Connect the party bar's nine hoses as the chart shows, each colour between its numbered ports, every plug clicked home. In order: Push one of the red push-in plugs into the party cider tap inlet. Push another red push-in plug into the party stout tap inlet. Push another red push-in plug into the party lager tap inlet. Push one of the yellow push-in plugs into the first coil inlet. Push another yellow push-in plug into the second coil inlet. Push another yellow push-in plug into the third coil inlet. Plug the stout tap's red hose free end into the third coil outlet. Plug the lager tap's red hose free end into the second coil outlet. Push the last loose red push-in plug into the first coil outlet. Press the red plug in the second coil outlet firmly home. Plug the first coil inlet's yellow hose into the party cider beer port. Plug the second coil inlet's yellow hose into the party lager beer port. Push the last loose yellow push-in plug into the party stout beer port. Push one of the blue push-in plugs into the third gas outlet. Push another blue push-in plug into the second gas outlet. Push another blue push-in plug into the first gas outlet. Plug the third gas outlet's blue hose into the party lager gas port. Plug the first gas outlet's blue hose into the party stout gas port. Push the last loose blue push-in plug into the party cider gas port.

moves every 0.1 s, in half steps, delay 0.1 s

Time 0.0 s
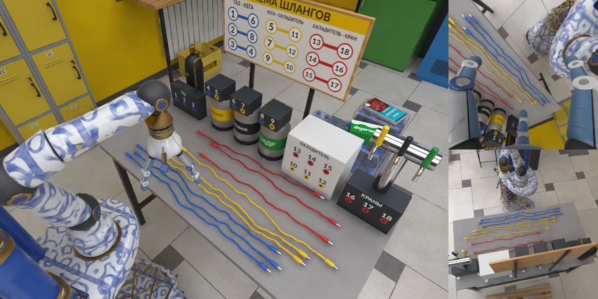C545 R462655383500600500407500537142t500418647i571541647m429541647e395611341

hold
R512508501t500506500i495497500m505497500
R528520504t500512500i490494500m510494500
R538526506t500511500i490494500m510494500
R536526506t500509499i491495499m509495499
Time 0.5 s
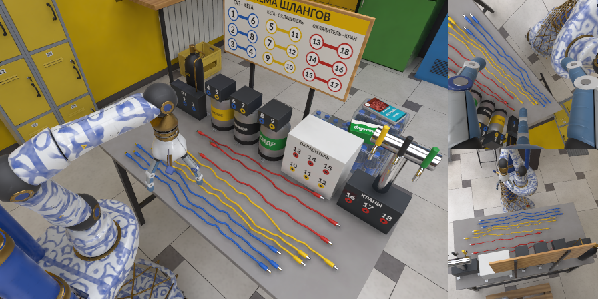C545 R466657383500600500407499537130t500427647i563537647m437537647e396610343

R526518505t500506500i491495500m509495500
Rt500505500i490495500m510495500
Rt500506500i490494500m510494500
Rt500507500i490494500m510494500
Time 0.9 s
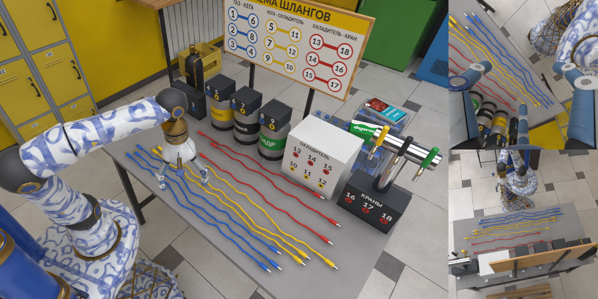C545 R470661384500600500407500537105t500436647i551530647m449530647e399609347

Rt500508500i490494500m510494500
Rt500508500i490494500m510494500
Rt500508500i490494500m510494500
Rt500508500i490494500m510494500
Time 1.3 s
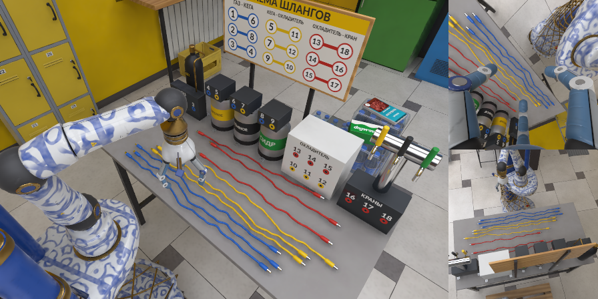C545 R470661384500600500407500537081t500446647i539523647m461523647e399609347

Rt500509500i489494500m511494500
R500494500t500510500i489494500m511494500
R500482500t500512500i489494500m511494500e501482498
R500468500t500512500i490494500m510494500e501466498
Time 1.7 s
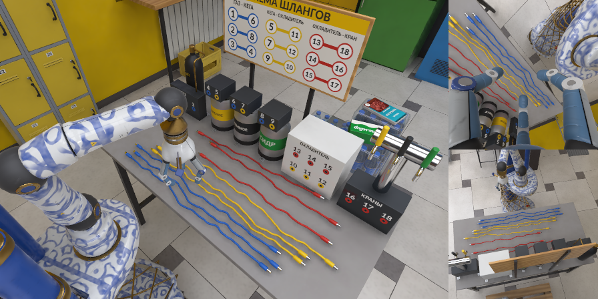C545 R470660384500600500407500537058t500456647i529517647m471517647e399609347

R500462500t500512500i495497500m505497500e501458498
R500468500t500512500i496498500m504498500e500468500
Rt500507499i498499499m502499499e500482500
R500496500t500507497i488493495m512493495
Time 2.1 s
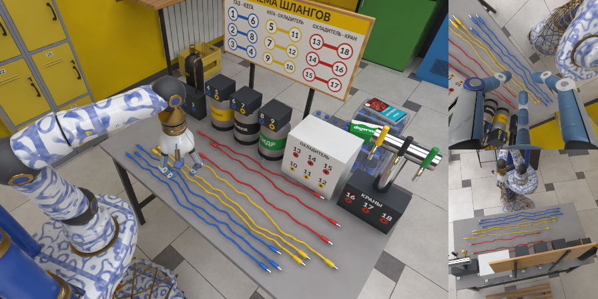C545 R470653384500600500407500537037t500471647i521513647m479513647e399602347

Rt500502500i499499500m501499500
Rt500502500i497498499m503498499
Rt500514495i485491492m515491492
Rt500502501i503502501m497502501
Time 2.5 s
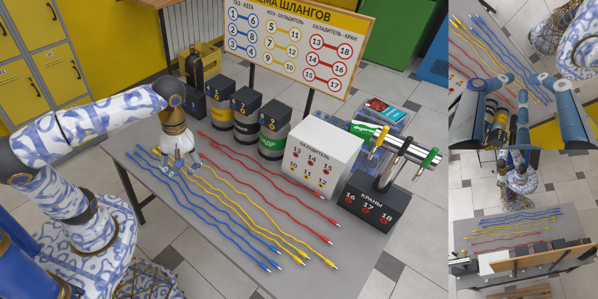C545 R470653384500600500407500537021t500477645i514508644m486508644e399601347

B500495495
B501487486
Rt500498501 B501477476
B502467466
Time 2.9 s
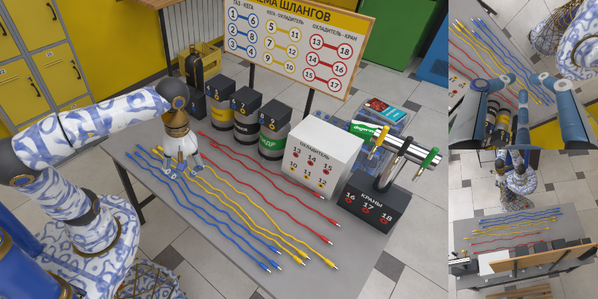C545 R476653379500600500408500540029t500477647i519511646m481511646e403601344

B502459458
B502453452
B501449448
B501447446
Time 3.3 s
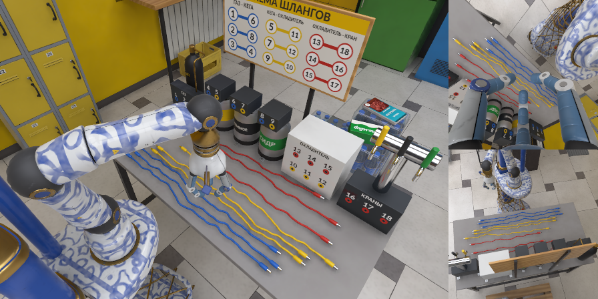C545 R495653360500600500415500552030t500477647i520511646m480512646e419601335

B501448446
B501451449
B501456455
B502463462
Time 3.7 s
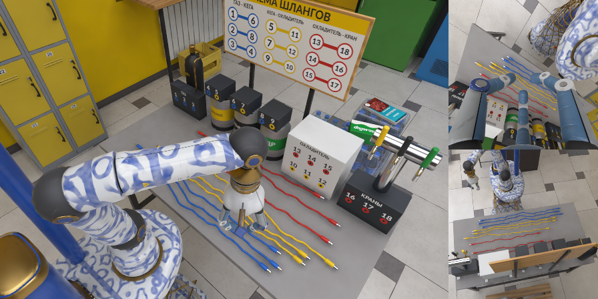C545 R512653338500600500422500563030t500477647i520511646m480512646e431601326

B502471471
B501481481
hold
hold
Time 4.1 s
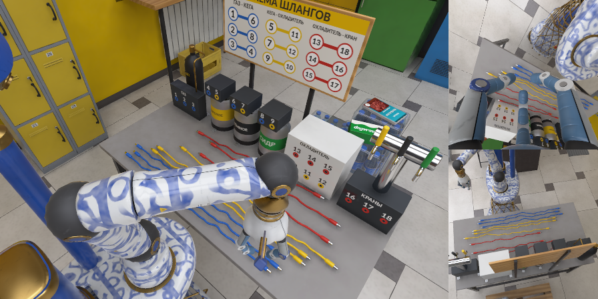C545 R520653325500600501427499569030t500477647i520511646m480512646e440601318

hold
hold
hold
hold
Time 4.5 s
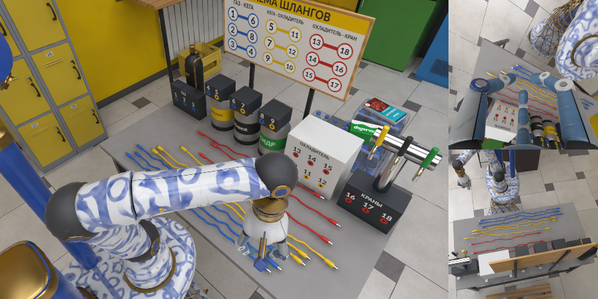C545 R520653326500600500427500569030t500477647i520511646m480512646e440601318

hold
R501500502500502500500
R504500507501506498500
R508502515504512495500
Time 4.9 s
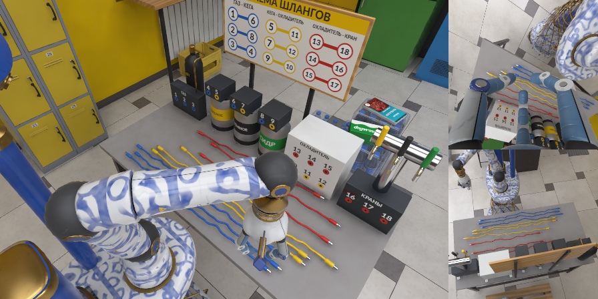C545 R520653326501600501429500570030t500477647i520512646m480512646e440601318

R514502525506518493500
R520502534506526491500
R524504542509534490500
R526506551512540487500
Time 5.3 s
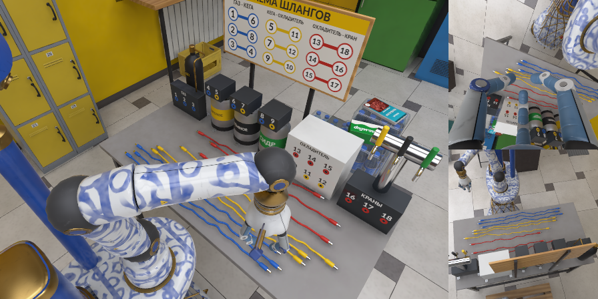C545 R523653332506600504440501580030t500477647i520512646m480512646e440600320

R530506558516546488500
R534506565520552487500
R540508573524558488500
R542508576528564489500
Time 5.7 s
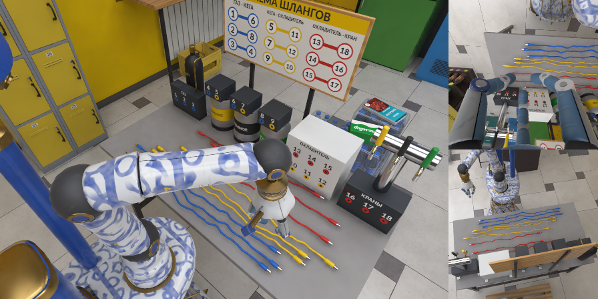C545 R531654345517598511471494595030t500477647i520512646m480512646e440599325

R542510580534570491500
R543512584539576494500
R545514585544580498500
R548516584550584499500
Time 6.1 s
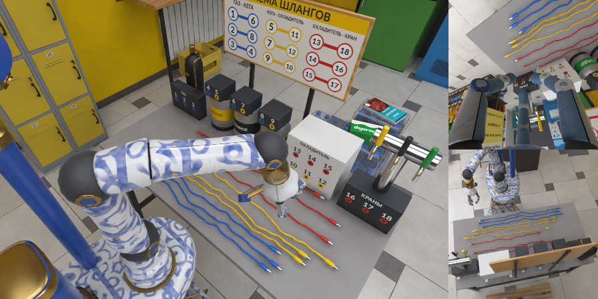C545 R540657362531593522521471593030t500477647i520512646m480512646e441597332

R551518580555588503500
R550522576558592508500
R549526569563594511500
R550528561567596512500
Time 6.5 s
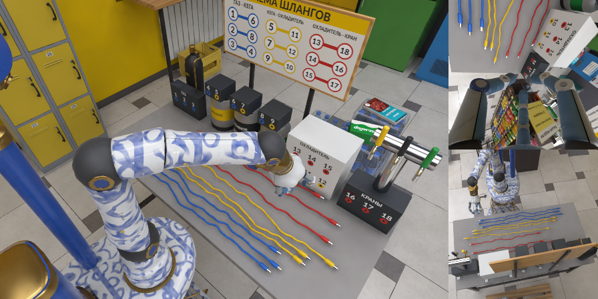C545 R553661381547582532574443536030t500477647i520512646m480512646e446597342

R548532551571596515500
R549536540574596518500
R546538527576596519500
R543542516576598519500e528504526
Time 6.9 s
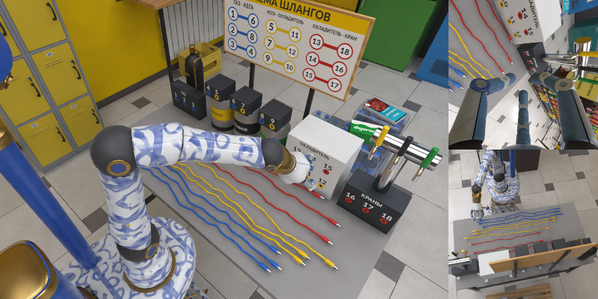C545 R563667389559573535580453462030t500477647i520512646m480512646e450597348

R540544505576596519500
R538548492576596517500
R529550485575592514500
R523550475572588511500
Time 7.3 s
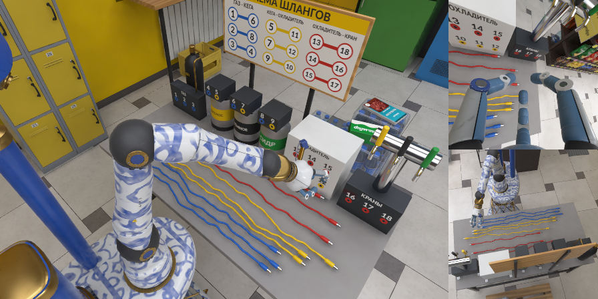C545 R571677389572564526534500406030t500477647i520512646m480512646e456598354

R518550465568586510500e532510511
R513550460562580507500e529510514
R506548462559574504500
R501546457554572500500
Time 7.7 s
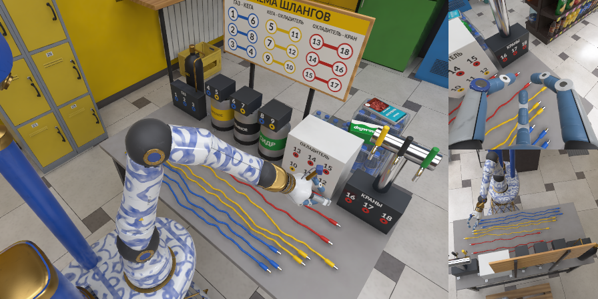C545 R575688381580559508471551419030t500477647i520512646m480512646e464600357

R498542456548566499500
R493538459544560498500
R492536461538554498500
R492530462532546496500
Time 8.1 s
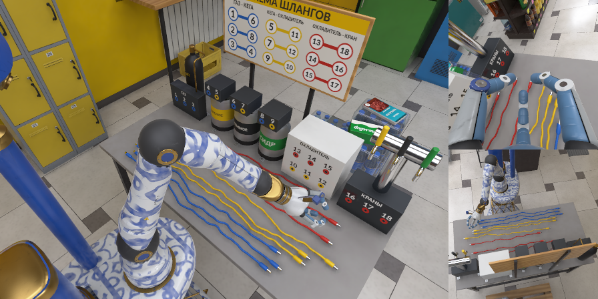C545 R574696372581558494446571455030t500477647i520512646m480512646e468602358

R490526468526538497500e519506499
R490520475519532497500e516504496
R491514479513524497500
R493510488509516498500
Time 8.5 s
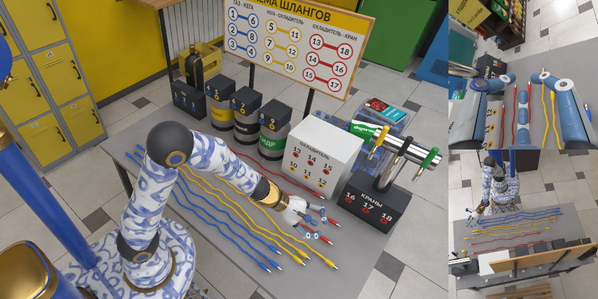C545 R572701366580558483440578484030t500477647i520512646m480512646e472603358

R498504493504508499500
R501502498
hold
hold
R503510513502506499500
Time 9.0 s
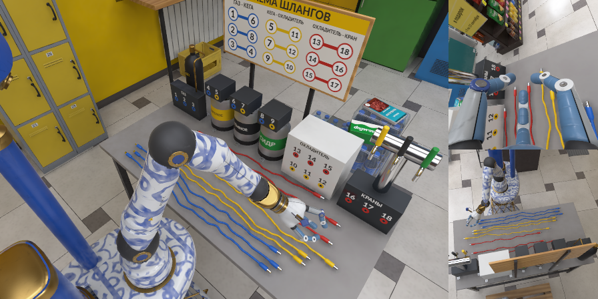C545 R572702364579558480440579489030t500477647i520512646m480512646e473604359

R507524529506516500500
R511544551510528501500
R514560570512536501500
R516576585515544500500
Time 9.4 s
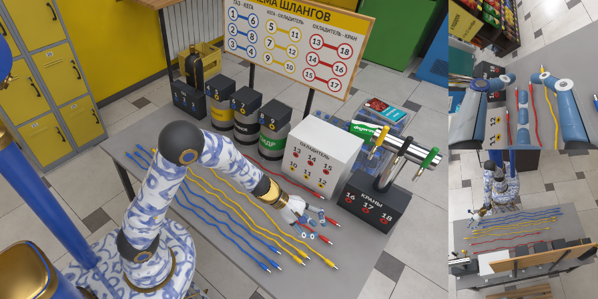C545 R574708372576559472439579503030t500477647i520512646m480512646e482610368

R519582590516548500500
R517580590516546500500
R514576578514542502500
R512572563512534501500
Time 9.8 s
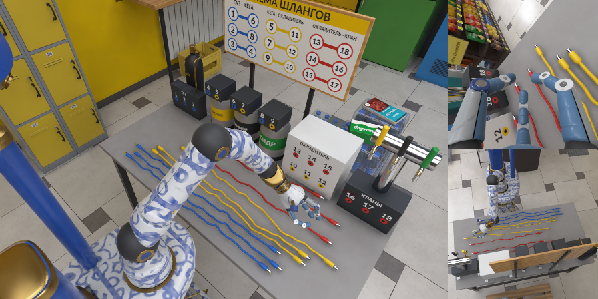C545 R577725390563564456445577532030t500477647i520512646m480512646e496629383

R509566550510526501500
R506552531506516500500
R505538514
R503520503502502499500
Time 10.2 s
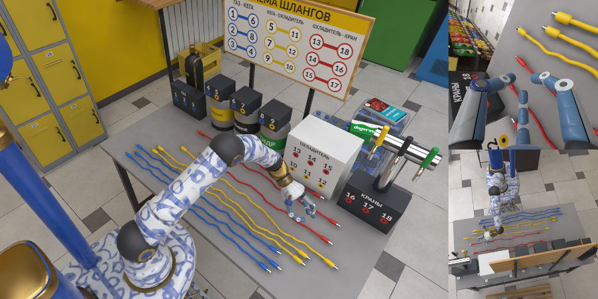C545 R579737398555567449450575545030t500477647i520512646m480512646e501640389

R500506500
hold
R500498500500498500500
hold
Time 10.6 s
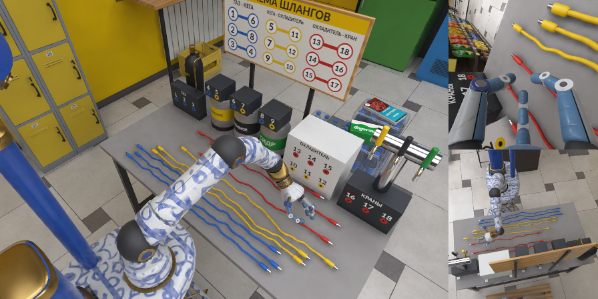C545 R579740399555567450451574546030t500477647i520512646m480512646e502642390

hold
hold
hold
R501500498
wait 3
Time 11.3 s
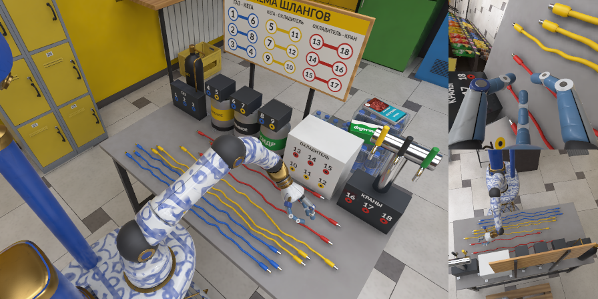C545 R579740399555567450451574546030t500477647i520512646m480512646e502642390

R514506485
R531514469
R545522456
R550524454
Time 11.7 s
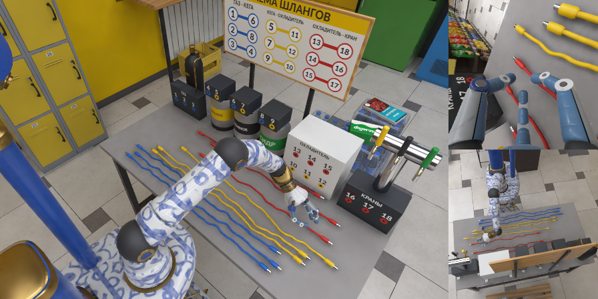C545 R583742394555567450451574545030t500477647i520512646m480512646e504643389

R548526455
R542526460
R528526472
R517526484
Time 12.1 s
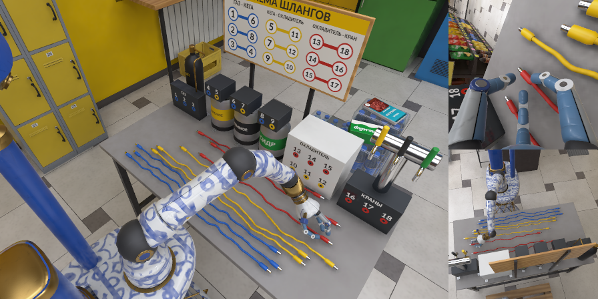C545 R593748385555567450451574545030t500477647i520512646m480512646e510650384

R511526491
R508522494
R503514497
R501508498i501502501m499502501
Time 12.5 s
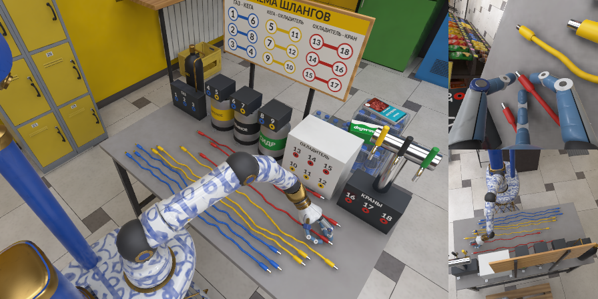C545 R595752384555567450451575545028t500477647i519509646m481509646e511653384

Ri501504501m499504501
Rm498505502
Ri502506502
Rm498506502
Rt500503500i499504502m501503502
R500504500t500505500i494499501m503501501
R498502501498500499500t500505500i496500501m504500501
R498504501495500495500t500505500i495500500m505500500
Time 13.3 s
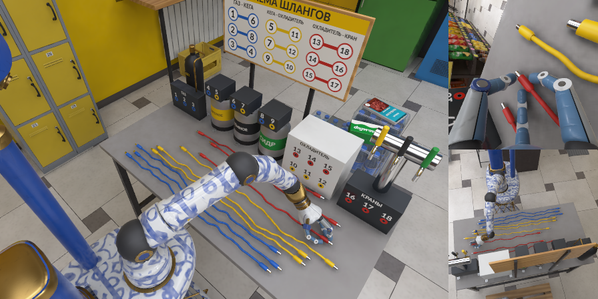C545 R595752384555567450451575545023t500480647i517508646m482508646e511653385

R498504501491500489500t500505500i495499500m505500500
Rt500501500i499501500m501501500
Rt500503498i495499498m505499498
Rt500503498i493498497m507498497
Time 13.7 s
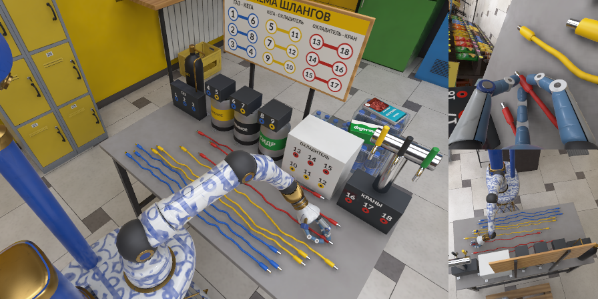C545 R595752384558562447455579542016t500484647i514506647m485506646e510655388

Rt500505498i492497497m508498497
hold
R500496500i493498497
R500480500498498499500
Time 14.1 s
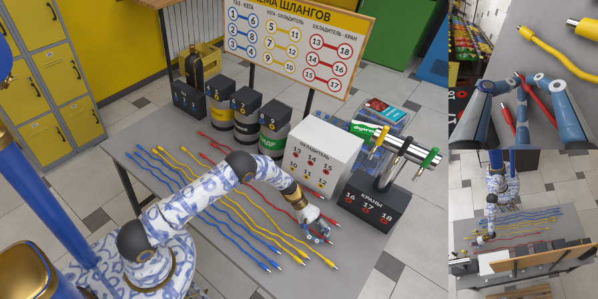C545 R595752384558562447455579542011t500488645i513505646m486506646e510655388

R500462500496494499500
R501460498492486500500
R505468497485476500500
R507468498478466498500
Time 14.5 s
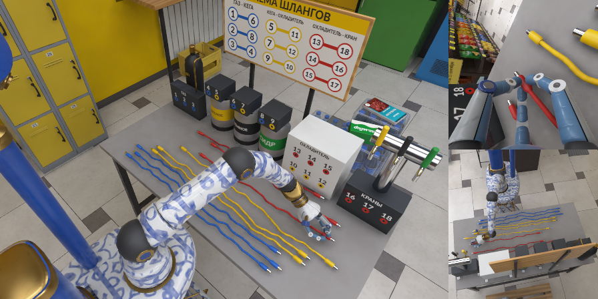C545 R595745384562559449452581535011t500489645i513505646m486506646e508649387

R509466496474460497500
R516466494471454498500e485472500
R525474490469450498500i493499497e491478494
R534486489468448497500
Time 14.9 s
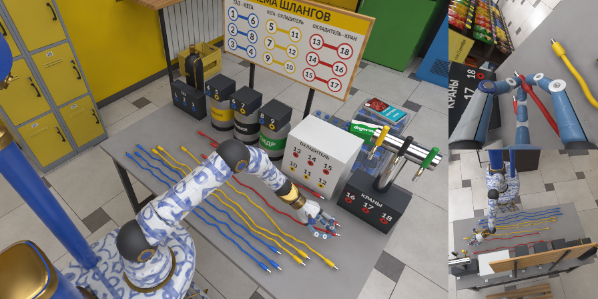C545 R598738383577549459447585503011t500489645i513505646m486506646e505643388

R541494488468448497500
R543500487469448498500
R543504487469450498500
R545504487469450498500
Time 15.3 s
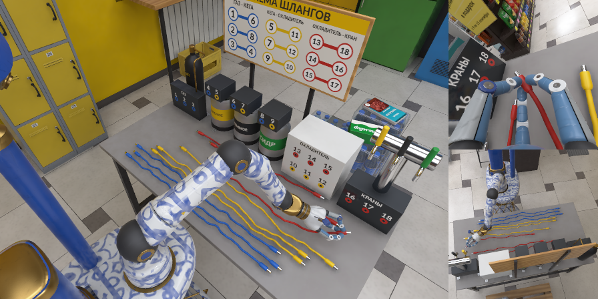C545 R606737381588542477452582468011t500489645i513505646m486506646e506644386

R547502486469450498500
R545502485472450496500
R545502485472450496500
R545500487473450499500
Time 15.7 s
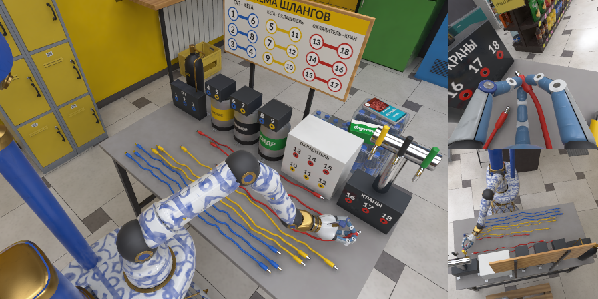C545 R615738379592538499470571437011t500489645i513505646m486505646e512646378

R546500490475454499500
R546498498480462499500
R545500510484470498500
R540500521490480499500
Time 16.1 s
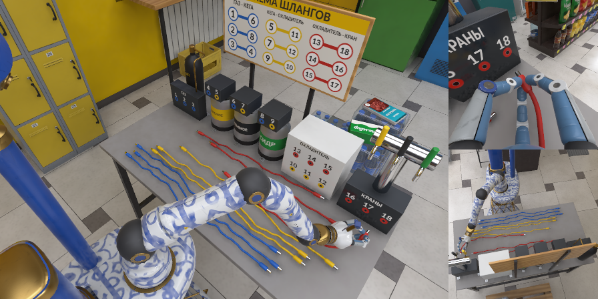C545 R624738378589540521493557418011t500489645i513505646m486505646e518650366

R534498526496490499500e509524498
R521496516e505516505
hold
hold
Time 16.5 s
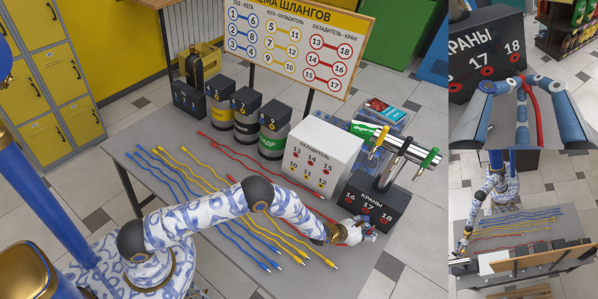C545 R631738382587541527501553415011t500489645i513505646m486505646e520654364

R500500500
hold
hold
R516500502501492498500t500501499i492497496m509498496
R532502505503484497500t500505497i487495493m513495493
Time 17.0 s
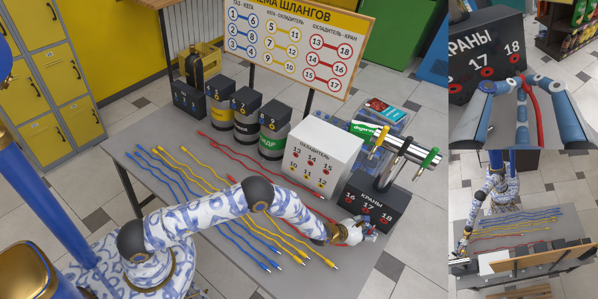C545 R631738383587541527502553415011t500489645i513505646m486505646e520656363

R539502502505484497500t500506497i486494493m515495493
R533500501505486497500m515495493e517538445
R518498501e512524458
R507496498i486495493
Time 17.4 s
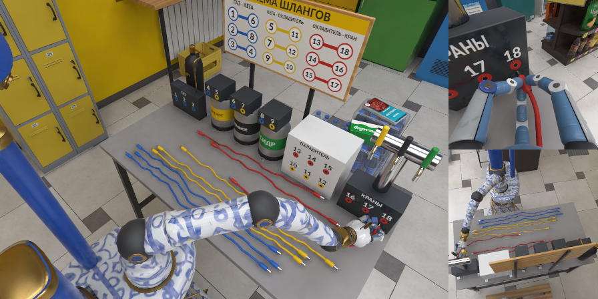C545 R638739384585539536510554417009t500491643i512505645m486504646e523662355

Rt500504498m515496492
hold
hold
R508494508498500501500
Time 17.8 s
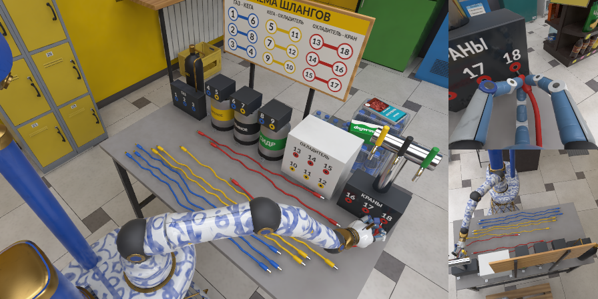C545 R639739383585538537512555417009t500491644i512505646m486504646e524663353

R516492519495502503500e502508501
R518498519m515497492e503516497
R515504512499502502500
R510504509i486495492
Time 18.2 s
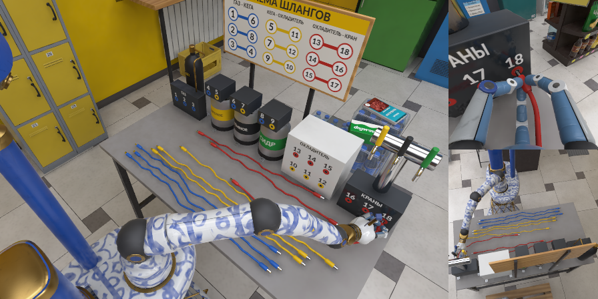C545 R642738386584540536510553416009t500491644i512505646m486504646e524666353

R508500510
R508496510
R508498510m516497493
Rm515497493
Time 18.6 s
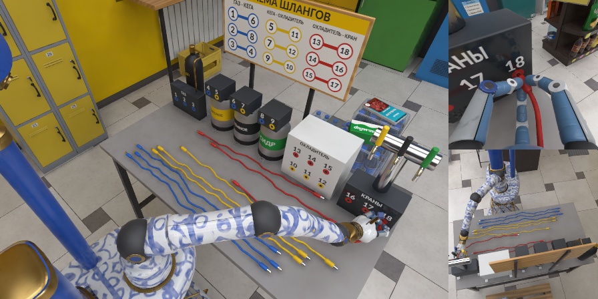C545 R643738387584541535509553416008t500491643i512505645m486505645e525667353

R505500505
Rt500503499m516496493
hold
hold
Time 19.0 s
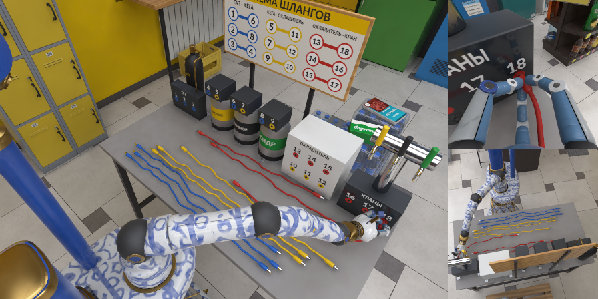C545 R644738388584541535509553416008t500491643i512505645m486505645e525668353

Rt500501499i492497496m508498496
Rt500500499i499500500m501500500
Rt500499500i501500500m499500500
Rt500498500i501501500m499501500
Rt500497501i502501500m499501500
Rt500496500i502501499m498501499
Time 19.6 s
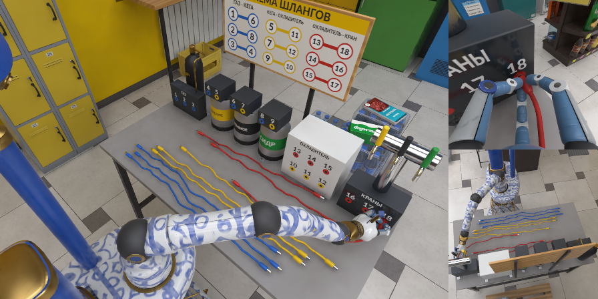C545 R644738389584540535510553416012t500490643i514506646m484506646e525668353

Rt500492502i505504501m496504500
Rt500491502m495505500
Ri504504501m497505501
Rt500495502m500502501
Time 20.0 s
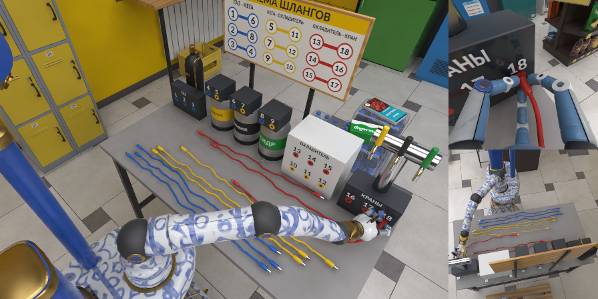C545 R644738389584540535510554416022t500483645i517509646m481509646e525668353

R499500498501498498500
R496504491505496495500
R492508485511492491500
R491510481514490487500
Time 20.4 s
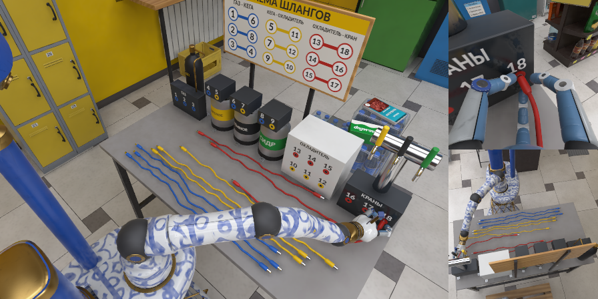C545 R644739388584539537512554417028t500478647i519511646m480511647e525669352

R491508481514490487500
R492508483511492491500
R494504490507494496500
hold
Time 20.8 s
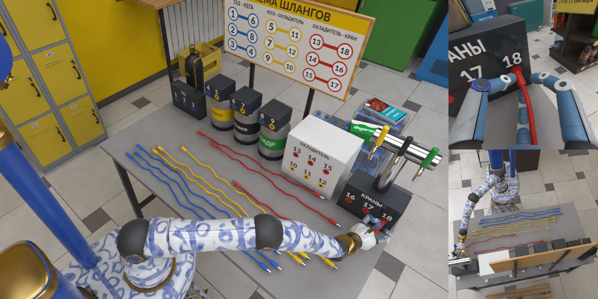C545 R642740385585528545521560423028t500478647i519511646m481511647e526673346

hold
R500500500501500498500
Rm500501500
hold
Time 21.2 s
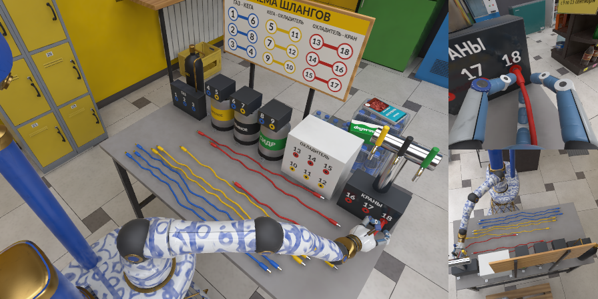C545 R642741384584527547523561424028t500478647i519511646m481511647e526674345

R500498500
Rt500505500i496498500m504497500
hold
Rt500506500m505497500
Ri496498500m505497500
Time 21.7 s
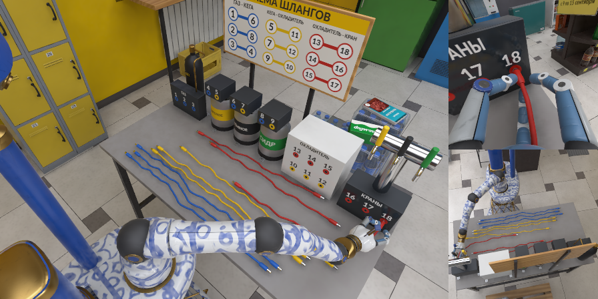C545 R642740384584527547523561424022t500482647i517509646m484509647e526674345

R500500500t500500499i496498500m505497499
Rt500499499i496498500m505497499
Ri496498500m505497500
Ri496498500
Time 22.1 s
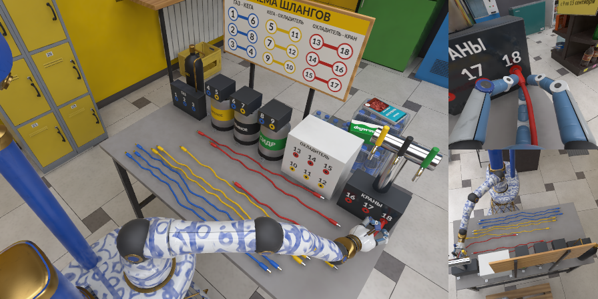C545 R642740384584527547523561424014t500482646i513507646m489506646e526674345

Ri496498500m502499500
Ri496497500m499501500
Ri496497500
Rt500506498i492495495m510495495
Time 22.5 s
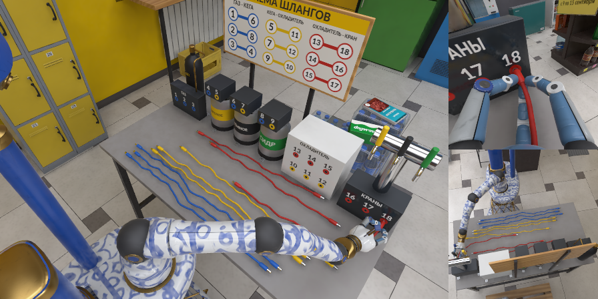C545 R642740384584527547523561424011t500481646i509505647m490506647e526674345

Rt500518491i478487483m525486483
Rt500524486i472484475m531482475
hold
R501498504t500521488i473485478m528484478
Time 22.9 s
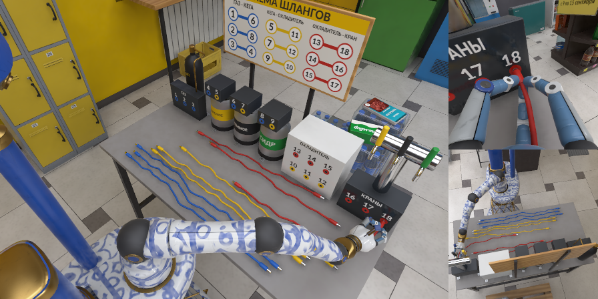C545 R642740384584526547523561424006t500484645i508504646m492504646e526674345

R506498508t500516492i478488483m524487483
R511498513t500512495i482491488m519489488
R514500516t500508497i487493492m514492492
R517500521t500503500i493496496m508494496
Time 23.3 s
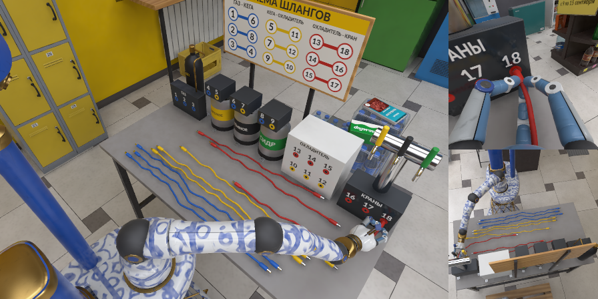C545 R642740384584527547523561424006t500485645i508504646m492505646e526675345

R520500524t500504499i491495495m509493495
R525500530t500505498i490493494m511492494
R525500532t500505498i490492494m512490493
R519502528t500506498i489491493m513488491
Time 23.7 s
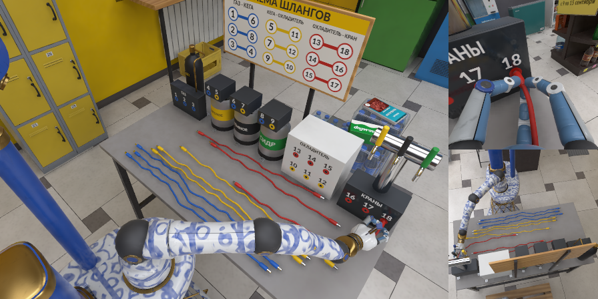C545 R644740386584527547523561424008t500486644i507507646m492509647e526677346

R513502520i488490492m514486490
R516504519t500507498i487489492m515485490
R513506514t500508497i486488491m516485489
R506504510t500509497i485488490m517484488
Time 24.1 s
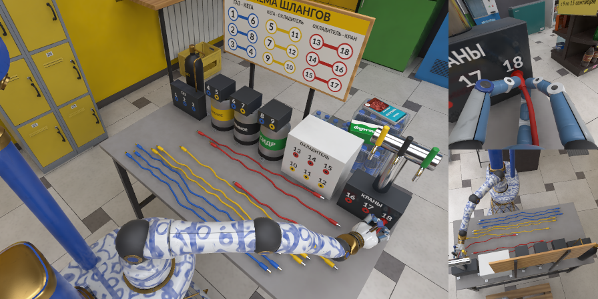C545 R644740387584527547523561424009t500486643i507508645m492510647e526678347

R502504509i484487489m518484487
Rt500511495i483487488m519483486
Ri482486488
R506502510t500513494i481486486m520483484
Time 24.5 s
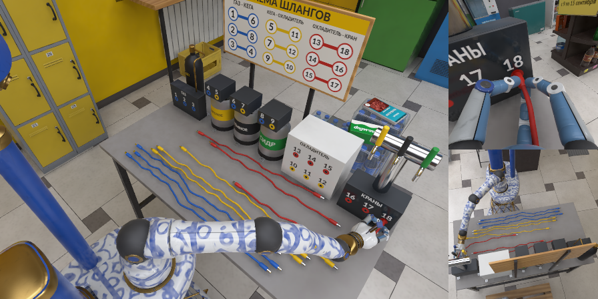C545 R644740386584526547523561424008t500486644i507507646m493510647e526677346

Ri480486486m521482484
Rt500514494i479485485m522482483
Rt500515493i478485484m523481482
R504502507t500513494i481486486m521484484
R499502504t500504498i494493493m508491492
R498502501t500494501i508502499m493500498
Rt500491502i513505501m488503500
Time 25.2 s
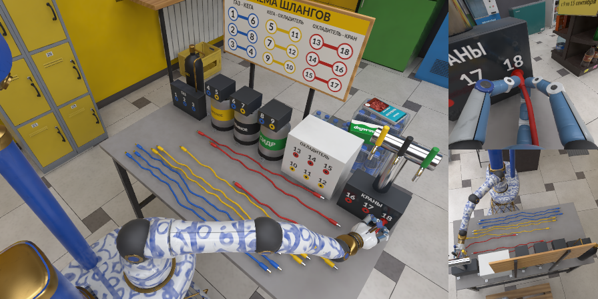C545 R644740386584526547523561424010t500484644i509507645m492509646e526676346

R487494501t500491503i514506502m486504501
R471480500i509504502m489503501
R460470493503506503500t500498501m495501501
R465468484507514504500i501500500m499499500
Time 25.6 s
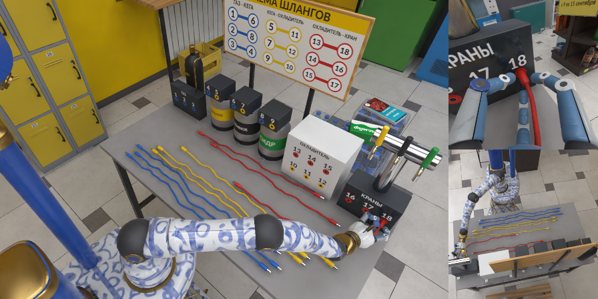C545 R640738386585526546522562424032t500476647i521512647m479512646e525672345

R472468474513522506500i499500500
R475466462520534510500
R473466463524542511500m501500500
R469472475524544511500
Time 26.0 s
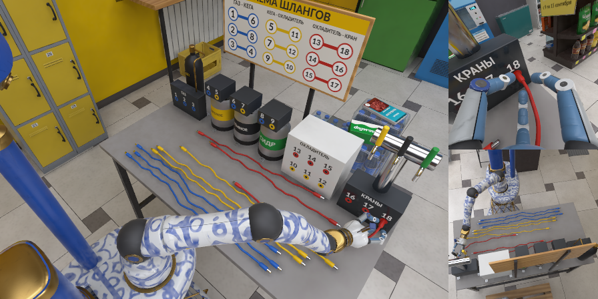C545 R634731380591526533505571430032t500476647i520512647m479512647e523658345

R466484495524544511500
R462494517522544512500
R458502534522542512500
R456506546522542510500
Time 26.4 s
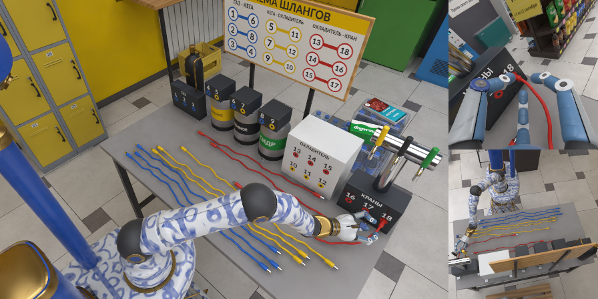C545 R626728380595529509480581445031t500476647i520512647m480512647e519648353

R455508550522544510500
R454508554522544510500
R449508557524546511500
R446508560525548513500
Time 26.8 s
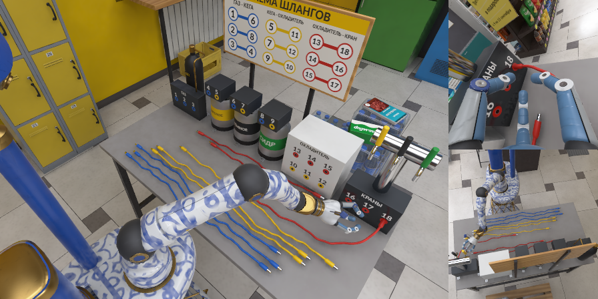C545 R617729389592536487462587469031t500476647i520512647m480512647e515646366

R445510566527552514500
R442510569529554514500
R442510569529554514500
R440510569531556515500
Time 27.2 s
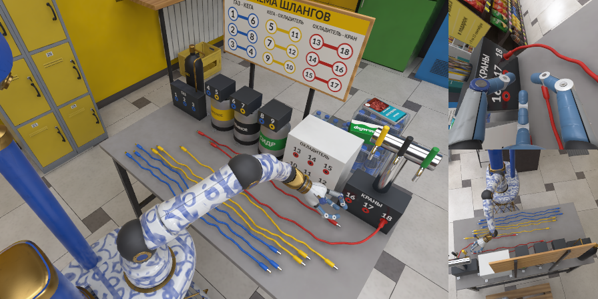C545 R604732404577551462448585509031t500476647i520512647m480512647e512650380

R443514565529554514500
R449520559525548513500
R461530543520536510500
R477538525513522506500
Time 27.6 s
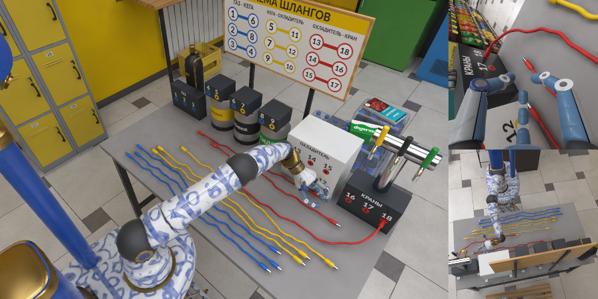C545 R593736416558565451450576542031t500476647i520512647m480512647e511661389

R491530510
R497516503
R500504500500500500500
hold
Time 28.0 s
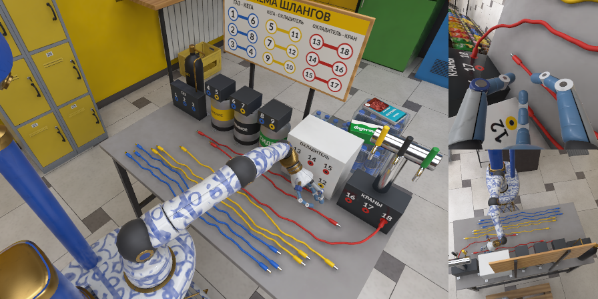C545 R592741417555567450451574545031t500476647i520512647m480512647e511665391

hold
hold
R514506485
R531512471
R545518458
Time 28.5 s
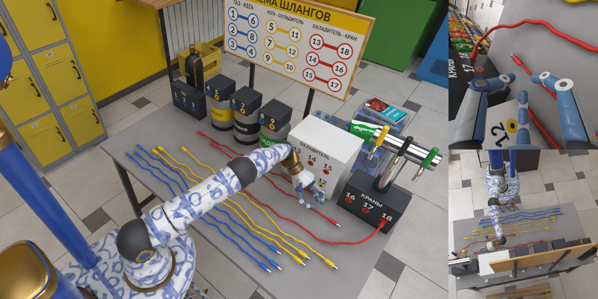C545 R595742414555567450451575545031t500476647i520512647m480512647e512666390

R549522455
R548524455
R542524462
R531522471
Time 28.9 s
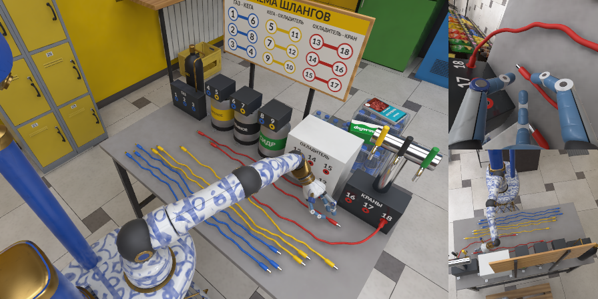C545 R604746406555567450451574545031t500476647i520512647m480512647e515671387

R519524482
R511524491
R506522493
R505512497
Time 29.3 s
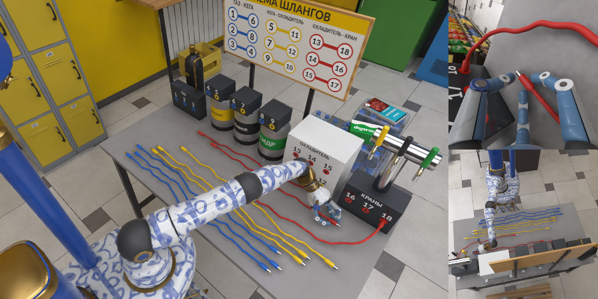C545 R608751402555567450451575545030t500476647i520511646m480510646e516677385

R502508499
Ri501502501
Ri501503501m499503501
Ri501504501m498504501
Ri502505501
Rt500504499i498502501m501502501
R496504499t500506499i495499501m506499501
R494502498t500506500i492498501m508497501
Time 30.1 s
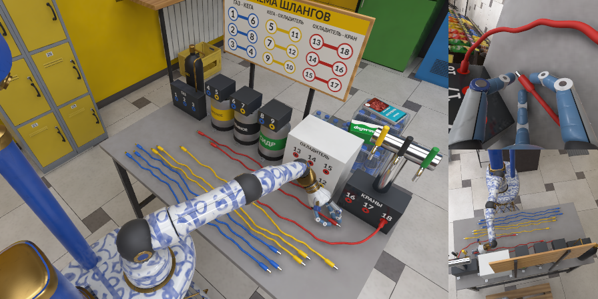C545 R608751402555567450451575545027t500478647i519509646m481509646e516678385

R494502498495500495500t500505500i496500500m504500500
R498502501491500489500t500504500i495499500m504499500
R497502503492500492500t500501499i498500499m502500499
Rt500503499i494498498m506498498
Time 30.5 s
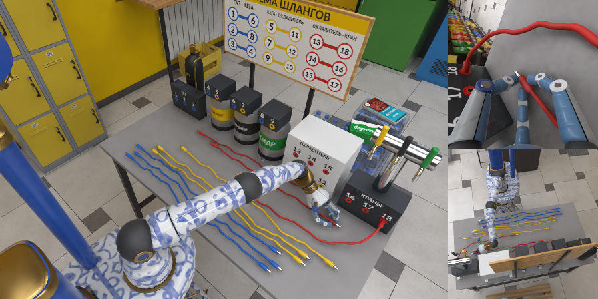C545 R607752402558562447454579542016t500484646i515507647m486507647e515678387

Rt500504498i492497496m508497496
hold
hold
R500496500
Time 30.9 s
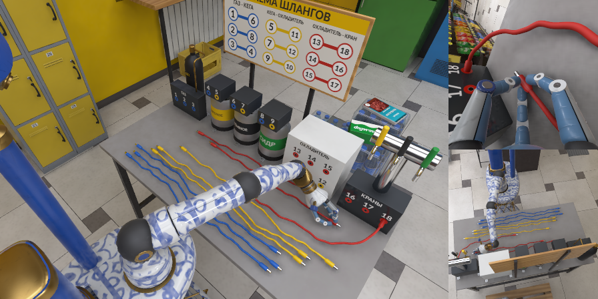C545 R607752402558561447455579541012t500488645i514505646m486505646e515678387

R500480500498498499500
R501464498496494499500
R499466498492486500500
R501474496488478499500
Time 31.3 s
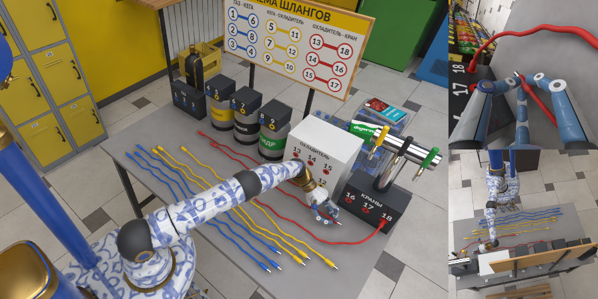C545 R607747402560560447454580538012t500488644i514505646m486505646e515672386

R501478496482470499500
R499476496475462499500
R499472496471454498500
R500470494469450498500
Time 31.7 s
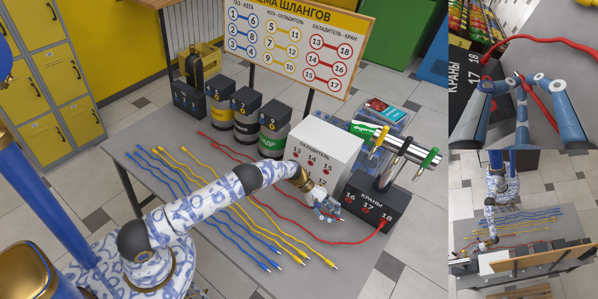C545 R607743401571553453449584518012t500488644i514505646m486505646e515664384

R501474488469450500500
R504482485467450499500
R510490478468448497500
R514496473469448498500
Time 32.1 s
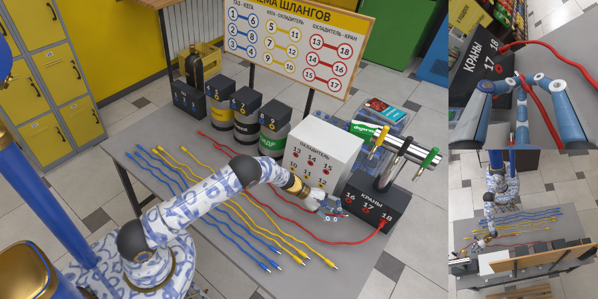C545 R608737399586543473451583474012t500488644i514505646m486505646e512650380

R517500469469448498500
R517504469469448498500e513486454
R515504469469448498500e515488446
R515502469469450498500e516492442
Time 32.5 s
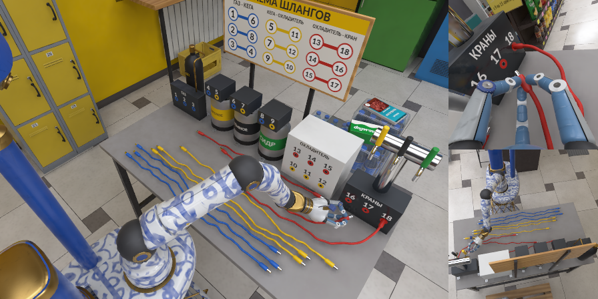C545 R611737395592539495465575444011t500488644i513505646m486505646e514647374

R518502474471454498500e515496444
R518500478476456498500e515500446
R522500487480462499500
R527498499484472500500
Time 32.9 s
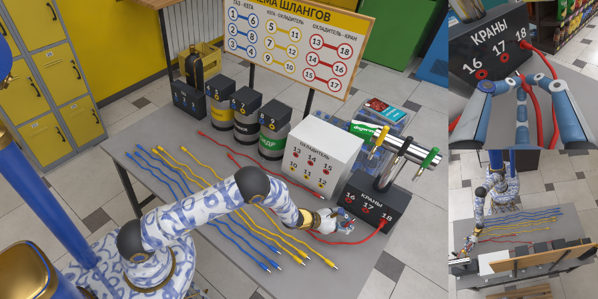C545 R614738389590540519491559419011t500488644i513505646m486505646e517646361

R531498515490482499500
R531498523496490499500
R520500518
hold
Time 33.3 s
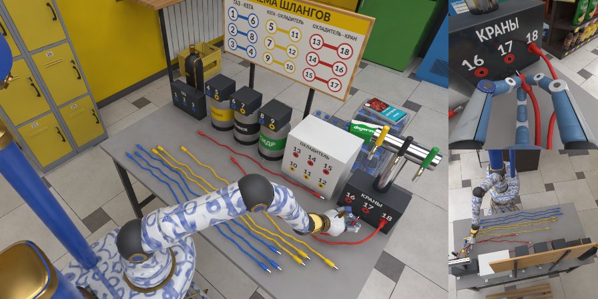C545 R621738392587541527501553415011t500488644i513505646m486505646e518649360

hold
hold
hold
R511500505500492500500t500503499i489496495m512497495
R522500510500486500500t500506497i486494492m515495492
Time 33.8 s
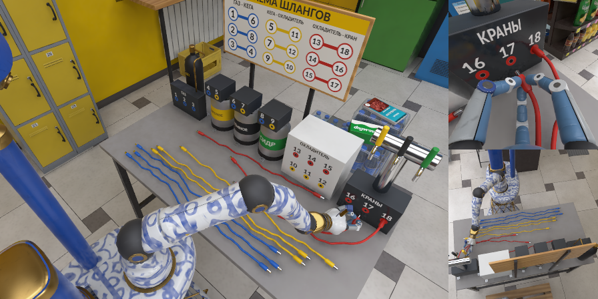C545 R621738393587541527502553415011t500488644i513505646m486505646e519650359

R526500511500484500500i485494492
R522498510500486500500m515495492
R514500504
R506500502500496500500
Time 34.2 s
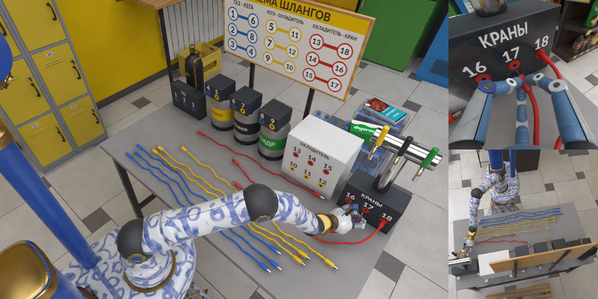C545 R625738395584541535509553416009t500490644i513504645m487503645e521653355

Rm516496493
hold
hold
R508498508499502502500i485495493
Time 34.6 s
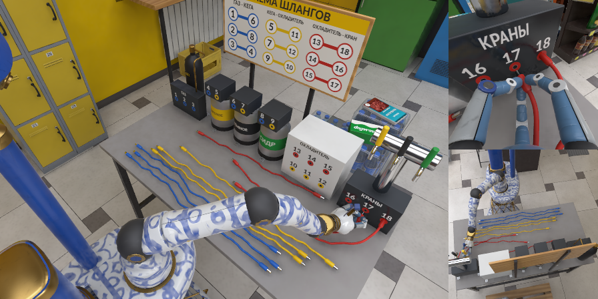C545 R626739395584541536511553416009t500490644i513504645m487503646e521654354

R516496517498504501500m516497492
R516502519498504501500i485496493
R513508514t500503498
R510504509
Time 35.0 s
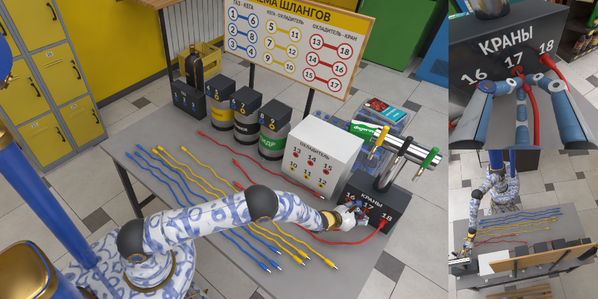C545 R629739398584542534508552415009t500490643i513504646m487503646e521656357

R508498508
R508498510i485495492
R509498511
Rt500502499
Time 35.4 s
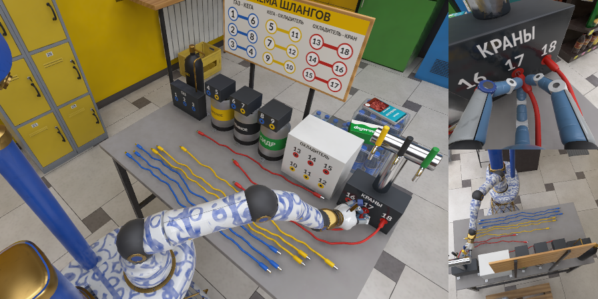C545 R630739399584543534508552415009t500490643i513505646m487504646e522657359

hold
R503500503
Rm517497491
hold
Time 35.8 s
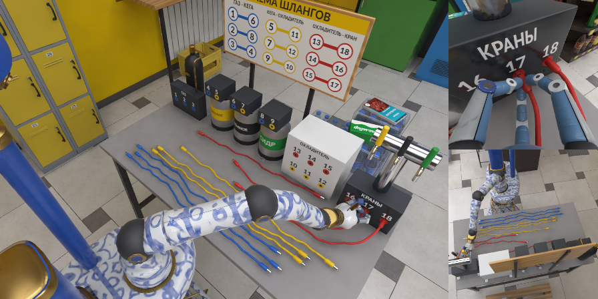C545 R631739400584543534508552415009t500490643i512505646m487504646e522658359

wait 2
Rt500501500i492498497m509499497
Rt500499500i499500500m501500500
Ri501500500m499500500
Rt500498500i501501500m499501500
Rt500497500i502501499m499501499
Rt500497500m498502499
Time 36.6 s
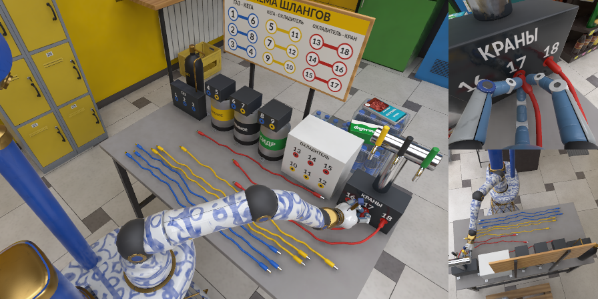C545 R631739401584543534508552415012t500489643i515506646m485505646e522658359

Rt500493502i505504500m495505500
Rt500493503i504505501m496505501
Rt500493503m497504501
Rm499503501
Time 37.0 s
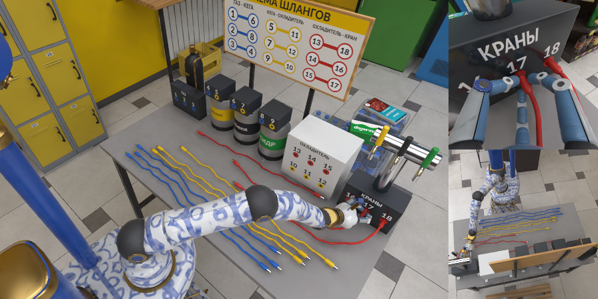C545 R631739401584543534508552415024t500482645i518509646m481509646e522658359

R499502498502498499500t500497501
R496504491506496493500
R494508484511492489500
R491510481516490486500
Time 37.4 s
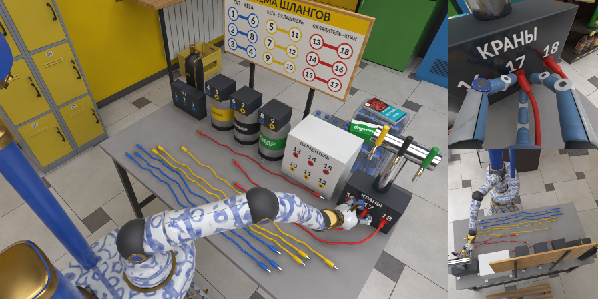C545 R631739400584540536510553416028t500478646i519511646m481511647e522659357

R491510481518488488500
R492506485513490489500
R494504492508494492500
R497502497
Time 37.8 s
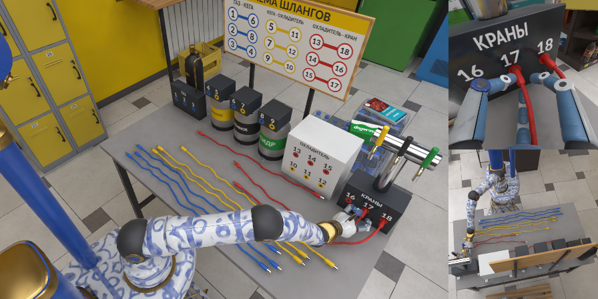C545 R629741396584529545521560423028t500478646i519511646m481511647e524664347

hold
hold
R500500500
hold
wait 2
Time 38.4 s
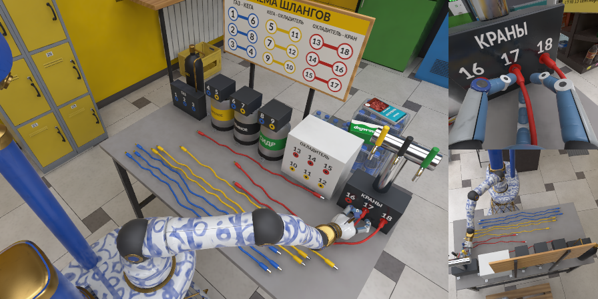C545 R629741396584527546522561424028t500478646i519511646m481511647e525666346

Rt500505500i496498500m505498500
hold
Rt500502500m505497500
Rt500498500i496498500m505497500
Ri496498501m505497500
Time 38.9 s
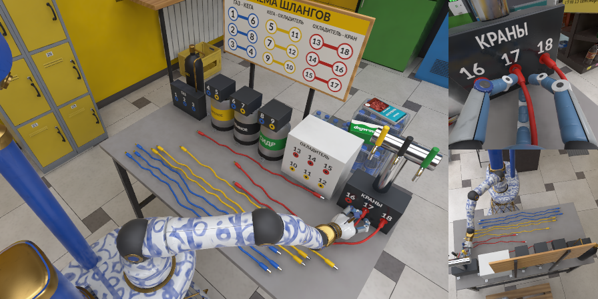C545 R629741396584527546522561424020t500480647i515509646m486508647e525666346

Rt500499500m505497500
Ri496497500m505497500
Ri495497500m505497500
Ri494497500m505497500
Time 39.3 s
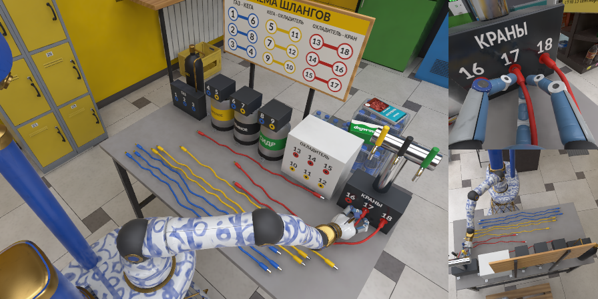C545 R629741396584527546522561424014t500479647i511507647m491506647e525666346

Ri495497500m505497500
Rt500507497i491495495m509495495
Rt500521490i476486481m524486481
Rt500532481i464479465m536479464
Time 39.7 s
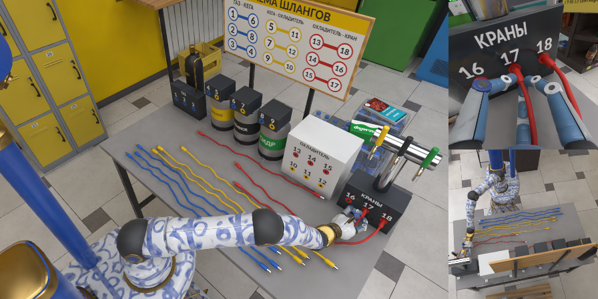C545 R629741396584527546522561424007t500480646i507504647m494503647e525666346

Rt500535478i462478460m538478459
R500498500
R502496501t500533479i464478461
R505496504
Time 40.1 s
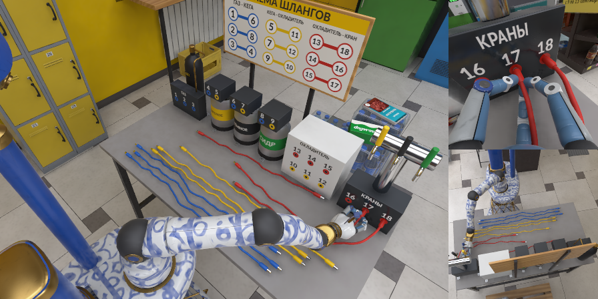C545 R629741396584527547523561424005t500482646i506505646m496504646e525665346

R510498509
R514500516
R519500520
R521500522
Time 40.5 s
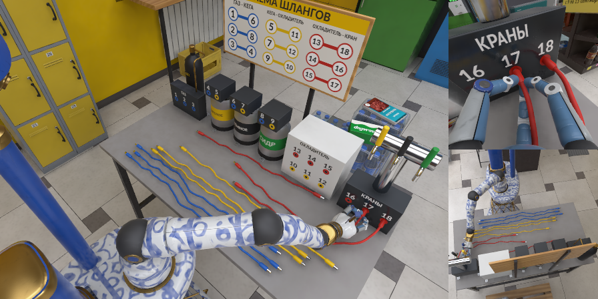C545 R630741397584527547523561424005t500483645i506505646m496505646e525666347

R521500522
R522498525
R522496525
R523498523
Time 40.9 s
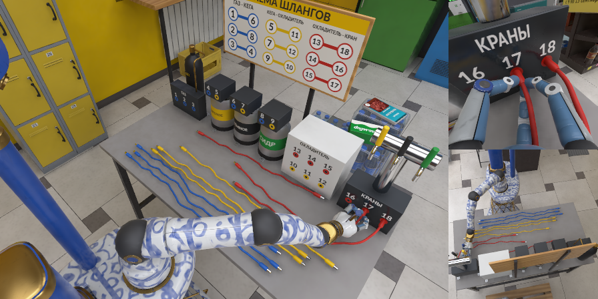C545 R631741398584527546522561424005t500484644i506507646m496506646e525667347

R523500521
R521502516
R513500512
R512500509e499502510
R511500511
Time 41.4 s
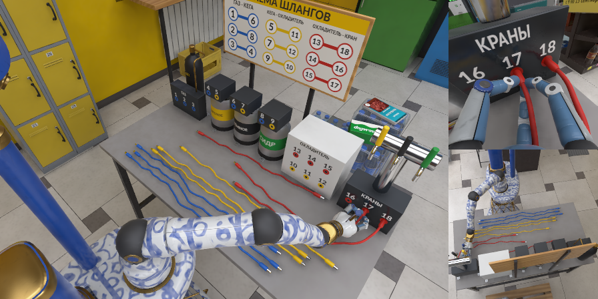C545 R630741398584527547522561424005t500484644i506507646m496506646e525667348

hold
hold
R505500505t500527483i467478466m533478465
R500500500t500514493i483487485m516487484
R501500498t500499500i505500498m493501498
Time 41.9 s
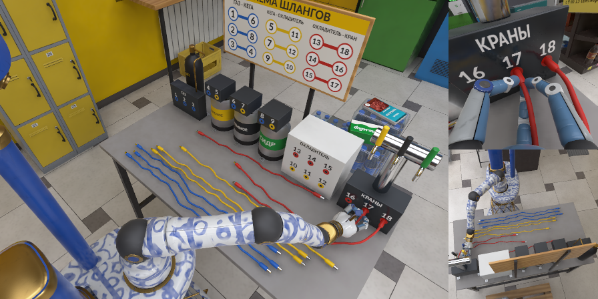C545 R630741398584527547523561424005t500484645i506506646m496505646e525666348

R496496499t500493502i514505501m484506501
R482486497t500492502i516506501m483507501
R466476495502502501500i515506502m485507502
R461466483505506504500t500498500i506503500m495503500
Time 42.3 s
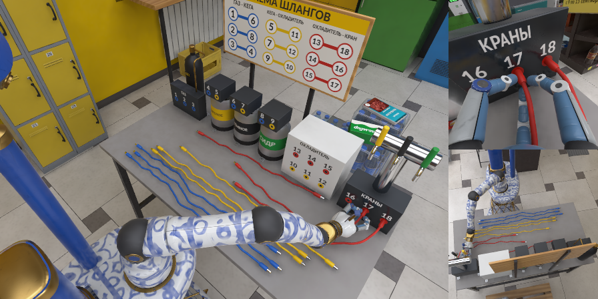C545 R628739397584527546523561424028t500477647i518511646m482511646e524661347

R463460469510512509500i501500500
R461456462515522512500i498499500m502499500
R455460469519528515500
R446472506521532516500e472438534
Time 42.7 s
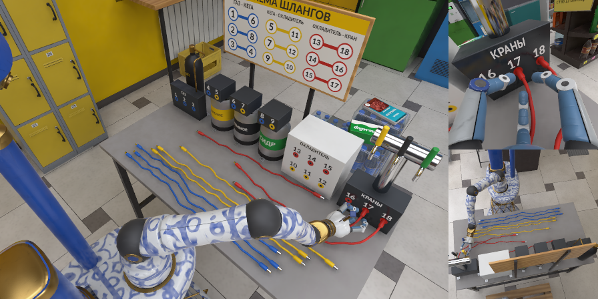C545 R621732391587528540512567427033t500476646i522512646m479512646e521651344

R437486541522534518500e472450563
R431498570522536518500e475464578
R427504584522536518500
R425508592522536518500
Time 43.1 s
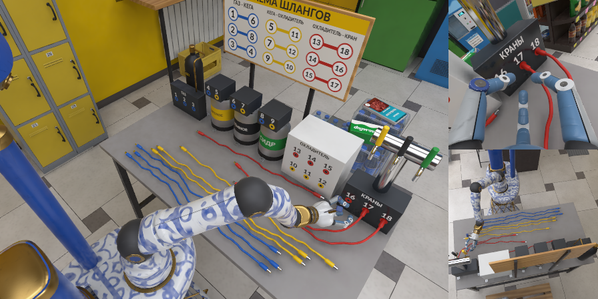C545 R606728400591534523485579441031t500476646i521512647m480512647e514640358

R422510595521536520500
R421508601523538521500
R420508603523540521500
R418510604523540521500
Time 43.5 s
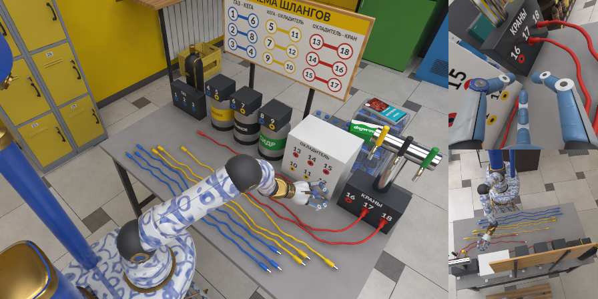C545 R593730416590542508464584459031t500476646i521512647m480512647e510639370

R415510605525540521500
R415510605525540521500
R418510602523538521500
R424518597522536518500
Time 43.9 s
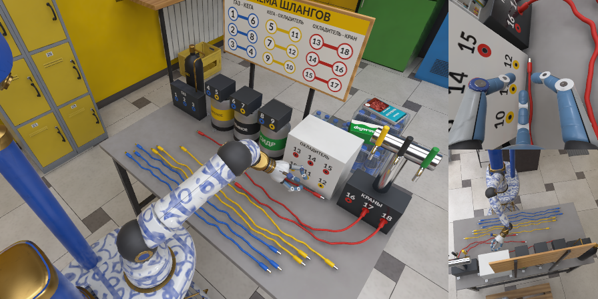C545 R576732438583555492444582488031t500476646i521512647m480512647e506643386

R434526583521532516500
R456532556513520512500
R479532525507510506500
R494520509
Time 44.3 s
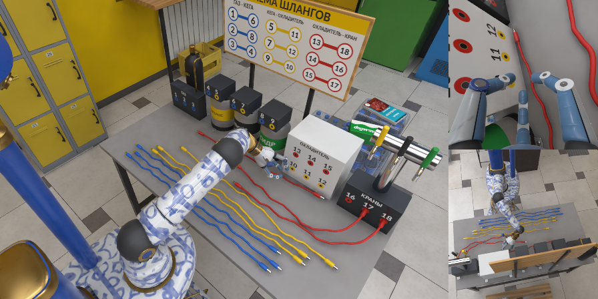C545 R562738455573566483435575514031t500476646i521512647m480512647e501654399

hold
hold
hold
hold
R520510495502496501500
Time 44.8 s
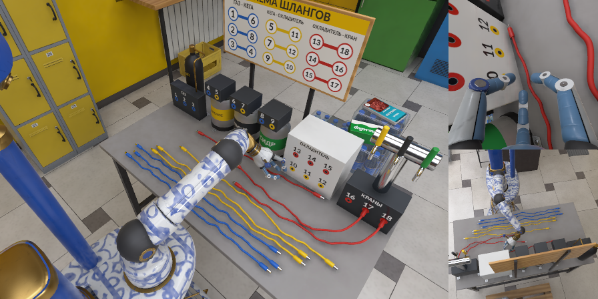C545 R561740456573567483435575515031t500476646i521512647m480512647e501655400

R538518492502494501500
R551526489500492500500
R551526489500490500500
R539526492
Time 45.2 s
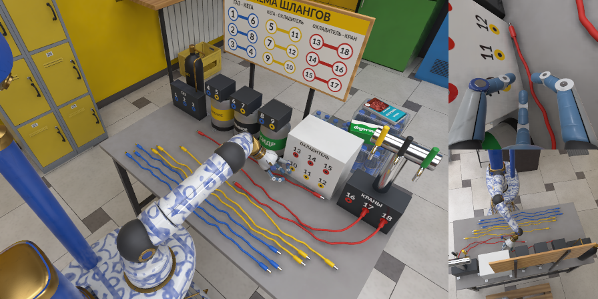C545 R569744454573567487434574512031t500476646i521512647m480512647e505659397

R522526494
R512526495
R505524489501502498500
R501514475501508498500
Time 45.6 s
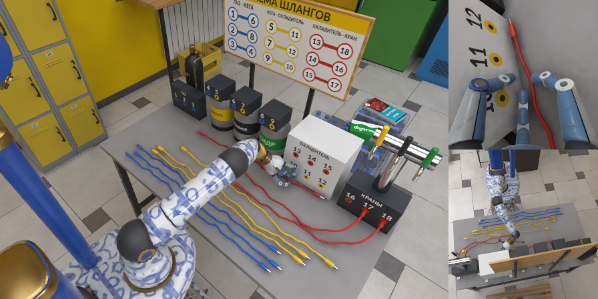C545 R574749453573567488434574511031t500476646i521512647m480512647e506662397

R497504464500512500500e510496486
R501500459500516500500
R507500458500516500500
R511500459500516500500
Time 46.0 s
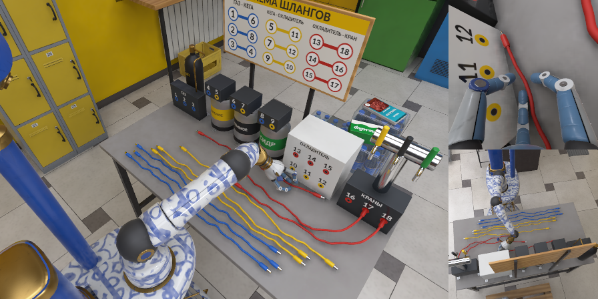C545 R574751446573567483435575516031t500476646i520511646m480511646e508662395

R517500459499518502500
R521500460499518502500
R521500460500516500500m500501500
R518500464500514500500
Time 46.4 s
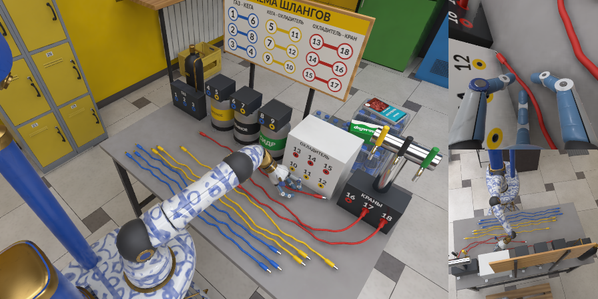C545 R577751437569567473438574525031t500476646i520511646m480511646e510662392

R516500471498512499500
R511500482498508499500
hold
hold
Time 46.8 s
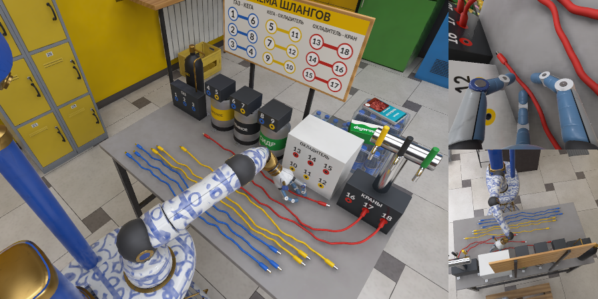C545 R580751431567567468440574529031t500476646i520511646m480512646e511663391

hold
R517492498m500501501
R535484495
R554484484
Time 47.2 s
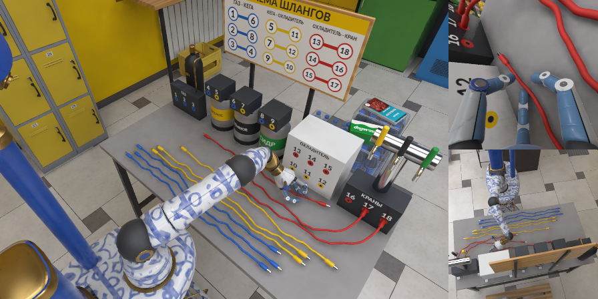C545 R582750431567567468440575529031t500476646i520512647m480512647e511663391

R563488476500498500500m500499499
R566490470m500499499
R561494473
R545504481502498499500
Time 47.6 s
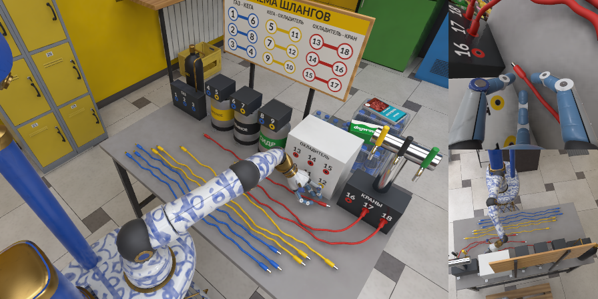C545 R597748425567567468439574528031t500476646i520512647m480512646e514667387

R530514488
R519520491
R512522495
R507514498
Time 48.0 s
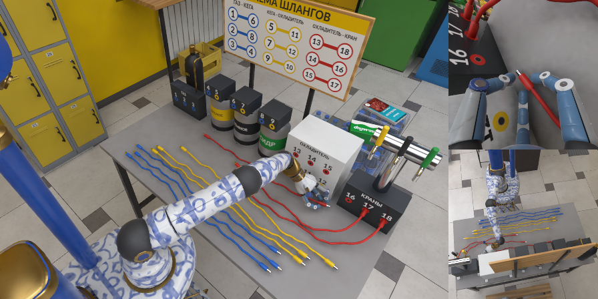C545 R602751423568567469439574529030t500476646i520510646m480511646e515671386

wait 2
Ri500503501m499502501
R501504498i500504501
Rm499503502
Rt500502500i498502501m501501501
R500502500t500508500i493498501m506498501
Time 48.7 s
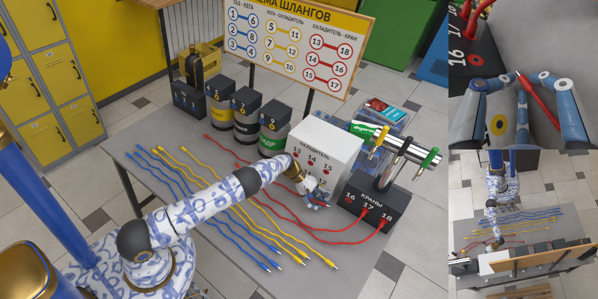C545 R602751423568567469440574529029t500476646i520510646m480510646e515671386

R500502500498500499500t500502500i499501500m502501500
R500502500496500493500t500504499i494498498m507498498
R498502499493500488500t500505498i492497497m508496497
R498502499494500490500m508496497
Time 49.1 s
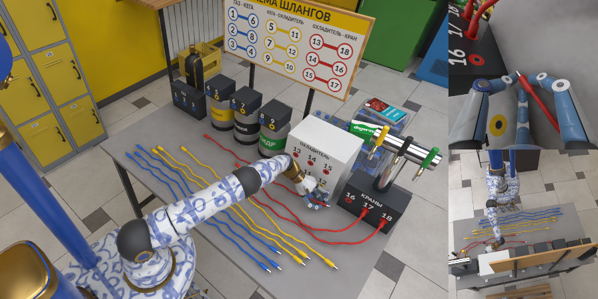C545 R602752423571563468443578526018t500482646i514508645m486508645e514672388

Ri494497498m506497498
hold
hold
hold
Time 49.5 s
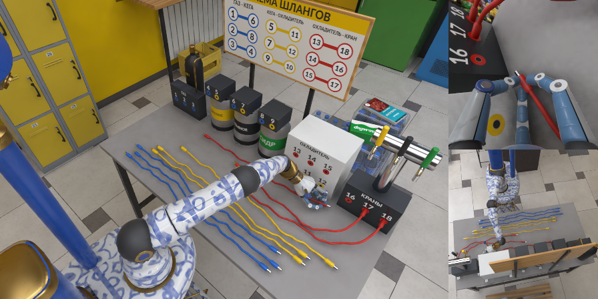C545 R602752423572561467444579526013t500486644i514506646m486506645e514672389

R500496500
R500480500500498500500
R498466499496494499500
R499464498492488498500
R499470496486482498500
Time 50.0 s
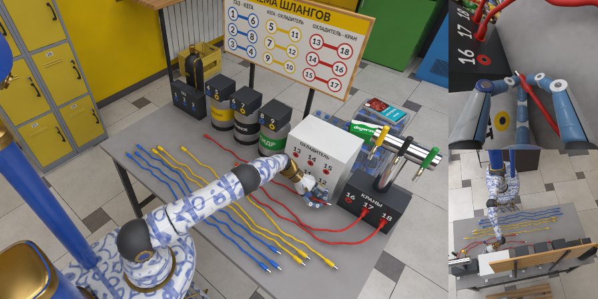C545 R602748423573561468444579524013t500486644i514506646m486506645e514669388

R500470492480474497500
R501468490474466495500
R500466484469458493500
R500470477465452492500
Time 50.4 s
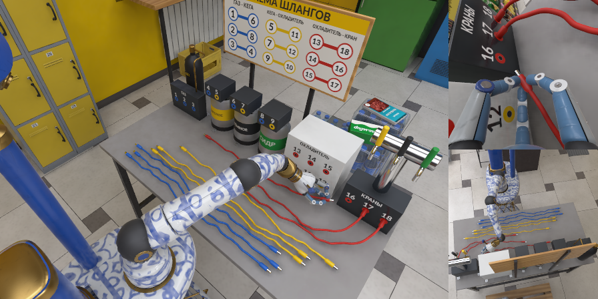C545 R602741421581554475444583497013t500486644i514506646m486506645e513657384

R501482467465452491500e499452465
R503492457465452492500
R505500452465452492500
R504504449465450492500
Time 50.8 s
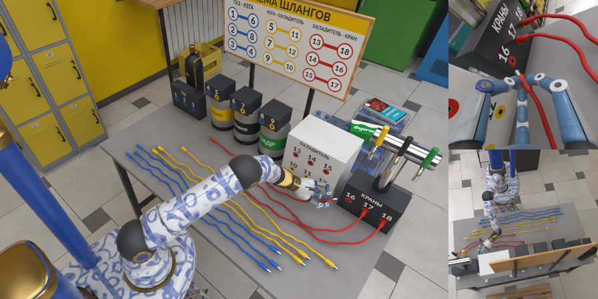C545 R602737416589545490455581462013t500486644i514506646m486506645e513649378

R504506449465450492500
R505504452467452493500
R506502456469456493500
R506502462472460495500
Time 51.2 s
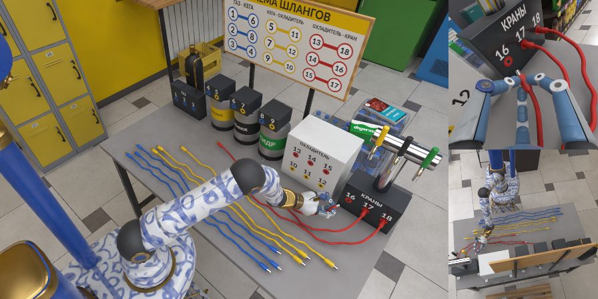C545 R603738406591541511478568430013t500486644i514506646m486505645e514644369

R512502478479468494500
R521502493485476496500
R526502511490486497500
R526498519494492498500t500501500i494498498m506499498
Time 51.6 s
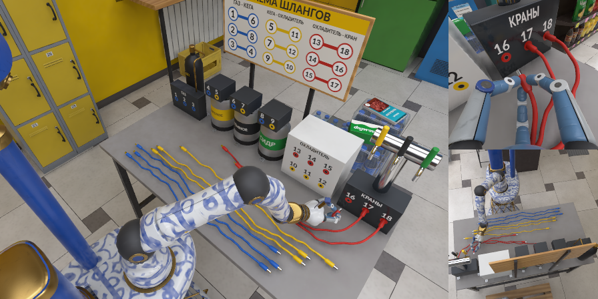C545 R605739401588541525498555417013t500486644i514506646m486505646e516644362

R516498517
hold
Rt500501500m507499498
Ri494498497m507499497
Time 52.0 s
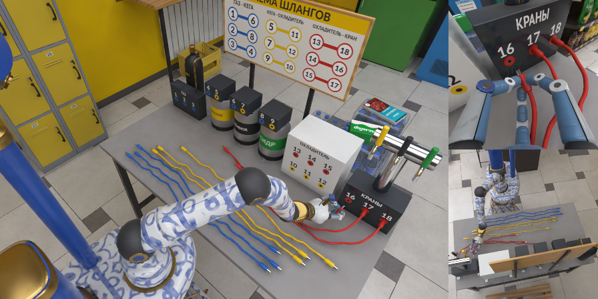C545 R609739404587541527501553415012t500487644i513506646m486505646e516646363

hold
Rm507499497
hold
Ri494499498
hold
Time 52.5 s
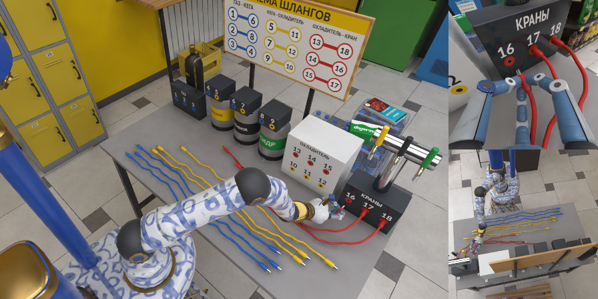C545 R609739404587541527501553415011t500488644i513505645m486504646e516645363

hold
Rt500501500
hold
Ri493498497m508499497
hold
R503500503500496500500t500503498i489496495m511497495
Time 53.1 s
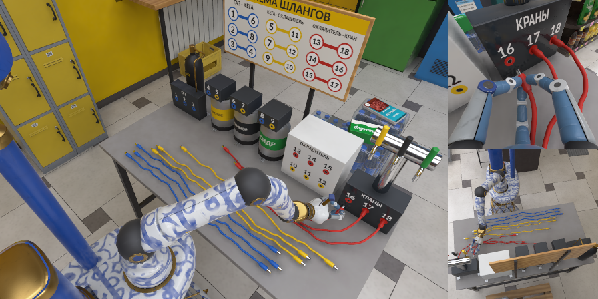C545 R609739404587541527501553415011t500489644i513506646m486504646e516645363

R509500505500490500500t500506497i486494493m515495493
R513500506500484500500i485494493
R514500508499480502500
R514500508499480502500
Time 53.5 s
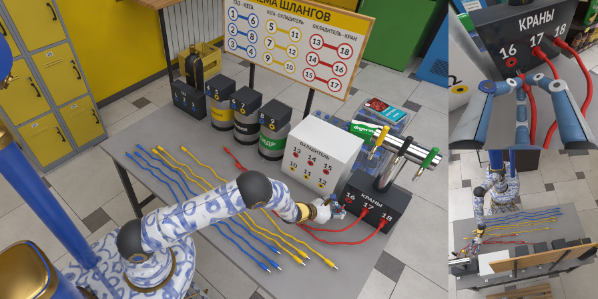C545 R610739405585541532507553415009t500490643i513505645m487503645e517647361

R513500506500484500500t500505498m515496493
R509498505500488500500
Ri485494492
Rm516495492
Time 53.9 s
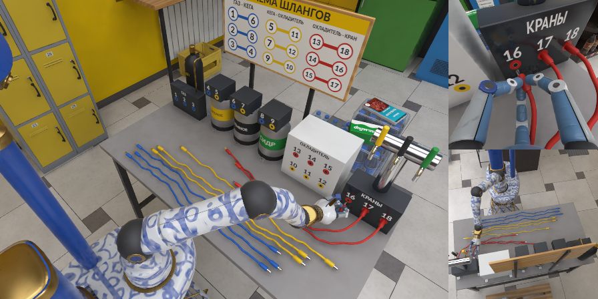C545 R613739407581542541516552416008t500491644i513505646m486503646e519649355

hold
hold
hold
R508496510498502501500
R513496520497506503500
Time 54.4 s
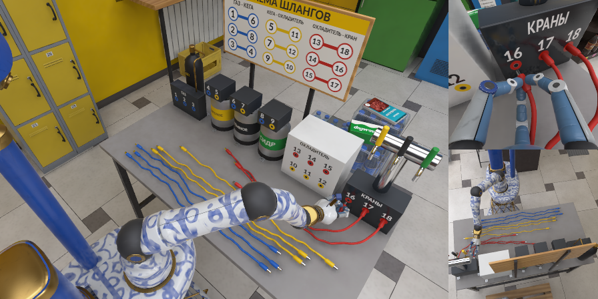C545 R613739407581542542516552416008t500491644i513505646m487503646e519649354

R515500521
R513506514
R510504509
R508500508
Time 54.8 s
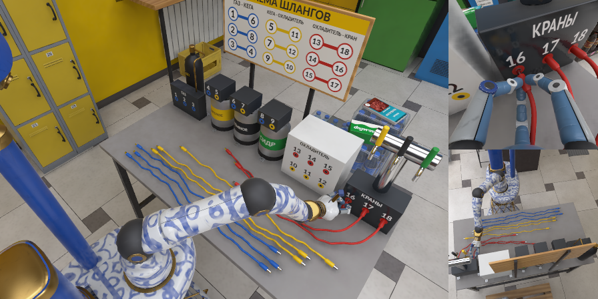C545 R616739410581544539513551415008t500491644i513505646m487503646e519651359

R508498510
R508500510
R506500508
hold
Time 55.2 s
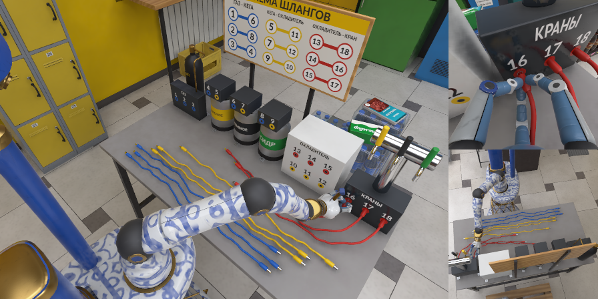C545 R618739412581544539513551415008t500491643i513505646m486503646e520652360

hold
Rt500503498i489495494m512497494
Rt500501499i496498498m504499498
Rt500499500i501500500m499500500
Rt500499500i501501500m499501500
R501500502t500498500i501501500m499501500
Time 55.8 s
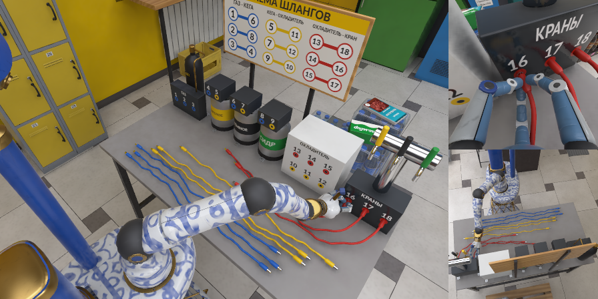C545 R618739412581544539513551415010t500491643i514506646m485504646e520652360

Rt500497501i502501500m499501500
Rt500493501i505503500m495504500
Rt500491502i506505500m496505500
Rt500492502i504504500m497505500
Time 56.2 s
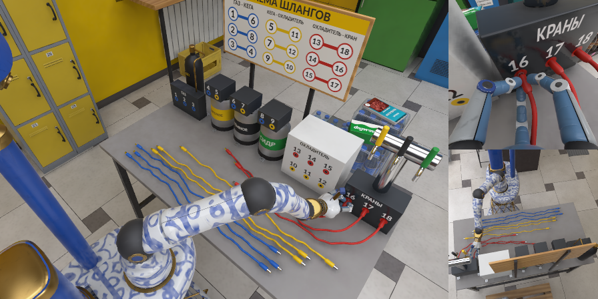C545 R618739412581544539514551415015t500487644i516507646m483505646e520652360

Rt500494502m499504501
hold
R498502493505500495500
R495506488511498491500m500501500
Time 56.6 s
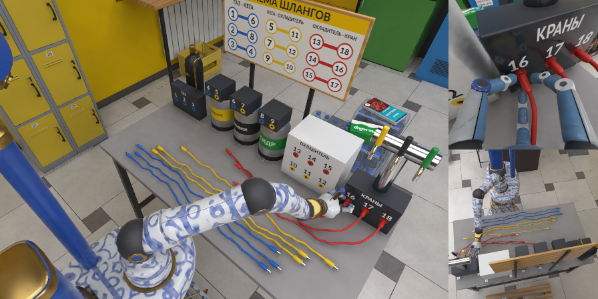C545 R618739412581544539514551415028t500479646i520511646m480510647e520652360

R493510481516498488500t500499500
R492510483518496486500
R492508485516496488500
R493506488511498491500
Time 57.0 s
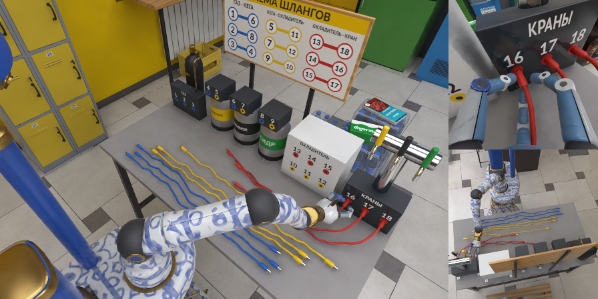C545 R617741409583533544519558421029t500478646i520511646m481511647e522657354

R496502493506498493500
hold
hold
R500500500
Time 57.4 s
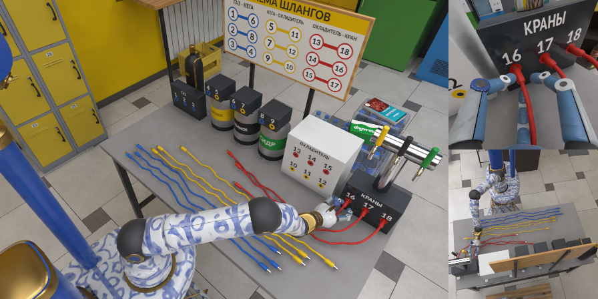C545 R616741408584527547523561424029t500478646i520511646m481511647e523660351

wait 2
Rt500504501i496499501m505498500
hold
Rt500505500i496498500m505498500
Rt500506500i495497500m505497500
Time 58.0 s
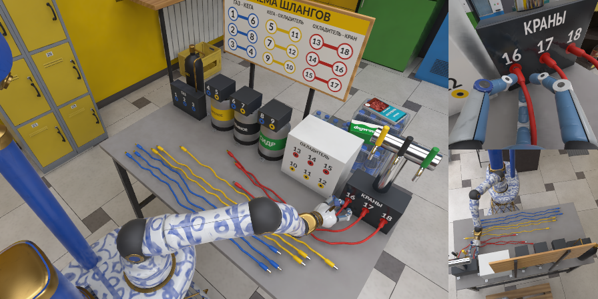C545 R616741408584527547523561424023t500480647i517510647m484509647e523660351

Rt500501500i495497500m505497500
Rt500500499m505497500
Ri495497500m505497500
Ri495497499m505497499
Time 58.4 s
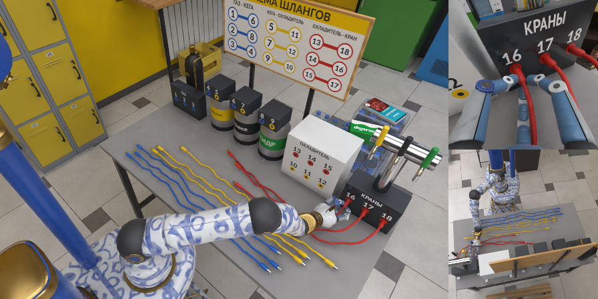C545 R616741408584527547523561424014t500482647i512507647m489506647e523660351

Ri495497500m505497500
Ri499499500m505497500
Rt500508497i490494494m509495494
Rt500521489i475485480m525486480
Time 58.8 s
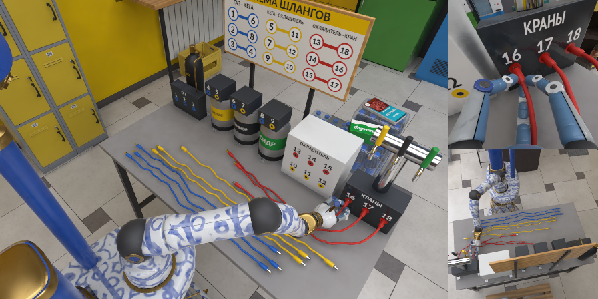C545 R616741408584527547523561424009t500482646i510505648m493504648e523660351

Rt500530482i464480467m534480466
Rt500524487i470483476m529484475
R502500501t500518490i475486481m524486480
R504498501t500514493i479489486m520489485
R507498504t500509496i484491490m515492490
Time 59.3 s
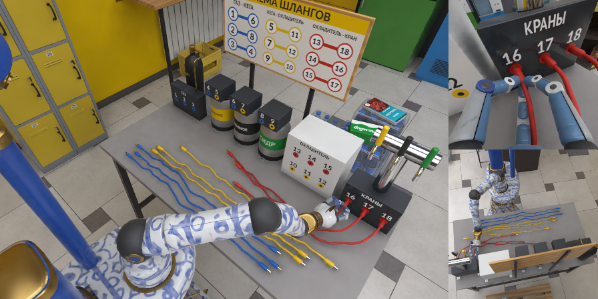C545 R616741408584527547523561424005t500485645i509505646m494504646e523660351

R512498509t500505498i489494494m510494494
R516500517t500503499i492495496m507495496
R519500520
R524500525t500504499m508494495
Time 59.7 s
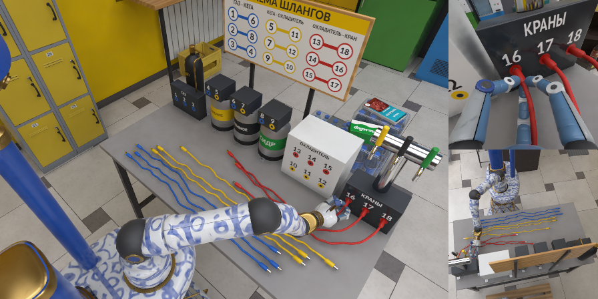C545 R616741408584527547523561424007t500485645i509507647m493506647e523660351

R528500528i490492495m509493495
R528500528t500504499i489491494m511491494
R517500521t500507498i488489492m513488492
Rt500509497i488489492m513488491
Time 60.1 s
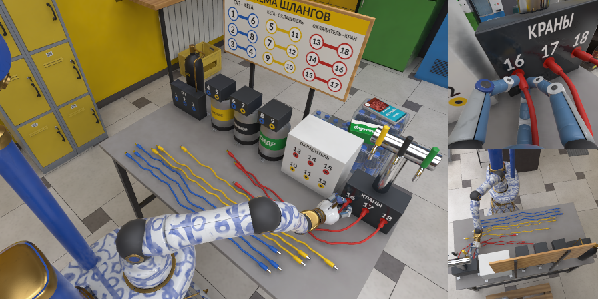C545 R619741412584527547523561424010t500484646i508509647m493508647e524662353

R507502504t500510496i487488491m513488490
R506504500i486488490m514487489e500502508
R498502493t500511495i485487489m515486489
R494500492t500513494i484487488m516486488
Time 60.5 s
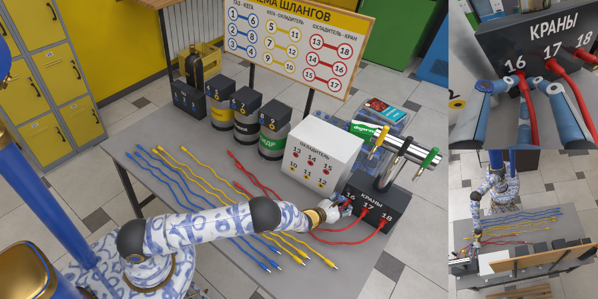C545 R619741412584526547523561424009t500483646i508508647m494508647e524662354

Rt500514494i483487488m517486487
Rt500515493i482486487m518486486
Rt500516493i481486486m519485485
Rt500517492i480485485m520485484
Rt500518491i479485484m521484483
Ri478484483m522484482
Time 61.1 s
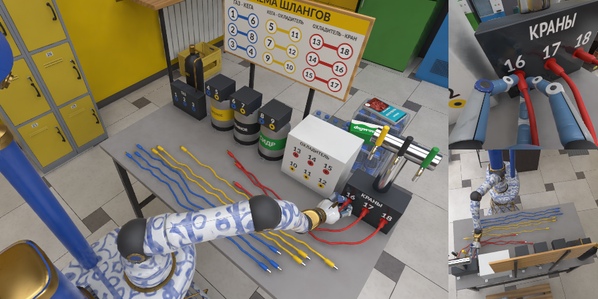C545 R619741412584526547524561424009t500483646i507507647m494507647e523662354

Rt500517492i481486485m519486485
Rt500508496i493493492m507493492
Rt500499499i507501498m492501498
Rt500495500i512504499m487504499
Rt500495501i513504501m486504501
Rm488505501
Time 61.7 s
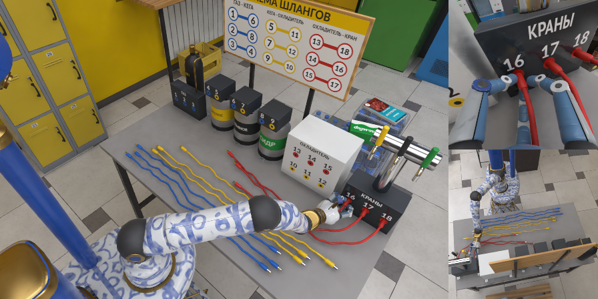C545 R619741411584527547523561424020t500479646i515509645m486509646e523661353

Ri503501501m492504501
Rt500501500m495502500
R495500495t500501500
R485502486i499500500m499500500
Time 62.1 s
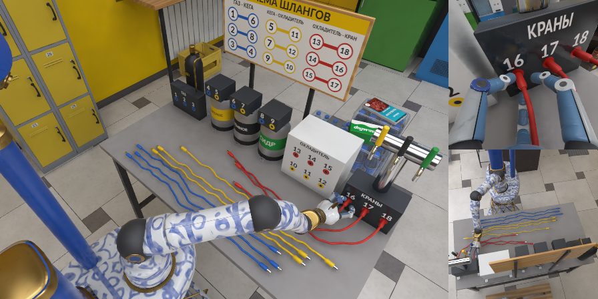C545 R618741411584527547523561424032t500477647i520511647m476513647e523661353

R484500483m501500500
Rm502500500
Rm503499500
Rm503499500
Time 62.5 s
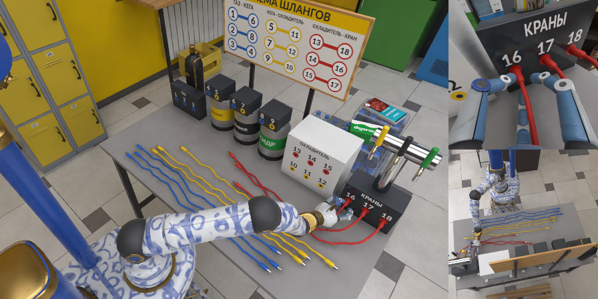C545 R616741408584527547523561424031t500478647i520511647m477513647e523660352

R498500499m503499500
Rm503499500
R500500500
Rt500506500i496497500m504498500
Rm504498500
Rt500506500i495497500m504498500
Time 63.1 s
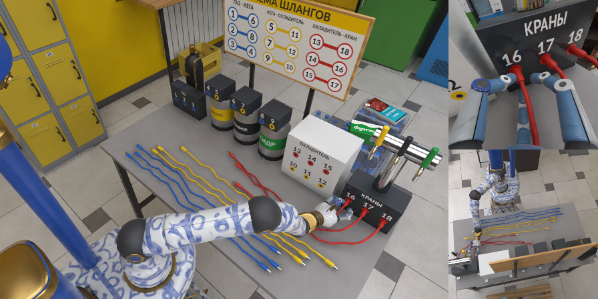C545 R616741408584527547523561424027t500479647i519511647m481511647e523660352

Rt500499499i495498500m504498500
Ri495498500m504498500
Ri495497500m504497500
Ri495497500m504497500
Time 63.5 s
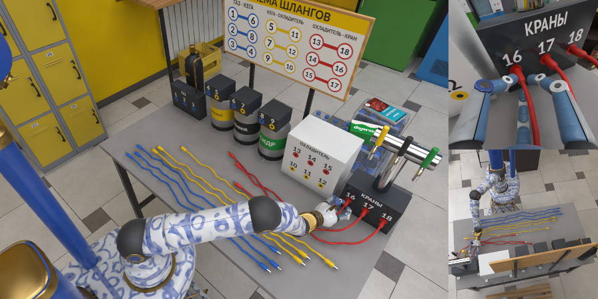C545 R616741408584527547523561424018t500480647i513508647m486508647e523660352

Ri495497500m505497500
Ri495497500m505498500
Ri499499499m505498500
Rm505497500
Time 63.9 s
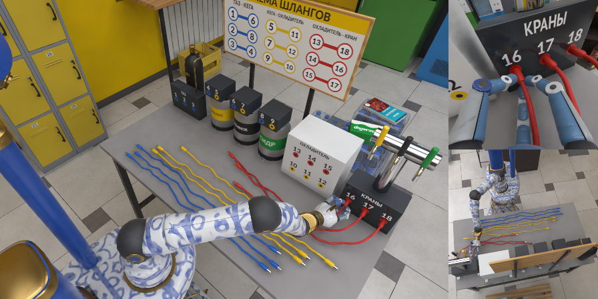C545 R616741408584527547523561424012t500480646i509505648m491505647e523660352

Rm505497500
Rt500505498i491495495m507495495
Rt500518491i475486483m522487482
Rt500529483i464480467m533480466
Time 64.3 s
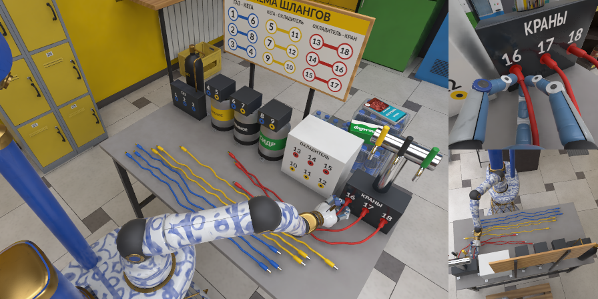C545 R616741408584527547523561424009t500480646i509505647m494504647e523660352

Rt500527484i466481469m532482468
Rt500521488i471484476m529485475
R503498503t500517491i475486481m524487480
R507498506t500513494i480489486m520490485
R511498511t500509497i485492491m515492490
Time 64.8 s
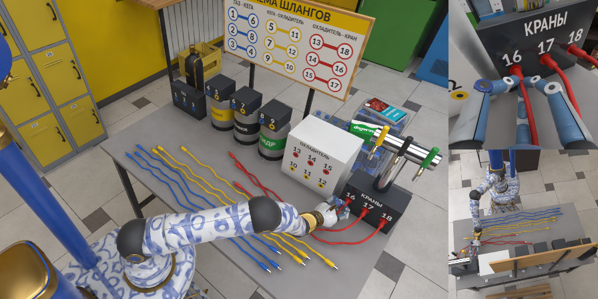C545 R616741408584527547523561424004t500484645i507504646m494502646e523660352

R516500517t500504499i490494495m510495494
R518500519t500502500i493496497m507497496
R523500523
R528500526
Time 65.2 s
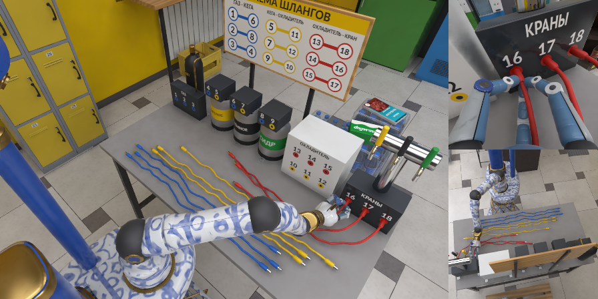C545 R617741409584527547523561424006t500484645i507506646m493504647e523661352

R526500526t500501500i493492496m508493496
R517498521t500504499i492490495m508490495
Rt500505498i491489493m509489493
R509502506t500506498i489488492m510489492
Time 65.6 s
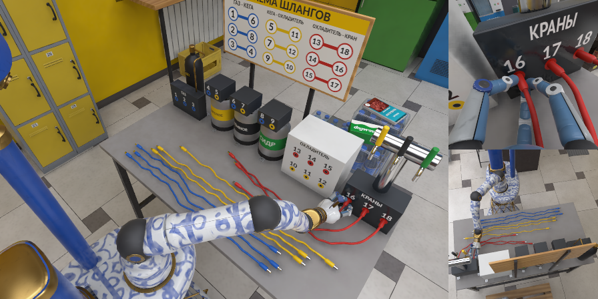C545 R620741412584527547523561424010t500483645i506509647m494509647e524662354

R506502502t500507498i488488492m512488492
R495500495t500508497i487488491m513488491
R491498494
Rt500511495i485488489m515488489
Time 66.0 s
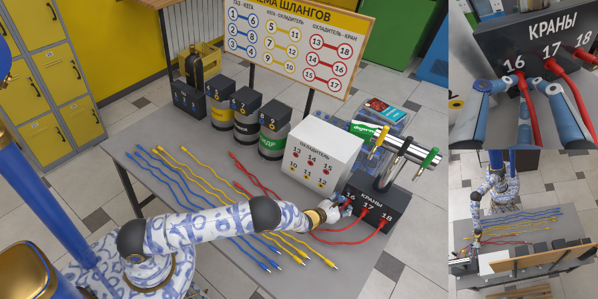C545 R620741412584527547523561424009t500481646i507508647m494507647e524662353

R495500496t500513495i484488489
Rt500513494i483487488m517488488
Rt500514493i482487487m517487487
Rt500515493i482486486m518487486
Rt500516492i481486485m519487485
Rt500508497i490493494m510493494
R498500499t500499500i500500501m500500501
Ri501500500m499500500
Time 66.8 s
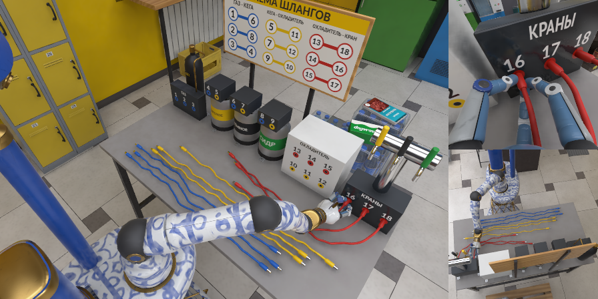C545 R619741412584526547523561424009t500481646i506507647m494507647e524662353

Rt500498500i501500500m499500500
R490494499t500498500i502500499m498500499
R471480498t500497500i502501499m498501499
R464472496502504501500t500492500i511504498m489505498
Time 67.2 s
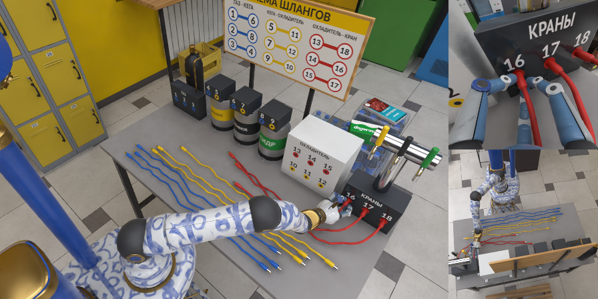C545 R618740411584527547523561424016t500478646i510510649m491509648e523659353

R469472493506510502500t500494500i512502496m486505497
R477478487511520505500t500497501i511502498m488503498
R483478479517530507500t500502500i505500500m494501500
R483474471521538508500t500504500i500499501m500499501
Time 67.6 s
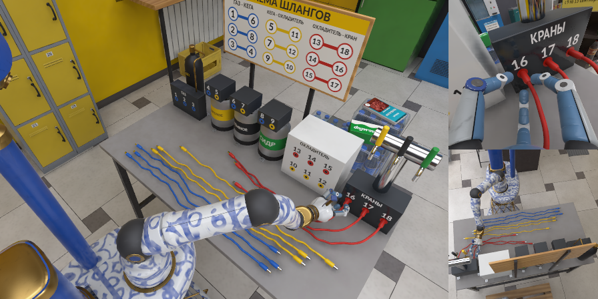C545 R612735410587526542516565425034t500472646i520513646m480513646e521653353

R483472464525546509500
R481474462528552512500e483468522
R479478463530554512500
R475484464528552512500
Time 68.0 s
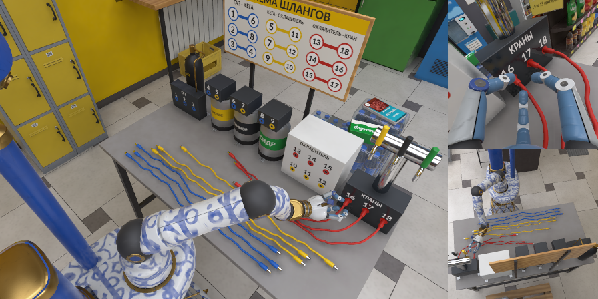C545 R608729401595527515487579440032t500476646i521512646m479512647e518646357

R468496464528552512500
R464502465528554512500
R463508467528554512500
R463510467528554512500
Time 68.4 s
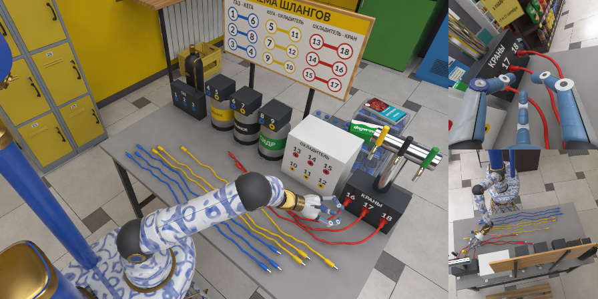C545 R601729393593535486462587468031t500476646i520512646m480512647e516643359

R464510465528554512500
R462510465528552512500
R464510465528552512500
R464510465530554512500
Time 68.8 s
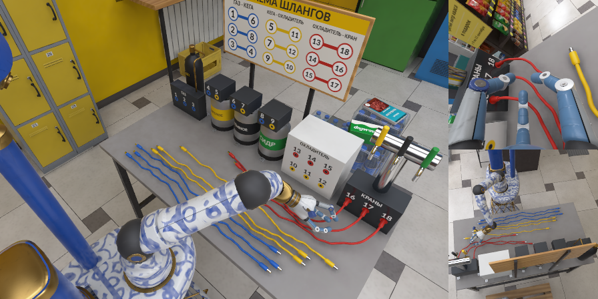C545 R593731385580547463450587502031t500476646i520512646m480512647e516643359

R464510465530554512500
R468514466528550512500
R472520472522542510500
R481528480516530509500
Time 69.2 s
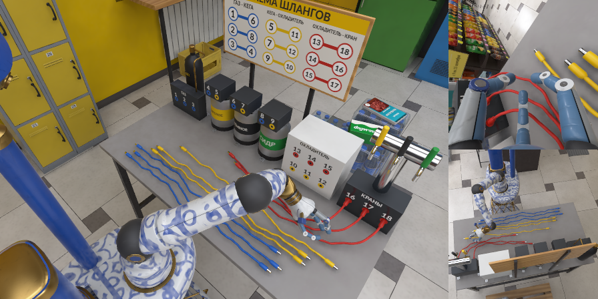C545 R585734377560562449451579538031t500476646i520512646m480512647e517644355

R487534486509518505500
R494530492505510504500e510522494
R498516499502504501500e507516496
R500502500
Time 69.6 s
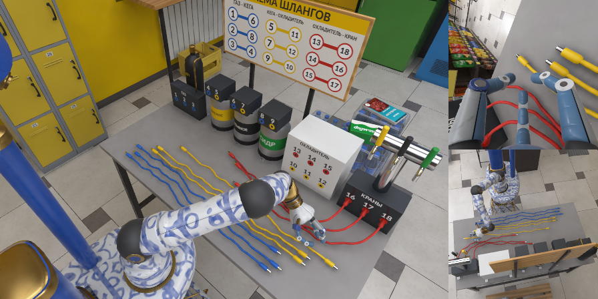C545 R582740375552567447454574548031t500476646i520512646m480512647e518647355

hold
hold
hold
R514510481500498500500
R529520460
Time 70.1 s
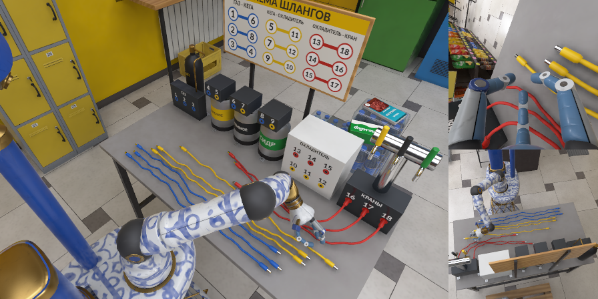C545 R583741375552567447454574549031t500476646i520512646m480512647e519648354

R540526445500498500500
R542528445500496500500
R531530457
R520528472
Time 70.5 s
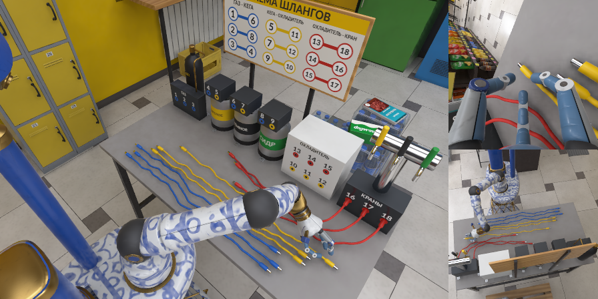C545 R590746365552567447453574548031t500476646i520512646m480512647e520651349

R512526485
R509526490
R505516495
hold
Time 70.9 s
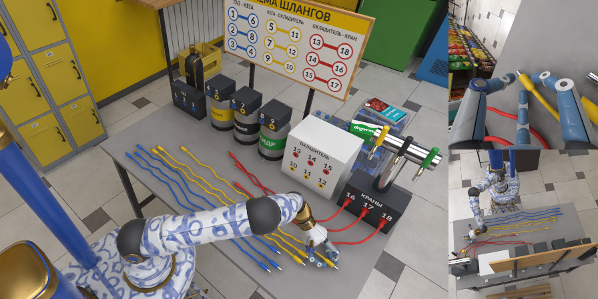C545 R593752361553567448453574547029t500476646i520510646m480510646e522655348

hold
R493504496500492500500i500503501m499503501
R486502492502484501500i500504501
R488500492502488501500m499505501
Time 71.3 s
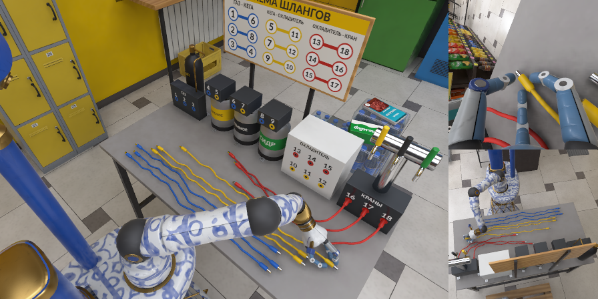C545 R593752360555567450451575545028t500476646i519509646m480509646e521653346

Ri502505502
Ri503504502
Ri504505502m500505501
Rt500502500i500501501m502502500
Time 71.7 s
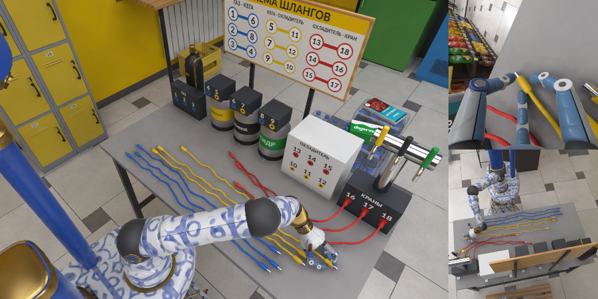C545 R592752360557567452450574544029t500476646i518510646m480511646e521652345

R498504499t500508500i497499500m507497500
Rt500510500m509496500
Rt500504500i496499500m504499500
Rt500504500i497499501m504498500
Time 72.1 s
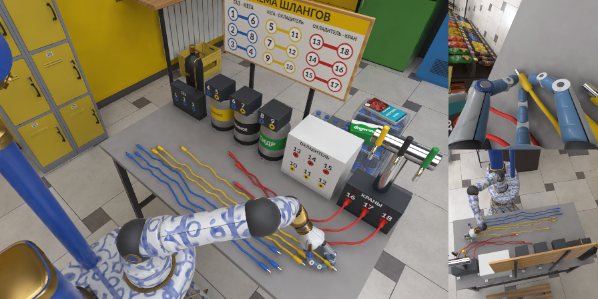C545 R591752360556567452449574544018t500484646i516508646m485508647e521652345

Rt500501500i500501500m502500499
Rt500504498i496499498m506497497
Rt500504498i495498497m507497497
Rt500504498i494498497m507496497
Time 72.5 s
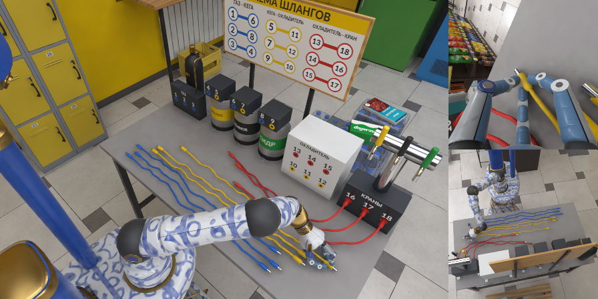C545 R591752360556567452449574544014t500487645i515507646m487507646e521652345

Rt500503499m507497497
R500500500498500499500
R500500500493500494500
R499500502491500489500
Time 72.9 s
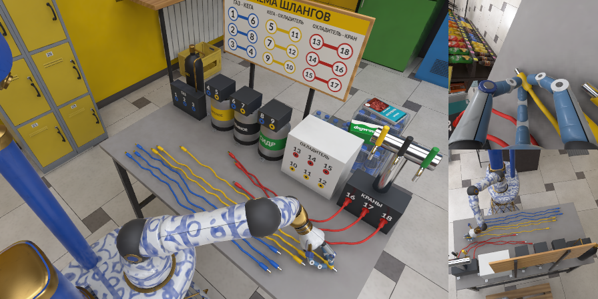C545 R592752360557566451450575543011t500489645i515507645m488506646e521653346

R499502502
hold
hold
Ri494499498
hold
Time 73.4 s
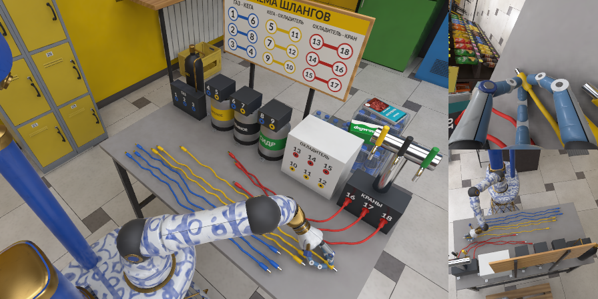C545 R592752360560562449453578541011t500489645i515507645m488506646e522654348

R500496500499498498500
R498478501e496488493
R496460505498494499500m507499497
R492452514494486500500
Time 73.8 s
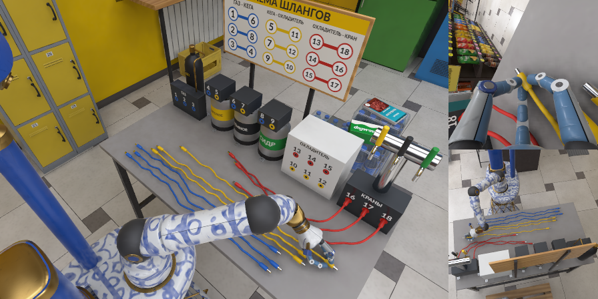C545 R591749360561561449453579540011t500489645i515507646m488506646e521653348

R487450525490478499500
R480454542486470498500m507498497
R472462557482462499500i493499497
R462480577480456499500
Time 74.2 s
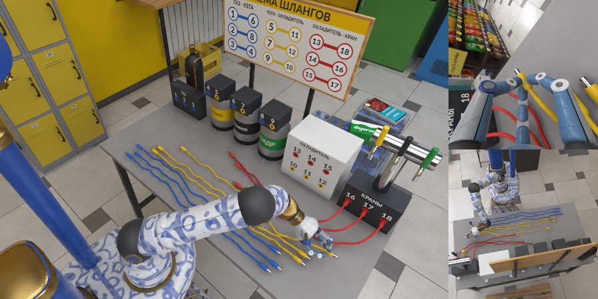C545 R588740367570557456448582524011t500489644i515507646m488506646e517644348

R455494596478450498500
R451502603476446498500e494498544
R451504605476446498500
R451506605476446498500
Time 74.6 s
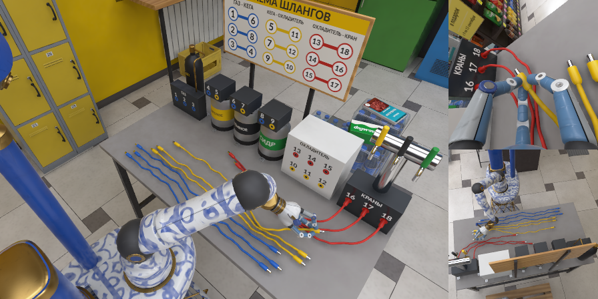C545 R579738388583550476446584489011t500489644i515507646m488506646e515641357

R450508607476446498500
R451506605475446499500
R451506603477446500500
R451504605478444498500
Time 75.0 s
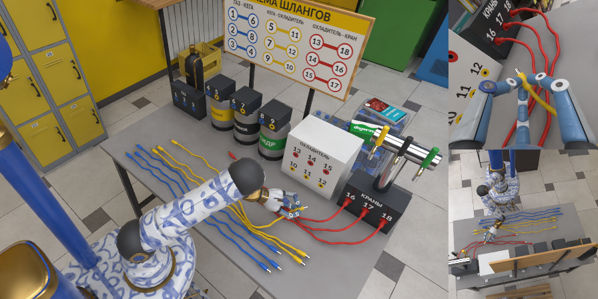C545 R570739411588547500458579455011t500489644i515507646m488506646e513641367

R453504605478446498500
R459504597480452499500
R469504585482458499500
R484502574485466500500
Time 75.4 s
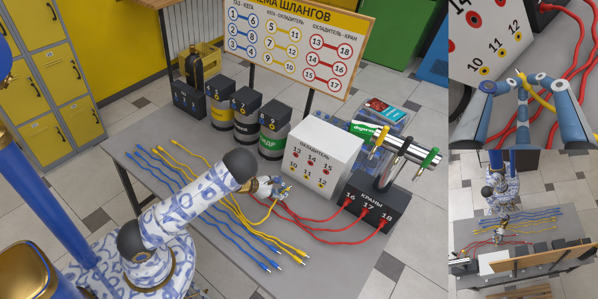C545 R560741435583549526482569429011t500489644i515507646m488506646e509641377

R499500566490476499500
R511500551496486501500
R517500536498492499500
R514500518500496500500
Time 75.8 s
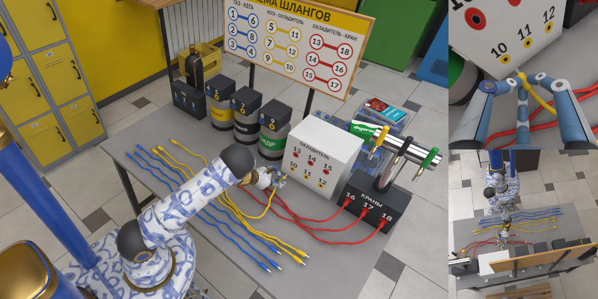C545 R561741447580550534492565424011t500489644i515507646m488506646e508642381

hold
hold
hold
R500498500
hold
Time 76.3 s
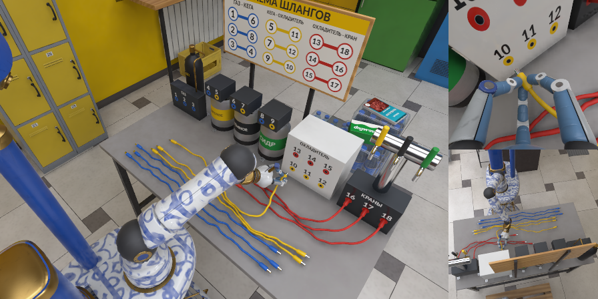C545 R562741447579550534492565424011t500489644i515507646m488506646e508642381

R502498501i491499496m509497496
R508500508499496502500t500505498i486496494m513495493
R515500514497490503500t500506497i485495493m514494492
R517500515497490503500m514494492
R513500512498492501500
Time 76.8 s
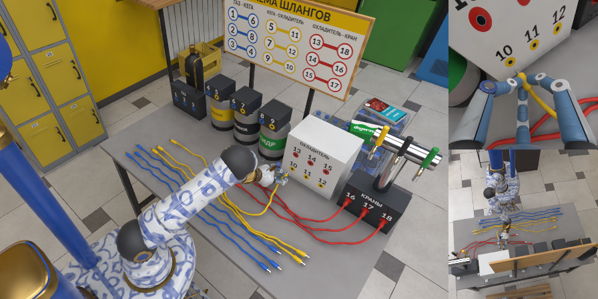C545 R564741449577552537494564423009t500491644i515507645m488505645e508642380

R508500508
R503500503500496500500
Rm515495492
R498498499
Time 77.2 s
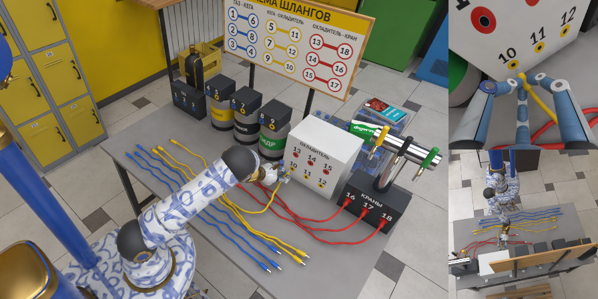C545 R565741451576552539496563423009t500491644i515506645m488505645e509643380

hold
Ri485496493
R500500500
hold
R501500502m515496492
R507498506498502501500
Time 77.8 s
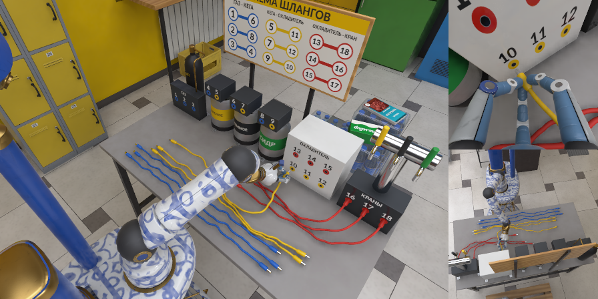C545 R565741451576552539497563423009t500491644i514507645m488505645e509643380

R509496511495504505500
R511494513495504505500
R509496513497504503500
R509502513t500504498
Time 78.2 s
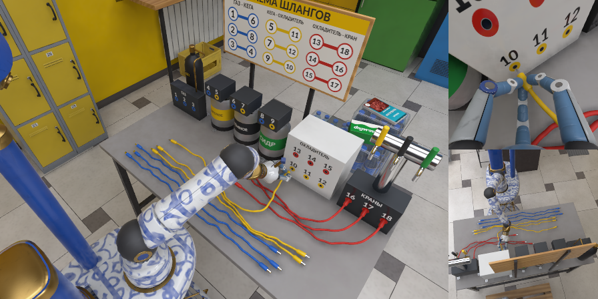C545 R567741453575555536494561421009t500491644i515507645m488505645e508642382

R509508511
R510506509
R510500509
R508498508m516496492
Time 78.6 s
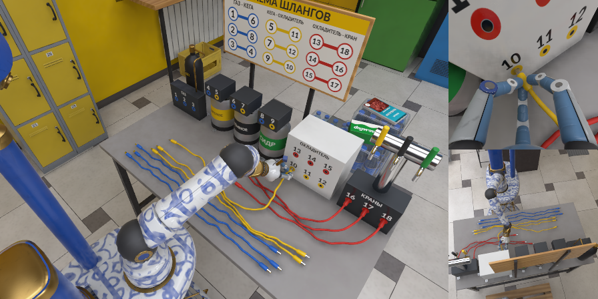C545 R569741455575555535493561421009t500491644i515507645m488505645e507644384

R508498508
R506500508
R503500505t500503499
hold
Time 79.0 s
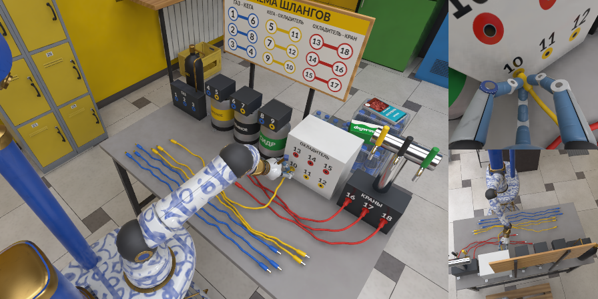C545 R570741456575556535492561421009t500492643i514507645m489506645e507645385

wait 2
Rt500501499i492498496m508498496
Rt500500499i499500500m501500500
Rt500499500i501500500m499500500
Rt500498500i501500500m499501500
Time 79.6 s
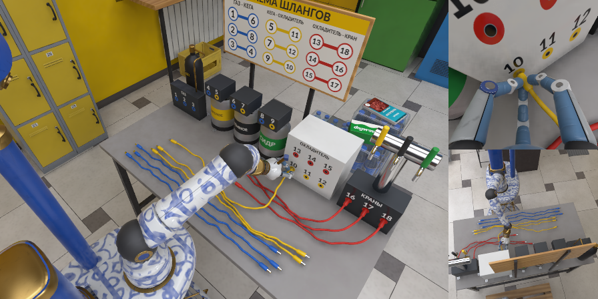C545 R570741456575555535492561421010t500491644i515508646m488507646e507645385

Rt500497501i501501500m499501500
Rt500496501i502501500m498501500
Rt500491501i505504500m494504500
Rt500491502i505504500
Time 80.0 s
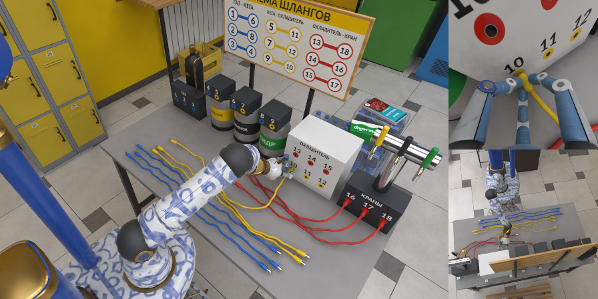C545 R570741457575555535493561421016t500488644i517509646m486508646e507645385

Rt500492502i503503501
Ri500500501
R501502498502500499500t500497501m499501501
R498504493506498493500i498499500
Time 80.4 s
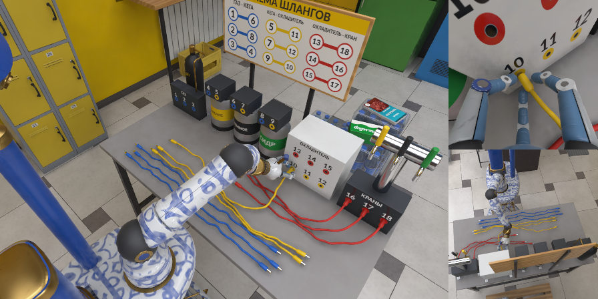C545 R570741457575555536493561421029t500479646i521512647m481511646e508645384

R497506489511494491500
R495508486516492486500
R494510486519492484500
R494508486521492485500
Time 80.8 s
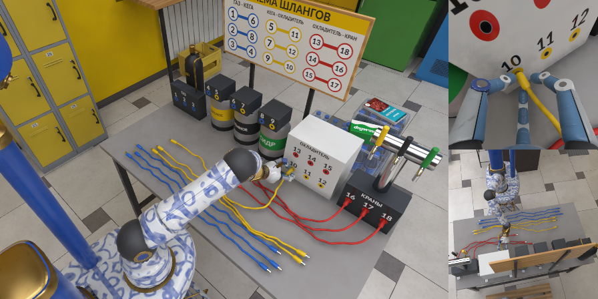C545 R570742455577548542499566425029t500478647i520511647m480511647e511648382

R495508486518492486500
R496506491513494489500
R498504493508496494500
R499502498503498497500
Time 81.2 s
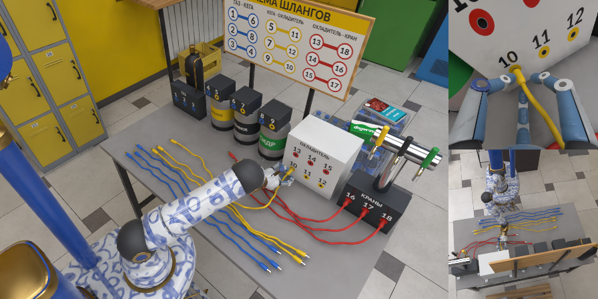C545 R568744453579534551510575434029t500478647i520511647m480512647e515654377

hold
hold
hold
Rt500503500i497498500m503498500
Rt500505500i495497500m505497500
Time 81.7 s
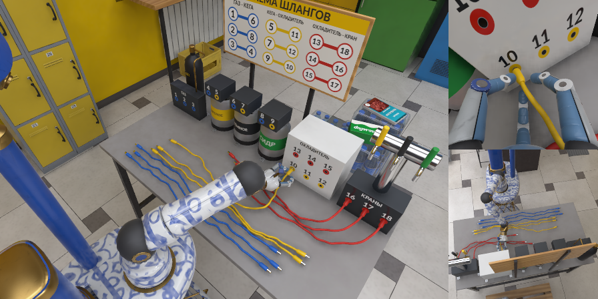C545 R568744452579533552511575435029t500478647i519511647m480511647e516655377

Rt500505500
Rt500505500i495497500m505497500
Rt500499500i495497500m505497500
Ri495497500m505497500
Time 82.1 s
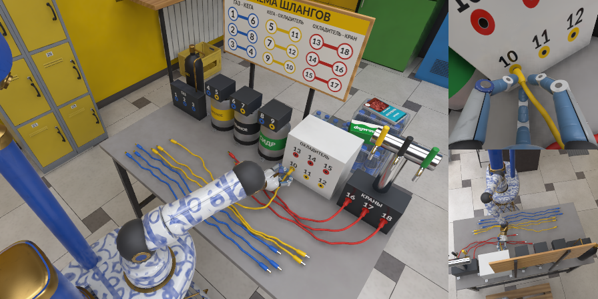C545 R568744452579533552511575435018t500482647i514508647m485508647e516655377

Rt500499499i495497499m505497499
Ri495497500m505497500
Ri497498500m505497500
Ri500500499m504497500
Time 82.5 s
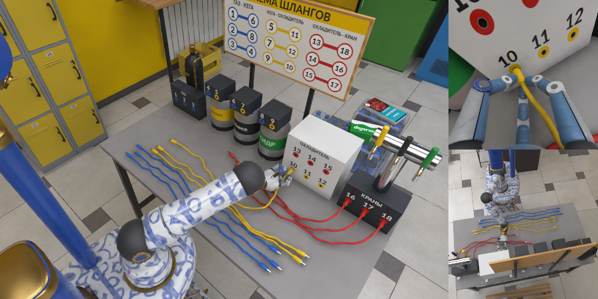C545 R568744452579533552511575435012t500480647i510506647m491505647e516655377

Rt500501500i497498499m502499499
Rt500514494i481489488m517490488
Rt500524487i470483477m528484476
Rt500525486i469483474m529483474
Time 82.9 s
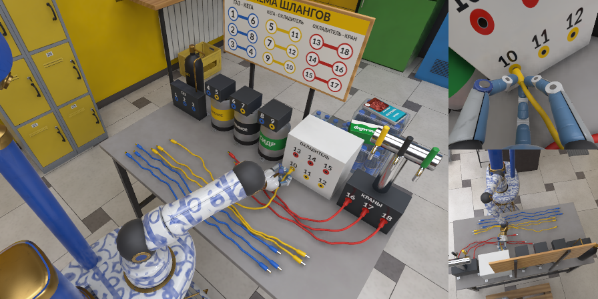C545 R568744452579533552511575435008t500482646i508505647m493504647e516655377

Ri470483475m529484475
R500498500t500523487
R501496502
R506496508
R513498514t500524486i469482473m531483473
R516498517t500526483i466480468m533481468
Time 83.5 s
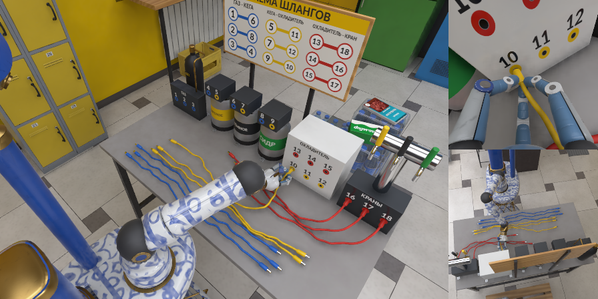C545 R569743453579533551511575435006t500484645i508505646m493504646e515655377

R519498520t500529481i464478463m536479463
R521500522t500530480i463477461m537478461
R523500523
R522498525
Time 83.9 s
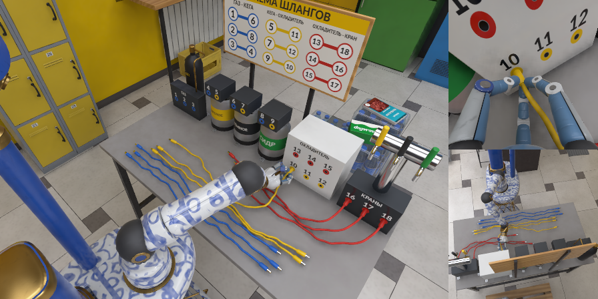C545 R570743454579534551511575435006t500485644i507506646m493505646e515655378

hold
R521502520
R522504518
R517502513
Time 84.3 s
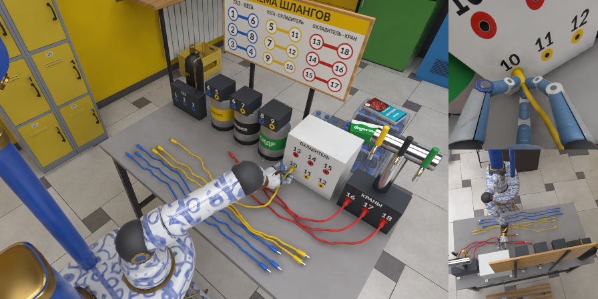C545 R570743454579534551511575435006t500486644i507507646m494506646e515655378

R512502509
R510500509
hold
hold
R505500505t500527482i463477463m536477463
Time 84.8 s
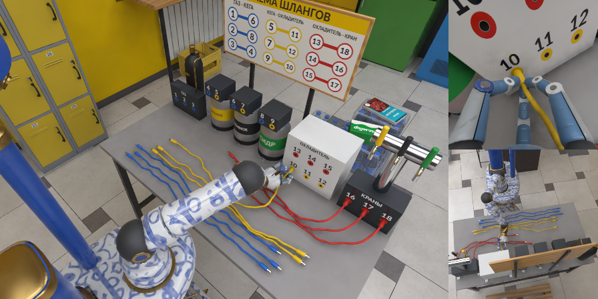C545 R570743454579533552511575435006t500486644i507506646m494506646e515655378

R500500500t500520488i472482475m527483475
R501500498t500504498i494494493m506495493
R498498499t500493502i511505500m489506500
R484486498t500491503i514506501m486507501
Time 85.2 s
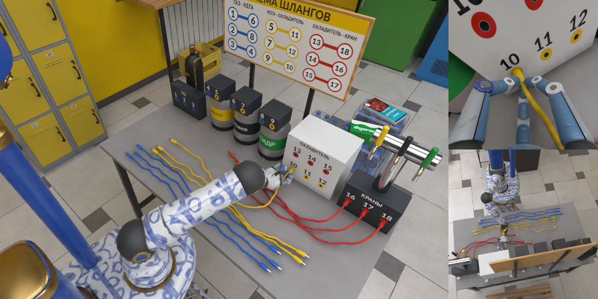C545 R570743454579533552511575435006t500485644i507506646m493505646e516655377

R469470493499502502500t500490503i515506502m484508502
R468466487500506506500t500495501i508504501m491504501
R474470482502512515500t500499500i502501500m498501500
R477470471501520525500i499500500
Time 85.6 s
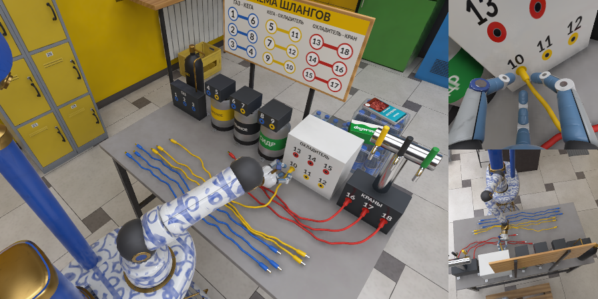C545 R565738452579534550509575435033t500475647i521512647m478512647e514649377

R478466461501528534500t500501500
R479466449502534540500
R480472443502538546500
R486480436501540548500
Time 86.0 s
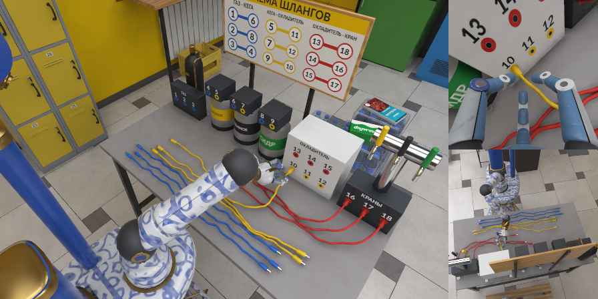C545 R560732444578551537480576438032t500476647i521512647m479512646e508636372

R492490431501540548500e473452462
R498498431502538546500
R501502434503536542500
R504504433503540540500
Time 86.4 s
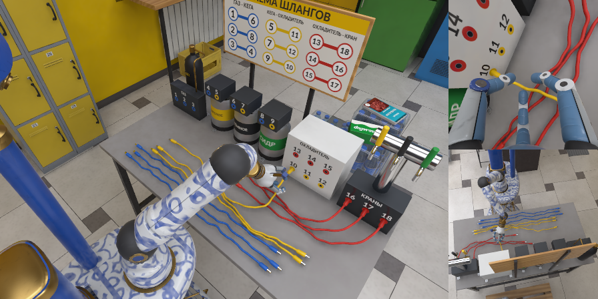C545 R557731428562576517437562453031t500476647i521512647m479512646e502624362

R503504428505544535500
R500506425505548518500
R498508425504552501500
R499508427501552488500
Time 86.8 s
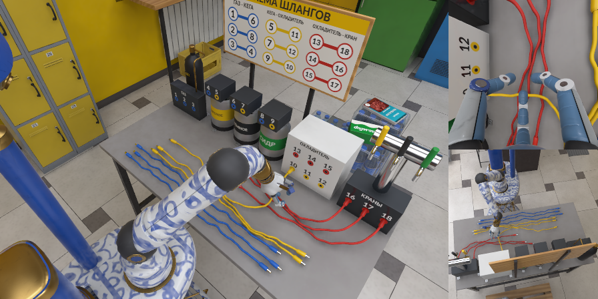C545 R557732414551586505417550476031t500476647i521512647m479512646e501622358

R500508432499552481500
R499508429498554477500e503506519
R499508427499556473500
R500508432499552475500
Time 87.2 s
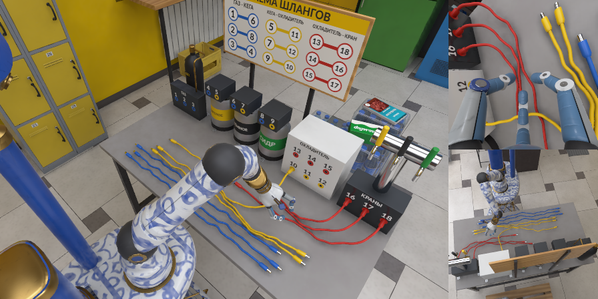C545 R557733399558580485420560508031t500476647i521512647m479512646e500621361

R500510440498548477500
R499514450499540481500
R501522459500532485500
R501530473498522491500
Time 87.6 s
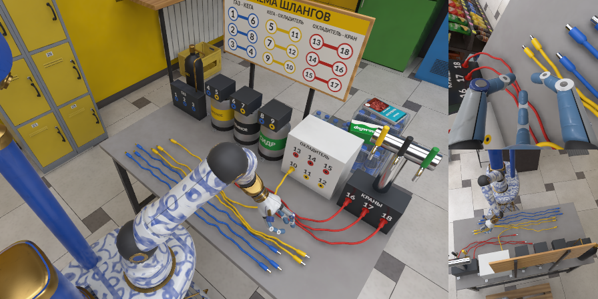C545 R557736384562569463440572534031t500476647i521512647m479512646e503626365

R500534485499512496500
R500522494
R501508498
hold
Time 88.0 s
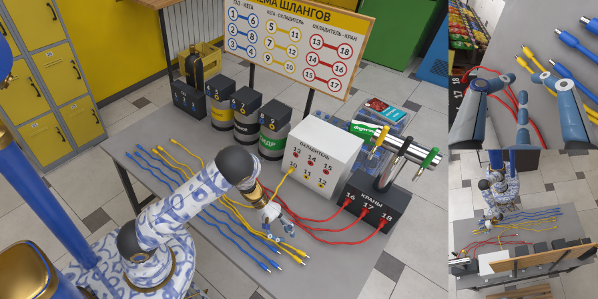C545 R557741381561567458445574539031t500476647i521512647m479512646e506630367

hold
hold
R519496484
R540496467
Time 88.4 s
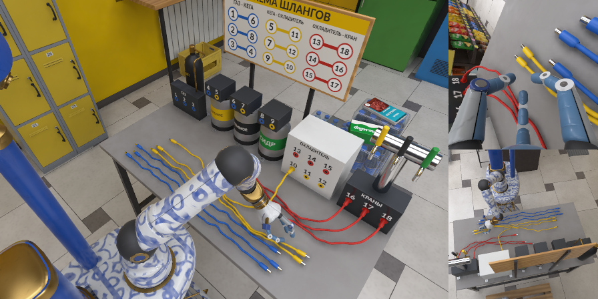C545 R557741381561567458445574538031t500476647i521512647m479512646e506630367

R550496460498498501500e511502468
R547500463495498503500
R534510476488498507500
R517518490482498514500
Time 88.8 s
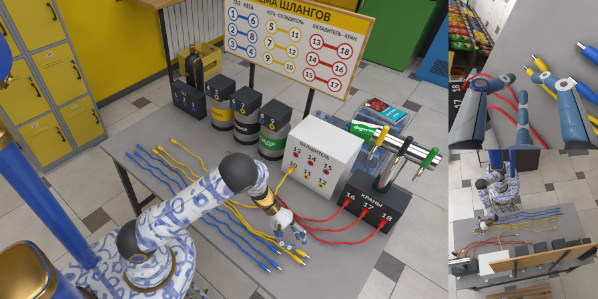C545 R567741373560567457443574536031t500476647i521512647m479512646e508631362

R511522499477500515500
R508524500478500513500
R509530498485500510500
R509532496492498506500
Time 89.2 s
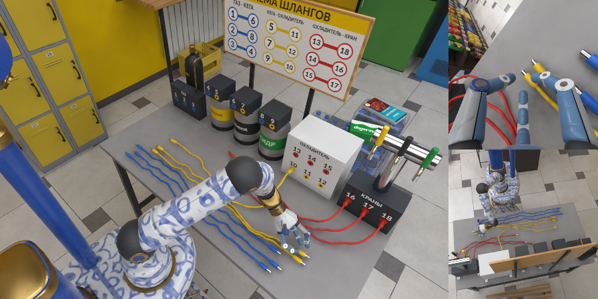C545 R569747372553566446435572524031t500476647i521512647m479512646e512639366

R509524496498496501500
R508514502500492500500
R505506505502492499500
R503504505503492497500
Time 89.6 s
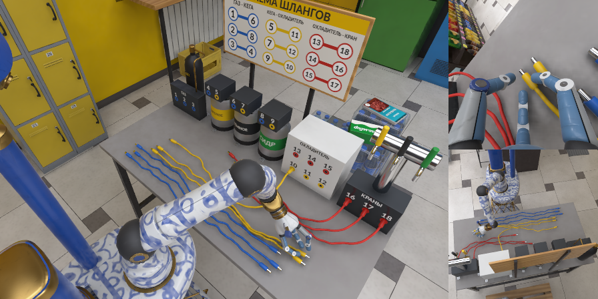C545 R571750372554566447433572521030t500476647i521512647m480511646e514642367

R503502503505494495500m499501501
R501502502507496496500
R502502501509498496500m498502501
R500502500509498496500m498502501
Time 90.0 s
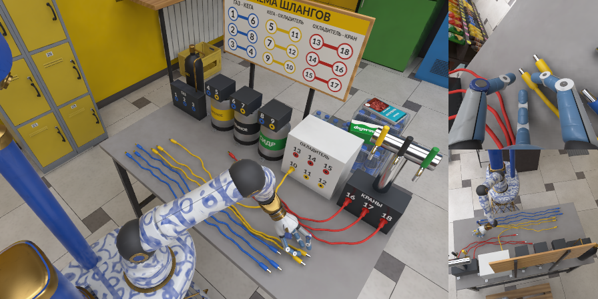C545 R572751373558566453435573522030t500476647i521511647m481510646e513641366

R501502502509498496500m497503501
R501502502510498494500m497503502
R502504501510498494500
R502504501507498496500i499502500
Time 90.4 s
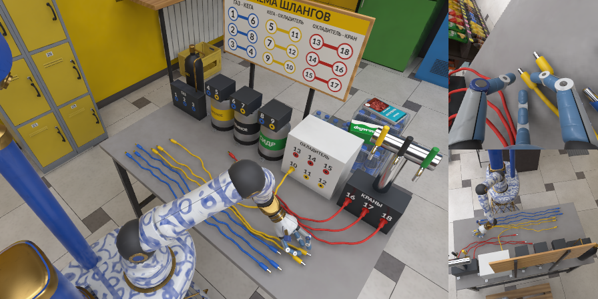C545 R572751374561567457437573525030t500476647i521510646m480511646e513640365

R502504501507498496500m497503501
R502504501510496494500i500503501
R502504501510496494500i500504501
R502504501507498496500
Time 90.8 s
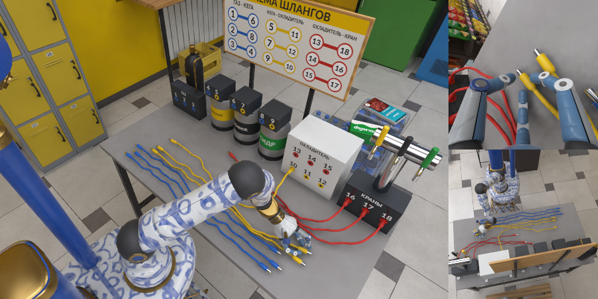C545 R572751374564567463439574529030t500476647i520512647m480511646e513639363

R499506498507498496500i501501500m497504501
R497510495
Rm497505501
R499508496
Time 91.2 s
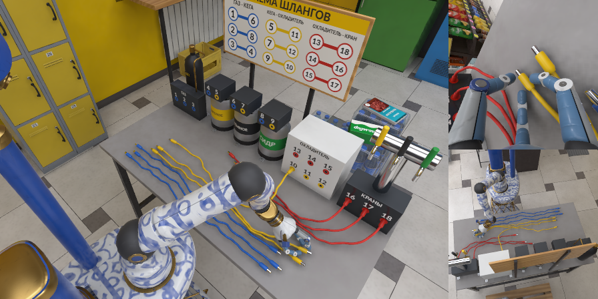C545 R572752374566567466440574531029t500476647i519509646m479509646e513638362

Ri502504502m498507502
Ri503505502
Rm499508502
Ri504506502
R501506498500500500500i505506502m500509502
R500504494i505507503
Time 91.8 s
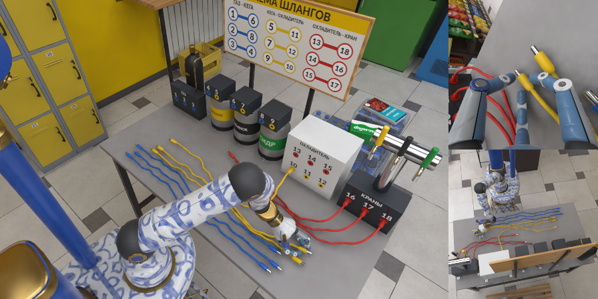C545 R572752374566567466440574531029t500476647i518509646m478509646e513638361

R498502491i506507503m500510502
R498504491i506507503
Rm501509501
R499506496m502509501
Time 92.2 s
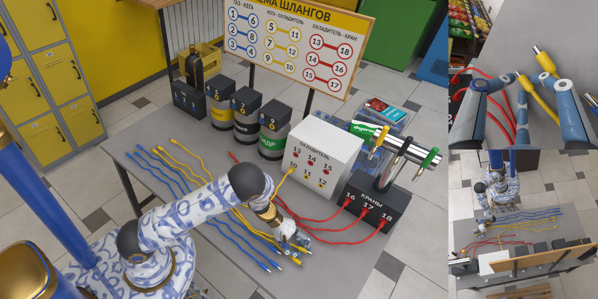C545 R571751373566567467441574531031t500476647i519511647m478511647e513638361

Ri506507502
Rm503509501
hold
Ri506506502m503509501
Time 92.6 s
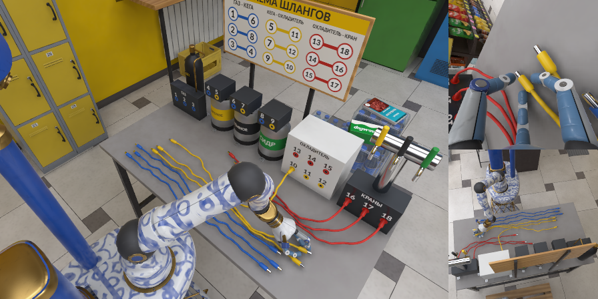C545 R571751373566567467441574531031t500476647i520512647m479512647e513638361

hold
hold
hold
Rm502508500
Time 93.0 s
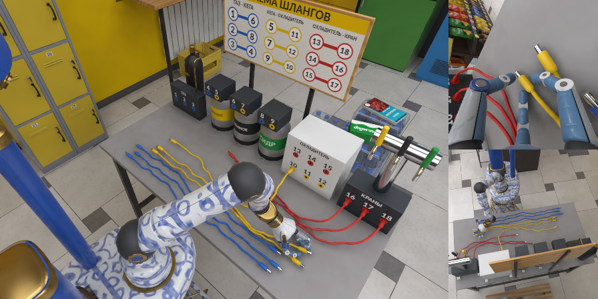C545 R571751373567567467441574531031t500476647i520512647m480512647e513638361

Rt500502500i502503501m503504500
Rt500507500i495497500m505498500
Rt500508500i491495500
Rt500505500i496498500m504497500
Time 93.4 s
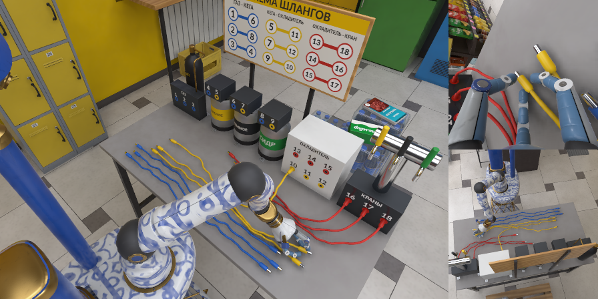C545 R571752372566567466441574531024t500480647i519510647m483510646e513638361

Rt500505500i495498500m504498500
Rt500501500i499500500m501500500
Rt500504498i494498498m505498498
Rt500506497i491496496m508497496
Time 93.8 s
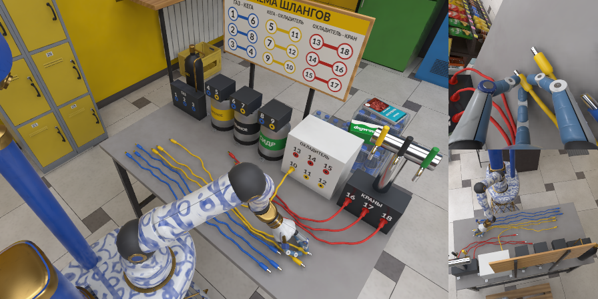C545 R571752372566567466440574531015t500485647i514507647m485507647e513638361

Rt500505498
hold
hold
hold
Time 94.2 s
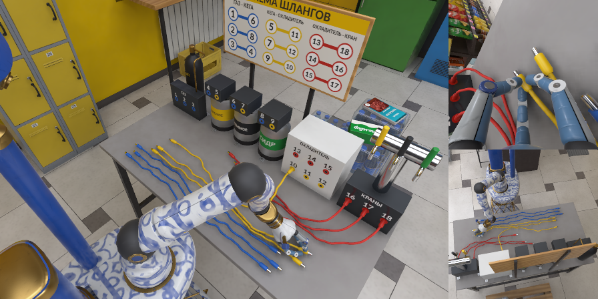C545 R571752372566567466440574531011t500489645i513506646m486507646e513638361

hold
R500502500
hold
hold
hold
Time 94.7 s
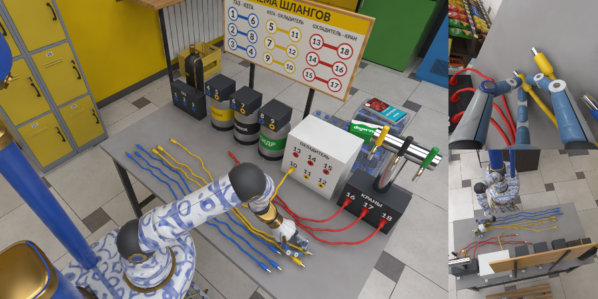C545 R571752372566567466440574531011t500489645i513505646m486506646e513638361

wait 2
R498500499497500495500
R498500499495500488500
R499484502493498488500
R499466504495496495500
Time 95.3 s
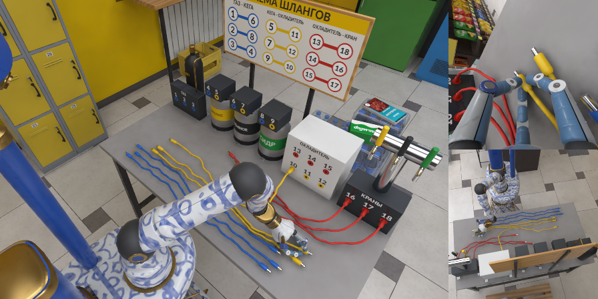C545 R571751372570562465445578528011t500489645i513505646m486506646e513639363

R499468504
R500484500
hold
R500500500
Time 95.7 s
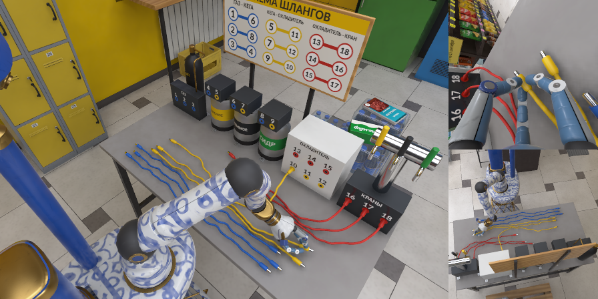C545 R571747373571562465445579527011t500489645i513505646m486506646e511636363

hold
hold
R498482506494490498500
R498464514488478497500e485476496
R496458528485468496500
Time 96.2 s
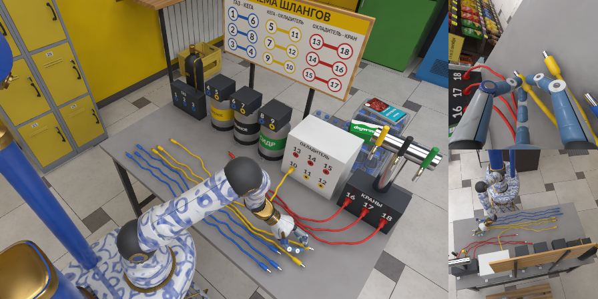C545 R571745374573560467444580522011t500489645i513505646m486506646e510635363

R498462539480462497500
R496476559476456496500
R496490576474450495500
R495502586474448495500
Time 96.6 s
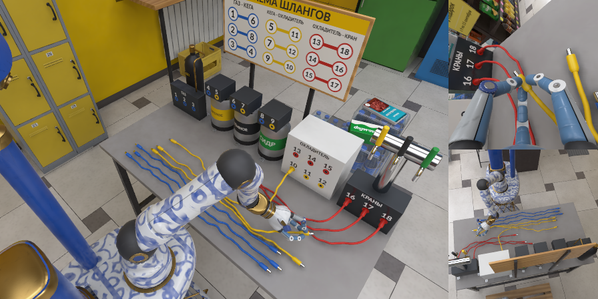C545 R571738386583553483445582488011t500489645i513505646m486506646e506631367

R495506588475448493500
R495506588475448493500
R497506588474446495500
R497508588474446495500
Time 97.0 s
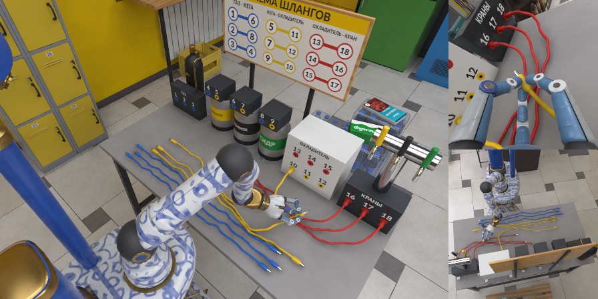C545 R570739403587549503456579458011t500489645i513505646m486506646e506633372

R497508588476448496500
R498504582478452496500
R502504575481458495500
R509504567485466496500
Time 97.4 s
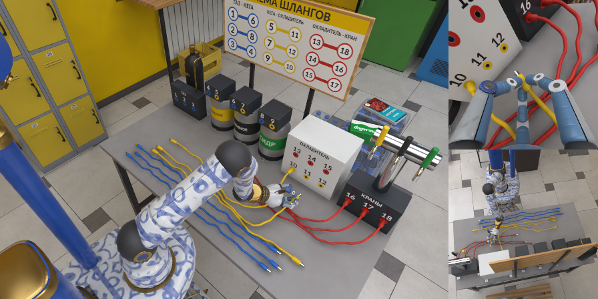C545 R570740422584549524479570432011t500489645i513505646m486506646e505635377

R517502561488474499500
R522500549494484500500
R523500537498492499500
R515500521
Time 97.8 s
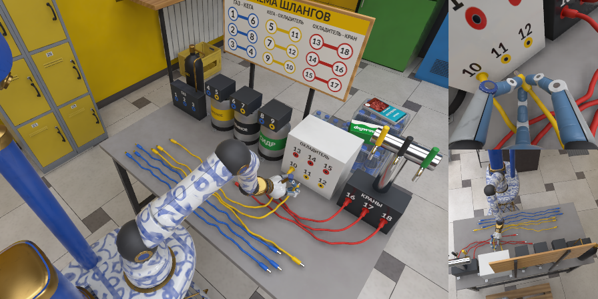C545 R573741434580550534491565425011t500489645i513505646m486506646e505637381

hold
R500498500500500500500
hold
hold
R509500506502498499500t500505498i488496494m511495495
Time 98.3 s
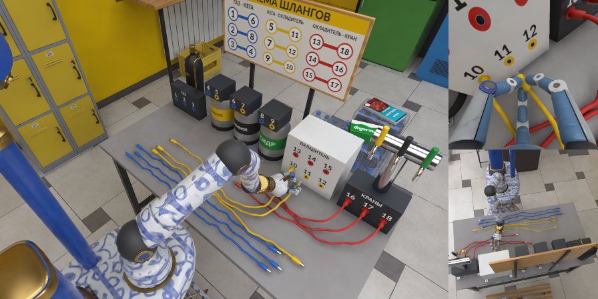C545 R575741436580550534492565424011t500489645i513505646m486506646e505638381

R517500513502496499500t500507496i485494492m514493493
R519500514502496499500
R516498511502496499500i485494492m515494493
R509498506
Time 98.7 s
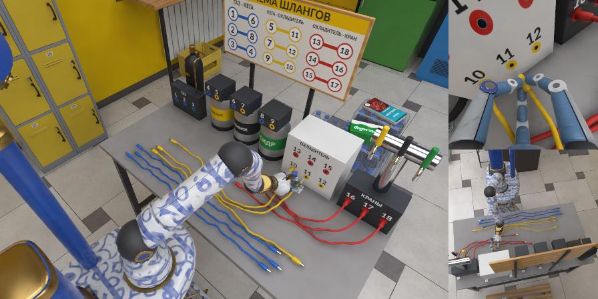C545 R578741438579549537494566425009t500491644i512505646m486505646e506640381

hold
R500500500t500505498m515495492
hold
hold
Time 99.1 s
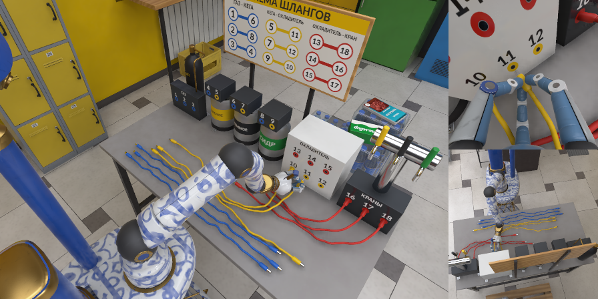C545 R578741439579548537495566425008t500491644i512505646m486505646e507641381

R507498506498500501500
R511496511495500505500m515496492
R511494513495498505500
R509496513495498505500
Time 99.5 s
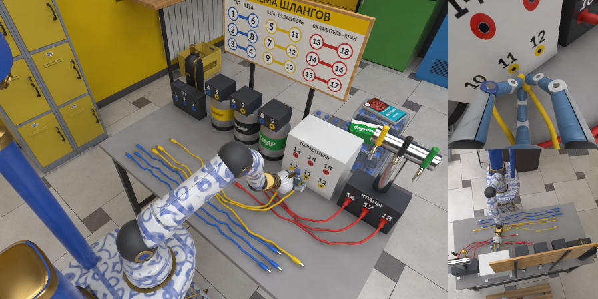C545 R580740441578551536494564424008t500491644i513505646m486505646e506640382

R509502513
R509508513m516496492
R510506509
R508500508
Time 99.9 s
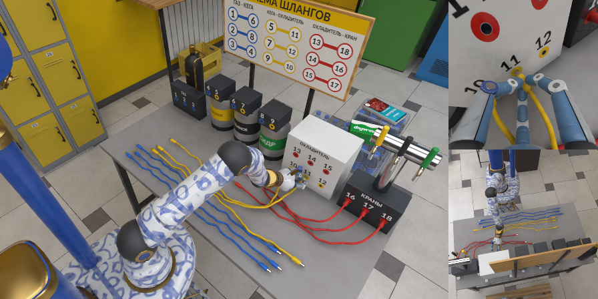C545 R582741443577553536493563423008t500492644i513505646m487506646e506642384

R509500511t500504498
R509500511
hold
hold
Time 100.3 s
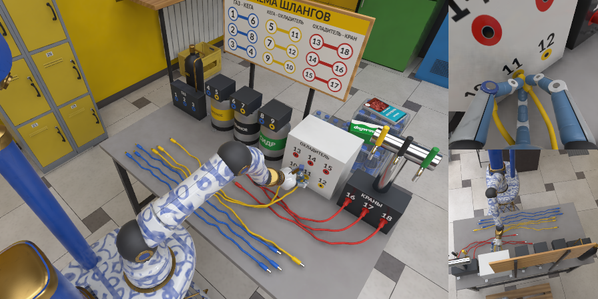C545 R583741444577553536493563423008t500492644i513505646m487506646e506642384

R503500503
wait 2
Rt500501499i492497496m508497496
Rt500499500i499500500m501500500
Ri501500500m499500500
Rt500498500i501500500m499501500
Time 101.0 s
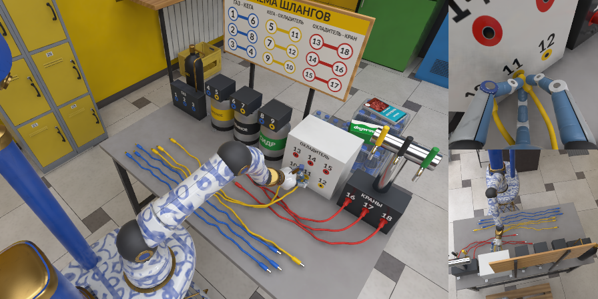C545 R583741444577553536493563423010t500492643i514506646m485507646e506642384

Rt500497501i502501500m499501500
Rt500496501i502501500m498501500
Rt500490502i506504500m494504500
Rt500490502i504504500m495504500
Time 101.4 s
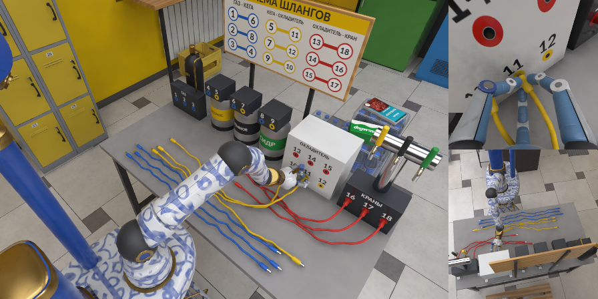C545 R584741445577553536493563423015t500488644i516507646m484508646e506643385

Rt500492502m498503500
Rt500496501i501502500
R499502496503498497500
R496506491508496492500t500498500
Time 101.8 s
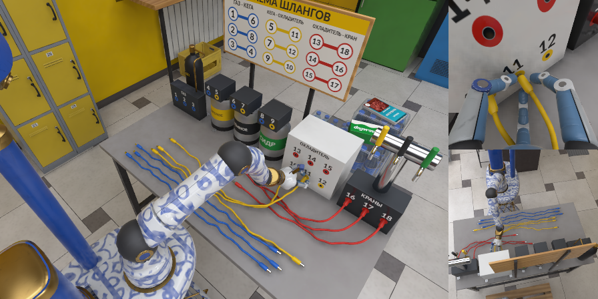C545 R584741445577552536494563423028t500479646i519511646m480511646e506643385

R494510486516492488500
R490512483519488482500
R492512483519488482500
R493510488516490486500
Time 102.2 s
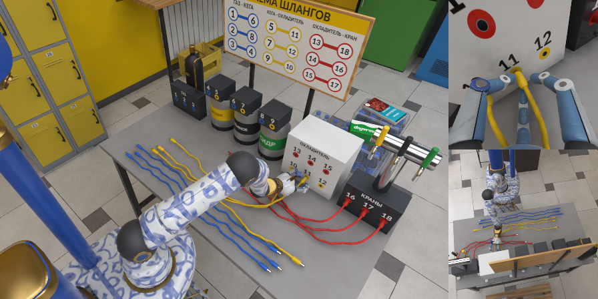C545 R582743442579540546505571430029t500477646i519511646m481511646e511647379

R494506492513494491500
hold
hold
R500502500500498500500
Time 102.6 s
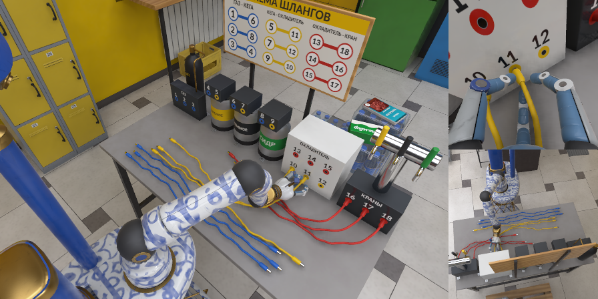C545 R581744441579533551511575435029t500477646i519511646m481511646e515651375

hold
R501500498
hold
Rt500504500i496498500m504498500
hold
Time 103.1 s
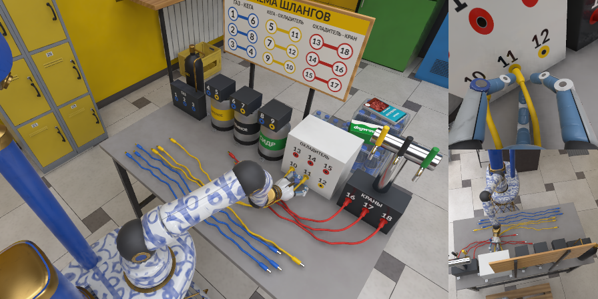C545 R581744440579533552511575435028t500478646i519511646m481511646e515652375

Rt500504500i496498500m504498500
Rt500499500i496498500m504497500
R500500500i496498500m504497500
Ri496498500m504497500
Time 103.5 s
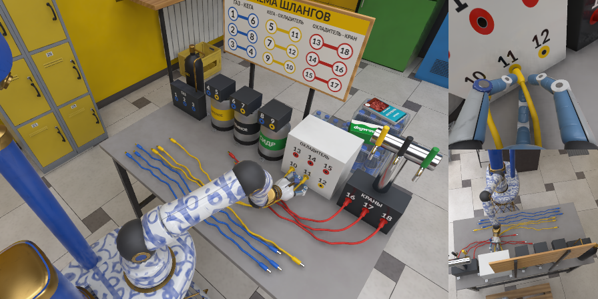C545 R581744440579533552511575435020t500479647i514508647m486508647e515652375

Ri496498500m504498500
Ri496498500m504498500
Ri496497500m504498500
Ri496497500m504497500
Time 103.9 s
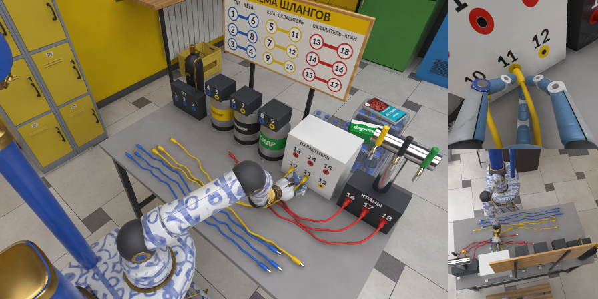C545 R581744441579533552511575435014t500479647i510506647m490506647e515652375

Ri495497500m504497500
Ri500500499m505497500
Rt500506498i492495495m508496495
Rt500520491i477486482m523487482
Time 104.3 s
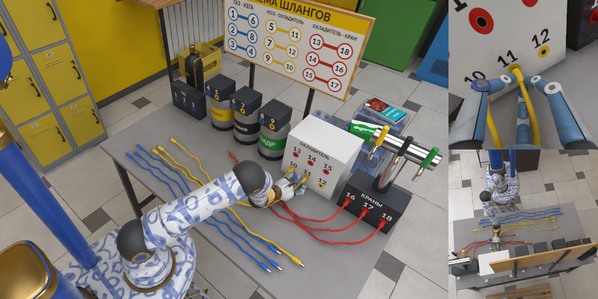C545 R581744440579533552511575435010t500478647i508505647m494504647e515652375

Rt500525486i470483475m528484474
hold
R500498500t500524487
R502496501m526484476
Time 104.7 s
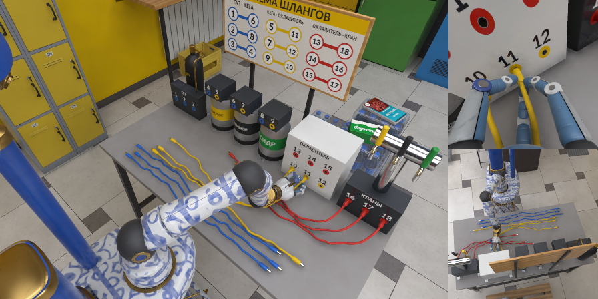C545 R581744441579533552511575435005t500481645i506504646m495503645e515652375

R505496505
R510498509
R515498514t500526485i470481472m530482472
R519500520t500528483i467480467m532480467
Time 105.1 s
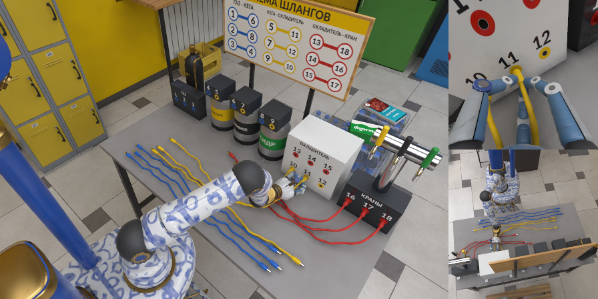C545 R582743441579533552511575435005t500481645i506505646m495504646e515651375

R523500523t500531480i464478462m535479462
R521500522
R522498525
R522496525t500529482
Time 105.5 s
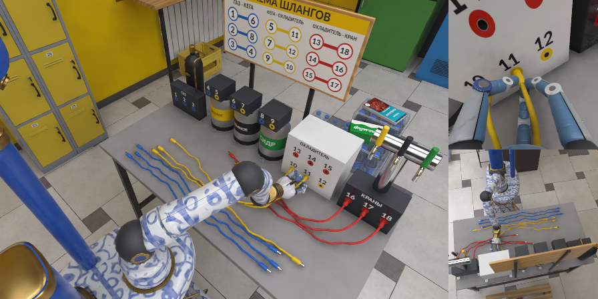C545 R583743442579533552511575435005t500484644i505507645m495505645e515653376

hold
R523502521
R520502518
R513500512
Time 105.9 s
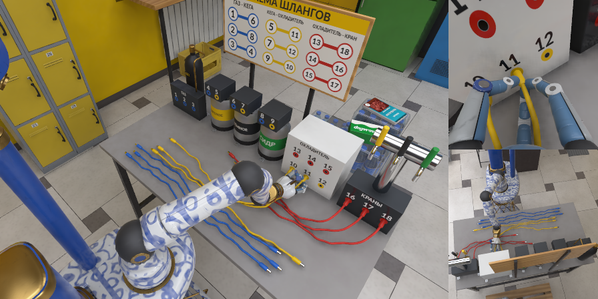C545 R583743442579533552511575435005t500484644i505507645m495506645e515652376

R510500509
hold
hold
hold
R505500505t500526485i468478468m532479468
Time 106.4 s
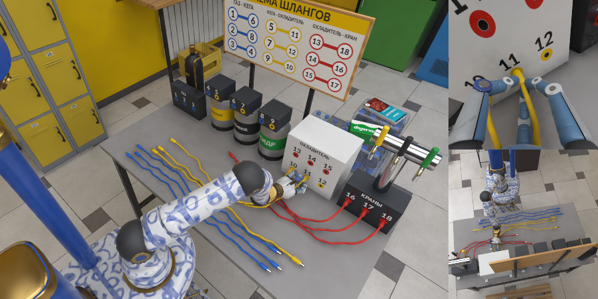C545 R583743442579533552511575435005t500484644i505507645m495506645e515652375

R500500500t500514494i484487486m515488486
R500500500t500499501i506500499m493501499
R498496499t500494502i515506501m485507501
R484484498t500493502i517506502m483508502
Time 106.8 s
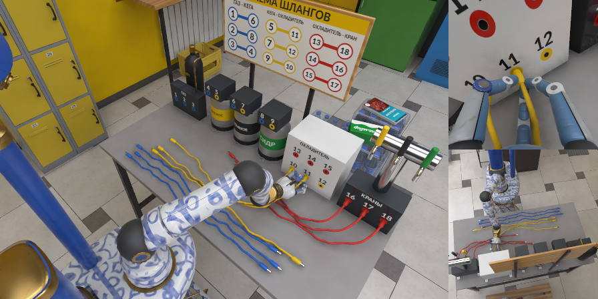C545 R583743442579533552512575435009t500482645i507507645m493506644e515652375

R469470493500504500500t500493501i515506501
R464464486503510503500t500498500i505502500m495503501e478458506
R468468479507518504500
R472468465512530508500i498499500m501499500
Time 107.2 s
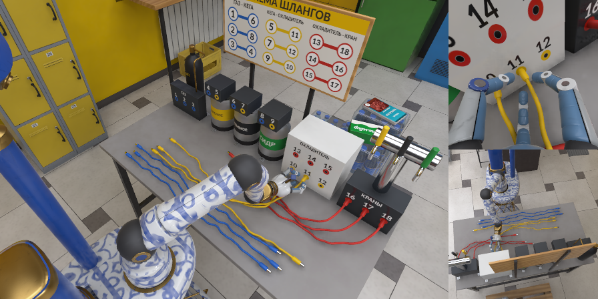C545 R576737439582533547506577437034t500476647i522512646m479513647e512644375

R473466453516542511500m501499500
R471468440520552512500
R467476431522556512500
R469490425523558515500
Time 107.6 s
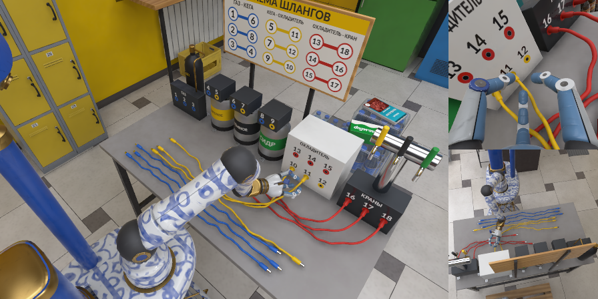C545 R570731427591535523480585451031t500476646i520512646m479512647e508637375

R472500420523560515500
R472506420523562515500
R472506420522560512500
R473506418522560512500
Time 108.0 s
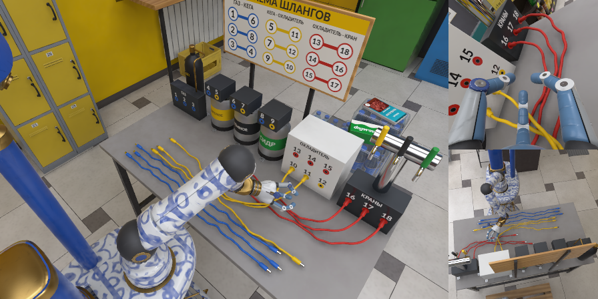C545 R565731411591542495459588476031t500476646i520511646m479512647e507636374

R475506418523560515500
R475508418523560515500
R475508418523560515500
R475506423521556514500
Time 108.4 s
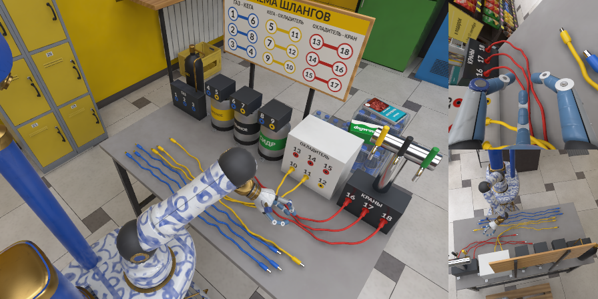C545 R559733393579553468448584510031t500476646i520511646m479512647e507633369

R478506430519550514500
R483512441516542511500
R487520455512534509500e512506470
R491530471509524506500
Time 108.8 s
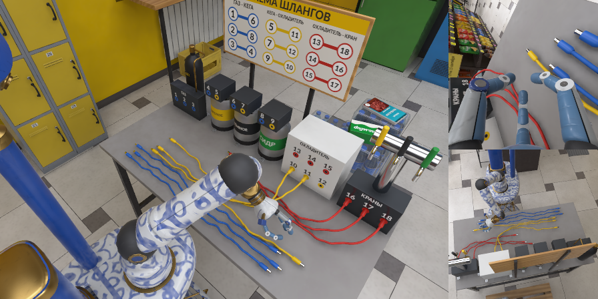C545 R554736379561564453449577539031t500476646i520511646m479512647e508631362

R495534482505514504500
R498522493
R499508498
hold
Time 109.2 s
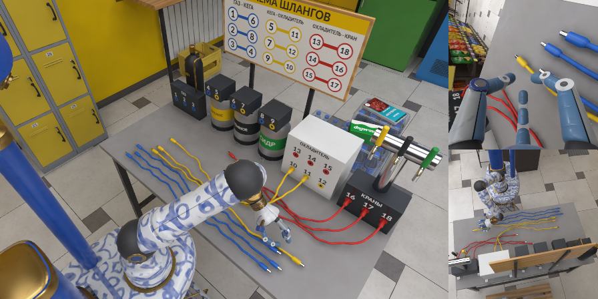C545 R553741376555567450451575546031t500476646i520511646m479512647e511635360

hold
hold
R515508483
R530518465
R542526451502498501500
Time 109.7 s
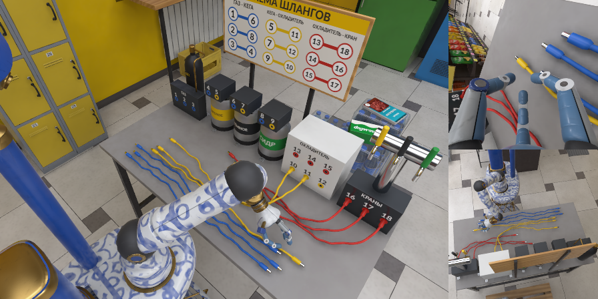C545 R556743372555567450451575546031t500476646i520511646m479512647e512635358

R543530450
R531530461e518522474
R521528477
R514526487
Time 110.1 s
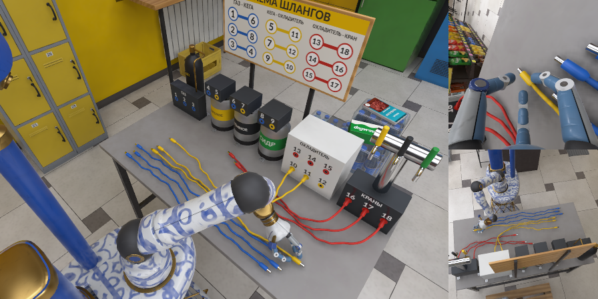C545 R562749365555567451451574546031t500476646i520511646m479512647e514638354

R508524492
R504516495
hold
Ri501503502m500503501
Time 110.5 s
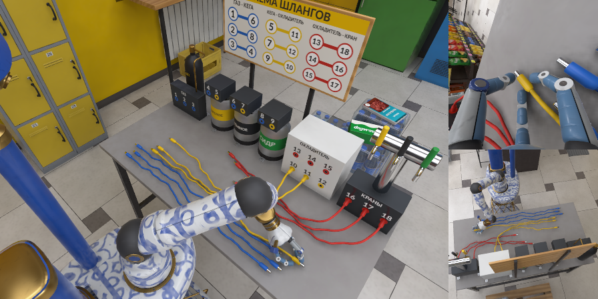C545 R564752363555567451451574546028t500476646i519508646m480509646e516642353

Ri501504502m500504501
Ri501505502m500505501
Ri502506502
Rt500503500i498503501m502503501
Rt500508500i496501501m507499501
Rt500510500m509498501
Rt500505500i496500500m505500500
Rt500504500i496500501m504500500
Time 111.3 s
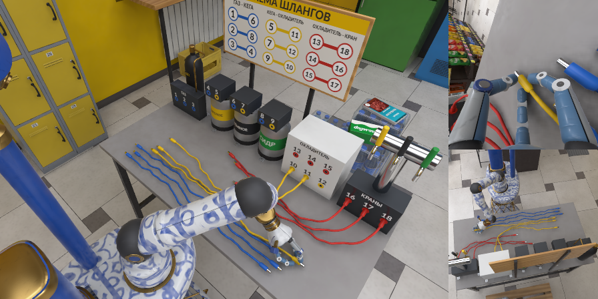C545 R564752363555567451451574546019t500483647i517507646m485507647e516642353

Rt500501500i498502500m503500499
Rt500504498i495500498m507498497
Rt500504498i494499497m508497497
R500500500498500499500t500504498m508497497
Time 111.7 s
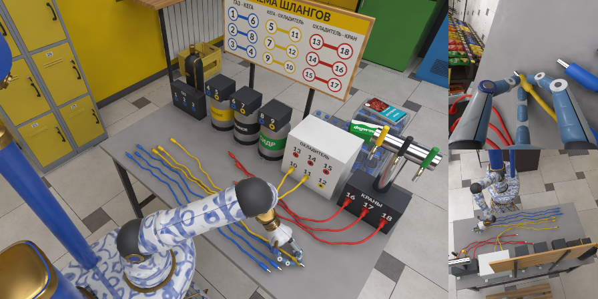C545 R564753363555567451451574545013t500487646i515506646m487506646e516642353

R499500502495500495500m507498497
R499502502491500489500t500502499i494499498
Ri493499497
Ri494500498
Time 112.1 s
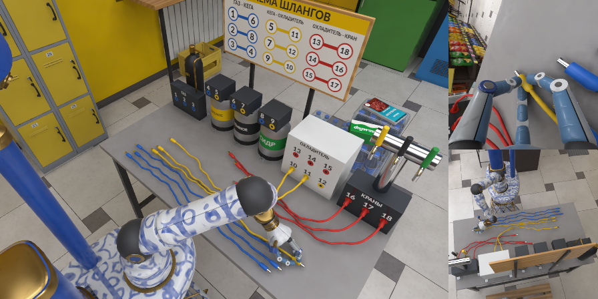C545 R564753363558563448453577543011t500488645i515506646m488505646e517644355

Ri493500498m507499497
Ri494500498
hold
R500496500
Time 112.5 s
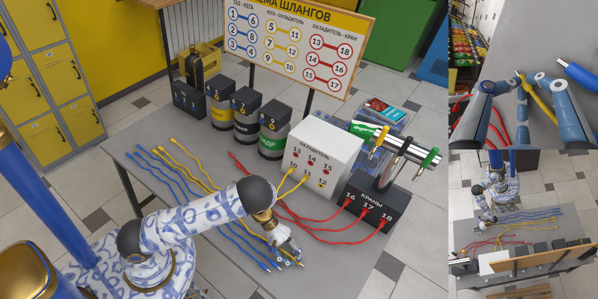C545 R564753363558562448454578542011t500488645i515505646m488505646e517644356

R499480502498498499500m508499497
R499462504496494499500i493500497
R500458506494486500500t500501500
R503460511490478499500
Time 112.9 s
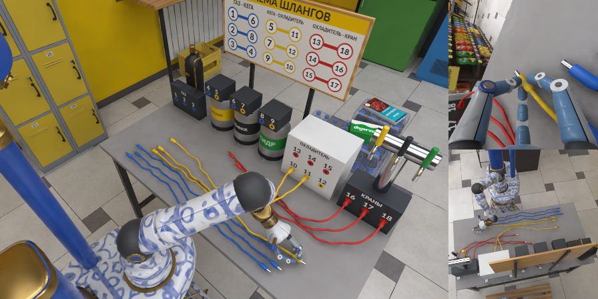C545 R564748364560561449453579539011t500489645i515506646m488506646e515641356

R507460521486470498500m508498496
R509460529484462498500i493499497
R513472543480452499500e487484509
R517486559476448498500e496498515
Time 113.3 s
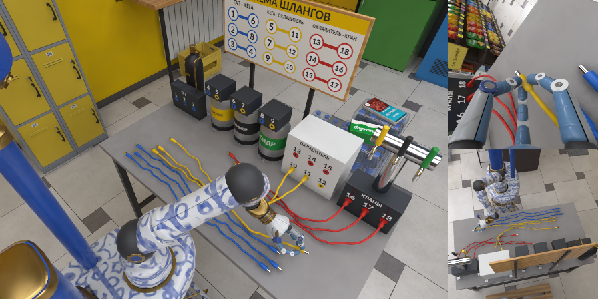C545 R566739369572556458447583518011t500489645i515506646m488506646e511634357

R523498568476446498500
R524504573476444498500
R524506573478444498500m508499496
R524506573476444498500
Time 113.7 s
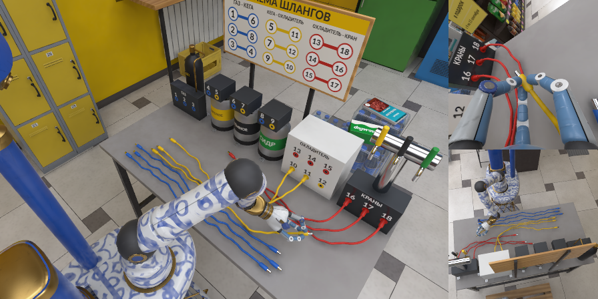C545 R571739384585549480448583482011t500489645i515506646m488506646e511635361

R524506573476444498500t500500499
R525504575478444498500
R526504573478446498500
R526504571478446498500
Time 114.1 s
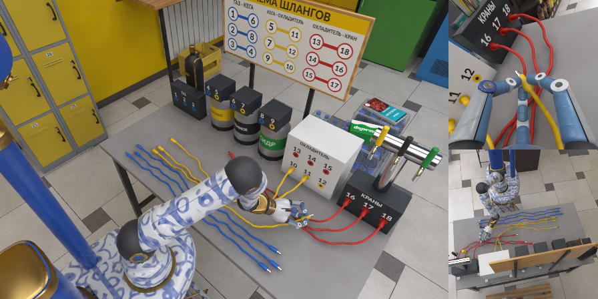C545 R576740400588547506462577449011t500489645i515506645m488506646e511636365

R525506567480448499500t500500501
R524504563482454499500t500502500i494499498m507497497
R528502557485464500500
R531502554490474499500m507498497
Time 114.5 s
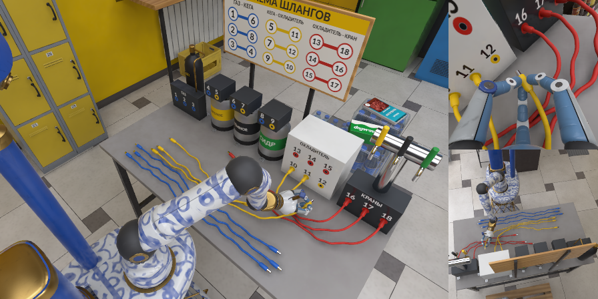C545 R582741415583549528484568428011t500489645i515507645m487505646e511638366

R531500546494484500500t500501499i494498498
R526500534
R516500519m508499497
hold
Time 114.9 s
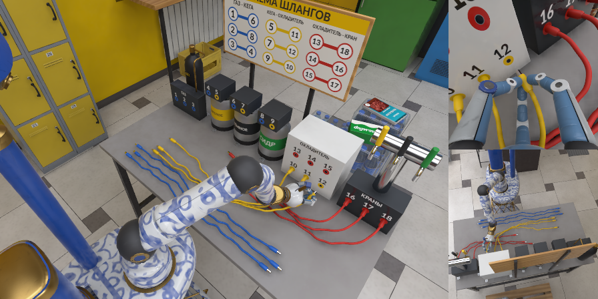C545 R588741424580550534491565424011t500489644i515507646m487505646e512641369

hold
R501498498500498500500m508500497
Ri494497497
hold
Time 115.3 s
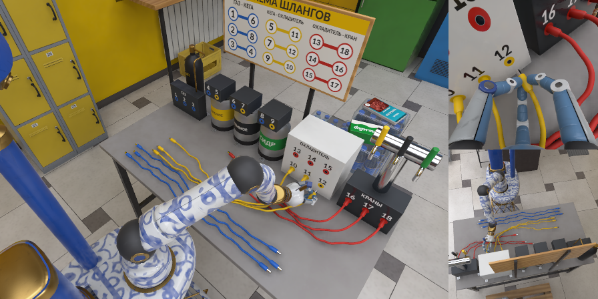C545 R588741424579550534492565424011t500489644i515507646m488505646e512641369

R500500500
R501500502i492497497m510499496
R508500508502494499500t500505498i488495494m515496493
R515500512502486499500t500506497i486494493m516496492
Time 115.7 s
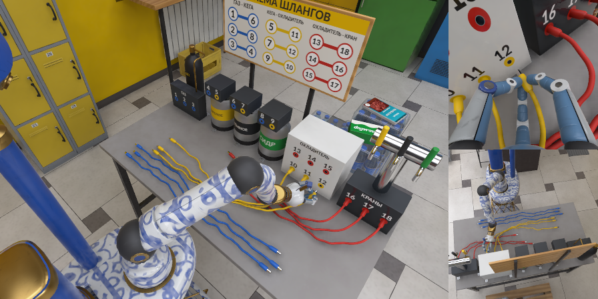C545 R588741424579550535492565424011t500489644i515506646m488505646e512641369

R517502513502484499500
R513502512501486498500
R508500508t500504498i486494492
hold
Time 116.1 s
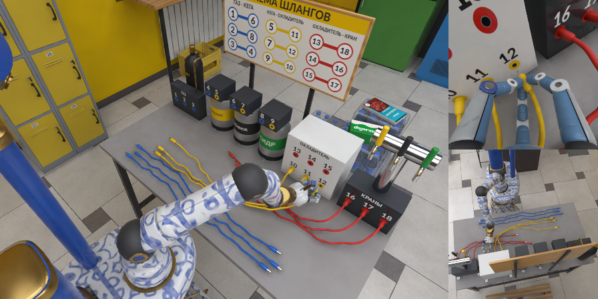C545 R591741427576549543500565424009t500491644i515506645m489505646e515644365

hold
Rm516497492
Ri486495493
hold
Ri485495493
hold
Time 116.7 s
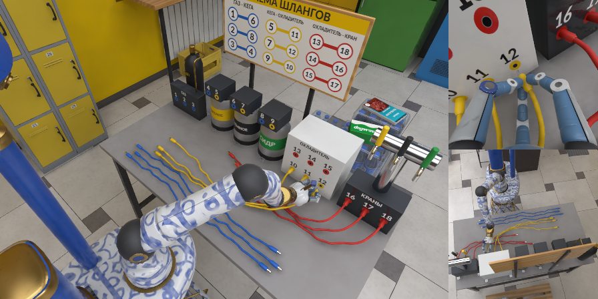C545 R591741427576549543501565424009t500491644i515506645m489505646e515644365

R501498502t500503499
R509496511499500502500m517498491
R518496517497502503500
R518502517i485496492
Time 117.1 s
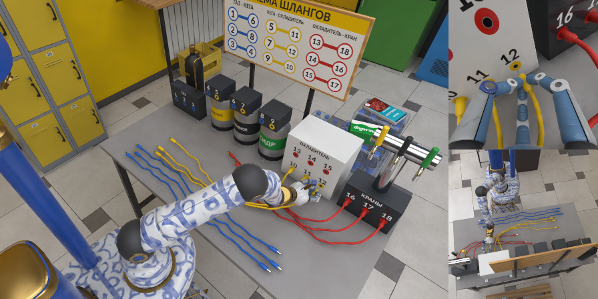C545 R593741429576549543500565424009t500491644i515506645m489505646e515644367

R512506516
R509504511
R508498510i485496493
R509498511
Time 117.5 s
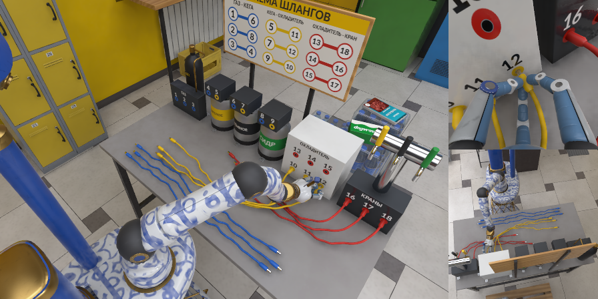C545 R595742431576550541499564424009t500492644i515507645m489506646e515646368

R509500511t500502499
hold
hold
hold
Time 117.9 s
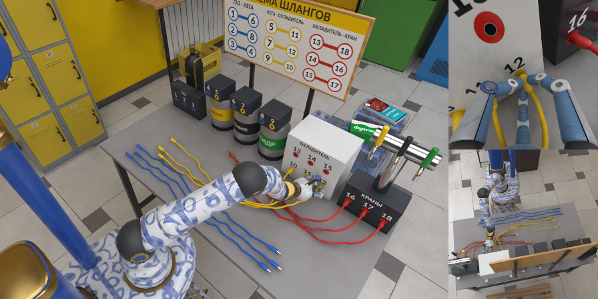C545 R596742433576551541499564424008t500492643i515507645m489506646e515647370

Rt500501500
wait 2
Ri492497497m509498496
Rt500500499i499500500m501500500
Rt500499500i501500500m499500500
Rt500498500i501501500m499501500
Rt500497501i502501500m499501500
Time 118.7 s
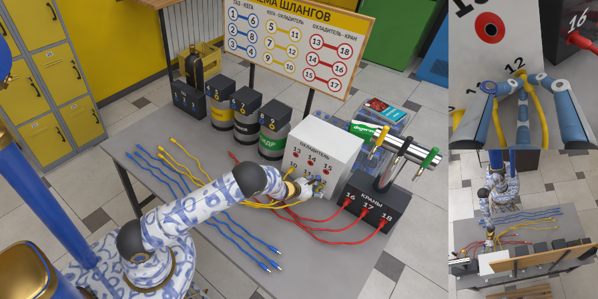C545 R596741433576550542499564424011t500492643i516508646m487507646e515647370

Rt500496501m498502500
Rt500490501i505504500m494504500
Rt500490502
Rt500492502i503503501
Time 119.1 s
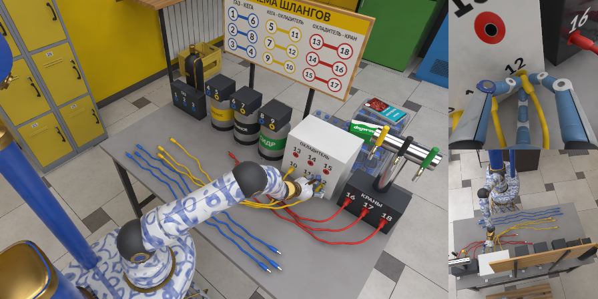C545 R597742433576550542499564424018t500487644i518509646m485508646e515647370

Rt500496502i500501501
R499502496502500499500t500498501i498500501
R497504489508498494500
R492508483513496489500t500499500
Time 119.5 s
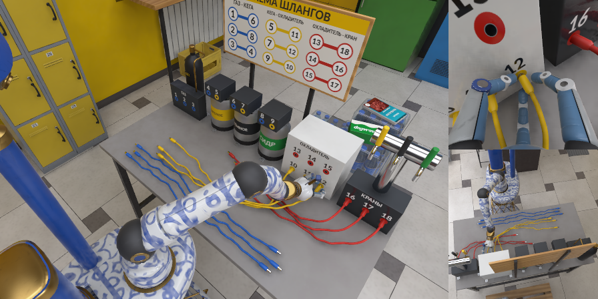C545 R596742433576549542500565424028t500478647i520512647m481511646e516648368

R491510481519496484500
R490510483519496484500
R492508485516496488500
R494506490510496492500
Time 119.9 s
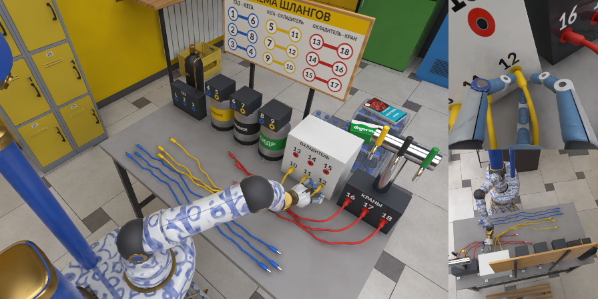C545 R595744429579536549508573432028t500478647i519511647m481511646e520654360

Rm500501500
hold
hold
hold
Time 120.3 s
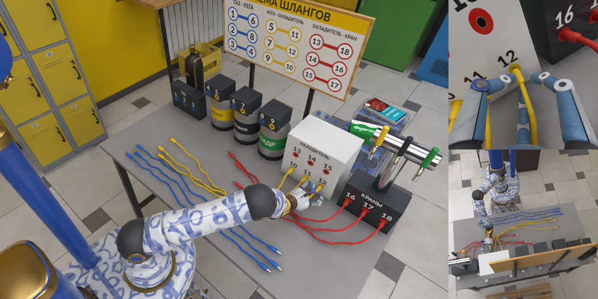C545 R594744428579533551511575435029t500478647i519511647m481511646e521656359

hold
Rm499500501
hold
hold
hold
hold
Rm501500500
Rm501500499
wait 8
Rt500504500i496497500m503498500
Rt500505500i495497500m504498500
Rt500503500
Rt500499499i495497499m504498500
Rt500499499i495497499m504498500
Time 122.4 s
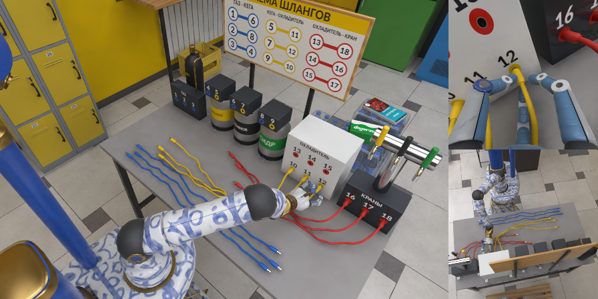C545 R594744428579533551511575435022t500480647i515509647m484509646e521656359

Ri495497500m504498500
Rm504498500
Ri496498500m504497500
Ri496497500m504497500
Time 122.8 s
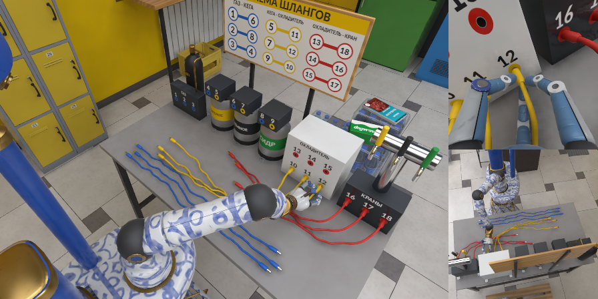C545 R594744428579533551511575435016t500479646i510506647m488507647e521656358

Ri495497500m504497500
Ri500499500m505498500
Ri500500499m505498500
Rt500502499i495497497m504498498
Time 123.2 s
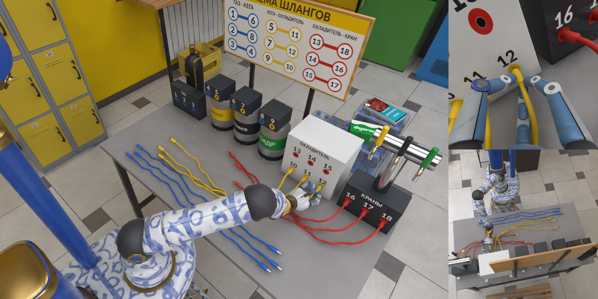C545 R594744428579533551511575435011t500478646i508505647m492505647e521656358

Rt500515493i479488486m519489486
Rt500524487i469482474m528483474
Rt500524487i470483475
R500498500
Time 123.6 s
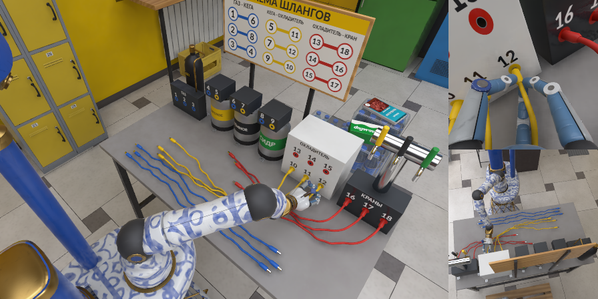C545 R594744428579533551511575435005t500480645i505503646m495503646e521656358

R500496500t500523488m527485477
R501494502
R508496508
R513498514i471483474m528484475
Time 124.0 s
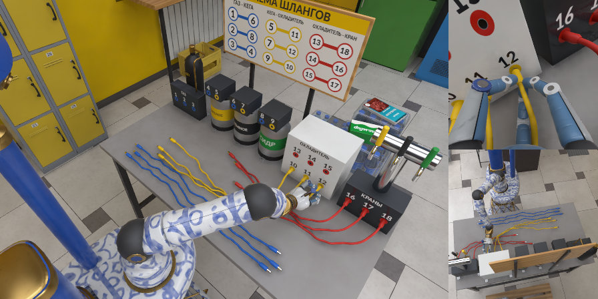C545 R594744428579533551511575435005t500481645i505503646m494503646e521655359

R516500517t500526485i468481470m531482471
R519500520t500529483i465479465m533480466
R523500523t500530480i464478461m535479462
R520498524t500529481
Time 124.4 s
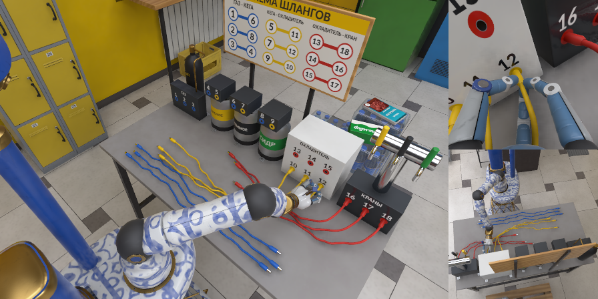C545 R596743430579533551511575435005t500483644i505505646m494505646e521657360

R520498524m535478463
Rt500528483
R519500520
R518502517
R513502514501500498500
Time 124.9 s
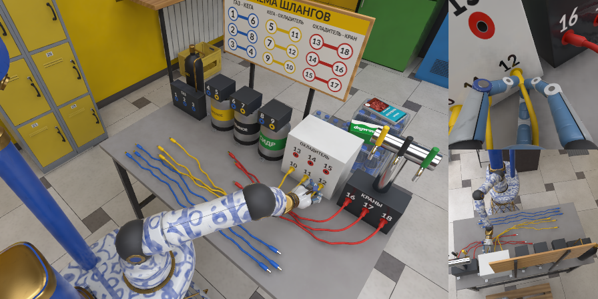C545 R596743430579534551511575435005t500484643i504506645m494506645e521656360

R508500510
R508500510
hold
hold
R503500505t500527483i465477464m534478465
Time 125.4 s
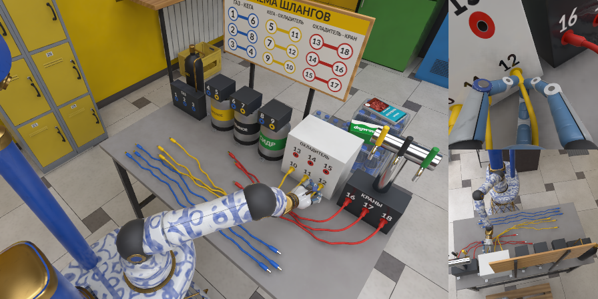C545 R596743430579533551511575435005t500483644i504506645m494505645e521656360

R498500501t500518491i478484479m522485480
R498500499t500503499i501498496m500498496
R496496501t500494502i515506501m486506501
R484484498t500494502i517507501m484507501
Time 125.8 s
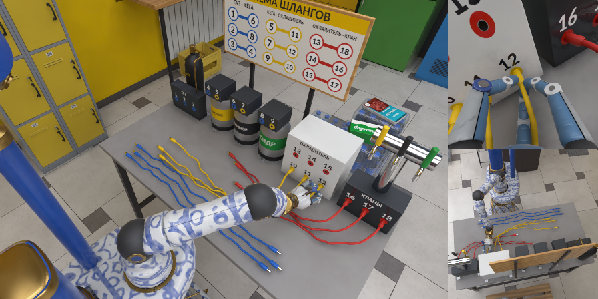C545 R596743430579533551511575435006t500482645i505505645m494505645e521656359

R469470492t500493502i517507502m483507502
R465458476t500497501i507504501m493504501
R465452459i501501501m499501501e478440475
R461446444t500501500
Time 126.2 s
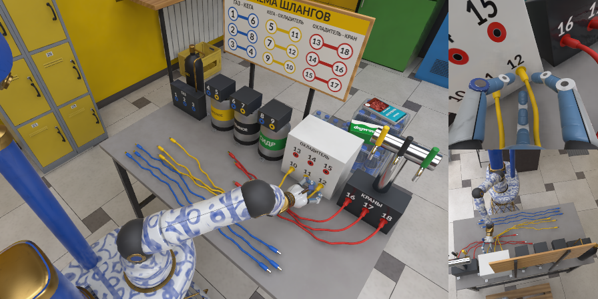C545 R589737426579533551511575435034t500475647i522513646m478512646e518646356

R456440432
R454440433
R452446441
R461460454
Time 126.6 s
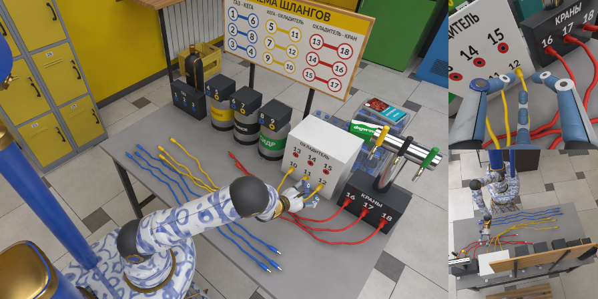C545 R581726414579533551511575435032t500476647i521512647m479512647e512635348

R474472468
R488486484
hold
hold
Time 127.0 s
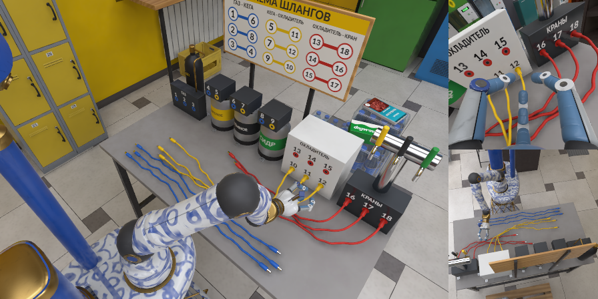C545 R575720407579533551511575435032t500476647i521512647m479512647e507627344

R502498501
R500496506499496498500
R502490521498488491500e501500511
R502482544494478484500e503502519
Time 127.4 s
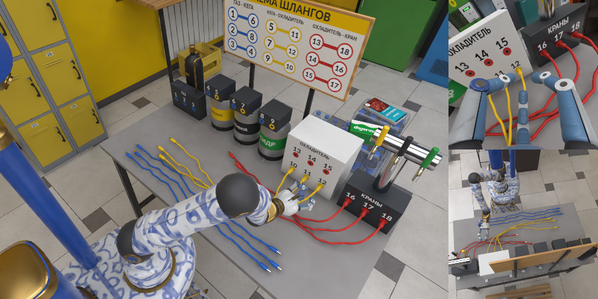C545 R575719409578531554515574435032t500476647i521512647m479512647e507627344

R499472566492468475500e505504526
R491466585491458466500e506508531
R481464600486448459500e506512537
R466464615484438452500e505512543
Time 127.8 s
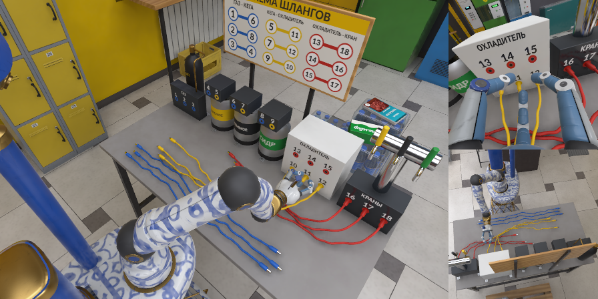C545 R574713424568522570544564437032t500476647i521512647m479512647e507628349

R448468621482430445500e505514549
R429480615478424442500e502514554
R415494605477420440500e499516558
R404510592475418439500e496516559
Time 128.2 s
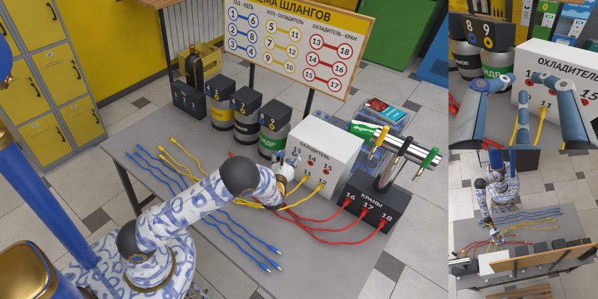C545 R561708449532514593589529465031t500476647i521512647m479512647e508631359

R399526572473416439500e494516561
R401540550473418439500e490516559
R411550530472420443500
R426554513471426446500
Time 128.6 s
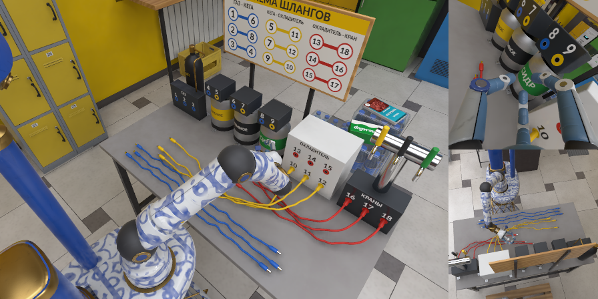C545 R537716464480533592594480527031t500476647i521512647m479512647e506635375

R444554499470432450500
R461550489475440456500
R475542485477450463500
R487532486481464472500e489506524
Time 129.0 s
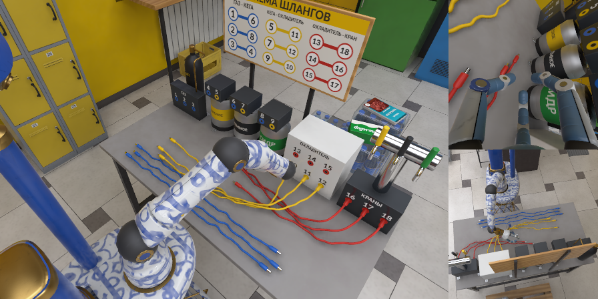C545 R528727462459559570563463568031t500476647i521512647m479512647e503637384

R492520490486476482500
R498510493492486490500
R499504498
hold
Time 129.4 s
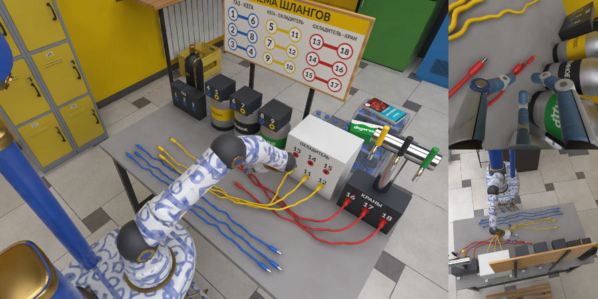C545 R527730460457567561551463577031t500476647i521512647m479512647e502638386

hold
R505524505
R509548511
R513556514
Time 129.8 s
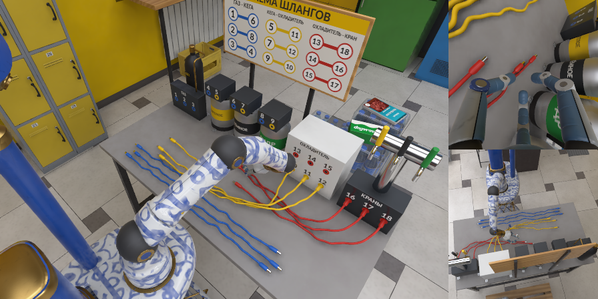C545 R528733461457567561551463577031t500476647i521512647m479512647e502639387

R509544511
R505526505
hold
hold
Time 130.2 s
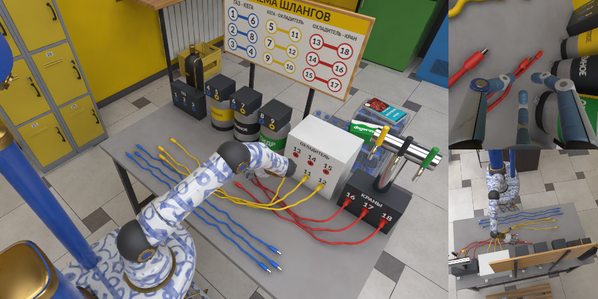C545 R529741463457567561551463577031t500476647i521512647m479512647e505647390

hold
hold
R481496516
R461494531
R448496540501502498500
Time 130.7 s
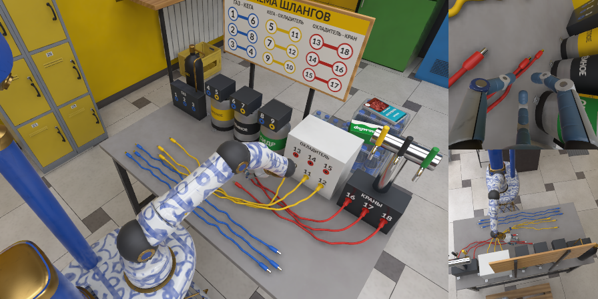C545 R528741464457567561552463577031t500476647i521512647m479512647e505647390

R452498539502502494500e478478511
R464504525506500487500
R480512511511500482500
R490516506516500479500
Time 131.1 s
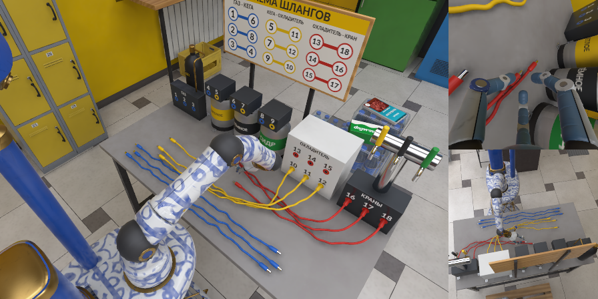C545 R518741472462568563549457576031t500476647i521512647m479512647e501642392

R493518504516500479500
R493522504511500482500
R493526504507500489500
R493524504503498497500
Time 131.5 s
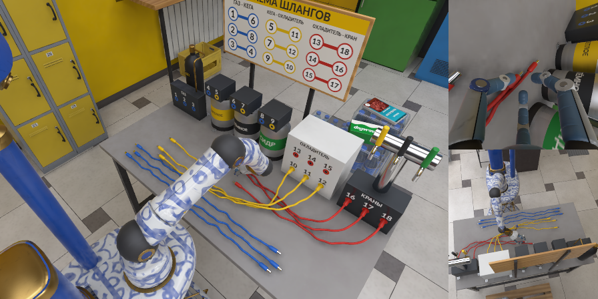C545 R517746473470566569543444571031t500476647i521512647m479512647e503643390

R493520502501496498500
R492512500500492500500
R493506496500490500500
R493504494500490500500
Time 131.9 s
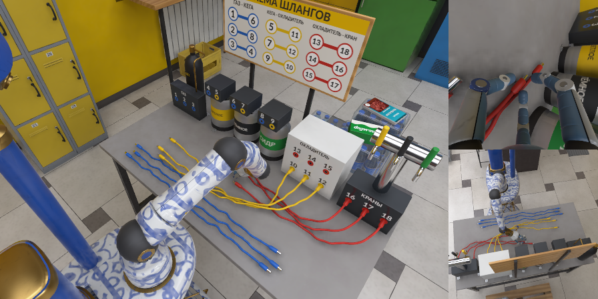C545 R515750473468565568539443573031t500476647i521512647m479512647e503646391

R493502494499490502500
R495502496497492503500
R498502499495494505500
R498502499494496507500
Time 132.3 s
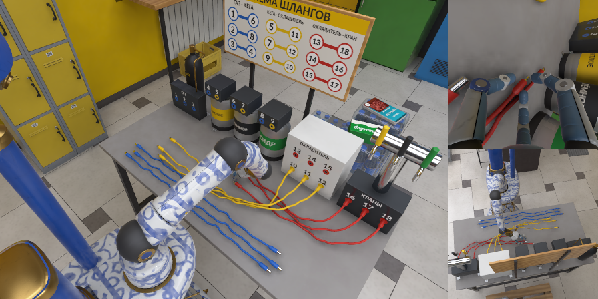C545 R514750472463566566535444575031t500476647i521512647m480512647e503646392

R498504499494496507500
R498504499494496507500
R498502499494496507500m499497500
R498504499494498507500
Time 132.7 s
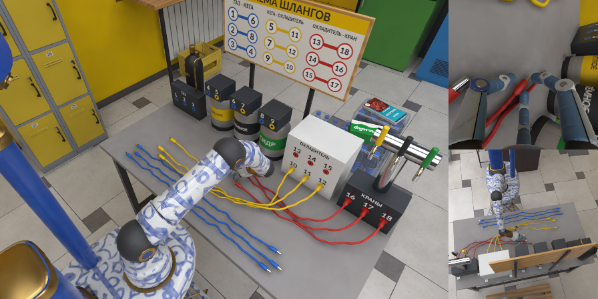C545 R514751472459567562535449578031t500476647i521512647m480514647e503648394

R498504499494498507500
R498504499492496506500m498496500
R498504499492496506500
R498502499494496507500m500501500
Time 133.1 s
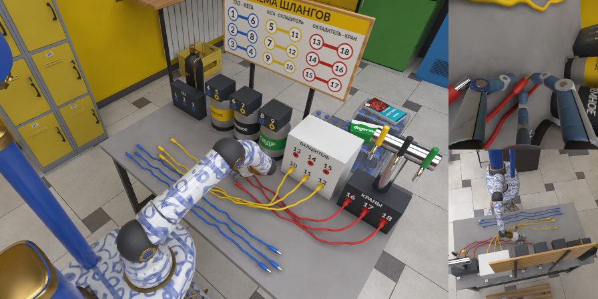C545 R513751472454568557536455582030t500477646i521512647m479511647e502651397

R498502499494496507500
R498504499494496507500
R498506499494496507500
R501508502496498505500
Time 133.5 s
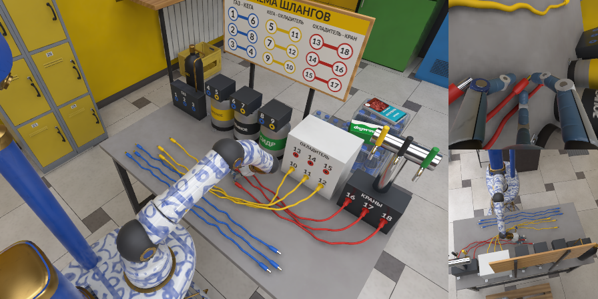C545 R513751472450568554536460584031t500477646i521512647m480513647e502653398

R503510505496498505500t500498501m499498500
R501510504m498498500
Rm497498501
Rm495498501
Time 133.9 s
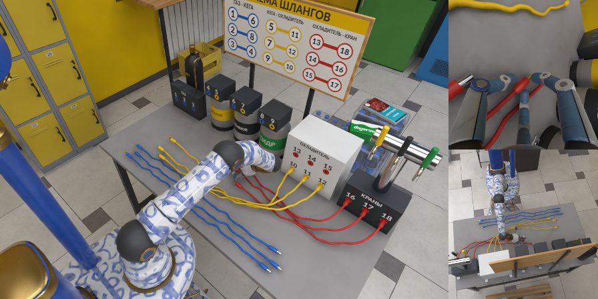C545 R514752472447568551536463586029t500478646i521512647m483512646e502656399

Rt500497501
Rm494498502
hold
R499510504499502502500t500497501m493498502
R501506504499514502500
R500502506499524502500t500497501m492498502
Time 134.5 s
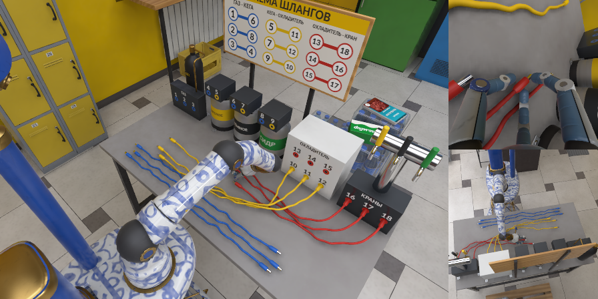C545 R514752472448568552537463585029t500477646i521512647m483512646e502656399

R501502504500520500500t500497501m491499502e504482486
Rm490499502
hold
Rm490499501
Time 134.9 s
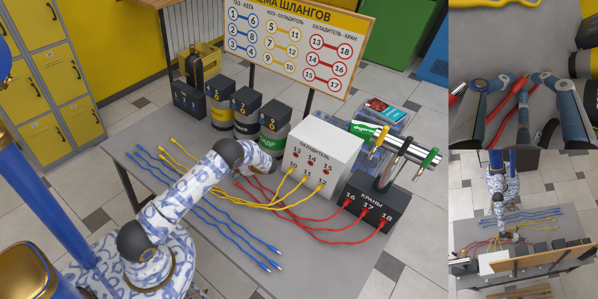C545 R514751473454568557546463581030t500475647i521512647m482511647e502652397

Rt500499500
Rm490500501
Rt500503500i497498500m497498501
Rt500509500i495497500m503497501
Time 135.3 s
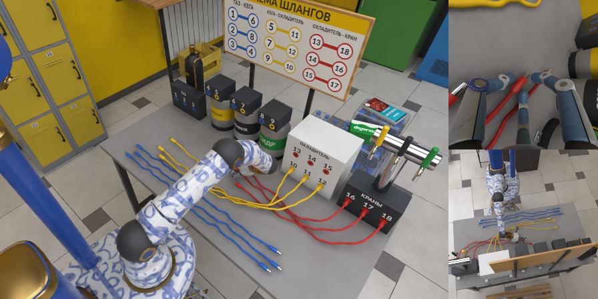C545 R514751473454568557546463581030t500476647i520512647m482511646e502652397

Rt500511500m507495501
Rt500506500i495497500m503497501
Rt500504500i495497500m504496500
Rt500504499i495497498m503496498
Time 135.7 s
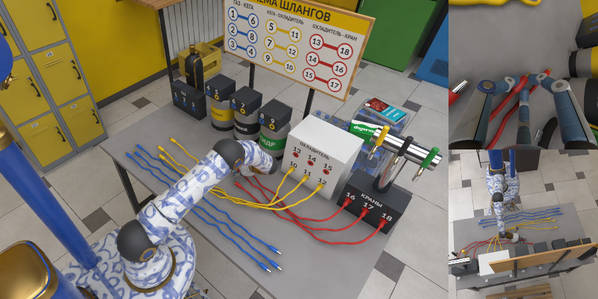C545 R515752473454568557546463581017t500484647i514509647m487510647e502652397

Rt500508497i492495496m508493496
Ri493496496
Rt500507497m507493496
hold
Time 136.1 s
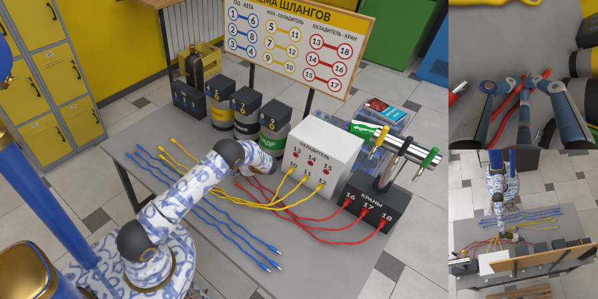C545 R514752473454568557546463581008t500487647i507504643m489510647e502652397

hold
R500502500
hold
hold
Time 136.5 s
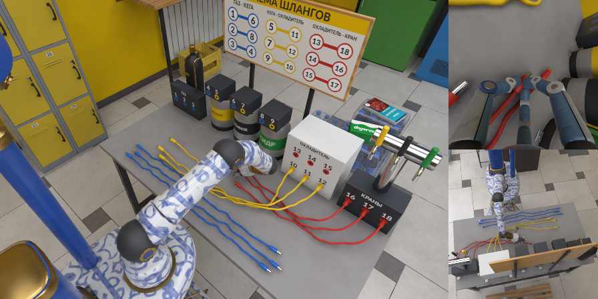C545 R514752473454568557546463581007t500487647i506504643m489510647e502652397

hold
Ri500500501
hold
Rt500505498
R500498500i501500500m504493497
R500486500502500499500i502501501m503494498
R498474499505502497500t500504498i503502501
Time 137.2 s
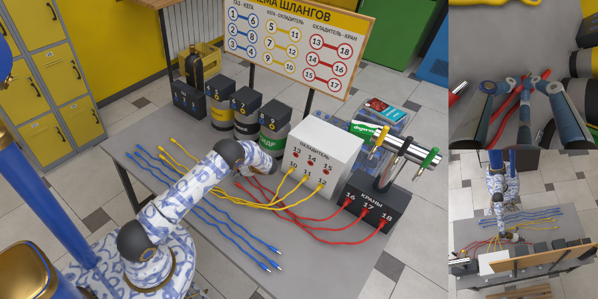C545 R515752473454568557546463581008t500487647i506504644m489510647e502652397

R499478498505502497500t500503499m502495499
Ri503502501
Rm502495499
Rt500503499
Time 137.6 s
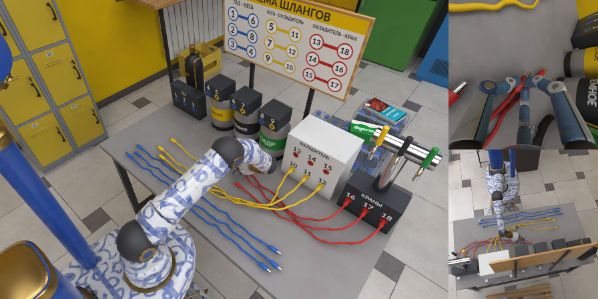C545 R514748473456567560546460579011t500486647i510506645m488510648e502648395

Rm502496498
hold
Rt500502499m502497498
Rt500501500m501499500
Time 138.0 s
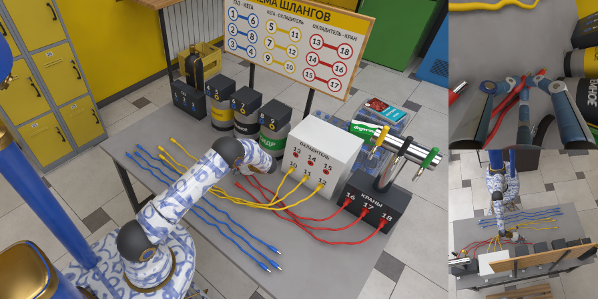C545 R514748473456567560546460579012t500486647i511506645m487510648e502648395

Rt500499500m500500501
Rt500498500i501501500m499501500
Rt500498500i502501500m498501500
Rt500497499i503502500m497501499
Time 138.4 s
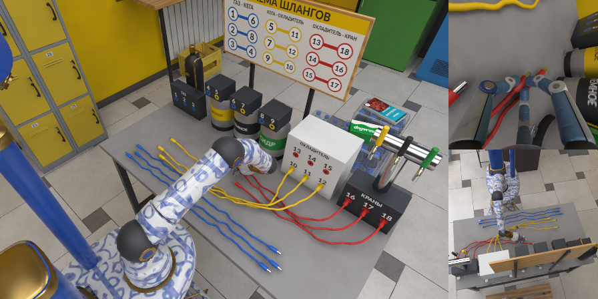C545 R514748473456567560546460579014t500485647i511507645m487510648e502649395

Rt500492499i509505500m493502499
Ri508504501
hold
Rm498500500
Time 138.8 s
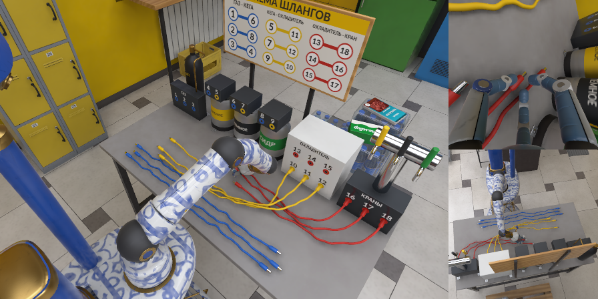C545 R514748473456567560546460579026t500478647i517510646m482512647e502648395

R502496501
R505484495
R514470485
R534470466498498501500
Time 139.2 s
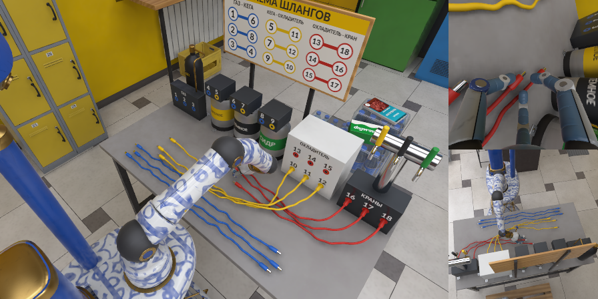C545 R515746472456567560546460579030t500476647i520511646m480512647e501646394

R553476450497498503500
R551484452497498503500
R537490462499498504500
R520496481
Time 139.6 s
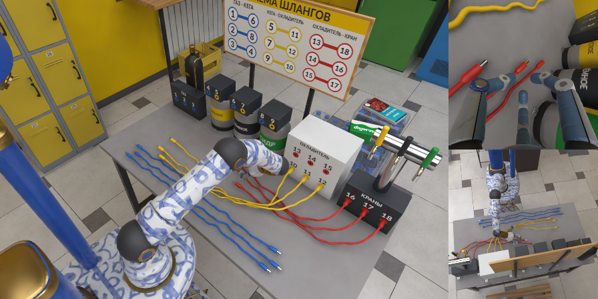C545 R524742463454567558546462580031t500476647i520511646m480512647e504646391

R508498492
hold
hold
hold
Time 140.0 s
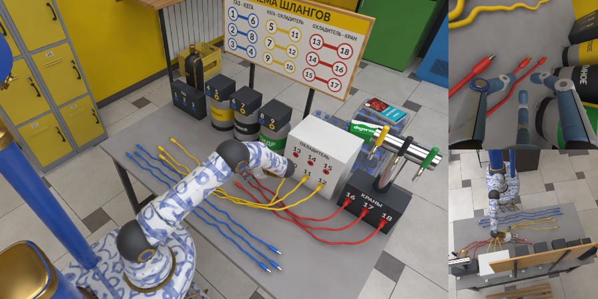C545 R526741461453567558546463581031t500476647i520511646m480512647e505646390

R481498516498502499500t500502499i498499499m503498498
R464496532498504499500t500508497i490494496m511493495
R453498543500504500500t500503499i497498499m504498498e482486514
R455506542500504500500t500509497i489494495m511494495e486494513
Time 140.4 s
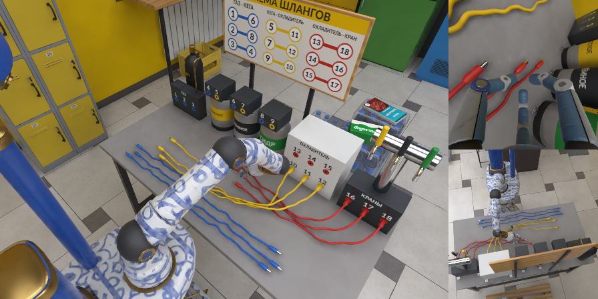C545 R520741466454567558548463580018t500482645i514508644m486508644e502644392

R467524530t500497502i505503503m495503503
R478540519
R489544511
R494536507i503502501
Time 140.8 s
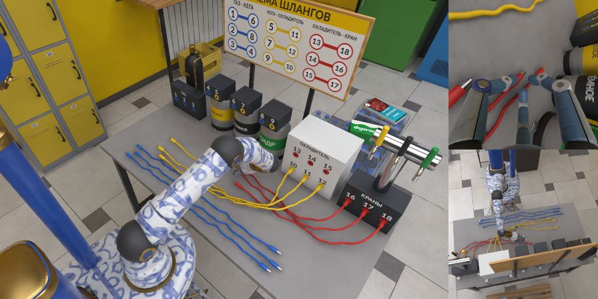C545 R515748471455567559548463579025t500479646i518510647m483510646e502648395

R494530507
R494524507
R496514505
R495510503m496500501
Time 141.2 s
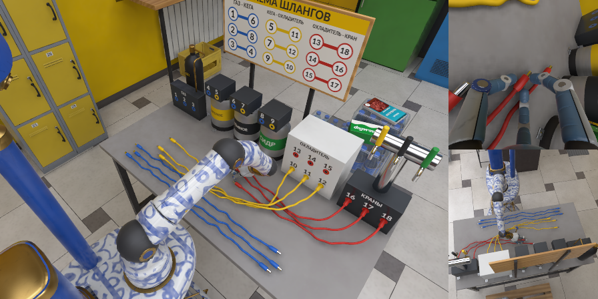C545 R515752472456567559548463579025t500479646i519511647m485512646e502651397

Rm495499501
Rt500498501m494499501
R497508503m493498502
Rt500497501m492498502
Rt500501501i497499500m496497502
R494506507t500503501i495498500m500496501
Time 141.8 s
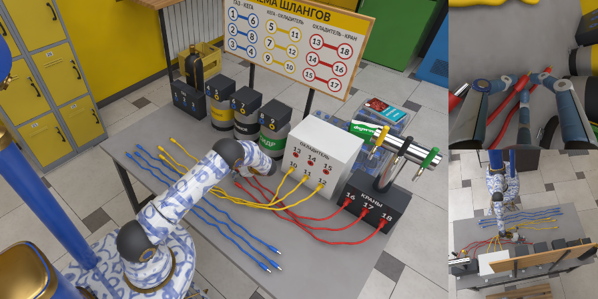C545 R514752472456568559548463579024t500480646i519511647m485512646e502651397

R494504509t500504501i496497500m501496501
Rt500505500i495497500m502496501
Rt500504500m502496501
Rt500504498i495497498m502496498
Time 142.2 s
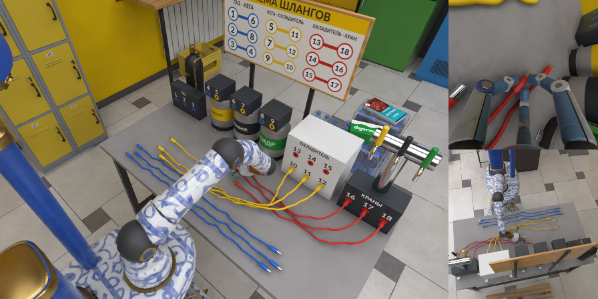C545 R514752473456568559548463579016t500484647i514508647m488510646e502651397

Rt500507497i492495496m506493496
Rt500507497
hold
hold
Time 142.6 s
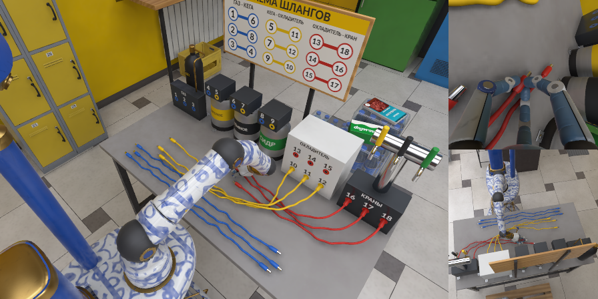C545 R514752473456567559548463579009t500486646i508504644m490510646e502651397

hold
hold
R498500501
R496488499502500499500
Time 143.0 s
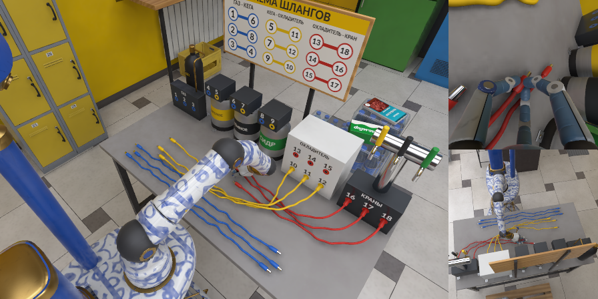C545 R514752473455567559548463579009t500486647i507504644m490510646e502651397

R496476499505502497500
R500478500
hold
hold
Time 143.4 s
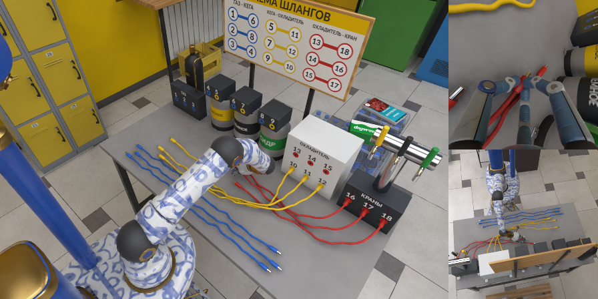C545 R513749473457567561549460578008t500486647i507504644m490510646e501648396

hold
R499492496510502492500
R499486496521506485500
R500482494526508480500
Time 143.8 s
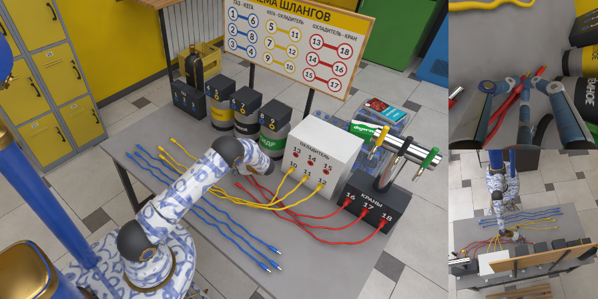C545 R514747473461564566548453574008t500486647i507504644m490510646e502646393

R498480493527510478500e525476447
R498480491529510479500
R498480491529510477500
R498482493529508477500
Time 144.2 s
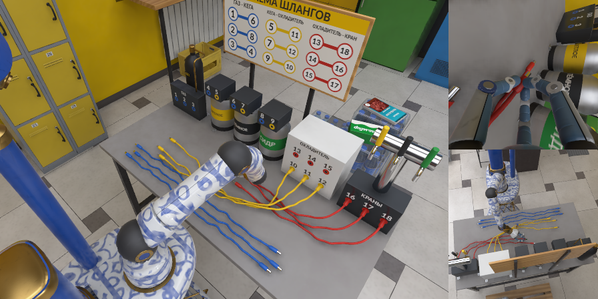C545 R514743472476555580543432559008t500486647i507504644m490510646e508642382

R498480493529510479500
R500480492527512478500
R500478492525514476500
R503472488524520473500
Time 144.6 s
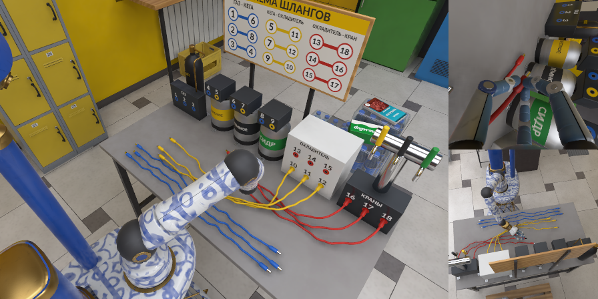C545 R514740471489543590536418544008t500486647i507504644m490510646e510642376

R506466485522528473500
R509460482522536471500
R514456479521542468500
R532456465514548471500
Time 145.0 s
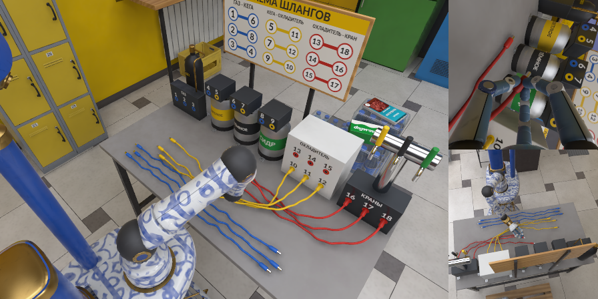C545 R516730467520525595523405521008t500486647i507504644m490510646e508639378

R555460449508552477500
R578468436499550489500
R590478429492548500500
R597484425490546506500
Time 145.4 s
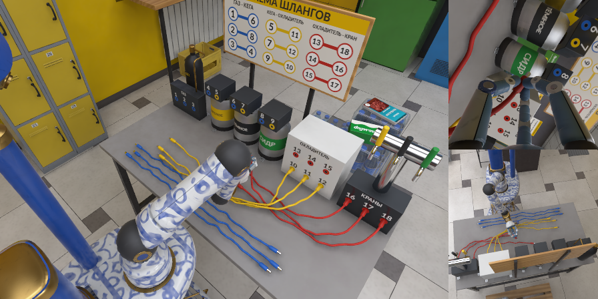C545 R529724456551521584519403514008t500486647i506503644m490510646e505635378

R599484426490546508500
R601484428490546508500
R599484427490546508500
R601484426488546507500e482474483
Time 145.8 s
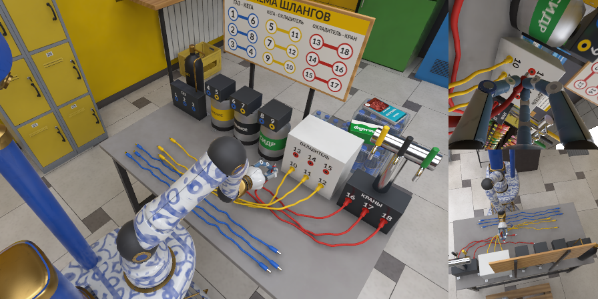C545 R553720437575531558529405513007t500486647i506503643m489510646e500626372

R601484428488546507500
R603486435490546508500
R604488446490542508500
R590494473492532506500
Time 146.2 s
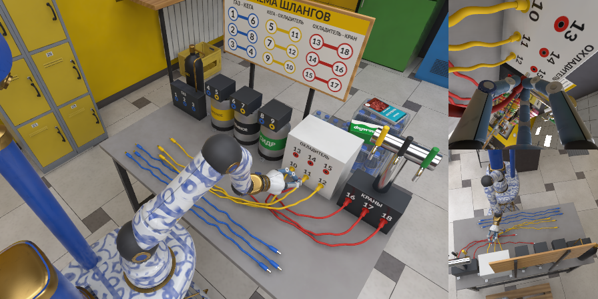C545 R572718424587538533536407511007t500486647i506503643m489510646e498623370

R573500499495522505500
R553504519498512501500
R537506525
R520502518500502500500
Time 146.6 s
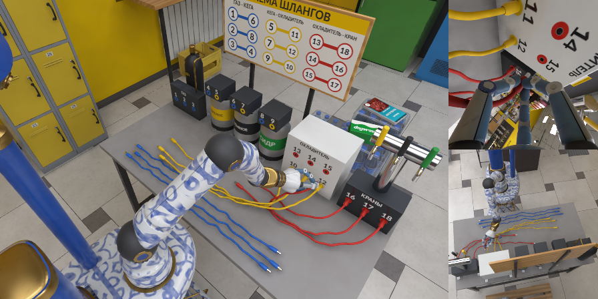C545 R586719423589541519540409509007t500486647i506503643m489510646e500626374

hold
hold
hold
hold
hold
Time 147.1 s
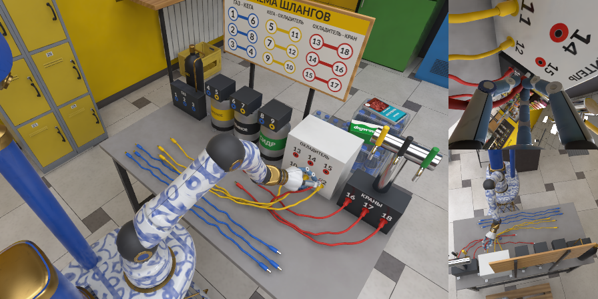C545 R587719424589541519540409508007t500486647i506503643m489510646e500628376

R499500498
R489496489500498500500
R474492481500496500500e493482479
R456490480502492499500e490478475
R439494489505486497500e488478476
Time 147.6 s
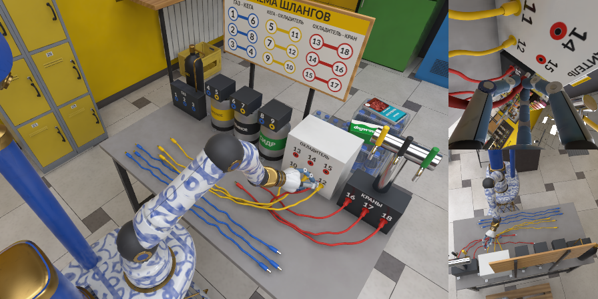C545 R583718422589541520540409509007t500486647i506503643m489510646e499626374

R421500518507476496500e492484483
R405506543508464494500e501496490
R400512562510458492500
R398516571512456493500
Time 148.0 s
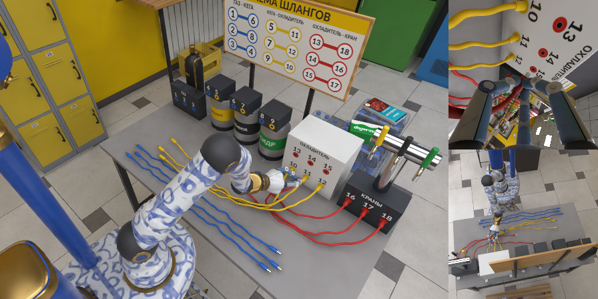C545 R566718427584536540535407512007t500486647i506503643m489510646e498623370

R400516576512454493500
R401514574512454493500
R401514574512454493500
R400516576512454493500e525542521
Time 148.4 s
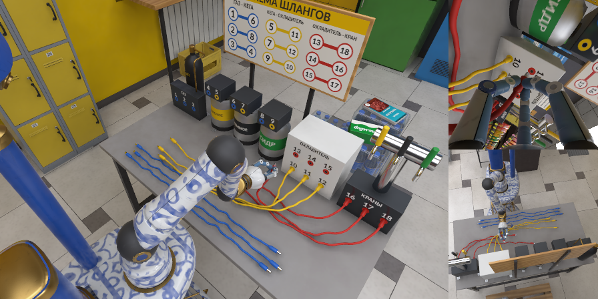C545 R542722446566527570525404514007t500486647i506503643m489510646e501629375

R402516577512454493500
R405518574512452495500
R415526568507448504500
R432536560500446515500
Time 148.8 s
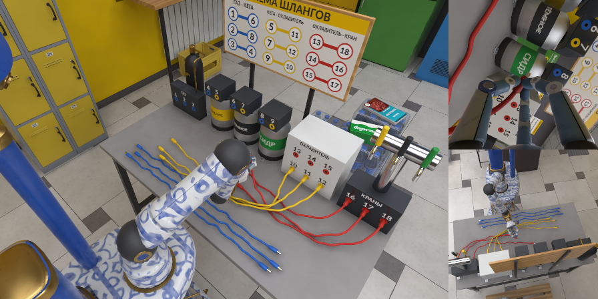C545 R522726462540520589518403514007t500486647i506503643m489510646e505637380

R457544544491448525500
R478546529484452529500
R491544518478460529500
R496538514476466529500
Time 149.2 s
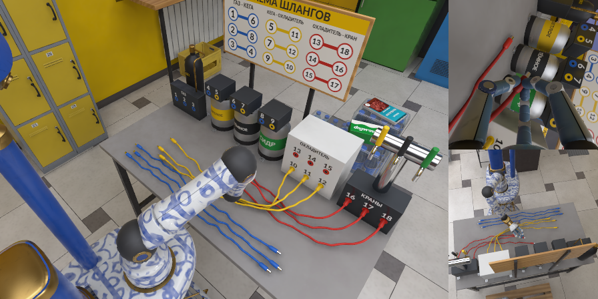C545 R515734469508531595528408527007t500486647i506503643m489510646e509641377

R499532512476474527500
R502526509475480524500
R502522507471486523500
R502520507471488523500
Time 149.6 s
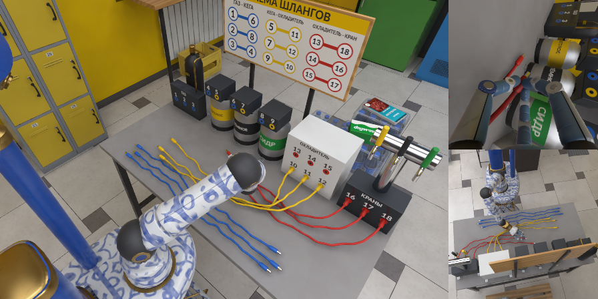C545 R513741471483548586539423550007t500486647i506503643m489510646e512644375

R504518507471490523500
R502520507471490521500
R500518506469490521500
R500518506469490523500
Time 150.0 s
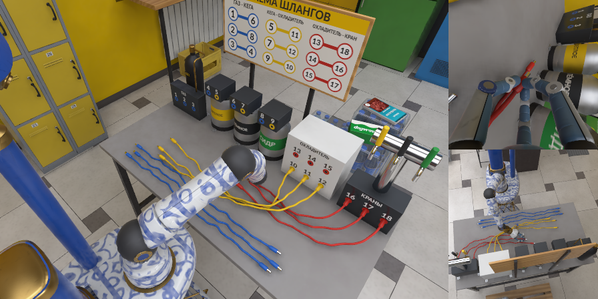C545 R514745473470559575545439565007t500486647i506503643m489510646e509644381

R500518506471492521500
R501518504476494518500
R501518504482496512500
R499520502490496508500
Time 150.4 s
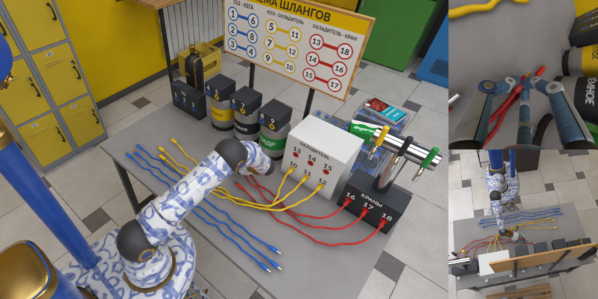C545 R514749473457566561549460578007t500486647i506503643m489510646e504648392

R500516500495498503500
R500510500
hold
Ri500501501m504494498
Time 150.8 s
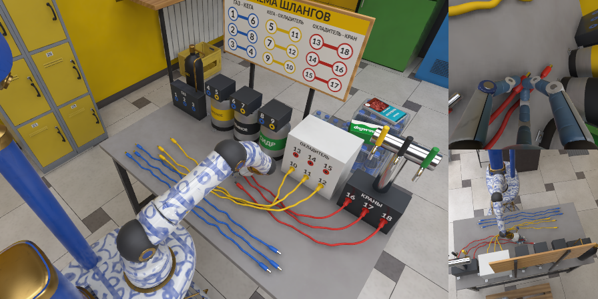C545 R514752473455568559548463579007t500486647i506503643m489510646e503651395

Rm505494497
Ri499500500
Rt500505498i501500500m503494498
hold
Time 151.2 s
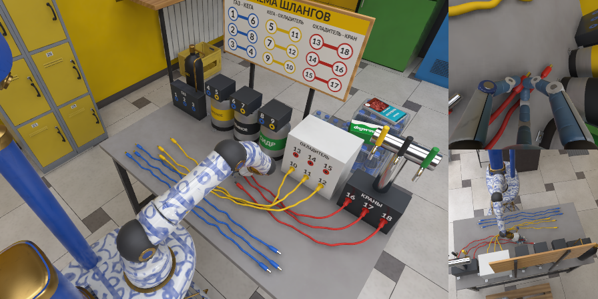C545 R514752473455568559548463579008t500486647i506504644m489510646e503651395

Rm504494498
R500500500t500502498i503502501m501496498
Rt500495499i509505502m495499499
Rt500491500i513508503m491501500
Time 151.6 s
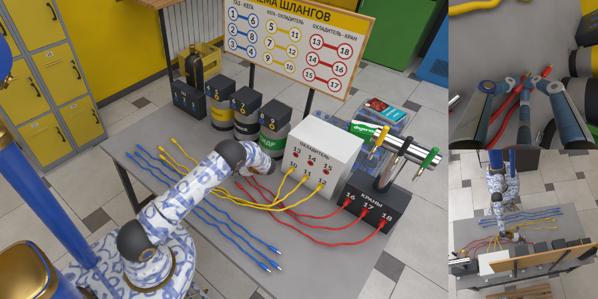C545 R513752473455568559548463579011t500484646i509505645m489510646e503651395

Rt500492500m490502501
Rt500494501m489503502
Rt500497500m489502502
Rm489502502
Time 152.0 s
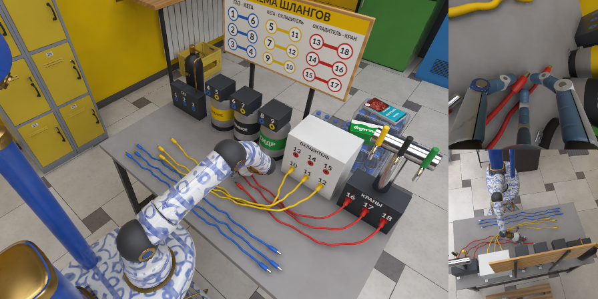C545 R513752473455568559548463579028t500477646i520512647m484512645e503651395

hold
Rm489501502
Rt500499501
Rm489500503
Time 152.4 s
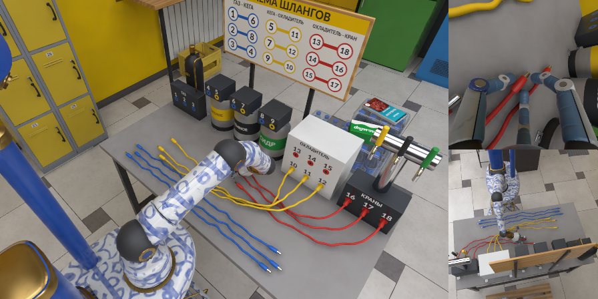C545 R513751473455568559548463579030t500476646i520512647m482513646e503651395

Rm489500502
R502506501t500500501
R502508501t500501500m489499502
hold
Rt500499500m488499503
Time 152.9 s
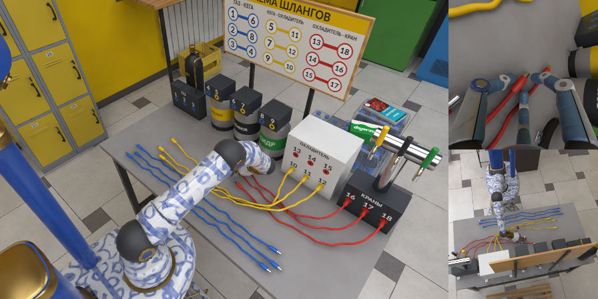C545 R513752473456568559548463579030t500477647i520512647m481513646e503651395

Rt500499500
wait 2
R502504499t500505500i495497500m500496501
R502502499m502497500
Rt500505500i495497500m503496500
Rt500505500i495497500m504496500
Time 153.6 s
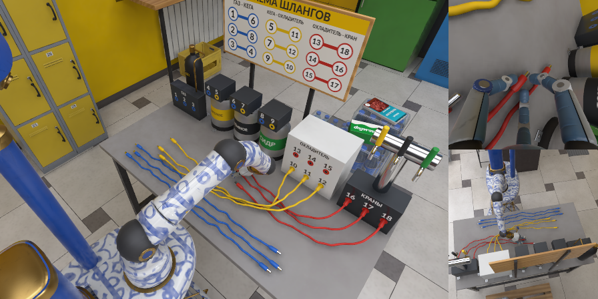C545 R514752473456568559548463579023t500481647i517510647m484512647e503651395

Rt500505500i495497500m503496500
Rm503496500
R499502502t500504499i495497498m504495498
Rt500506497i492495496m508493496
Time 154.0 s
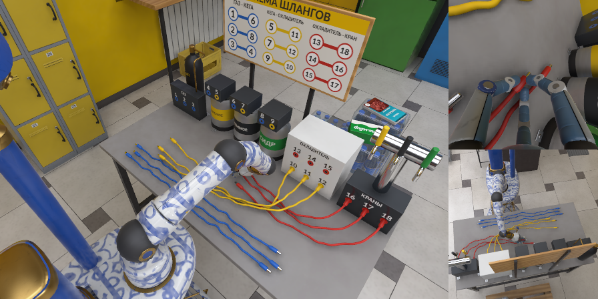C545 R514752473456568559548463579014t500485647i512507647m487510647e503651395

Rt500507497
hold
hold
R498498499
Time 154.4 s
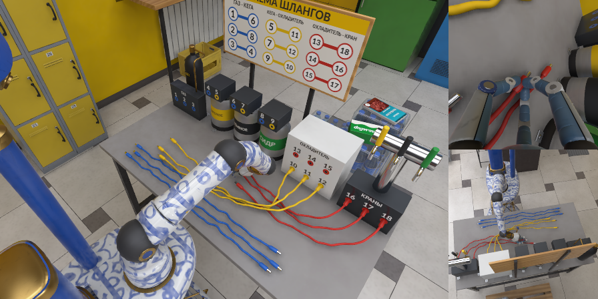C545 R514752473455568559548463579007t500486646i506503644m489510646e503651395

R498488499502500499500t500505498m505494497
R501476498505502497500i499500499
R501480498505502497500t500504498i500501500m504494497
R501492498i501501500m503495498
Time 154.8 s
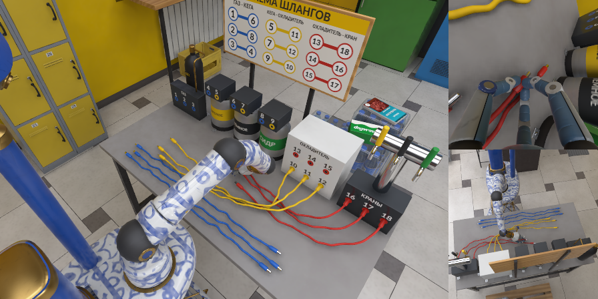C545 R513749473457567561549461578007t500486647i505503644m489510646e503649394

Rt500503499i501501501
Rt500504499
Rt500505498i499499500m505494497
hold
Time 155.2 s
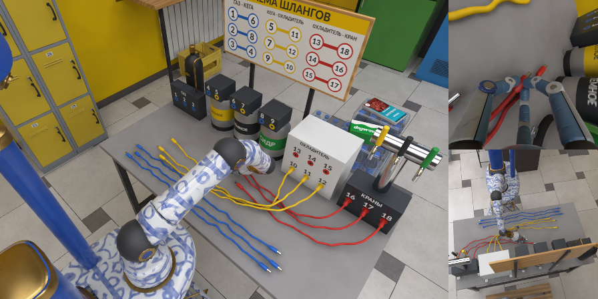C545 R514748473457567561548460578008t500486647i506504645m489510647e503648394

Rt500503498i500500499m503496498
Rt500501499i501500500m501499499
Rt500499500i501501500m499500500
Rt500499500i502501501m499501500
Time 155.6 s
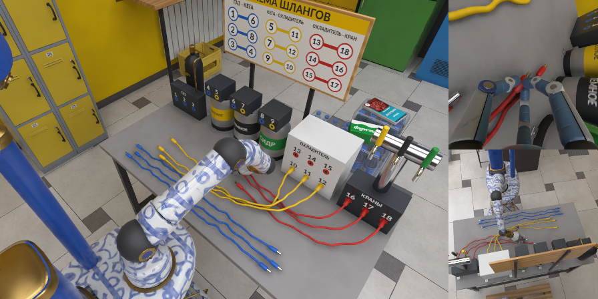C545 R514748473457567561548460578009t500485647i506504644m488510647e503648394

Rt500498500i503502501m498501500
Rt500497500i503502501m498501500
Rt500494500i508505501m495502500
Rt500493500i510506501m493502500
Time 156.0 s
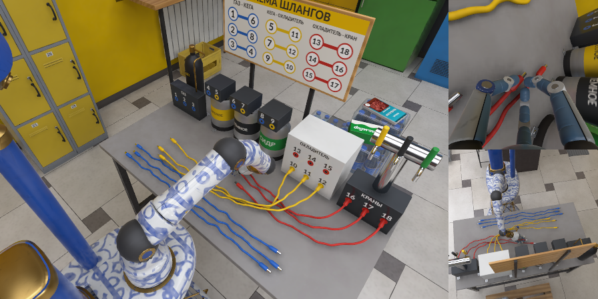C545 R514748473457567561548460578014t500483647i509505645m486511647e503648394

Ri510505501m494501500
Ri507504501m496500500
hold
Rm499499500
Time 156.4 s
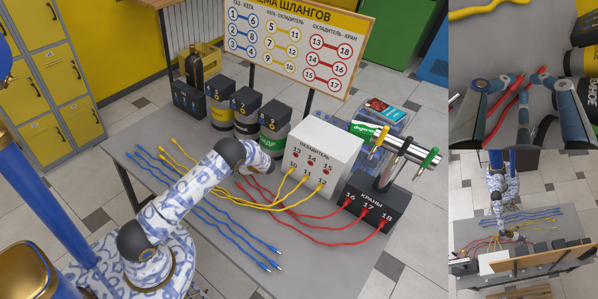C545 R514748473457567561548460578030t500477647i520511646m480512647e503648394

R500496500
R506482493
R514470485
R535470464498498501500e511486474
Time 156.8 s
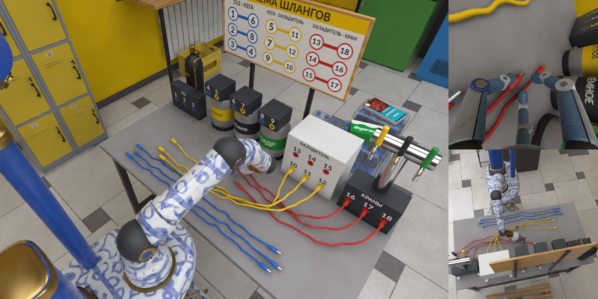C545 R515745472457567561549460578031t500477647i520512646m480512647e503646393

R550476447497496503500e518496472
R550484447497496503500e517500476
R535490462
R520494481
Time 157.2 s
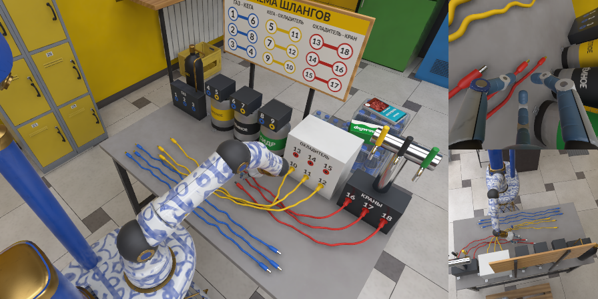C545 R524741462455567559547462580031t500477647i520512646m480512647e506645387

R506498493499500502500
hold
hold
hold
R483498516t500502499i498499499m503499499
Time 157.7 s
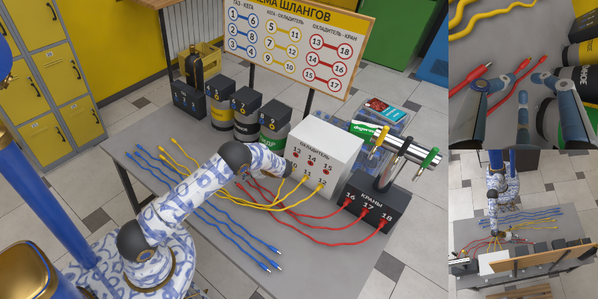C545 R525741461454567559548463580031t500477647i520512646m480512647e506645387

R466496532500502500500t500508497i491495496m510495496
R455498544498504499500t500503499i498498499m503498499
R455504542t500508497i491495496m509494496
R466522532t500496502i504502503m496502502
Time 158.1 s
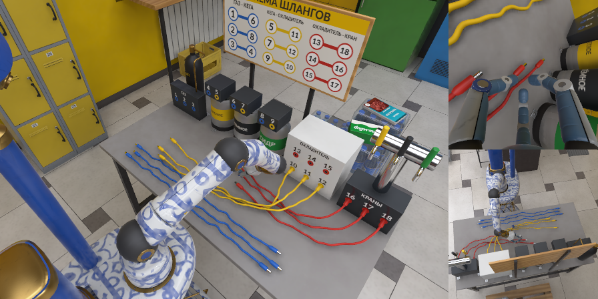C545 R519741467455567559549463579019t500482645i515509644m485509645e503644390

R480540519500502500500
R491544512
R494536507
R494530507
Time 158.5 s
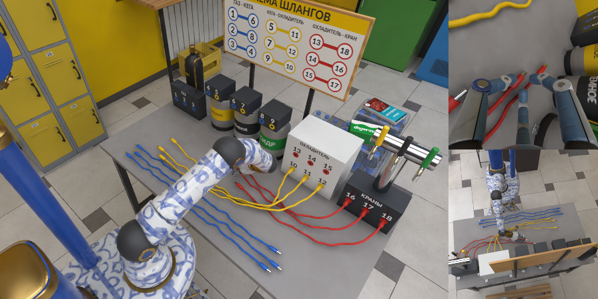C545 R514748472456567559550464579025t500479647i518510647m483510646e503648394

R494524507e508518500
R496514505
R498508501m497500501
R498508501m495499501
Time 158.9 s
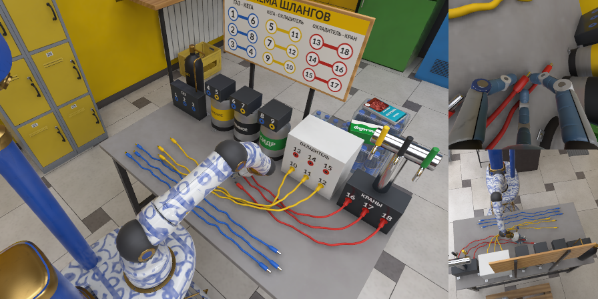C545 R513752473456567559550463579025t500479646i519511647m485511646e504651394

hold
Rm494499502
Rm493499502
Rt500502501i497498500m497498502
R498504501t500504500i495497499m501496501
R497502503t500504500i495497500
R497502503t500505500i495497500m502496501
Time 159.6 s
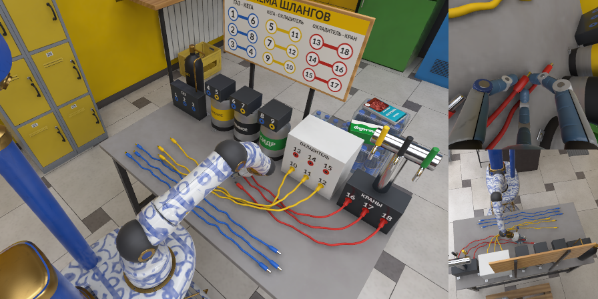C545 R513752473457568559550463578022t500481647i517510647m485512646e504651394

Rt500501500i499500500m499498500
Rt500504499i495497498m504495498
R498504499t500507497i492496496m507493496
hold
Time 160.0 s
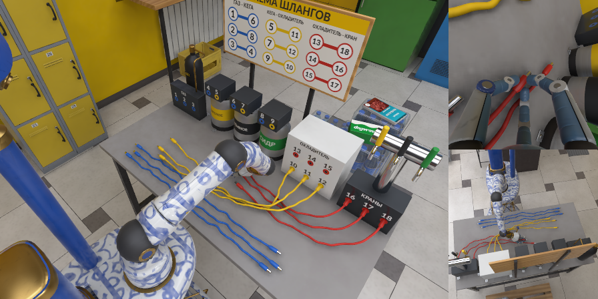C545 R513752473456568559550463579015t500484647i513507646m488510646e504651395

Ri496497498
Ri498499499
R498500499500500500500
hold
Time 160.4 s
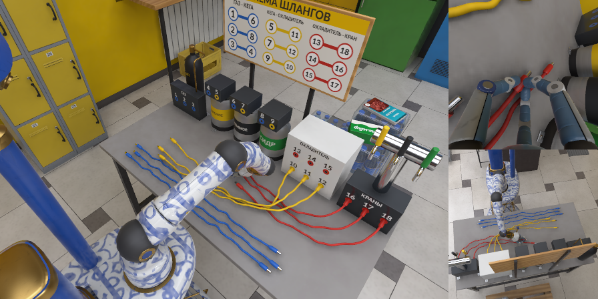C545 R513752473456567559550463579009t500486646i507504644m490510646e504651395

R500498500
R500486500502500499500
R500476500505502497500
R501480498
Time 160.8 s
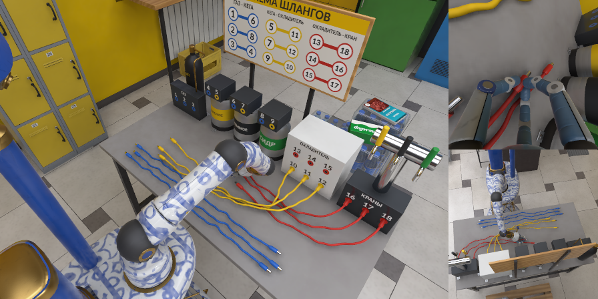C545 R513751473456567560549462578008t500485646i507504644m490510646e504650394

R499492498
hold
hold
R501492498510502492500
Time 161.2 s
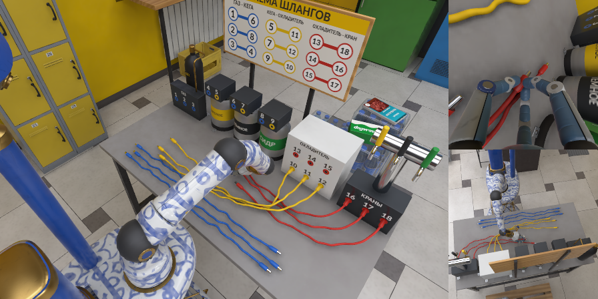C545 R513749473458567561550461577008t500486646i507504644m490510646e503648393

R499486498519506484500
R500482494524508480500
R498480493527508478500
R498480491529510477500
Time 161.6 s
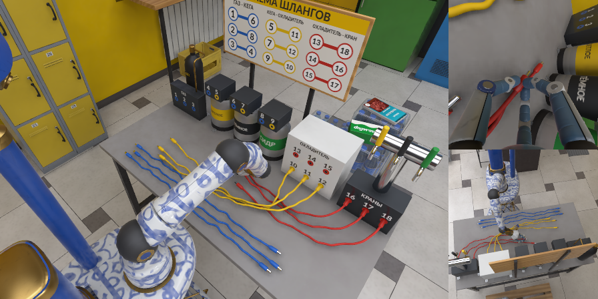C545 R513746473468562572547445569008t500486646i506504644m490510646e507643384

R498480491529510477500e538506430
R500482492529508479500
R500480494529508479500
R498478493529512477500
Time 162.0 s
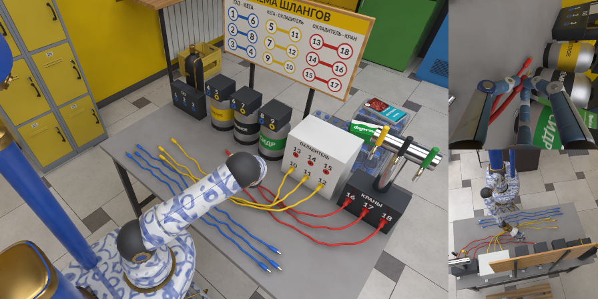C545 R513742471482550585541426553008t500486646i506504644m490510646e513645372

R498478491527514476500
R503474488524520473500
R506468487522526473500
R509458484521536468500
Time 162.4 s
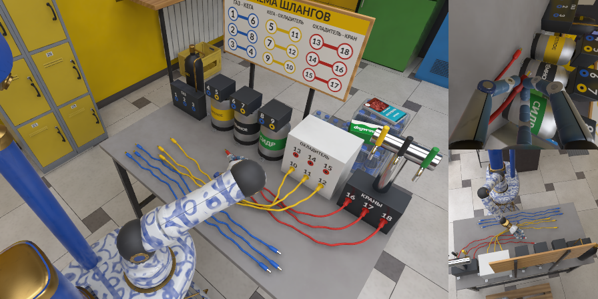C545 R514736470500536593531411534008t500486646i506504644m490510646e513643371

R515454477519542468500
R535456462514550471500
R556460447508554477500
R578470436499552489500
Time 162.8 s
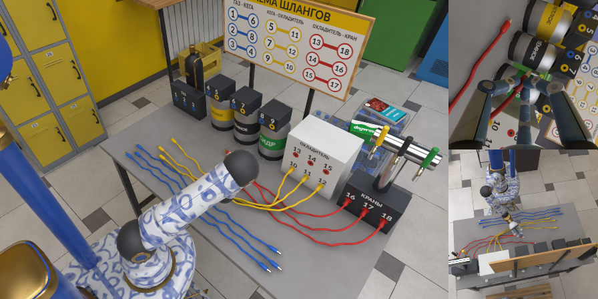C545 R520727463536521591519403515008t500486646i506504643m490510646e509639374

R592478430494548500500
R601482426490546506500
R601484426490546508500e483462471
R601484426488546507500
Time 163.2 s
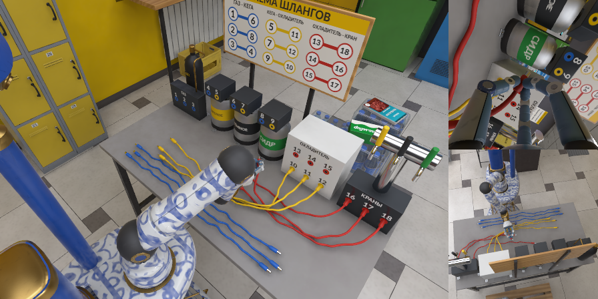C545 R539722447563526573523404514007t500486646i506504643m490510646e506631369

R601484426488546507500
R601484428488544507500
R602484430490544508500
R605486435490544508500e488486497
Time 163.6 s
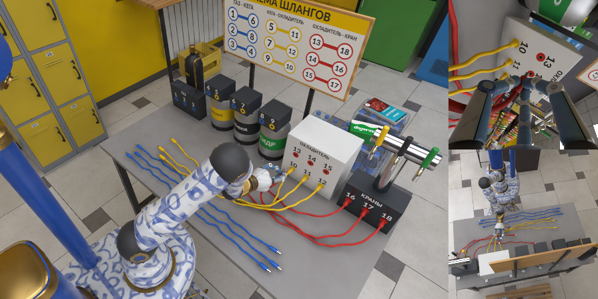C545 R558720433580534550531406513006t500486646i506504643m490509645e502626366

R604488446490542508500e496498505
R591494471492532506500t500496502i505503503m496502502e504510516
R573500499495522503500t500499501i501501501m500500501e510520524
R553504519498512501500t500497502i505503503m497502503
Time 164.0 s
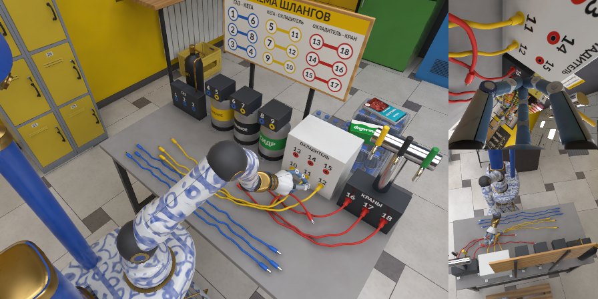C545 R579718421588540525539408510002t500490645i507504644m492504644e501625367

R537506525
R520502518500502500500
Rm499501500
R501498502
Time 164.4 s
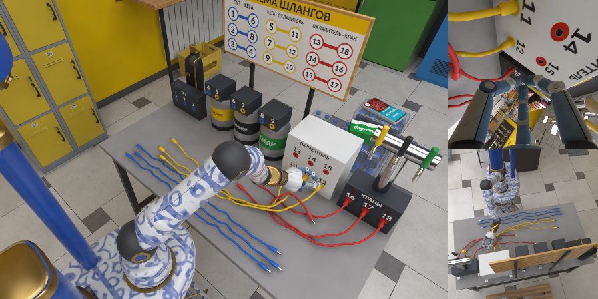C545 R587719424589541519541409509010t500487646i511507647m489506647e504630371

hold
hold
hold
R484498481t500497500i502501500m497501500
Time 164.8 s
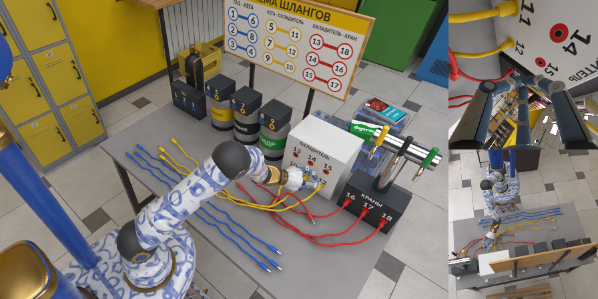C545 R587719424589541519540409509010t500487646i512507647m489507646e504630371

R467498462t500491500i507504500m492504500
R451498445t500490500i508505500m491505500
R445500437i507504500
R451500445
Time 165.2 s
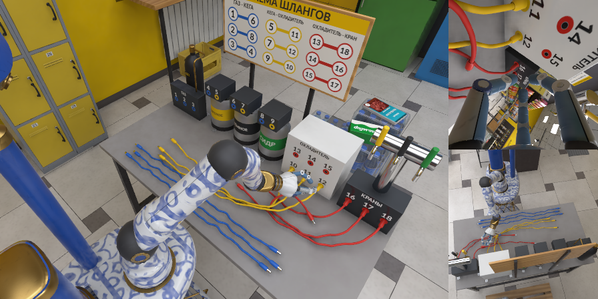C545 R580719416589541519540409508026t500478647i517510647m482510646e502626368

R467500462e493486479
R484500481
hold
hold
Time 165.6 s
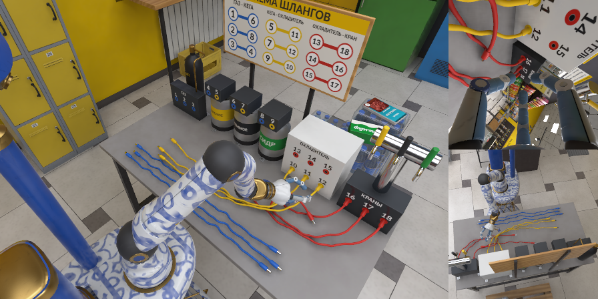C545 R574719409589541519540409508031t500477647i520512647m480512646e499622363

hold
hold
R500502500504508501500
R502504501510516503500
R506506502515526506500
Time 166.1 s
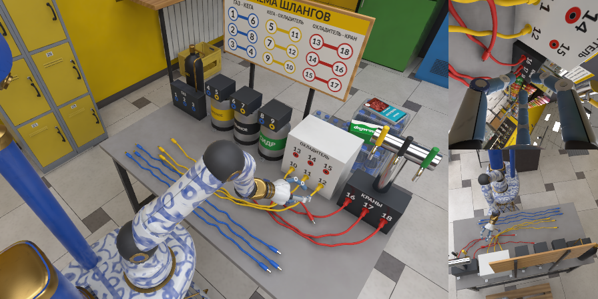C545 R574719409590541516541409505031t500477647i520512647m480512646e499622364

R508508500521536508500
R508510502525544509500
R510512503526548509500
R512510503528552510500
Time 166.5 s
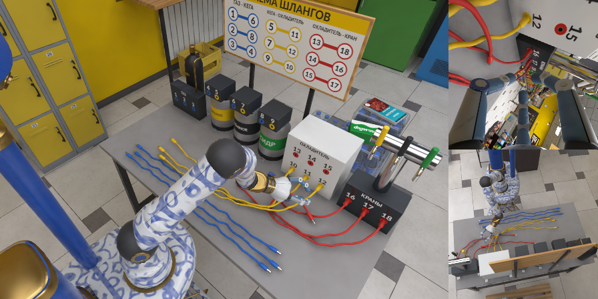C545 R576722409589546496543414475031t500477647i520512647m480512646e501626370

R512510501528552510500e517526515
R510510503530552510500
R513512499530552510500
R512510501528550510500
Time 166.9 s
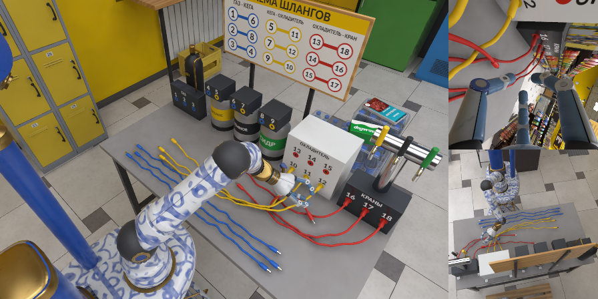C545 R578724408581554478535424445031t500477647i520512647m480512646e504630372

R512510501528550510500
R512510501528552510500
R515510500530552510500
R515510500530550510500
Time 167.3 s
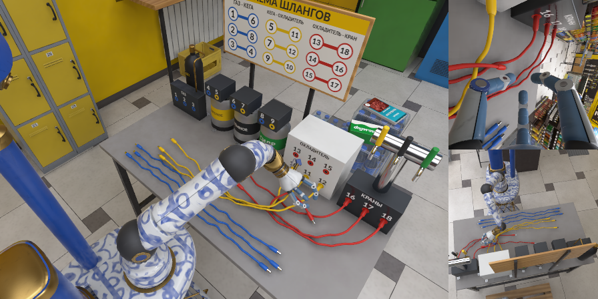C545 R580727408563567462511443419031t500477647i520512647m480512646e508638375

R515510498530550510500
R513510499528550510500
R515510500528552510500
R515510500528550510500
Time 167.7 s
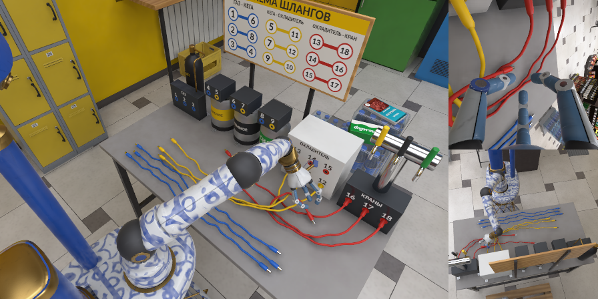C545 R582729408545579458486459410031t500477647i520512647m480512646e512643375

R513510497530550510500
R511512497526546509500
R511512497523538508500
R509516498515526504500
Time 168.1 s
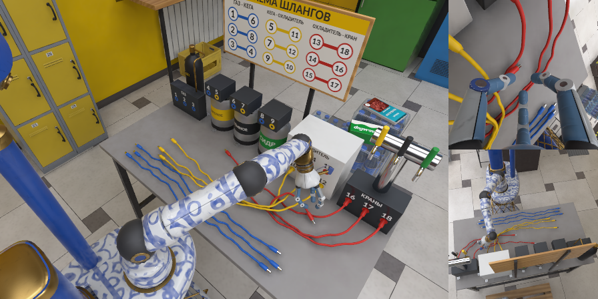C545 R585732408523590464455477414031t500477647i520512647m480512646e516653374

R505518497510516503500
hold
R500504500
hold
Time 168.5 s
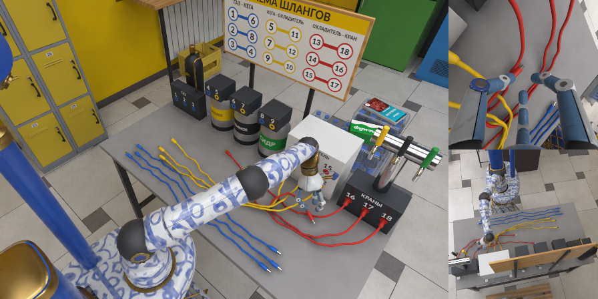C545 R585735407520592466449480416031t500477647i520512647m480512646e517656374

R500500500500500500500
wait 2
R500518500
R500538500
R501548498
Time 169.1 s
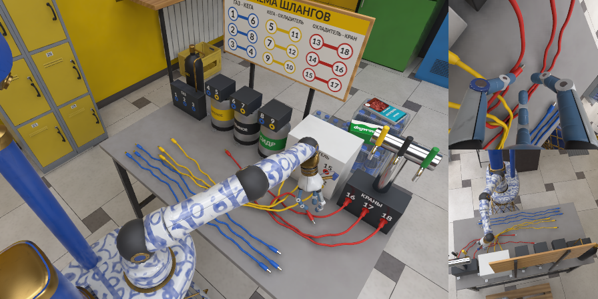C545 R585736407520592466449480417031t500477647i520512647m480512646e517657374

R501544496
R502536494
R504532495
R504526495
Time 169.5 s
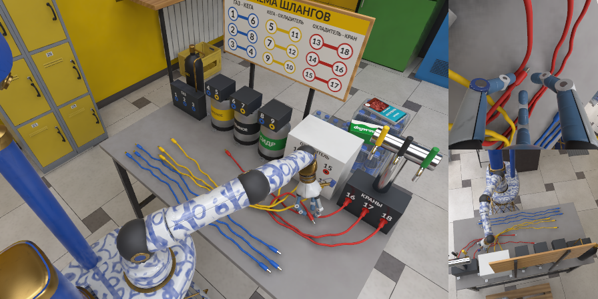C545 R585746407520592466449480417031t500477647i520512647m480512646e519662374

R504522495
R501514496
R501504498
hold
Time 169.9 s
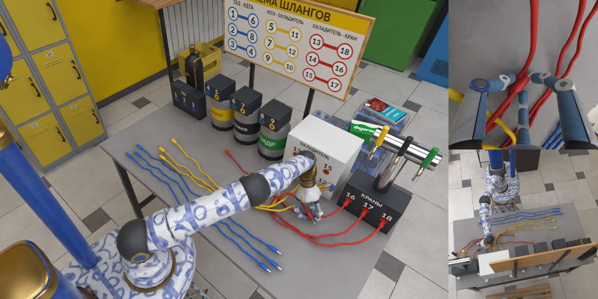C545 R586750406520592466449480417031t500477647i520512647m480512646e519664374

hold
hold
hold
hold
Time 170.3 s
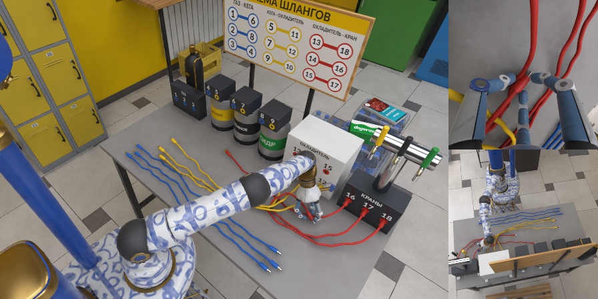C545 R586750406520592466449480416031t500477647i520512647m480512646e519664374

hold
Rt500501500i499499500m501499500
R500500500t500507500i494496500m506497500
Rt500504500i497498500m503498500
Rt500504499i494497498m506497498
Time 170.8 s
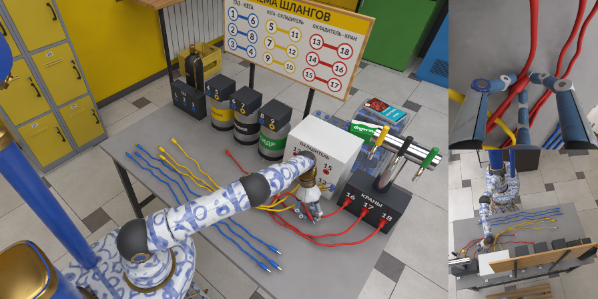C545 R586750406520592466449480416023t500481647i517510647m483510647e519664374

Rt500503500i497499500m502499500
Rt500505500i496498500m504498500
Ri501501501m499501501
Rt500502499i498499499m502499499
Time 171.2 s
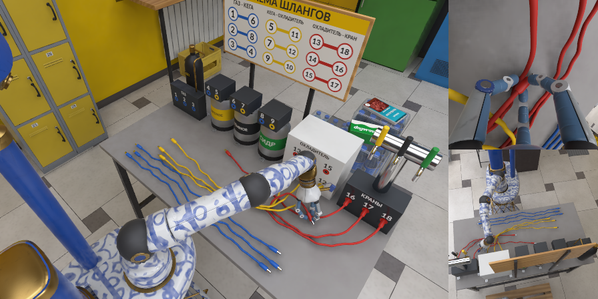C545 R586750406520592466449480416019t500483647i515509647m484509647e519664374

Rt500506497i493495497m507496497
Rt500507497i491494496m509494496
hold
hold
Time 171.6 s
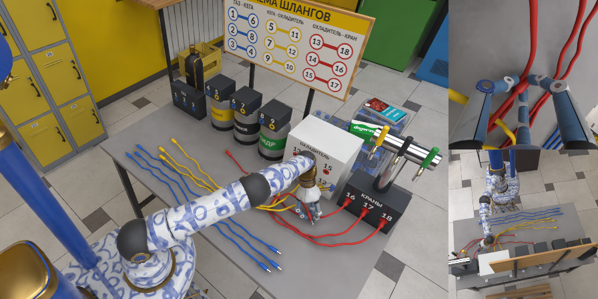C545 R586750406520592466449480416017t500483647i514508647m486508646e519664374

hold
hold
hold
hold
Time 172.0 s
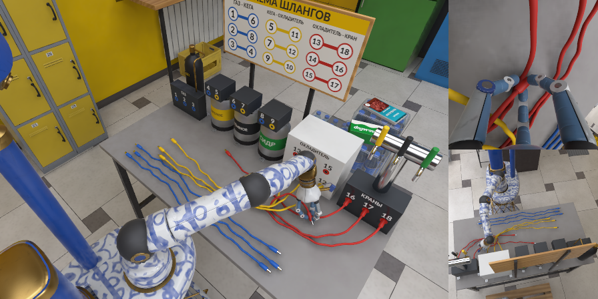C545 R586750406520592466449480416016t500483647i514508647m486508646e519664374

hold
hold
hold
hold
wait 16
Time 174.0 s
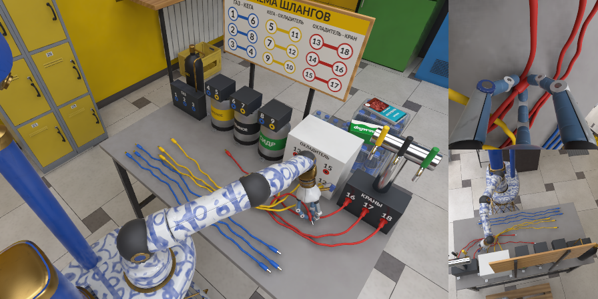C545 R586750406520592466449480416016t500483647i514508647m486507646e519664374

hold
hold
hold
hold
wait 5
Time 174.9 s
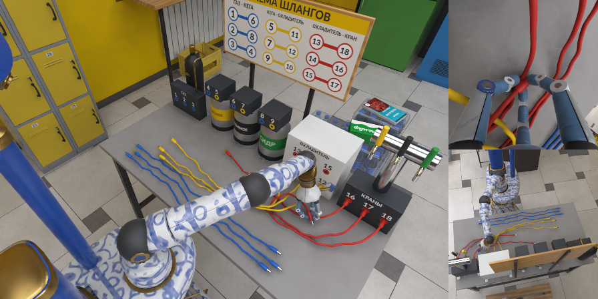C545 R586750406520592466449480416016t500484647i514508647m486507646e519664374

hold
R500502500
hold
hold
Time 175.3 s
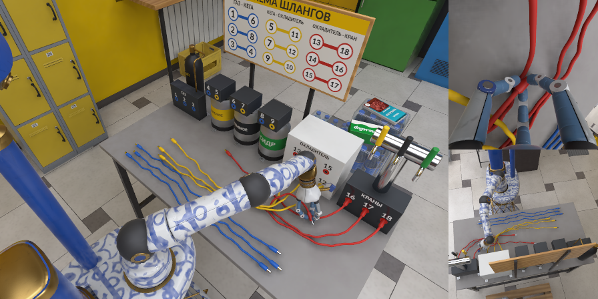C545 R586750406520592466449480416015t500485646i514507647m486507646e519664374

hold
hold
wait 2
R500488500500498500500
R500474500500494500500
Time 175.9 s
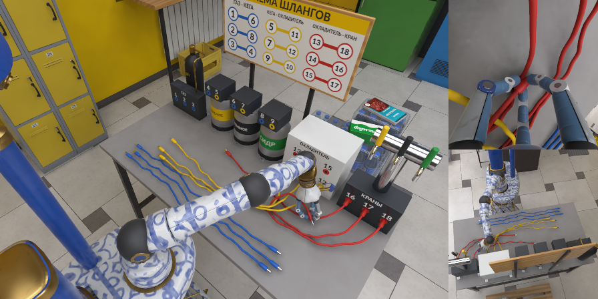C545 R586750406520592466449480416015t500485646i514507647m486507646e519664374

R498476499
R499488498
hold
hold
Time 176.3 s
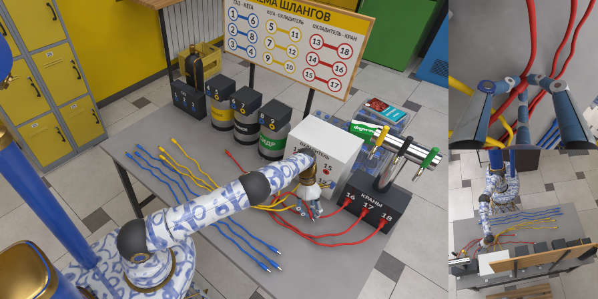C545 R586746406521592466451480415015t500486646i514507647m486507646e519661373

R500500500
hold
hold
R499494502498490499500
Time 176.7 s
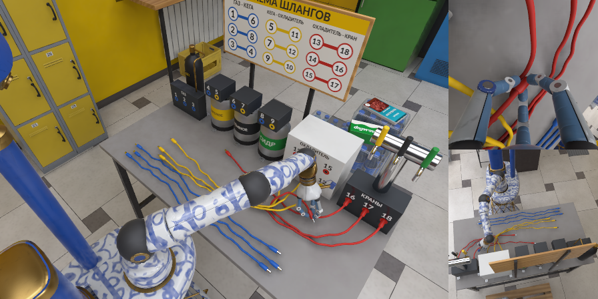C545 R586746406521592466451480415015t500486646i514507647m486507646e519661373

R498488501498478499500
R495482503498464499500
R495478503498454499500e497460464
R497474503498446499500
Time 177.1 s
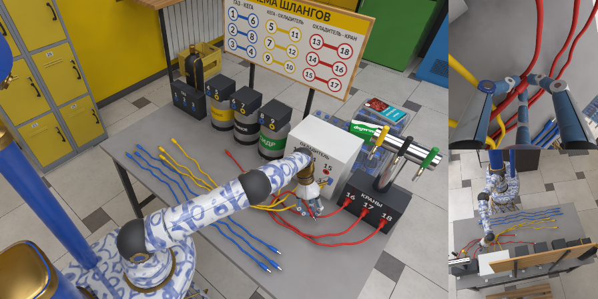C545 R586744406528591469468479408015t500486646i514507647m486507646e518657371

R496472505498442499500
R495472505498440499500
R495472503498438499500
R495470503498438499500
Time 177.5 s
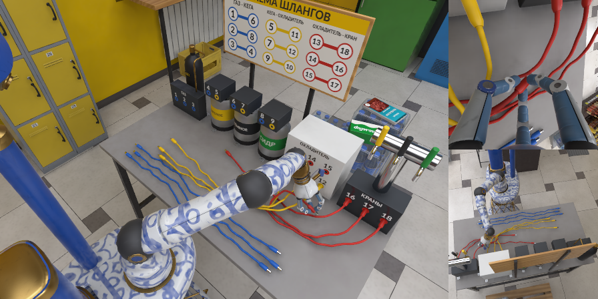C545 R585738408539590481509476403015t500486646i514507647m486507646e517647362

R495470505498438499500
R494472507493440496500
R494474507486444490500
R491474510479450480500
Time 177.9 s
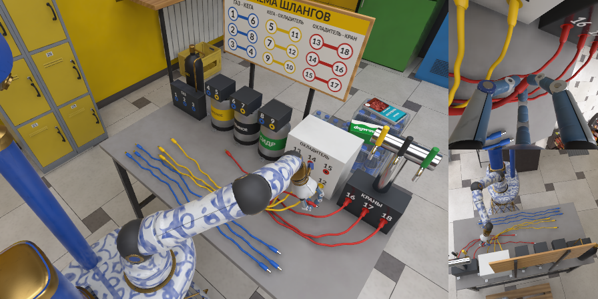C545 R584732409546589496549471418015t500485646i514508647m486507646e515640354

R491474512474454472500
R490476514474458468500
R491476510472458465500e478472519
R491476510470458465500e481478516
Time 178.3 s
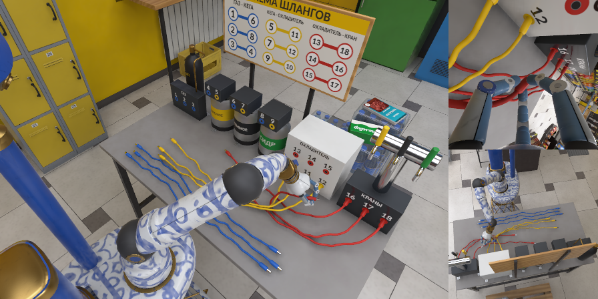C545 R583727412564577498564446445015t500485646i514508647m486507646e510632356

R491478510470460465500e484482514
R491478510473460463500e486484513
R492476508473458463500e490488506
R492476512472460465500e495494505
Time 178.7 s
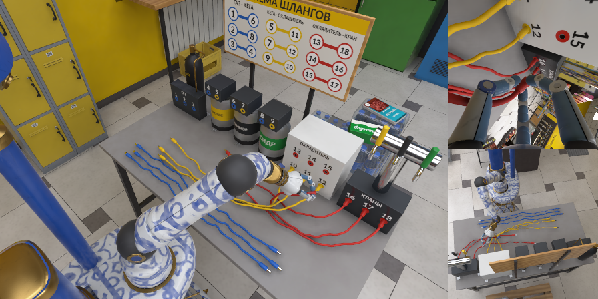C545 R581721414581559506558422478013t500486646i512507646m486507646e506628358

R498482514475466470500
R510490524482472476500
R525500532486480482500
R531506538492488490500
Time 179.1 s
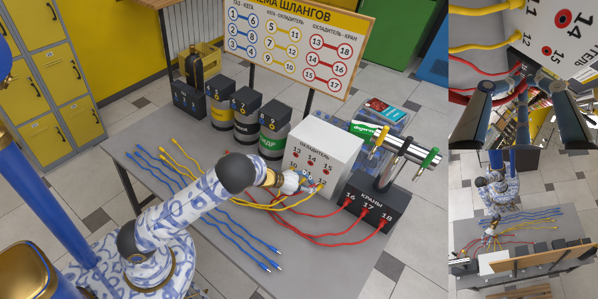C545 R582718418588544517544410504013t500485646i512507646m486507646e506628360

R530508533
R519504522
hold
hold
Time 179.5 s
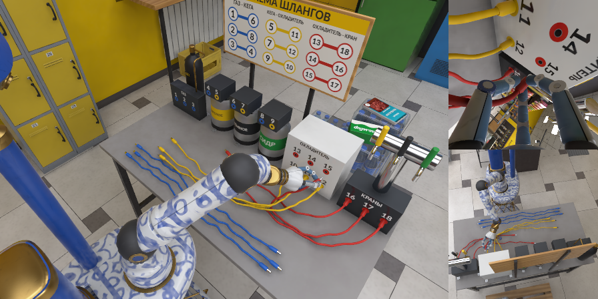C545 R588719424589542519541409508013t500485646i512507646m486507646e509633364

hold
hold
R506498502499492498500
R509500505499484498500t500508496i489494495m511495495
R514502504500480500500t500513493i484491490m517491490
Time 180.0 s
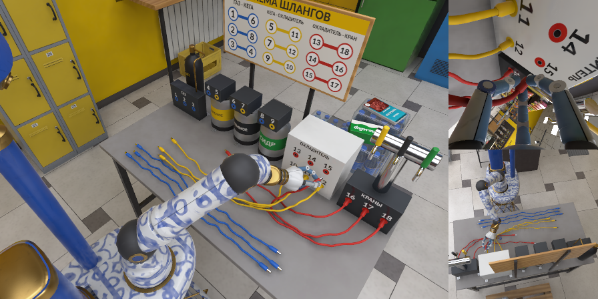C545 R588719425589541520540409509013t500485646i512507646m486507646e509633363

R513500506500480500500i483491490
R513500506500478500500t500513493m517491490e511508466
R513500506500478500500i484491490
R514500504502480501500
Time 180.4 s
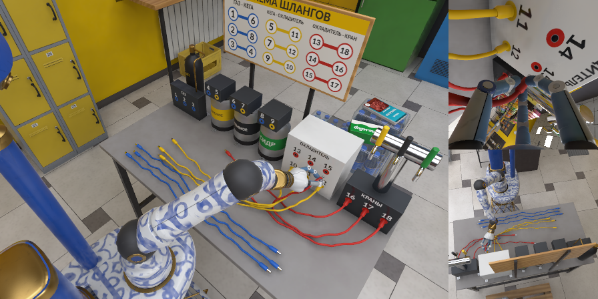C545 R591719426584541534538409516011t500486646i511506646m486506645e511634356

R509500505502484501500
R506500502500490500500
hold
hold
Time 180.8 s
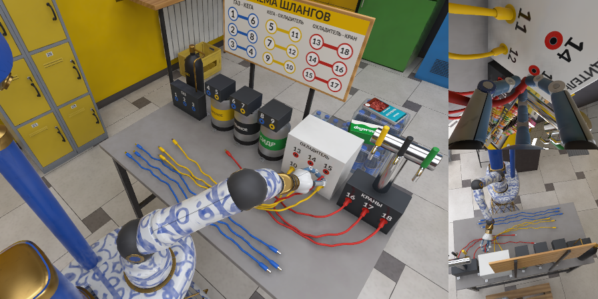C545 R592720427581541542537409519011t500486646i511506646m486506645e512635353

hold
R500500500
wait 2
R502500507502496499500
R506502514505494495500
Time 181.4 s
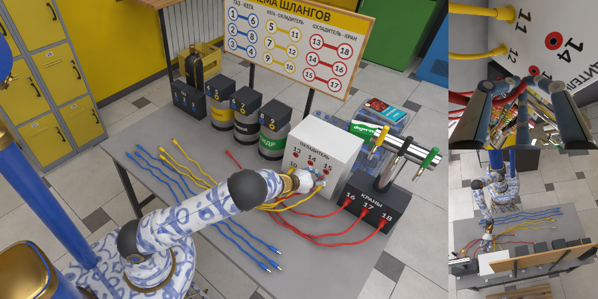C545 R592720427581541542536409519011t500486646i511506646m486506645e512635353

R508502515505494495500
R507502512505494495500
R511500507
R515502504
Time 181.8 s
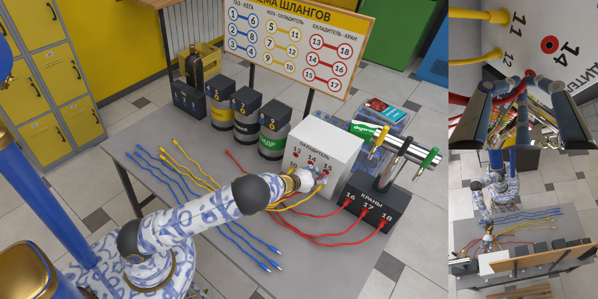C545 R594720430580537547533407517011t500486646i511506646m486506645e515640352

R513500506
R507500506
R505500505
hold
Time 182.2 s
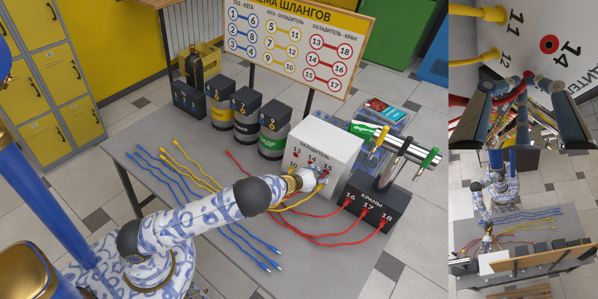C545 R596720431580537548532407517011t500486646i511506646m486506645e515641352

hold
R505500504
R509500506
R510500509
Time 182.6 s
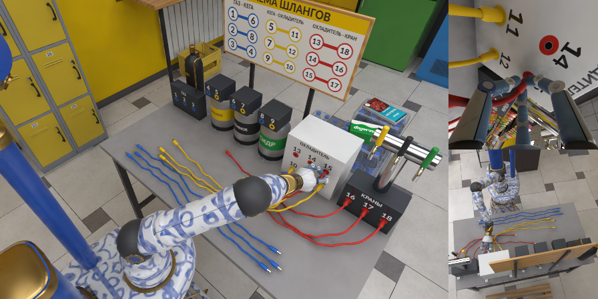C545 R596720432580537548532407517011t500486646i511506645m486506645e516641353

R511500507
R507500504
hold
hold
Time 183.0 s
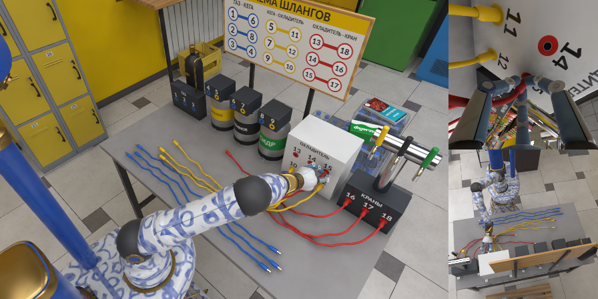C545 R597720433580537548532407517011t500486646i511506645m486506645e516641354

Rt500511494i487493492m515493492
Rt500504497i495498496m507498496
Rt500495500i505504500m498504500
Rt500492501i508506502m494506502
Rt500492501i509506502m494506502
Rt500494501
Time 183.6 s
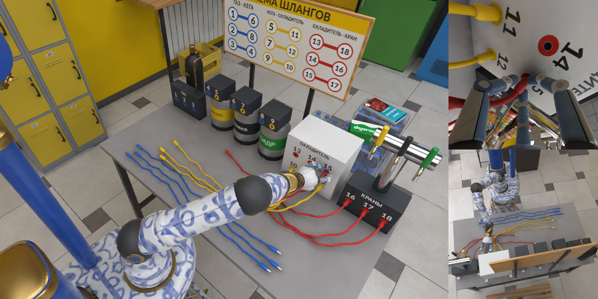C545 R598720433580537547532407517022t500480646i516509646m483509646e516641354

Rt500496500i503501500m498501500
hold
R497502497502502499500i501501501
R494502492505504495500t500500501
R490504485508506492500
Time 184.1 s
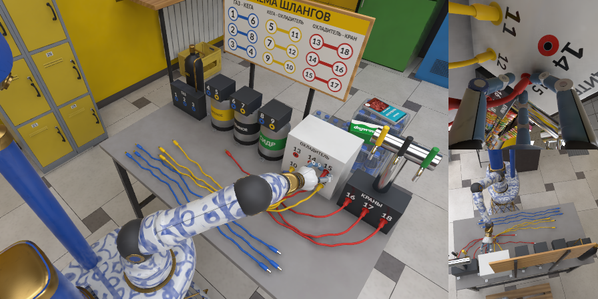C545 R597720433581536547532407516031t500475646i520511646m480511646e516642353

R487504480511508489500
R487504480513508489500t500501500e514524479
R490504485510506492500
R492502490505502495500
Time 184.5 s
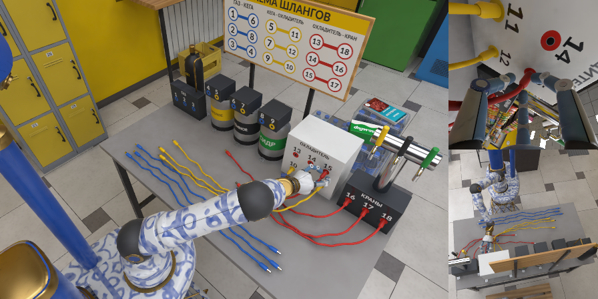C545 R595721429585527545527404508030t500476647i520512647m480511646e518645351

hold
R498500499501500498500
hold
Rt500500499
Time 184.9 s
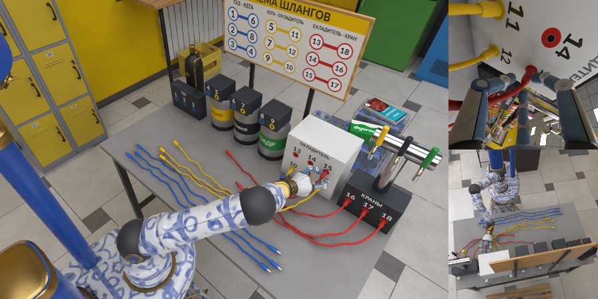C545 R594721428586524545525403505030t500477647i520512647m480511646e518646350

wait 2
Rt500504500i495497499m504498500
hold
Ri495497500m504498500
Rt500504500i496498500m504498500
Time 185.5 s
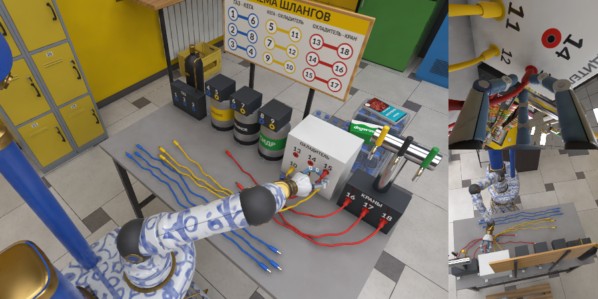C545 R594721428586524545524403505022t500481646i517510646m483510647e519646350

Rt500504500i501500500m504498500
Rt500504500m504498500
Rt500504501m504497500
Rt500504500m504497500
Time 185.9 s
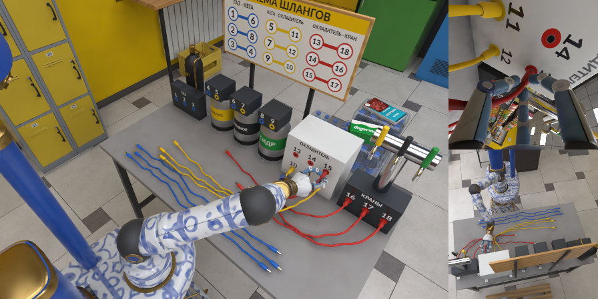C545 R594721428586524545524403505017t500485646i517510647m487508647e518646350

Rt500505500m504497500
Rt500505500m505498500
Rt500503500m505498500
Ri498499499m502499499
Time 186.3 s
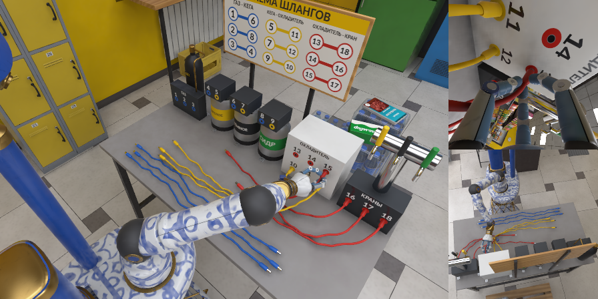C545 R594721428586524545524403505011t500490647i517510647m491505647e519646350

Rt500514492i482490491m518490488
Rt500526483i468482478m531482473
Rt500529479i466480472m534480467
Rt500524485i472484480m529483475
Rt500526482i469482476m532481471
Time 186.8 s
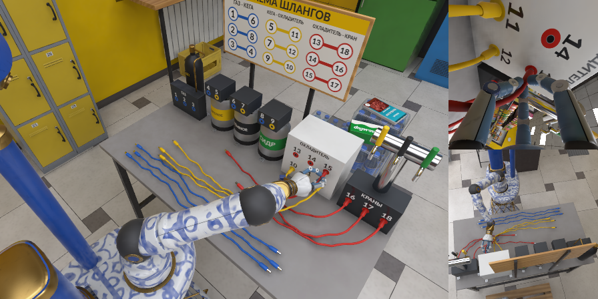C545 R594721428586524545524403505006t500492646i514508645m493505646e518646350

R504500499
R507500504i469482475m532481470
R512502508i469482476m531481471
R517502513i468482475m532481470
R522502517t500527481m533481469
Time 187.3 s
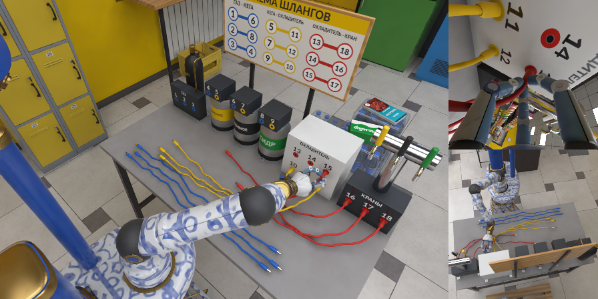C545 R594721429586524545524403505006t500492646i514508645m493504646e519647350

R526504519t500528480i467481473m534480468
R528504520m534480467
R531504523t500529479i466480472m535480466
R529504522t500530478i465480471m536480464
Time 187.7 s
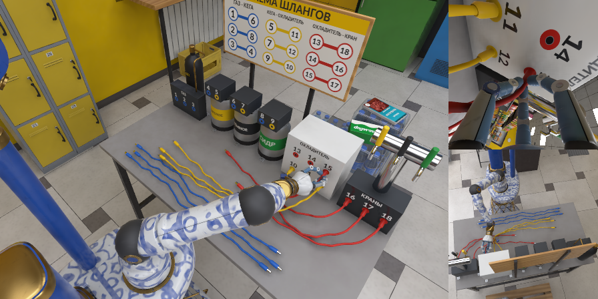C545 R595721430586524546524403505006t500492646i514508645m492504646e519648351

hold
R532506519t500531477i464479470m537479463
R529506516t500532476i464479468m538479461
R520504510
R516504509
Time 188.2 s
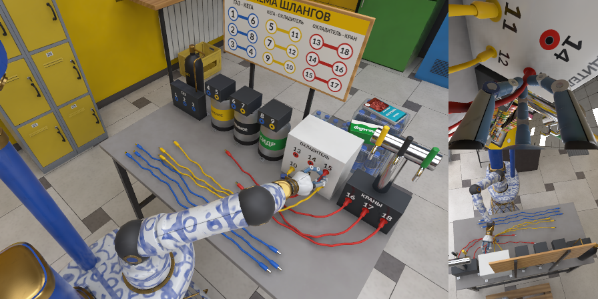C545 R595721430586524546524403505006t500491646i514508644m492503646e519648351

hold
hold
hold
R510504503t500528480i466480473m534481467
R505504497t500512491i480488488m518490485
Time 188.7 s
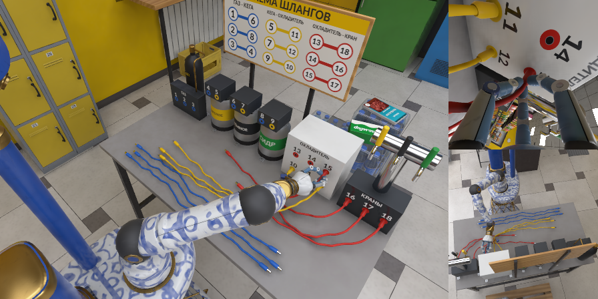C545 R595721430586524546524403505006t500492646i514508645m492504646e519647351

R504504495t500492499i499499499m496503498
R501500496t500485501i506503501m487508500
R483490495t500484501i507504501m486509501
R463476492t500486502i507505502m488508502e486472490
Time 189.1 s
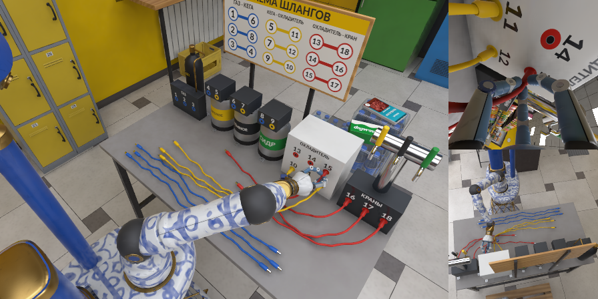C545 R595721429586524546524403505013t500486645i516508645m490505644e519647351

R459462476t500491501i503502501m495503501
R465452455m499500501
R461450431i499500500
R448456415t500501500
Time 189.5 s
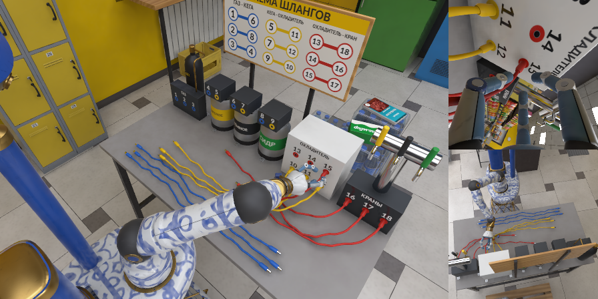C545 R588714424586524545524403505036t500471647i521512647m479512646e514638346

R438468415t500504500m501500500e456446440
R436482422t500505500
R448490438
R464494459t500503500
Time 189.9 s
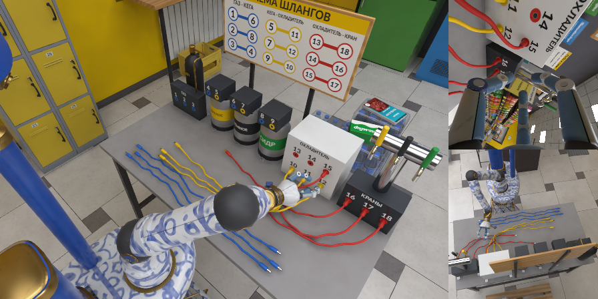C545 R575707407586524545525403506033t500474647i521512647m479512647e505626335

R482498481
R493500494
hold
hold
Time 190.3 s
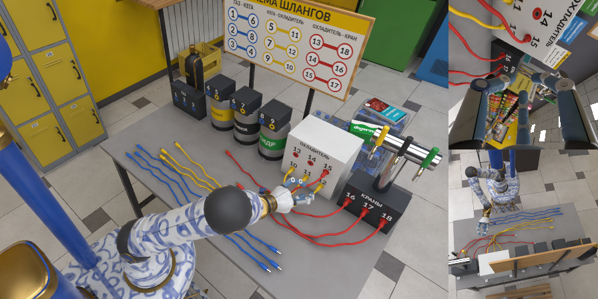C545 R570706402586524545524403506031t500477647i520512647m479512647e502623332

hold
B501506500
B502517500
B504530500
B506540500
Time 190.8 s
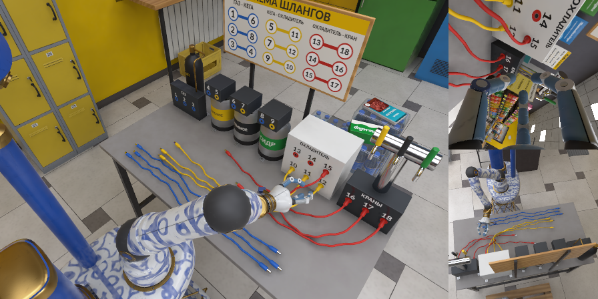C545 R569706404586524545525403505031t500477647i520512647m479512647e500623334

B507549500
B507554500
B507557501
R500498500 B508556501
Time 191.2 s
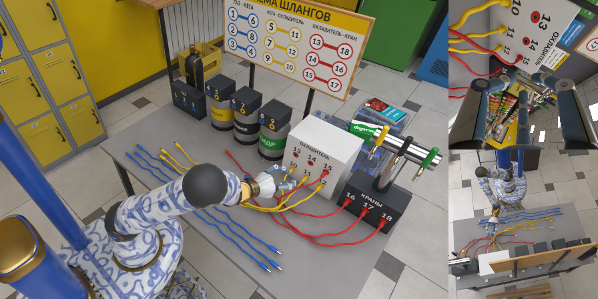C545 R556706419586524545525403505031t500477647i520512647m479512647e487623349

B507553500
B506546500
B505536501
B504525500
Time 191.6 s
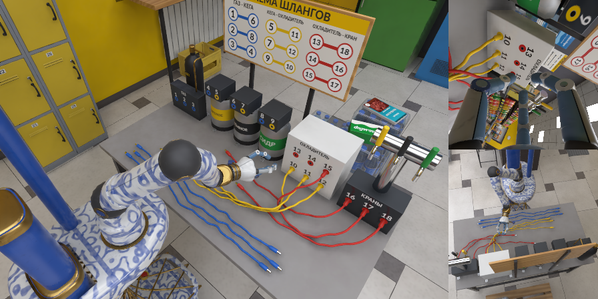C545 R542706437586524545524403506031t500477647i520512647m479512647e473623367

B502513500
R501500498
hold
hold
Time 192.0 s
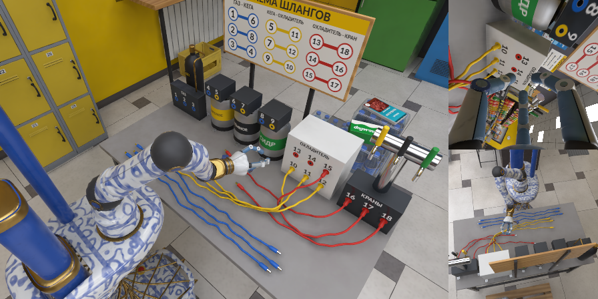C545 R538706442586524545524403505031t500477647i520512647m479512647e469623372

hold
hold
hold
R501498502
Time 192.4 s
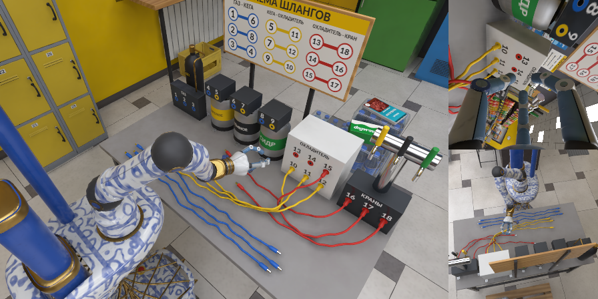C545 R538706442586524545524403506031t500477647i520512647m479512647e469623372

R505492512505496497500e503502503
R512484524514492495500e508506508
R519476538521486493500e511510513
R519468553525480490500e513512520
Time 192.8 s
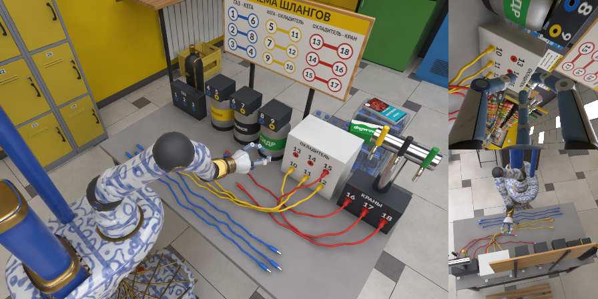C545 R540703447584518552522402499031t500477647i520512647m479512647e470624374

R517462565529474491500e516514525
R511462574533464492500e521518529
R500466583534454497500e522522533
R486474588531446500500e522524539
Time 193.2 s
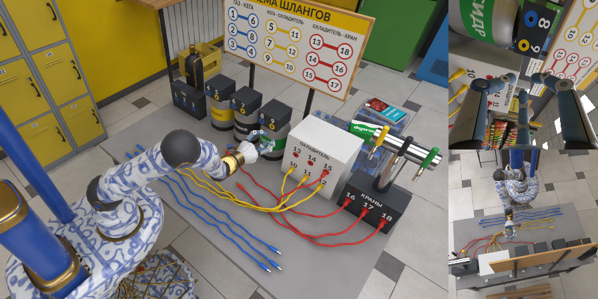C545 R542695463569500573519404481031t500477647i520512647m479512647e474628380

R469486589523438506500e521524545
R456502585515432514500e520526549
R444522576502428521500e518526555
R435542565489426526500e515526560
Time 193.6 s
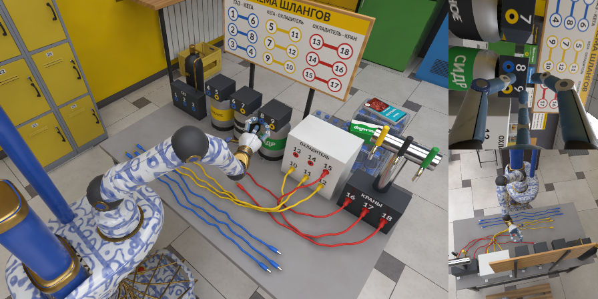C545 R535694479535494593534408481031t500477647i520512647m479512647e477631387

R433562548473430530500e510526561
R440574529458436532500e505526559
R449580511448446531500e501522558
R460582493441458527500e499520558
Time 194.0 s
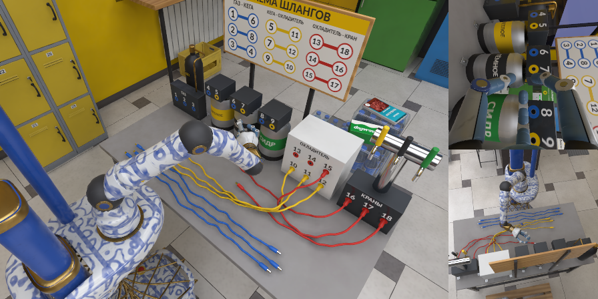C545 R520708488487517598554419521031t500477647i520512647m480512647e480637399

R474578481438468522500e496518553
R487568474438476516500e494516546
R495556472444484509500e493512540
R503542474453492504500e493508533
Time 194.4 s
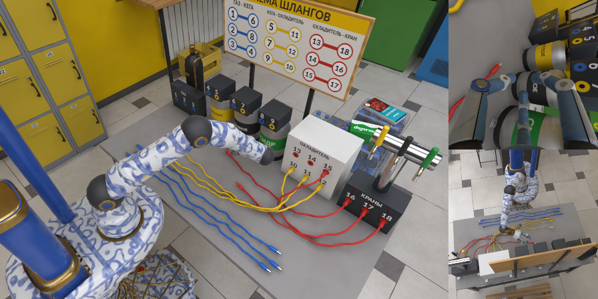C545 R515724484463551577556446563031t500477647i520512647m480512647e479641410

R506530479464496503500e493506525
R504518485477498500500e496504515
R502508492488498499500e496500507
R501500498
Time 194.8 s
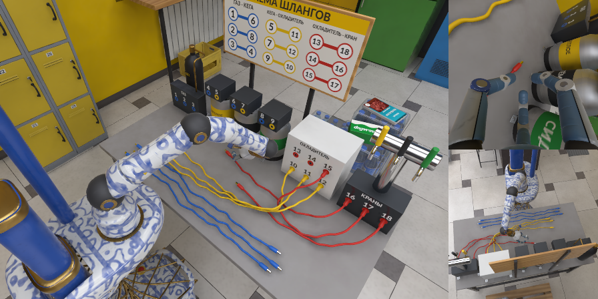C545 R516730479460567563555463575031t500477647i520512647m480512647e478643415

hold
hold
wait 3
R498500501
hold
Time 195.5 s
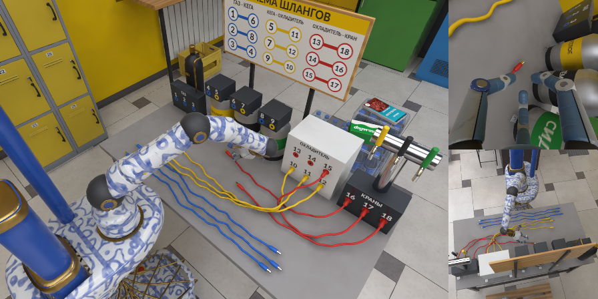C545 R516730479460567563555463575031t500477647i520512647m480512647e478643416

hold
hold
R504524507
R509548513
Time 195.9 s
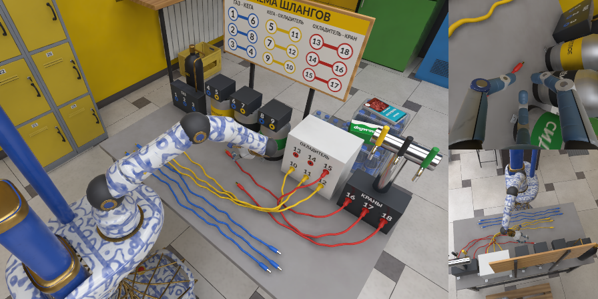C545 R516730479460567563555463575031t500477647i520512647m480512647e478642416

R511556513
R510546509500502500500
R505526505
hold
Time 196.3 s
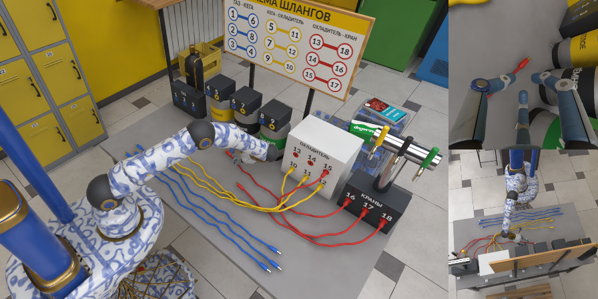C545 R518741482460567563555463575031t500477647i520512647m480512647e481652418

R500500500
hold
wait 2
R485508517
R470518535
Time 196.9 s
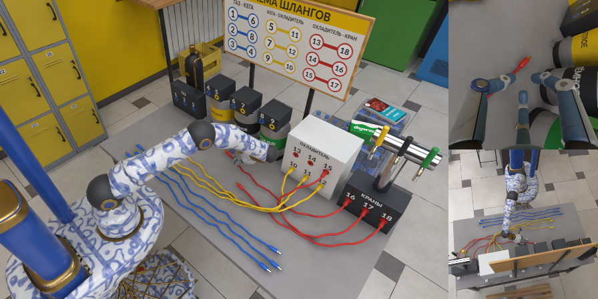C545 R518741482461567563556463574031t500477647i520512647m480512647e481652419

R458526549
R457528550
R467530539
R481528526e499514510
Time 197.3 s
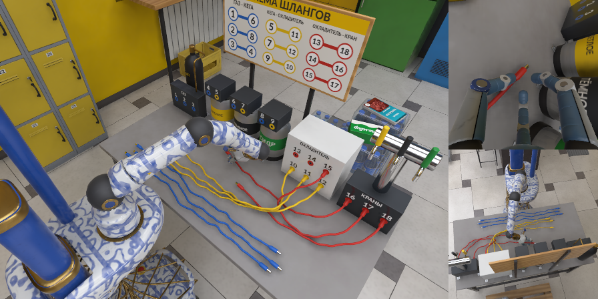C545 R510746491460567563555463575031t500477647i520512647m480512647e479653423

R488526513e504514501
R492524508
R496516505
Rt500498500
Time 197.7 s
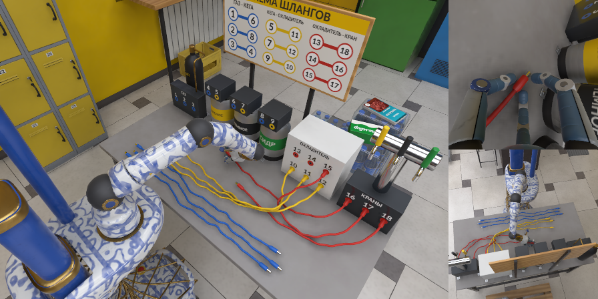C545 R507752495460567563555463575029t500479646i520512647m481512647e480656425

Rt500497501
Rt500496501m498499500
hold
Rt500495502
Rt500499502i498498500m500498501
R499504502t500505502i493495500m506495501
R499502502t500499501i498498499m501498500
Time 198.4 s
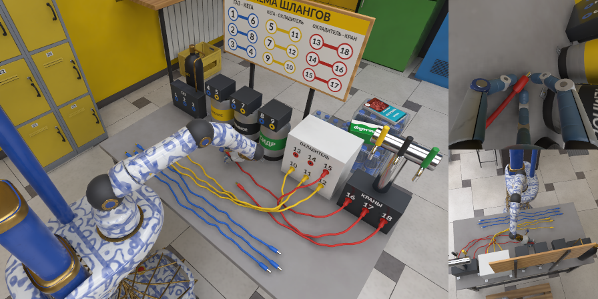C545 R507752495460567563556463575025t500481646i519511647m482511647e479656425

Rt500504499i493496497m506495497
Rt500505498i492495496m507495496
hold
Rt500504499i496498499m504497499
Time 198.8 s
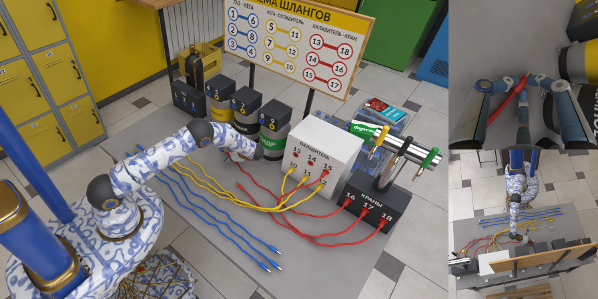C545 R507752495460567563555463575014t500484646i512506644m487509645e479656425

Rt500501500i501501501m501497500
hold
R500500500
R500498500i500500501m503497499
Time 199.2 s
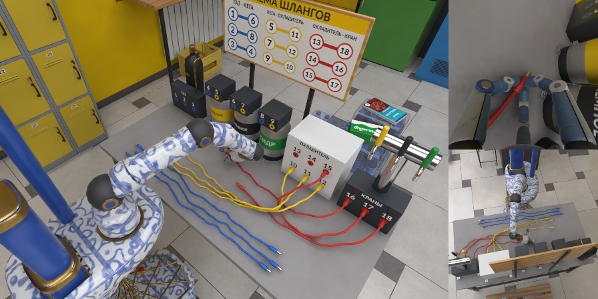C545 R507752495460567563555463574014t500484646i511506644m486509646e479656425

R500486500501500498500
R500476500504502495500
R501480498t500503499m503497499
hold
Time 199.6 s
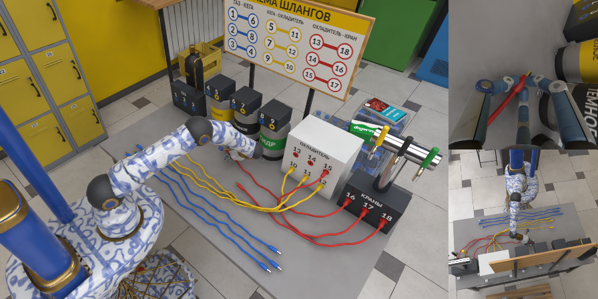C545 R507749495463567564555461573014t500483646i511506645m487509646e479654425

R500500500
hold
hold
Rt500503499m502496498
R500498500502500499500
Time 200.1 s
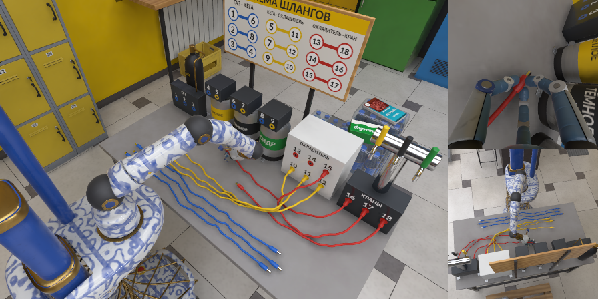C545 R507749495463567564555461573013t500484646i511506645m487509647e479653424

R501494498509502490500
R499490496517504482500
R498488493521508475500
R495484495525508469500
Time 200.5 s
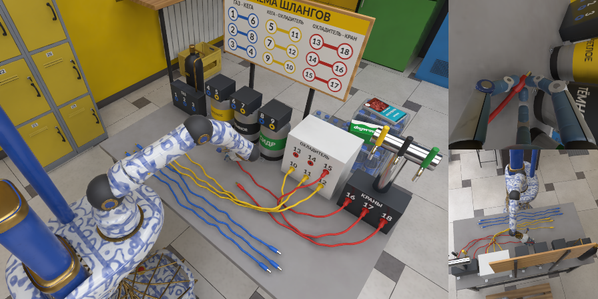C545 R507747495472564572552447567013t500484646i511506645m487508646e479648419

R495484495527508468500
R496486493527508470500
R498488493524508471500t500504498i498499499m504495498e521500439
R497488495524508471500t500505498i497499499
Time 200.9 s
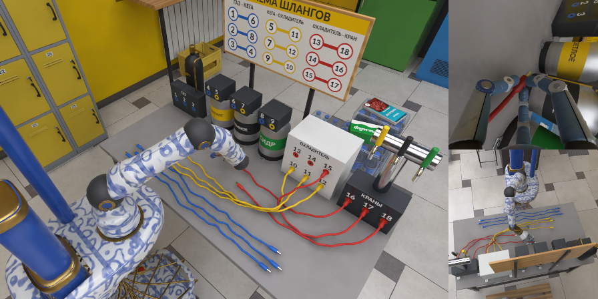C545 R507745494488555583542427554013t500484646i511506645m487508646e481644411

R498488493524508471500i497498499m505494497
R497486495526506472500t500506498i498499499
R497486495527508470500t500505498
R498488493527510468500
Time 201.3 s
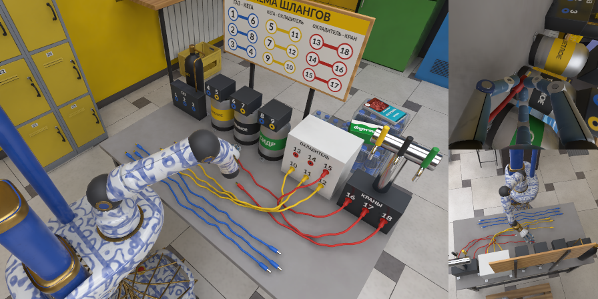C545 R507742493502540592528412538011t500484646i508505644m487508646e485646400

R500482492526514466500m506494497
R501478490527518462500
R503472488526526459500
R504468485522532456500
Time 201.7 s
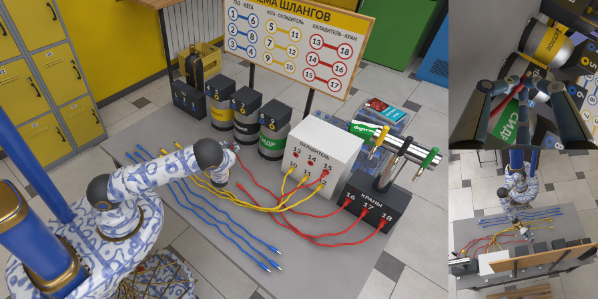C545 R507737492521520596507402519010t500484646i508505644m487508646e487651397

R507464483520536456500
R512464480520538456500
R528466466516542463500
R548468445509546474500
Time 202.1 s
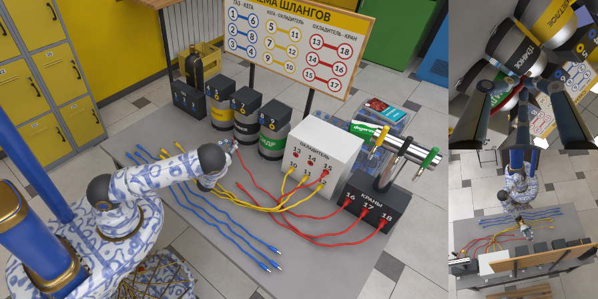C545 R510729487547496588479402507010t500484646i508505644m487508646e489658398

R568474427499546487500
R581480416494544500500
R588482412492542508500
R588484412491540510500
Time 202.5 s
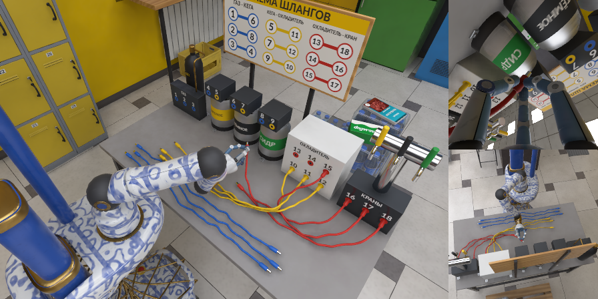C545 R525724471572494569476404516010t500484646i508505644m487508646e489657394

R589484410491542510500e488462461
R591484411489542509500e487464465
R590484413489540509500e485464473
R590484413491540510500e484466481
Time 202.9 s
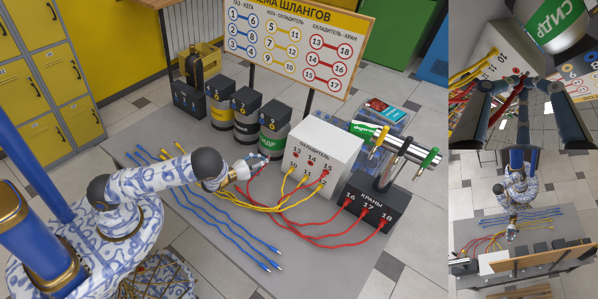C545 R544721451589503545489405529010t500484646i508505644m487508646e487649386

R594484416491542510500e487472488
R595486426489540509500t500506498i499499500m507495497e492482498
R586494457492532508500
R574500487496522507500
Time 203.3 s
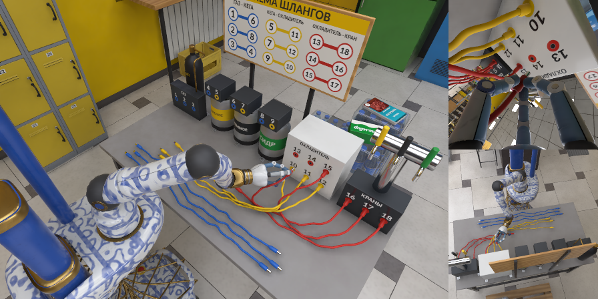C545 R564719434598512518504407536010t500485646i507504644m488509647e485644383

R555504513
R540504521499504502500
R521504516
hold
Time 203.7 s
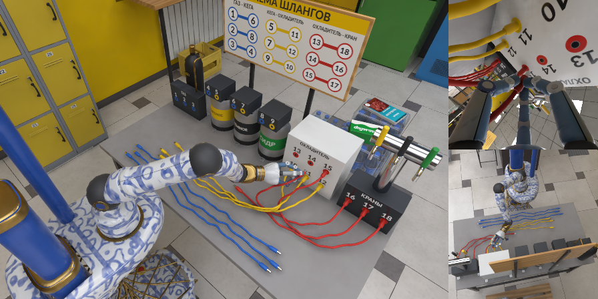C545 R574720435598514510510408537009t500485647i507504644m488509647e486647388

R501498502
R501498502500500500500t500504499i501501501m504496498
hold
hold
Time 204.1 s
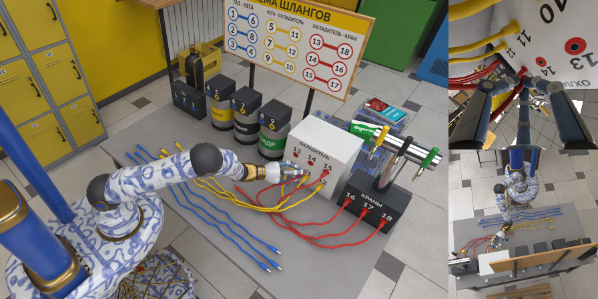C545 R575720436598514510510408537010t500485647i507504644m488509647e486647388

R501498502501494498500t500505498i499500500m505495497
R505498505503488497500m506494497
R508500508505486495500
R508500508505484495500
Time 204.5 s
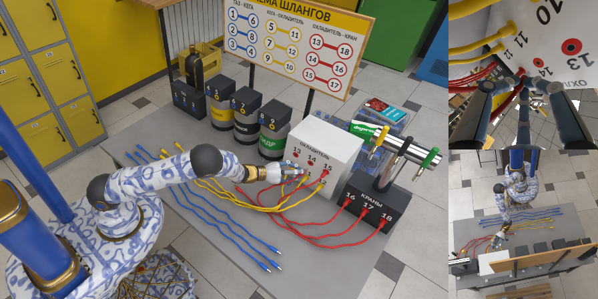C545 R575720437598513515506407536010t500485647i507504644m488509647e486647387

R506500508505484497500
R506498508503484497500m505495497
R507498506504486495500
R505498505503488497500
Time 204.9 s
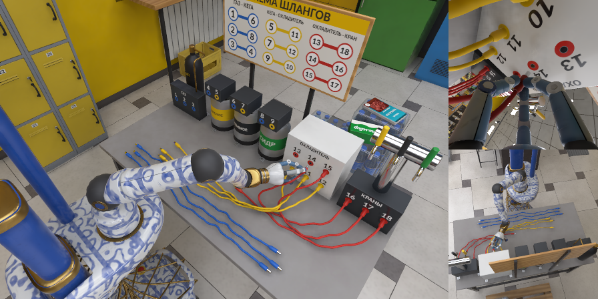C545 R577720439596509527499406533010t500485647i507504644m488509647e487650383

R501500502502492499500
Re501506490
R500500500
hold
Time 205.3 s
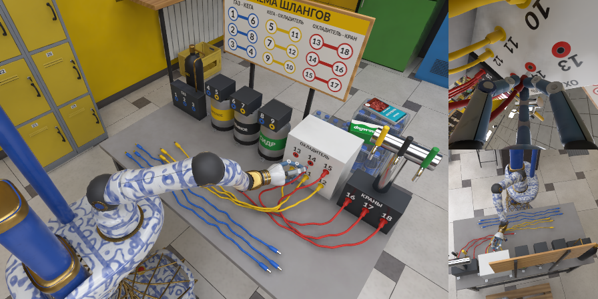C545 R577720439595508531498405532010t500485647i507504644m488509647e488651382

hold
hold
R499500498498506501500
R495500495497510503500
R492498492495514503500
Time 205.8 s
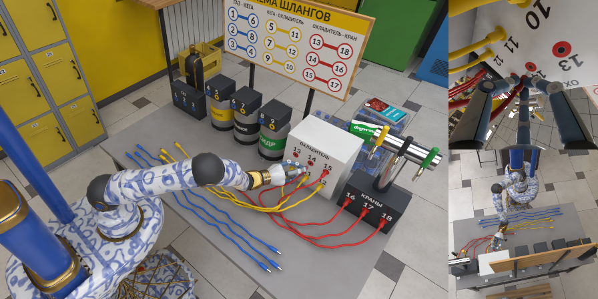C545 R577720439596509528499406533010t500485647i507504644m488509647e487650383

R492498490495516503500
R492500492495516505500
R492502492496516505500
R494500492497514503500
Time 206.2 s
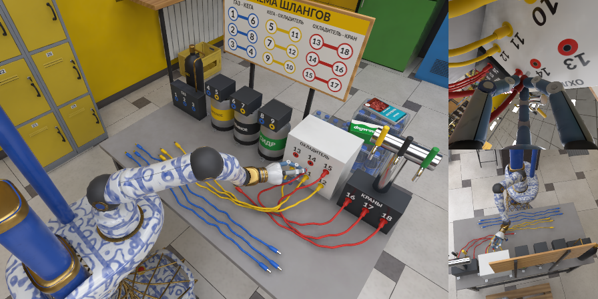C545 R576720437597512519504407536010t500485647i507504644m488509647e487648385

R493500494497512503500
R485496488
R470492479500500500500e494484484
R453490481501494498500e491478473
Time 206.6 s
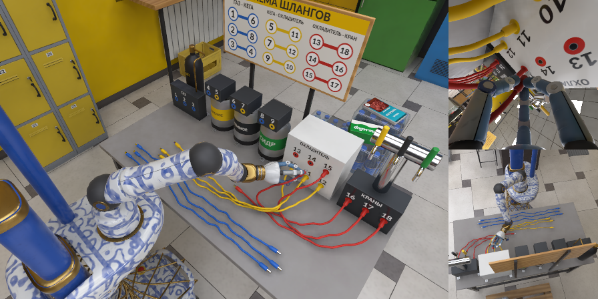C545 R574720435598514511509407537010t500485647i507504644m488509647e486646387

R438494498503486497500
R423500531506474493500
R411506561511466491500
R406512580511460489500t500506498i499499500m506494497e512526508
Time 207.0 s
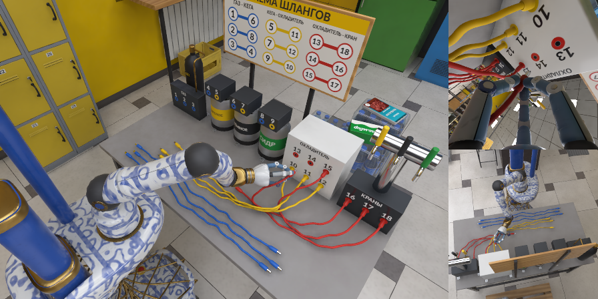C545 R561719435597512521504407536010t500485647i507504644m488509647e484643383

R407514589511458489500t500506497i498499499m507494496e517536513
R411514592511458489500t500507497i498498499m507493496e518540519
R410514594511458489500t500506497i499499499m506494496e517544528
R409516591511458489500t500505498i501500500m505494497e516544533
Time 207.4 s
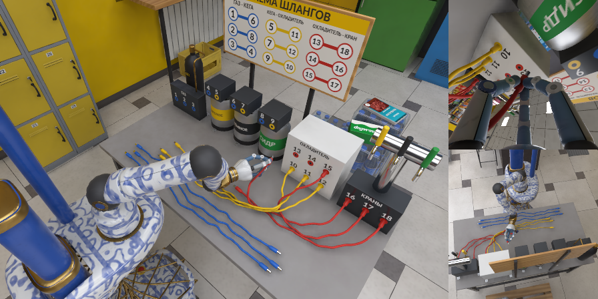C545 R539722456586501551486404526009t500486647i506504644m488510647e488651388

R409514589511458491500t500504498e513544537
R408516593511456491500t500505498i500499500
R413516592510456492500t500506497i498499499m506493496
R422522582507454504500t500507497i497498498m508493496
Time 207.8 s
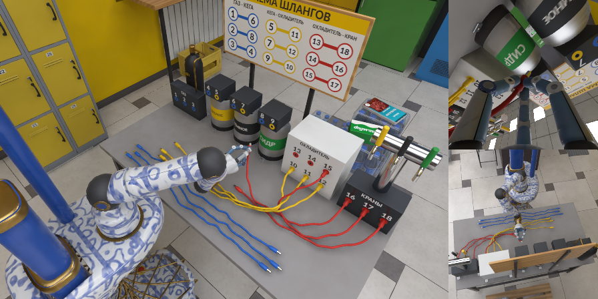C545 R523724474570493571475404515010t500485647i507504644m488510647e490657394

R436528567500452516500
R458534547490452530500
R479536530483456539500
R491536518480460544500
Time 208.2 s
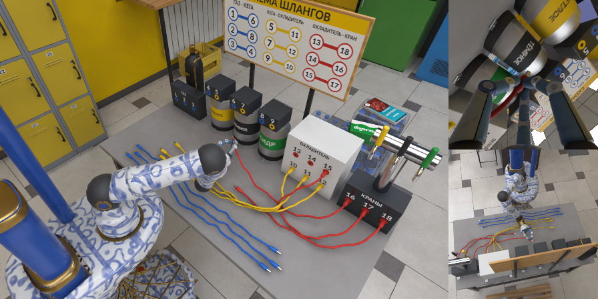C545 R509730489545498589483402507009t500485647i507504644m488510647e489658399

R494534515478462544500
R497532512474468541500i498500500m507493496
R499526510472476540500
R502520509471482538500i499500500
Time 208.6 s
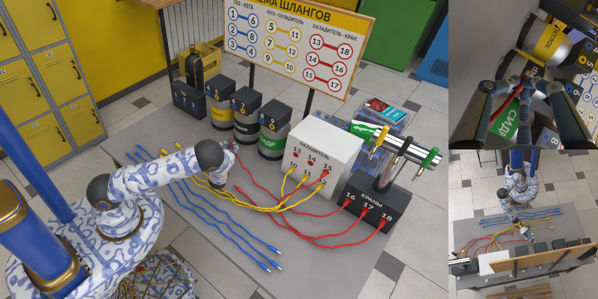C545 R507738492518521596510402520009t500485647i507504644m489510647e488652397

R502514507470486533500t500506497m506493496
R503512503471490529500t500505498i501501500m505494497
R503512503473492530500t500504498m504494497
R503510505476492529500i502501501
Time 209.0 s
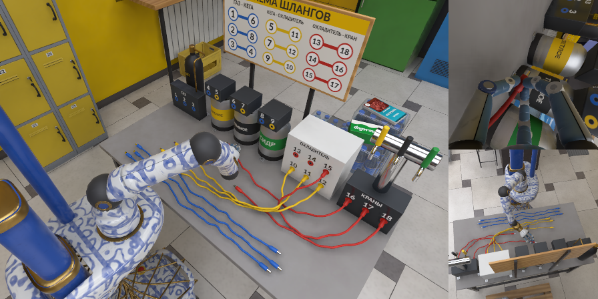C545 R507742493500542591530414540009t500485647i507504644m488510647e485647400

R502512507476492529500t500505498i500500501m505494497
R500512506474492528500t500507497i498499499m507493496
R503512505473492530500t500509496i495497497m509492495
R503512505473492532500t500507497i497498498m507493496
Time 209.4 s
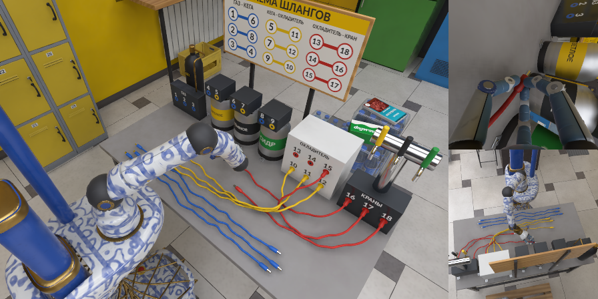C545 R507745494485556581544430556010t500485647i508505645m488510647e482645409

R502514507473492532500t500506497i499499499m506493496
R502512507474494528500t500505498i501500501m504494497
R503512505477494523500
R501516502485496517500m505493497
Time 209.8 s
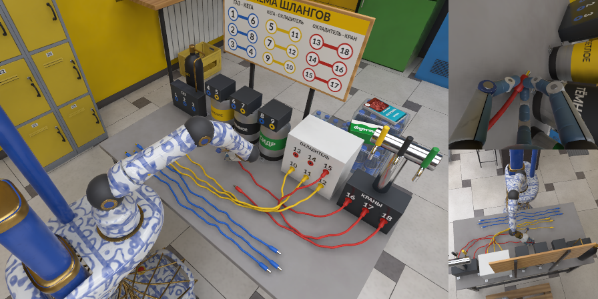C545 R507748495466566567554455571009t500485647i507504644m488510647e479652422

R499518502491498510500
R499514502t500505498m504494497
R500510500
hold
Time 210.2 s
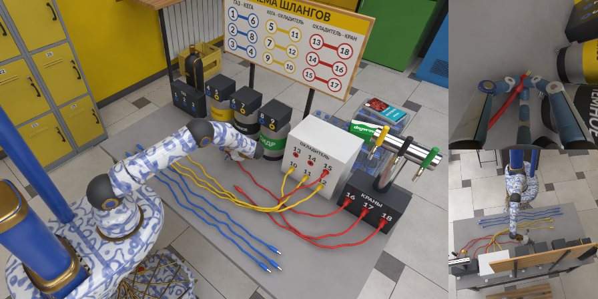C545 R507752495460567562555463575010t500485647i508504645m488510647e480656425

hold
Ri500501500m503494498
hold
Rt500504499m503495499
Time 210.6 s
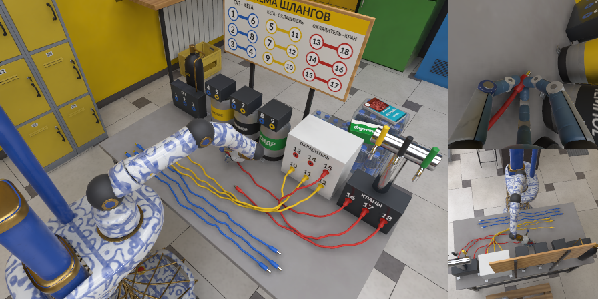C545 R507752495461567563555463575010t500485647i507505645m488510647e480656425

Rt500501499i500499500m501498499
Rt500499500i501500500m500500499
Rt500498500m499501499
Rt500498500i502501500m499501500
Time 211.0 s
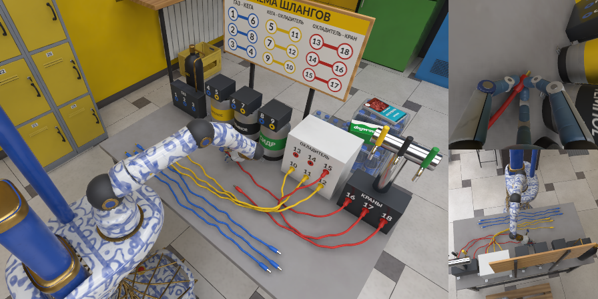C545 R507752495461567563555463575012t500484647i508504645m487510647e480656425

Rt500498500i503502500m498501500
Rt500495500i507504501m495502500
Rt500494499i510506501m493502499
Rt500494499i509505501
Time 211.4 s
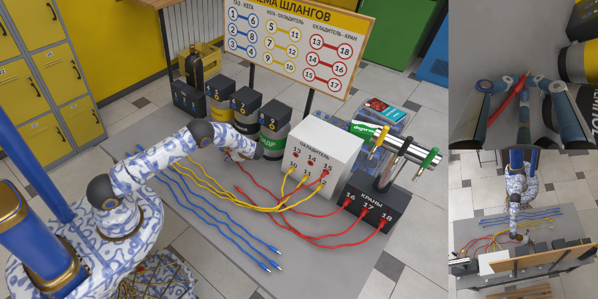C545 R507752495461567563555463575022t500480647i514508645m483512647e480656425

Rt500495500m497500500
Ri503502501
Rt500497501
Rt500497501
hold
Rt500496501
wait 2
R500504500
hold
Rt500496502
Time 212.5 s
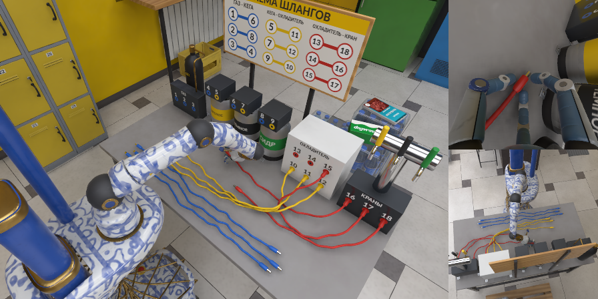C545 R507752495460567563556463575030t500477646i520511647m480512647e480656425

R500504500
Rm499499500
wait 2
R501502504500494500500t500503501i496497500m504497500
R500502506500490500500t500509501
R500502506500492500500t500505500i496497500m505498500
Rt500506500i495498500m505497500
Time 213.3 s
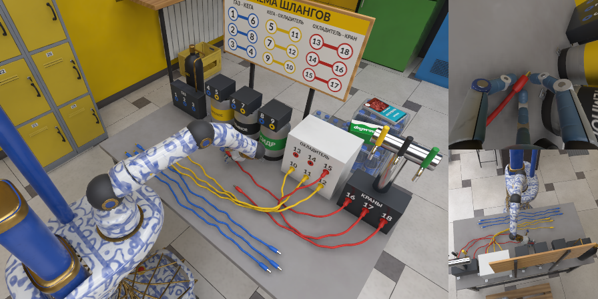C545 R507752496458567561553464577024t500480647i518510647m482510647e480658425

Ri495498500m504497500
R498500499t500503499i498499499m502499499
Rt500505497i495497497m506496496
R500500500t500506497m507496496
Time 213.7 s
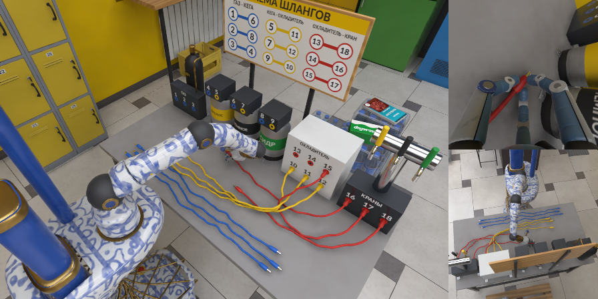C545 R507752496457567560552463577015t500485647i513507646m485509647e480659426

Rt500506497i495497497m507494496
R500498500t500506498
R500486500503500497500i498499499
R500476500505500495500
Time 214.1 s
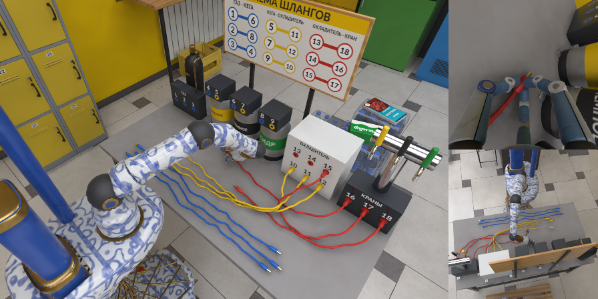C545 R507752496457567561552463577010t500486646i508505643m487510646e480658426

R501480498
R499492498
hold
R500498500m505493497
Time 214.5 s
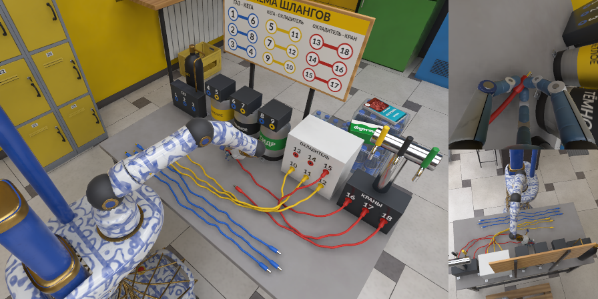C545 R507749496459567562551460576010t500486647i508505643m487510646e479655425

hold
hold
R499496498509504490500e503482480
R499490498520506481500
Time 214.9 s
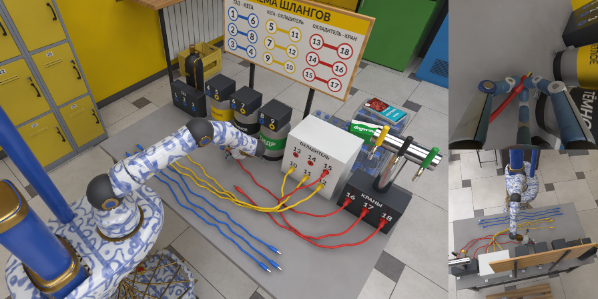C545 R507748496459567562551460576010t500486647i508505643m487510646e480654423

R498484493526508474500
R496484493529508469500
R496486493529510469500
R498486493529510471500
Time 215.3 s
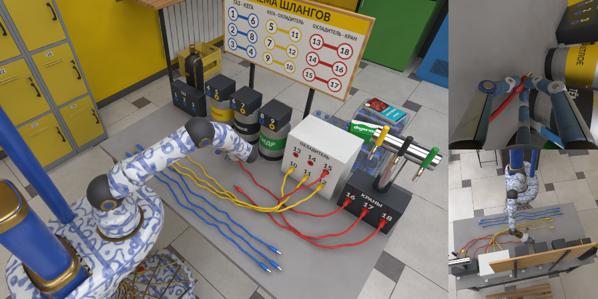C545 R507746495474561575545440565010t500486647i508505643m487510646e480648416

R498486493526508472500e523502432
R498486493526506472500e525514430
R498486493528508472500m505492497e523522438
R497488495528508472500e521528448
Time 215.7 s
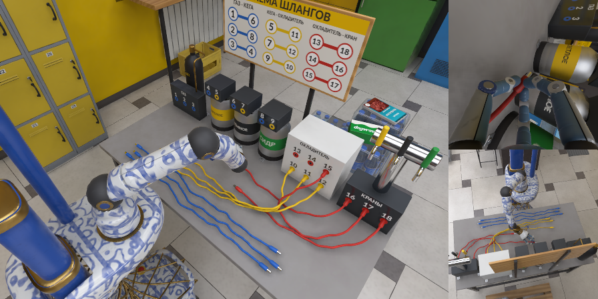C545 R507743494490549587534420549010t500486647i508505643m487509646e485647402

R497486495529508471500
R500486494527510470500
R500484492527514468500
R502480492526518466500
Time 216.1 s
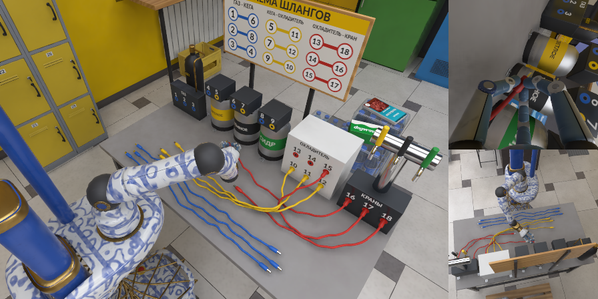C545 R507740494505532595519407531010t500486647i507504643m486509647e488653392

R503474490525524463500
R506470487523530463500
R506466485521536460500
R511464482522540458500
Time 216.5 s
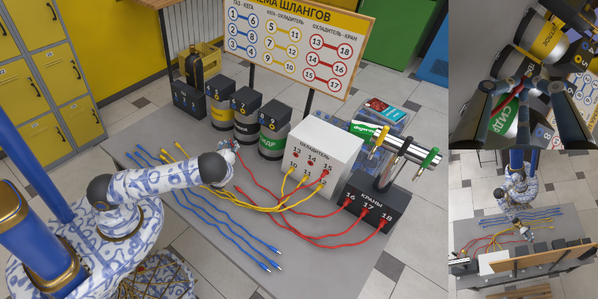C545 R508734491526511596497401513010t500486647i507504643m486509647e490658389

R526464466516544463500
R546468446510548472500
R566474427502548486500
R579480416494544498500
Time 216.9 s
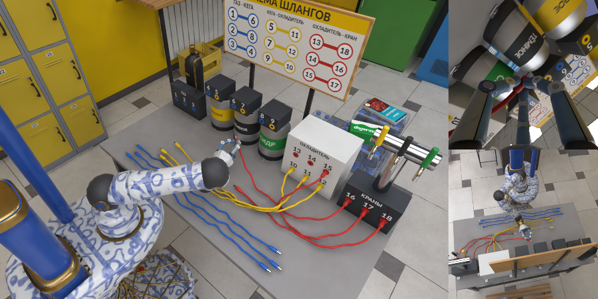C545 R514726484554492584474404507010t500486647i507504643m486509647e491664389

R587484410492542506500e492466454
R589484408491544510500e489464458
R589484408489544509500e486462461
R589484410489542509500
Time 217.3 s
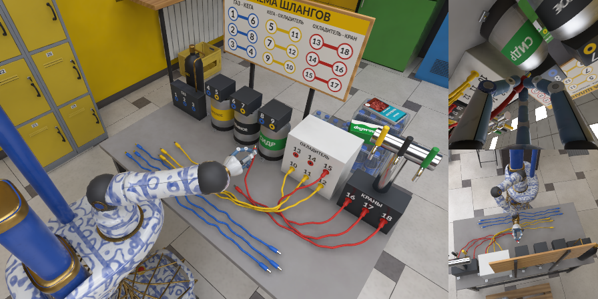C545 R532723465578497563480404520010t500486647i507504643m486509647e490658380

R589484410489544509500
R591484411489544509500
R594486414489544509500m508495496e488472491
R594488422491542510500e493482496
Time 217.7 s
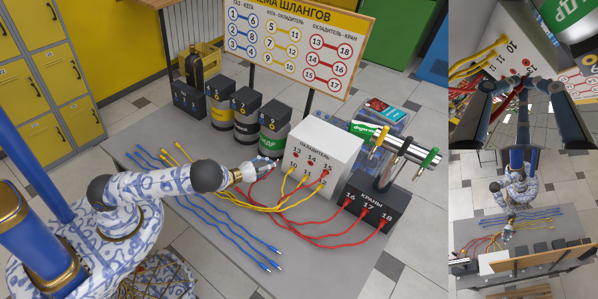C545 R551720444593507536495405532010t500486647i507504643m486509647e487650376

R585494453494532509500e501496513
R574500487494522507500e506506524
R557504511497514503500e511518530
R542504522
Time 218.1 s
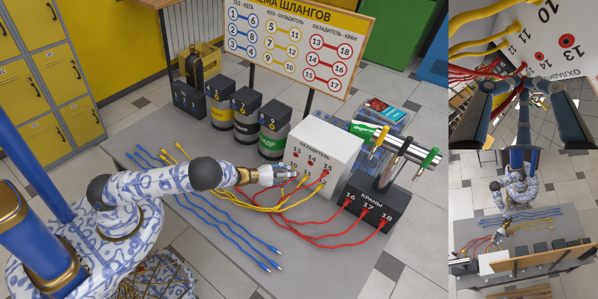C545 R569720433598514513508407537010t500486647i507504643m487510647e487649377

R522502518
hold
hold
hold
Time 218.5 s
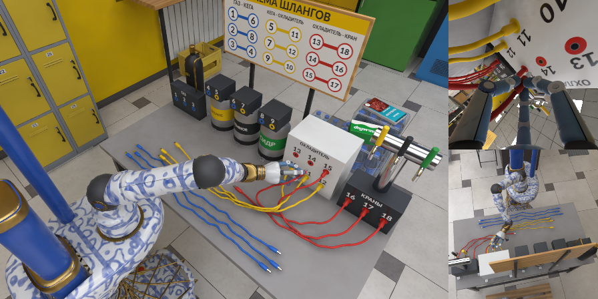C545 R575720436598514510509407537010t500486647i507504643m487510647e488652381

hold
R505500505500492500500t500509496i496497498m510492494
R508500510502486499500t500512494i492495495m514489491
R509498513503482497500t500512494m515489491
R508500515503480497500i493496496
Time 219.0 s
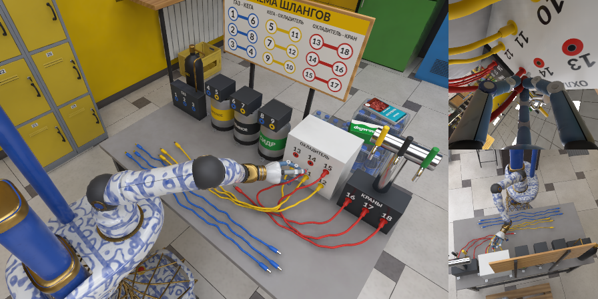C545 R576720437598513517506407536007t500487646i505503642m487510646e488652379

R509500513503482497500t500512494
R508500508502484499500
hold
Rt500508496i498499499m510491494
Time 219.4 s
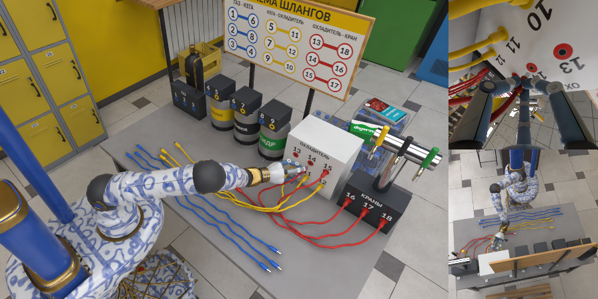C545 R577720440596511527501406535007t500487646i505503642m488510646e488653377

R499498502
hold
hold
R500500500
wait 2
R506504510501500498500
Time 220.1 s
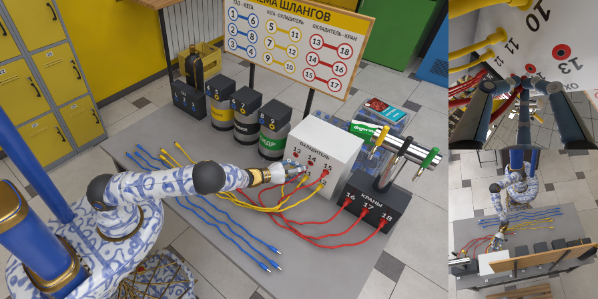C545 R577720440595511529501406535007t500487646i505503642m488510646e488653377

R511506520502502499500
R516502517502502499500
R516498509
R512498503
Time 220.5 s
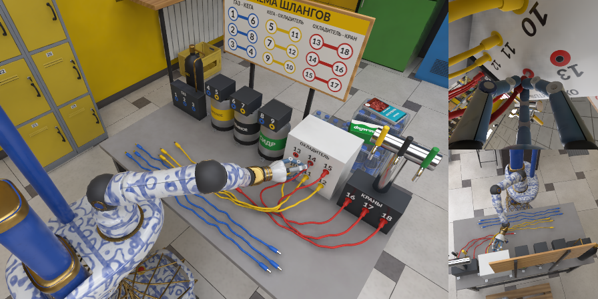C545 R580721443596510528500406534007t500487646i505503642m488510646e489656380

R505500505e501506496
hold
hold
hold
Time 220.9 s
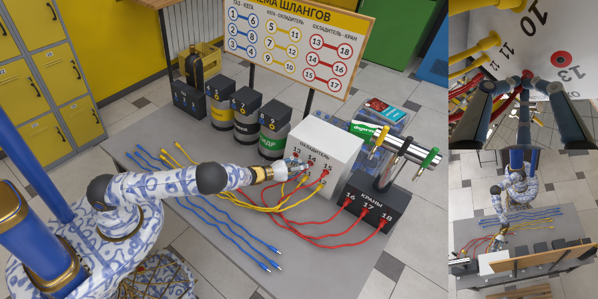C545 R581721444595510528500406534007t500487646i505503642m488510646e489657379

R505500505
R506500508
R508500508t500509496i497498499m511491494
R510500509t500511495i496498498m512490493
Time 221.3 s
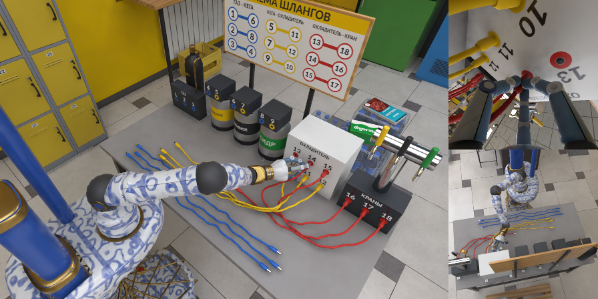C545 R581721444596510528500406534007t500487646i505503642m488510646e490657380

R507500506t500512494i494497497m514489492
Ri494497496
hold
Rt500512494
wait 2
Rt500510495i496498498m513490493
Rt500503497i503502501m505495496
Rt500494500i512507504m496500500
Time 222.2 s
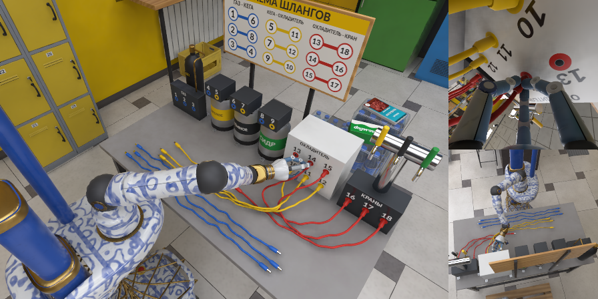C545 R582721445596510528500406534007t500487646i505503642m488510646e490657380

Rt500491500i515509504m493502500
Rt500491501i513507504m492502501
Ri507504502
Rt500498500i502501501m498501500
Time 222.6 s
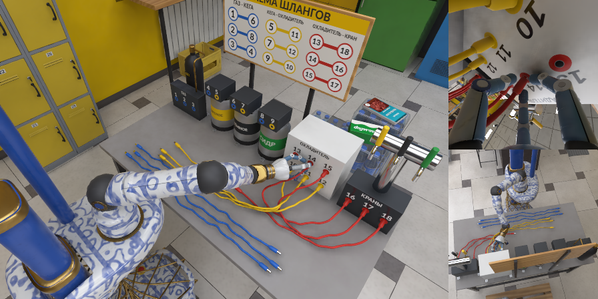C545 R583721446595510528500406534028t500478647i518510646m481511646e490658381

hold
R498500493500496500500t500501500m501500500
R495500480501488498500
R496500470501482498500
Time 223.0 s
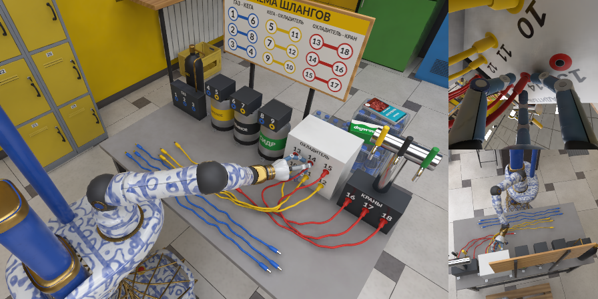C545 R582721444594510531498406534029t500477647i519511647m480512646e490657378

R496500470502482499500
R495500480502486499500
R496500491
hold
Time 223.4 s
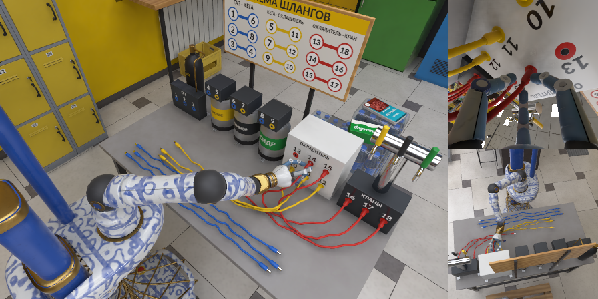C545 R581721440591509540495406533029t500478647i519511647m481512647e489657372

hold
R499500498
hold
hold
hold
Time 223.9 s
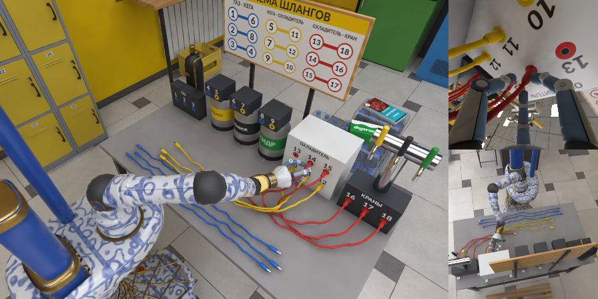C545 R581721440591508540494406533029t500478647i519511647m481512647e489657371

Rt500505500i495498500m504497500
hold
Rt500505500i495497500m504497500
Rt500505500i500499500m504498500
Rt500505500m504498500
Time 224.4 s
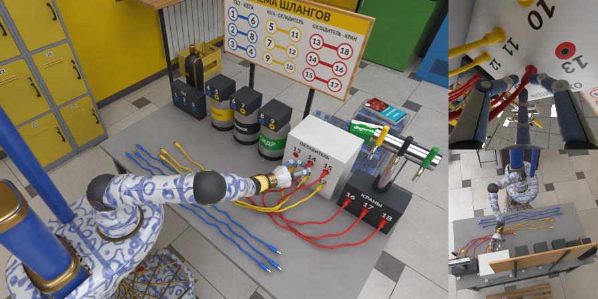C545 R581721440591508540494406533019t500484647i516510647m485509647e489657371

Rt500505500m505498500
Rt500505500i500500499m505497500
Rt500505500m505497500
Rt500500499m505497500
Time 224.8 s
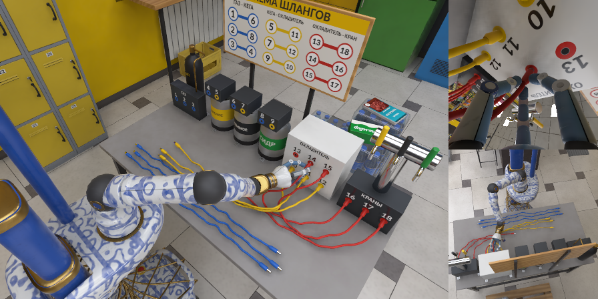C545 R581721440591509540494406533012t500489647i517510647m490506647e489657371

Rt500499500m505497500
Rm503498500
Rt500513494i485491492m514492490
Rt500522488i475486484m524486480
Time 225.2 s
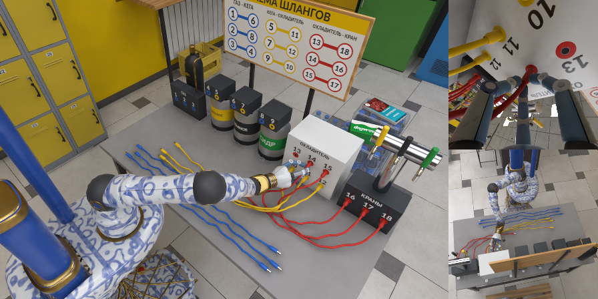C545 R581721440591508540494406533011t500488647i517510647m493504648e489657371

Rt500526484i471483479m528484474
Rt500524485
R502498501
R505496504m527483476
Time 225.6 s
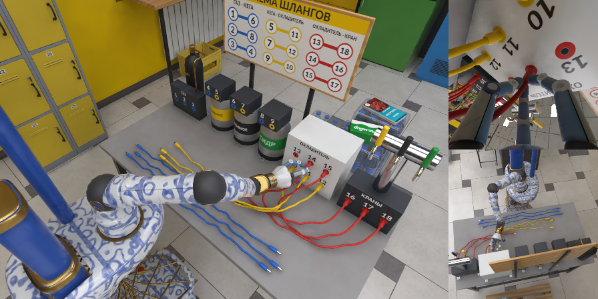C545 R581721440591508540494406533006t500492646i515509646m494504646e489657371

R512498509t500524484i470482478m529482474
R517500515t500527481i467481474m531481469
R522500517t500530478i464479470m534479464
R526500519t500531476i463478467m535479461
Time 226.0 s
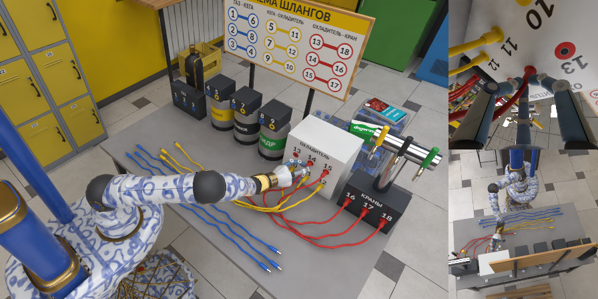C545 R582720441591508541494406533006t500492646i515509645m494504646e489657372

R526500519i463478468m535479462
R529500522
R527500524
R527502522
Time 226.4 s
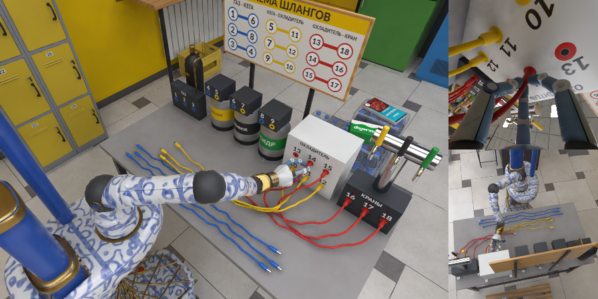C545 R582720441591509541494406532006t500492645i516509645m494504646e489658373

R530502519
R527502516
R518502511
R514500510
hold
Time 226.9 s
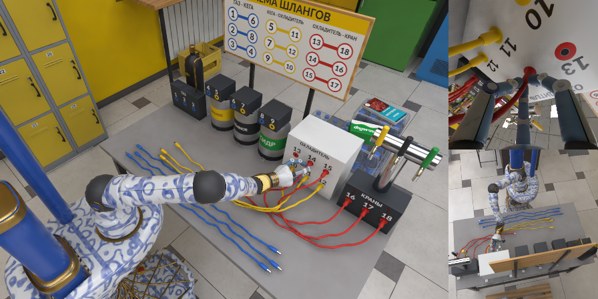C545 R582720441591508541494406532006t500492645i516509645m495504645e489658373

hold
hold
R507500504t500527481i466480473m532481468e502504501
R501500498t500511491i479488487m516490485e500502494
R501500496t500492500i497498499m494503499
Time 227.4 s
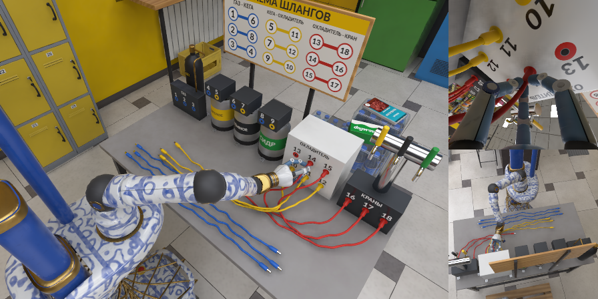C545 R582720441591508541494406532006t500492645i516509645m495504646e489658372

R496500499t500485501i504503501m485508501
R479496501t500484502i505504502m483510502
R463490500t500486502i506504502
R459476489t500491501i503502501m495503501
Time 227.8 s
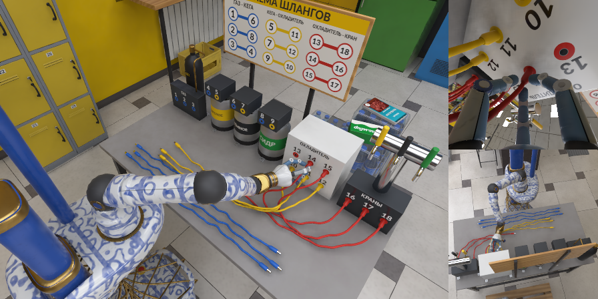C545 R581720441591509540494406533024t500479646i518510646m484509646e489657372

R468464473i501500500
R472452449t500499500m501499500
R473444432t500501500m501499500e458440447
R462452425t500504500e455444444
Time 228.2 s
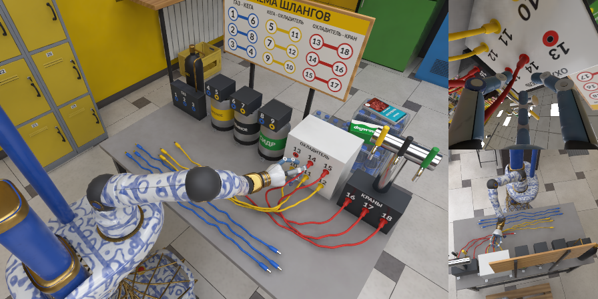C545 R572712433591509540495406533036t500470647i521512647m479512647e482644364

R452466427t500505499e455452446
R456480442t500506499e464466459
R467488460t500506499e474478472
R480494476
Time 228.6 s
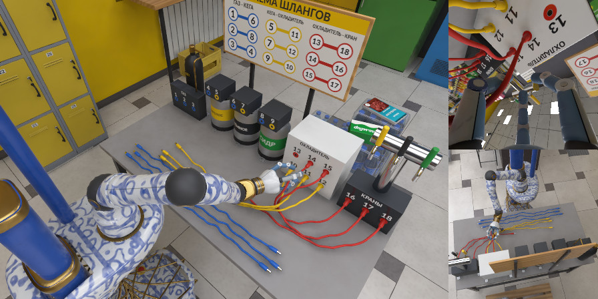C545 R565706422591508540494406532034t500472647i521512647m479512647e476638357

Rt500506498
hold
Rt500505498
hold
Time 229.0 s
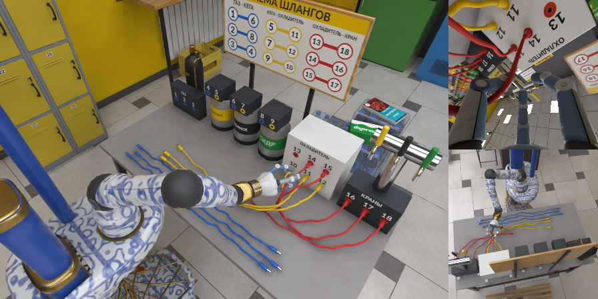C545 R563706420591508540494405532032t500475647i521512647m479512647e474637355

hold
R495494495498498499500t500504498
R502486499503496497500e497494503
R509476505510492492500e502496509
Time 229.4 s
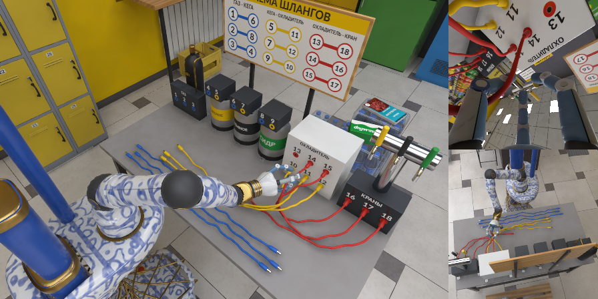C545 R563705420591507541493405531031t500477647i521512647m479512647e474637355

R515464512515486490500e505498514
R521454522521478485500e509500519
R519448536527470485500e513506526
R510448548529460485500e516508531
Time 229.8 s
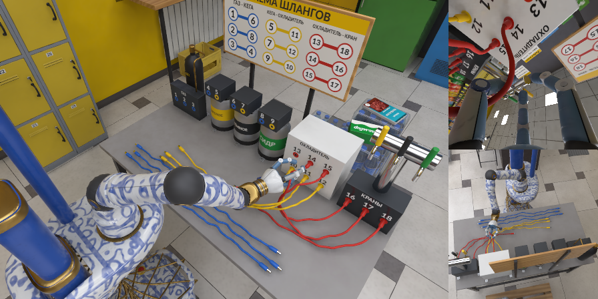C545 R567695425584490553480403514030t500479645i521512647m479512647e477638359

R497450557528448489500t500501500e519510536
R483458564522436496500t500499500e520512539
R465474569515428504500e520514541
R444492568505420514500e519514545
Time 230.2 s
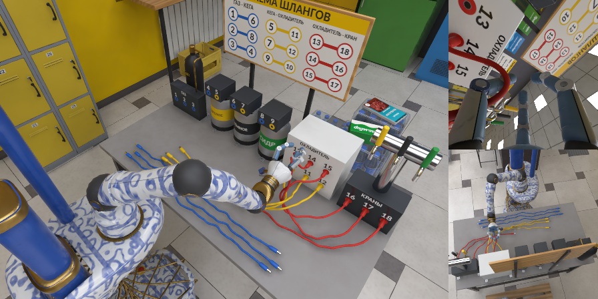C545 R565687436560477577475404491031t500477646i521512647m479512647e479639365

R430512560491414525500t500503500e518514548
R419532546475414537500e515512550
R411546530460420547500t500510498e513510551
R406556512448428554500t500513497e507506550
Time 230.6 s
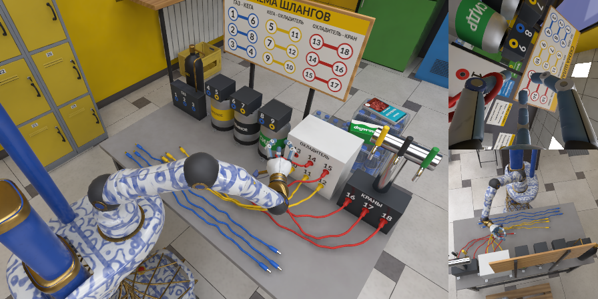C545 R551694447510495599501400494037t500468648i521512647m479512647e483643374

R407558493436440559500t500515496e505504549
R408556473425454560500t500513497e501498548
R488488499503502497500e501500498 B500500500
R523472506522516481500t500497501e498498485
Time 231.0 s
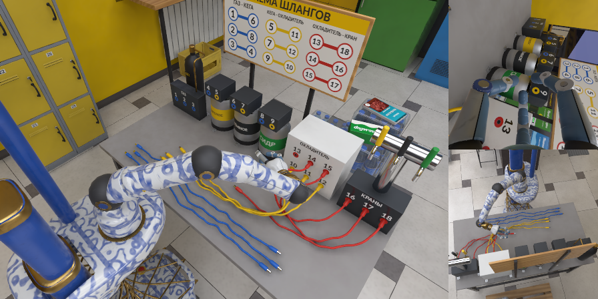C545 R538704446475527593519407532026t500484645i521512647m479511647e486646383

Rt500494502
Rt500493502
hold
hold
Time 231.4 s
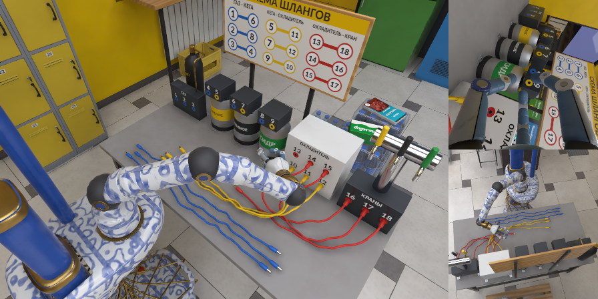C545 R541703446478525594518406529030t500478646i521512647m479511647e486646383

hold
R491504495495500505500
R480510490485498508500
R471514484476496512500
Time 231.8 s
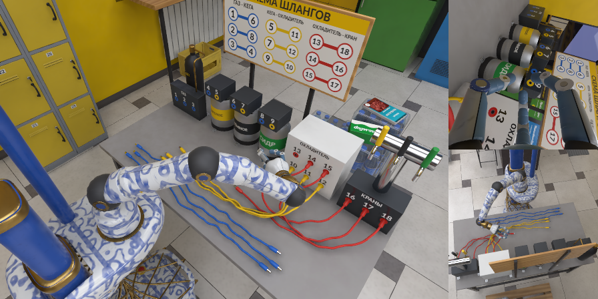C545 R540705445478527594521408532031t500477647i521512647m479511647e486646383

R466518480471496515500
R463520477469496516500
R460520479468494518500
R460520479468494518500
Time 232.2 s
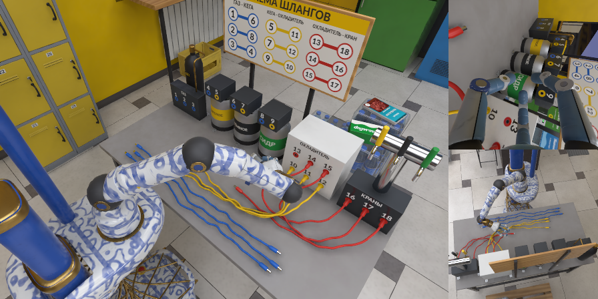C545 R532709440471544585531421552031t500477647i521512647m479511647e482638386

R462522479468494518500
R463522477466494518500
R461522477466492520500
R460524479466494520500
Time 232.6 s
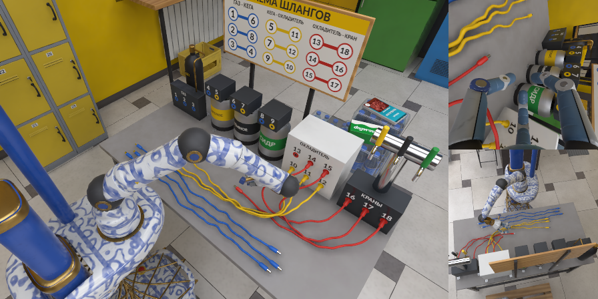C545 R523714435461558571539440570031t500476647i521512647m479511647e480635391

R464528480468494518500
R470540481473494515500
R478556483478496513500
R487572488486498506500e523536506
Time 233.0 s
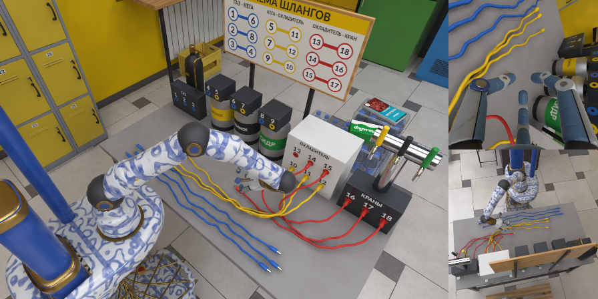C545 R517723430452565558542459581031t500476647i521512647m479511647e480637396

R496578491493498502500
R502566492
R503548497
R501524498
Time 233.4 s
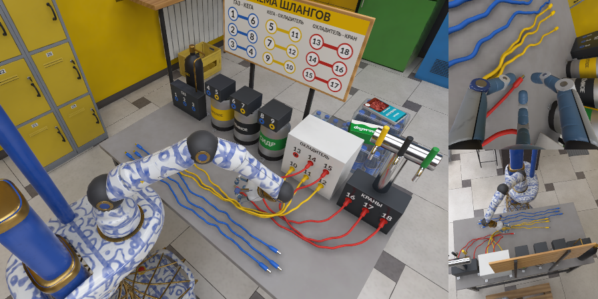C545 R517737429450566556542462582031t500476647i521512647m479511647e485645396

R500508500
hold
hold
hold
R502514517
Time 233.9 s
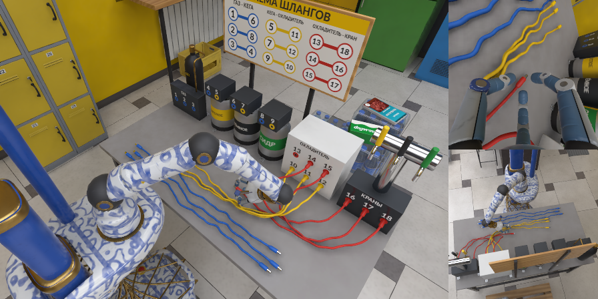C545 R517738429450567556542462582031t500476647i521512647m479511647e485645396

R505530535
R508542546500502500500
R509544544
R504540532
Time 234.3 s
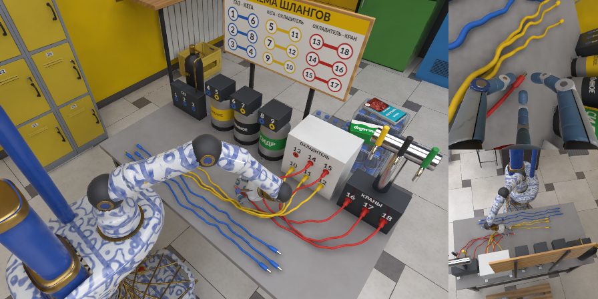C545 R518745436450566556543462582031t500476647i521512647m479511647e487650399

R498534522
R495528511
R494524507
R496514505
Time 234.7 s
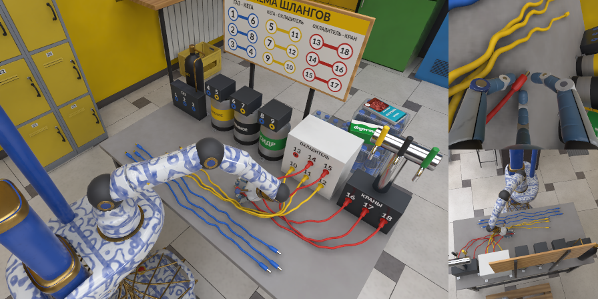C545 R518752440451566556543462582030t500477646i521512647m480511647e488656402

Rm499500500
Rt500496501
Rt500495502
Rm497500501
Rt500494502
Rt500498502i497499500m500499501
R499504502t500505502i493496500m505496501
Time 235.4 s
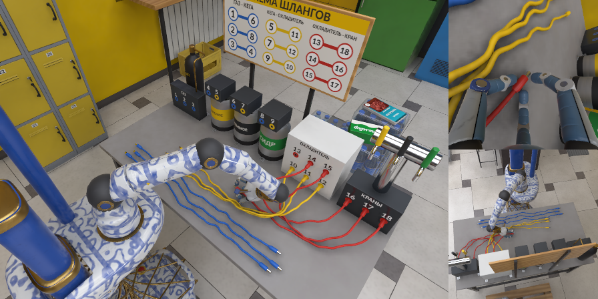C545 R518752440451567556543462582028t500479645i521512647m481512646e488656402

R499502502t500498501i498499499m500499500
Rt500503499i493496497m506496497
Rt500504498i492495496m507495496
Ri493496498
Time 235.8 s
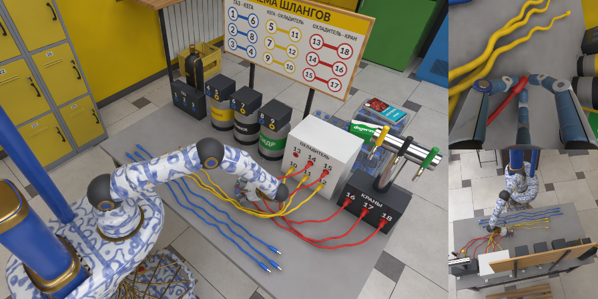C545 R518752441451567556543462582019t500482645i515509645m485509645e488656403

Ri497498499m504497499
Rt500501500i501501501m501498500
hold
hold
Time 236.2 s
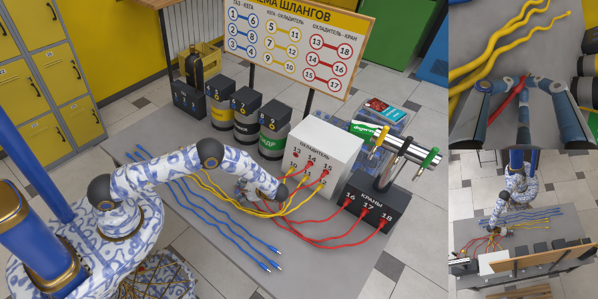C545 R518752440451567556543462582014t500484645i511506644m487509645e488656402

R498498499
R498486499502502499500
R501476498505502497500e494476486
R501480498
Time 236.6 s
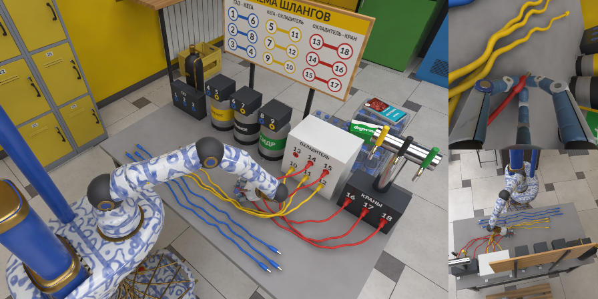C545 R517751440452566557543461581015t500483646i511507644m487509645e488655402

hold
R500498500
hold
hold
hold
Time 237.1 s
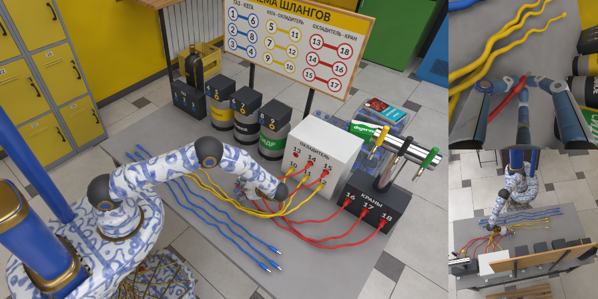C545 R517749440452566558543460581015t500483646i511507644m487509645e487653401

R499492498514504487500
R498484493530510475500
R496478491542514468500
R497476489547514465500
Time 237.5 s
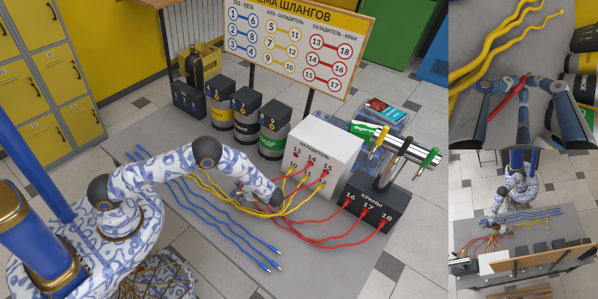C545 R517747440463562569541444572015t500483646i511507644m487509645e487649397

R499476489548514461500i500499500m503498499
R499476489548516461500t500503499i499499499m504498498e497498412
R499474489546518461500i498499499m505498498e498510410
R501472488544522460500t500504499i497499499m505497498
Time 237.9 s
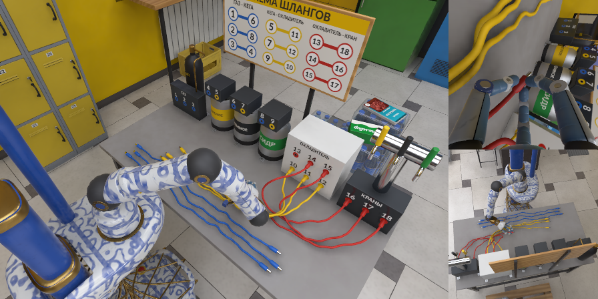C545 R518741438489539591524412541013t500484646i511506644m488509645e485646376

R504466486538530461500
R507460483533536461500m504496498
R507458481529540460500t500504498i499499500
R511458484525544463500m504496498
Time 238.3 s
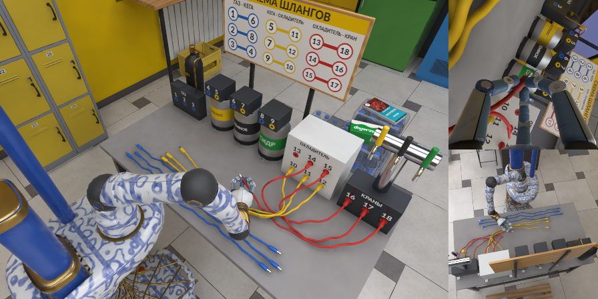C545 R519733436516518597506402517012t500484646i509506644m488509645e483647364

R521460491519550470500t500505498m504496498
R532464498510554478500
R542472505499554489500
R547480511491550502500
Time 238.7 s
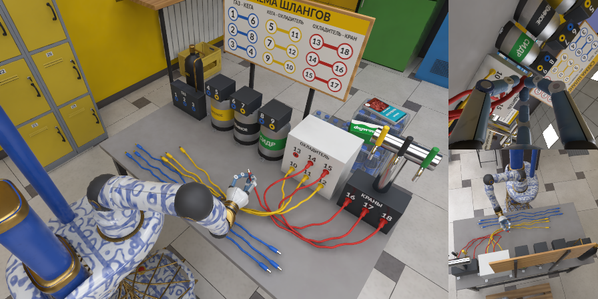C545 R527724434555502583490401509011t500484646i509505644m488509645e480648355

R548484513490548508500
R548486515489546509500
R546486515487546509500m504495497
R545486517487544509500
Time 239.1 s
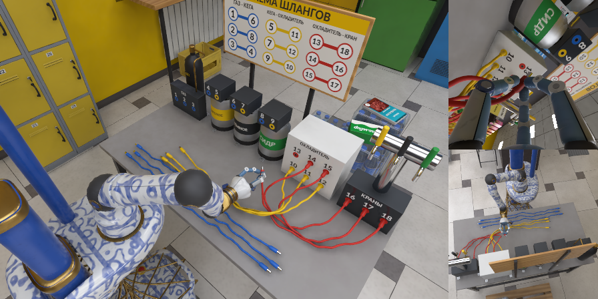C545 R536722436576510564499402517011t500484646i509505644m488509645e480643360

R545484517489544509500
R547484517489546509500
R551484518489546509500
R553486525489544509500
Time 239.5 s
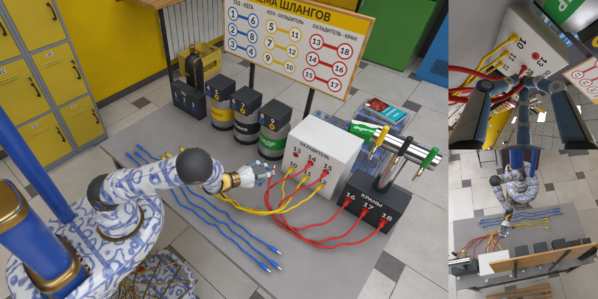C545 R547719437591520536512404524011t500484646i509505644m488508645e481638374

R553492535492536506500e508506569
R552500543495526505500e513522558
R547504542497514503500e513526545
R536504537498506501500e510522532
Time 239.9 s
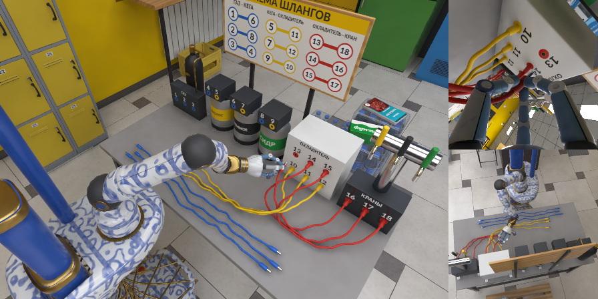C545 R558719443596525513521406525011t500484646i509505644m488508645e482638387

R519500522e505512518
R508500510
R501498502t500504498i501500500m503495498
Rt500503499i502501501m502496499
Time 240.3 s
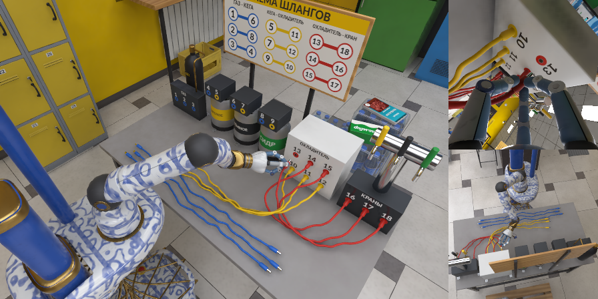C545 R561720447596526512522406526011t500484646i509505644m488508645e484641391

hold
Ri501501501
Rt500503499m502497499
hold
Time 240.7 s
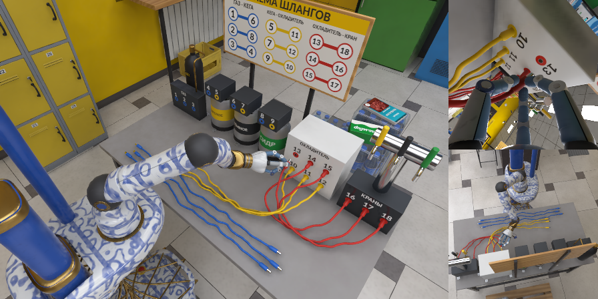C545 R561720447596526512522406525013t500484646i510506645m487508646e484641391

hold
Rm503498499
hold
hold
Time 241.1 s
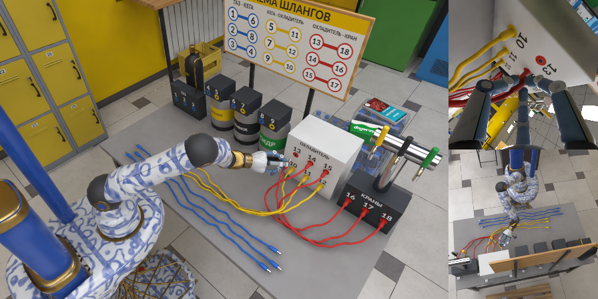C545 R561720447596526512522406525013t500484646i510506645m487508646e484641391

R508498510495502505500t500504498i499499499m505497497
R517498521489502509500t500507497i496497498m508495496
R518498526489502511500t500508496i494497497m509494495
R515498521489502509500t500509496i493496496m511493494
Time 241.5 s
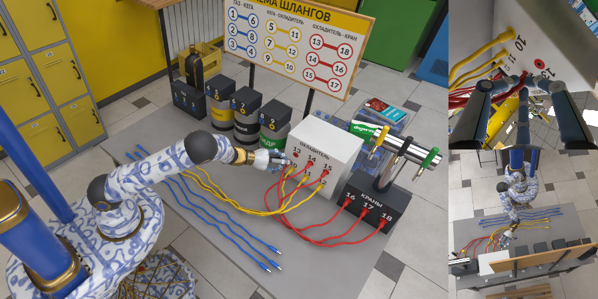C545 R564719450595531509527409530010t500484646i508505644m488508645e483640395

R506496514494502507500t500511495i493496496m512491493
Ri495497497m512491492
R500498500t500510495i496498498
hold
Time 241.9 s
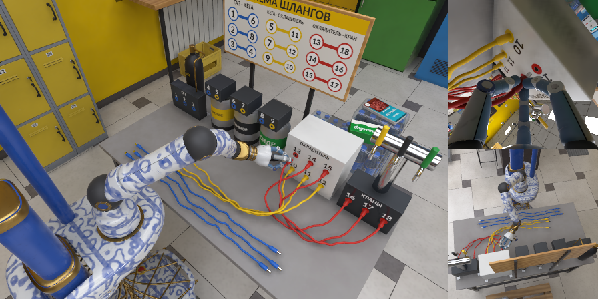C545 R565719452594534508530410532007t500485646i506503642m490508645e482640397

Ri497499499m510490493
hold
hold
R502500507503496497500m510489493
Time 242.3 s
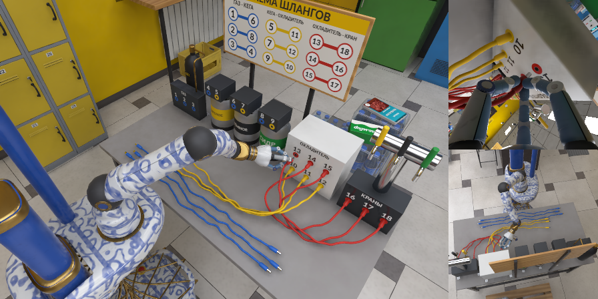C545 R565719452594534508530410532007t500485646i506503643m490508645e482640397

R507502512506494493500
R507502512508494494500
R507500512506494493500t500511494i498500499m510488492
R510498509504494495500
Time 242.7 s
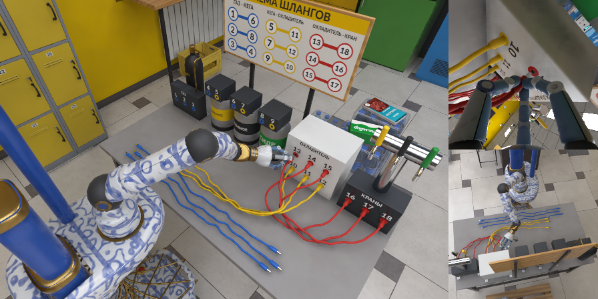C545 R566719454595530512525408530007t500485646i506503643m490508645e483642396

R515500506
R514500504
R507500506i499500500m510487492
Rt500513493i497499499m512487490
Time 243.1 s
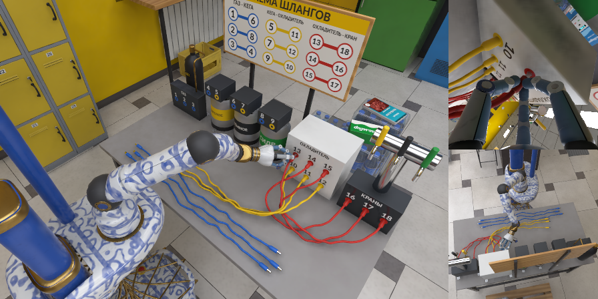C545 R569719456595528515523407529007t500485646i506503642m489508645e484644397

Rt500514492i496498499m514486489
Rt499516491i494497498m515485487
hold
Ri495498498m515484487
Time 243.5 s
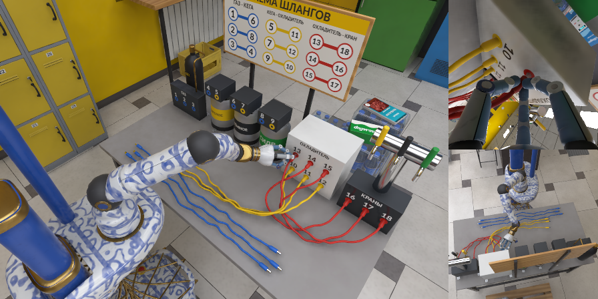C545 R569719456595528515523407529007t500485645i506503642m489507645e484644397

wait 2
R505500504
R507500506
R509500506
R511500507t499516491i497499499m516484487
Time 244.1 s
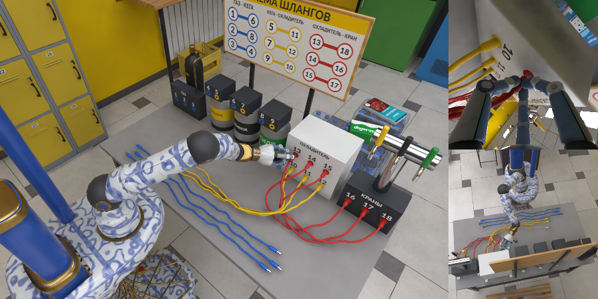C545 R569719457595528515523407529006t500485645i505503642m489507645e484644397

R509500505
hold
Rt499516490i498500500m516484486
hold
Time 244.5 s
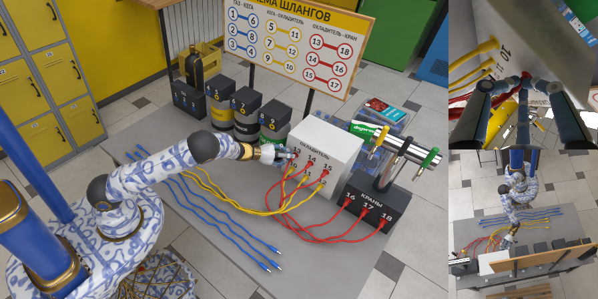C545 R570719457595528515523407529006t500485645i505503642m489507645e484644398

hold
hold
Rt499513493i499500500m513489490
Rt500504498m505496497
Rt500499500i501500500m499500500
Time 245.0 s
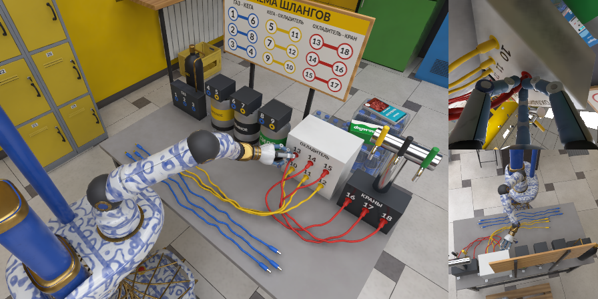C545 R570719458595528515523407529006t500485645i505503642m489507645e484644398

Rt500499500i501501500m499500500
Rt500499500i502501501m499501500
Rt500498500i503502501m498501500
Rt500497500i504502501m497501500
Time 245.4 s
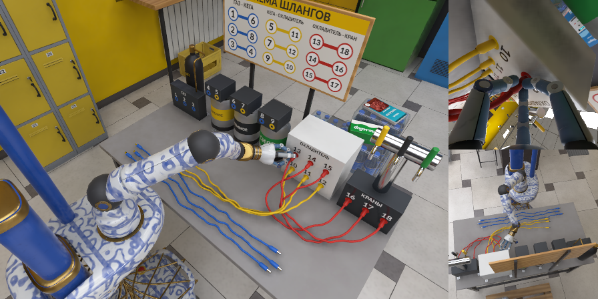C545 R570719458595528515523407529010t500483645i506503642m487508645e484645398

Rt500497500i503502500m497501500
Rt500497500
Rt500499500i503502500
Rt500500501i507504503m498501501
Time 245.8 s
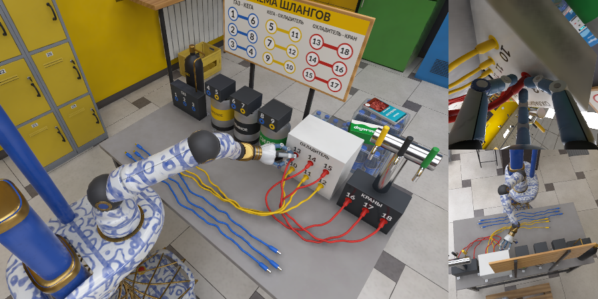C545 R571719458595528515523407529017t500479645i510505642m484509645e485645398

R500500494502496499500t500499501i508505503m497502501
R497502487507488496500i507504503e507506467
R497504482510482492500i506503502m498501501e509508451
R495504480511478491500e510512447
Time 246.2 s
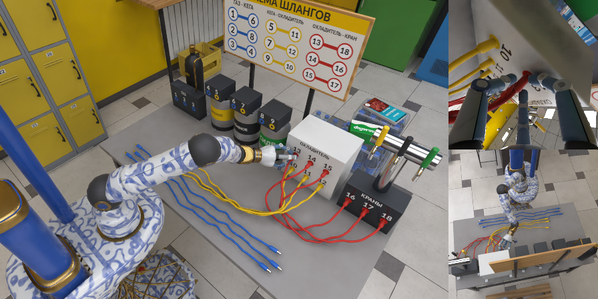C545 R570720456594526520520406528025t500479646i517510645m482511646e485645395

R494504478511476491500
R496504478511478491500t500499500
R497504482508482492500
R497504489506486493500
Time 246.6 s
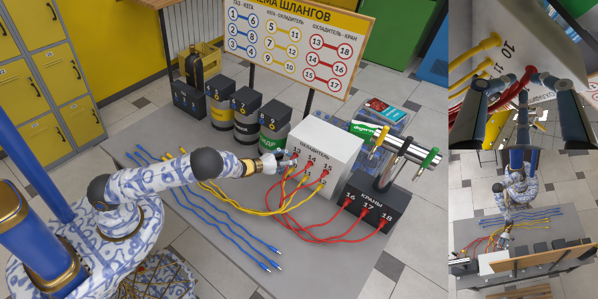C545 R569720452592518536510403523028t500478646i519511646m481511646e487647384

hold
R501500498502496499500
hold
R501500498500500500500
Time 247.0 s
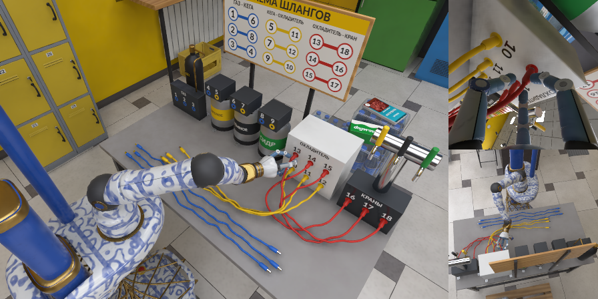C545 R569721451590515541507402521028t500477646i519511646m481511646e487649380

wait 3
Rt500502500i498500500m502499500
Rt500504500i497499500m504498500
hold
Rt500504500i499499500m504498500
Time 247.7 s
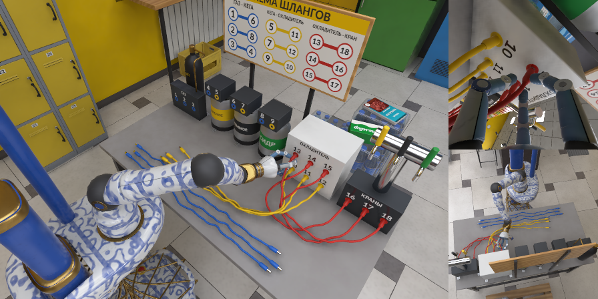C545 R569721451590515541507403521025t500480646i518511646m483510646e487649380

Rt500504500i501501500m504498500
Rt500504500m504498500
Rt500504500m504497500
Rt500504500m504497500
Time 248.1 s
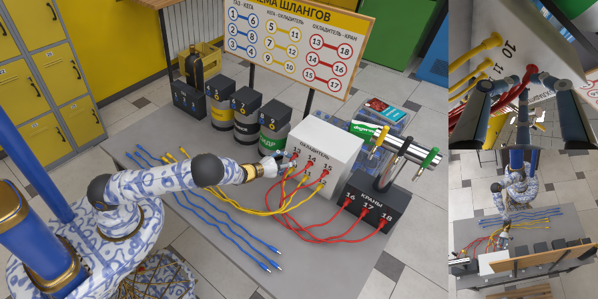C545 R569721451590515541507403521019t500485646i519511646m487508647e487649380

Rt500504500m504497500
Rt500504500m504498500
Rt500504500m505498500
Rt500504500m505498500
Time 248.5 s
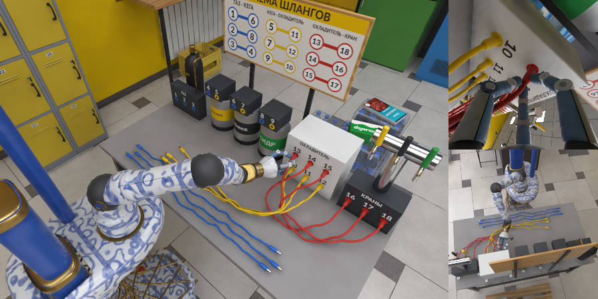C545 R569721451590515541507403521012t500489646i519511646m492505647e487649380

Rt500499500m505497500
Rt500505497i493496497m507495495
R499498502t500515492i481489490m519489486
Rt500517491i479488489m520489484
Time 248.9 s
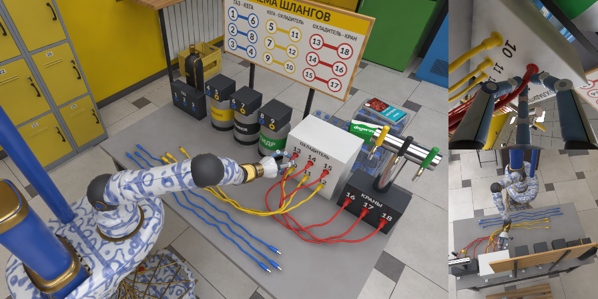C545 R569721451590515541507403521007t500491646i517511646m496503646e487649380

Rt500519489i477486486m523487481
R501498502t500521486i473484482m525485477
R503496505t500522485i471483480m527484475
R508498508t500523484i470482478m528483473
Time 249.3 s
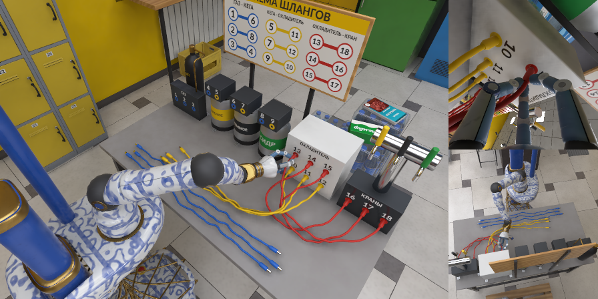C545 R568720451590515541507403521005t500493645i517510646m497503645e487649380

R515500514t500526482i466480474m531481469
R520500518t500528479i464479470m533480464
R526502519t500529477i462478468m534479462
R531502523
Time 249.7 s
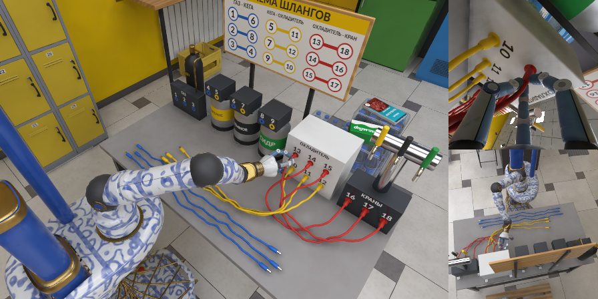C545 R569720452590515541507402521005t500493645i517510645m497503645e487649381

R532504525i462479469
R526502526
hold
R527504524
R528504520
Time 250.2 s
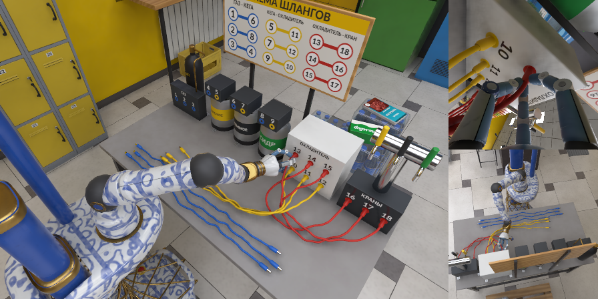C545 R570720453589515542506402521005t500492645i518509645m497502645e488650381

R522504517
R515502512
R513502512
hold
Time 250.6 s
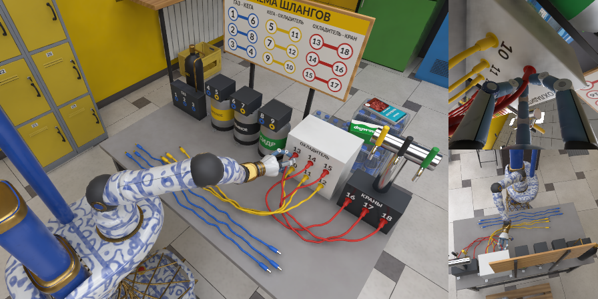C545 R570720453589515542506402521005t500492645i518509645m497502645e488650381

hold
R509502506t500529479i462479470m534480464
R502502501t500521486i469483479m525485476e501504496
R500502500t500502497i485492494m504497494e501504496
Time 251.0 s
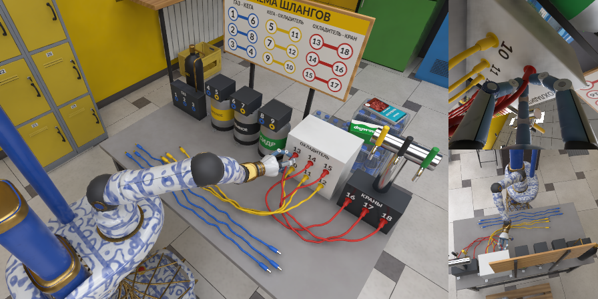C545 R570720453589515542506402521005t500493645i518509645m497502645e488650381

R498500501t500489501i498500500m487507501e499500502
R482496505t500487502i500501501m484508502
R463492506t500487502m483510503
R455484506501502502500t500493501m491505502
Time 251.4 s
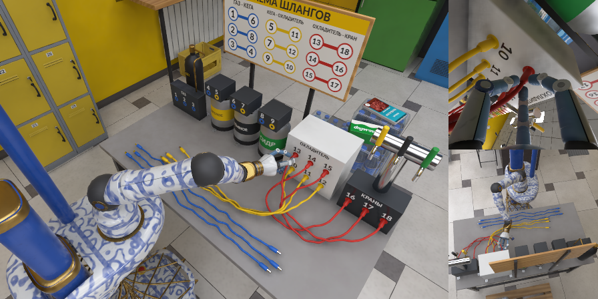C545 R566719453590515541507403521023t500480646i517510646m484509646e487648381

R457480505507500506500t500499501m498501501
R471474500513500514500t500502500
R483466493518500519500m502499500
R491460489522500525500
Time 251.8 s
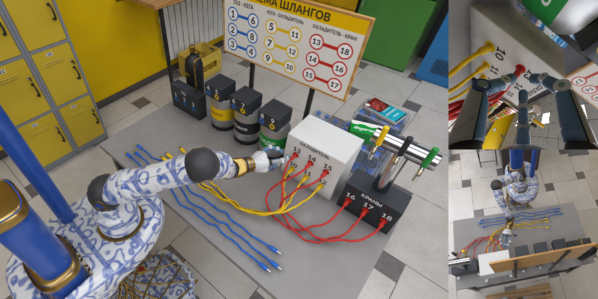C545 R560715454589519542513402515026t500479647i518510646m481511647e484643379

R491460487526500528500
R495462486526500528500
R498466485526498528500e476478452
R509474484526498528500e481492447
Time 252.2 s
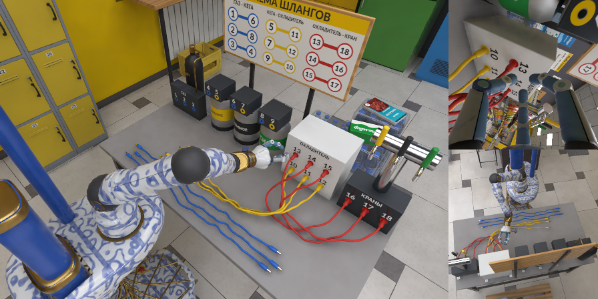C545 R558708451585527546532405497025t500479647i518510646m482510647e479635372

R518482478526498528500
R525492476526498528500
R532498474526500528500
R535502472526500528500
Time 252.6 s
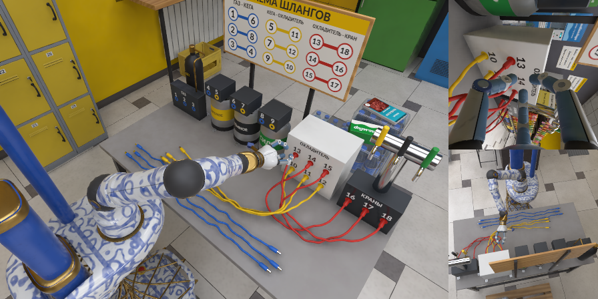C545 R561705447578535552551416480025t500479647i518510646m482510647e475635361

R537502473526500528500
R537502473526498526500
R537502473526498526500
R537504473526500528500
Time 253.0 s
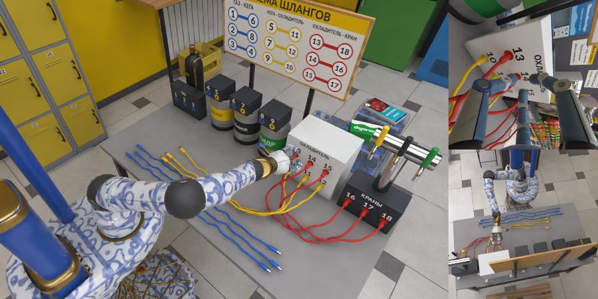C545 R569706441570539559566433466025t500479647i518510646m482510647e476642352

R536506475526500528500
R535514478524500525500
R532526482519500520500
R522534494513500512500
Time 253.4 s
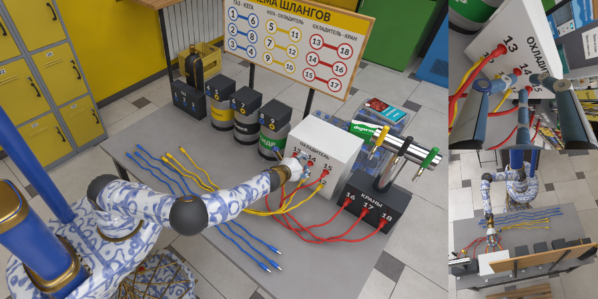C545 R576708436563541566577454456025t500479647i518510646m482510647e478652347

R514536502507500506500
R508524502
hold
R500500500500500500500
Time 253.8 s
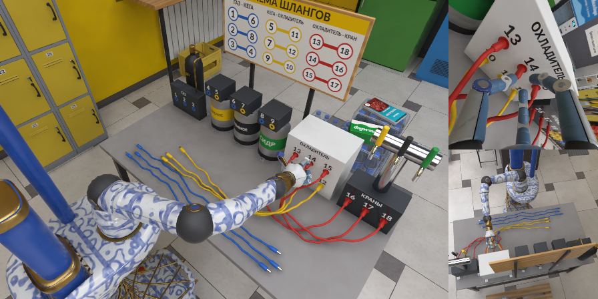C545 R579714436561541568579459454025t500479647i518510646m482510647e481661346

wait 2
Rt500498500i502501500m498501500
hold
R503510505
R508528515
R513538522
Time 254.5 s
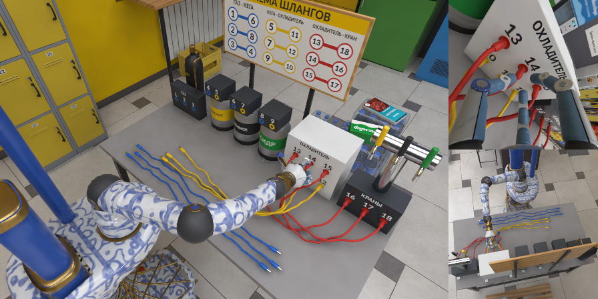C545 R579716437561541568579459454029t500478647i519511646m480511647e481661347

R511538522
R506526514
R505512505
hold
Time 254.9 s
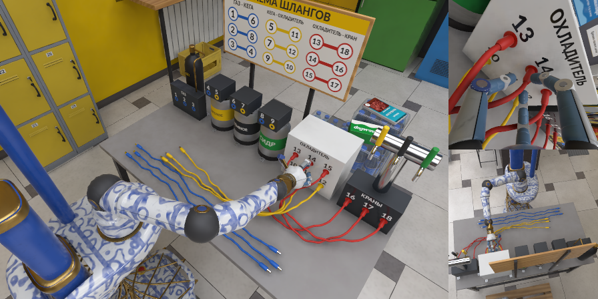C545 R581722440561541568579459454029t500477647i520511646m480511647e485668350

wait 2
Rt500505500m505497500
hold
Rt500505500
Rt500505500m505497500
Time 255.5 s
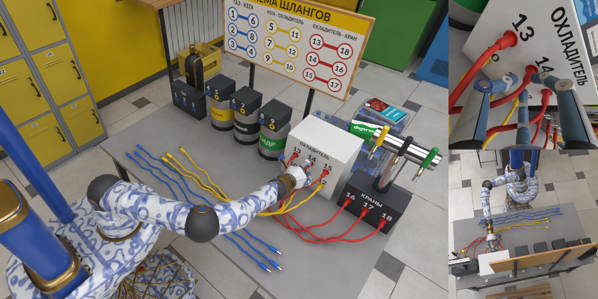C545 R581722440561541568579459454024t500482647i520511646m484509647e485668350

Rt500505500m505497500
Rt500505500m505497500
Rt500505500m505497499
Rt500505500m505497499
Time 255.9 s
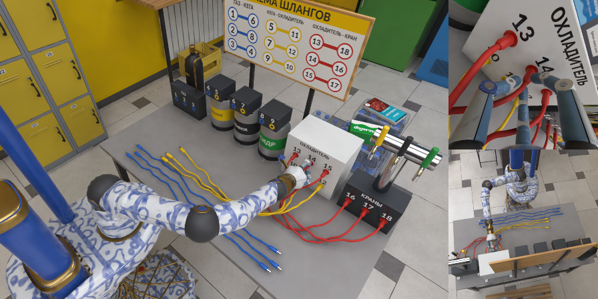C545 R581722440561541568579459454016t500487647i520511646m489506647e485668350

Rt500505500m505497500
Rt500505500m504498500
Rt500500499m504498500
Rt500502499i499499500m502499499
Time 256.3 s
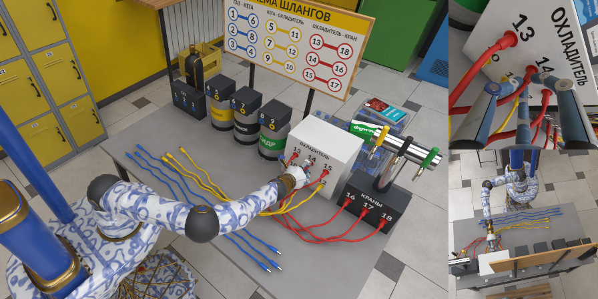C545 R581722440561541568579459454010t500491647i520512646m494504647e485668350

Rt500515492i483490492m517490488
Rt500527483i469482479m530483473
Rt500533474i461477467m537479460
Rt500531475
R499500502m535478461
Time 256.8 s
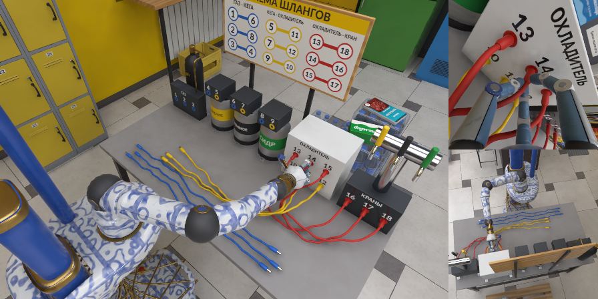C545 R581722440561540568579459454005t500495646i518511646m496504646e485668350

R501500504
R502500507
R508502510
R510502515
R516504519
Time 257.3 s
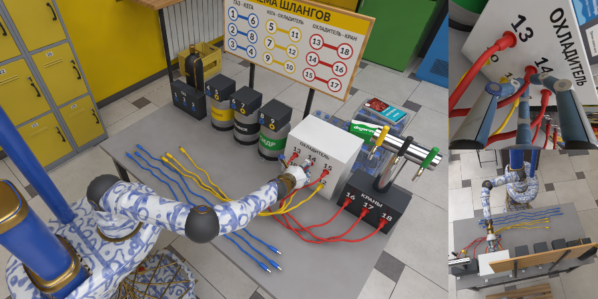C545 R582722441561540568579459453005t500495645i518511646m496504646e485668350

R517506521i462478468
R520506524
R522506527
R520504526
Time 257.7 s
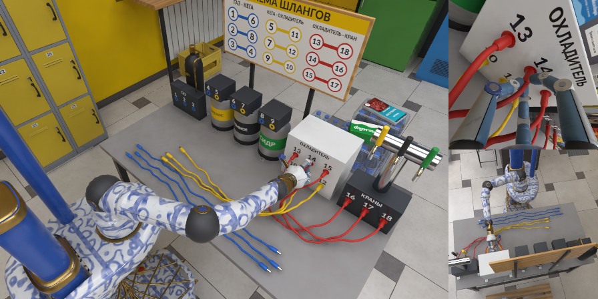C545 R582722441561539569578459453005t500493646i518510645m496502645e485669352

hold
R520508526
R516508523
R510506517
R506504516
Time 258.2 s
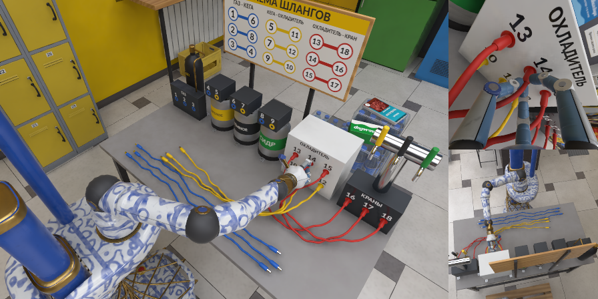C545 R582722441561539569578459453005t500493645i518510645m496502645e485670351

R508504517
hold
hold
R502504509t500528480i465480473m531481468
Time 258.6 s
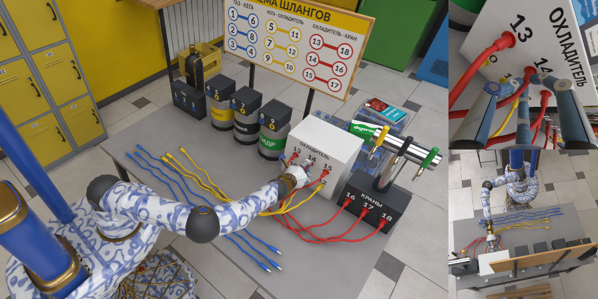C545 R582722441561539569578459453005t500494645i518510645m496502645e485669351

R497502503t500511491i478487487m515491486
R497502503t500491500i495497499m492504499
R496500501t500483501i502501501m484509501
R489484493t500482501i503502501m482511502
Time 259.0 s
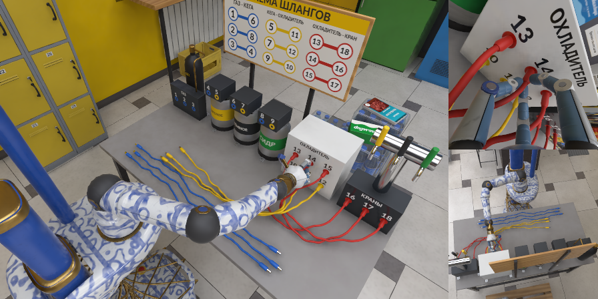C545 R582722441561540568579459453009t500490645i517511646m493503644e485669350

R482466481t500488501i504501501
R474454468t500497501m494503502
R464452459i501500500m500500501
R450458447
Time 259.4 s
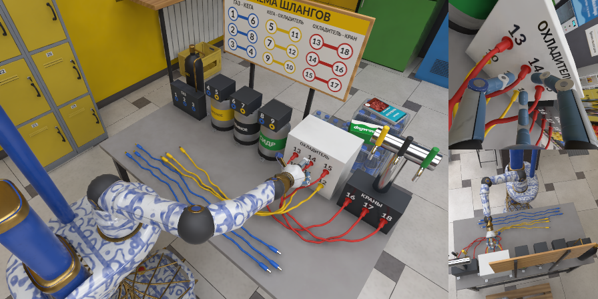C545 R577715436561540568579459454033t500475647i521512647m478513647e482662347

R437466433t500501500
R431476425
R431484425
R433488428
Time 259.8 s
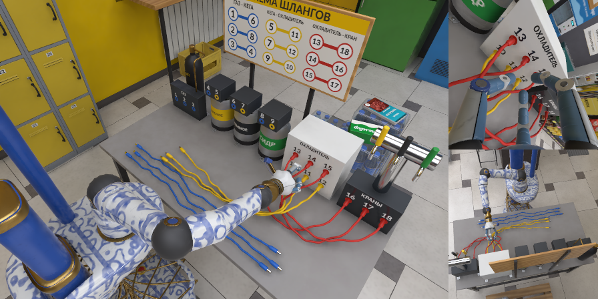C545 R564709422561541568579459453031t500476647i521512646m480512647e470655333

R438492431
R453494446
R468496464
R484498483
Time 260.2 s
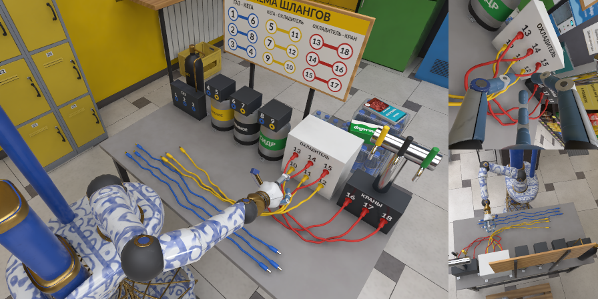C545 R552708410561541568579459453031t500476647i521512646m480512647e456653321

hold
hold
hold
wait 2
B501506500
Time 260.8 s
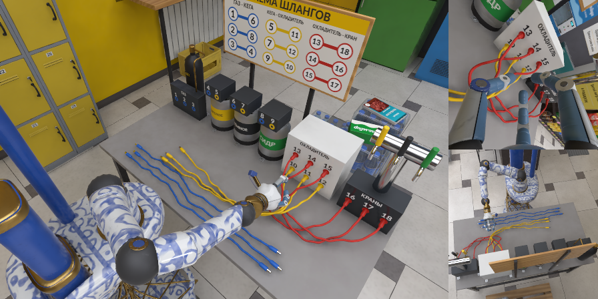C545 R551708408561541568579460454031t500476647i521512646m480512647e453653319

B504518500
B507531500
B510541500
B511550500
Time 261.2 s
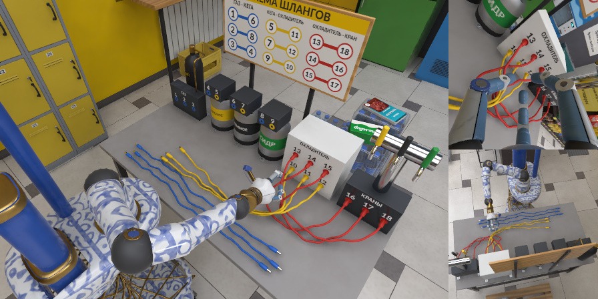C545 R546708416561541568579460454031t500476647i521512646m480512647e449653325

B513558500
B514562500
B514564500
B514562500
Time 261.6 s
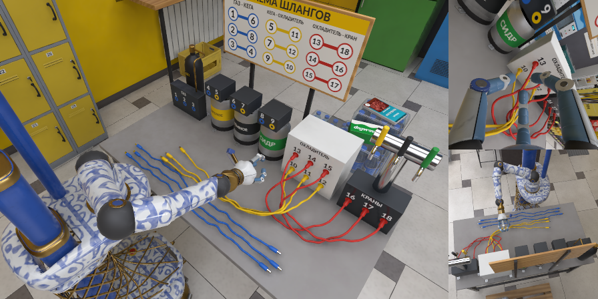C545 R531708437561541568579460454031t500476647i521512646m480512647e436653345

B513559500
B512552500
B510543499
B507531499
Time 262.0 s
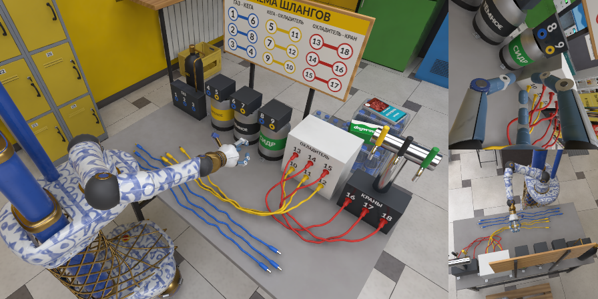C545 R518708456561541568579460454031t500476647i521512646m480512647e421653365

B504518500
hold
hold
hold
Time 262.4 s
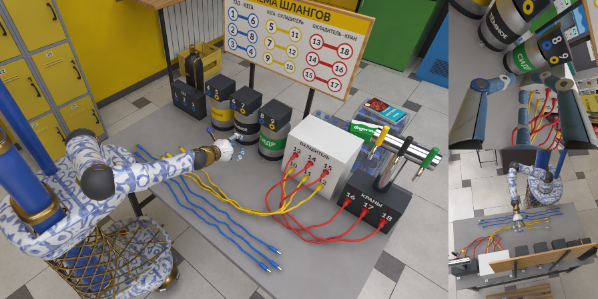C545 R514708462561541568579460454031t500476647i521512646m480512647e416653373

hold
hold
hold
R490504506498492499500
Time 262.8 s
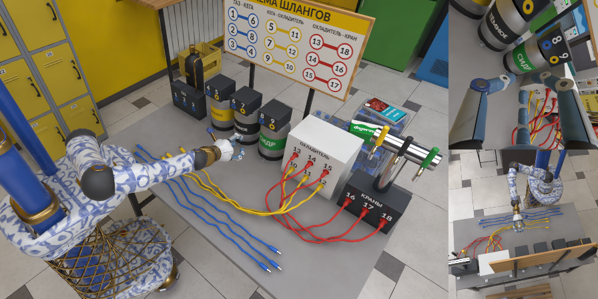C545 R514708462561541568579460454031t500476647i521512646m480512647e416653373

R478512511496482499500
R464520517492470498500
R452526524490458499500
R440532531488448499500
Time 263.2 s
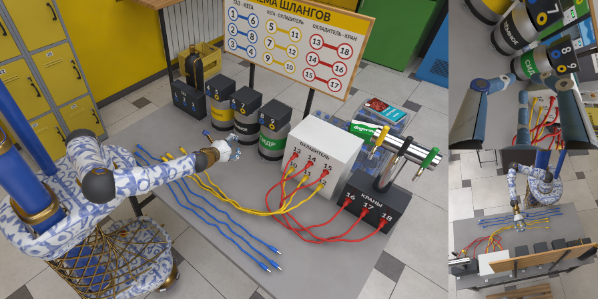C545 R508711465550543575585457468031t500476647i521512646m480512647e416655372

R432538535486442498500
R430538537486440498500
R429538541486440498500
R431540541484440498500
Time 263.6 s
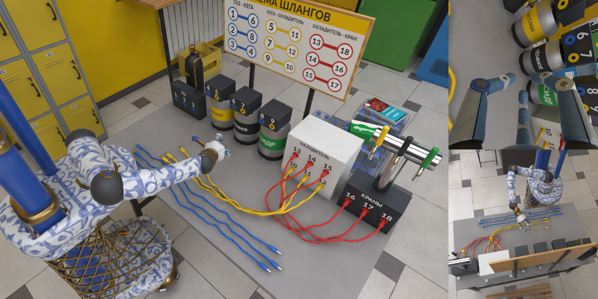C545 R493719472518550585589455508031t500476647i521512646m480512647e421659373

R429540541484438498500
R429540541484438498500
R431538539484440498500
R436534538486444498500
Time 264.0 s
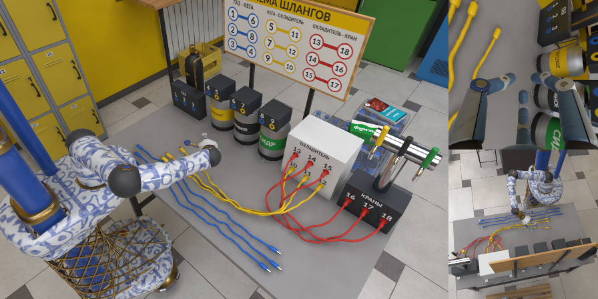C545 R476728482479560577572457554031t500476647i521512646m480512647e433661384

R441534536488450499500
R451536528490460499500e539514546
R461538522490468499500e533518540
R475540514494480500500e523516529
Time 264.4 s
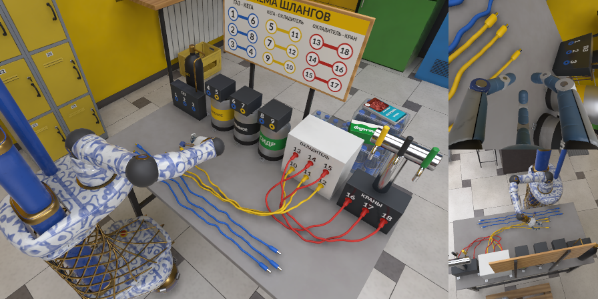C545 R466735487459565564554461575031t500476647i521512646m480512647e439663391

R487536509496490499500e516516519
R495522503498496499500
hold
hold
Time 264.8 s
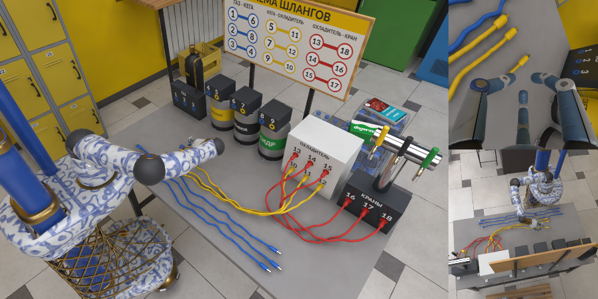C545 R463741488455567559548463579031t500476647i521512646m480512647e443666396

hold
hold
R481510516
R462520531
R450526540
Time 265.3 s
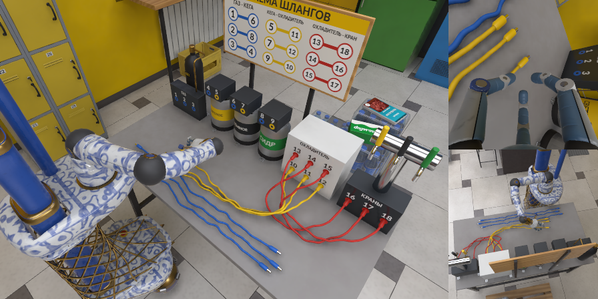C545 R460743491455567559548463579031t500476647i521512646m480512647e443666396

R450528540
R460530533
R475528522
R486526515
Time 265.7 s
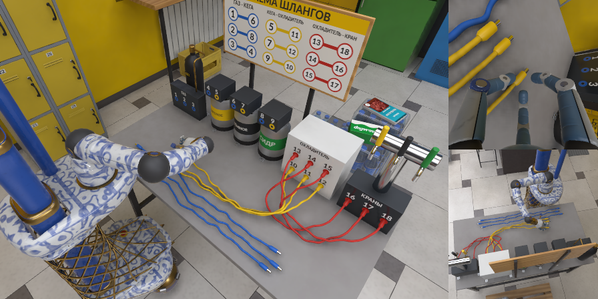C545 R451750499455567559548463579031t500476647i521512646m480512647e446668400

R491526510
R496516505
hold
hold
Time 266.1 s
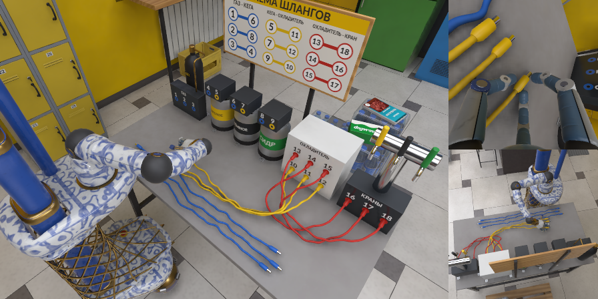C545 R450753500455567559548463579030t500479646i521512646m480512647e447670401

R496502499500506500500t500497501
R492502500500512500500m499499500
R492500500500510500500t500496501
hold
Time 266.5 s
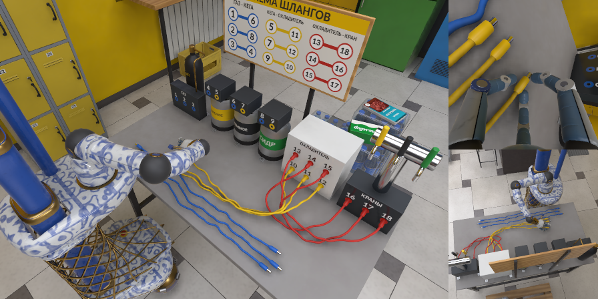C545 R449753500458567561553463577029t500479646i521512646m481512647e446669400

Rt500496501
Rm498499499
Rt500500501i498499500m502498500
Rt500506501i493496500m505497500
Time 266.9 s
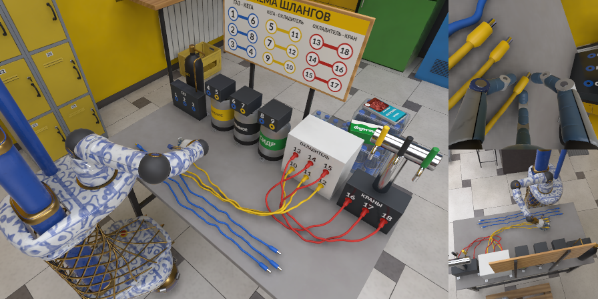C545 R449753500458567561553463576030t500478646i521512646m480511646e446669399

Rt500507501m507497500
Rt500503499i495497498m505498498
Rt500506497i492496496m508495496
Rt500504498i495497498m505496498
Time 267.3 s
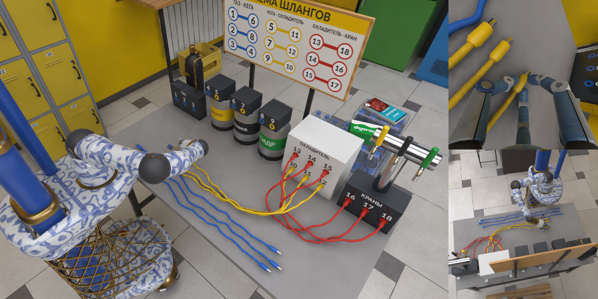C545 R449753500458567561553463576018t500483646i514508646m485509646e446669399

Ri498499500m502498500
R501500498505500504500t500502500
R502502499512500508500m502497499
Rt500502499
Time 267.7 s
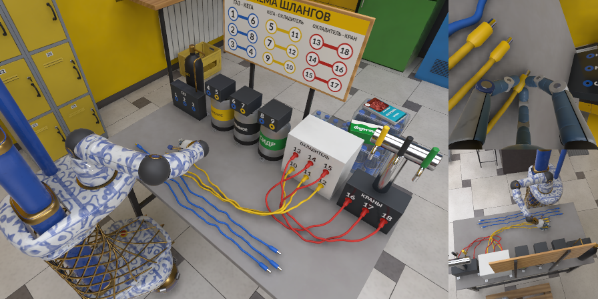C545 R449753500457565563554462575014t500484646i511506645m486509646e445670398

R501502498
hold
hold
hold
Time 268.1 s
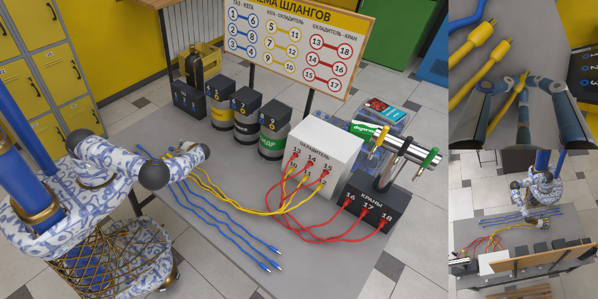C545 R449753500456562565554461574014t500484646i511506645m486509646e445674396

R500496500
R502480499500502500500
R507460496501506502500t500503499i499500500m503496498e489482487
R526440488502516509500e480476474
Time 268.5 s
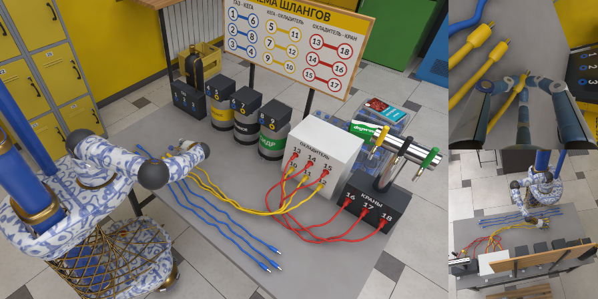C545 R449751499457562565555461574014t500484646i511506645m486509646e445673396

R548428478500526515500e474474466
R574428466501536519500
R590434458502542521500
R598442454504544524500i499499499m503495498
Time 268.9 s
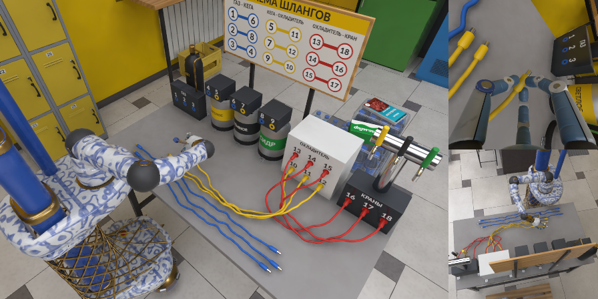C545 R461736494465557574573467560013t500484646i510506645m486509646e440667390

R602446453502544523500t500504499m504495498
R604448454502544523500t500505498i498498499m505494497
R604450454502542521500
R602450453502544521500i498499499
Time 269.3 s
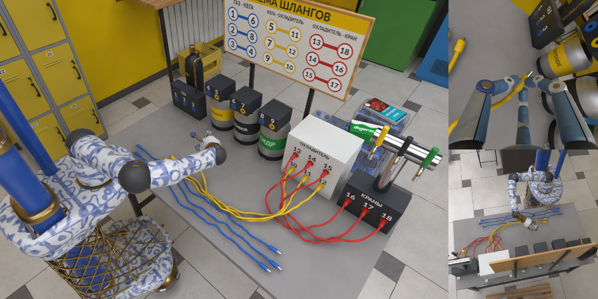C545 R482724485481552583592481533012t500484646i509505644m486508646e435663386

R602450453502544521500e494488498
R602448453502544521500
R601448455502544521500
R601450457502544521500
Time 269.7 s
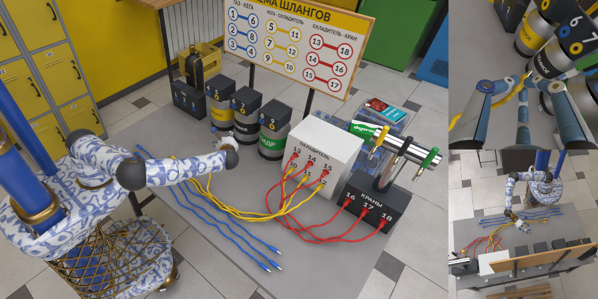C545 R507712474502549587600498499011t500484646i508505643m486508646e435659387

R601452455501544521500
R598452460501540519500
R594456468502538517500
R581466485502530515500
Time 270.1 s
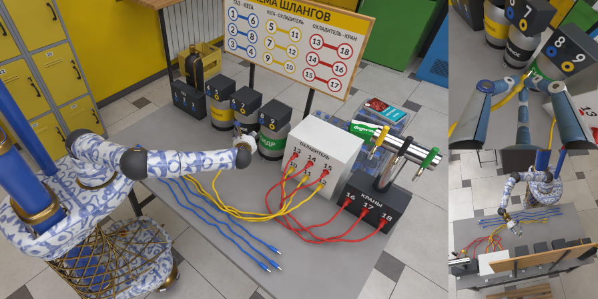C545 R528702465520549585595513470011t500484646i508505643m486508646e438655394

R568476500499522510500
R550488514499514504500
R534494520499508502500i500499500m505494497
R519500514
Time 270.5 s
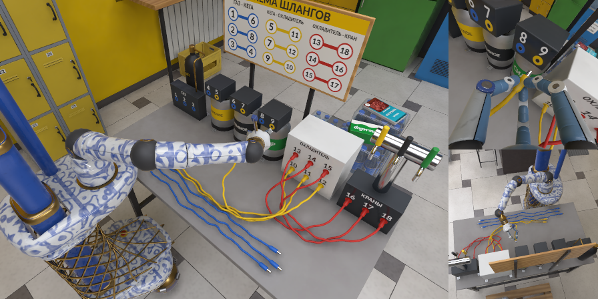C545 R539698466526550582590517460011t500484646i508505643m486508646e443655400

Rt500503498i502501501m503495498
hold
Rt500503499
Rm503496499
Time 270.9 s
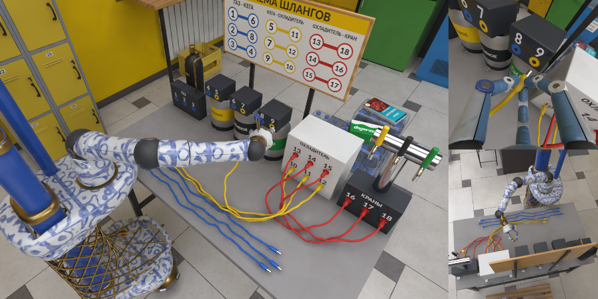C545 R541698467527551582590518460013t500484646i510505644m486508646e444656403

hold
hold
hold
hold
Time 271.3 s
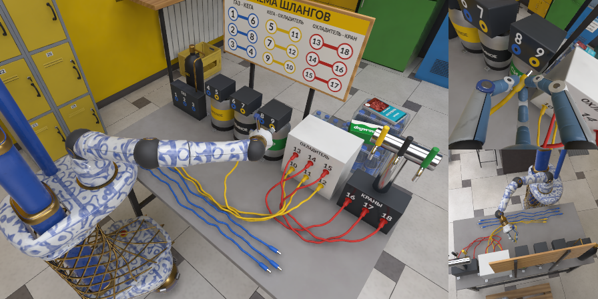C545 R541698467527551582590518460013t500484646i510505644m486508647e444656403

R504500509495500505500i499499500m505495497
R507500519489500509500t500506497i496498498m508493495
R510502524489500509500t500508496i494497497m510493494
R507502519490500508500t500507497i496498498m508493495
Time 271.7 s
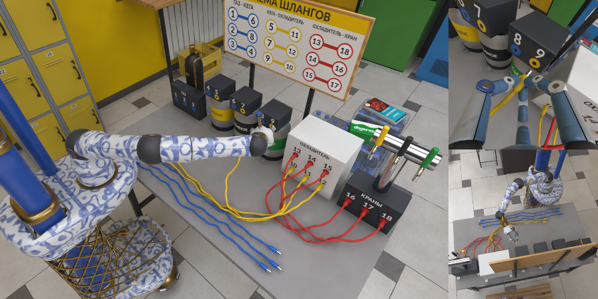C545 R541699469525555580589519459011t500484646i508505644m486508646e446655407

R504500509494500507500t500507497m508492495
R501498504t500509496i496498498m510491494
Rt500511495i495497497m512490492
Rm512489492
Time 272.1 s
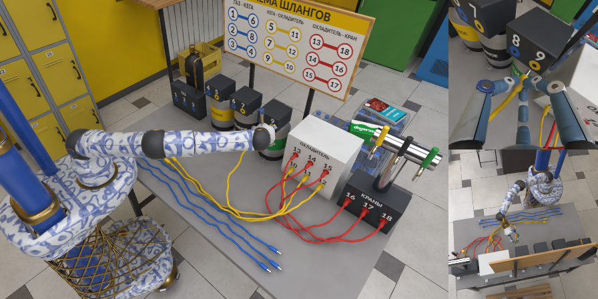C545 R542699471523559578588521458009t500485646i506503643m487508646e448655412

hold
hold
R508496508498500499500
R516492519498502501500
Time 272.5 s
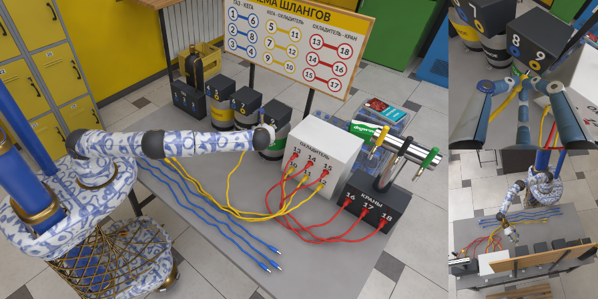C545 R543698471523559577588521458007t500485646i505503642m488508646e448656413

R517498521
R513506514i498498499m511488492
R510506509
R510500509
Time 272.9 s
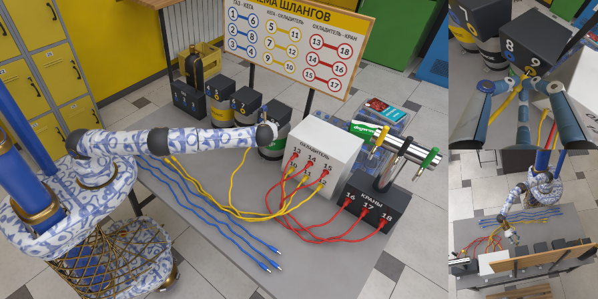C545 R546699475523560577588522457007t500485646i505503642m488508646e450658417

R509500511t500511495i498498499m512488492
R511502513t500513493i496497498m514487490
Rt500515492i496497497m516486488
Rm517486488
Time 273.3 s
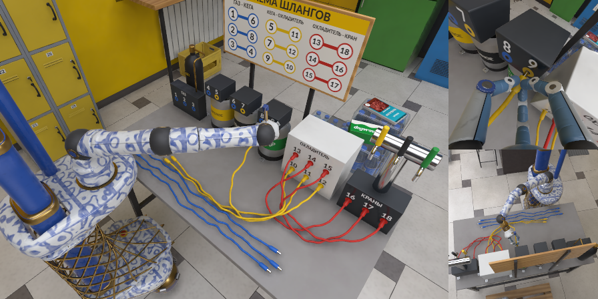C545 R547698475523560577588521457005t500485646i503501641m487506645e452660420

R506504510t500515492i497498498
hold
hold
R501502504t500513494i499499500m515487490
R498500499501502498500i500500501m514487490
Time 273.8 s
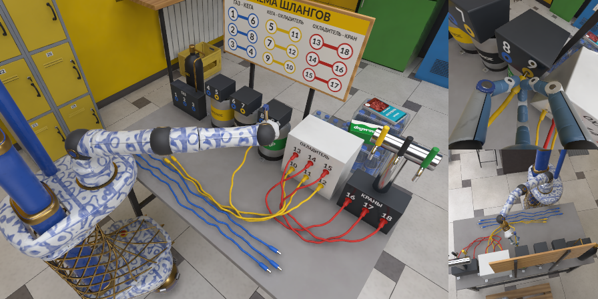C545 R547698475523560577588521457005t500485646i503501641m487506645e452659420

R497500497503502497500t499512495i501500501m513487491
R497500497505504495500
R497500495505504495500t499508496i506503503m508490494
R495498495505504495500m508490495
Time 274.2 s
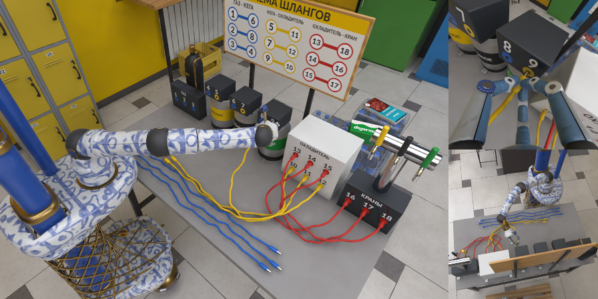C545 R546698475526558578588520456006t500485646i504501642m488506645e450657416

R495500495505504495500i501502500m507493496e490498468
R495500496505504495500t500506497i500502500m505495497
R495500496505502495500
R495498495505502495500
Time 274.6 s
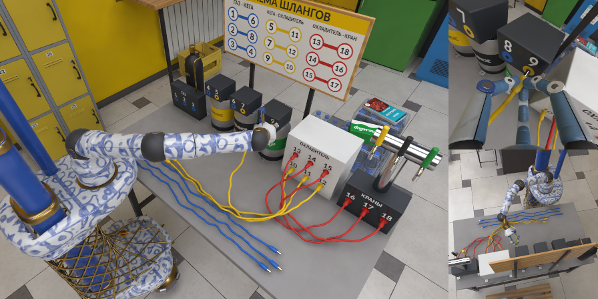C545 R545698474530554579587519454009t500485646i507504643m488508646e448656410

R495500495505504495500
R497500497505504495500
hold
R498500499
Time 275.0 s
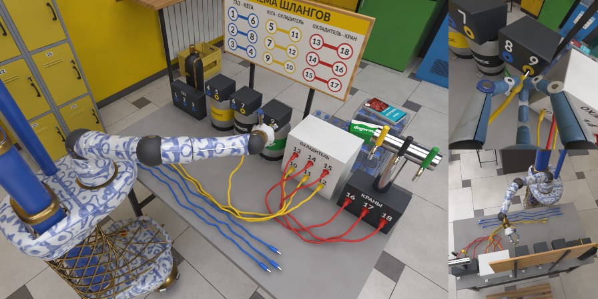C545 R545698473533550580587518453009t500485646i507504643m487508646e446656405

hold
hold
hold
R502500501497498503500
R503498503492496508500
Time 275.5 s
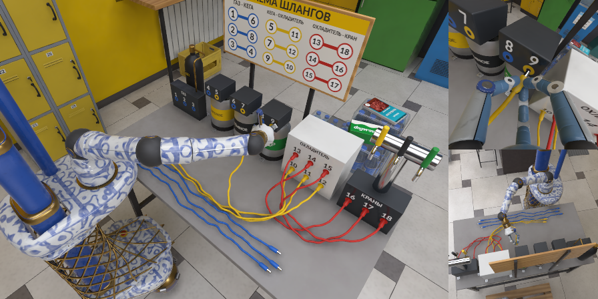C545 R544698473533550580587518453009t500485646i507504643m487508646e445656405

R504496507489494509500
R502496507489496509500
R506504508
R508508508
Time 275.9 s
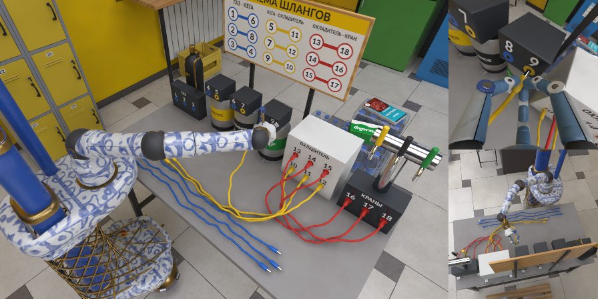C545 R545698474527557577587520455009t500485646i507504643m487508646e449656413

R508506508
R505500505
hold
R501498502
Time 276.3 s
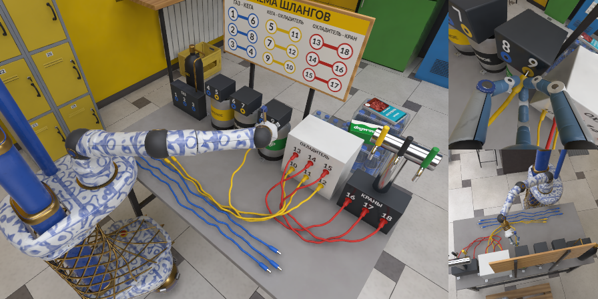C545 R546699475527557577587520455009t500485646i507504643m488508646e450657414

hold
hold
hold
R503500503
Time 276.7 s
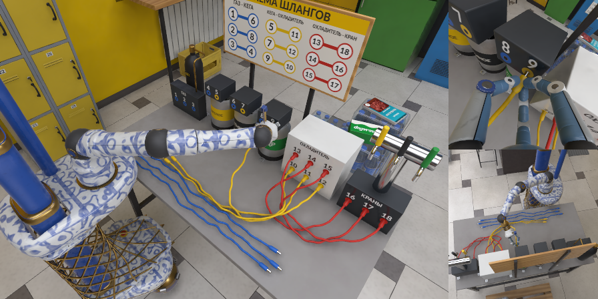C545 R547699475527557577587520454009t500485646i507504643m487508646e450657415

R504500507
R506500508i500499500m505493497
R508500508t500507497i498499499m507492496
Rt500508497i497498498m508491495
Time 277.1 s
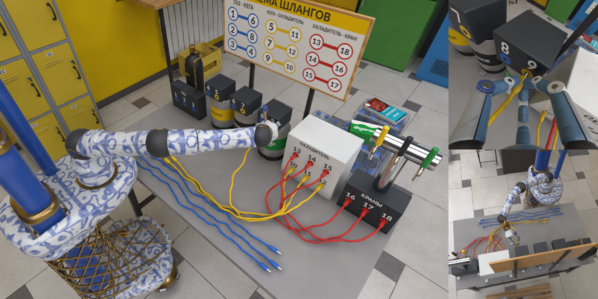C545 R547699476527557577587520455009t500485646i507504643m487508646e450658416

Rt500509496i496497497m510491494
Rt500509496i495497497m511490493
Rt500510495i495497497m512489492
Ri497498498
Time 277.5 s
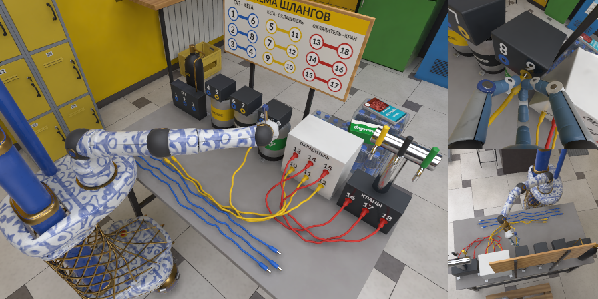C545 R548699476527557577587520455005t500486646i503501640m487507646e451658417

Ri498499499
R501502504t500508496m509492494
Rt500503499i499500500m503497499
Rt500499500i501500500m499500500
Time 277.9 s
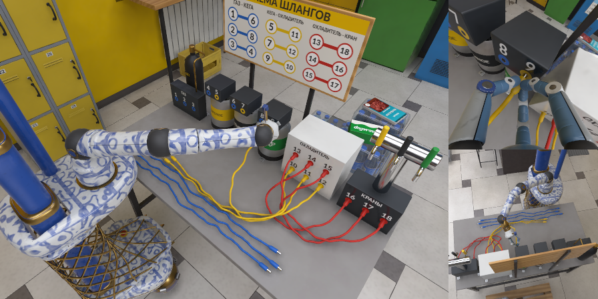C545 R548699476527557577587520454005t500486646i502501640m487507646e451658417

Rt500499500i501501500m499501500
Rt500498500i503501501m499501500
Rt500498500i503502501m498501500
Rt500494500i508504502m495502500
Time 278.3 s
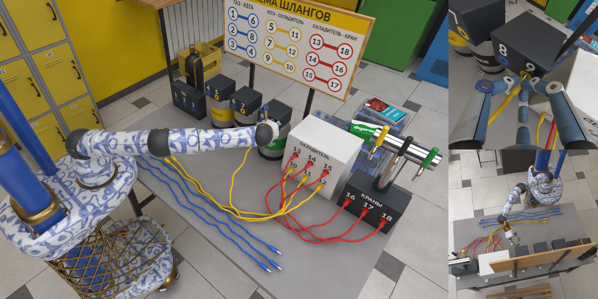C545 R548699477527557577587520454009t500483646i504502641m486509646e451658417

Rt500493500i511506503m494503500
Ri511507504
Rt500498501i509505504m498501501
Ri506504503
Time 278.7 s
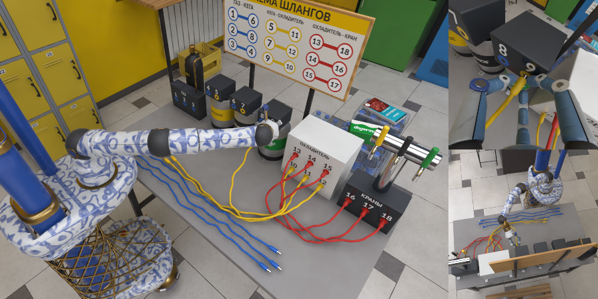C545 R548699477527557577587520454025t500477646i514508644m480511646e451658417

R497502497505502495500i505503502
R489506495511504491500i505503502
R482508489514506485500
R478508488517508482500i501500501
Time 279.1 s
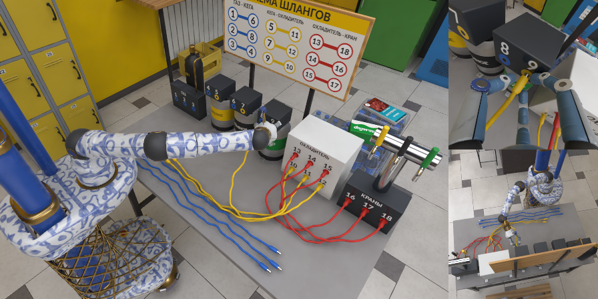C545 R547700476531552579587518454029t500477647i519511647m480511647e449658412

R478510488517510482500
R480508488517508484500i499499500
R484508489514506487500
R489504493511504491500
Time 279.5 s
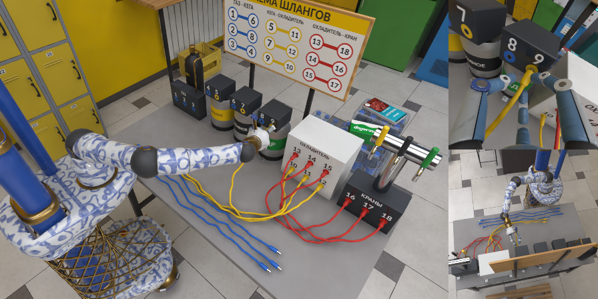C545 R542702474543537583586513450029t500477647i520511647m480511647e441661395

R495502496
R498502499502500499500
hold
hold
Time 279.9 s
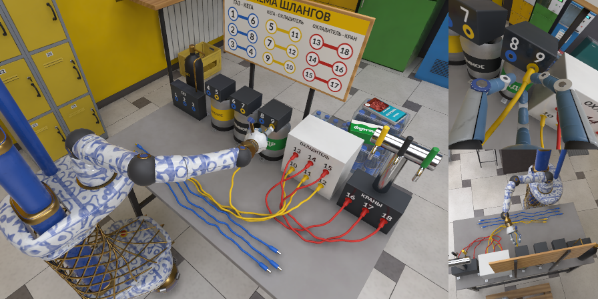C545 R542702473544534583585512449029t500477647i520511647m480511647e440663393

hold
Rt500506500i495497500m505497500
hold
Rt500506500i495497500m505497500
Rt500506500i499499500m505497500
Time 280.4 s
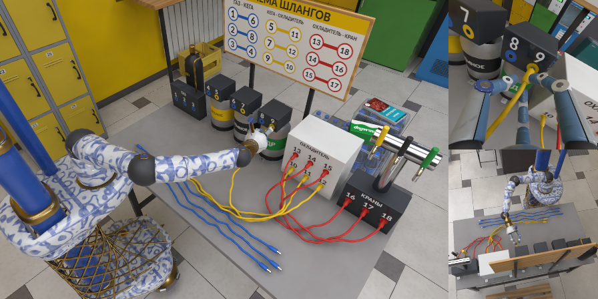C545 R542702473544534583585513449020t500483647i516509648m485509647e440663393

Rt500506500i499500499m505497500
Rt500506500m505497500
Rt500506500m505497500
Rt500506500m505497500
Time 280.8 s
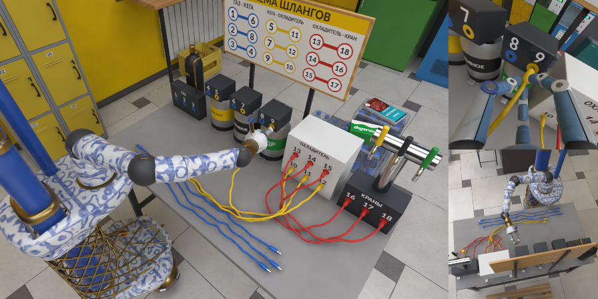C545 R542702473544534583585513449011t500490647i516509647m490506647e441663393

Rt500506499m506497499
Rt500507499m507496499
Rt500509495i491495496m510493494
Rt500509495m511493494
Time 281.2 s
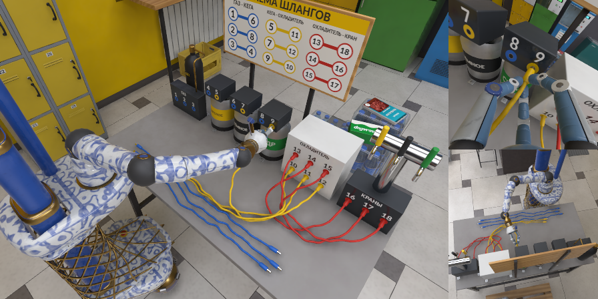C545 R542702473544534583585513449009t500491649i515509646m491506649e440663392

R501498504t500509495i492495497
R502496507
R508496510
R512500516
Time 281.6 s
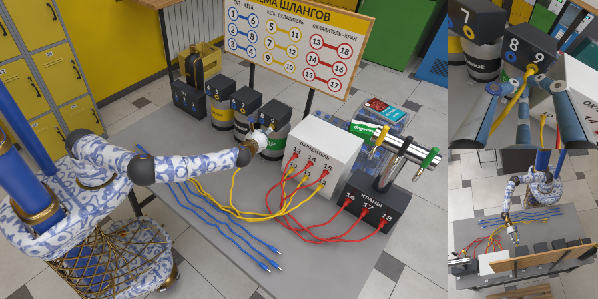C545 R542701473544534583585512449007t500491648i513508646m491506648e440663393

R513502520i494496497
R515504527
R519506530
R520508532
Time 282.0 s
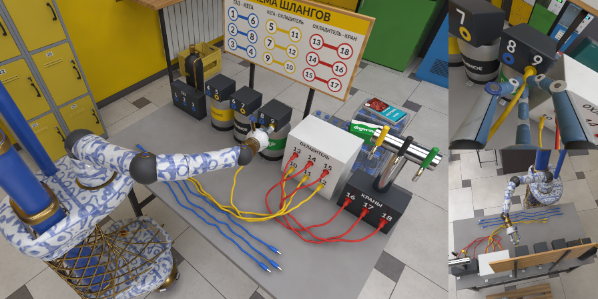C545 R544701475545533583585512449007t500491648i513507645m491505648e442663395

R520506532
R521504531500500500500
R517506529t500512495i493496498m513494494
R514510531t500513494i492496497m514494493
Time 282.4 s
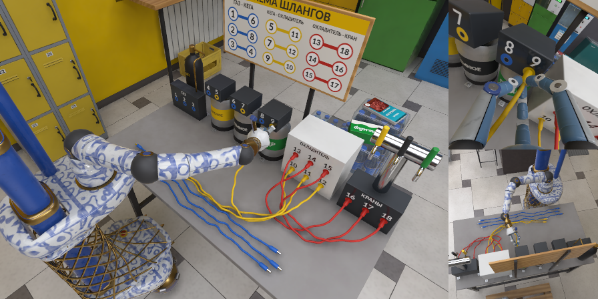C545 R544701475545533583585512449007t500490648i512507645m490503647e443664396

R511510528t500514493i491495496m516493492
R507508521t500515493i489494495m517493491
R506506516
R505506518t500516492i487492494m518491489
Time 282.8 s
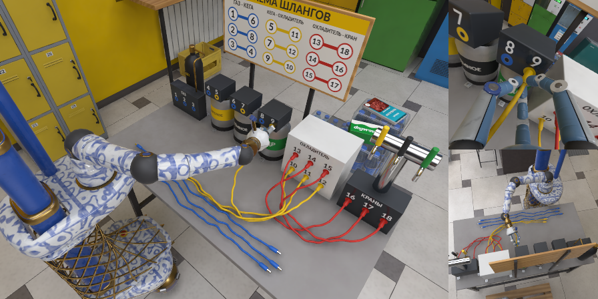C545 R544701475545533583585512449007t500490648i513507645m491504647e442664395

Rt500517492i486492493m519490489
Rt500518491i485491492m520490488
Rt500518490i484490491m521489487
R507506519t500519490i483489491m522488486
Rt500520489i482489490m523488485
R505506514t500517491i484490491m520489487
R498506508t500504495i493495496m508496493
R495506503t500490498i504501500m494504498
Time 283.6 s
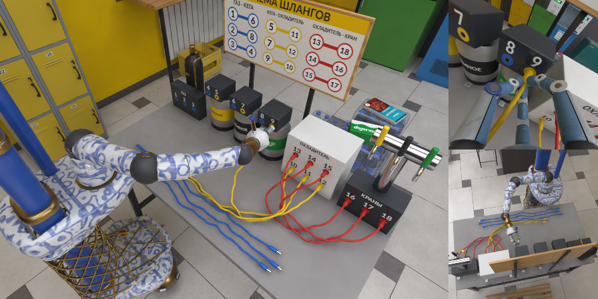C545 R544701475545533583585512449007t500491648i513508645m491504647e442663395

R495504503t500485499i507504501m489507499
R495496495t500484500i508504501m487508500
R498482483t500492501i508504502m491506501
R492468469i504502501m497502501
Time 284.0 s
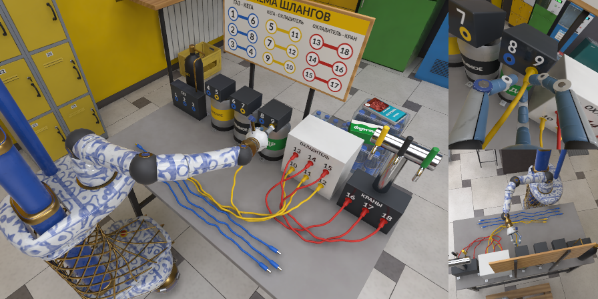C545 R543701475545533583585512449025t500478646i518511646m483509646e441663394

R478458465t500501500i500500501
R461454460t500501500i499499500
R444456456
R436464447e438470446
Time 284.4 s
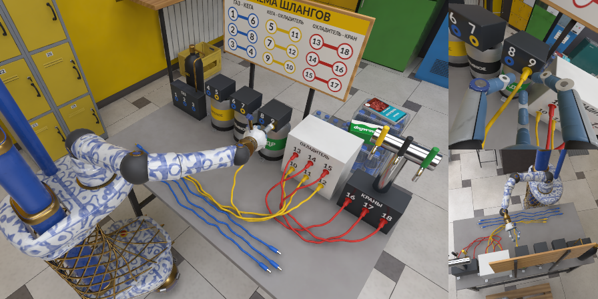C545 R539693468545533583585512449032t500476647i521512647m480512647e436657389

R437472443i499500500e438480448
R450482449
R462488463500498500500
R479494480
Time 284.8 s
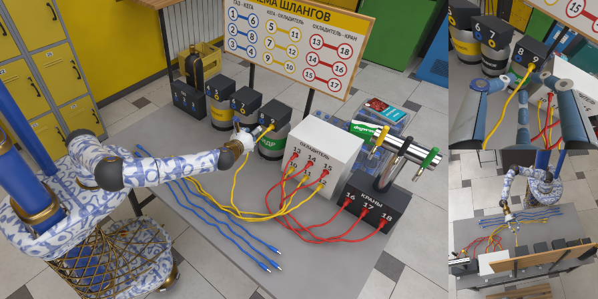C545 R526688457545534583585512449031t500477647i521512647m480512647e423651379

R492498490
R499500498
hold
hold
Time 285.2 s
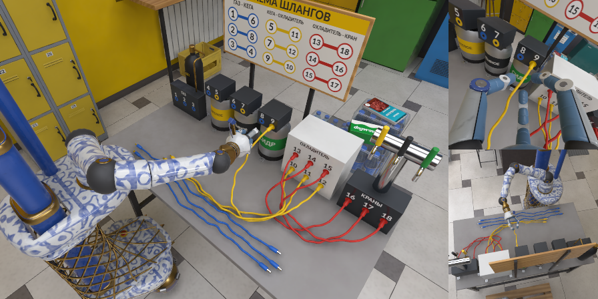C545 R523687454545533583585512449031t500477647i520512647m480512647e420650377

B498503500
B493511500
B486520500
B482525500
B483523500
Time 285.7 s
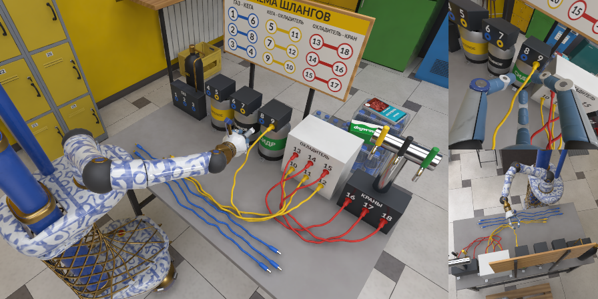C545 R516687455544534583585512449031t500477647i520512647m480512647e411650378

B489516500
hold
hold
hold
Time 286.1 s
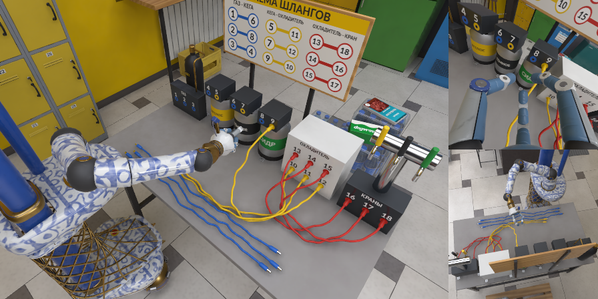C545 R509687456545533583585512449031t500477647i520512647m480512647e406650379

hold
hold
hold
hold
R496506505498498499500
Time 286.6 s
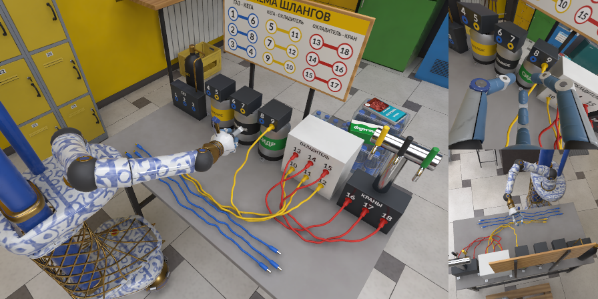C545 R510687456545533583585512449031t500477647i520512647m480512647e406650379

R488524522492490498500e511494511
R471552544484476498500e524488525
R452580563476462496500e538480544
R432600573471450492500e546474558
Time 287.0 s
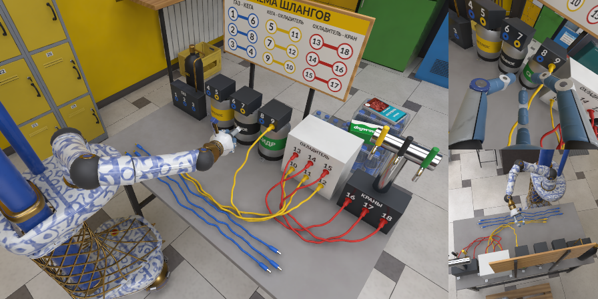C545 R507692460538538584589509456031t500477647i520512647m480512647e409649381

R414610572468440489500e550468574
R398608561468430487500e550462588
R388596546473424484500e547456602
R389576528478422482500e538452610
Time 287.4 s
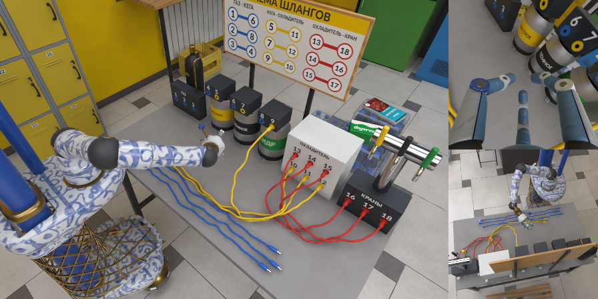C545 R489715475506554584600496496031t500477647i520512647m480512647e419644395

R396552509482422481500e529452616
R410526496491426481500e516454614
R426500490499430479500e505456609
R441480488504438478500e496458598
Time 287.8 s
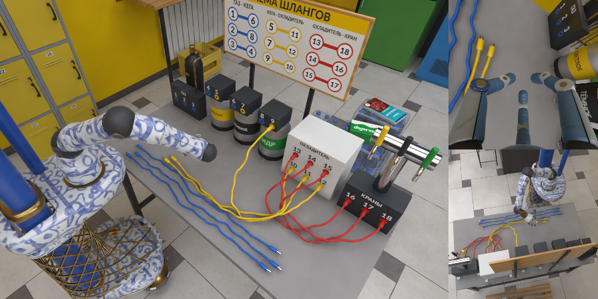C545 R466727477471565571586484549031t500477647i520512647m480512647e425634417

R455468490508446479500e489462586
R467464493511456482500e485468571
R478466496510466486500e485476554
R486472498509476490500e488484538
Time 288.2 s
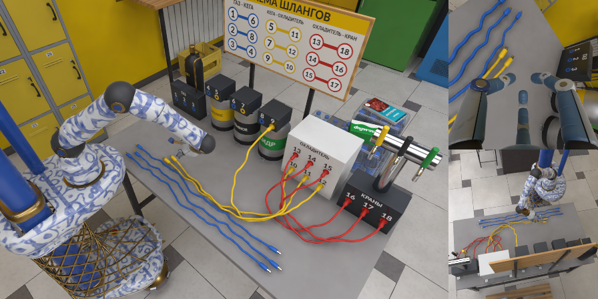C545 R455721475456567560555467577031t500477647i520512647m480512647e422625437

R492482500506486493500e492492521
R496492499
hold
hold
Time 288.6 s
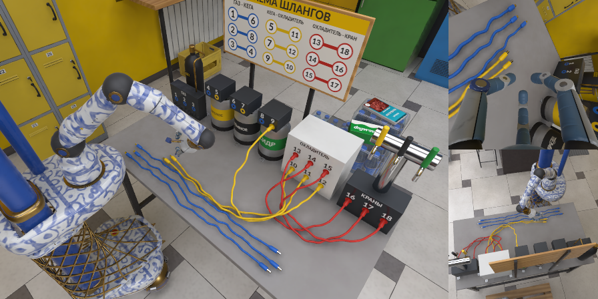C545 R453717475454567558546462580031t500477647i520512647m480512647e420623440

hold
R500518500
R500538500
R500562500
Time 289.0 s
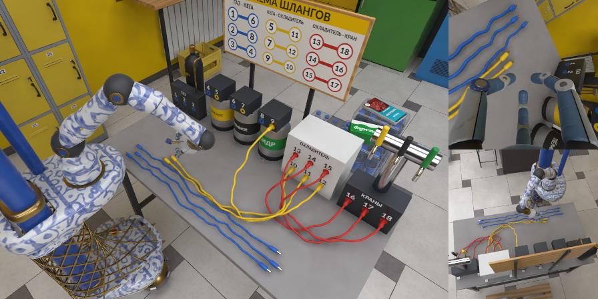C545 R453721475453567558546463580031t500477647i520512647m480512647e422625439

R500576500
R500580500
R500574500498500499500
R498556499
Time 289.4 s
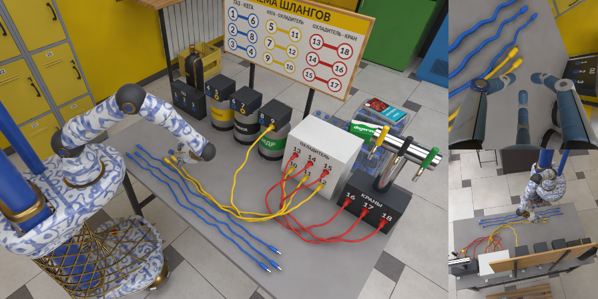C545 R453735475453566558546463580031t500477647i520512647m480512647e428632439

R500538500
R501518498
hold
hold
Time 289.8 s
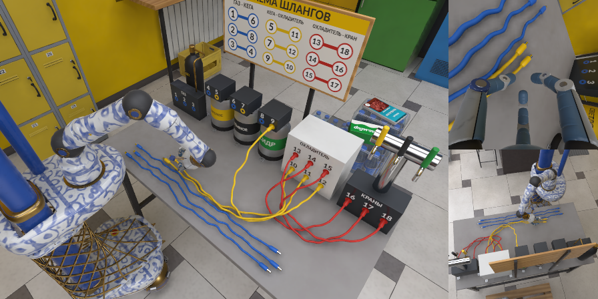C545 R453742475453567557546463581031t500477647i520512647m480512647e432638439

hold
hold
R481498518
R461496537500498500500
R449494548499496502500
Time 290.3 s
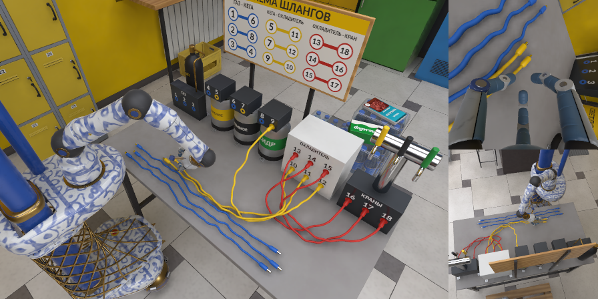C545 R451742477453567557546463581031t500477647i520512647m480512647e430636440

R452496547497496503500
R468506535491496510500
R484516521488498515500
R495522511484500521500
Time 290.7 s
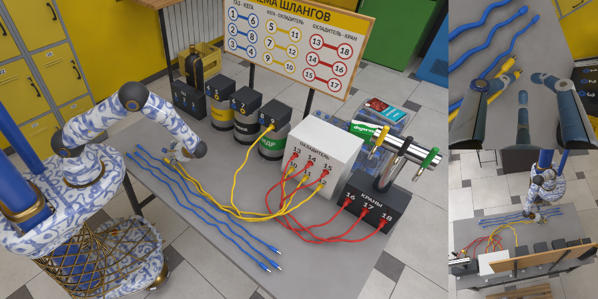C545 R443742485449567554545467583031t500477647i520512647m480512647e429634444

R498524508482500520500
R496528507485500517500
R495530509491500510500
R497526510497502503500
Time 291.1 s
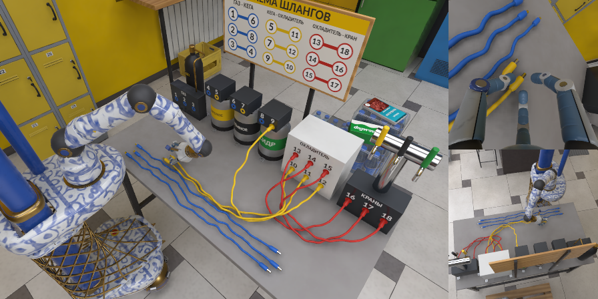C545 R442748487440565546549484586031t500477647i520512647m480512647e433642451

R499520510500504500500
R502512507501506498500
R503506505503506497500
R503504505504506495500m494501502
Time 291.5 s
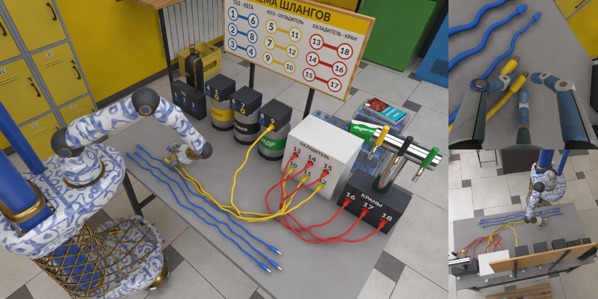C545 R442752489441565548551485584027t500477647i520512647m485510645e434644451

R501504504506504493500m493502502
R501502502506502493500m491503502e499496498
R502502501506502493500m490503503
R502504501506502493500m490503503
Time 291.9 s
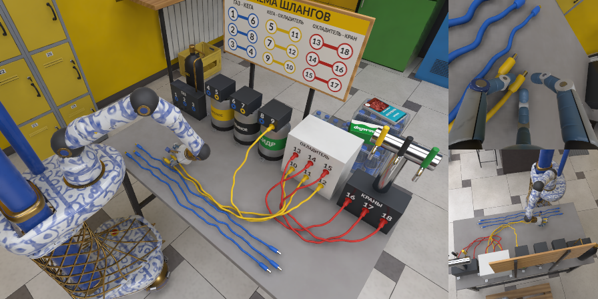C545 R442752489445566551552479583027t500477647i520512647m485510645e434643450

R502504501506502491500m489503503
R501504502505502491500m488504503
R501504502504502493500m487504504
R503504503506502493500m486504504
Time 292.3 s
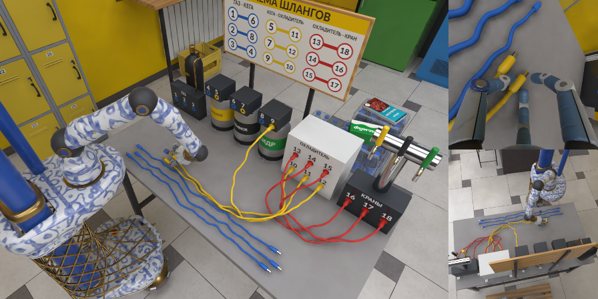C545 R442752490449567555552473581028t500477647i520512647m484511645e433641448

R504504501506502491500m486504504
R502506501506502491500m485503504
R502508501506502491500
R500510500t500498501m486503504
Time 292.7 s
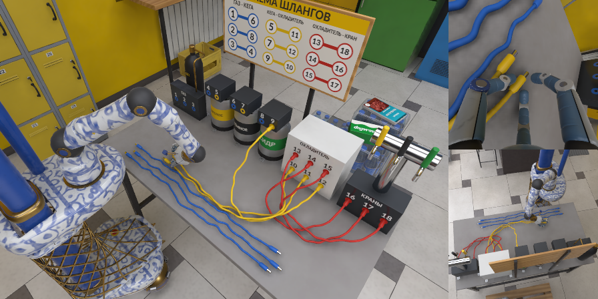C545 R443752490454567559551466579029t500478646i520512647m482512646e433640445

R498514499504502495500m486502504
Rt500496502m485502504
Rt500495502m485501504
Rt500494503m485500504
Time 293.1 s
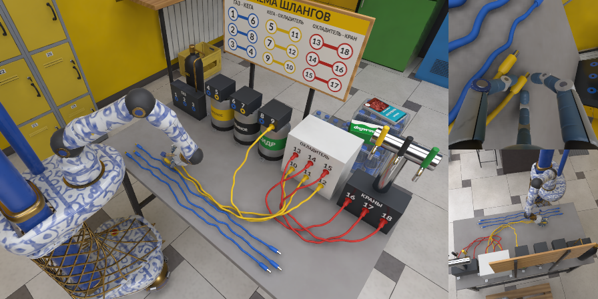C545 R442752489456566561551463577028t500480645i520512647m481514646e433640443

Rt500493503m485499503
Rt500492503m484499503
R501514502t500491503m484498503
R502512501
R501508498t500490503
R502504494t500489504m483497503
R502502494
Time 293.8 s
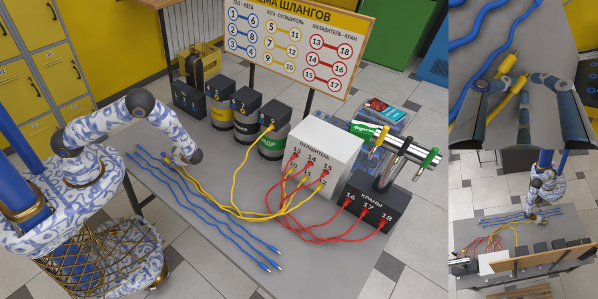C545 R442752489456566561551463578029t500480645i520512647m481514647e432639443

Rt500489504
Rm485497503
Rm486496502
R499508498t500500501i497498500m496496501
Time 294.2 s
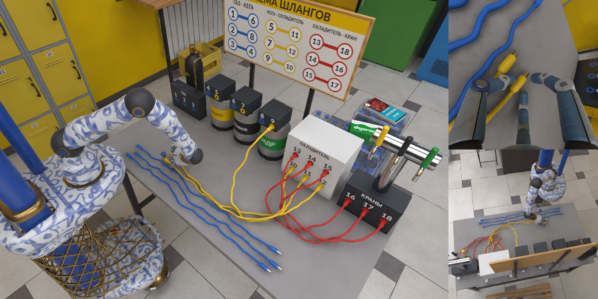C545 R442752489456566561551463577032t500477647i520512647m478513647e432639443

Rt500506500i495497500m506494500
Rt500506500m510493500
Rt500506500i495497500m505496500
Rt500505500i495497500m505496499
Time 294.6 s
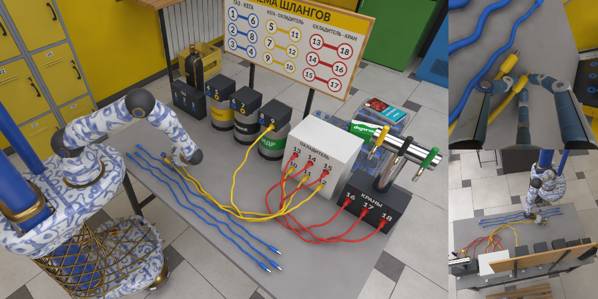C545 R442752488456566561551463578019t500483647i516510647m485509648e432639443

Rt500502499i497498498m504497497
Rt500504497i494496496m508494495
hold
Rt500506498i495497498m507494496
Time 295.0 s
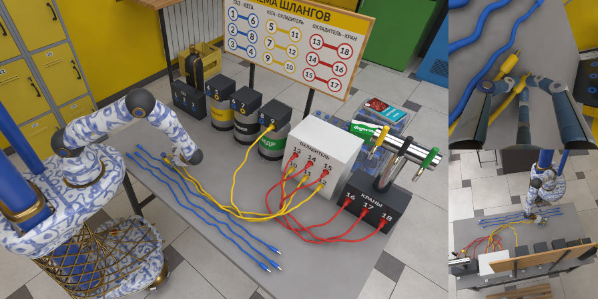C545 R442753489456567560551463578012t500485646i510506644m487509646e432639443

Rt500504499i499500500m504495498
Rt500503500i501501502m503495499
Rt500503499i502501501
R500502500m504494498
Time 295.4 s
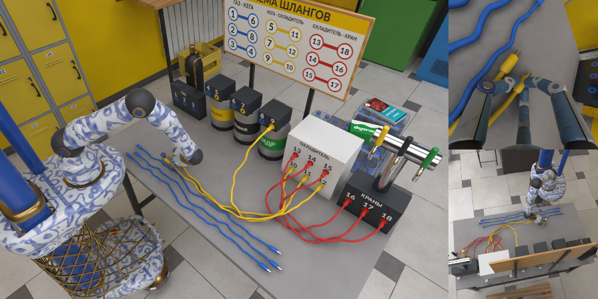C545 R442753488456567560551463578011t500485646i509506645m487510647e432639443

hold
hold
hold
Ri499499500m505493497
R502502501505500505500t500504498i498499499
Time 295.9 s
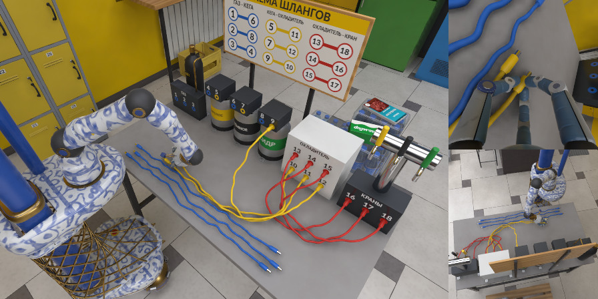C545 R442753488456567560551463578012t500486646i510506645m487510647e432639443

R502498499510500509500m506492496
R502480499510502509500t500505498i497499499m507492496
R502462501505504505500i499499499m505493496
R500470500t500503499i502501501m503494498
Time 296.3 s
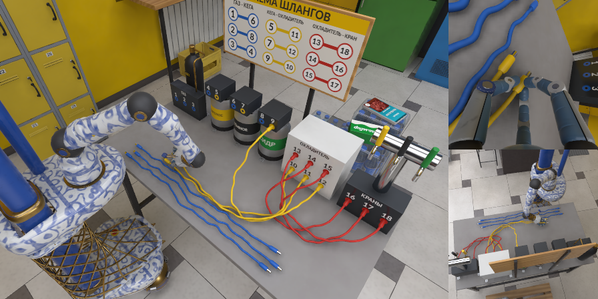C545 R443749488454561564554462575010t500485646i508505644m487509647e433640441

R500488500
Ri502501501
Rt500504498
hold
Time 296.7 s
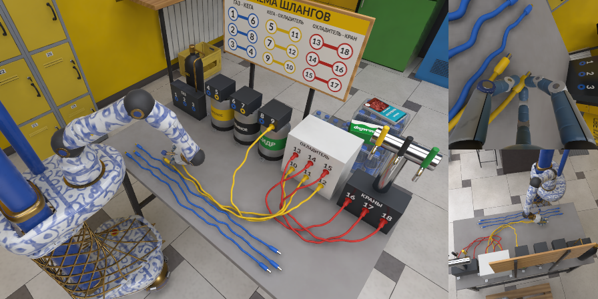C545 R443747488454561565555462575012t500484647i510506645m487509647e432639441

hold
R505482504500510506500
R510464509500522515500
R517448515502534523500
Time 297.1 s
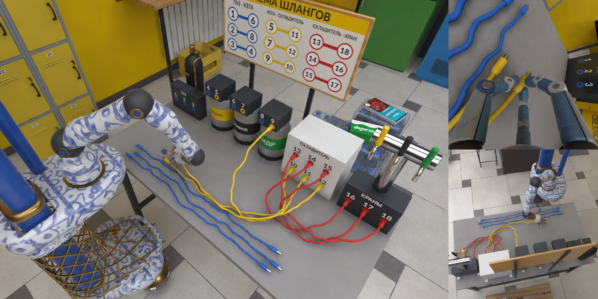C545 R444745489455559567559464572012t500485646i510506645m487509647e432638440

R524442519502540530500
R534438526501546534500
R542436534501550535500
R545436539503552536500i499500499m505494497
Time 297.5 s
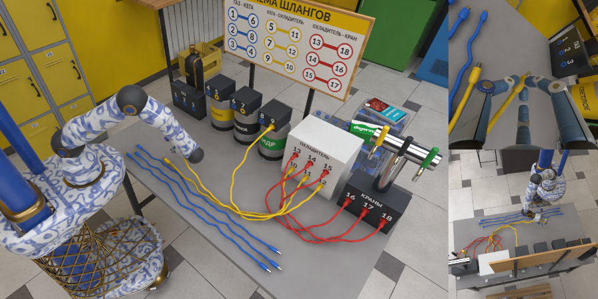C545 R451730495468549581587482546012t500485646i510506645m487509647e427632438

R545438539503552536500t500505498i498499499
R545438539503552536500m506493496
R547438542503552536500t500506498i498499499m507493496
R547438542503552534500
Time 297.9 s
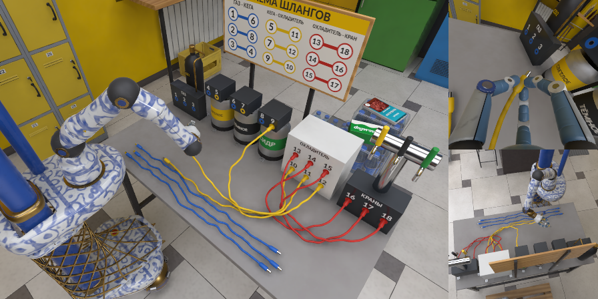C545 R462717504489542590599507510011t500485646i508505644m487509647e422625439

R545438541503550534500m506492496
R543440541501548534500
R541446540500546531500
R541456540502538523500
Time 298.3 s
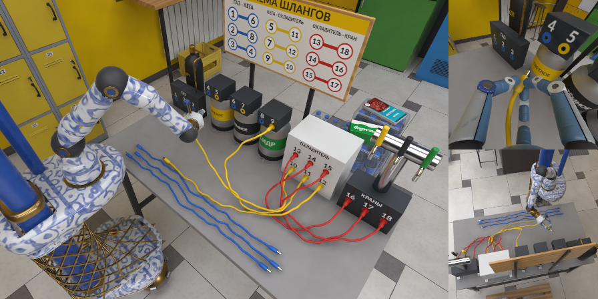C545 R470706511507541591594528480010t500485646i507505643m488509647e416619442

R541468540502528517500
R539482540499516510500
R530492535499508504500
R517498521500504500500
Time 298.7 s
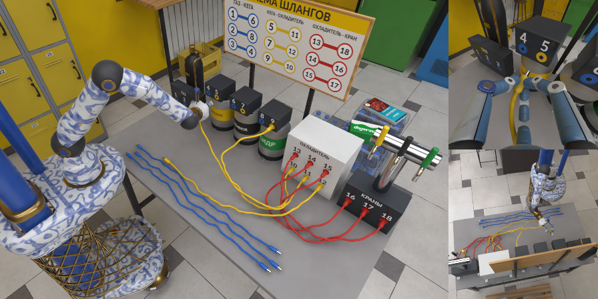C545 R480700520518542589585538464010t500485646i507505643m488509647e413617446

hold
Rt500504498i502501501m503493497
R500500500t500503499m502494498
hold
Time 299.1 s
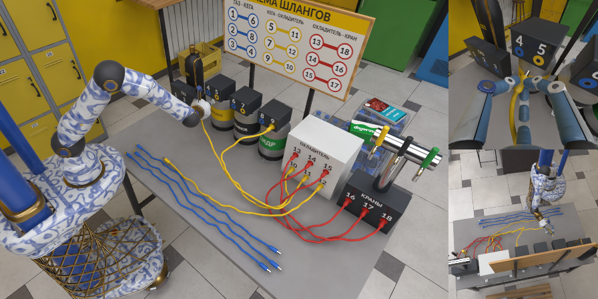C545 R480700521519542589585538464011t500485646i508505644m487510647e414617447

Rt500504498m503493498
hold
hold
hold
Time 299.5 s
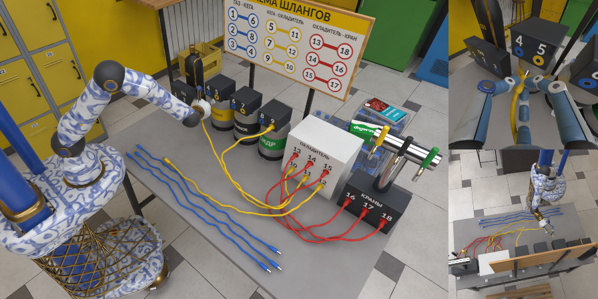C545 R480700521519542589585538464011t500486646i509506644m487510648e414617447

hold
hold
R503498505500506500500
R504496507500512500500t500504498i498499499m506491495
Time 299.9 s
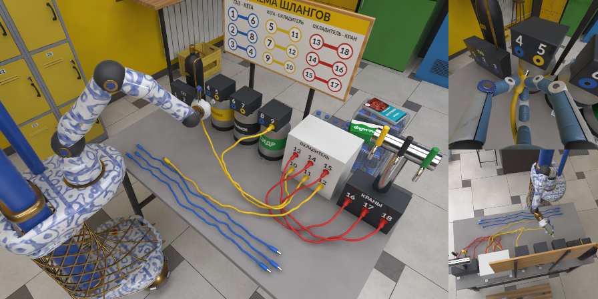C545 R481700521520542589585538463011t500486646i509506644m487510648e414617447

R506496510499516502500t500505498i498498499m507490495
R506498510499518502500
R507498512498518499500m508493495
R505498512498516499500t500506498i498499499m509492495
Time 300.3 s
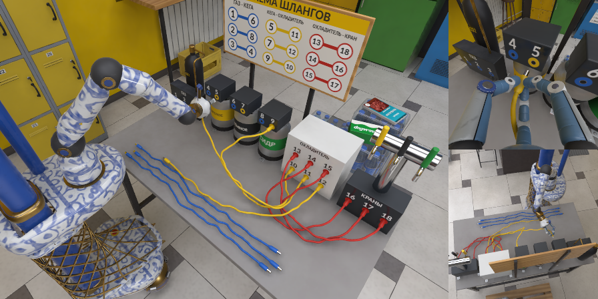C545 R482699523529542586580539454010t500486646i507504643m487510647e412615448

R506496510500514500500t500507497i497498498m511491493
R504496507499512502500t500508496i495497497m512490492
Rm511489493
hold
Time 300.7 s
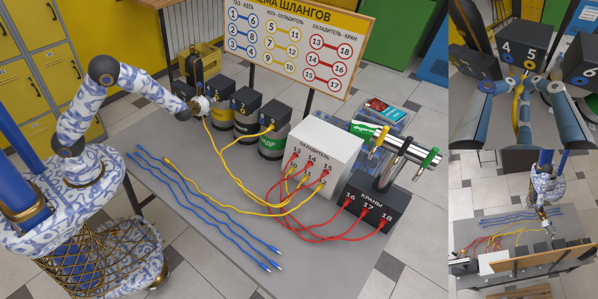C545 R484699525537542583575539447009t500487646i507504643m489511647e410614450

hold
hold
hold
R511496511495500503500
R519494522492500506500
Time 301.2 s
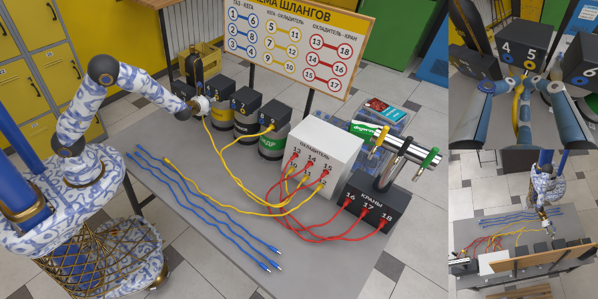C545 R484699525537543583575539446008t500487646i507503643m490511647e409614450

R516500523t500509496i494497497m511489493
R512506516t500508496i495498497m510489493
R508504510
R505500505
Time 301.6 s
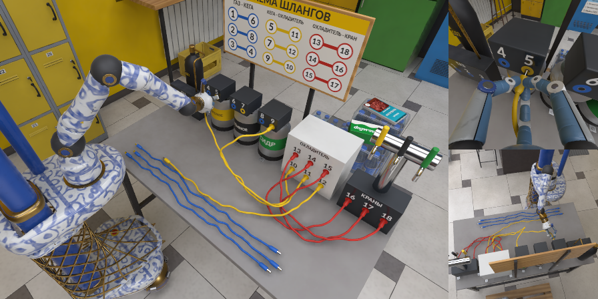C545 R487699529535546581574539445008t500487646i507503643m490511647e411615452

R503500505t500509496i494497497m512488492
hold
Rt500510495i493497496m513488491
Rt500511495i491496495m514487490
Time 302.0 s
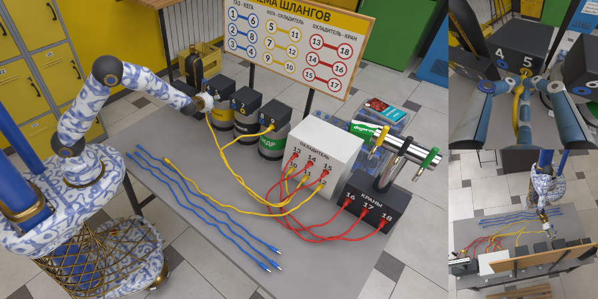C545 R488699530536546581574539445008t500487646i507503643m490511647e411616452

Rt500512495i491495495m515486490
hold
R501500502
R503500505
R504502507
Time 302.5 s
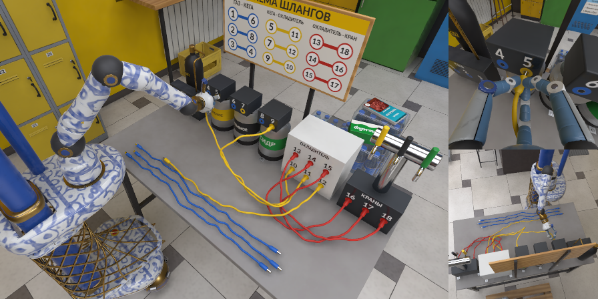C545 R488699530536546581574539445008t500487646i507503643m490511647e411616452

R506502510
R508500510
R506500508
hold
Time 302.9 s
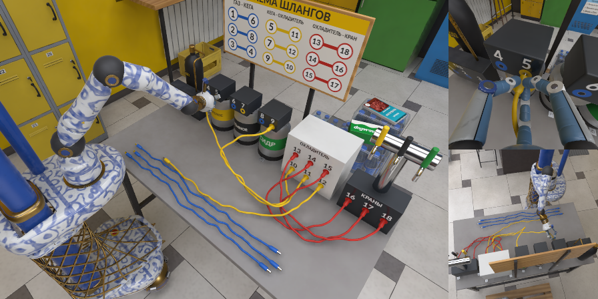C545 R489699531536546581574539445008t500487646i507503643m490511647e412616453

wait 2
Ri492496495m515487490
Rt500507496i496499498m510491493
Rt500498499i506504502m499496498
Rt500491501i512508504m492501500
Rt500491501i514508504m491501500
Rt500492501i510506502m491500500
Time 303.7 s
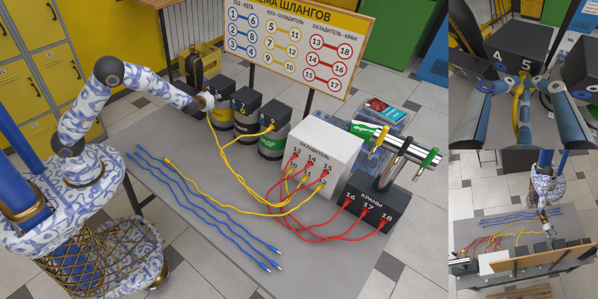C545 R489699531536546581574539445014t500484646i510506644m488511646e412617453

Rt500497500i504502501m493500500
Rm495500500
R498502499m496500500
R493504496505498495500i501501500
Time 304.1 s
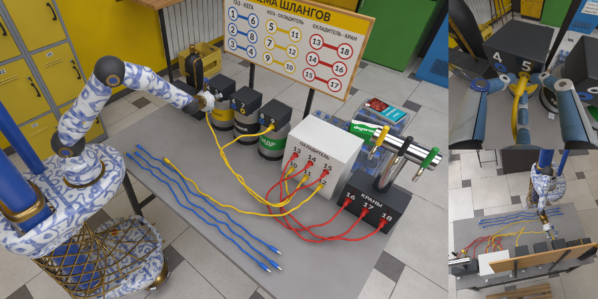C545 R489699531536546581574539445030t500477647i519511646m479511646e412617453

R488508492511498489500
R483510487517498484500m499500501
R479512486517498482500
R483512487514498485500m500500501
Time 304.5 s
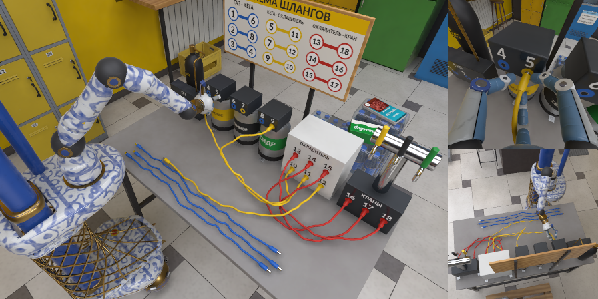C545 R486700530538536585578537450031t500477647i520512646m478512646e414618451

R488508491511498489500m500499500
Rm500499500
Rm500499500
R498500499502500501500
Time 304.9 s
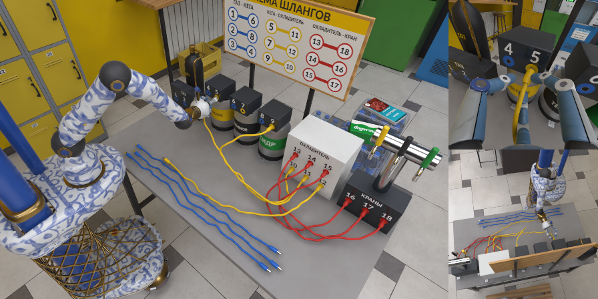C545 R484701529539528588581534453030t500477647i520512646m480511647e416620450

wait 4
Rm498500500
hold
hold
hold
Rm498501500
hold
hold
hold
Rm497500501
hold
hold
hold
Rm498499500
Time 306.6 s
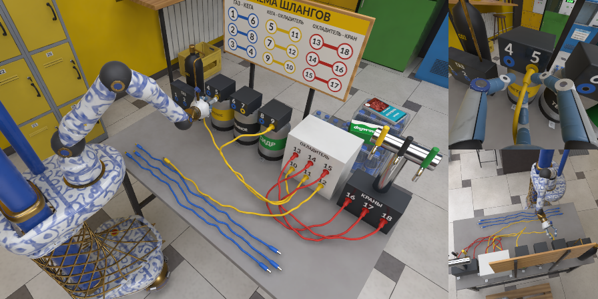C545 R484701529539528588581534453030t500477647i520512646m480512647e416620450

hold
Rt500505500i496498500m504497500
hold
Rt500505500i496498500m505497500
Rt500505500i501500500m505497500
Rt500505500i501500500m505497500
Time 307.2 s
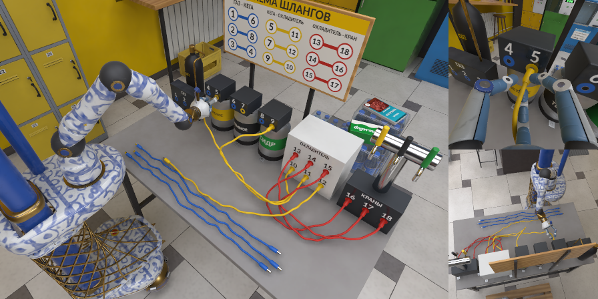C545 R484701528539528588581534453021t500483647i518510647m485509647e416620450

Rt500505500m505497500
R500500500t500505500m505496499
Rt500505500m505496499
Rt500505500m505496500
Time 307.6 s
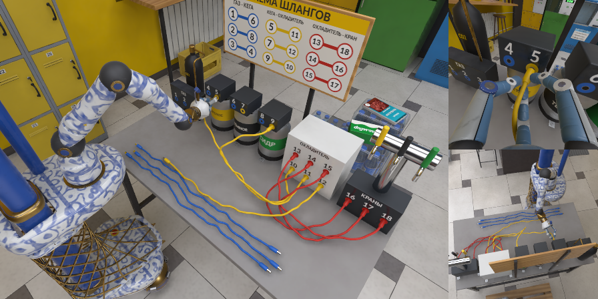C545 R484701528539528588581534453014t500488647i519510647m490506647e416620450

Rt500505500m504497500
Rt500500499m505497500
Rt500506496i491496496m508495495
Rt500519488i475486485m524486481
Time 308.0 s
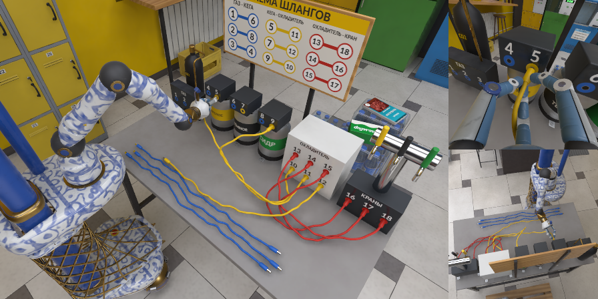C545 R484701528539528588581534453010t500491647i519511647m493504648e416620450

Rt500530479i463479471m535480465
R499498502t500532476i461478466m537478459
Rm537478460
R502498507
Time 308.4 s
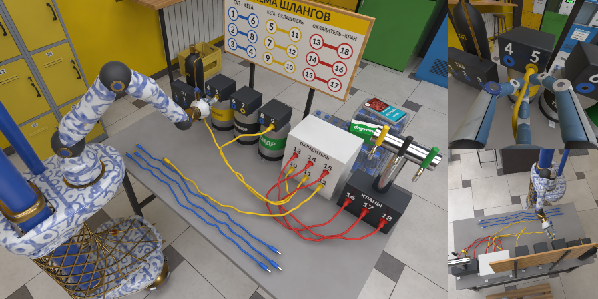C545 R484701528539527588581534453005t500494645i517510646m495504646e416620450

R507500512m536478461
R511502520
R516504525
R519504530
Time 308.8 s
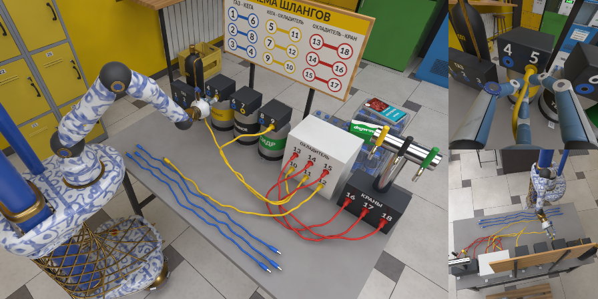C545 R485701529539527588581534453005t500495645i516510646m495504646e417620451

R522504535
R521506531
R521504529
hold
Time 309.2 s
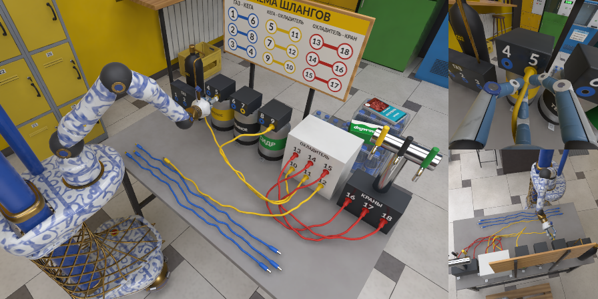C545 R486701530540527588581534453005t500494645i516510645m494503646e417621451

R519506530
R513506526
R509506519
R508504517
R508504517
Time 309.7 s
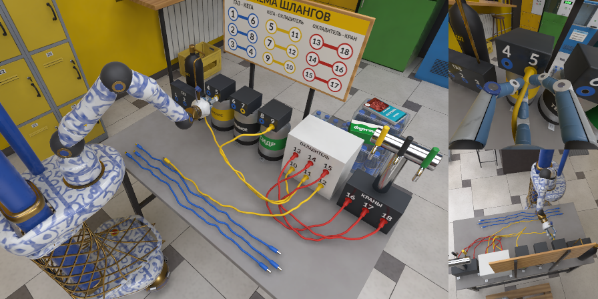C545 R485701530540527588581534453005t500494645i516511645m495503646e417621451

hold
hold
R502504509t500526481i465479472m533481467
R497504503t500510492i478486487m517491485
R496502501t500490500i497497498m494503498
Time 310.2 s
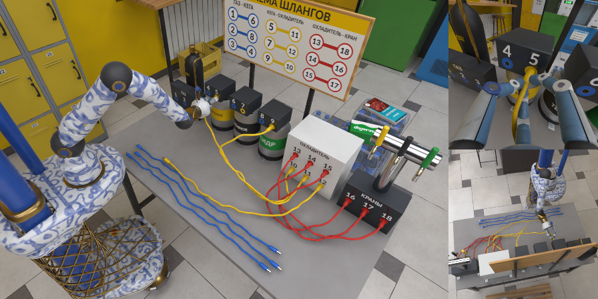C545 R485701530540527588581534453005t500494645i516511646m495503646e417620451

R496500499t500483502i504501501m485509501
R498488483t500481503m483510502
R499476465498498499500t500489502i505501501m485510502
R492470461497490495500m488506501
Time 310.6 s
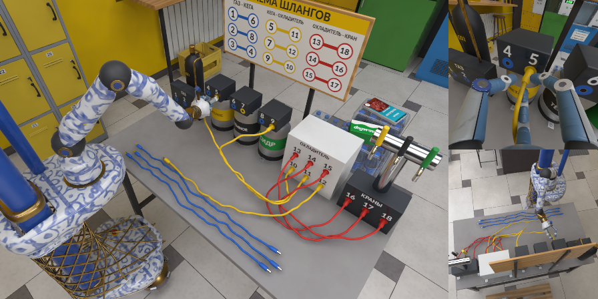C545 R485699526539528588582534453031t500476647i520511647m481512646e415618449

R481468464498482491500t500501500i501501500m492504500
R464464465497472482500
R450462462494460476500i499500500m498500500
R443478451493452473500m501498500
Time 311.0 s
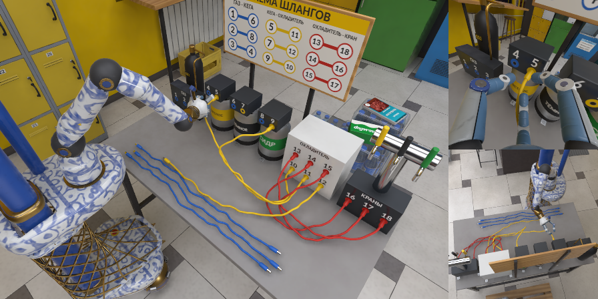C545 R477691519525527593592522469036t500476647i521512647m473516647e410614445

R444498441491446471500m505497500
R447520429492444469500m506497500
R448536424492442467500m505497500
R451546420492442467500
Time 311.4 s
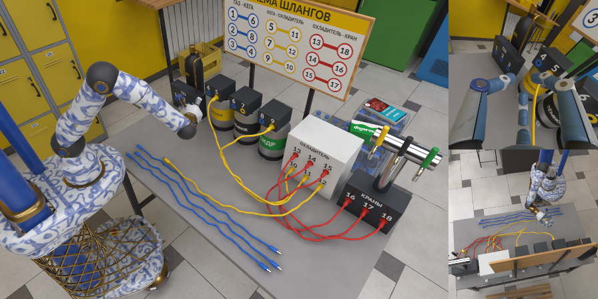C545 R466693507499530595600502500032t500477647i520512647m478513647e411615441

R453548423490442468500
R457554428490444468500
R462562436491444466500
R470576444491444466500
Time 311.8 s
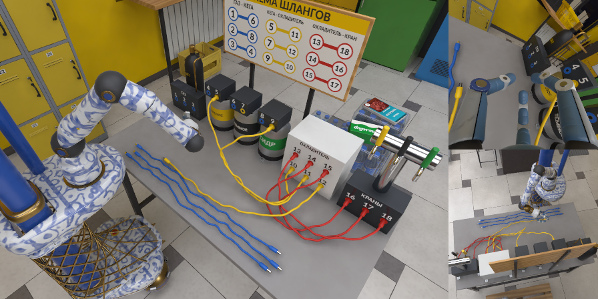C545 R454706489468542585587478544031t500477647i520512647m479512647e418621436

R476586450490442468500
R481592457490442468500
R482594460490444468500
R483594464490450468500
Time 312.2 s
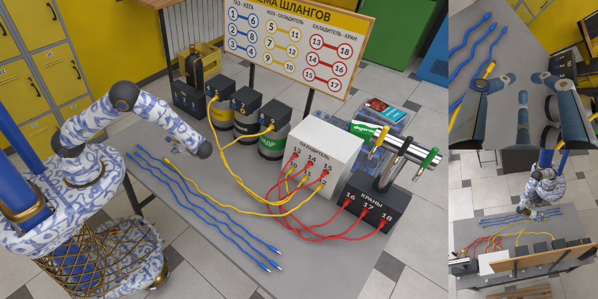C545 R450723480450555567561467572031t500477647i520512647m479512647e425628437

R484592469491458473500
R488574482495472482500
R496554493496486491500
R499526498
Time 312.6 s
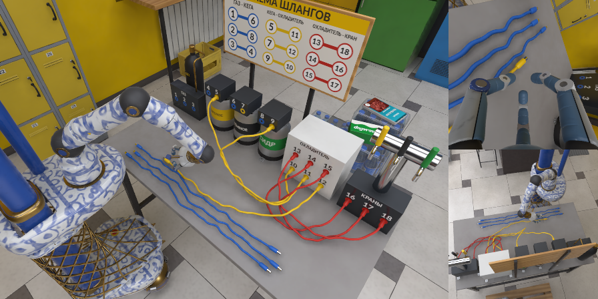C545 R447740474444566551535463586031t500477647i520512647m480512647e430635439

hold
R500500500
hold
hold
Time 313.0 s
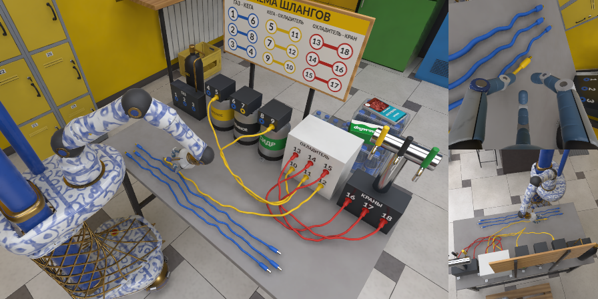C545 R447742474445567550534463587031t500477647i520512647m480512647e431637440

hold
R477496515500502500500
R457492530498504499500
R448492540496504501500
R451496536495504503500
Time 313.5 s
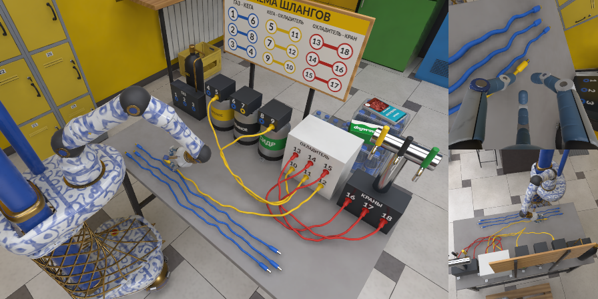C545 R441741478446567550535464586031t500477647i520512647m480512647e428633442

R468506526489502509500
R486516515485500517500
R495524509482500520500
R498524508481500518500
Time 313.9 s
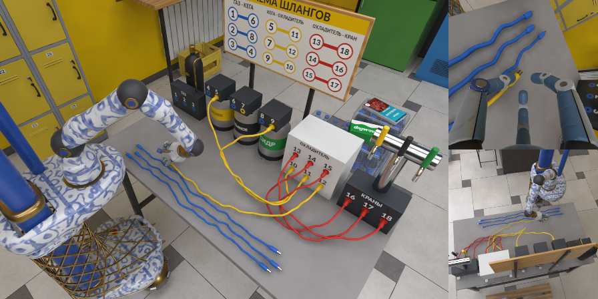C545 R435744483441566545539474588031t500477647i520512647m480512647e430635447

R495526509486500513500
R494530509492500506500
R496526507497504503500
R500518508498506499500
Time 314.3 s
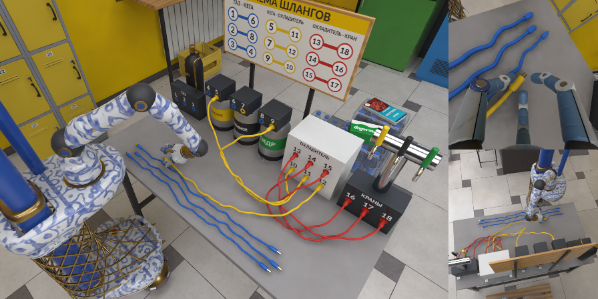C545 R434749484435565540541485590031t500477647i520512647m480512647e432640451

R502510507501508498500
R504504507503508497500
R503502505505504495500m497501501
R501502502506502493500
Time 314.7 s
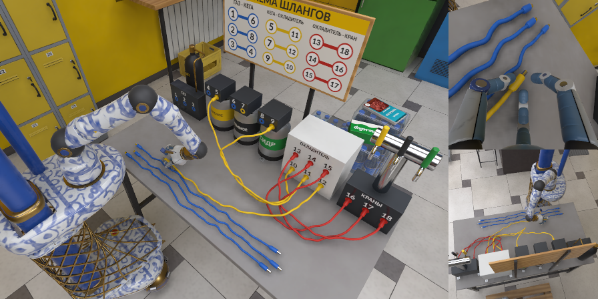C545 R435751486438565543545485588029t500477647i520512647m482511646e433641450

R501502502506502491500m496502502
R501502502506502491500m495502502
R502502501506502493500m494502502
R500502500506502493500m494502502
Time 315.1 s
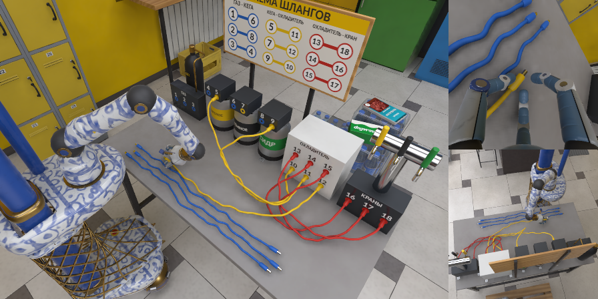C545 R435752486442567547545478587029t500477647i520512647m483511646e432639448

R502502501506502493500m493502502
R501502502506502493500
R501502502506502493500m492502502
R501502502508502494500
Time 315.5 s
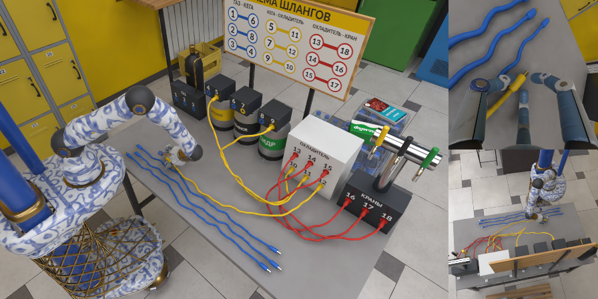C545 R435752487447567551545472585029t500477647i520512647m482511646e432638445

R502504501508502494500m492502502
R500504500506502493500m492501502
R498508499504502493500m492501502
R499510498504502495500m492500502
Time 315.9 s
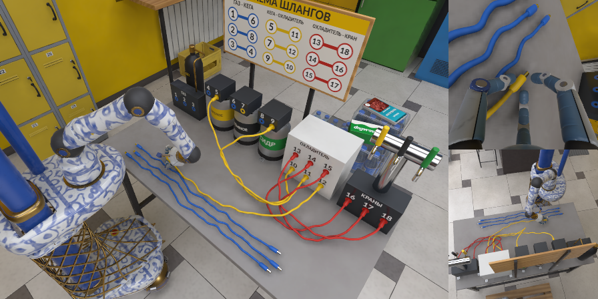C545 R436752487450567555545466583030t500477646i520512647m481513646e432638443

R499510498t500498501
Rt500496501
Rt500495502m492498502
Rm491497502
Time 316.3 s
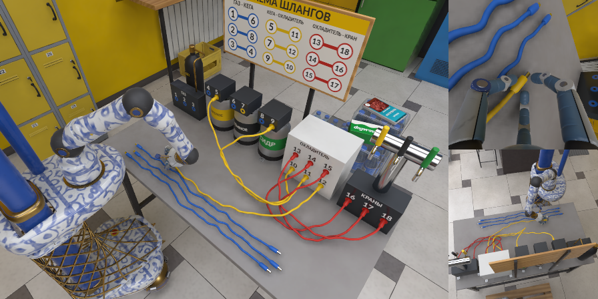C545 R435752486452567556545463582029t500480645i520512647m480514646e431638441

Rt500494502
Rt500493502m491496502
R500508500t500493503
R497506497t500492503m491495502
R495504496t500492503
R495504496t500491503
Rt500491503m491494502
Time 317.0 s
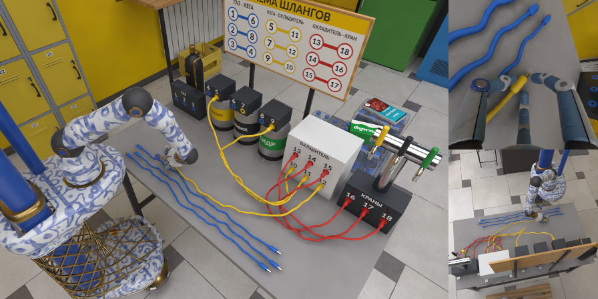C545 R435752486452567557545463582031t500478646i520512647m479514647e431637441

Rm492493502
Rt500491503m492493501
R497506497t500498502i498498500m499494500
Rt500504501i493496500m504494500
Rt500505500i496497500m505495499
Rt500505500i495497500m505496500
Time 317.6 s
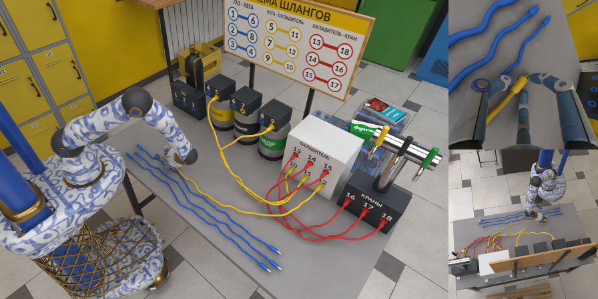C545 R435752485452567556545463582024t500481647i517510647m482511647e431637441

Rt500505500i495497500m505497500
Rt500502500i498499500m502498500
Rt500502499i496498498m504497498
Rt500503497i495497496m506495495
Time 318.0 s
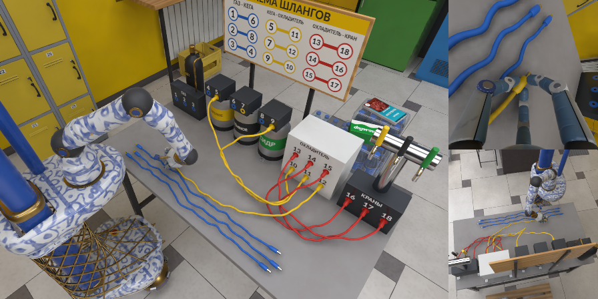C545 R434752486452567556545464582015t500485647i513507647m486510647e431637441

hold
Rt500504499i497499499m504495498
Ri500500501m502496500
hold
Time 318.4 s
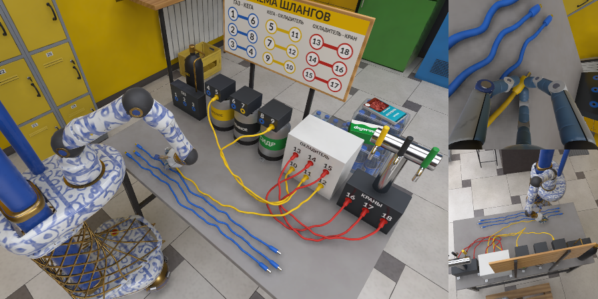C545 R434753486452567556545464582011t500485646i509505644m487509646e431637441

R500502500t500503499m503495498
Rm504495497
hold
hold
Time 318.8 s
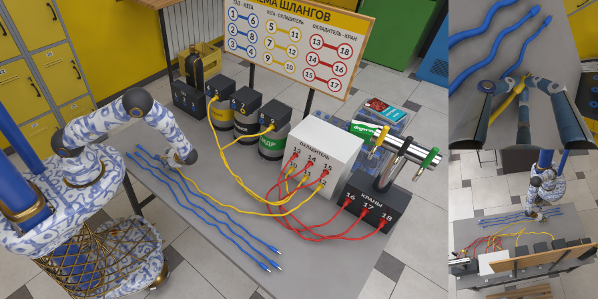C545 R434753486452567556545464582012t500486646i509505645m486509647e431637441

R500502500502500501500t500503499i499499499m505494497
R502502501507500504500i498499499
R502498499510500509500t500504499m506493497
R504480499508502508500t500505498i497499499m507493496
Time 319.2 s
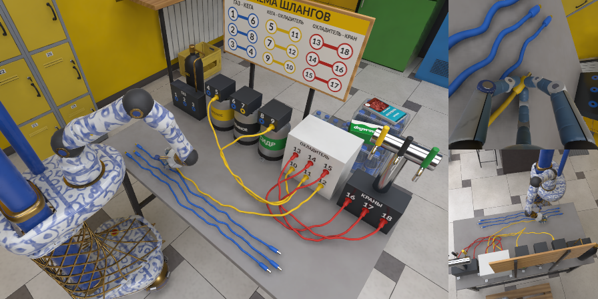C545 R434753486451565558545462581011t500486646i508505644m486509647e432640439

R504462501503504505500t500504498i499500500m505494497
R502468501t500503499i501501501m503495498
hold
hold
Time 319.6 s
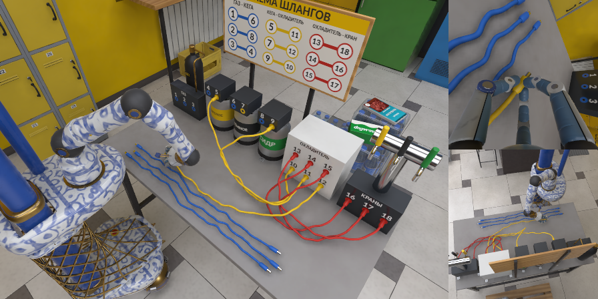C545 R435747486450562560548462579011t500485647i508505644m487509647e431636439

Rt500504498m503495498
R500500500
hold
R504494499501504502500
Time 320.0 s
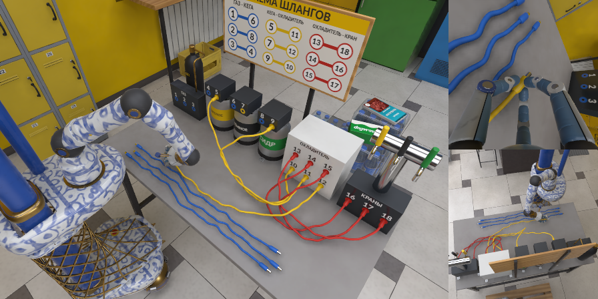C545 R435747486450562560548462579011t500485647i508505645m486509647e431637438

R518466501500518508500
R535432501500532515500
R549406501501544521500
R558394499501550525500e458448488
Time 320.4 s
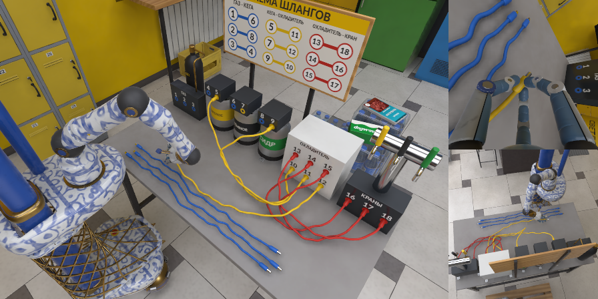C545 R439740486454559566559465573011t500485647i508505645m486509647e428633437

R562390500501554525500
R562392502501554525500t500505498i499499499m504494497
R568398502501554527500
R578410503503556528500t500506498i498499499m505493497
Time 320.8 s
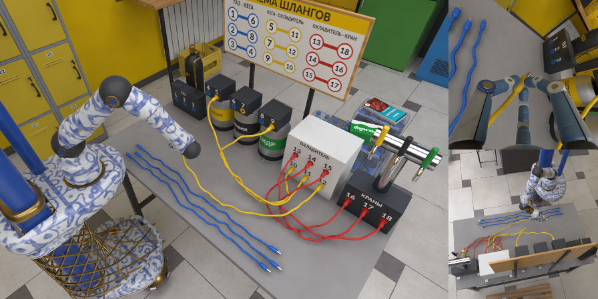C545 R452717486472553580587478545011t500485647i508505645m486509647e418622435

R594434505503556526500t500506497i498499499
R609458505501556525500
R619476506501556525500m506493496
R622486509501556525500i499499500
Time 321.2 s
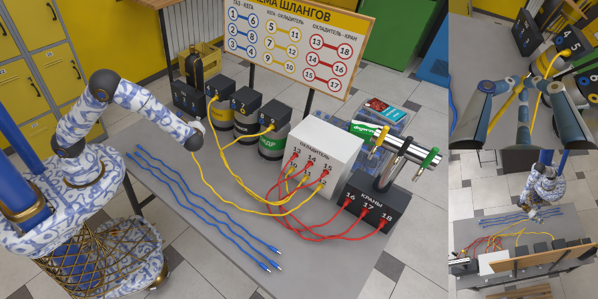C545 R471703487496549587600495507010t500486646i507505644m486509647e414618435

R616490509500552523500
R607490511501546521500
R593492517500536515500
R576496525499528510500
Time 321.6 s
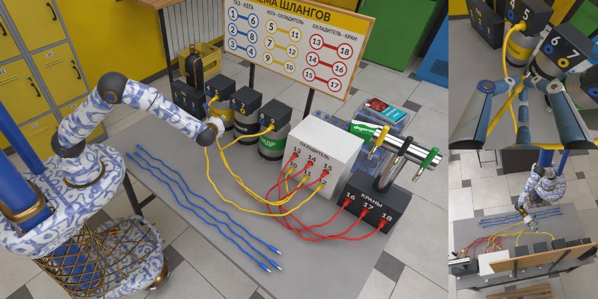C545 R498700489520550584594514469010t500485646i507504644m486509647e420623439

R557498528501518504500
R538498527
R521500516500504500500
Rt500505498i501501500m505493497
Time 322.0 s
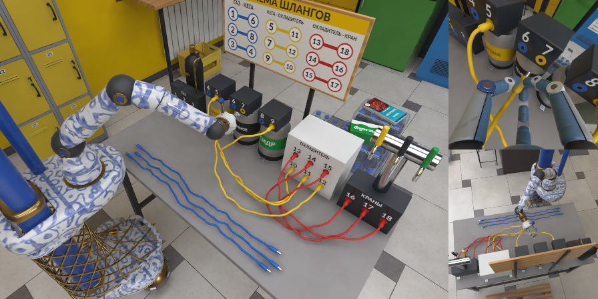C545 R509699494526551582590518461010t500485646i507504644m486509647e423627442

Rt500504498i502502500m504494497
hold
Rt500503499i502501501
Rt500504499i500500501m503495498
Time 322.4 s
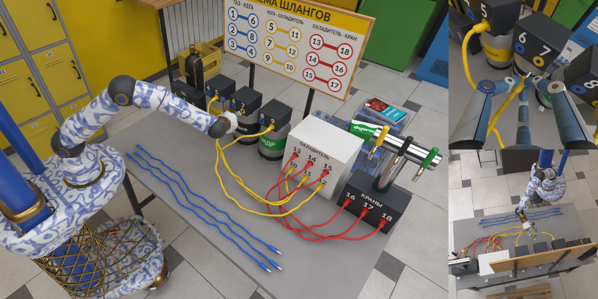C545 R510699495527551582590518460012t500485646i509506644m486509647e423626442

Ri500499500
hold
R501498502t500505498i498499499m505494497
R508496510500502500500t500506497i497498498m507492496
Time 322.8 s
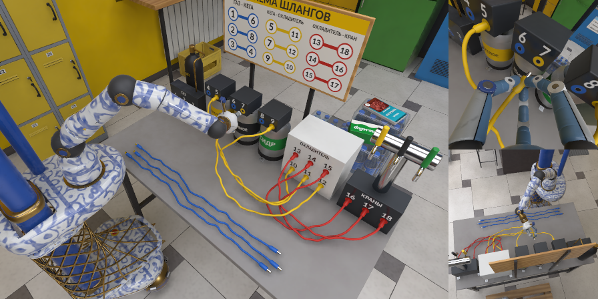C545 R510699495527551582590518460012t500485647i509505645m486509647e423626442

R514496516500504500500
R516496519498504499500i497498498m507492495
R513496514498504501500t500507496i497498498m509491494
R508496508t500509496i495497498m511490493
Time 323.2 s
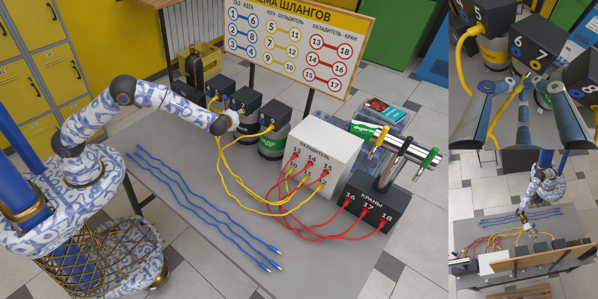C545 R512698498528551581589518458010t500486646i507504644m486509647e424627443

R503500503500502500500
R500500500t500510496m511489493
Ri496498498
hold
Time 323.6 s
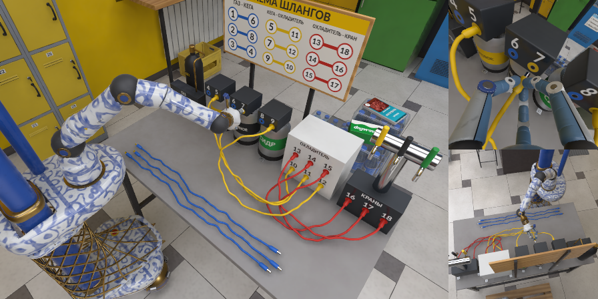C545 R513698499529552581588518457009t500486646i506503644m487508647e424627444

hold
R508496508
R516492517
R518500519
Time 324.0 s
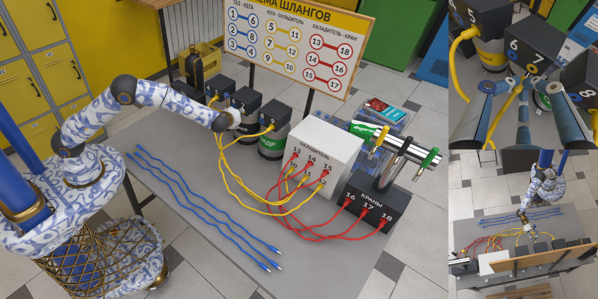C545 R514698500529552581588518457008t500486646i506504644m486509647e424627444

R513506514
R508504508
R505500505
R503498505t500510495m512488492
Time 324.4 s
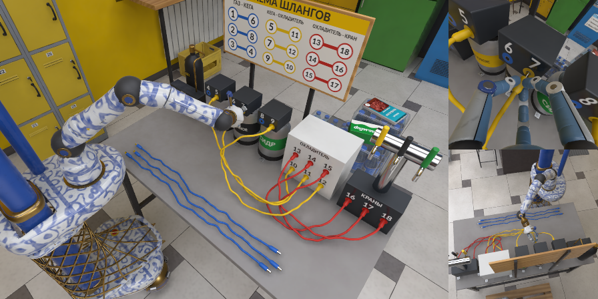C545 R517698502529552581588518457008t500486646i506503643m486508647e426630446

Ri497499499m511488493
Rt500511494i496498497m513487491
Rt500512493i494498496m514486490
Rt500514493i493497496m516485489
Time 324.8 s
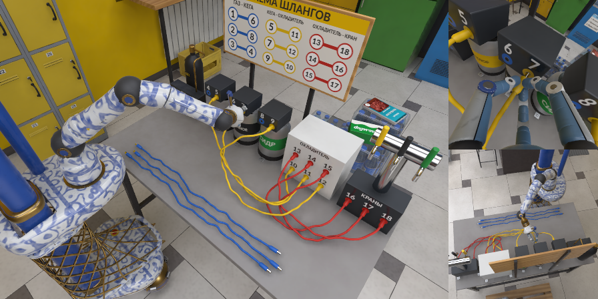C545 R517698502529552581588518457008t500486646i506503643m486508647e426630446

hold
R500500500
R497500495
R492500492
Rt500510495i499500500m511488493
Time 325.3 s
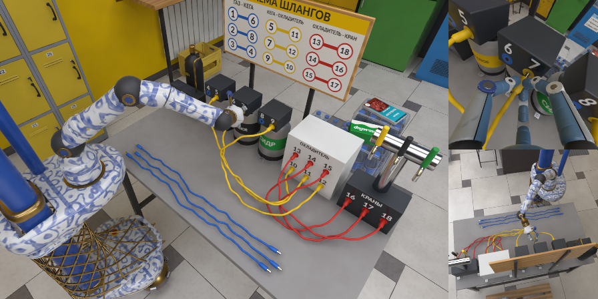C545 R516698502529552581588518457008t500486646i505503643m486508647e425629446

R497500497
R501500502m512487492
R505500505
R507500506
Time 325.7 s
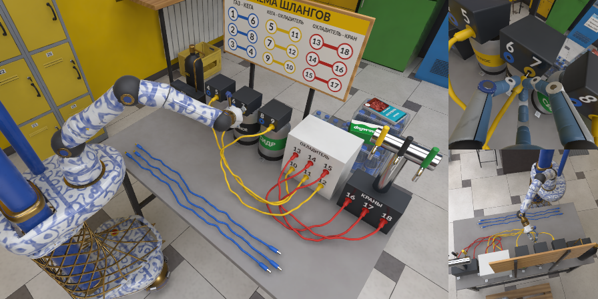C545 R516698501529552581588518457008t500486646i505504643m486508647e425629445

R505500505
R503498505i500501500m512487491
hold
Rt499512494i498499499m514486490
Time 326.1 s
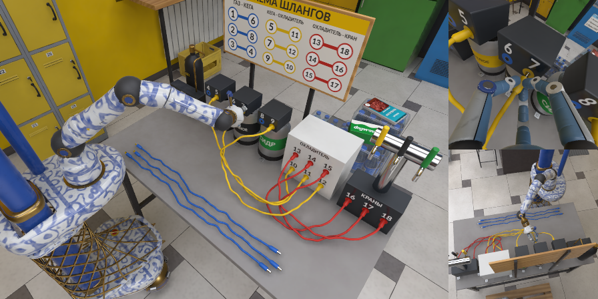C545 R517698502529552581588518457008t500486646i505504643m486508647e426630446

Rt499511494i500500501m512487491
R500500500t499511494
Rt499511494
Rt499511495i500499500
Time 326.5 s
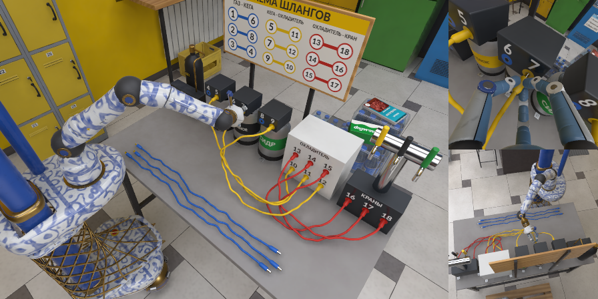C545 R517698503529552581588518457009t500486646i506504644m486508647e426630446

hold
hold
R503500503
R507500506
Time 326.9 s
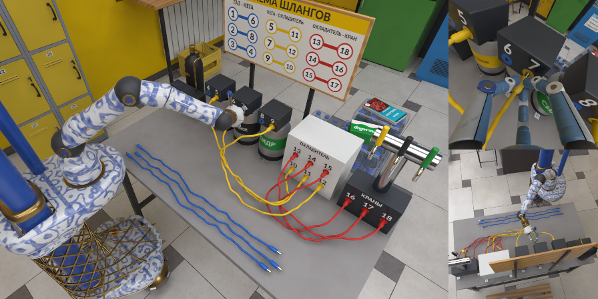C545 R517698503529552581588518457009t500486646i507504644m487508647e426630446

R508500508
R508500508t499512493i498499498m513486490
R506500508t499513492i496498497m515485489
Rt499514492i494497496m516484488
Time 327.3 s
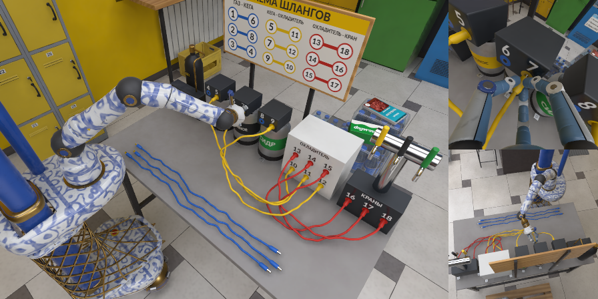C545 R518698504529552581588518457009t500486646i506504644m487508646e427631447

Rt499514493i495497497m515485489
Rt499514494
Rt499514494
hold
R501502502t499510494i497498498m512489492
Rt500504498i499499499m504496497
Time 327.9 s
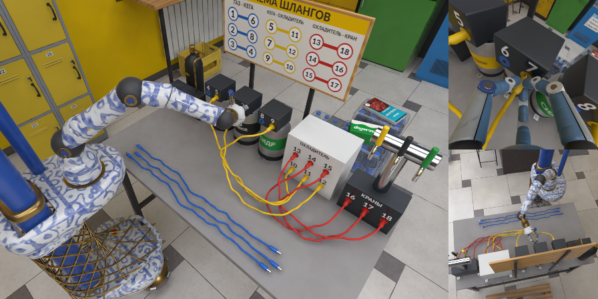C545 R518698504529552581588518457008t500486646i506504643m487508646e427631447

Rt500499500i501500500m499500500
Rt500499500i502501500m499500500
Rt500498500m499500500
Rt500498500i503502501m499501500
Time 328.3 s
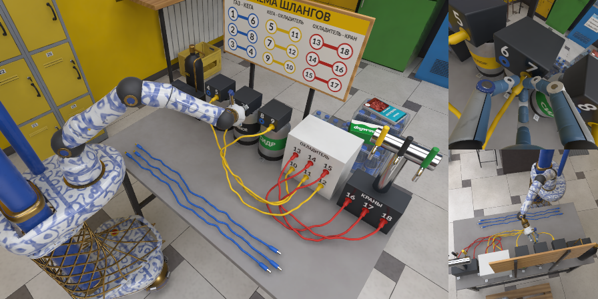C545 R518698504529552581588518457012t500484646i507504643m484509647e427632447

Rt500494500i508504501m496502500
Rt500494500i509505502m495503499
Rt500496500i509505502
Ri506504502m499500500
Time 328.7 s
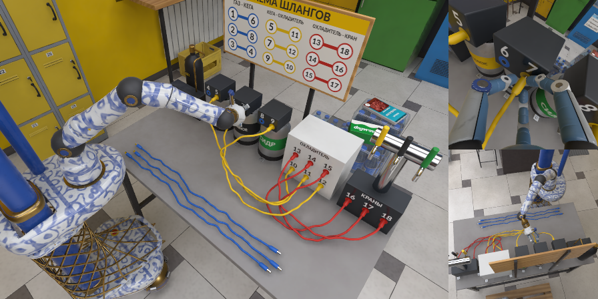C545 R518698504529552581588518457025t500478646i515509645m480512646e427632447

R498500499502500499500i504502502
R493504496505504495500
R486508492511508491500i502501501
R480510488516510486500
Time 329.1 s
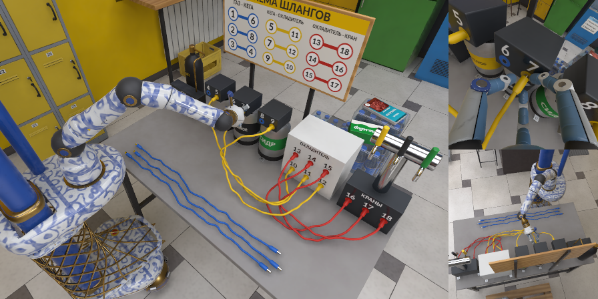C545 R518699504532549581588517456028t500478646i519511646m481511646e427631446

R479512486517512484500
R480512488514512487500
R486508492511508491500
R493504496
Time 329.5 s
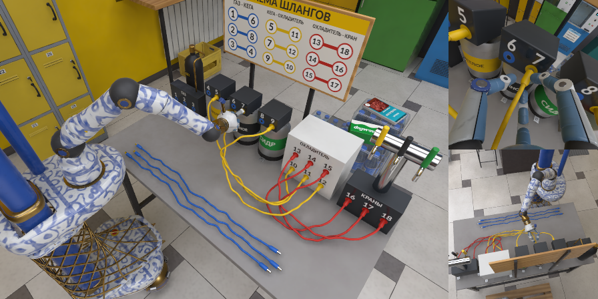C545 R514701501543536583586513450028t500478646i519511647m481511646e424628440

hold
R498500499500500500500
hold
hold
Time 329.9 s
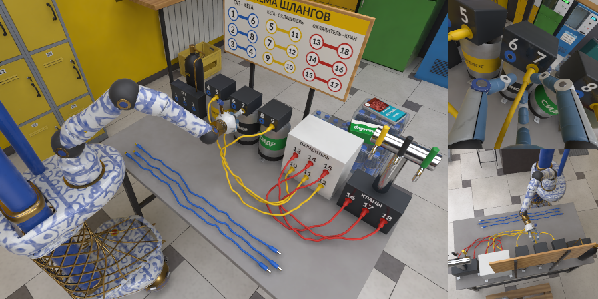C545 R513701501544534583585512449028t500478646i519511647m481511646e424628439

hold
Rt500504500i496497500m504498500
hold
Rt500504500i495497500m504498500
Rt500504500i499500499m504498500
R499500502t500504500m504498500
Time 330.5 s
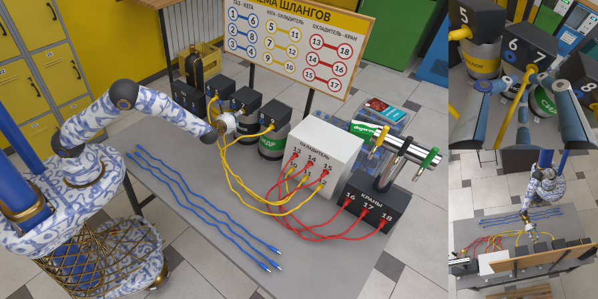C545 R513701501544534583585512450021t500482646i517509647m484509647e424628439

Rt500504500m504497500
Rt500504500m504497500
Rt500504500i500500501m504497500
Rt500504500i500500501m505498500
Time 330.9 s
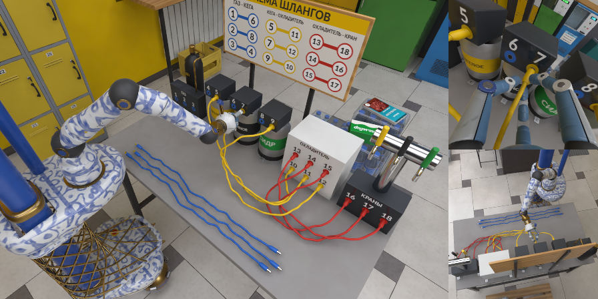C545 R513701501544534583585512450015t500486646i517510646m488507647e424628439

Rt500504500i501500500m505498500
Rt500504501i500500499m505497500
Rt500504500m501499499
Rt500505497i493496497m508495495
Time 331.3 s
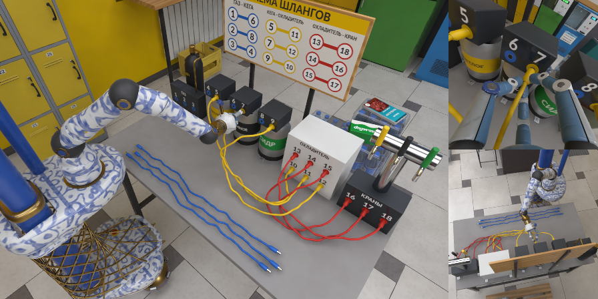C545 R513701501544534583585513450010t500491647i518510647m492505648e424628439

Rt500517489i478487487m523487483
Rt500527481i466480475m534480469
Rt500523485i472484480m530482475
R501500502t500518489i477487486m525485481
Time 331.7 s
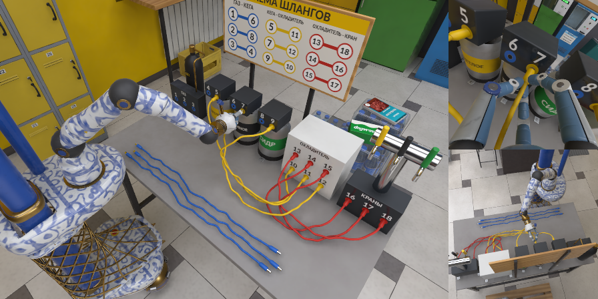C545 R513701501544534583585512449005t500493646i515508645m493504646e424628439

R503500505t500514492i482490490m520488486
R506500510t500510495i487493494m515491491
R510500517t500505497i493496497m510494495
R513502522t500505498i494497498m509495496
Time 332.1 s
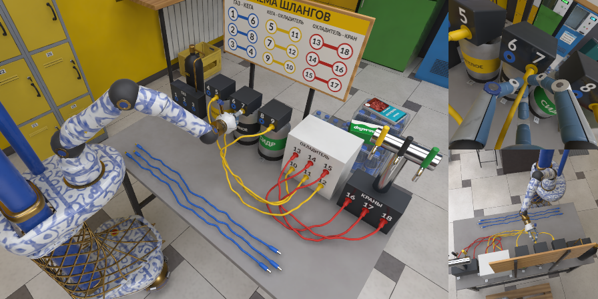C545 R514701501544534583585512449006t500492646i515508645m493504647e425628439

R516502525
R517504528
R519504530
R520506532t500507497i493496498m511495495
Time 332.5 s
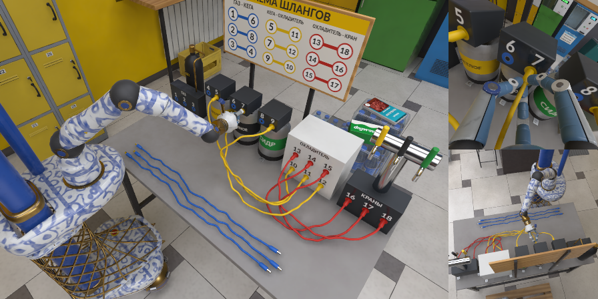C545 R515701503544534583585512449008t500490647i515508645m492503647e426629440

R519504528t500509496i492495497m513495494
Rt500510495i489494496m515496493
R506506516t500511494i488493495m516496491
R501506511t500512494i487492495m517495491
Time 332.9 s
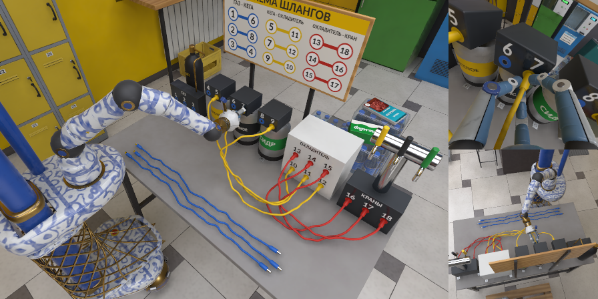C545 R517701505544534583585512449010t500489647i516509645m490500648e426630441

R497504503t500513494i486492494m518495490
R496502501t500513493i484491492m518494489
Rt500514492i482489491m519493488
R498502501t500514492i481488490m520492487
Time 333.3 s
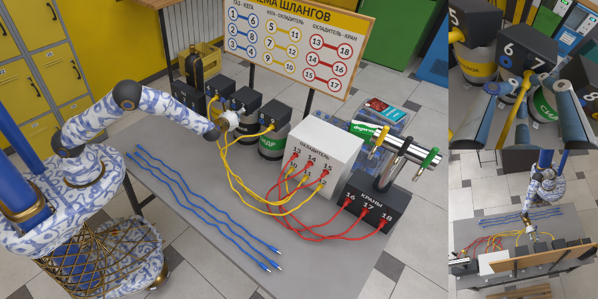C545 R516701505545533583585512449009t500491647i517511646m491501647e426630441

Rt500515492i480487489m521491486
hold
Rt500516491i478486488m523490485
Rt500517490i477486486m524490483
Rt500509496i488492495m513494493
Rt500499500i499500500m500500501
R499502502i501500500m499501500
R499502502t500498500i502501500m499501500
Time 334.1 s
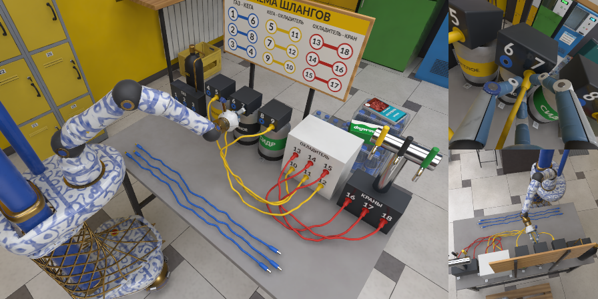C545 R516701505545533583585512449011t500490648i517511646m490501648e426630440

Rt500498499i502501500m499501499
Rt500497499i502501500m498501499
Rt500490499i508504500m490507499
Rt500489500i511506500m489509499
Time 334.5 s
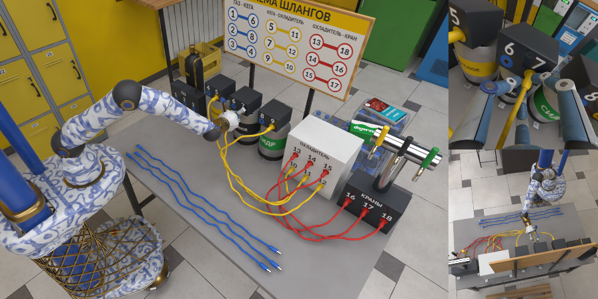C545 R516701505544534583585512450016t500487647i520513646m489503647e426630441

Ri510505500m492508500
Ri503501500m496505500
Ri498498500
Ri496497500
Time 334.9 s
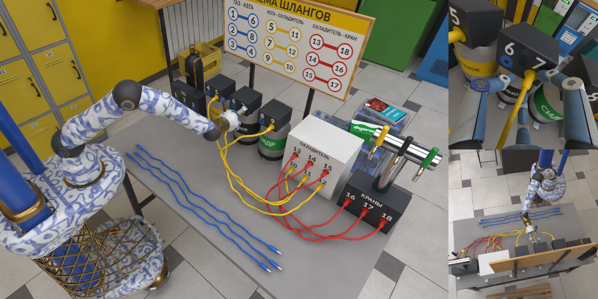C545 R516701505544534583585512450037t500477647i529517646m480511647e426630441

R498492491i495497500
R498478477i495497500
R491464464i495498500
R475456462i496498500
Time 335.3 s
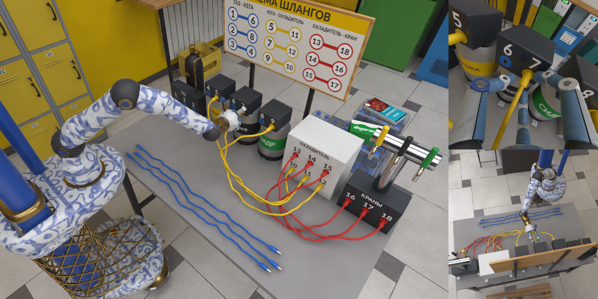C545 R516698502544534583585512449033t500477647i524514646m479512647e425629440

R456454457
R439456450
R431464442
R433474436
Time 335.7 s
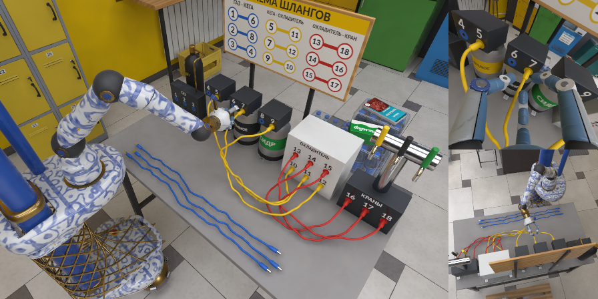C545 R505689492545534583585512449031t500477647i521512646m479512647e416619436

R445484443
R460490458
R476496475
hold
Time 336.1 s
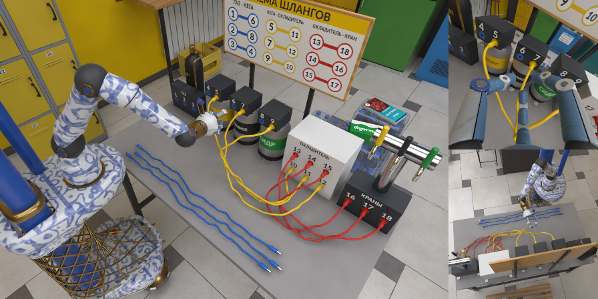C545 R495686482545534583585512449031t500477647i521512646m479512647e406612433

R499500498
hold
hold
B500502500
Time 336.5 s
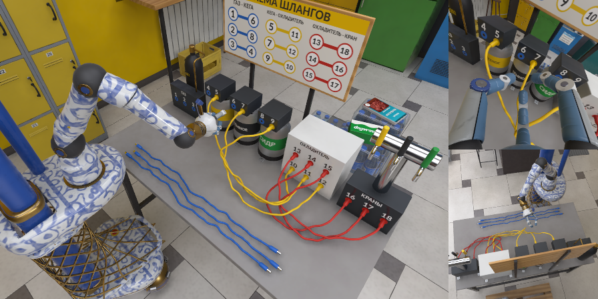C545 R494686481544534583585513449031t500477647i521512646m479512647e406611432

B499507500
B498514500
B498521500
B498528499
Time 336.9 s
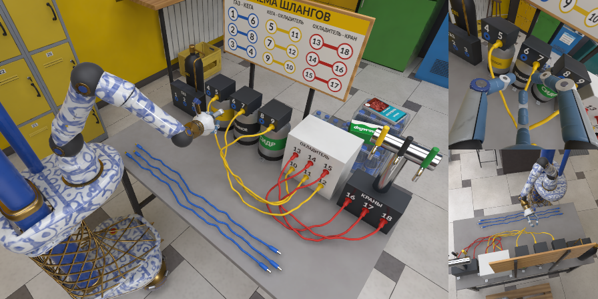C545 R490686484544534583585513450031t500477647i521512646m479512647e401611435

B497535499
B496541499
B496546500
B495550500
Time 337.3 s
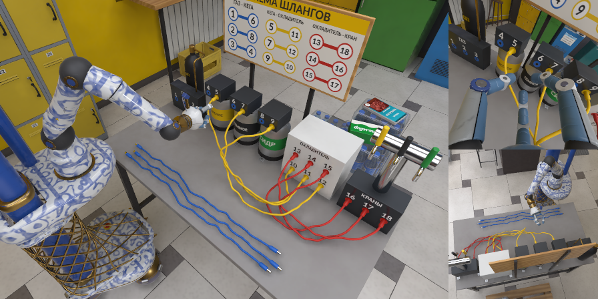C545 R479686492544534583585513449031t500477647i521512646m479512647e392611443

B495553499
B495555499
B495557499
B495557499
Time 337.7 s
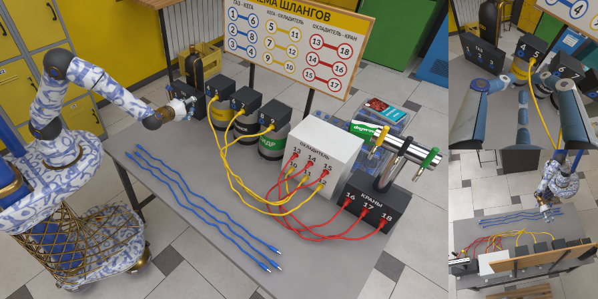C545 R459686508544534583585513449031t500477647i521512646m479512647e370611460

B495555499
B495554499
B495551499
B495547499
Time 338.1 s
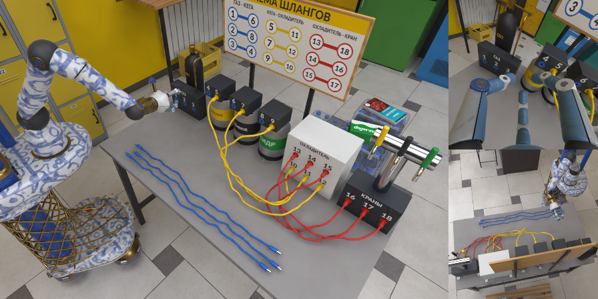C545 R443686520545534583585513449031t500477647i521512646m479512647e356611470

B496541500
B497535500
B497529500
B498523499
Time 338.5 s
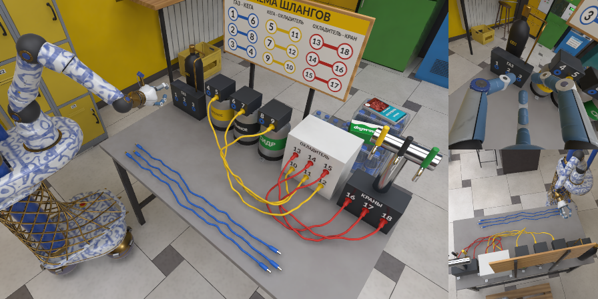C545 R430686530545534583585513449031t500477647i521512646m479512647e342611481

B499515500
B499508500
hold
hold
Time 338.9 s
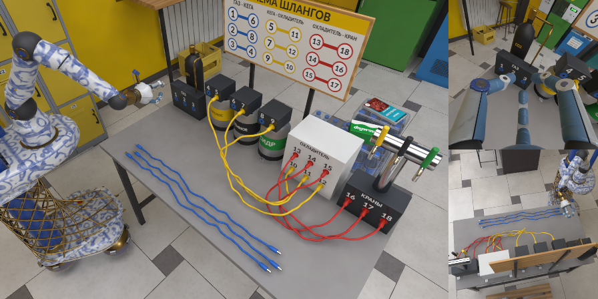C545 R425686533545534583585513449031t500477647i521512646m479512647e337611485

hold
hold
hold
hold
R501502502497494495500
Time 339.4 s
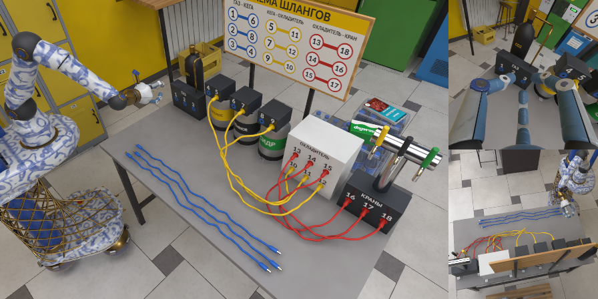C545 R425686533545534583585513449031t500477647i521512646m479512647e336611485

R503506505492480485500
R505516505487462474500
R502530501481446462500
R496546491475430454500
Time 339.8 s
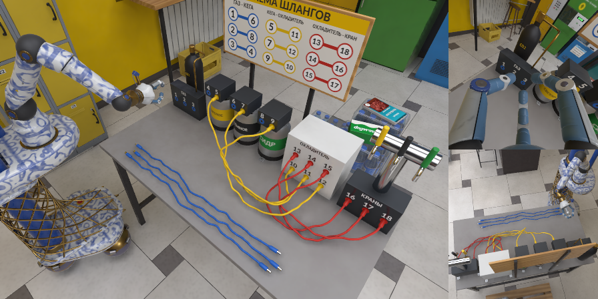C545 R426688534536535586592501461031t500477647i521512646m479512647e341614484

R486566475474418449500
R477588454474412451500
R469602431474408458500
R463606415475406464500
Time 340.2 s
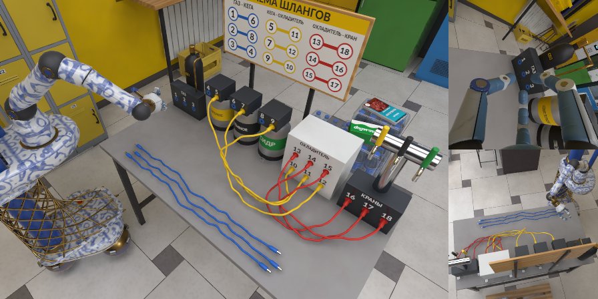C545 R422701529499545589592466518031t500477647i521512646m479512647e355629481

R462602405478412473500
R465590401479422484500
R471570409484436491500
R478550428486450496500
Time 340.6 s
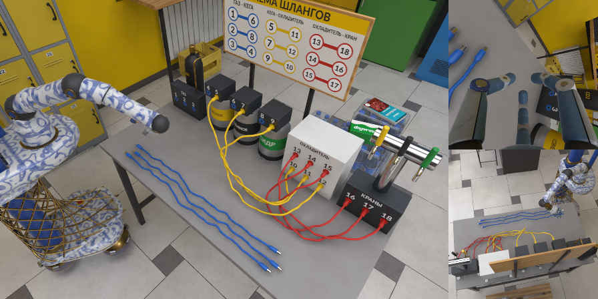C545 R413723509460562567554458572031t500477647i521512646m479512647e366649479

R484532452490468499500
R491514479494484500500
hold
R500500500
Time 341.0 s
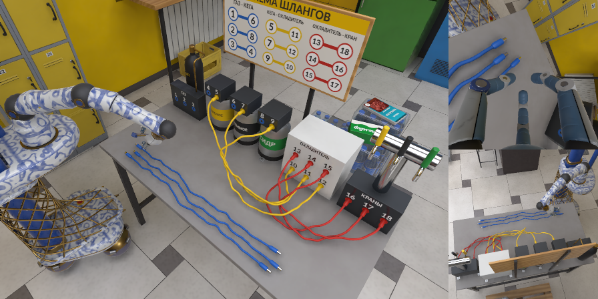C545 R409730498445567550533463587031t500477647i521512646m479512647e370658480

hold
hold
R500514500
R500538500
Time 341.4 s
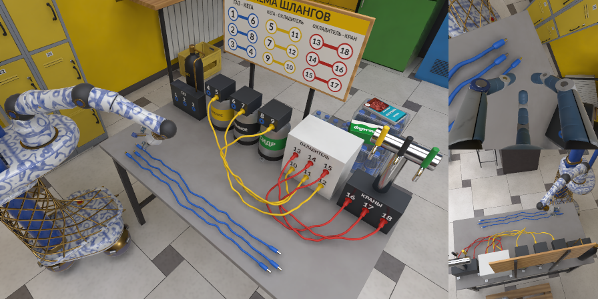C545 R409732498445567550533463587031t500477647i521512646m479512647e370658480

R500552500501500502500
R500550500
R500536500500502500500
hold
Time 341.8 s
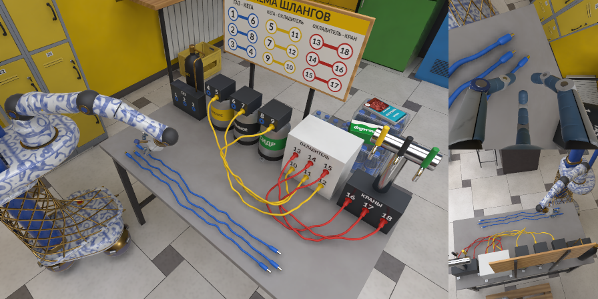C545 R409741498444566550534463586031t500477647i521512646m479512647e371665480

hold
hold
hold
R480508513t500502500i498499500m502499500
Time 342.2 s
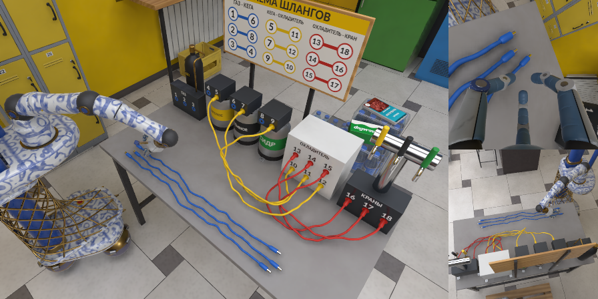C545 R409742498445567550534463586031t500477647i521512646m479512647e371666479

R459518528t500506498i494496498m507496497
R446524539498500499500t500501500i499499500m502499500
R444528539
R456528532t500498501i502501501
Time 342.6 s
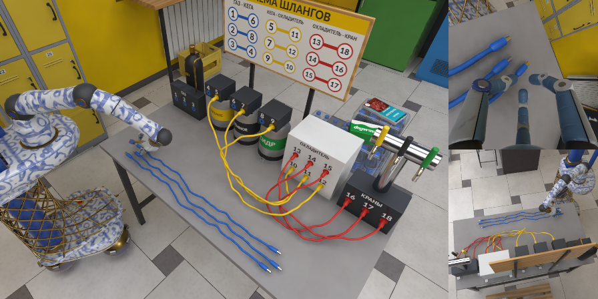C545 R401746504445567550534463586024t500480646i517510645m483510646e370658481

R471526521
R484526514m499501500
R489526509
R495516505500502500500
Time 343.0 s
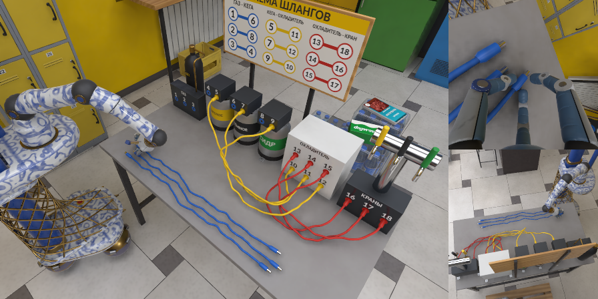C545 R395752508445567550534463586025t500481646i519511646m482511646e370656483

hold
Rt500496502
Rt500495502
Rt500494502m497499501
Rt500493502
Rt500498502i498499500m499498501
R500504500t500501502i496498501m502497501
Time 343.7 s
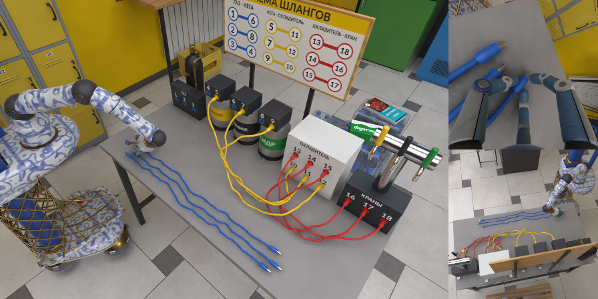C545 R395752508445567550535464586024t500482645i519511646m483511646e370656483

R500502500i496498500
Rt500503501i496498500m503497500
hold
Rt500502499i496497498m504497498
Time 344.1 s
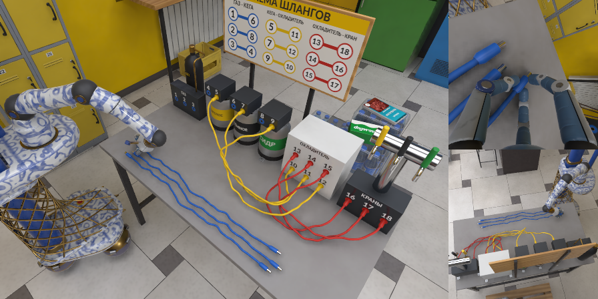C545 R395752508445567550535463586018t500484646i515509647m485510647e369656483

Rt500503498i494496497m507495496
R500502500
Rt500505498i495497498m507494497
Rm505494497
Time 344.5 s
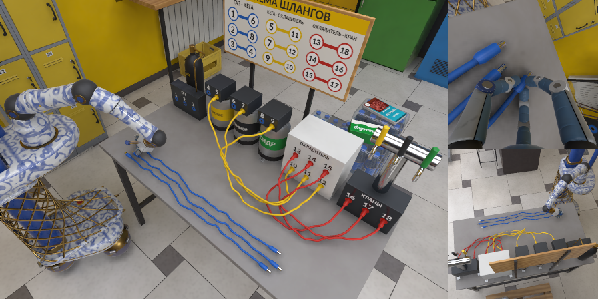C545 R395752508445567551535463586012t500485646i510505644m487510646e370656483

hold
hold
R502498501
R502480501500502500500
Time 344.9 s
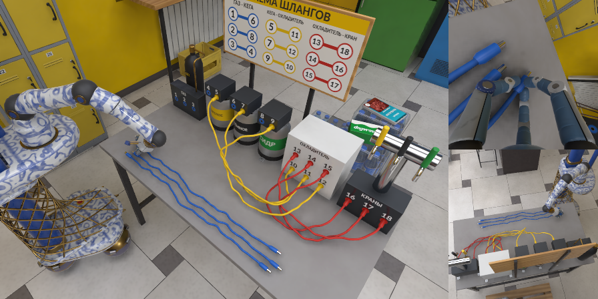C545 R395752508445567551535463586011t500486646i509505644m487510646e370656483

R501464502499504502500t500504499i500501500m504494498
R499470502t500502499i502502501m502495499
hold
Rt500503499i501501501
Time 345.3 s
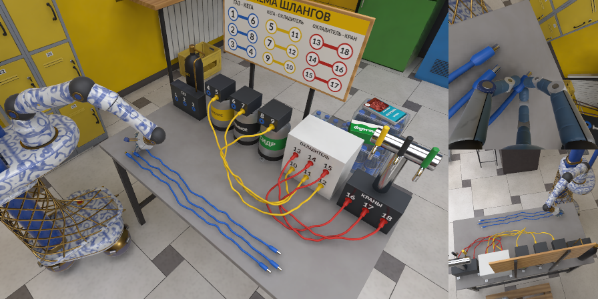C545 R395747509446567551537464586012t500485646i509505644m486509647e368652483

hold
hold
R506484502501510504500
R512468508501522511500
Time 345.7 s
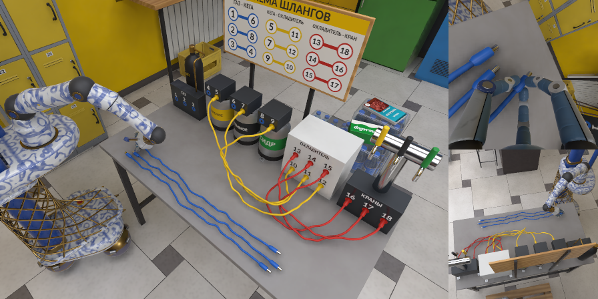C545 R395747509446566552537464585013t500485647i510506645m486509647e368652483

R519460514500534515500
R528462520502540517500
R538472529502548521500
R550484538502552523500
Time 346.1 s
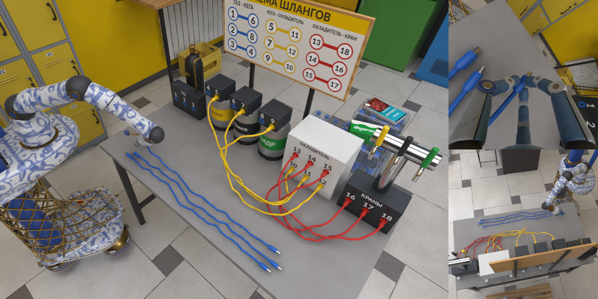C545 R400739512454560565561469572013t500485647i510506645m486509647e367650480

R556494546501554525500
R559500549501556525500t500504498i500499499m504495497
R561504550502556523500i499499499
R561504550502556523500t500505498i498499499m505494497
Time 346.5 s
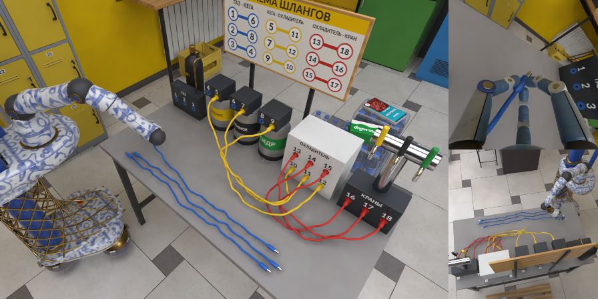C545 R411738521470554579586480547012t500485647i510506645m486509647e368652480

R560502552502558523500i498499499m505494497e502496515
R560502552502558523500t500505498
R560504552502558523500
R560504552502556523500m505493497
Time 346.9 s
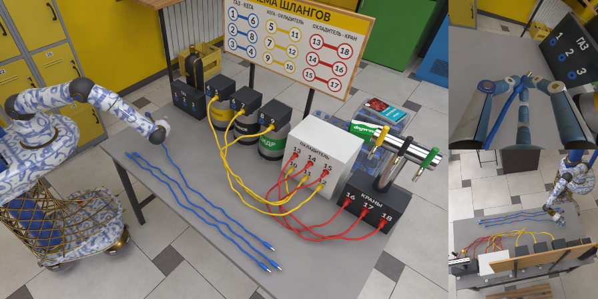C545 R425738532494549587600497509011t500485646i508505644m486509647e368653483

R557502551500552523500
R551502547499546518500
R548502546500536515500
R546500546501528511500
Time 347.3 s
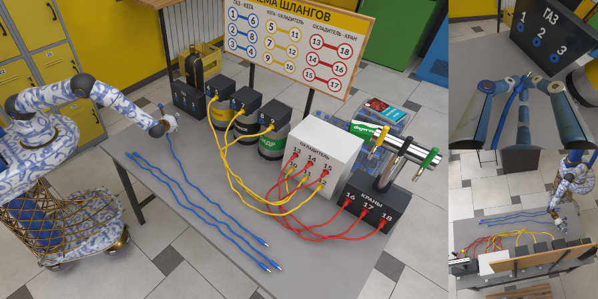C545 R439739543520550584594514470010t500485646i508505643m487509647e369651489

R540500542500518506500
R530500533
R518502519498504499500
R506500508t500504498i501500500m504494497
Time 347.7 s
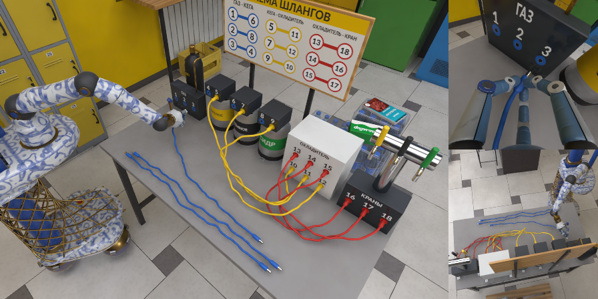C545 R446739550526550583590518461010t500485646i508505643m487509647e370653493

Rt500503498i502501501m502495498
hold
Ri502501501
Rt500503499
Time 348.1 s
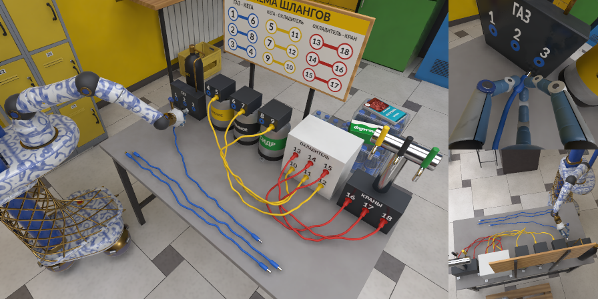C545 R447739551527551582590518460012t500485646i509505644m486509647e370653494

R502500501t500504499i499500500m504494498
R509500506502504499500t500505498i498499499m505493497
R515498514503508497500i497498499m506493497
R516498517503510497500t500506497m506493496
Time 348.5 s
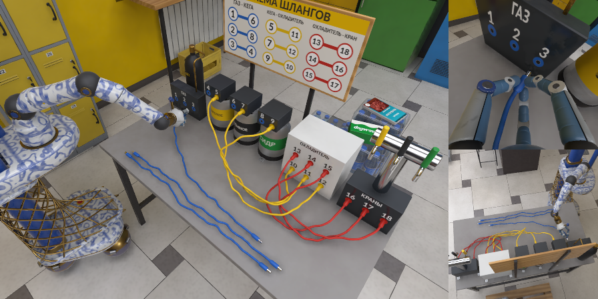C545 R448739552528550582589518459012t500485646i509505644m486509647e370654494

R513498514503508497500i498499499
R506498508
hold
R500500500
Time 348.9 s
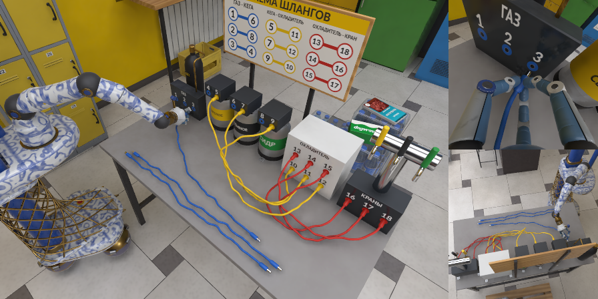C545 R451738555533548581588517455010t500486646i507504643m487509647e370655494

hold
hold
hold
R506496508497500503500
R513494514495500505500
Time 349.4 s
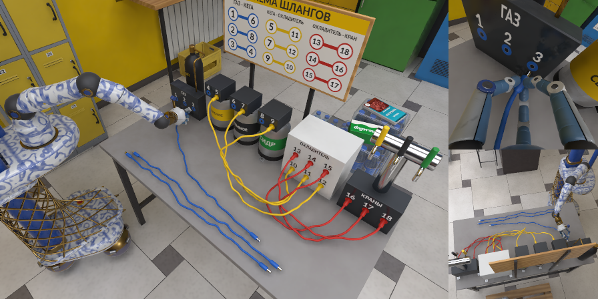C545 R451738555533548581587517454010t500486646i507504643m487509647e370655495

R514494516494498507500
R511498513495500505500m506491496
R511504511t500507497i497498499m508490495
R509506511t500509496i496497497m510490493
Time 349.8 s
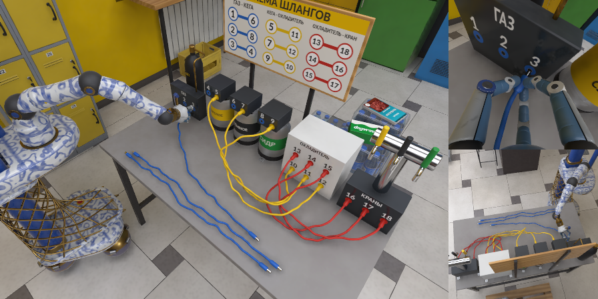C545 R453738558531552579587518454010t500486646i507504643m487509647e370656499

R508504508500500500500t500505498i500499500m506492496
R504500507t500507497i499499499m507491495
Rt500508497i497499499m509490495
R503500505t500510496i496498498m510490494
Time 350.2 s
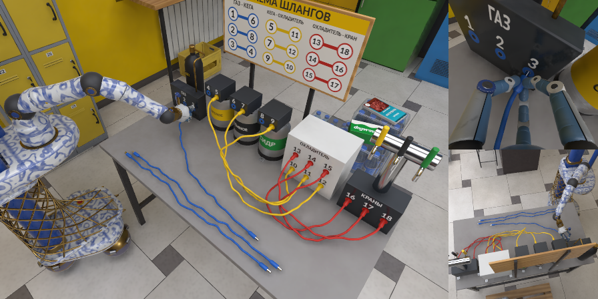C545 R455738559531552579587518454009t500485646i507503643m487508646e371658500

Rt500511495i494497497m512489493
Rt500513494i493496496m514488491
Rt500511495i495497497m512488492
Rt500512494i493496496m513487491
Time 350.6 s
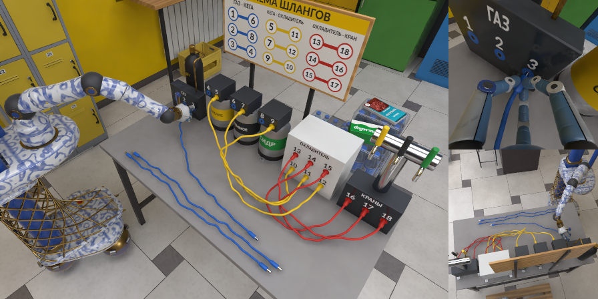C545 R455738559531552579587518454008t500486646i506503643m487509647e371658500

Rt500513493i493496495m514487490
R503500505
R506502508
R508502510i493496496
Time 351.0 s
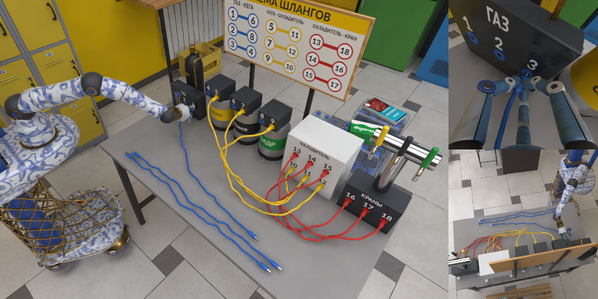C545 R455738559531552579587518454008t500486646i506503642m487509647e371658500

R508500510
R504500507
hold
hold
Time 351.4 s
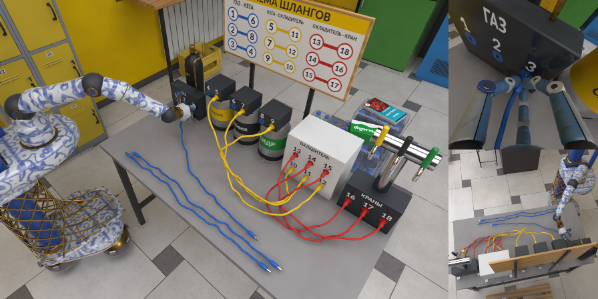C545 R456738560531552579587518454008t500486646i506503642m487509647e371659501

hold
Rt500506497i497498498m507493495
Rt500499500i499500500m501500500
Ri501501500m499500500
Rt500499500i502501500m499501500
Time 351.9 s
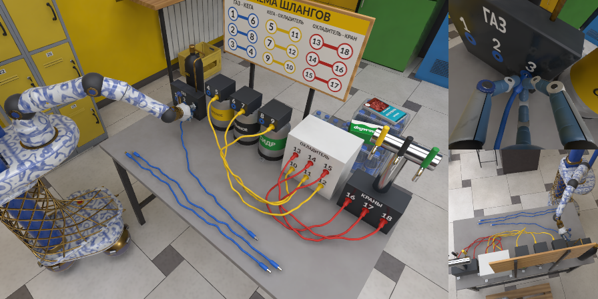C545 R456738560531552579587518454010t500484646i506503642m486509647e371659501

Rt500498500i503502501m498501500
Rt500497500i503502501m498501500
Rt500494500i508505502m495502499
Ri509505503m496501500
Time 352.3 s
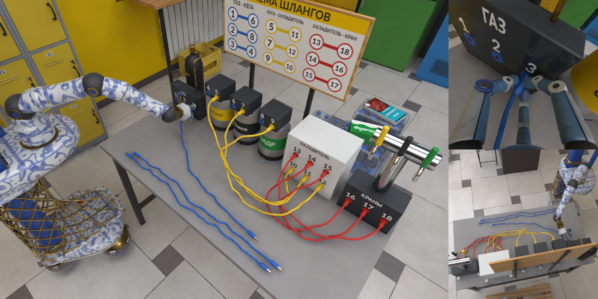C545 R456738561531552579587518454015t500482646i509505643m484511647e371659501

Ri509505503
hold
R497502497502500499500i504502501
R491506494508504492500
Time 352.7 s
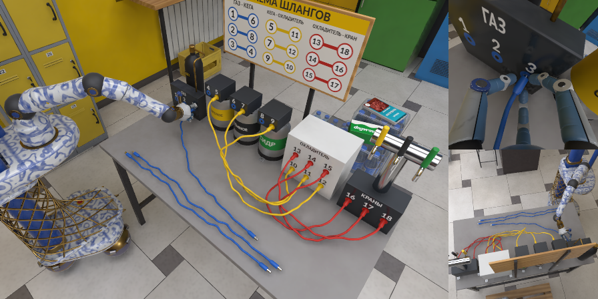C545 R456739561531552580587518454027t500478646i518510646m481512647e371659501

R484510489514508485500
R478514488517510482500
R480514488517508484500
R484510489514506487500
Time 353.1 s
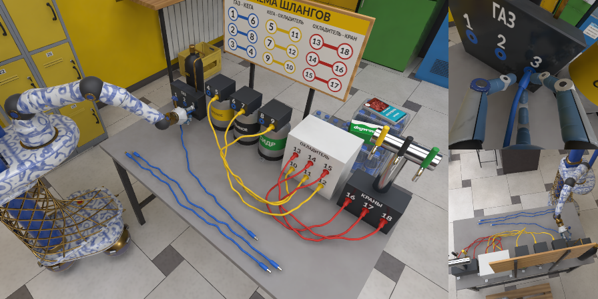C545 R453741559541539582586514451028t500478646i519511646m481512647e371660492

R489506493510504492500
hold
hold
hold
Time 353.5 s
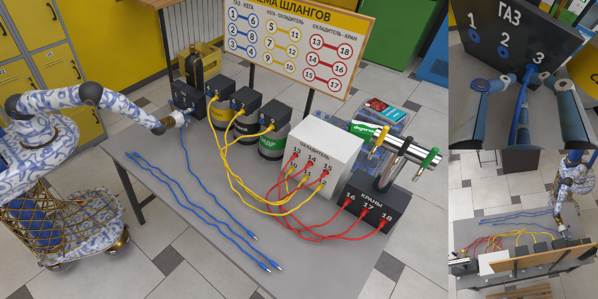C545 R451742558544534583585513450028t500478646i519511646m481512647e372661489

hold
hold
Rt500504501i496498501m505497500
hold
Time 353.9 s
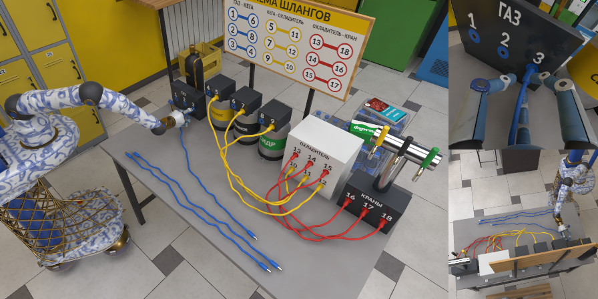C545 R451742558544534583585513450028t500479646i519511646m481511647e372661489

Rt500504500i499499500
Rt500506500i501501500m505497500
Rt500506500i501501499m505497500
Rm505497500
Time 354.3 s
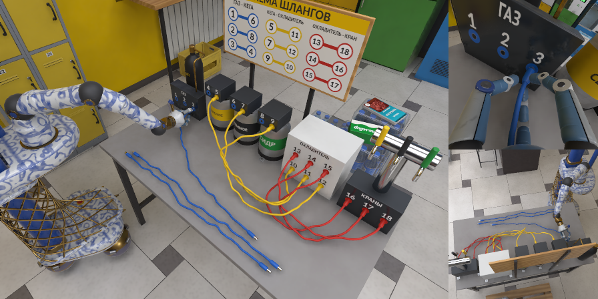C545 R451742558544534583585513450018t500485647i519511647m487508647e372661489

Rt500506500m505497500
Rt500506500m505497500
Rt500506500m505497499
Rt500501499m506496499
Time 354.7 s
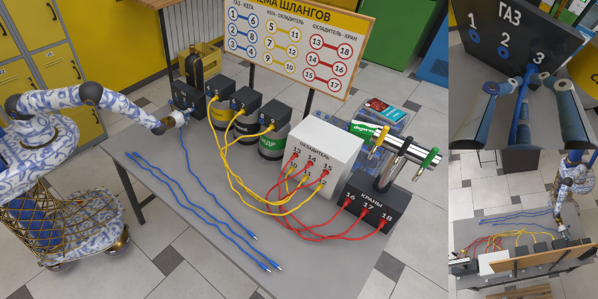C545 R451742558544534583585513450011t500491647i519511647m492505647e372661489

Rt500502499i498499500m503498499
Rt500515491i483490491m518489487
Rt500527483i468482478m531482472
Rt500529479i465480473m534480466
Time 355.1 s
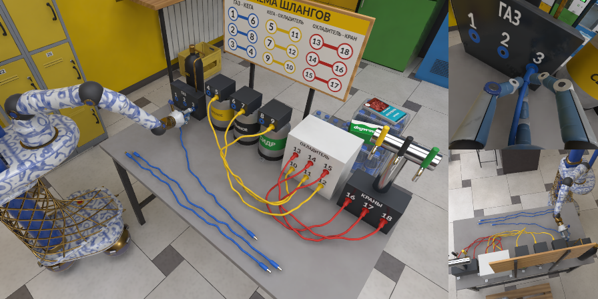C545 R451742558544534583585513450006t500494646i518510646m495503646e372661489

Rt500523485i471483480m528483475
R499498502
R502496507
R507498512m528483475
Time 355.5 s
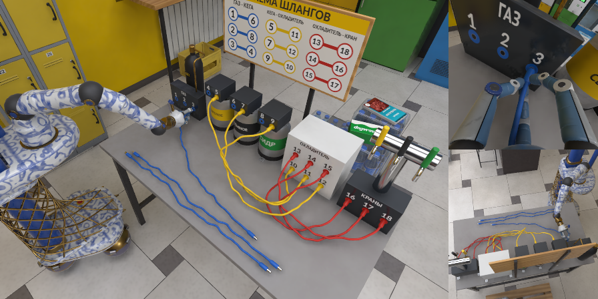C545 R452741558544534583585513450005t500494646i517511646m495504646e372661489

R512500518t500524483i470482478m529482472
R516502523t500527480i467480474m532481467
R519502528t500529477i464479470m535479463
R522504533t500531476i462478469m536479461
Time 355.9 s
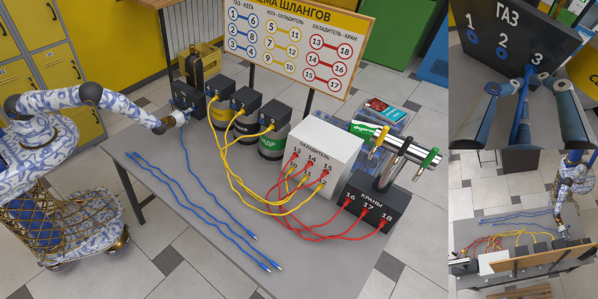C545 R452741558544534583585513449005t500494646i517509645m495502646e372662489

R523502535500500500500
R524500534
R517502528
R517504529
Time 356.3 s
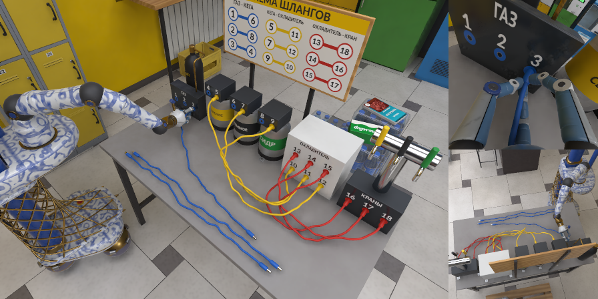C545 R453741559545533583585513449005t500493646i517509645m495502645e372663490

R513504526
R509502519
R506500514
hold
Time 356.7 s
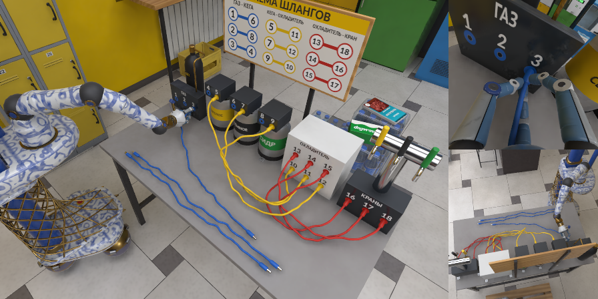C545 R453741559545533583585512449005t500493645i517510645m495502645e372663490

hold
hold
R501502511t500528479i465480472m533482467
R497500503t500511491i478487487m516491485
R495500503t500491499i496498498m493504498
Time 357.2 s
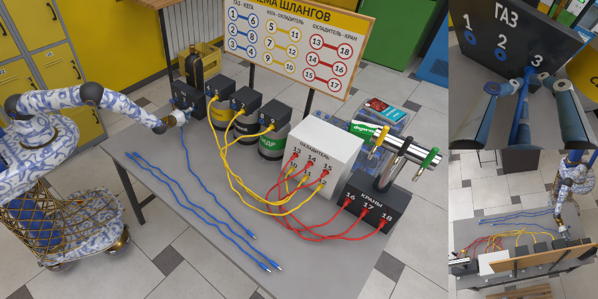C545 R453741559545533583585513449005t500494645i517510645m495503645e372662490

R496498499t500483501i503502501m484509501
R496486484t500482502m483511502
R498472470498498499500t500488502i505502502
R492466467492494498500t500497501i503501501m495503501
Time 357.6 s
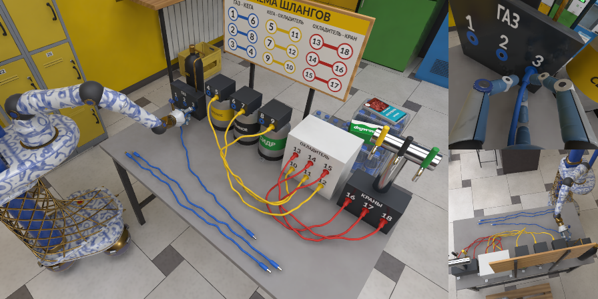C545 R452740558544533583585513449025t500479646i518511646m484509646e372660489

R483468471486486496500i501500500
R472468472479478494500m501499500
R463466469471470494500t500501500
R456466465463464492500m501500500
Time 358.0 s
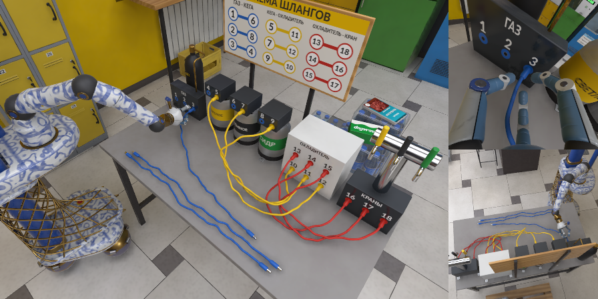C545 R448734551538540583590506456032t500476647i521512647m479512646e368651487

R455472459457458490500m501500500
R458484447455456490500
R463494438455456490500
R464502434457458490500
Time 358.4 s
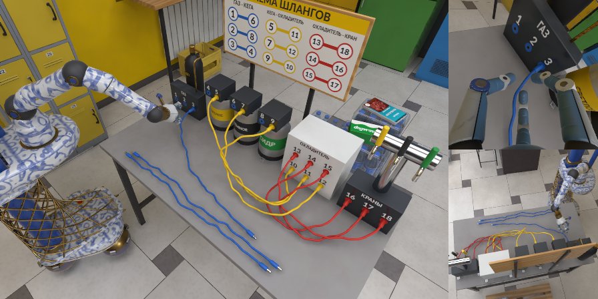C545 R438729540517564575598489487031t500477647i521512646m480512646e362638493

R466504435457456490500
R465506430457454490500
R464508428463452492500e492488521
R463508423479448494500
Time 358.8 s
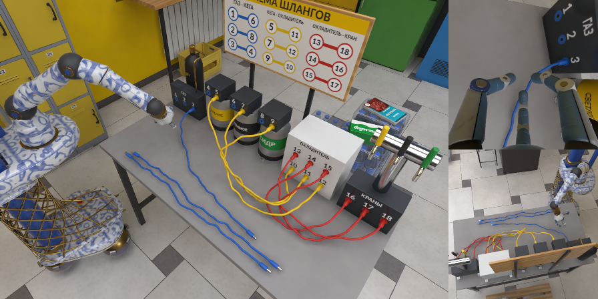C545 R431730528504581558597483517031t500477647i521512646m480512646e360635495

R463510422497442497500
R468512421510442501500
R467510425520442503500
R468510429523442506500
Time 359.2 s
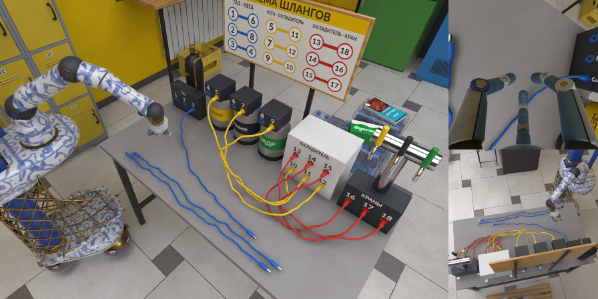C545 R423732511486585551582481554031t500477647i521512646m480512646e362638490

R468510427523442506500
R470512429523444506500
R469514431523446506500
R471520438521450506500
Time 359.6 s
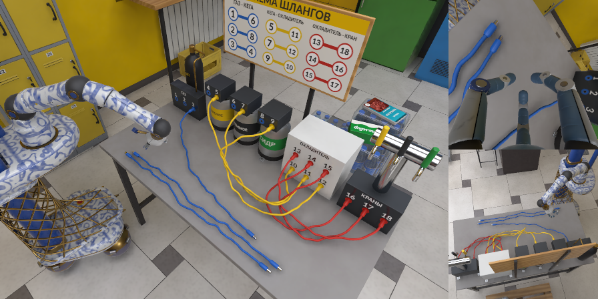C545 R414734494458574553552472581031t500477647i521512646m480512646e369656477

R474526449519458505500
R482534468514472504500
R490536485506484502500
R495524495
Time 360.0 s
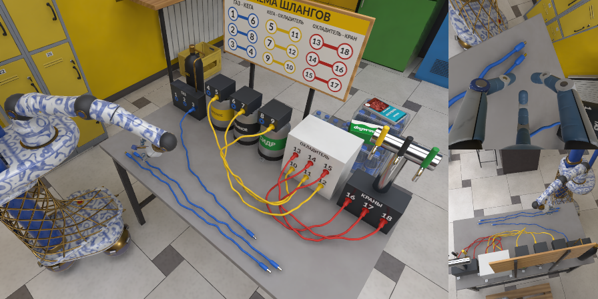C545 R409738485444567548532463587031t500477647i521512646m480512646e371668474

hold
R500500500
hold
hold
R480498513t500503499i497499499m502498499
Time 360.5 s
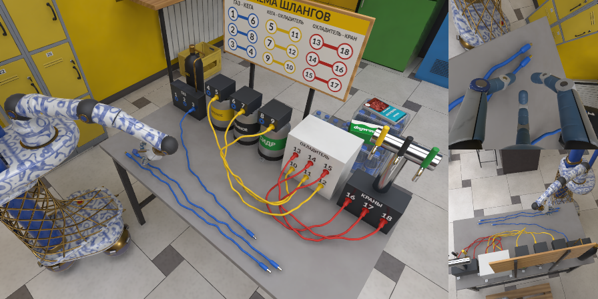C545 R409741485442567547529463588031t500477647i521512646m480512646e371671474

R460496526500502500500t500509496i489494495m511494495
R444494537t500503499i496498499m504498499
R443500534t500509497i489494495m511494495
R457520528t500496502i505503503m495503503
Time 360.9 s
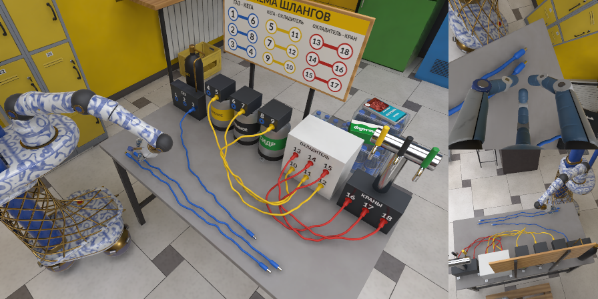C545 R402741489443567548530463588017t500483644i514508644m486508644e369659476

R474538518
R487544511
R490538508
R492530506
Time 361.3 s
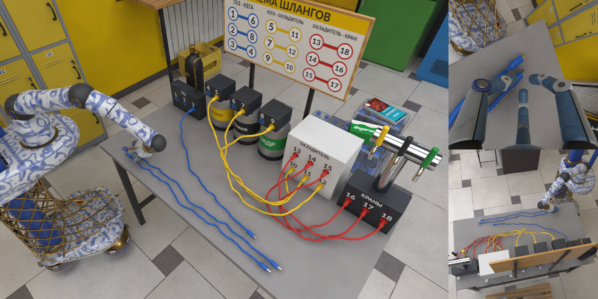C545 R395749494443567548530463588026t500479646i518511646m482511646e369657477

R492526506
R495516505
Rt500498501
Rt500496502
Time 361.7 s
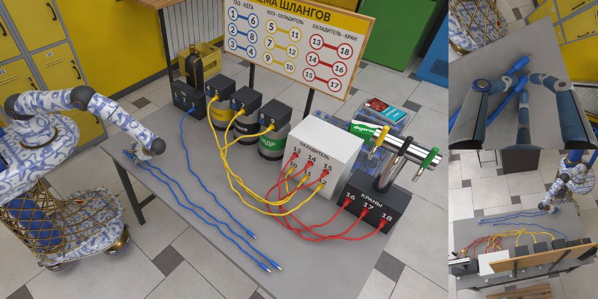C545 R394752494443567548530463588025t500482645i519511647m483512646e369658477

Rm498499501
Rt500495503m497499501
Rt500494503m497498501
Rt500498502i498498500m500497500
R498504501t500502501i496497500m503496500
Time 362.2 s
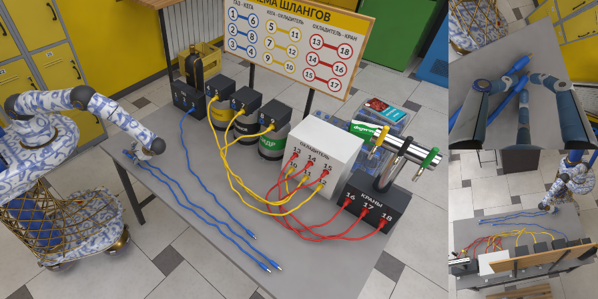C545 R394752494443567547530463588024t500482645i519511647m483511646e369658477

R498502501
Rt500502501i495498500m503497500
Rt500498501i497499500m500499500
Rt500502499i495498498m504497498
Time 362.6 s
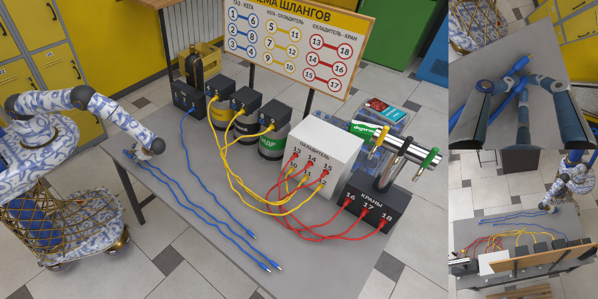C545 R394752495443567547530463588017t500484646i514508647m485509647e369658477

Rt500505498i493496496m508495496
R500502500
hold
Rt500503499i499499500m505495498
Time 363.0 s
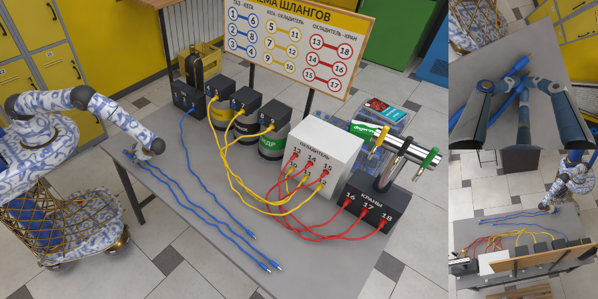C545 R394752495443567548530463588011t500485645i508505644m488510646e369658477

Rm505494497
R502502501505502505500
R502498501509502511500t500504499m506494497
R502480501508502510500i499499499
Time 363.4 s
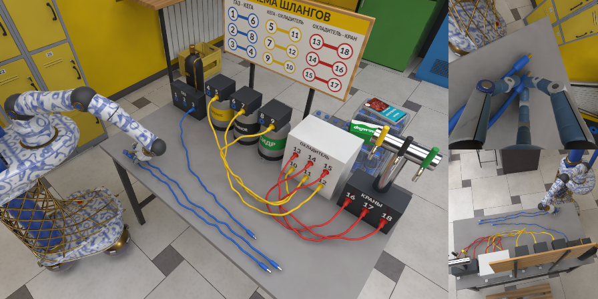C545 R394752495441564549532462587011t500485646i508505644m488510646e370659477

R503464503503504505500e496486505
R501470502t500503499i500501500m504495498
Ri501501501m503496498
hold
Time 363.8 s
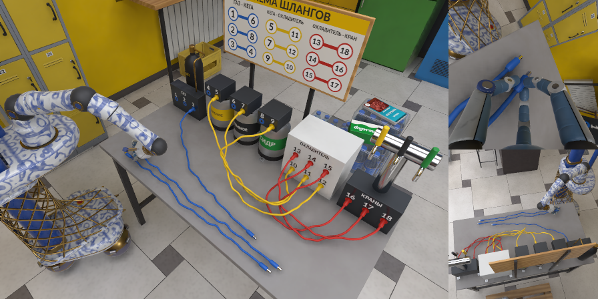C545 R394747495440561552534461586011t500485647i508505644m488509646e369659477

R500498500
hold
hold
R504484507500510508500
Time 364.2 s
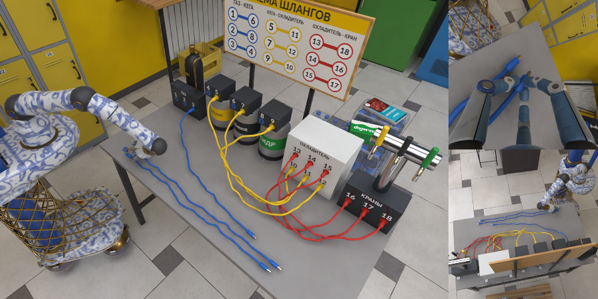C545 R394747495440561552534461586011t500485647i509505644m488509646e369659477

R510468517498522514500
R517460528499532520500
R522462539499540527500
R532474557498548531500
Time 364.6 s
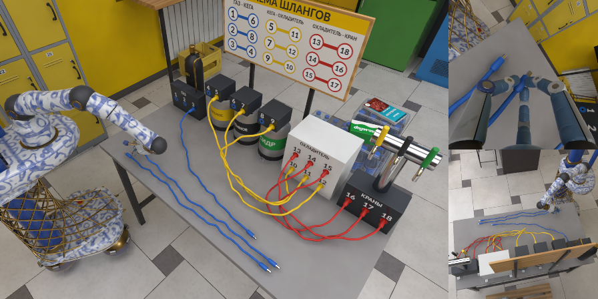C545 R398739501445554564557469576011t500485647i509505644m488509646e369658476

R539488571497552532500
R541498578499554533500
R542502580499556533500t500504498i499499499m504495497
R544504582497556532500t500505498i498499499m505494497
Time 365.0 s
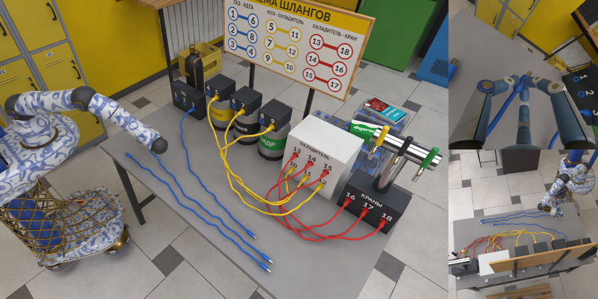C545 R407738517461544581586487549011t500485646i509505644m488509646e370659478

R544504582497556532500t500506498i497498499m506494497
R542504582497556532500
R542502582497556532500
R541502584497556532500
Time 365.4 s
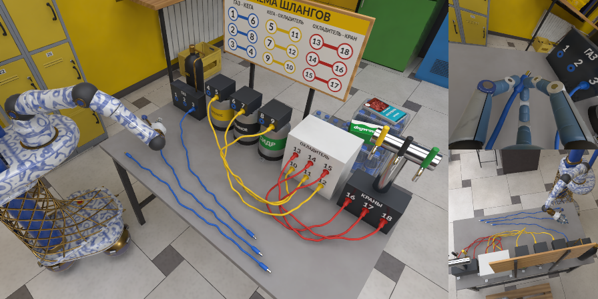C545 R417738535485538591599510512010t500485647i507504644m488510647e370656482

R542502582497554532500
R539504577495552532500
R538504575496548528500e495476542
R537502568497538520500
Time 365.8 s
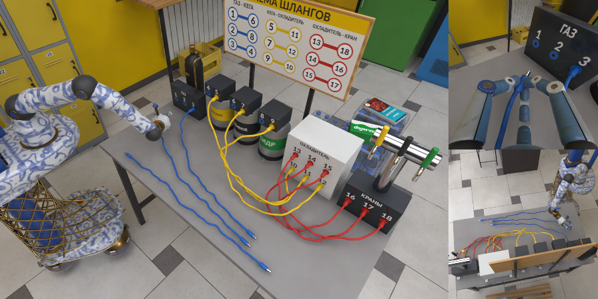C545 R425739549507539592593530480009t500485647i507504644m488510647e369653487

R537502560498526514500i499500499m505492496
R535500547498516508500
R529500537499508504500
R515500521
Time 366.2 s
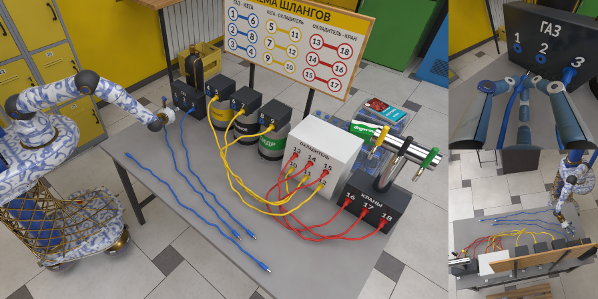C545 R433739561518541589585538465009t500485647i507504644m488510646e369652495

R504502507t500504498i500501500m504493497
R500500500i501501501m503494498
hold
R500500500500502500500t500503498m502494498
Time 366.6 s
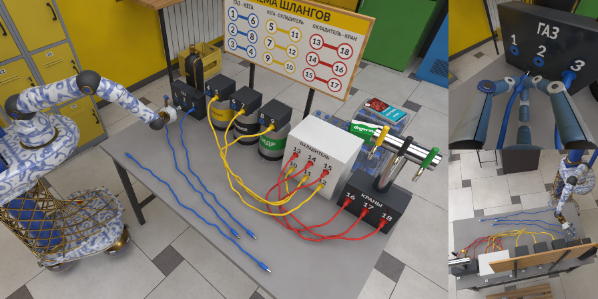C545 R435739563519541589585539465010t500485647i508505644m488510647e370653496

Ri501500500
hold
R500498500t500504498i499499499m504494497
R505498505501504498500t500506498i498499499m506493496
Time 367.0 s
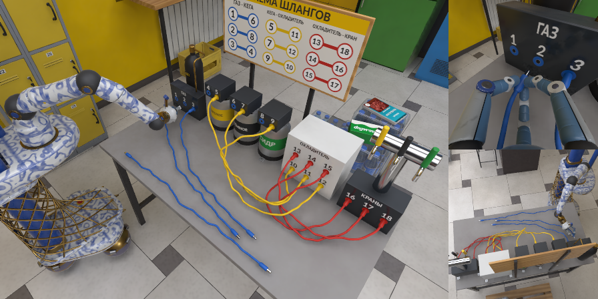C545 R435739563519541589585539464011t500485646i509505644m488509647e369653496

R508500508501510498500i497498499
R509500513502514499500
R511498513503514497500t500507497i497499498m507492495
R509500511503512497500t500508496i496498497m508491494
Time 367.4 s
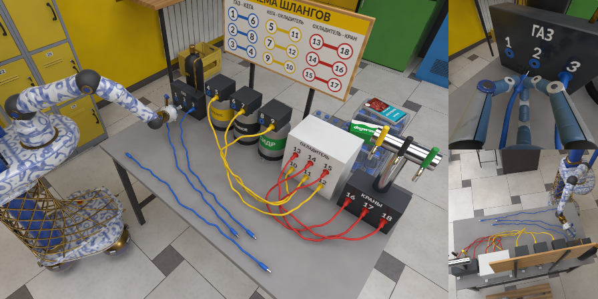C545 R437739565526539588583538458009t500485646i507504644m488509646e369653496

R506500508501510498500t500509496i495497497m510490494
R503500505500506500500m510490494
Ri496498498
R500500500
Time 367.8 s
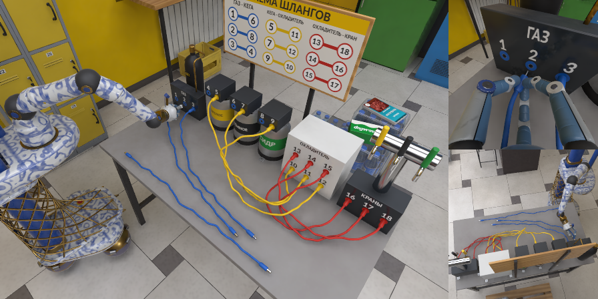C545 R438739566532539587581537454008t500485646i506503643m489509646e369652496

hold
hold
R507496506
R513494514
R513496514i497498498m509489493
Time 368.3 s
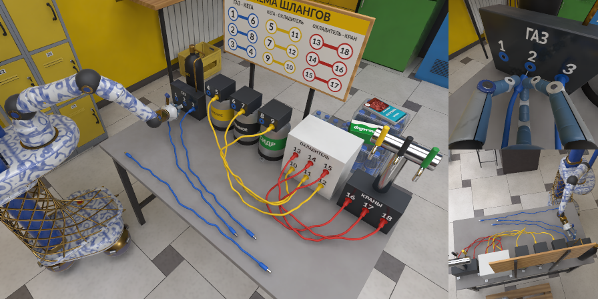C545 R439738567532539587580537454008t500485646i506503643m489509646e369652496

R511498511
R509504511
R509508513
R508504510
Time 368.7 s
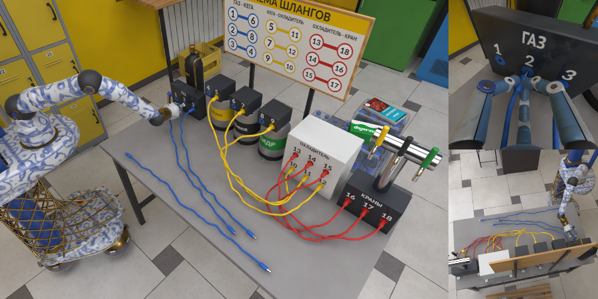C545 R441739570531539587581538454008t500485646i506503643m489509646e370654498

R505500505
R503498503
Rt500511495i495498498m510488492
Rt500512494i494497497m512487491
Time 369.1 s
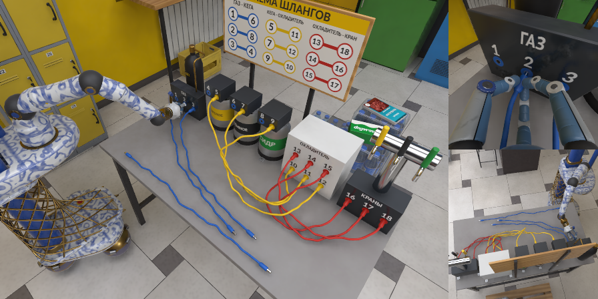C545 R442739571531539587581538454008t500485646i506503643m489509646e370655499

Rt500513493i493496496m513486490
hold
hold
R503502505
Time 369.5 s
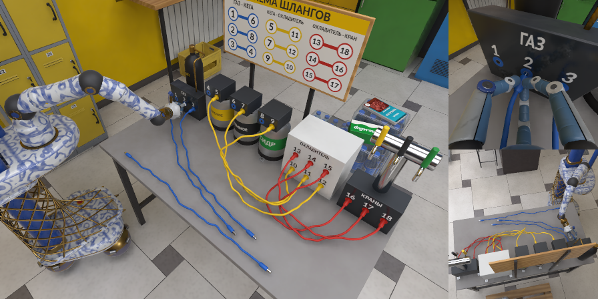C545 R442739571532538587581537454007t500486646i506503643m489509646e370655499

R504502507
R506500508
R508500510
hold
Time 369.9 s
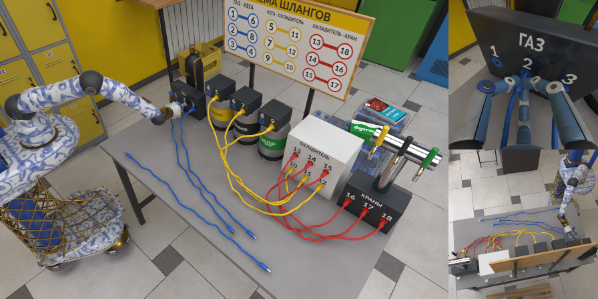C545 R443739571531538587581537454007t500485646i506503643m489509646e370656500

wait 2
Rt500507497i497498498m507492495
Rt500501500i499500500m501500500
Rt500499500i501501500m499500500
Rt500498500i502501500m499501500
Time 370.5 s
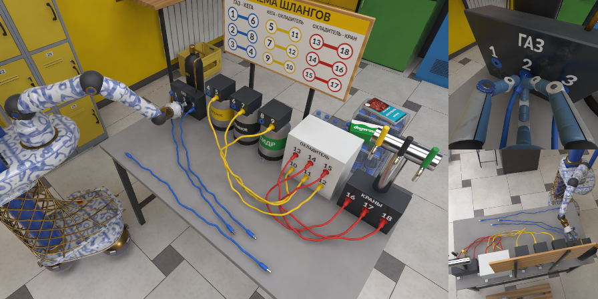C545 R443739572532539587581537454009t500484646i505503643m488509647e370656500

Rt500498499i503501500m498500499
R501500502t500497500i503502501m498501500
Rt500494500i509505502m494502500
R500500500500498500500t500495501i510506503m493502501
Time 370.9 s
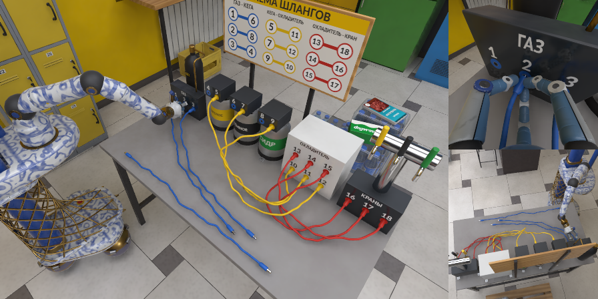C545 R444739572532539587581537454014t500482646i508504643m486510646e370657500

Rt500497500i509505503m495501500
Ri506504502m498500500
R493502496503502497500
R480508488508506492500
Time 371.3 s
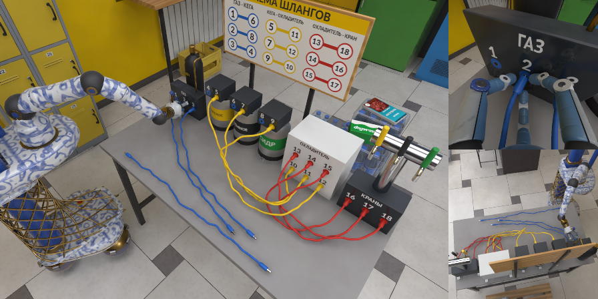C545 R443739572531538587581537455028t500478646i518511646m480512646e370657500

R471510484513508489500
R471510486513508489500
R480508490509506490500
hold
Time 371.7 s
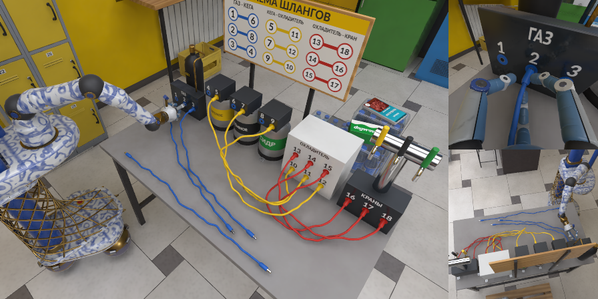C545 R438741569538529588581535453029t500478646i519511646m480512646e371657495

hold
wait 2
R501500502t500504500i497498500m504497500
R503500505
Rt500504500i497498500
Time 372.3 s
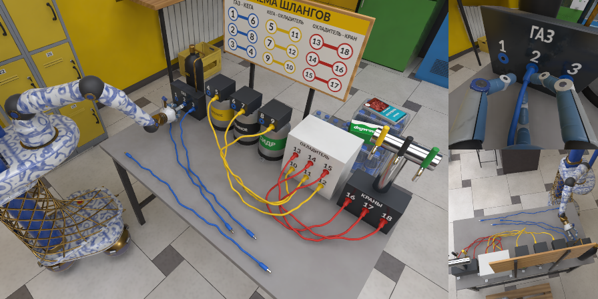C545 R438741569539527588581534453028t500478646i519511646m481511646e371658494

Rt500504500i501501500m504498500
R499500502t500504500m504498500
Rt500504500m504498500
Rt500504500m504497500
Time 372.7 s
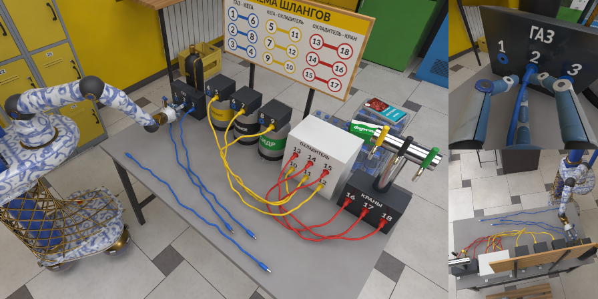C545 R438741570539527588581534453019t500484646i518510646m486508647e371658494

Rt500504500m504497500
Rt500504500m504497500
Rt500504500m505498500
Rt500504501m505498500
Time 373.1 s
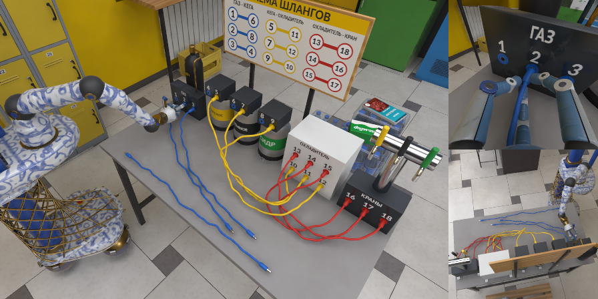C545 R438741570539527588581534453013t500489646i519511646m491505647e371658494

Rt500504500m505498499
R501498502t500501500i499499500m502499499
R503496505t500512493i485491493m516491489
R508498510t500522486i472483482m528484477
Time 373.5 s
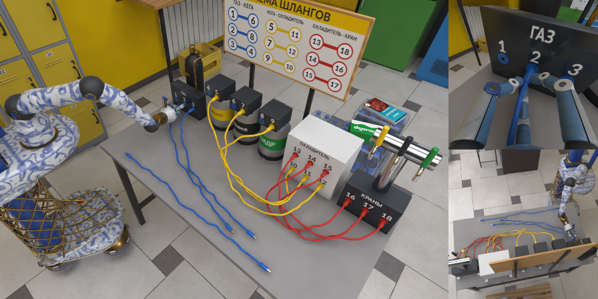C545 R438741570539528588581534453010t500491647i519511646m493504647e371658494

R510500515t500531476i462478468m537478461
R513502520t500531476i462478467m538478460
R516502525m537480461
R519504530
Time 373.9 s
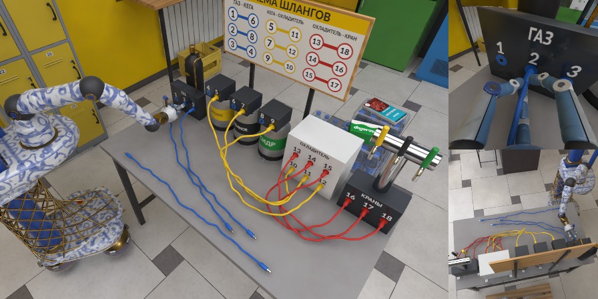C545 R439741570540527588581534453005t500494645i517510645m495502645e371659495

R522504533i463478468
R519502528t500530477
hold
hold
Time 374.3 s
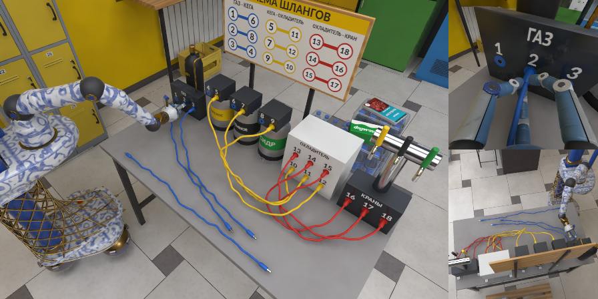C545 R440741571540527588581534453005t500493645i516510645m494501645e371660496

R515506529
R510504524
R508502517499498502500
R506502516
R508502517
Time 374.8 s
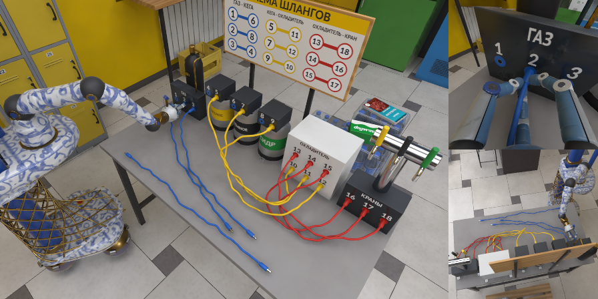C545 R440741571540527588581534453005t500493645i516510645m494501645e372660495

hold
hold
R501502511t500527480i466480473m534482467
R495502503t500511491i479487487m517492485
R495502503t500491500i497497499m494505499
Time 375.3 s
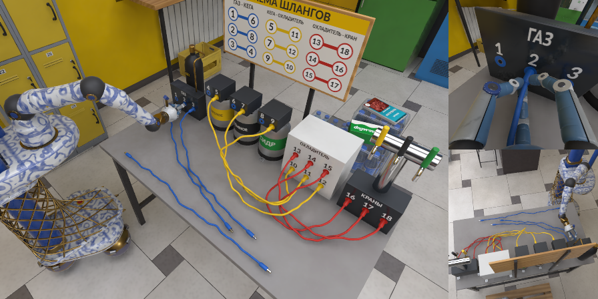C545 R440741571540527588581534453005t500493645i516510645m495502645e371659495

R496500499t500484501i504502501m485510501
R498490485t500483502i505502502m484512502
R501478467500496500500t500489502i505502502m485511502
R492468461499492496500t500497501m491506501
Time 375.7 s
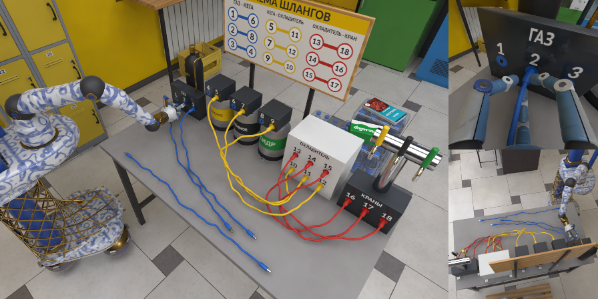C545 R439740569539527588581534453028t500477646i520511646m482511646e371657493

R481468464496484491500i501500500m499501500
R466462466496474484500t500501500i499500499m502498500
R453462460495464480500m503497500
R448466446493454473500m502498500
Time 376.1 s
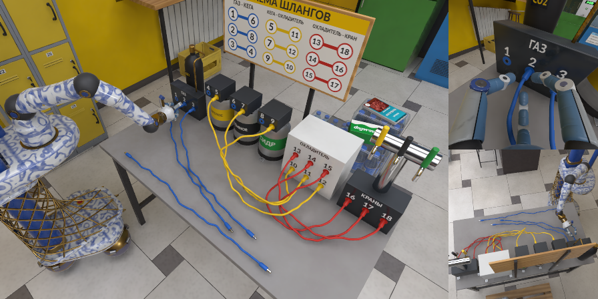C545 R435733563532527591588528461033t500476647i521512647m477514646e369652490

R451476431492448469500
R457492414494446469500
R462502403493446471500
R465508399492446469500
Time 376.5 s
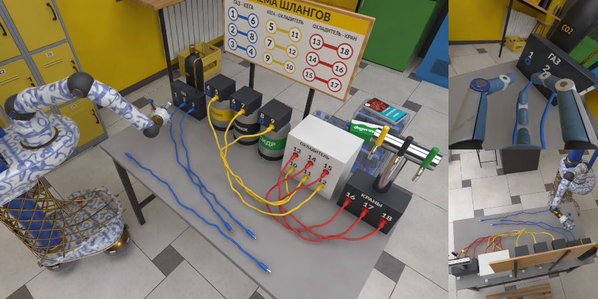C545 R423729546502529596600504497031t500476647i520512646m479512646e368651483

R466510397492446469500
R468510398492446469500
R467510400492446469500
R465510399492446469500
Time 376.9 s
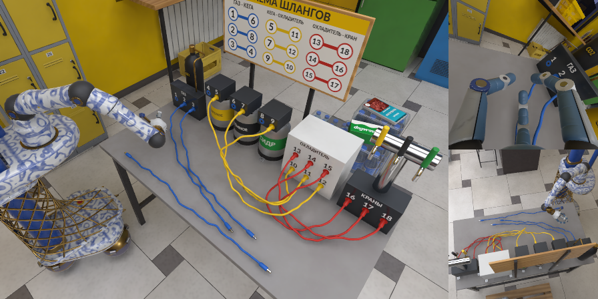C545 R416730527477537590594486530031t500476647i520512646m479512646e368655479

R465510399492444469500
R465510399492444469500
R464510403489446470500
R467508410491450471500
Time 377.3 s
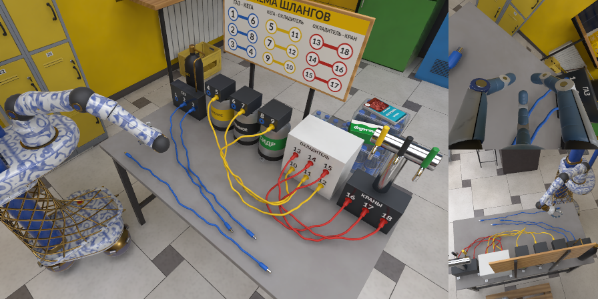C545 R407733503453551572567468567031t500476647i520512646m479512646e369658474

R470508419492456475500
R475514433493464479500e499488504
R481522447494470484500
R486530467497478489500
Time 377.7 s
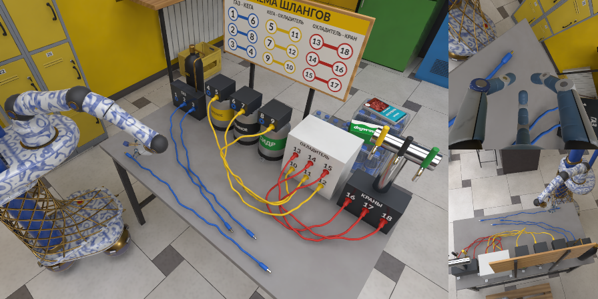C545 R401735488445562556543463583031t500476647i520512646m479512646e368656474

R493534481498488493500
R498522493
R499508498
hold
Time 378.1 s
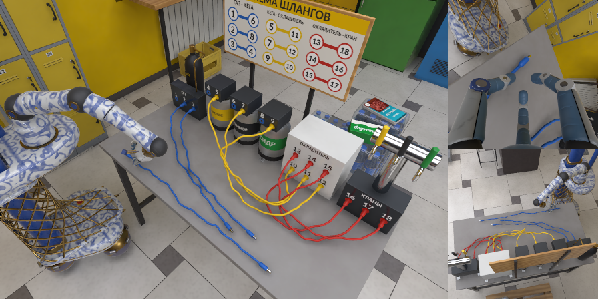C545 R399741483444566549532463587031t500476647i520512646m479512646e368658474

R500500500
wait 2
R480508513
R457518528
R444524537498502499500
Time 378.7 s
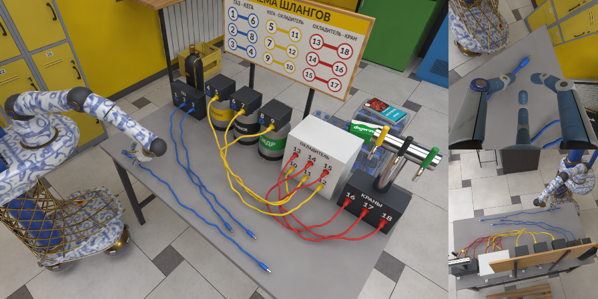C545 R398742484444566549532463587031t500476647i520512646m479512646e368656474

R442528536
R455528529
R471526521
R484528512
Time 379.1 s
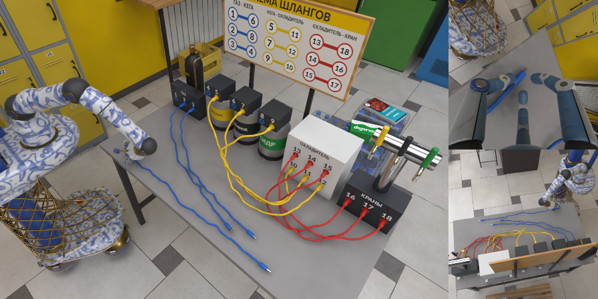C545 R386749492444567549533463587031t500476647i520512646m479512646e366649477

R490526508
R495516505
hold
Rt500496502
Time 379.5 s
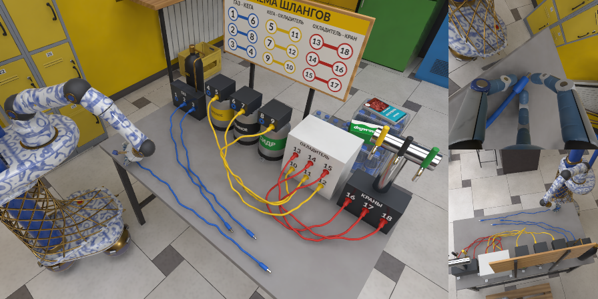C545 R384752493444567549533463587028t500480645i520512646m481513646e367651477

Rt500495502m498499501
Rm497499501
Rt500494502
Rt500498502i499499500m500498501
R499504504t500505502i494496501m505495501
R499502504t500499501i499499500m500498500
R501502502507502504500t500502499i494496497m505496497
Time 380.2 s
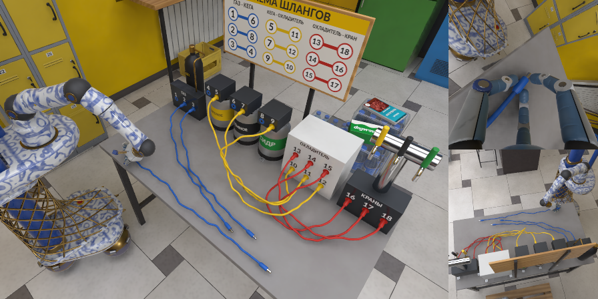C545 R384752493444567549533464587022t500483646i518510647m484510647e366650477

R502502499510502509500t500504498i492495496m507495496
R502502499508500508500
Ri496498499m504497499
R500500500t500502500i501500501m501497500
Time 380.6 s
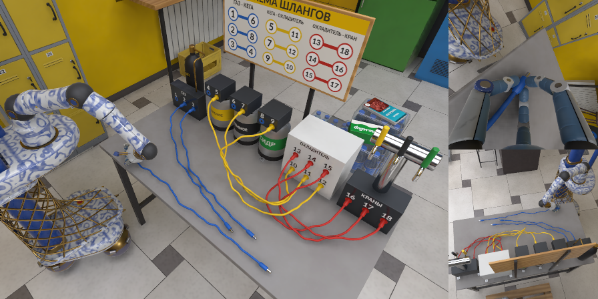C545 R384752493441562552535461585013t500484645i510506643m488509645e368654476

hold
hold
R500496500
R502480501499502502500
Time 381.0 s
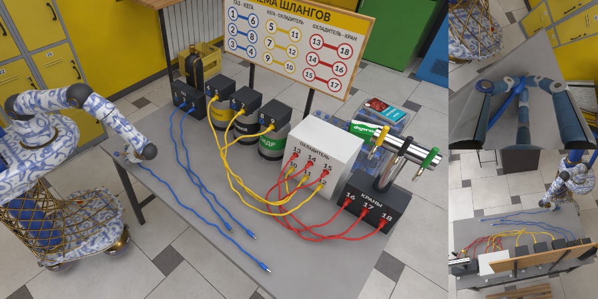C545 R384752493441562552535461585014t500484646i512506644m486509646e368655476

R503460505499506504500
R505452512500514508500
R509454521500522515500
R517456538501532521500
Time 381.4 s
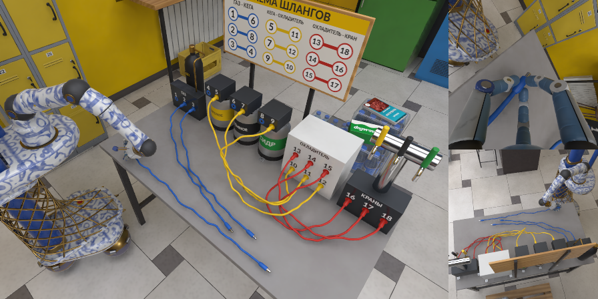C545 R385744495443560556543463583014t500484646i512506644m486509646e366650476

R523462554499540525500
R529476574498546531500
R534490588499550533500i499500500m504496498
R538500595499554533500t500503499i498499500
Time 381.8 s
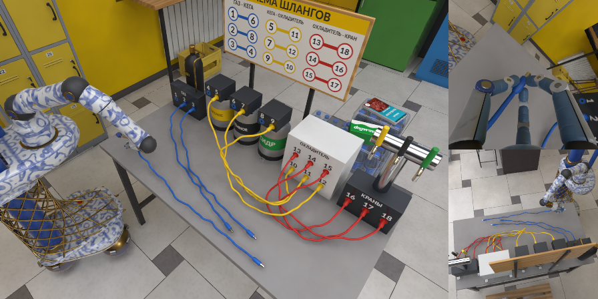C545 R391738508451550571571475566014t500484646i512506644m486509646e366649477

R538502597499556533500t500504498i497499499m505496497e506502524
R539504600499554533500t500505498m505495498
R539506602497554532500i498499499
R537504601497556534500m504494498
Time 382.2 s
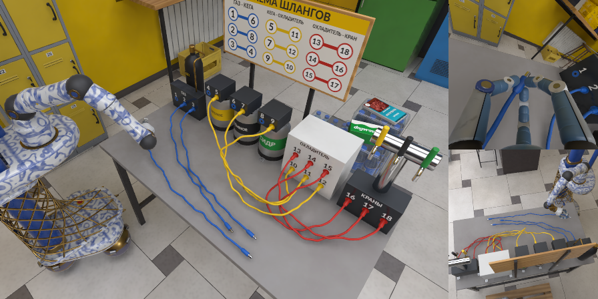C545 R401738532474541587595498530012t500485646i509505644m487509646e367649484

R537504599497556534500
R537504601497554532500
R537504599497554532500
R534502594498552531500
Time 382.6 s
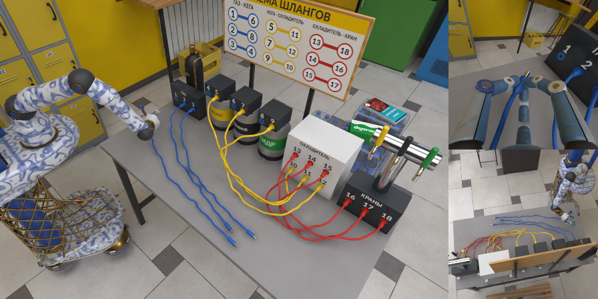C545 R409739551496538592598520496011t500485646i509505643m487509646e367647489

R534502588497546526500
R535502578497536520500
R534502565498526514500
R531502552500516508500
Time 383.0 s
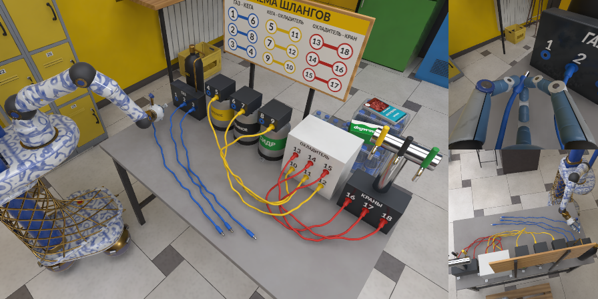C545 R417739568515540590588537469011t500485646i509505643m487509646e366645496

R527502537499508504500
R515500521
Rt500503499i501500501m503494498
Ri501501501m502494498
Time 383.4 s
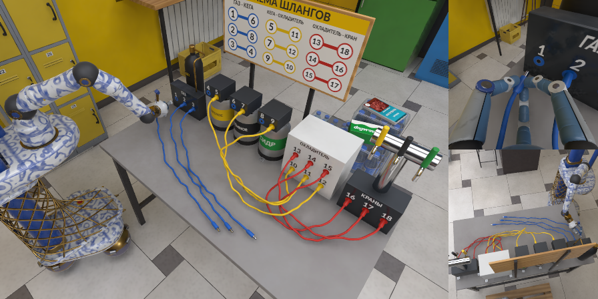C545 R422739575519541589585539464011t500484646i509505644m487509646e367647501

Rt500502499i502501501m501495498
hold
hold
R505498505501506498500t500505498i499499499m504494497
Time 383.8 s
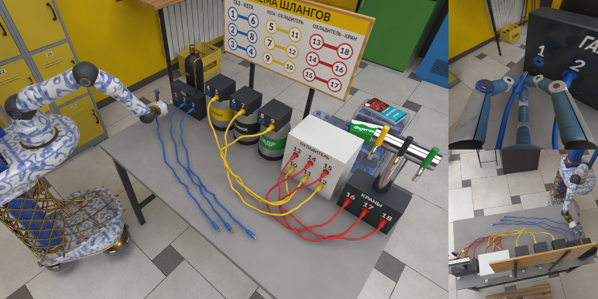C545 R422739575519541589585539464013t500484646i510506645m486508646e367647501

R509498511503514497500i497499499m505493497
R511498513503518497500m506493497
R511500513502516499500i498499499
R509500513501514498500t500505498
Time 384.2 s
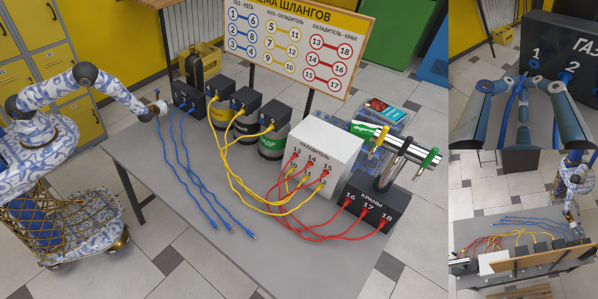C545 R424739577529539587581538456011t500484646i508505644m487508646e367647501

R508500510501512498500
R505498505501508498500
hold
hold
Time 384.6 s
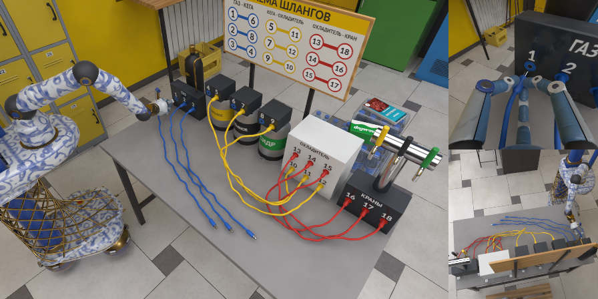C545 R426739578534538586579537452010t500484646i508504643m487508646e367647502

hold
hold
R507496506499496502500
R516494511497492503500
R518494511497492503500
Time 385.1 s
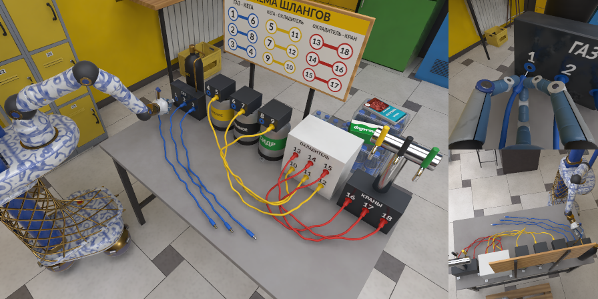C545 R427738580531540586580538454010t500484646i508504643m487508646e367647503

R514496510497494503500
R511500511498496501500
R509506513
R506506510
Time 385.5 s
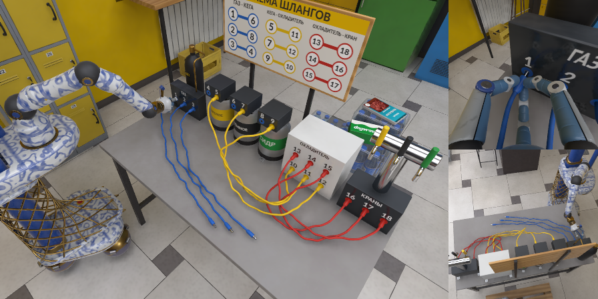C545 R429738582528541587581538456010t500484646i508504643m487508646e367648504

R505500505
hold
R502498501
Rm504492496
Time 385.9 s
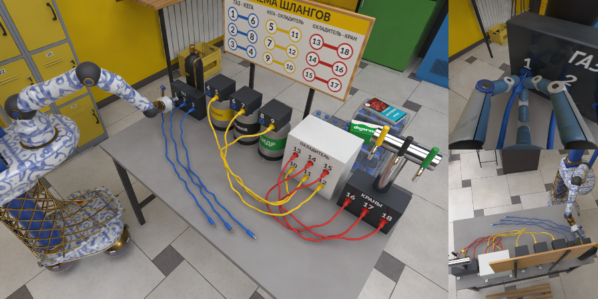C545 R430739583528541587581538456010t500484646i508504643m487508646e367650505

hold
hold
R503500503
R507500506
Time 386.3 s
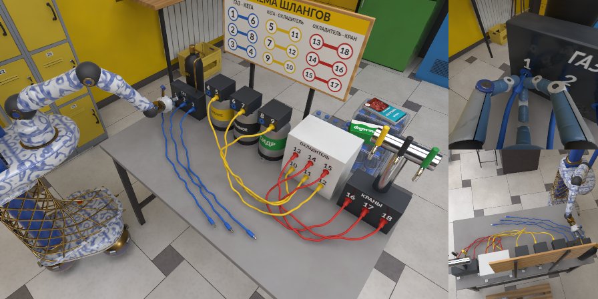C545 R430739583528541587581538456010t500484646i508504643m487508646e367650505

R506500508t500506497i499499499m506492496
R506500508t500507497i498499498m508492495
R506500508t500509496i496498497m509491494
Rt500510496i495497497m511490493
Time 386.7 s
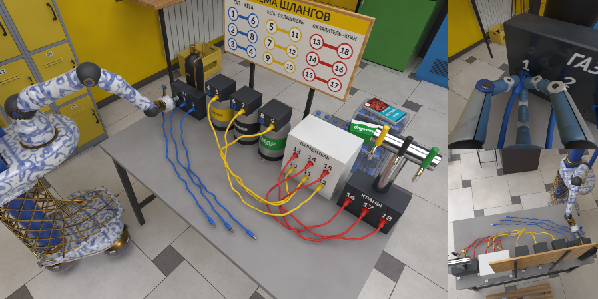C545 R431739584528541587581538456009t500484646i506503641m487507646e368650506

Rt500511495i495497497m512489492
Rt500512494i495497497m514488491
hold
Ri496497498
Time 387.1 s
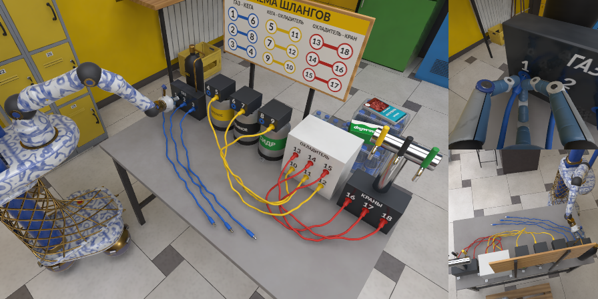C545 R431739584528541587581538456007t500485646i504502640m487507645e368650506

hold
hold
hold
hold
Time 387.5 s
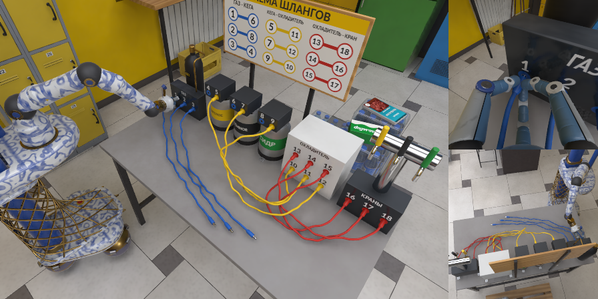C545 R431738584528541587581538456007t500485645i504502641m487507646e368650506

hold
hold
hold
hold
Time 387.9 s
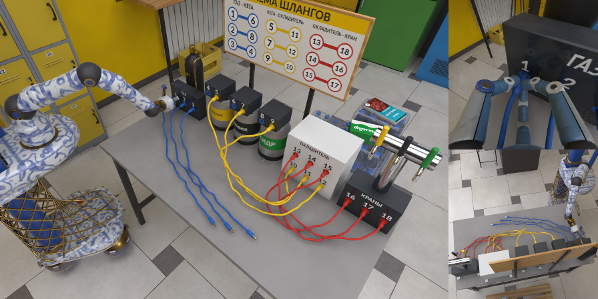C545 R431738584528541587581538455007t500485646i504502641m487507646e368650506

Rt500509496i497498498m511491493
Rt500503499i499499499m504497498
Rt500499500i501500500m499500500
Rt500499500i501501500m499501500
Rt500498500i502501501m498501500
Rt500498500i503502501m498501500
Rt500496500i504502501m497501500
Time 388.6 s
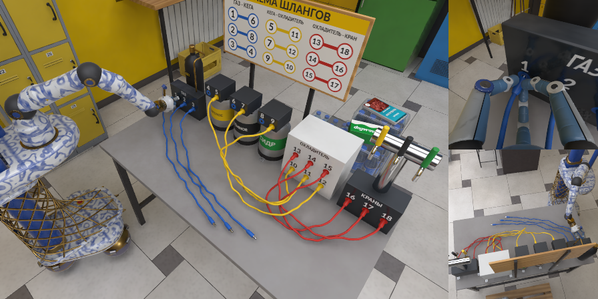C545 R432739584528541587581538455010t500483646i504503641m485509646e368651506

Rt500498499i503502500
Rt500499500
Rt500499500i505503502
R498500499i508505504m499501500
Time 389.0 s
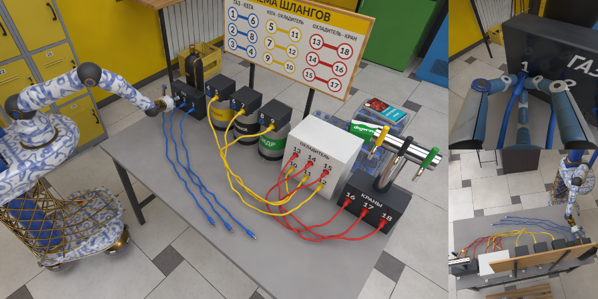C545 R431739584528541587581538455017t500480646i508505641m482510646e368651506

R493502496505502497500t500498500i509505504
R485506494508506492500t500498500i507504503m499501500
R480508490511508489500t500499501i505503502
R477510487514510487500
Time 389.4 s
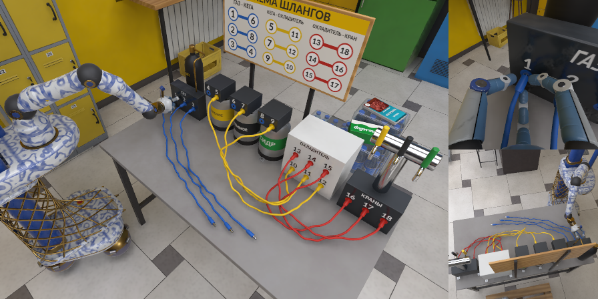C545 R429740583533536587581536455027t500478646i517510646m481511646e368651503

R480508488513508489500
R486506492508506492500
Rm499500501
hold
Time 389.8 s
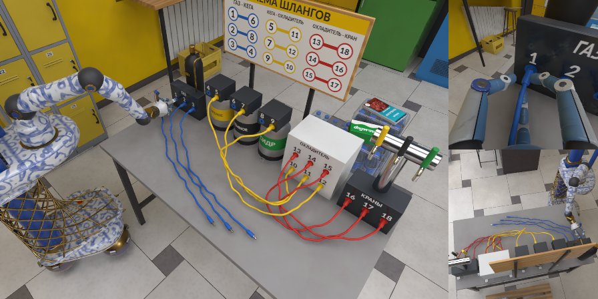C545 R426741581539528588581534453028t500478647i519511646m481511646e369653501

hold
hold
Rt500503500i498499501m503498500
Rt500505500i497498501m505497500
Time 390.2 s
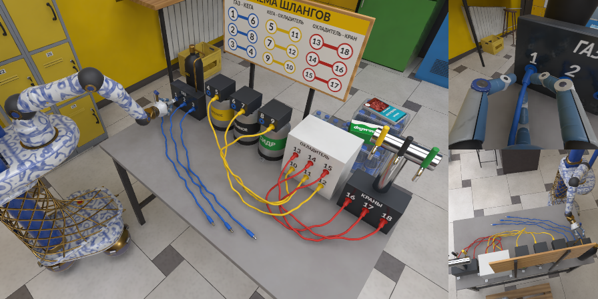C545 R426741581539528588581534453028t500478647i519511646m481511647e369654501

Rt500505500i496498500m505497500
Rt500505500i495497500m505497500
Rt500505500i495497500m506497500
Rt500505500i495497500m506497500
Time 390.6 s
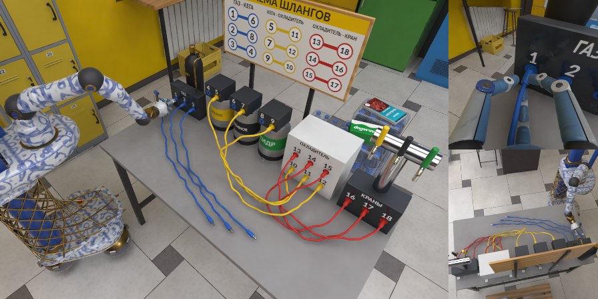C545 R426741581539528588581534453016t500485647i515509647m486508647e369653501

Rt500505500i499500499m506497499
Rt500505500i500500499m506497499
Rt500505500m501499499
Rt500506496i490494495m510495494
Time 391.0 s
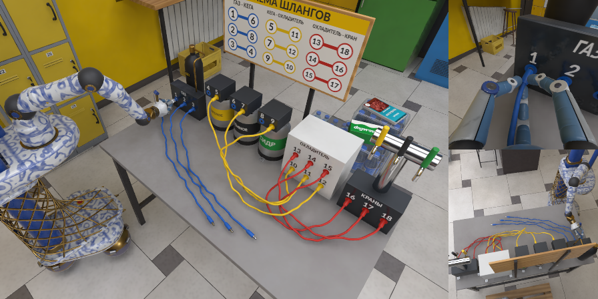C545 R426741581539528588581534453010t500489647i515508647m490506648e369653501

Rt500519488i473485483m525485481
Rt500529478i462478467m537478465
Rt500526482i467481473m533480471
R497500503t500521487i472484480m528484479
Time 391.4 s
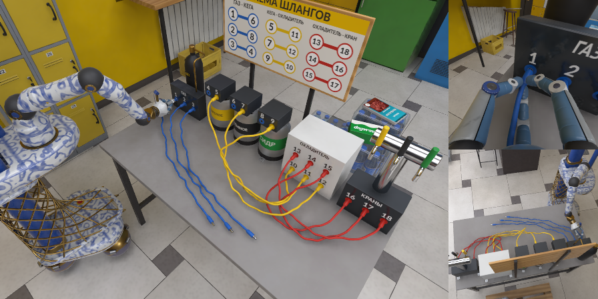C545 R426740581539528588581534453006t500491646i512507646m491505646e369653501

R496500505500500500500t500517490i477487485m524486484
R501502511t500513493i482490489m519489488
R508502517t500509495i487492493m514492492
R513502522t500505498i492496497m509495496
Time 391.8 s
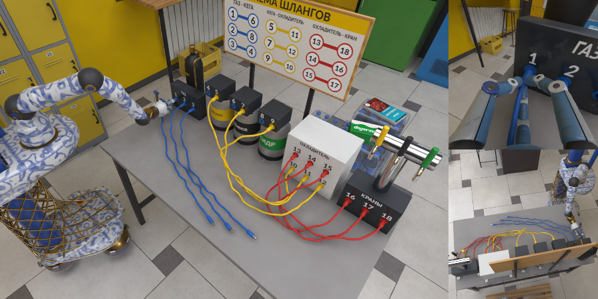C545 R426740581540527588581534453007t500490646i512507646m490505647e369654501

R515504527
R516504531t500507497i491495496m511495495
R516506531t500509496i490495495m512494494
R515504529i488494495m513494494
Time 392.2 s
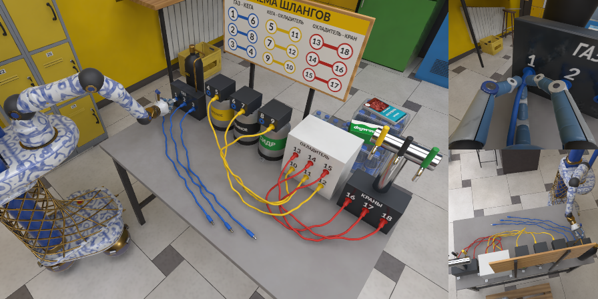C545 R428740583539527588581534453008t500489647i512506646m490504647e370655502

R515502527t500511495i488494494m514494493
R513504528t500512495i487493494m515493492
R511508530t500513494i486493493m516493491
R506506522i485492492m517492490
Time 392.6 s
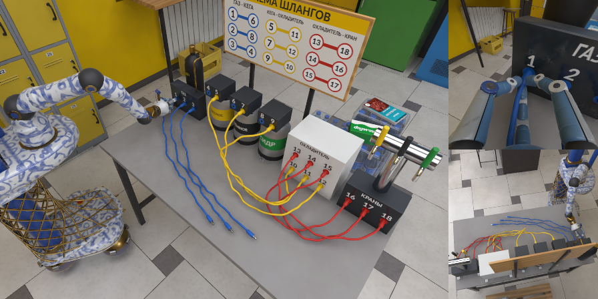C545 R428740583539527588581534453008t500489647i512506646m490504646e370655503

R502504515t500514493i483491491m518492490
Rt500515493m519491489
R504504516t500515492i481490489m520490488
Rt500516491i480489488m521489487
Rt500517491i479488488m522489486
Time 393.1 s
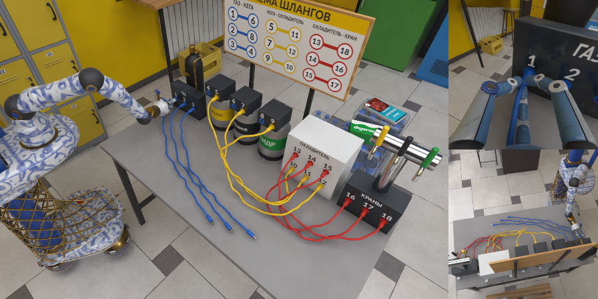C545 R428740583540527588581534453007t500489646i512507646m490504646e370654502

Ri478488486m523488485
Rt500518490i477487486m524488484
R502504515
R497504510t500511493i484491490m516492489
R493504504t500498498i497499497m502500497
R493504502t500488500i507504500m491506500
R494502500t500487501i508505501m489507501
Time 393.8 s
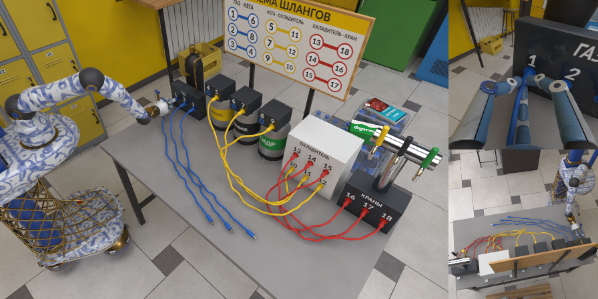C545 R427740583540527588581534453009t500488645i513507646m490505646e369654502

R498490485t500488501i508505501m488508501
R499474466t500496501i506504501m491506501
R482458458i502501500m496502500
R463448461m500499500
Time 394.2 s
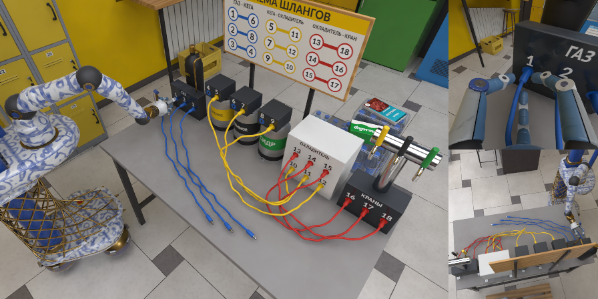C545 R426737579539528588581534453034t500476647i522513647m478513647e369651500

R451434468i498499500m502498500
R450418470
R457406469
R467400470m501500500
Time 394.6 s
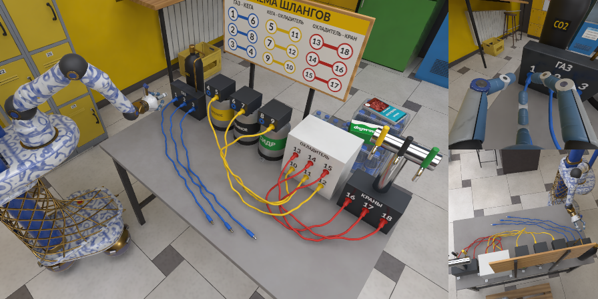C545 R415720570540528587581534452031t500476647i520512647m479512647e358631494

R472398472
R474396472
R474398472
R476406475
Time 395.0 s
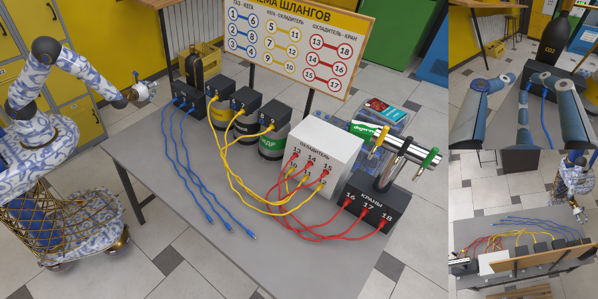C545 R410701565540528587581534452031t500476647i520512647m480512647e346618492

R482426481
R489450487
R495474495
hold
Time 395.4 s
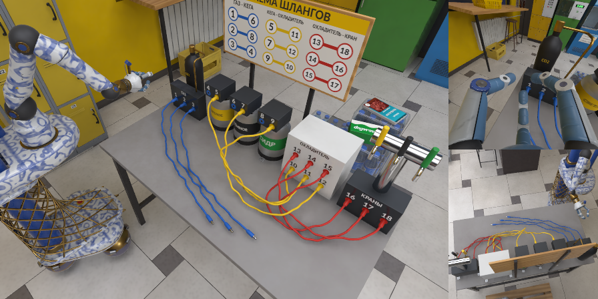C545 R407687561539528588581534453031t500476647i520512647m480512647e332608491

R500498500
hold
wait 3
B500497500
B500493500
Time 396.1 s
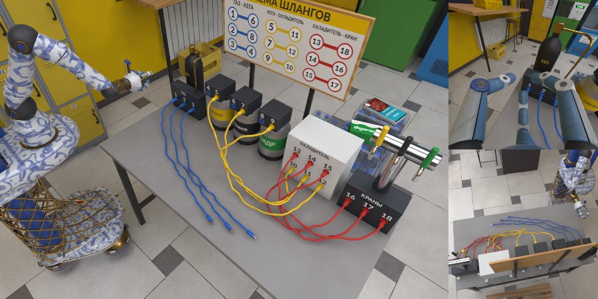C545 R407687561539528588581534453031t500476647i520512647m480512647e332608491

B500489500
B499486500
R500500500 B499482501
B499479501
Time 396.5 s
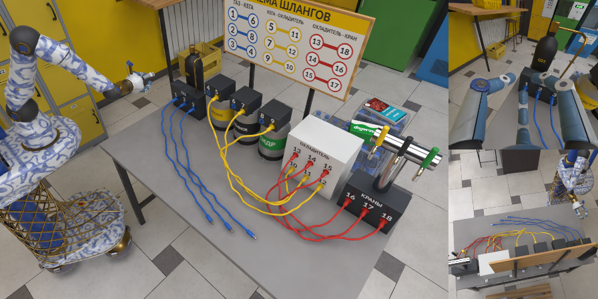C545 R411687557539527588581534453031t500476647i520512647m480512647e336608487

B500475500
B500472500
B499468501
B499465501
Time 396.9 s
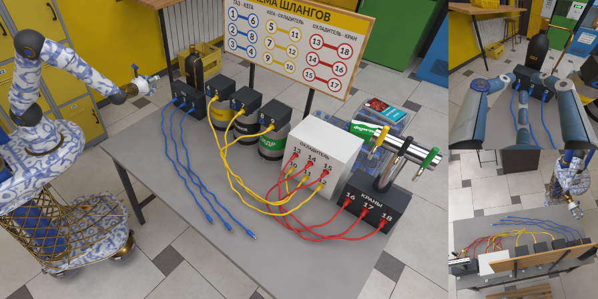C545 R419687549539528588581534453031t500476647i520512647m480512647e344608479

B499461500
B499459500
B499456501
B499454501
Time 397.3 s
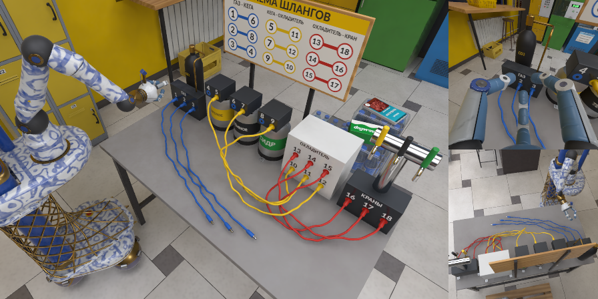C545 R429687539539527588581534453031t500476647i520512647m480512647e353608470

B498452501
B498450501
B499447501
B499445501
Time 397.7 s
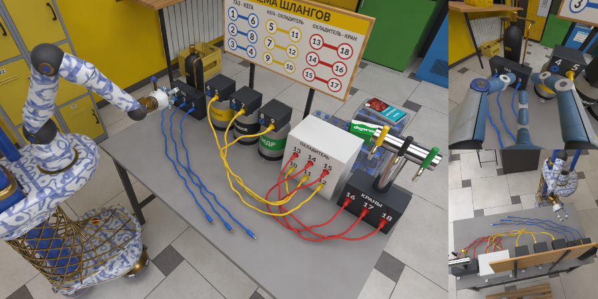C545 R444687524539527588582534453031t500476647i520512647m480512647e367608456

B498443501
B498442501
B499441501
B499440501
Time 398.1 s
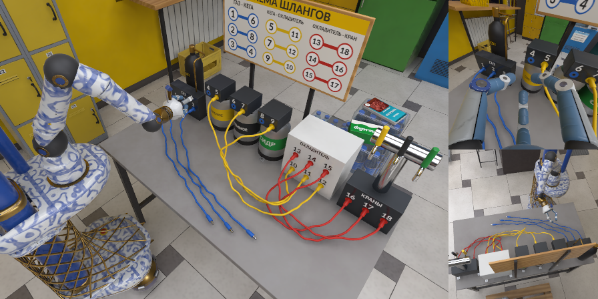C545 R463687506538527588582534454031t500476647i520512647m480512647e389608435

B498439501
B498438501
B498438501
B498439501
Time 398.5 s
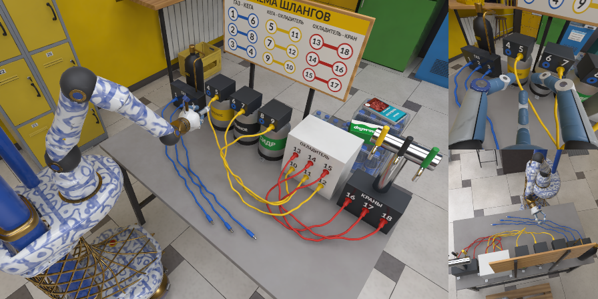C545 R479687490538527588582534454031t500476647i520512647m480512647e402608422

B498439501
B499439501
B499439501
B499440501
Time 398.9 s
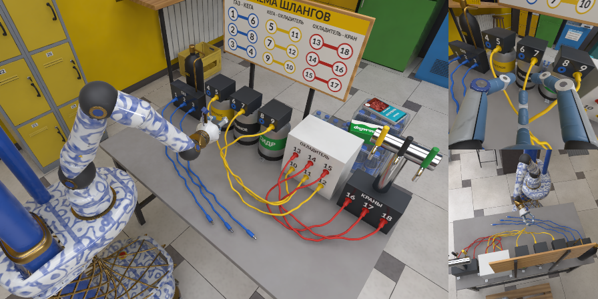C545 R500687471538528588582534454031t500476647i520512647m480512647e426608400

B498441501
B498442501
B498444501
B499446501
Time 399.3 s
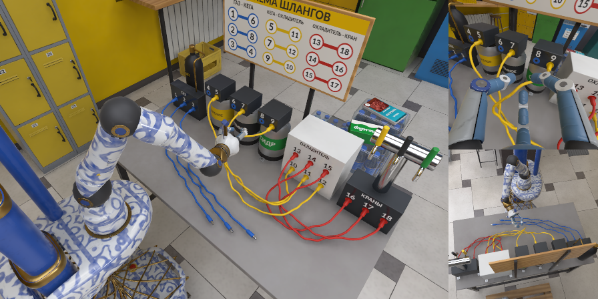C545 R515687456538527588582534454031t500476647i520512647m480512647e439608387

B499448501
B499449501
B498452500
B499455500
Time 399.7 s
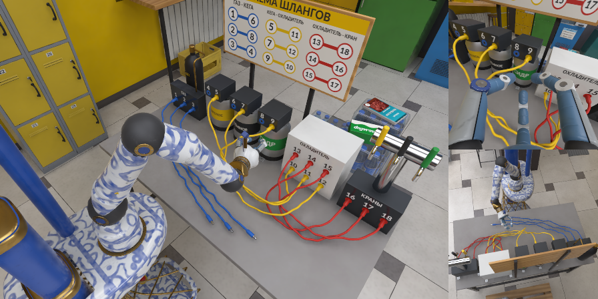C545 R532687439537527589582534455031t500476647i520512647m480512647e458608368

B499458501
B499460501
B499463501
B499466501
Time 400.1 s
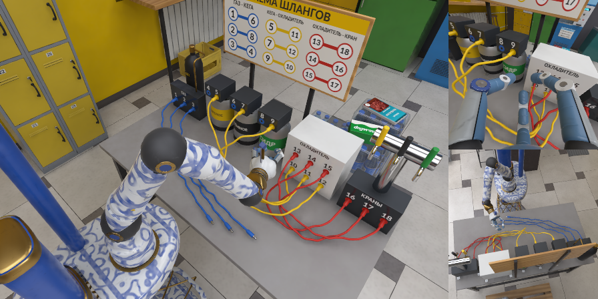C545 R543687429537527589582534455031t500476647i520512647m480512647e468608359

B499469500
B499472500
B499476500
B500480500
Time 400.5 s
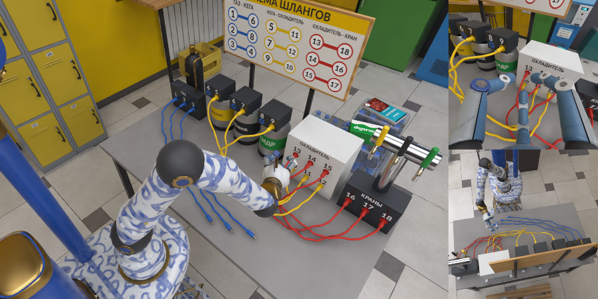C545 R552687420537527589582534455031t500476647i520512647m480512647e478608350

B500483500
B500486501
B499490501
B500494500
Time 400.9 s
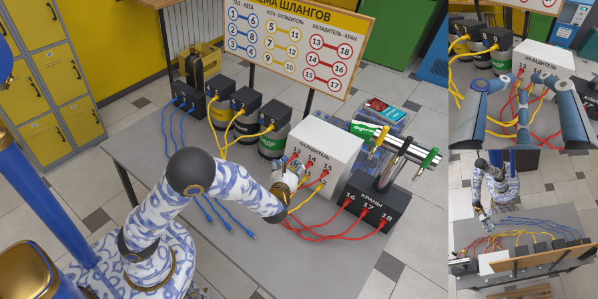C545 R557687416537527589582534455031t500476647i520512647m480512647e484608344

hold
hold
hold
hold
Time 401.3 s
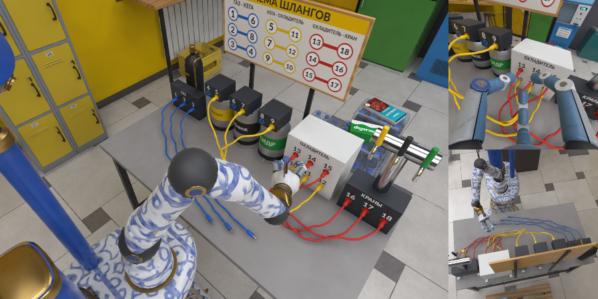C545 R558687415537528589582534455031t500476647i520512647m480512647e484608344

hold
hold
hold
R496504499495494496500
R492508498487488494500
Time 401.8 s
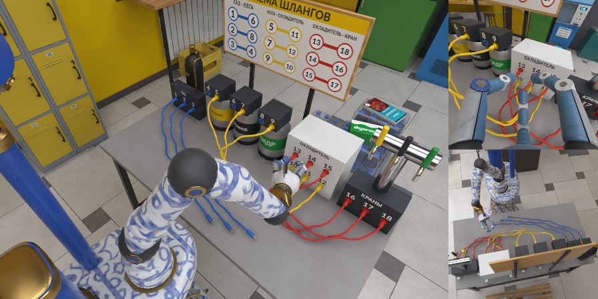C545 R557687415536528589583533456031t500476647i520512647m480512647e484608344

R486512498476478489500
R482516497467470485500
R479522494461464483500
R476524496460462481500
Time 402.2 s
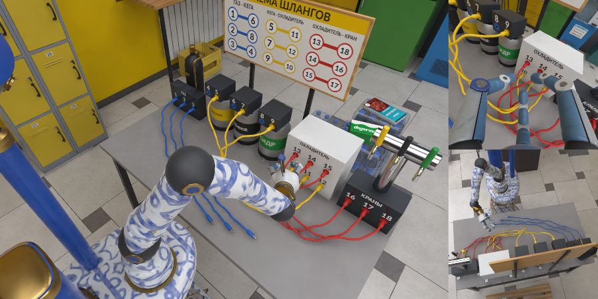C545 R554690415524542587592519465031t500476647i520512647m480512647e483607344

R474524495458460480500
R474524497456460480500
R474524497455460482500
R473524499455460482500
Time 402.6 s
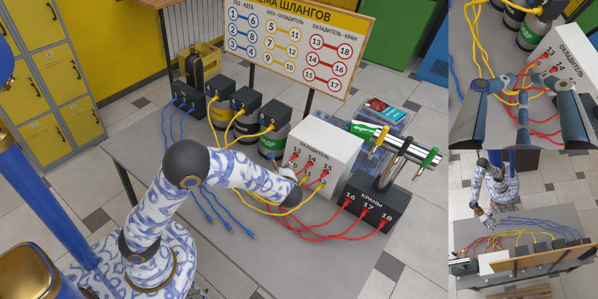C545 R548696413509565575600498491031t500476647i520512647m480512647e481606348

R473526499456460480500
R473526499456458480500
R471526498455460482500
R471526498455460482500
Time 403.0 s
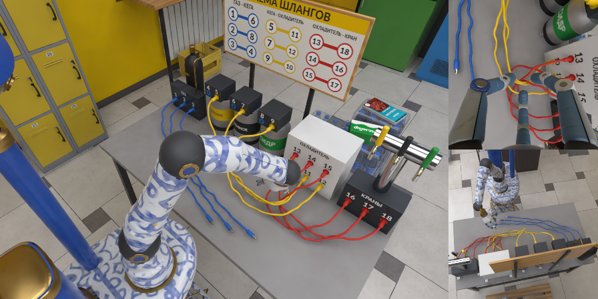C545 R542703412500587549595485527031t500476647i520512647m480512647e478605355

R471526498456460480500
R471526498454460479500
R469528498456460480500
R469528500457458482500
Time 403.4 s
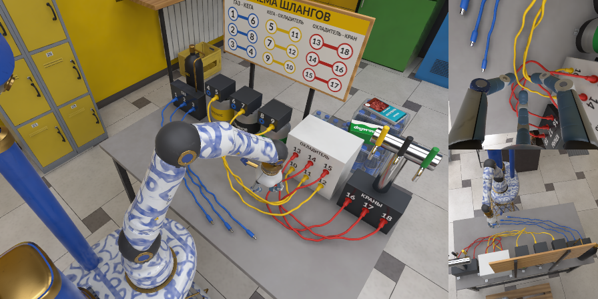C545 R537708411503597523583485554031t500476647i520512647m480512647e476605361

R468528497458454486500
R468528497458452493500
R469530498459452497500
R469530498461450500500
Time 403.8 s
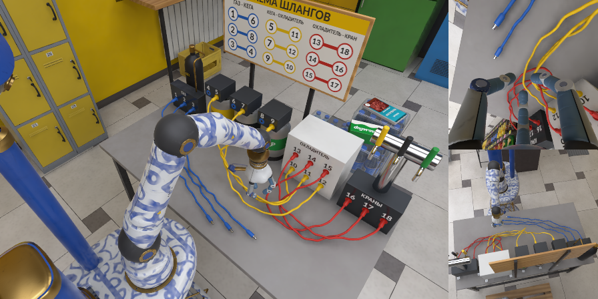C545 R530715410508599492556502583031t500476647i520512647m480512647e474607371

R469530498463450500500
R470528496464450503500
R470530496462450502500
R469530498462450502500
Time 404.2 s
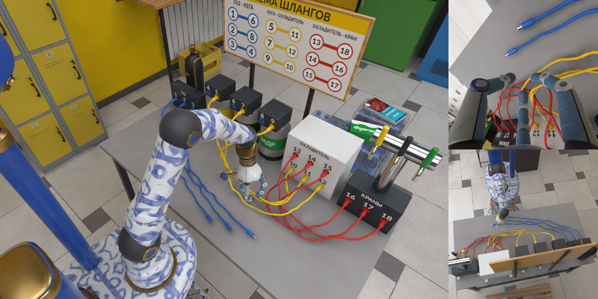C545 R524721408514594470522527594031t500476647i520512647m480512647e475611379

R469530498465450501500
R468530495465450501500
R469530493463450500500
R470528496463450500500
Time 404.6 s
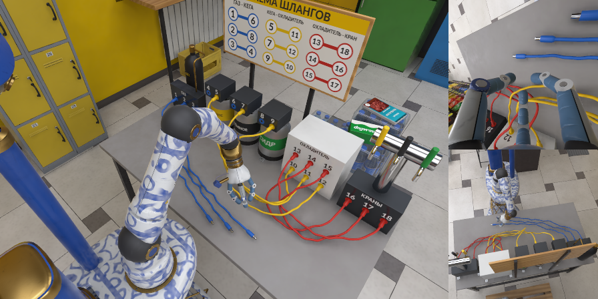C545 R518727407528584454488551585031t500476647i520512647m480512647e473615389

R471530494462450502500
R469530493464450503500
R471534494468454502500
R476538496473462501500
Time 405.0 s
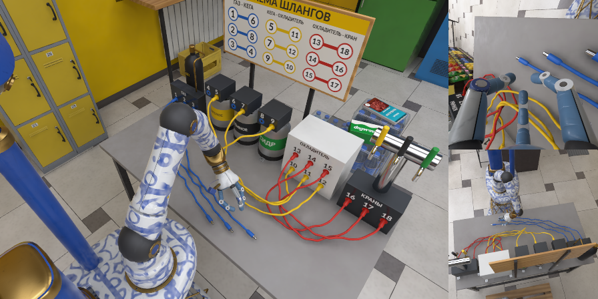C545 R513733406543573447463568563031t500476647i520512647m480512647e470619396

R485542496482476499500
R492540498492488500500
R496526499
hold
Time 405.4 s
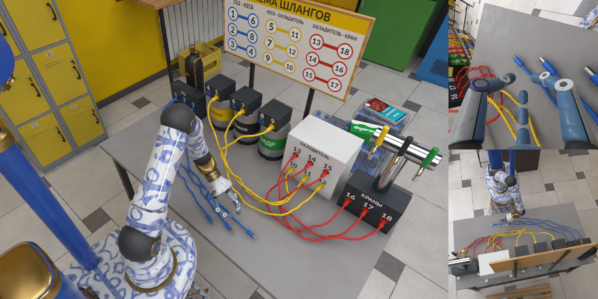C545 R510741406551567446454574549031t500476647i520512647m480512647e469627405

R500500500500500500500
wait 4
R502500499
hold
hold
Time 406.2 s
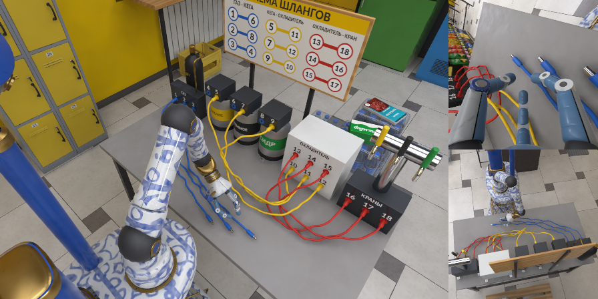C545 R510741406551567446454574549031t500476647i520512647m480512647e469627405

hold
R514504485
R529512471500502500500e523504492
R540518459
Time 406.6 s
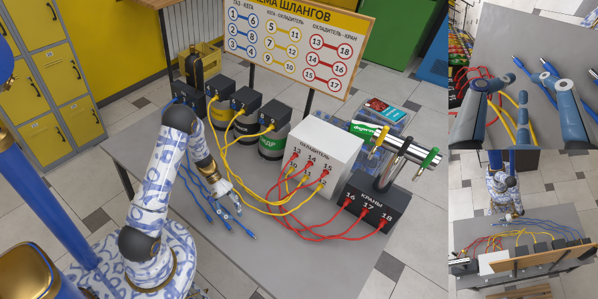C545 R512742404551567446454574549031t500476647i520512647m480512647e469627405

R546522454500502500500
R543522456500502500500
R538524461500502500500
R526524474
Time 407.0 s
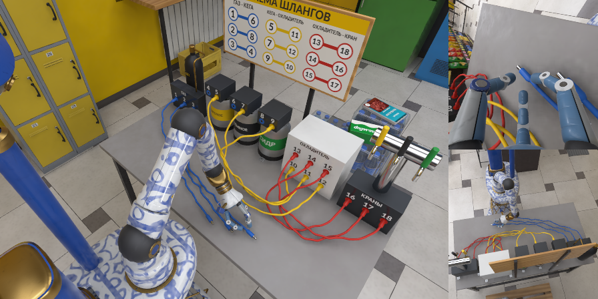C545 R521747395550567445455574549031t500476647i520512647m480512647e475629403

R515524483
R509522490
R506520491
R504512495
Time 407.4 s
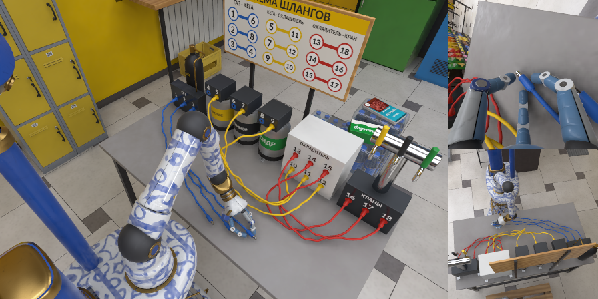C545 R525752391550567444455575549029t500476647i519510646m480509646e479633405

hold
R502506499i502504501m499504501
R502506499500502500500m499505502
Ri502506502m498506502
R501504498i502507502m498507503
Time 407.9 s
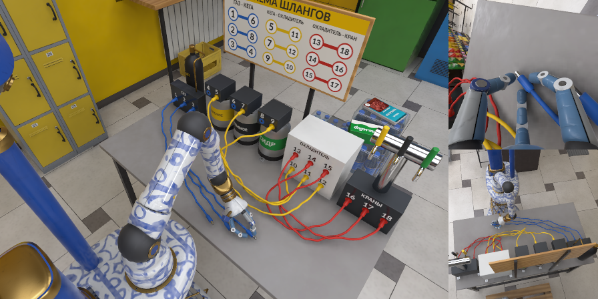C545 R525752391550567445455574550027t500476647i520508645m481508645e479634405

Rt500504500i499504502m501505502
R500504500t500506499i494500501m503502501
R498504501498500499500t500506500i496501501m504501501
R498504501493500494500t500506500i495500501m504501501
R498504501490500491500t500505500i495500500m504501501
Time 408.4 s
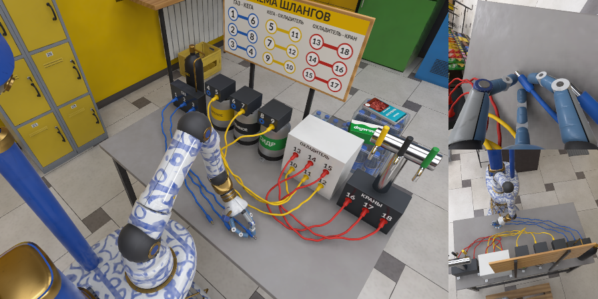C545 R525752391550566444456575549019t500482647i516507646m484507646e478635406

R499504502491500494500m505500501
Rt500503498i495500498m504500498
R501502498t500504498i493499497m506499497
Rt500503498
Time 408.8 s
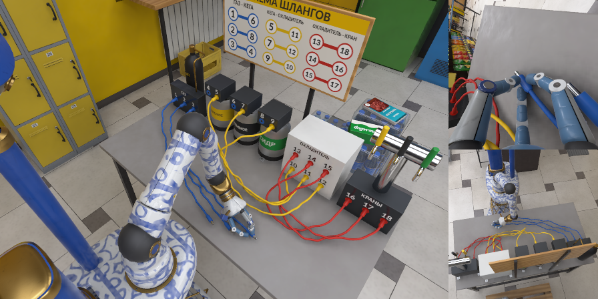C545 R525753391552561441459579546013t500487646i514505646m486505646e478637409

Rm506500497
R499496502i494499497
R496478505500498500500
R492454514500492500500m506499498
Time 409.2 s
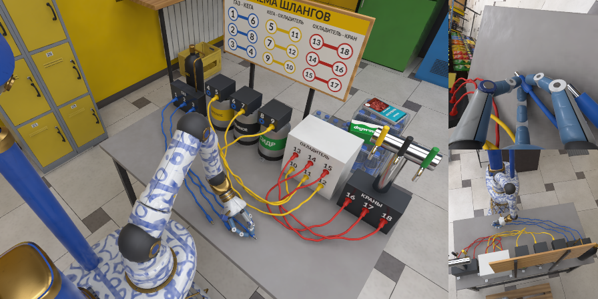C545 R525752392552561441459579546011t500488645i514505646m486505645e477636408

R476434543500480500500
R459424574500468500500
R446428593500462500500
R440434598500460500500
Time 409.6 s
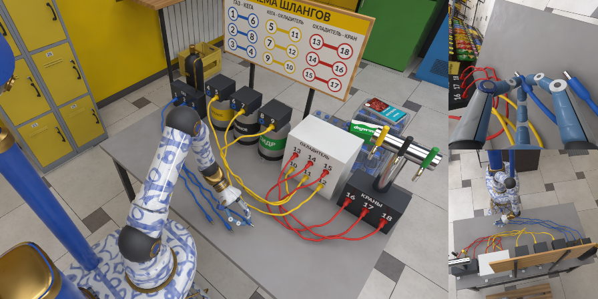C545 R520740400560562449453579540011t500488645i514505646m486505646e470627404

R439440602500460500500
R437442603500460500500i493499497
R435444602500460500500
R435446602501462498500
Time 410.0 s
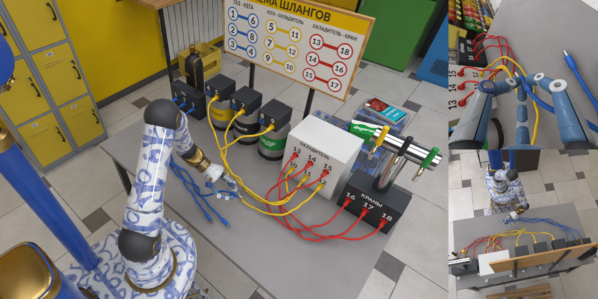C545 R508727422572562468443578525011t500488645i514505646m486505646e458619400

R437446601501462498500
R437446601500460500500
R437444601500460500500
R437446601500460500500
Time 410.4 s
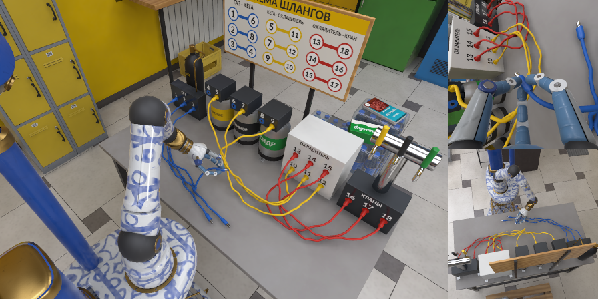C545 R494715444578562489439579508011t500488645i514505646m486506646e451616398

R439446602500460500500
R439446602502460501500
R439450603502460501500
R441456608502458501500
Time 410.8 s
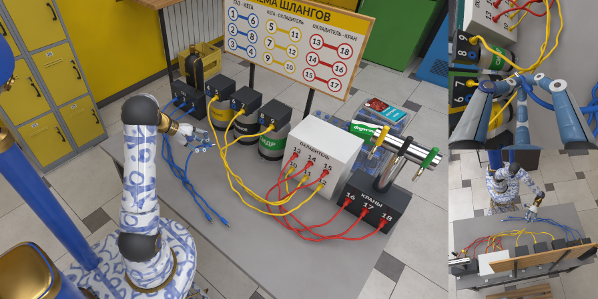C545 R481704466578562511439579490011t500488645i514505646m486506646e446615397

R446468614502458501500
R451478617502458501500
R457494621502458501500
R462504624502458501500e508544546
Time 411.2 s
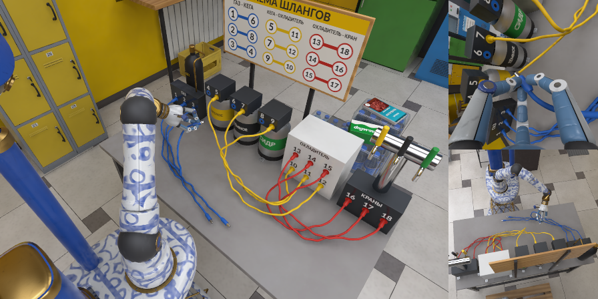C545 R468696494570562536445578471011t500489645i514505646m486506646e444620404

R468508626504460501500e511552551
R474510626504462501500m506498497
R487510608504468501500
R501508587504476501500
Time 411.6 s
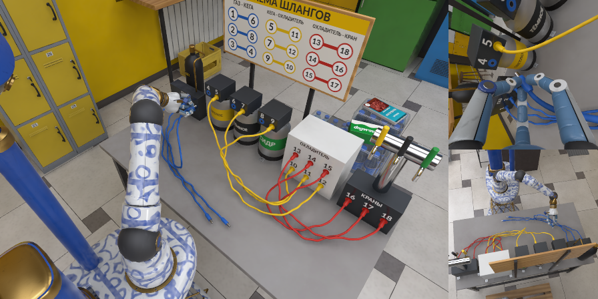C545 R462697520558562553455578457011t500489645i514505646m486505645e446632415

R514504564504484501500
R518502546
R516502525
hold
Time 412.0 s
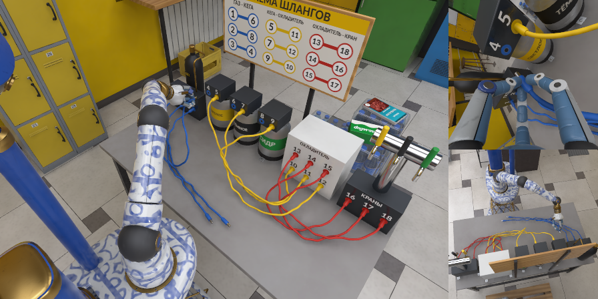C545 R463698532552562558458578454011t500489645i514505646m486505645e447639419

hold
hold
hold
hold
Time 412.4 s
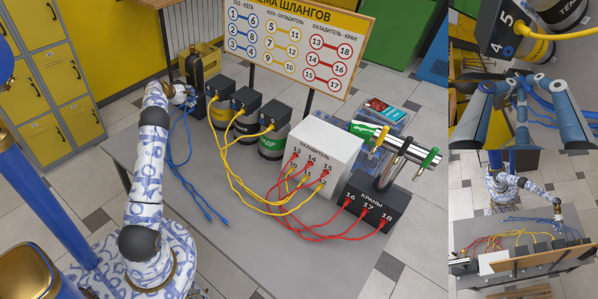C545 R464698533552562559459579454011t500489645i514505646m486505645e448640419

R516498502503500497500i491498496m508498497
R532496505506502493500t500505497i487496493m512495494
R538496504506504493500t500506497i485495492m513495493
R532496503505502495500m513495493
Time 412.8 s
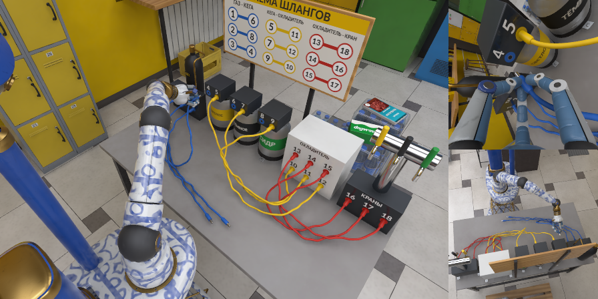C545 R469698534555559560461581457010t500489644i513505645m487505645e448640419

R520498503
hold
Rm514495493
hold
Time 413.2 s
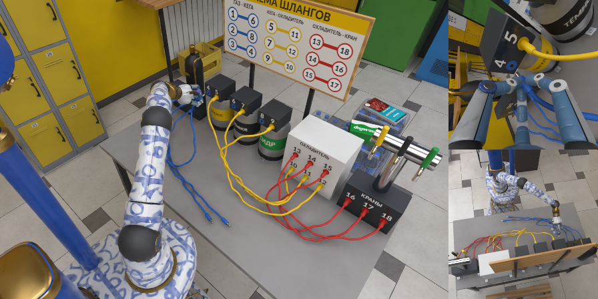C545 R472697535556557561462582458009t500490644i513505645m487505645e449640419

hold
R510498509498502501500
R520496518495502503500m514496493
R523498521495502505500
R519498520t500504498
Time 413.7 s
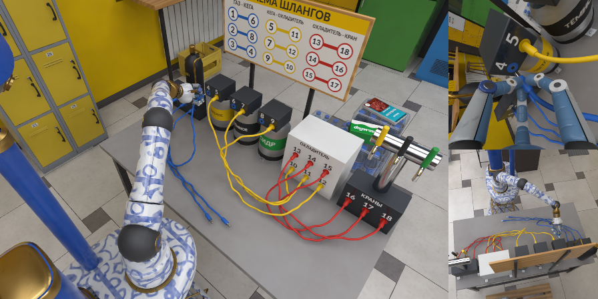C545 R474697536556558559460581457009t500490644i513505645m487505645e450643421

R514502518499500502500
R508506517
R507504512
R510498509
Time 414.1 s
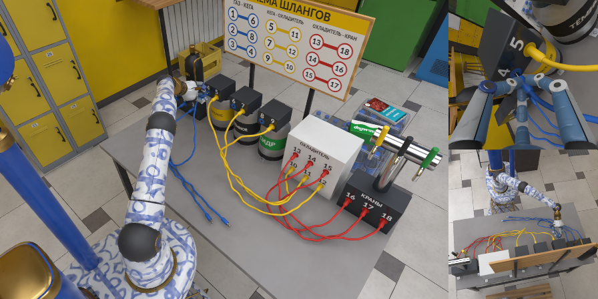C545 R477698540555561558459580456009t500490644i513505645m487505645e451649424

R511498507i485496492
R510500509
Rt500503499i485495492
hold
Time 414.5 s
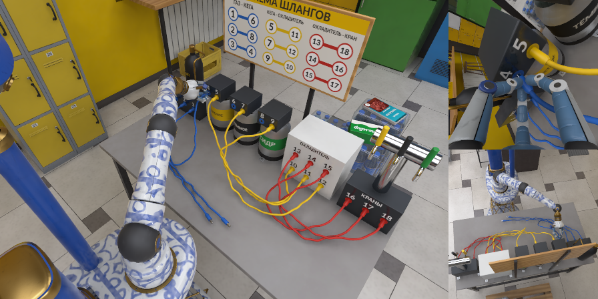C545 R479698542555560558459580456009t500491644i513506645m487505645e450652425

hold
hold
R504500501t500502499i488496495m511496495
Rt500501499i496499498m504499498
Rt500499500i501500500m499500500
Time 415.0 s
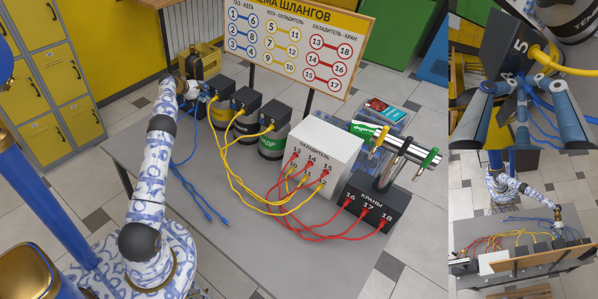C545 R479698542555560558459580456009t500490644i513506645m487505645e451652425

Rt500498500i501501500m499501500
Ri501501500m499501500
Rt500497501i502501500m498501500
Rt500493501i504503500m496503500
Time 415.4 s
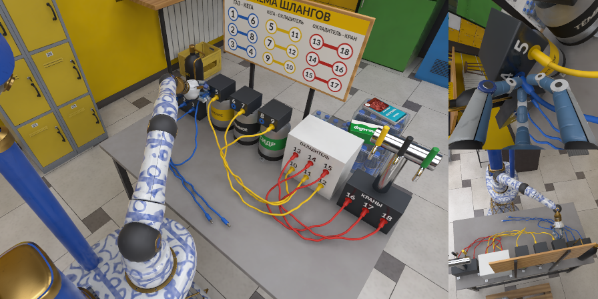C545 R479698542555560558459580456014t500489644i515507646m485507645e451652425

Rt500492501i504503500m495504500
Rt500492502i503503501m496504501
Rm499502501
Rt500497501i501502501m500501501
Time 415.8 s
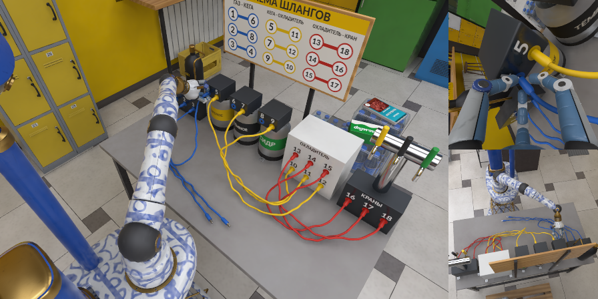C545 R479698542555560558459580456026t500480646i519510646m480510646e451652425

R495502496505500495500
R490506491511498489500t500497501
R484512483517496484500
R482514481519496482500t500499500
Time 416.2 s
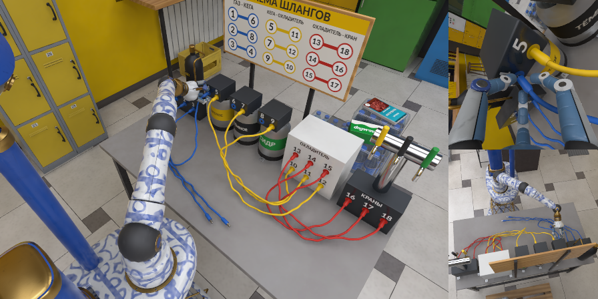C545 R478698542557556561462583459028t500478646i519511647m480511647e450649424

R486512484516498486500
R489508489511498491500
R493502494505500495500
R499500498
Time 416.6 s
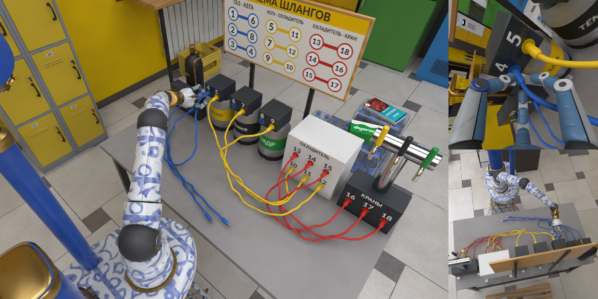C545 R475700539560542568472591468029t500477646i519511647m480511647e445643421

hold
R500500500500500500500
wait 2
Rt500502500i497499500m503499500
Rt500504500i496497500m504498500
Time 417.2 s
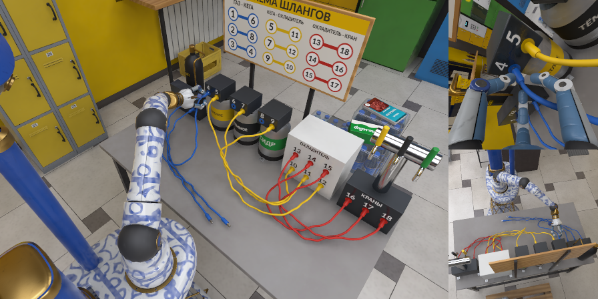C545 R475700538561541568473591469029t500477646i519511647m480511647e445643421

Rt500504500i495497500m504498500
Rt500504500i495497500m504498500
Rt500499500i495497500m504498500
Rt500499500i495497500m504498500
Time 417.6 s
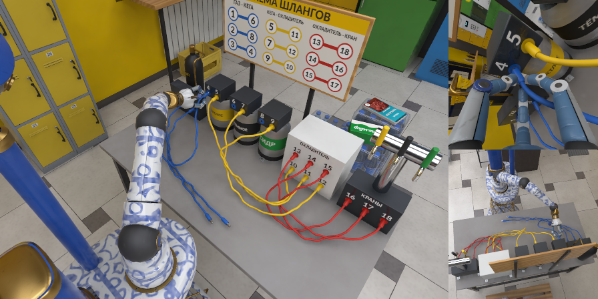C545 R475700538561541568473591469019t500481647i514508647m485509647e445643421

Ri495497500m505497500
Ri495497500m505497500
Ri495497500m505497500
Ri499500499m505497500
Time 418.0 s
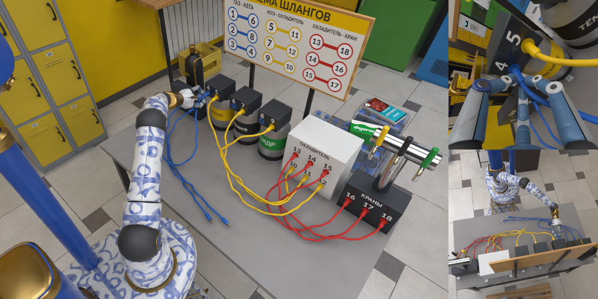C545 R475700538561541568473591469012t500479647i509505647m490506647e445643421

Rm505497500
Rt500501500i497498499m502499499
Rt500513494i482490489m515491489
Rt500522489i472484479m525485479
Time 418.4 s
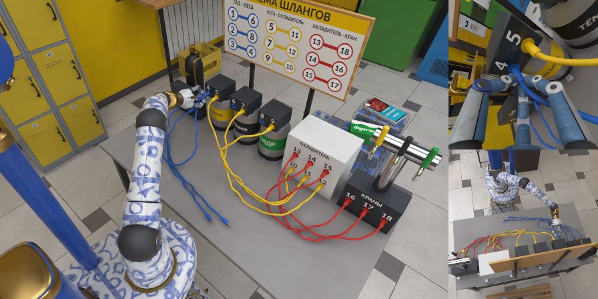C545 R475700538561541568473591469008t500480646i508505647m493504647e445643421

Rt500525486i469482474m529484474
R501500502t500522488i471483476m528485477
R505498505t500518491i475486481m523487482
R510500509t500513494i480488487m518490487
R515500514t500509496i485491491m514493491
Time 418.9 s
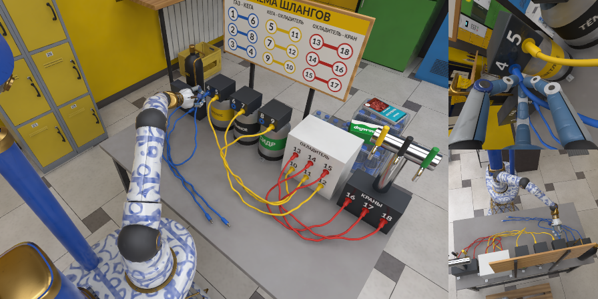C545 R475700539561541568473591469005t500483645i507504646m494503646e445643422

R518500517t500504498i490494495m508496495
R523500521t500505498i490493494
R527502524t500505498i489491493m510493494
R528504526t500505498i488489492m510491494
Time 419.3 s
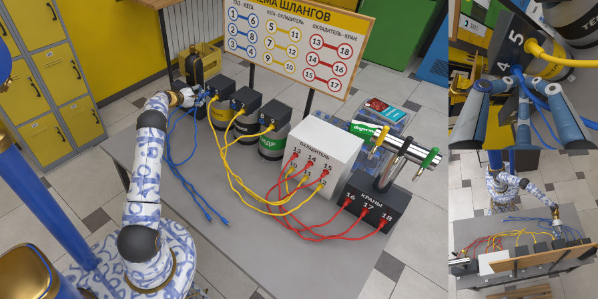C545 R476699541561541568473591469007t500484644i506508647m494507646e445646423

R521502520t500506498i488487491m511490493
R519500514t500507498i487485491m511489492
R520502512i486484490m512488492
R518506511t500508498i485483489m514488491
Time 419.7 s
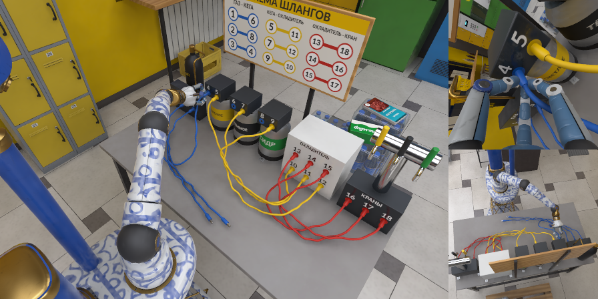C545 R477700542560541568473591469008t500485644i505511647m495507646e446648423

R514506504t500508497i484482488m515487490
R509504498t500509496i483482486m516487488
R509504498t500510495i482482485m517487487
Rt500512494i482482485m519487486
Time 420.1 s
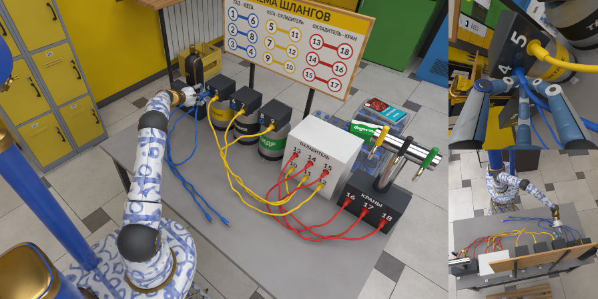C545 R477700542560541568473591469007t500484644i505510647m494506646e445647423

hold
Rt500514494i480482484m521487485
Rt500515493i479482483m521487484
Rt500516493i478481482m522487483
Rt500512495i482486487m517489488
R507500498t500504498i494495496m506496496e509500498
R504502495t500499500i501500500m499500500e509496498
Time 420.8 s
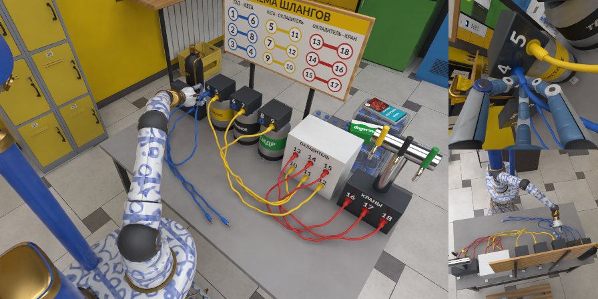C545 R477700542560541568473591469007t500484644i504510647m494505646e445646423

R504502495t500499500i501500500m499501500
R502498494t500498500i502501500m499501500
R493482488i502501499m499501499
R483462479500502500500t500494500i507502499m495503499
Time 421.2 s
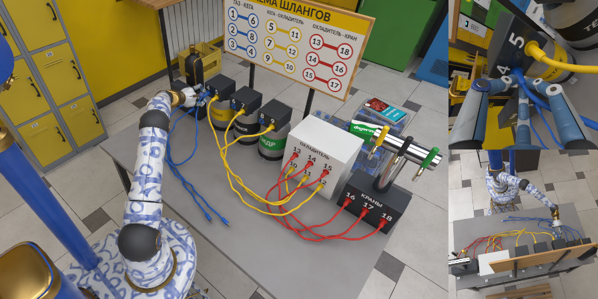C545 R477699540561541568473591469013t500481645i507511647m490507647e446644422

R470450467501512502500t500492501i514504499m488506499
R459452453501522504500i514500498m487506499
R454466433498534506500t500497501i510499499m491504500
R458484418498546508500t500501501i504499500m497501500
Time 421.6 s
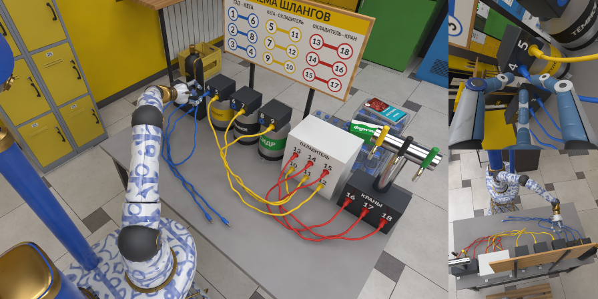C545 R469690530568542560466591474035t500473646i521513646m479513646e441637418

R470510398499552510500t500503501i500499501m501499501
R481530387499556510500
R491544381499558510500
R493548382497558510500i499499500
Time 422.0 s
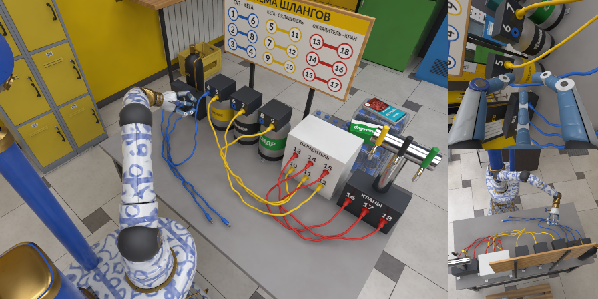C545 R465694510581547536454588488032t500476646i521512647m479512647e436634416

R495550382497556510500
R497550383497556510500
R499550382497556512500e512504503
R501552382499556512500
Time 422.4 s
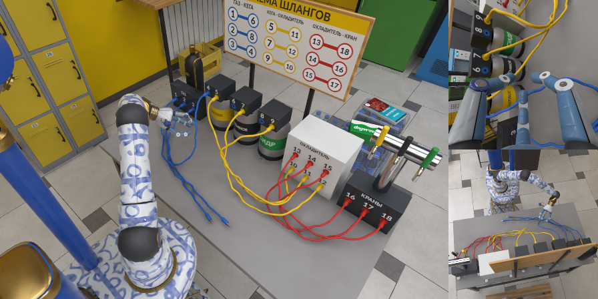C545 R464704485585553504447584508031t500476646i521512647m480512647e433633415

R507554384499558512500
R512556387497558512500
R520558387497556512500
R524560388499556512500
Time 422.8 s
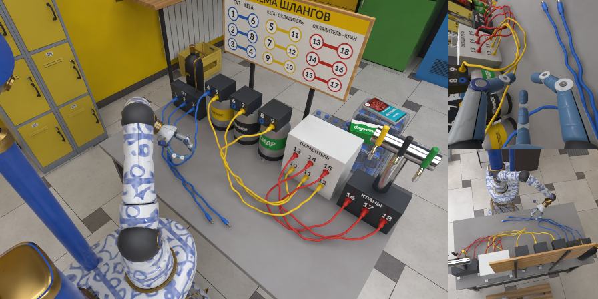C545 R465716461575560472447580529031t500476646i521512647m480512647e438633415

R526560389499556512500
R526562391499556512500
R526566397499552510500
R523570407499548510500
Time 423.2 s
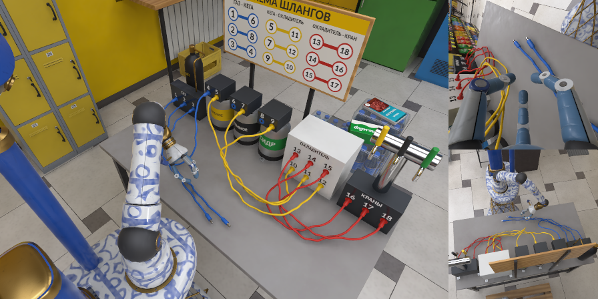C545 R469729437555565448456576548031t500476646i521512647m480512647e446632414

R515562438500532508500
R507546469501516504500
R501526488499506502500
hold
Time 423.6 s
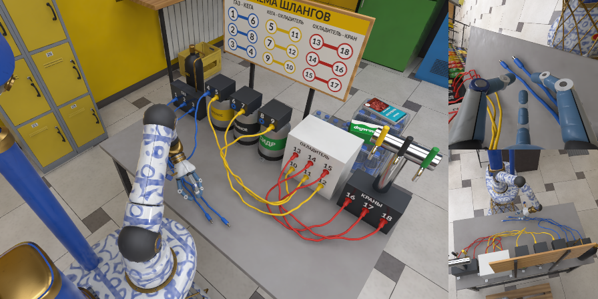C545 R472741426542567438463575556031t500476647i521512647m480512647e453635416

R500500500
hold
hold
hold
R516498479
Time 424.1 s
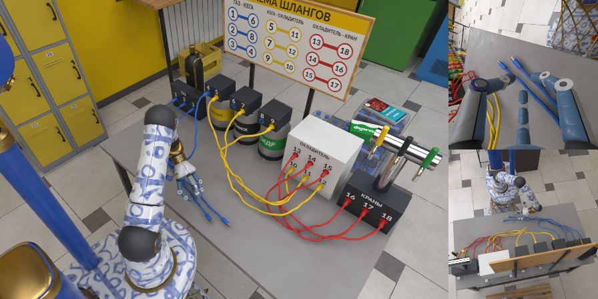C545 R472741426541567438463574556031t500476646i521512647m480512647e454635416

R534496460500502500500
R544494446
R546500446500502500500
R535520456500502500500
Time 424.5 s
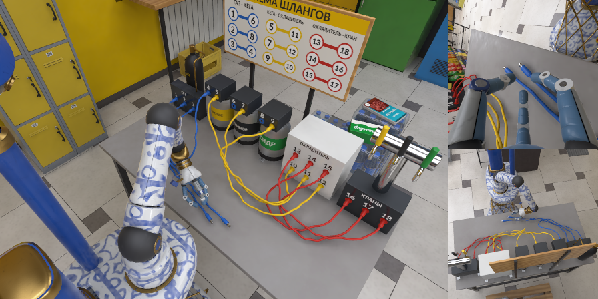C545 R479741417540567438464574556031t500476647i521512647m480512647e456632413

R522538471
R511544484
R505538489
R505532491
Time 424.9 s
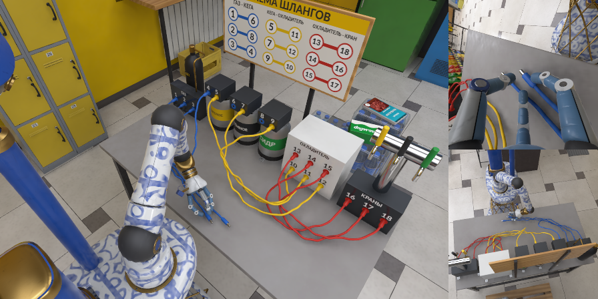C545 R483748411540567437464575556031t500476646i521512647m480512647e459634414

R506526493
R504516495
Rm499504501
Ri500502500m499507501
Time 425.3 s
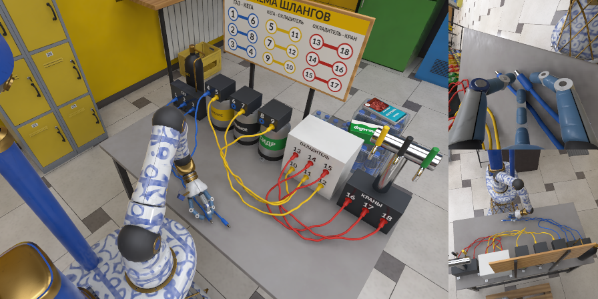C545 R483752411541567438464574557028t500476646i520509646m481506646e460637416

Ri500503500m499508501
Rm498509502
Ri500504501m498510502
R504506495498502499500i500504501m498511502
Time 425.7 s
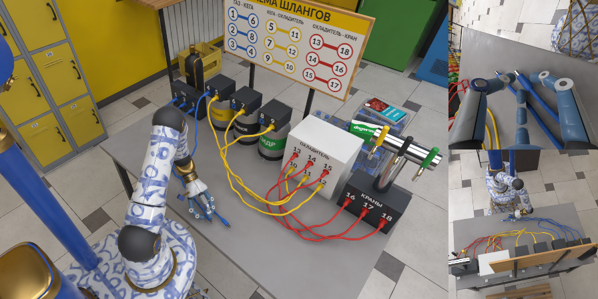C545 R483752411541567438464574557028t500476647i520510646m481507645e460636416

R500498494502502494500i500505501m498511503
R497490495506502487500m497512503
R493480496510502480500
R490474497513500477500i501501500m498507501
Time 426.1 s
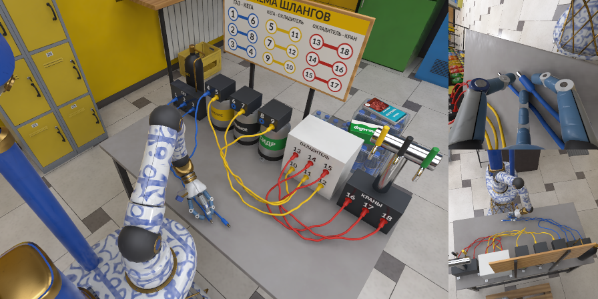C545 R483750410546566441471574561034t500476647i520514647m479517648e456634415

R493480496512500480500i501498500m500498500
R495494495508500486500m501494499
R500510492505502491500i500498500m501493499
R501520490501504496500
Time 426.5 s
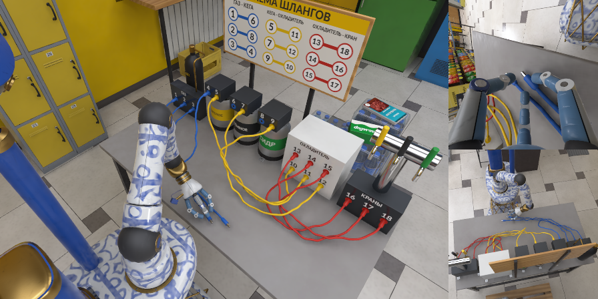C545 R482748409553565445479572566033t500476647i521513647m479515648e451632414

R498516491500508500500m501498499
R495508495499510502500
R495502496499508504500
R496502499498506506500
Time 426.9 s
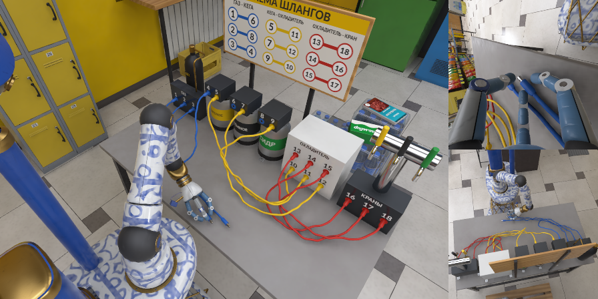C545 R481751408549565442483573567030t500476647i520511646m480512646e452634415

R498502499496504505500
R499502498496504507500
R499502498495504509500
R499502498495502509500
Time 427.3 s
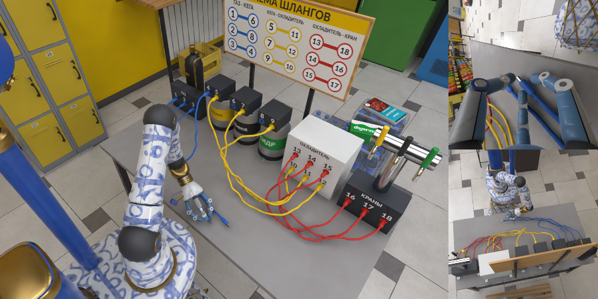C545 R481751407544566439482573565030t500476647i519511646m480511646e454635415

R498502499495502509500i502501500
R500502500496502507500
R500502500496504507500i502502501
R499502498495504509500
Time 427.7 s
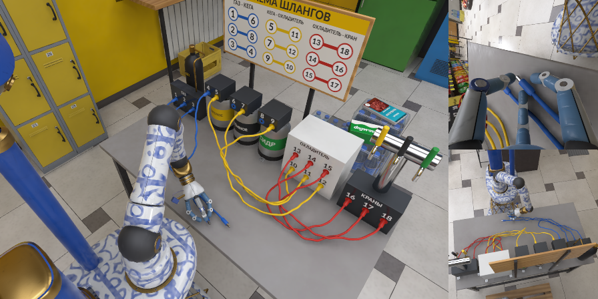C545 R480751407540566437479574564030t500476647i520511646m480512646e456635415

R499502498495502509500
R499502498495502509500
R498504499496504507500
R500504500496502507500
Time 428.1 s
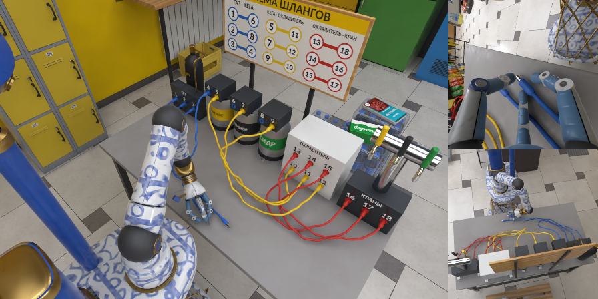C545 R480752407534566434475575562030t500476647i520511646m480512646e459636415

R504506501498502508500i502503501
R506508502498502506500
Ri502504501
Ri501506501
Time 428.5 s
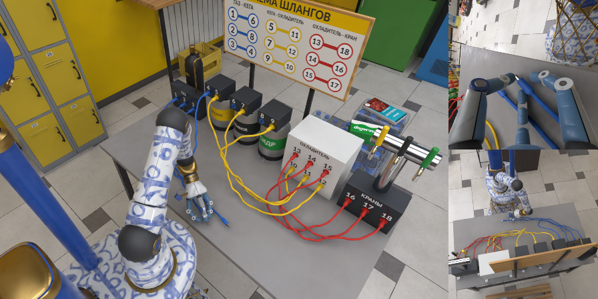C545 R480752407530567432472575561029t500476647i521509646m481509645e462637415

Rm498505502
R502504499i500507501
Ri500508502m497506502
Ri500509502
R502504499500498500500m496507503
R506504502500490500500i499510502m496507503
R508502502501482498500m496508503e496498501
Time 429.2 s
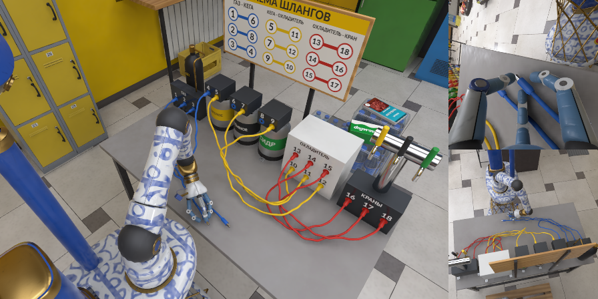C545 R480752407531567432471575560029t500476647i521509646m481509646e462637415

R508504502501486498500i499510502m495508503e496500501
Ri499510501m495508502
hold
Ri498510501m494509502
Rt500503500i496505501m500503502
Rt500508500i491498500m503500501
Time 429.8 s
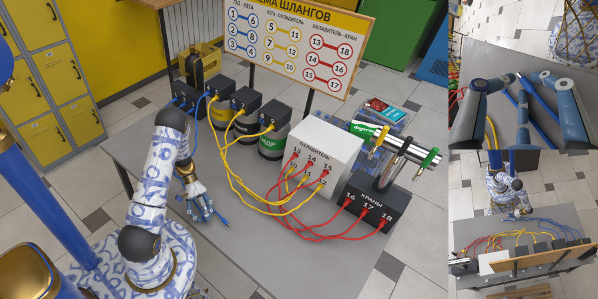C545 R481752407536566434467575558030t500476647i522510647m481510646e461637415

Rt500510500i493498500m503499501
Rt500505500i495499500m504499500
R501502498t500504500i496499500m504499500
Rt500501499i498500499m502501499
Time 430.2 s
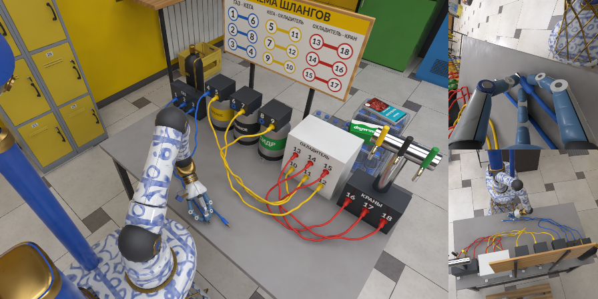C545 R482752408536566435467575558016t500485647i515507647m485507646e461637415

Rt500504498i494498497m506498497
Rt500504498i493497497m506498497
Ri493497497
Rt500503499m506498498
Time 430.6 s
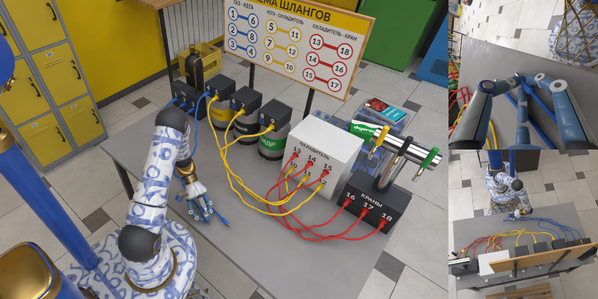C545 R482753408536566435467575558012t500488645i514506646m486506646e461637415

Rt500502499
hold
R500500500i493498497m507498497
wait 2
Rm507499497
hold
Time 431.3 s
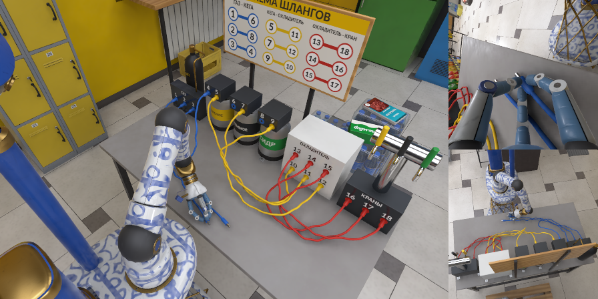C545 R482753408537566435468575558011t500489645i513506646m486506646e461637416

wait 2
R499502502493500496500
R499498502488498492500
R499480504489496495500t500501500
R501462504m506498498
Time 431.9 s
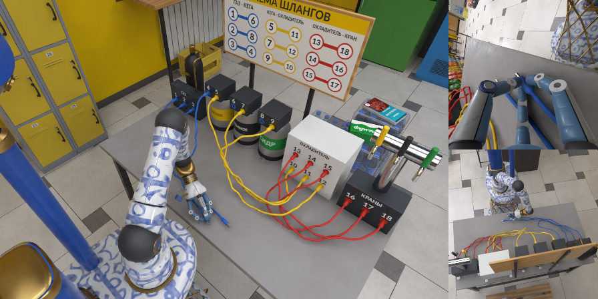C545 R481753408538562432469578554011t500489645i513506646m486506646e460640417

R501470504498498499500
Rt500502499
hold
hold
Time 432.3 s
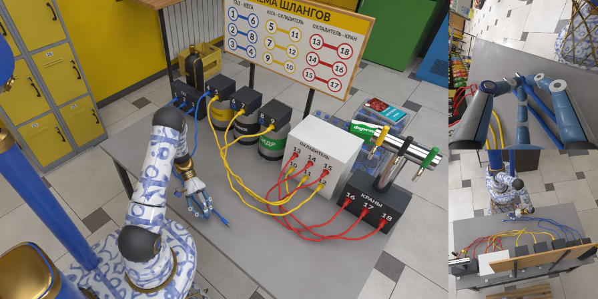C545 R482747409540560431469580552011t500489645i513506646m486506646e459637416

R501472519496484501500
R501446542489466501500
R500432566483454502500
R503432582479448502500
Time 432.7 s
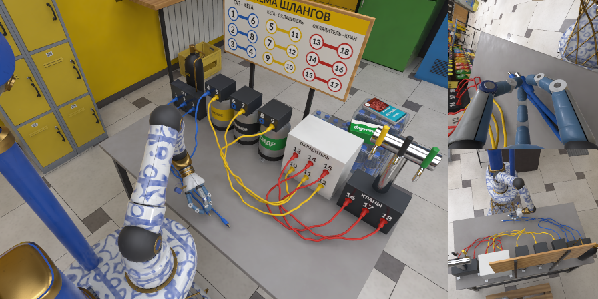C545 R482740414550558435461582542011t500490645i513506646m486506646e455634415

R501434594477444502500
R500436598477442500500
R500438599479442501500
R502438598479442501500t500501500m507499497
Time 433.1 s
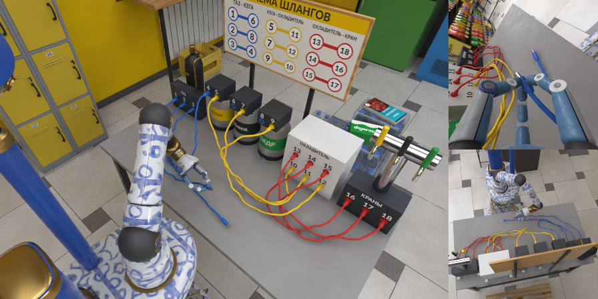C545 R483728432569550448449585515011t500490645i513506646m486506646e450633415

R502438598479442501500
R500440598479442501500
R502440600479442502500
R502438600479442502500
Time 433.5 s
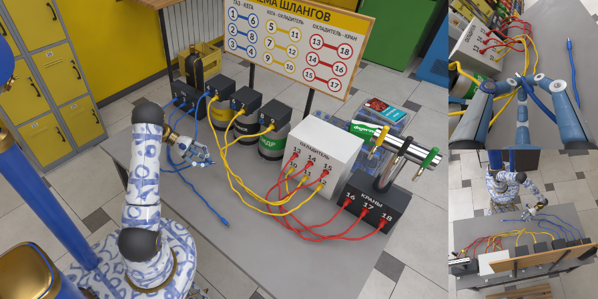C545 R484713456586545476449583476011t500490645i513506646m486506646e445629413

R504438599479440501500m507498497
R504440599481440501500
R510450598481442503500
R516462600481442503500
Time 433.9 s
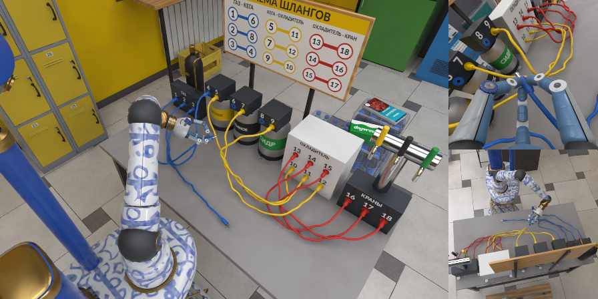C545 R485700477589546505464576446011t500490645i513506646m486506646e446625409

R526482596481446501500
R533498590483452502500t500501499
R539506577489462501500
R538506564494472500500m507499497
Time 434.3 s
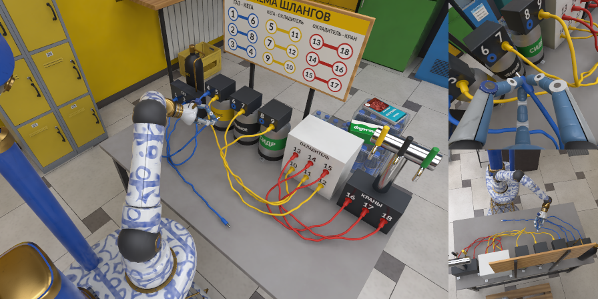C545 R489697495583549526483567428011t500490645i513506646m486506646e450626410

R534504551496484501500
R529502539498492501500
R517502521
R507500506
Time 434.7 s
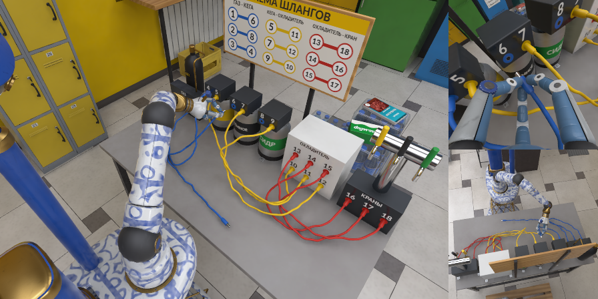C545 R497698507579551534492564423011t500490645i513506646m486506646e454631413

hold
R502500501502498501500
R500500500i493497497
hold
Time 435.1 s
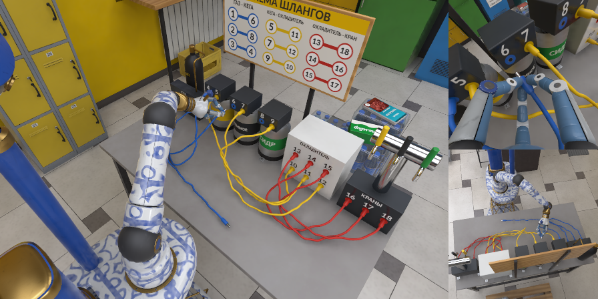C545 R497698507579551535493564424011t500490645i513506646m486506646e454631413

Rt500501500
R502498501t500502499i492496496m509498496
R512498508500498500500t500506497i487494493m514495493
R523498513t500507496i486493492m515495492
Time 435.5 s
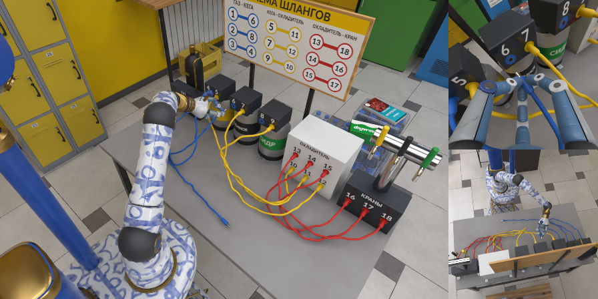C545 R498698508578551536493565424011t500490645i513506646m486506646e455631413

R527498516500496500500
R521498514t500505497m515495492
R511498507t500505498i486494492
hold
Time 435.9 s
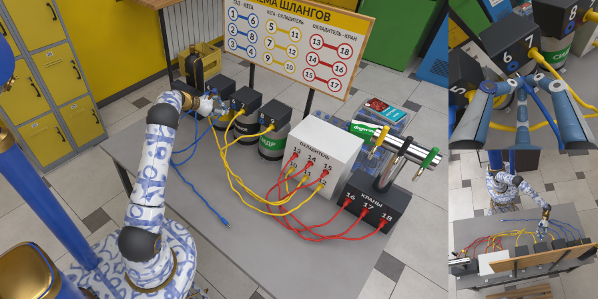C545 R502698510578551537494564424009t500491644i513505646m487505645e456633414

hold
hold
hold
R510496509497502503500i485495492
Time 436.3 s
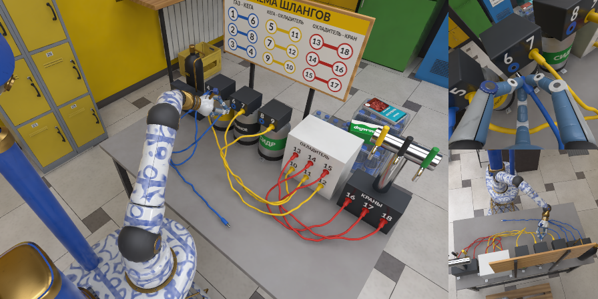C545 R502698511578551537494565424009t500491644i513505646m487505645e456633413

R519492520495504505500
R519500520495504503500
R513508514
R509506511
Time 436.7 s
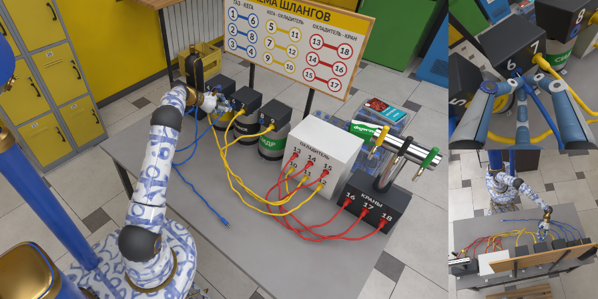C545 R506697514578553534491562422009t500491644i513506646m487505645e458636416

R509498511
R508498508
R508498508t500504498
Rm516495492
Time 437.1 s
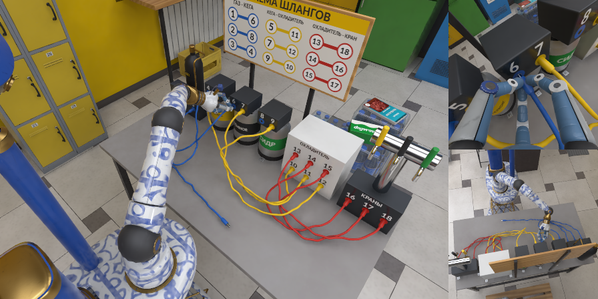C545 R507697516578553534491562422008t500492644i512506646m486506645e458639417

Rm516496492
R504500501
hold
hold
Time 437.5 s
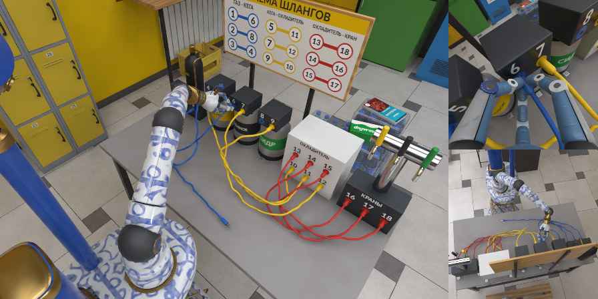C545 R507698516578553534491562422008t500492644i513506646m487506646e458640418

Rt500502499i489495494m512497494
Rt500501499i496498498m504499498
Rt500499500i501500500m499500500
Rt500499500i501501500m499500500
Rt500498500i501501500m499501500
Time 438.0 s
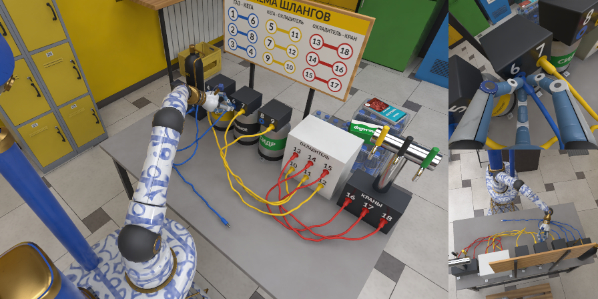C545 R508698516578553534492562422011t500491644i514507646m485507646e458640418

Rt500497501i502501500m499501500
Rt500492501i505503500m496503500
Rt500490502m495505500
Rt500491501
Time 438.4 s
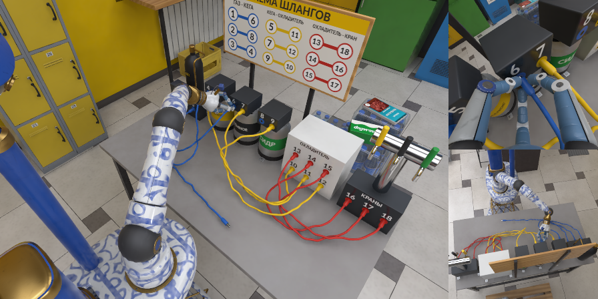C545 R508698516578553534492562422022t500484645i518509646m481509646e459640418

Rt500494501i502502500m498502500
Ri501501501m501500501
R497500497505498497500t500495502e504492495
R494504492508494492500
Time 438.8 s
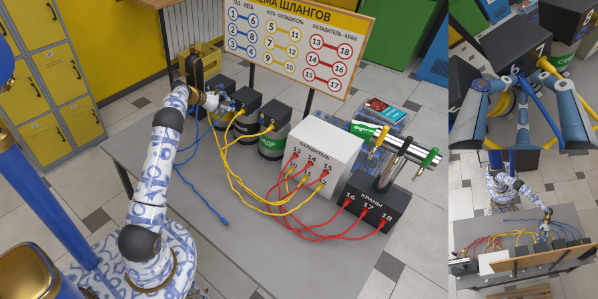C545 R508698516578552535492563423028t500480645i520511647m480511647e459639417

R492506485513490489500t500495502
R490510483516488488500t500498501
R489510480516488488500t500501500
R491510481514488487500
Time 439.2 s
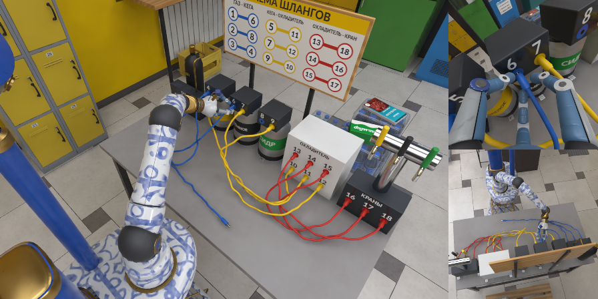C545 R506699513579541546504571430030t500476647i520511647m481511647e457633414

R492506485511490491500
R494504490508492494500
hold
hold
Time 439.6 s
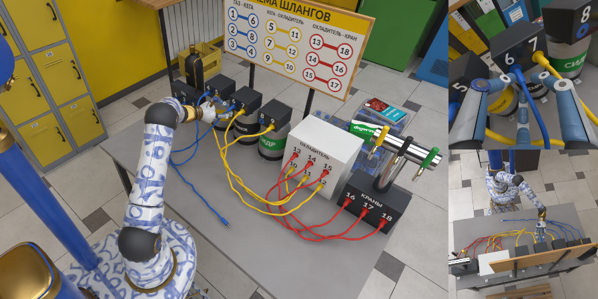C545 R504700511578534553512575435029t500477647i520511647m481511647e455631413

hold
Rt500506500i495498500m505497500
hold
Rt500506500i495497500m505497500
Rt500506500i495497500m506497500
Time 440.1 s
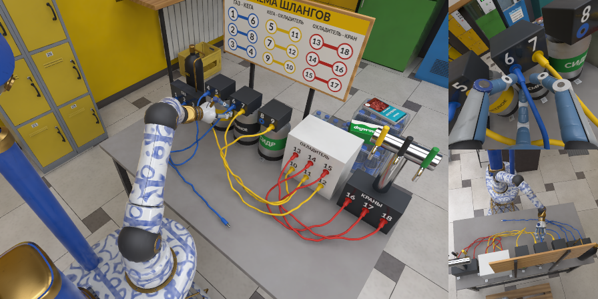C545 R504700511578534553512575435022t500481647i517510647m484509647e455631413

Rt500501500i495497500m505497500
Rt500500499i495497499m506497499
Ri495497499m506497499
Ri495497499m505497499
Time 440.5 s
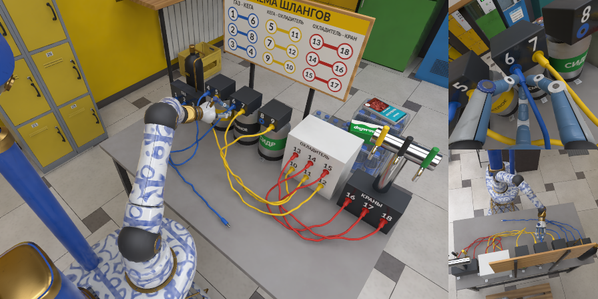C545 R504700511578534553512575435012t500483647i511506647m489506647e455631413

Ri499500500m501499500
Rt500514494i484491490m516491489
R500500500t500526485i470484475m530483474
Rt500528483i467482470m533481469
R502498501t500521487i471485477m529484476
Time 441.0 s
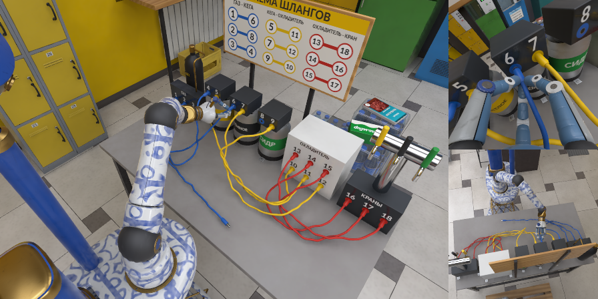C545 R504700511578534553512575435006t500487645i510504646m492504646e455631413

R506498502t500516491i476488483m525487482
R509498505t500512494i480490487m520490486
R514498510t500508497i485493492m515492491
R517500515t500504499i490496495m510495495
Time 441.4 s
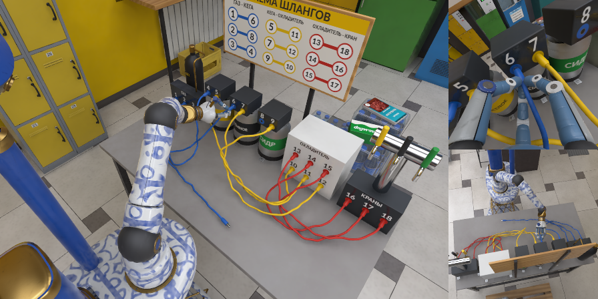C545 R504700511578534553512575435005t500488644i510504646m492504646e455631413

R520502518t500501500i493497497m507496497
R525502521m507496496
R525502521
R527502522
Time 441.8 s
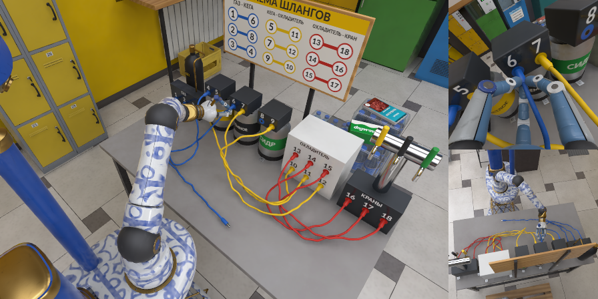C545 R505699513578534553512575435006t500489644i510506646m492506647e456632414

R524502519t500500501i491493496m508493496
R524504517t500500501i490492495m510491495
R525508515t500501500i489491494m511490494
R523508513
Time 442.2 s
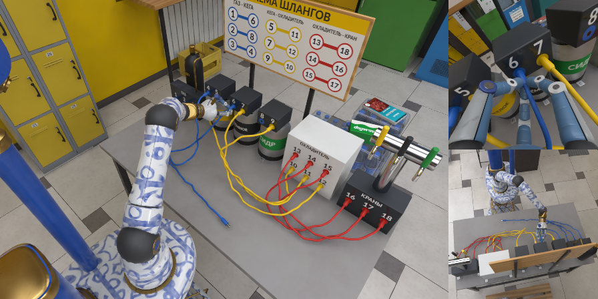C545 R506699514578534553512575435007t500491643i510509646m491509646e456633414

R517506507t500502499i487490493m513489492
R514506504t500504499i486489492m514489492
Ri485489491m515489491
R515504506t500503500i488492494m511491494
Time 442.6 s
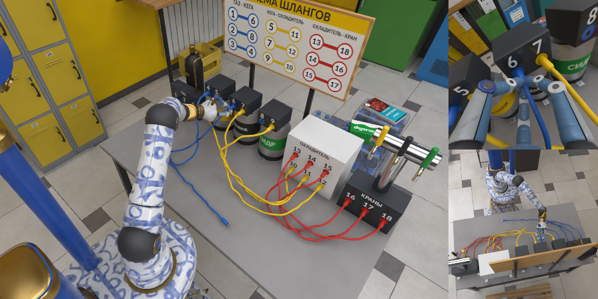C545 R506699513578534553512575435006t500490643i510507646m492507646e456632414

Rt500500501i492494497m507494496
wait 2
R510504501t500499501i494495497m506495497
R505504495t500494502i500499499m499499499
R505504495t500490503i508504500m492504500
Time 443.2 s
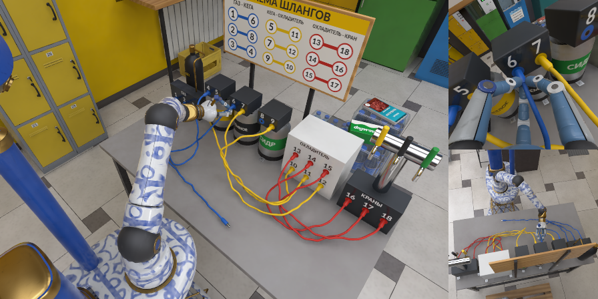C545 R505699513578534553512575435007t500488644i510506647m491506647e456632413

R503500497t500489502i510506500m489506500
R488484497500502500500t500490502
R469468492502504501500
R462462479504510501500t500498500
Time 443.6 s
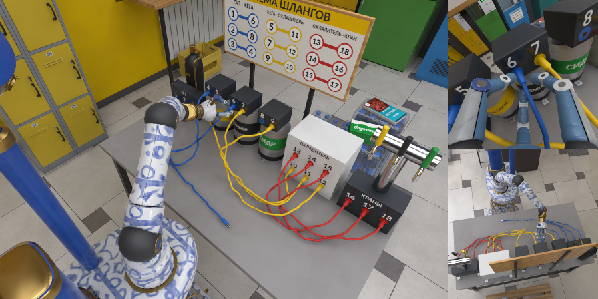C545 R504698512578534553512575435029t500477647i519511647m481511647e455631413

R464462465507520504500t500501500
R465466445513534506500t500501500
R464472426516544509500e477486492
R467496410518554509500
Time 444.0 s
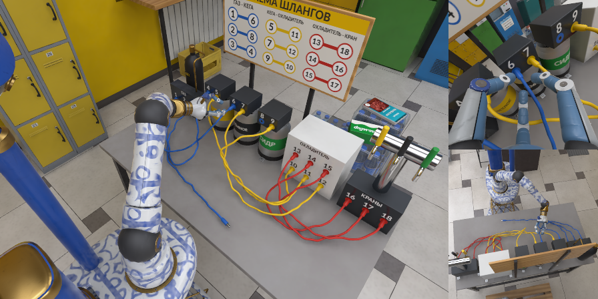C545 R496690503585533541498580440031t500476647i520512647m480512647e450626409

R472524397520560510500
R473546393522562510500
R476554392522562512500
R479558388522562512500
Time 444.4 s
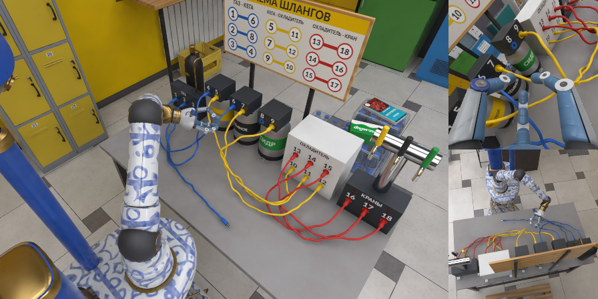C545 R490696481593536511471587460031t500477647i520512647m480512647e446626409

R479558388522564512500
R482560391522564512500
R486564392522562512500
R494568393522562512500
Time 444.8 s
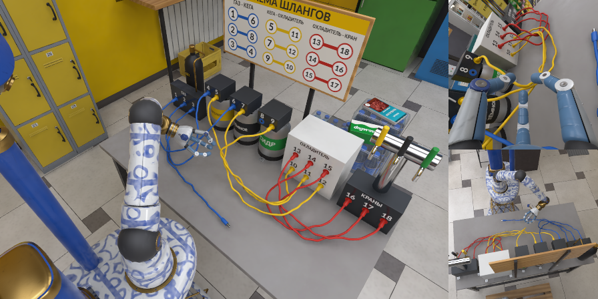C545 R486709457587545478453588492031t500477647i520512647m480512647e445627411

R502570395522562512500
R508574394522564512500
R511574397523562513500
R509576405522556512500
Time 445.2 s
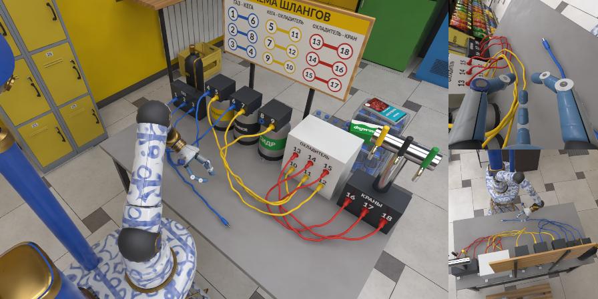C545 R486726432565558451451581532031t500477647i520512647m480512647e453628411

R508576419518548511500
R504566447512534509500e540516505
R503550474507518506500e528520510
R501526490
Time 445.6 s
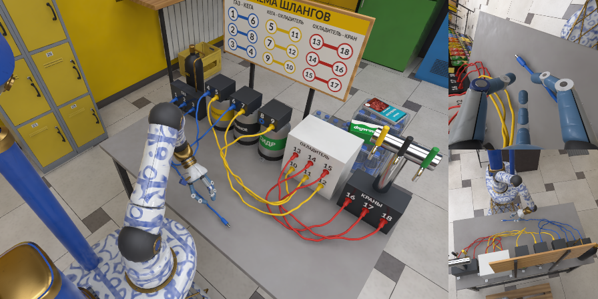C545 R486740420548566443457575551031t500477647i520512647m480512647e460631411

hold
R500500500
R500500500
hold
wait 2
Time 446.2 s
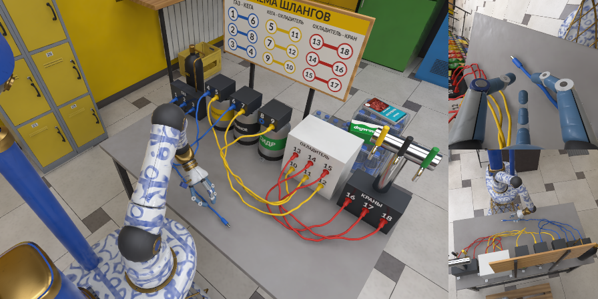C545 R486741419548567443457574551031t500477647i520512647m480512647e461631412

R514506487
R526514472
R540518459500502500500
R544520452
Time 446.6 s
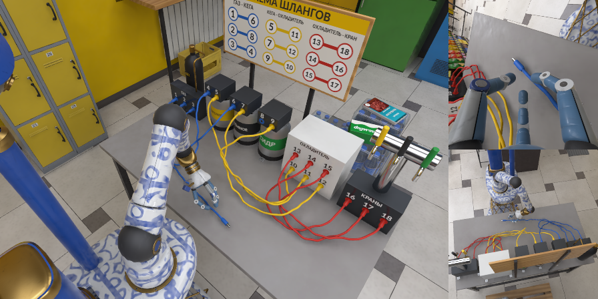C545 R490743416548567443457574551031t500477647i520512647m480512647e462631411

R541522455
R535524462
R523524475
R515524483
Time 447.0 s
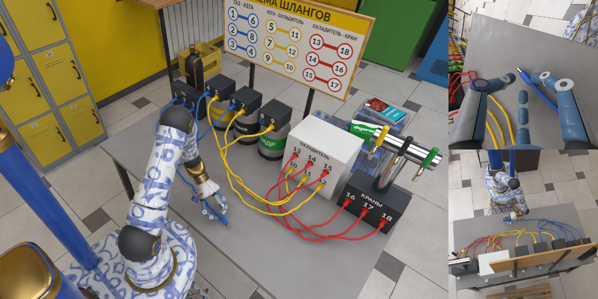C545 R499749406547567442457574551031t500477647i520512647m480512647e467633411

R509522488
R506520491
R503512497
hold
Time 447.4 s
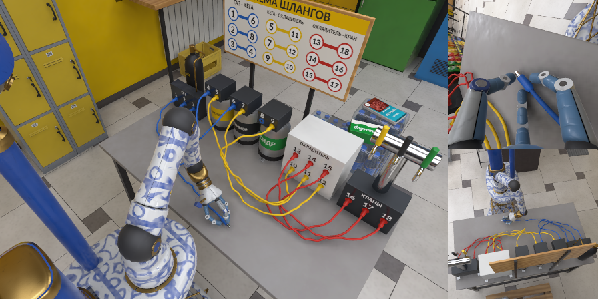C545 R500752405547567442458575551028t500477647i519508645m480508646e468635412

Rm499505502
Ri501505502m499506502
Ri501506502m499507502
Ri501507502m498508502
Rt500503500i499504502m502505502
R502504499t500506500i496501501m504502501
R502502499498500499500m504501501
R502504499493500494500t500506499i495500500m505501500
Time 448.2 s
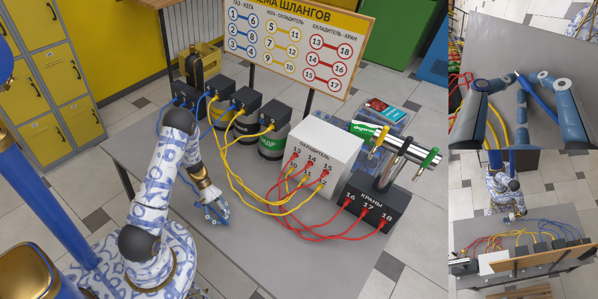C545 R500752405547567443457574552025t500479647i519508646m481507646e468635412

R499504502490500491500t500505500i495500501m505500501
R498504501491500494500t500504500
Rt500501499i497501499m503501499
R501502498t500503497i494499496m506499496
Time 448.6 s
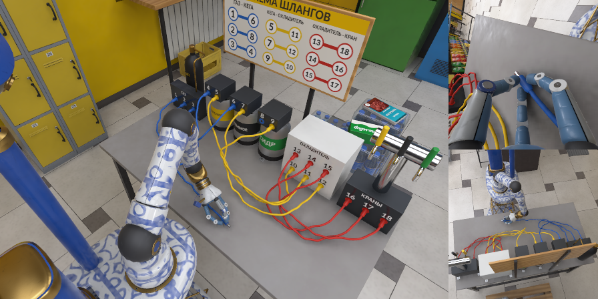C545 R500753405550562439461579548014t500486647i515506647m485505647e466638415

Rt500501500i496501499m504502499
hold
R500496500t500499501i497501500m504502500
R501478502498498499500t500502498i493499497m508499497
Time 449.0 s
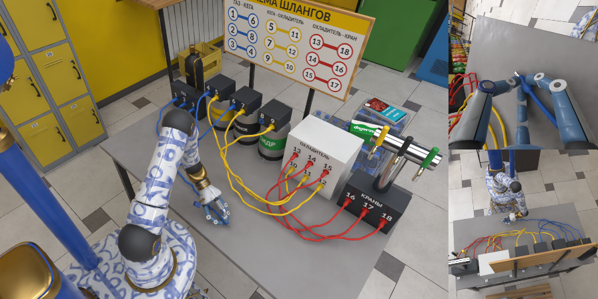C545 R500753405550561439461579547013t500487646i514505647m486505646e466638415

R502456507496494499500
R505440520488480499500m507497496
R509434536481466501500
R512430555473454501500
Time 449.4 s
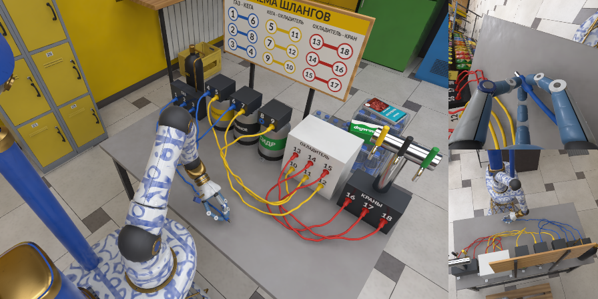C545 R501743408556558441457581539011t500489644i514505646m486505646e463632412

R515426568469448500500m507499497
R516428577469446500500
R518430579469444500500
R517430581468444497500
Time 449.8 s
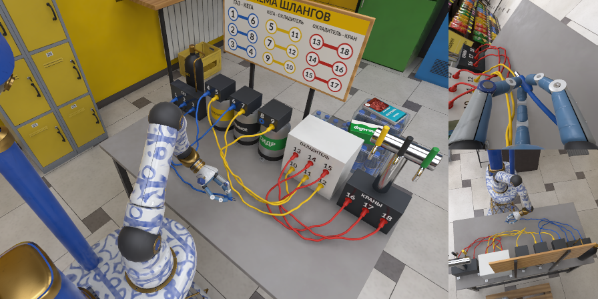C545 R504730420572549451448585508011t500489644i514505646m486505646e458629410

R518430579468444497500
R518432579469444500500
R517430581469444500500
R519430582469444500500
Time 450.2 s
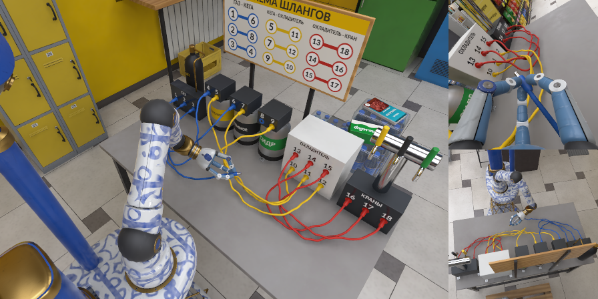C545 R508715437587540473452582468011t500489644i514505646m486505646e455624407

R519432582469442500500
R523438581469442500500
R527450582471444500500
R534472582471446498500
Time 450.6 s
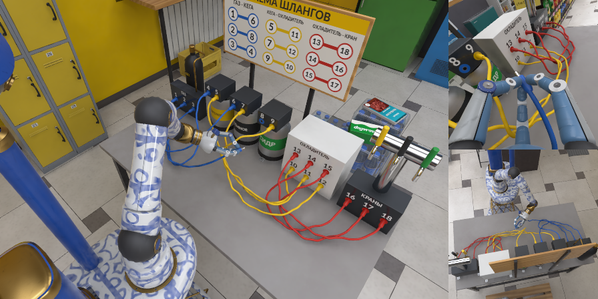C545 R514699457592538503474568432011t500489644i513505646m486505646e455616399

R540490579475450499500
R542502574479460501500
R545506564485472500500m508498497
R540506552492482500500
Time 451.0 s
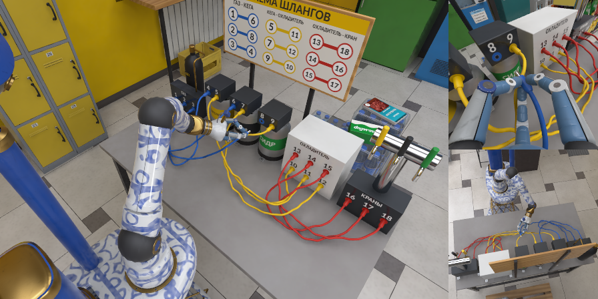C545 R522697473588541524498555416011t500489644i513505646m486505646e459618400

R531502539
R519500522500494500500t500501500e517510505
Ri493498497
hold
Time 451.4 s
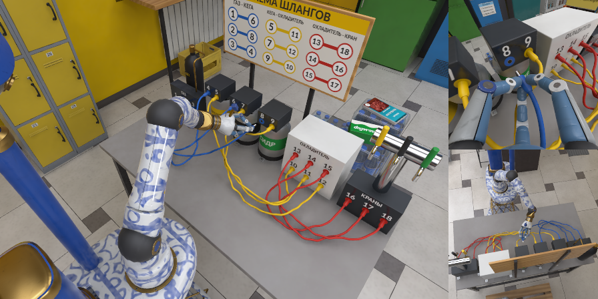C545 R527698480587541528502552415011t500489644i513505646m486505646e462620401

hold
hold
hold
R509498506500494500500t500504498i489496495m512496494
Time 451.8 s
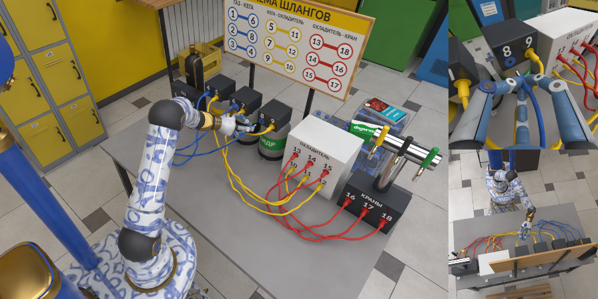C545 R528698480587541529503553415011t500489644i513505646m486505646e462620401

R516498511500486500500t500506497i486494493m515494492
R518498511499484502500t500506497
R514500508499486502500m516495492
R509500505
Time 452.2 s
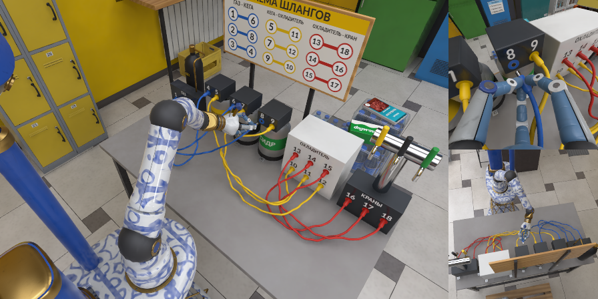C545 R530698483583542537511552415009t500491644i512505645m486504646e464620399

hold
hold
hold
hold
R509496511
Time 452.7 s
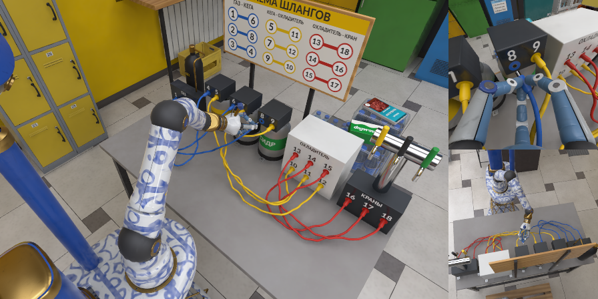C545 R531698483583542537512552416009t500491644i512504645m486504646e464619399

R519494520498502501500
R521500520
R515504514499502502500
R509504511
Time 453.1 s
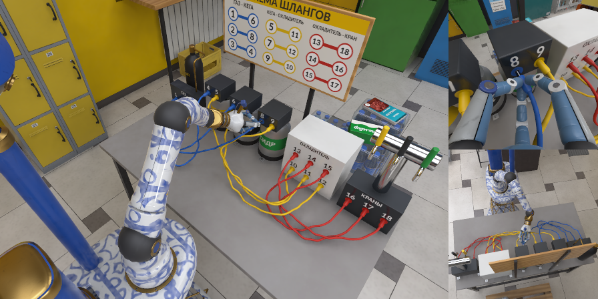C545 R534698486583543536510551415009t500491644i512504645m486504646e466622401

R508500510
R508498508
R510498509
hold
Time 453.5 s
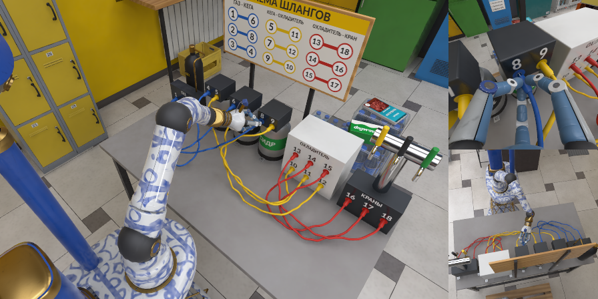C545 R536698488583543536510552415008t500491643i512505645m486504646e467623402

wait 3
Rt500502499i493497497m508497496
Rt500499500i499500500m501500500
Ri501500500m499500500
Rt500498500i502501500m499501500
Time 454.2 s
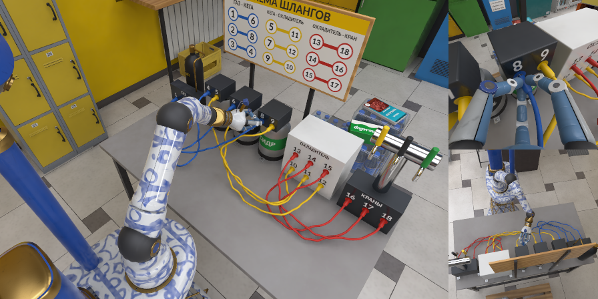C545 R536698488583543536510552415010t500491643i513505646m485505647e467624403

Rt500497500m499501499
Rt500497500i502502499m499502499
Rt500492502i505504501m496505500
Rt500492502i505504501m496506500
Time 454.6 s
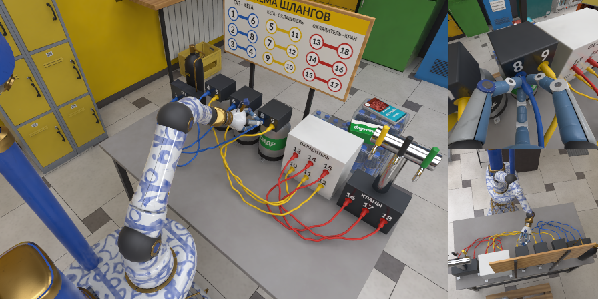C545 R537698489583543536510552415014t500488643i514506645m483506646e467624403

Rt500492502i504504501m497506500
Rm500503500
R499502498503498497500t500497501m501500500
R494504490508496494500
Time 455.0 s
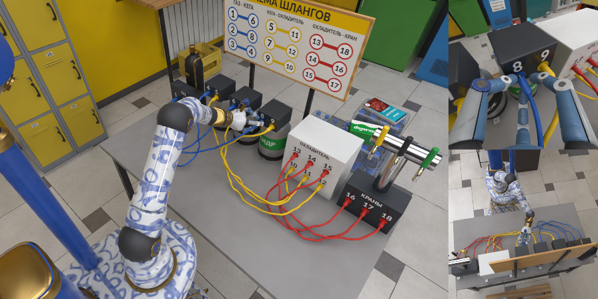C545 R537698489583543536510552415028t500479646i519510646m480512646e467624403

R490504483511492491500
R487506478516490488500
R489508478516490488500
R492506485513492489500
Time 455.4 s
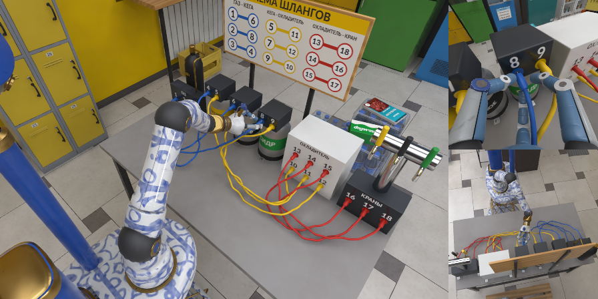C545 R535699485583533544519558421028t500478646i519511646m481511646e466622401

R494504490508496494500
R497502495503498497500
Rm500501501
hold
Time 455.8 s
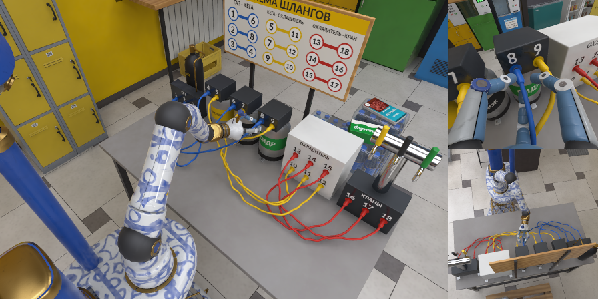C545 R534699484583527548524561424028t500478646i519511646m481510646e466622401

hold
hold
Rm500501500
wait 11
Rm499500499
hold
hold
hold
Rt500504500i496498500m503499500
hold
Rt500504500
Rt500504500i496498500m503498500
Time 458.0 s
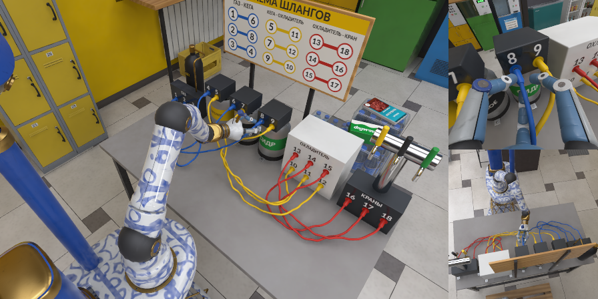C545 R534700484583527548524561424024t500481646i517510646m482510646e466622401

Rt500504500i496498500m503498500
Rt500504500i496498500
Rt500499500i496497500m503498500
Rt500499500i496497500m503498501
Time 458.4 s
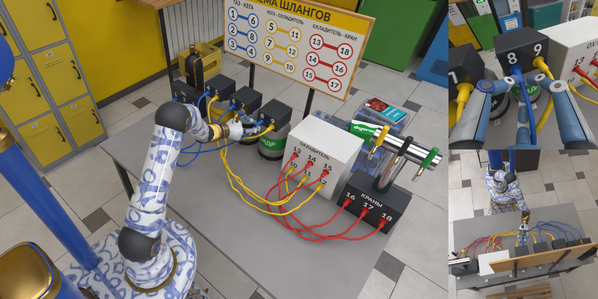C545 R534699484583527548524561424016t500484647i513508647m485509646e466622401

Ri496497500m503498501
Ri496498500m504498500
Ri495498500m505498500
Ri495498500m505497500
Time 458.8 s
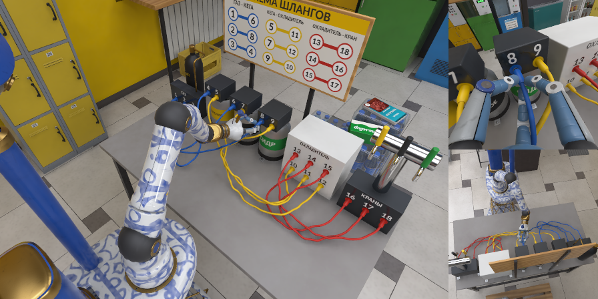C545 R534699484583527548524561424010t500483647i508504647m488507647e466622401

Ri499500499m506497499
Rt500502499i496498498m505498498
Rt500506497i490495494m510495494
hold
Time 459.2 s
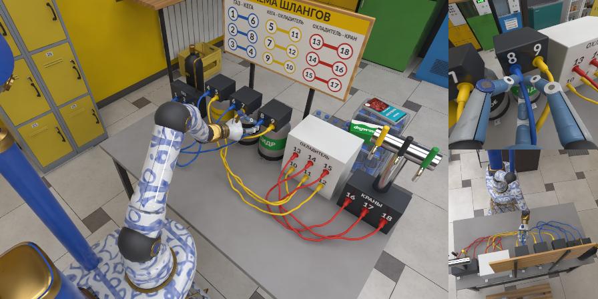C545 R533699483583527548524561424009t500484646i509504647m489506648e466622401

R503500503t500505498
R505502504
R511502507
R515500512
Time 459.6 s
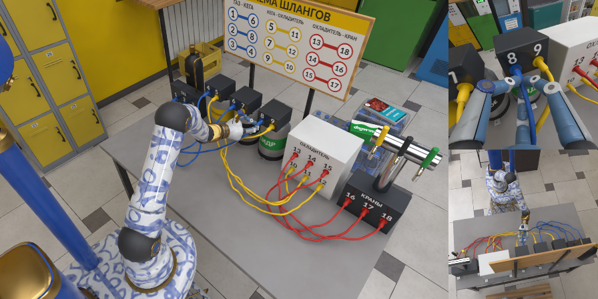C545 R534700484583527548524561424006t500486645i508503647m489505647e466622402

R518500517
R521502522
R525504523
R525504523
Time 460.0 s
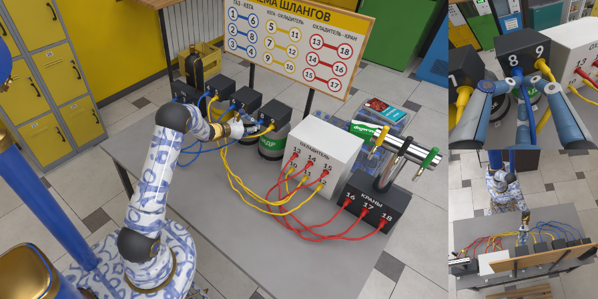C545 R535699485583527548524561424006t500488644i507504647m489506647e467623402

R525504523
R522504525
R523506521t500501501i490492496m511492496
R526508519t500501501i489491495m512491495
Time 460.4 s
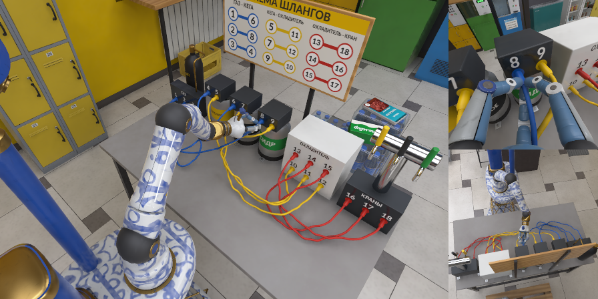C545 R535699486583527548524561424006t500490643i507507646m489509647e467624403

R521508514t500502500i488490494m513490494
R514508508i486489493m514489493
R512506508t500503499i485489492m515489492
R512506508t500505498i484489490m516489490
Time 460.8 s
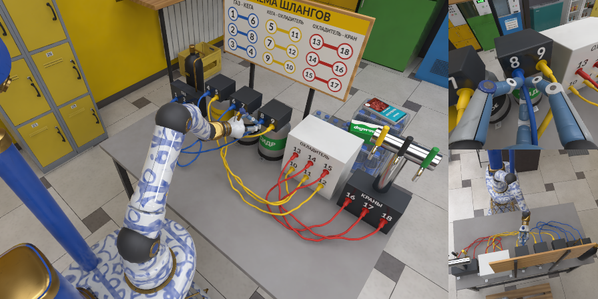C545 R535699486583527548524561424006t500490643i507506647m489508647e467624403

Ri483489489m517488489
R514506510t500507497i482488489m518488489
Ri481488488m519488488
Rt500508496i480487487m520487487
Rt500509496i480487486m521487486
R509506505t500501499i488491492m513491491
R504506499t500479504i513506501m489505500
R501506496t500463504i537520501m466519500
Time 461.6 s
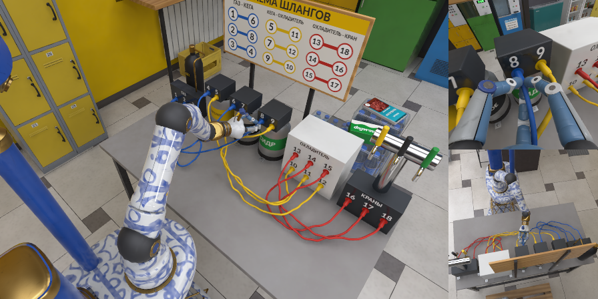C545 R535699486583527548524561424006t500489644i507505647m489507647e467623403

Rt500459503i539523501m461523500
R486490498t500469500i534520499m461523497
R468476495m472516494
R460464481m481511494
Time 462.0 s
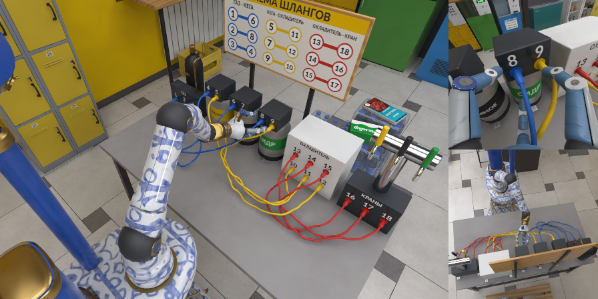C545 R534698485583527548524561424094t500445647i545526648m450529647e465621401

R465454461t500498499m496502498
R464452441i501500500m506497502
R455456423m510494504
R445468414m510495503
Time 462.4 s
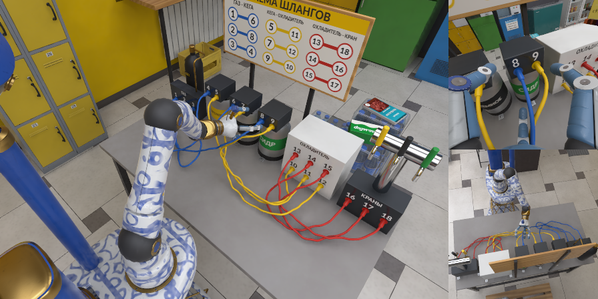C545 R526691478583527549524561425107t500442646i550529647m441534644e461614394

R436480414m508496502
R433488418m506498501
R432492421m501499500
R445494435m499501500
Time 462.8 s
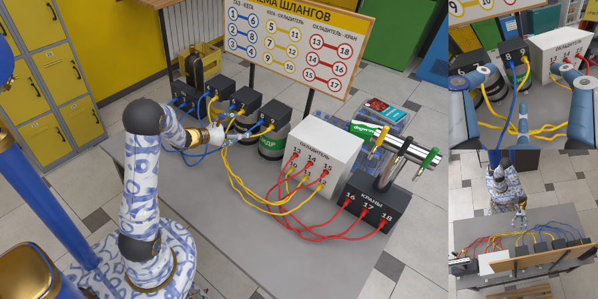C545 R511685458583527549524561425099t500442646i551529647m452528647e451603377

R461494452
R480498474
R492500492m499500500
hold
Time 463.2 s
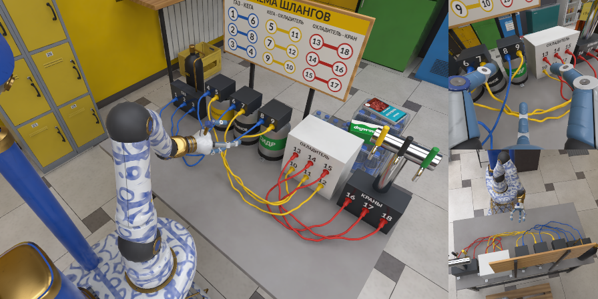C545 R504685450583527549524561425100t500442646i551529647m451529647e448601373

R500500500
hold
hold
hold
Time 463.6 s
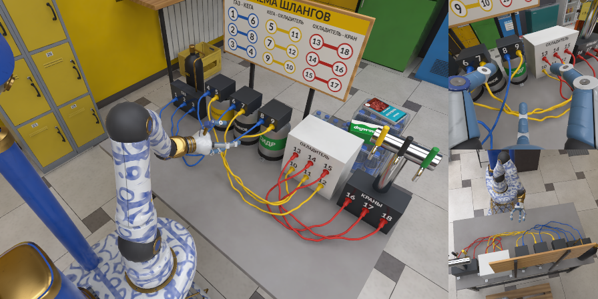C545 R504685450583527548524561425100t500442646i551529647m450529647e448601373

hold
hold
hold
hold
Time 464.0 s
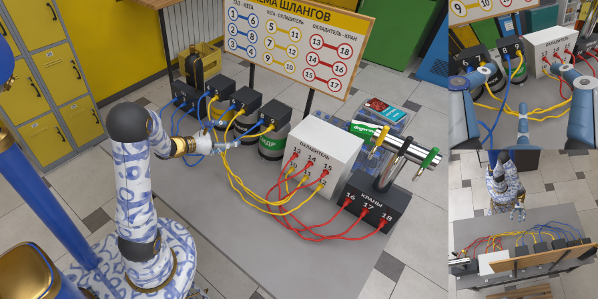C545 R504685450583527548524561425100t500442646i551529647m450529647e448601373

hold
hold
hold
hold
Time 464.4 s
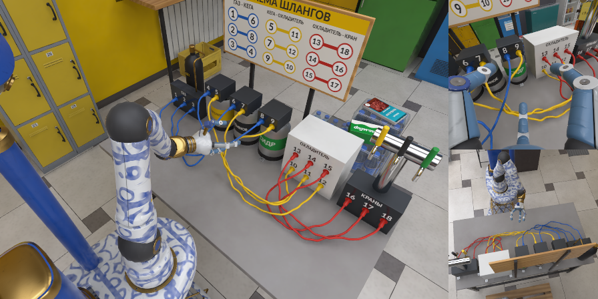C545 R504685450583527548524561425100t500442646i551529647m450529647e448601373

done
